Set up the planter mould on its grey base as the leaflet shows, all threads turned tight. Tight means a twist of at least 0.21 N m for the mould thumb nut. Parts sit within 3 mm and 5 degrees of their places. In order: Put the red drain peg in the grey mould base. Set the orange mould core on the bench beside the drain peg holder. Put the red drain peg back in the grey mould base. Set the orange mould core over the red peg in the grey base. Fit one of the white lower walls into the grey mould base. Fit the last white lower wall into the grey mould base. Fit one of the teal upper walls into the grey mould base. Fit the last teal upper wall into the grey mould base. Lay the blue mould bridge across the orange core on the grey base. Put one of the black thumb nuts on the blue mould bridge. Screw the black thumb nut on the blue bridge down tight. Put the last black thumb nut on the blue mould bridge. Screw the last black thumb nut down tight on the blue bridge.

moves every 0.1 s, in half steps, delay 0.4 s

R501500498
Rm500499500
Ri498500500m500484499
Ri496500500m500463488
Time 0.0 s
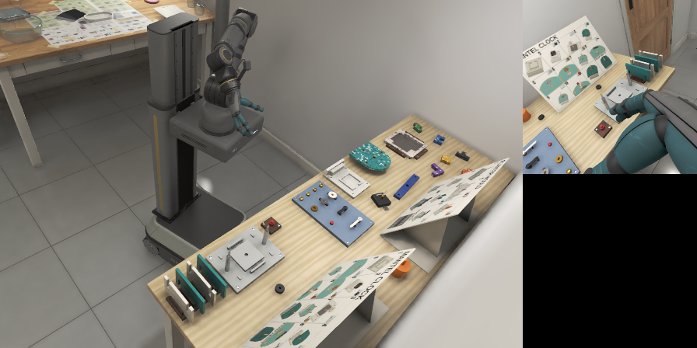C544 R519671485583554491468534411081t513490603i518589604m503590605e504638590

Ri496500500m501452468
Ri497500500m502463463
Rm502483472
hold
Rm500498494
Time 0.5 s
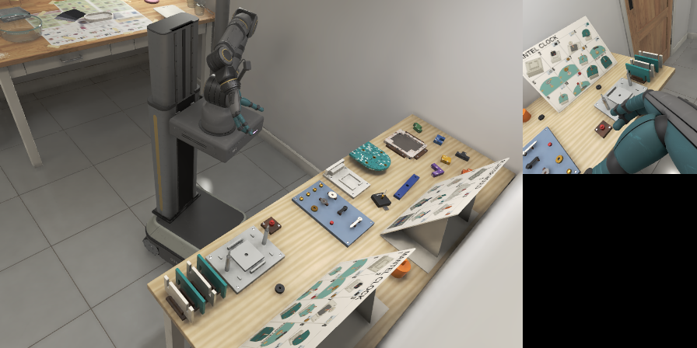C544 R519671485583554490468533411074t513490603i515589604m503564600e504638590

Rm500499495
R500494497
R500480497e500482500
R500462497e500464500
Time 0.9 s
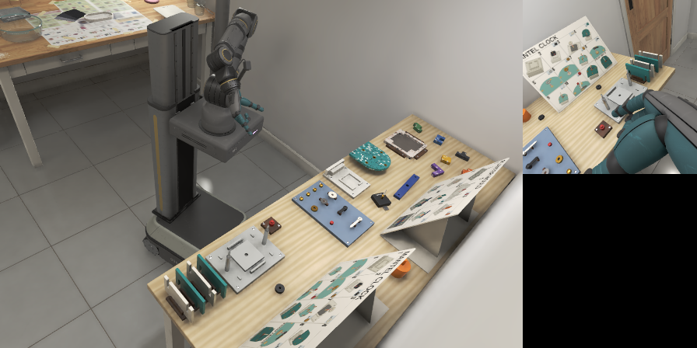C544 R519671485583554490468533411061t513490603i513589604m505537566e504638590

R501450498e500452500
R501448498e500452500
R501452498e500452500
R501464498e500454500
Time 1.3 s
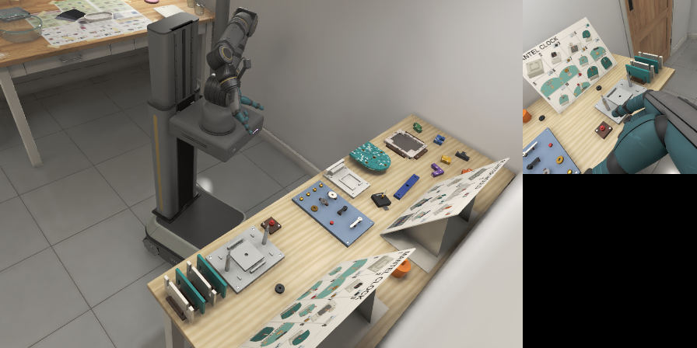C544 R519668485583554490468533411061t513489603i513589604m505536562e504638590

hold
hold
hold
hold
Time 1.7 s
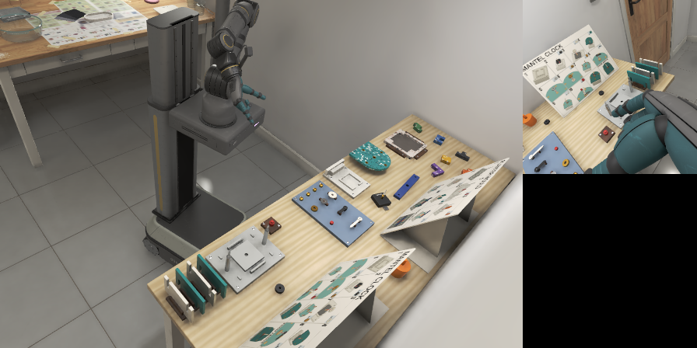C544 R519658485583554490468533411061t513489603i513589604m505536562e504629590

hold
R501500496
R504506495503498500500
R508518496506494499500
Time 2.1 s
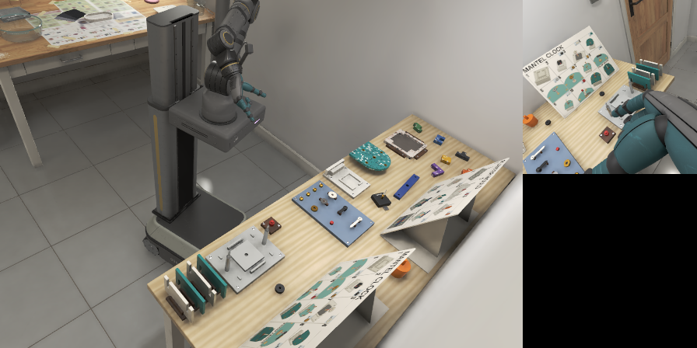C544 R519657485583554490468533411061t513489603i513589604m505536562e504625590

R512534497510488500500
R519550495514484501500e468468466
R524554475513488500500e455460451
R524548443507504498500e447456435
R522548414501518496500e446456419
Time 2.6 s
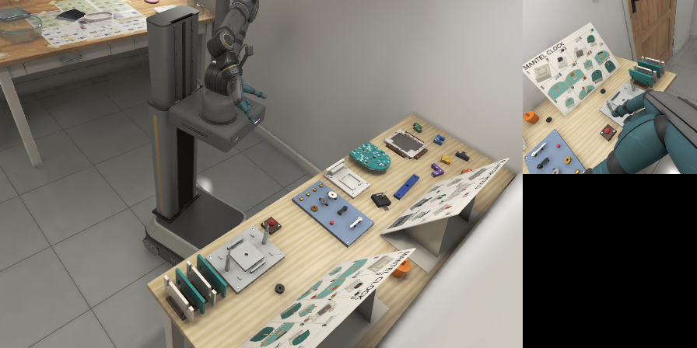C544 R520659485584554494470536411061t513489603i513589604m505536562e503624589

R526558399498528499500e450460404
R531576400499532504500e461466390
R533592407499536512500e478476380
R534606418497536518500e500486374
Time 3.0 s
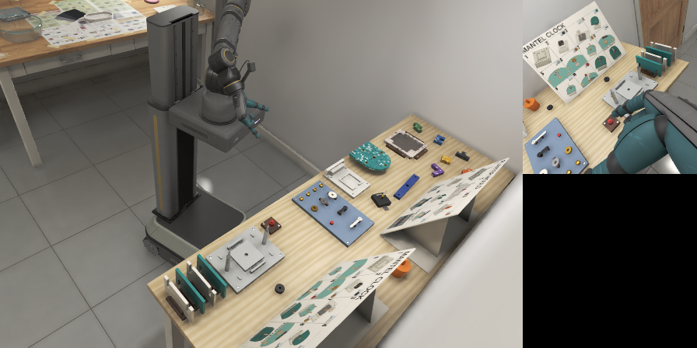C544 R524669479584554500474542413061t513489603i513589604m505536562e496617580

R534616435493534525500
R529616452490532530500
R524610468487528533500e553520397
R519598482486524535500e564528413
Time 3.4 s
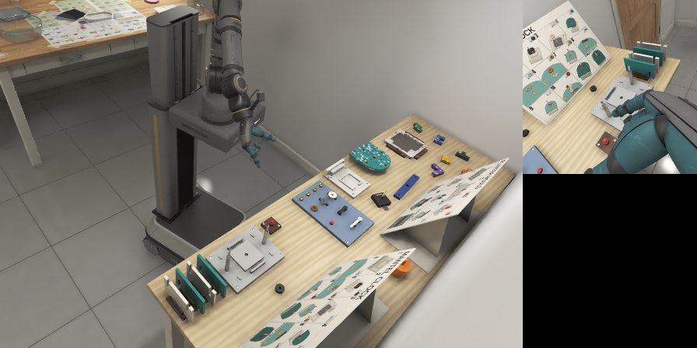C544 R529684460581557484456540420060t513489603i513589604m505536562e488610560

R516584492483518535500e569532432
R511566498481514531500e563532447
R508550503483508525500e553530463
R505534504488506519500e541522476
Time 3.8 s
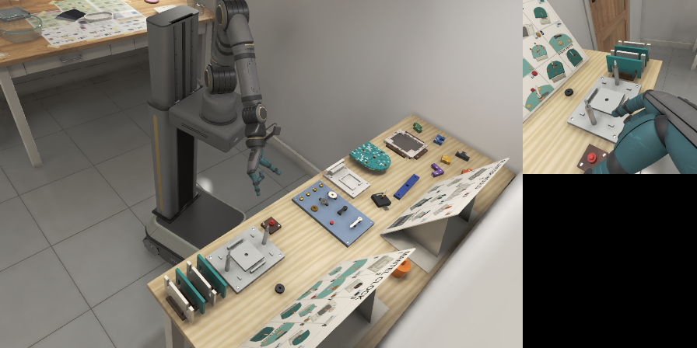C544 R534706451564569467435525428060t513489603i513589604m505536562e494611537

R503518502492502511500
hold
R500502500499500502500
hold
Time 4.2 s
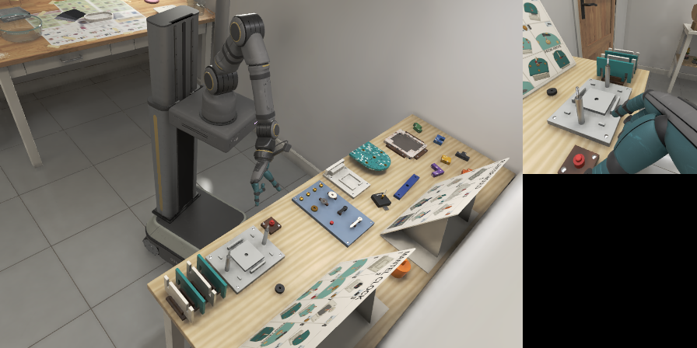C544 R536719451547576455427505432060t513489603i513589604m505536562e506617526

hold
hold
Rt500505501i500495501
Rt500511501i500490501
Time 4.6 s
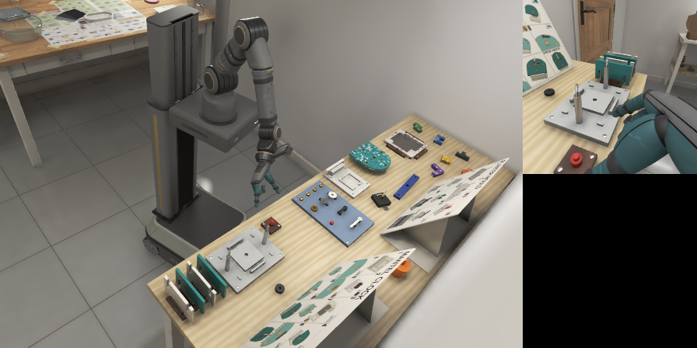C544 R536720451544576453426500432060t513489603i513589604m505536562e509619524

Rt500512501i500488501
Rt500513500i500487500
Rt500512500i500487500
Rt500512500i500488500
Rt500504500i500497500
Rt500509499i500492499m500500499
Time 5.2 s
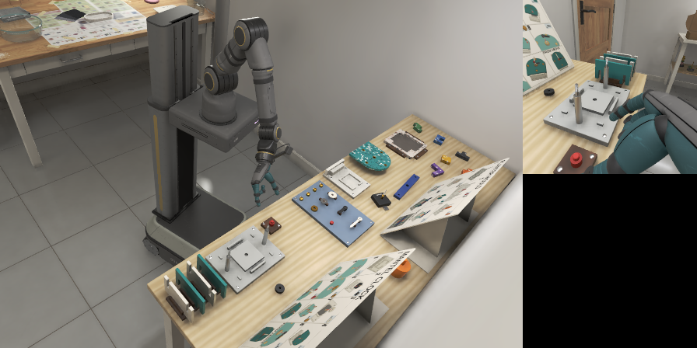C544 R536720451544577453426500432047t513499605i513579605m505536562e509619524

Rt500502500i500497500m500501500
Rt500503500
Rt500503500i500496500
Rt501510498i501489498m500500498
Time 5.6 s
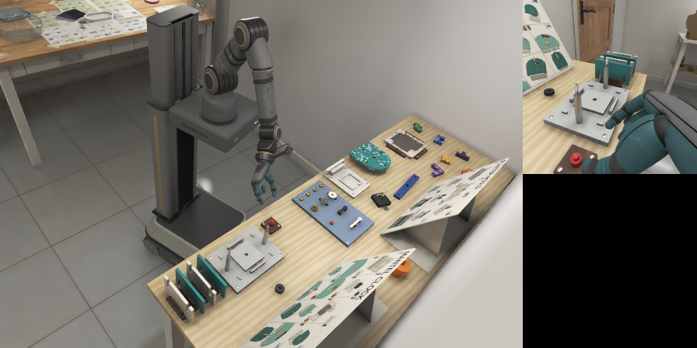C544 R536720451544577453426500432027t513511605i513566605m505536562e509619524

R502508494t500501500i500501500m500500501
R504522485t499498501
R506536479t499495501i499507501m500500501
R510540477499498502500
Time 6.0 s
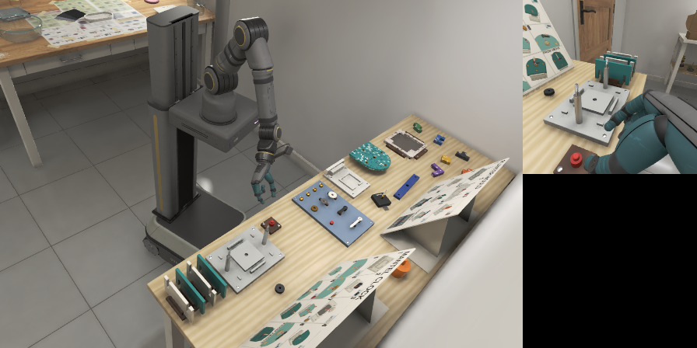C544 R536720451544577453426500432022t513515604i513562605m505537562e509619524

R511542478
R513542480
R513542480
R515542481
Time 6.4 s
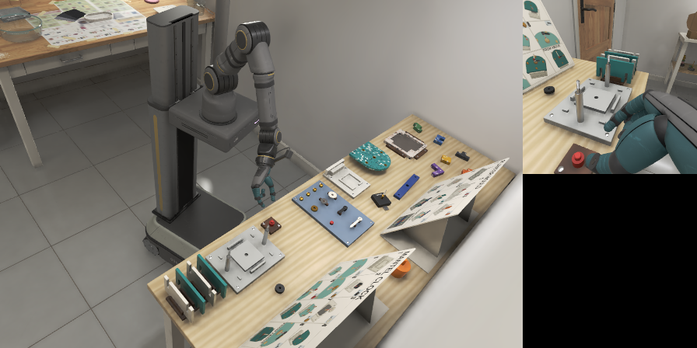C544 R536724449543577453426500432021t513516605i513562605m505537563e511622521

R516540482
R515538484
R511528488
R506516495
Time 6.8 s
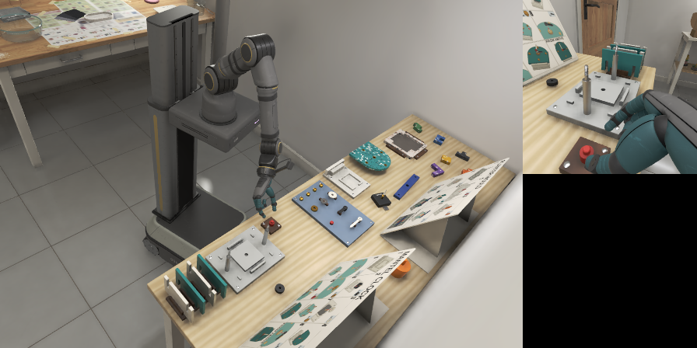C544 R538732445543577453427499432022t512515605i513563605m505537562e516628515

hold
hold
Rt500506500i500495500
hold
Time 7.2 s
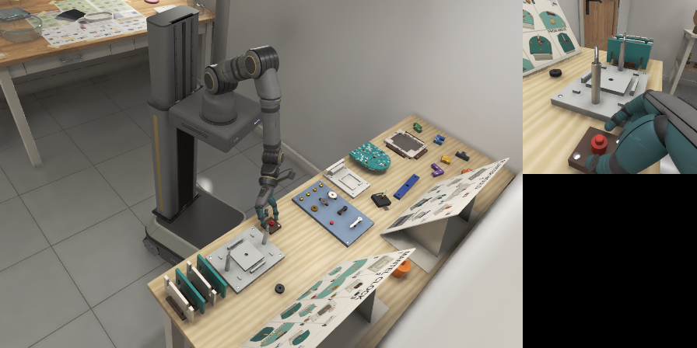C544 R541739442543577453427499432022t512515604i513563605m505537562e519635510

Rt500503500i500501500
Rt501507499i501494499
R500500497t501514497i501487497m500500497
Rt501519495i502481495
hold
Ri502482496m500500497
hold
Rm500500497
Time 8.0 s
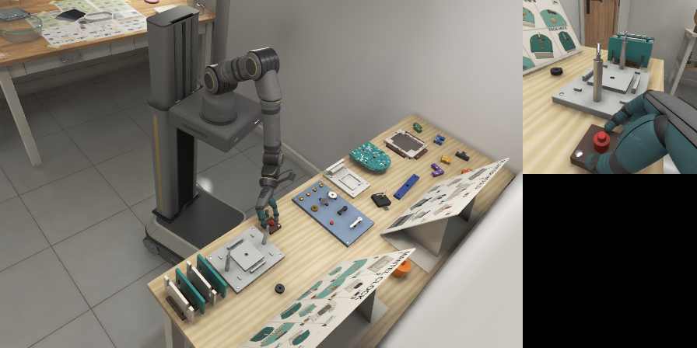C544 R542740442544577453427499432021t513516605i513563605m505537561e519635510

Rm500500497
hold
R500498500t501514497i501487497m500500501
R500496500t501505499i501496499m500500505
Rt500498500i500502500
Rm500500505
Rt501497500i500503500
Rt500498500m500500502
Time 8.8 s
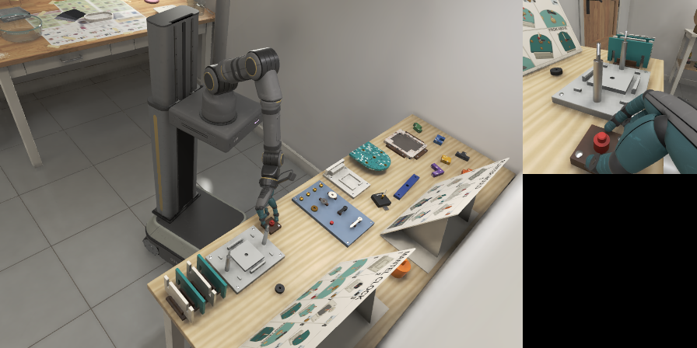C544 R542740442543577453427499432021t512516605i513563605m505537555e519635510

Rt500506500i500495500
Rt500506500i500495500
Rt500506500
Rt500499500i500495500
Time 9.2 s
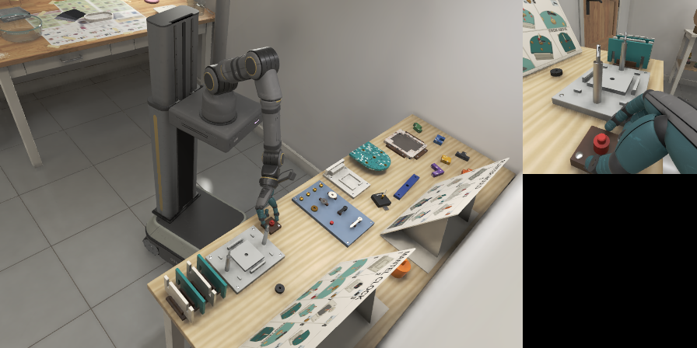C544 R541739441543577453427499432024t513514605i513565605m505537561e519635510

Rt500498500i500495500
Ri500495500
Ri500495500
Ri500495500
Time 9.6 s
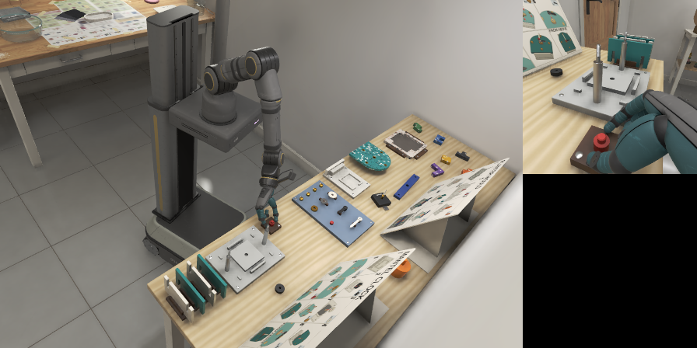C544 R541739442543577453427499432017t513519605i513560605m505537562e519635510

Ri500495500
Ri501495500
Ri501495500
Rt500505499i500497499
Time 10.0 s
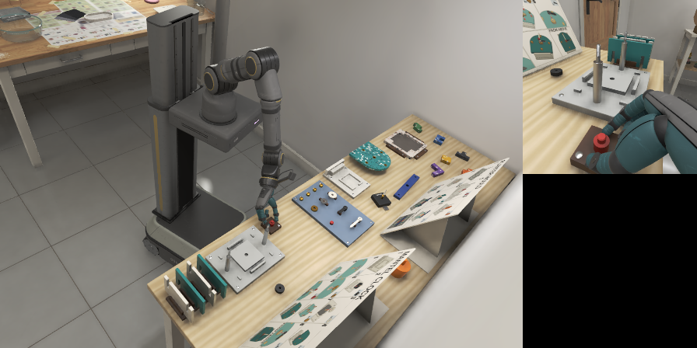C544 R541739442543577453427499432016t513517605i513555605m505537562e519635510

R501500498t500511498i501492497m500500499
Rt501516496i502487494m500500497
Rt501516496i503485494
Rt502516496i503484494m500500497
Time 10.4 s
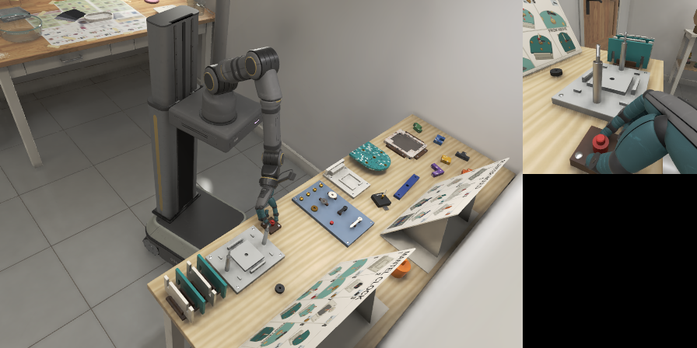C544 R541739441543577453427499432014t513517605i513551606m505537562e519635510

Rm500500497
hold
Ri501484493m500500497
hold
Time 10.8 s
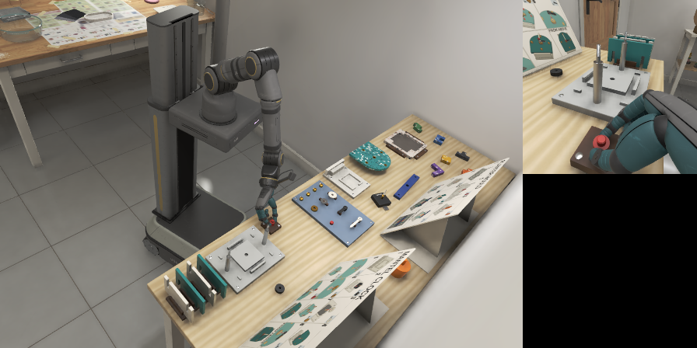C544 R541739441543577453427499432007t513523604i514548605m505537559e519635510

hold
R492474497500502500500m500500498
R479450491500504500500
R448440483500506500500
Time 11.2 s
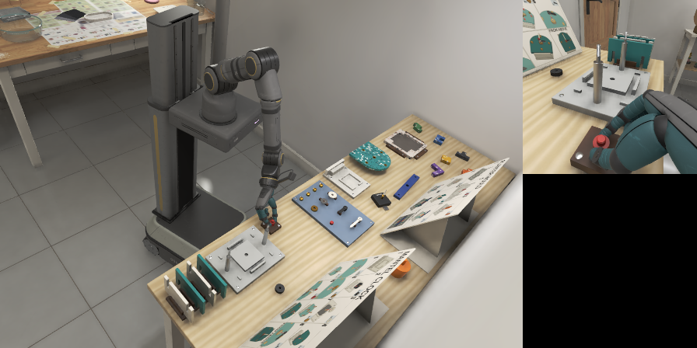C544 R541739441543577453427499432007t513523604i513548605m505537556e519635510

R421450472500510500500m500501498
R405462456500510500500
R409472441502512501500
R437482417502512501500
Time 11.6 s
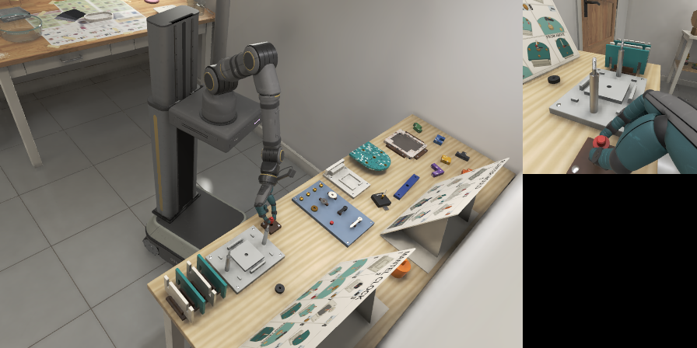C544 R539734440543577452426499433007t513523604i513548605m506537554e517632512

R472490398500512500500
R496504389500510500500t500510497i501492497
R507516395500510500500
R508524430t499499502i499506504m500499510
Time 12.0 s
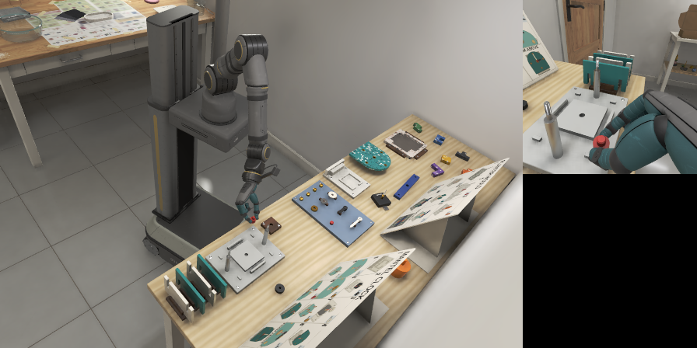C544 R522727431539577449421500438001t513527603i514543603m506538553e510627513

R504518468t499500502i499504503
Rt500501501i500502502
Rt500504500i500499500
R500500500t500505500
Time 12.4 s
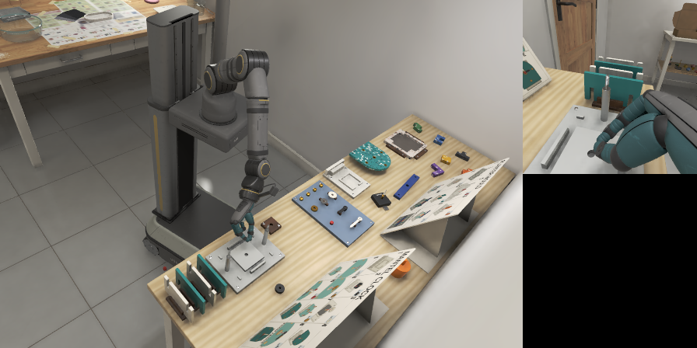C544 R521728411536577447417500444000t513531603i515539602m506538553e512635506

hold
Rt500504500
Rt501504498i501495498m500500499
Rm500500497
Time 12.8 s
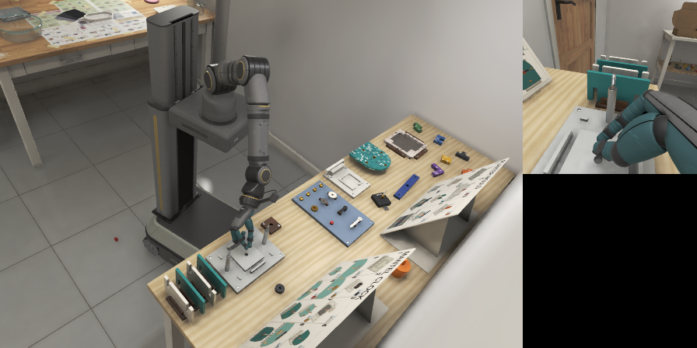C544 R521730409535577447417500444000t513532604i514543605m506537562e513638503

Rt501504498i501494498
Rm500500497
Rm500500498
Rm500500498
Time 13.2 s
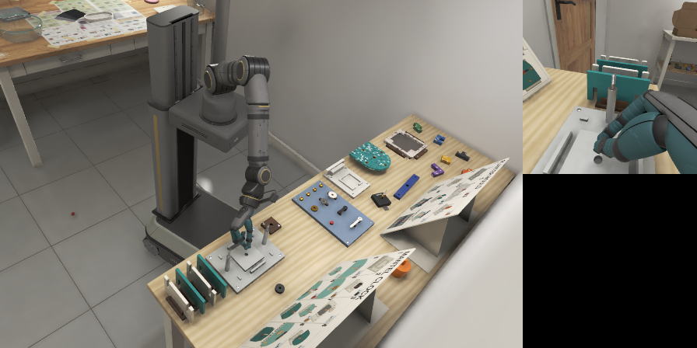C544 R521730409535577447417500444000t513534605i514543605m506537562e513638503

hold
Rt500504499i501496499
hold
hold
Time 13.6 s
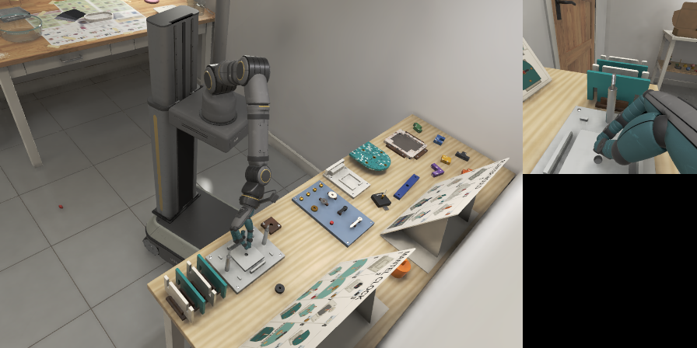C544 R521730409535577447417500444000t513534604i514542605m506537558e513638503

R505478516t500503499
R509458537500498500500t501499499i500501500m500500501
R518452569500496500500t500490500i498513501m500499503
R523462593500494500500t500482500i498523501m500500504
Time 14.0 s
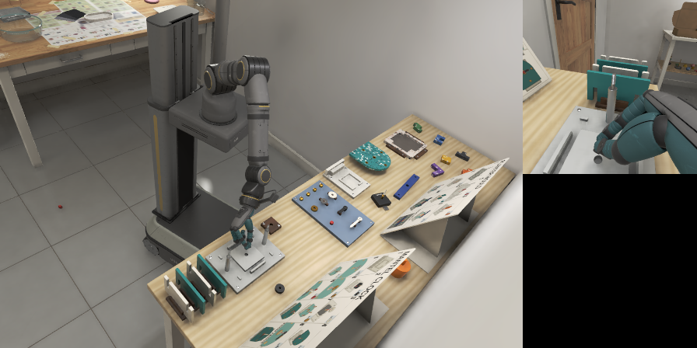C544 R521730409535577447417500444000t512533604i515542605m506537558e513638503

R531476609500494500500t500482500i498522500m500500504
R530484613500494500500m500500502
R530490613
R528492609500496500500t500499500i500501499
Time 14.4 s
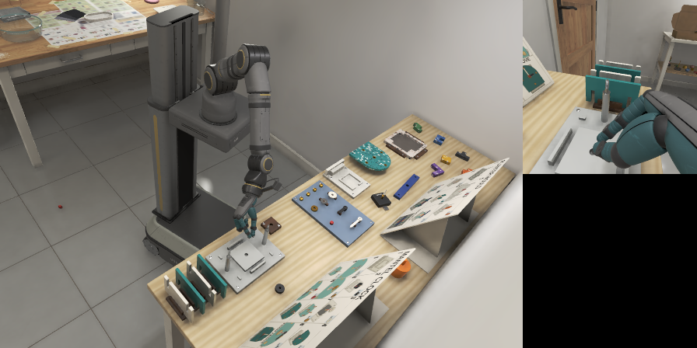C544 R523723418536577447418500443000t513529604i514547606m506537559e512632508

R526496595500496500500
R519498575
R510498543
R505500516
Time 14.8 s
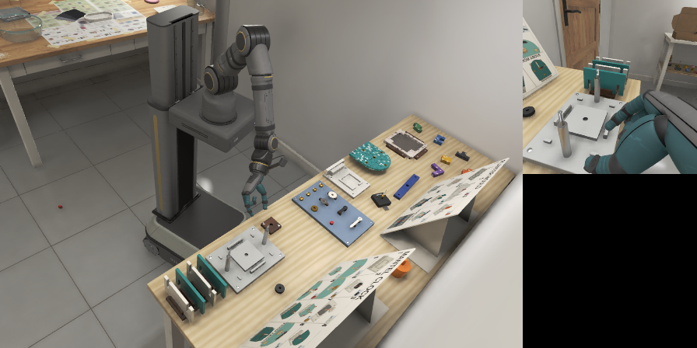C544 R528720439538576448420500440025t513514604i512565606m506537562e511622520

hold
hold
R500500500
E494509
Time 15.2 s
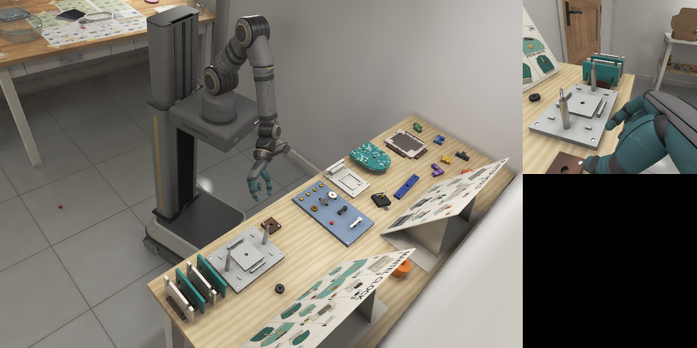C544 R532719452539576449421499439024t513514604i513565605m506537562e510618527

E476532
E452564
E431592
E423603
R501500498500498500500 E431593
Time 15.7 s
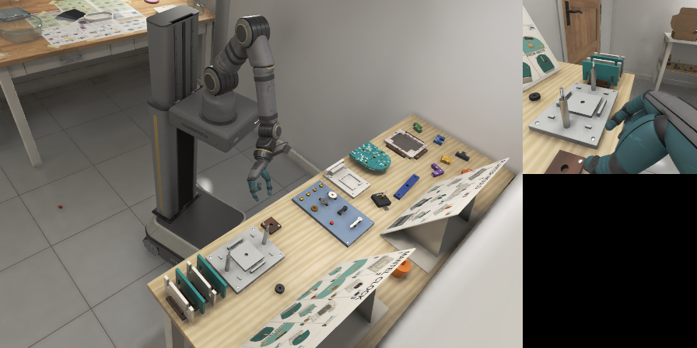C544 R532719452539576449421500439024t513514604i513565605m506537562e510618527

E453563
hold
hold
hold
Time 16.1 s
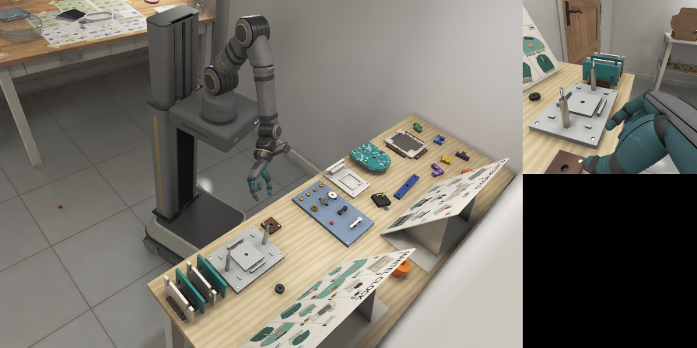C544 R532719452539576449421500439024t513514604i513565605m506537562e510618527

hold
hold
hold
hold
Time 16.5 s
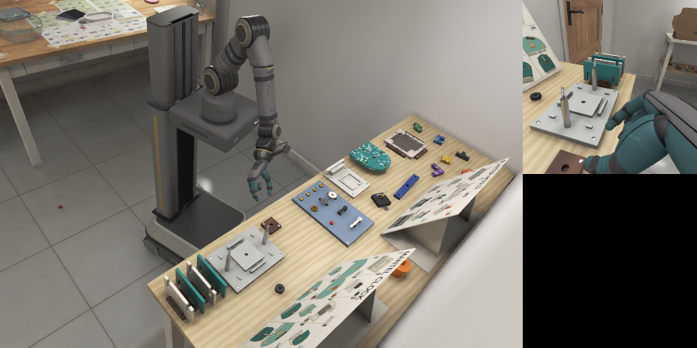C544 R532719452540576449421500438024t513514604i513565605m506537562e510618527

B497499499
B491498496
B483496492
B475495488
B467493485
R498498502 B460492481
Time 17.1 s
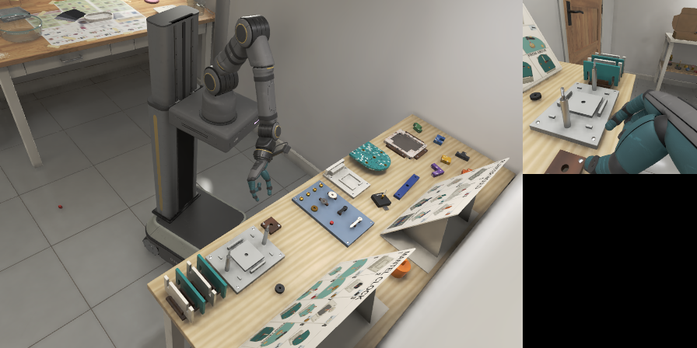C544 R532719452540576449421499438024t513514604i513565605m506537562e509618527

B454491478
B448490476
B443488474
B439487471
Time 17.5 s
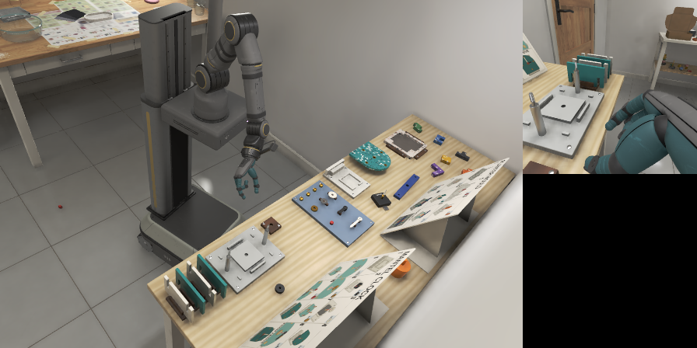C544 R518719454538576448419499441024t513514604i513565605m506537562e498618529

B435487469
B432487468
B430487468
B429487467
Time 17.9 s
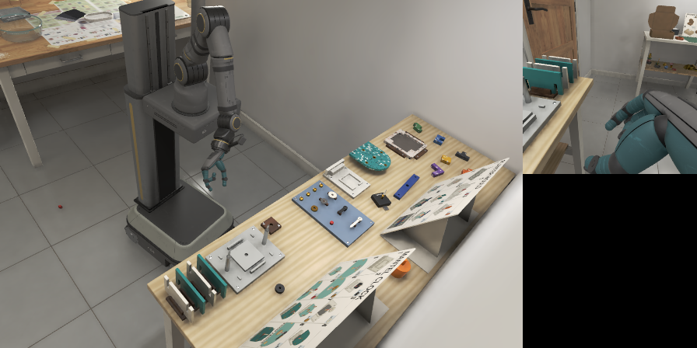C544 R490719459534576445415499447024t513514604i513565605m506537562e475618536

B430486467
B431486468
R500500498 B432487469
B435487470
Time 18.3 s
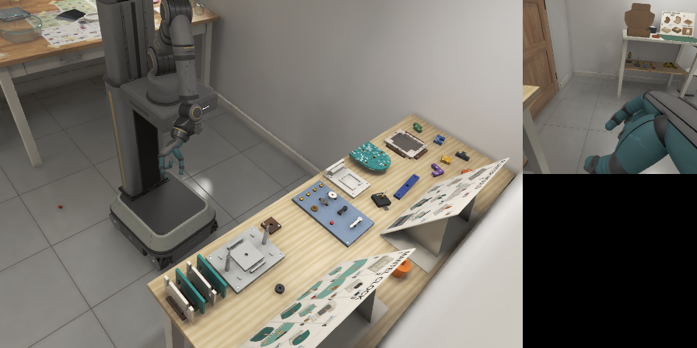C544 R453719469529576442411500455024t513514604i513565605m506537562e446618546

B439488471
B443489473
B448490476
B454490479
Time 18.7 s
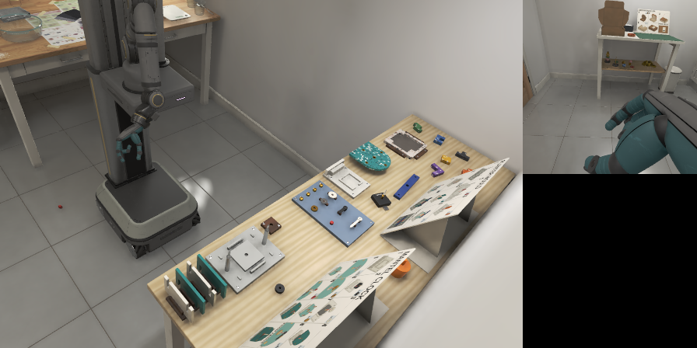C544 R415719482523576440407500464024t513514604i513565605m506537562e416618561

B461492482
B468493485
B476495488
B483496492
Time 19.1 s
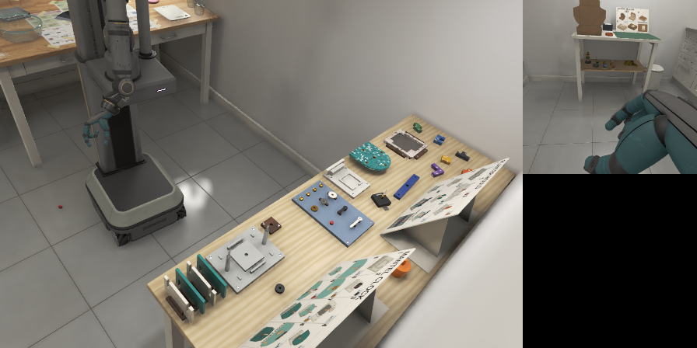C544 R386719497518576438404500471024t513514604i513565605m506537562e393618574

B491498496
hold
hold
hold
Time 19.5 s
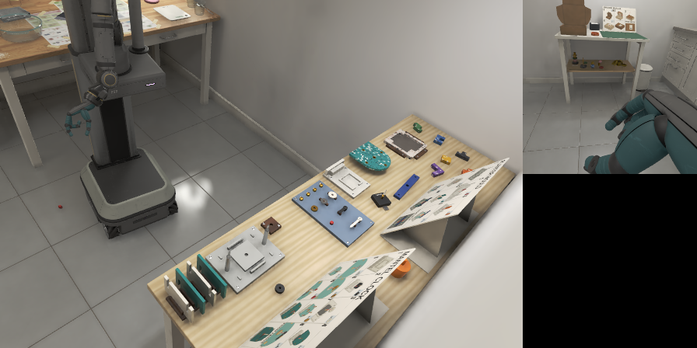C544 R369719506515576437403500476024t513514604i513565605m506537562e380618583

hold
hold
B500505499
B500514497
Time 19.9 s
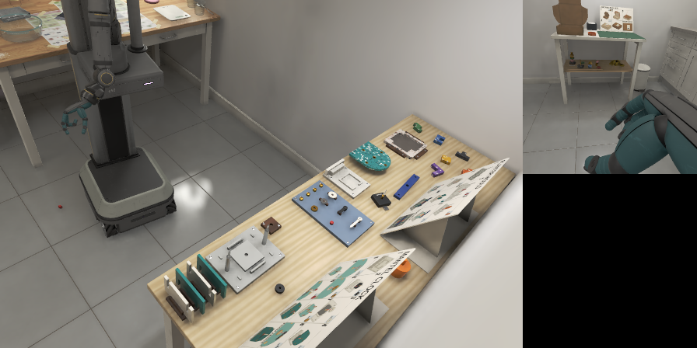C544 R367719507515576437403500477024t513514604i513565605m506537562e378618585

B499525494
B499535491
B499544489
B500551488
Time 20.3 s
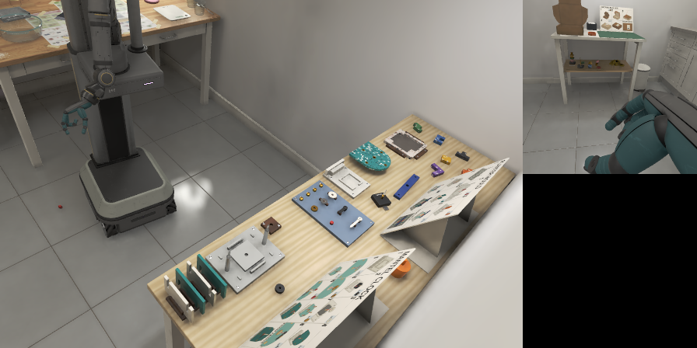C544 R367719507515576437403500477024t513514604i513565605m506537562e378618585

B500557487
B499563485
B499567484
B499568483
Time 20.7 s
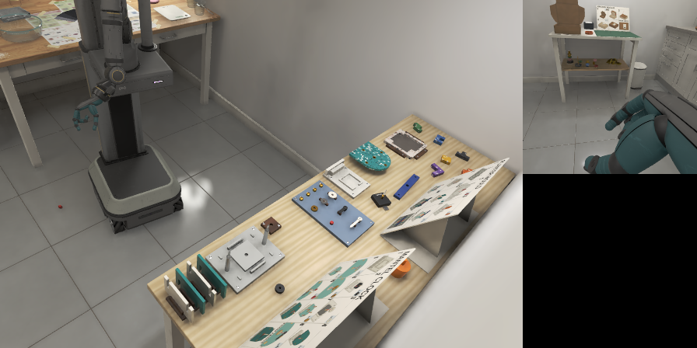C544 R375719515513576437402500479024t513514604i513565605m506537562e389618593

B500568483
B500568484
B499565485
B499560486
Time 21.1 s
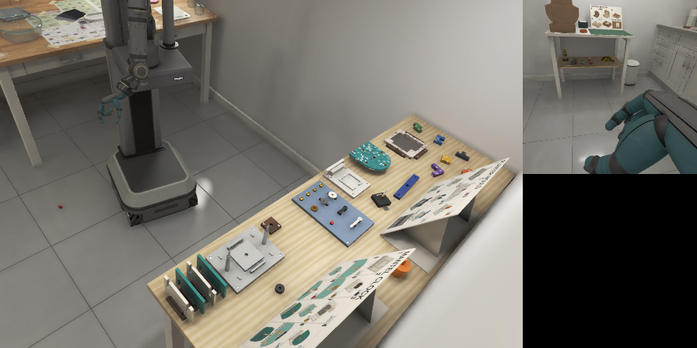C544 R393719530510576436401500483024t513514604i513565605m506537562e409618606

B499554487
B499547488
B500539490
B500529493
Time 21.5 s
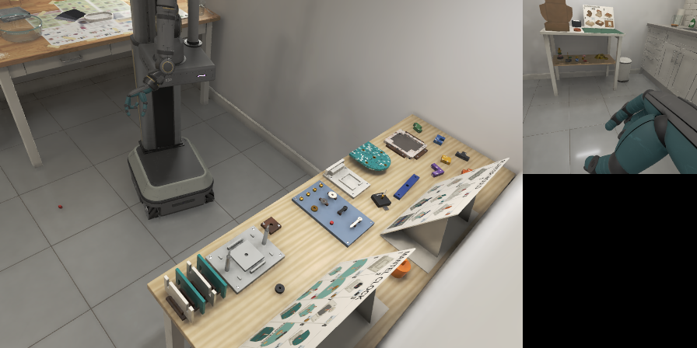C544 R412719544507576436401499488024t513514604i513565605m506537562e432618620

B500519496
B500509498
B501506498
B504510496
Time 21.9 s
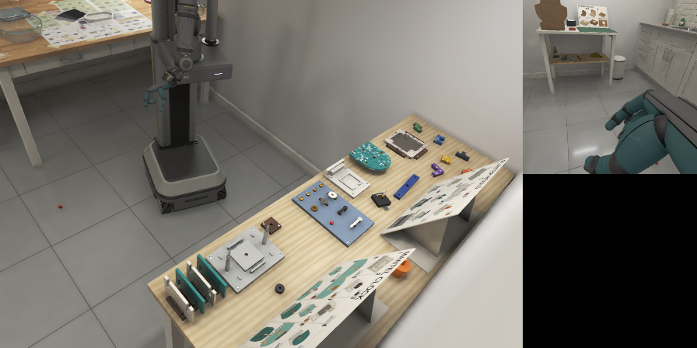C544 R426719555505576436400499492024t513514604i513565605m506537562e449618629

B509519494
B514529491
B517538487
B520545485
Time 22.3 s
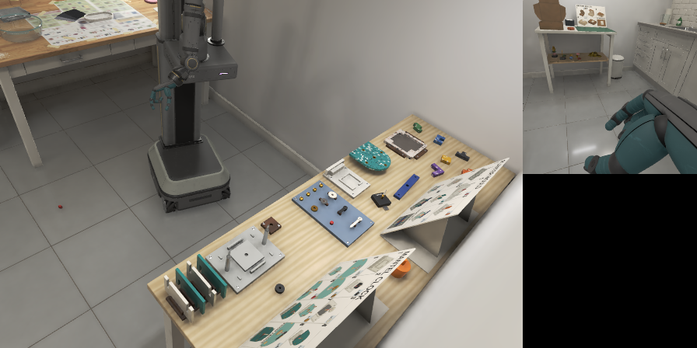C544 R430719557504576436400500493024t513514604i513565605m506537562e454618631

B523550483
B526555481
B528559480
B528562479
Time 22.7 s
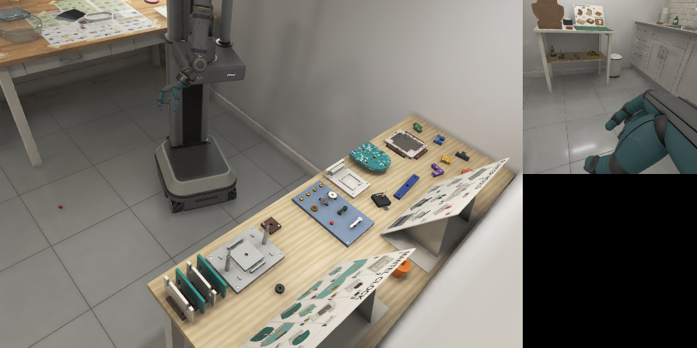C544 R439719557503576436400500495024t513514604i513565605m506537562e465618631

B529563479
B529562479
B528560480
B526557481
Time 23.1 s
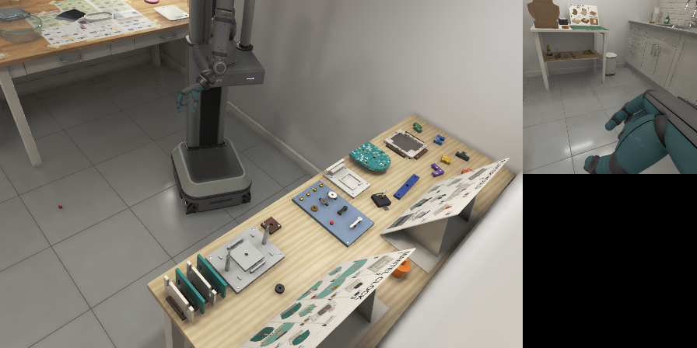C544 R458719557499576435400500501024t513514604i513565605m506537562e488618629

B524552482
B521546484
B518539487
B514531490
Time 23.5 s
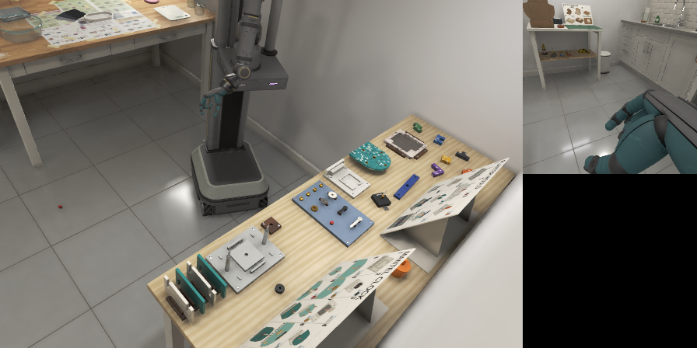C544 R481719556495576436400500507024t513514604i513565605m506537562e515618626

B510523492
B506514495
hold
hold
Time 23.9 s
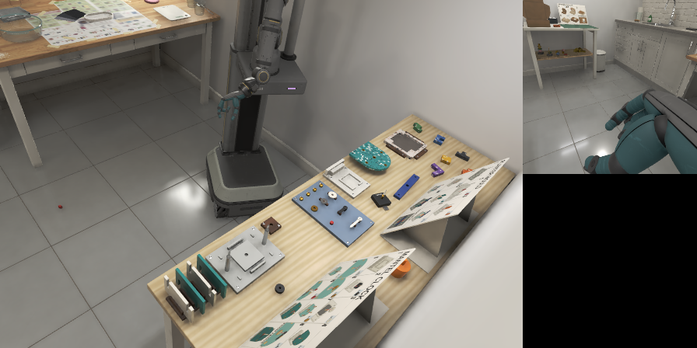C544 R497719554492576436401499512024t513514604i513565605m506537562e534618623

B500500500
R500502500
R502506499e500508500
R500514500e500514500
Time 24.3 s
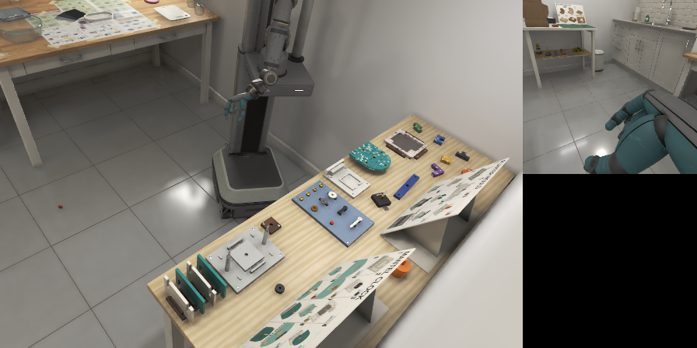C544 R503719553491576436401499514024t513514604i513565605m506537562e541618621

R499522498e501524502
R499528498e500530500
R499536498e500538500
R500542500e500542500
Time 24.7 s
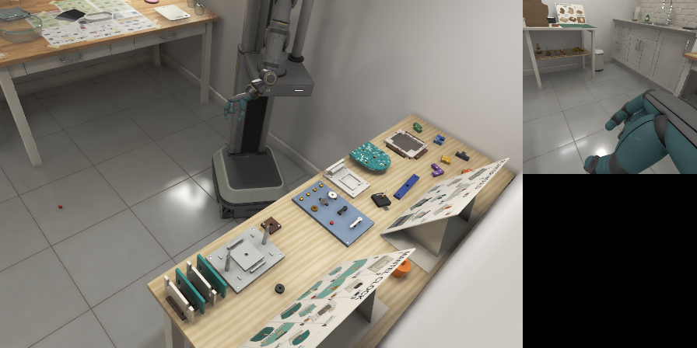C544 R502720553491576436401499514024t513514604i513565605m506537562e541619621

R500550500e501548497
R500556500e500552493
R500556500e500552493
R499552498e500550496
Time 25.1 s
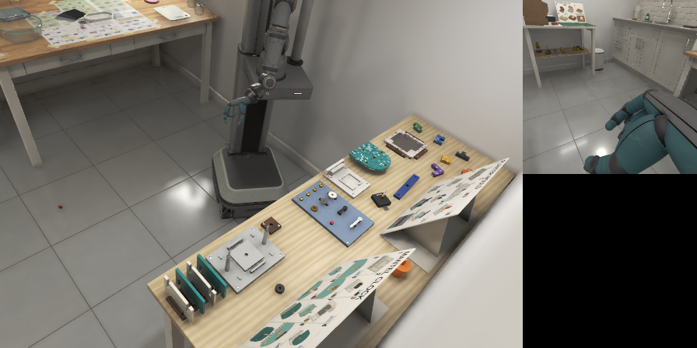C544 R502725553491576436401500514024t513514604i513565605m506537562e541624621

R499546498e500548500
R499548498e499548498
R500546500e498546501
R500546500e498546501
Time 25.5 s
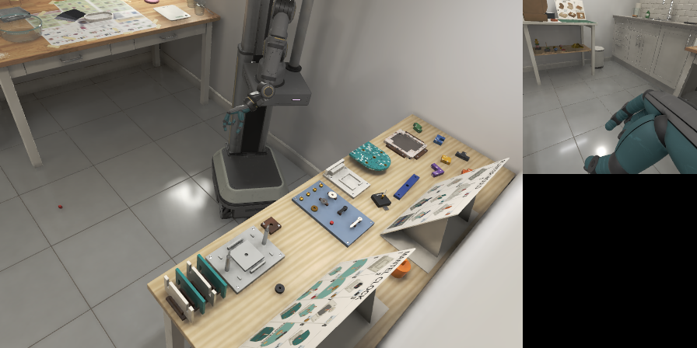C544 R502735553491576436401500514024t513514604i513565605m506537562e541634620

R500546500e500546500
R500544500e500546500
R500544500e501544502
R500546500e500546500
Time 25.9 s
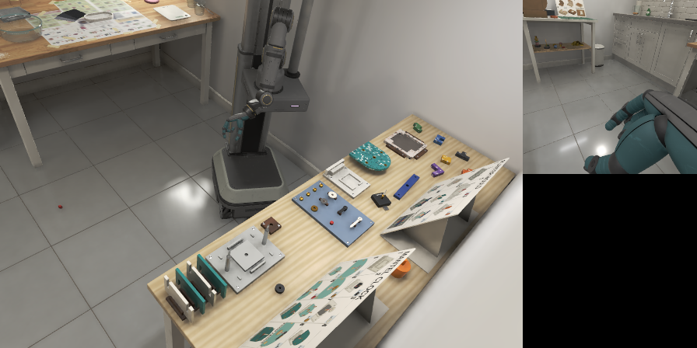C544 R502745553491576436401500514024t513514604i513565605m506537562e541643620

R499546498e500548500
R499546498e501546502
R499548498e500548500
R500548500e500548500
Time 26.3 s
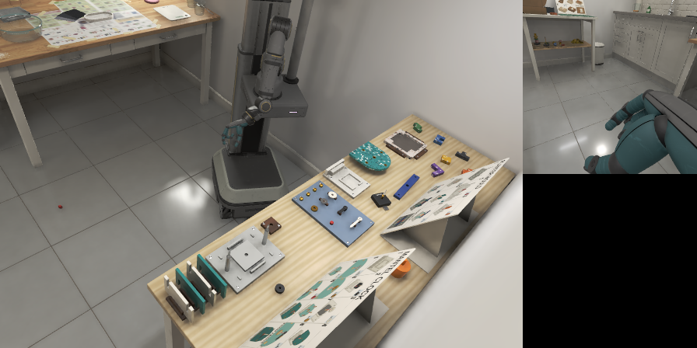C544 R502753553491576436401500514024t513514604i513565605m506537562e541651620

R500546500e500546500
R500544500e501544502
R500544500e500546500
R500544500e500546500
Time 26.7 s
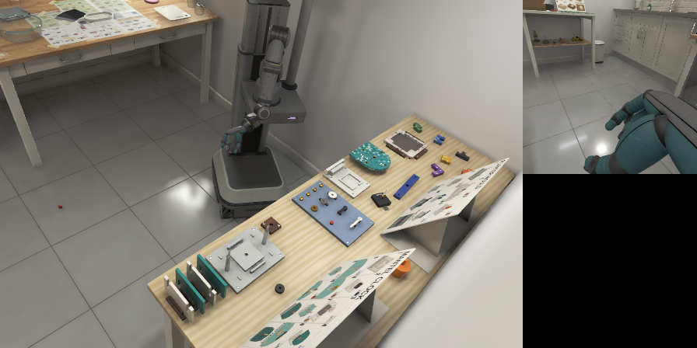C544 R502762553491576436401500514024t513514604i513565605m506537562e541661620

R500544500e500546500
R499544498e500546500
R499544498e498546501
R500548500e499548498
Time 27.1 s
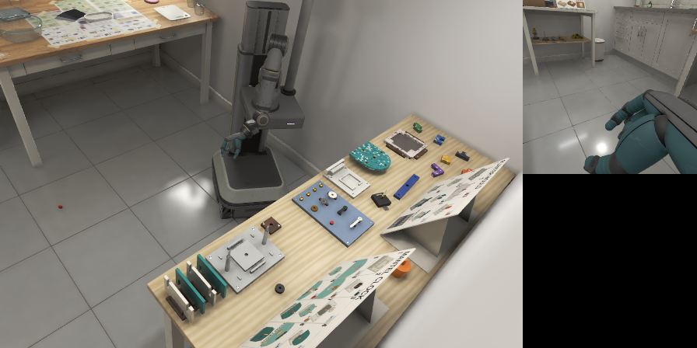C544 R502771553491576436401500514024t513514604i513565605m506537562e541669620

R500546500e500546500
R500544500e501546502
R499544498e501546502
R500548500e500548500
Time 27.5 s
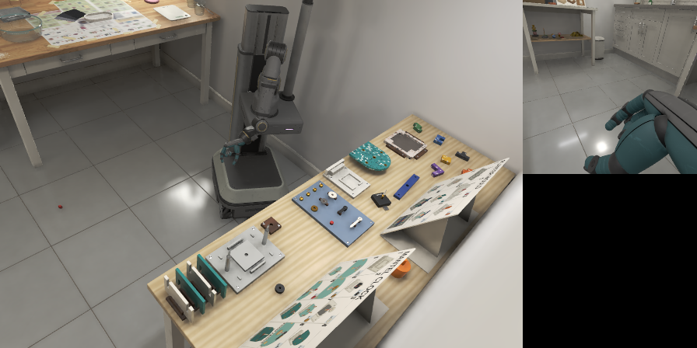C544 R502780553491576436401500514024t513514604i513565605m506537562e541678620

R500548500e499548498
R500548500e499546498
R500546500e500546500
R499548498e500548500
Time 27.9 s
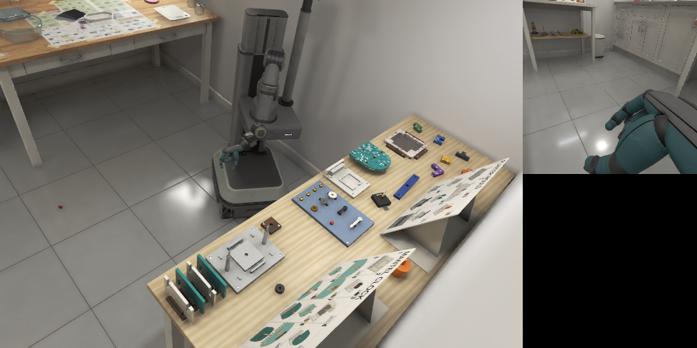C544 R502788553491576436401500514024t513514604i513565605m506537562e541687620

R500546500e501548502
R500546500e501548502
R500548500e500548500
R499548498e500548500
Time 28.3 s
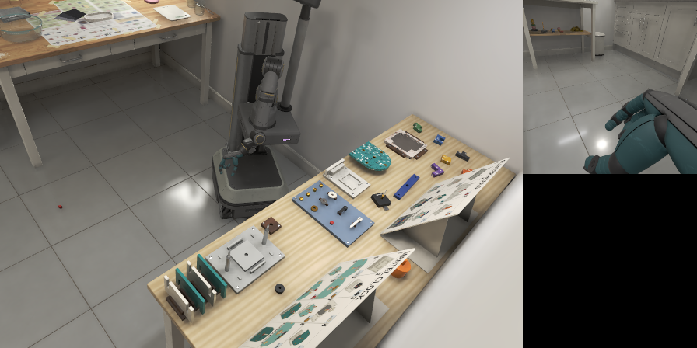C544 R502798553491576436401500514024t513514604i513565605m506537562e541696620

R499548498e500548500
R500544500e499546503
R500540500e500544507
R500532500e499538510
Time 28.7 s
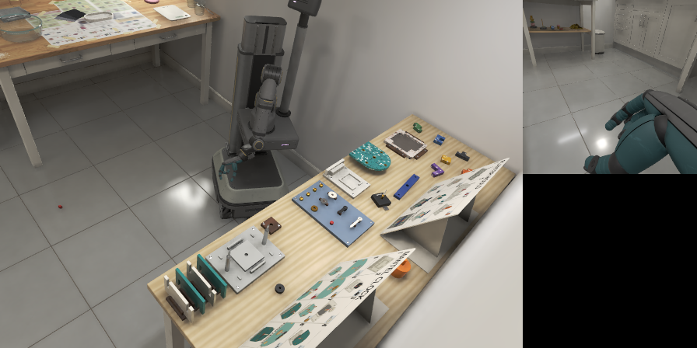C544 R502807553491576436401500514024t513514604i513565605m506537562e541705620

R500524500e500530507
R500518500e501520502
Re502510499
hold
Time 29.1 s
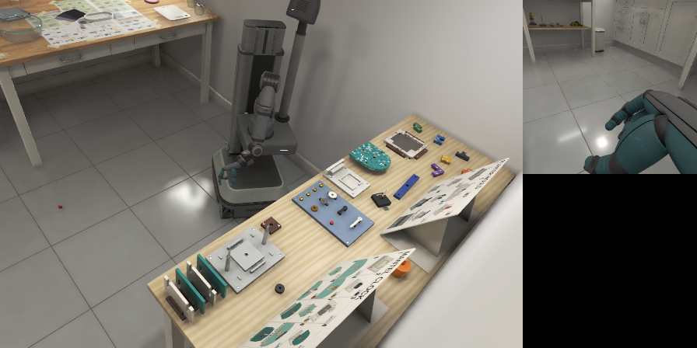C544 R502815553491576436401500514024t513514604i513565605m506537562e541714620

hold
R500502500
R500508500e499508498
R500520500e499518498
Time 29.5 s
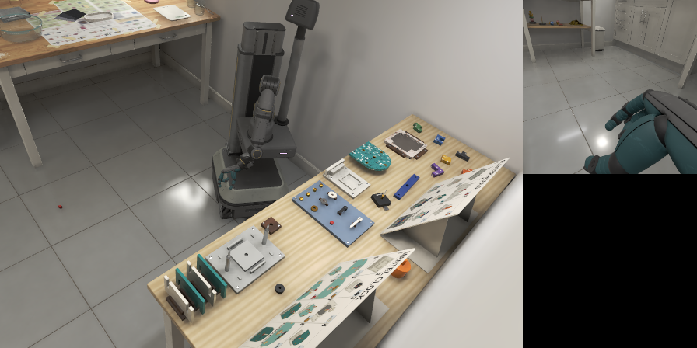C544 R502819553491576436401500514024t513514604i513565605m506537562e541718621

R499532498e500532500
R499544498e499544498
R500554500e498552494
R500558500e499554491
R500554500e501550494
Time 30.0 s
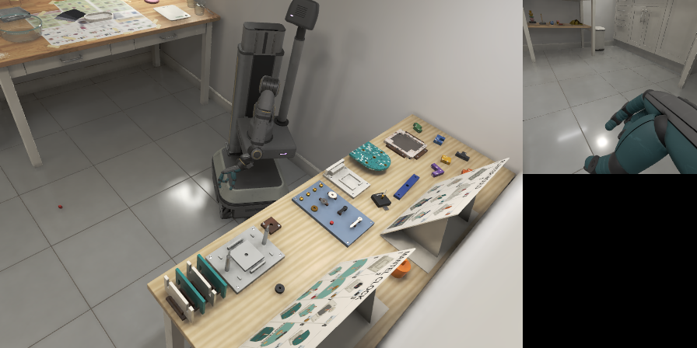C544 R502820553491576436401500513024t513514604i513565605m506537562e541720621

R500548500e501548497
R500546500e499546498
R500544500e500546500
R499546498e500546500
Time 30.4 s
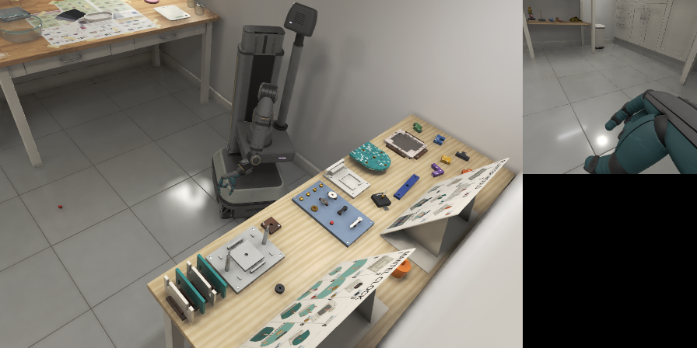C544 R502830553491576436401500514024t513514604i513565605m506537562e541729620

R500546500e500548500
R500546500e500548500
R500546500e501546502
R500546500e500548500
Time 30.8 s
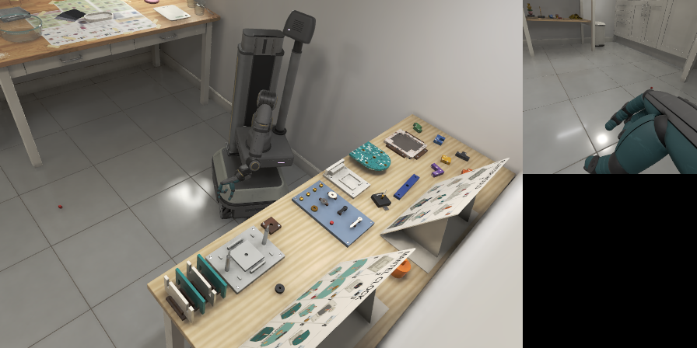C544 R502839553491576436401500514024t513514604i513565605m506537562e541738620

R500546500e500546500
R500546500e500546500
R499546498e500546500
R499540498e500544504
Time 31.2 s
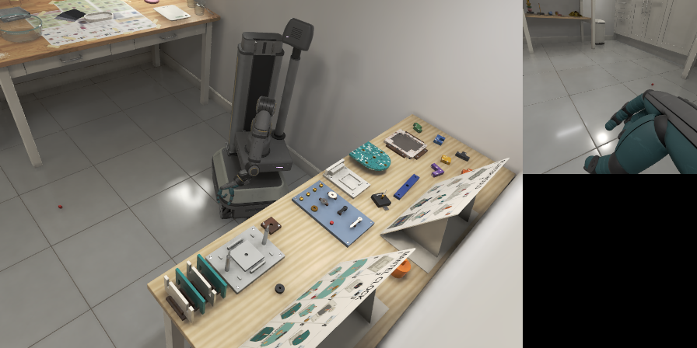C544 R502848553491576436401500514024t513514604i513565605m506537562e541746620

R500530500e500538512
R500516500e499522510
hold
hold
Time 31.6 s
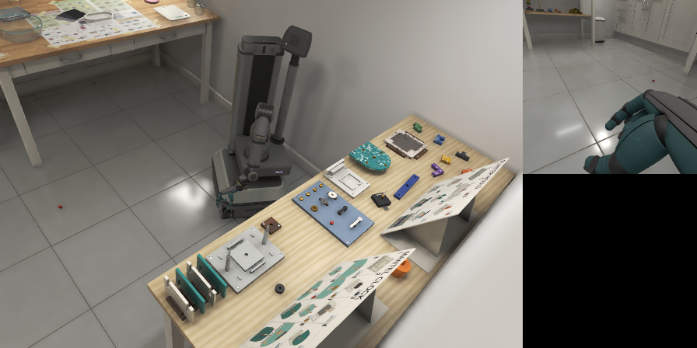C544 R502857553491576436401500514024t513514604i513565605m506537562e541755620

hold
hold
hold
B500498499
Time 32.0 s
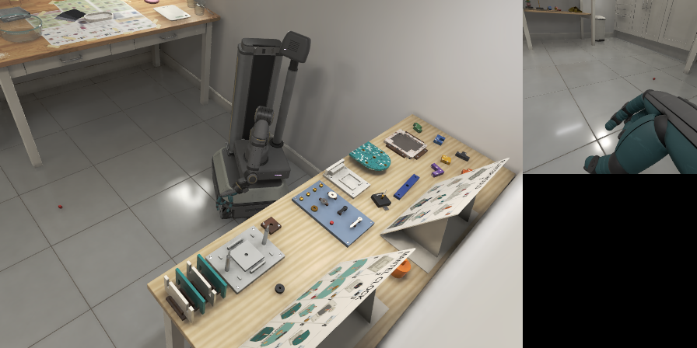C544 R502861553491576436401500514024t513514604i513565605m506537562e541760622

B501493495
B502485491
B503478486
B504471482
B505465478
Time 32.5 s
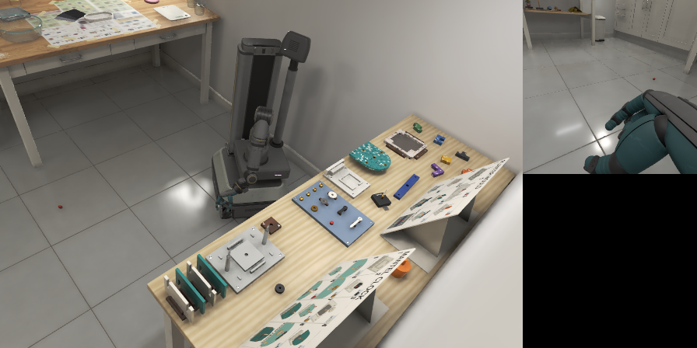C544 R501861553491576436401499514024t513514604i513565605m506537562e540760621

B505459474
B506453470
B506448467
B507443464
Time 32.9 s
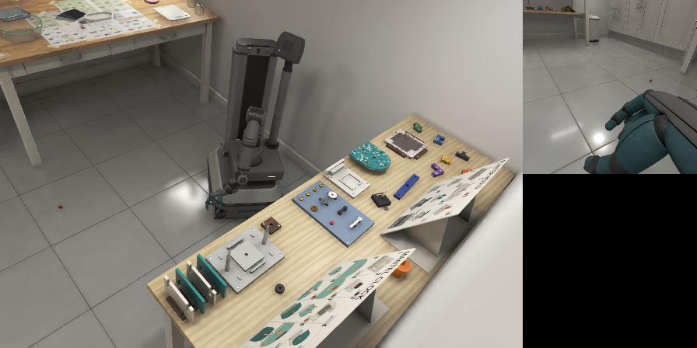C544 R486861551488576437402499518024t513514604i513565605m506537562e530760618

B507439461
B507435459
B507432457
B508430455
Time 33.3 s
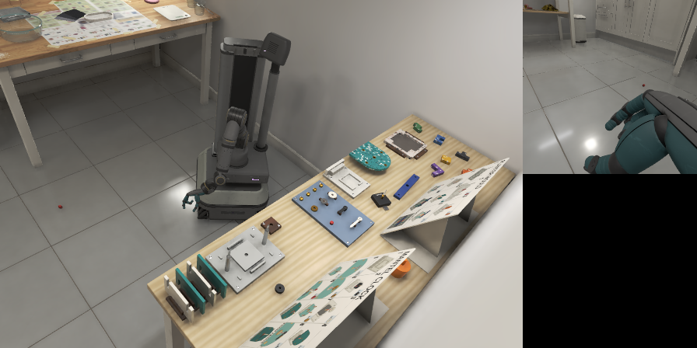C544 R456861550482576438404500527024t513514604i513565605m506537562e507760613

B508428454
B508427454
B508427454
B508428455
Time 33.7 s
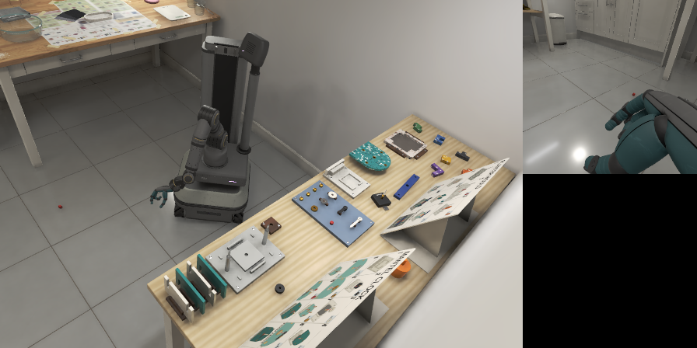C544 R415861553474576441408500539024t513514604i513565605m506537562e474760609

B507429455
B507431456
B507434458
B507437460
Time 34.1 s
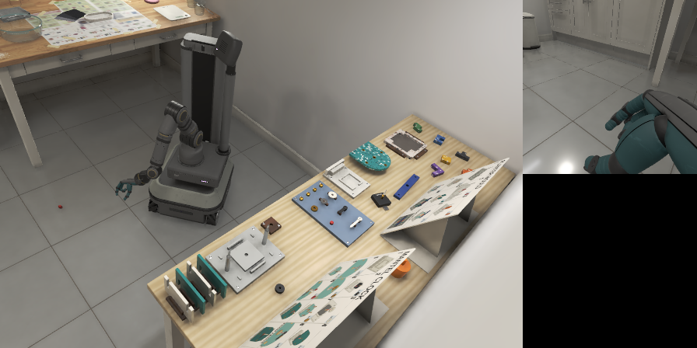C544 R370861562467576445414500551024t513514604i513565605m506537562e437760609

B507441463
B507446466
B506451469
B505456472
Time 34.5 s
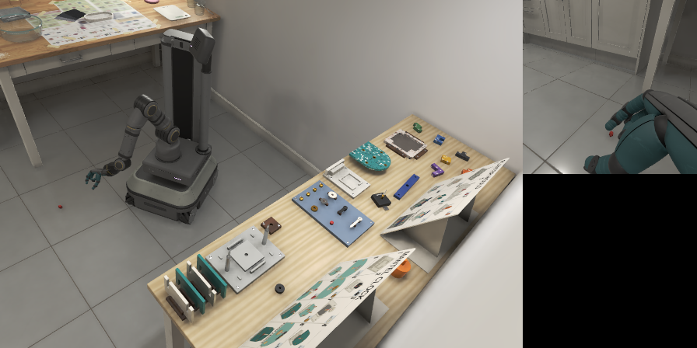C544 R329861576460576450422500562024t513514604i513565605m506537562e401760614

B504462476
B504468480
B504475484
B503482488
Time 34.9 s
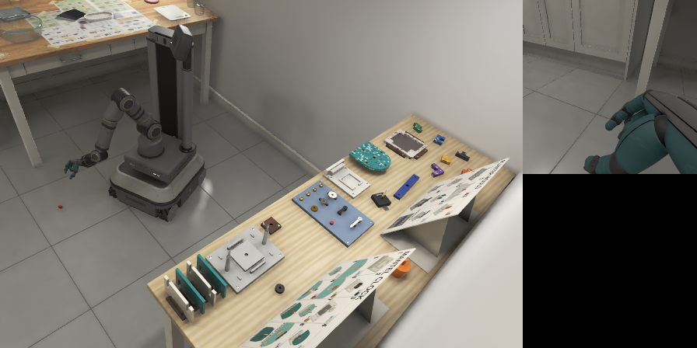C544 R299861590455576454428500570024t513514604i513565605m506537562e373760622

B501489493
hold
hold
hold
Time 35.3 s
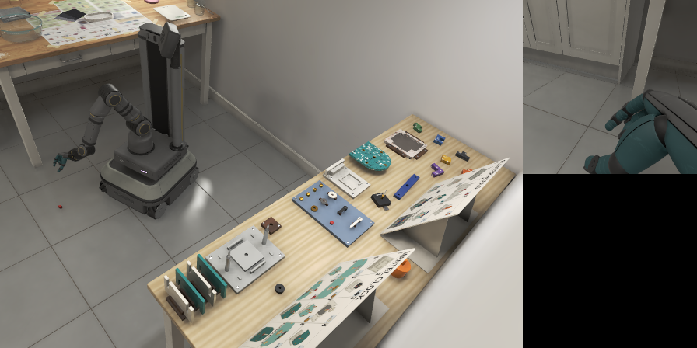C544 R283861600452576457432500574024t513514604i513565605m506537562e357760627

R498502499502498501500
R495508496508494500500
R488520492521484500500
R480536485535472501500
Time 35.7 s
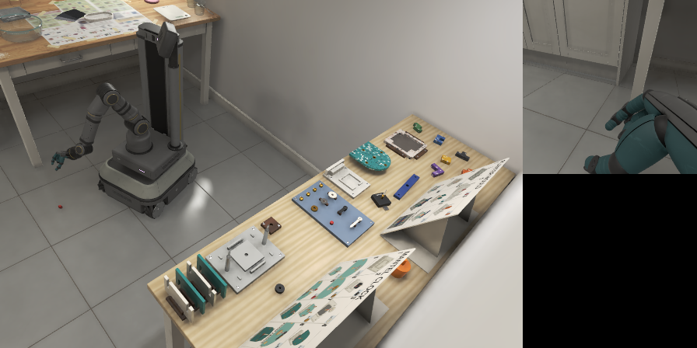C544 R281861601452576457433500574024t513514604i513565605m506537562e354760629

R474554481550458501500e456538467
R469570478561448500500e445552462
R469588480571438501500e439566460
R471606480579430502500e436582457
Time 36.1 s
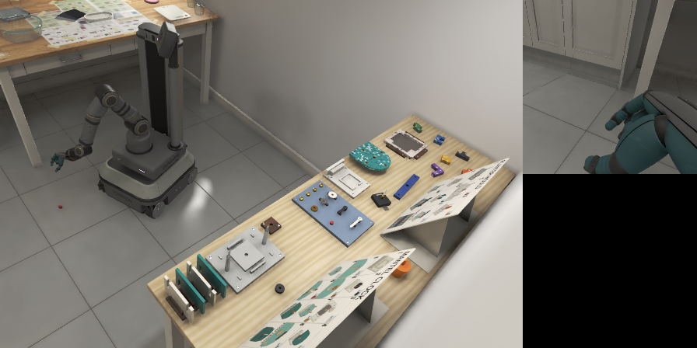C544 R280864601455580461428493569024t513514604i513565605m506537562e353761627

R476622484585424502500e435596459
R481632486587422502500e437606466
R490638493585420504500e443614474
R501638498580422504500e451616482
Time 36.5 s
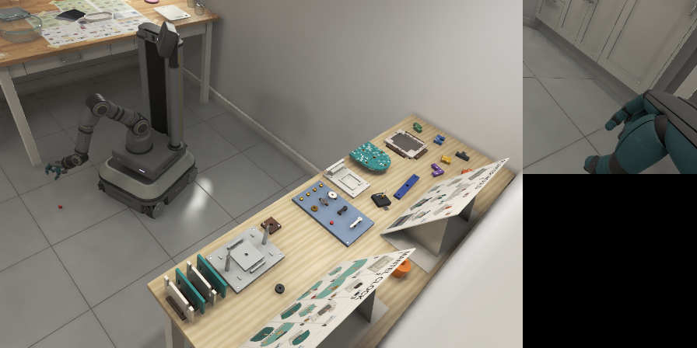C544 R274878597464592483410471532024t513514604i513565605m506537562e344771620

R510634503573424506500e461614490
R517624505565430508500e469610499
R523610507555436507500e477596505
R525592508544448506500e485580508
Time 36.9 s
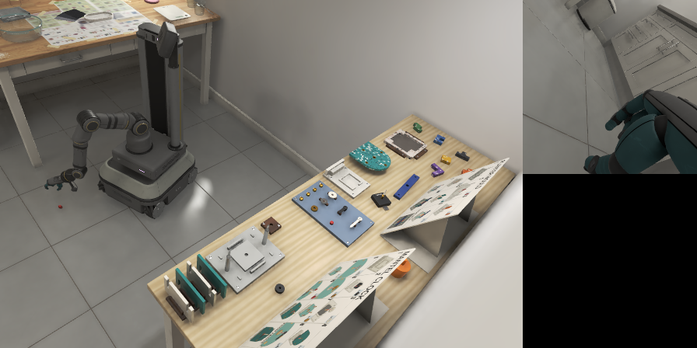C544 R271904596463591518411470466024t513514604i513565605m506537562e332790613

R523570507532458504500e491564508
R517548505522472503500e493544510
R510524503512484502500e496520507
Re499506502
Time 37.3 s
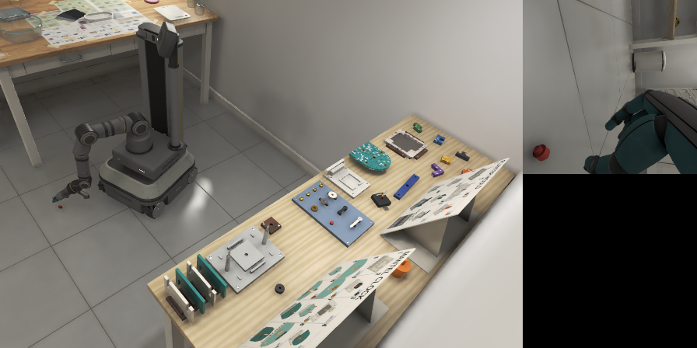C544 R274926598447578534437490423024t513514604i513565605m506537562e326811612

R500502500
hold
hold
hold
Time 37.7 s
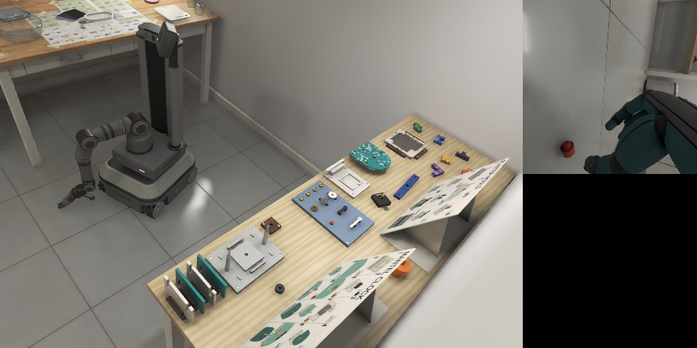C544 R276934599439572534451500413024t513514604i513565605m506537562e324820613

hold
hold
R497498501
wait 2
R500500500
hold
R500502500t500502500i500499500
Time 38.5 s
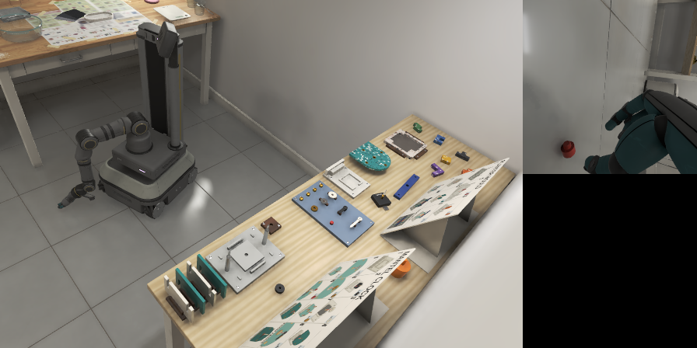C544 R276934599439572534451500413024t513514604i513565605m506537562e324820613

R494512505t500504500i500497500
R485524508t500502500i500499500
R479532512t500503500i500498500
R477536512t500499500i500500501
R479536512
R479536512t500499500
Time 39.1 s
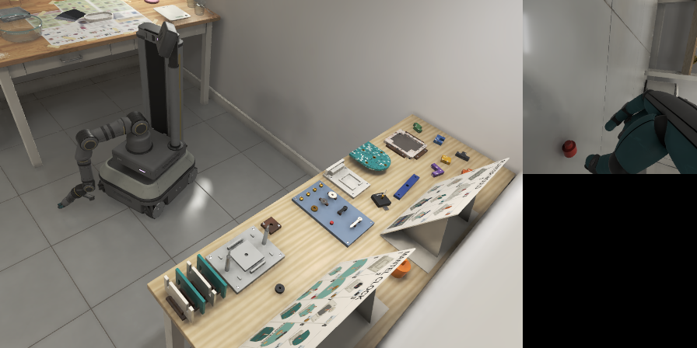C544 R275935600439572534451500413021t513516604i513563605m506537562e324821613

R479532512
R480528510i500500499
R487518507
R495508503
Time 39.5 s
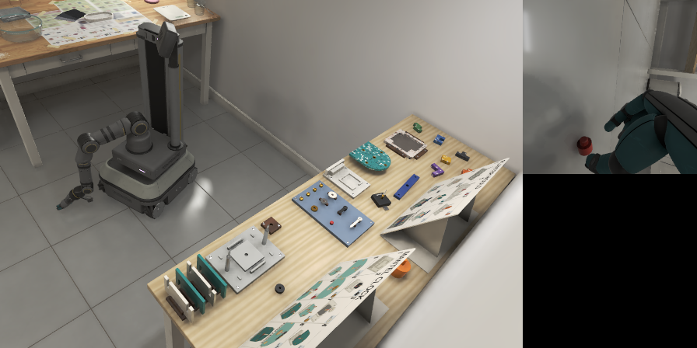C544 R271942602440572534451500413021t513516604i513563606m506537562e324828615

R500502500
hold
hold
R498500499
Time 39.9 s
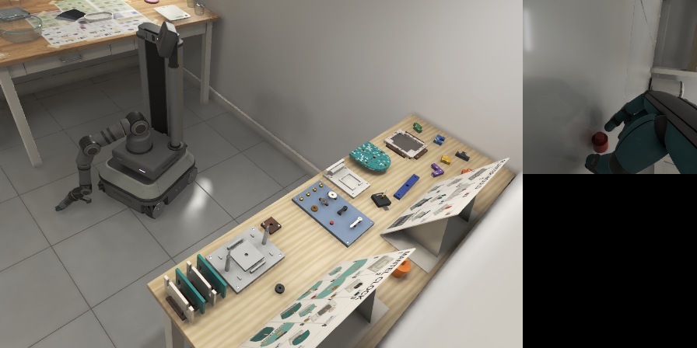C544 R268947604440572534451500413021t513516604i513563605m506537562e324835618

Rt500502500i500498500
R497502501t500505500i500496500
hold
R500500500t500504500i500496500
Rt500504500i500496500
Rt500504500i500496500
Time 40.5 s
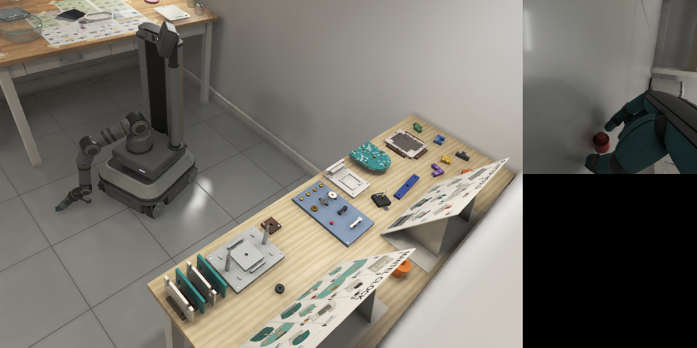C544 R268947603439572534451500413020t513517604i513562605m506537562e324835618

Rt500504500i500496500
Rt500504500i500496500
Rt500504500i500496500
Rt499504500i500496500
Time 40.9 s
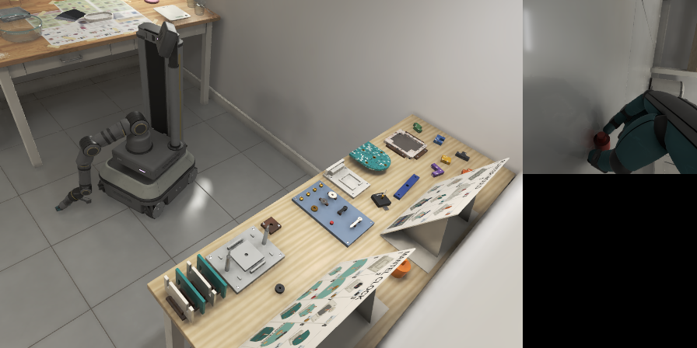C544 R268947604439572534451500413012t513522604i513557605m506536562e324835618

Rt500501500i500499500
Rt500506498i501494498m500500499
Rt501510496i502490496m500500497
Rt501511496i502489496
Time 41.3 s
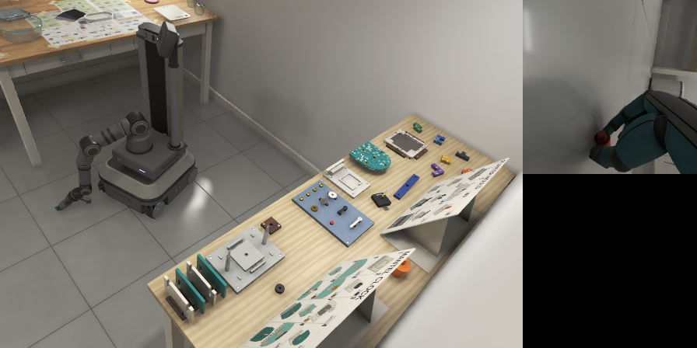C544 R268947604439572534451500413007t513526605i513554605m506536562e324835618

Rt501512497m500500497
Ri501490497m500500497
Rt501511497
Rm500500497
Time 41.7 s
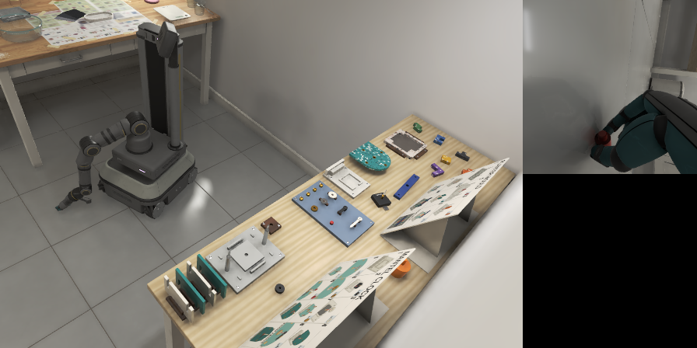C544 R268947604439572534451500413005t513527604i513552605m506537560e324835618

hold
hold
R500480500i502489497m500500498
R500460500
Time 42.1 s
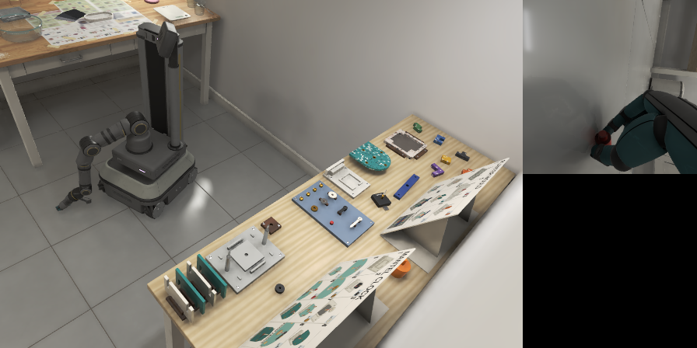C544 R268947604439572534451500413005t513527604i513553605m506537557e324835618

R500440500
R499434502m500501498
R499434502500502500500e492430498
R499442502e493442502
R500462500
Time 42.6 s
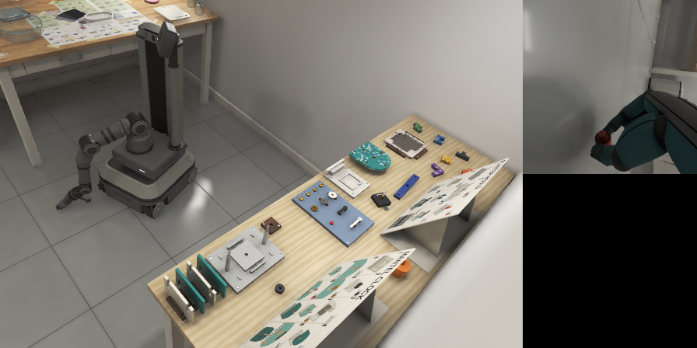C544 R268944603439572534451500413005t513528604i513553605m506537554e324832617

hold
hold
hold
hold
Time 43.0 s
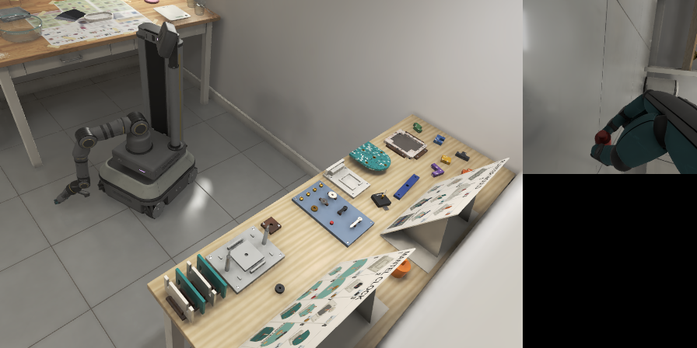C544 R268932604440572534451500413005t513528604i513553605m506538553e322819616

R498496499498502499500
R494486500497508497500
R490472499494516492500e503468497
R486456498492526487500e509450492
R482438496487538481500e516432488
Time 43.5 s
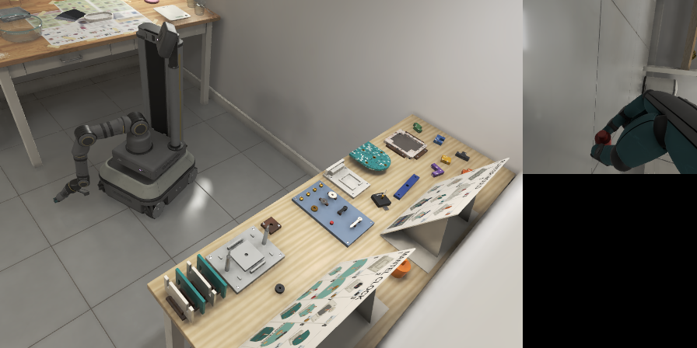C544 R268930604440572534451500413005t513528604i513553605m506538552e322817616

R482422498480550477500e521418492
R481406500469560471500e528406496
R485394502458572468500e536402499
R489382503443584467500e547398502
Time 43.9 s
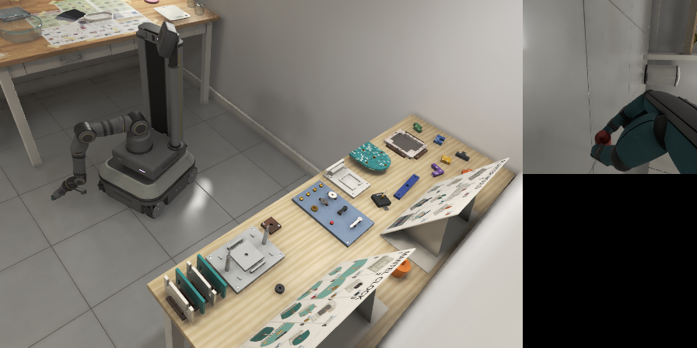C544 R266924604449577538440500420005t513528604i513553605m506538552e322812616

R497368503426598470500t502511496e552396514
R504364508412606481500e547394542
R513374512411602495500e538400571
R517394518422592507500
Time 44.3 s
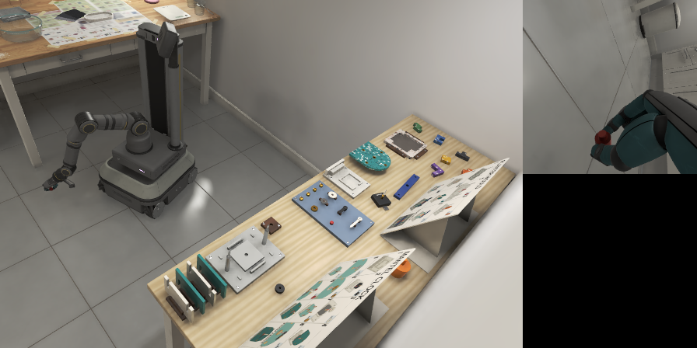C544 R264907604480592534413499451005t513528604i513553605m506538552e327795615

R519410521437578514500
R521418521448570519500
R524422522454566525500e550454526
R530422526457566530500e557460512
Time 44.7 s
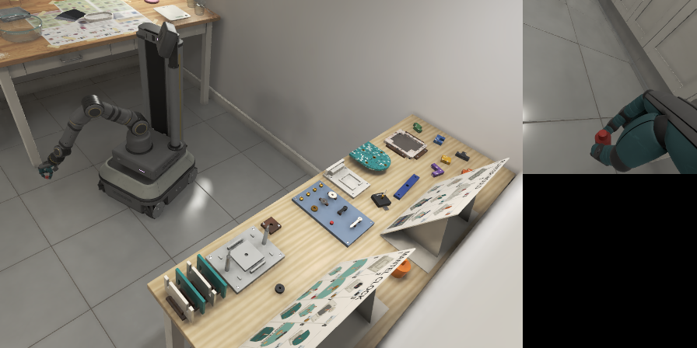C544 R266883603496599485401499516005t514528604i513553605m506538552e336775623

R535424530463564532500e559464506
R535434530472556529500
R530452524483542522500
R520472517491526514500
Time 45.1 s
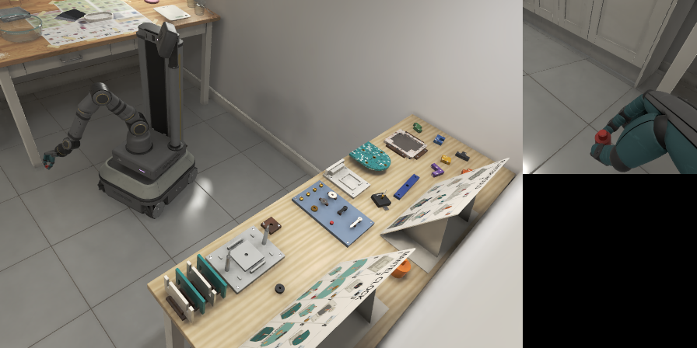C544 R269866607469586459419500559005t514528604i513553605m506538552e343764634

hold
R501496503499504502500
hold
hold
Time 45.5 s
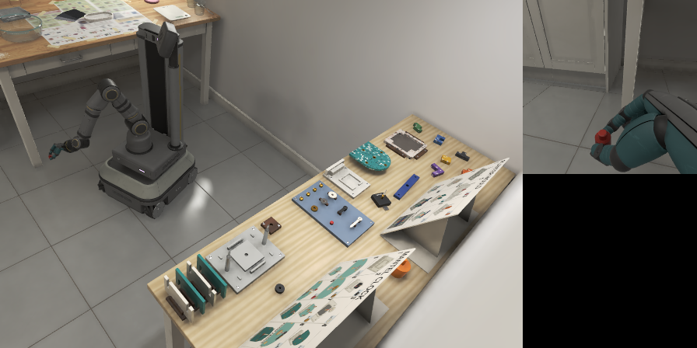C544 R274854612442571460443500582005t514528604i513553605m506538552e353758635

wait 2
R500496500
R500488500e501490498
R500480500e499480496
R498474499e497472495
R498468499e499466497
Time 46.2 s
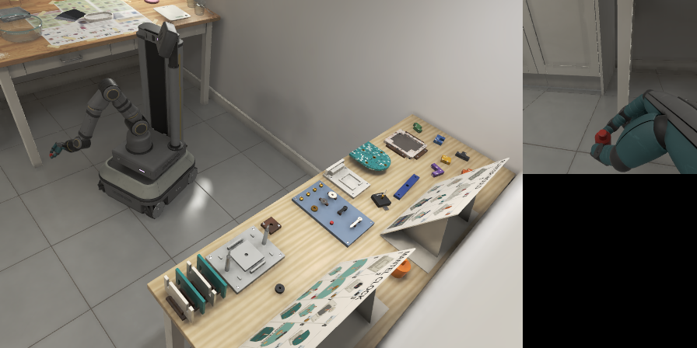C544 R275853612439569461446500584005t514528604i513553605m506538552e354758635

R500460500e500460500
R500452500e501454503
R500446500t501510497e505450504
R500442500e507448504
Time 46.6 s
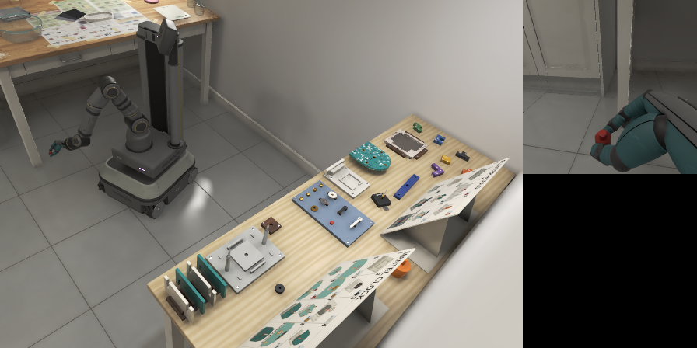C544 R275849612439569461446500584005t514528604i513553605m506538552e354755635

R501442498e505448504
R500446500e501450503
R500452500e500452500
R500454500e498454499
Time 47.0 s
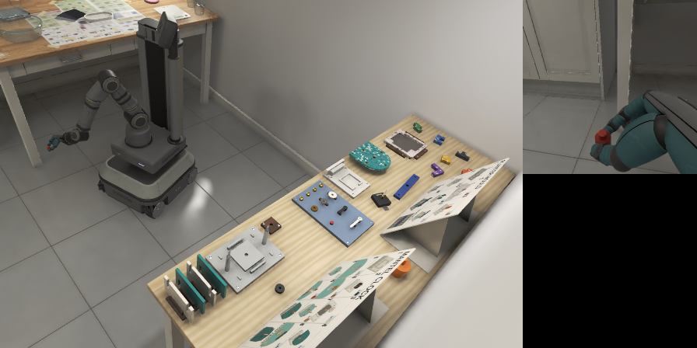C544 R275840613439569461446500584005t514528604i513553605m506538552e355746635

R500454500e498454499
R498452499e500452500
R498454499e499454497
R500452500e500454500
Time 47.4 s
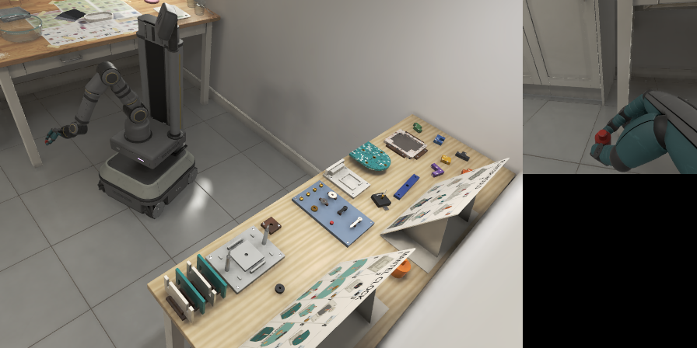C544 R275830612439569461446500584005t514528604i513553605m506538552e356736636

R500454500e500454500
R500454500e500454500
R500456500e499454497
R500452500e500452500
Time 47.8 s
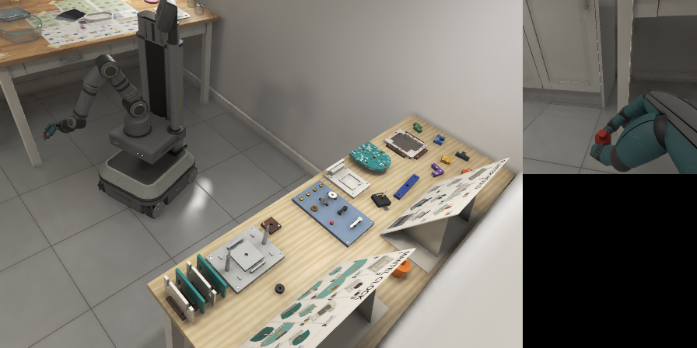C544 R275821612439569461446500584005t514528604i513553605m506538552e356727636

R500452500e498452499
R498450499e500452500
R498452499e500452500
R501452498e500454500
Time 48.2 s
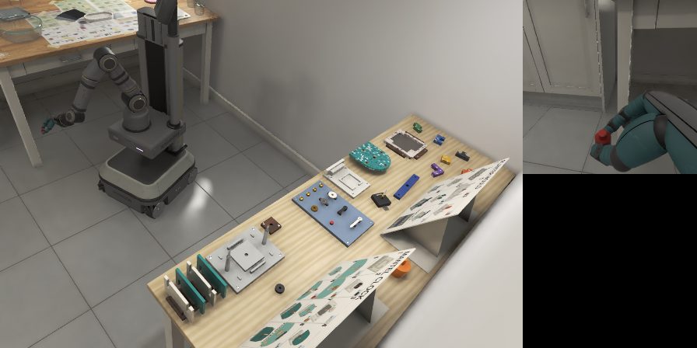C544 R275812613439569461446500584005t514528604i513553605m506538552e356719636

R500454500e498454499
R500452500e500452500
R500452500e500452500
R500450500e502452501
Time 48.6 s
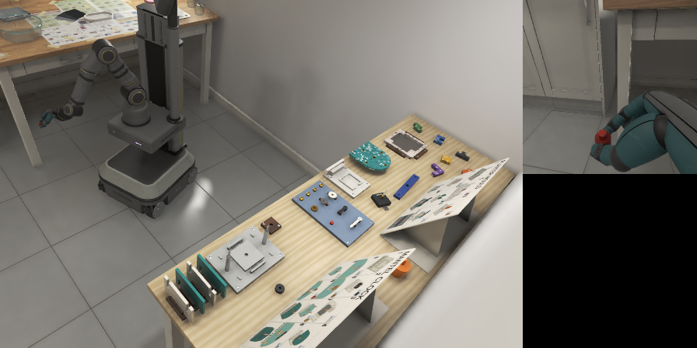C544 R275803612439569461446500584005t514528604i513553605m506538552e356709636

R498452499e500454500
R498454499e498454499
R500454500e498454499
R500452500e500452500
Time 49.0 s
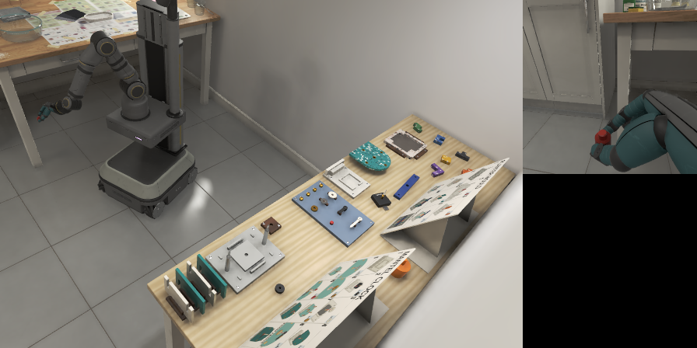C544 R275794612439569461446500584005t514528604i513553605m506538552e356700636

R500450500e502452501
R498454499e498454499
R501452498e500454500
R500454500e498454499
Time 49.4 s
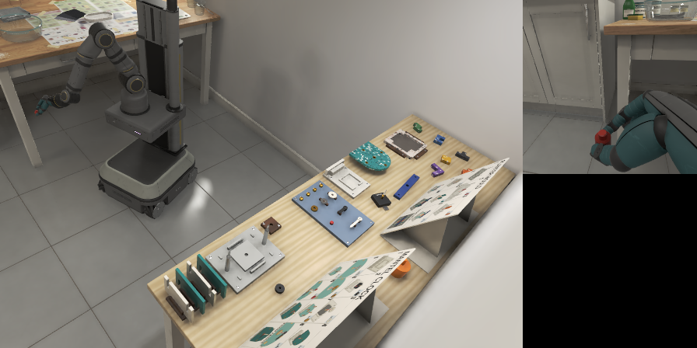C544 R275785613439569461446500584005t514528604i513553605m506538552e355691636

R500452500e500452500
R498454499e498452499
R498452499e500452500
R500452500e500452500
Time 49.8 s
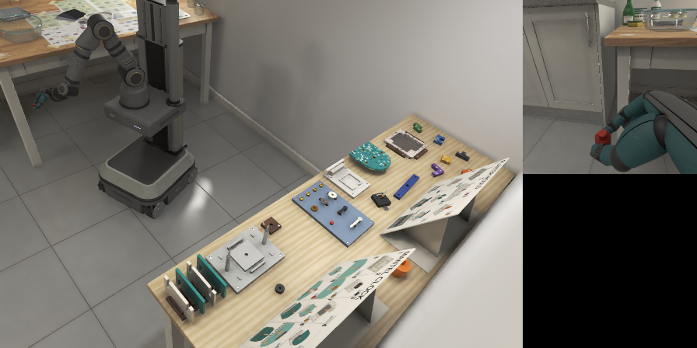C544 R275775612439569461446500584005t514528604i513553605m506538552e355682636

R500452500e500452500
R501452498e501452498
R498456499e497454497
R498462499e494456494
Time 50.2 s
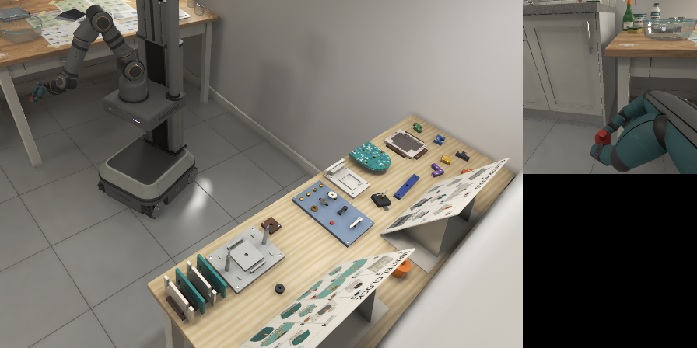C544 R275766613439569461446500584005t514528604i513553605m506538552e355673636

R500470500e491462495
R500476500e495472496
R500482500e500484500
Re502492501
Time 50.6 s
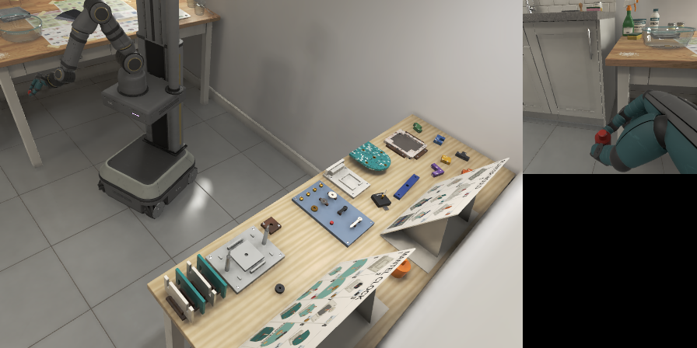C544 R275758612439569461446500584005t514528604i513553605m506538552e355664636

Rt501509498i502488496
hold
hold
R498496499
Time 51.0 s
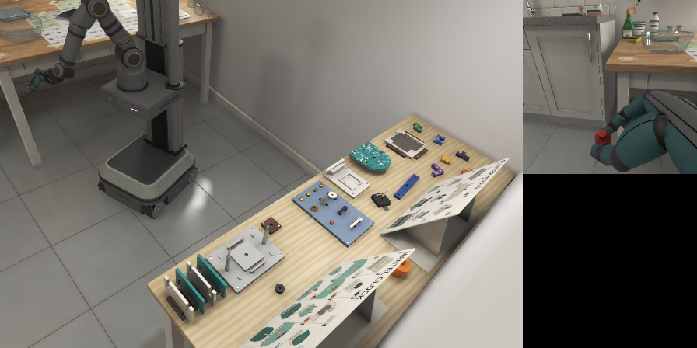C544 R275754613439569461446500584005t514528604i513553605m506538552e354658635

R498490499t501511496i501489496e500490500
R500478500e500478500
R500464500e500464500
R500452500e503454503
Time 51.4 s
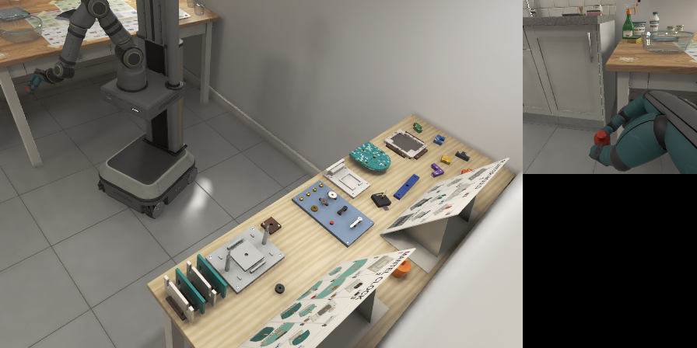C544 R275754612439569461446500584006t514527605i514552605m506538552e354658635

R498440499e508448507
R498444499e505450504
R500446500e503450503
R500452500e500452500
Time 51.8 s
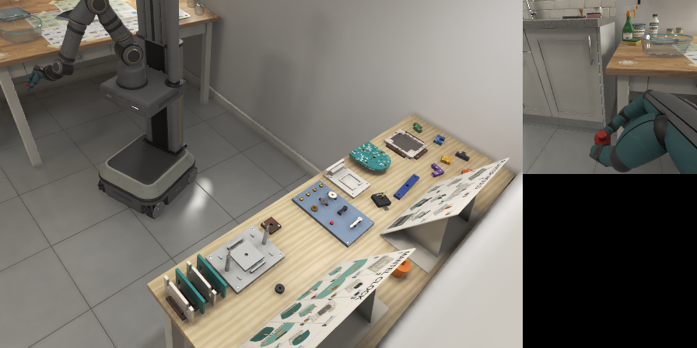C544 R275749613439569461446500584005t514527604i513552605m506538552e354654635

R500452500e500452500
R499452497e500454500
R499454497e498454499
R500454500e499454497
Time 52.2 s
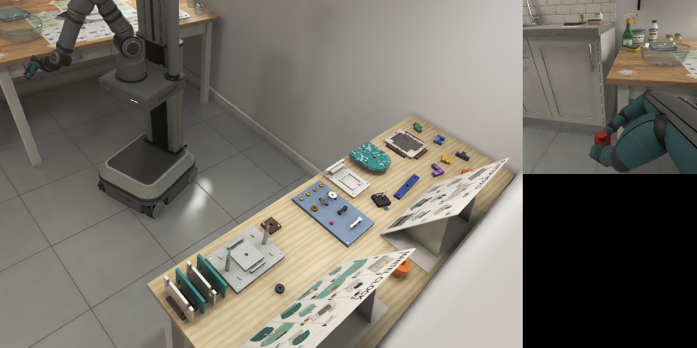C544 R275738613439569461446500584005t514527604i513551605m506538552e355645636

R500452500e500452500
R500452500e500452500
R498454499e498454499
R498454499e500454500
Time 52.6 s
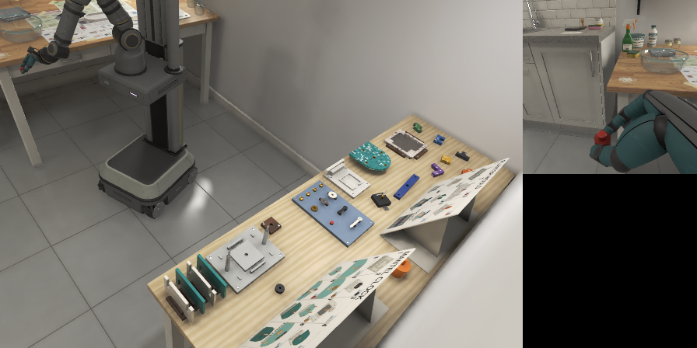C544 R275729612439569461446500584005t514527604i513551605m506538552e355636636

R500454500e500454500
R500456500e499454497
R500464500e492458493
R498476499e492470493
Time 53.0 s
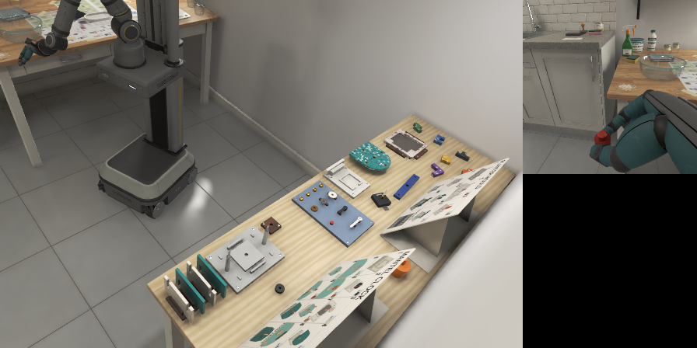C544 R275720612439569461446500584005t514527604i513551605m506538552e355627636

hold
hold
hold
E504497
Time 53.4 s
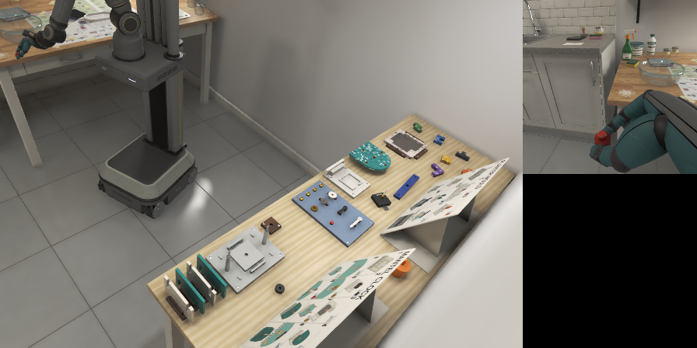C544 R275712613439569461446500584005t514527604i513551605m506538552e355618635

E524483
E555461
E584439
E599428
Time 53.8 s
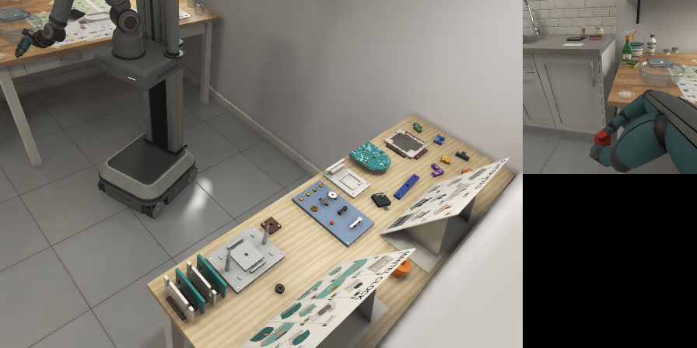C544 R275712613439569461446500584005t514527604i513551605m506538552e354616635

E593433
E566452
hold
hold
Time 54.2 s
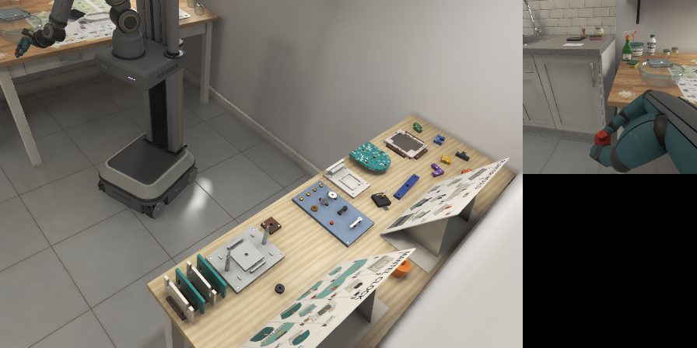C544 R275712613439569461446500584005t514527604i513551605m506538552e354616635

hold
hold
hold
hold
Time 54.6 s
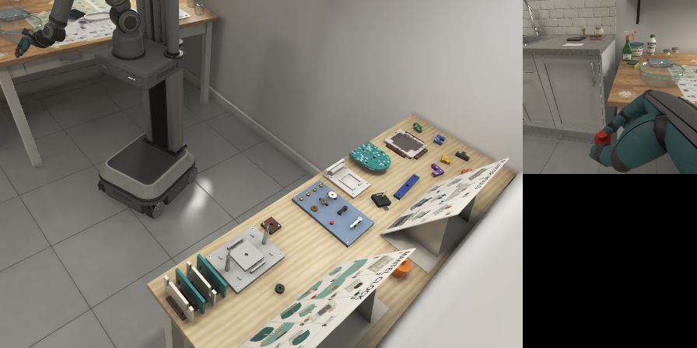C544 R275712613439569461446500584005t514527604i513551605m506538552e354616635

hold
B502501503
B506504510
R500500497 B511509519
B517514528
B522518538
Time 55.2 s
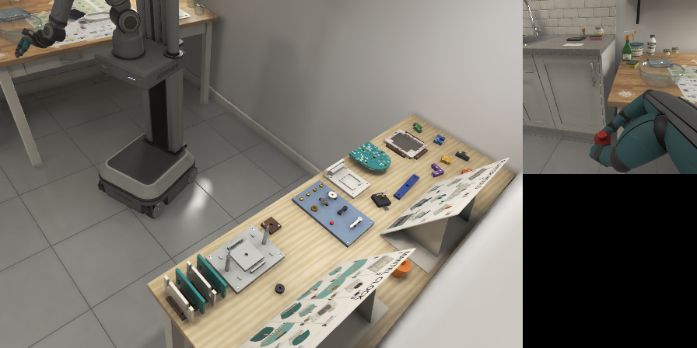C544 R275712612439569461446500584005t514527604i513551605m506538552e354616635

B527522546
B531526554
B535530561
B538533567
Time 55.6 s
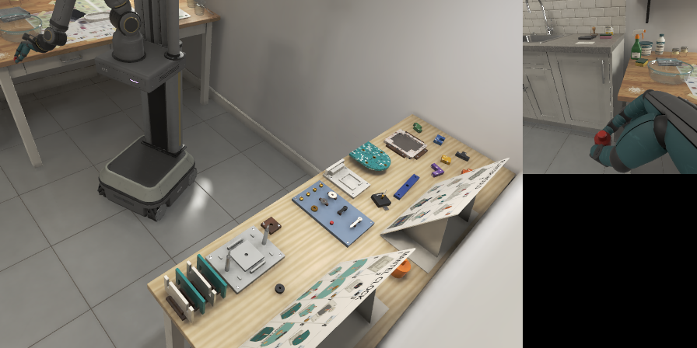C544 R280712598442569457440500580005t514527604i513551605m506538552e357616628

B540536572
B542538576
B544539579
B546540581
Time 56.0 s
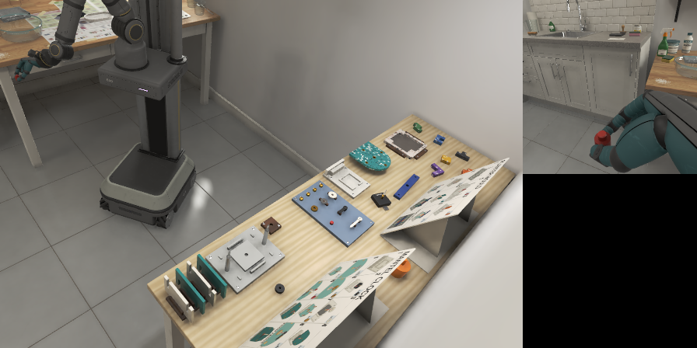C544 R297712564450569448428500569005t514527604i513551605m506538552e368616608

B546541582
B546541582
B545541581
B544539578
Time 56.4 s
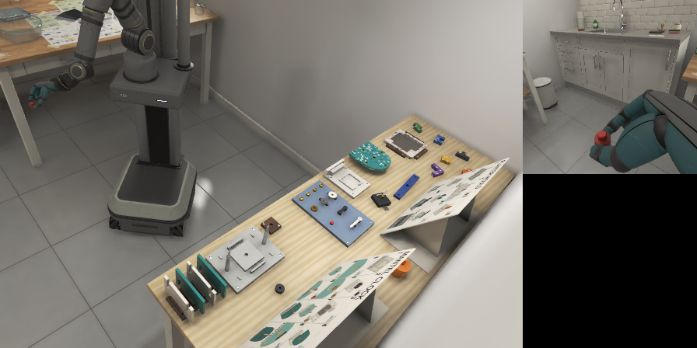C544 R330712523463569438414500551005t514527604i513551605m506538552e388616582

B542537574
B539535570
B536532564
B533528558
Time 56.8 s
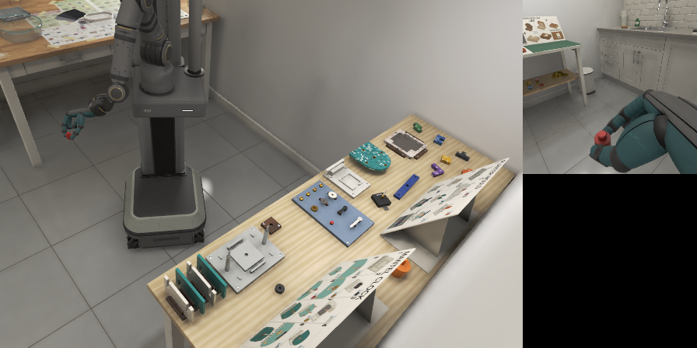C544 R374712489480569431404500528005t514527604i513551605m506538552e416616561

B529524551
B524520542
B519516534
B515512525
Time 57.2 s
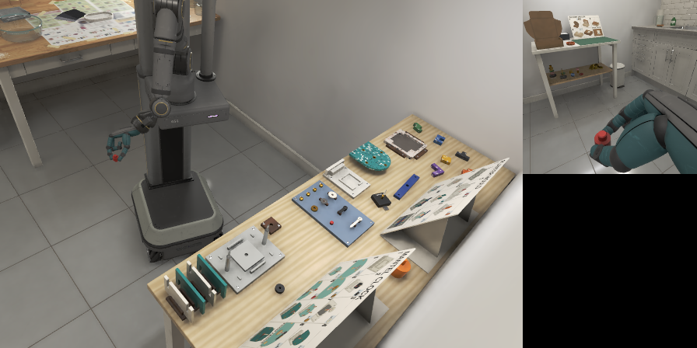C544 R416712470494569428400500508005t514527604i513551605m506538552e444616548

B510508516
hold
B506501503
B516501505
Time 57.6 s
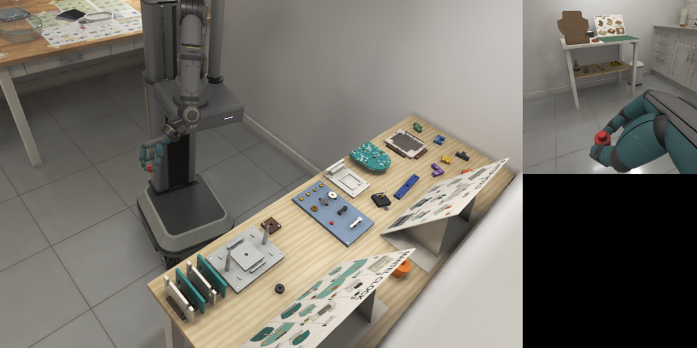C544 R442712463503569428400500496005t514527604i513551605m506538552e462616543

B529502510
B540504514
B550505517
B557506519
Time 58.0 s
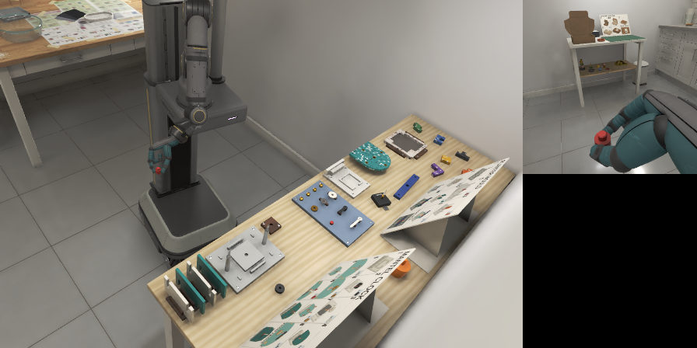C544 R447711461504569428400500494005t514527604i513551605m506538552e467616542

B562507521
B564507522
B565507522
B563507522
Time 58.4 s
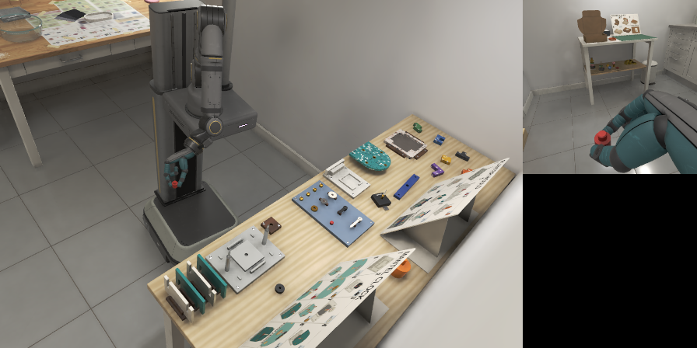C544 R465712446508569428401500489005t514527604i513551605m506538552e478616529

B558506520
B551505518
B543504515
B533503511
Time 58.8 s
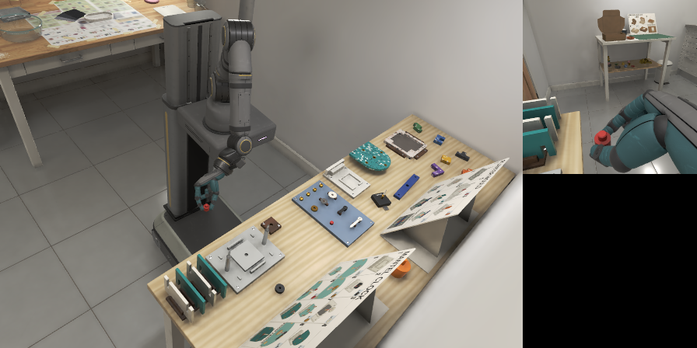C544 R492712426512569429401500483005t514527604i513551605m506538552e499616510

B521502507
hold
hold
hold
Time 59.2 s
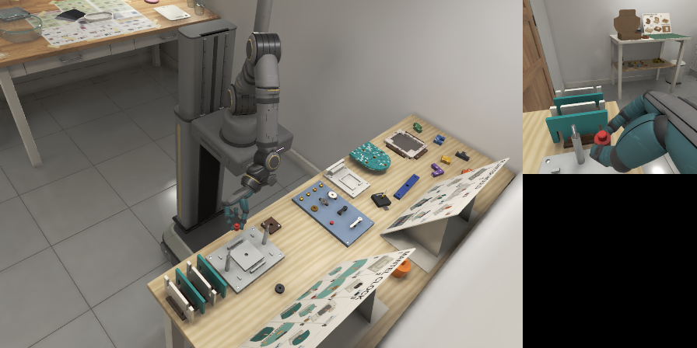C544 R513712412516569430402500478005t514527604i513551605m506538552e518616495

hold
hold
hold
hold
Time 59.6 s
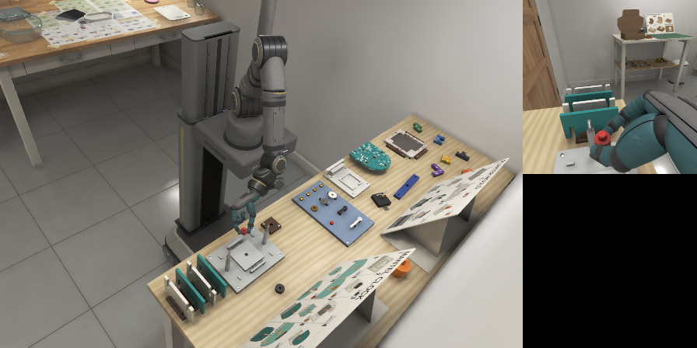C544 R516712410516569430403500477005t514527604i513551605m506538552e522616492

R508528497
R518560496
R525586495
R525592495
R520582497
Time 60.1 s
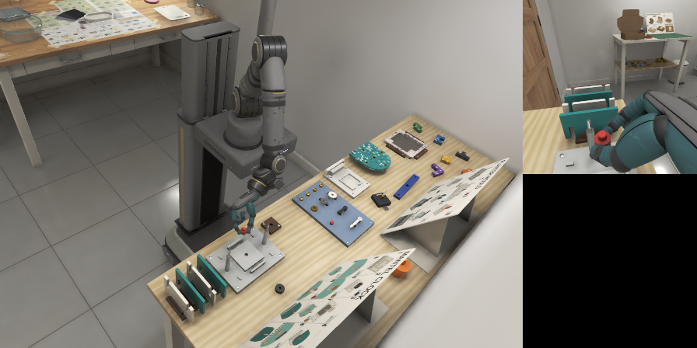C544 R516712410516569430403500477005t514527604i513551605m506538552e522616492

R513566498
R504538500
hold
hold
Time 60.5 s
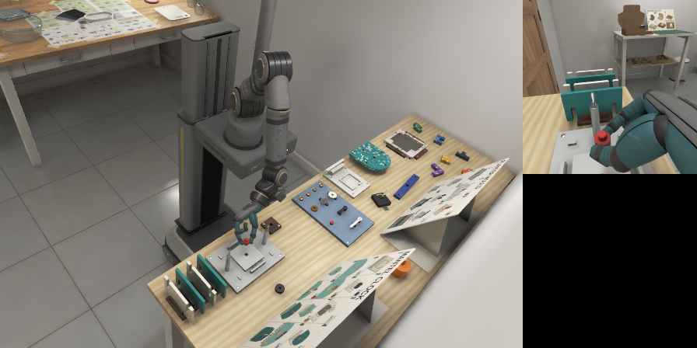C544 R520725409516569430403500477006t514527604i513551605m506538552e527624481

hold
R499500497
R499504497
R498508499
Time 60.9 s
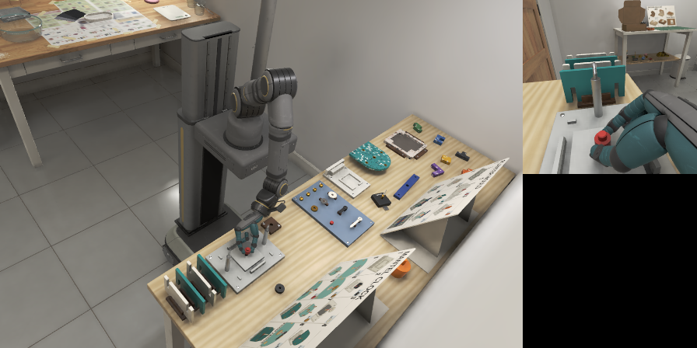C544 R522734409516569430403500477006t514527604i513551605m506538552e530630474

R498510499
R498512499
R500512500
R500512500
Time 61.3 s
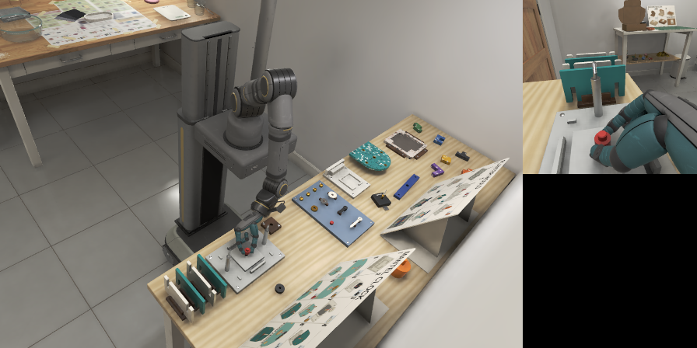C544 R522735409516569430403500477005t514527604i513551605m506538552e530631474

R500508500
hold
R500504500
hold
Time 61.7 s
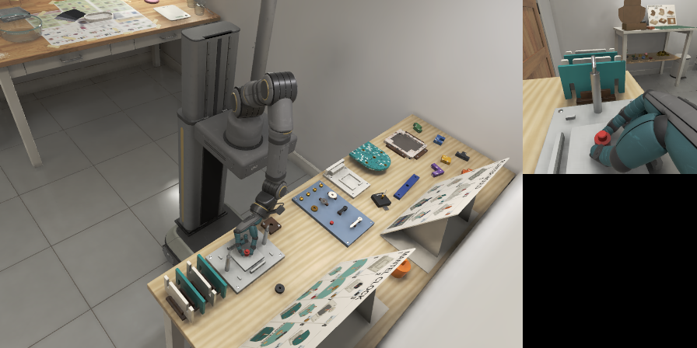C544 R521737409516569430403500477006t514527604i513551605m506538552e531632473

hold
R501500498500500500500
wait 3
Rt500508498i501493498
R500502500t500503499i500497499
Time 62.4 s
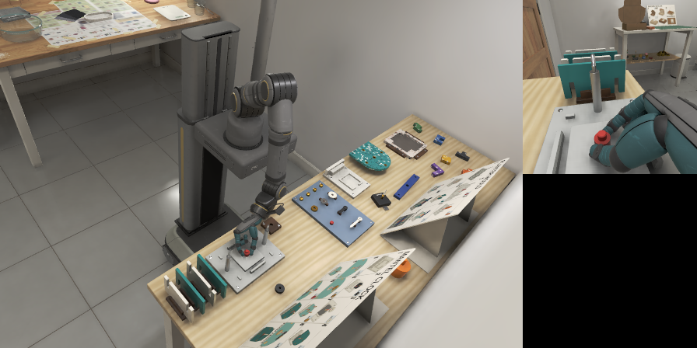C544 R521737409516569430403500477005t514526604i513551605m506538552e531633472

R500504500t500499500i500501500
Rt500499500i500501500
Rt500498500i500502500
Rt500498500i500503500
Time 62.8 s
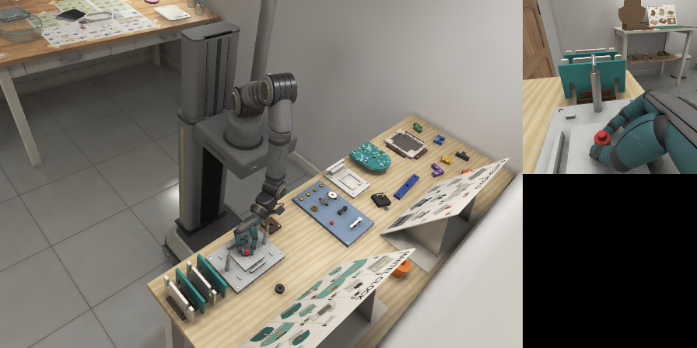C544 R521737409516569430403500477006t514526604i513552605m506538552e531633472

Rt499494500i500507500m500500502
Rt498493500i499509501m500499505
Rt497492500i499510501m500499507
Rt497493500i499509501m500499506
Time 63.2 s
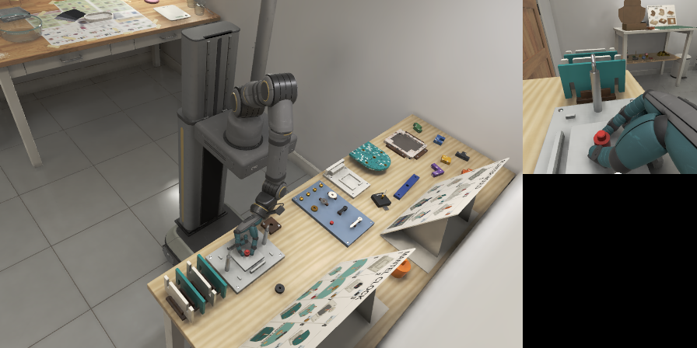C544 R521737409516569429403500477008t515524604i514552604m506538552e531633472

Rt497495500i499508501m499500505
Rt496496501i498507501
Rt498501500i499502500
Rt499507499i500495499
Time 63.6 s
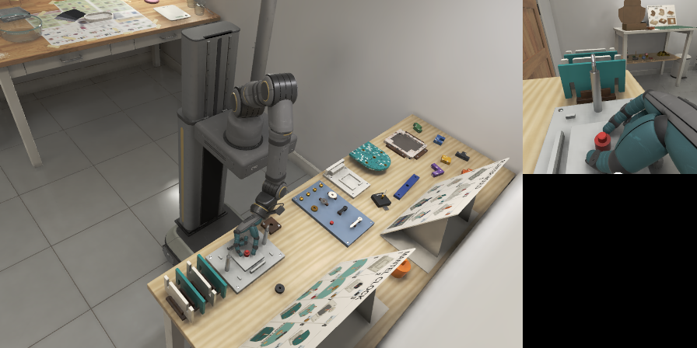C544 R522737409516569429403500477017t514519604i513559605m506537558e531633472

Rt500512498i501489498m500500497
Rt500513498i501487498
R499488506
R498462517502498501500t499503500i500496500m500500497
R501428523501492503500t499496501i499504501
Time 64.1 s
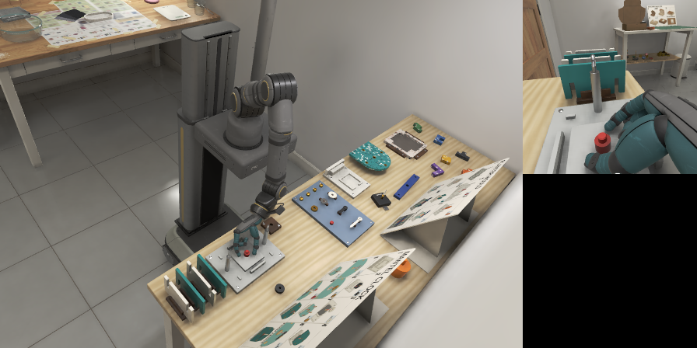C544 R521737409516569429403500477020t514517604i513563605m505537562e531633472

R508400523500484504500t499495501i499505501
R526388516499478506500m500500501
R549390510498474508500t499495501i499503501m500500503
R572406504498474508500t500495500i500503500
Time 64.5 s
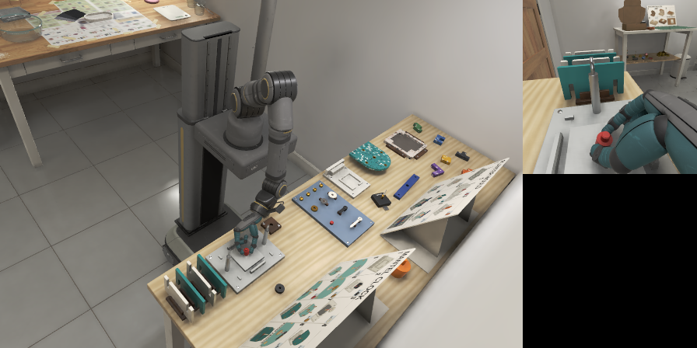C544 R521735410517569430403500477006t514527603i514553604m505537558e530631474

R574434501499478506500t500496500i500502500
R548468498m500500502
Rm500500502
hold
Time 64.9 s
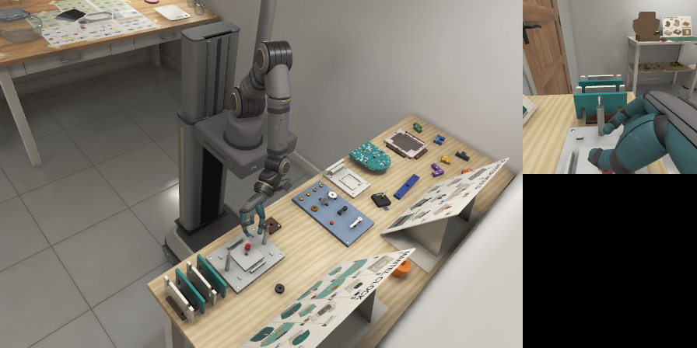C544 R526715414523570432407496465013t513522604i513558605m505536558e525617491

Rm500500502
R508500497500498500500
R534498495500490500500
R567498493502482501500
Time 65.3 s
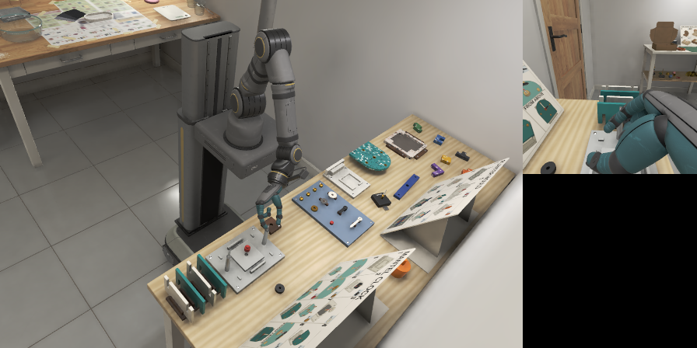C544 R536707414527570434411493456018t513518604i513560605m505536560e524614498

R596496490503474499500
R611496486503470499500
R618496486503466499500
R620496487503466499500
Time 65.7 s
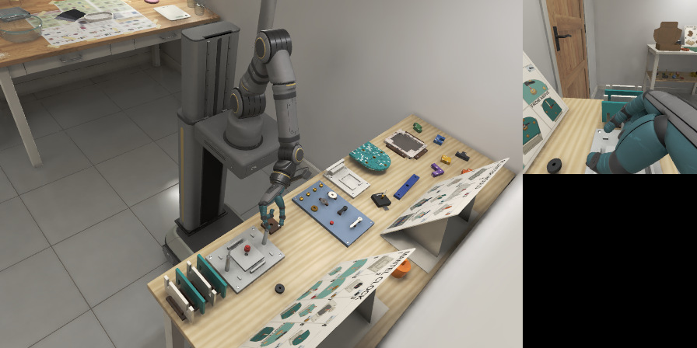C544 R540707414530570435412493452018t513518604i513561605m505536562e524614498

R620498487503466499500
R620498487503466499500
R621498485503466499500
R623496486503466499500
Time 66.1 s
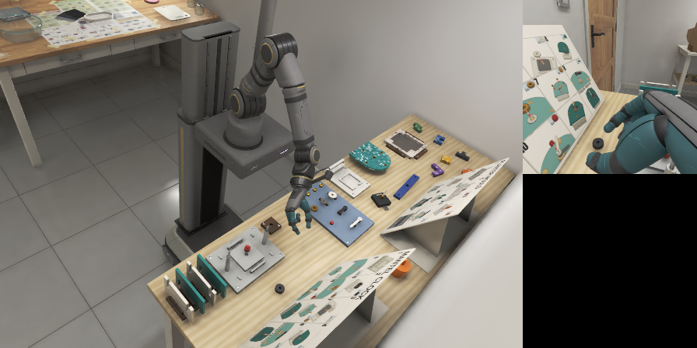C544 R561706411542571444423494436018t513518604i513561605m505536562e528616496

R621500485503466499500
R618504486503466499500
R618508486503466499500
R619514484503466499500
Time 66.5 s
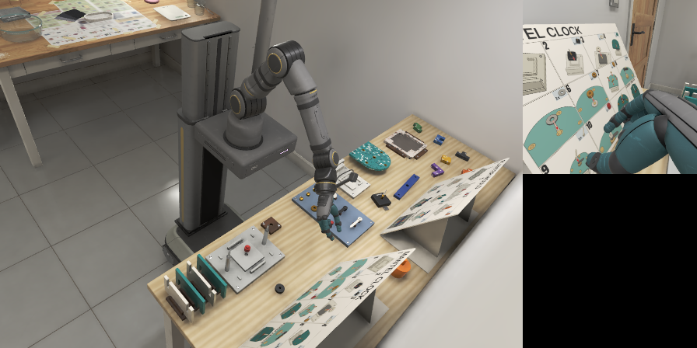C544 R585706409553572455439496421018t513518604i513561605m505536562e534620491

R619522484504466497500
R614534485504466497500
R605550485501466498500
R589562486501468498500
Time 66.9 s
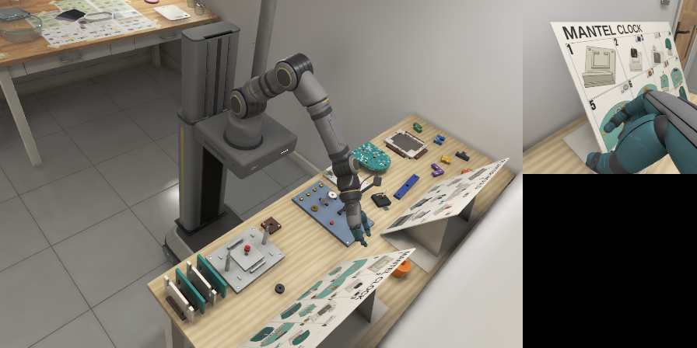C544 R608707407561573469458497409018t513518604i513561605m505536562e540626486

R563564488501476498500
R539554491501486498500
R518532496
hold
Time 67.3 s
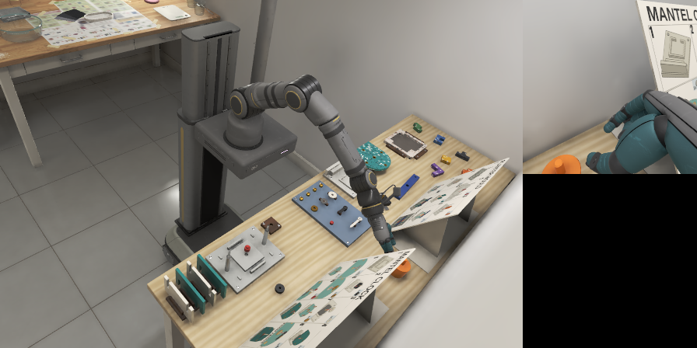C544 R630715405566574485479499402018t513518604i513561605m505536562e549638479

hold
hold
Ri500501500
Rt500496501i500505501m500501503
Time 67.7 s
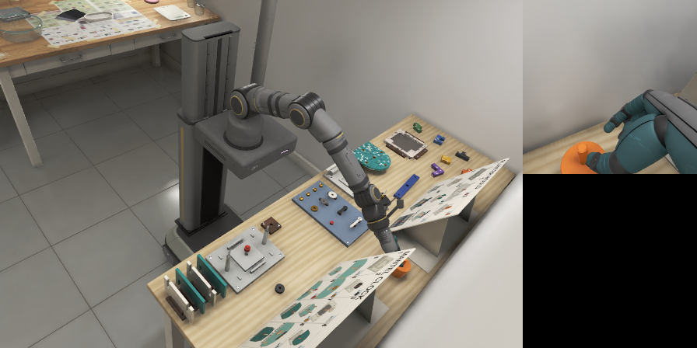C544 R637724404568573492488500401018t513518604i513561605m505536562e554649475

Rt500486502i501515502m499504521
Rt500480501i501520500m498524538
Rt500479499i504522498m499544538
Rt500485497i502514497m500545523
Rt500489497i503508498m499530507
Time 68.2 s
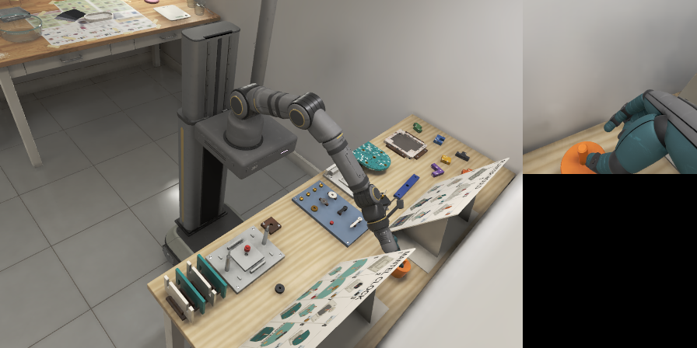C544 R637724404568573491487500401021t513516605i513564606m505536564e554649475

Ri502503499m500515500
Rm500509500
Rt500499500
Rm500503500
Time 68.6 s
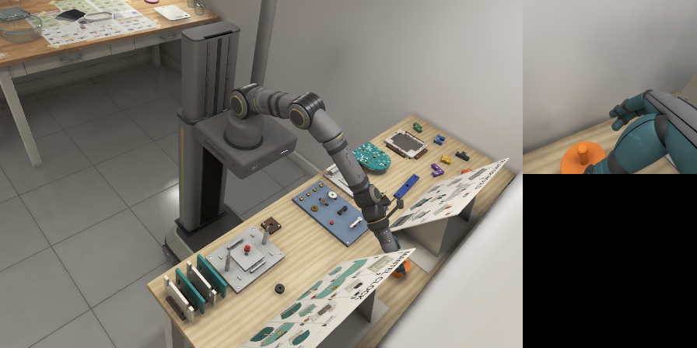C544 R637724404568573491487500401076t513494604i516587605m504578605e554649475

hold
hold
hold
hold
hold
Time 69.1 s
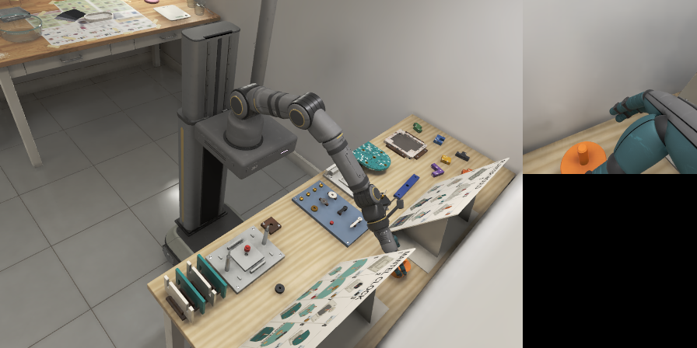C544 R637724404568573491487500401081t513489603i518589604m504590605e554649475

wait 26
R505516503t500503501i500497501m500496500
R510534507
R514546507500498500500t500503501i500497501
R519546503
R521542500
R522536498
R514524499
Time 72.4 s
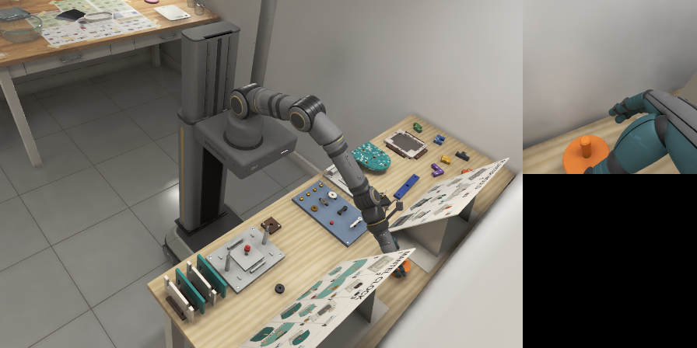C544 R638728405568573491487500401081t513492604i518587605m504586605e555651475

hold
hold
Rt500503500i500497500m500498500
Rt500505500i500494500m500495500
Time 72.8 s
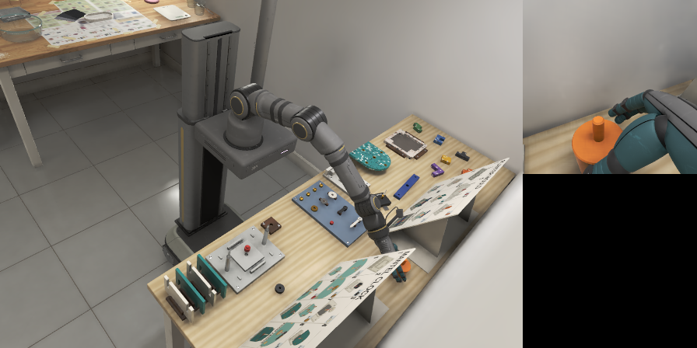C544 R642736405568573492488500401080t513493604i518586605m504586605e558659474

Rt500505500
Rt500504500i500495500m500495500
Rt500504500i500495500m500495500
Rt500505500i500495500m500495500
Ri500495500m500495500
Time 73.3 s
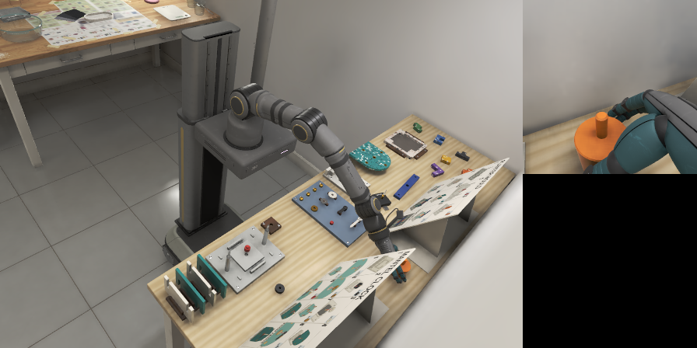C544 R642736405568573492488500401075t513496605i518582605m504584605e559661474

Rt500505500i500495500m500495500
Rt500505500i500495500m500495500
Ri500495500m500495500
Rt500504500i500495500m500495500
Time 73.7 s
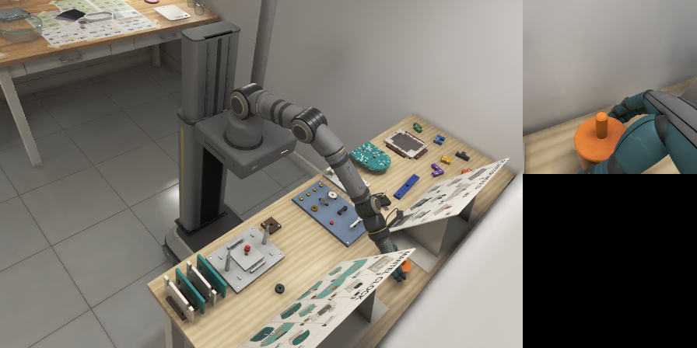C544 R642736405568573492488500401063t513501605i518576605m504578605e559661474

Rt500504500i500495500m500495500
Rt500499500i501500500m500495500
Rt500499500i500501500m500495500
Rt500506500i500497500m500499500
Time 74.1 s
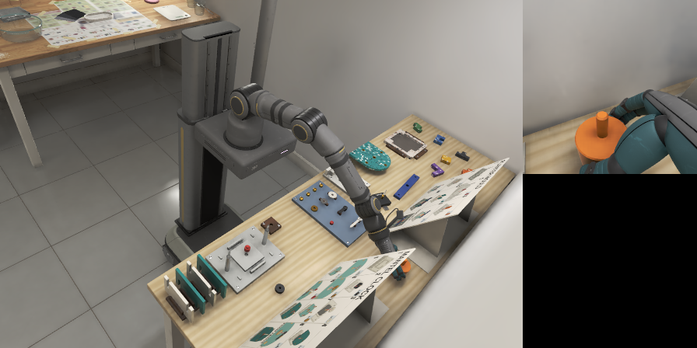C544 R642736405568573492488500401053t513506605i518570605m504572605e559661474

Rt501517499i499490499m500497499
Rt501527496i499484498m500494498
Rt502526496i499484497m500492498
Rt502526495i500483497m500490498
Ri500482497
hold
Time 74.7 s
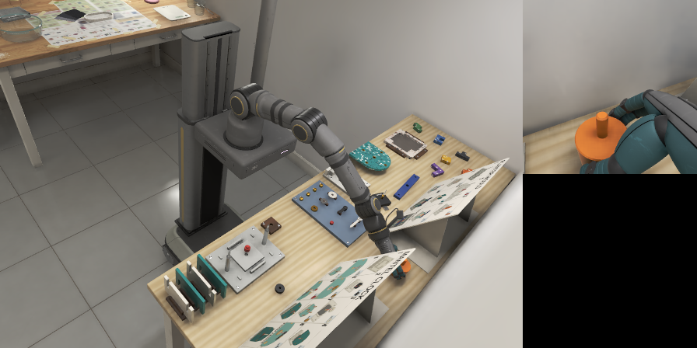C544 R642736405568573492488500401048t513507605i518568605m504568606e559661474

hold
R496468503
R492438507
R480408517
R468396526
R459392535
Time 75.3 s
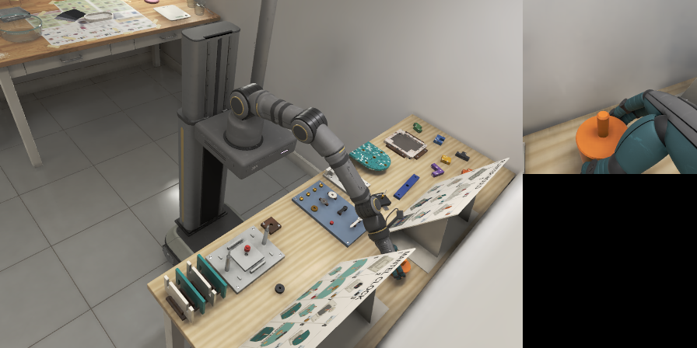C544 R642736405568573492488500401046t513509605i518567605m504567605e559661474

R455396537e449404532
R459414535
R465432527
R480460517
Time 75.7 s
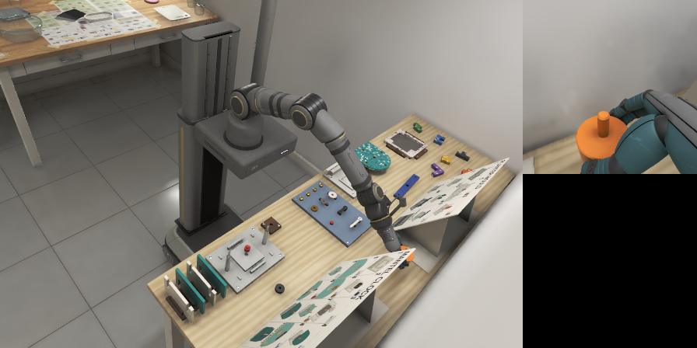C544 R640722408568573492488500401046t513508605i518567605m504567605e555648477

hold
hold
hold
B498498500
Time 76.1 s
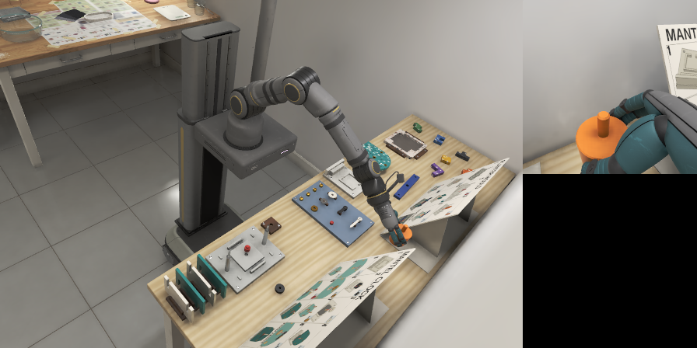C544 R632705414568573491488500401046t513508605i518567605m504567605e546632483

B493492500
B487483500
B480474500
B473466500
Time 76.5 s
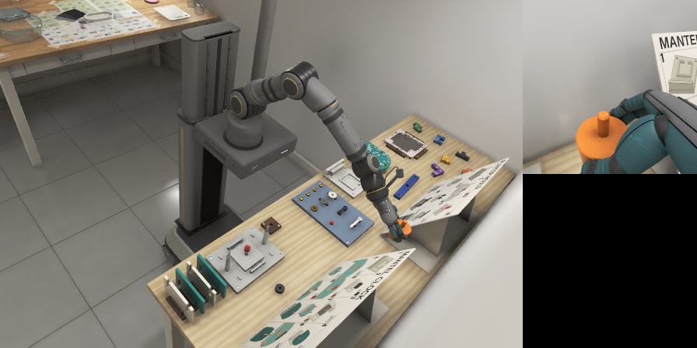C544 R631703415568573492488500401046t513508605i518567605m504567605e545630484

B467459500
B463454500
B460451500
B459449500
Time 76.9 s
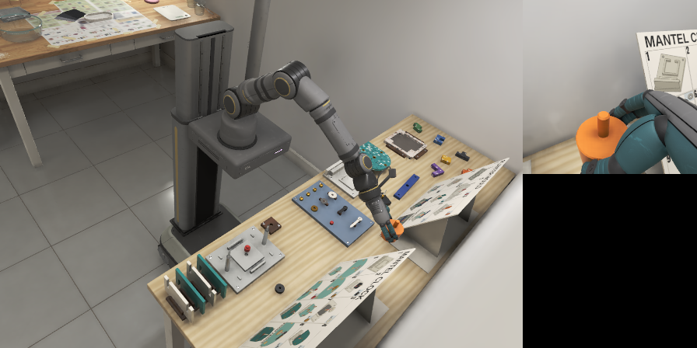C544 R623703414568573492488500401046t513508605i518567605m504567605e537630483

B459448500
B459449500
B462452500
B466457500
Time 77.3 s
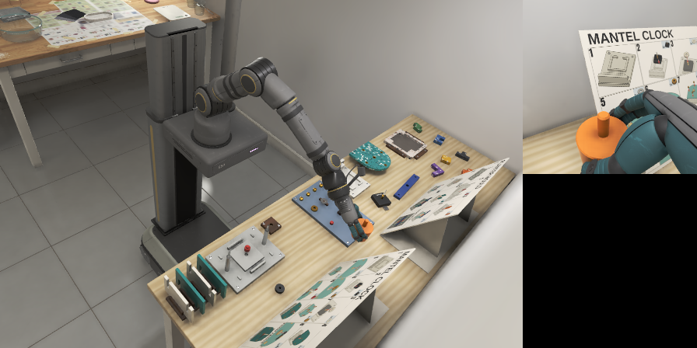C544 R598703413568573492488500401046t513508605i518567605m504567605e512630481

B470463500
B476470500
B483479500
B490488500
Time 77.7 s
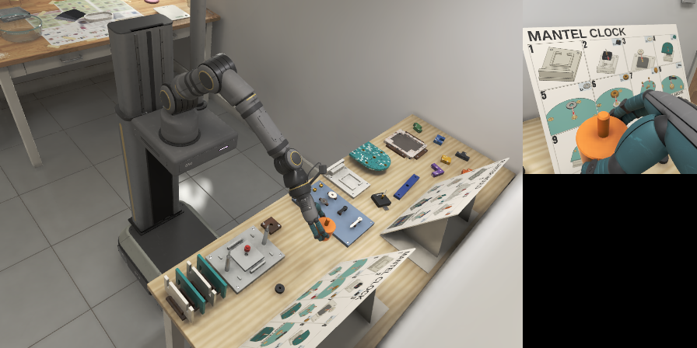C544 R570703411568573492488500401046t513508605i518567605m504567605e485630479

hold
hold
hold
hold
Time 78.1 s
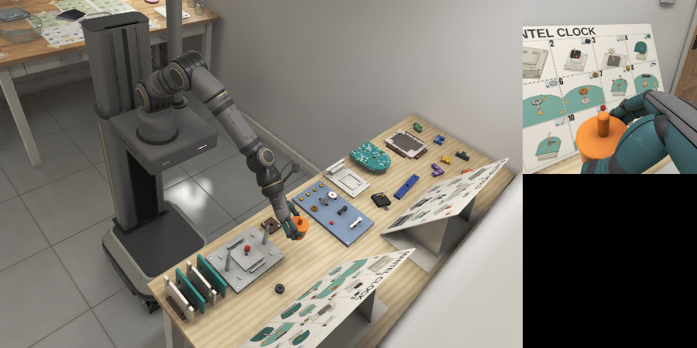C544 R553702409568573492488500401046t513508605i518567605m504567605e468630478

hold
R480506499500510500500
R462516500500522500500
R444524500500532500500
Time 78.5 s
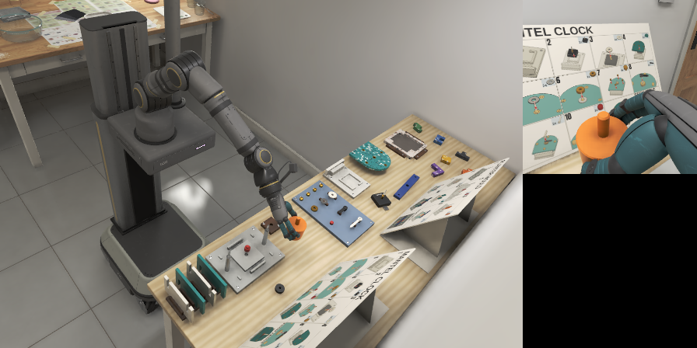C544 R552703409568573492488500401046t513508605i518567605m504567605e466630478

R435528499500538500500
R430530499500542500500
R428532500500544500500
R429536501502544501500
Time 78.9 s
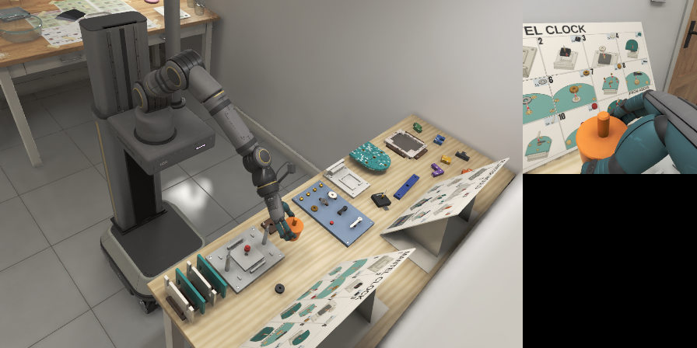C544 R549704409567573488482500402046t513508605i518567605m504567605e466630479

R432538500501542503500
R435544499501542503500
R444548500500540500500
R462550500500532500500
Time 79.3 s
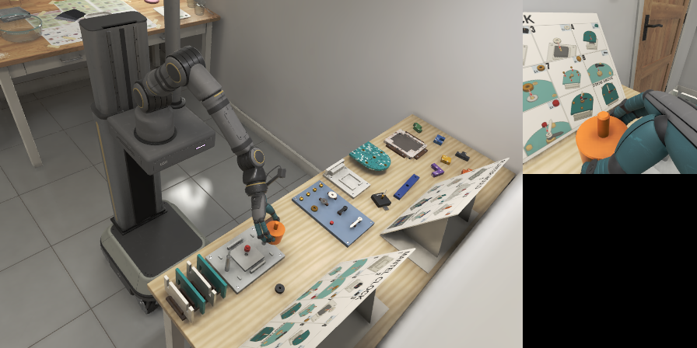C544 R536710409562573471457500410046t513508605i518567605m504567605e466628480

R479546500500522500500
R491530500
hold
R498502499
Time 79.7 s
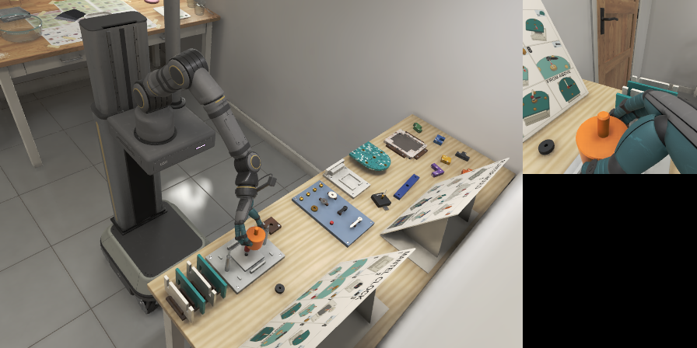C544 R524718408552573455434500425046t513508605i518567605m504567605e468630480

hold
hold
hold
R500502500501500503500
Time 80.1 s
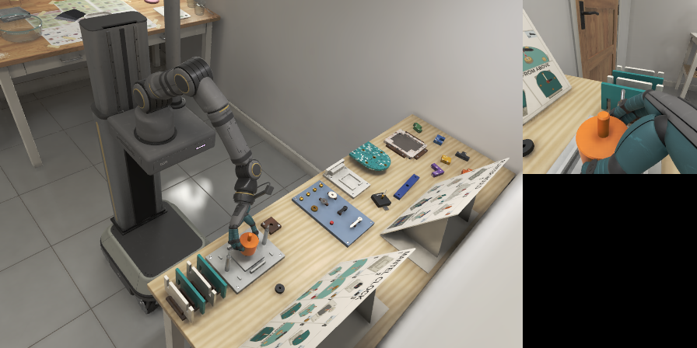C544 R521724408547573450427500431046t513508605i518567605m504567605e471634478

R501506498
R501512498
R498514499
R500498500
R500496500t497526495m500492498
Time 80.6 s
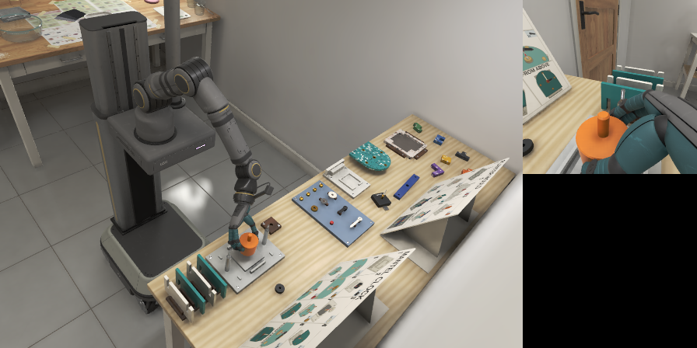C544 R521724408547573450427500431046t513508605i518567605m504567605e471635478

hold
hold
hold
hold
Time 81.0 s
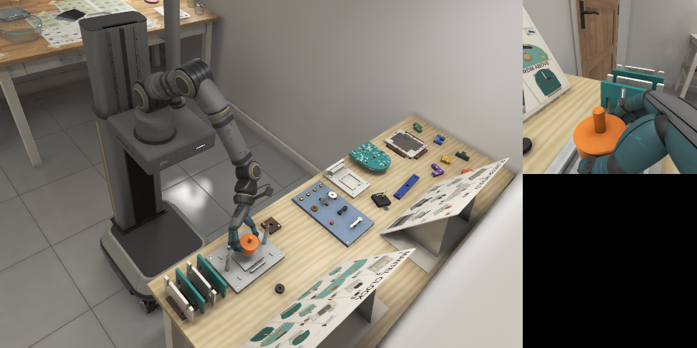C544 R521725408546574450427499431046t516509605i518567605m504567605e472635477

R498494499
R498490499
R498490499
R500494500
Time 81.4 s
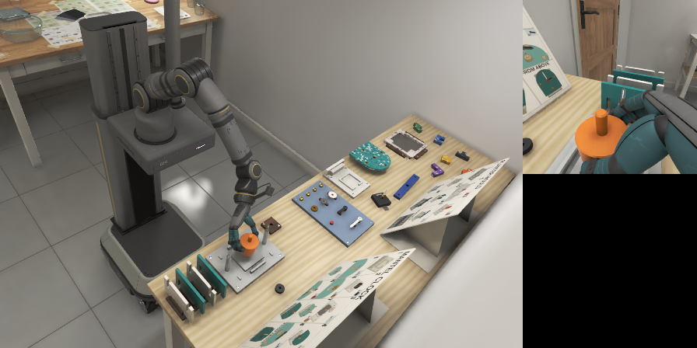C544 R521725408546574451427499431046t514509604i518567605m503567605e471635478

hold
hold
hold
hold
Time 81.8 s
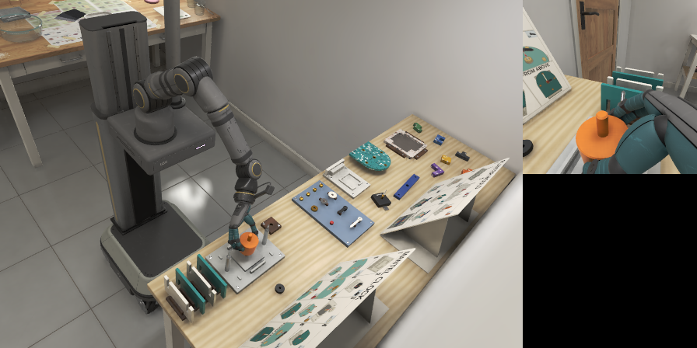C544 R521724408546574451427499431046t512509604i518567605m503568605e471634478

R498504499500500496500
R500508500497500492500
R500512500496500491500
R499512502t503525495m501490498
R497514501
R498500499
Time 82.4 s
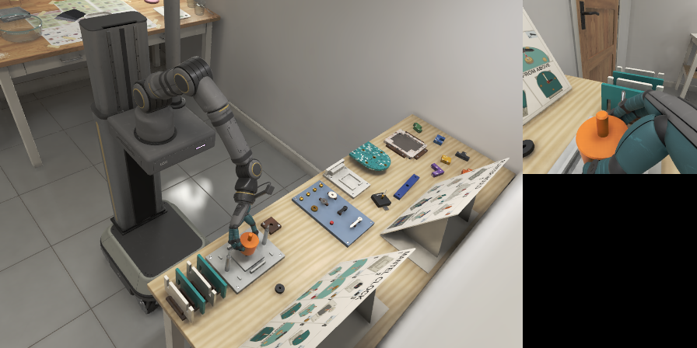C544 R521724408547573451427500431046t512509604i518567605m503568605e471634478

hold
R502496501
hold
hold
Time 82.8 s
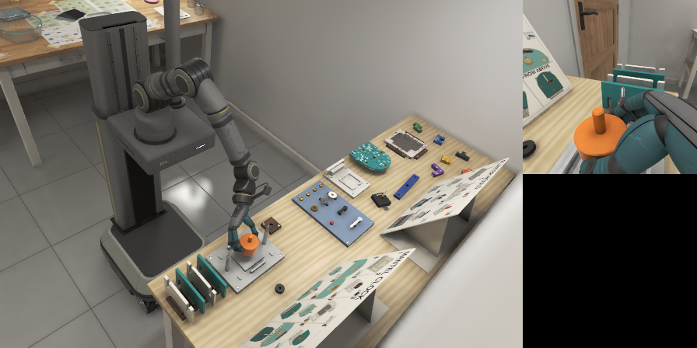C544 R521725408550570449427501431046t515509604i519567605m504567605e472635478

hold
hold
hold
R500494500
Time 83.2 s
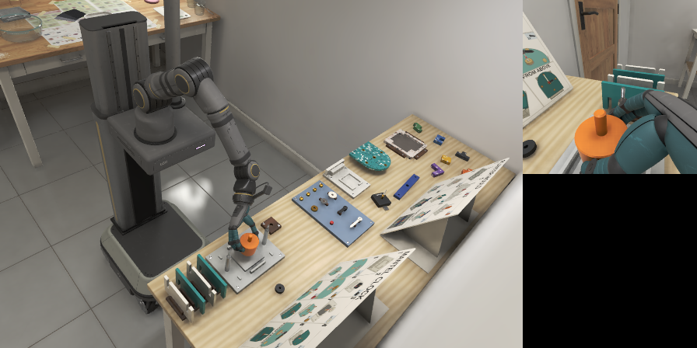C544 R521725408549571449427501431046t514509604i518567605m504567605e471635478

R500488500
hold
hold
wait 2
R498502499499500502500
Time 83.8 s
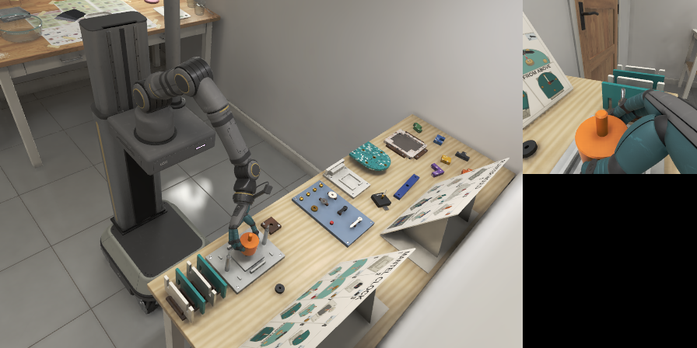C544 R521724408549571449427501431046t513509604i518567605m504567605e471634478

R498508499
R498512499499500502500
R498512499499502502500
R498512499
R498516499
R500498500t498526495i498482496m500492499
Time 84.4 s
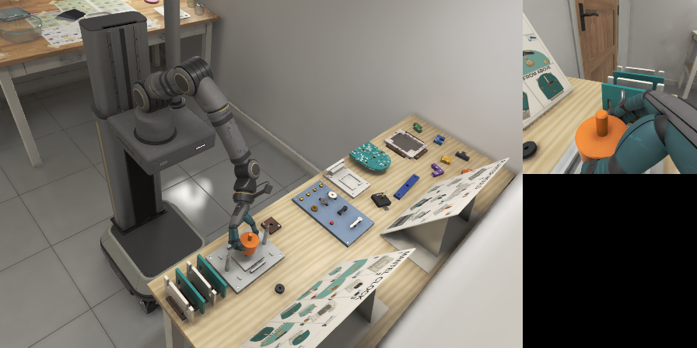C544 R521724408549571449427501431046t513509604i518567605m504567605e471634478

hold
hold
hold
hold
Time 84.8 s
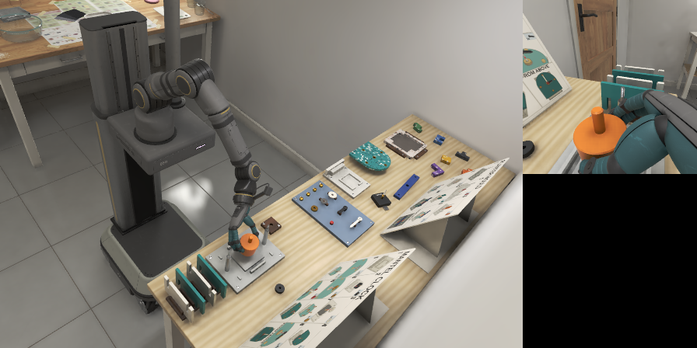C544 R521726408548571448427500432046t516509604i518567605m504567605e472636478

hold
R498494499
R498490499
R498490499
hold
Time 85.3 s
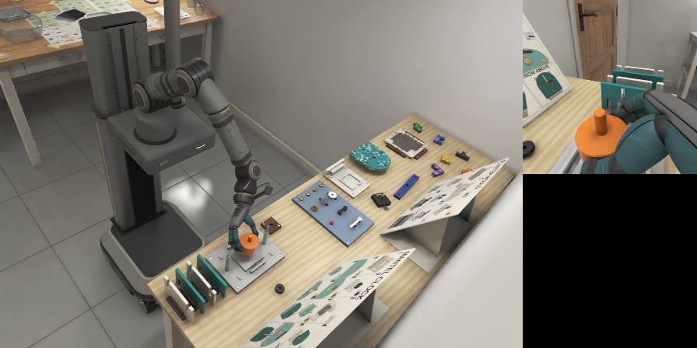C544 R521725408548571448427500432046t513509604i517567605m504567605e472635478

hold
hold
R500502500
R500506500498500499500
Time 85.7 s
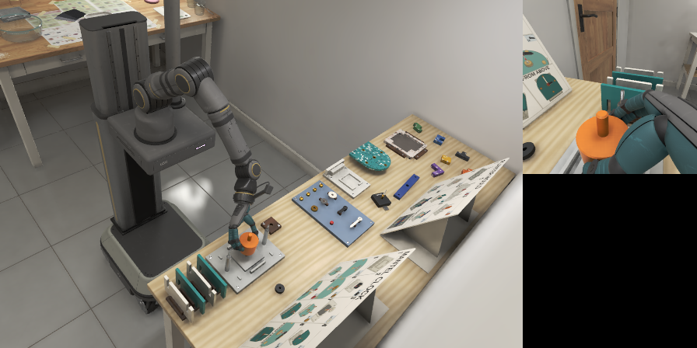C544 R521724408548571448427500432046t512509604i517567605m504568605e472634478

R501510498
R501512498498498499500
R500512500
R499516502
R500498500
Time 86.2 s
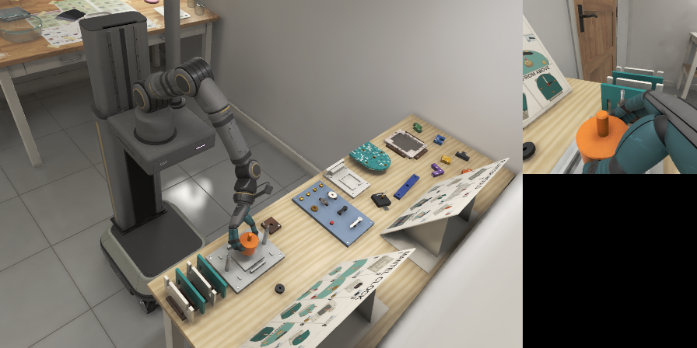C544 R521724408548570448427499432046t511509604i517567605m504568605e472635478

hold
hold
hold
R498498499
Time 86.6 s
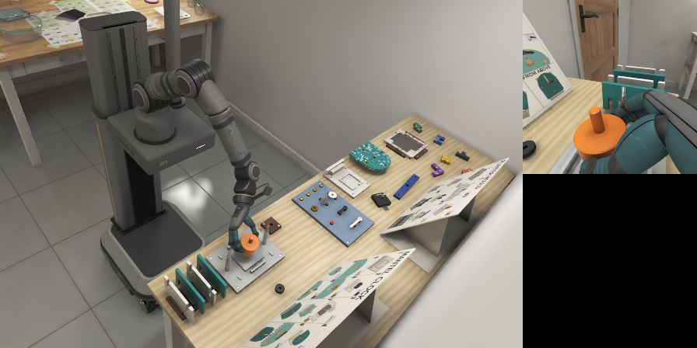C544 R521726408549570448427499431046t513509604i517567605m504567605e473636478

hold
hold
hold
Rt503525496i500483497m500491498
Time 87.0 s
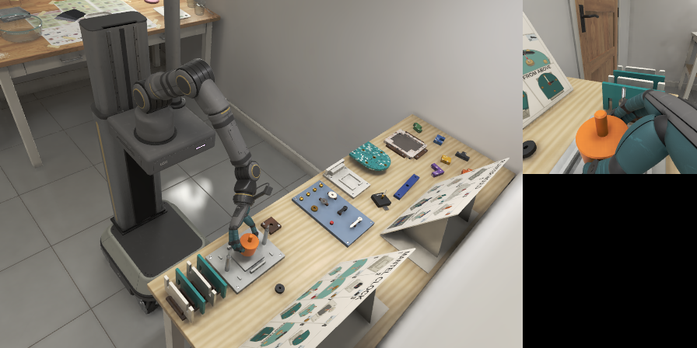C544 R522725408549570448427499431046t511509604i517567605m504568606e472635478

hold
hold
hold
hold
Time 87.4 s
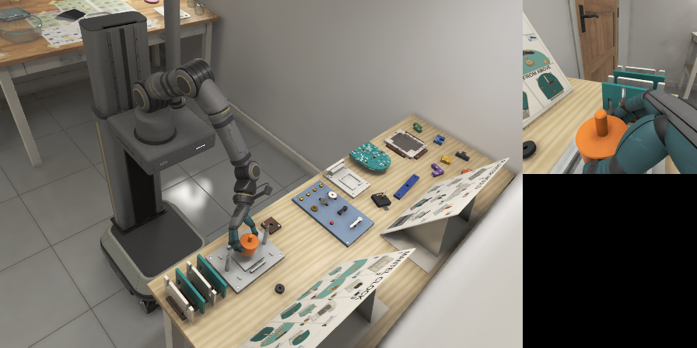C544 R521725408549570448427499431046t511509604i517567605m504568606e472635478

R500492500
R500488500
hold
R498496499
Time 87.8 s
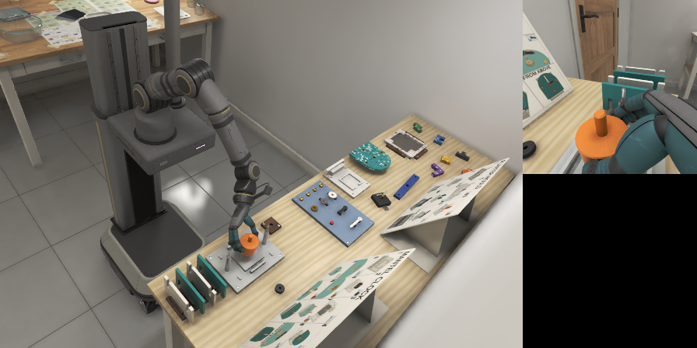C544 R521725408549570448427499431046t512508604i518567605m504567606e472635478

hold
hold
R497502501497502496500
R497506501495502493500
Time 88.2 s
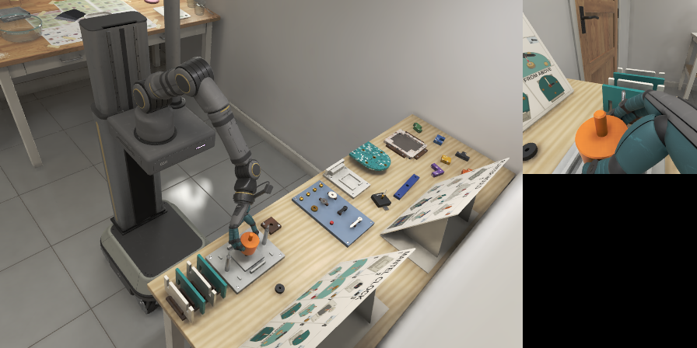C544 R522724408549570448427499431046t512508604i518567605m504567606e472635478

R497510501493500492500t504526495
R498512499
R498512499
R498512499
R498512499501500498500
R498512499
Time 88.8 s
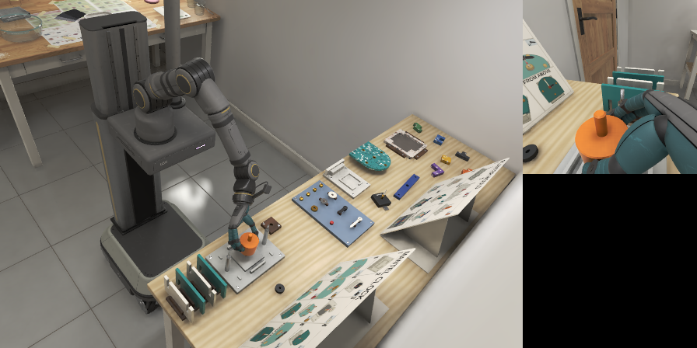C544 R521725408551567446427500432046t512508604i518567605m504567606e472635478

hold
hold
R500500500
Rt501526495
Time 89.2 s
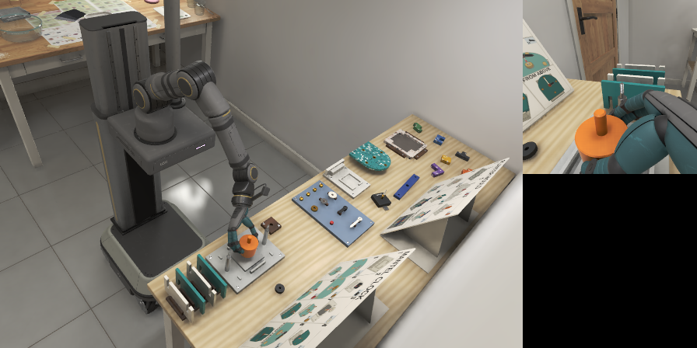C544 R521727408552566445427500432046t514509604i518567605m504567605e473637477

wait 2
R500470500
R502438501500498500500
R512408507500496500500
R526398516499494502500
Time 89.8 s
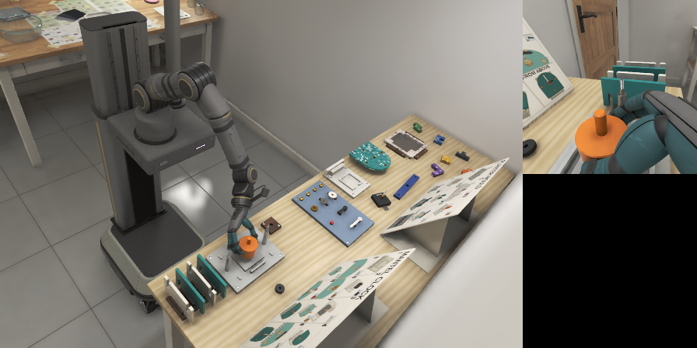C544 R521728408552566446427501432046t513509604i518567605m504567606e474637477

R553408528499494502500
R574432539500494500500
R594468549500494500500
R601498553500494500500
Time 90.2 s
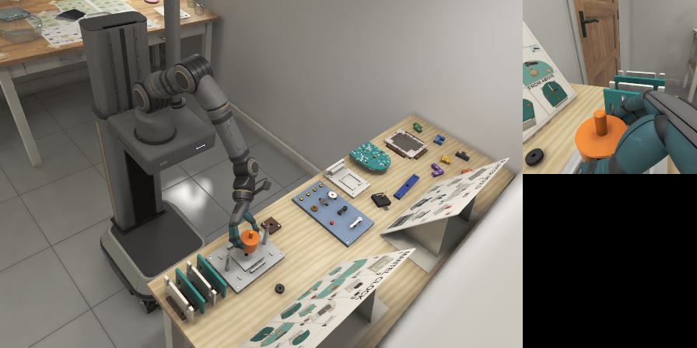C544 R522719408553566446428501431046t513509604i518567605m504567606e470632480

R602526556500494500500
R596542553500494500500
R589558549500492500500
R581570543500492500500
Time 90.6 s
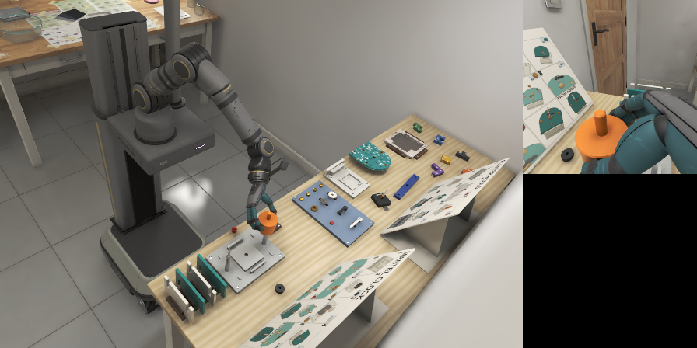C544 R535705415554566448431500428046t513509604i518567605m504567606e470628485

R564586534498494499500
R546594524498494499500
R525588513
R509572505500496500500
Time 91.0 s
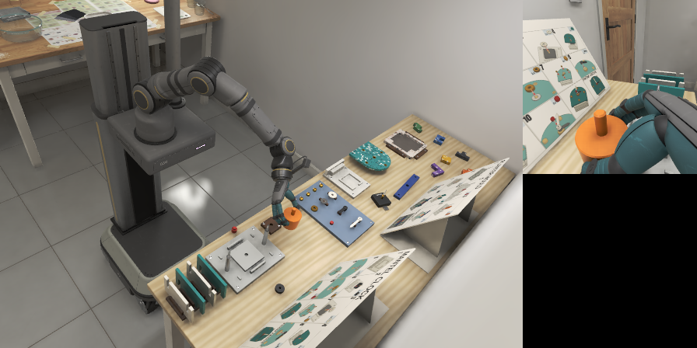C544 R554712426556567450434500425046t513509604i518567605m504567606e481639486

R502542501
hold
hold
hold
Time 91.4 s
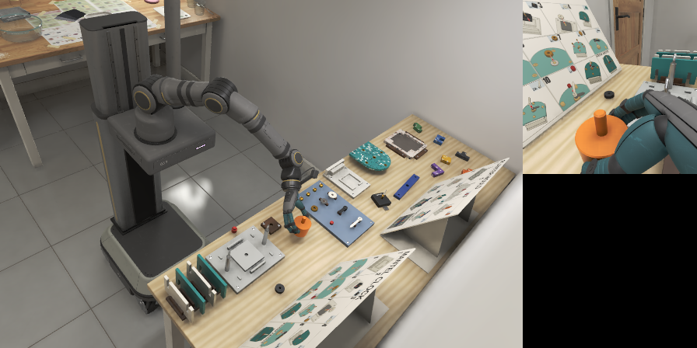C544 R564729431557566452436499423046t513509604i518567605m504567606e490654487

R496500498
R496504498
R498508499
R498510499
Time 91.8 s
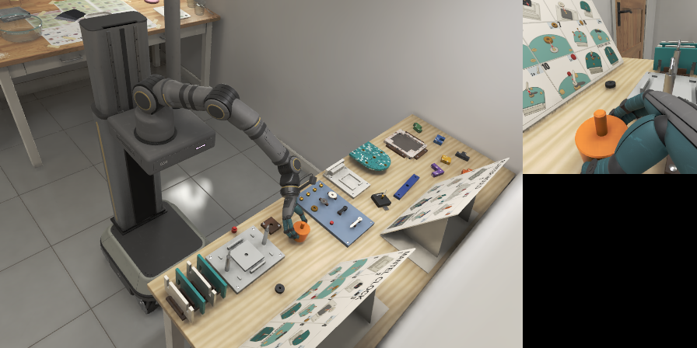C544 R565735431558566452437499422046t513509604i518567605m504567606e492658487

R498510499
hold
hold
R498498499
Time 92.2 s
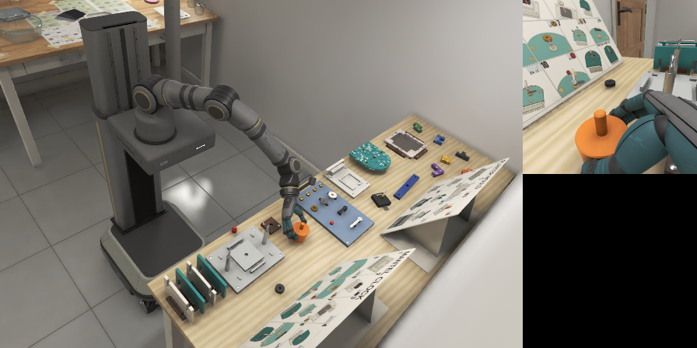C544 R564736431558566453437499422046t513509604i518567605m504567606e492659487

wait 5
Rt500514499i500490499m500495499
Rt500501500i500499500m500499500
Rt500499500i500501500m500501500
Rt500499500i500502500m500502500
Rt500499500i500502500m500503500
Rt500498500i500503500m500503500
R499500497t500494500i500507500m500507500
Rt500494500i500508500m500508500
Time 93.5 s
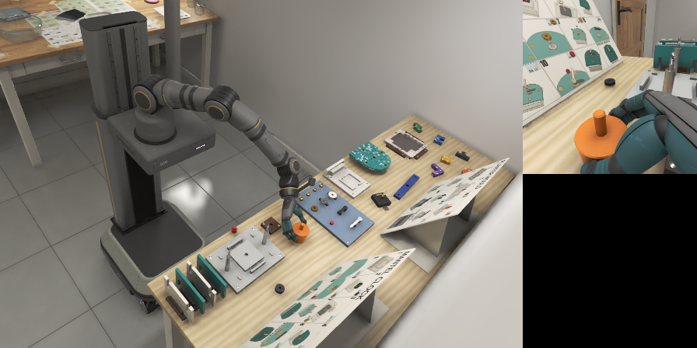C544 R564737431558566452437499422050t513506604i518569605m504568606e492659487

Rt500496500
hold
R493488505
R481468515
R463448523
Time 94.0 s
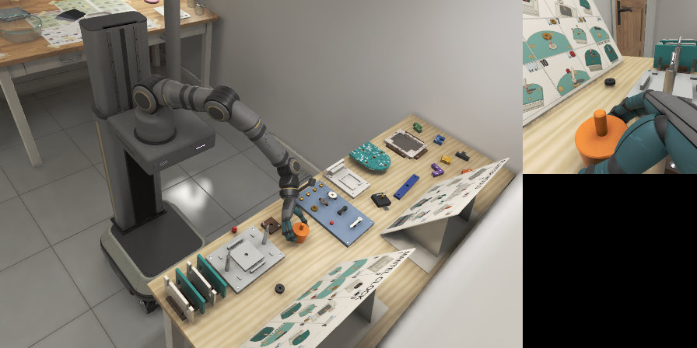C544 R564737431558566453437499422063t513501605i518576605m504576606e492659487

R445438527502502501500
R425442526505504503500
R403460521506508506500
R387478513508510506500
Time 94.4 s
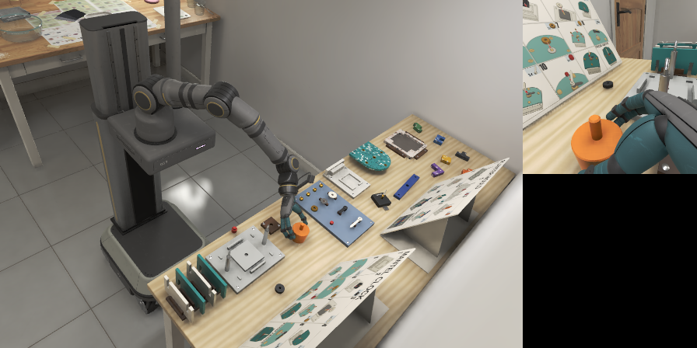C544 R562733433558566452437499422065t513500604i518578605m504578606e491656487

R379492506507510508500
R376498503507510508500
R375504502507510508500
R376508500508510506500
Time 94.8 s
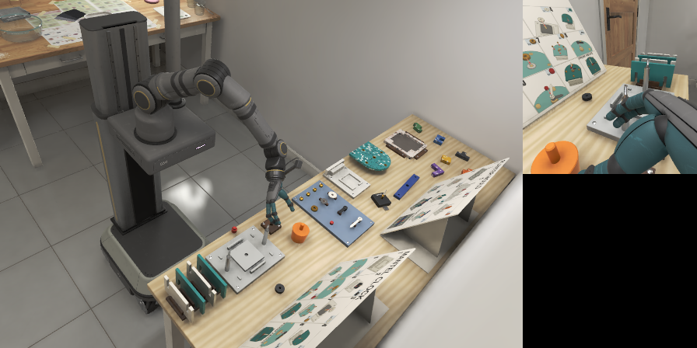C544 R547724438555569453435500424065t513500604i518578605m504578606e484640488

R379514497508510506500
R400522492506508506500
R435534486504506505500
R470536484503504504500
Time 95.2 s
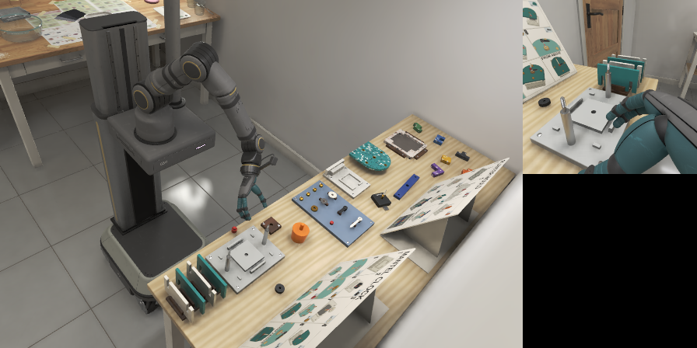C544 R524724439550573453431500428065t513500604i518578605m504578606e474629489

R489524490
hold
hold
hold
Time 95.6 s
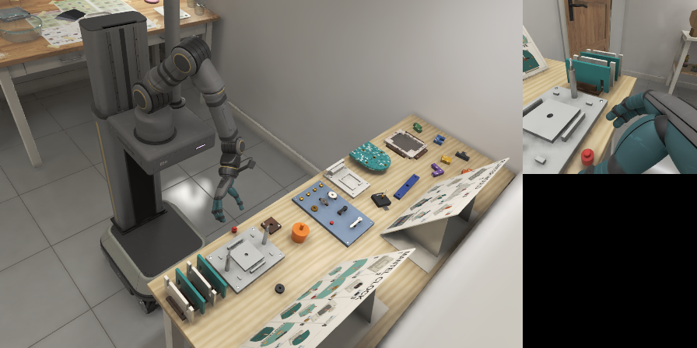C544 R507729437545576453428501431065t513500604i518578605m504578606e468625489

R501500498
Ri499502500m500496499
Rt500496500i498505500m500483493
Rt500492499i496508499m501465478
Rt500491499i496509499m501465464
Rt500493499i498506499m500477468
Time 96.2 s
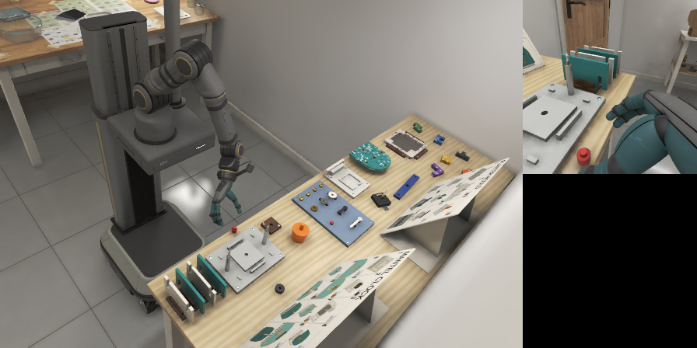C544 R507731437545576453427500431065t513500604i518578605m504578606e470627487

Ri498504499m500491478
Rm501499492
Ri499500500m501499495
Rt500502501i499498501
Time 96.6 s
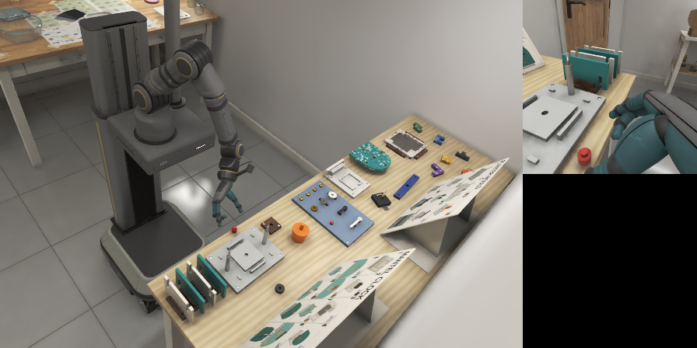C544 R507731436544576453427500431060t513493604i515585605m505546586e470627487

R503508495t500507501i499492501m500499498
R506518492t500511501i500489501
R510526489t500512501i500488501
R511526488i500487500
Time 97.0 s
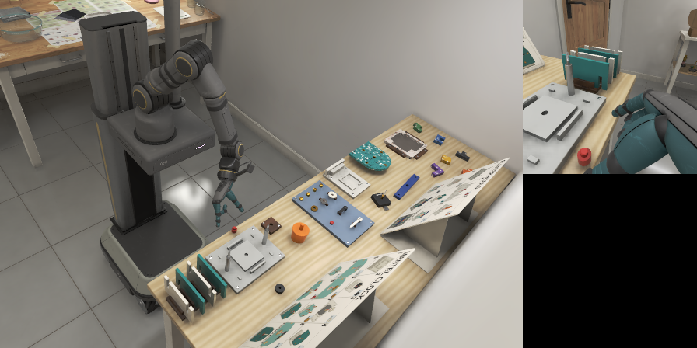C544 R507731436544576453427500431061t513490603i514589604m505538564e470627487

R511526488t500506499i500487500
R511526488t500503498i500488500
R510526489t500507499i500495500
R510524489t500510500i500496500
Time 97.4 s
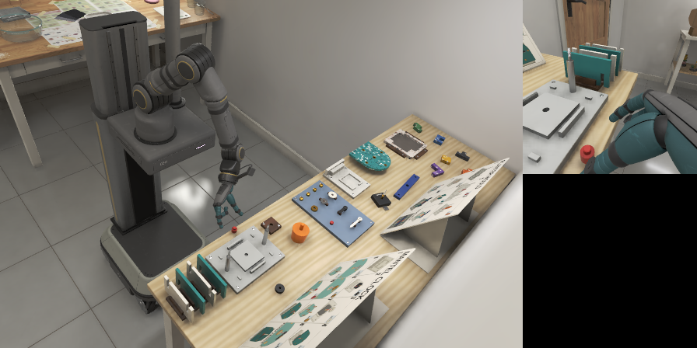C544 R508734435544576453427500431046t513499605i513578605m505537562e472629486

R506516492t499500500i500499500
Rt500503500i500493499m500500499
Rt500502500i500498500m501500500
Rt500505500m500500501
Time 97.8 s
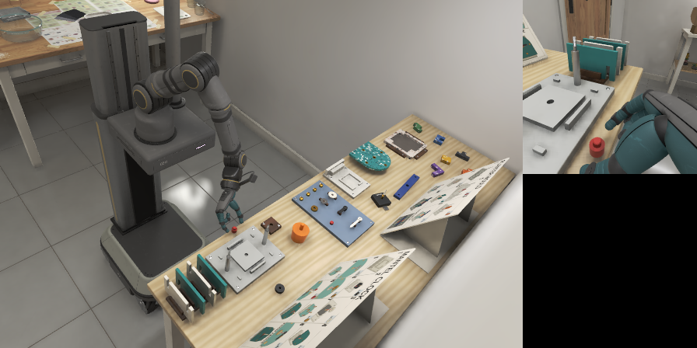C544 R510739433544576453427500431032t513506604i513565605m505537562e475634483

Rt500505500m500500501
Rt500503500i500498500
Rt500507499i500493499m500500498
Rt500502500i500501500m500500499
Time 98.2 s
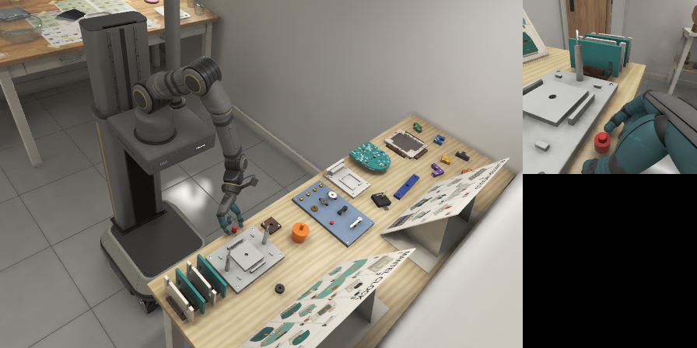C544 R511741432544576453427500431025t513511605i513560605m505537562e477636482

hold
Rt500503500i500497500m500500501
Rt500504500i500496500
Rt500505500
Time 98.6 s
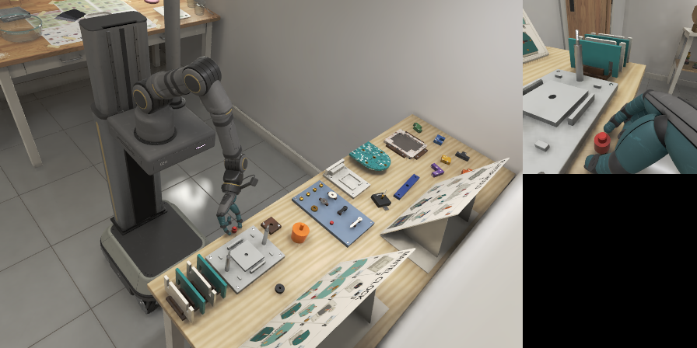C544 R511741432544576453427500431019t513516605i513559605m505537562e477636482

Rt500504500i500496500
Rt500504500i500496500
Rt500504500i500496500
Rt500504500i500496500
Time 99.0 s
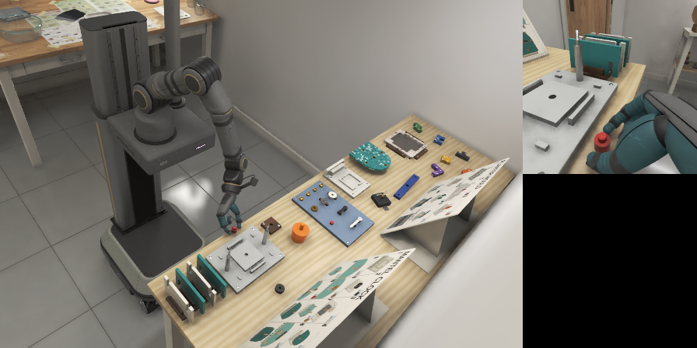C544 R511741432544576453427500431015t513519604i513557605m505536562e477636482

Rt500504500i500496500
Rt500502499i500498499
Rt500506498i501494498m500500498
Rt501511496i502490496m500500497
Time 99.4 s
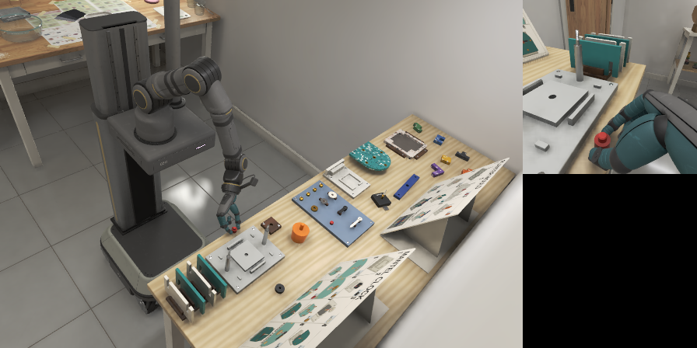C544 R511741432544576453427500431008t513524604i513553605m505536562e477636482

Rt501512496i502489496
Rm500500497
Rm500500497
hold
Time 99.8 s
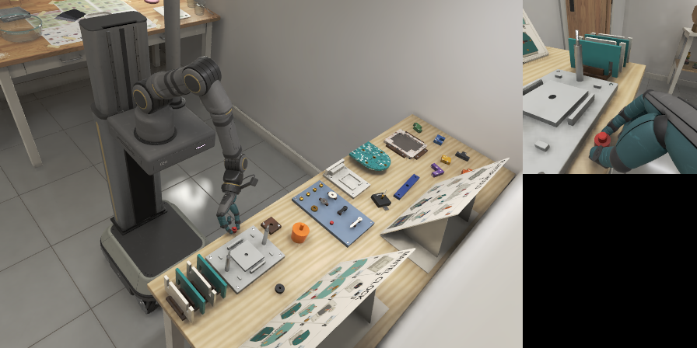C544 R511741432544576453427500431007t513525604i513552605m505537562e477636482

Rm500500497
hold
R501496498
R503476490m500500498
R508454480
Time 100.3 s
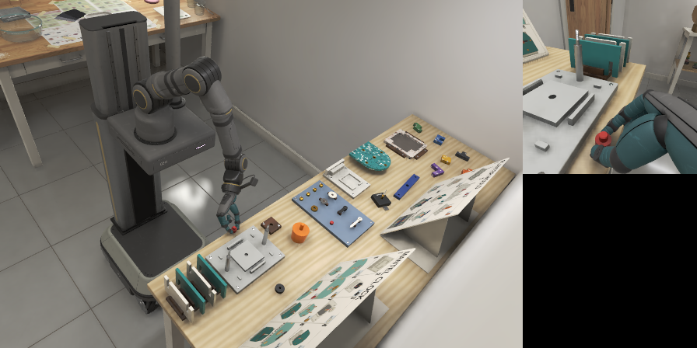C544 R511741432544576453427500431005t513527604i514552605m506537556e477636482

R519446451
R532452422502502501500m500501498
R541468402
R542482400500500500500
R532506422
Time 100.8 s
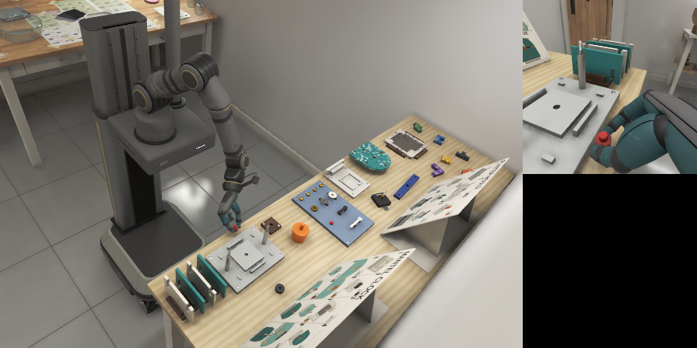C544 R512736430545576453427500431005t513527604i514552605m506537554e475633483

R520526449
R508526477
R502514492
hold
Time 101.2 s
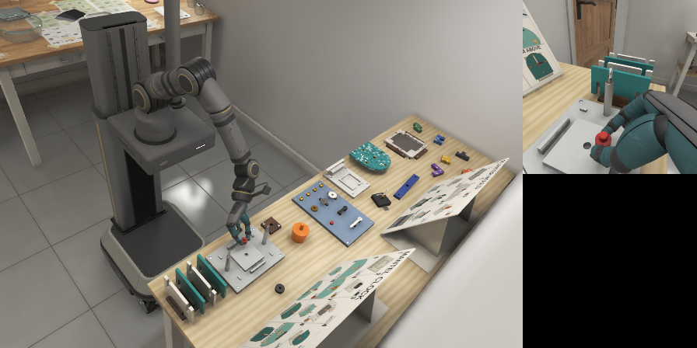C544 R520730413544577453427500432006t513527604i514552605m506538553e473635479

hold
hold
hold
hold
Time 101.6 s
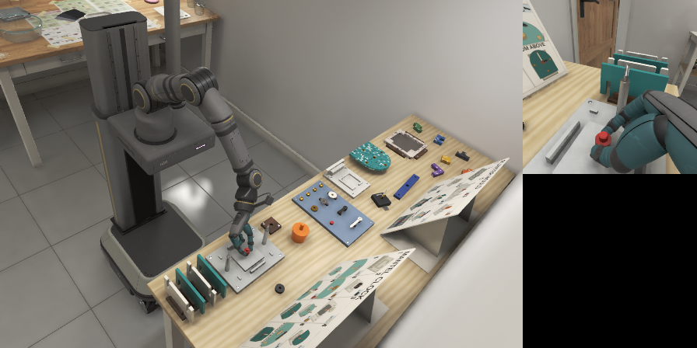C544 R521734408544577453427500432006t513527604i514552605m506538553e475640476

R500502500
R500506500
R498510499
R498512499
R498510499
R500506500
hold
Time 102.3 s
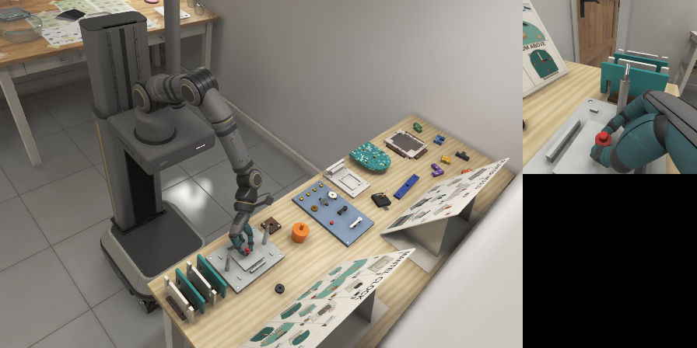C544 R521735408544577453427500432006t513527604i514552605m506538553e476641476

hold
Rt501509498i501490497
Rt500504499i500496499
Rt500499500i500501500
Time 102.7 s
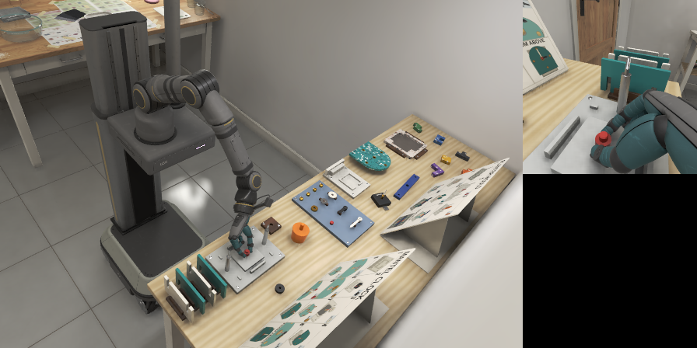C544 R521737408544577453427500432006t513527604i514552605m506538553e476642475

hold
Rt500499500i500502500
Rt500498500i500502500
Rt500496500i500504500
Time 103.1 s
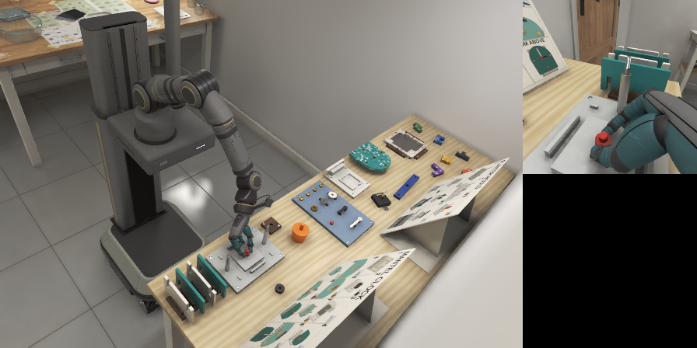C544 R521737408544577453427500432006t513526604i513552605m506538553e476642476

Rt500490500i500510500m500499504
Rt500488500i500512500m500500505
Rm500500505
Rm500500505
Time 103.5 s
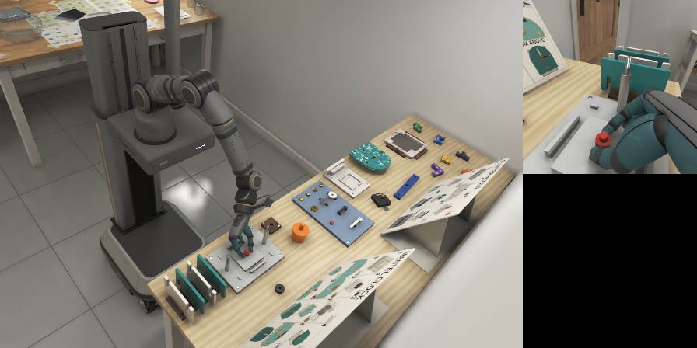C544 R521737408544577453427500432010t513524604i513555605m506538553e476642475

Rm500500504
Rm500499504
hold
hold
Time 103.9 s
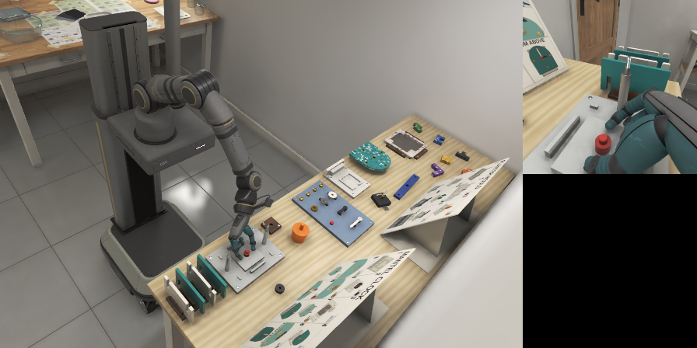C544 R521737408544577453427500432026t513513604i513566605m506537557e476642476

hold
R489476508
R483448520
R483418532500498500500
R497406539500496500500
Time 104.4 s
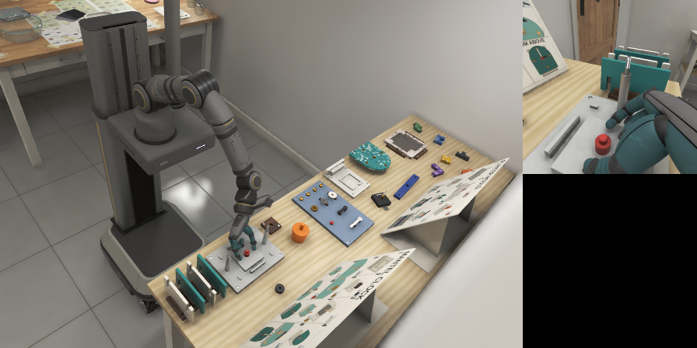C544 R521737408544577453427500432028t513511604i513567605m506536562e476642475

R525410552498494499500
R553426562499492497500
R576448570499492497500
R592468571498492499500
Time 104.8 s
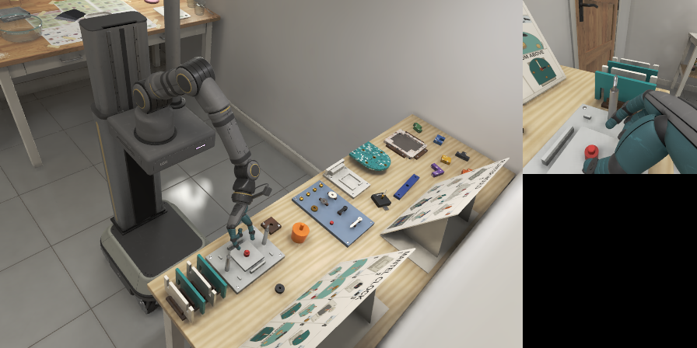C544 R519726413545577454428500431028t513511604i513567605m506536562e472635479

R600488568496492498500
R602502563496492498500
R600522550497492496500
R594542536499492497500
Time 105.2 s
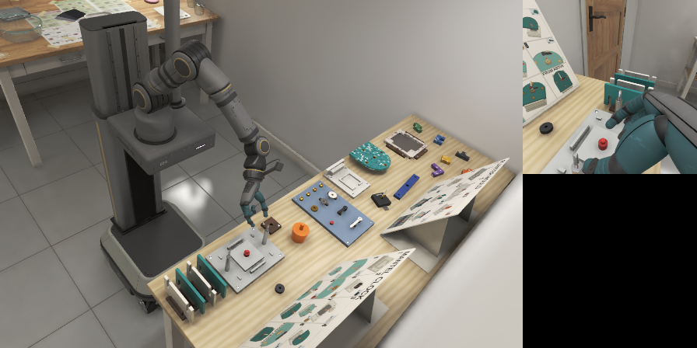C544 R530713425548575455431501427028t513511604i513567605m506536562e469627486

R571554515499494497500
R547554497499494497500
R521536491
hold
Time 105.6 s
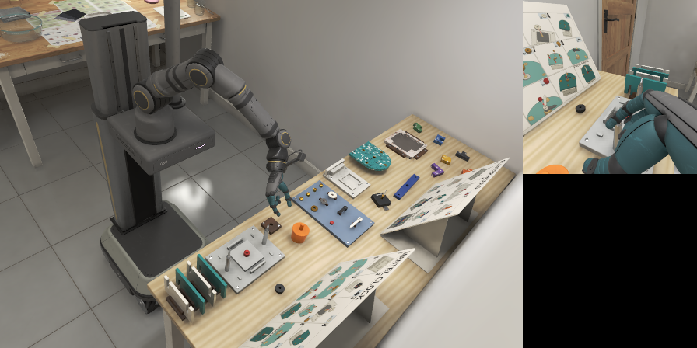C544 R549715436551574456435500424028t513511604i513567605m506536562e478633489

hold
hold
Rt500499501i500502501m500500501
Rt500495501i500507501m499501510
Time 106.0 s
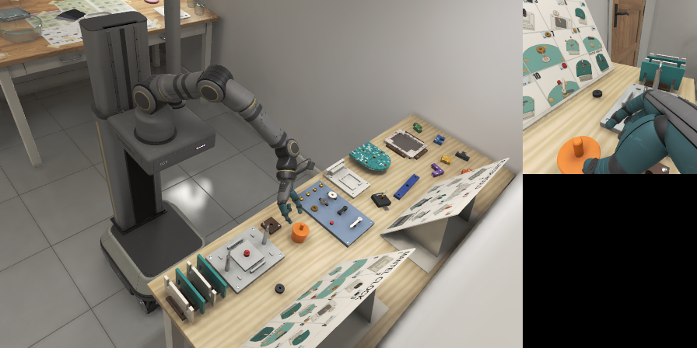C544 R558723436553574457437500422028t513511604i513567605m506536562e486644488

Rt500487501i502513501m498508527
Rt500482499i504518499m498532540
Rt500483498m499551532
Ri503509498m500539518
Rm501525502
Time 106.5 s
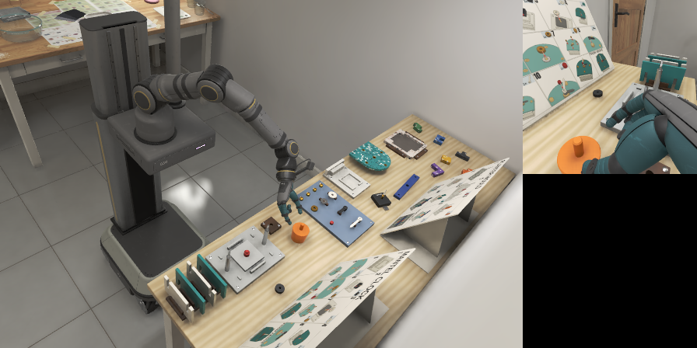C544 R558723436553573458437500422033t513509605i513571606m505536568e486644488

Rm500511499
hold
hold
hold
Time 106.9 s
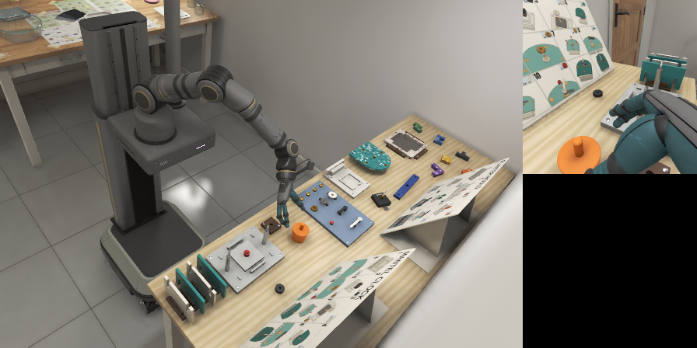C544 R558723436553573458437500422081t513490603i517588605m504581606e486644488

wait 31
R506516492t500503501i500497501m500497500
R516534486
R522546480t500503501
R522546480
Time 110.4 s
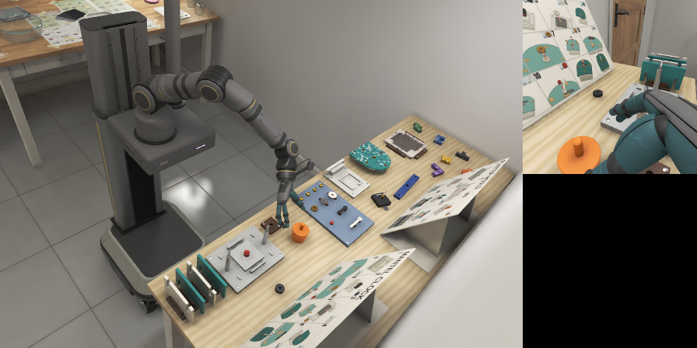C544 R558723436553573458437500422081t513490603i518588605m503589605e486644488

R519544481
R517538484
R510524489
hold
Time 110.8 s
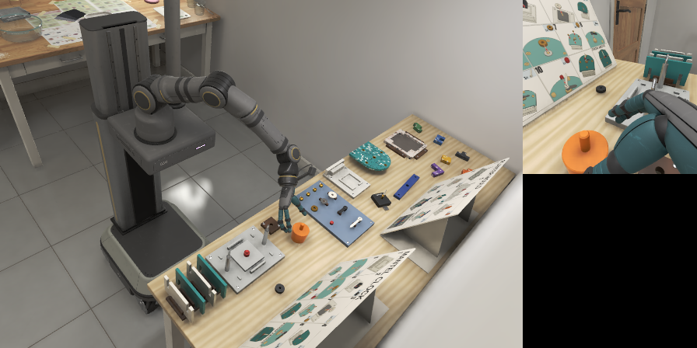C544 R560729434553573458437500422081t513492604i518585606m503586605e488649487

hold
Rt500503500m500496500
Rt500505500i500498500m500494500
Rt500505500m500494500
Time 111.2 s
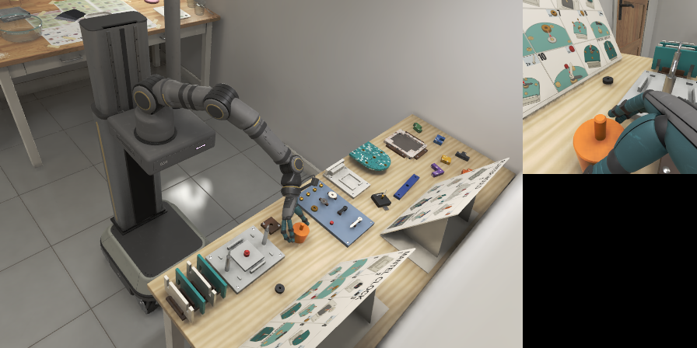C544 R564736431553573458437500422080t513493604i518585606m503586605e491658486

Rt500504500m500494501
Rt500505500i500501499m500494500
Rt500505500i500503498m500495500
Rt500505500i500508498m500495500
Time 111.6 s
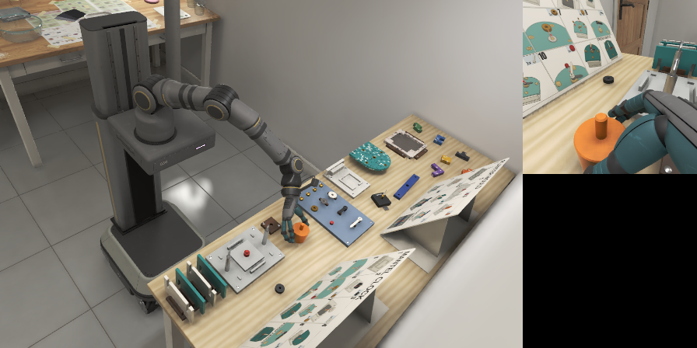C544 R564736431553573458437500422075t513496605i517584606m504583605e491658486

Rt500505500m500495500
Rt500505500m500495500
Rt500505500m500495500
Rt500504500m500495500
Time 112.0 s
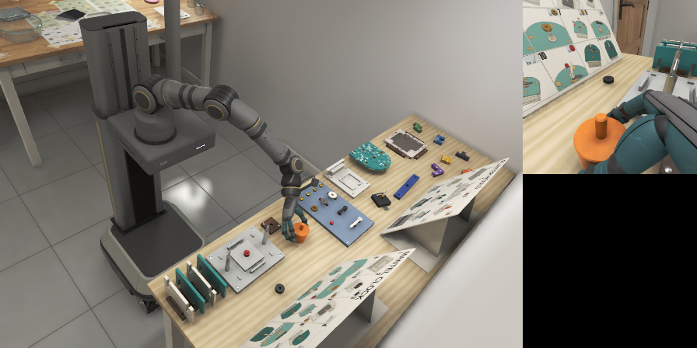C544 R564736431553573458437500422064t513501605i517579607m504576605e491658486

Rt500504500m500495500
Ri500497501m500499500
Rt501513499i500491502m500496499
Rt501523497i500485503m500493498
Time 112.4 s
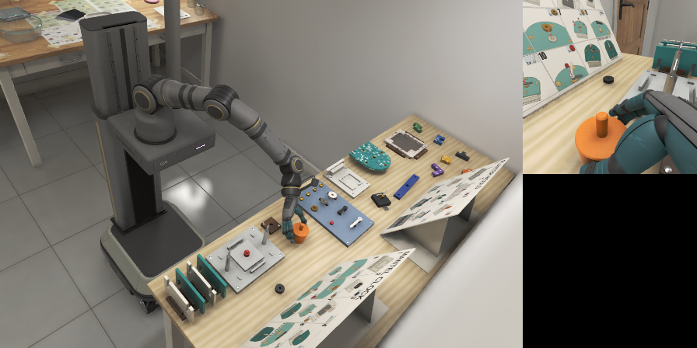C544 R564736431553573458437500422060t513506605i517587605m504570605e491658486

Rt501524496i500485502m500491498
Rt500522496i500488501m500486498
Rm500484497
Rt500522495m501483497
Ri500495500
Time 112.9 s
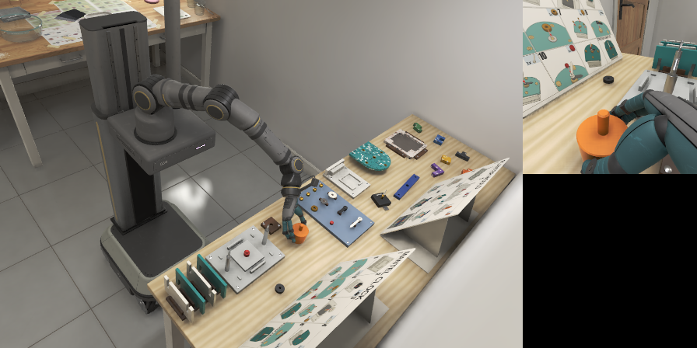C544 R564736431553573458437500422051t514511604i517579607m503571605e491658486

hold
hold
R499470497500502500500
R497440496
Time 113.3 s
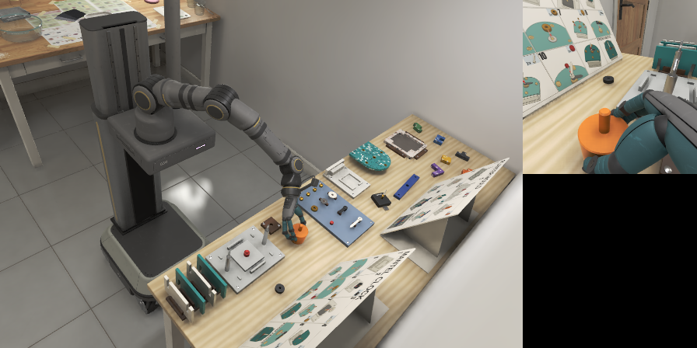C544 R564736431553573458437500422046t514513605i517572608m503571605e491658486

R488410493500504500500
R475396487500506500500
R458394478500508500500
R442404469499506502500
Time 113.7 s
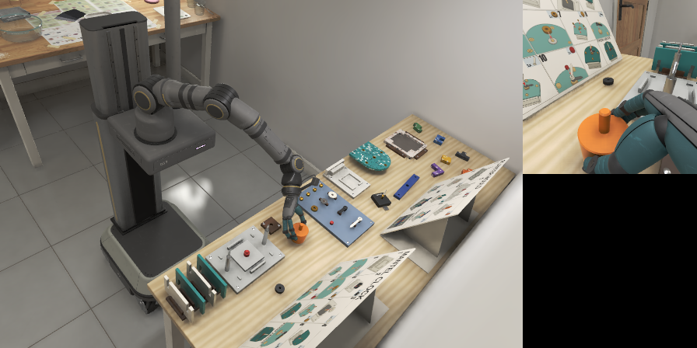C544 R564733431553573457437500422046t513513605i517572607m504571606e491657486

R425424458499506502500
R411444451500506500500
R400468445500508500500
R396486445500508500500
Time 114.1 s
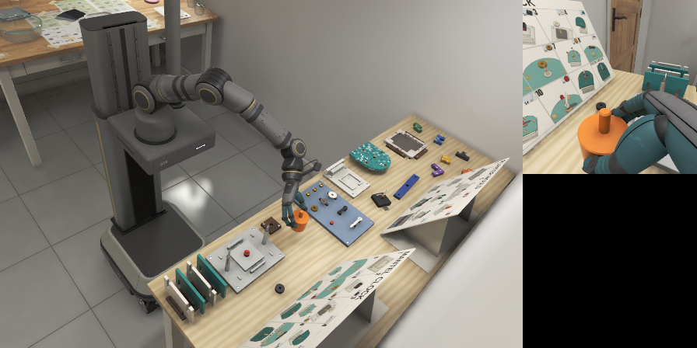C544 R558715428551573455434500425046t513513605i517572607m504571606e485645486

R397510446499506502500
R404530450499506502500
R423558457499506502500
R444578468500508500500
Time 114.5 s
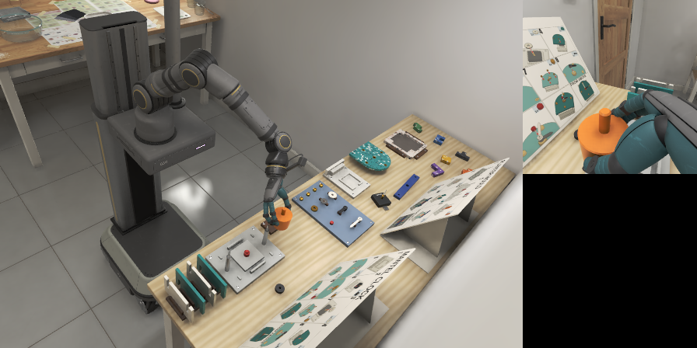C544 R541705419549573453431500427046t513513605i517572607m504571606e474632485

R466582482
R483568493
R494540499
hold
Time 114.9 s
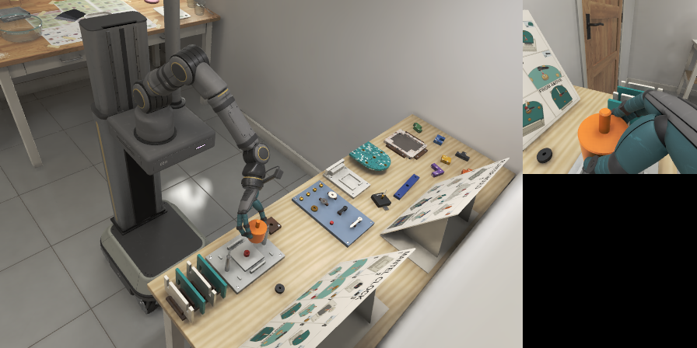C544 R525712410547573451428499430046t513513604i517572607m504571606e468628483

R500502500
hold
hold
hold
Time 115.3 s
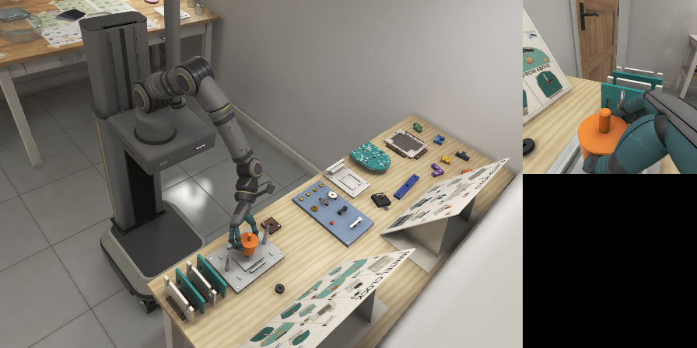C544 R522724409546573450427499431046t513513604i517572607m504571606e472634479

hold
R500502500503500504500
R500504500503500506500
R501508498t499522495
R501510498
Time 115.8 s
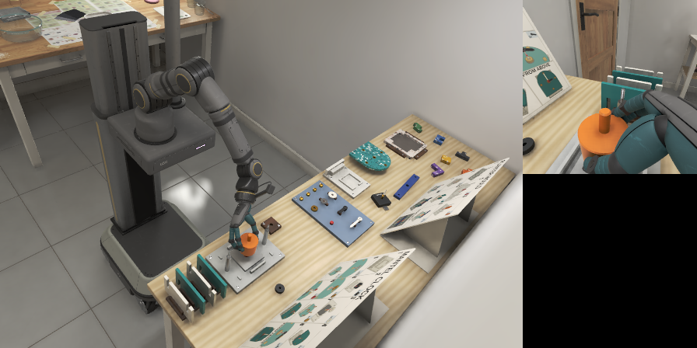C544 R522724409546573450427499432046t513513604i517572607m504571606e472634479

R500512500
R500512500
R498512499
R498508499
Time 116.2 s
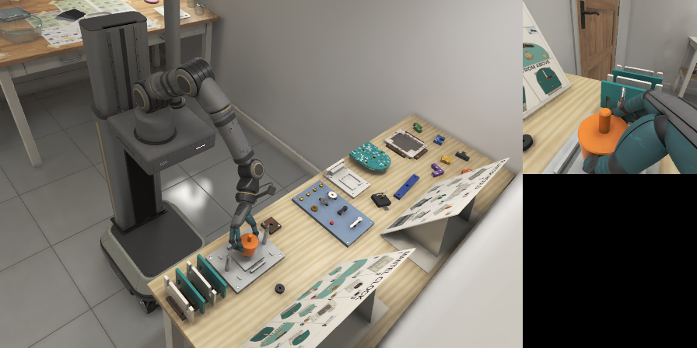C544 R522725409544575451427498431046t513513604i517572607m504571606e472635478

hold
hold
hold
hold
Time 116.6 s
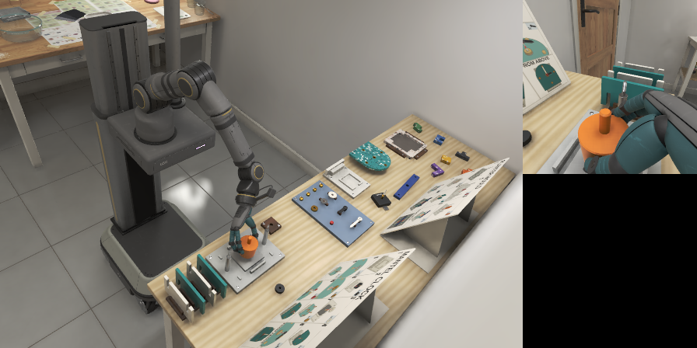C544 R522728409544575451427498432046t513513604i517572607m504571606e473637478

Rt500518496i500497500m500485497
Rt500508499i500499500m500494499
Rt500499500i500501500m500501500
hold
Rt499498500i500502501m500502500
Rt499498500i500502500m500502500
Rt500495500i500505500m500504500
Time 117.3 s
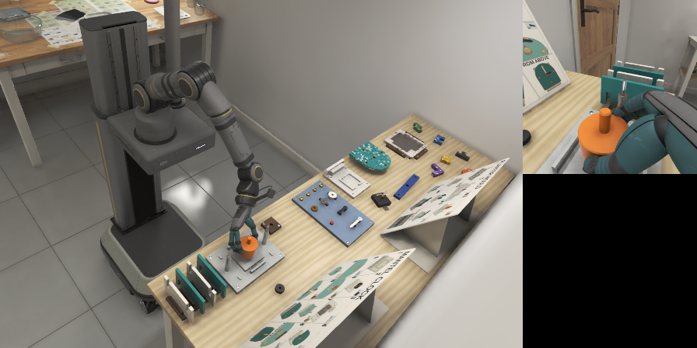C544 R522728409544575451427498432047t513512604i518572607m504572606e474637478

Rt500488500i500510498m500505500
Rt500490500i500512497m500503500
Rt500494500
hold
hold
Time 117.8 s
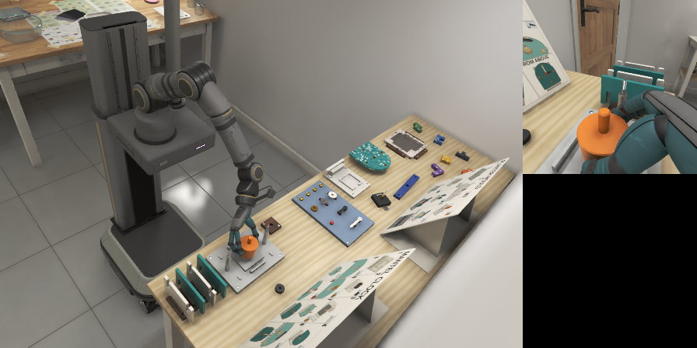C544 R522728409544575451427498431054t513509605i518576607m504575606e474637477

Ri500501500
Ri500499500
Ri500498500
Ri500497500
Ri500497500
Ri500496500
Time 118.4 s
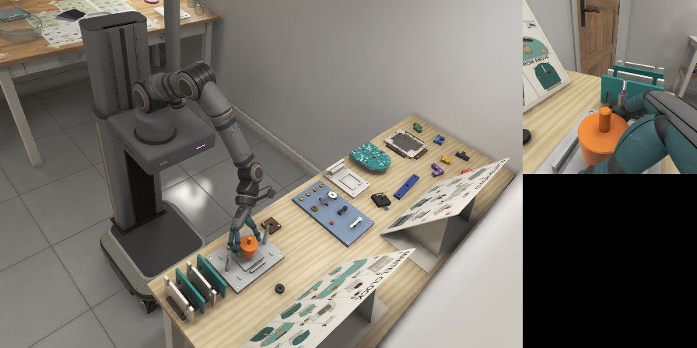C544 R522728409544575451427498431069t513500605i518586605m504578606e474637477

Ri500496500
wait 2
R492482507
R482458517t500501500m500499500
R466440518t500507500i500494500m500493500
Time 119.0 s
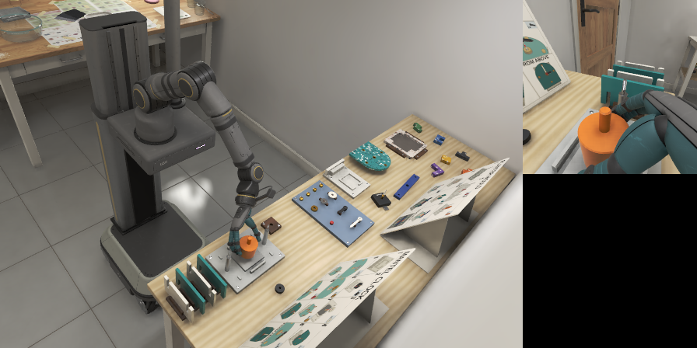C544 R522728409544575451427498431066t513500605i517579606m504578606e474637477

R451436508502502501500t500511500i500489500m500489500
R433450481t500511500i500489500m500488500
R418470454504500502500t500511500i500489500m500488500
R408486434504500502500t500510500i500488500m500487500
R405494427504500502500t500510500i500489500m500494500
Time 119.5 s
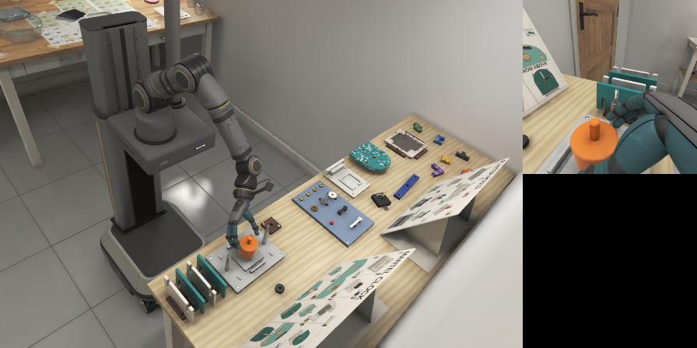C544 R519722411544575451427498431063t513501605i517577606m504576606e470631480

R406496425t500509500i500494500m500494500
R407498424504500502500t500504500i500497500
R407496424t500501499i500498499m500498499
R407498424504500502500t500502500i500499500
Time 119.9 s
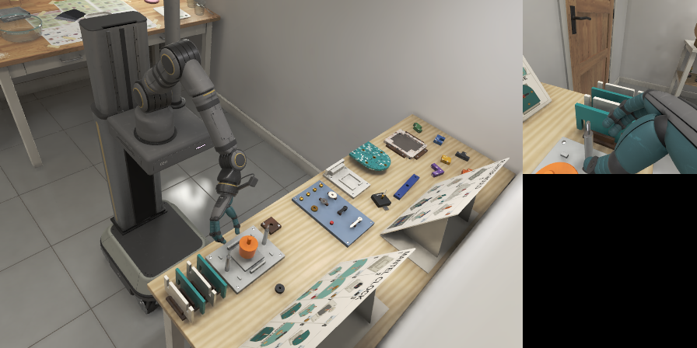C544 R505715405543576452427499432035t513514605i517563606m504561606e461625482

R410502426
R417508427502500501500
R441518437502500501500
R469530452
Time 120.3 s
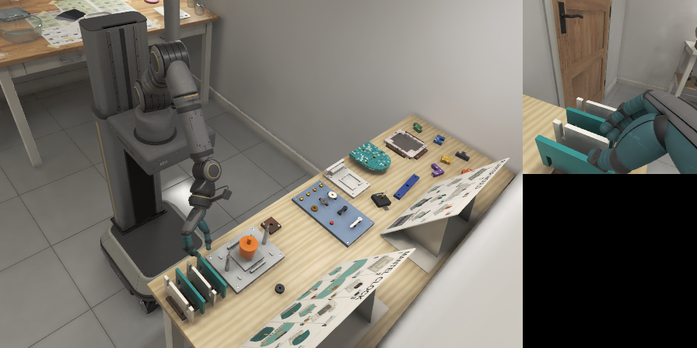C544 R487714391543578454427499432022t513522605i517556606m504556606e455624478

R492528473
hold
hold
hold
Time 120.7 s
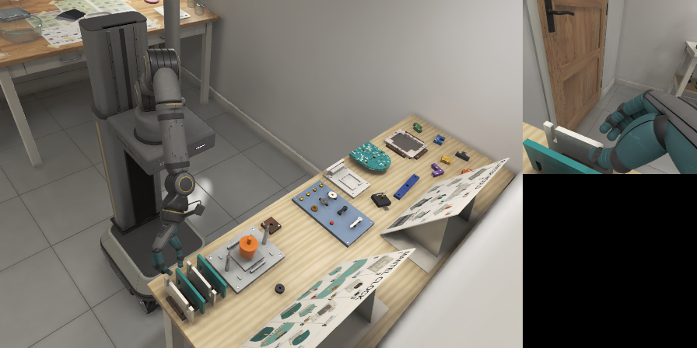C544 R471716377542579455427500432020t513523605i517556606m504556605e451627472

R501500498
hold
R506512494500502500500
R510528489
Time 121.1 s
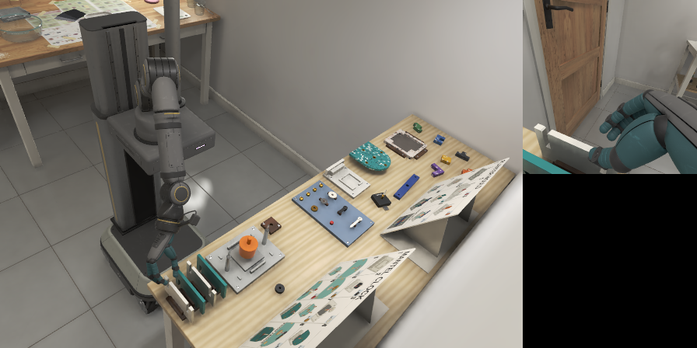C544 R470719374542579455427500431020t513523605i517556606m504556605e452631469

R515538485
R515538485
R510526489
hold
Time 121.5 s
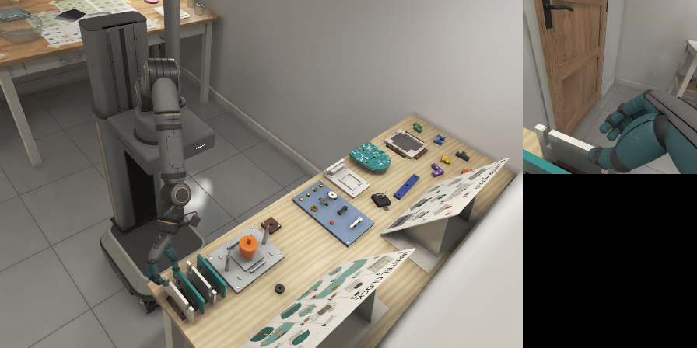C544 R471721373542579455427500432020t513523605i517556606m504556605e452631468

R501502498
Rt499502500i500497500m500499501
Rt499506500i500494500m500496501
Ri500494500m500495500
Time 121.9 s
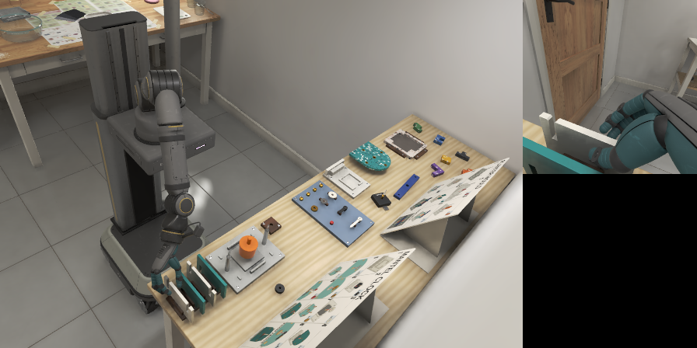C544 R473727370541579455427500432020t513523605i517556606m504556605e454637464

Rt500506500i500493500m500494500
Rt500506500i500493500m500494500
Rt500506500i500493500m500495500
Rt500501499i500498499m500494499
Rt500505498i500495498m500498499
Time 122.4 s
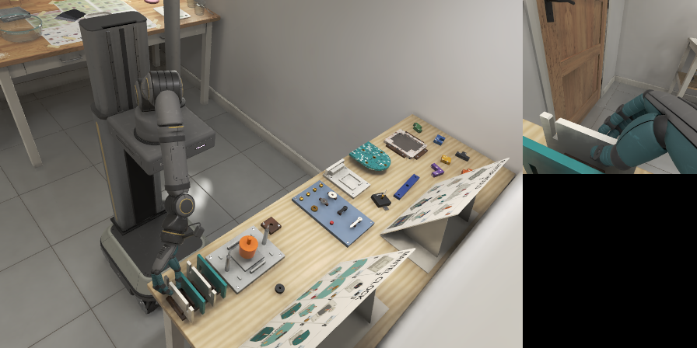C544 R473727370542579455427500432012t512527605i517551606m504553606e454637464

Rt501512496i500491496m500497498
Rt502520493i499490496m500497498
Rt503522492i499490495m500496498
Ri499490495
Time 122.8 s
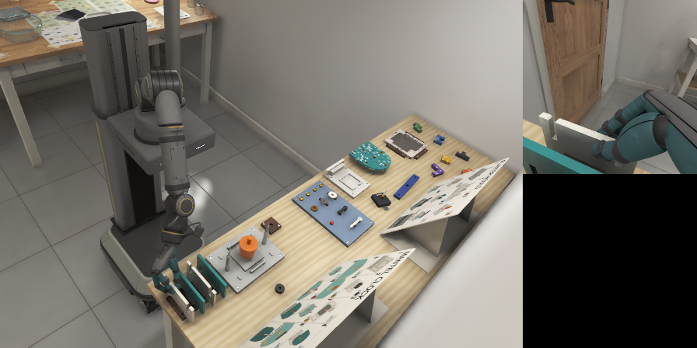C544 R473727370542579455427500432005t512530606i518547607m504548606e454637464

Ri499490495
Ri499490495
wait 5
R502500501
hold
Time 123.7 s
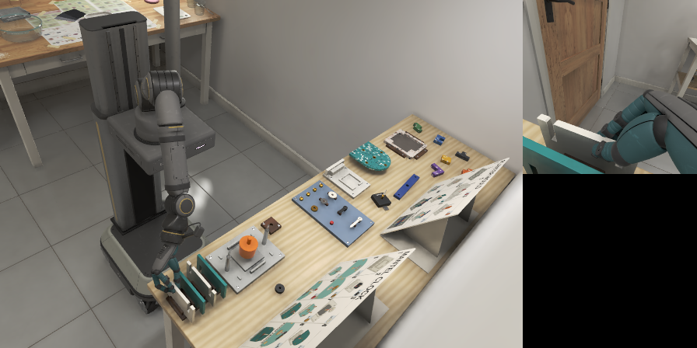C544 R473727370542579455427500432003t512529605i517544606m504546605e454637464

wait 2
R500474500
R500444500
R500420500
R500416500500498500500
R507424504503486499500
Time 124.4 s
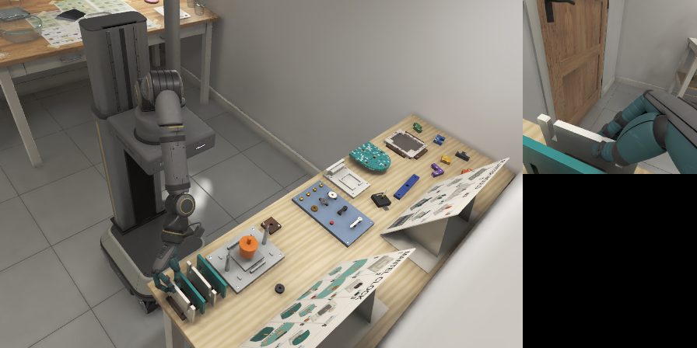C544 R473727371542579455427500432003t512529605i517544606m504546605e454637464

R519438508503472499500
R534452513501462498500
R544464519500460500500
R553474524500458500500
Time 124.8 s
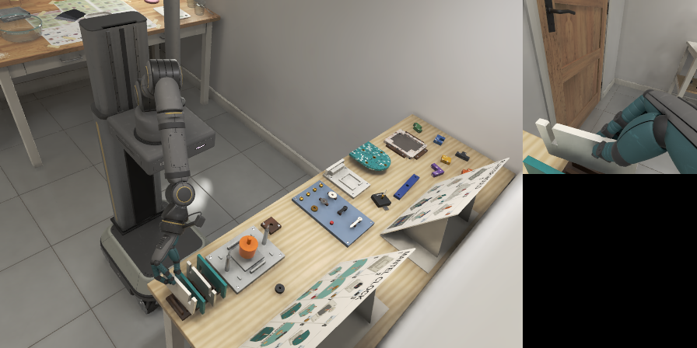C544 R474715371542579455427500432003t512529605i517544606m504546605e453631469

R555480524501458498500
R557486525501458498500
R557490525501458498500
R557490525501458498500
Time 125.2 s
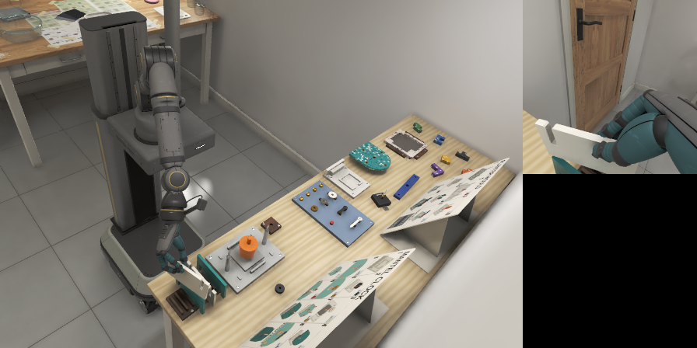C544 R479705373551579465443501418003t511529605i517544606m504546605e449625474

R557492525501458498500
R558494526503458499500
R559496525503458499500
R559498525501460498500
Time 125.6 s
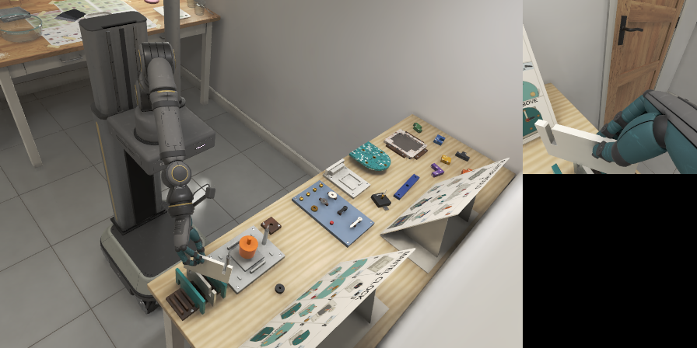C544 R490702379558579481467501405003t511530605i517544606m504546605e448624475

R559502525500458500500
R559504525501458498500
R558510526501458498500
R557518525501460498500
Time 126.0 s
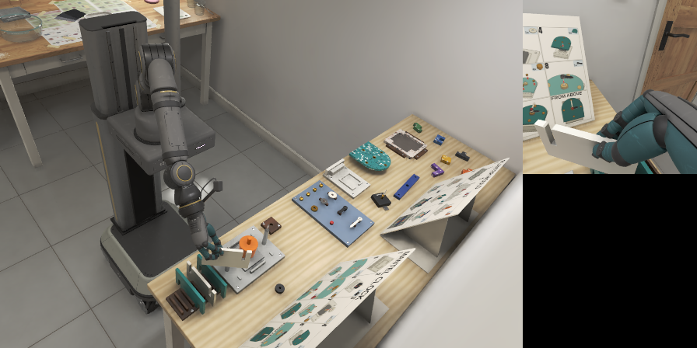C544 R502701384562579498494502400003t511530605i517544606m504546605e448625474

R554524522501458498500t505521492m500497499
R549534519501458498500
R542544515501458498500
R532552512500460500500
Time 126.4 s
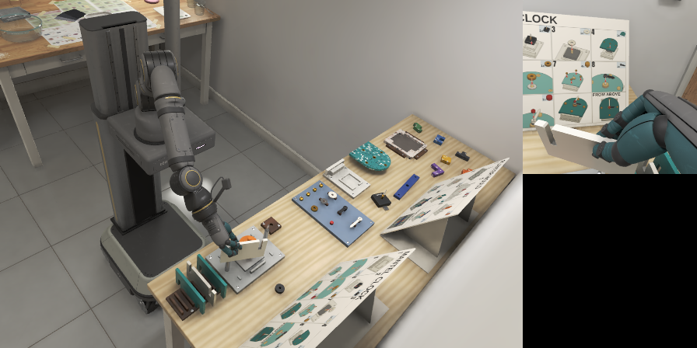C544 R513702390560579515522503402003t511530605i517544606m504546605e450628471

R521556507500462500500
R512554504501470498500
R504548500501480498500
R502530501
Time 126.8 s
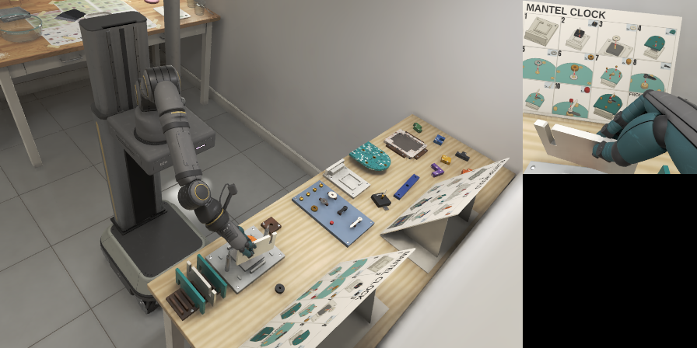C544 R522708394554578532548503412003t511530605i517544606m504547605e453636464

hold
hold
hold
hold
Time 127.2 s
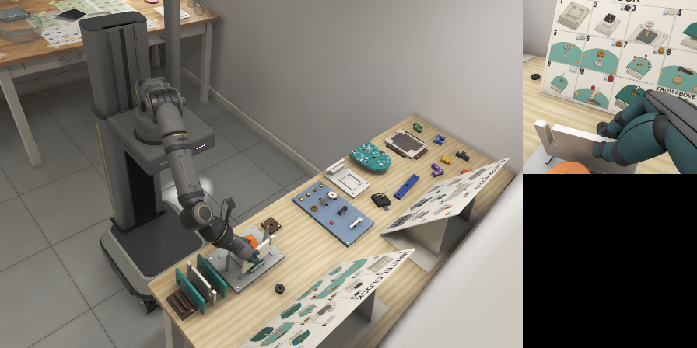C544 R525719396546578543565503424003t511530605i517544606m504547605e455648458

hold
R500502500502504501500
R501506498508512502500
R501508498510516503500
hold
R500504500
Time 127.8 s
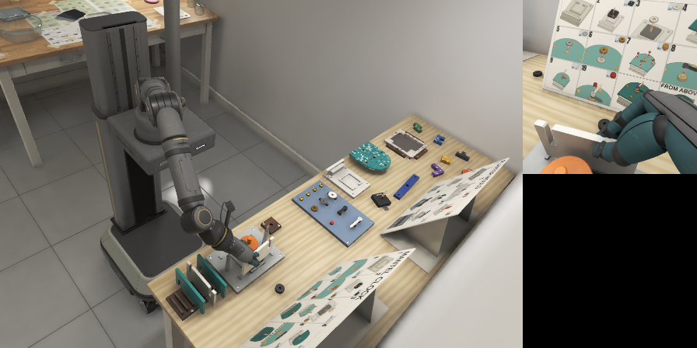C544 R525720396546578543566503425003t511530605i517544606m504547605e455649457

R498508499
R498512499
R498512499
R500512500
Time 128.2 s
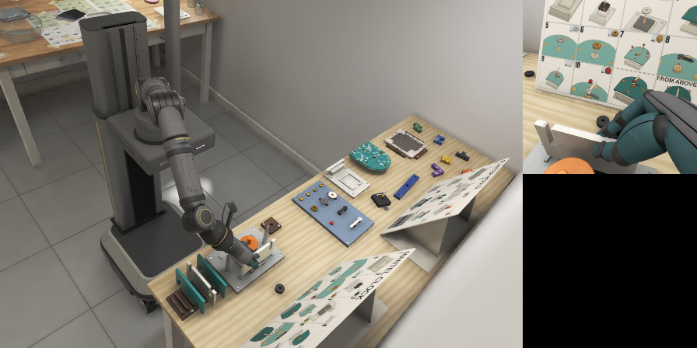C544 R526722396548576543560507420003t511530605i517544606m504547605e456649457

R500512500
R500510500t506521492i500490496
R500506500
hold
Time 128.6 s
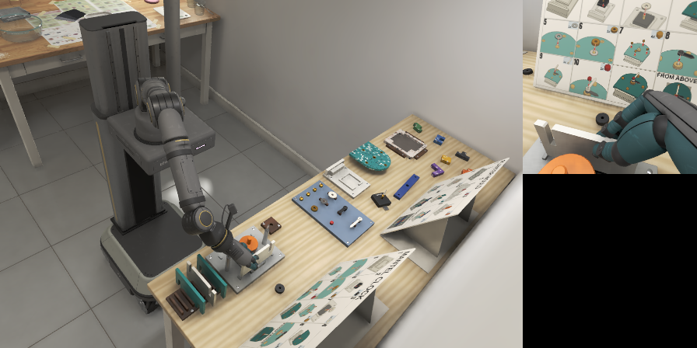C544 R526724396548577543560507420003t512530605i517544606m504547605e456650457

hold
hold
R500500500t502511496i499495498m500498499
Rt499500500i500501500m500499500
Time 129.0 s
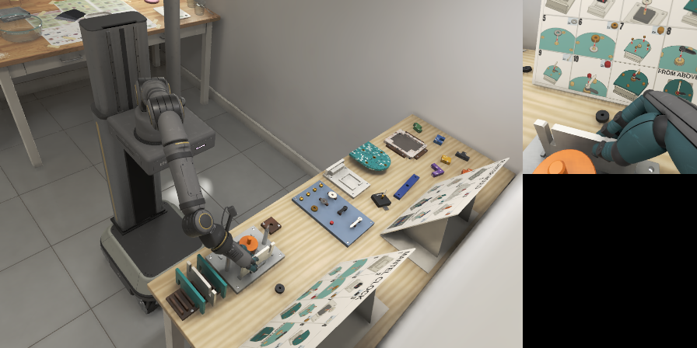C544 R526726396548577543560507420003t512530605i518544606m504547605e456651456

Rt500499500m500501500
Rt500499500i500502501m500502500
Rt501499500i500503501m500503500
Rt501499500i500505501m500504500
Rt501496499i500513500m500506500
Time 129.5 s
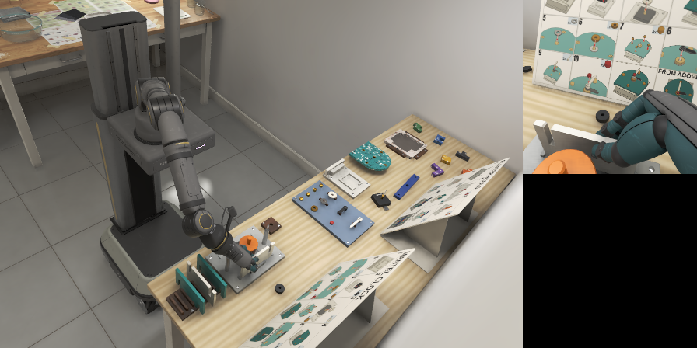C544 R526726396548577543560507420005t512528605i518544606m504547606e456651456

Rt501497499i500509499m500503500
Rt500500499i500506499
Ri500501499
hold
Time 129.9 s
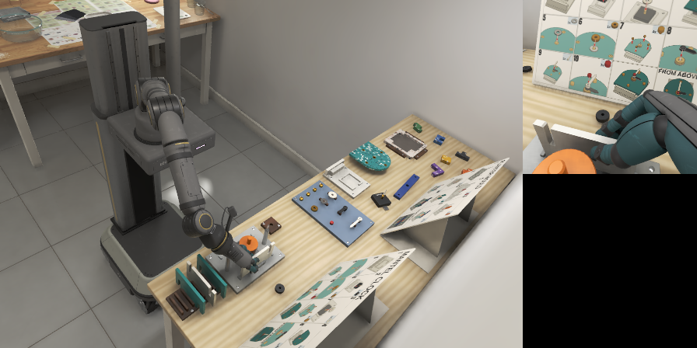C544 R526726396548577543560507420010t512526606i518546607m504550605e456651456

Rt500501500i500499499
R501498498
Ri500499500
R500490500497502501500t500499500i500501500m500502500
R496470503496508503500
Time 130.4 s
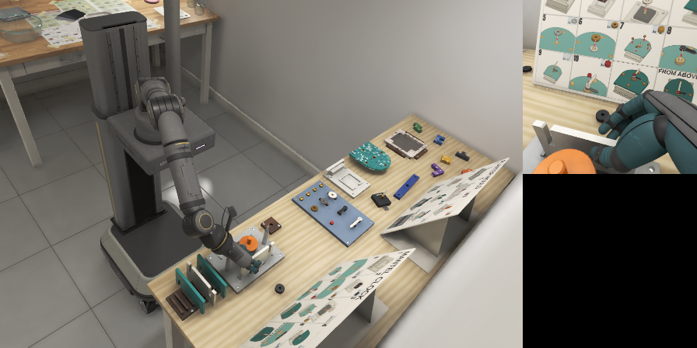C544 R526726396548577543560507420015t513525604i518554606m504553605e456651456

R492458503493518505500
R486458501489528508500i500501500
R477466501486536509500
R470470500485538510500
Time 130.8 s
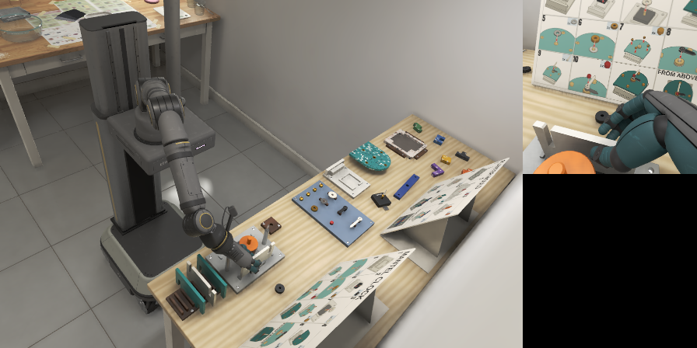C544 R526725395548577542559507419016t513525605i518553605m504553605e456651457

R464476499486538513500
R464480499488538514500
R462484498488540514500
R461486497489540512500
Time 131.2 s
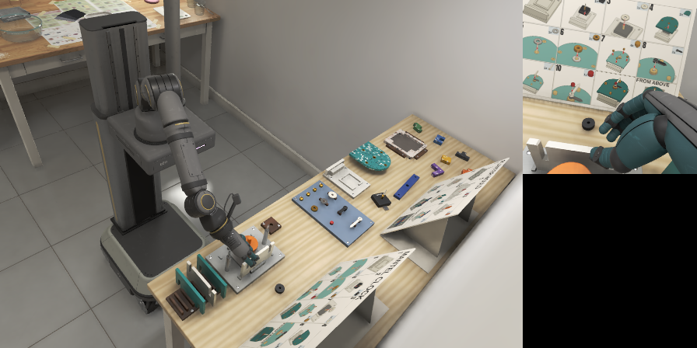C544 R523718395551582526542503409017t513525605i518554605m504555605e454639462

R459486496491540513500
R456488497492540511500e517476536
R456488497493542512500e511480531
R453492495494542511500
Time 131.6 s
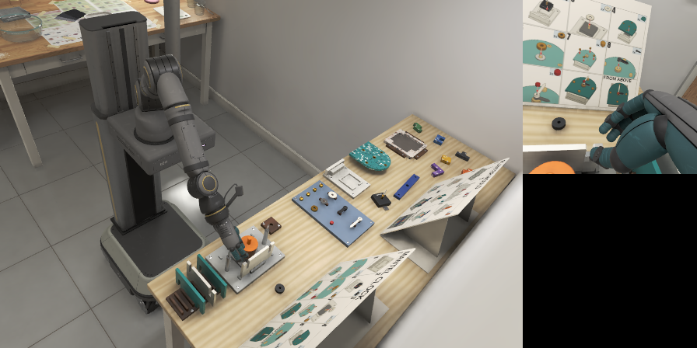C544 R516714394548587506517498402017t513525605i518554605m504555605e453630470

R453494495498542508500
R451494494497542505500
R449494494501544503500
R447496490500544500500
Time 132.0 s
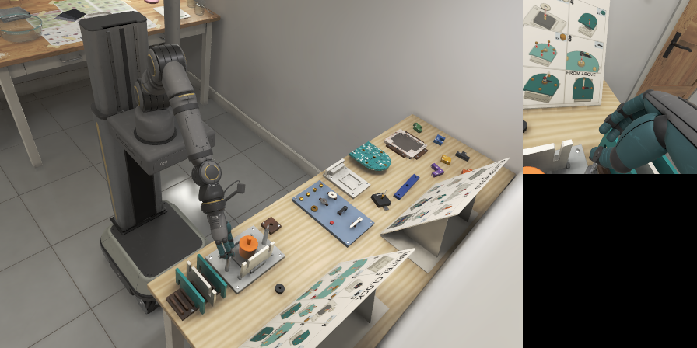C544 R507712393541591490491493401017t513525605i518554605m504555605e454625476

R447498490501542498500
R446504487500542496500
R448512486500542491500
R455522483499540488500
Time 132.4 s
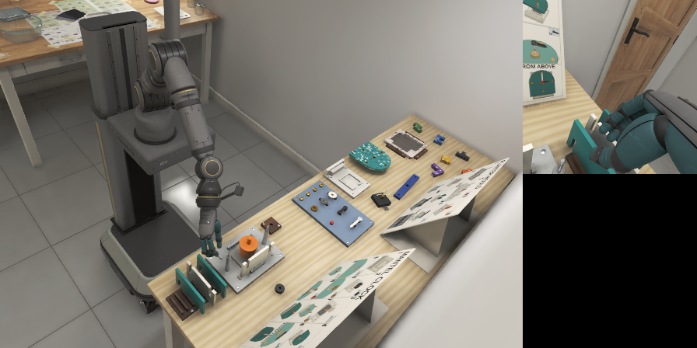C544 R498710391534591478464491407017t513525605i518554605m504555605e455624479

R469532481498534490500
R486540484497526492500
R499534488498516495500
R503518495
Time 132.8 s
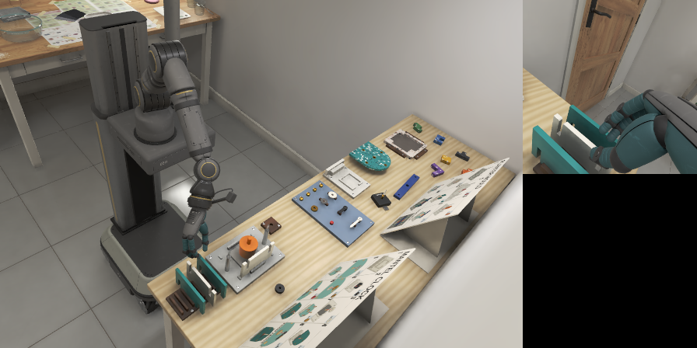C544 R487712389531590469439494421017t513525605i518554605m504555605e455624478

hold
hold
R505516496
R507532490
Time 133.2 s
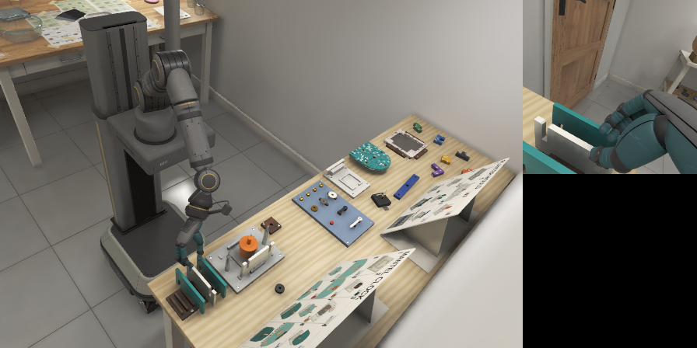C544 R485718386530588464427496431017t513525605i518554605m504555605e458628474

R509542487
R509538487
R506524492
hold
hold
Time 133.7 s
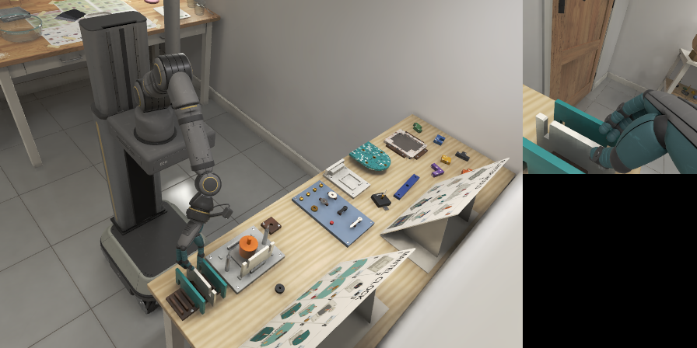C544 R486721385530588464427496431017t513525605i518554605m504555605e459630473

Rt500503500i500498500m500497500
Rt500505500i500495500m500495500
Rt500505500m500495500
Rt500505500i500495500m500494500
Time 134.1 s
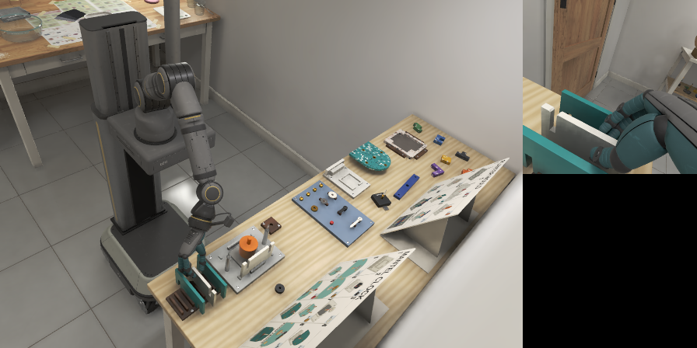C544 R487726383530588464427496432017t513525605i518554605m504555605e461634470

Rt500505500i500495500m500494500
Rt500505500i500495500m500494500
Rt500500499m500500499
Rt501507497i500497498m500497498
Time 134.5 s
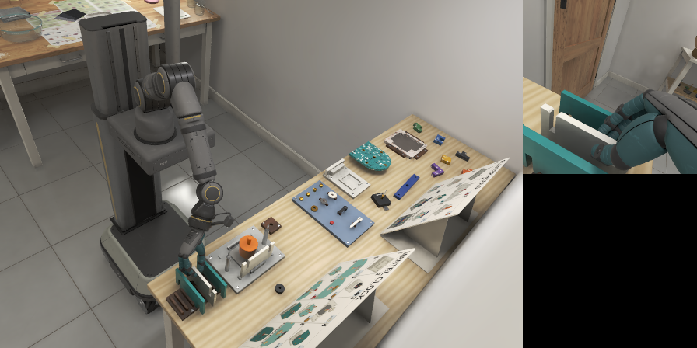C544 R487726383530588464427496431010t513528605i518551605m504551606e461634470

Rt501514495i499494497m500495497
Rt502519493i499491496m500494497
hold
Rt502516494m501493497
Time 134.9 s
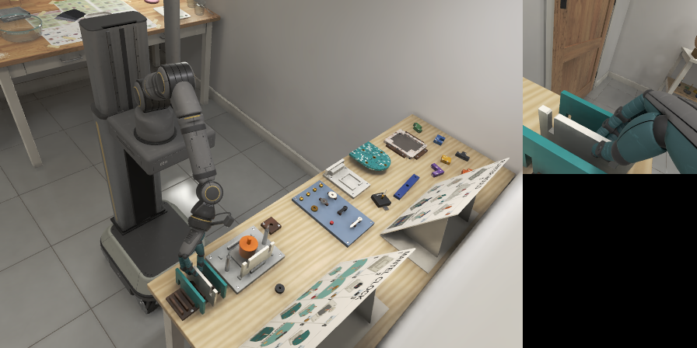C544 R487726383530588464427496431005t513529605i518547606m503547606e461634470

R500500500500502500500i499490496
hold
hold
R500470500
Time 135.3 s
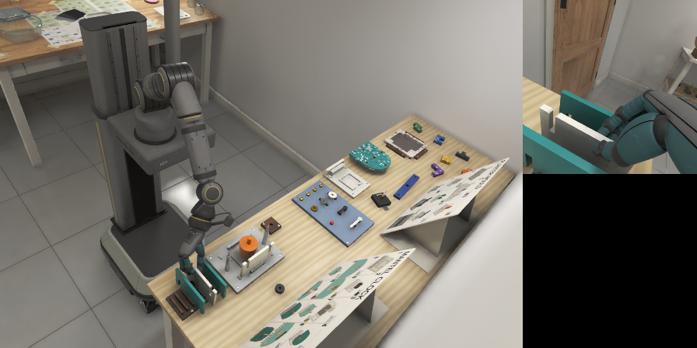C544 R487726383530588464427496431003t513532604i518547605m503547606e461634470

R500440500
R498416499500498500500
R499414502498496499500
R503424506496484495500
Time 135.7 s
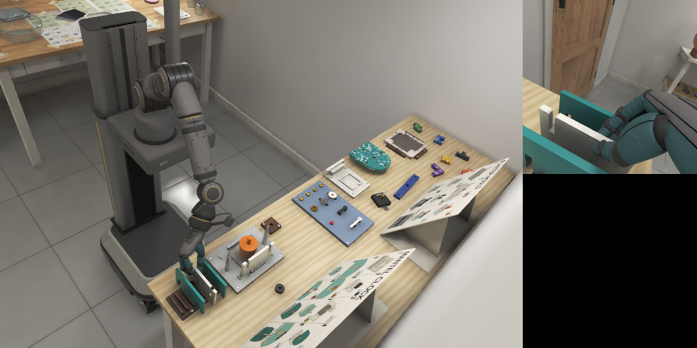C544 R487726384529588463427496432003t513531604i517547605m504547606e461634470

R510438515493472492500
R515448524490462488500
R521452529491460486500
R523456533493458487500
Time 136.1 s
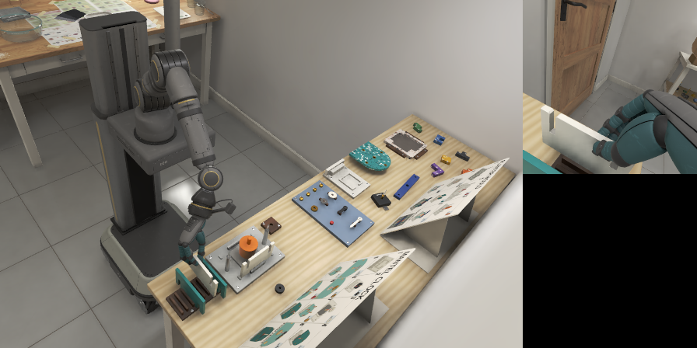C544 R487711384531588463428496431003t513531604i517547605m504547605e457628474

R525458534495458488500
R526460536496458486500
R528462537498458487500
R529464540500456491500
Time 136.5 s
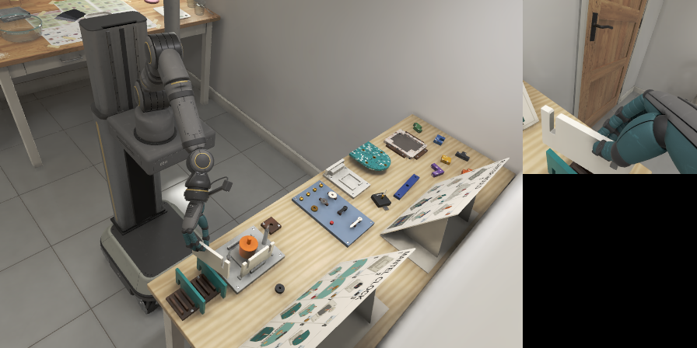C544 R491701388545583467446496416003t513531604i517547605m504547605e451620482

R530464538501456494500
R533468540500456496500
R537476542500456496500
R538496540501456498500
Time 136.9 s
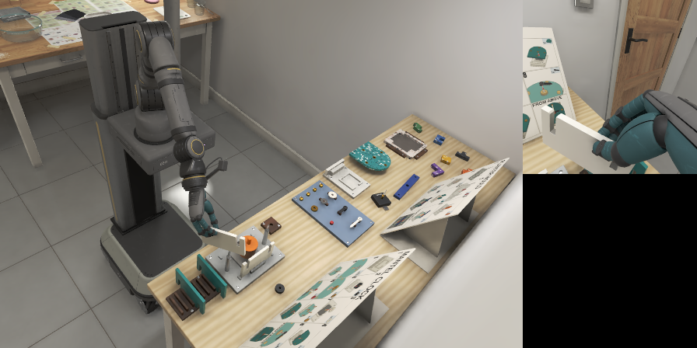C544 R497694396559578480471497404003t513531604i517547605m504547605e445616488

R536516535500456500500
R531536528501456503500
R524548519500456504500t500516494m500495498
R516558513498456508500
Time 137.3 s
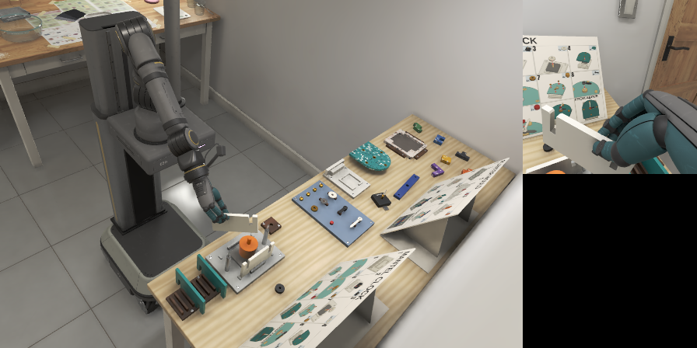C544 R503689405564577498500498400003t513531604i517547605m504547605e432615487

R511562508497456510500
R509562505494458511500
R506562501493460512500
R506560501493460512500
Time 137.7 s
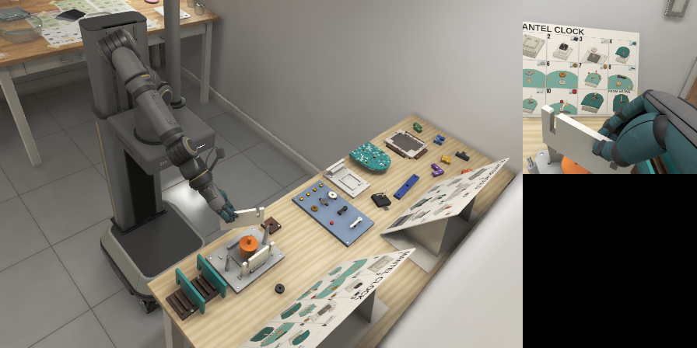C544 R508697411559579516528498404003t513531604i517547605m504547606e424621478

R504560500493462512500
R503556499493470510500
R502548501494480506500
R500530500496490503500
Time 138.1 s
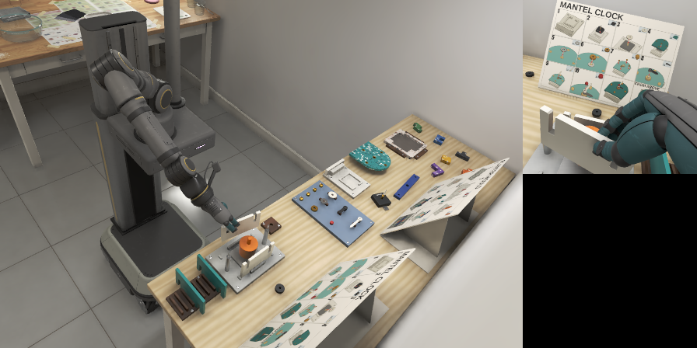C544 R509709412547584528553498415003t512531604i517547605m504547606e421631467

hold
R500500500
hold
hold
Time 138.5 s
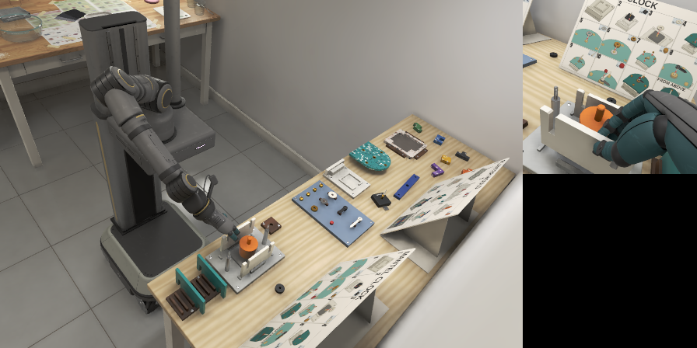C544 R509719412536587532568499427003t512531604i517547605m504547606e422639460

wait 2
R503504499499498497500
R504508497498498495500
hold
R500506500
R500508500
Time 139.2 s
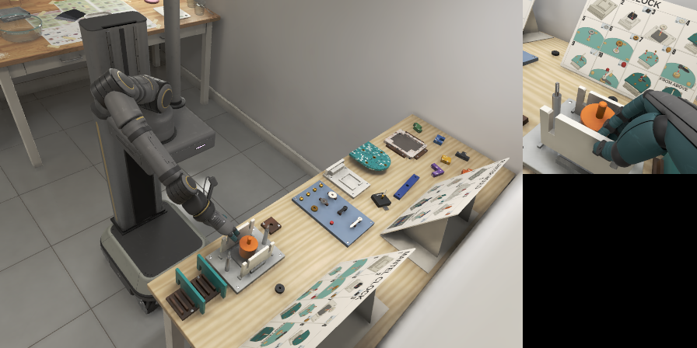C544 R509720412536588532569498427003t512531604i517547605m504547606e422640459

R500510500
R500512500
R500512500
R500512500
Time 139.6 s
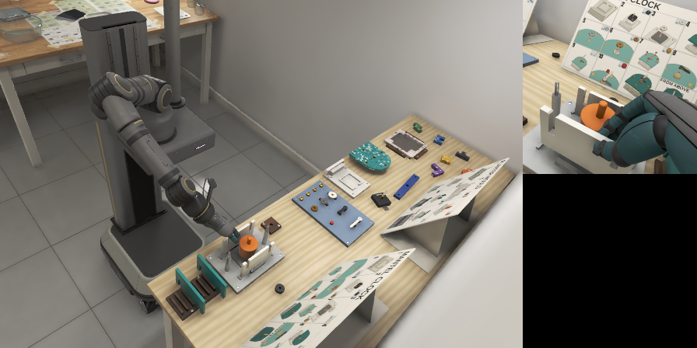C544 R510721412538587532569496428003t512531604i517547605m504547606e421643458

R500512500
R500510500
Ri500490496m500494497
hold
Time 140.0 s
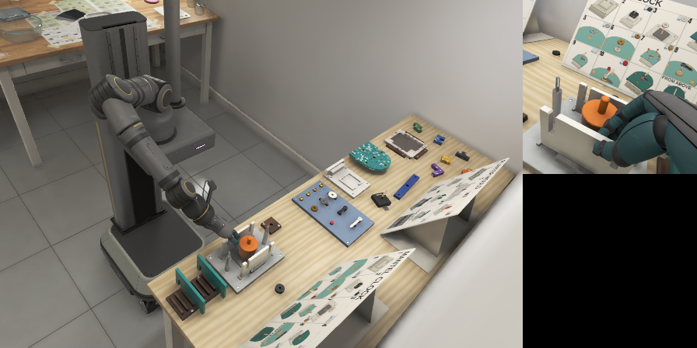C544 R510723412538587532569496428003t512531604i517547605m504547606e421644457

hold
Rt500508497i500495498m500497498
Rt499500500i499500500m500500501
Rt500499500i499501500m500501500
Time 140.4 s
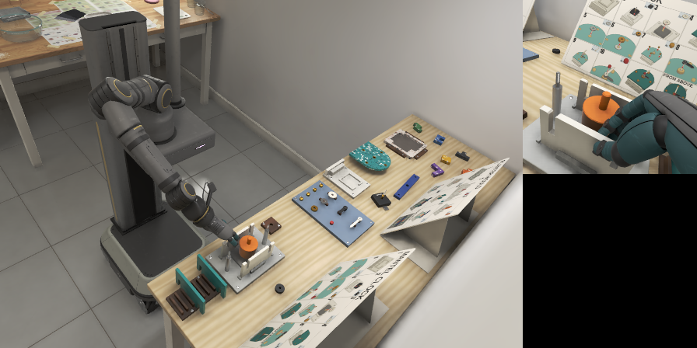C544 R510725412538587532569496428004t513531604i518547605m504547605e421645457

Rt500499500i499502500m500502500
Rt500498500i500502500m500502500
Rt500497500i500503500m500503500
Rt500496500i500503500m500503500
Rt500498500m500503500
Ri501501500
Ri501501500
Rm500500499
hold
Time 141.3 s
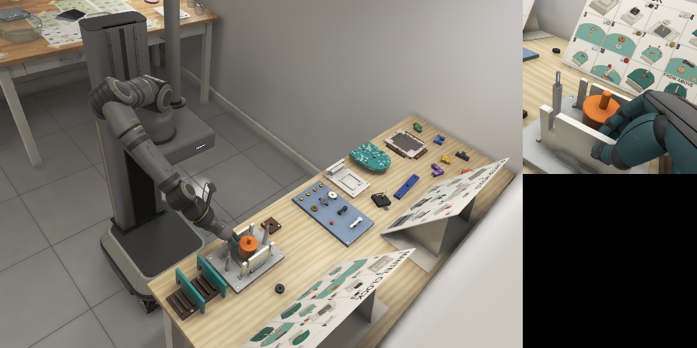C544 R510725412538587532569496428011t512527605i517551605m504551606e421645457

R499500502
hold
R498490499500502500500t500497500i500503500m500503500
R499474497503508499500
R496464495504518497500m500503500
R492468494505530496500
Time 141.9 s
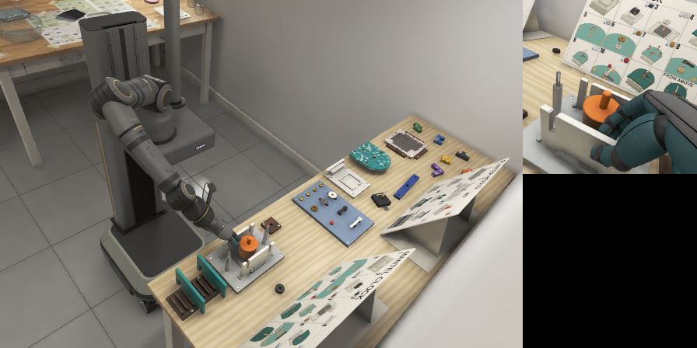C544 R510725412538587532569496428014t512526605i518553605m504552605e421645457

R486474488505538496500
R483482484505540496500
R482486483505540496500
R480488483505540496500
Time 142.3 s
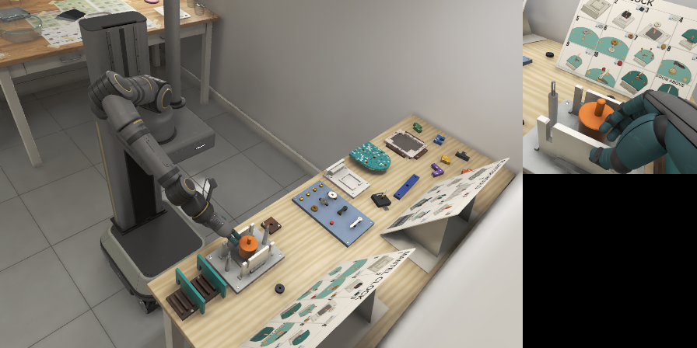C544 R509721412541586530563497423019t512524605i518555605m504555605e421642459

R480488483503540495500
R480490483502542496500
R480494483503542499500
R482494483503540499500
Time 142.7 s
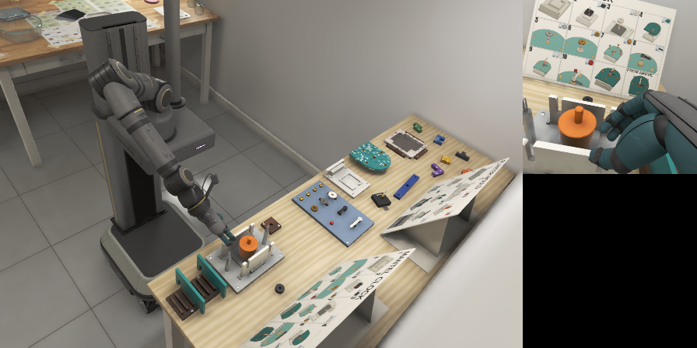C544 R506717409550584521541498409020t512523605i518556605m504556605e421636463

R480494483500540500500
R480496483500542500500
R480496483501542503500
R482496483503540504500
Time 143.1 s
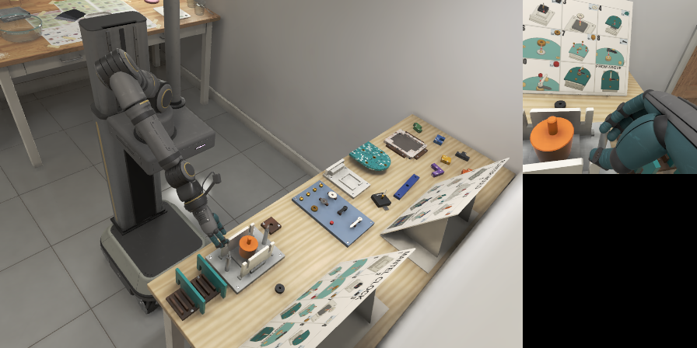C544 R503716405556583508515499401020t512523605i518556605m504556605e424630467

R481494481502540505500e550484522
R481494481502542505500
R481498481502542505500
R483498482503540508500
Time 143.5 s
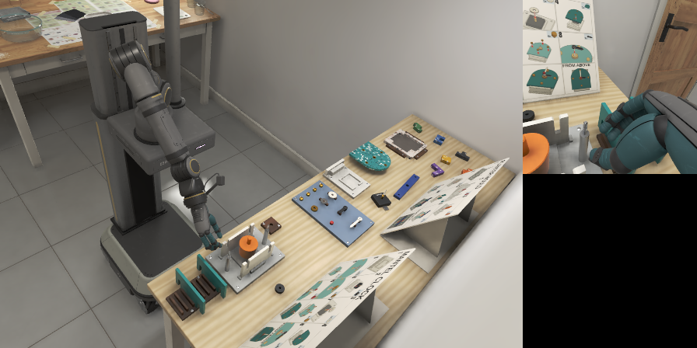C544 R499715401556583493488500401020t512523605i518556605m504556605e432625471

R483500480503540508500
R485502481505540507500
R485504481505540507500
R490508481505540507500
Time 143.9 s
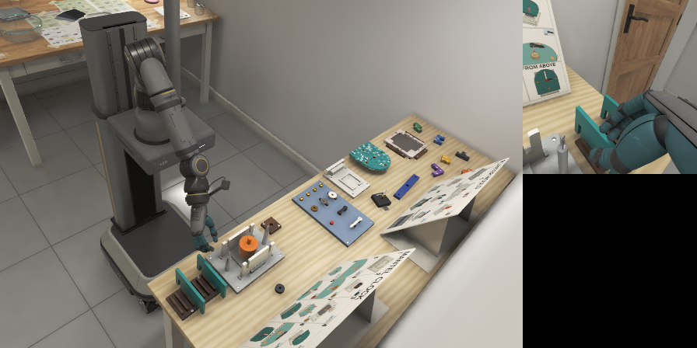C544 R495714397550584479462500408020t512523605i518556605m504556605e440623475

R495516484505534507500
R500524487506526506500
R501522489503516504500
hold
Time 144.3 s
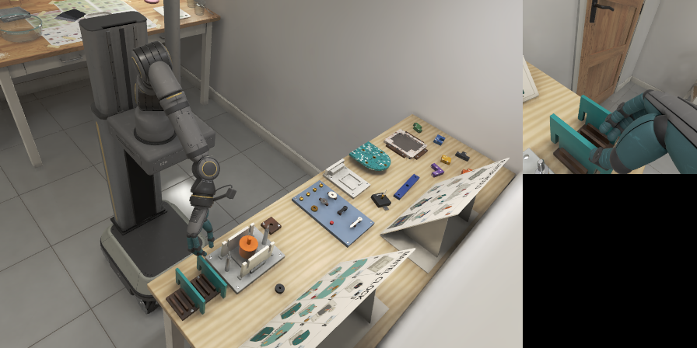C544 R492714393539587470439500421020t512523605i518556605m504556605e445624474

R499504497
R500500500500500500500
hold
hold
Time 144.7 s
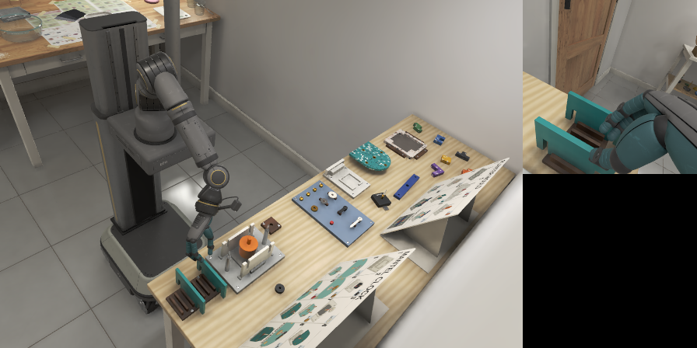C544 R491718391531589467427500431020t512523605i518556605m504556605e449629469

R506516494
R509532491
R511542488
R508536489
R506524494
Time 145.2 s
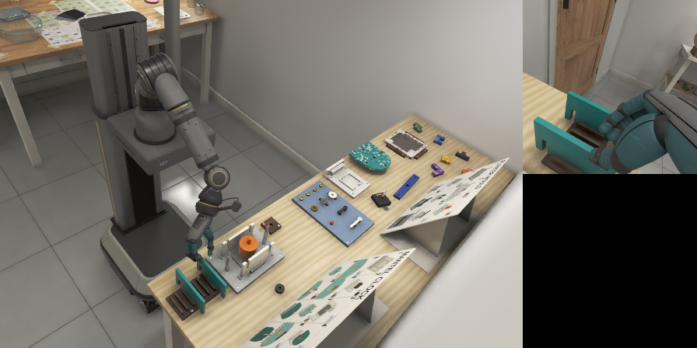C544 R491719391531589467427500431020t512523605i518556605m504556605e449630469

hold
hold
Rt500504500i500497500m500498500
Rt500506500i500495500m500495500
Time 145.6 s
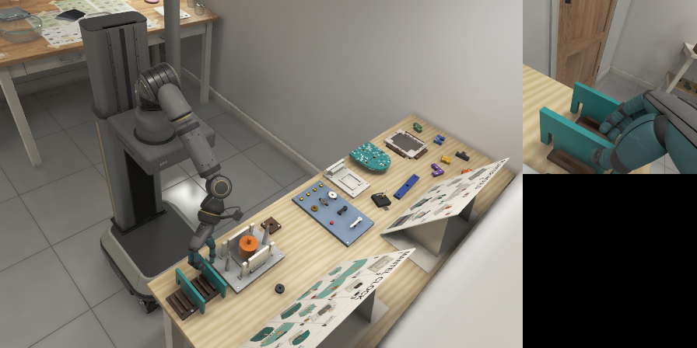C544 R493726389531589467427500431020t512523605i518556605m504556605e452635465

Ri500495500
Rt500505500i500495500m500495500
Rt500505500i500495500m500495500
Rt500505500i500494500m500495500
Rt500502500i500494500m500495500
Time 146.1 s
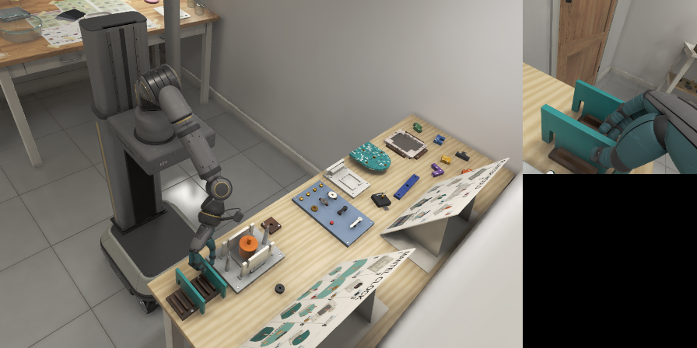C544 R493726389531589467427500431015t512526605i518553605m504554605e452635465

Rt501505498i500497498m500499499
Rt501512496i499494497m500498498
Rt502519493i499492496m500497498
Rt502518493i499490496m500496498
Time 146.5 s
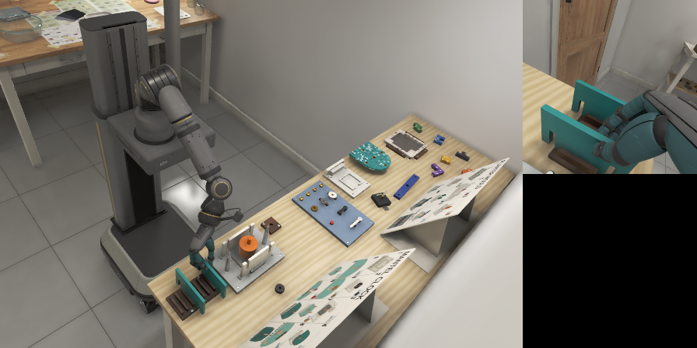C544 R493726389531589467427500431006t512530605i518548606m504549606e452635465

Ri499489496m500494498
hold
hold
R500474500m501494497
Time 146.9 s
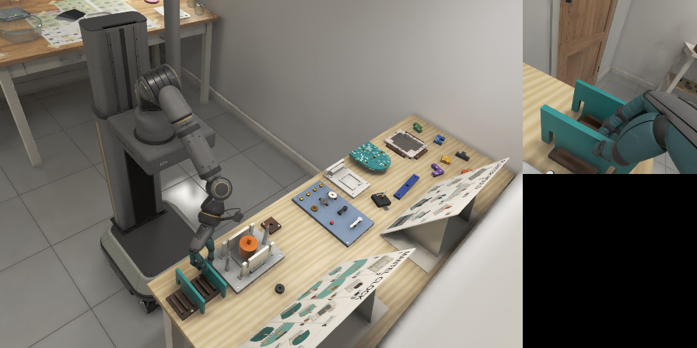C544 R493726389531589467427500431004t512532605i518547605m503548605e452635465

R500446500
R500424500
R502416501
R510410507
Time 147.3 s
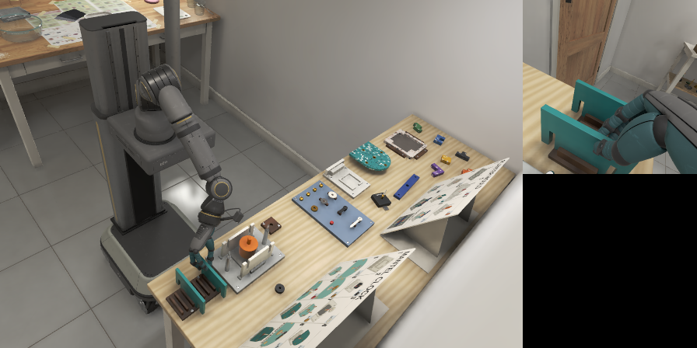C544 R493726389531589467427500431003t512532604i517548606m503548605e452635465

R523410521
R544422541500502500500
R562440558
R576460570
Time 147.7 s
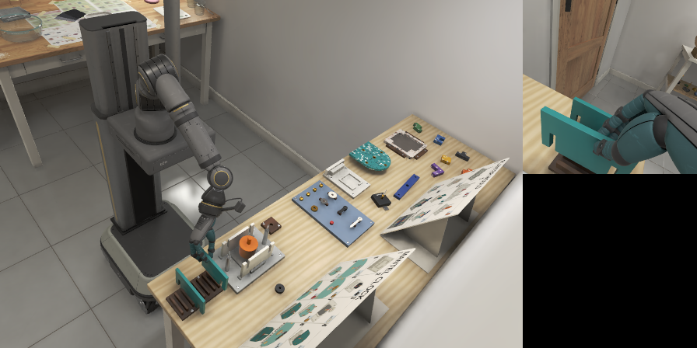C544 R493714389531589467427500431003t512532604i517547606m504548605e450630469

R581474574
R583488578500502500500
R583498578498502499500
R579514573
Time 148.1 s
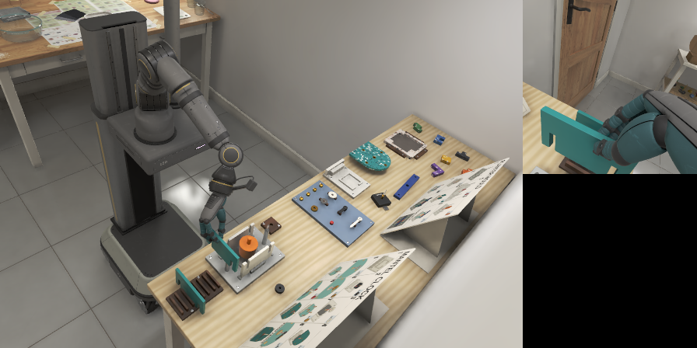C544 R501699396531589467427500432003t512532604i517547606m504548605e450624476

R570530564
R547546543
R525550522
R506534506
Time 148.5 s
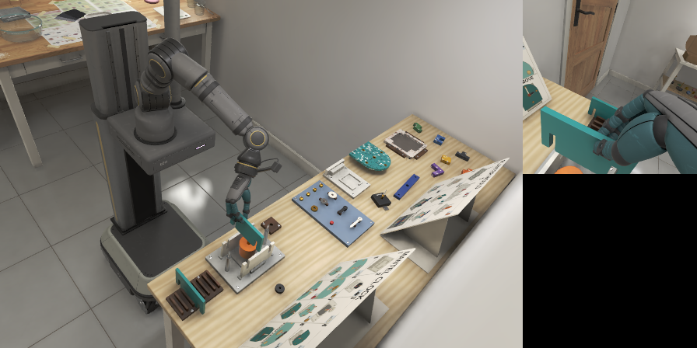C544 R516696410531589466426500433003t512532604i517547606m504548605e456624479

R500514500
hold
hold
R500504500496500500500
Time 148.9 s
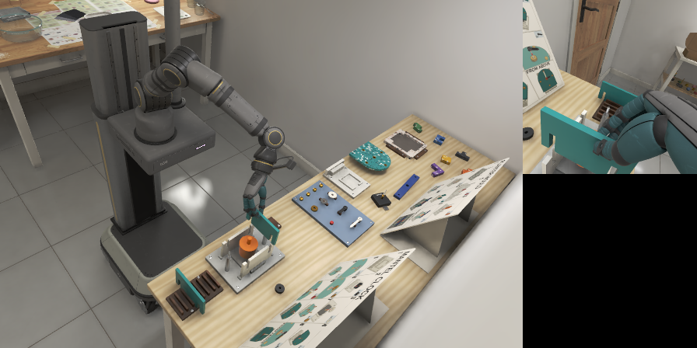C544 R526704419530589465426499433003t512532604i517548606m504548605e464629478

R500508500492500503500
R500514500492500503500
R498520499
R498526499
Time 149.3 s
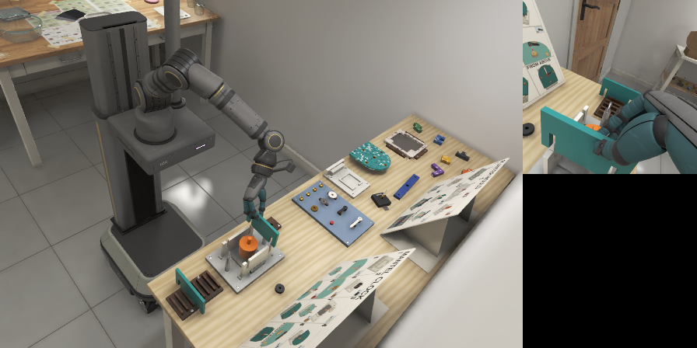C544 R527706420531589465426499433003t512532604i517548606m504548605e464629477

R498530499
R498530499
R498526499
R498518499
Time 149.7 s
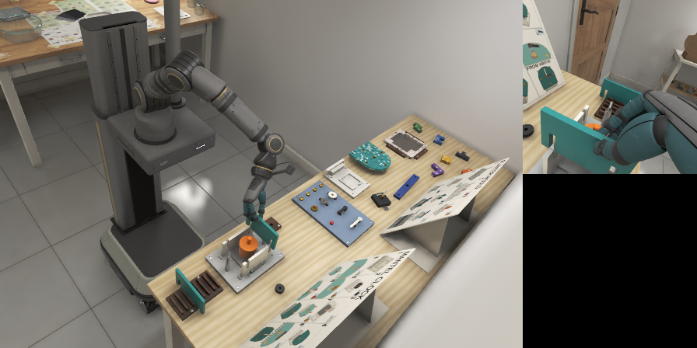C544 R527709420530587462426496433003t512532604i517548606m504548605e466631477

hold
hold
hold
hold
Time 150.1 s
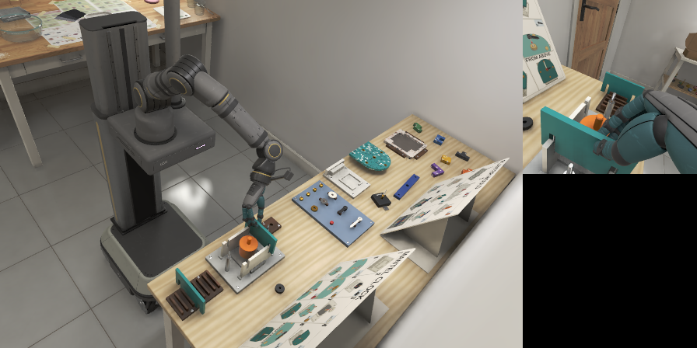C544 R527715420530587462426496433003t512532604i517548606m504548605e467633476

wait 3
R500504500
R500508500
R498512499
R498512499
R498512499
R500512500t501515494i500488495
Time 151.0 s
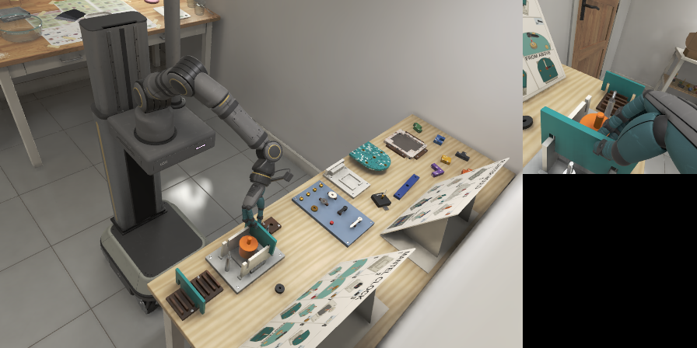C544 R527715420530587462426496433003t512532604i517548606m504548605e468633476

R500512500
R500512500
R500512500
R498512499
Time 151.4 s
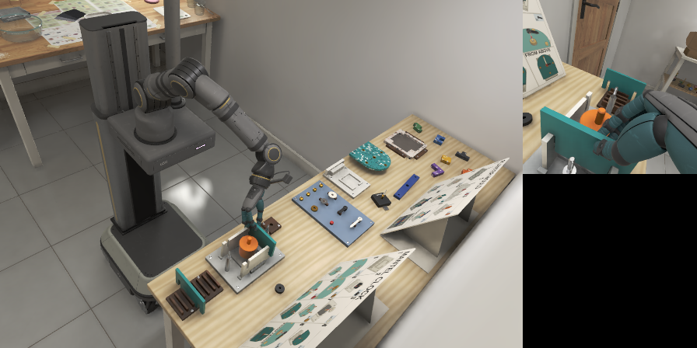C544 R526718419530587462426496433003t512532604i517548606m504548605e469635475

R498512499
R498512499
R500512500
R500512500
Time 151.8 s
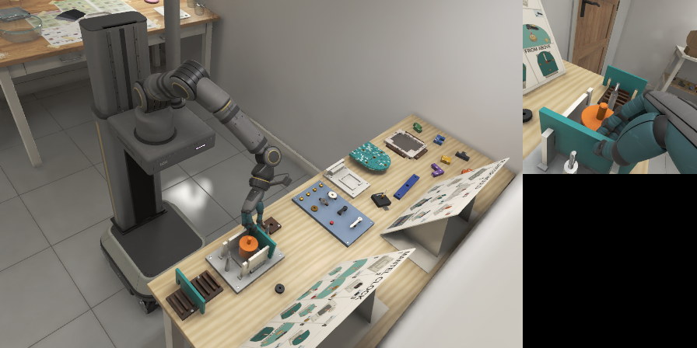C544 R527720420530587462426496433003t512532605i519547605m504548605e469636475

R500514500
R498514499
R500510500
hold
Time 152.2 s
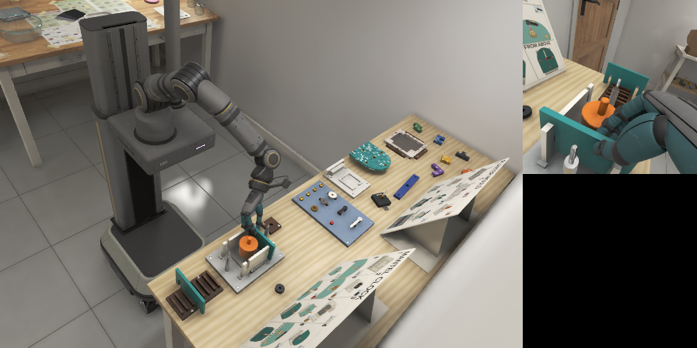C544 R526723420530587462426496433003t512532605i519547605m504548605e470637474

hold
hold
Rt501508497i499495498m500497499
Rt500499500i500499500m500499500
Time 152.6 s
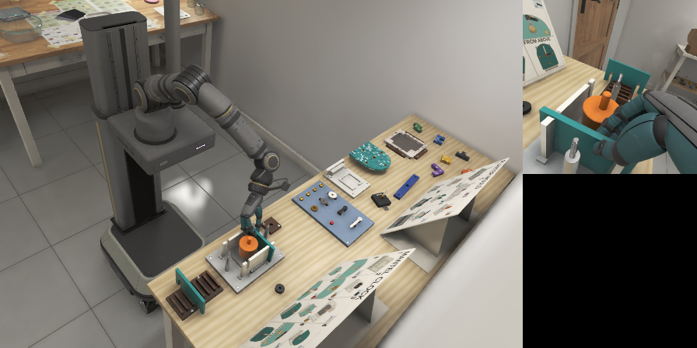C544 R526725420530587462426496433003t512532604i519547605m504548605e471638474

Ri500501500m500501500
Rt500499500i500502500m500502500
Rt500498500i500502500m500503500
Rt500497500i500502500m500503500
Rt500496500i500503500m500504500
R499500497m500502500
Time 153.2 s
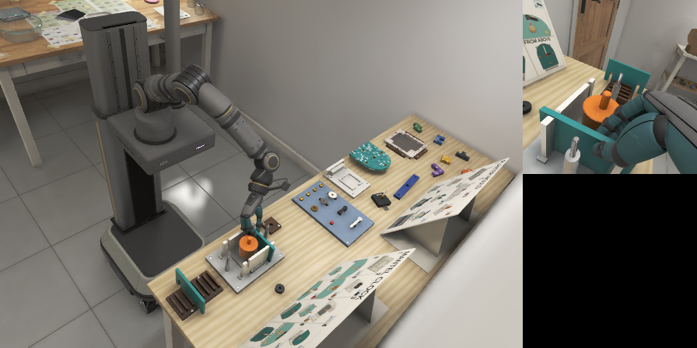C544 R526725420530587462426496433006t513530605i519548606m504549605e471638474

hold
hold
Ri499500500m500499500
R500498500
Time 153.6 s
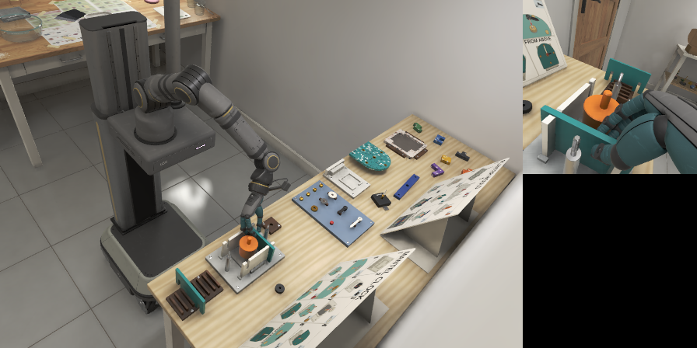C544 R527725420530587462426496433012t512527605i519551606m504553605e471638474

hold
R502500501
R496484498498500499500t500497500i500503500m500503500
R487458491499500497500e476474503
R464442474497500496500e455460504
R434448454497500494500
R411464437497498494500
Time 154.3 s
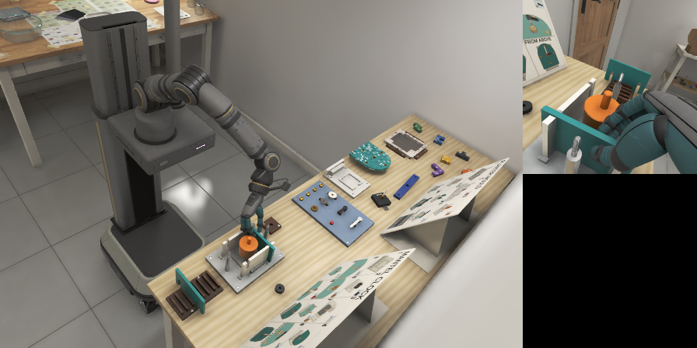C544 R527725420530587462426496433014t513526605i518552606m504552605e471639474

R400478429497498494500i499500500
R397488425497500494500
R395494424495500493500
R397496425495500493500
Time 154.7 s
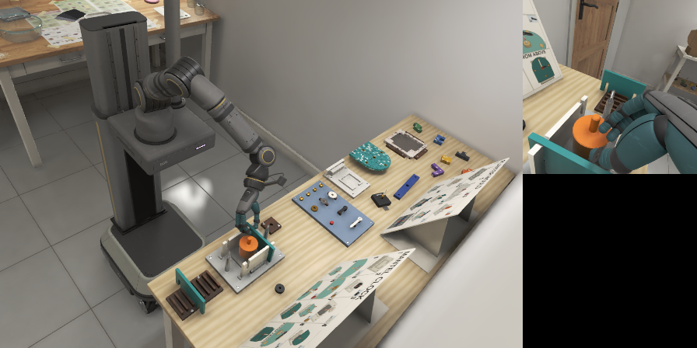C544 R521717415532586460426496433019t512523605i518555606m504555605e464632474

R396498427495498493500
R397502425495500493500
R400508424497500494500
R424520430497500494500
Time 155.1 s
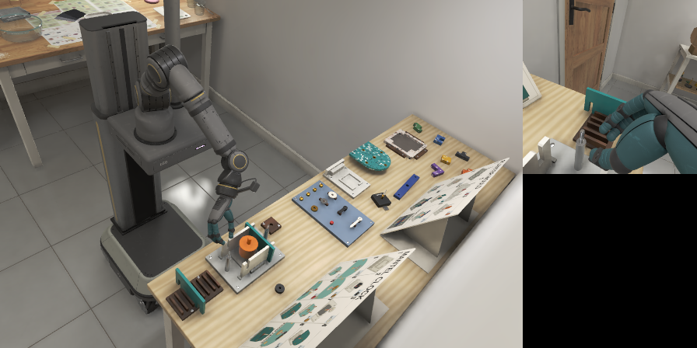C544 R502714401536583458426498432020t512523605i517555606m504555605e454626475

R456534445
R485534465
R498522483498500499500
hold
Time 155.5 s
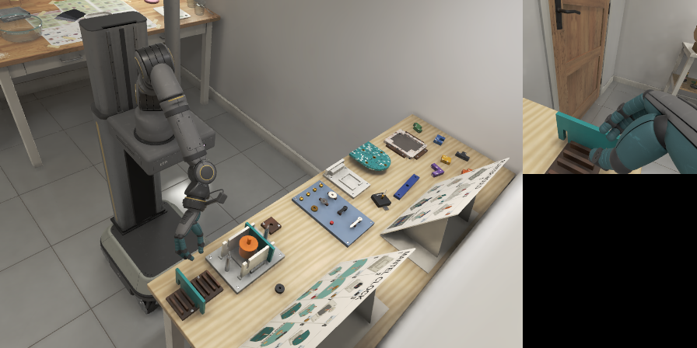C544 R483714387540580456427499432020t512523605i517555606m504555605e446625473

hold
hold
R506514494
R511528488
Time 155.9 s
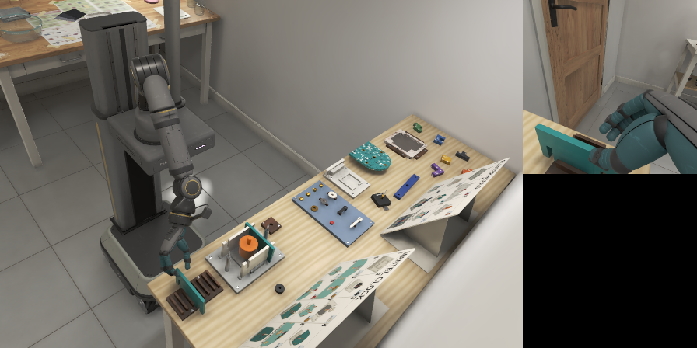C544 R477720379542579455427500432020t512523605i517555606m504555605e445630468

R515538485e503532472
R514534487
R508522493
hold
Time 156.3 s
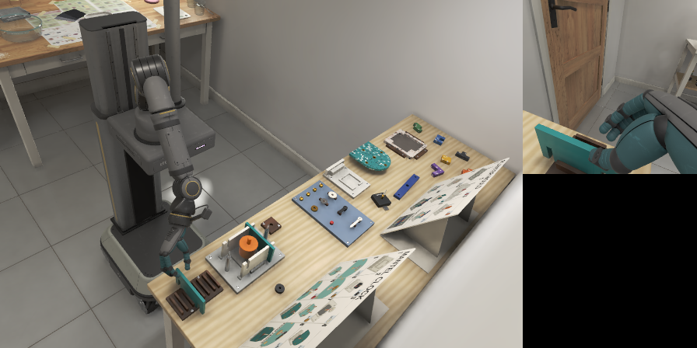C544 R477720379542579455427500432020t512523605i517555606m504555605e445631467

R501502498
Rt500503500i500495500m499497500
Rt500505500i500493500m499495500
Rt500505500i500493500m500495500
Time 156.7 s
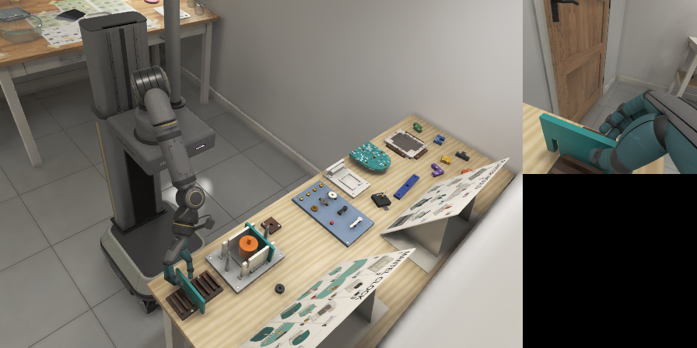C544 R480727377542579455427500432020t512523605i517555606m504555605e446636463

Rt500505500i500493499m500495500
Rt500505500i500493500m500495500
Rt500505500i500494500m500495500
Rt500500499i500499499m500494500
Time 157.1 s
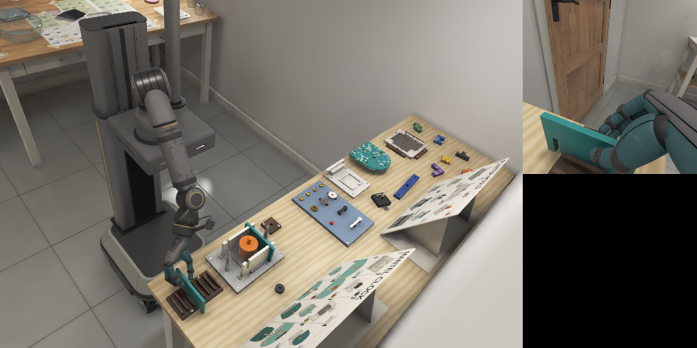C544 R480727377542579455427500432015t512525605i517552606m503553605e446636462

Rt500503499i500496499m500499500
R500500500t501510497i500492498m500498499
Rt502517494i499489496m500497497
Rt502520493i499486495m501495497
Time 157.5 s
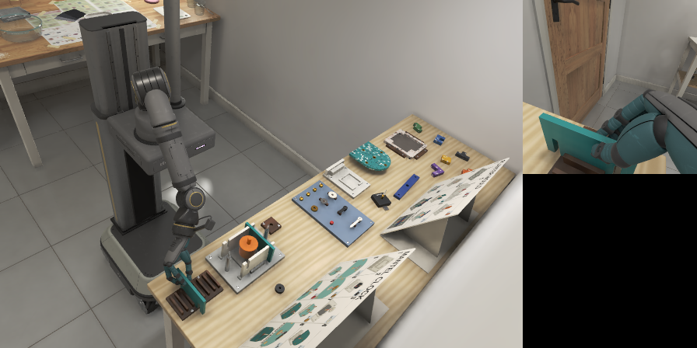C544 R480727377542579455427500432006t513529605i518546607m503547606e446636462

Rt502519493
hold
hold
R500472500i495488495
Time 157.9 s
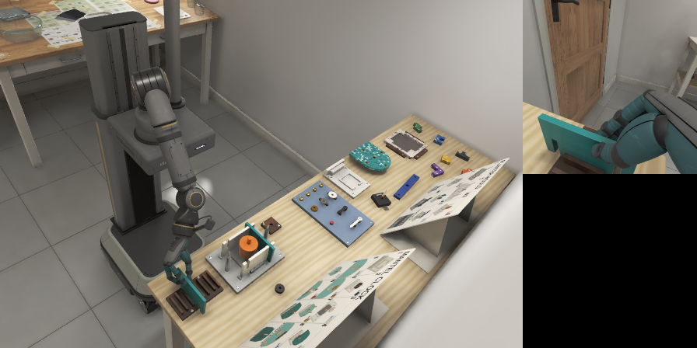C544 R480727377542579455427500432004t513529605i518545606m503546606e446636462

R500444500
R500420500
R503414504
R518412517
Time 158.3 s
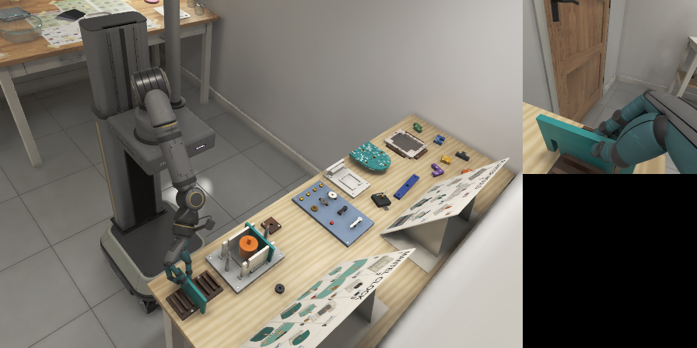C544 R480727377542579455427500432003t514529605i522543606m504546605e446636462

R538418536501500498500
R560434557
R574450570501502498500
R583466578501502498500
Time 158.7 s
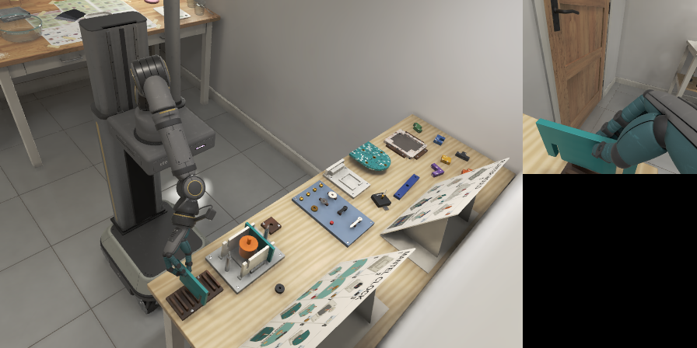C544 R480714377542579455427500432003t512529605i517544606m504546605e445629468

R587478580t504518494
R583498578499502497500
R576514570
R554536549
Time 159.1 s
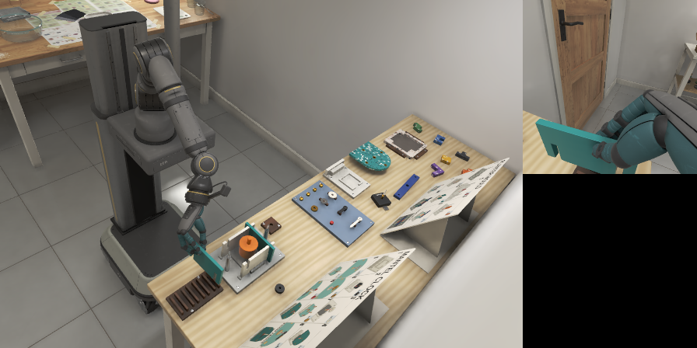C544 R490701386543578455427501432003t512529605i517544606m504546605e446622477

R529548527
R509538509
hold
hold
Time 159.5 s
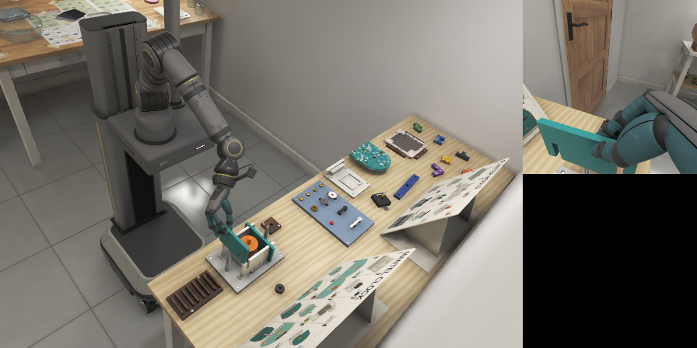C544 R505700401543577454426502433003t512530605i517544606m504546605e451621481

hold
R501502498499504497500
R501506498498506495500
R501512498498506495500
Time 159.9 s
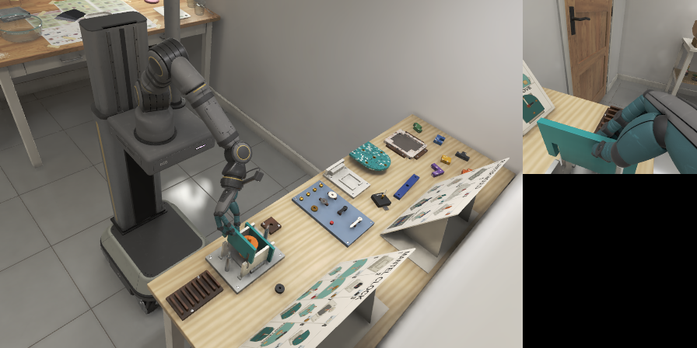C544 R509706404543577454426502433003t513530605i517544606m504546605e455624479

R498518499
R498524499
R498530499
R498530499
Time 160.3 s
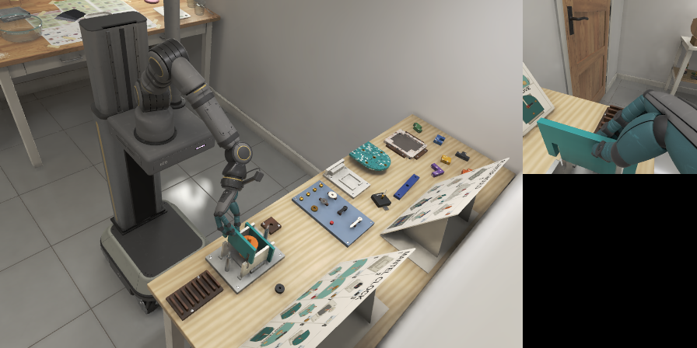C544 R509707404544576453424503435003t513530605i517544606m504546605e455624478

R500528500
R500518500
hold
hold
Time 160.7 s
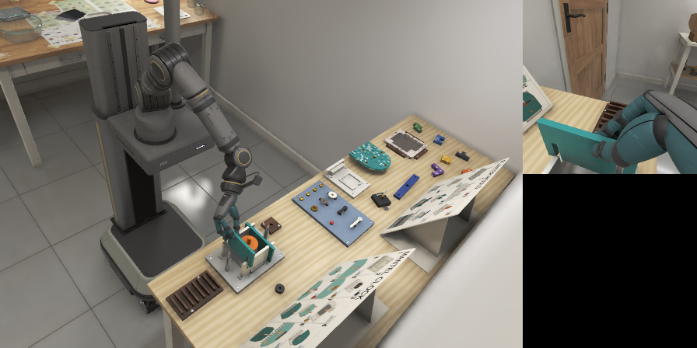C544 R509711404544576452424503436003t513530605i517544606m504546605e457626477

hold
hold
hold
R500498500497502501500t504518493
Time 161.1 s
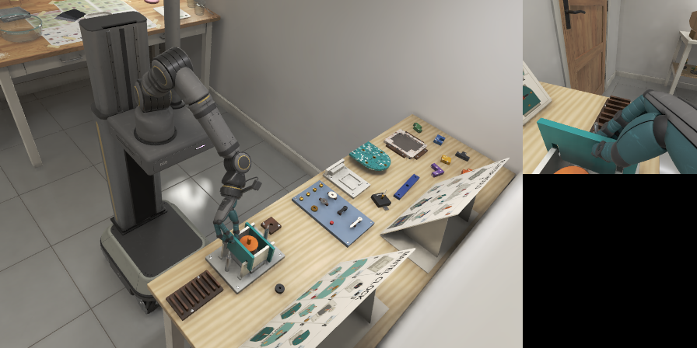C544 R509715404544576452424503436003t513530605i517544606m504546605e458628475

R501500498
R501504498
R498508499e498506490
R498512499
R498512499
R500512500
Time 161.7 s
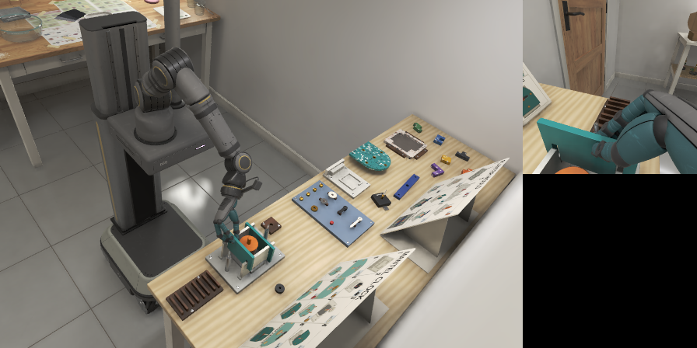C544 R510715404543575451423502436003t513530605i517545606m504546605e458628475

R500512500
R501516498
R501500498
hold
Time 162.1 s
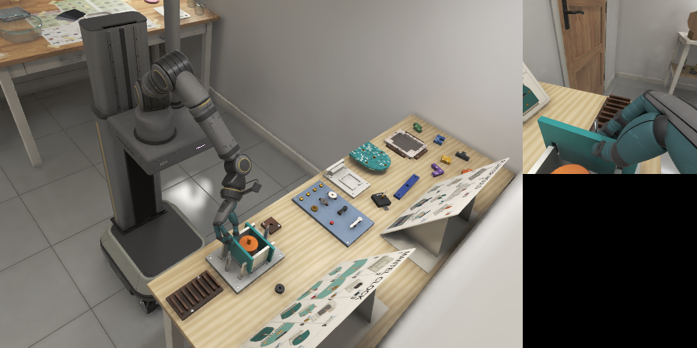C544 R509717404543575450423502436003t513530605i517545606m504546605e458629473

hold
hold
hold
hold
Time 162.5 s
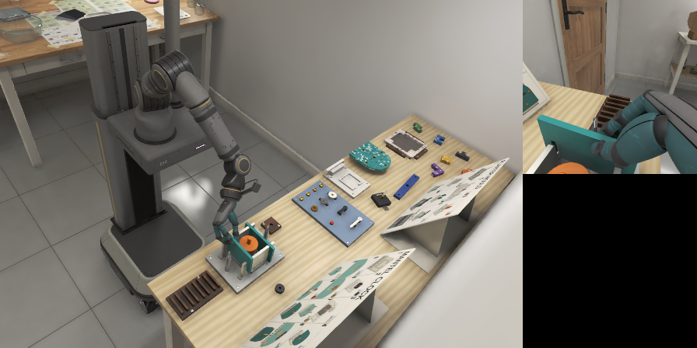C544 R509717404543575450423502436003t514530605i517545606m504546605e459630473

R501492498
R501484498
R501484498
R498490499
hold
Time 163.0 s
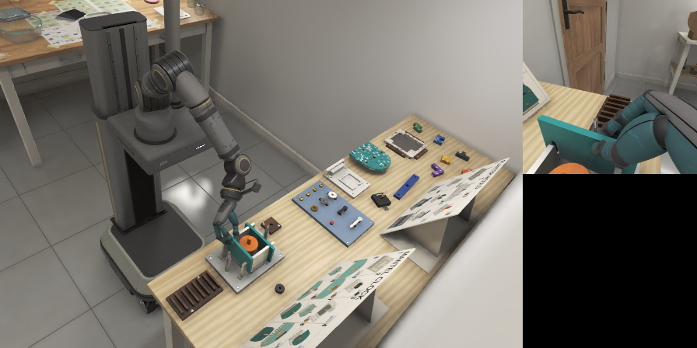C544 R509717404543575450423502436003t514530605i517545606m504546605e459629473

hold
hold
R500500500499498502500
R501500498496494503500
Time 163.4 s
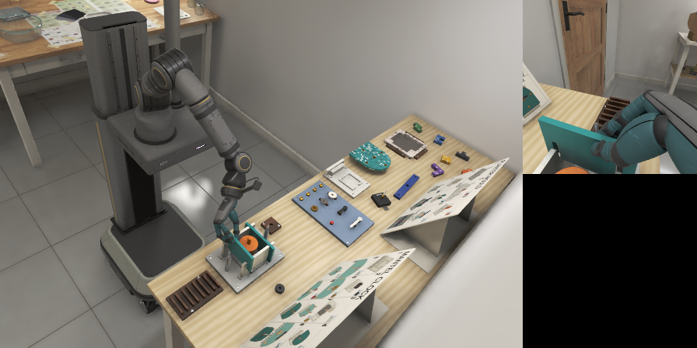C544 R509715404543575450423502436003t514530605i517545606m504546605e458628474

R501502498496494503500
R500506500t501518493
R498510499
R498512499
R498512499
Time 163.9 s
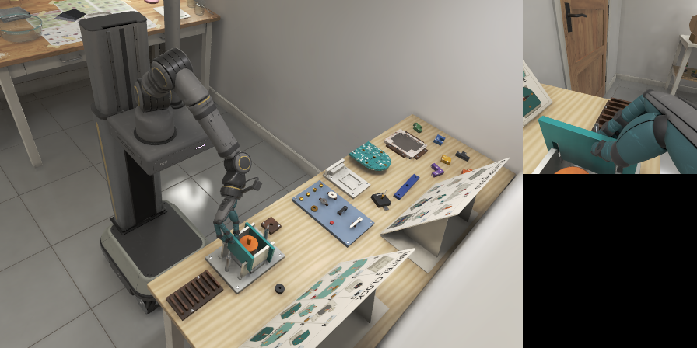C544 R510715404543575450424500435003t514530605i517545606m504546605e458628474

R500512500
R500514500
R501514498
R498512499
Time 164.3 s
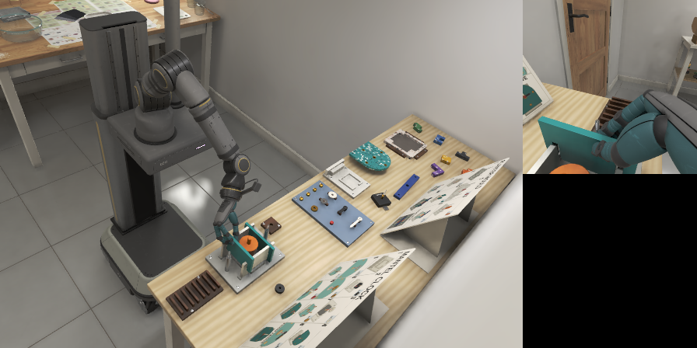C544 R509717404543575450425500434003t513530605i517545606m504546605e459629474

R498512499
R498512499
R500512500
R500512500
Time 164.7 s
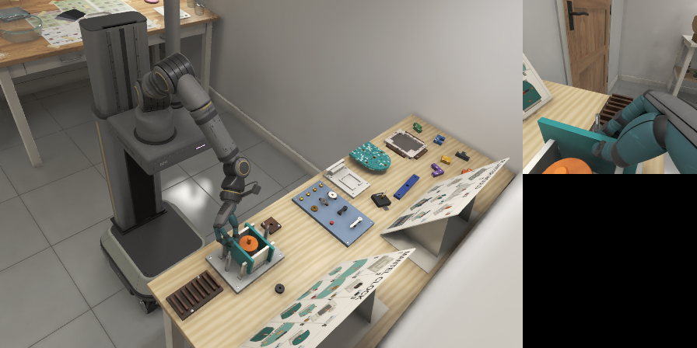C544 R510720404543575450425500434003t513530605i517545606m504546605e460631473

R500512500
R498512499
R498512499
R500512500
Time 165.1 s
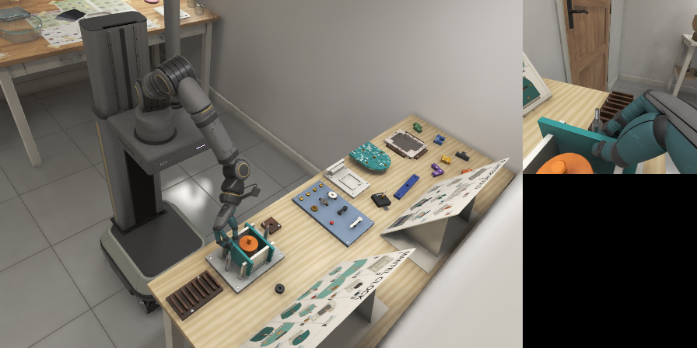C544 R510722404543575450425500434003t513530605i517545606m504546605e460632472

R500512500
hold
hold
hold
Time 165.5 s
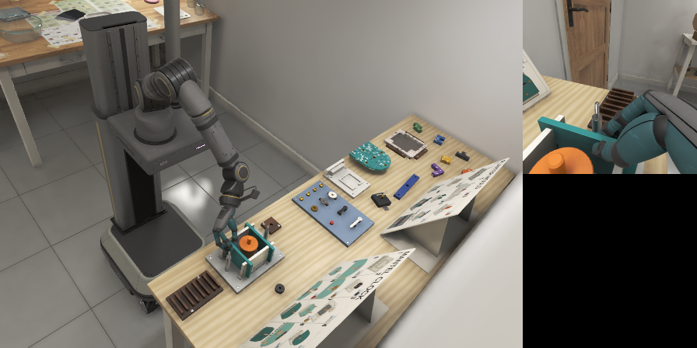C544 R509725404543575450425500434003t513530605i517545606m504546605e461633471

Rt501512496i500490497m500496499
Rt500504499i500497499m500499499
R499502497t500499500i500501500m500501500
Rt500499500i499501500m500502500
Rt500498500i499502500m500502500
Rt500498500i499503500m500503500
Rt500495500i499507500m500505500
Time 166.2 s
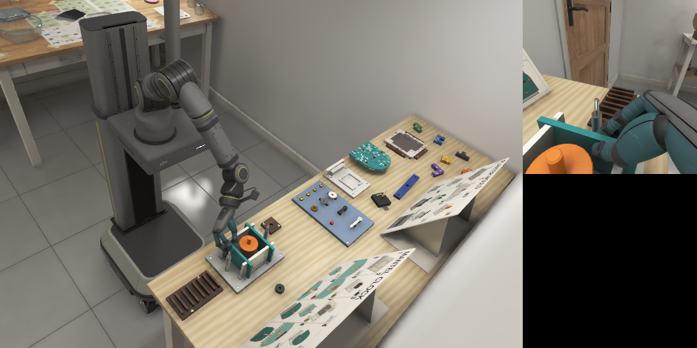C544 R509726404543575450425500434004t513529605i518546607m504547605e462634470

Ri500507499m500504500
Rt500498500i501504499
Rt500502500m499501500
hold
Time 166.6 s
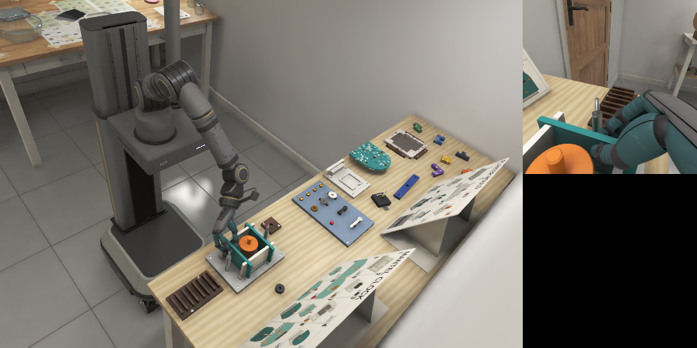C544 R509726404543575450425500434009t513527605i517548606m504549605e462634470

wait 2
R498500499
R498494499
R500476500
R502454501
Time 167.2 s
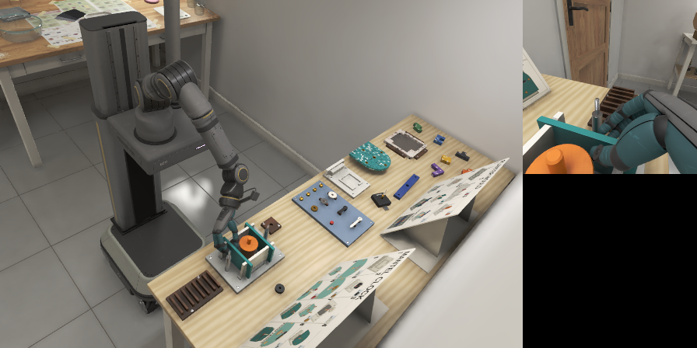C544 R509726404544575450425500434014t513526605i518553605m503553605e462634470

R502434501
R500426500
R498432499
R498446499
R501468498
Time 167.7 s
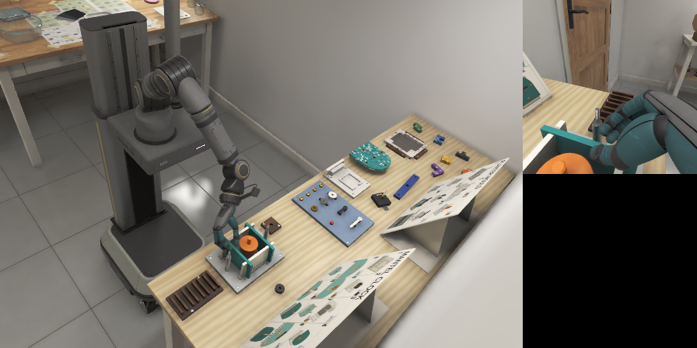C544 R510721404544575450425500434014t513526605i518553605m503553605e460632472

hold
hold
hold
hold
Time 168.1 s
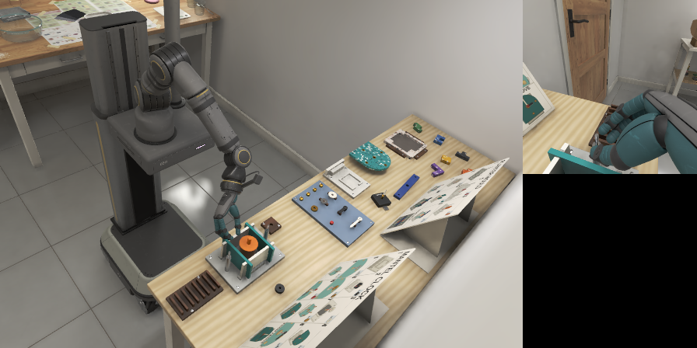C544 R509709404544575450425500434014t513526605i518553605m503553605e456626477

Rt500498500i500502501m500499499
Rt499490501i499512502m501492493
Rt499477501i497524501m501484479
Rt500469499i496531498m501486467
Rt501472497i496525496m501493467
Rm501499478
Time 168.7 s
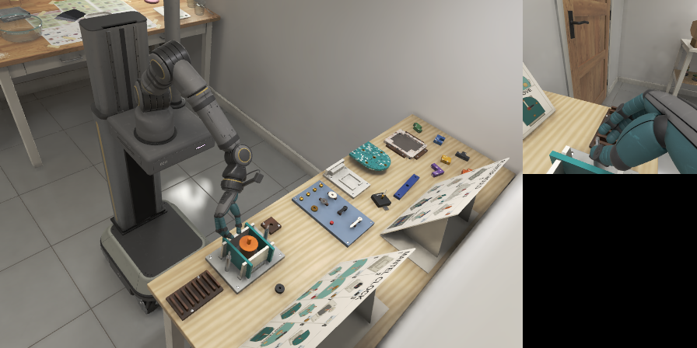C544 R510708404544575450425500434015t513525605i518554606m503552605e456625478

Rm501500490
Rm500500496
hold
Rm500500499
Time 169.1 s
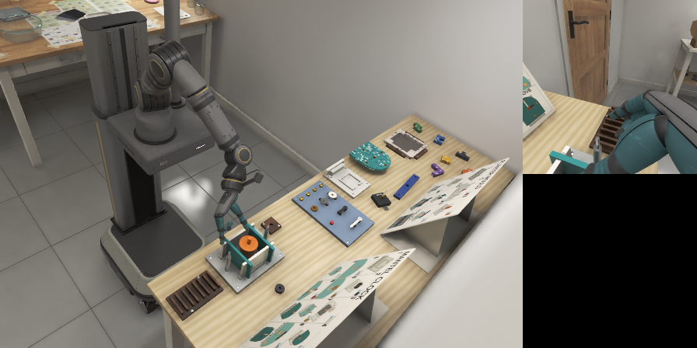C544 R510708404544575450425500434054t513495605i514586605m505537569e456625478

B502503500
B507511500
B513520500
B519529500
B524536501
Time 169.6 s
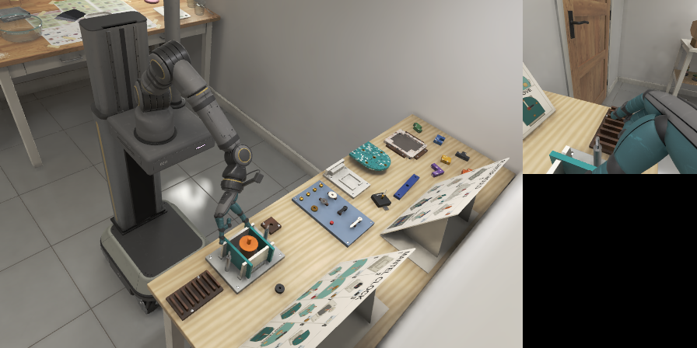C544 R510708404544575450425500434059t513490603i513586605m505537563e456625478

B529543501
B532549500
B535553500
B537555501
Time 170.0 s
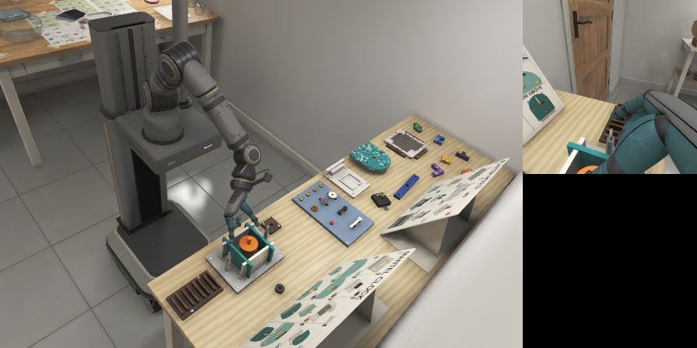C544 R518708406544575450425500434059t513490603i513586605m505537562e465625479

B537556501
B537556500
B536555500
B534552501
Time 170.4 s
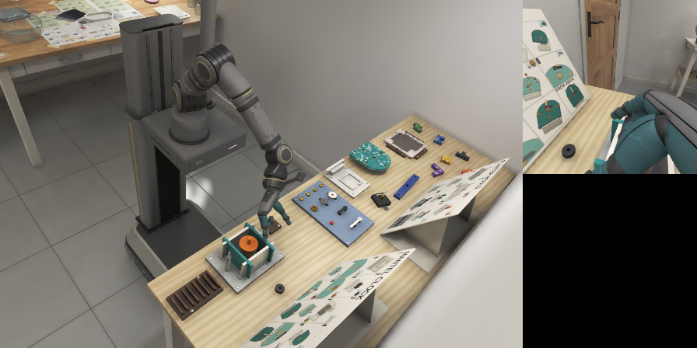C544 R543708410544575450425500434059t513490603i513586605m505537562e489625483

B531546501
B527540500
B522533500
B516525500
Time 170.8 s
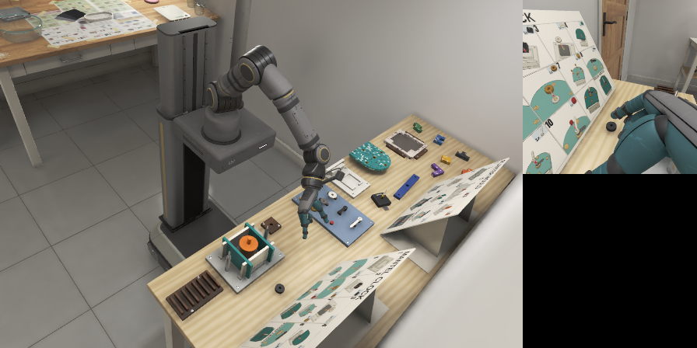C544 R572708415544575451425500434059t513490603i513586605m505537562e518625488

R496498500 B510516500
hold
hold
hold
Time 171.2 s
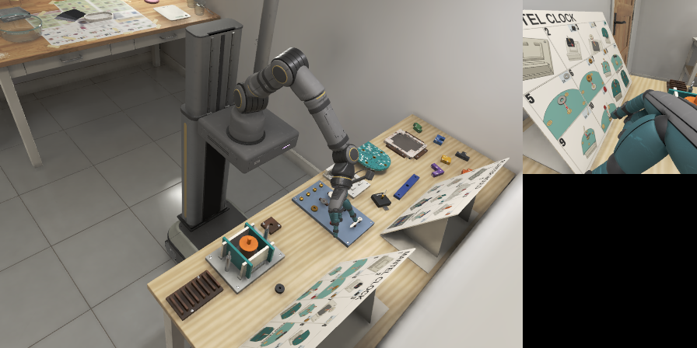C544 R593708418544575451425500434059t513490603i513586605m505537562e539625492

hold
hold
hold
hold
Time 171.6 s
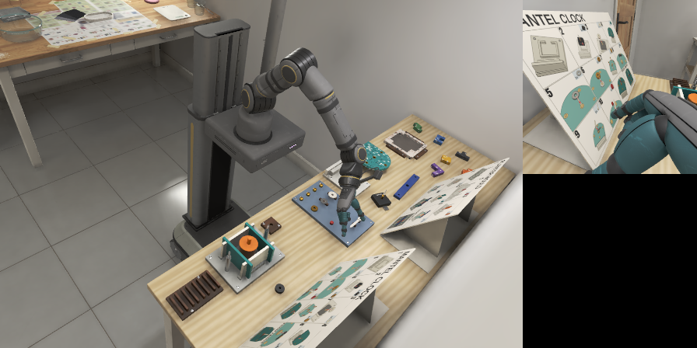C544 R597708419544575451425500434059t513490603i513587605m505537562e544625493

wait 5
R517502516500490500500t500508502i500497501
R536506535500478500500t500514502i500491501
R555510554500468500500t500516501i500488501
R562512562499462502500t500512500i500490500
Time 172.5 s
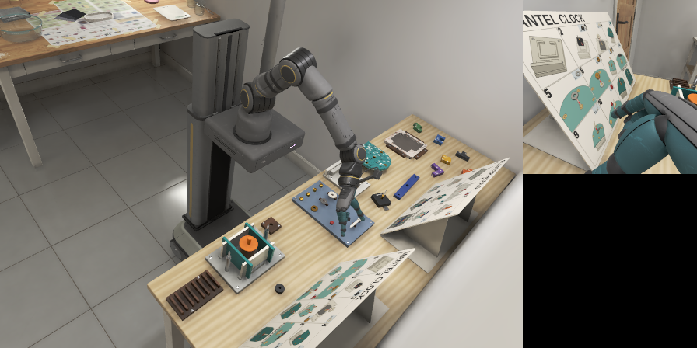C544 R597708419544575451425500434060t513490603i513587604m505537562e544625493

R568514568501458503500t500508500
R570514569501458503500t499504500i499495499
R571514567502458501500t500506500i500499500
R571514567502458501500t500501500
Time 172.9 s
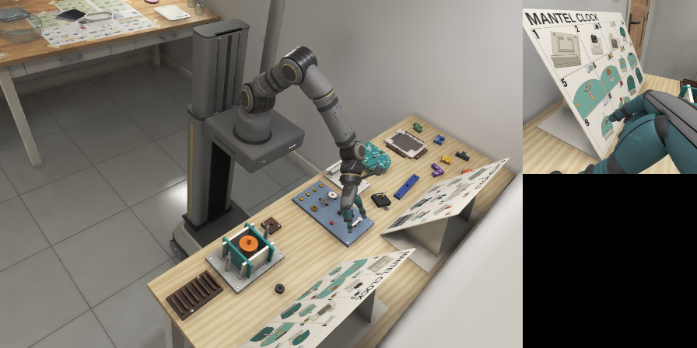C544 R603709425549575456433500425044t513501605i513579607m505537562e544624494

R570514569500458500500i500499500
R570512569500458500500t500505499i500492499m500500499
R571512567500456500500t500499500i500500499m500499500
R572512565501456503500t500501500i500499500m500499500e516514491
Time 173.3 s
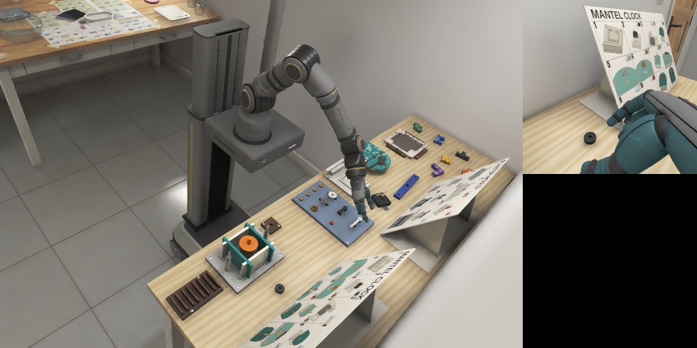C544 R617712438558576471456499410032t513509605i513571606m505537562e547624496

R572514568501458503500t500497500i500502500m500500501e517518489
R571512567500458500500
R572512568500458500500
R572512565500458500500
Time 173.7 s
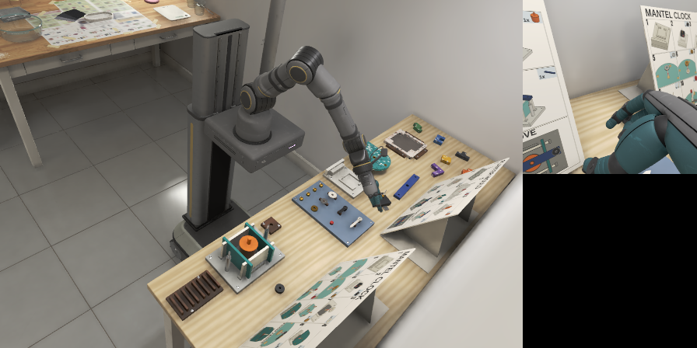C544 R631714452563576488482499402027t513512604i513567605m505537562e550625496

R573512566502458501500
R572512568502458501500
R572514568502458501500
R572516568500458500500
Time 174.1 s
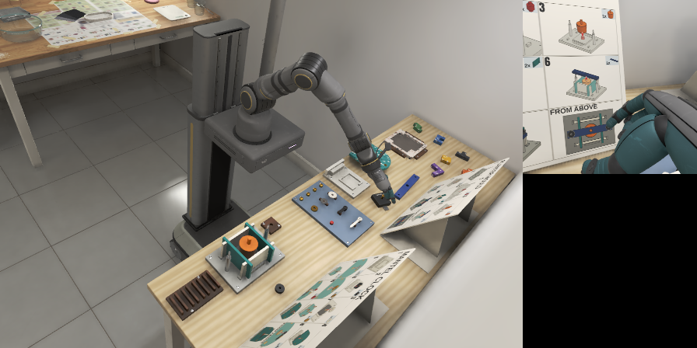C544 R645717466563577505510498401031t513510604i513569605m505536563e554629495

R572518565500456500500
R572520565500458500500
R569528562502458501500
R564536559502460501500
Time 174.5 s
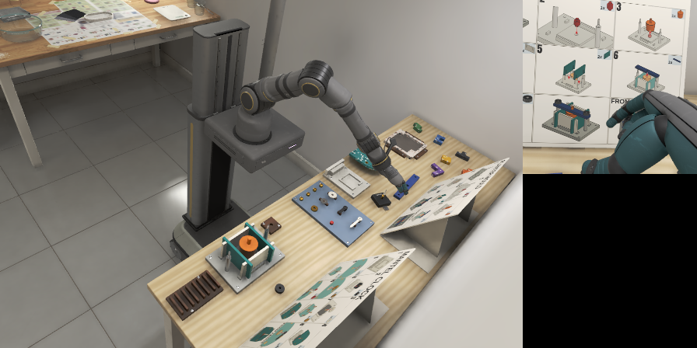C544 R659720480558578523537499407031t513509604i513569605m505537563e560634494

R549542544500470500500
R533542531500480500500
R518528514
hold
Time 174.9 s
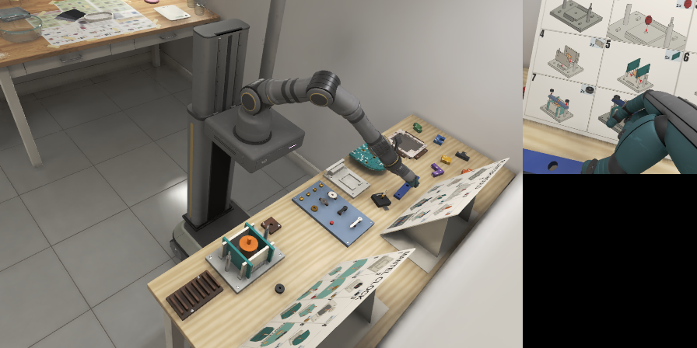C544 R672724493549579538562500421031t513509604i513569605m505537563e568642496

hold
R498498499
hold
hold
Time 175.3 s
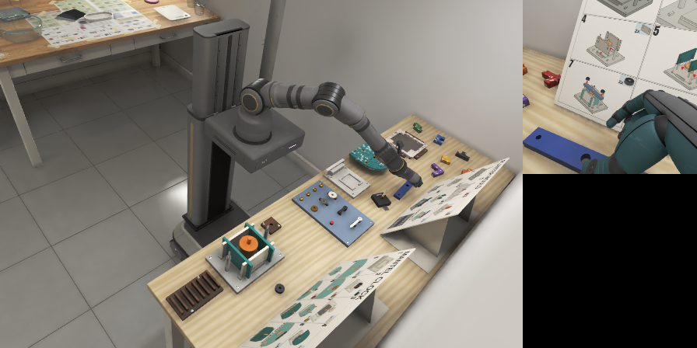C544 R679732501542579545573500432031t513509604i513569605m505537563e575652498

hold
R499496497
hold
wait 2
R496512503
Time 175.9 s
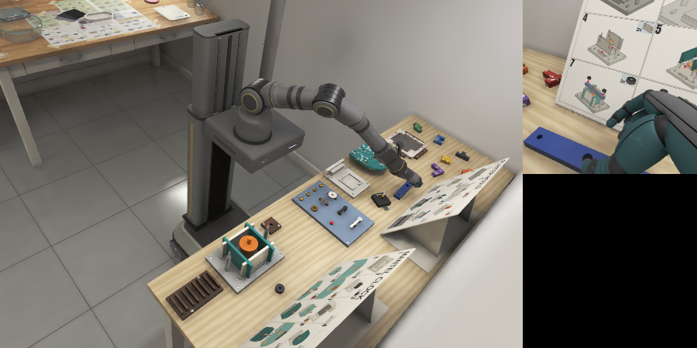C544 R679732501542579545573500432031t513509604i513569605m505537563e575652497

R495526509
R498536512
R504536514
R508534511
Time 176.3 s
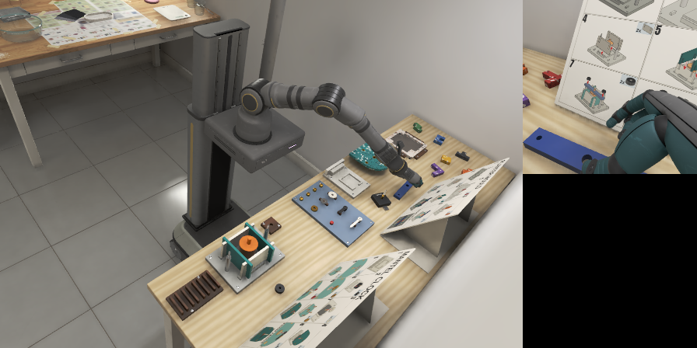C544 R680732501542579545573500432031t513509604i513569605m505537563e575652498

R508530511
R505518507
hold
hold
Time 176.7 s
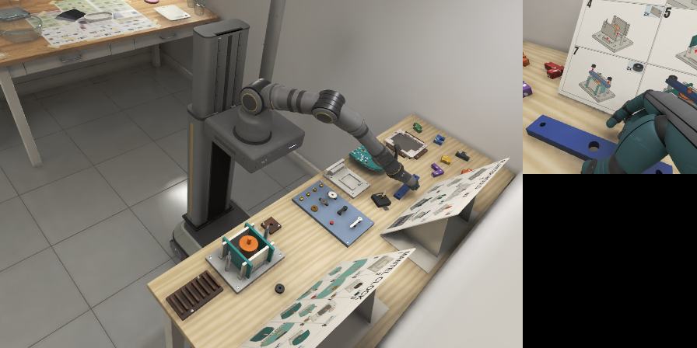C544 R680739503542579545573500432031t513509604i513569605m505537563e576657496

Rt500503500i500497500
Rt500506500i500495500
Ri500495500
Rt500505500i500495500
Rt500504500i500495500
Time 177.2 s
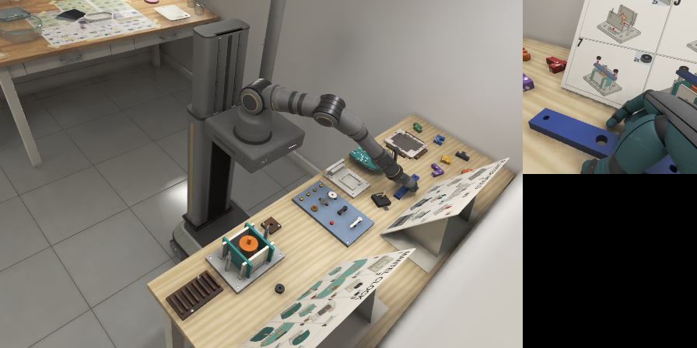C544 R681742504542579545573500432031t513509604i513569605m505537563e577660496

Rt500504500i500495500
Rt500504500i500495500
Rt500504500i500495500
Rt500504500i500495500
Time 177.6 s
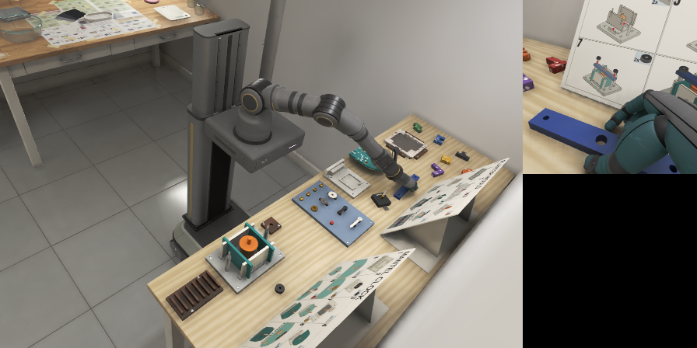C544 R681742504542579545573500432022t513515604i513563605m505537563e577660496

Rt500504500i500495500
Ri500496499m500500499
Rt500510497i501490497m500500497
Rt501516495i502484495
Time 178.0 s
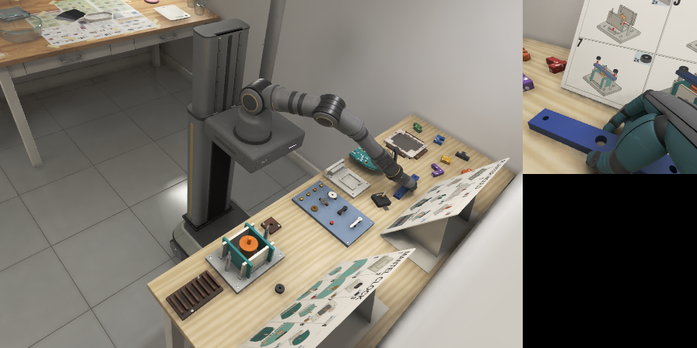C544 R681742504542579545573500432015t513520605i513558605m505537563e577660496

Rt501517495i502484495m500500497
Rt501518495i502483495m500500497
hold
Rm500500497
hold
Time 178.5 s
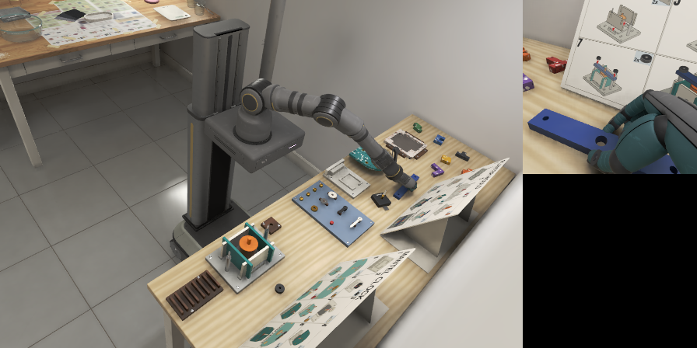C544 R681742504542579545573500432013t513521604i513556605m505537560e577660496

hold
Rt501509498i502491498
Rt500500499i500499500m500500501
Rt500499500i500501500
Rt500499500i500502500
Rt500498500i500502500
Rt500498500i500503500
Rt500497500i500503500
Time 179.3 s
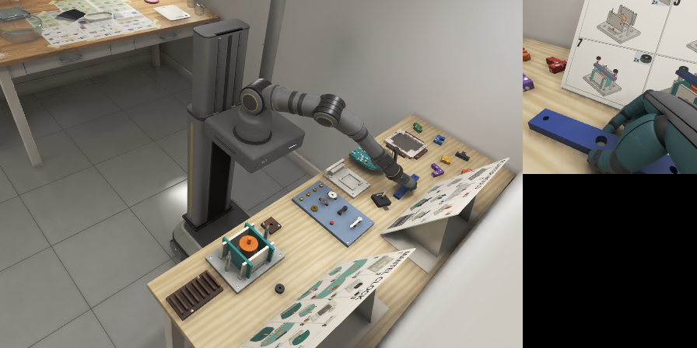C544 R681742504542579545573500432014t513520604i513557605m505537556e577660496

Rt500498500m500500502
Rt500499500m500500503
Ri500501500m500500504
R498500499
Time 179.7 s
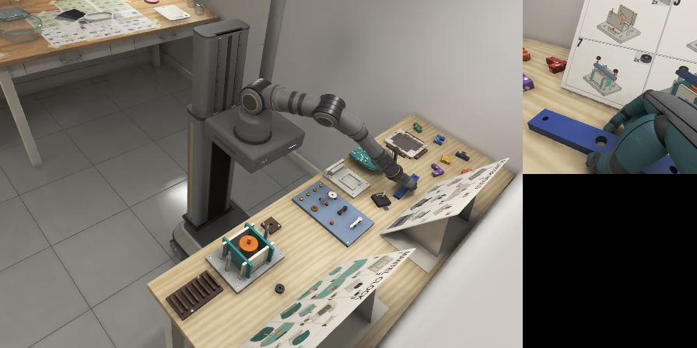C544 R681742504542579545573500432018t513518604i512560605m505537557e577660496

R498502499
Rt500505500i500494500m500500501
Rm500500501
Ri500494500
Rt500504500i500493499
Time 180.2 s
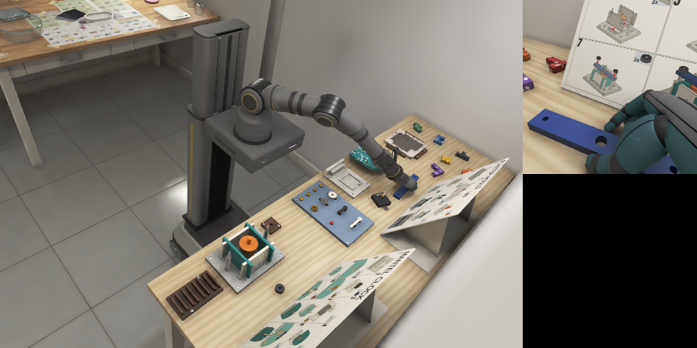C544 R681742504542579545573500432020t513516604i512562606m505537561e577661496

Rt500504499i501493498
Rt501510498i502488497m500500498
Rt501514497i502486496m500500497
Rt500509498i501492498
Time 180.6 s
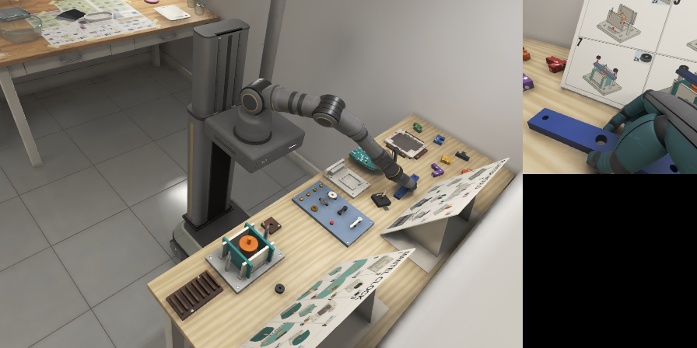C544 R681742504542579545573500432015t513520604i513558606m505536562e577661496

Rt500507499i500494499m500500497
Rm500500497
hold
Ri501493498m500500497
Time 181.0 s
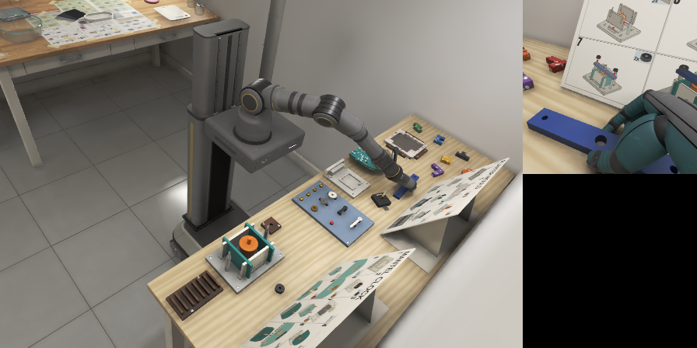C544 R681742504542579545573500432013t513520604i513556605m506537560e577661496

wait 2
R500494500m500501498
R500490500
R500482500
R499480497
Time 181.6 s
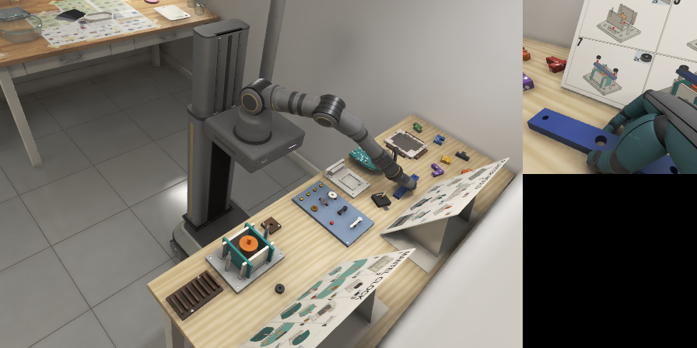C544 R681742504542579545573500432014t513520605i512556605m506537556e577661496

R499484497
hold
hold
R498498499
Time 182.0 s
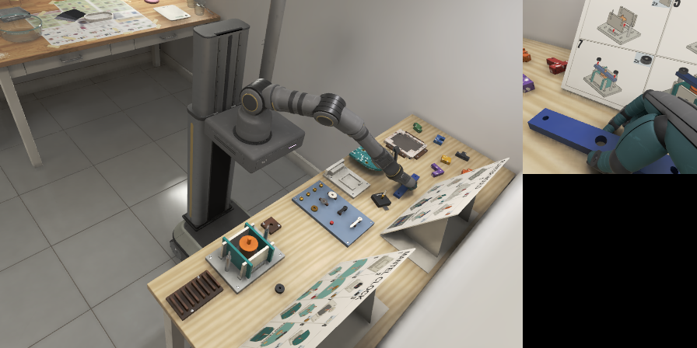C544 R681741504542579545573500432015t513520605i512556605m506538554e577660497

hold
R491484495
R480458487
R456440472
R429436455t500508498
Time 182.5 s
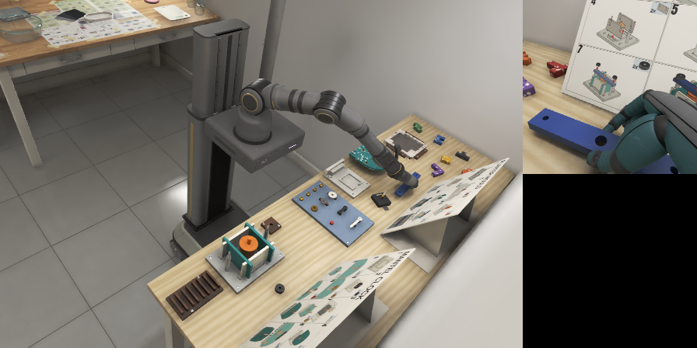C544 R681739504542579545573500432015t513520605i512556605m506538554e577658497

R408446444
R395456437t501510498i502491498m500500499e402454432
R392466435t501511497i502489497e396464436
R391474433500500500500t502513497i502488497e394472444
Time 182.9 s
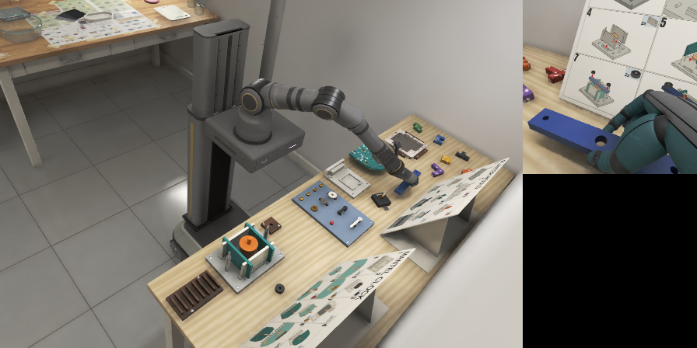C544 R677733502542579545573500432015t513520605i512556605m506538554e573652495

R391480433t502514496i502486496e393478454
R389484432502502501500t502515496i502485495e391484462
R389484432
R389484432
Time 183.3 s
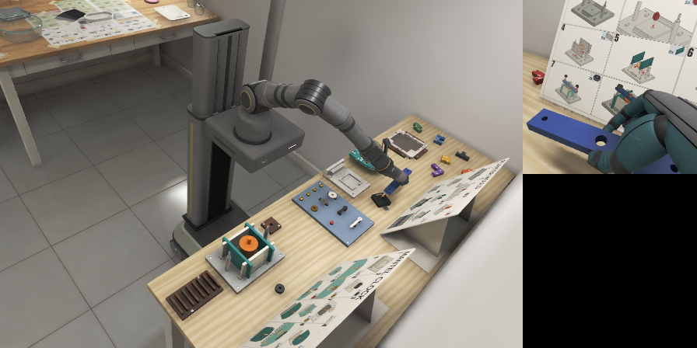C544 R659724491542579545573500431014t512520604i513556605m506538553e556642483

R389486432
R389486432
R391486433
R391486433502500501500
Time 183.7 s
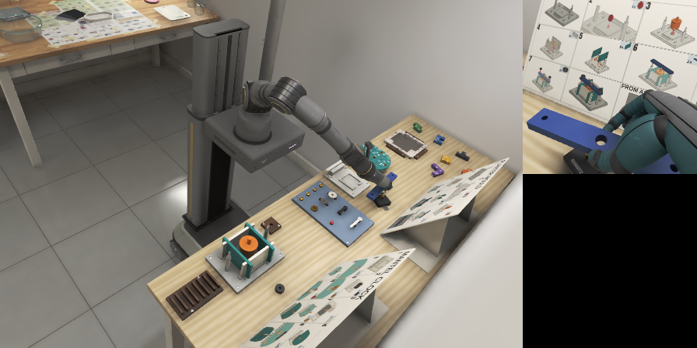C544 R638721478543579544572500430013t513521604i513556605m506538553e535639476

R391486433
R389486432500502500500
R389484432
R391484433
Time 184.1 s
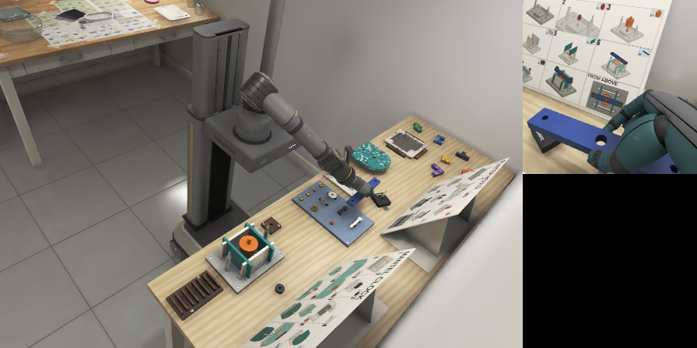C544 R618718465543579544572500430013t513521604i513556605m506538553e515637475

R391486433502500501500
R392486431
R392486431
R392484431
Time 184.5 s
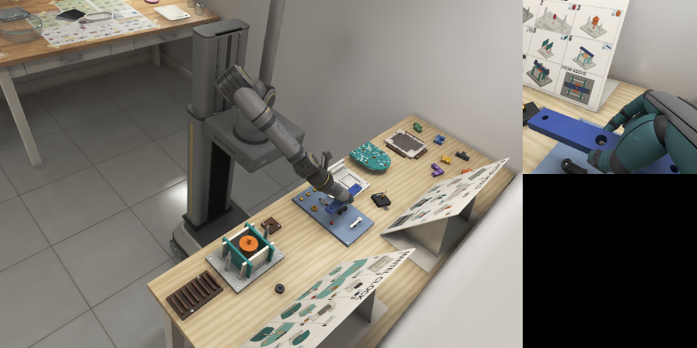C544 R597715453543579543571500429013t513521604i513556605m506538553e498637480

R391486433500502500500
R393486434
R393486434t501513497i501488497
R393486434t501511497i501489497
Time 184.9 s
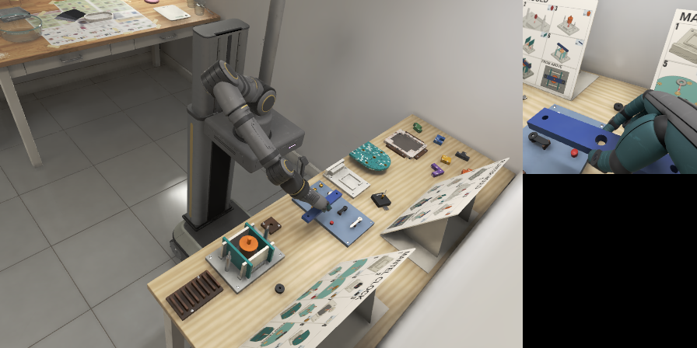C544 R576713440543579544571500429013t513521604i513556605m506538553e488639485

R393486434t501510498i501491498
R393486434502502501500t501511497i502489497
R395490433t501510498i502491498
R396498436t501511497i502489497
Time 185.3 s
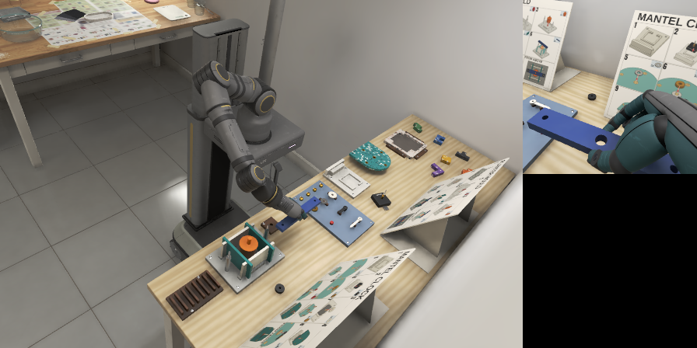C544 R555710427544579543570500429013t513521604i513556605m506538553e483641487

R412514444t501513496i502487496
R441532462t502515496i502485496
R472538480
R490524493
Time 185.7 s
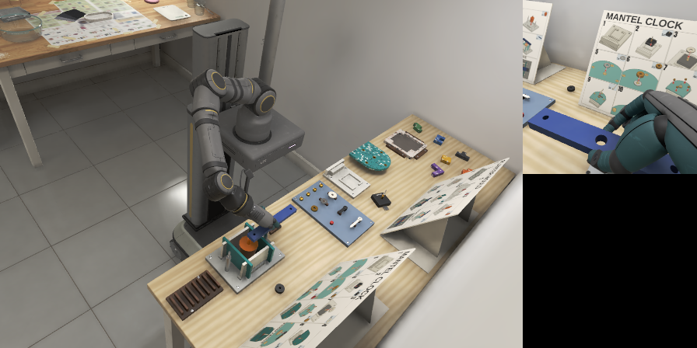C544 R534707415544578544569501428014t513521604i513556605m506538553e482647484

Rt501513497i501487496
R500500500499502502500t500508498i500492498
Rt500506499i500494499
hold
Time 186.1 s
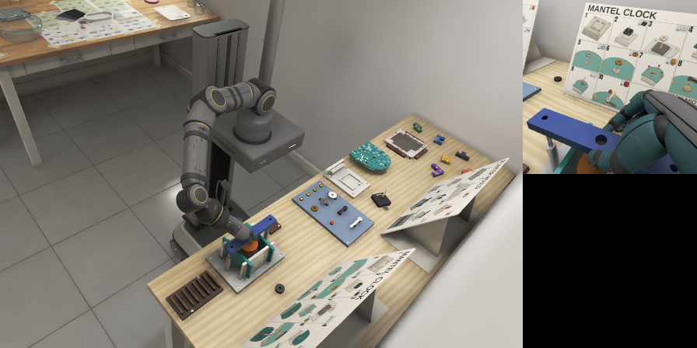C544 R521712407544578544570501428013t513521604i513556605m506538553e483657479

R503500499498500499500
R504502502496500498500i501493498m500500501
R502504505496500495500
R500504504
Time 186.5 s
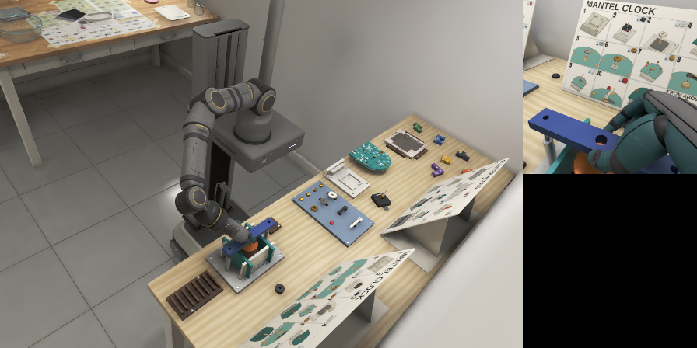C544 R521713406544579543569501428014t513521604i512557606m506538553e483657479

R501506503
R500508500
R500510500
R500512500
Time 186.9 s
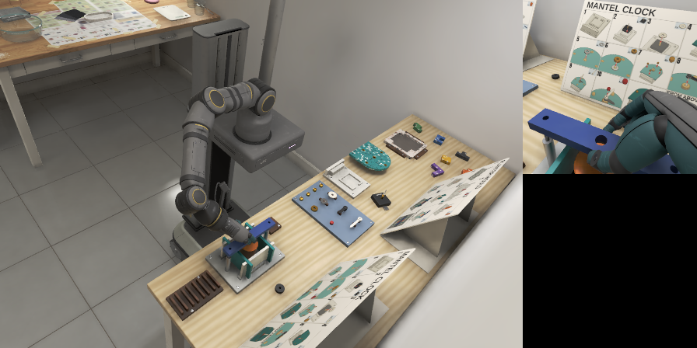C544 R521714407545579542569499427014t513520604i512557605m506538553e482657480

R503512499
R503514499t500508498i501493498
R502514501t500510498i502491498
R502516501t500512497i502490497m500500499
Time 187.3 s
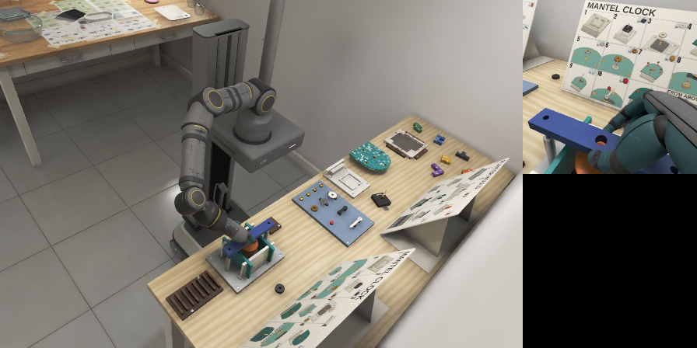C544 R521715407546579542569498427014t513520604i512556605m506538554e481658480

R502516501t500513497i502488497
R503514499i501488496
R500500500i501490497
R500498500t502510497
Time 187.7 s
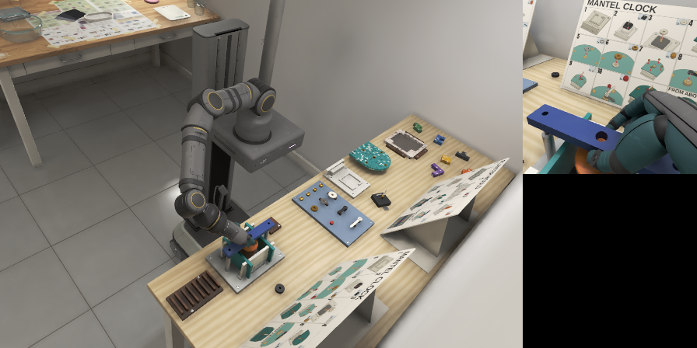C544 R521717407546579541569498427014t514520604i513556605m506538554e481659479

Rt502512497i502490497
hold
hold
hold
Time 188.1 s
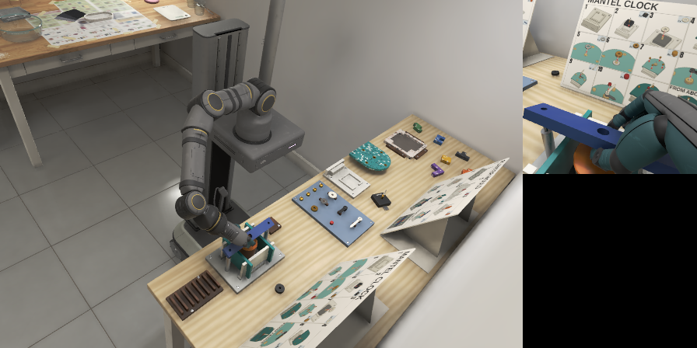C544 R521719407545579541569498428008t513524603i513551604m506538552e481660479

Rt502509498i501492498
Rt501507498i500494498
Rt500503499i500497499
Rt500500499i501500500m500500501
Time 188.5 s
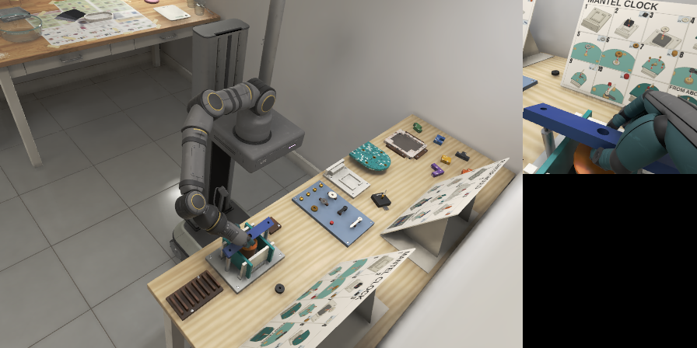C544 R521718407545579541569498428008t513524603i514551604m506538552e481659479

Rt500499500i500501500m500501500
Rt500501500m500501500
Rt501500500m500499500
R499500502t500499500i500501500m500499500
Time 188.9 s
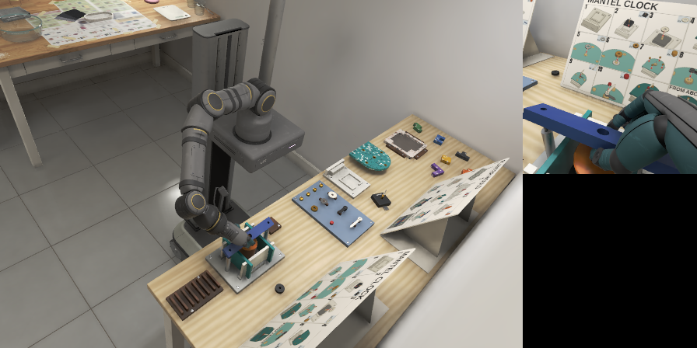C544 R521718407546579541569498428009t512524604i513551604m506538552e481659479

Rt501496500i501505500
R498500504t501498500i501502500
Rt500494500i500506500m500499502
Rt500496501i499506501m500499504
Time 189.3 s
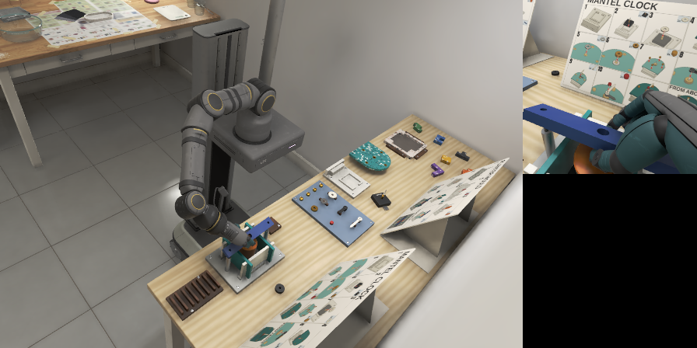C544 R521718407546579541569498428011t512522604i513553605m506539552e481659479

Ri499506501m499498509
Rm499499508
Rt500499500i500502500m499500509
Rm500500504
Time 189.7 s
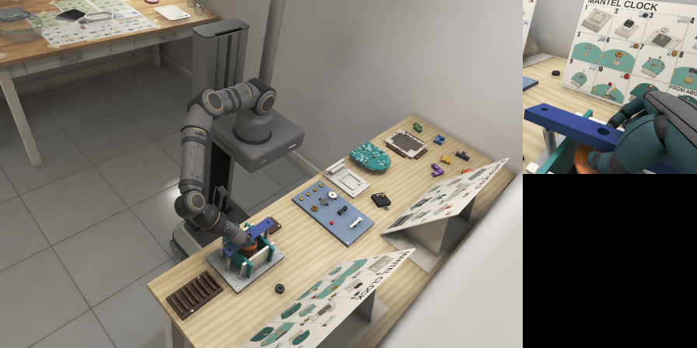C544 R521718407546579541569498428017t513518604i514557605m506538552e481659479

Rm500500502
hold
Rm500500499
hold
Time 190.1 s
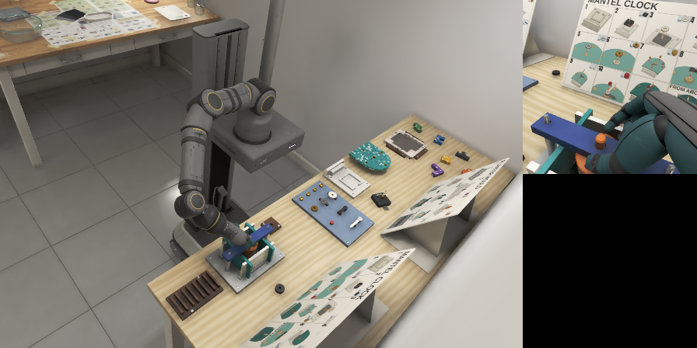C544 R521719408546579542569498428021t513516604i513562605m505536562e481659480

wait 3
R502500501
hold
hold
R496480491498504504500t500498500i499502500
R491464484498510508500t500496500i499505500
R498458474497520514500
R514470469495530518500i500503500
R530486466495534522500
R538498466495536522500
R543508466494536524500
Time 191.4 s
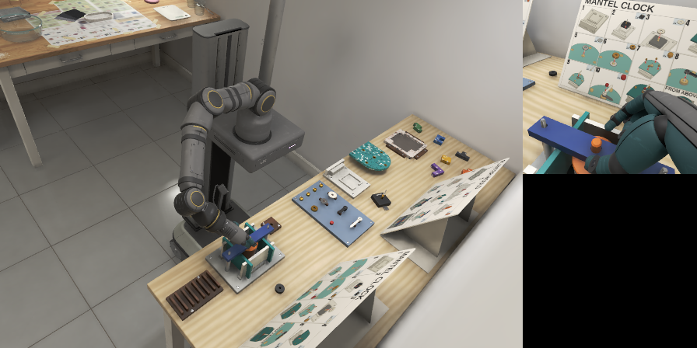C544 R520716406545580540567499426024t512514604i513565605m505536562e481657480

R546514468494536524500
R547516471496536525500
R548518474496536525500
R548520474494536524500
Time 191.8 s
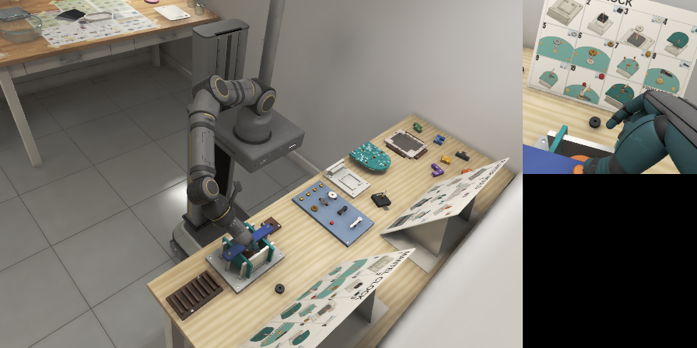C544 R524712400541587529550505413028t512512604i512568605m505536562e485647482

R548522474494536524500
R545524474494536524500
R545526474496536525500
R544530476496536525500
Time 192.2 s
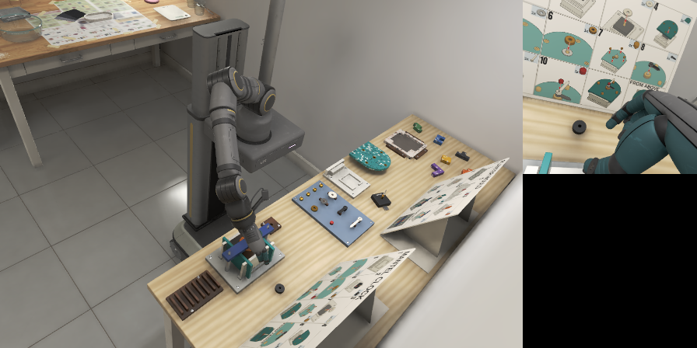C544 R532716394532593517527509404028t512512604i512568605m505536562e495639480

R542532477495534527500
R536538479493534526500
R530540482494534524500
R522542489494526520500
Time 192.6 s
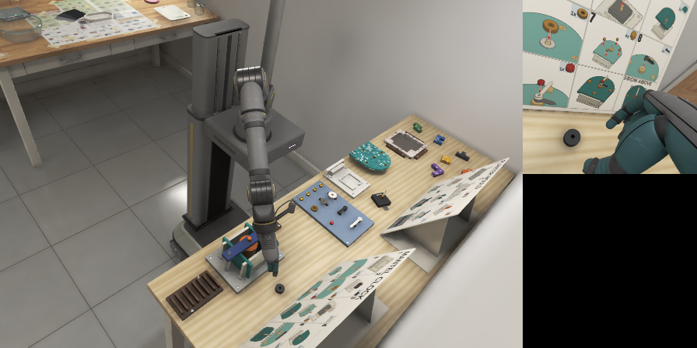C544 R540721388521597508503508400028t512512604i512568605m505536562e514634477

R513540493496518516500
R504528497497510510500
hold
hold
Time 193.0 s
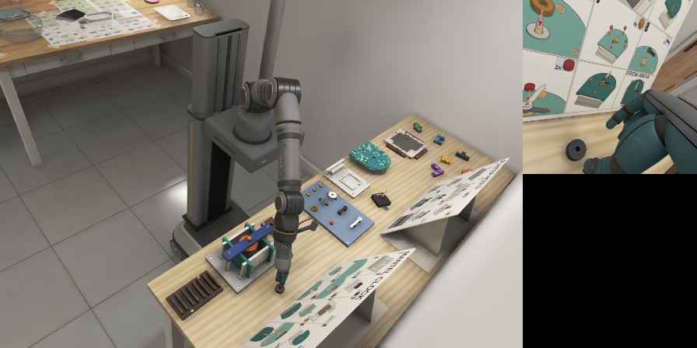C544 R546728384507600502479503402028t512512604i513568605m505536562e538639476

hold
hold
hold
hold
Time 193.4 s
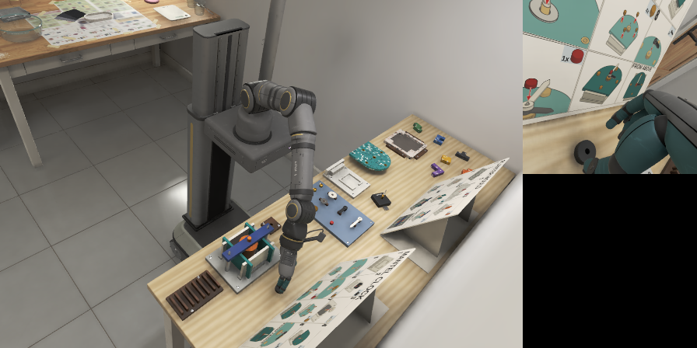C544 R548733383500600500471500404028t512512604i512568605m505536562e547645476

R499502502
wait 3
R496518500
R496536500
R496546500
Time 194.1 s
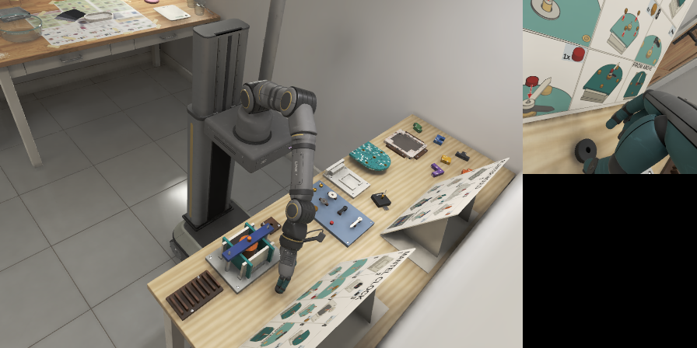C544 R548733383500600500471500404028t512512604i512568605m505536562e547645476

R497542501
R499526502
R500510500
R500502500
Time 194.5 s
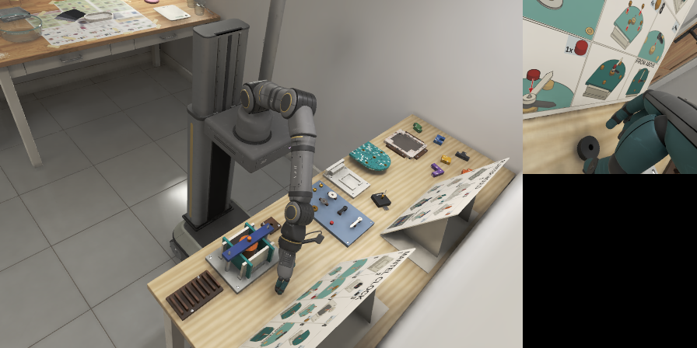C544 R547736383500600500471500404028t512512604i512568605m505536562e547647475

Rt500504500i500497500
Rt500506500i500495500
Ri500495500
Rt500504500i500495500
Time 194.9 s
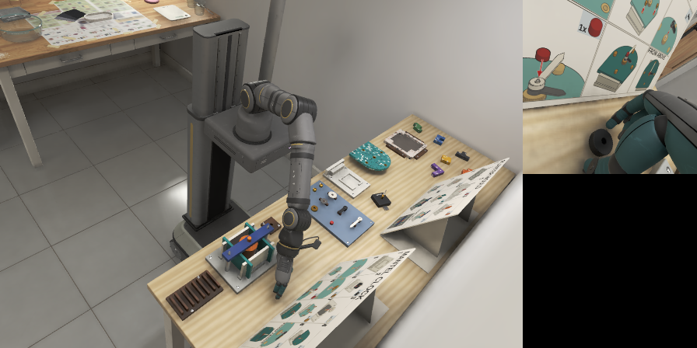C544 R547742384500600500471500404028t512512604i512568605m505536562e548650474

Rt500504500i500495500
Ri500495500
Rt500503500i500494500
Rt500503500i500494500
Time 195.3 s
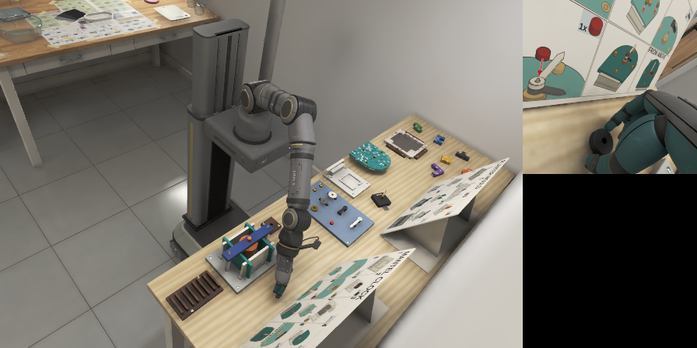C544 R547742384500600500471500404021t513517604i513563605m505536562e548650474

Rt500504500i500494500
Rt500502500i500497499
Rt500508498i501491497m500500499
Rt501514496i502486495m500500497
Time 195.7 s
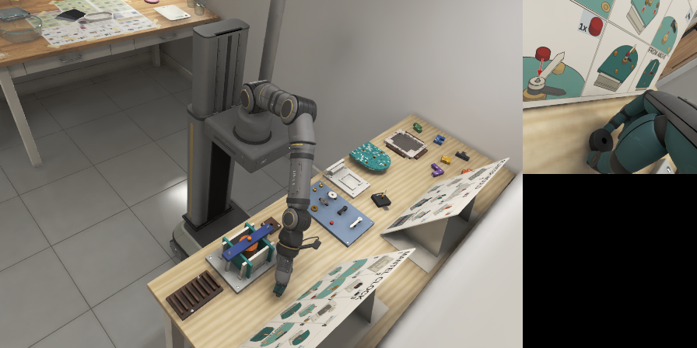C544 R547742384500600500471500404015t513520604i513558606m505536562e548650474

Rt502516495i503484495
Rt502517495m500500497
Rm500500497
hold
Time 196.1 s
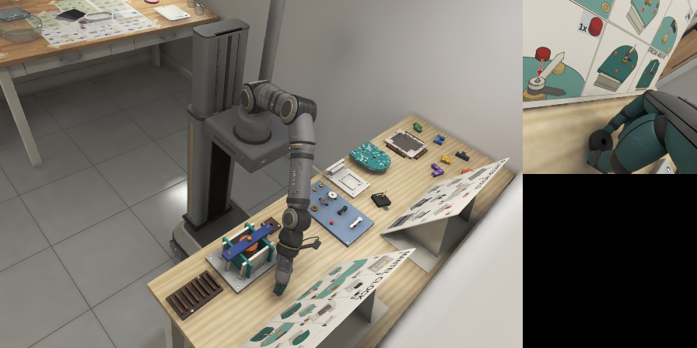C544 R547742384500600500471500404013t512520604i513555605m505536562e548650474

Rt501515496i501484495m500500497
hold
R497484501
R493456501500496500500m500500498
R478428507500494500500
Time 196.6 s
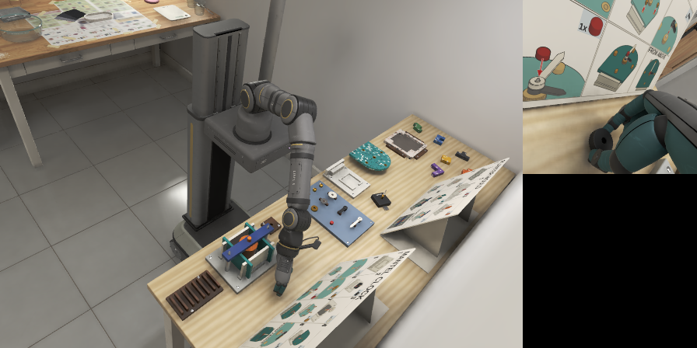C544 R547742384500600500471500404012t513522604i514555605m505536557e548650474

R455412512500492500500
R433410519502490501500m500501499
R417418524503488499500
R406428527501488498500
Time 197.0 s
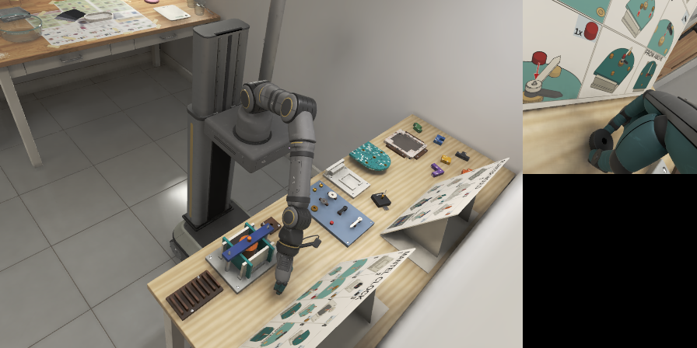C544 R546739384500600500472500404012t513521604i512555605m505536555e547648474

R401434529500490500500
R398442530500490500500
R398450530502490501500
R410474524502490501500
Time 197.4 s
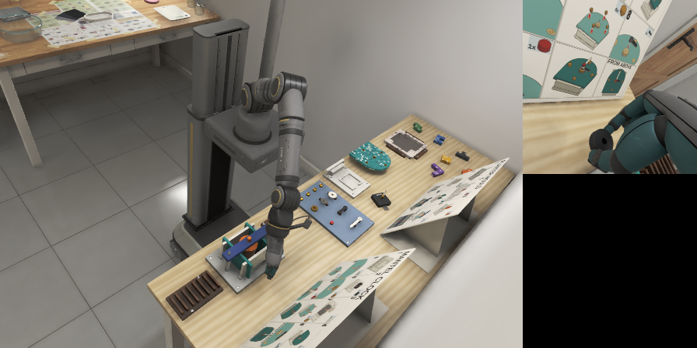C544 R535723387500600500478500402012t513521604i512555605m505537553e537634479

R436506518
R466524509501496498500
R486518504
R497506501
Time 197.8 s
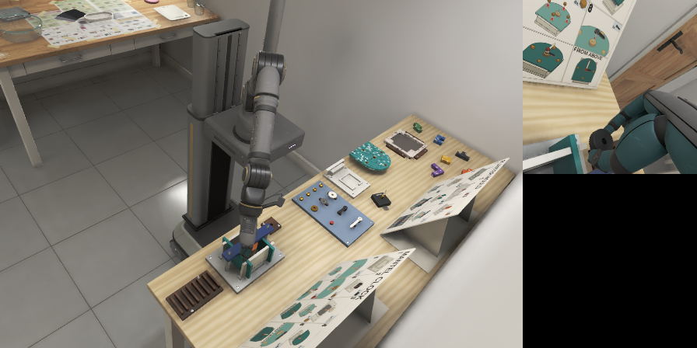C544 R516712393500600499485499401012t513521604i512555605m505537553e521625486

hold
hold
hold
hold
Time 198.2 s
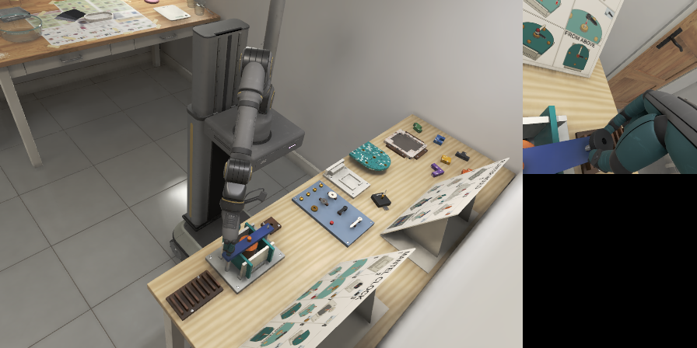C544 R507714395500600500488500401012t513521604i512555605m505537553e513625487

hold
hold
R501500498
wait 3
R503500499
R503502499
R503506499
R501508498
R500508500
R500508500
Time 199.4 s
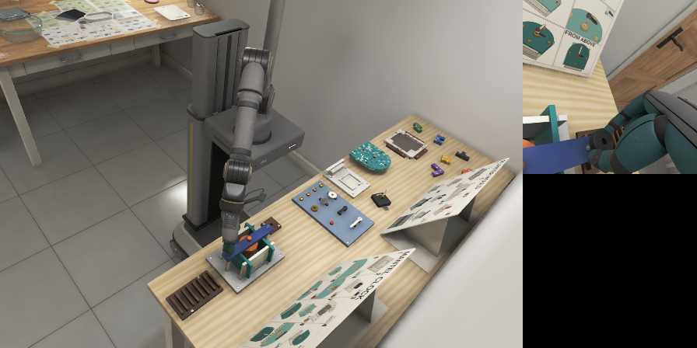C544 R508714395501600500488500401012t513521604i512555605m505537553e514625487

R500508500
R501508498
R501508498
R502508501
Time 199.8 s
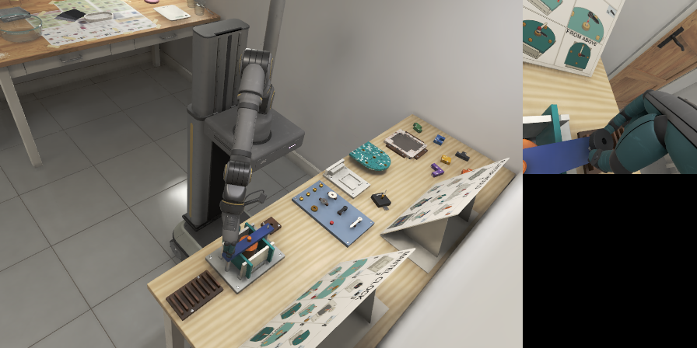C544 R508715395501600500488500401012t513521604i512555605m505537553e514625486

hold
R500502500
hold
hold
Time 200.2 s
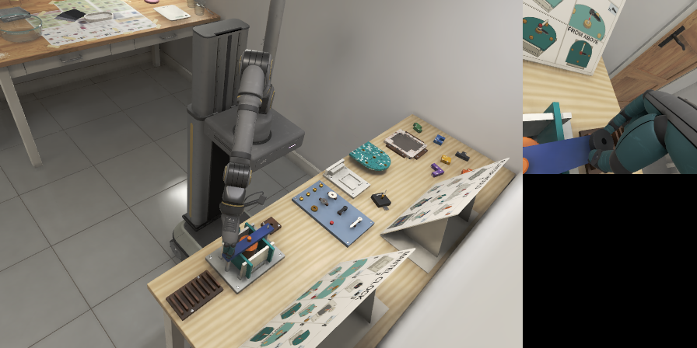C544 R508717395501600500488500401012t513521604i513555605m505537553e514626486

Rt501511497i502489497
Rt500500499i500500499m500500502
Rt500495500i500505500
Rt496496500i504504500m500500503
Rt490500500i509501500
Rt486504500i513496500m500500502
Rt487507500i512493500
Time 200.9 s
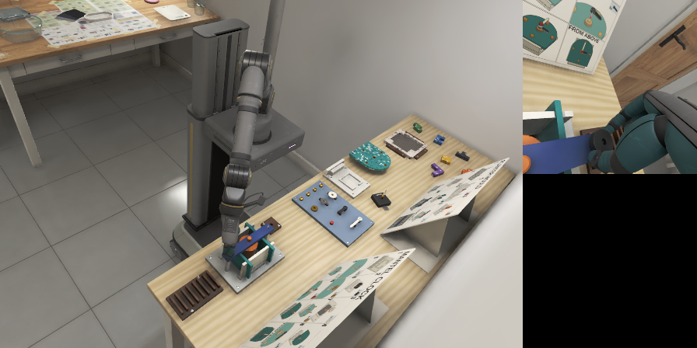C544 R508717395501600500488500401013t512520604i513555605m505537554e514626486

Rt494508500i506492500m500500501
Rt503511500i499490499m500500501
Rt509513499i493487497m500500501
Rt512509500
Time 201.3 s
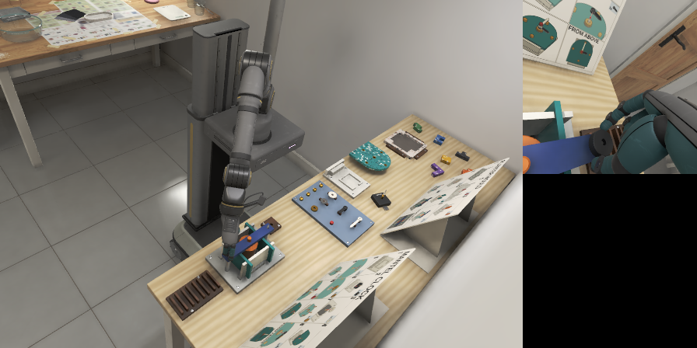C544 R508717395501600500488500401017t504518604i521558605m505537556e514626486

Rm500500501
Rt511508499i494491496
Rt511508498i493491496
Rt512509497
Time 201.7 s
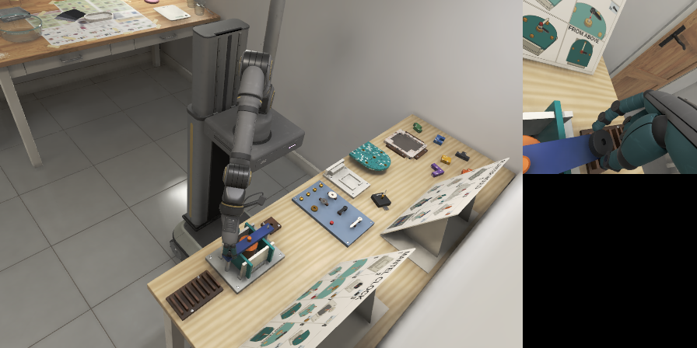C544 R508717395501600500488500401005t499526604i526550605m505537558e514626486

Rt512510497i494490496
Rt512511497i494489496
Rt511512496
Rt510514496i496488495
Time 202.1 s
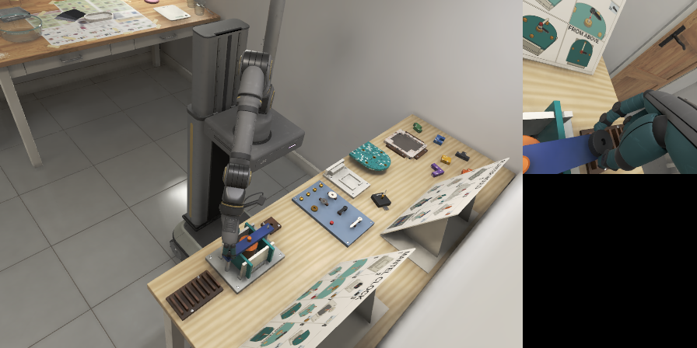C544 R508717395501600500488500401007t501524605i523551606m505537559e514626486

Rt505501499i497501499
Rt503499500i498503500
Rt502496500i500504500
Rt499497500i501503500
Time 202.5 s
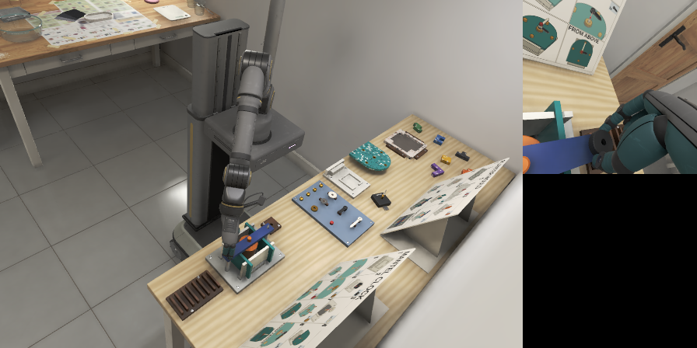C544 R508717395501600500488500401012t508521605i516554606m505537559e514626486

Rt494499500i507501500
Rt488503500i512497500
Rt486507500i514493500m500500501
Rt491508500i509492500
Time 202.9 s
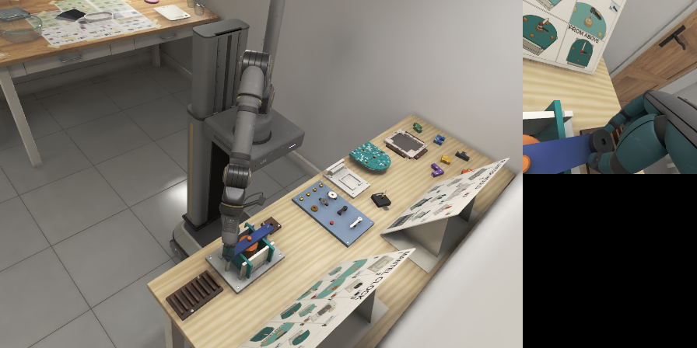C544 R508717395501600500488500401017t511518604i513558606m505537559e514626486

Rt499510500i501491499
Rt507513499i494488497
Rt510513499i492487496
Rt511508499i494491496
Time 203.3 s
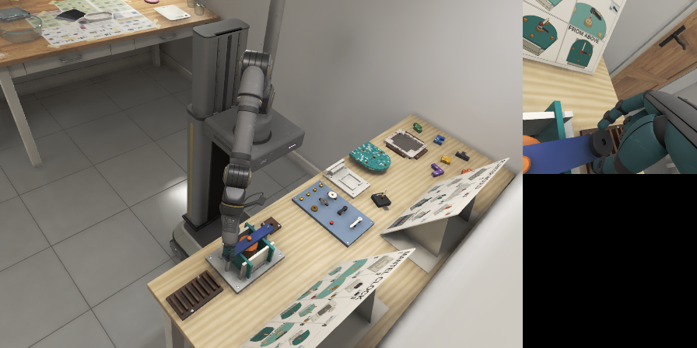C544 R508717395501600500488500401015t501519605i524556606m505537559e514626486

R501500498t511507499i494491496
Rt512508499i494491496
Rt511509498i493491496
Rt512510497
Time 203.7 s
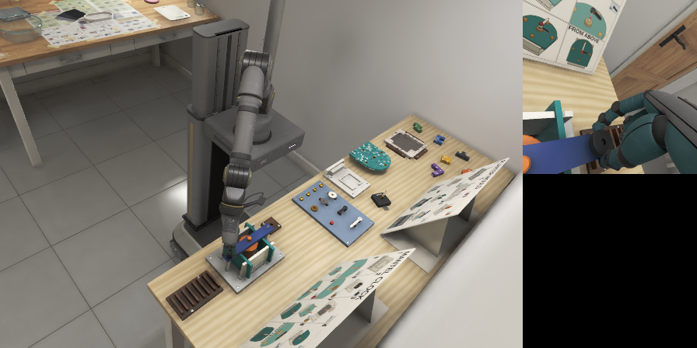C544 R508717395501600500488500401004t499527604i526549605m505537559e514626486

Rt512511497i494490496
Rt512512496i495489496
Ri495489496
Rt509514496
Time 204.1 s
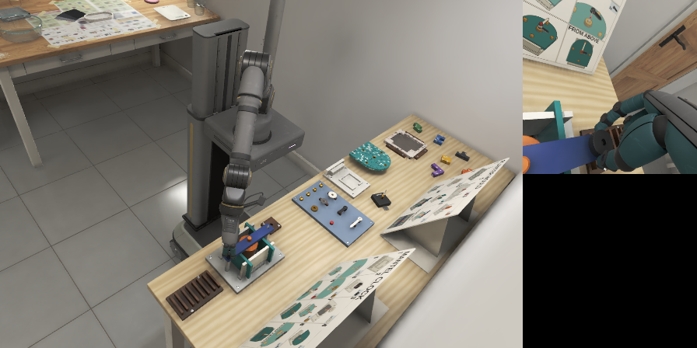C544 R508717395501600500488500401008t502524605i522551605m505537559e514626485

Rt503500500i498502500
Rt501497500i500505500
Rt499496500
Rt495498500i504503500
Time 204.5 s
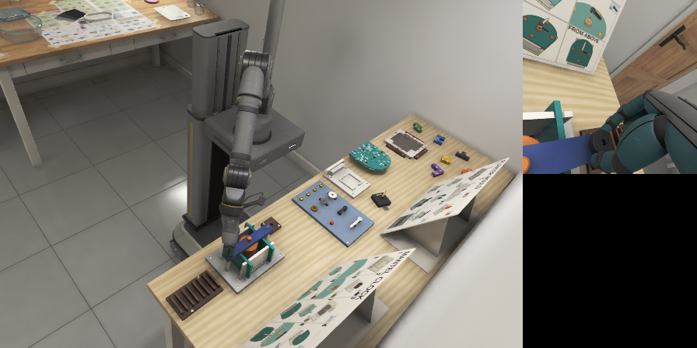C544 R508717395501600500488500401012t510521605i515554606m505537559e514626485

Rt489501500i510499500
Rt486506500i514495500
Rt488507500i512493500
Rt496509499i505492499
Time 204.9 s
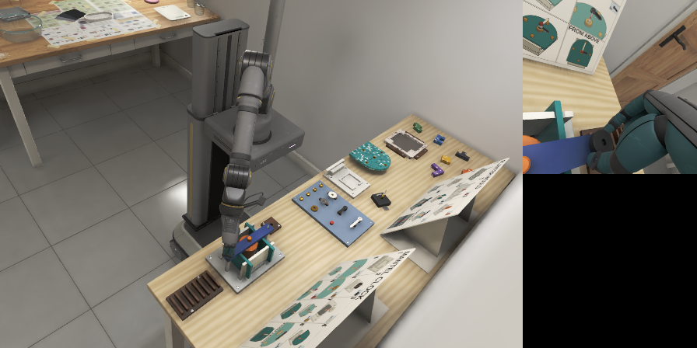C544 R508717395501600500488500401017t512518605i513558605m505537560e514626485

Rt505512499i497489498
Rt510514498i492487496
Rt512509499i493490497
hold
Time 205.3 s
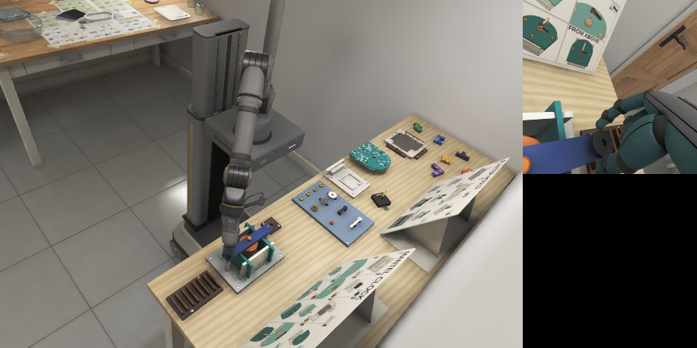C544 R508717395501600500488500401013t498521605i526555606m505537560e514626485

Rt511508499i494491497
Rt511509498i494491496
Rt512510498i494491496
Rt512511497i494490496
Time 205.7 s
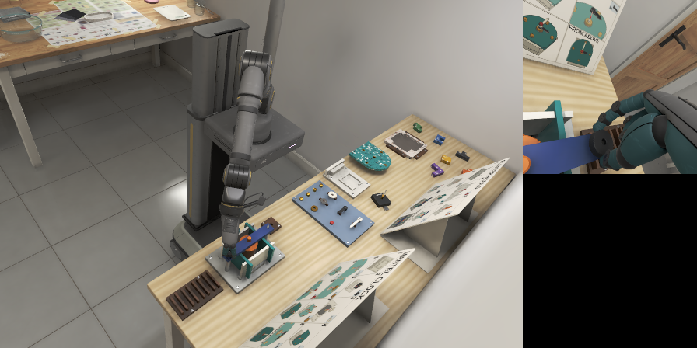C544 R508718395501600500488500401005t499526604i525549605m505537560e514626485

Rt512512497i494490496
Rt512513496i495489496
hold
Rt505501499i497501499
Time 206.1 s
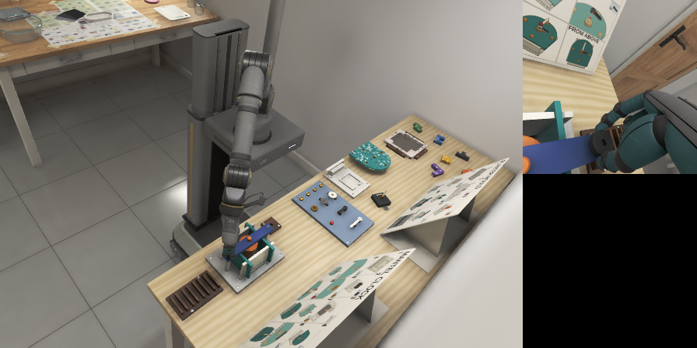C544 R508717395501600500488500401009t502523605i522552605m505537560e514626485

Rt503498499i498504499
Rt502497500i499505500
Rt498498500i502503500
Rt492500500i508500500
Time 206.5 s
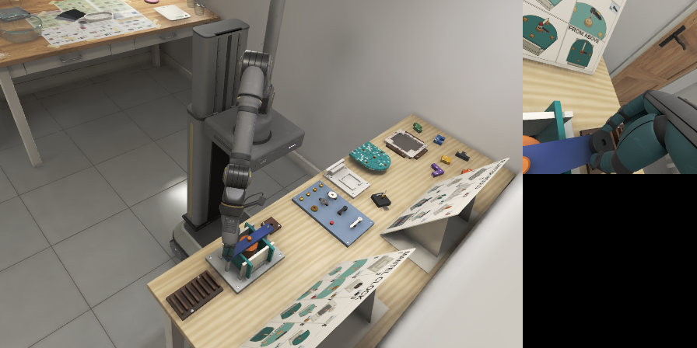C544 R508718395501600500488500401013t510520605i515554606m505537560e514626485

Rt486504500i512496500
Rt486507500i513493500
Rt492508500i507493500
Rt501511500i500491499
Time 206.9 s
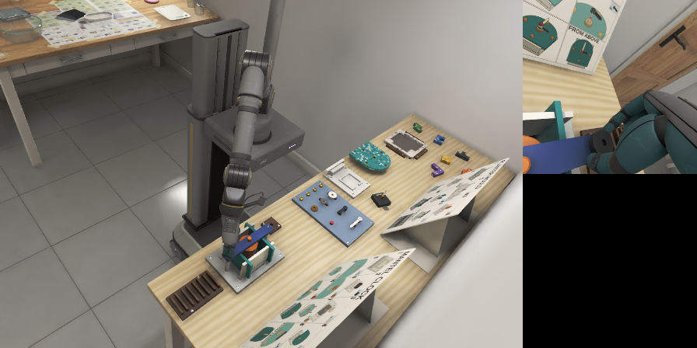C544 R508717395501600500488500401018t512517604i514559605m505537560e514626485

Rt509513499i494488497
Rt511513498i493487496
Rt512508499i494490497
Ri494491497
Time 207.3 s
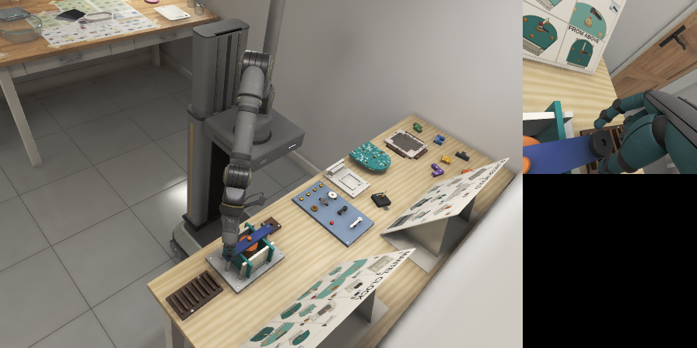C544 R508717395501600500488500401011t497522605i527553605m505537560e514626485

Rt512508499i493491496
Rt512509498i493491496
Rt512510497i493491495
Rt512511497i494490496
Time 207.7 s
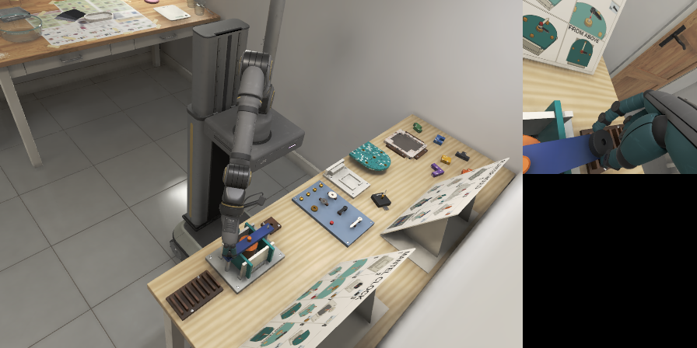C544 R508718395501600500488500401004t499527604i526549605m505537560e514626485

Rt512512496i495489496
Ri496488496
Rt509514496
Rt502499500i497502500
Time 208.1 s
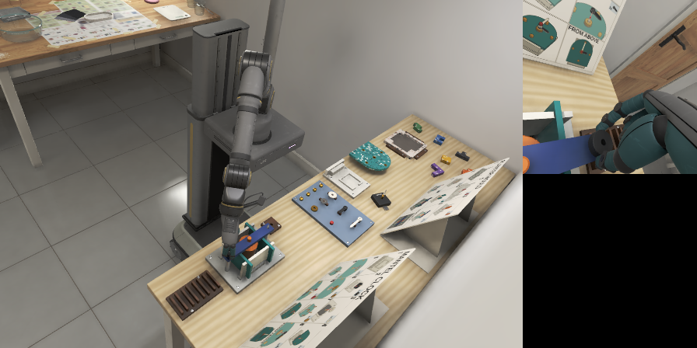C544 R508717395501600500488500401010t504522605i521552606m505537560e514626485

Rt501496500i499505500
Rt499497500i501505500
Rt494499500i506502500
R500500500t488502500i511498500
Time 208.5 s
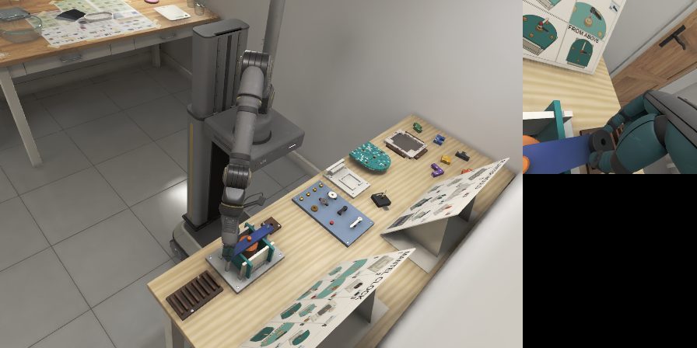C544 R508718395501600500488500401013t511520605i513554605m505537559e514626485

Rt486506500i514494500
Rt490508499i510493499
Rt498510499i503492499
Rt506512499i496489498
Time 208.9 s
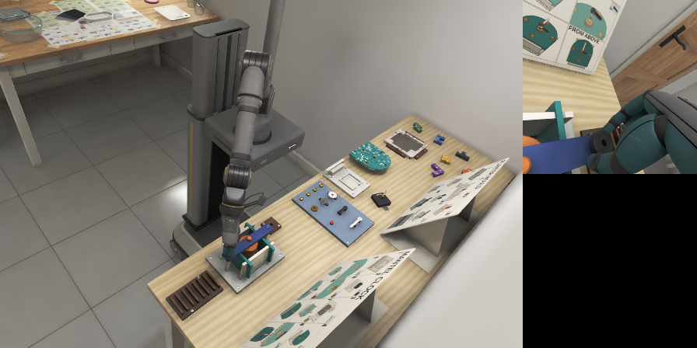C544 R508717395501600500488500401018t511517605i514559605m505537560e514626485

Rt510513499i493487497
Rt511508500i494490497
Ri494491497
Rt511508499i494491496
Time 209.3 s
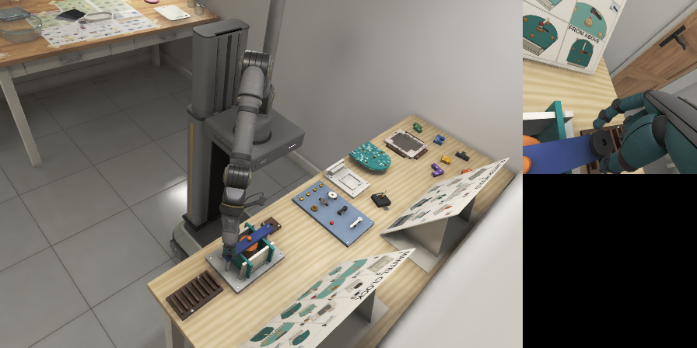C544 R508718395501600500488500401008t497524604i527552605m505537560e514626485

Rt511509498i493491496
Rt512509497
Rt512510497i493491496
Rt512511497i494490496
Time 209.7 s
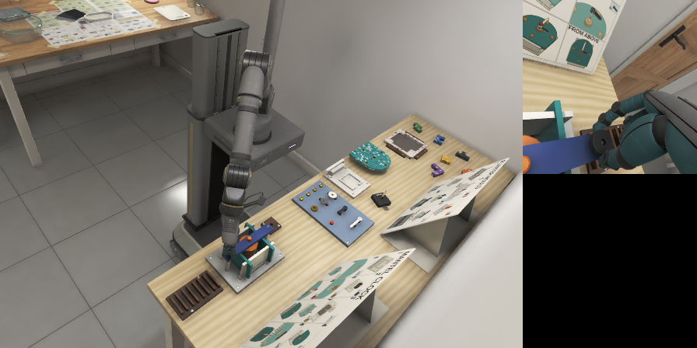C544 R508717395501600500488500401005t500526605i525549605m505537560e514626485

Rt512513497i495489496
Rt510514496i497488496
Rt504500499i497501499
Rt502497499i499504499
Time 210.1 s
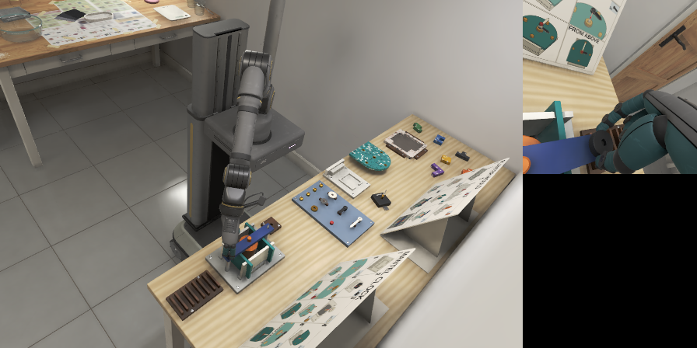C544 R508718395501600500488500401010t504522604i520552606m505537560e514626485

Rt501496500i500505500
Rt497498500i504503500
Rt491501500i509500500
Rt486505500i513495500
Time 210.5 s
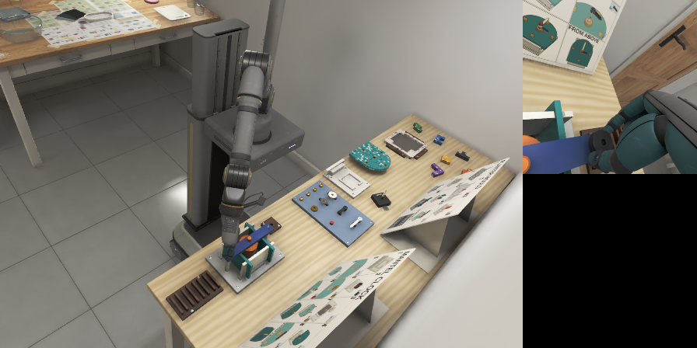C544 R508718395501600500488500401013t512520605i513555606m505537560e514626485

Rt486507500i512493500
Rt493508500i506492500
Rt503511499i498490498
Rt510514499i493487497
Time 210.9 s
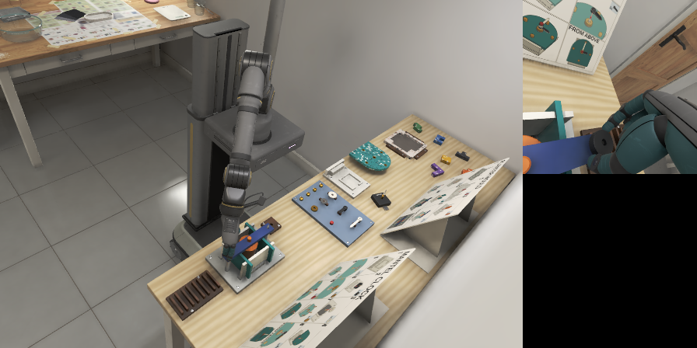C544 R508718395501600500488500401018t509517604i517559605m505537560e514626485

Rt512509500i493490497
Rt512508500
Rt512508499i494491496
Ri494491496
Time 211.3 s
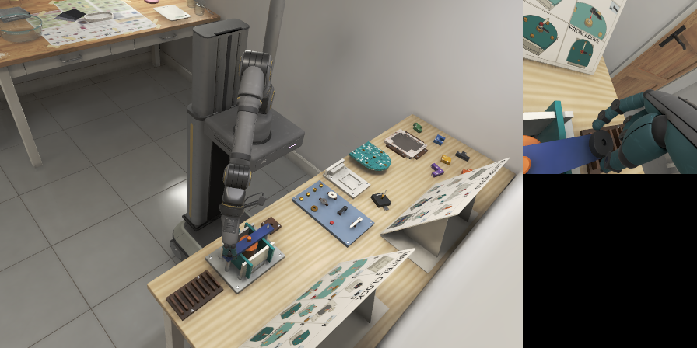C544 R508718395501600500488500401006t497525605i527550605m505537560e514626485

Rt512510497i494490495
Rt512511497i494490496
Rt512512496i494489496
Ri494489496
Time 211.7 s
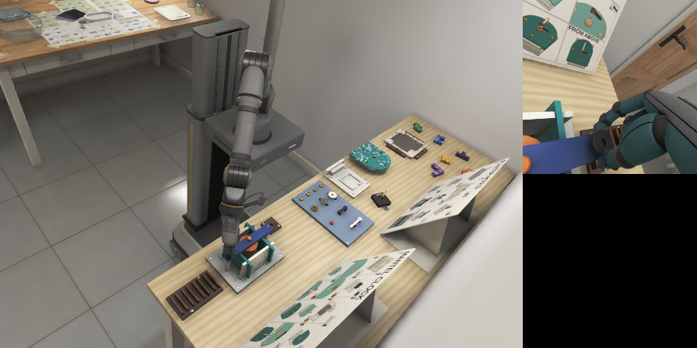C544 R508717395501600500488500401007t501524605i524550606m505537560e514626485

Rt510514496
Rt504500499i497501499
Rt502498500i499503500
Rt501496500i500505500
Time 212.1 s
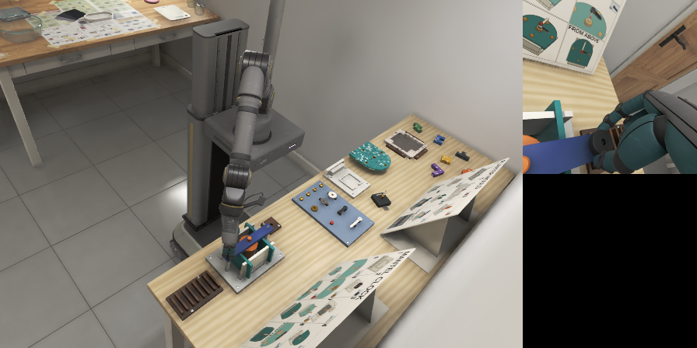C544 R508718395501600500488500401011t506522605i519553606m505537560e514626485

Rt499497500i502503500
Rt493499500i506501500
Rt488503500i512497500
Rt486507500i513494500
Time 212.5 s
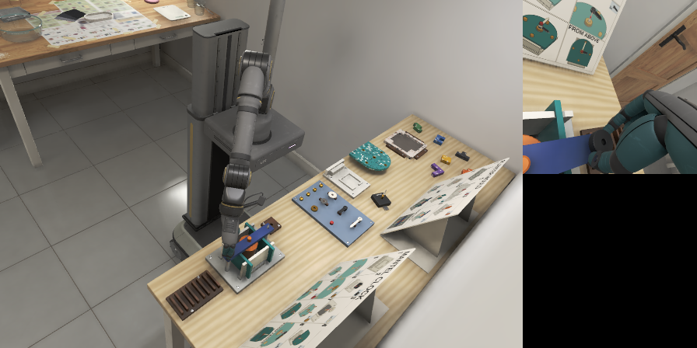C544 R508718395501600500488500401015t511519604i513556605m505537560e514626485

Rt491509500i509493500
Rt499510499i501491499
Rt507513499i494488497
Rt510513498i492487496
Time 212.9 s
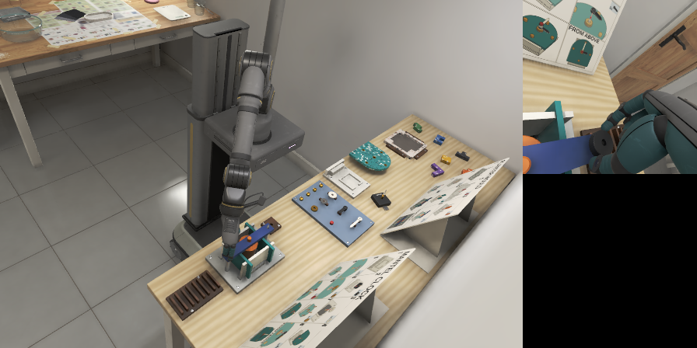C544 R508718395501600500488500401018t506517605i519558605m505537560e514626485

Rt511508499i494491497
Rt511507499
Rt512508499i495491497
Rt511509498i494491496
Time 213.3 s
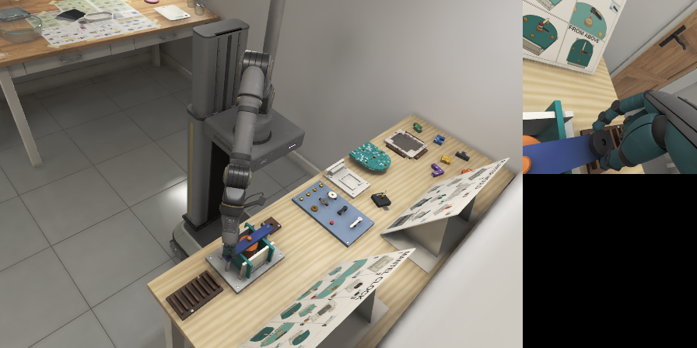C544 R508718395501600500488500401004t499526605i526550605m505537560e514626485

Rt512510498i494491496
Rt512511497i494490496
Rt512512496i495489495
Rt511513496i496489496
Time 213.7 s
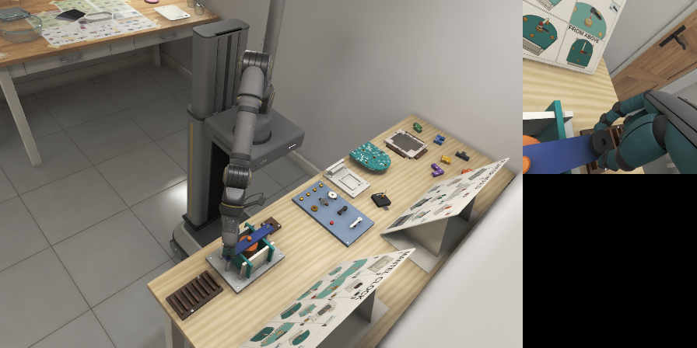C544 R508718395501600500488500401006t501525605i523550605m505537560e514626485

hold
Rt503499500i497502500
Rt502497500i498505500
Rt501496500i500505500
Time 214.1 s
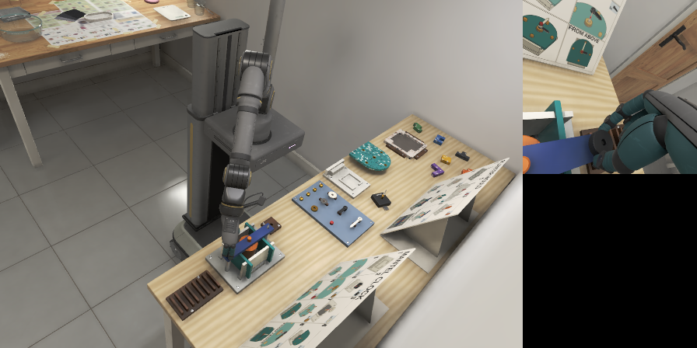C544 R508718395501600500488500401011t507521605i517554606m505537560e514626485

Rt496498500i504503500
Rt490501500i510499500
Rt486506500i513495500
Rt488507499i512493499
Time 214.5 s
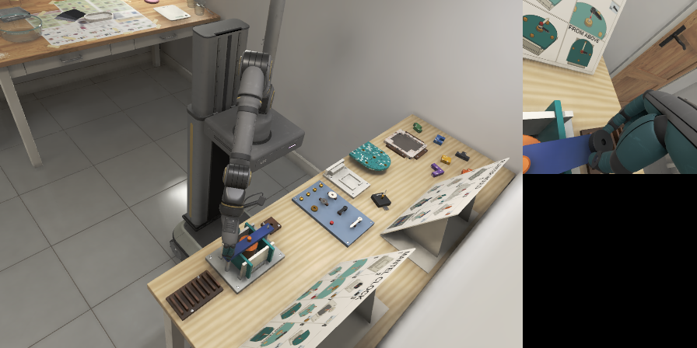C544 R508718395501600500488500401015t511519605i513556606m505537560e514626485

Rt496509499i505491499
Rt504511499i497489498
Rt509513499i492487497
Rt511509500
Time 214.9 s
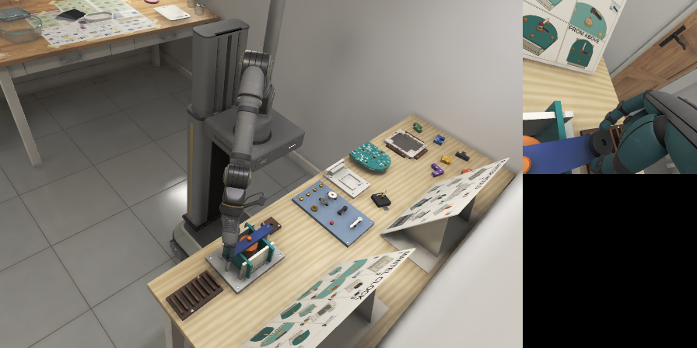C544 R508718395501600500488500401017t503518605i522558606m505537560e514626485

Ri494491497
Rt511509499
Rt511509498i494491496
Rt512510497
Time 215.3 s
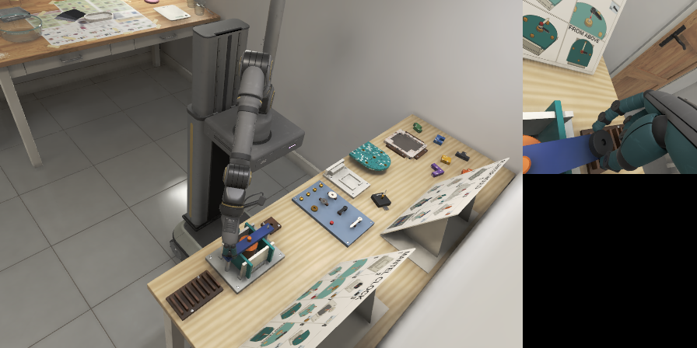C544 R508718395501600500488500401005t499526604i526549605m505537560e514626485

Rt512510497i493490496
Rt512512497i494490496
Rt512513497i495489496
Ri497488496
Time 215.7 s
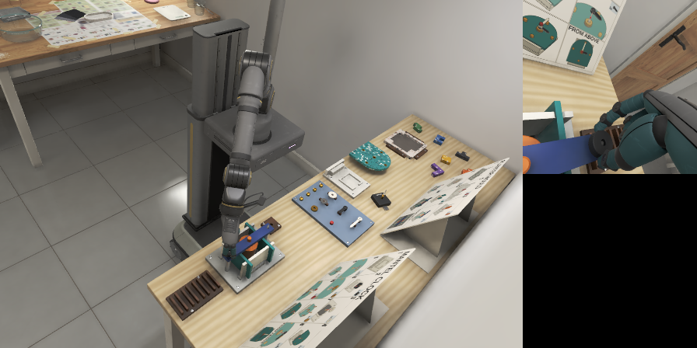C544 R508717395501600500488500401007t501524605i523551606m505537560e514626485

Rt505501499i497501499
Rt503498499i498503499
Rt502497499i499504499
Rt498498500i502503500
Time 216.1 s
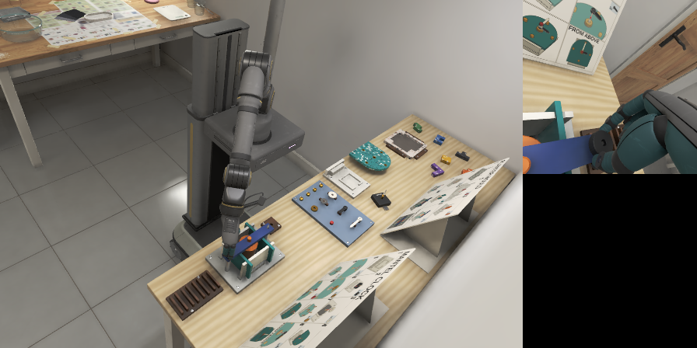C544 R508718395501600500488500401013t508521605i516554606m505537560e514626485

Rt492500500i508500500
Rt487504500i513496500
Rt486507500i513493500
Rt492508500i507493500
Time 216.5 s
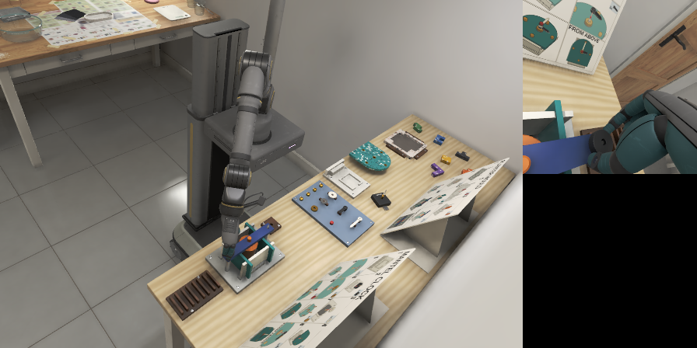C544 R508718395501600500488500401017t512518604i513558605m505537560e514626485

Rt501510500i500491499
Rt509513499i494488497
Rt511513498i493487496
Rt511508499i494491497
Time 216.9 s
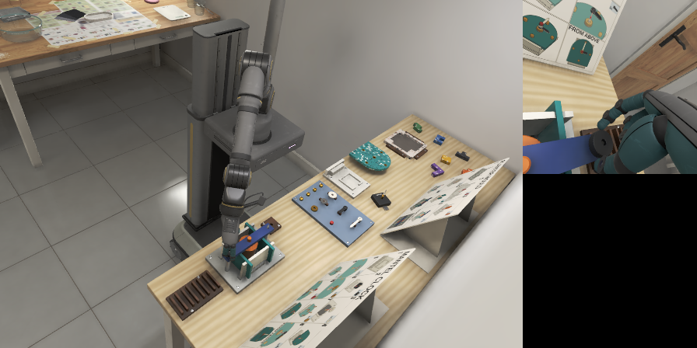C544 R508718395501600500488500401014t500520605i525556605m505537560e514626485

Ri494491497
Rt512508499i493491497
Rt512509498i493491496
Rt512510497i493491496
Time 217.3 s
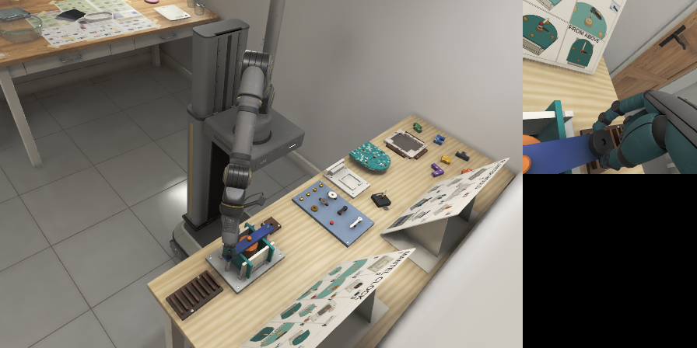C544 R508718395501600500488500401004t499527604i526549605m505537560e514626485

Rt512511496
Rt511513496i495489496
Rt510514496
hold
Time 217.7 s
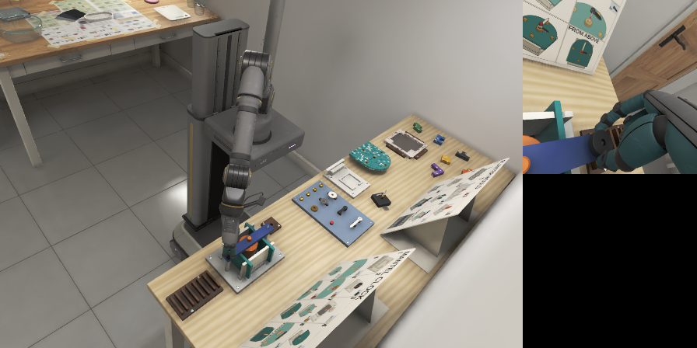C544 R508717395501600500488500401008t503524605i522551606m505537560e514626485

Rt502499500i498502500
Rt501496500i499505500
Rt499496500i501505500
Rt495498499i506502499
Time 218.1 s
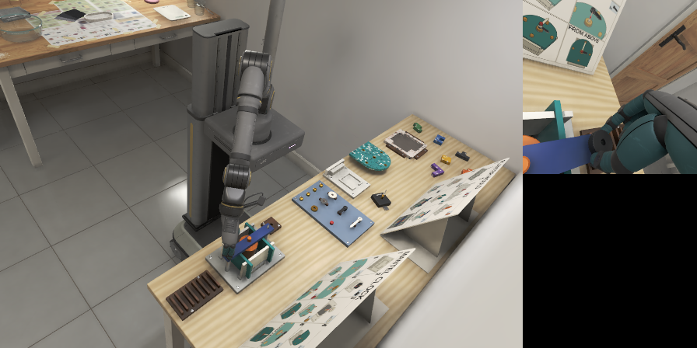C544 R508718395501600500488500401013t510521605i514554606m505537560e514626485

Rt489502500i511498500
R500500500t485506500i513494500
Rt489508500i510493500
Rt497510499i503491499
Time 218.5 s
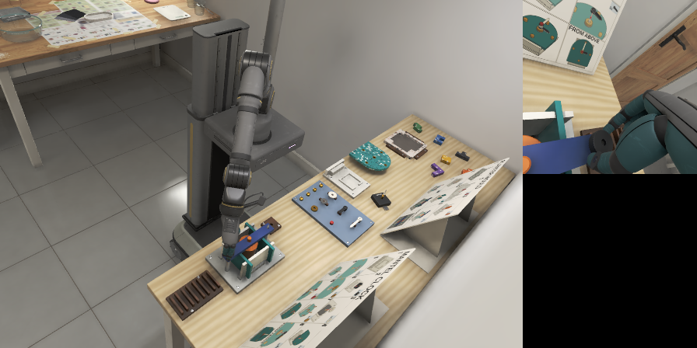C544 R508718395501600500488500401017t512518605i513558606m505537560e514626485

Rt506512499i496489498
Rt510513498i492487496
Rt511508500i493491497
hold
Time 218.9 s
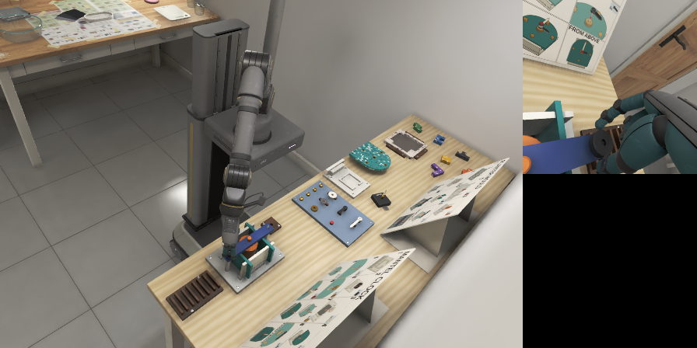C544 R508718395501600500488500401012t498521605i527554606m505537560e514626485

Rt511508499
Rt512509498i495491496
Rt512509497i494491496
Rt512510497i493491496
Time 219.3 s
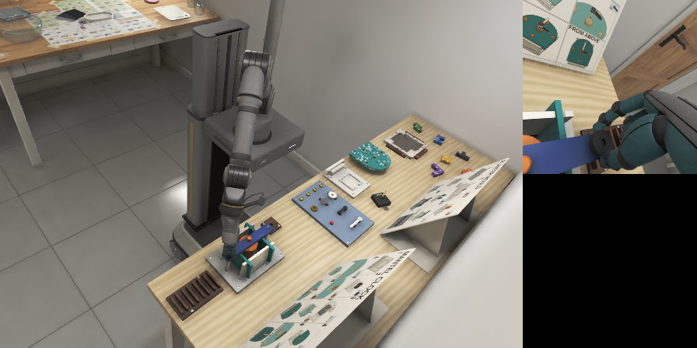C544 R508718395501600500488500401004t499527604i525549605m505537560e514626485

Rt512511497i494490496
Rt511513497i495489496
hold
Rt504500499i497501499
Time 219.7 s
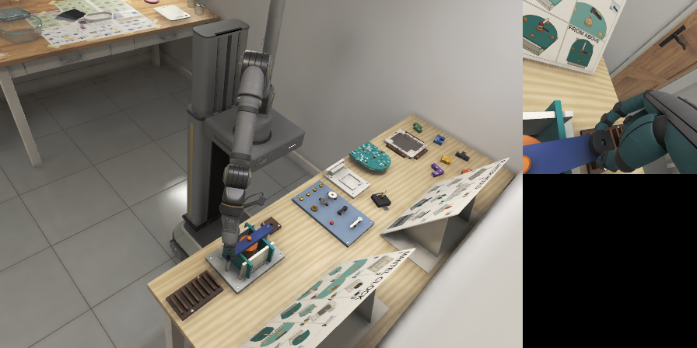C544 R508718395501600500488500401008t503524604i522552606m505537560e514626485

Rt502497499i499504500
Rt501496499i500504500
Rt497498500i504503500
Rt491501500i509500500
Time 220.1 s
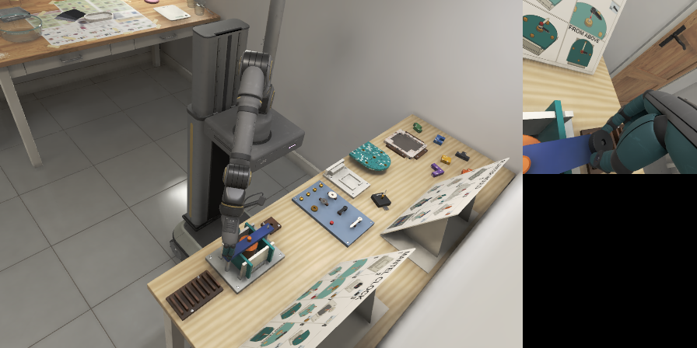C544 R508718395501600500488500401013t510521605i514555606m505537560e514626485

Rt486505500i513496500
Rt487507500i512493500
Rt494508500i506492499
Rt503511500i498489498
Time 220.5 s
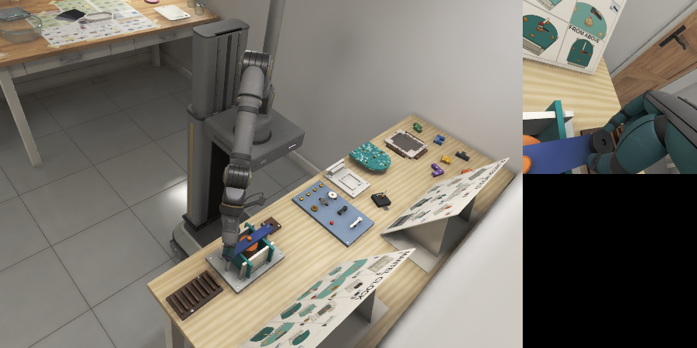C544 R508718395501600500488500401018t511517604i514559605m505537560e514626485

Rt509513499i493487497
Rt512509499i493490497
hold
Ri494491496
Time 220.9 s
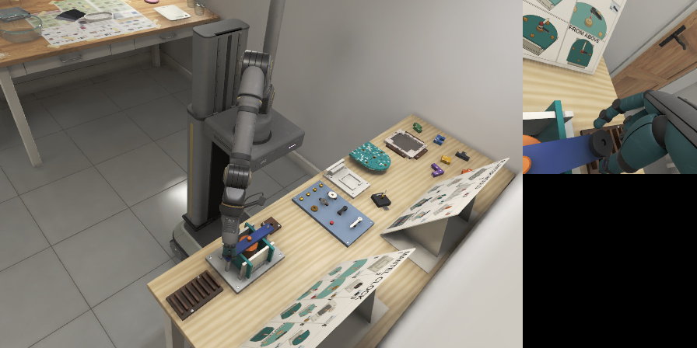C544 R508718395501600500488500401010t497523604i528553605m505537560e514626485

Rt511509498i494491496
Rt511510498i493491496
Rt512511497
Rt511512497i494489496
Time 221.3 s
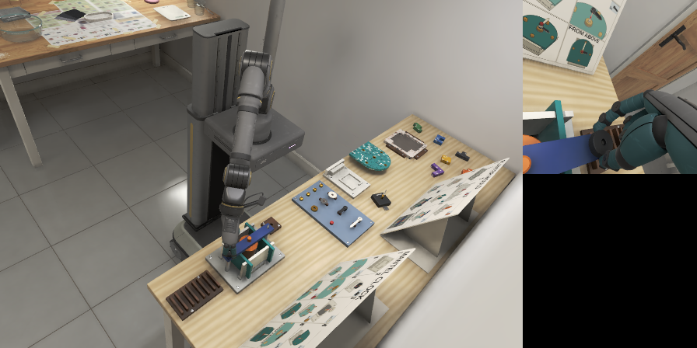C544 R508718395501600500488500401006t500525604i525550605m505537560e514626485

Rt511513496
Ri497488496
Rt504500499i497501499
Rt502498499i498503499
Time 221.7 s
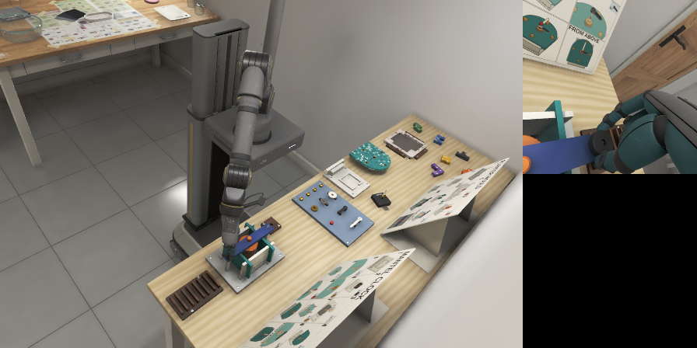C544 R508718395501600500488500401010t505522605i519553606m505537560e514626485

Rt501496500i499505500
Rt499497500i501503500
Rt493499500i506501500
Rt488503500i512497500
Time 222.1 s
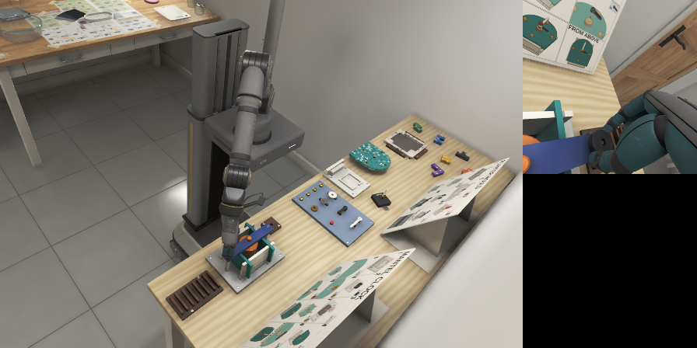C544 R508718395501600500488500401013t511520605i514555606m505537560e514626485

Rt486507500i513494500
Rt491508500i509493500
Rt499510500i501491499
Rt507513499i495488497
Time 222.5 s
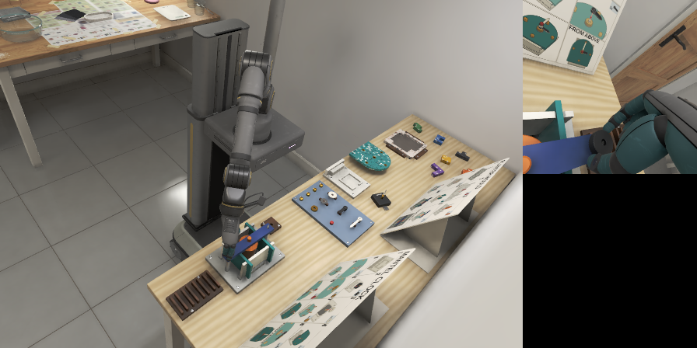C544 R508718395501600500488500401019t510517604i515559605m505537560e514626485

Rt510513498i492487496
Rt511508499i494491497
Rt511507499
Rt512508499i495491497
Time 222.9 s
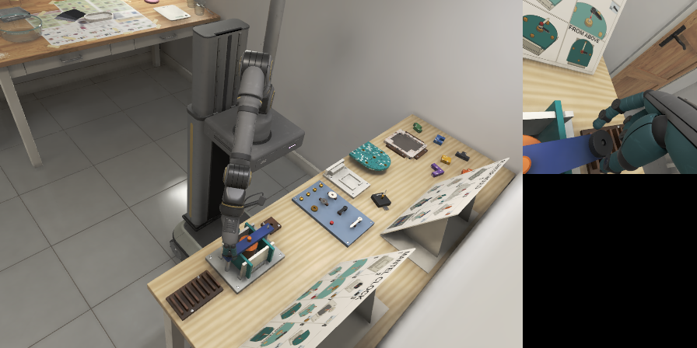C544 R508718395501600500488500401008t497524605i527552605m505537560e514626485

Rt511509498i494491496
Rt512510498i494491496
Rt512511497i494490496
Rt512512496i495489496
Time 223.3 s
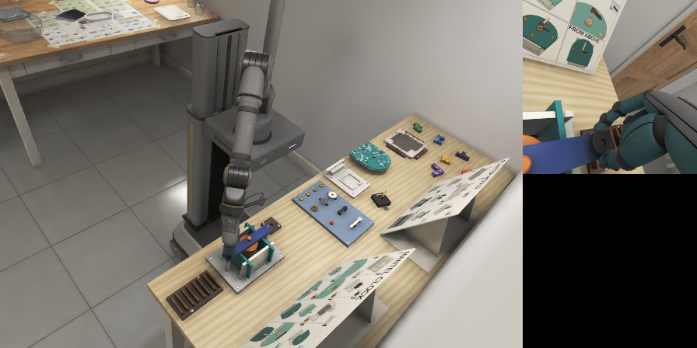C544 R508718395501600500488500401006t501526604i524550605m505537560e514626485

Ri496489496
Rt509514496i497488496
Rt503499500i497502500
Rt502496500i498505500
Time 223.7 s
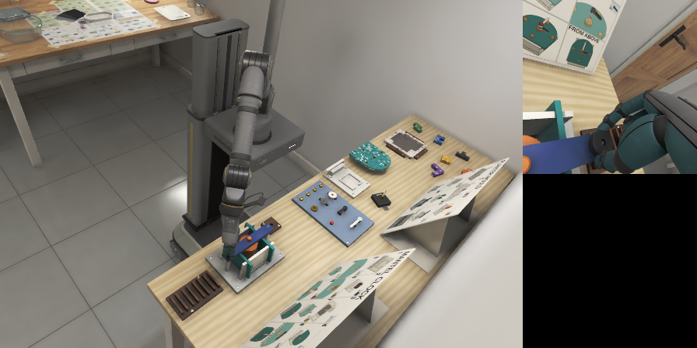C544 R508718395501600500488500401010t505522605i519553606m505537560e514626485

Rt500496500i500505500
Rt496498500i505503500
Rt490502500i511499500
Rt486506500i514494500
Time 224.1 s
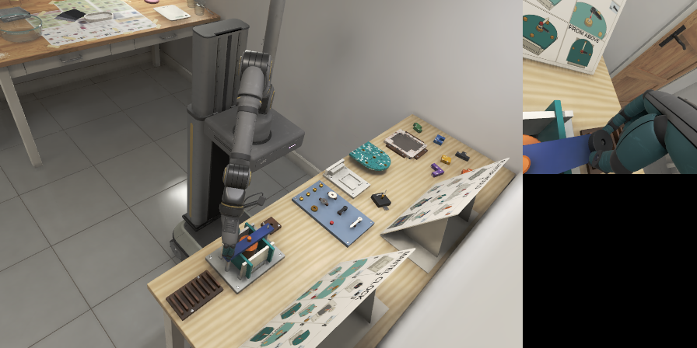C544 R508718395501600500488500401013t511520605i513555605m505537560e514626485

Rt487507499i511493499
Rt495509499i504491499
Rt504511499i496489498
Rt510513499i492487497
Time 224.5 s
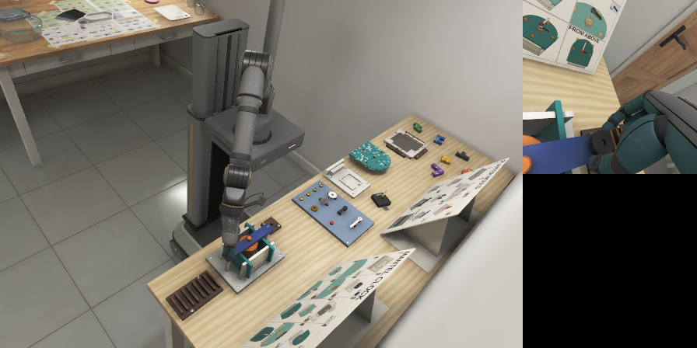C544 R508718395501600500488500401018t508517605i517559606m505537560e514626485

Rt512509500
Ri494491497
Rt512508499
Rt512509498i495491496
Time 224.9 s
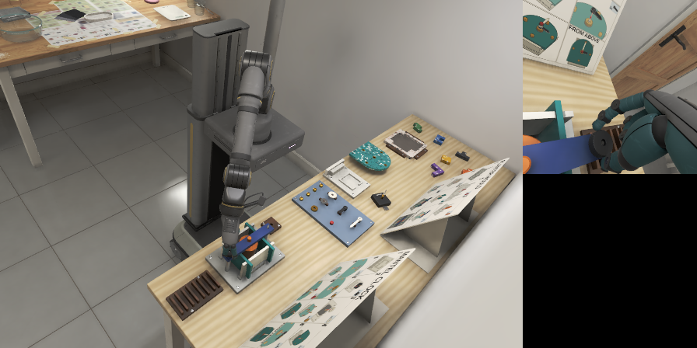C544 R508718395501600500488500401005t498526604i527550605m505537560e514626485

Rt512510497i494490495
Rt512510497i493490495
Rt512511497
Rt511513497i495489496
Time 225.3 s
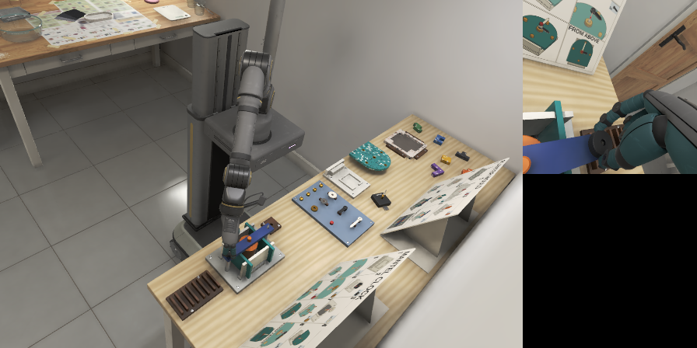C544 R508717395501600500488500401007t501525605i523551606m505537560e514626485

Rt510514496
Rt505500500i497500500
R503500499t503497499i499503500
Rt502496500i500504500
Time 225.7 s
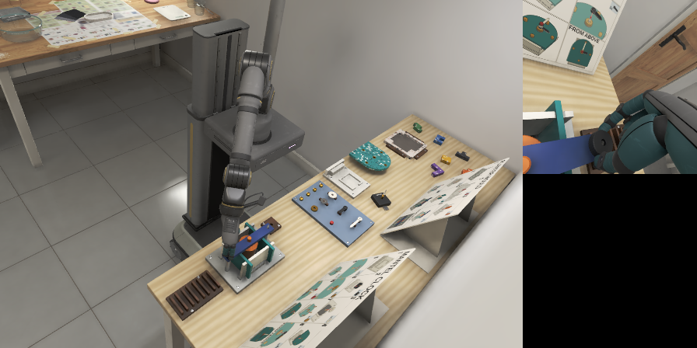C544 R508718395501600500488500401012t506521604i517554605m505537560e514626485

Rt499498500i503503500
Rt493500500i508500500
Rt487504500i512496500
Rt486507500i512493500
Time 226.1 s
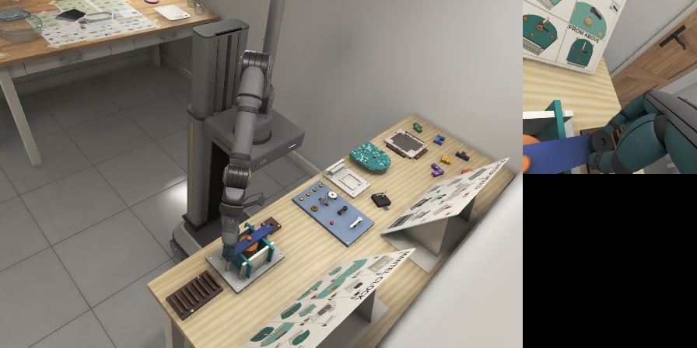C544 R508718395501600500488500401015t510519605i513557606m505537560e514626485

Rt492508499i507493499
Rt501511499i500491498
Rt508513499i494488497
Rt510513499i493487497
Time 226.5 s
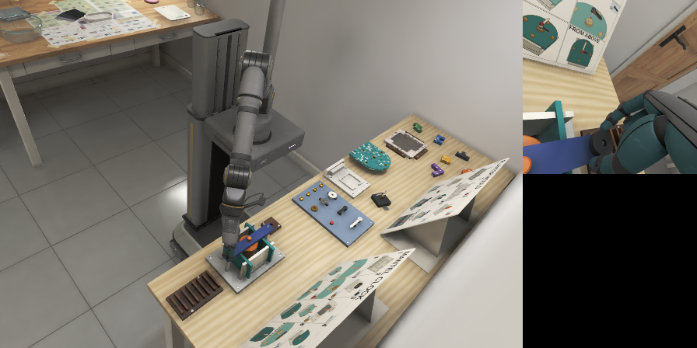C544 R508718395501600500488500401017t505518605i520558606m505537560e514626485

Rt511508500i494491498
Rt512508499i495491497
Ri494492496
Rt512509498i494491496
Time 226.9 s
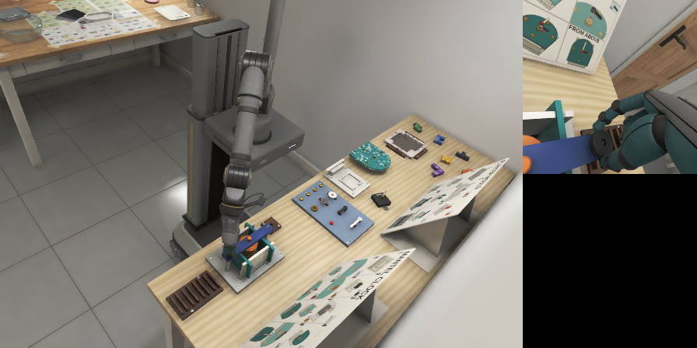C544 R508718395501600500488500401004t498526604i526549605m505537560e514626485

Rt512510497i493491495
Rt512511497i494490496
Rt512512496i495489495
Ri496489496
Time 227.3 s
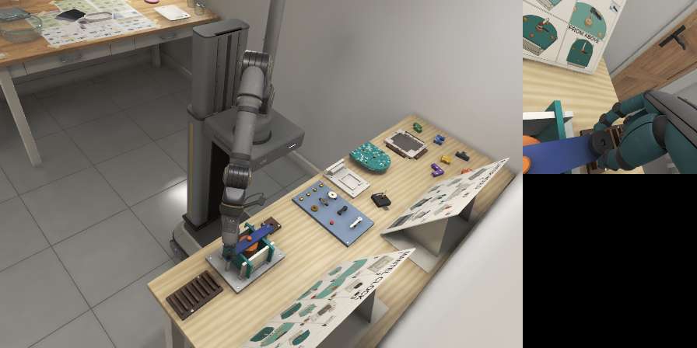C544 R508718395501600500488500401007t501525605i524550606m505537560e514626485

Rt509514496
Rt503499500i498502500
Rt501496499i500505500
Rt499496499i501505500
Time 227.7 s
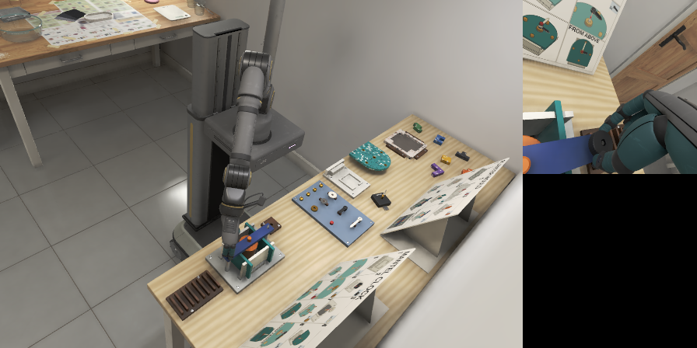C544 R508718395501600500488500401012t507521605i516554605m505537560e514626485

Rt494499500i506502500
R500500500t488502500i511498500
Rt486506500i514494500
Rt490508500i510493500
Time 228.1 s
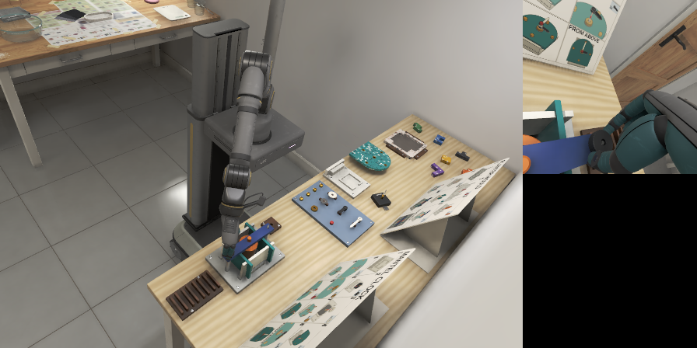C544 R508718395501600500488500401015t512519605i513556605m505537560e514626485

Rt498509500i503492499
Rt505512500i495489498
Rt510513499i492487496
Rt511509499i494490497
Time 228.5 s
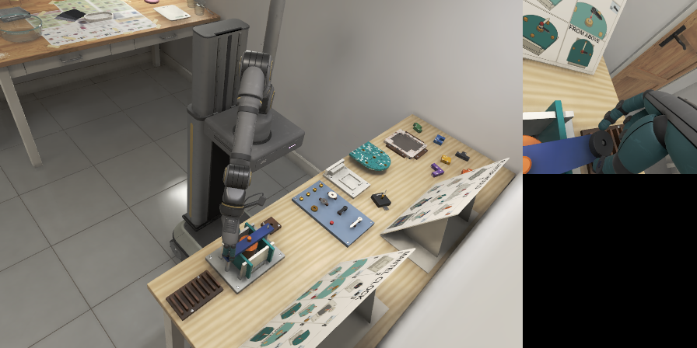C544 R508718395501600500488500401016t502519604i523557605m505537560e514626485

Rt511508499i495491497
Rt511508499i494491497
Rt511509498i493491496
Rt512510498
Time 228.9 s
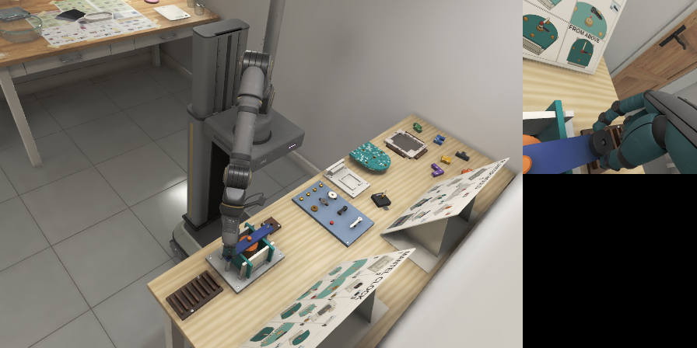C544 R508718395501600500488500401005t499526605i525550605m505537560e514626485

Rt512511497i494490496
Rt512512496
Rt511513496i495489496
Rt510514496
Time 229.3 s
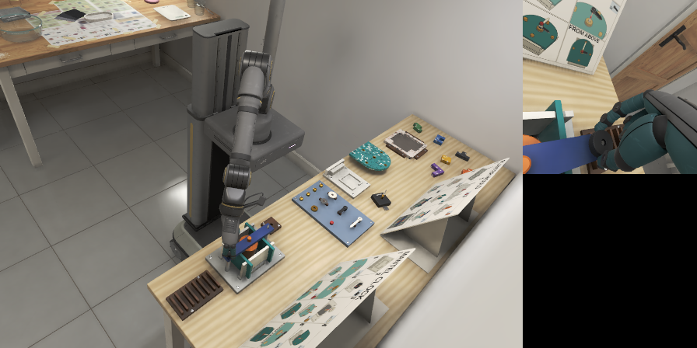C544 R508718395501600500488500401008t502524605i522551606m505537560e514626485

Rt504500499i496501499
Rt502497500i499504500
Rt501497500i500504500
Rt497498500i504503500
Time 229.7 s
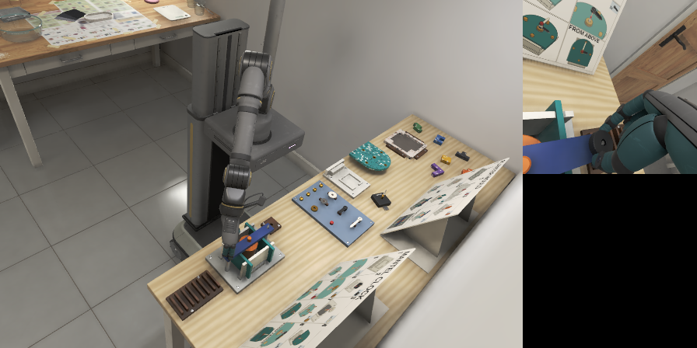C544 R508718395501600500488500401012t508521605i516554606m505537560e514626485

Rt491501500i509500500
Rt486505500i513496500
Rt486507500i512493500
Rt493508499i506492499
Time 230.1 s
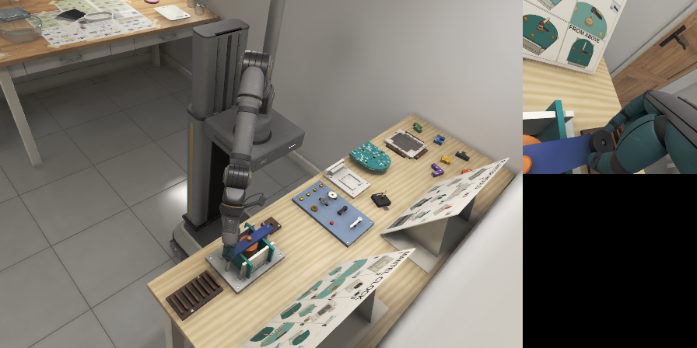C544 R508718395501600500488500401017t512518605i513558606m505537560e514626485

Rt503511499i499489498
Rt510513499i493487497
Rt512509500
hold
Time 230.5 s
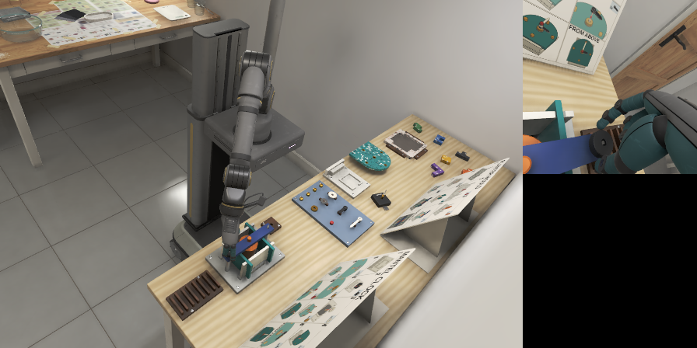C544 R508718395501600500488500401014t499520605i525556606m505537560e514626485

Rt512508499i494491496
Ri493491496
Rt512509497
Rt512510497i494490496
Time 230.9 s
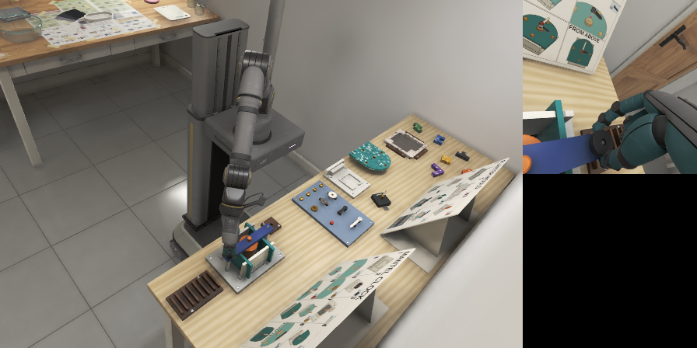C544 R508718395501600500488500401004t499526604i525549605m505537560e514626485

Rt512511496i495490495
Ri495489495
Rt510513496i496488496
Rt504500500i495501500
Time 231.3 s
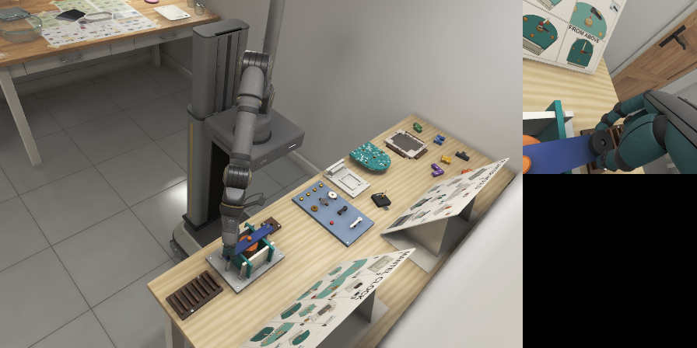C544 R508718395501600500488500401009t503523605i521552606m505537560e514626485

Rt503498500i498503500
Rt501496500i499505500
Rt499497500i502503500
Rt493499500i507501500
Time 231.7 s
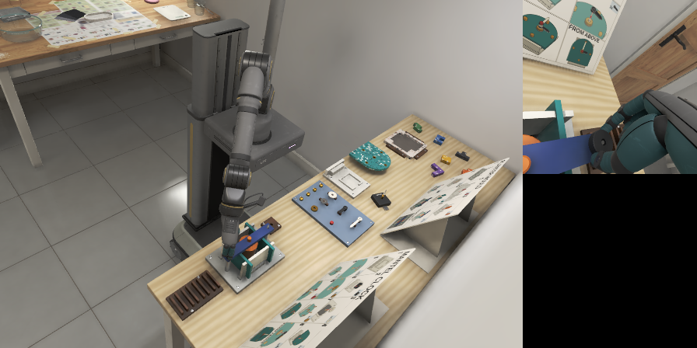C544 R508718395501600500488500401012t510521604i515554605m505537560e514626485

Rt488503500i512497500
Rt486507500i513494500
Rt491508500i509493500
Rt499510500i501491499
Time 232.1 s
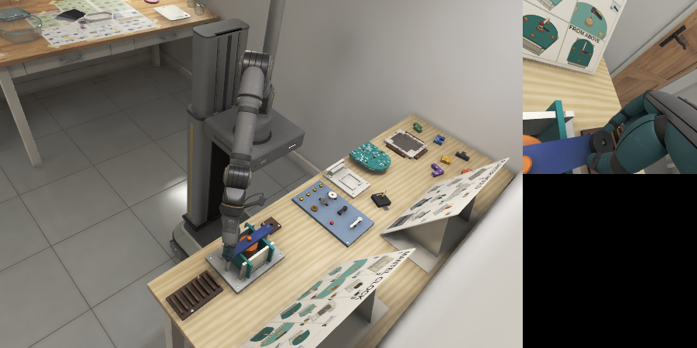C544 R508718395501600500488500401018t512517604i513559605m505537560e514626485

Rt507513499i494488497
Rt510513498i492487496
Rt511508499i494491497
Rt511507499
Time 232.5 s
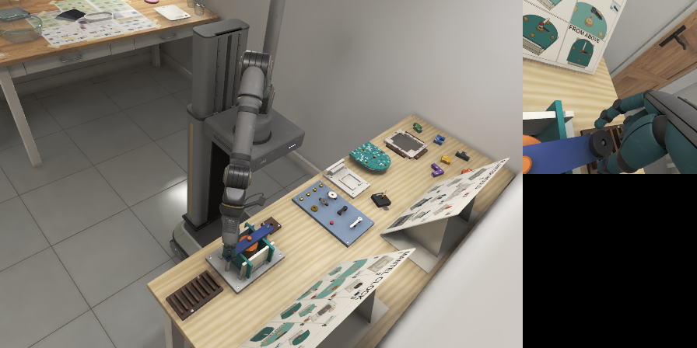C544 R508718395501600500488500401012t497522605i527554606m505537560e514626485

Rt512508498i495491496
Ri494491496
Rt512510497
Rt512511497i494490496
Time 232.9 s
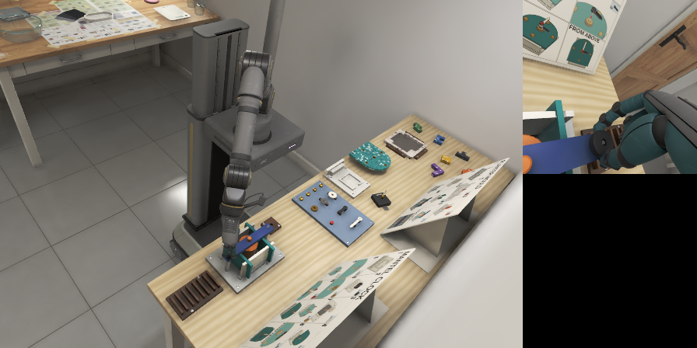C544 R508718395501600500488500401004t499527604i524550605m505537560e514626485

Rt512512497i495490496
Ri495489496
Rt510514496
Rt504499499i497502499
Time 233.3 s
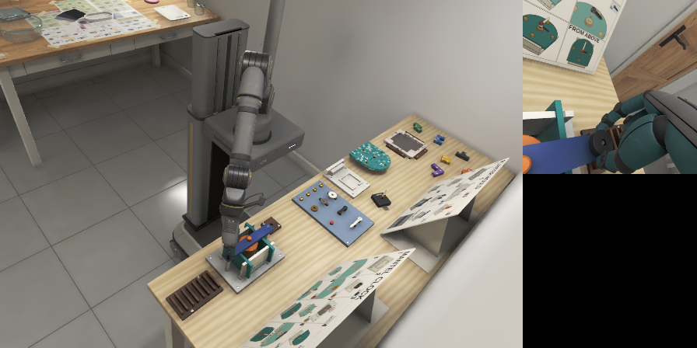C544 R508718395501600500488500401009t503523604i521552606m505537560e514626485

Rt502496499i498505499
Ri500505500
Rt495498500i504503500
Rt489502500i510499500
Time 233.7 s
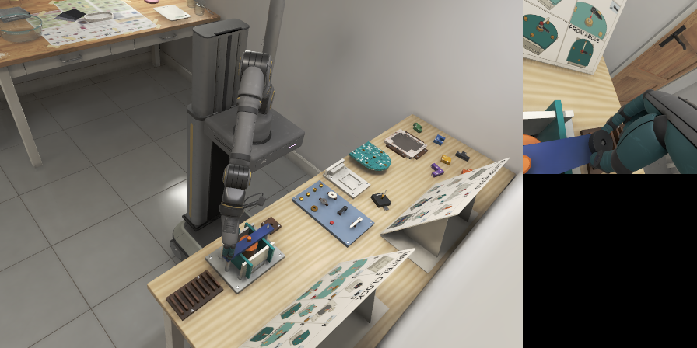C544 R508718395501600500488500401013t510521605i514554606m505537560e514626485

Rt486506500i514494500
Rt488507500i512493500
Rt496509500i505491500
Rt504511500i496489498
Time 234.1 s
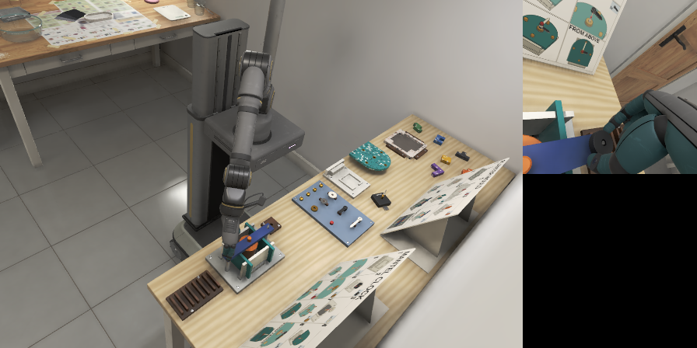C544 R508718395501600500488500401019t511517604i514559605m505537560e514626485

Rt510513499i492487497
Rt512509500
hold
Rt511508499i494491496
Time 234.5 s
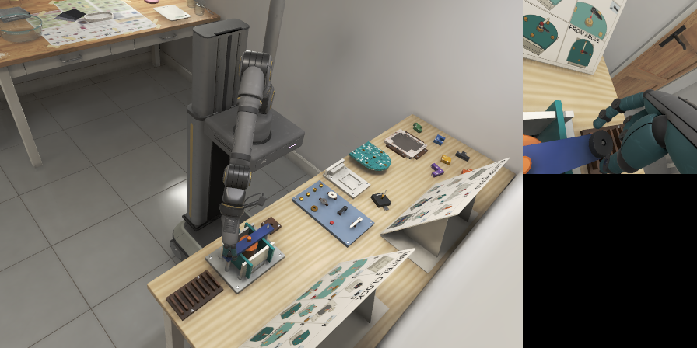C544 R508718395501600500488500401009t497523604i528553605m505537560e514626485

Rt511509498
Rt512509497i493491495
Rt513511497i494490496
Rt513511497i494490496
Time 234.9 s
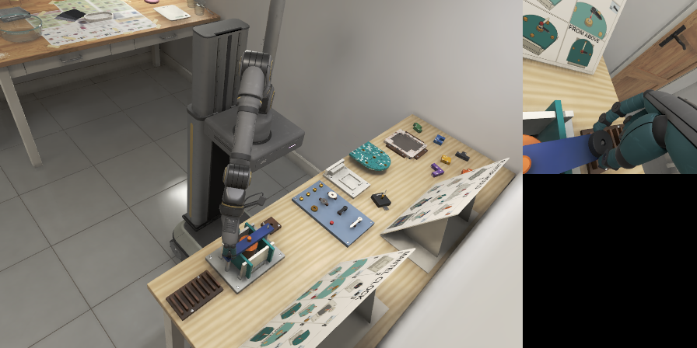C544 R508718395501600500488500401006t500525605i525550606m505537560e514626485

Rt512513496i495489496
hold
Rt504501499i496500499
Rt502498500i498503500
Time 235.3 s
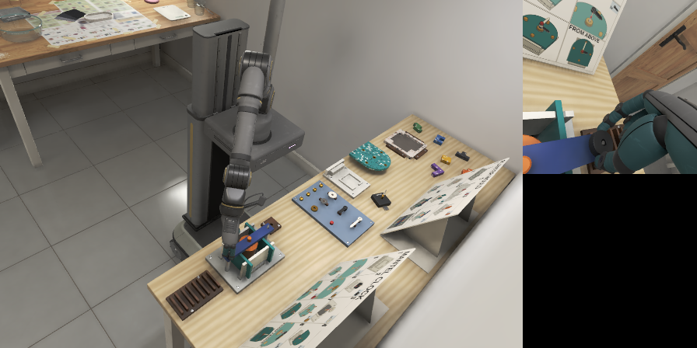C544 R508718395501600500488500401011t505522605i519553606m505537560e514626485

Rt501496500i499504500
Rt498498500i503503500
Rt492500500i508500500
Rt487504500i513496500
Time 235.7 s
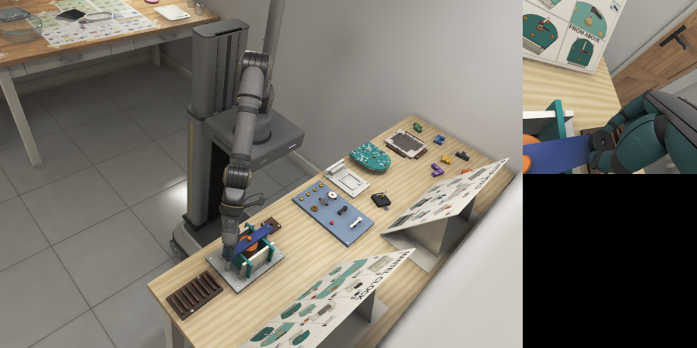C544 R508718395501600500488500401014t511520604i513556605m505537560e514626485

Rt486507500i513493500
Rt492508499i507493499
Rt501510499i499491498
Rt509513499i494488497
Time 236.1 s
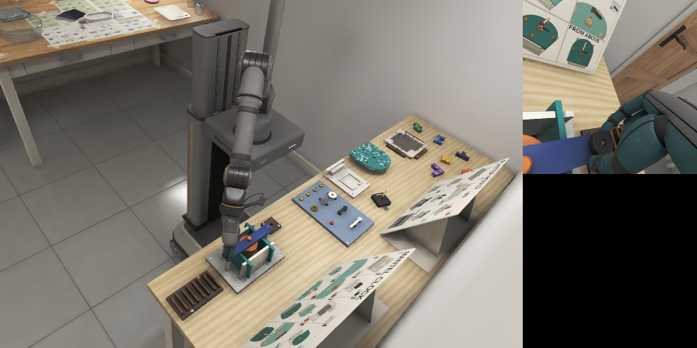C544 R508718395501600500488500401018t507517605i518559606m505537560e514626485

Rt511512499i493487497
Rt511508500i494491498
Rt511508499i494491497
Rt512508499i494491496
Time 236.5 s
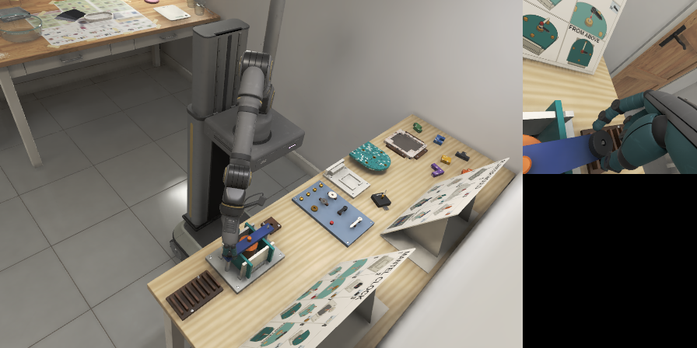C544 R508718395501600500488500401005t498526604i526550605m505537560e514626485

Rt512509498i494491496
Rt512510497i493491495
Rt512511496
Rt512512496i495489495
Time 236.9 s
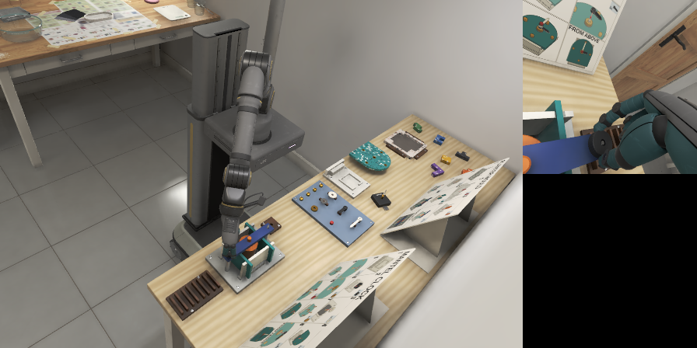C544 R508718395501600500488500401006t501525605i524550606m505537560e514626485

Ri496489496
Rt509514496
Rt503499500i498502500
Rt501496500i499505500
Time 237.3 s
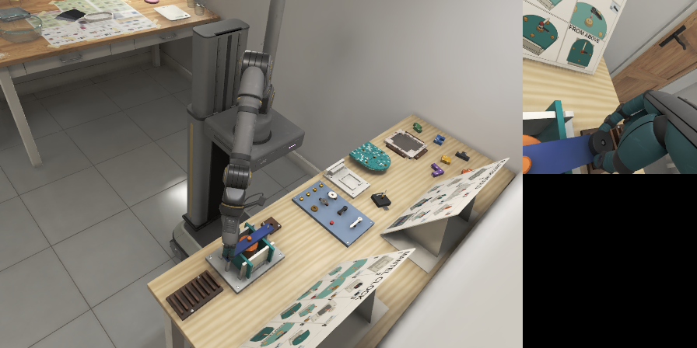C544 R508718395501600500488500401011t506522604i517554605m505537560e514626485

Rt499496500i501505500
Rt495498500i506502500
Rt489502500i512498500
Rt486506500i514494500
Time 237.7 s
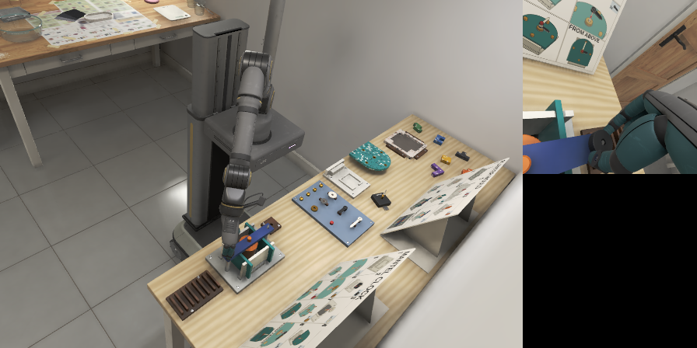C544 R508718395501600500488500401014t512520605i513556605m505537560e514626485

Rt489508500i510493500
Rt497510499i502491499
Rt506512499i496488498
Rt510513498i492487496
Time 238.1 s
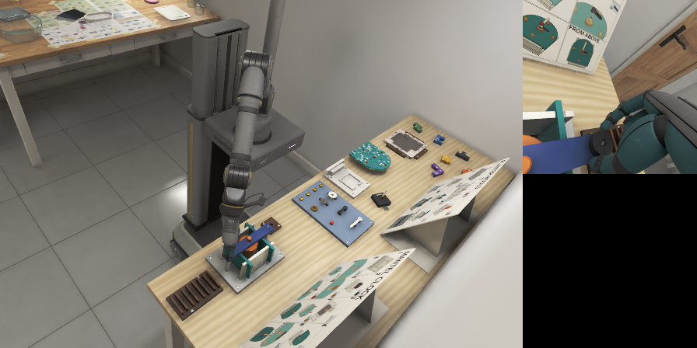C544 R508718395501600500488500401017t505518605i521558605m505537560e514626485

Rt512508499i494490497
hold
Rt511508499i494491496
Rt511509498i493491496
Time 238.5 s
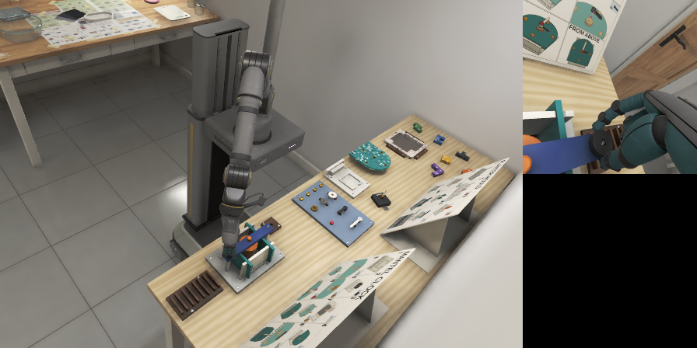C544 R508718395501600500488500401005t499526604i526549605m505537560e514626485

Rt512510498i493491496
Rt512511497i493490496
Rt512512497
Rt511513496i495489496
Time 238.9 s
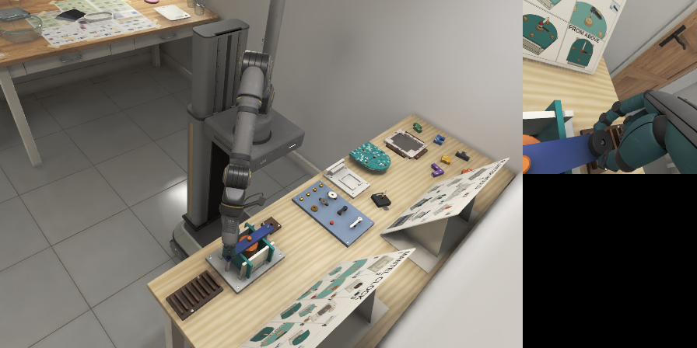C544 R508718395501600500488500401007t501524604i524551605m505537560e514626485

R500500500t510514496
Rt505500499i497501499
Rt503497500i499504500
Rt501496500i500504500
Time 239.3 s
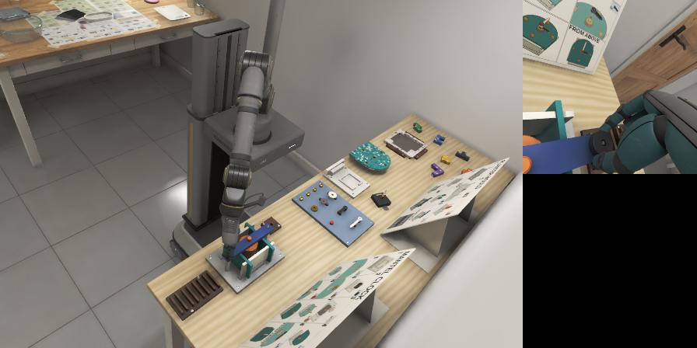C544 R508718395501600500488500401012t507521605i516554606m505537560e514626485

Rt497498500i504503500
Rt491501500i509500500
Rt486505500i513495500
Rt487508500i512493500
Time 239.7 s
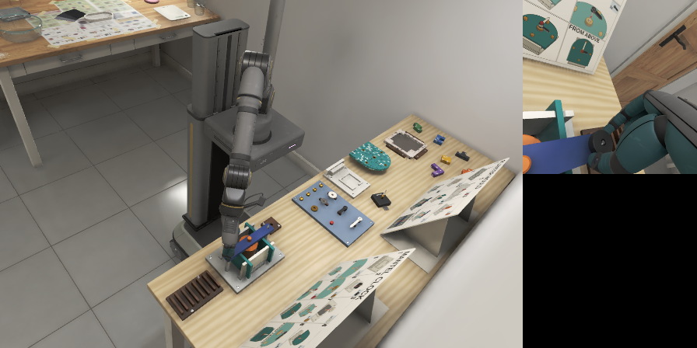C544 R508718395501600500488500401017t511518604i513557605m505537560e514626485

Rt494509499i506492499
Rt503511499i498490498
Rt509513499i493487497
Rt512508500
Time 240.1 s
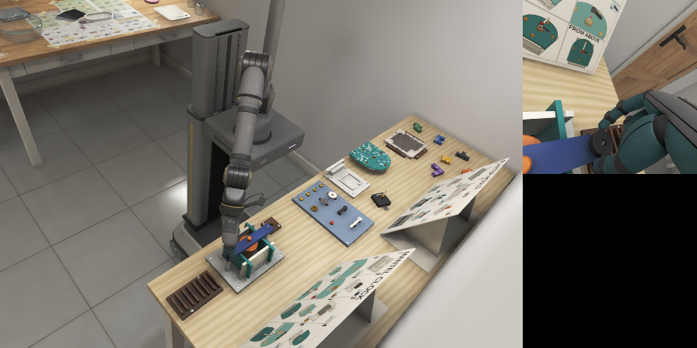C544 R508718395501600500488500401015t501519605i523557606m505537560e514626485

hold
Rt511508499i494491496
Rt511508498
Rt511509497i493491495
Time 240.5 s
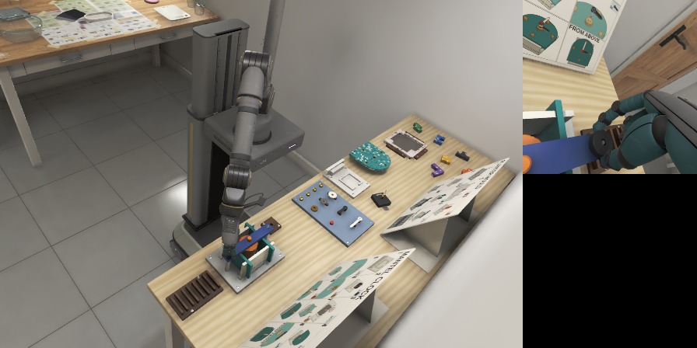C544 R508718395501600500488500401004t499527604i525549605m505537560e514626485

Rt512510497i494491496
Rt512511497i494490496
Rt512512497i495489496
Rt510513496
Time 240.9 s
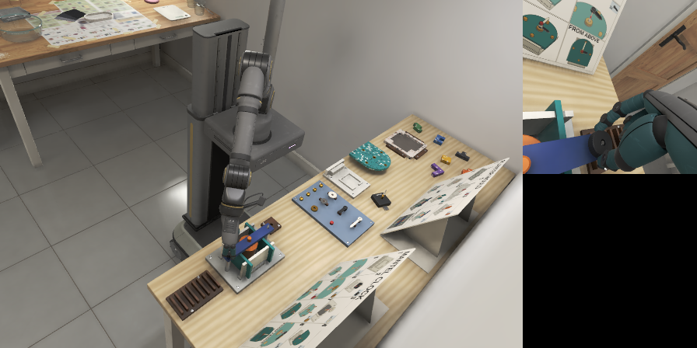C544 R508718395501600500488500401007t502524605i523551605m505537560e514626485

Rt505500500i496501500
Rt503498500i498503500
Rt502496500i499505500
Rt499497499i501504499
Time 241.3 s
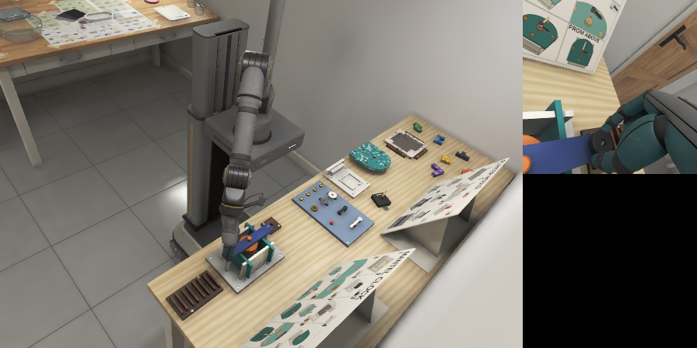C544 R508718395501600500488500401012t509521605i515554605m505537560e514626485

Rt493499500i507501500
Rt487503500i512497500
Rt486507500i514494500
Rt491508500i509493500
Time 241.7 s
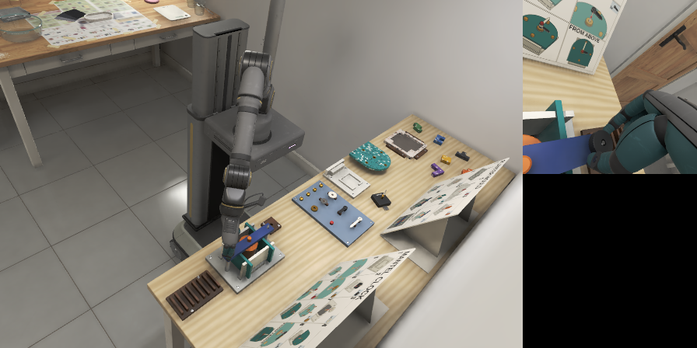C544 R508718395501600500488500401017t512518605i513558605m505537560e514626485

Rt499510500i501491499
Rt507513499i494488497
Rt510513498i492487496
Rt511508499i494491497
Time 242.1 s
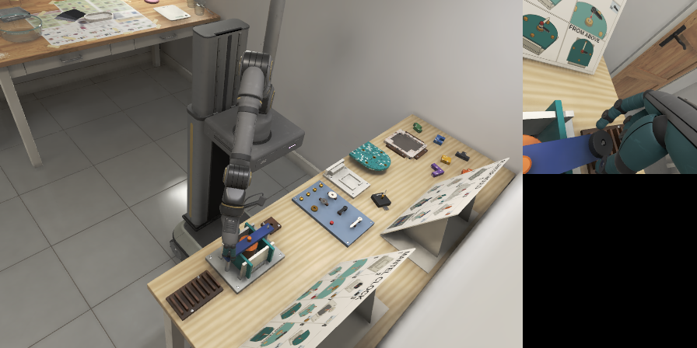C544 R508718395501600500488500401013t499520605i526555605m505537560e514626485

Rt511508499
Rt512508499i495491497
Rt512509498i494491496
Rt512510497i493491496
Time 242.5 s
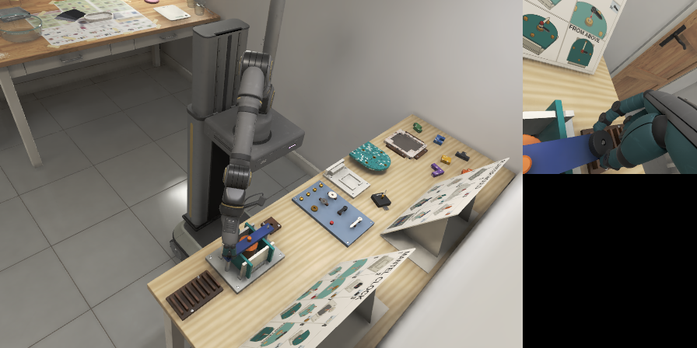C544 R508718395501600500488500401004t499527604i525550605m505537560e514626485

Rt512511497
Rt512512497i495489496
Rt511513496i496489496
Rt510514496
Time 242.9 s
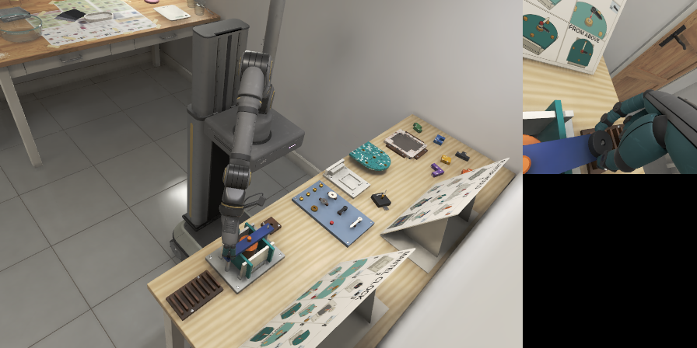C544 R508718395501600500488500401008t502524605i522552606m505537560e514626485

Rt505499500i497502500
Rt504497500i498505500
Rt502496500i499505500
Rt496498500i504503500
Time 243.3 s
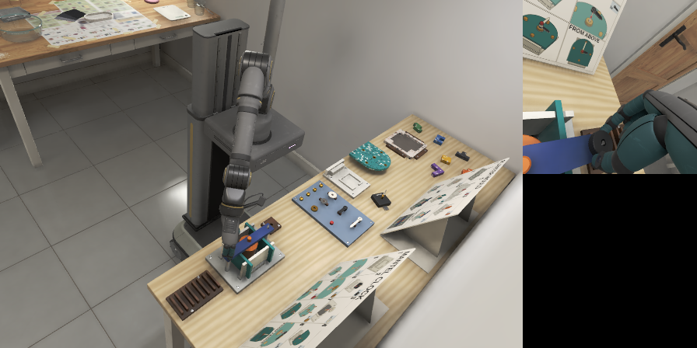C544 R508718395501600500488500401012t508521605i515554605m505537560e514626485

Rt490501500i510499500
Rt486506500i514495500
Rt488507500i512493500
Rt496509499i505492499
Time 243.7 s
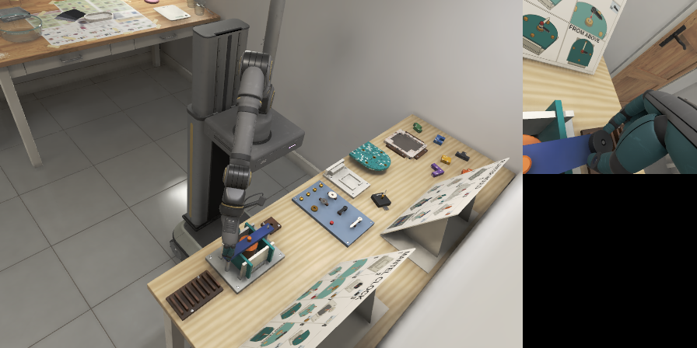C544 R508718395501600500488500401018t512517605i513559605m505537560e514626485

Rt505512499i497489498
Rt510514498i492487496
Rt511508500
hold
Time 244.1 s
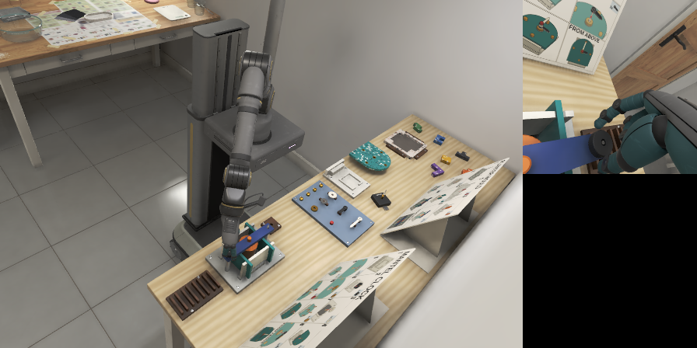C544 R508718395501600500488500401011t497522605i528554606m505537560e514626485

Rt511508499i494491497
Rt512509498i494491496
Ri493491496
Rt513510497i494491496
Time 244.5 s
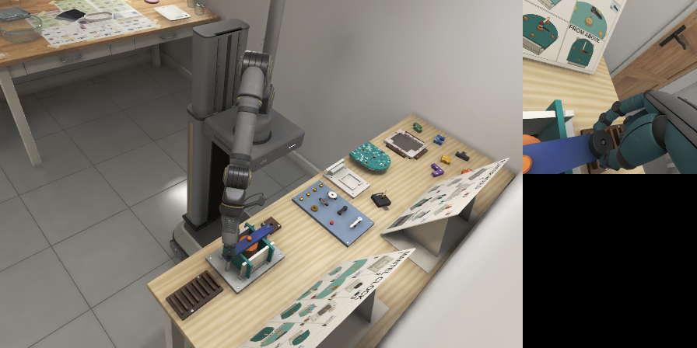C544 R508718395501600500488500401005t500526605i525550605m505537560e514626485

Rt514511497i494490496
Ri495489496
Rt513512497i496489496
Rt509512497
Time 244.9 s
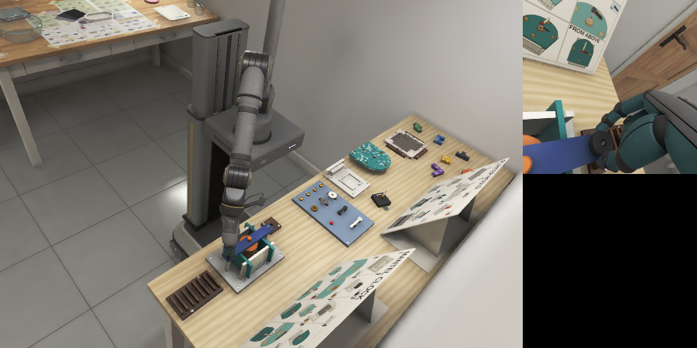C544 R508718395501600500488500401008t501524604i521552605m505537560e514626485

Rt507506498i499495498
Rt507498500i499503500
Rt506495500i499505500
Rt505496500
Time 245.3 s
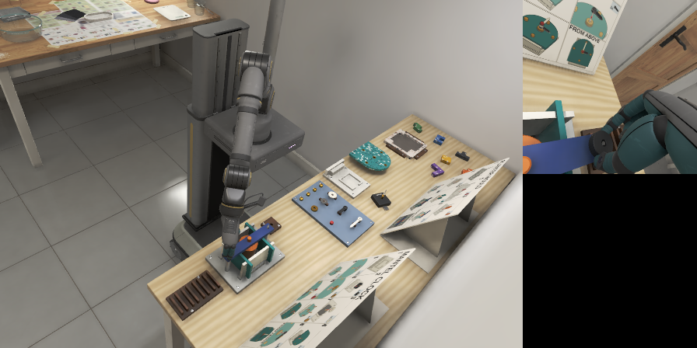C544 R508718395501600500488500401012t506521604i514554605m505537560e513626485

hold
hold
Ri500501500
hold
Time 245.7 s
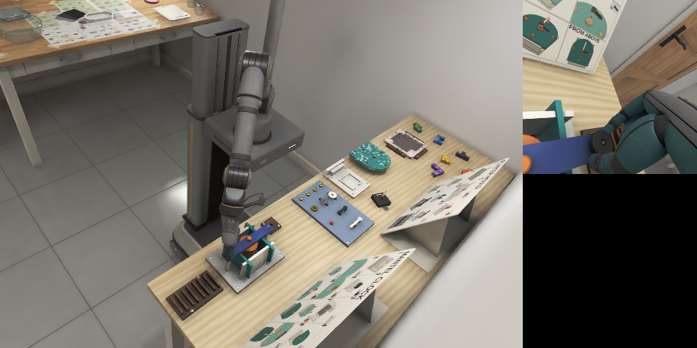C544 R508718395501600500488500401017t511518604i513558605m505537560e513626485

Rt500501501i500502500m500500502
Rt501501501m500499503
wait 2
Rt500502500i500498500
Rt500506500i500495500
Ri500495500
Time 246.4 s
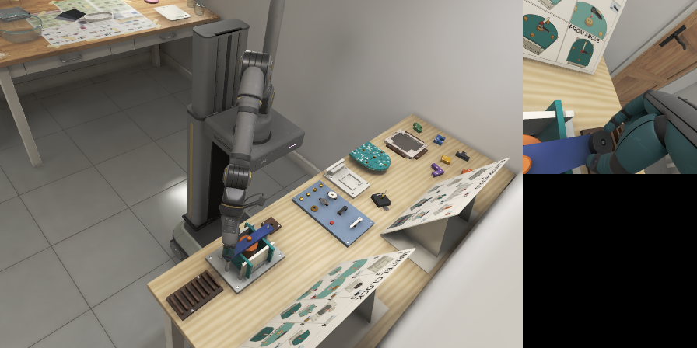C544 R508718395501600500488500401019t512517605i513561605m505536562e514626485

Rt500501500i500494500
Ri500496500
Rt501514496i502488496m500500499
Rt503530489i504475489m500500498
Rt505541480i507465480m500500497
Rt504538482i504467482m500500497
R498500499500510500500m500500497
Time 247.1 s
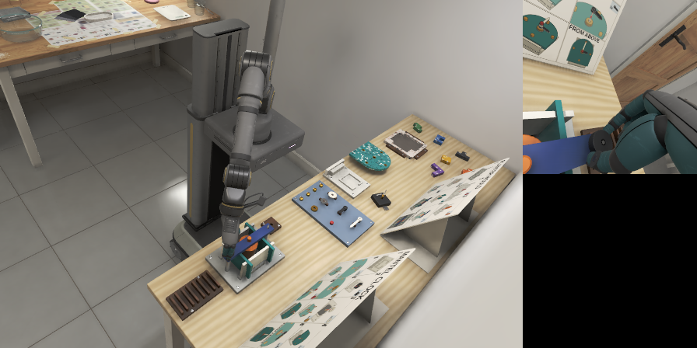C544 R508718395501600500488500401015t513518605i513557606m505536562e514626485

R496500498500524500500t504537481i504467481m500500497
R496500500500534500500t505537481
R496500500502538501500m500500497
R494500499502538501500
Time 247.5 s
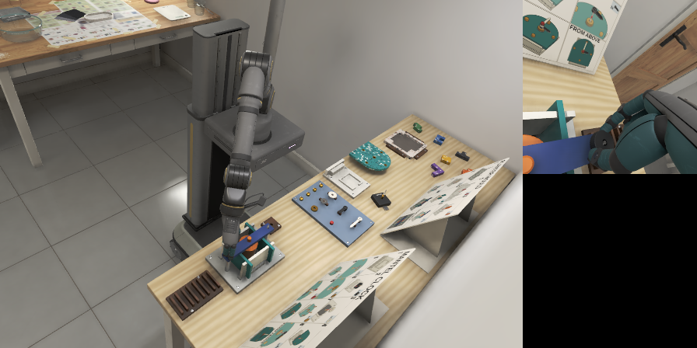C544 R508718395501600500488500401010t513522604i515554605m505536560e514626485

R494500499502540501500
R493500501499540502500t509537481m500500498
R493498501499540502500
R492498502499538502500
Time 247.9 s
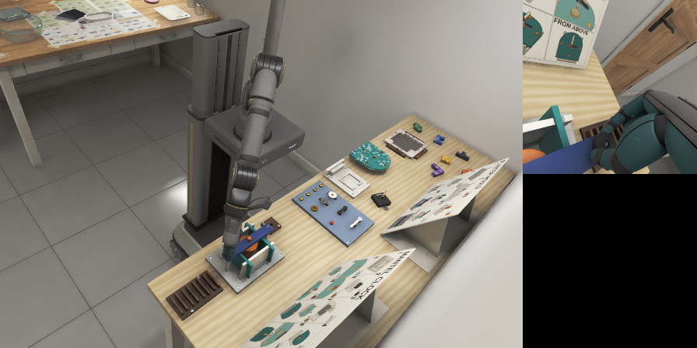C544 R509718395501600500470501404009t511523604i515554605m505536556e523627484

R490500502502538501500t513537481i504468482m500501499e536520492
R492498502502528501500e522514493
R492498502502516501500
hold
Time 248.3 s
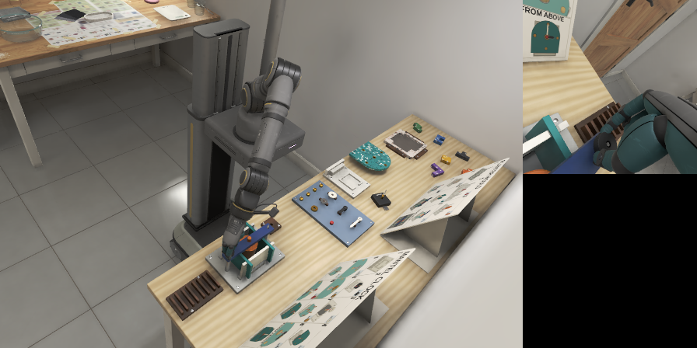C544 R509718395501600500448500414009t507523604i515553605m505536554e534629483

Rt515537480
hold
R491500504500506500500
R491498504500516500500
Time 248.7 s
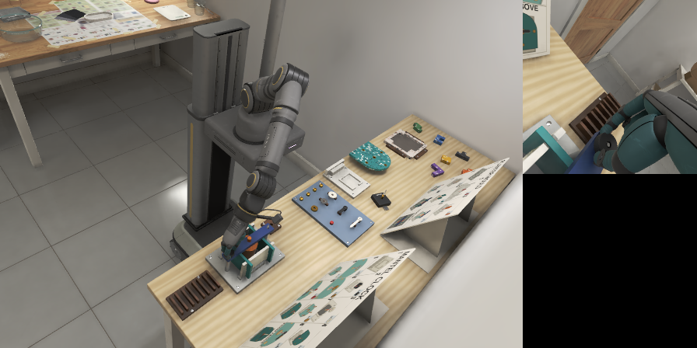C544 R509718394501600500434501425009t507523604i515552604m505537553e539632482

R492498502502524501500t514537480
R494500503502530501500
R493500505502532501500
R490500510502532501500t497522487
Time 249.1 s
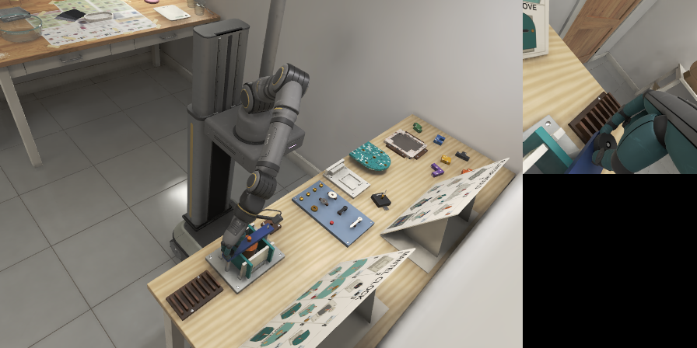C544 R509718394501600500434501425009t509523604i515552604m505537553e539632482

R499496515502526501500t494507498i505472483m500501500
R499496515502516501500i505473483
R498496517502508501500t495507498
Rt495508496i506472482
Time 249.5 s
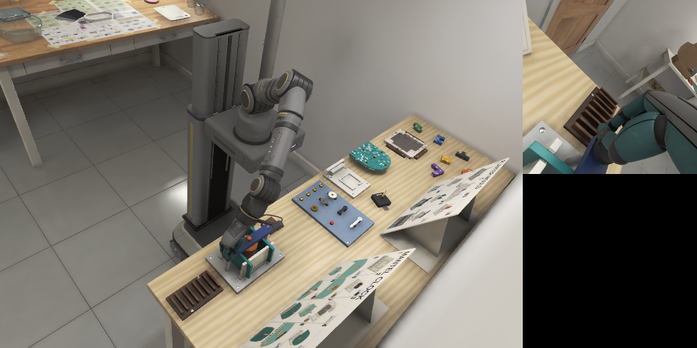C544 R508718393501600500422501437000t523550592i515546603m505537553e543635480

hold
R500496504500500500500i506472481
Rt495507496
Rt495506496i506474481
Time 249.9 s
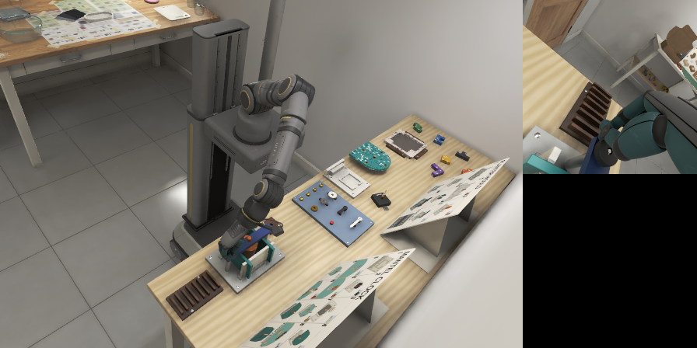C544 R508718392501600499416501446000t523551594i515545603m505538553e544638479

hold
Ri505476482
Rt495503499i504480485m500500499
R503496504500500500500t494496503i502486490m500500498
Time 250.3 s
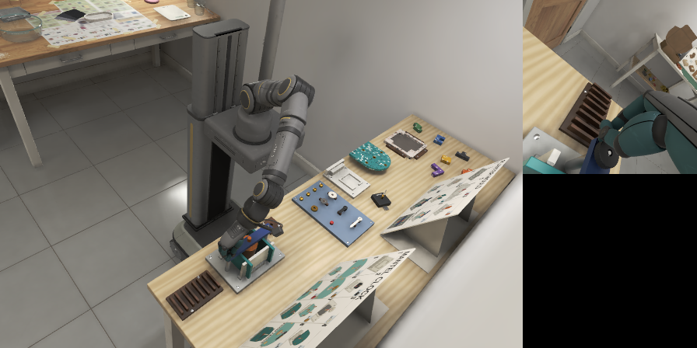C544 R508718392501600499416500446000t523551594i514543603m505538553e544638479

Rt493490506i500493494
Rt491484509i498501499m500501498
Rt491478510i497509502m500501498
Rm500500501
R498498504t493482506i497507502m500498504
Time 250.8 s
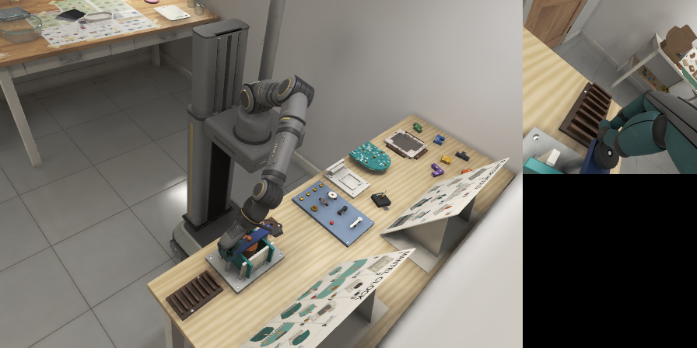C544 R507719392501600499416500446000t524550595i516542601m505538552e544639479

Rt494491502i498502501m500498505
Ri499500501m500499504
R502498501t494495501m500500503
hold
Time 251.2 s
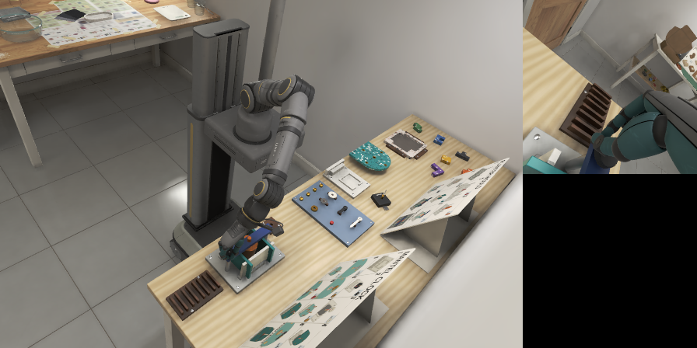C544 R508718392501600499416500446000t520536603i514549602m505539551e544638479

Ri499499500m500500502
hold
Rt496497500
R500498500
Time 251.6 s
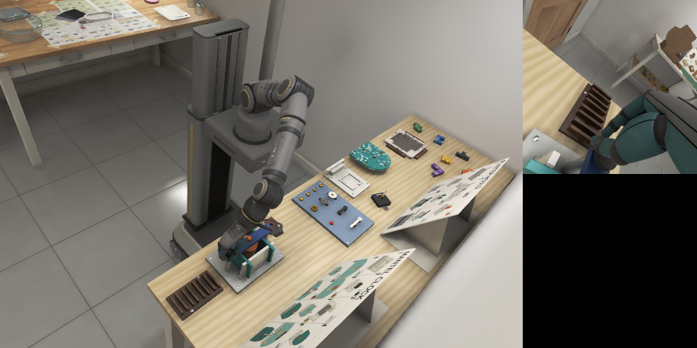C544 R508718391501600499416500446000t518534603i513551604m505537556e544639479

Rt496498500
hold
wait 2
Rt497497501i499502500m500500501
Rt496490502i498509501m500499503
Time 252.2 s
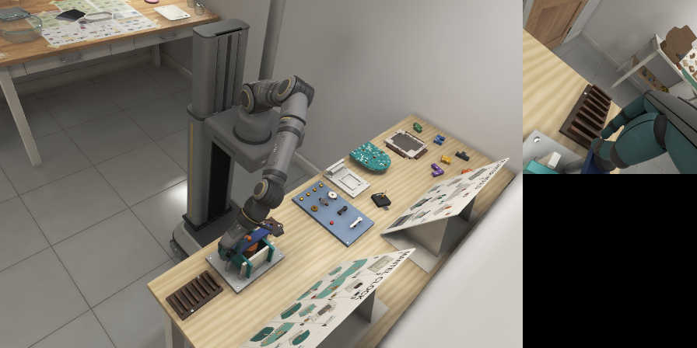C544 R508718391501600499416500446000t517532603i513550604m505537557e544639478

Rt496484502i498515501
Rt496482501i498514500m500499503
R500502504t495481501i499509500m500500502
Rt496487499m500501503
Rt499496499i501501500m500501502
Rt500501500i501499500
R501490503
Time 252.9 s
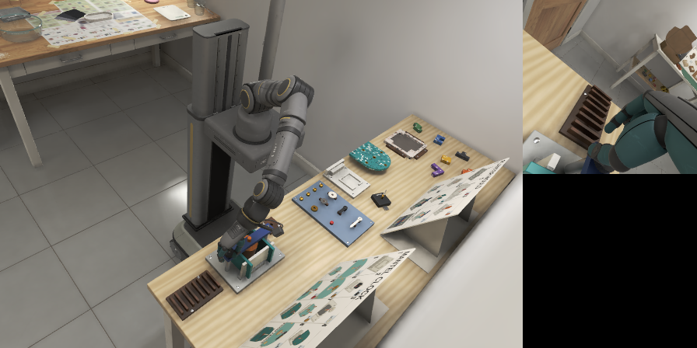C544 R508718391501600499416500446015t515522605i512563605m506536560e544639478

R502478508
R502470510
R501468507
R501476503500492500500i501499501
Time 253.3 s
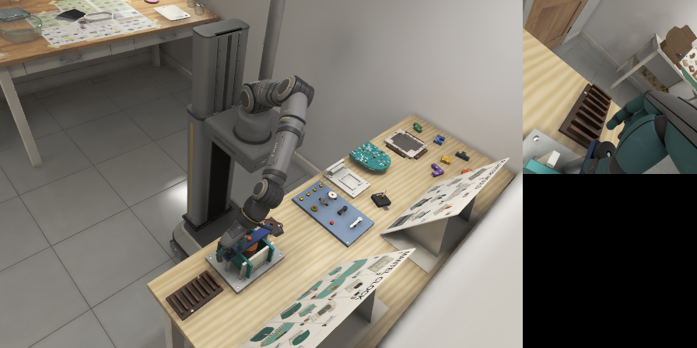C544 R508718392501600499416500446027t512511604i512566605m506537562e544639478

R502488501500482500500
R501498503500470500500t500501500
R500500504500462500500
R500500504500458500500
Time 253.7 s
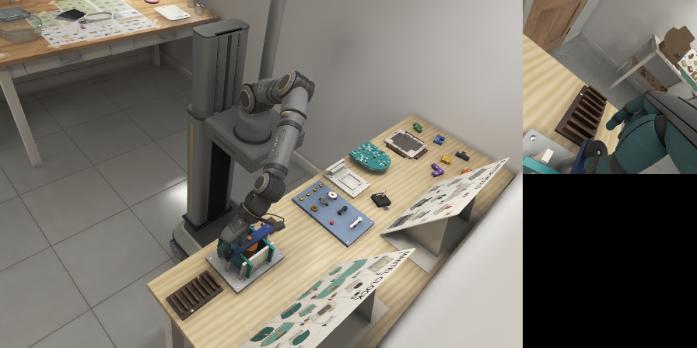C544 R508713393501600499416500446025t512513605i512566605m506537563e544636481

R500500504500456500500
R500500504500456500500
R500500504500456500500
R499502506500456500500
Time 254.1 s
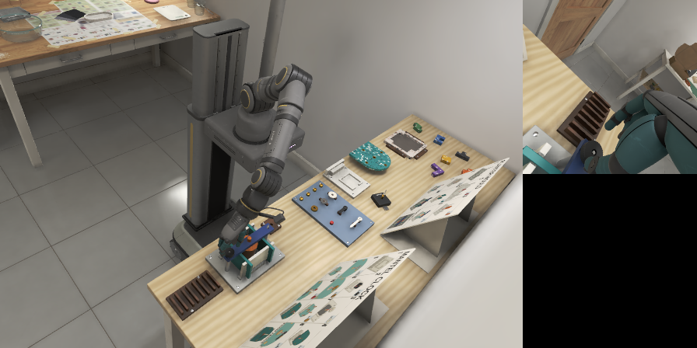C544 R508712394501600499426500433024t512514605i513565606m506537563e541632483

R501502507500456500500
R502504505500458500500
R500504504500458500500
R500508504500464500500
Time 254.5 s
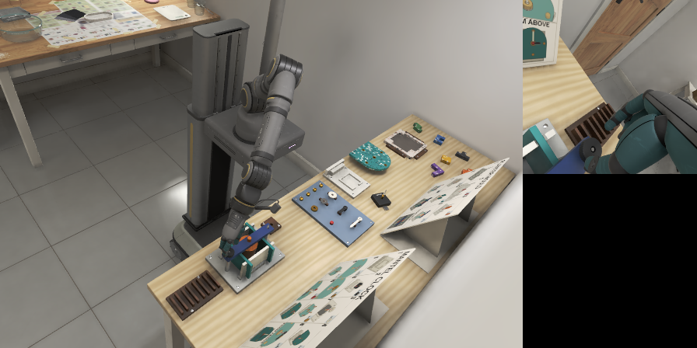C544 R508712395501600500448500414024t512514605i513565606m506537563e533627486

R499510502500472500500
R502516501501484498500
R502524501
R502522501500498500500
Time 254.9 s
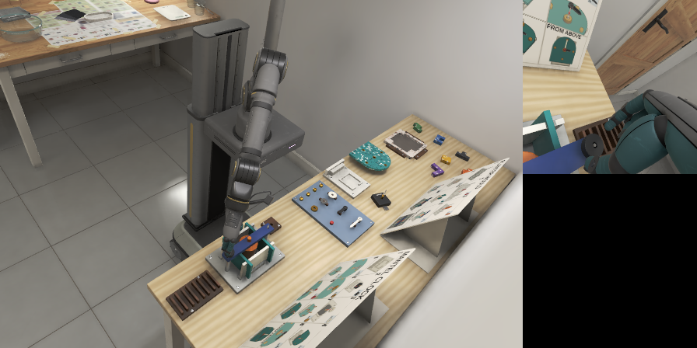C544 R508713396500600500475500403024t512514605i513565606m506537563e522624487

hold
R501502498
hold
hold
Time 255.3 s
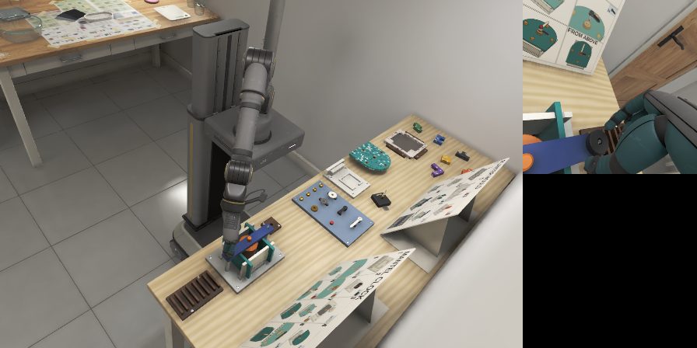C544 R508716396501600500487500401024t512514605i513565606m506537563e515625487

R499500497
Rt500503500i499496500
R499502497t500505500i499494500
Ri500494500
R501500498t500505500i500493500
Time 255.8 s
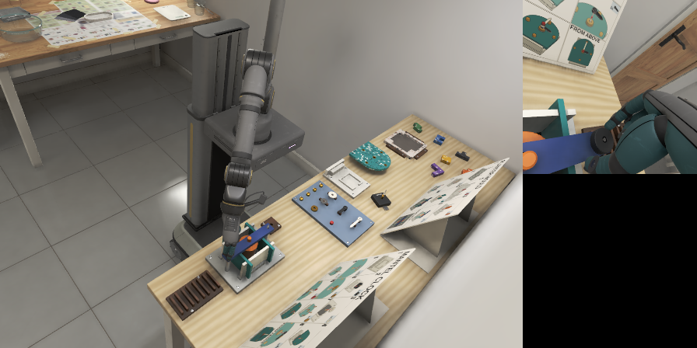C544 R508717396500600500488500401024t512514605i513565606m506537563e515625486

Rt500505500i500493500
Rt500505500i500498500
Rt500505500
Rt501506498i502489497
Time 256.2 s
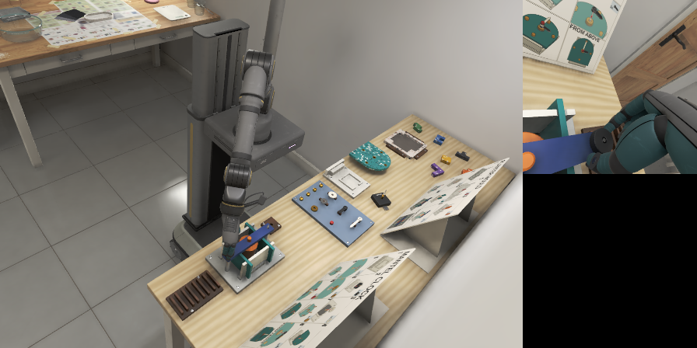C544 R508718396500600500488500401017t512518605i512560606m506537563e515626486

Rt502520493i504473490m500500498
Rt504532485i507462481m500500497
R502500501501502498500t504536482i505460477
R502500501500512500500t505536481m500500497
R495500502500524500500t509535482m500500497
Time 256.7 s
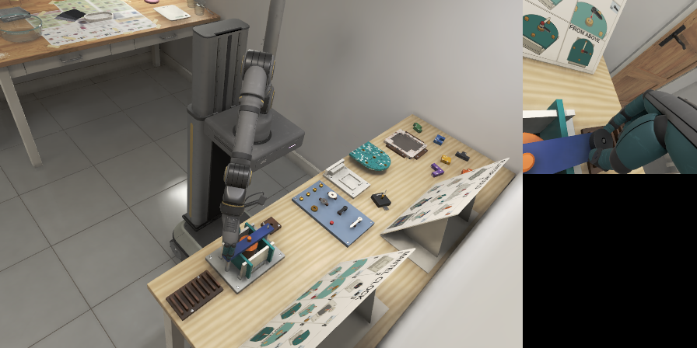C544 R508718396500600500488500401012t513523605i513558606m506537563e515626486

R492498502500532500500i505463478
R492498502500534500500t512535482m500500497
R490498502502534501500
R490498502502536501500t515535481m500500497
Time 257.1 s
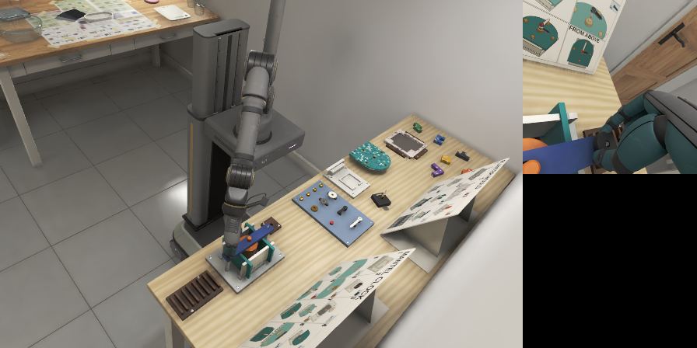C544 R509718395501600500484500401008t508524604i515554606m506537559e516626485

R489500503502536501500
R488498505501534503500
R488498505501524503500t518536481m500501498
hold
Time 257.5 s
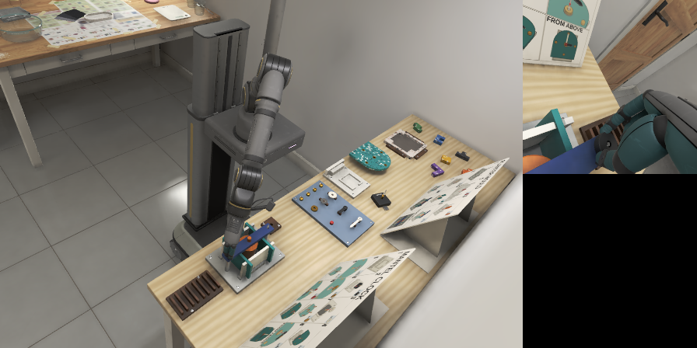C544 R510718395501600500464501407008t505525603i516553606m506537556e527626485

Rt519536480i505465478
Rt501529484i505465478
R484498517502504501500t496515491i505469479
R499496506500500500500t494506498i505471481
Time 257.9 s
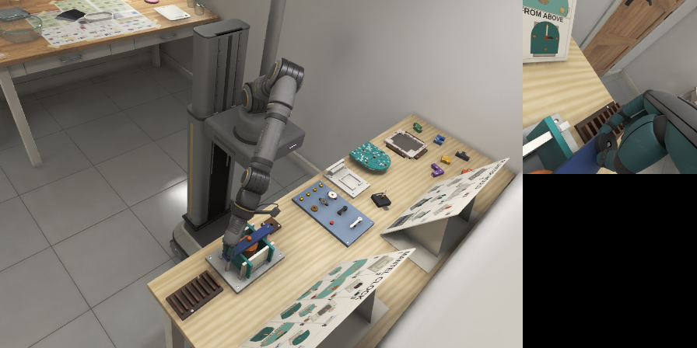C544 R510718395501600500449500414007t508525603i516552605m506537553e535629484

R499496506i506471480
Rt495507496
Rt495509494i507471480
Ri507471480
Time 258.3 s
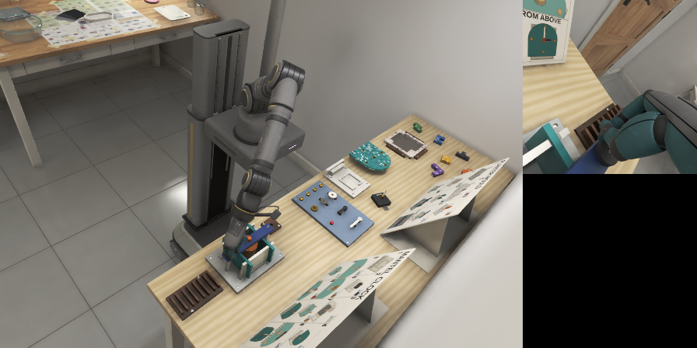C544 R510718393501600499448500414000t523550594i515544603m506538553e536630483

R500498504500500500500t495509495
Rt495508496i506472480
Ri506475480
Ri504481484
Rt495509494i503483484
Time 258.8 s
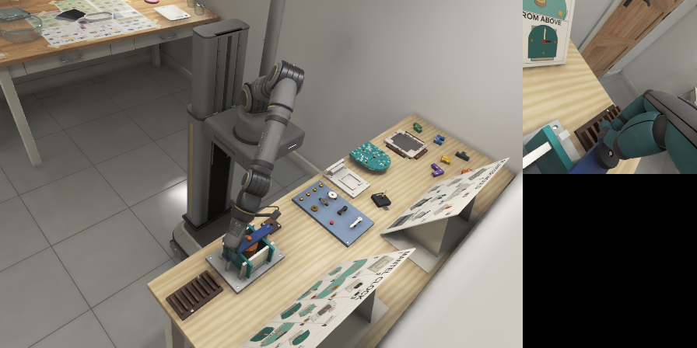C544 R510718392501600499449499414000t523550594i515542603m506538553e536630483

R497498501t495509495i503484486
R500498500t495508496i502485486
Rt495507497i502486487
Rt495506497
Ri501487487
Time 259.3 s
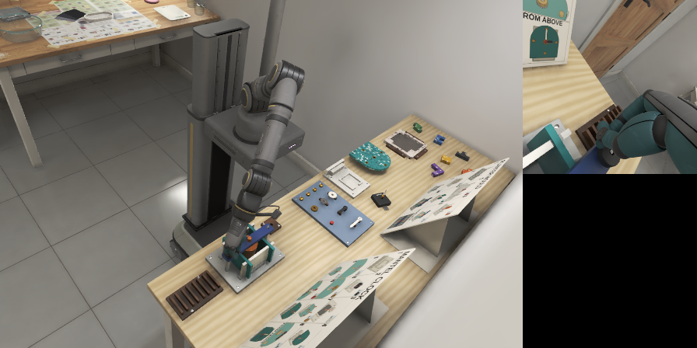C544 R510718393501600498449499414000t524549595i516534598m506538553e536630483

Rt497505498i501488488
R500500500t496501501i499494492m500500501
Rt494485509i496512502m500499505
Rt492466513i494530507m500499506
Rt491463512i493532506
Rt493470507i493528505m500500504
Rt496485500i496512501m500500505
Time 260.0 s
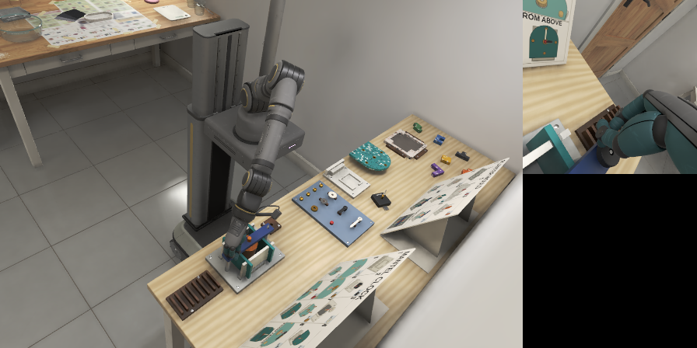C544 R510718393501600499449499414000t526549595i517534595m506538553e536630483

Rt496494498i498503501
Rt497498498i499499501
Ri500498501
Rt499501499i500498501
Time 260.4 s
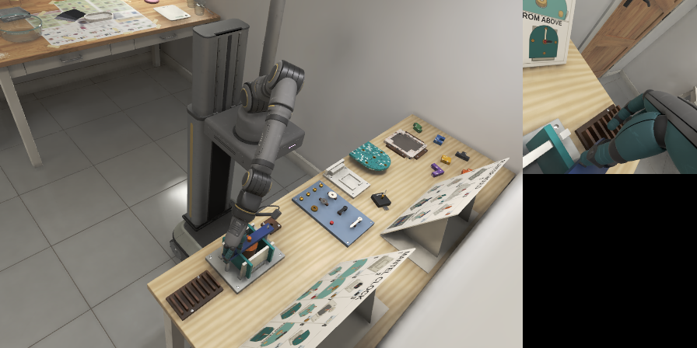C544 R510718393501600499449499414025t518514608i511567602m506537559e536630483

Ri500498501
Rt499501499i501498501
hold
Rt499501500
R494490506502504501500t499501500
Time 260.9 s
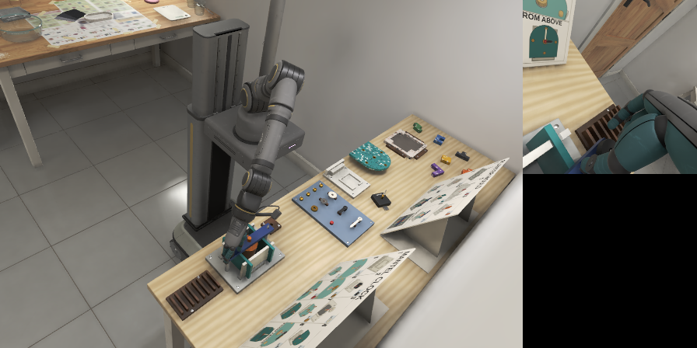C544 R510718393501600499449499414027t515512606i511567604m506537563e536630483

R487478516504504502500i501499501
R486468518t499501499
R490466510
R496476503500492500500
R500490500500482500500
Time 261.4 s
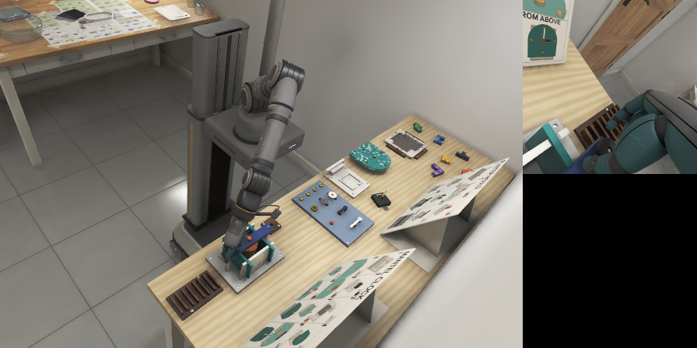C544 R510717394501600499448500415025t513513605i512565605m506537563e536630483

R500500500500470500500
R500506500500462500500
R500506500500458500500
R500508500500460500500
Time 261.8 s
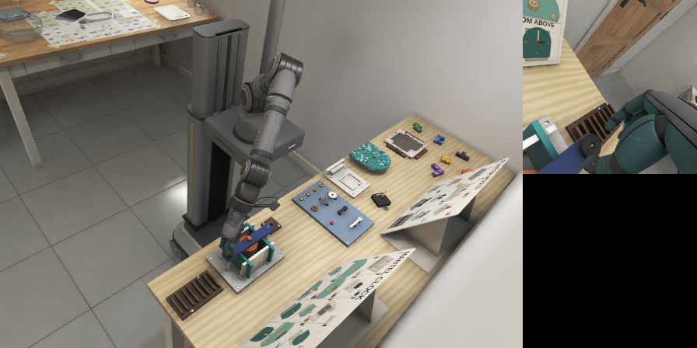C544 R508712395501600500450500413024t513514604i513565605m506537563e535627486

R500510500500466500500
R500512500498474499500
R500518500499484497500
R501524498
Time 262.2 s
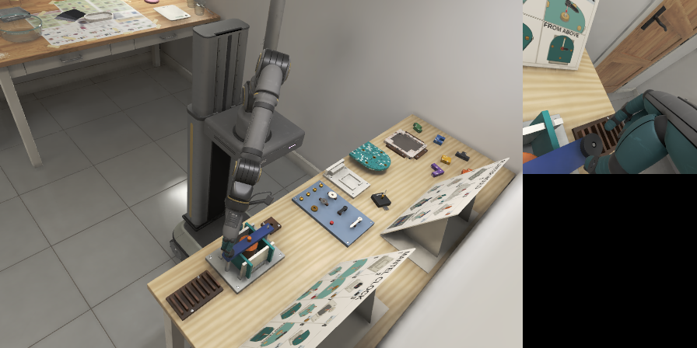C544 R508713396500600500472500404024t513514604i513564606m506537563e525624487

R501522498
hold
hold
hold
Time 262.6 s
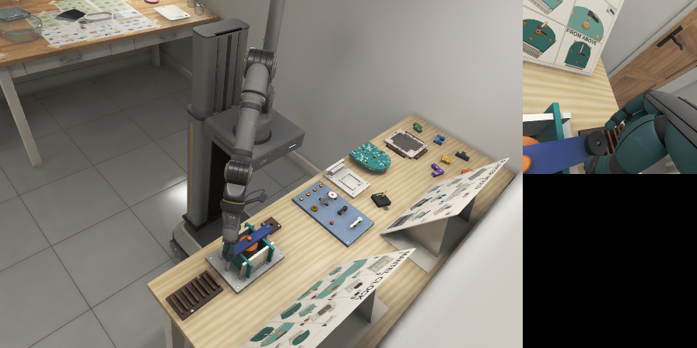C544 R508716396501600500488500401024t513514604i513564606m506537563e516625487

R500482500
R500468500
R500470500
hold
hold
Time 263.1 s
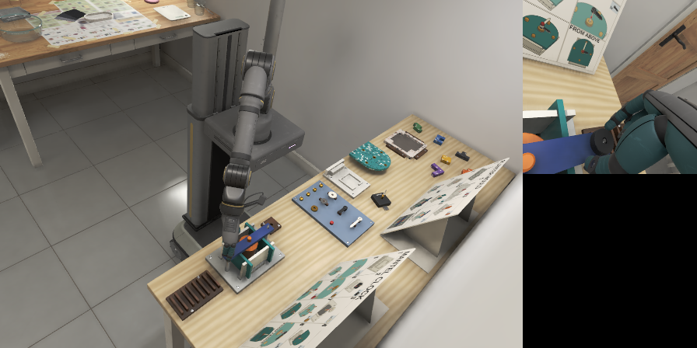C544 R508718396501600500488500401024t513514604i513564606m506537563e515626486

hold
hold
Rt500497501i500504501m499500503
Rt500490501i501512501m499504518
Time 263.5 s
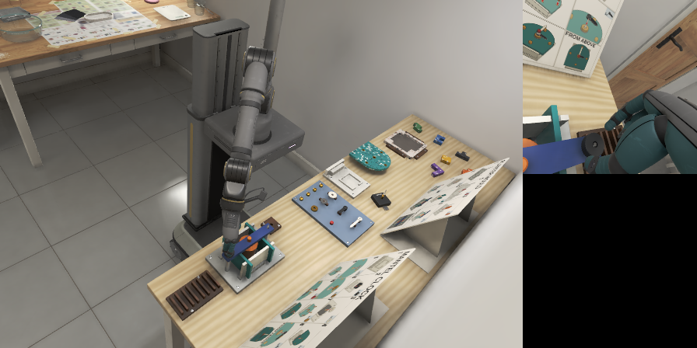C544 R508713396501600500488500401024t513514604i513564606m506537563e516624487

Rt500482500i503519500m498523536
Rt500479499i504518499m498544538
Rt500484498i504513498m498545525
Ri502506498m501530508
Rm501517500
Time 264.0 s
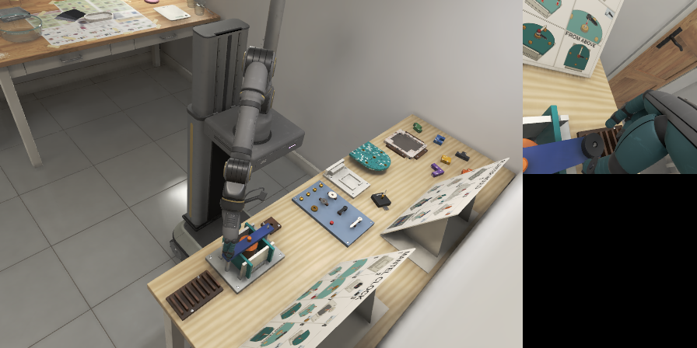C544 R508713396501600500488500401034t513509605i513572607m505537573e516624487

hold
R502500501500498500500t500502501i500495501m500497500
R502500501502488501500t500508501i500489501m500489500
R501500498502476501500t500511501i500485501m500488500
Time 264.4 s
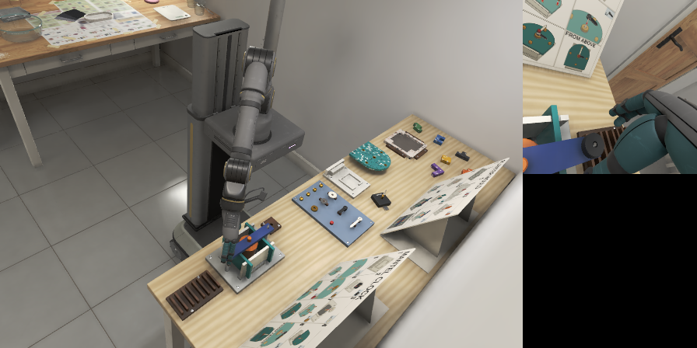C544 R508713396501600500488500401081t513490604i517588605m503583606e516624487

R501500498500466500500t500511501i500488500m500489500
R501500498498462499500t500509500i500489500m500488500
R500498500498460499500t500506499i500495500m500493500
R500500500500460500500t500504498i500495500m500495500
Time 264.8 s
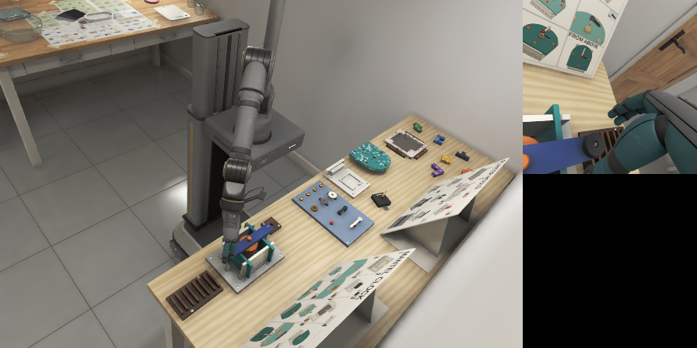C544 R508714396501600500492501400075t513493604i517581605m504580606e515624488

R501498498500460500500t500507499m500497500
R501500498500460500500t500503500i500496500m500497499
R500500500500460500500t501516498i500488498m500493498
R500500500500460500500t500504500i500499500m500499500
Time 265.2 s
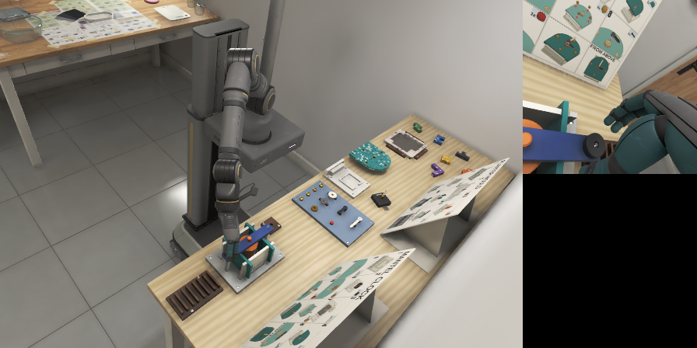C544 R508714396500600500517500402052t513505605i517569605m504569606e504626488

R500500500500460500500t500511499i500495499m500497500
R500500500500460500500t499496501i500506501m500503501
R500500500500460500500
R503502499500460500500
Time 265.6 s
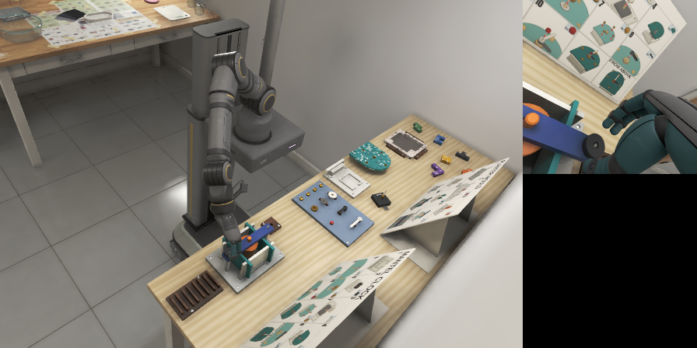C544 R508714396500600501543501410036t513514604i517561605m504564604e495631488

R503502499500462500500
R500502500501462498500
R500500500500464500500
R500502500500468500500
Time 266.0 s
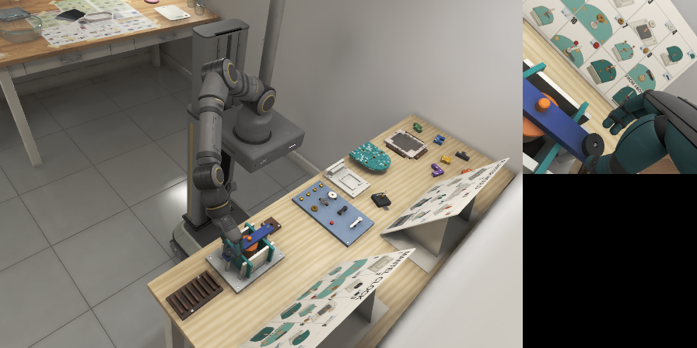C544 R508714396499600500565501424039t512514605i517565605m504566605e489637486

R503508499500480500500
R503516499
R503520499500498500500
R502520501
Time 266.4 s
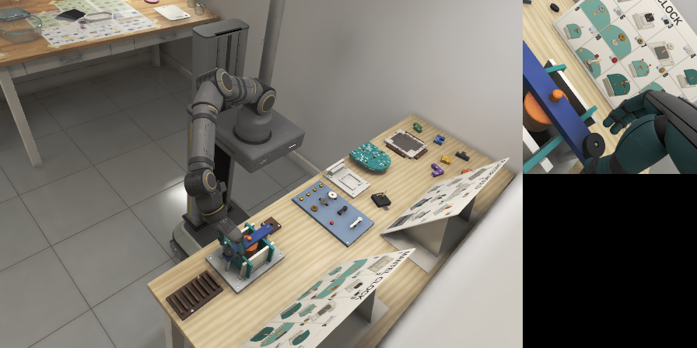C544 R508714396500600500582500442041t512513605i517566605m504566605e486643483

R502514501
hold
hold
hold
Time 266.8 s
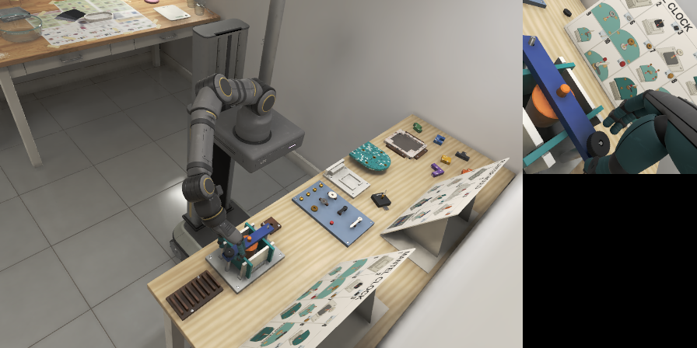C544 R508717396500600500585500448041t512513605i517566605m504566605e486646481

Rt501507500i500495500m500495500
hold
Ri500495500m500495500
Rt500506500i500495500m500495500
Rt500505500i500495500m500495500
Rt500505500i500494500m500495500
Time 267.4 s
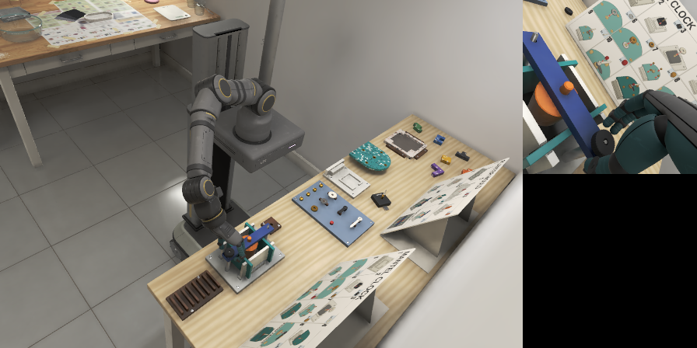C544 R508718396500600500585500448039t512513605i517565605m504565605e486647481

Rt500500499i500494500m500495500
Rt500501500i500498500m500499500
Rt501516495i500490497m500496498
Rt503531488i500482493m500492496
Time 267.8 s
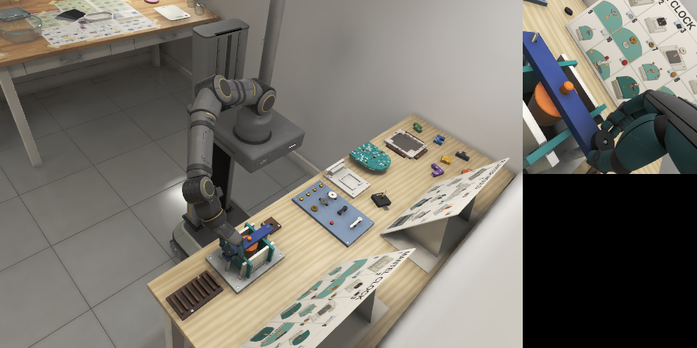C544 R508718396500600500585500448025t513521605i517558606m504559605e486647481

Rt505540480i499475489m500487495
Rt505538481m500488495
R501498498500506500500i497476489m501487495
R502498496500520500500
R502498496500532500500m501486494
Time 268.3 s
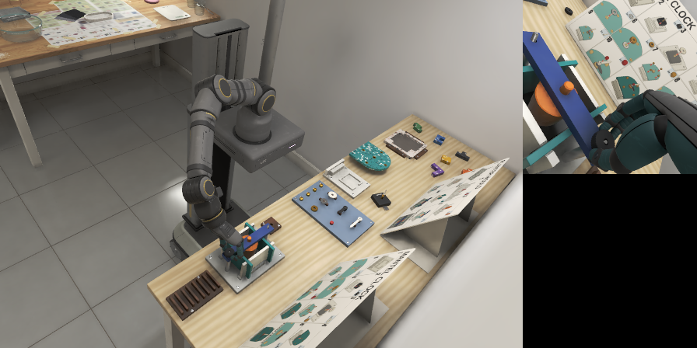C544 R508718396500600500585500448020t513523604i519555605m503556605e486647481

R504498497500538500500
R502498496500530500500t508537480
R500498496500518500500
R500498496
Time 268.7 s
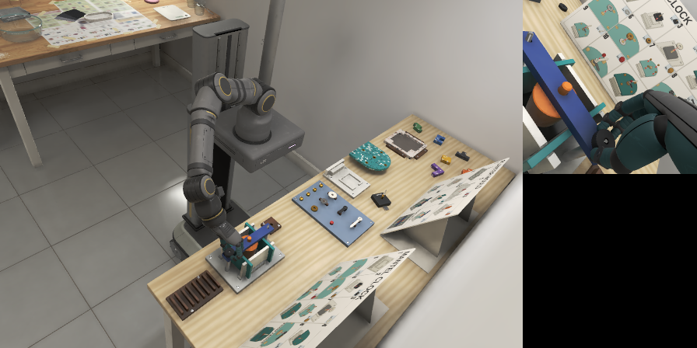C544 R508718396500600500581500441018t511524604i521553605m504556605e486646482

Rt512537480
hold
hold
R500498496500510500500
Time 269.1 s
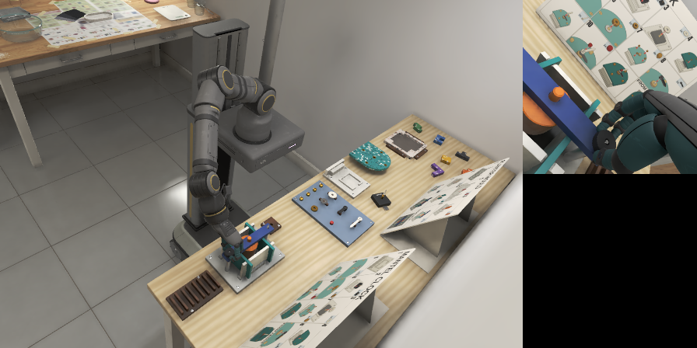C544 R508718396500600500571500429017t508524604i521552605m503556605e487641484

R500498496500520500500t513538480
R500498496499526502500
R500498496499524502500
R500498496500516500500t515538479i495478489
hold
Rt502533481i497479489m502481492
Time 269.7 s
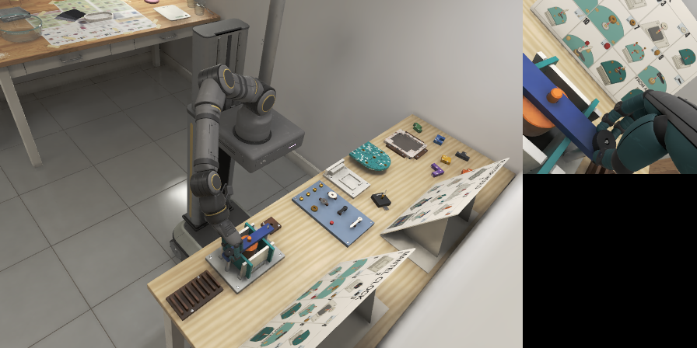C544 R508718396500600501567500426017t508524604i521552605m503556605e487640485

Rt495517490i498483491m501487495
Ri499482492
Rt494513492i499482491
Rt494514492i499481491m501487495
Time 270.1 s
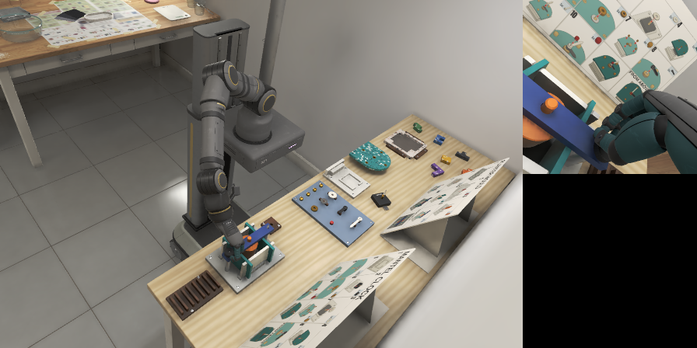C544 R510719396500600501559500419000t523543597i518546603m503553604e489638485

Rt494515491i499480490
Rt494515490m501486494
Rt494516490i499479489
R486498501499502502500t493512493i499482491m501487495
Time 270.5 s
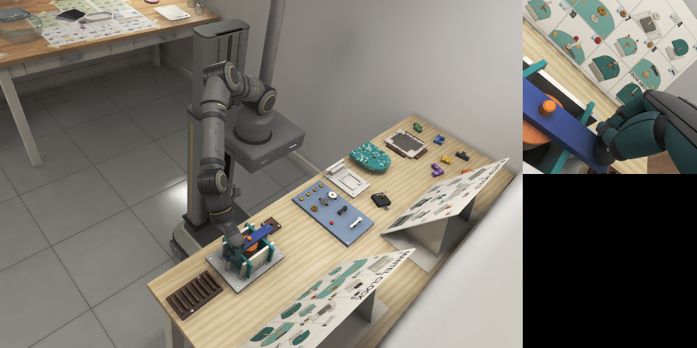C544 R510718395500600501559500419000t525547596i518545603m503551604e490638485

R497498501500500500500t492505497i499487495m502490497
Rt491499500i499492498m502493498
Rt491492502i500497500m500495498
Rt492487504i502502502m500498499
hold
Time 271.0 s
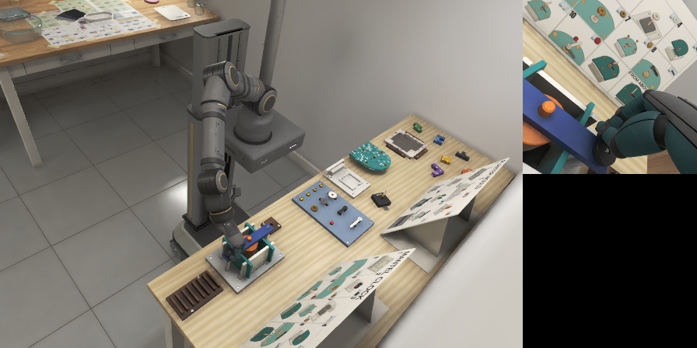C544 R510718395500600501559500419000t524548597i517545604m502550605e490638485

hold
R500498500500500500500
hold
hold
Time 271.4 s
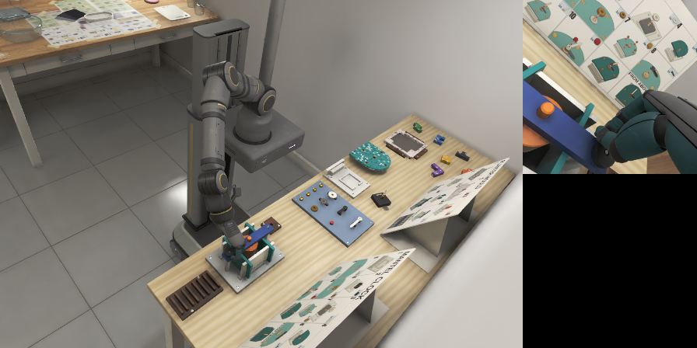C544 R510718395501600500559500419000t522542599i516547606m503550606e490638485

hold
R495500502i500498499
Rt495493503i500500499m500499500
Rt494486504i500506500m500505500
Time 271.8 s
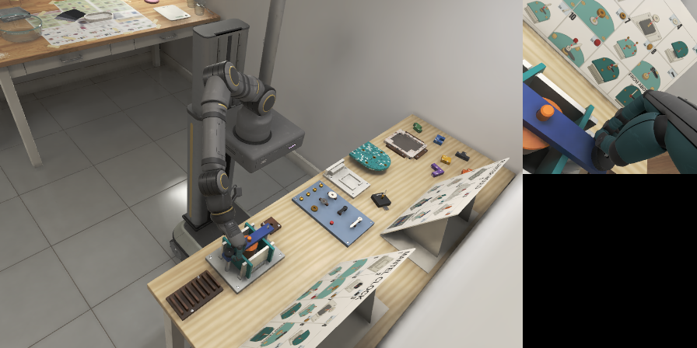C544 R511718395501600500559500419000t520540599i516548606m503549605e490638485

Rt494478504i500514501m500511500
Rt494475504i500515501m500514500
Rt493473504i500511500
Rt491473503i501505499
Rt490477502
Rt491484501i501501499
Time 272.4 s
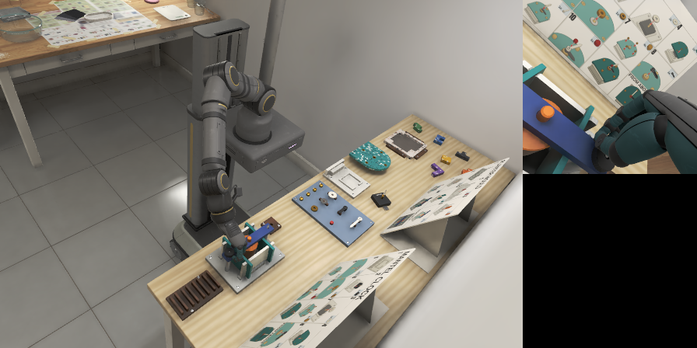C544 R512718395501600500559500420003t519537600i517553606m503553605e490638485

Rt499501501
Rt502508501
Rt504510500
hold
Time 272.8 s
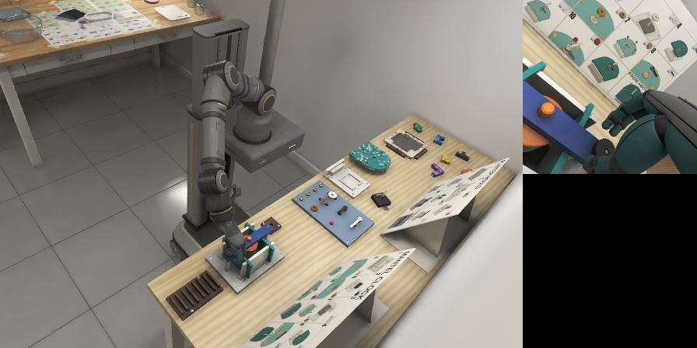C544 R510718395501600500559500419040t512510604i517563606m503563605e490638485

hold
hold
R497492501t500496500i500504500m500505500
R490476502499502502500
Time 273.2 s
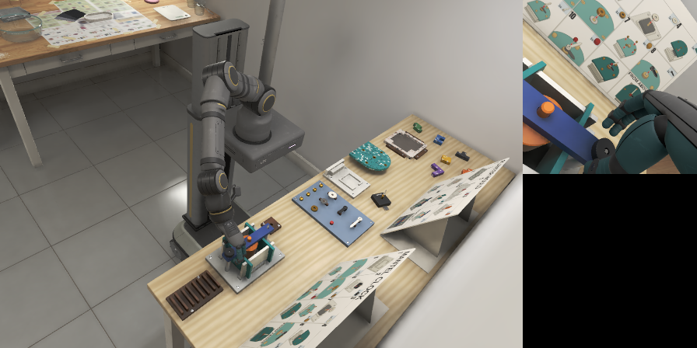C544 R510718395501600500559500419039t511512605i518564605m503563605e490638485

R485470503
R490478502
R497492501i500501500
hold
hold
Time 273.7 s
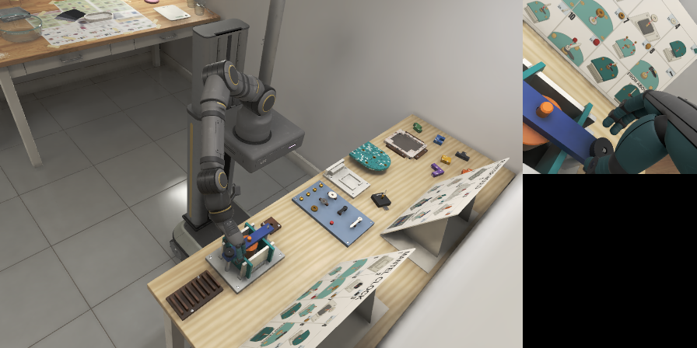C544 R510716395500600500559500419042t513512604i518566605m503567605e490637486

hold
Rt500498500i499503500m500497499
Rt500492501i498509501m500483491
Rt500485500i497516500m501471475
Rt500482499i496517498m502473466
Rt500486498i497512497m502485467
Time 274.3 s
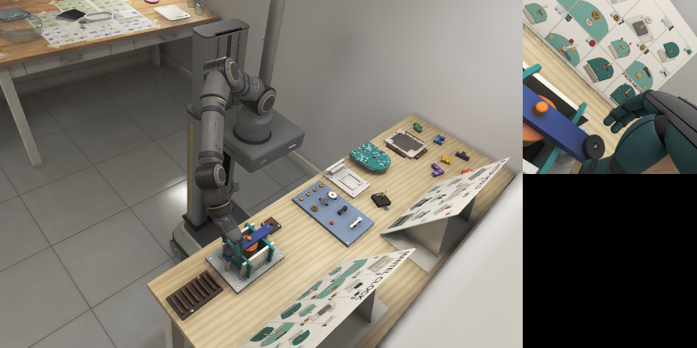C544 R508714396500600500559500419045t513510604i518568605m503568605e490635487

Ri498506498m501495483
Rm500498493
Rm500500496
hold
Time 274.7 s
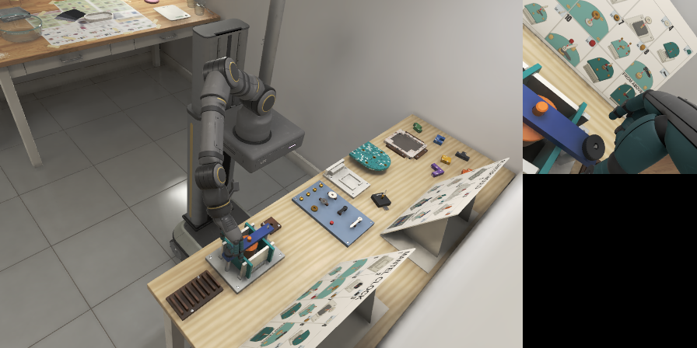C544 R508714396500600500559500419055t512494604i514585605m505539577e490635487

Rt500502501i500492502
R500500500500492500500t500508501i500486502
R501500498500480500500t500511501i500484501
R499500497500470500500t500512501i500488500
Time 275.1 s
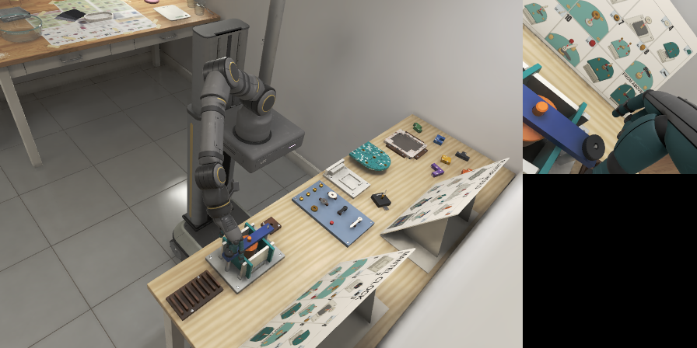C544 R508714396500600500559500419061t512489603i513589604m505536564e490635487

R499502497500462500500i500489500
R498502499500460500500t500506499i500495500
R500502500500460500500t500504498i500495500
R501500498500464500500t500507499
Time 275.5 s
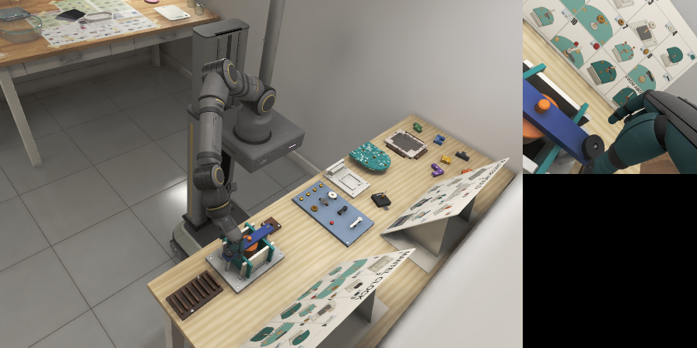C544 R508714395500600500565500424047t512496604i513574605m505537562e489637486

R501500498502470501500t500501500i500496500
Rt501514499i501483497m500500498
R502502501500494500500t500503500i500499500m500499500
R502508501t500504500i500504500
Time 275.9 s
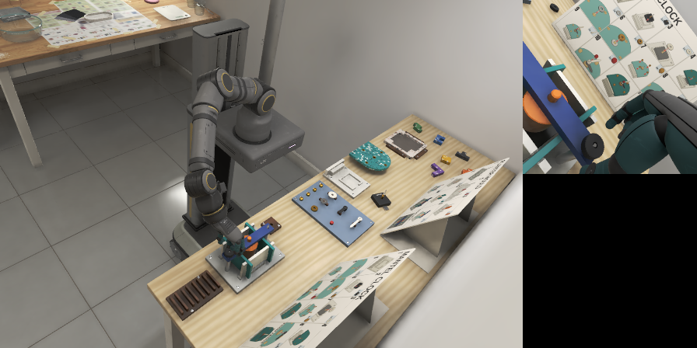C544 R508714395500600500582500443034t512506605i513567605m505537562e487643483

R500516500m500500501
R501520498
R501520498
hold
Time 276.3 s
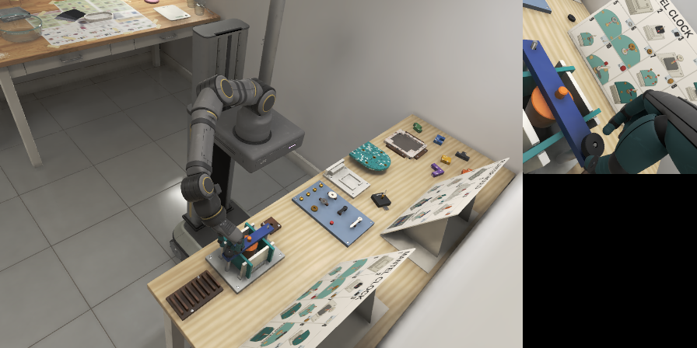C544 R508714395500600500588500452021t513514604i513558605m505536562e487647480

R502506501
hold
hold
hold
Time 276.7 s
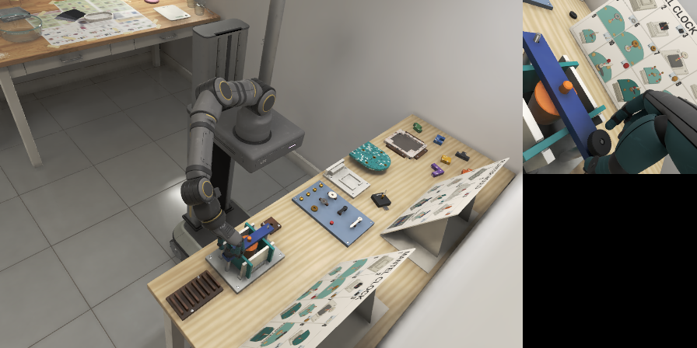C544 R508718395500600500588500452025t513513605i513565605m505537562e486648480

Rt500506500i500495500
R501500498
hold
Rt500505500i500496500
R500498500t500504500i500496500
Rt500504500
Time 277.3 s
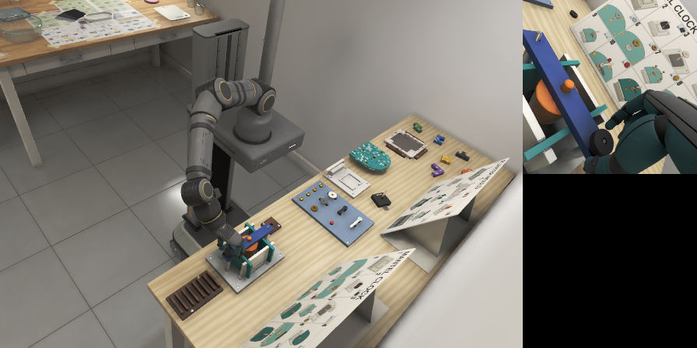C544 R508718395500600500588500452024t513514605i513565605m505537562e486649480

Rt500499500i500496500
Ri500496500
Rt500507498i500496499
Rt501521494i502484495m500500498
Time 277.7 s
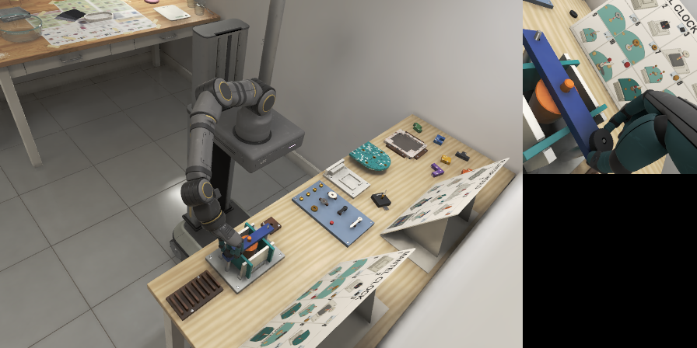C544 R508718395500600500588500452015t513520605i513559605m505537562e486649480

Rt503532488i504473488m500500497
Rt504534485i505470485
R503500499500506500500i505469484m500500497
R503500499500518500500m500500497
R503498499500528500500
R503498499500534500500i505470485m500500497
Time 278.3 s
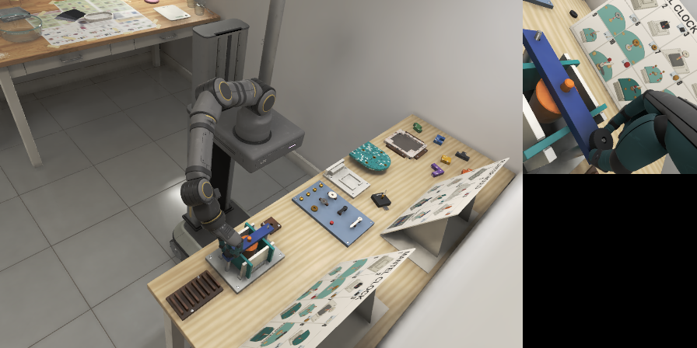C544 R508718395500600500587500452011t513523604i513556605m505537561e486649480

R501500498500528500500
hold
Rt509533485m500500498
R499498497500502500500
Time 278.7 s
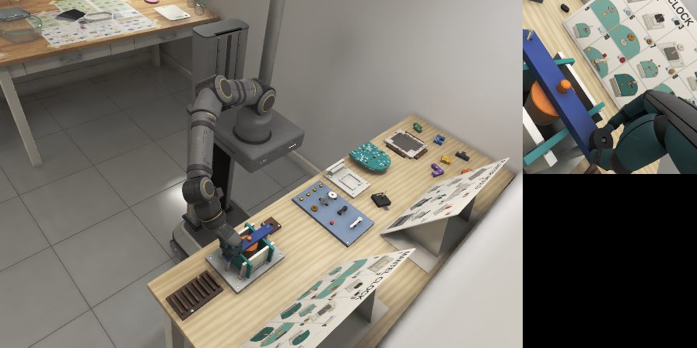C544 R508718395500600500582500443011t511523604i514555605m505537557e486646481

hold
Rt510534484m500501499
R499500497500502500500
R499500497500508500500
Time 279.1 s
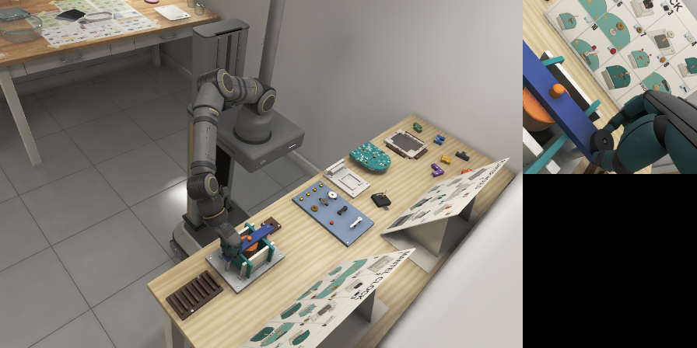C544 R508718395500600500575500434010t509523604i513555605m505537554e487643483

R501500498500516500500
R501500498499518502500
R499500497499518502500t512534484i505471486
hold
R499500497500506500500
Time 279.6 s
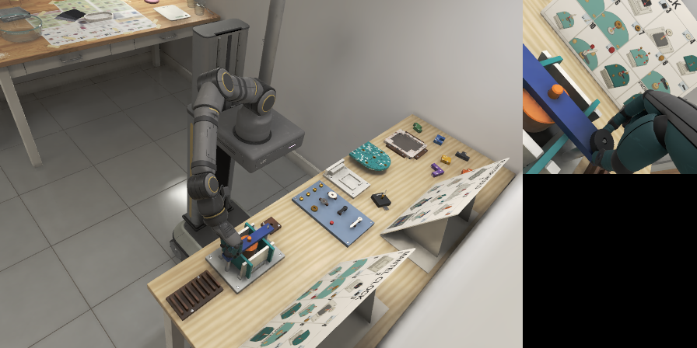C544 R508718395500600500573500432011t509523604i513555605m505538553e487643483

hold
hold
Rt508518495i502484495
Rt501500500i500499500
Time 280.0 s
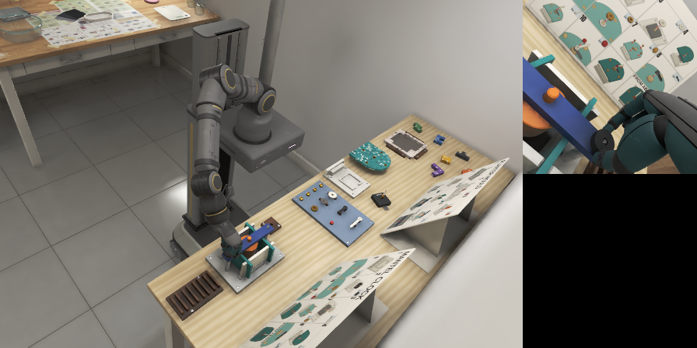C544 R508718395500600500566500425011t507523604i514555605m505538553e488640484

Rt500499500i500501500
Rt500499500i499502500
Rt500499500i499502500
Rt501498500i500502500
Rt503490500i500509500m500499503
Rt504491500i499509500m500499506
Rt504494500i499506500m500499506
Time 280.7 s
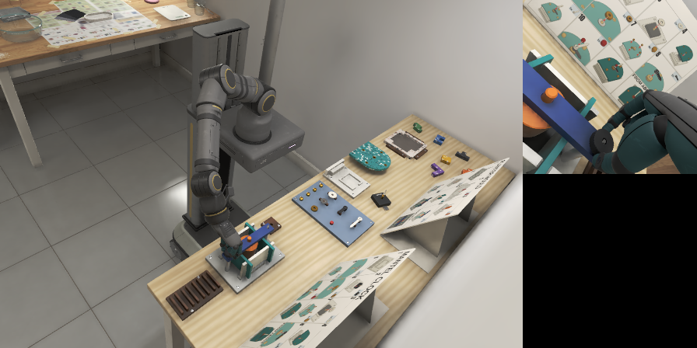C544 R508718395500600500566500425014t507521604i514557605m505538553e488640484

Ri499501500m500500505
Rt502501500m500500504
hold
hold
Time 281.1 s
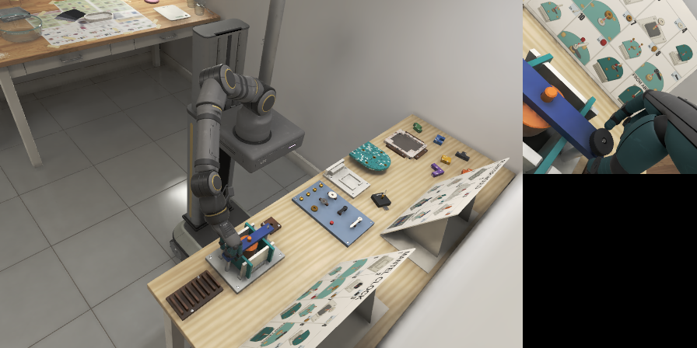C544 R508719395500600500566500425026t510513604i513566605m505537557e488640484

R507470499t501498500i500502500
R518442500
R551430507500502500500
R584442513500504500500
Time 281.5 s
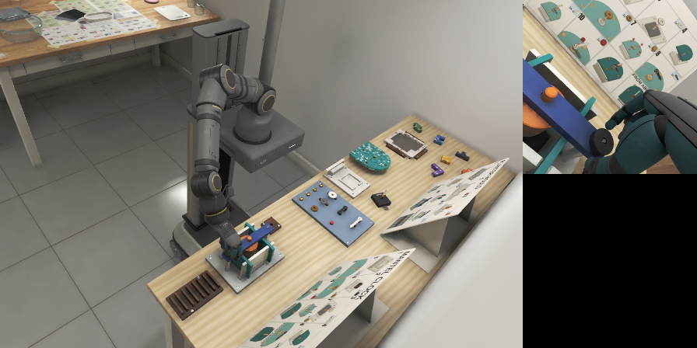C544 R508719395500600500566500425025t512513604i513566605m505536562e488640484

R610460515500504500500
R620478517500504500500
R625492517
R625500517500504500500
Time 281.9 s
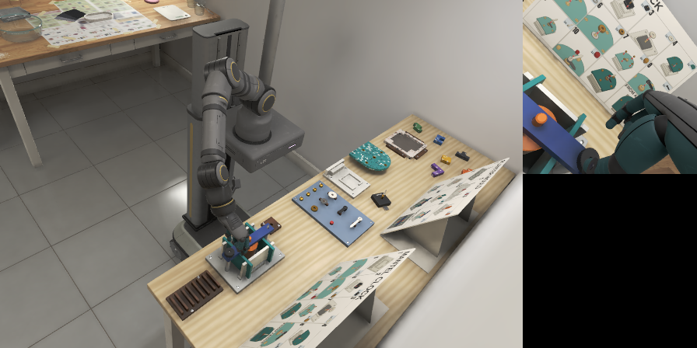C544 R513709396500600500565500424028t513511604i513567605m505536562e491635486

R625504517500504500500
R625506517500504500500
R625508517501504498500
R625510517500504500500
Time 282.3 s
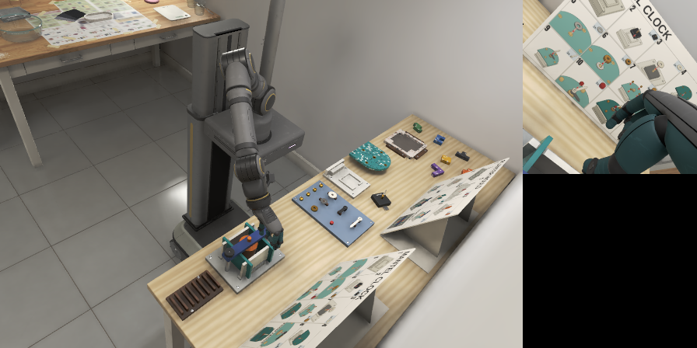C544 R536705399499600500563500423028t513511604i513567605m505536562e501628488

R624510518500504500500
R624512518498504499500
R622514518498504499500
R622518518500504500500
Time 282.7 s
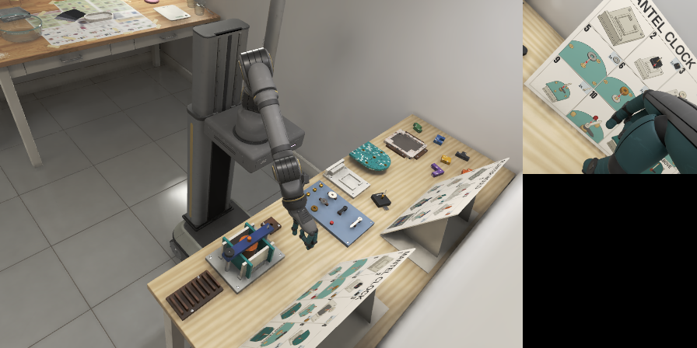C544 R560706402500600501561501421028t513511604i513567605m505536562e514625486

R621522515500504500500
R620530517
R618538517498504499500
R611548516
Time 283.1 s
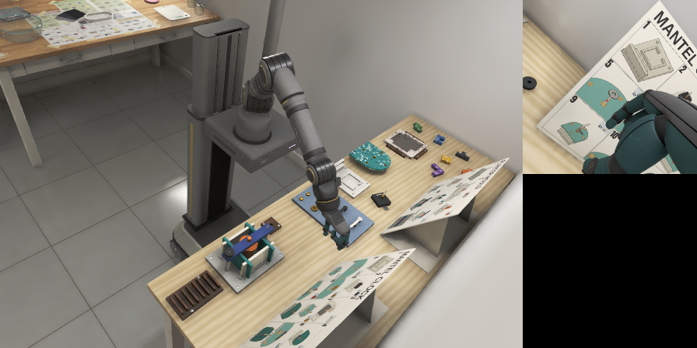C544 R583709405500600500559500419028t513511604i513567605m505536562e528626485

R599564514498504499500
R581576509500504500500
R553578508
R525568504498502499500
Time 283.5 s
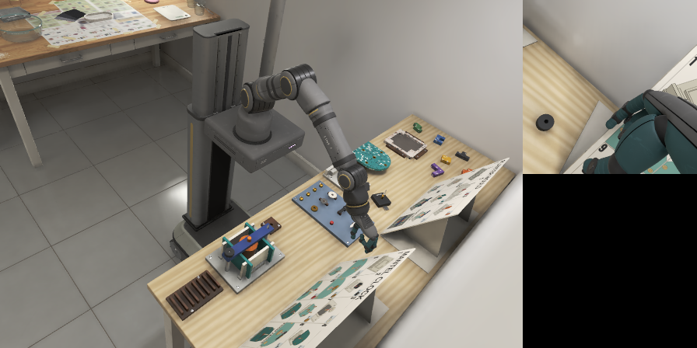C544 R606715409500600501557501418028t513511604i513567605m505536562e545632485

R506544501
hold
hold
hold
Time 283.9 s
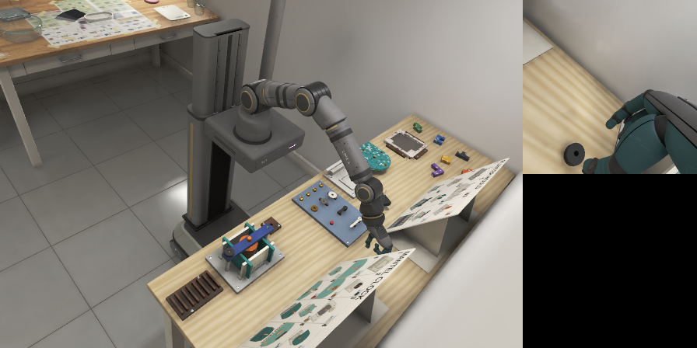C544 R620729411500600501555501417028t513511604i513567605m505536562e558644484

hold
hold
R498500499
R496498498
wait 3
R496518500
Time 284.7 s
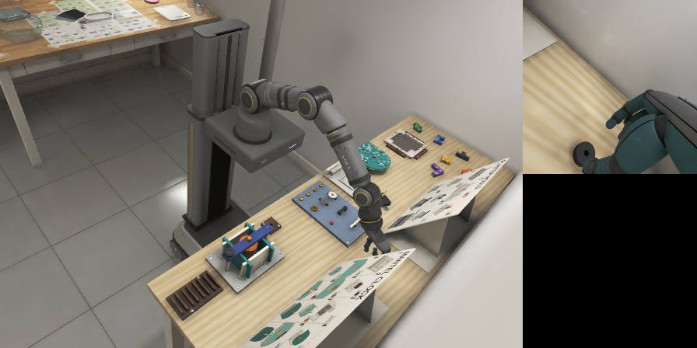C544 R621733411500600500555500416028t513511604i513567605m505536562e560647483

R491538500
R491550500
R496544500
R497528501
hold
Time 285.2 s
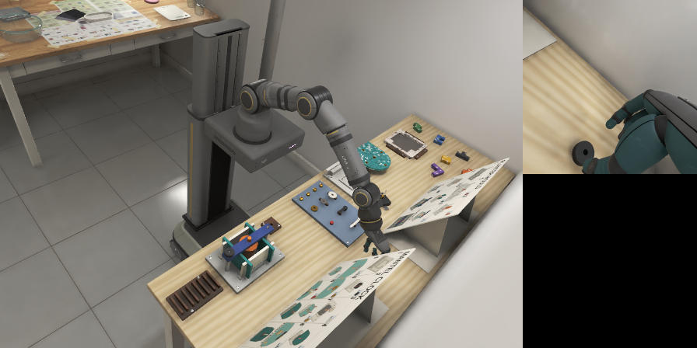C544 R620733410500600500555500416028t513511604i513567605m505536562e560647483

hold
Rt500503500i500497500
Rt500505500i500495500
Rt500505500
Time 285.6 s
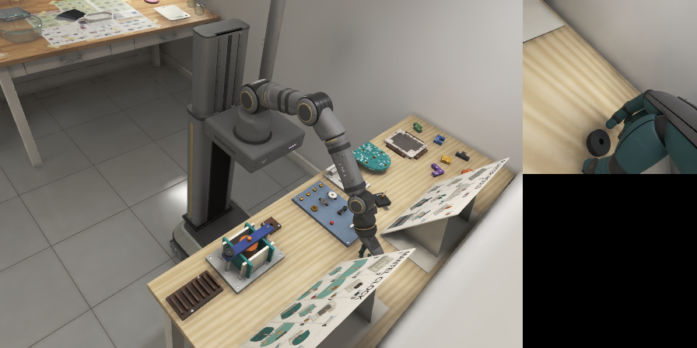C544 R619742411500600500555500416028t513511604i513567605m505536562e561651482

Rt500505500i500495500
Rt500504500i500495500
Rt500504500
Rt500503500i500495500
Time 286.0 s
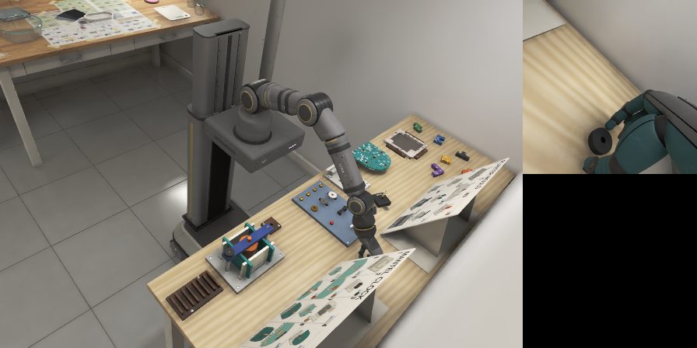C544 R619742411500600500555500416024t513514604i513564605m505536562e561651482

Rt500504500i500495500
Rt500504500i500495500
Rt499500500i500499500
Rt500506499i501493498m500500499
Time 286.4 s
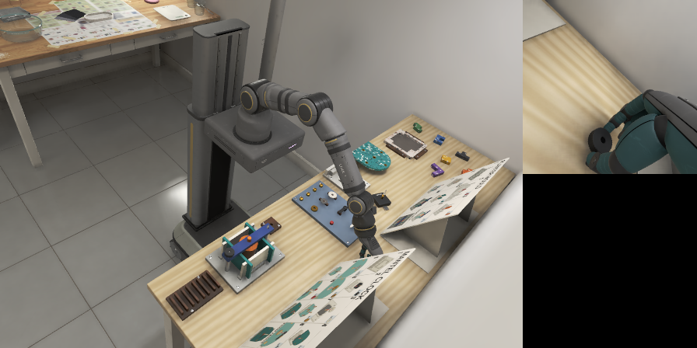C544 R619742411500600500555500416017t513518604i513559605m505536562e561651482

Rt501512497i502487496m500500497
Rt501516496i502485495
Rm500500497
Rt501517495i502485495m500500497
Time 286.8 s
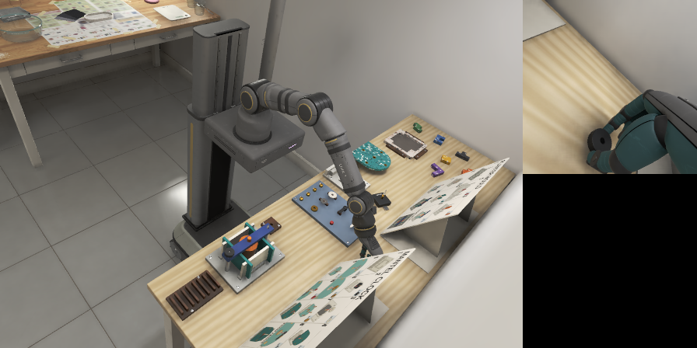C544 R619742411500600500555500416015t513519605i513557606m505536562e561651482

hold
Rm500500497
Rt501516496
R494484499500504500500
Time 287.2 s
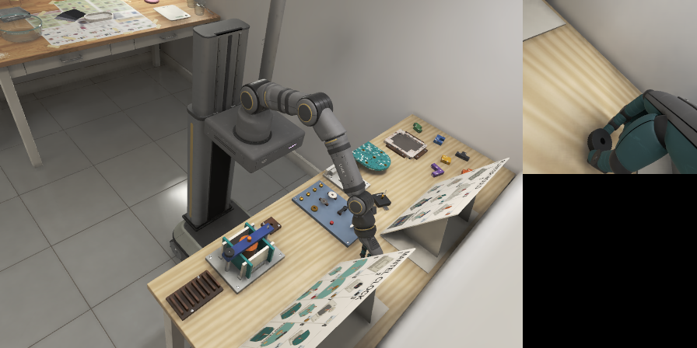C544 R619742411500600500555500416012t513521604i513555605m506537559e561651482

R481458501500508500500m500500498
R457438504500514500500
R427432509500520500500
R401436511502526501500m500501499
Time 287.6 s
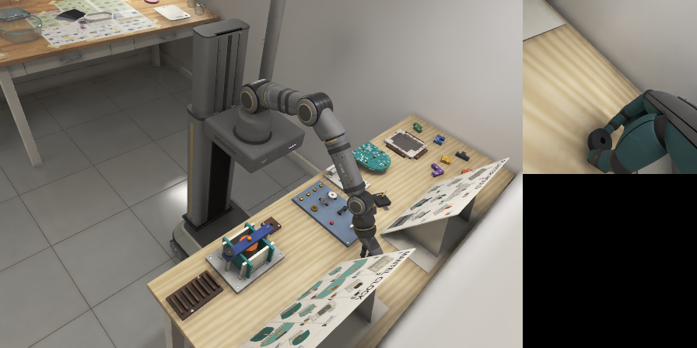C544 R619742411500600500555500416012t513521604i513555605m506537555e561651482

R386444514502528501500
R382450514502526501500
R379454515502526501500
R379456515501528503500
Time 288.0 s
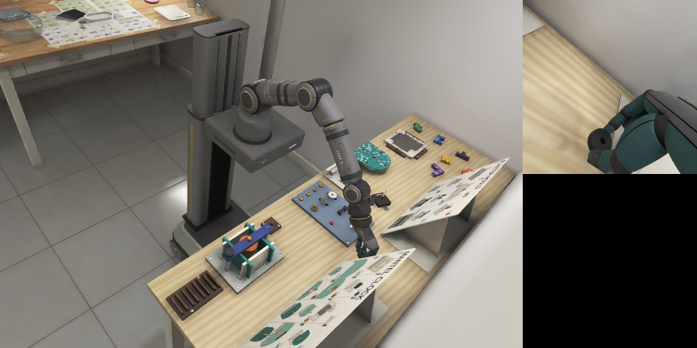C544 R609731412500600499546499411012t513521604i513555605m506537554e559642486

R379458515501528503500
R380458513502528501500
R378458512502528501500
R377458514502528501500
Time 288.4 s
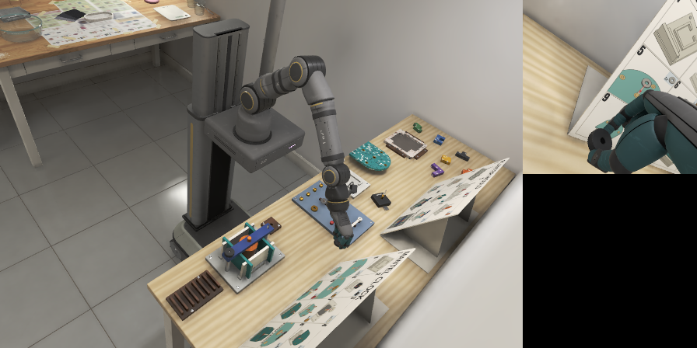C544 R587721414501600500530500404013t513521604i513555605m506538553e551628494

R379460515501526503500
R379466515501526503500
R380478513502526501500
R397500511502524501500
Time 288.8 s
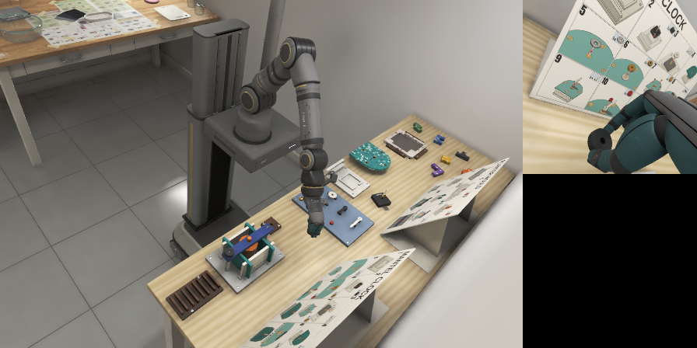C544 R564713417501600500512500401013t513521604i513555605m506538553e543619501

R431528506500518500500
R465536502499510502500
R487526500
hold
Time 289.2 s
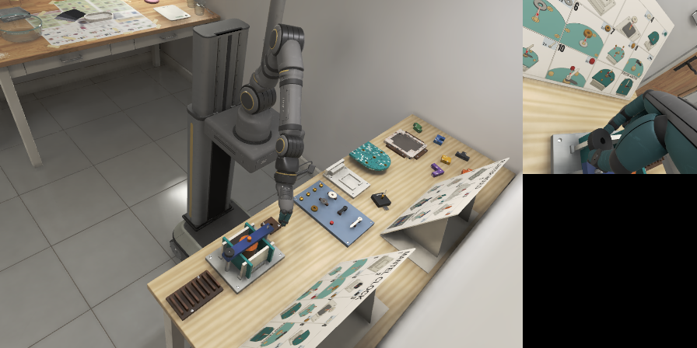C544 R542708420500600500495500400013t513521604i513555605m506538553e535614508

hold
hold
hold
hold
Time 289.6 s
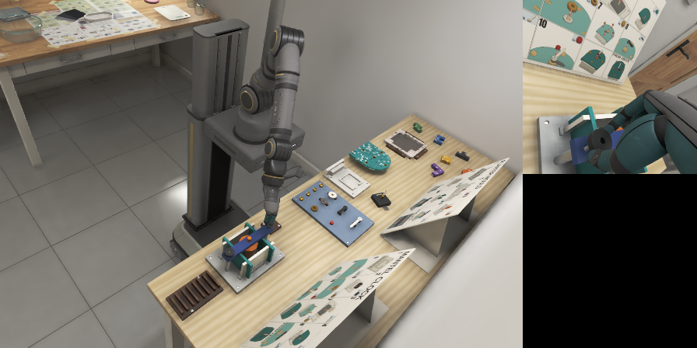C544 R535713421500600500488500401013t513521604i513555605m506538553e535615506

R503500499
hold
hold
R501500498
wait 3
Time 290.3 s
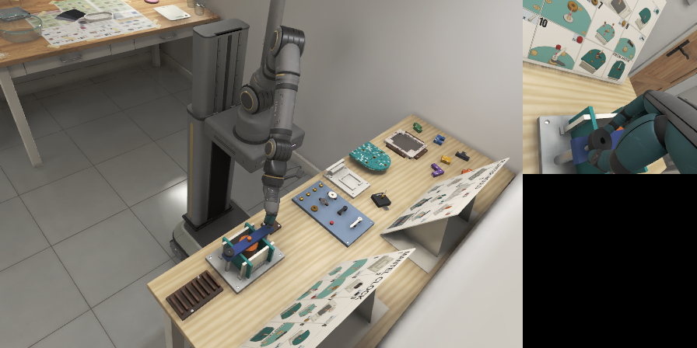C544 R535713421500600500488500401013t513521604i513555605m506538553e535615506

R500502500
R498504499
R498506499
R499506497
R501506498
R500508500
R500508500
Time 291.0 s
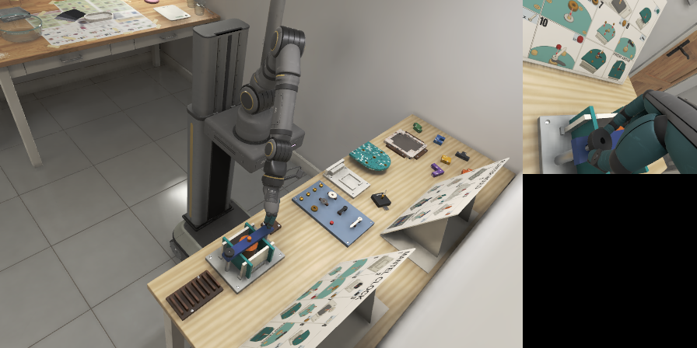C544 R535714421500600500489500401013t513521604i513555605m506538553e535615506

R500508500
R501508498
R501510498
R501500498
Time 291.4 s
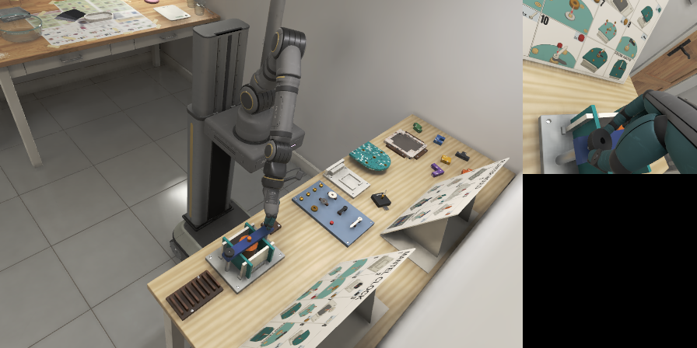C544 R535715421500600500489500401013t513521604i513555605m506538553e536615505

R499496497
Rt502517495i502486496m500500499
hold
R501500498
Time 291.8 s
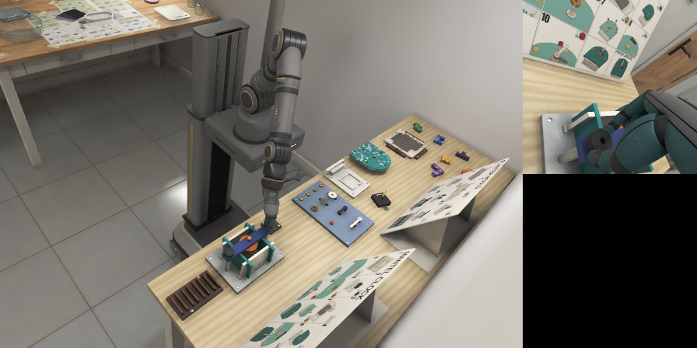C544 R535716421500600500488500401013t513521604i513555605m506538553e536616504

hold
hold
hold
R498500499
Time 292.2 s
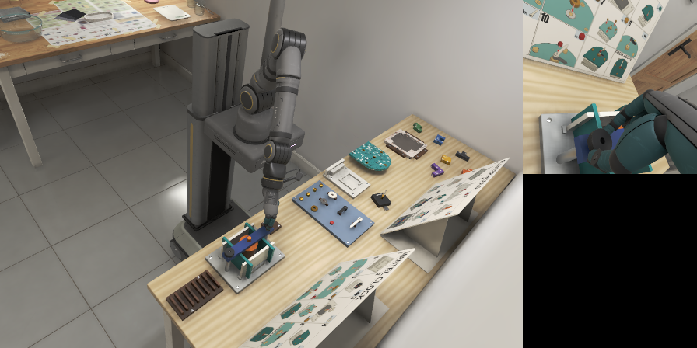C544 R535716421500600500488500401013t513521604i513555605m506538552e536616505

hold
R498502499
R500504500
R501506498
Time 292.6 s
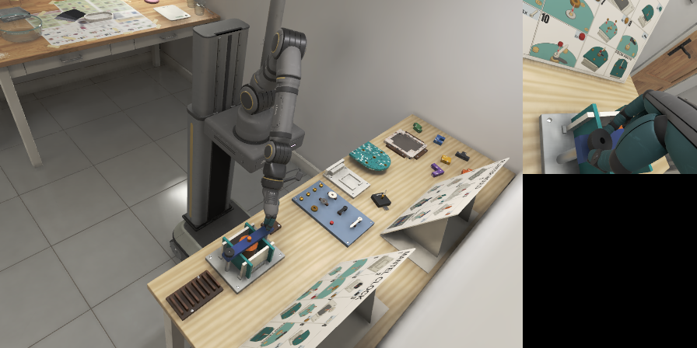C544 R535716421500600500488500401013t513521604i513555605m506538552e536616505

R501508498
R501508498
hold
hold
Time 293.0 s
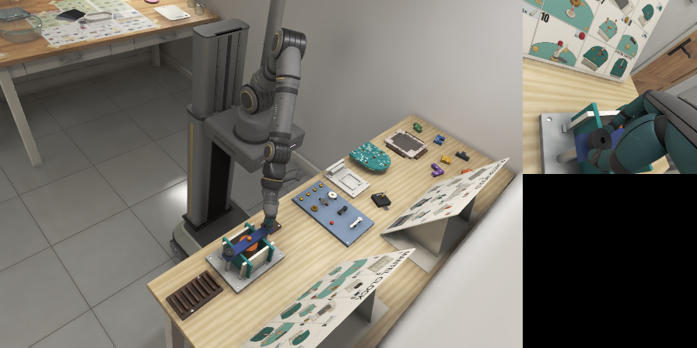C544 R535716421500600500488500401012t513521604i513555605m506538552e536616504

R499500497
hold
hold
R501502498
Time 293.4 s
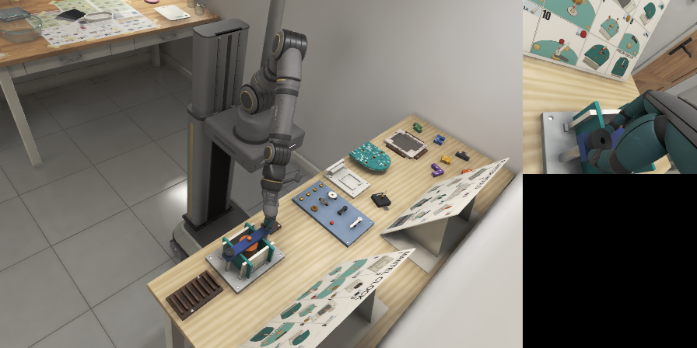C544 R535717421500600500489500401013t514521604i513555605m506538552e537616504

R501504498
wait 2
Rt501511497i502489497
Rt500500499i500500499m500500501
Rt500495500i500505500m500500502
Rt496496500i503504500m500500503
Rt490499500i509501500
R500500500t486504500i514496500m500500502
Rt487507500i513494500
Rt494509500i507493500m500500502
Rt502511500i498490499
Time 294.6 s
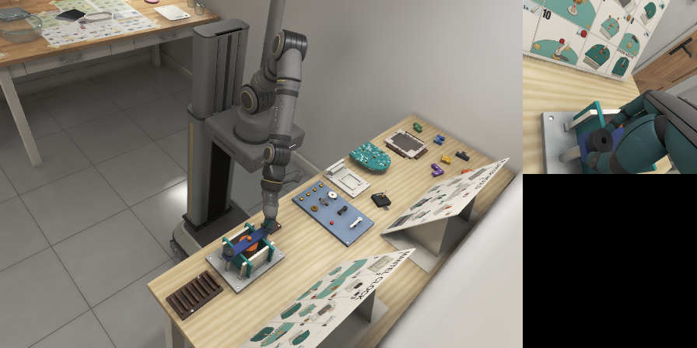C544 R535718421500600500489500401018t513518604i513559605m506537554e537616503

Rt509513499i493487497
Rt512509500i493489497
hold
Rt511508499i494490496
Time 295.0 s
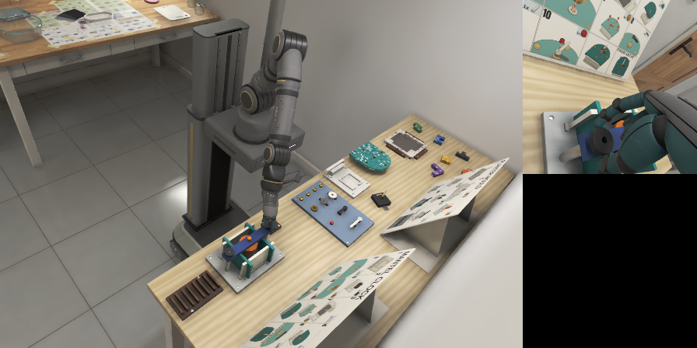C544 R535718421500600500488500401010t498523604i528554605m506537556e537616503

Rt511508498i493490496
Rt511509497i492490495
Rt512510496i492490495
Rt512511496
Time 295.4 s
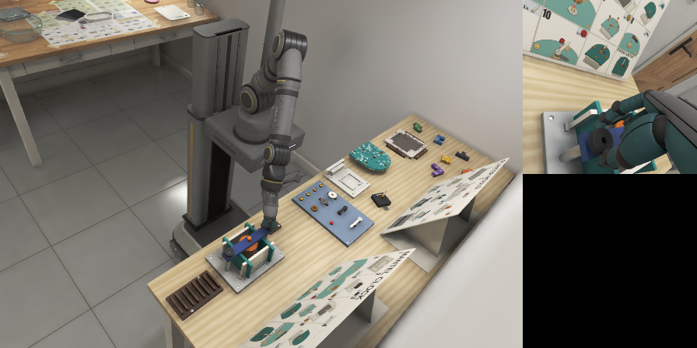C544 R535718421500600500488500401005t502526605i526551605m506538557e537616503

R500500500500502500500t511513496i495488496m500500501
Rt509514496
Rt505500500i497500500
Rt504498500i499502500
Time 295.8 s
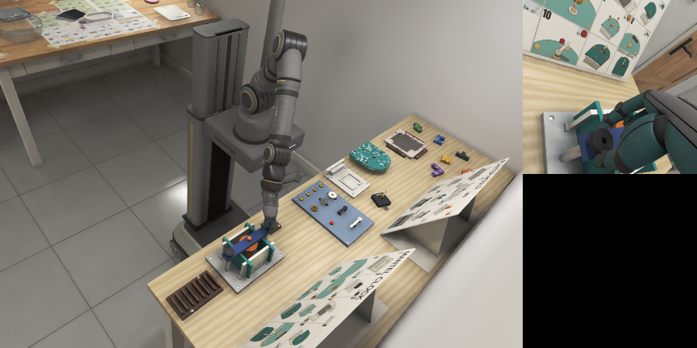C544 R535718421500600500489500401010t506523605i519554605m506538557e537616503

Rt502496500i499504500
Rt499497500i500503500
Rt492498500i506502500
Rt486502500i512498500
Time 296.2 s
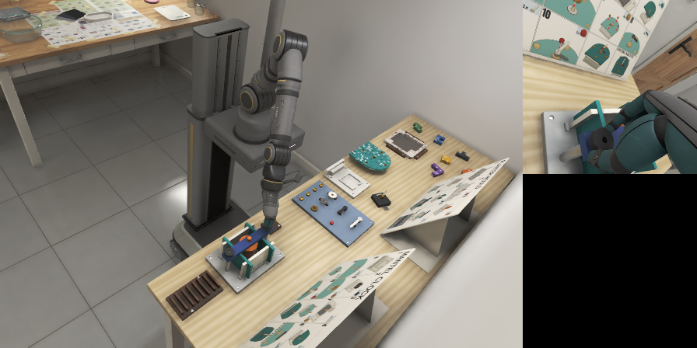C544 R535718421500600500488500401013t513521605i513556605m506537558e537617503

Rt484506500i515494500
Rt489508499i510493499
Rt498510499i502491498
Rt507513499i495488497
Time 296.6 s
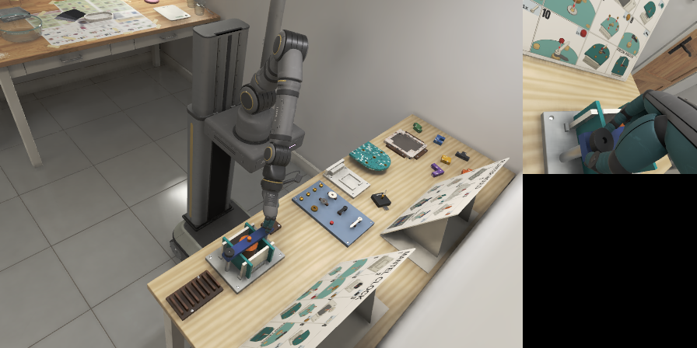C544 R535718421500600500488500401019t513517605i513559606m506538558e537617504

Rt511513499i493487497
Rt511508499i494490497
Ri494490497
Rt511507499i493490496
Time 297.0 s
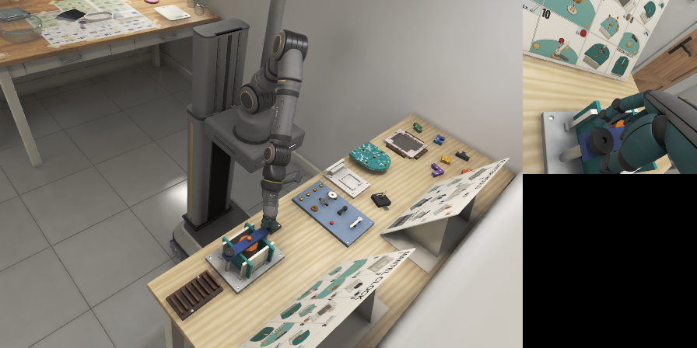C544 R535718421500600500488500401008t498524604i527552605m506538558e537617504

Rt512508498i493490496
Rt512509497i493490495
Rt512510497i493489496
Rt512511497
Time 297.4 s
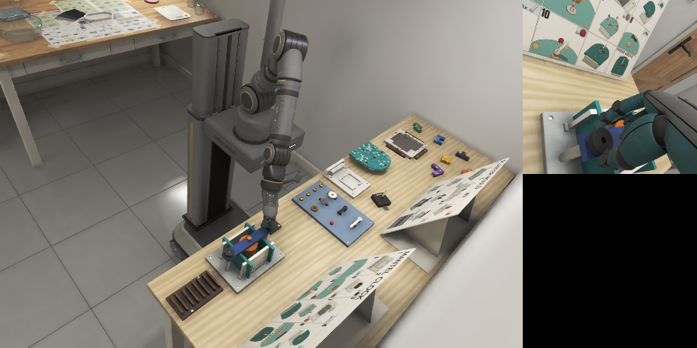C544 R535718421500600500488500401005t501526604i525551605m506538558e537617503

Rt511513496i496487496
hold
Rt505499500i498501500
Rt504496500i499504500
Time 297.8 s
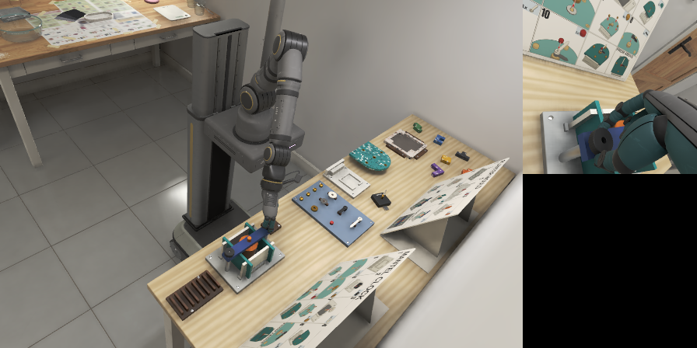C544 R535718421500600500488500401011t506523604i519554605m506538558e537617503

Rt502495500
Rt497497499i504502499
Rt489501500i510499500
Rt484505500i514496500
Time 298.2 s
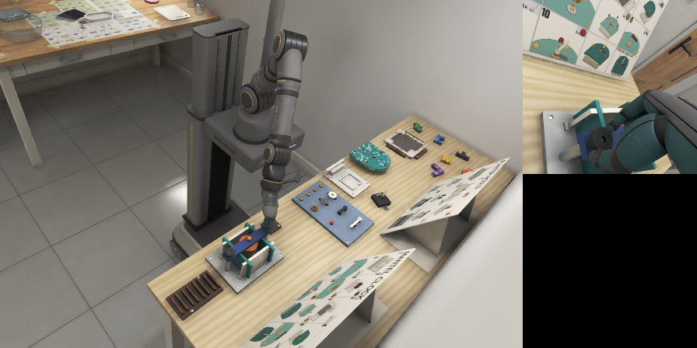C544 R535718421500600500488500401013t513521605i513556606m506538558e537617503

Rt486507500i513494500
Rt494509500i505492499
Rt504512499i498489498
Rt510514499i493486497
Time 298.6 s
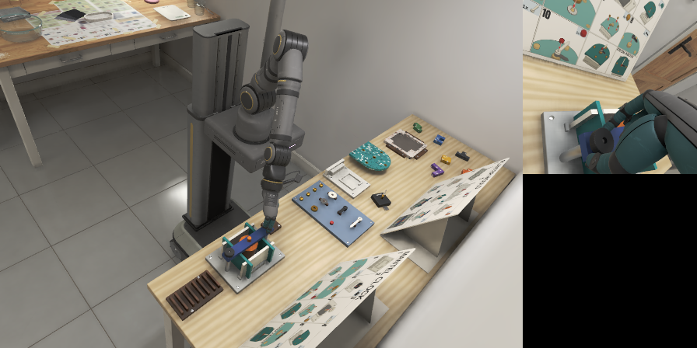C544 R535718421500600500488500401019t511517604i516559605m506538558e538617504

Rt511508499i493489497
hold
Rt510507499i493491496
Rt511508498
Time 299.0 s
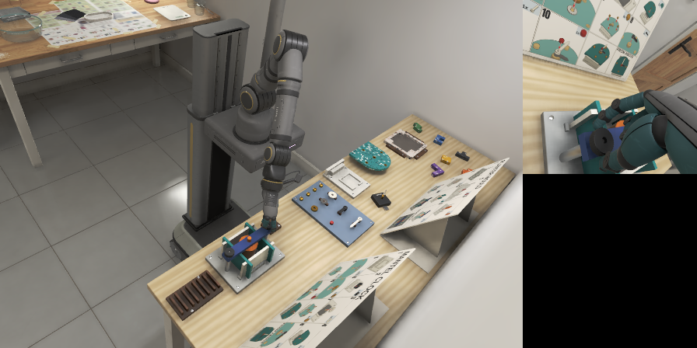C544 R535718421500600500488500401006t499526605i527551605m506538558e538617503

Rt511509497i493490495
Rt512510497i493490496
Rt512511496
Ri495488496
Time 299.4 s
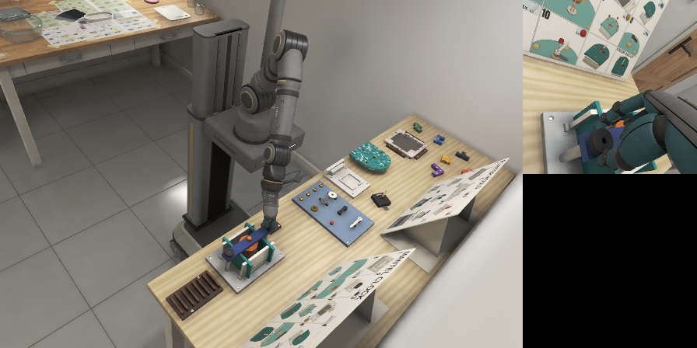C544 R535718421500600500488500401007t502525605i524551606m506538558e537617503

Rt509514496
Rt504500500i497501500
Rt502498500i499503500
Rt501496500i499505500
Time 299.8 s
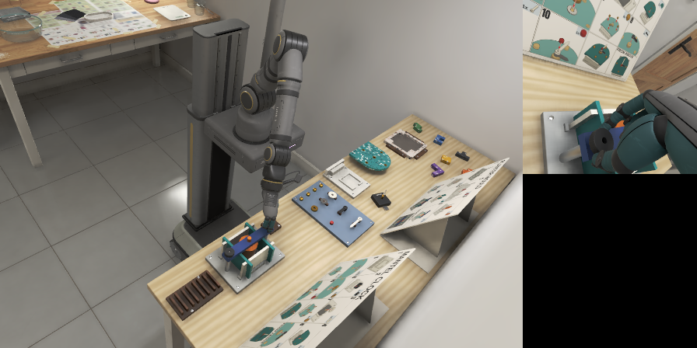C544 R535718421500600500488500401012t509522605i517554606m506538558e537617503

Rt498497499i502503499
Rt492499500i508501500
Rt485503500i513497500
Rt484507500i514494500
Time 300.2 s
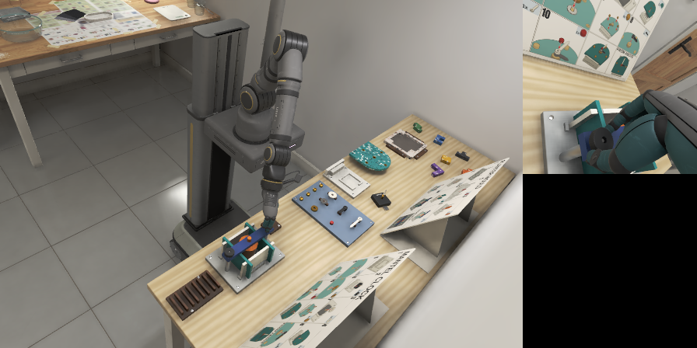C544 R535718421500600500488500401015t514520605i512557606m506538558e537617503

Rt491508500i509492500
Rt501511500i501490499
Rt508513499i494487497
Rt510513498i492487496
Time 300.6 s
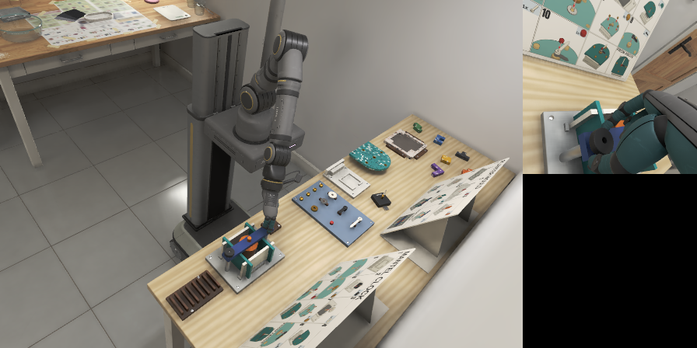C544 R535718421500600500488500401018t507517605i519559605m506538558e537617504

Rt511508499i493490496
Rt511507499i493490496
Rt512507499i493490496
Rt512508498i493490496
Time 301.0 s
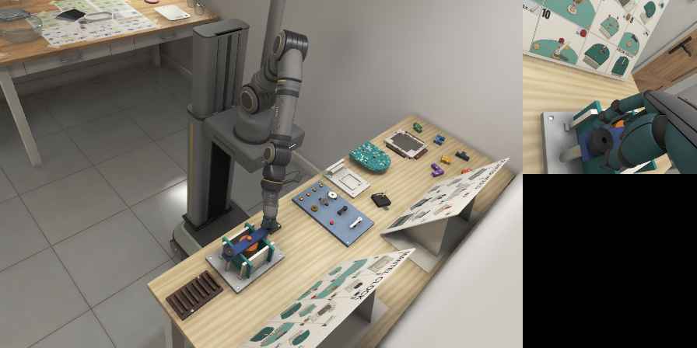C544 R535718421500600500488500401005t500526605i527550605m506538558e537617503

Rt512510497i493489495
Rt512511496i493489495
Rt512512496
Ri497487496
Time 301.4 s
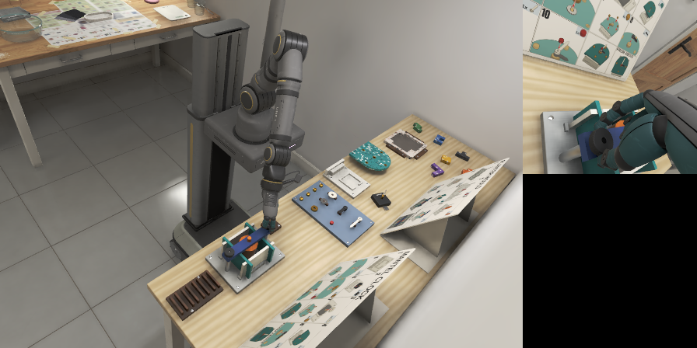C544 R535718421500600500488500401007t502525605i524552606m506538558e537617503

Rt508514496
Rt504498500i498501500
Rt503495500i499504500
Rt501496500
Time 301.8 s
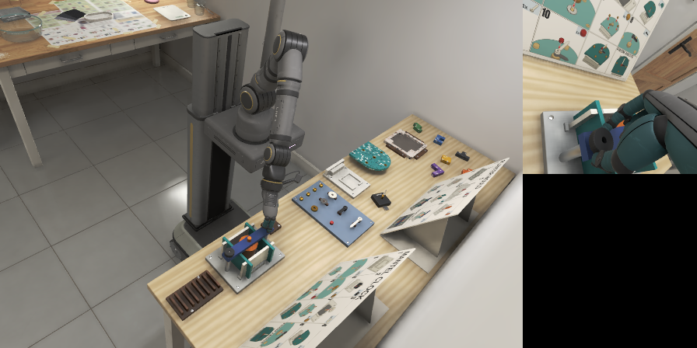C544 R535718421500600500488500401012t509522605i515555605m506538558e537617503

Rt495498500i505502500
Rt487502500i511499500
Rt484505500i515495500
Rt487508500i511493500
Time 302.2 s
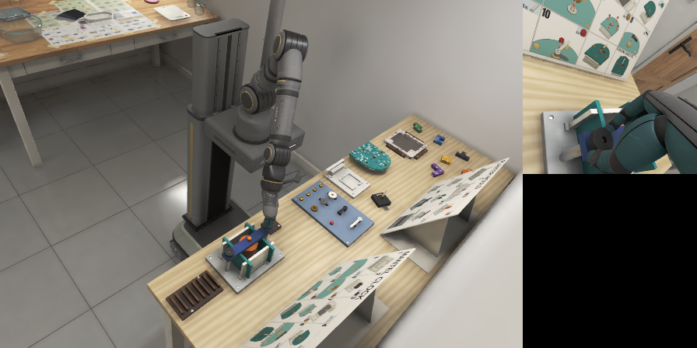C544 R535718421500600500488500401016t514519605i512557605m506538558e537617503

Rt496509500i504491499
Rt505512499i496488497
Rt511514498i493487496
Rt511508499
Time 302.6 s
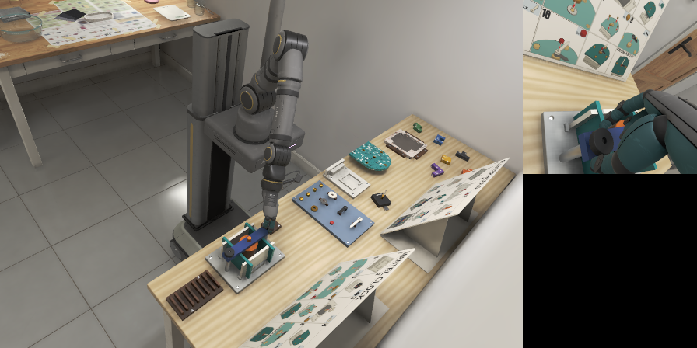C544 R535718421500600500488500401016t504519605i522558606m506538558e537617504

Rt511507499i494490497
Ri493491496
Rt511508498
Rt512509497i493490495
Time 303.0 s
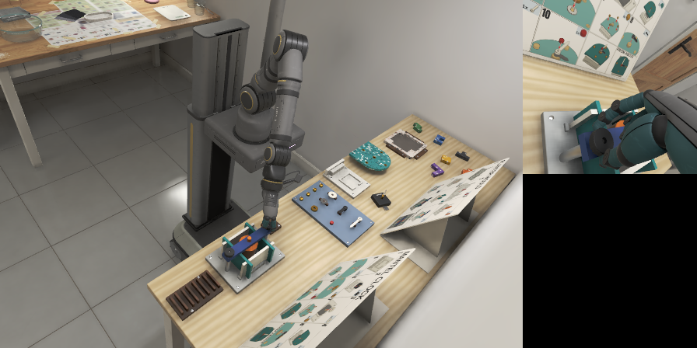C544 R535718421500600500488500401004t500527605i526550605m506538558e538617503

Rt512510497i493490496
Rt512511496i493489496
Rt511513496
hold
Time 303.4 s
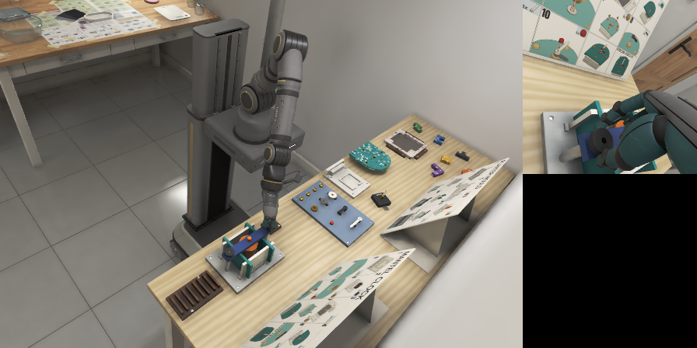C544 R535718421500600500488500401008t503525605i523552605m506538558e537617503

Rt504500500i498501500
Rt502497499i498504500
Rt502496500i499505500
Rt497497500i502503500
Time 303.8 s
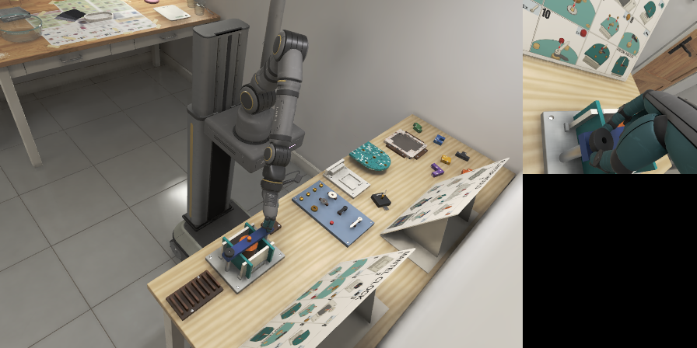C544 R535718421500600500488500401013t511521605i514555605m506538558e537617503

Rt490500500i509500500
Rt484504500i514496500
Rt485507500i514493500
Rt492508499i507492499
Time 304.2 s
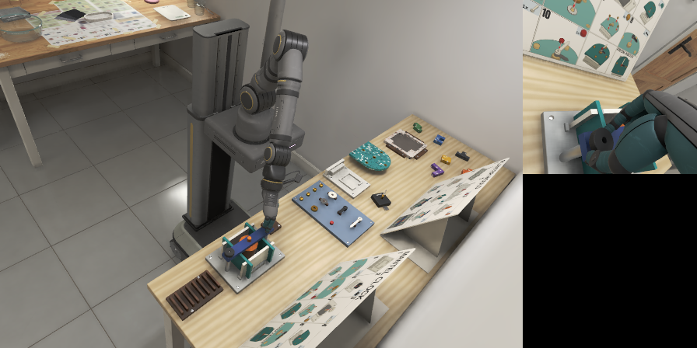C544 R535718421500600500488500401017t515518604i512558605m506538558e537617504

Rt502511499i499490498
Rt509514499i493487497
Rt512509500i493489497
hold
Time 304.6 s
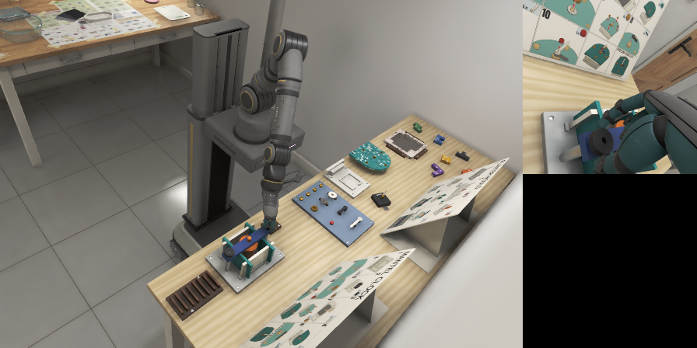C544 R535718421500600500488500401015t501520605i525556606m506538558e537617504

Rt511507499i494490496
Rt511508498i493490496
Rt512509497i493490495
Rt513510497i493489496
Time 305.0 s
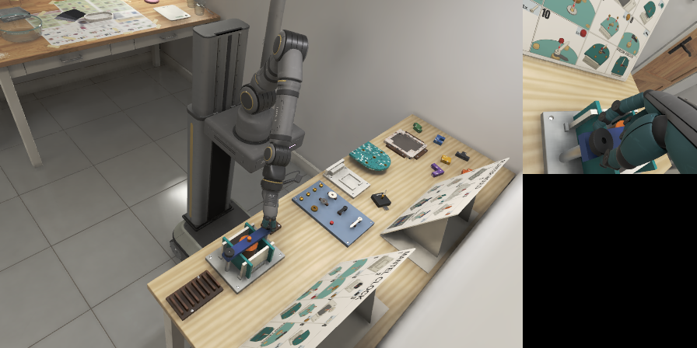C544 R535718421500600500488500401005t500527605i526551605m506538558e537617503

Ri493489495
Rt512512497i494488496
hold
Rt506500499i498500500
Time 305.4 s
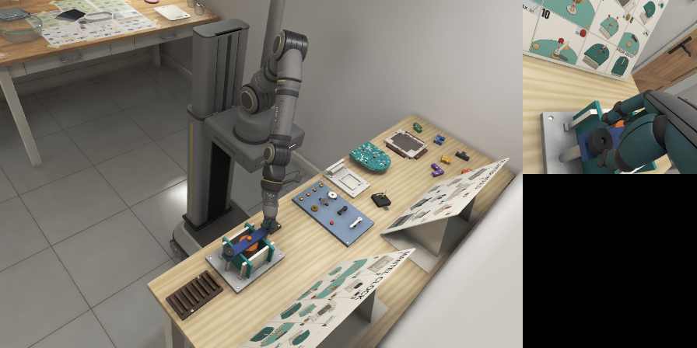C544 R535718421500600500488500401008t503524605i522553606m506538558e537617503

Rt504498499i499502500
Rt503495499i500504500
Rt500497500
Rt493498500i506501500
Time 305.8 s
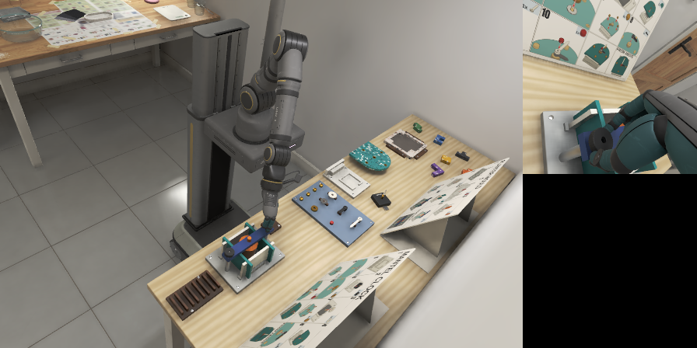C544 R535718421500600500488500401012t511522605i513555605m506538558e537617503

Rt486503500i512498500
Rt484506500i515494500
Rt489508500i510493499
Rt498510500i502491499
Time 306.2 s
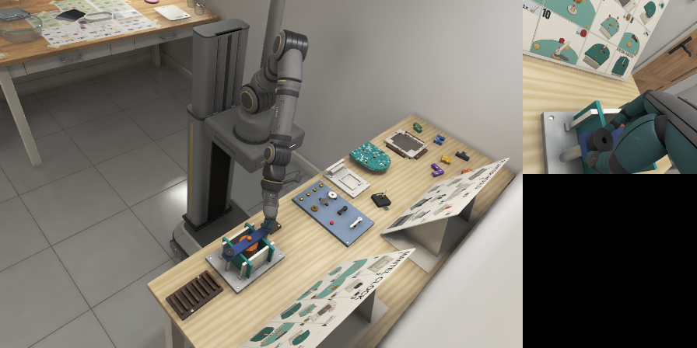C544 R535718421500600500488500401018t515517604i512559605m506538558e537617504

Rt507513499i495488497
Rt511513498i493487496
Rt511508499i494490497
hold
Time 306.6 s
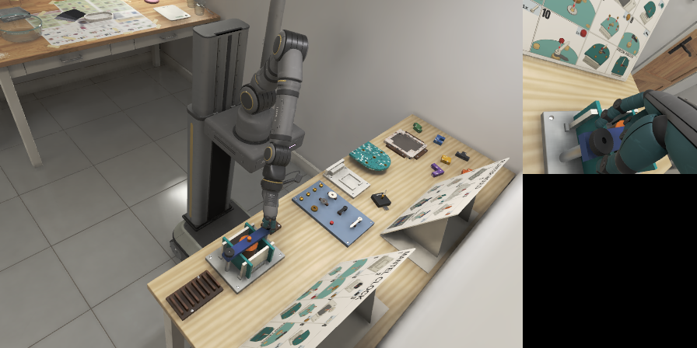C544 R535718421500600500488500401012t499521605i527555606m506538558e538617503

Rt511507498i493490496
Rt511508498i493490496
Rt512509497i493490495
Rt512511497i494489496
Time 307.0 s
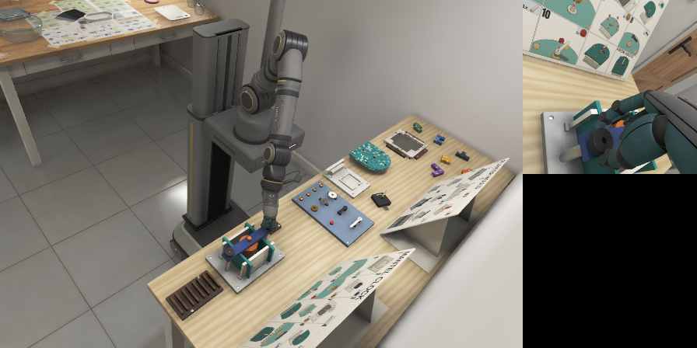C544 R535718421500600500488500401004t501527604i526551605m506538558e537617503

Rt511512497i494489496
Rt510513496
Rt509514496
Rt504499499i497501500
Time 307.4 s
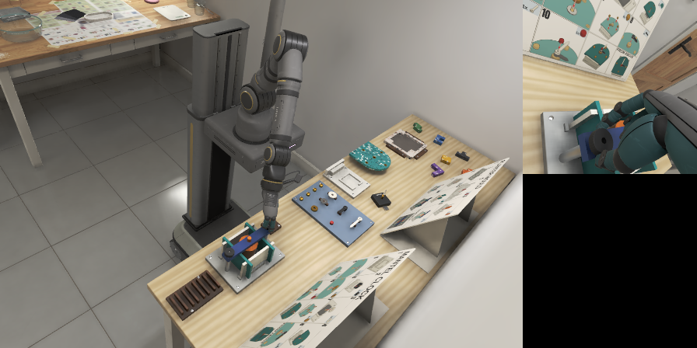C544 R535718421500600500488500401009t505523605i521553605m506538558e537617503

R501500498t503496500i498504500
Rt501496500i499505500
Rt496497500i504503500
Rt488501500i510500500
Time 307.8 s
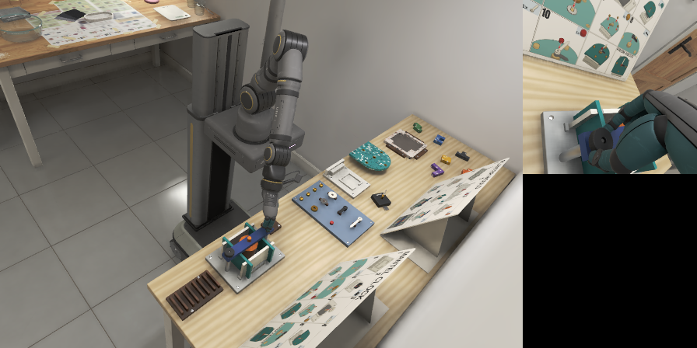C544 R535718421500600500488500401013t512521605i514555605m506538558e537617503

Rt484505500i514495500
Rt486507500i513493500
Rt495509499i506492499
Rt504512499i497489498
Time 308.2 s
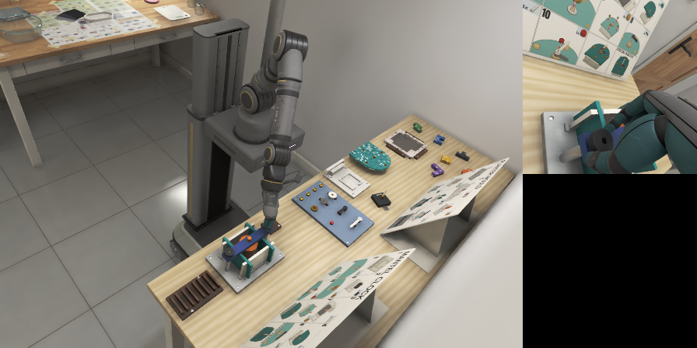C544 R535718421500600500488500401019t514517605i513559605m506538558e537617503

Rt510514498i493487496
Rt511508500i493489497
Rt511507499
Rt511507499i493490496
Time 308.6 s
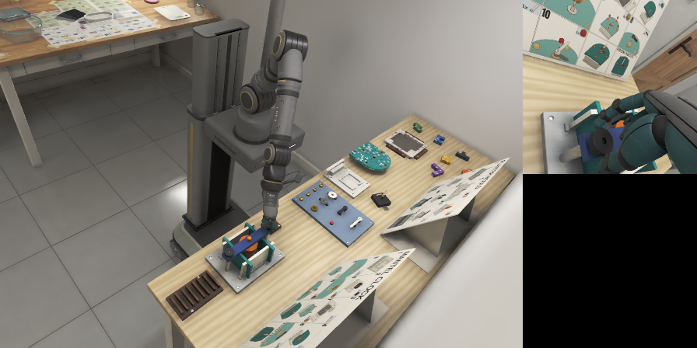C544 R535718421500600500488500401010t498523605i528553606m506538558e538617503

Rt512508498i493490496
Rt512509497i493490495
Rt513510497i494490496
Ri494489495
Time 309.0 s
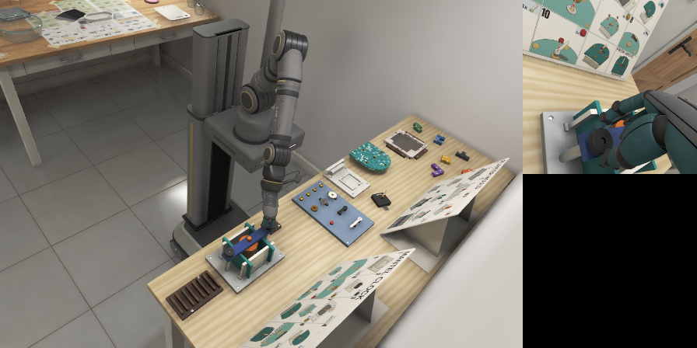C544 R535718421500600500488500401005t501526605i525551606m506538558e537617503

Rt512513497i495488496
Rt510514496
Rt505500500i497501500
Rt504497499i499503500
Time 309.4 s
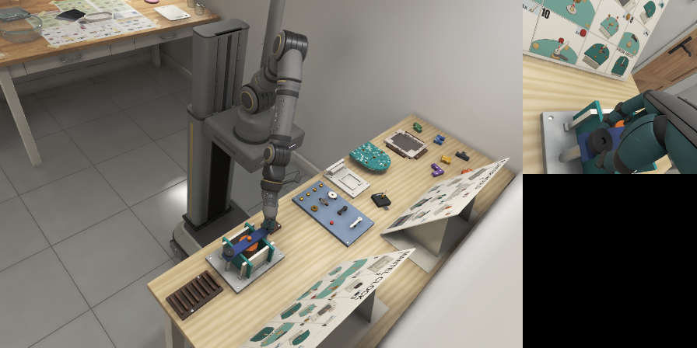C544 R535718421500600500488500401010t505523604i520554606m506538558e537617503

Rt503496500i499504500
Rt500497499i502503499
Rt492499500i508501500
Rt485503500i513497500
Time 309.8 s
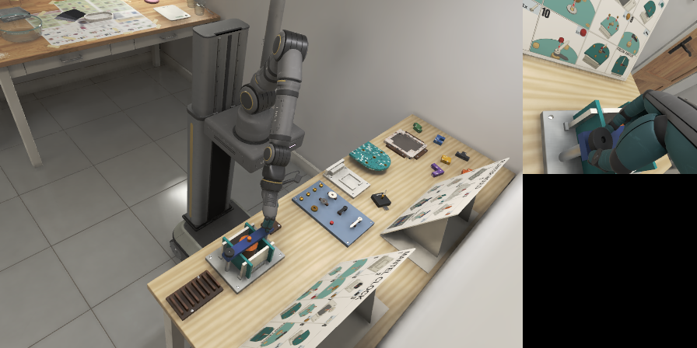C544 R535718421500600500488500401013t512521605i513555605m506538558e537617503

Rt484507500i514494500
Rt490508500i508492500
Rt500511500i500490499
Rt508513499i494487497
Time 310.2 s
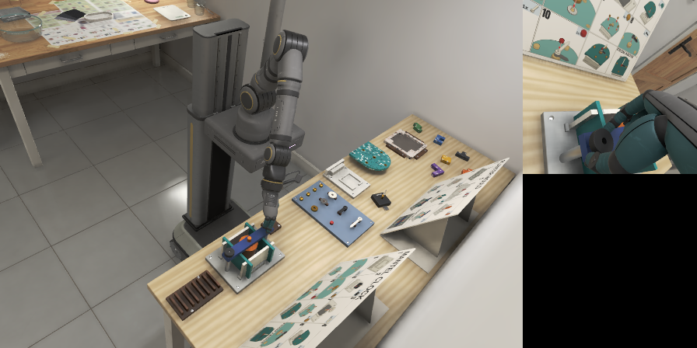C544 R535718421500600500488500401019t512517604i515559605m506538558e538617503

Rt511513498i493487496
R500500500t511508499i494490497
Rt511507499i494491496
Rt512507499i493491496
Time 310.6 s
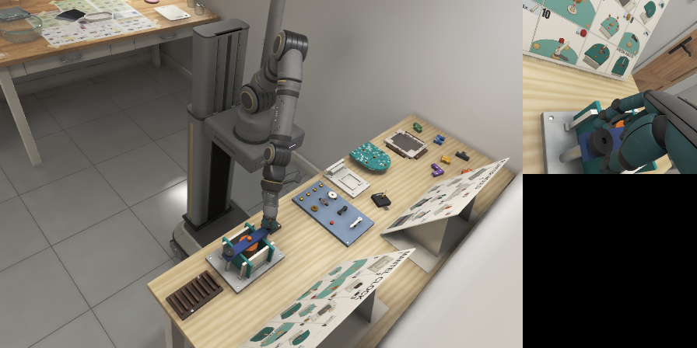C544 R535718421500600500488500401007t498524605i527551605m506538558e538617503

Rt512508498i493491496
Rt512509497i493490496
Rt512511496i493489495
Rt511512496i494488495
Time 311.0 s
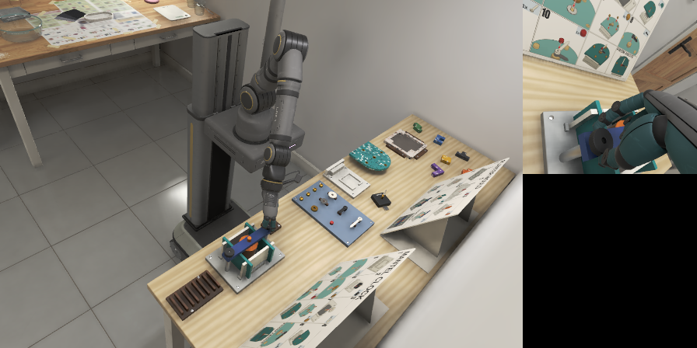C544 R535718421500600500488500401005t502526605i525551606m506538558e537617503

Rt510513496i496488496
hold
Rt503499500i498502500
Rt502496500i498505500
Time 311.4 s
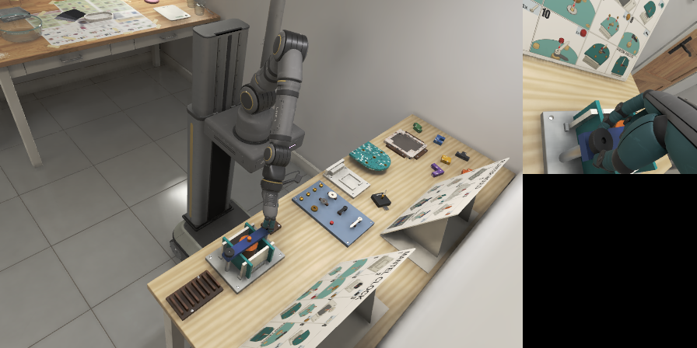C544 R535718421500600500488500401011t507522605i519554606m506538558e537617503

Rt501496500i499505500
Rt495498500i505503500
Rt488501500i512498500
Rt484505500i515494500
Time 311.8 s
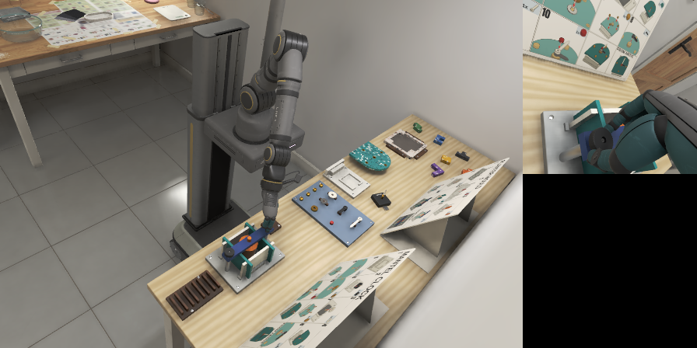C544 R535718421500600500488500401013t513521605i513555605m506538558e537617503

Rt488508500i511492500
Rt496510500i503491499
Rt505512499i496489498
Rt510513498i493487496
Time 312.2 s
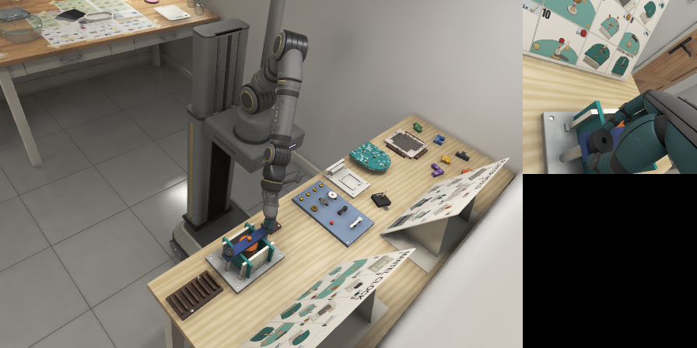C544 R535718421500600500488500401019t510517605i517560606m506538558e538617503

Rt511508499i493490497
Rt511508499i494490496
Rt511508498i494490496
Rt511509498i493490496
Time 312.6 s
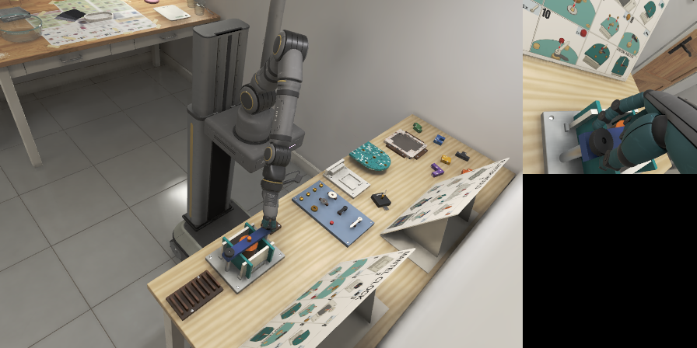C544 R535718421500600500488500401006t499526605i527551605m506538558e538617503

Rt512510497
Rt512511497i493490496
Rt512512496i494489495
Rt511513496
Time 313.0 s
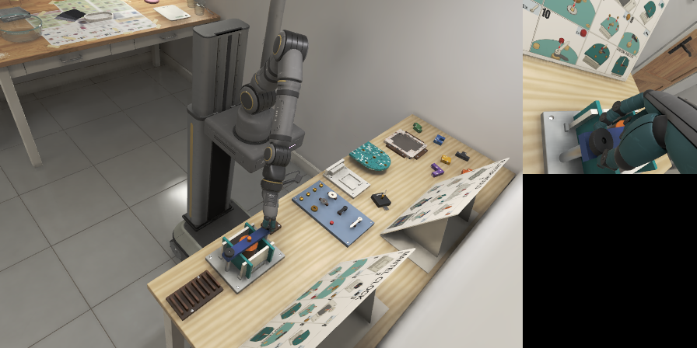C544 R535718421500600500488500401007t502525605i525551605m506538558e538617503

Rt510514496i498487496
Rt505500500i498501500
Rt503497500i498504500
Rt502496500i498504500
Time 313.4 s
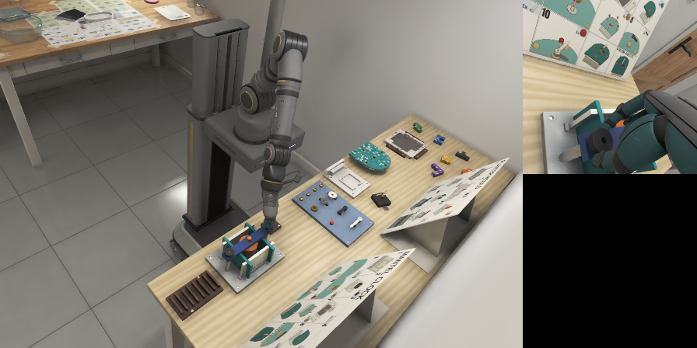C544 R535718421500600500488500401012t508522605i517555606m506538558e537617503

Rt498497500i502503500
Rt491500500i509500500
Rt485504500i514496500
Rt485507500i514493500
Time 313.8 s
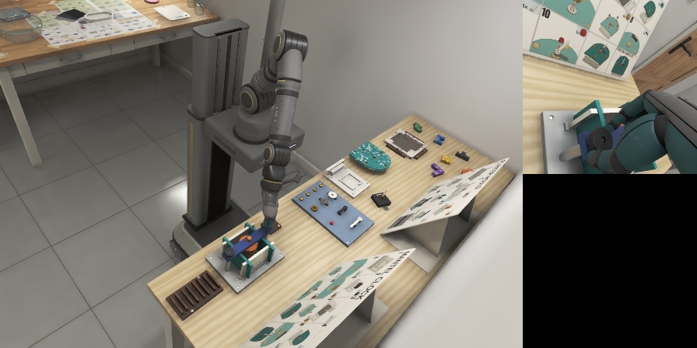C544 R535718421500600500488500401015t513519605i513557605m506538558e537617503

Rt492509499i507492499
Rt502511499i499490498
Rt509514498i493487496
Rt512509499i493489497
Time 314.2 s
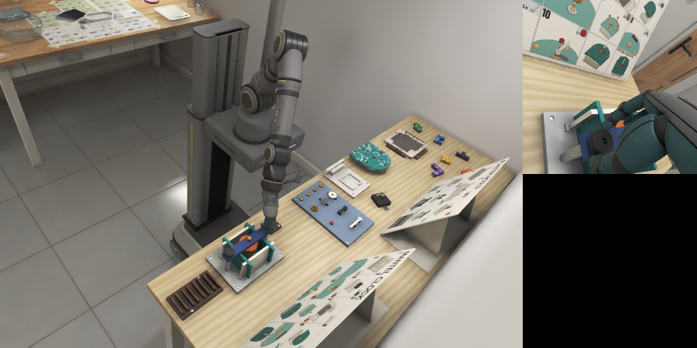C544 R535718421500600500488500401018t506518605i520558606m506538558e538617503

hold
Rt511507499i494491497
Rt510508498i493490496
Rt511509497
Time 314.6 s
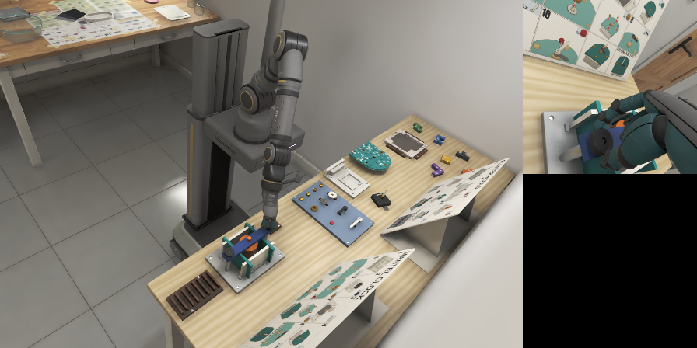C544 R535718421500600500488500401004t500527604i526550605m506538558e538617503

Rt512510497i493490496
Rt512511496i494489495
Rt511512496i494489495
Rt509514496i496488496
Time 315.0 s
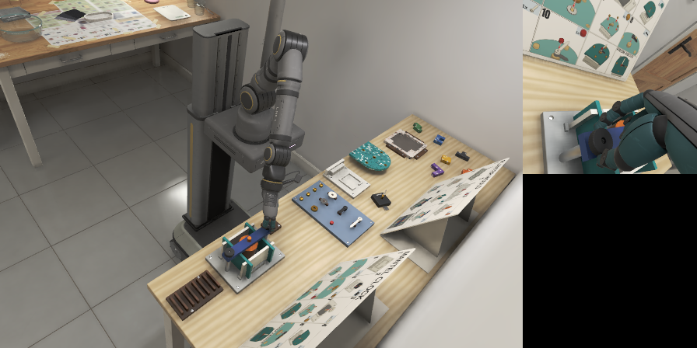C544 R535718421500600500488500401007t503525605i524552606m506538558e537617503

Rt505500500i497500500
Rt503498500i498503500
Rt502496500i499505500
Rt499497500i500504500
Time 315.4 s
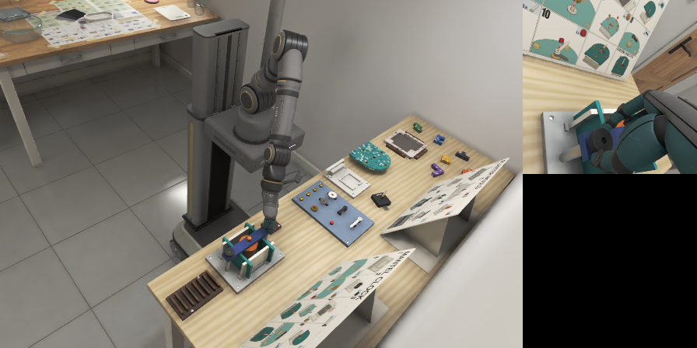C544 R535718421500600500488500401012t510521604i516555605m506538558e538617503

Rt493498500i507502500
Rt486502500i512497500
Rt484506500i515493500
Rt489508500i510492500
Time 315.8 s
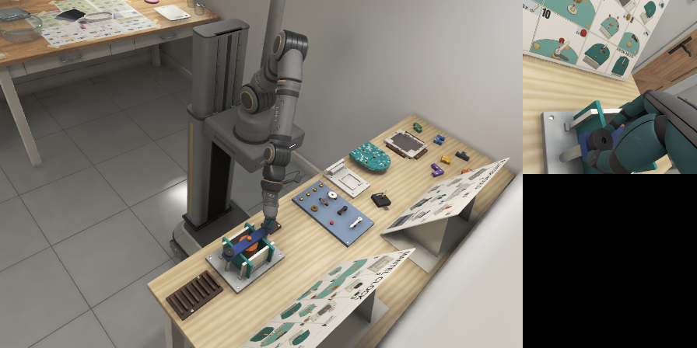C544 R535718421500600500488500401016t514519605i512558605m506538558e538617503

Rt498510500i502491499
Rt507513499i495488497
Rt510514498i492487496
Rt511508499i493490497
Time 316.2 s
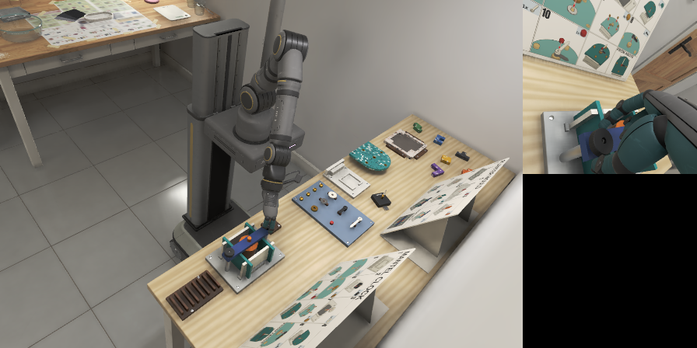C544 R535718421500600500488500401016t502519605i523557606m506538558e538617503

Rt511508499
Rt512508498i494490496
Rt512509497i494490495
Rt512510497i493490495
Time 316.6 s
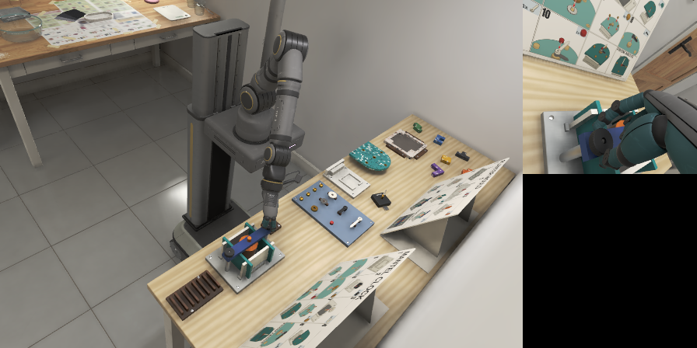C544 R535718421500600500488500401005t500527605i526550605m506538558e538617503

Rt512511496i493489495
Rt511512496i494488496
Rt510513496
Rt509514496i499487496
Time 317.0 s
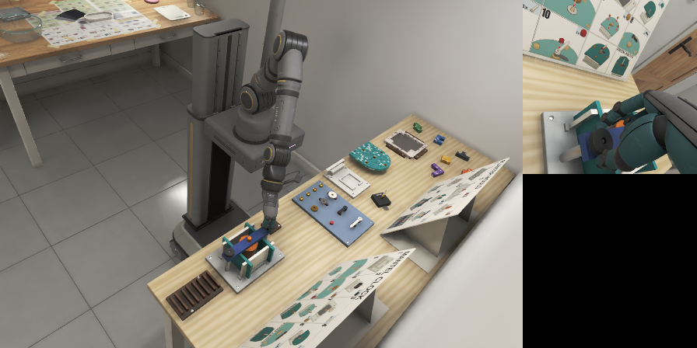C544 R535718421500600500488500401009t503524605i523552606m506538558e538617503

Rt504499500i498501500
Rt503496500i498504500
Ri499505500
Rt497498500i504503500
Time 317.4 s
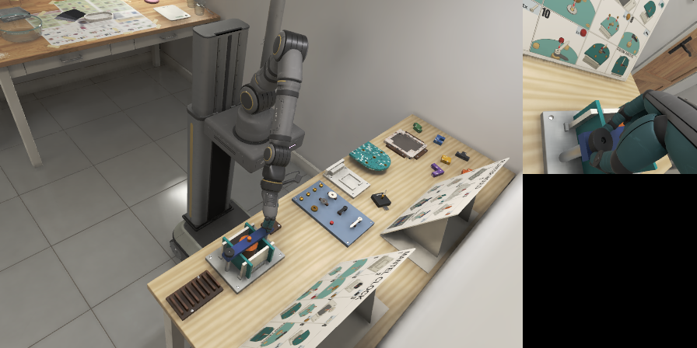C544 R535718421500600500488500401013t511521604i514555605m506538558e538617503

Rt489501500i510500500
Rt484505500i514495500
Rt486507500i513493500
Rt495509500i506491499
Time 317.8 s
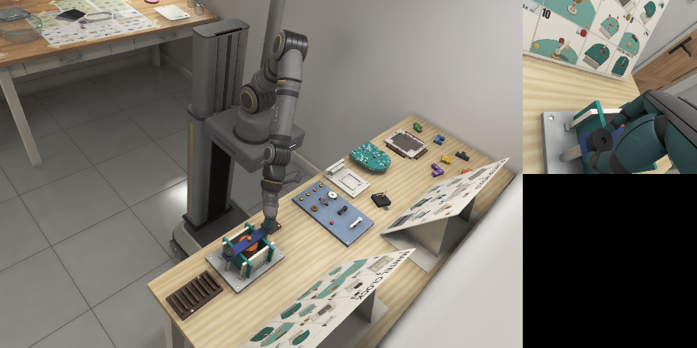C544 R535718421500600500488500401018t514518605i512558605m506538558e538617503

Rt504512499i498489498
Rt510514498i493487496
Rt511509499i493490497
hold
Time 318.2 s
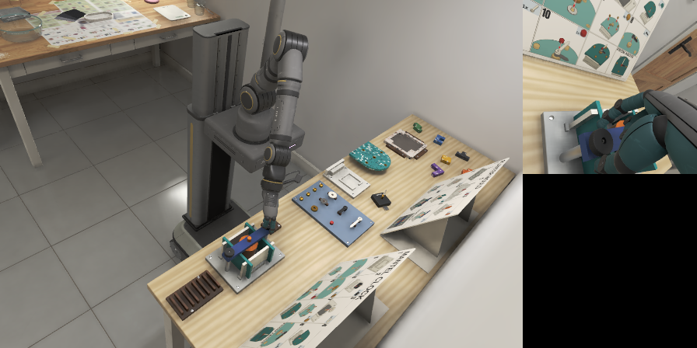C544 R535718421500600500488500401014t500520605i526556606m506538558e538617503

Rt511507499i493491497
Rt511508498i493490496
Rt511509497i493490495
Rt511511496i493490495
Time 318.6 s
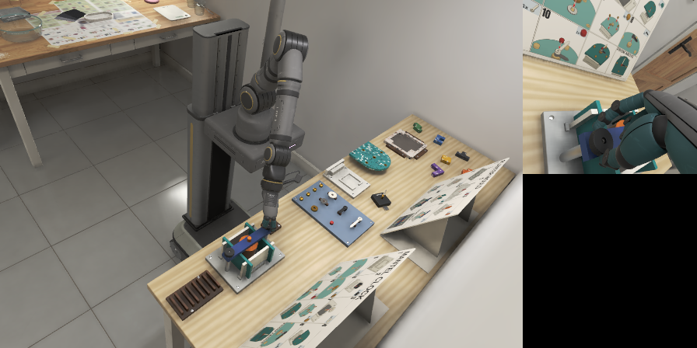C544 R535718421500600500488500401004t501527604i526550605m506538558e538617503

Rt511512496
R500500500t510513496i495488496
Rt509514496
Rt504500499i497501500
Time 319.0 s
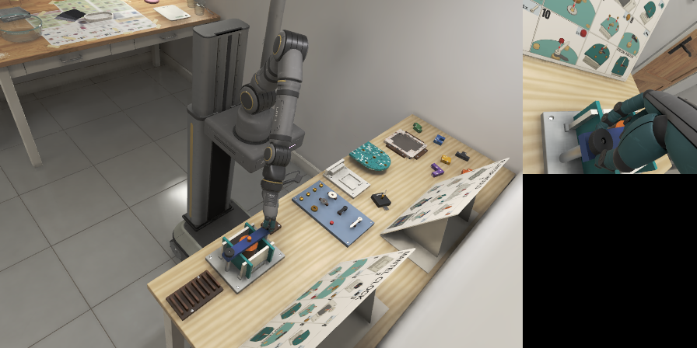C544 R535718421500600500488500401009t505523605i521553606m506538558e537617503

Rt502497499i499503500
Rt501496500i499505500
Rt498497500i502504500
Rt492499500i508501500
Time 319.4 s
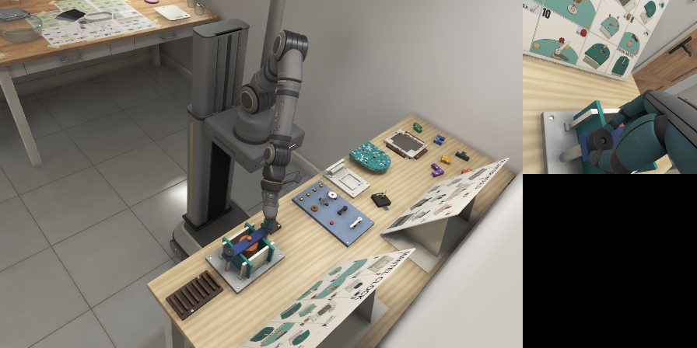C544 R535718421500600500488500401013t513521605i513555605m506538558e538617503

Rt485503500i513497500
Rt484507500i514493500
Rt490508500i508492500
Rt500511500i500490499
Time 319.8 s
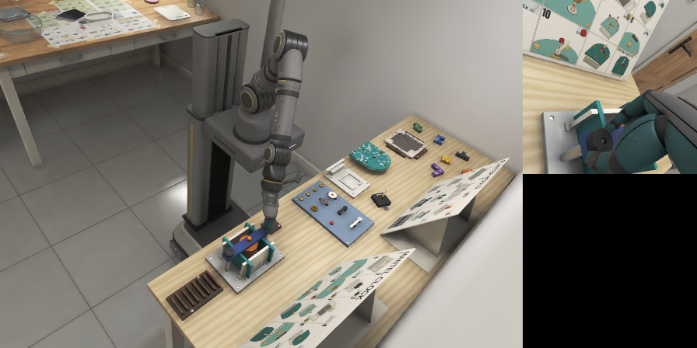C544 R535718421500600500488500401018t514518604i512559605m506538558e538617503

Rt508513499i494487497
Rt511513498i493487496
Rt511508499i494490496
Rt511507499
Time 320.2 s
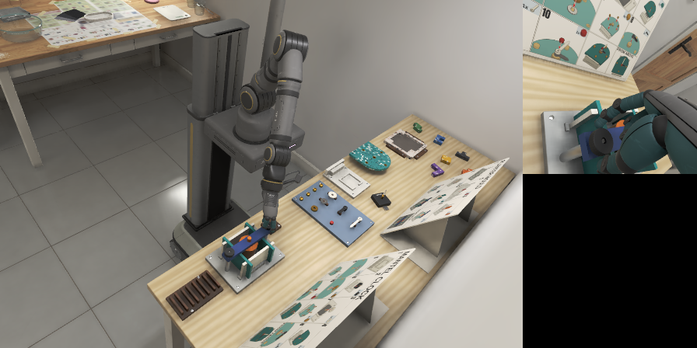C544 R535718421500600500488500401011t498522605i527554605m506538558e538617503

Rt512507499i493490496
Rt512508498i492490496
Rt513509497
Rt513510497i493489496
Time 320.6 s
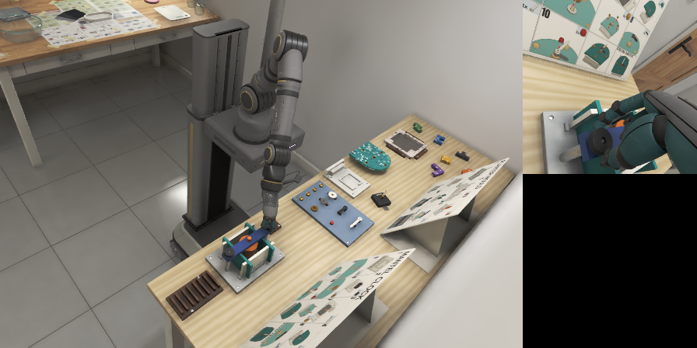C544 R535718421500600500488500401004t500527604i526551605m506538558e538617503

Rt512512496
Rt511513496i496488495
Ri498487496
Rt505498500i498502500
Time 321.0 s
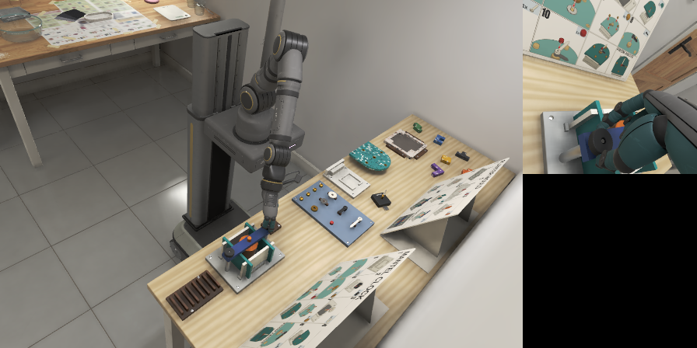C544 R535718421500600500488500401010t504523604i520554606m506538558e537617503

Rt504496500i499505500
Rt502496500
Rt495498500i505502500
Rt487501500i511498500
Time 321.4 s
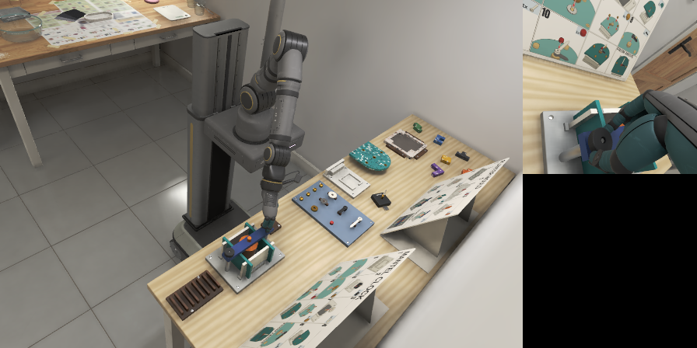C544 R535718421500600500488499401013t512521604i513555605m506538558e537617503

Rt484505500i515494500
Rt488508500i512493500
Rt496510500i504492499
Rt505512499i496489497
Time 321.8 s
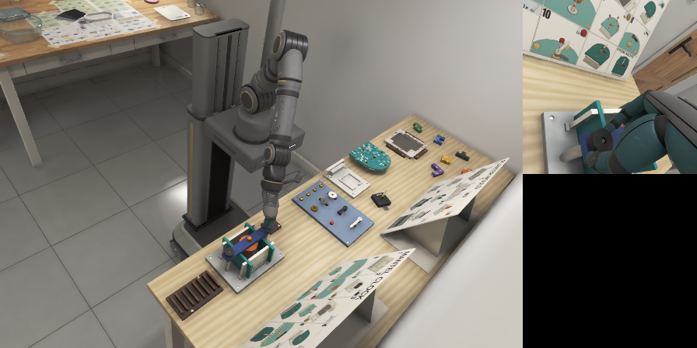C544 R535718421500600500488500401019t514517605i513559605m506538558e538617503

Rt510513498i492487496
Rt511508499i493490497
hold
Rt511507498
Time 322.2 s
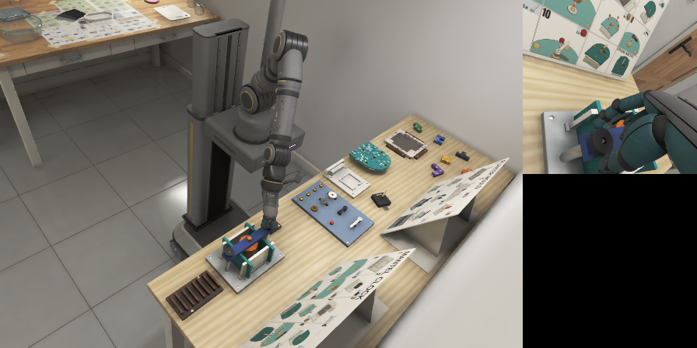C544 R535718421500600500488500401009t498524605i528553605m506538558e538617503

Rt511509498i494490496
Rt511509497i493490495
Rt512510497i493490496
Rt512512496i494489495
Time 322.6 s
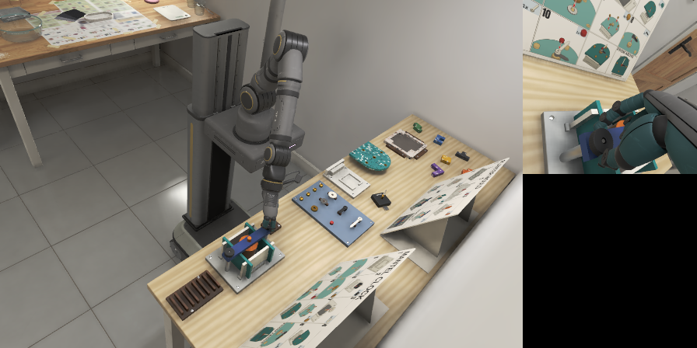C544 R535718421500600500488500401006t502526605i524551605m506538558e538617503

Ri495488496
Rt509514496
Rt504500500i497501500
Rt502497499i499504500
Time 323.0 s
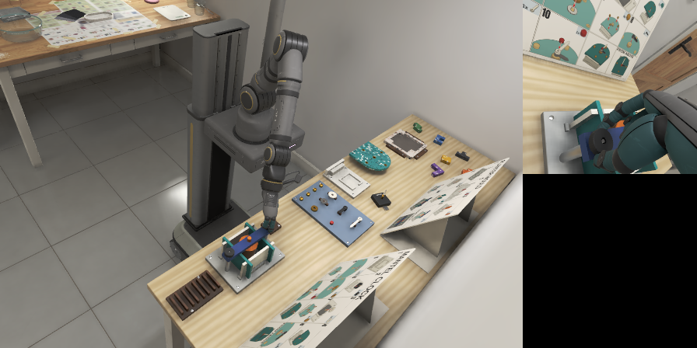C544 R535718421500600500488500401011t507522605i519554605m506538558e538617503

Rt501496499i499505500
Rt497497500i503503500
Rt490500500i509500500
Rt485504500i514496500
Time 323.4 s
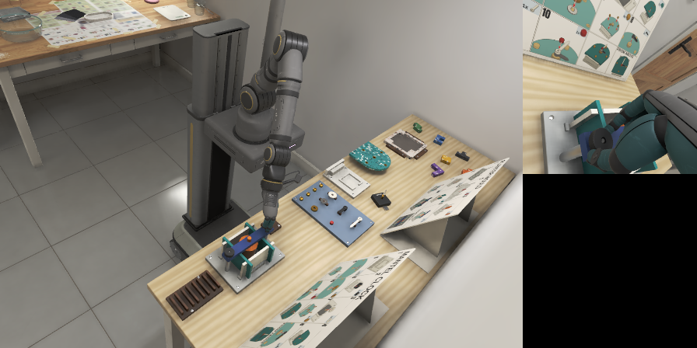C544 R535718421500600500488500401013t514521605i512555605m506538558e538617503

Rt485507500i513494500
Rt492508500i507492499
Rt502511499i499490498
Rt509514499i494487497
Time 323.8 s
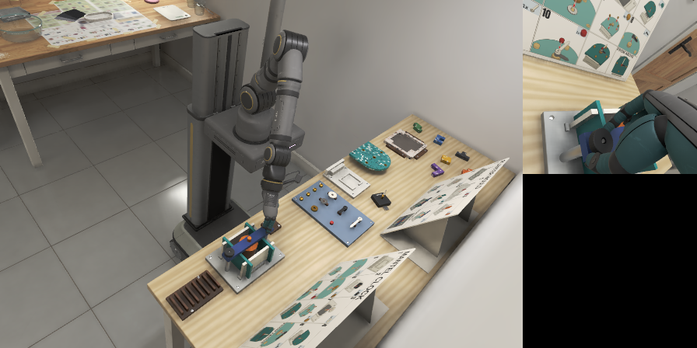C544 R535718421500600500488500401019t511517604i515559605m506538558e538617503

Rt512509499i493489497
hold
Rt511507499i493490496
Rt511508498i493490496
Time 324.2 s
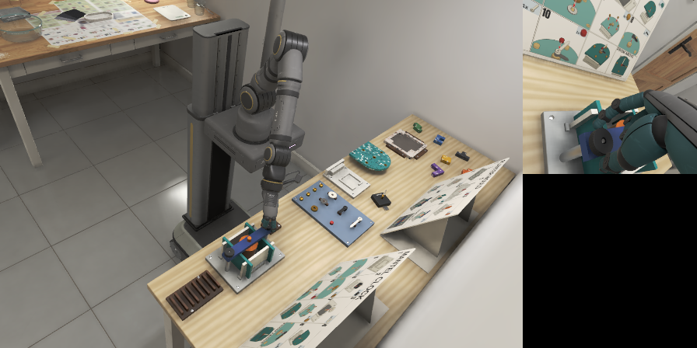C544 R535718421500600500488500401007t499525604i527551605m506538558e538617503

Rt512509498i493490496
Rt512510497i493489496
Rt512511497
Rt511512496i495488495
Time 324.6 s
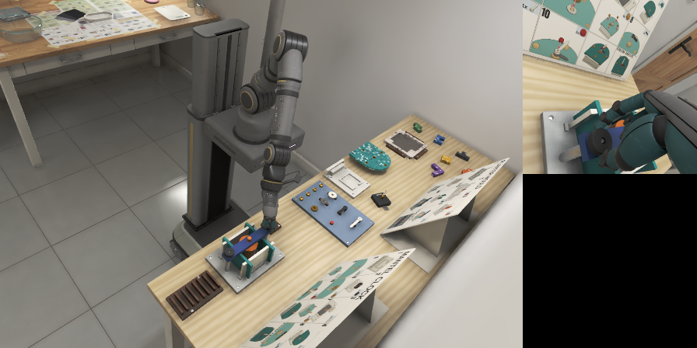C544 R535718421500600500488500401006t502526604i525551605m506538558e538617503

Rt510513496i497487496
Rt506500500i497500500
Rt504498500i499503500
Rt503496500i499505500
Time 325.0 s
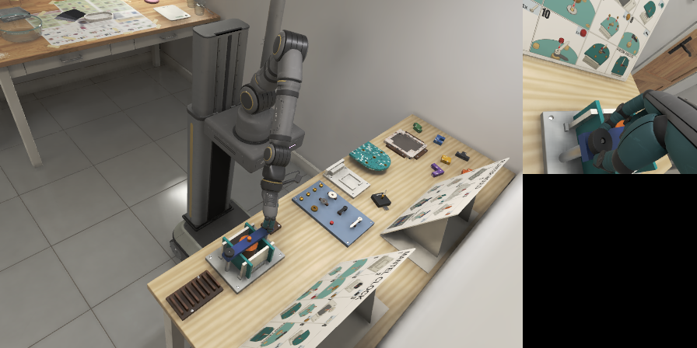C544 R535718421500600500488500401011t507522605i517554606m506538558e537617503

R501502498t501497499i501503499
Rt493499500i506501500
Rt487502500i513498500
Rt484506500i515494500
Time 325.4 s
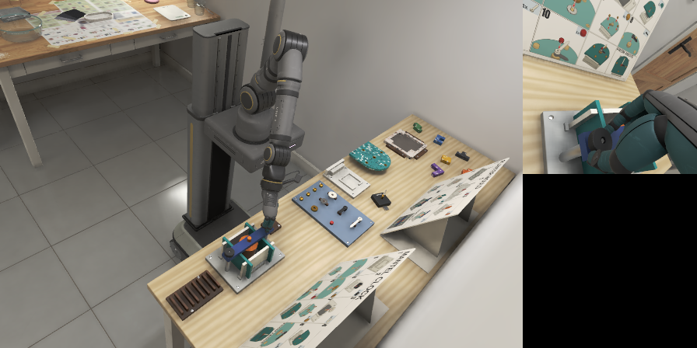C544 R535718421500600500488499401015t513520605i512557606m506538558e538617503

Rt489508500i510493500
Rt498510500i502491499
Rt507513499i495488497
Rt510513498i492487496
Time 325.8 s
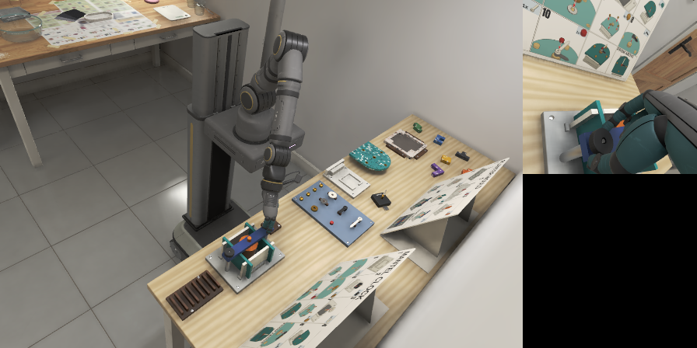C544 R535718421500600500488500401018t508517605i518559605m506538558e538617503

Rt511508499i494490497
Ri494491497
Rt511507498i494491496
Rt511508498i493490496
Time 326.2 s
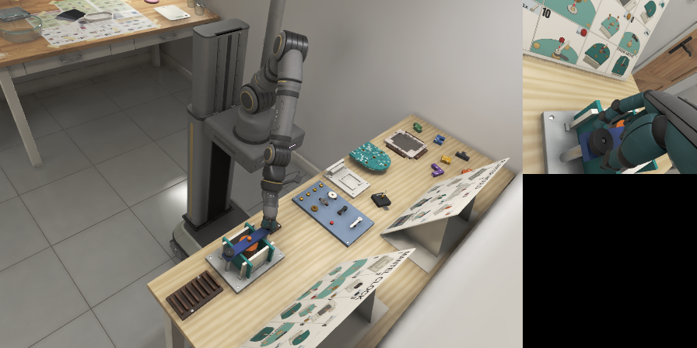C544 R535718421500600500488500401005t500527605i527550605m506538558e538617503

Rt512509497i493490496
Rt512511497i493490496
Rt512512496
Ri495488496
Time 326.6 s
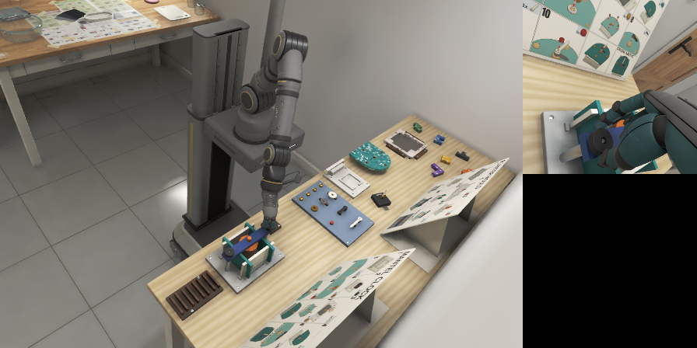C544 R535718421500600500488500401007t502525605i524551605m506538558e538617503

Rt511514496
Rt508511498i497490497
Rt508503499i497497498
Rt507497500i497504499
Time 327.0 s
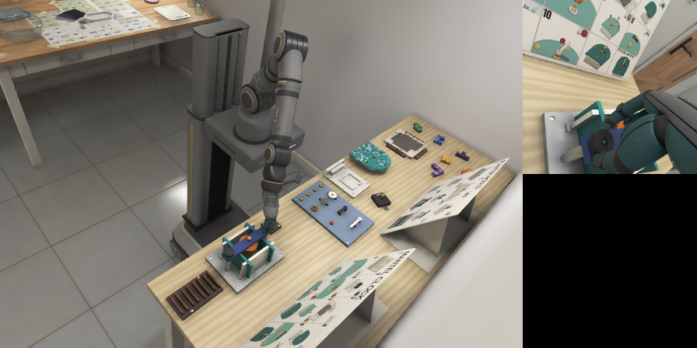C544 R536719421500600499488499401012t506522604i518554606m506538558e538617503

Rt507496500
Rt504497500
Rt500498500i499502500
hold
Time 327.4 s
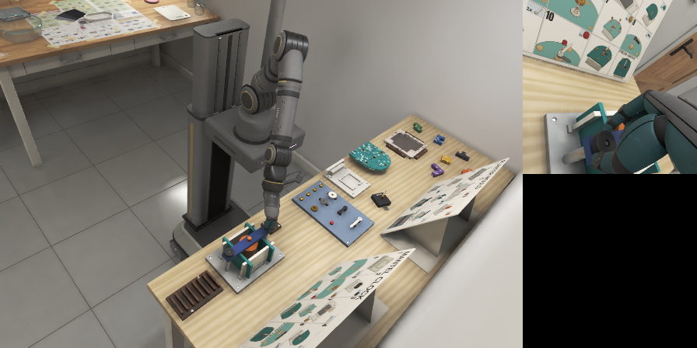C544 R536719421500600499489499401014t509520604i515556606m506538558e537617503

Rt500501500i500499500
Rt499501500i500501500m500500501
Rt498501500i500502500m500500502
hold
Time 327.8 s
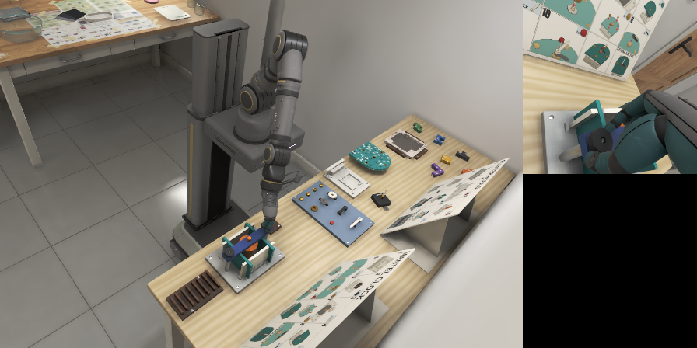C544 R535718421500600500488500401019t515517604i512559605m506538558e537617503

Rm500500502
R500496500
hold
R501496498m500500501
R501498498
hold
Rm500499501
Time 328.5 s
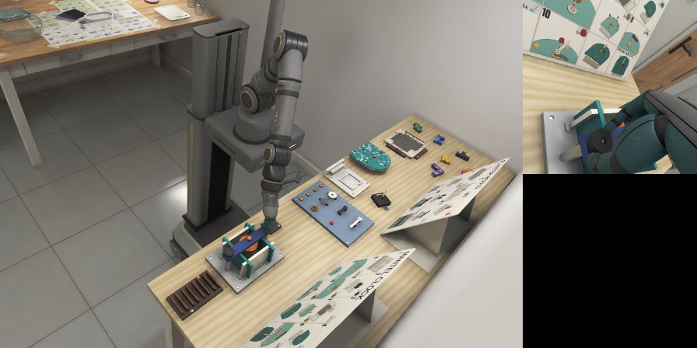C544 R535718421500600500488500401019t513517604i512561605m506537561e538617503

Rt500501500
Rt500505500i500496500
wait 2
Rt500499500i500496500
hold
Ri500496500
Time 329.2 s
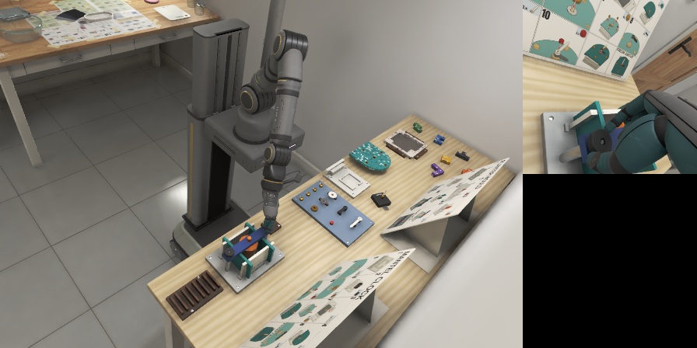C544 R535718421500600500488500401016t513519604i512560605m506536562e537617504

Rt501505499i501499500
Rt501509498i501494498m500500499
Rt501513497i502490497m500500497
hold
Rm500500497
Rm500500497
hold
Rm500500497
hold
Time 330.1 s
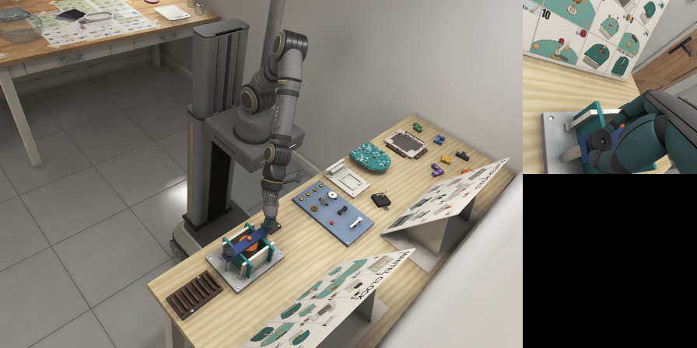C544 R535718421500600500488500401013t513521604i513556605m506536560e537617504

hold
Rm500500498
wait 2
Rt501509498m500500501
Rt500498500i500502500m500500503
Rt499495500i500505500
Rt495496500i504504500m500500503
Rt490500500i510500500m500500502
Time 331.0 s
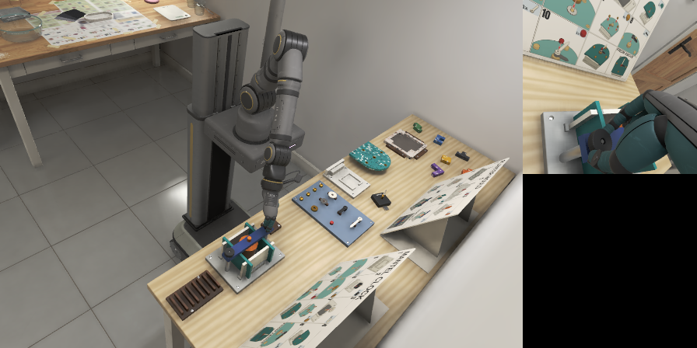C544 R535718421500600500488500401013t513521604i513555605m506537554e537617504

Rt486504500i513496500m500500502
Rt488506500i511494500
Rt496508500i505492499m500500501
Rt504512499i497489498m500500501
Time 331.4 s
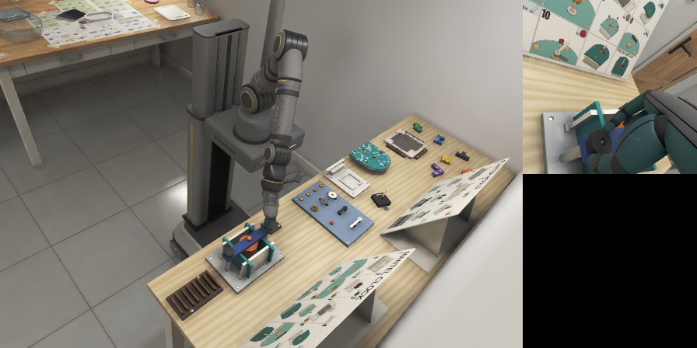C544 R535718421500600500488500401018t510517604i515559605m506536557e537616504

Rt510514499i493487497m500500501
Rt511509499m500500501
hold
Rt510508498i494491496m500500501
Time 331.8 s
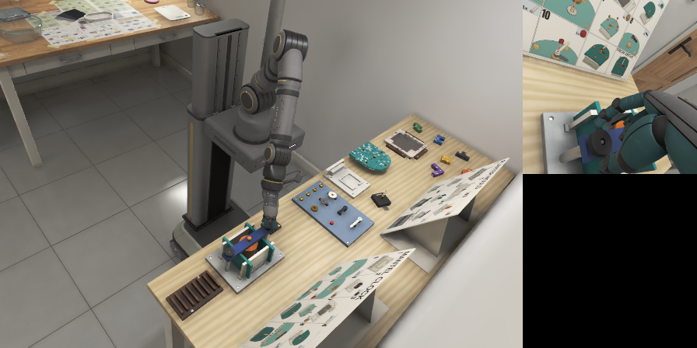C544 R535718421500600500488500401009t498523604i527552605m506536559e537616504

Rt511508498
Rt511509498i493491496
Rt512510497i494491496
Rt512511497i494490496
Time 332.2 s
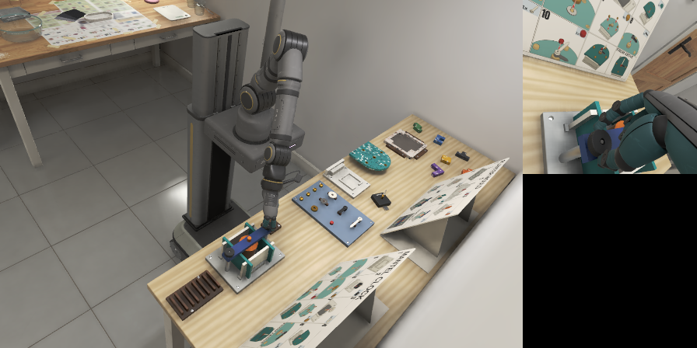C544 R535718421500600500488500401005t502525604i525551605m506536560e537616504

Rt511512496i495489496
Rt509513496
Rt504500500i497501500
Rt502497500i498504500
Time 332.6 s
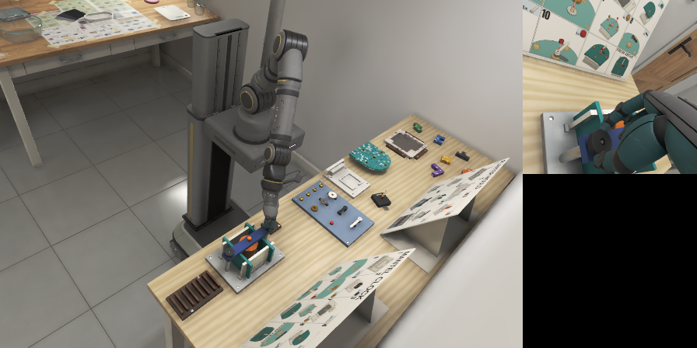C544 R535718421500600500488500401010t507522605i519554605m506536561e537616504

Rt502496500i499505500
Rt498497500i501504500
Rt492499500i508501500
Rt486503500i513497500
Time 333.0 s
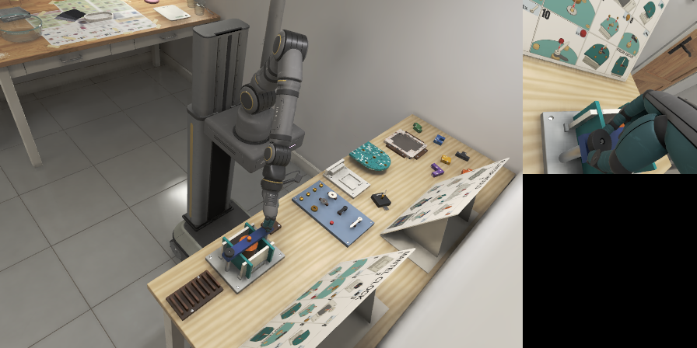C544 R535718421500600500488500401014t513520605i513556605m506536561e537616504

Rt486506500i514494500
Rt491508499i508493499
Rt500510499i500490498
Rt507513499i494487497
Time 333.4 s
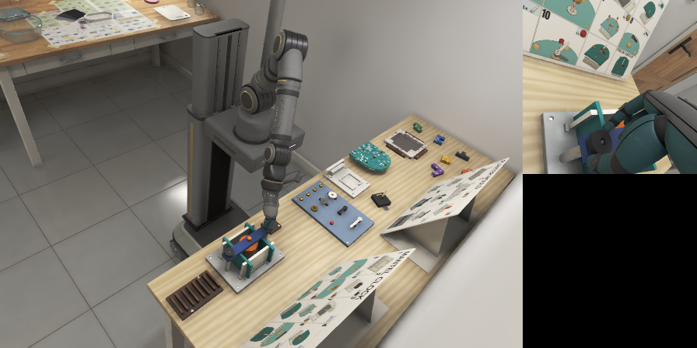C544 R535718421500600500488500401019t509517605i517560605m506536561e537616504

Rt510513498i493487496
Rt511509499i494490497
Rt511508499i494491497
Rt511508498i493491496
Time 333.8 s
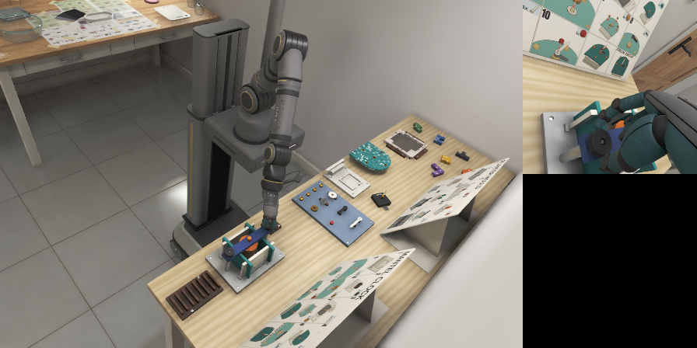C544 R535718421500600500488500401006t499525604i527551604m506536561e537617504

Rt511509498
Rt512510497i494490496
Rt512511497i494490496
Ri494489496
Rt511513496
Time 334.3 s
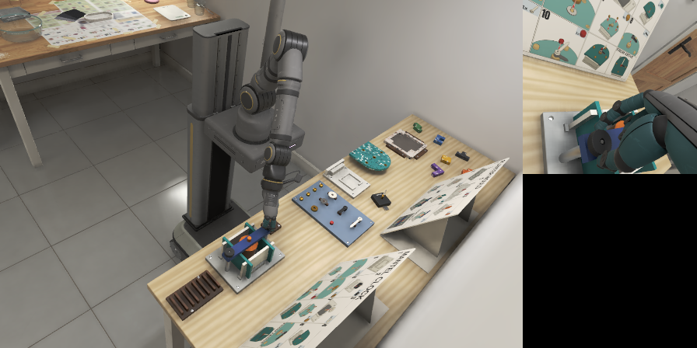C544 R535718421500600500488500401007t502524604i523552605m506536561e537616504

hold
Rt504498500i499502500
Rt502496500i499505500
Rt500496500i500505500
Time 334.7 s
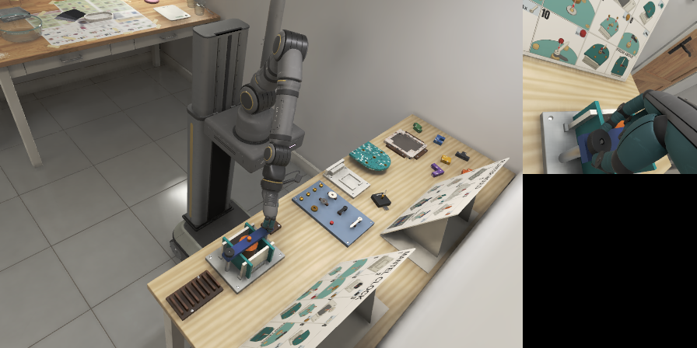C544 R535718421500600500488500401012t509521605i516555605m506536561e537616504

Rt495498500i505503500
Rt488501500i511499500
Rt485505500i514495500
Rt489507500i511493500
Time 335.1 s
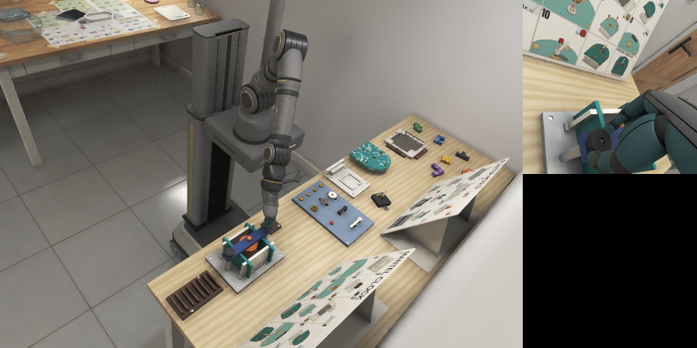C544 R535718421500600500488500401015t513519605i513557605m506536561e537616504

Rt497509499i504491499
Rt505512499i496488498
Rt509514498i493487496
Rt511508499
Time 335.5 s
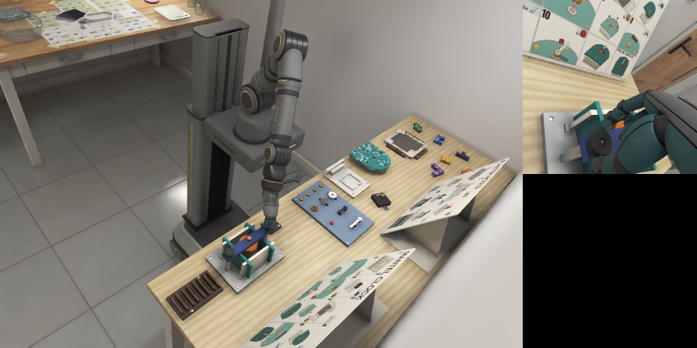C544 R535718421500600500488500401017t503518605i522558605m506536561e537617504

Rt510508499i494491497
Rt511508499
Rt510509498i493491496
Rt511509497
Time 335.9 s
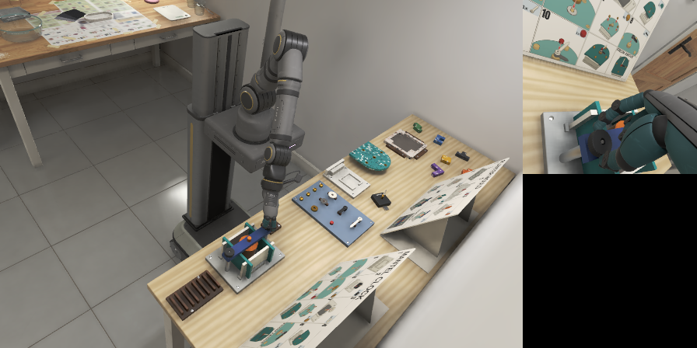C544 R535718421500600500488500401004t500526604i526550605m506536561e537617504

Rt511510497i493490496
Rt511511497
Rt510513496i495489496
Rt509514496
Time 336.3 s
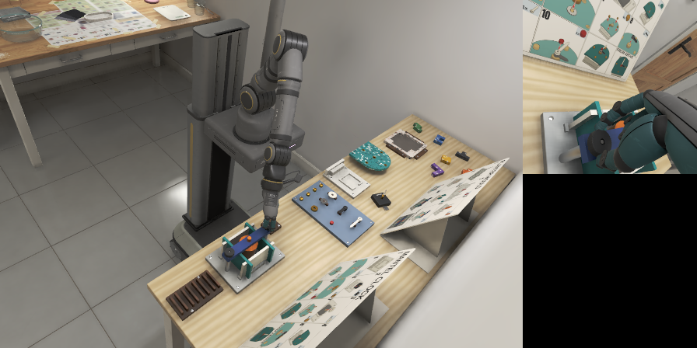C544 R535718421500600500488500401007t503524605i523552605m506536561e537616504

Rt504499500i497502500
Rt502496500i498504500
Rt501496500i499505500
Rt497497499i503504499
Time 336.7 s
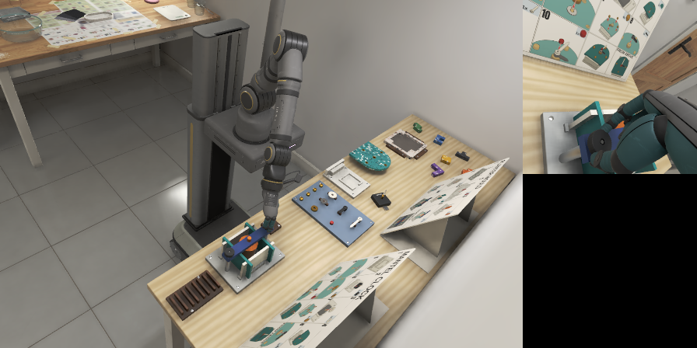C544 R535718421500600500488500401012t510521605i515554605m506536561e537616504

Rt490500500i509501500
Rt485504500i513496500
Rt486506500i513494500
Rt493508499i507492499
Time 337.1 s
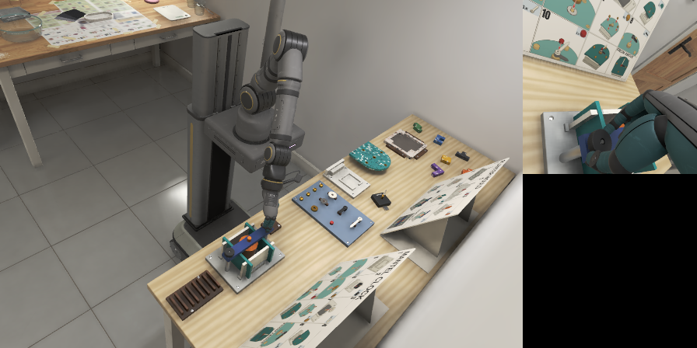C544 R535718421500600500488500401017t514518605i512558605m506536561e537616504

Rt502511499i499490498
Rt509513499i494487497
Rt511509499i493489497
Rt510508499
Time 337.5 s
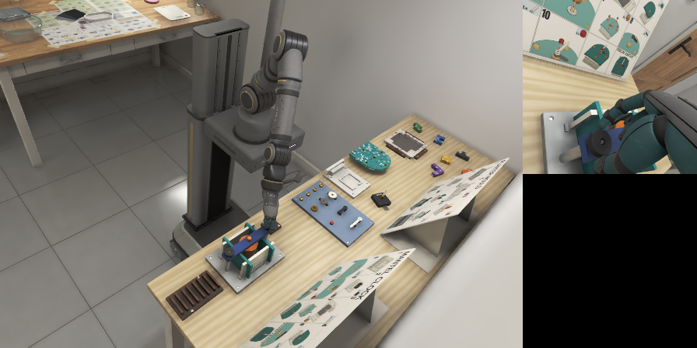C544 R535718421500600500488500401015t501519605i525557605m506536561e537617504

Rt510508499i494491497
Rt511509498i494491496
Rt511509498i493491496
Rt512510497
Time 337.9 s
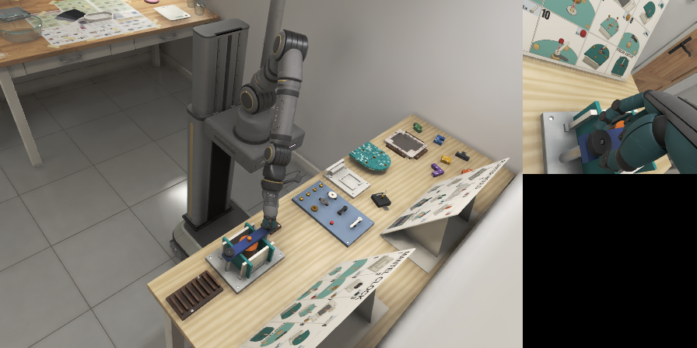C544 R535718421500600500488500401005t501526604i525550605m506536561e537616504

Rt511511497i494490496
Rt511513496
Ri497488496
Rt505500500i497501500
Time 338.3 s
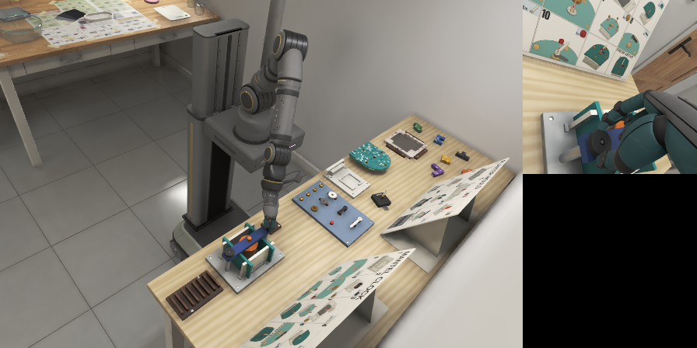C544 R535718421500600500488500401009t504523604i521553605m506536561e537616504

Rt504498500i498503500
Rt503496500i498505500
Rt500497500i501504500
Rt493499500i506502500
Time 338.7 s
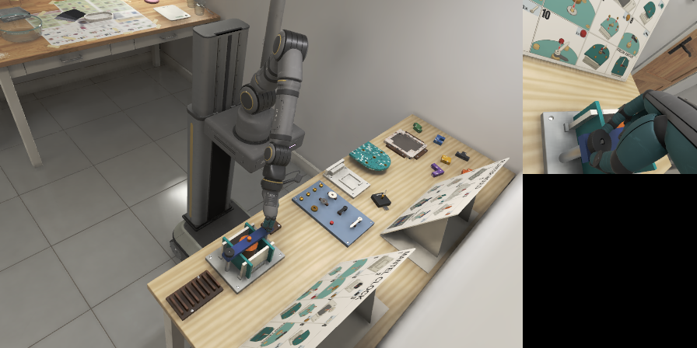C544 R535718421500600500488500401012t511521605i515555605m506536561e537616504

Rt487502500i512498500
Rt485506500i514494500
Rt490507499i510493499
Rt499510499i502491499
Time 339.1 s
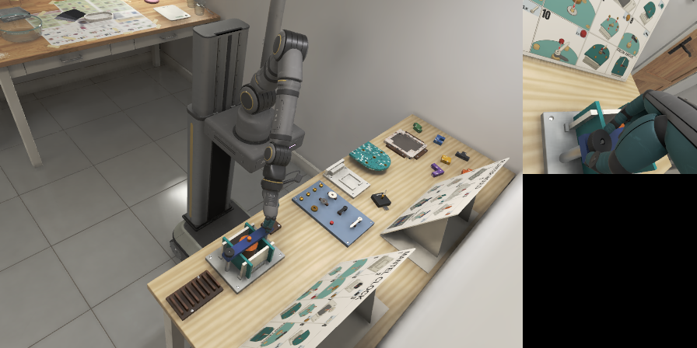C544 R535718421500600500488500401018t514517605i512559605m506536561e537616504

Rt506513498i495488497
Rt510513498i493487496
Rt511508500i494490497
Rt511507500
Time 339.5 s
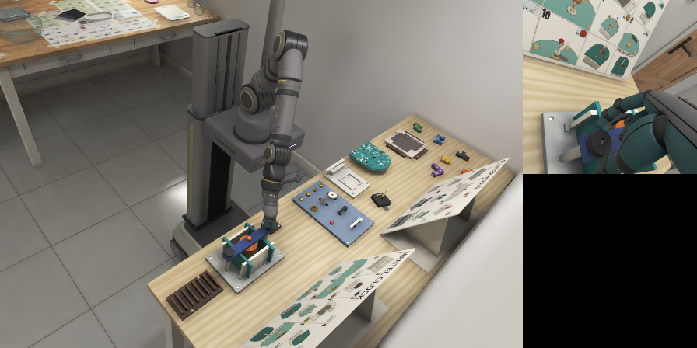C544 R535718421500600500488500401013t499521605i527555605m506536561e537617504

Rt511508499i493491497
Rt511508498i493490496
Rt512509497i493490496
R500502500t513510497i494490496
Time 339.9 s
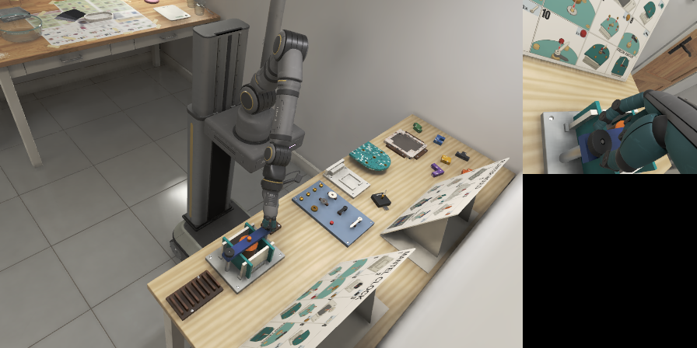C544 R535718421500600500488500401005t500526604i526551605m506536561e537617504

Rt513511497i495489496
Ri496489496
Rt511512497
Rt507510498i499491497
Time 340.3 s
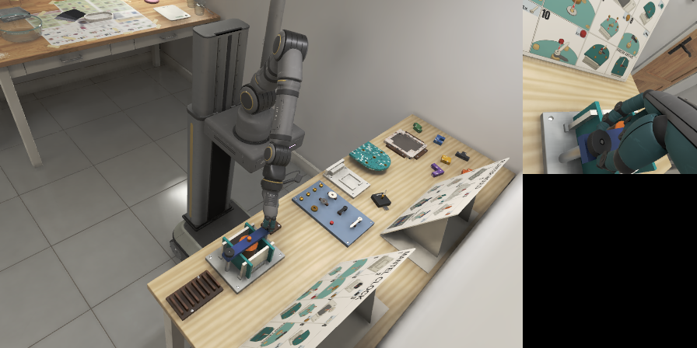C544 R535718421500600500488500401009t503524604i521553605m506536561e537616504

Rt507502499i499498499
Rt506495500i498505500
Rt506494500i498505500
Ri499504500
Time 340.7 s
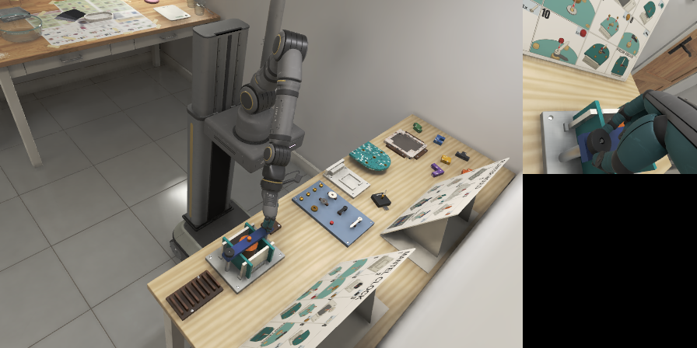C544 R535718421500600500488500401011t508522604i514554605m506536561e537617503

Rt500498500i500502500
Ri501501500
Rt500501500i500499500
Rt500501500i500501500
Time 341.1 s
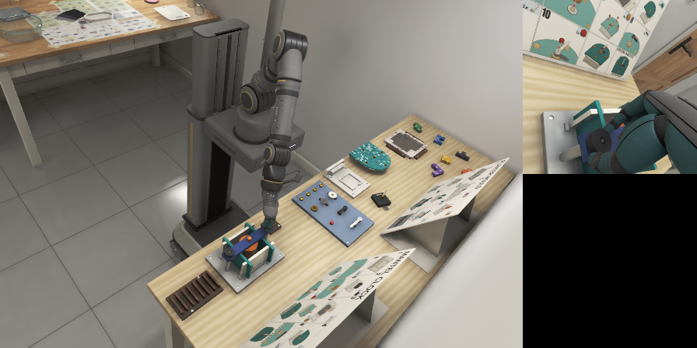C544 R535718421500600500488500401017t513518604i512558605m506536561e537617503

Rm499500502
Rt499500500
R500500500500502500500
R500502500495510502500
R502502501490522502500
R503500499492530502500
R501498498496530500500
R499498497497520501500
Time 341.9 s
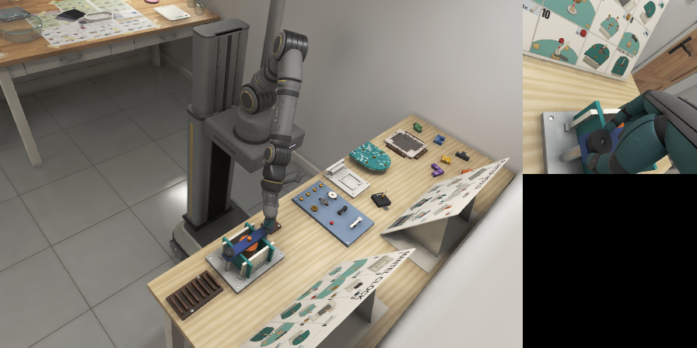C544 R535718421500600500487500401019t513517604i513561605m505536562e538617503

hold
hold
hold
R500502500t500503500i500497500
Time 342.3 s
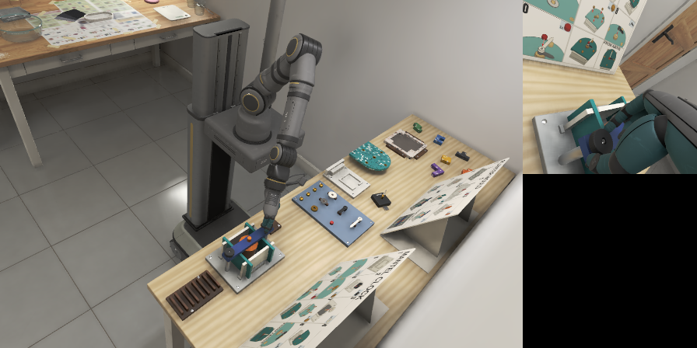C544 R535718421499600495471495404019t513517604i513561605m505536562e549620506

R500502500503502499500t500504500i500496500
R500502500503510499500t500504500i500496500
R499500497500520500500t500501500i500496500
R500500500500526500500t500499500i500496500
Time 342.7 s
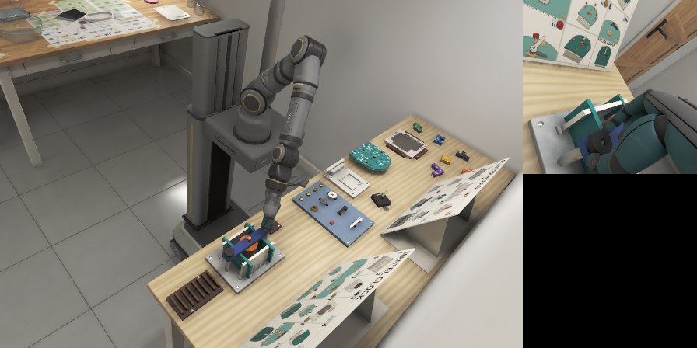C544 R535718421498600495468494406019t513517604i513561605m505536562e552621507

R501500498500530500500i500496500
R501500498500532500500t501501500i500499500
R501500498499534502500t502514497i502488496m500500499
R501500498499534502500t503522494i503482493m500500497
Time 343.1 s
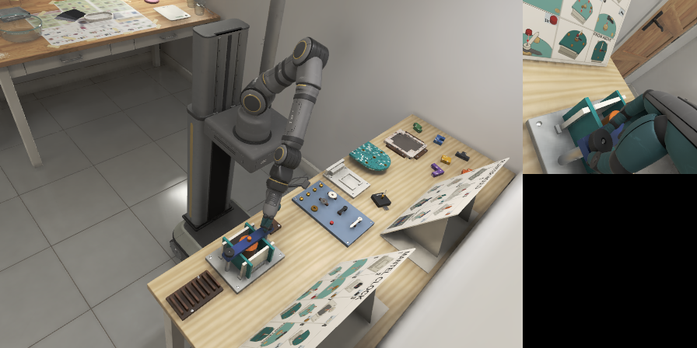C544 R535718421498600495460495408015t512519604i513557605m505536562e554622507

R500500500500532500500t502517496i502486496
R501500498500522500500t502518495i502485495m500500497
Rt503521494i502482494m500500497
Rt505522494i503480493
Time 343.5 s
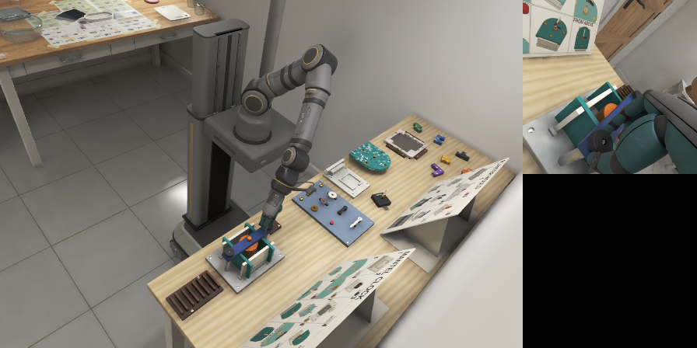C544 R535718421497600496441495419013t512520604i513555605m505536562e562627508

Rt505523493i503479492m500500497
Rt506525492i504477491
R498500499500506500500t506528489i504474488m500500497
R498500499500518500500t506530488i505473487
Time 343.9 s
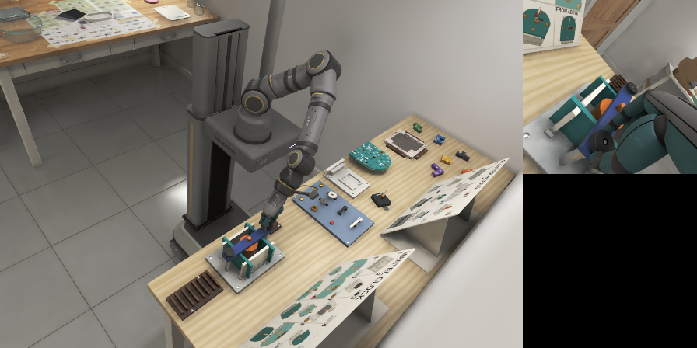C544 R535718421496600496432495427012t510521604i513554605m505536558e567632509

R498500499500528500500t507533486i506471485m500500498
R498500499500534500500i506470485m500501498
R498500499500536500500t508533485
R497500501500538500500
R497500501500530500500
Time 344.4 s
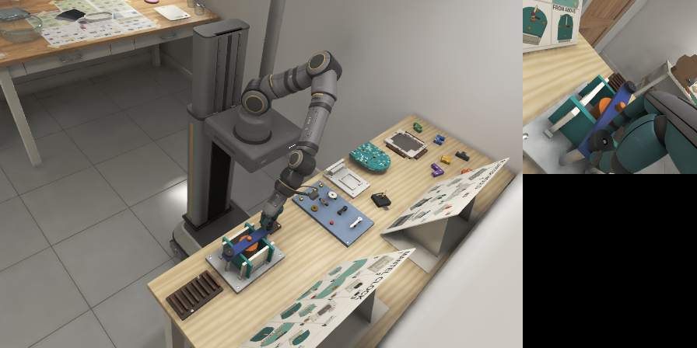C544 R535718421496600496429495430012t510521604i513554605m505536555e568633509

Rt511533486
R497500501502506501500
hold
Rt512533485
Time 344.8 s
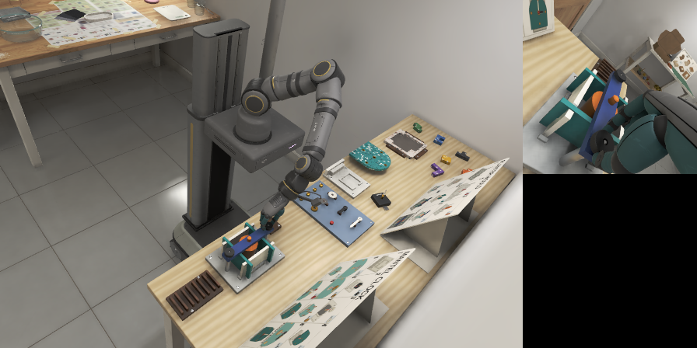C544 R535718421496600497415495448011t508522604i514554605m505537553e572638507

R499500502500502500500
R497500501500506500500
R498500499500512500500
R498500499500516500500
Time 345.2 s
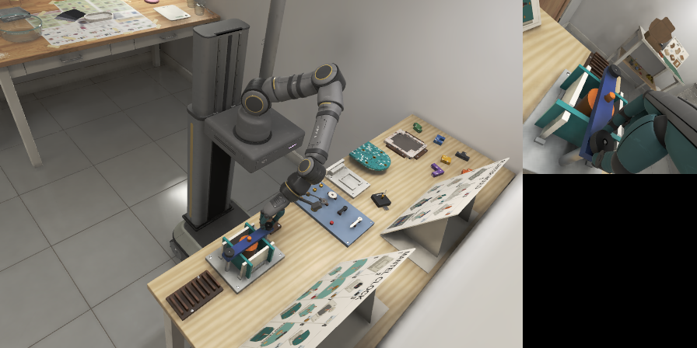C544 R535718421495600498411495454011t508522604i514553605m505537553e573640506

R498500499500516500500
Rt512533485i505471485
R498500499500506500500
hold
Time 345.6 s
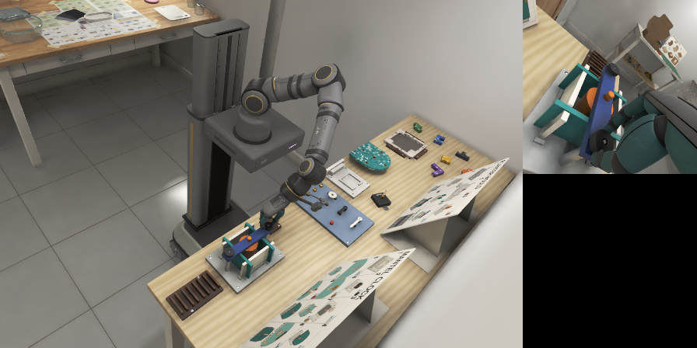C544 R535718421495600498410495457011t509521604i514553605m505537553e573641506

hold
R500500500500510500500
R500502500500518500500t513534485
R499502497500524500500
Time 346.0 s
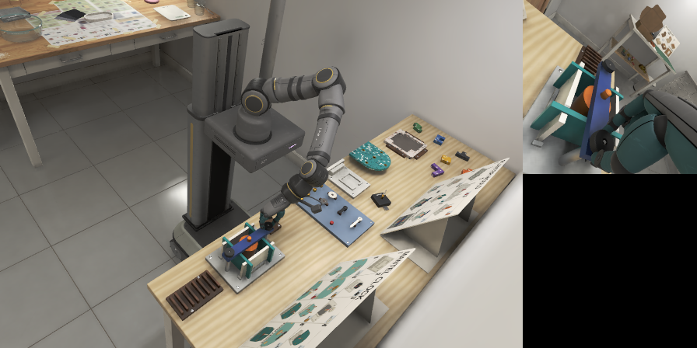C544 R535718421495600498407495464011t509521604i514553605m505537553e573642505

R499500497500524500500
R499500497500516500500
hold
hold
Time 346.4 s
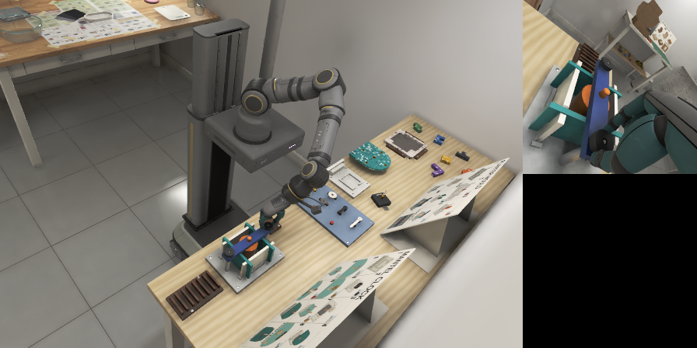C544 R535718421495600499405495469011t510521604i514554605m505537553e574643504

Rt511526490i503477490
Rt504509498i500492498
Rt500499500i499500500
Rt500499500i499501500
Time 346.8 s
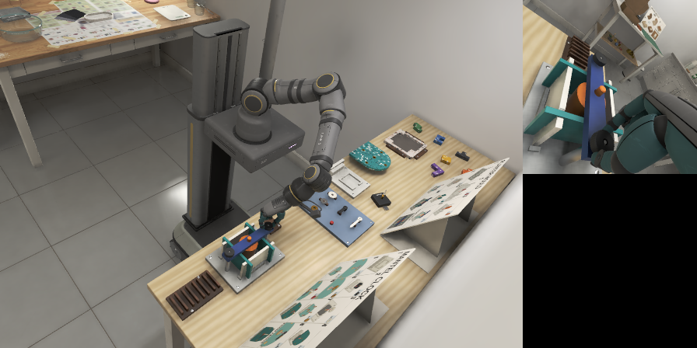C544 R535718421495600499402495479011t509521604i514553605m505537553e574645502

Rt501499500i500502500
Rt501499500i500502500
Rt502495500i500506500m500500501
Rt504491500i499512500m500499505
Rt504493500i499513500m500500505
Rt503497501i499509500m500500505
R500500500t501501500i499501500m500500505
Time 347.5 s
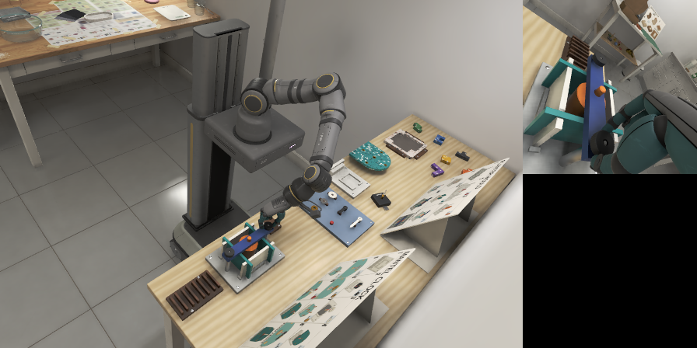C544 R535718421495600499402495479016t508519604i514556605m505537553e574645502

Ri500497500
Ri500497500m500500503
hold
Rm500500501
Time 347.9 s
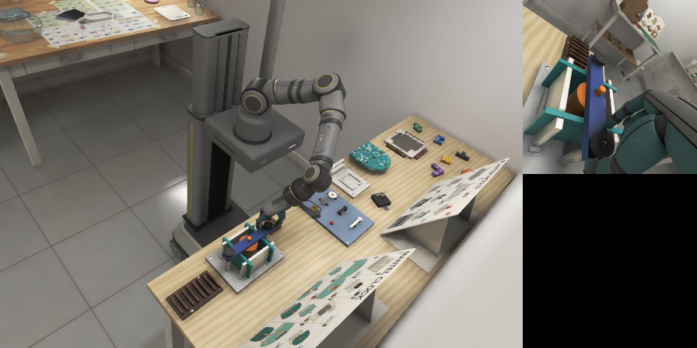C544 R535719421495600499402495479029t512511604i513568605m505537558e574645502

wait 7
R498476499498500499500t500494500i500505500
R498450499495500497500t500492500i500507500
R499424502488500493500
R498410504484500492500
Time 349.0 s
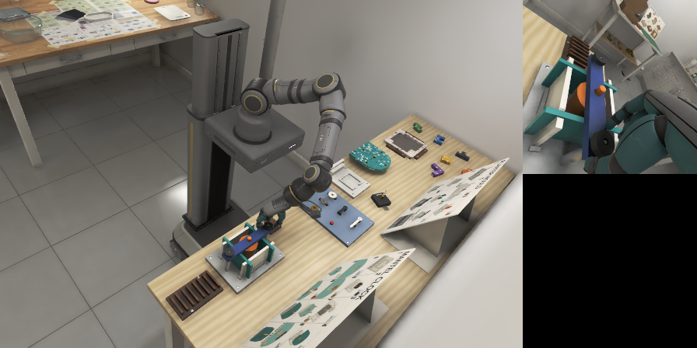C544 R535719421495600499402495479026t512513604i513566605m505537562e574645502

R498404504481500490500
R496406503481500490500
R497420501483500493500
R497438501487500495500
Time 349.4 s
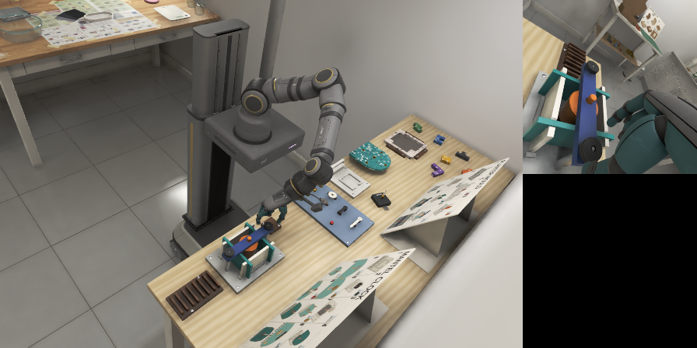C544 R535711421497600495402496479035t512507604i513572605m505537562e573641505

R498464499493500496500
hold
hold
hold
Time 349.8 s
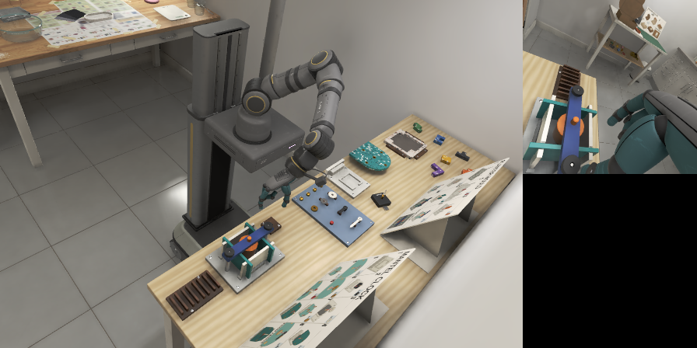C544 R535693421503598483402500479037t512505604i513573605m505537562e569632513

hold
hold
hold
hold
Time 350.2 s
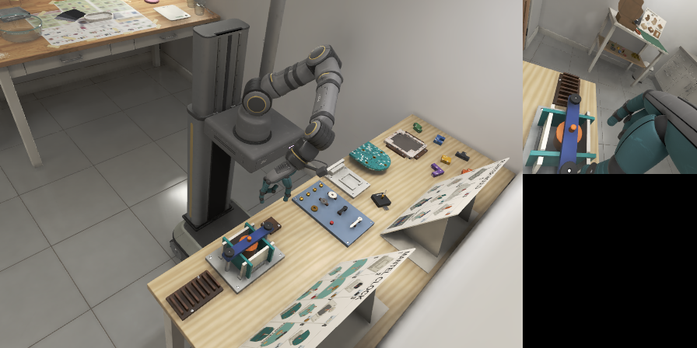C544 R535689421505598480402501479037t512505604i513573605m505537562e568630515

hold
hold
hold
hold
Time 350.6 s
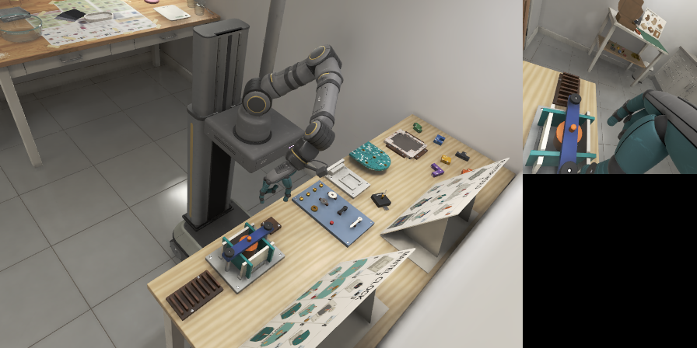C544 R535689421505598480402501479037t512505604i513573605m505537562e568630515

hold
hold
hold
hold
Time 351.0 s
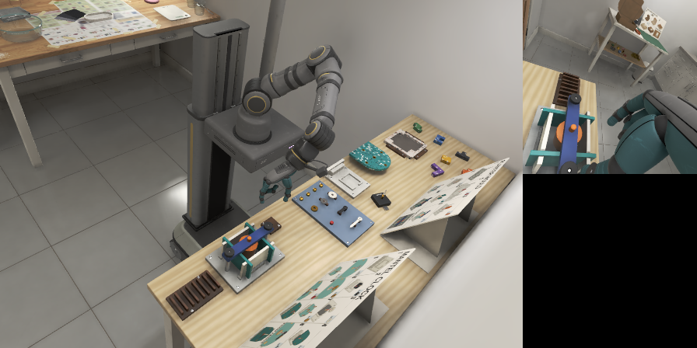C544 R535689421505598480402501479037t512505604i513573605m505537562e568630515

done
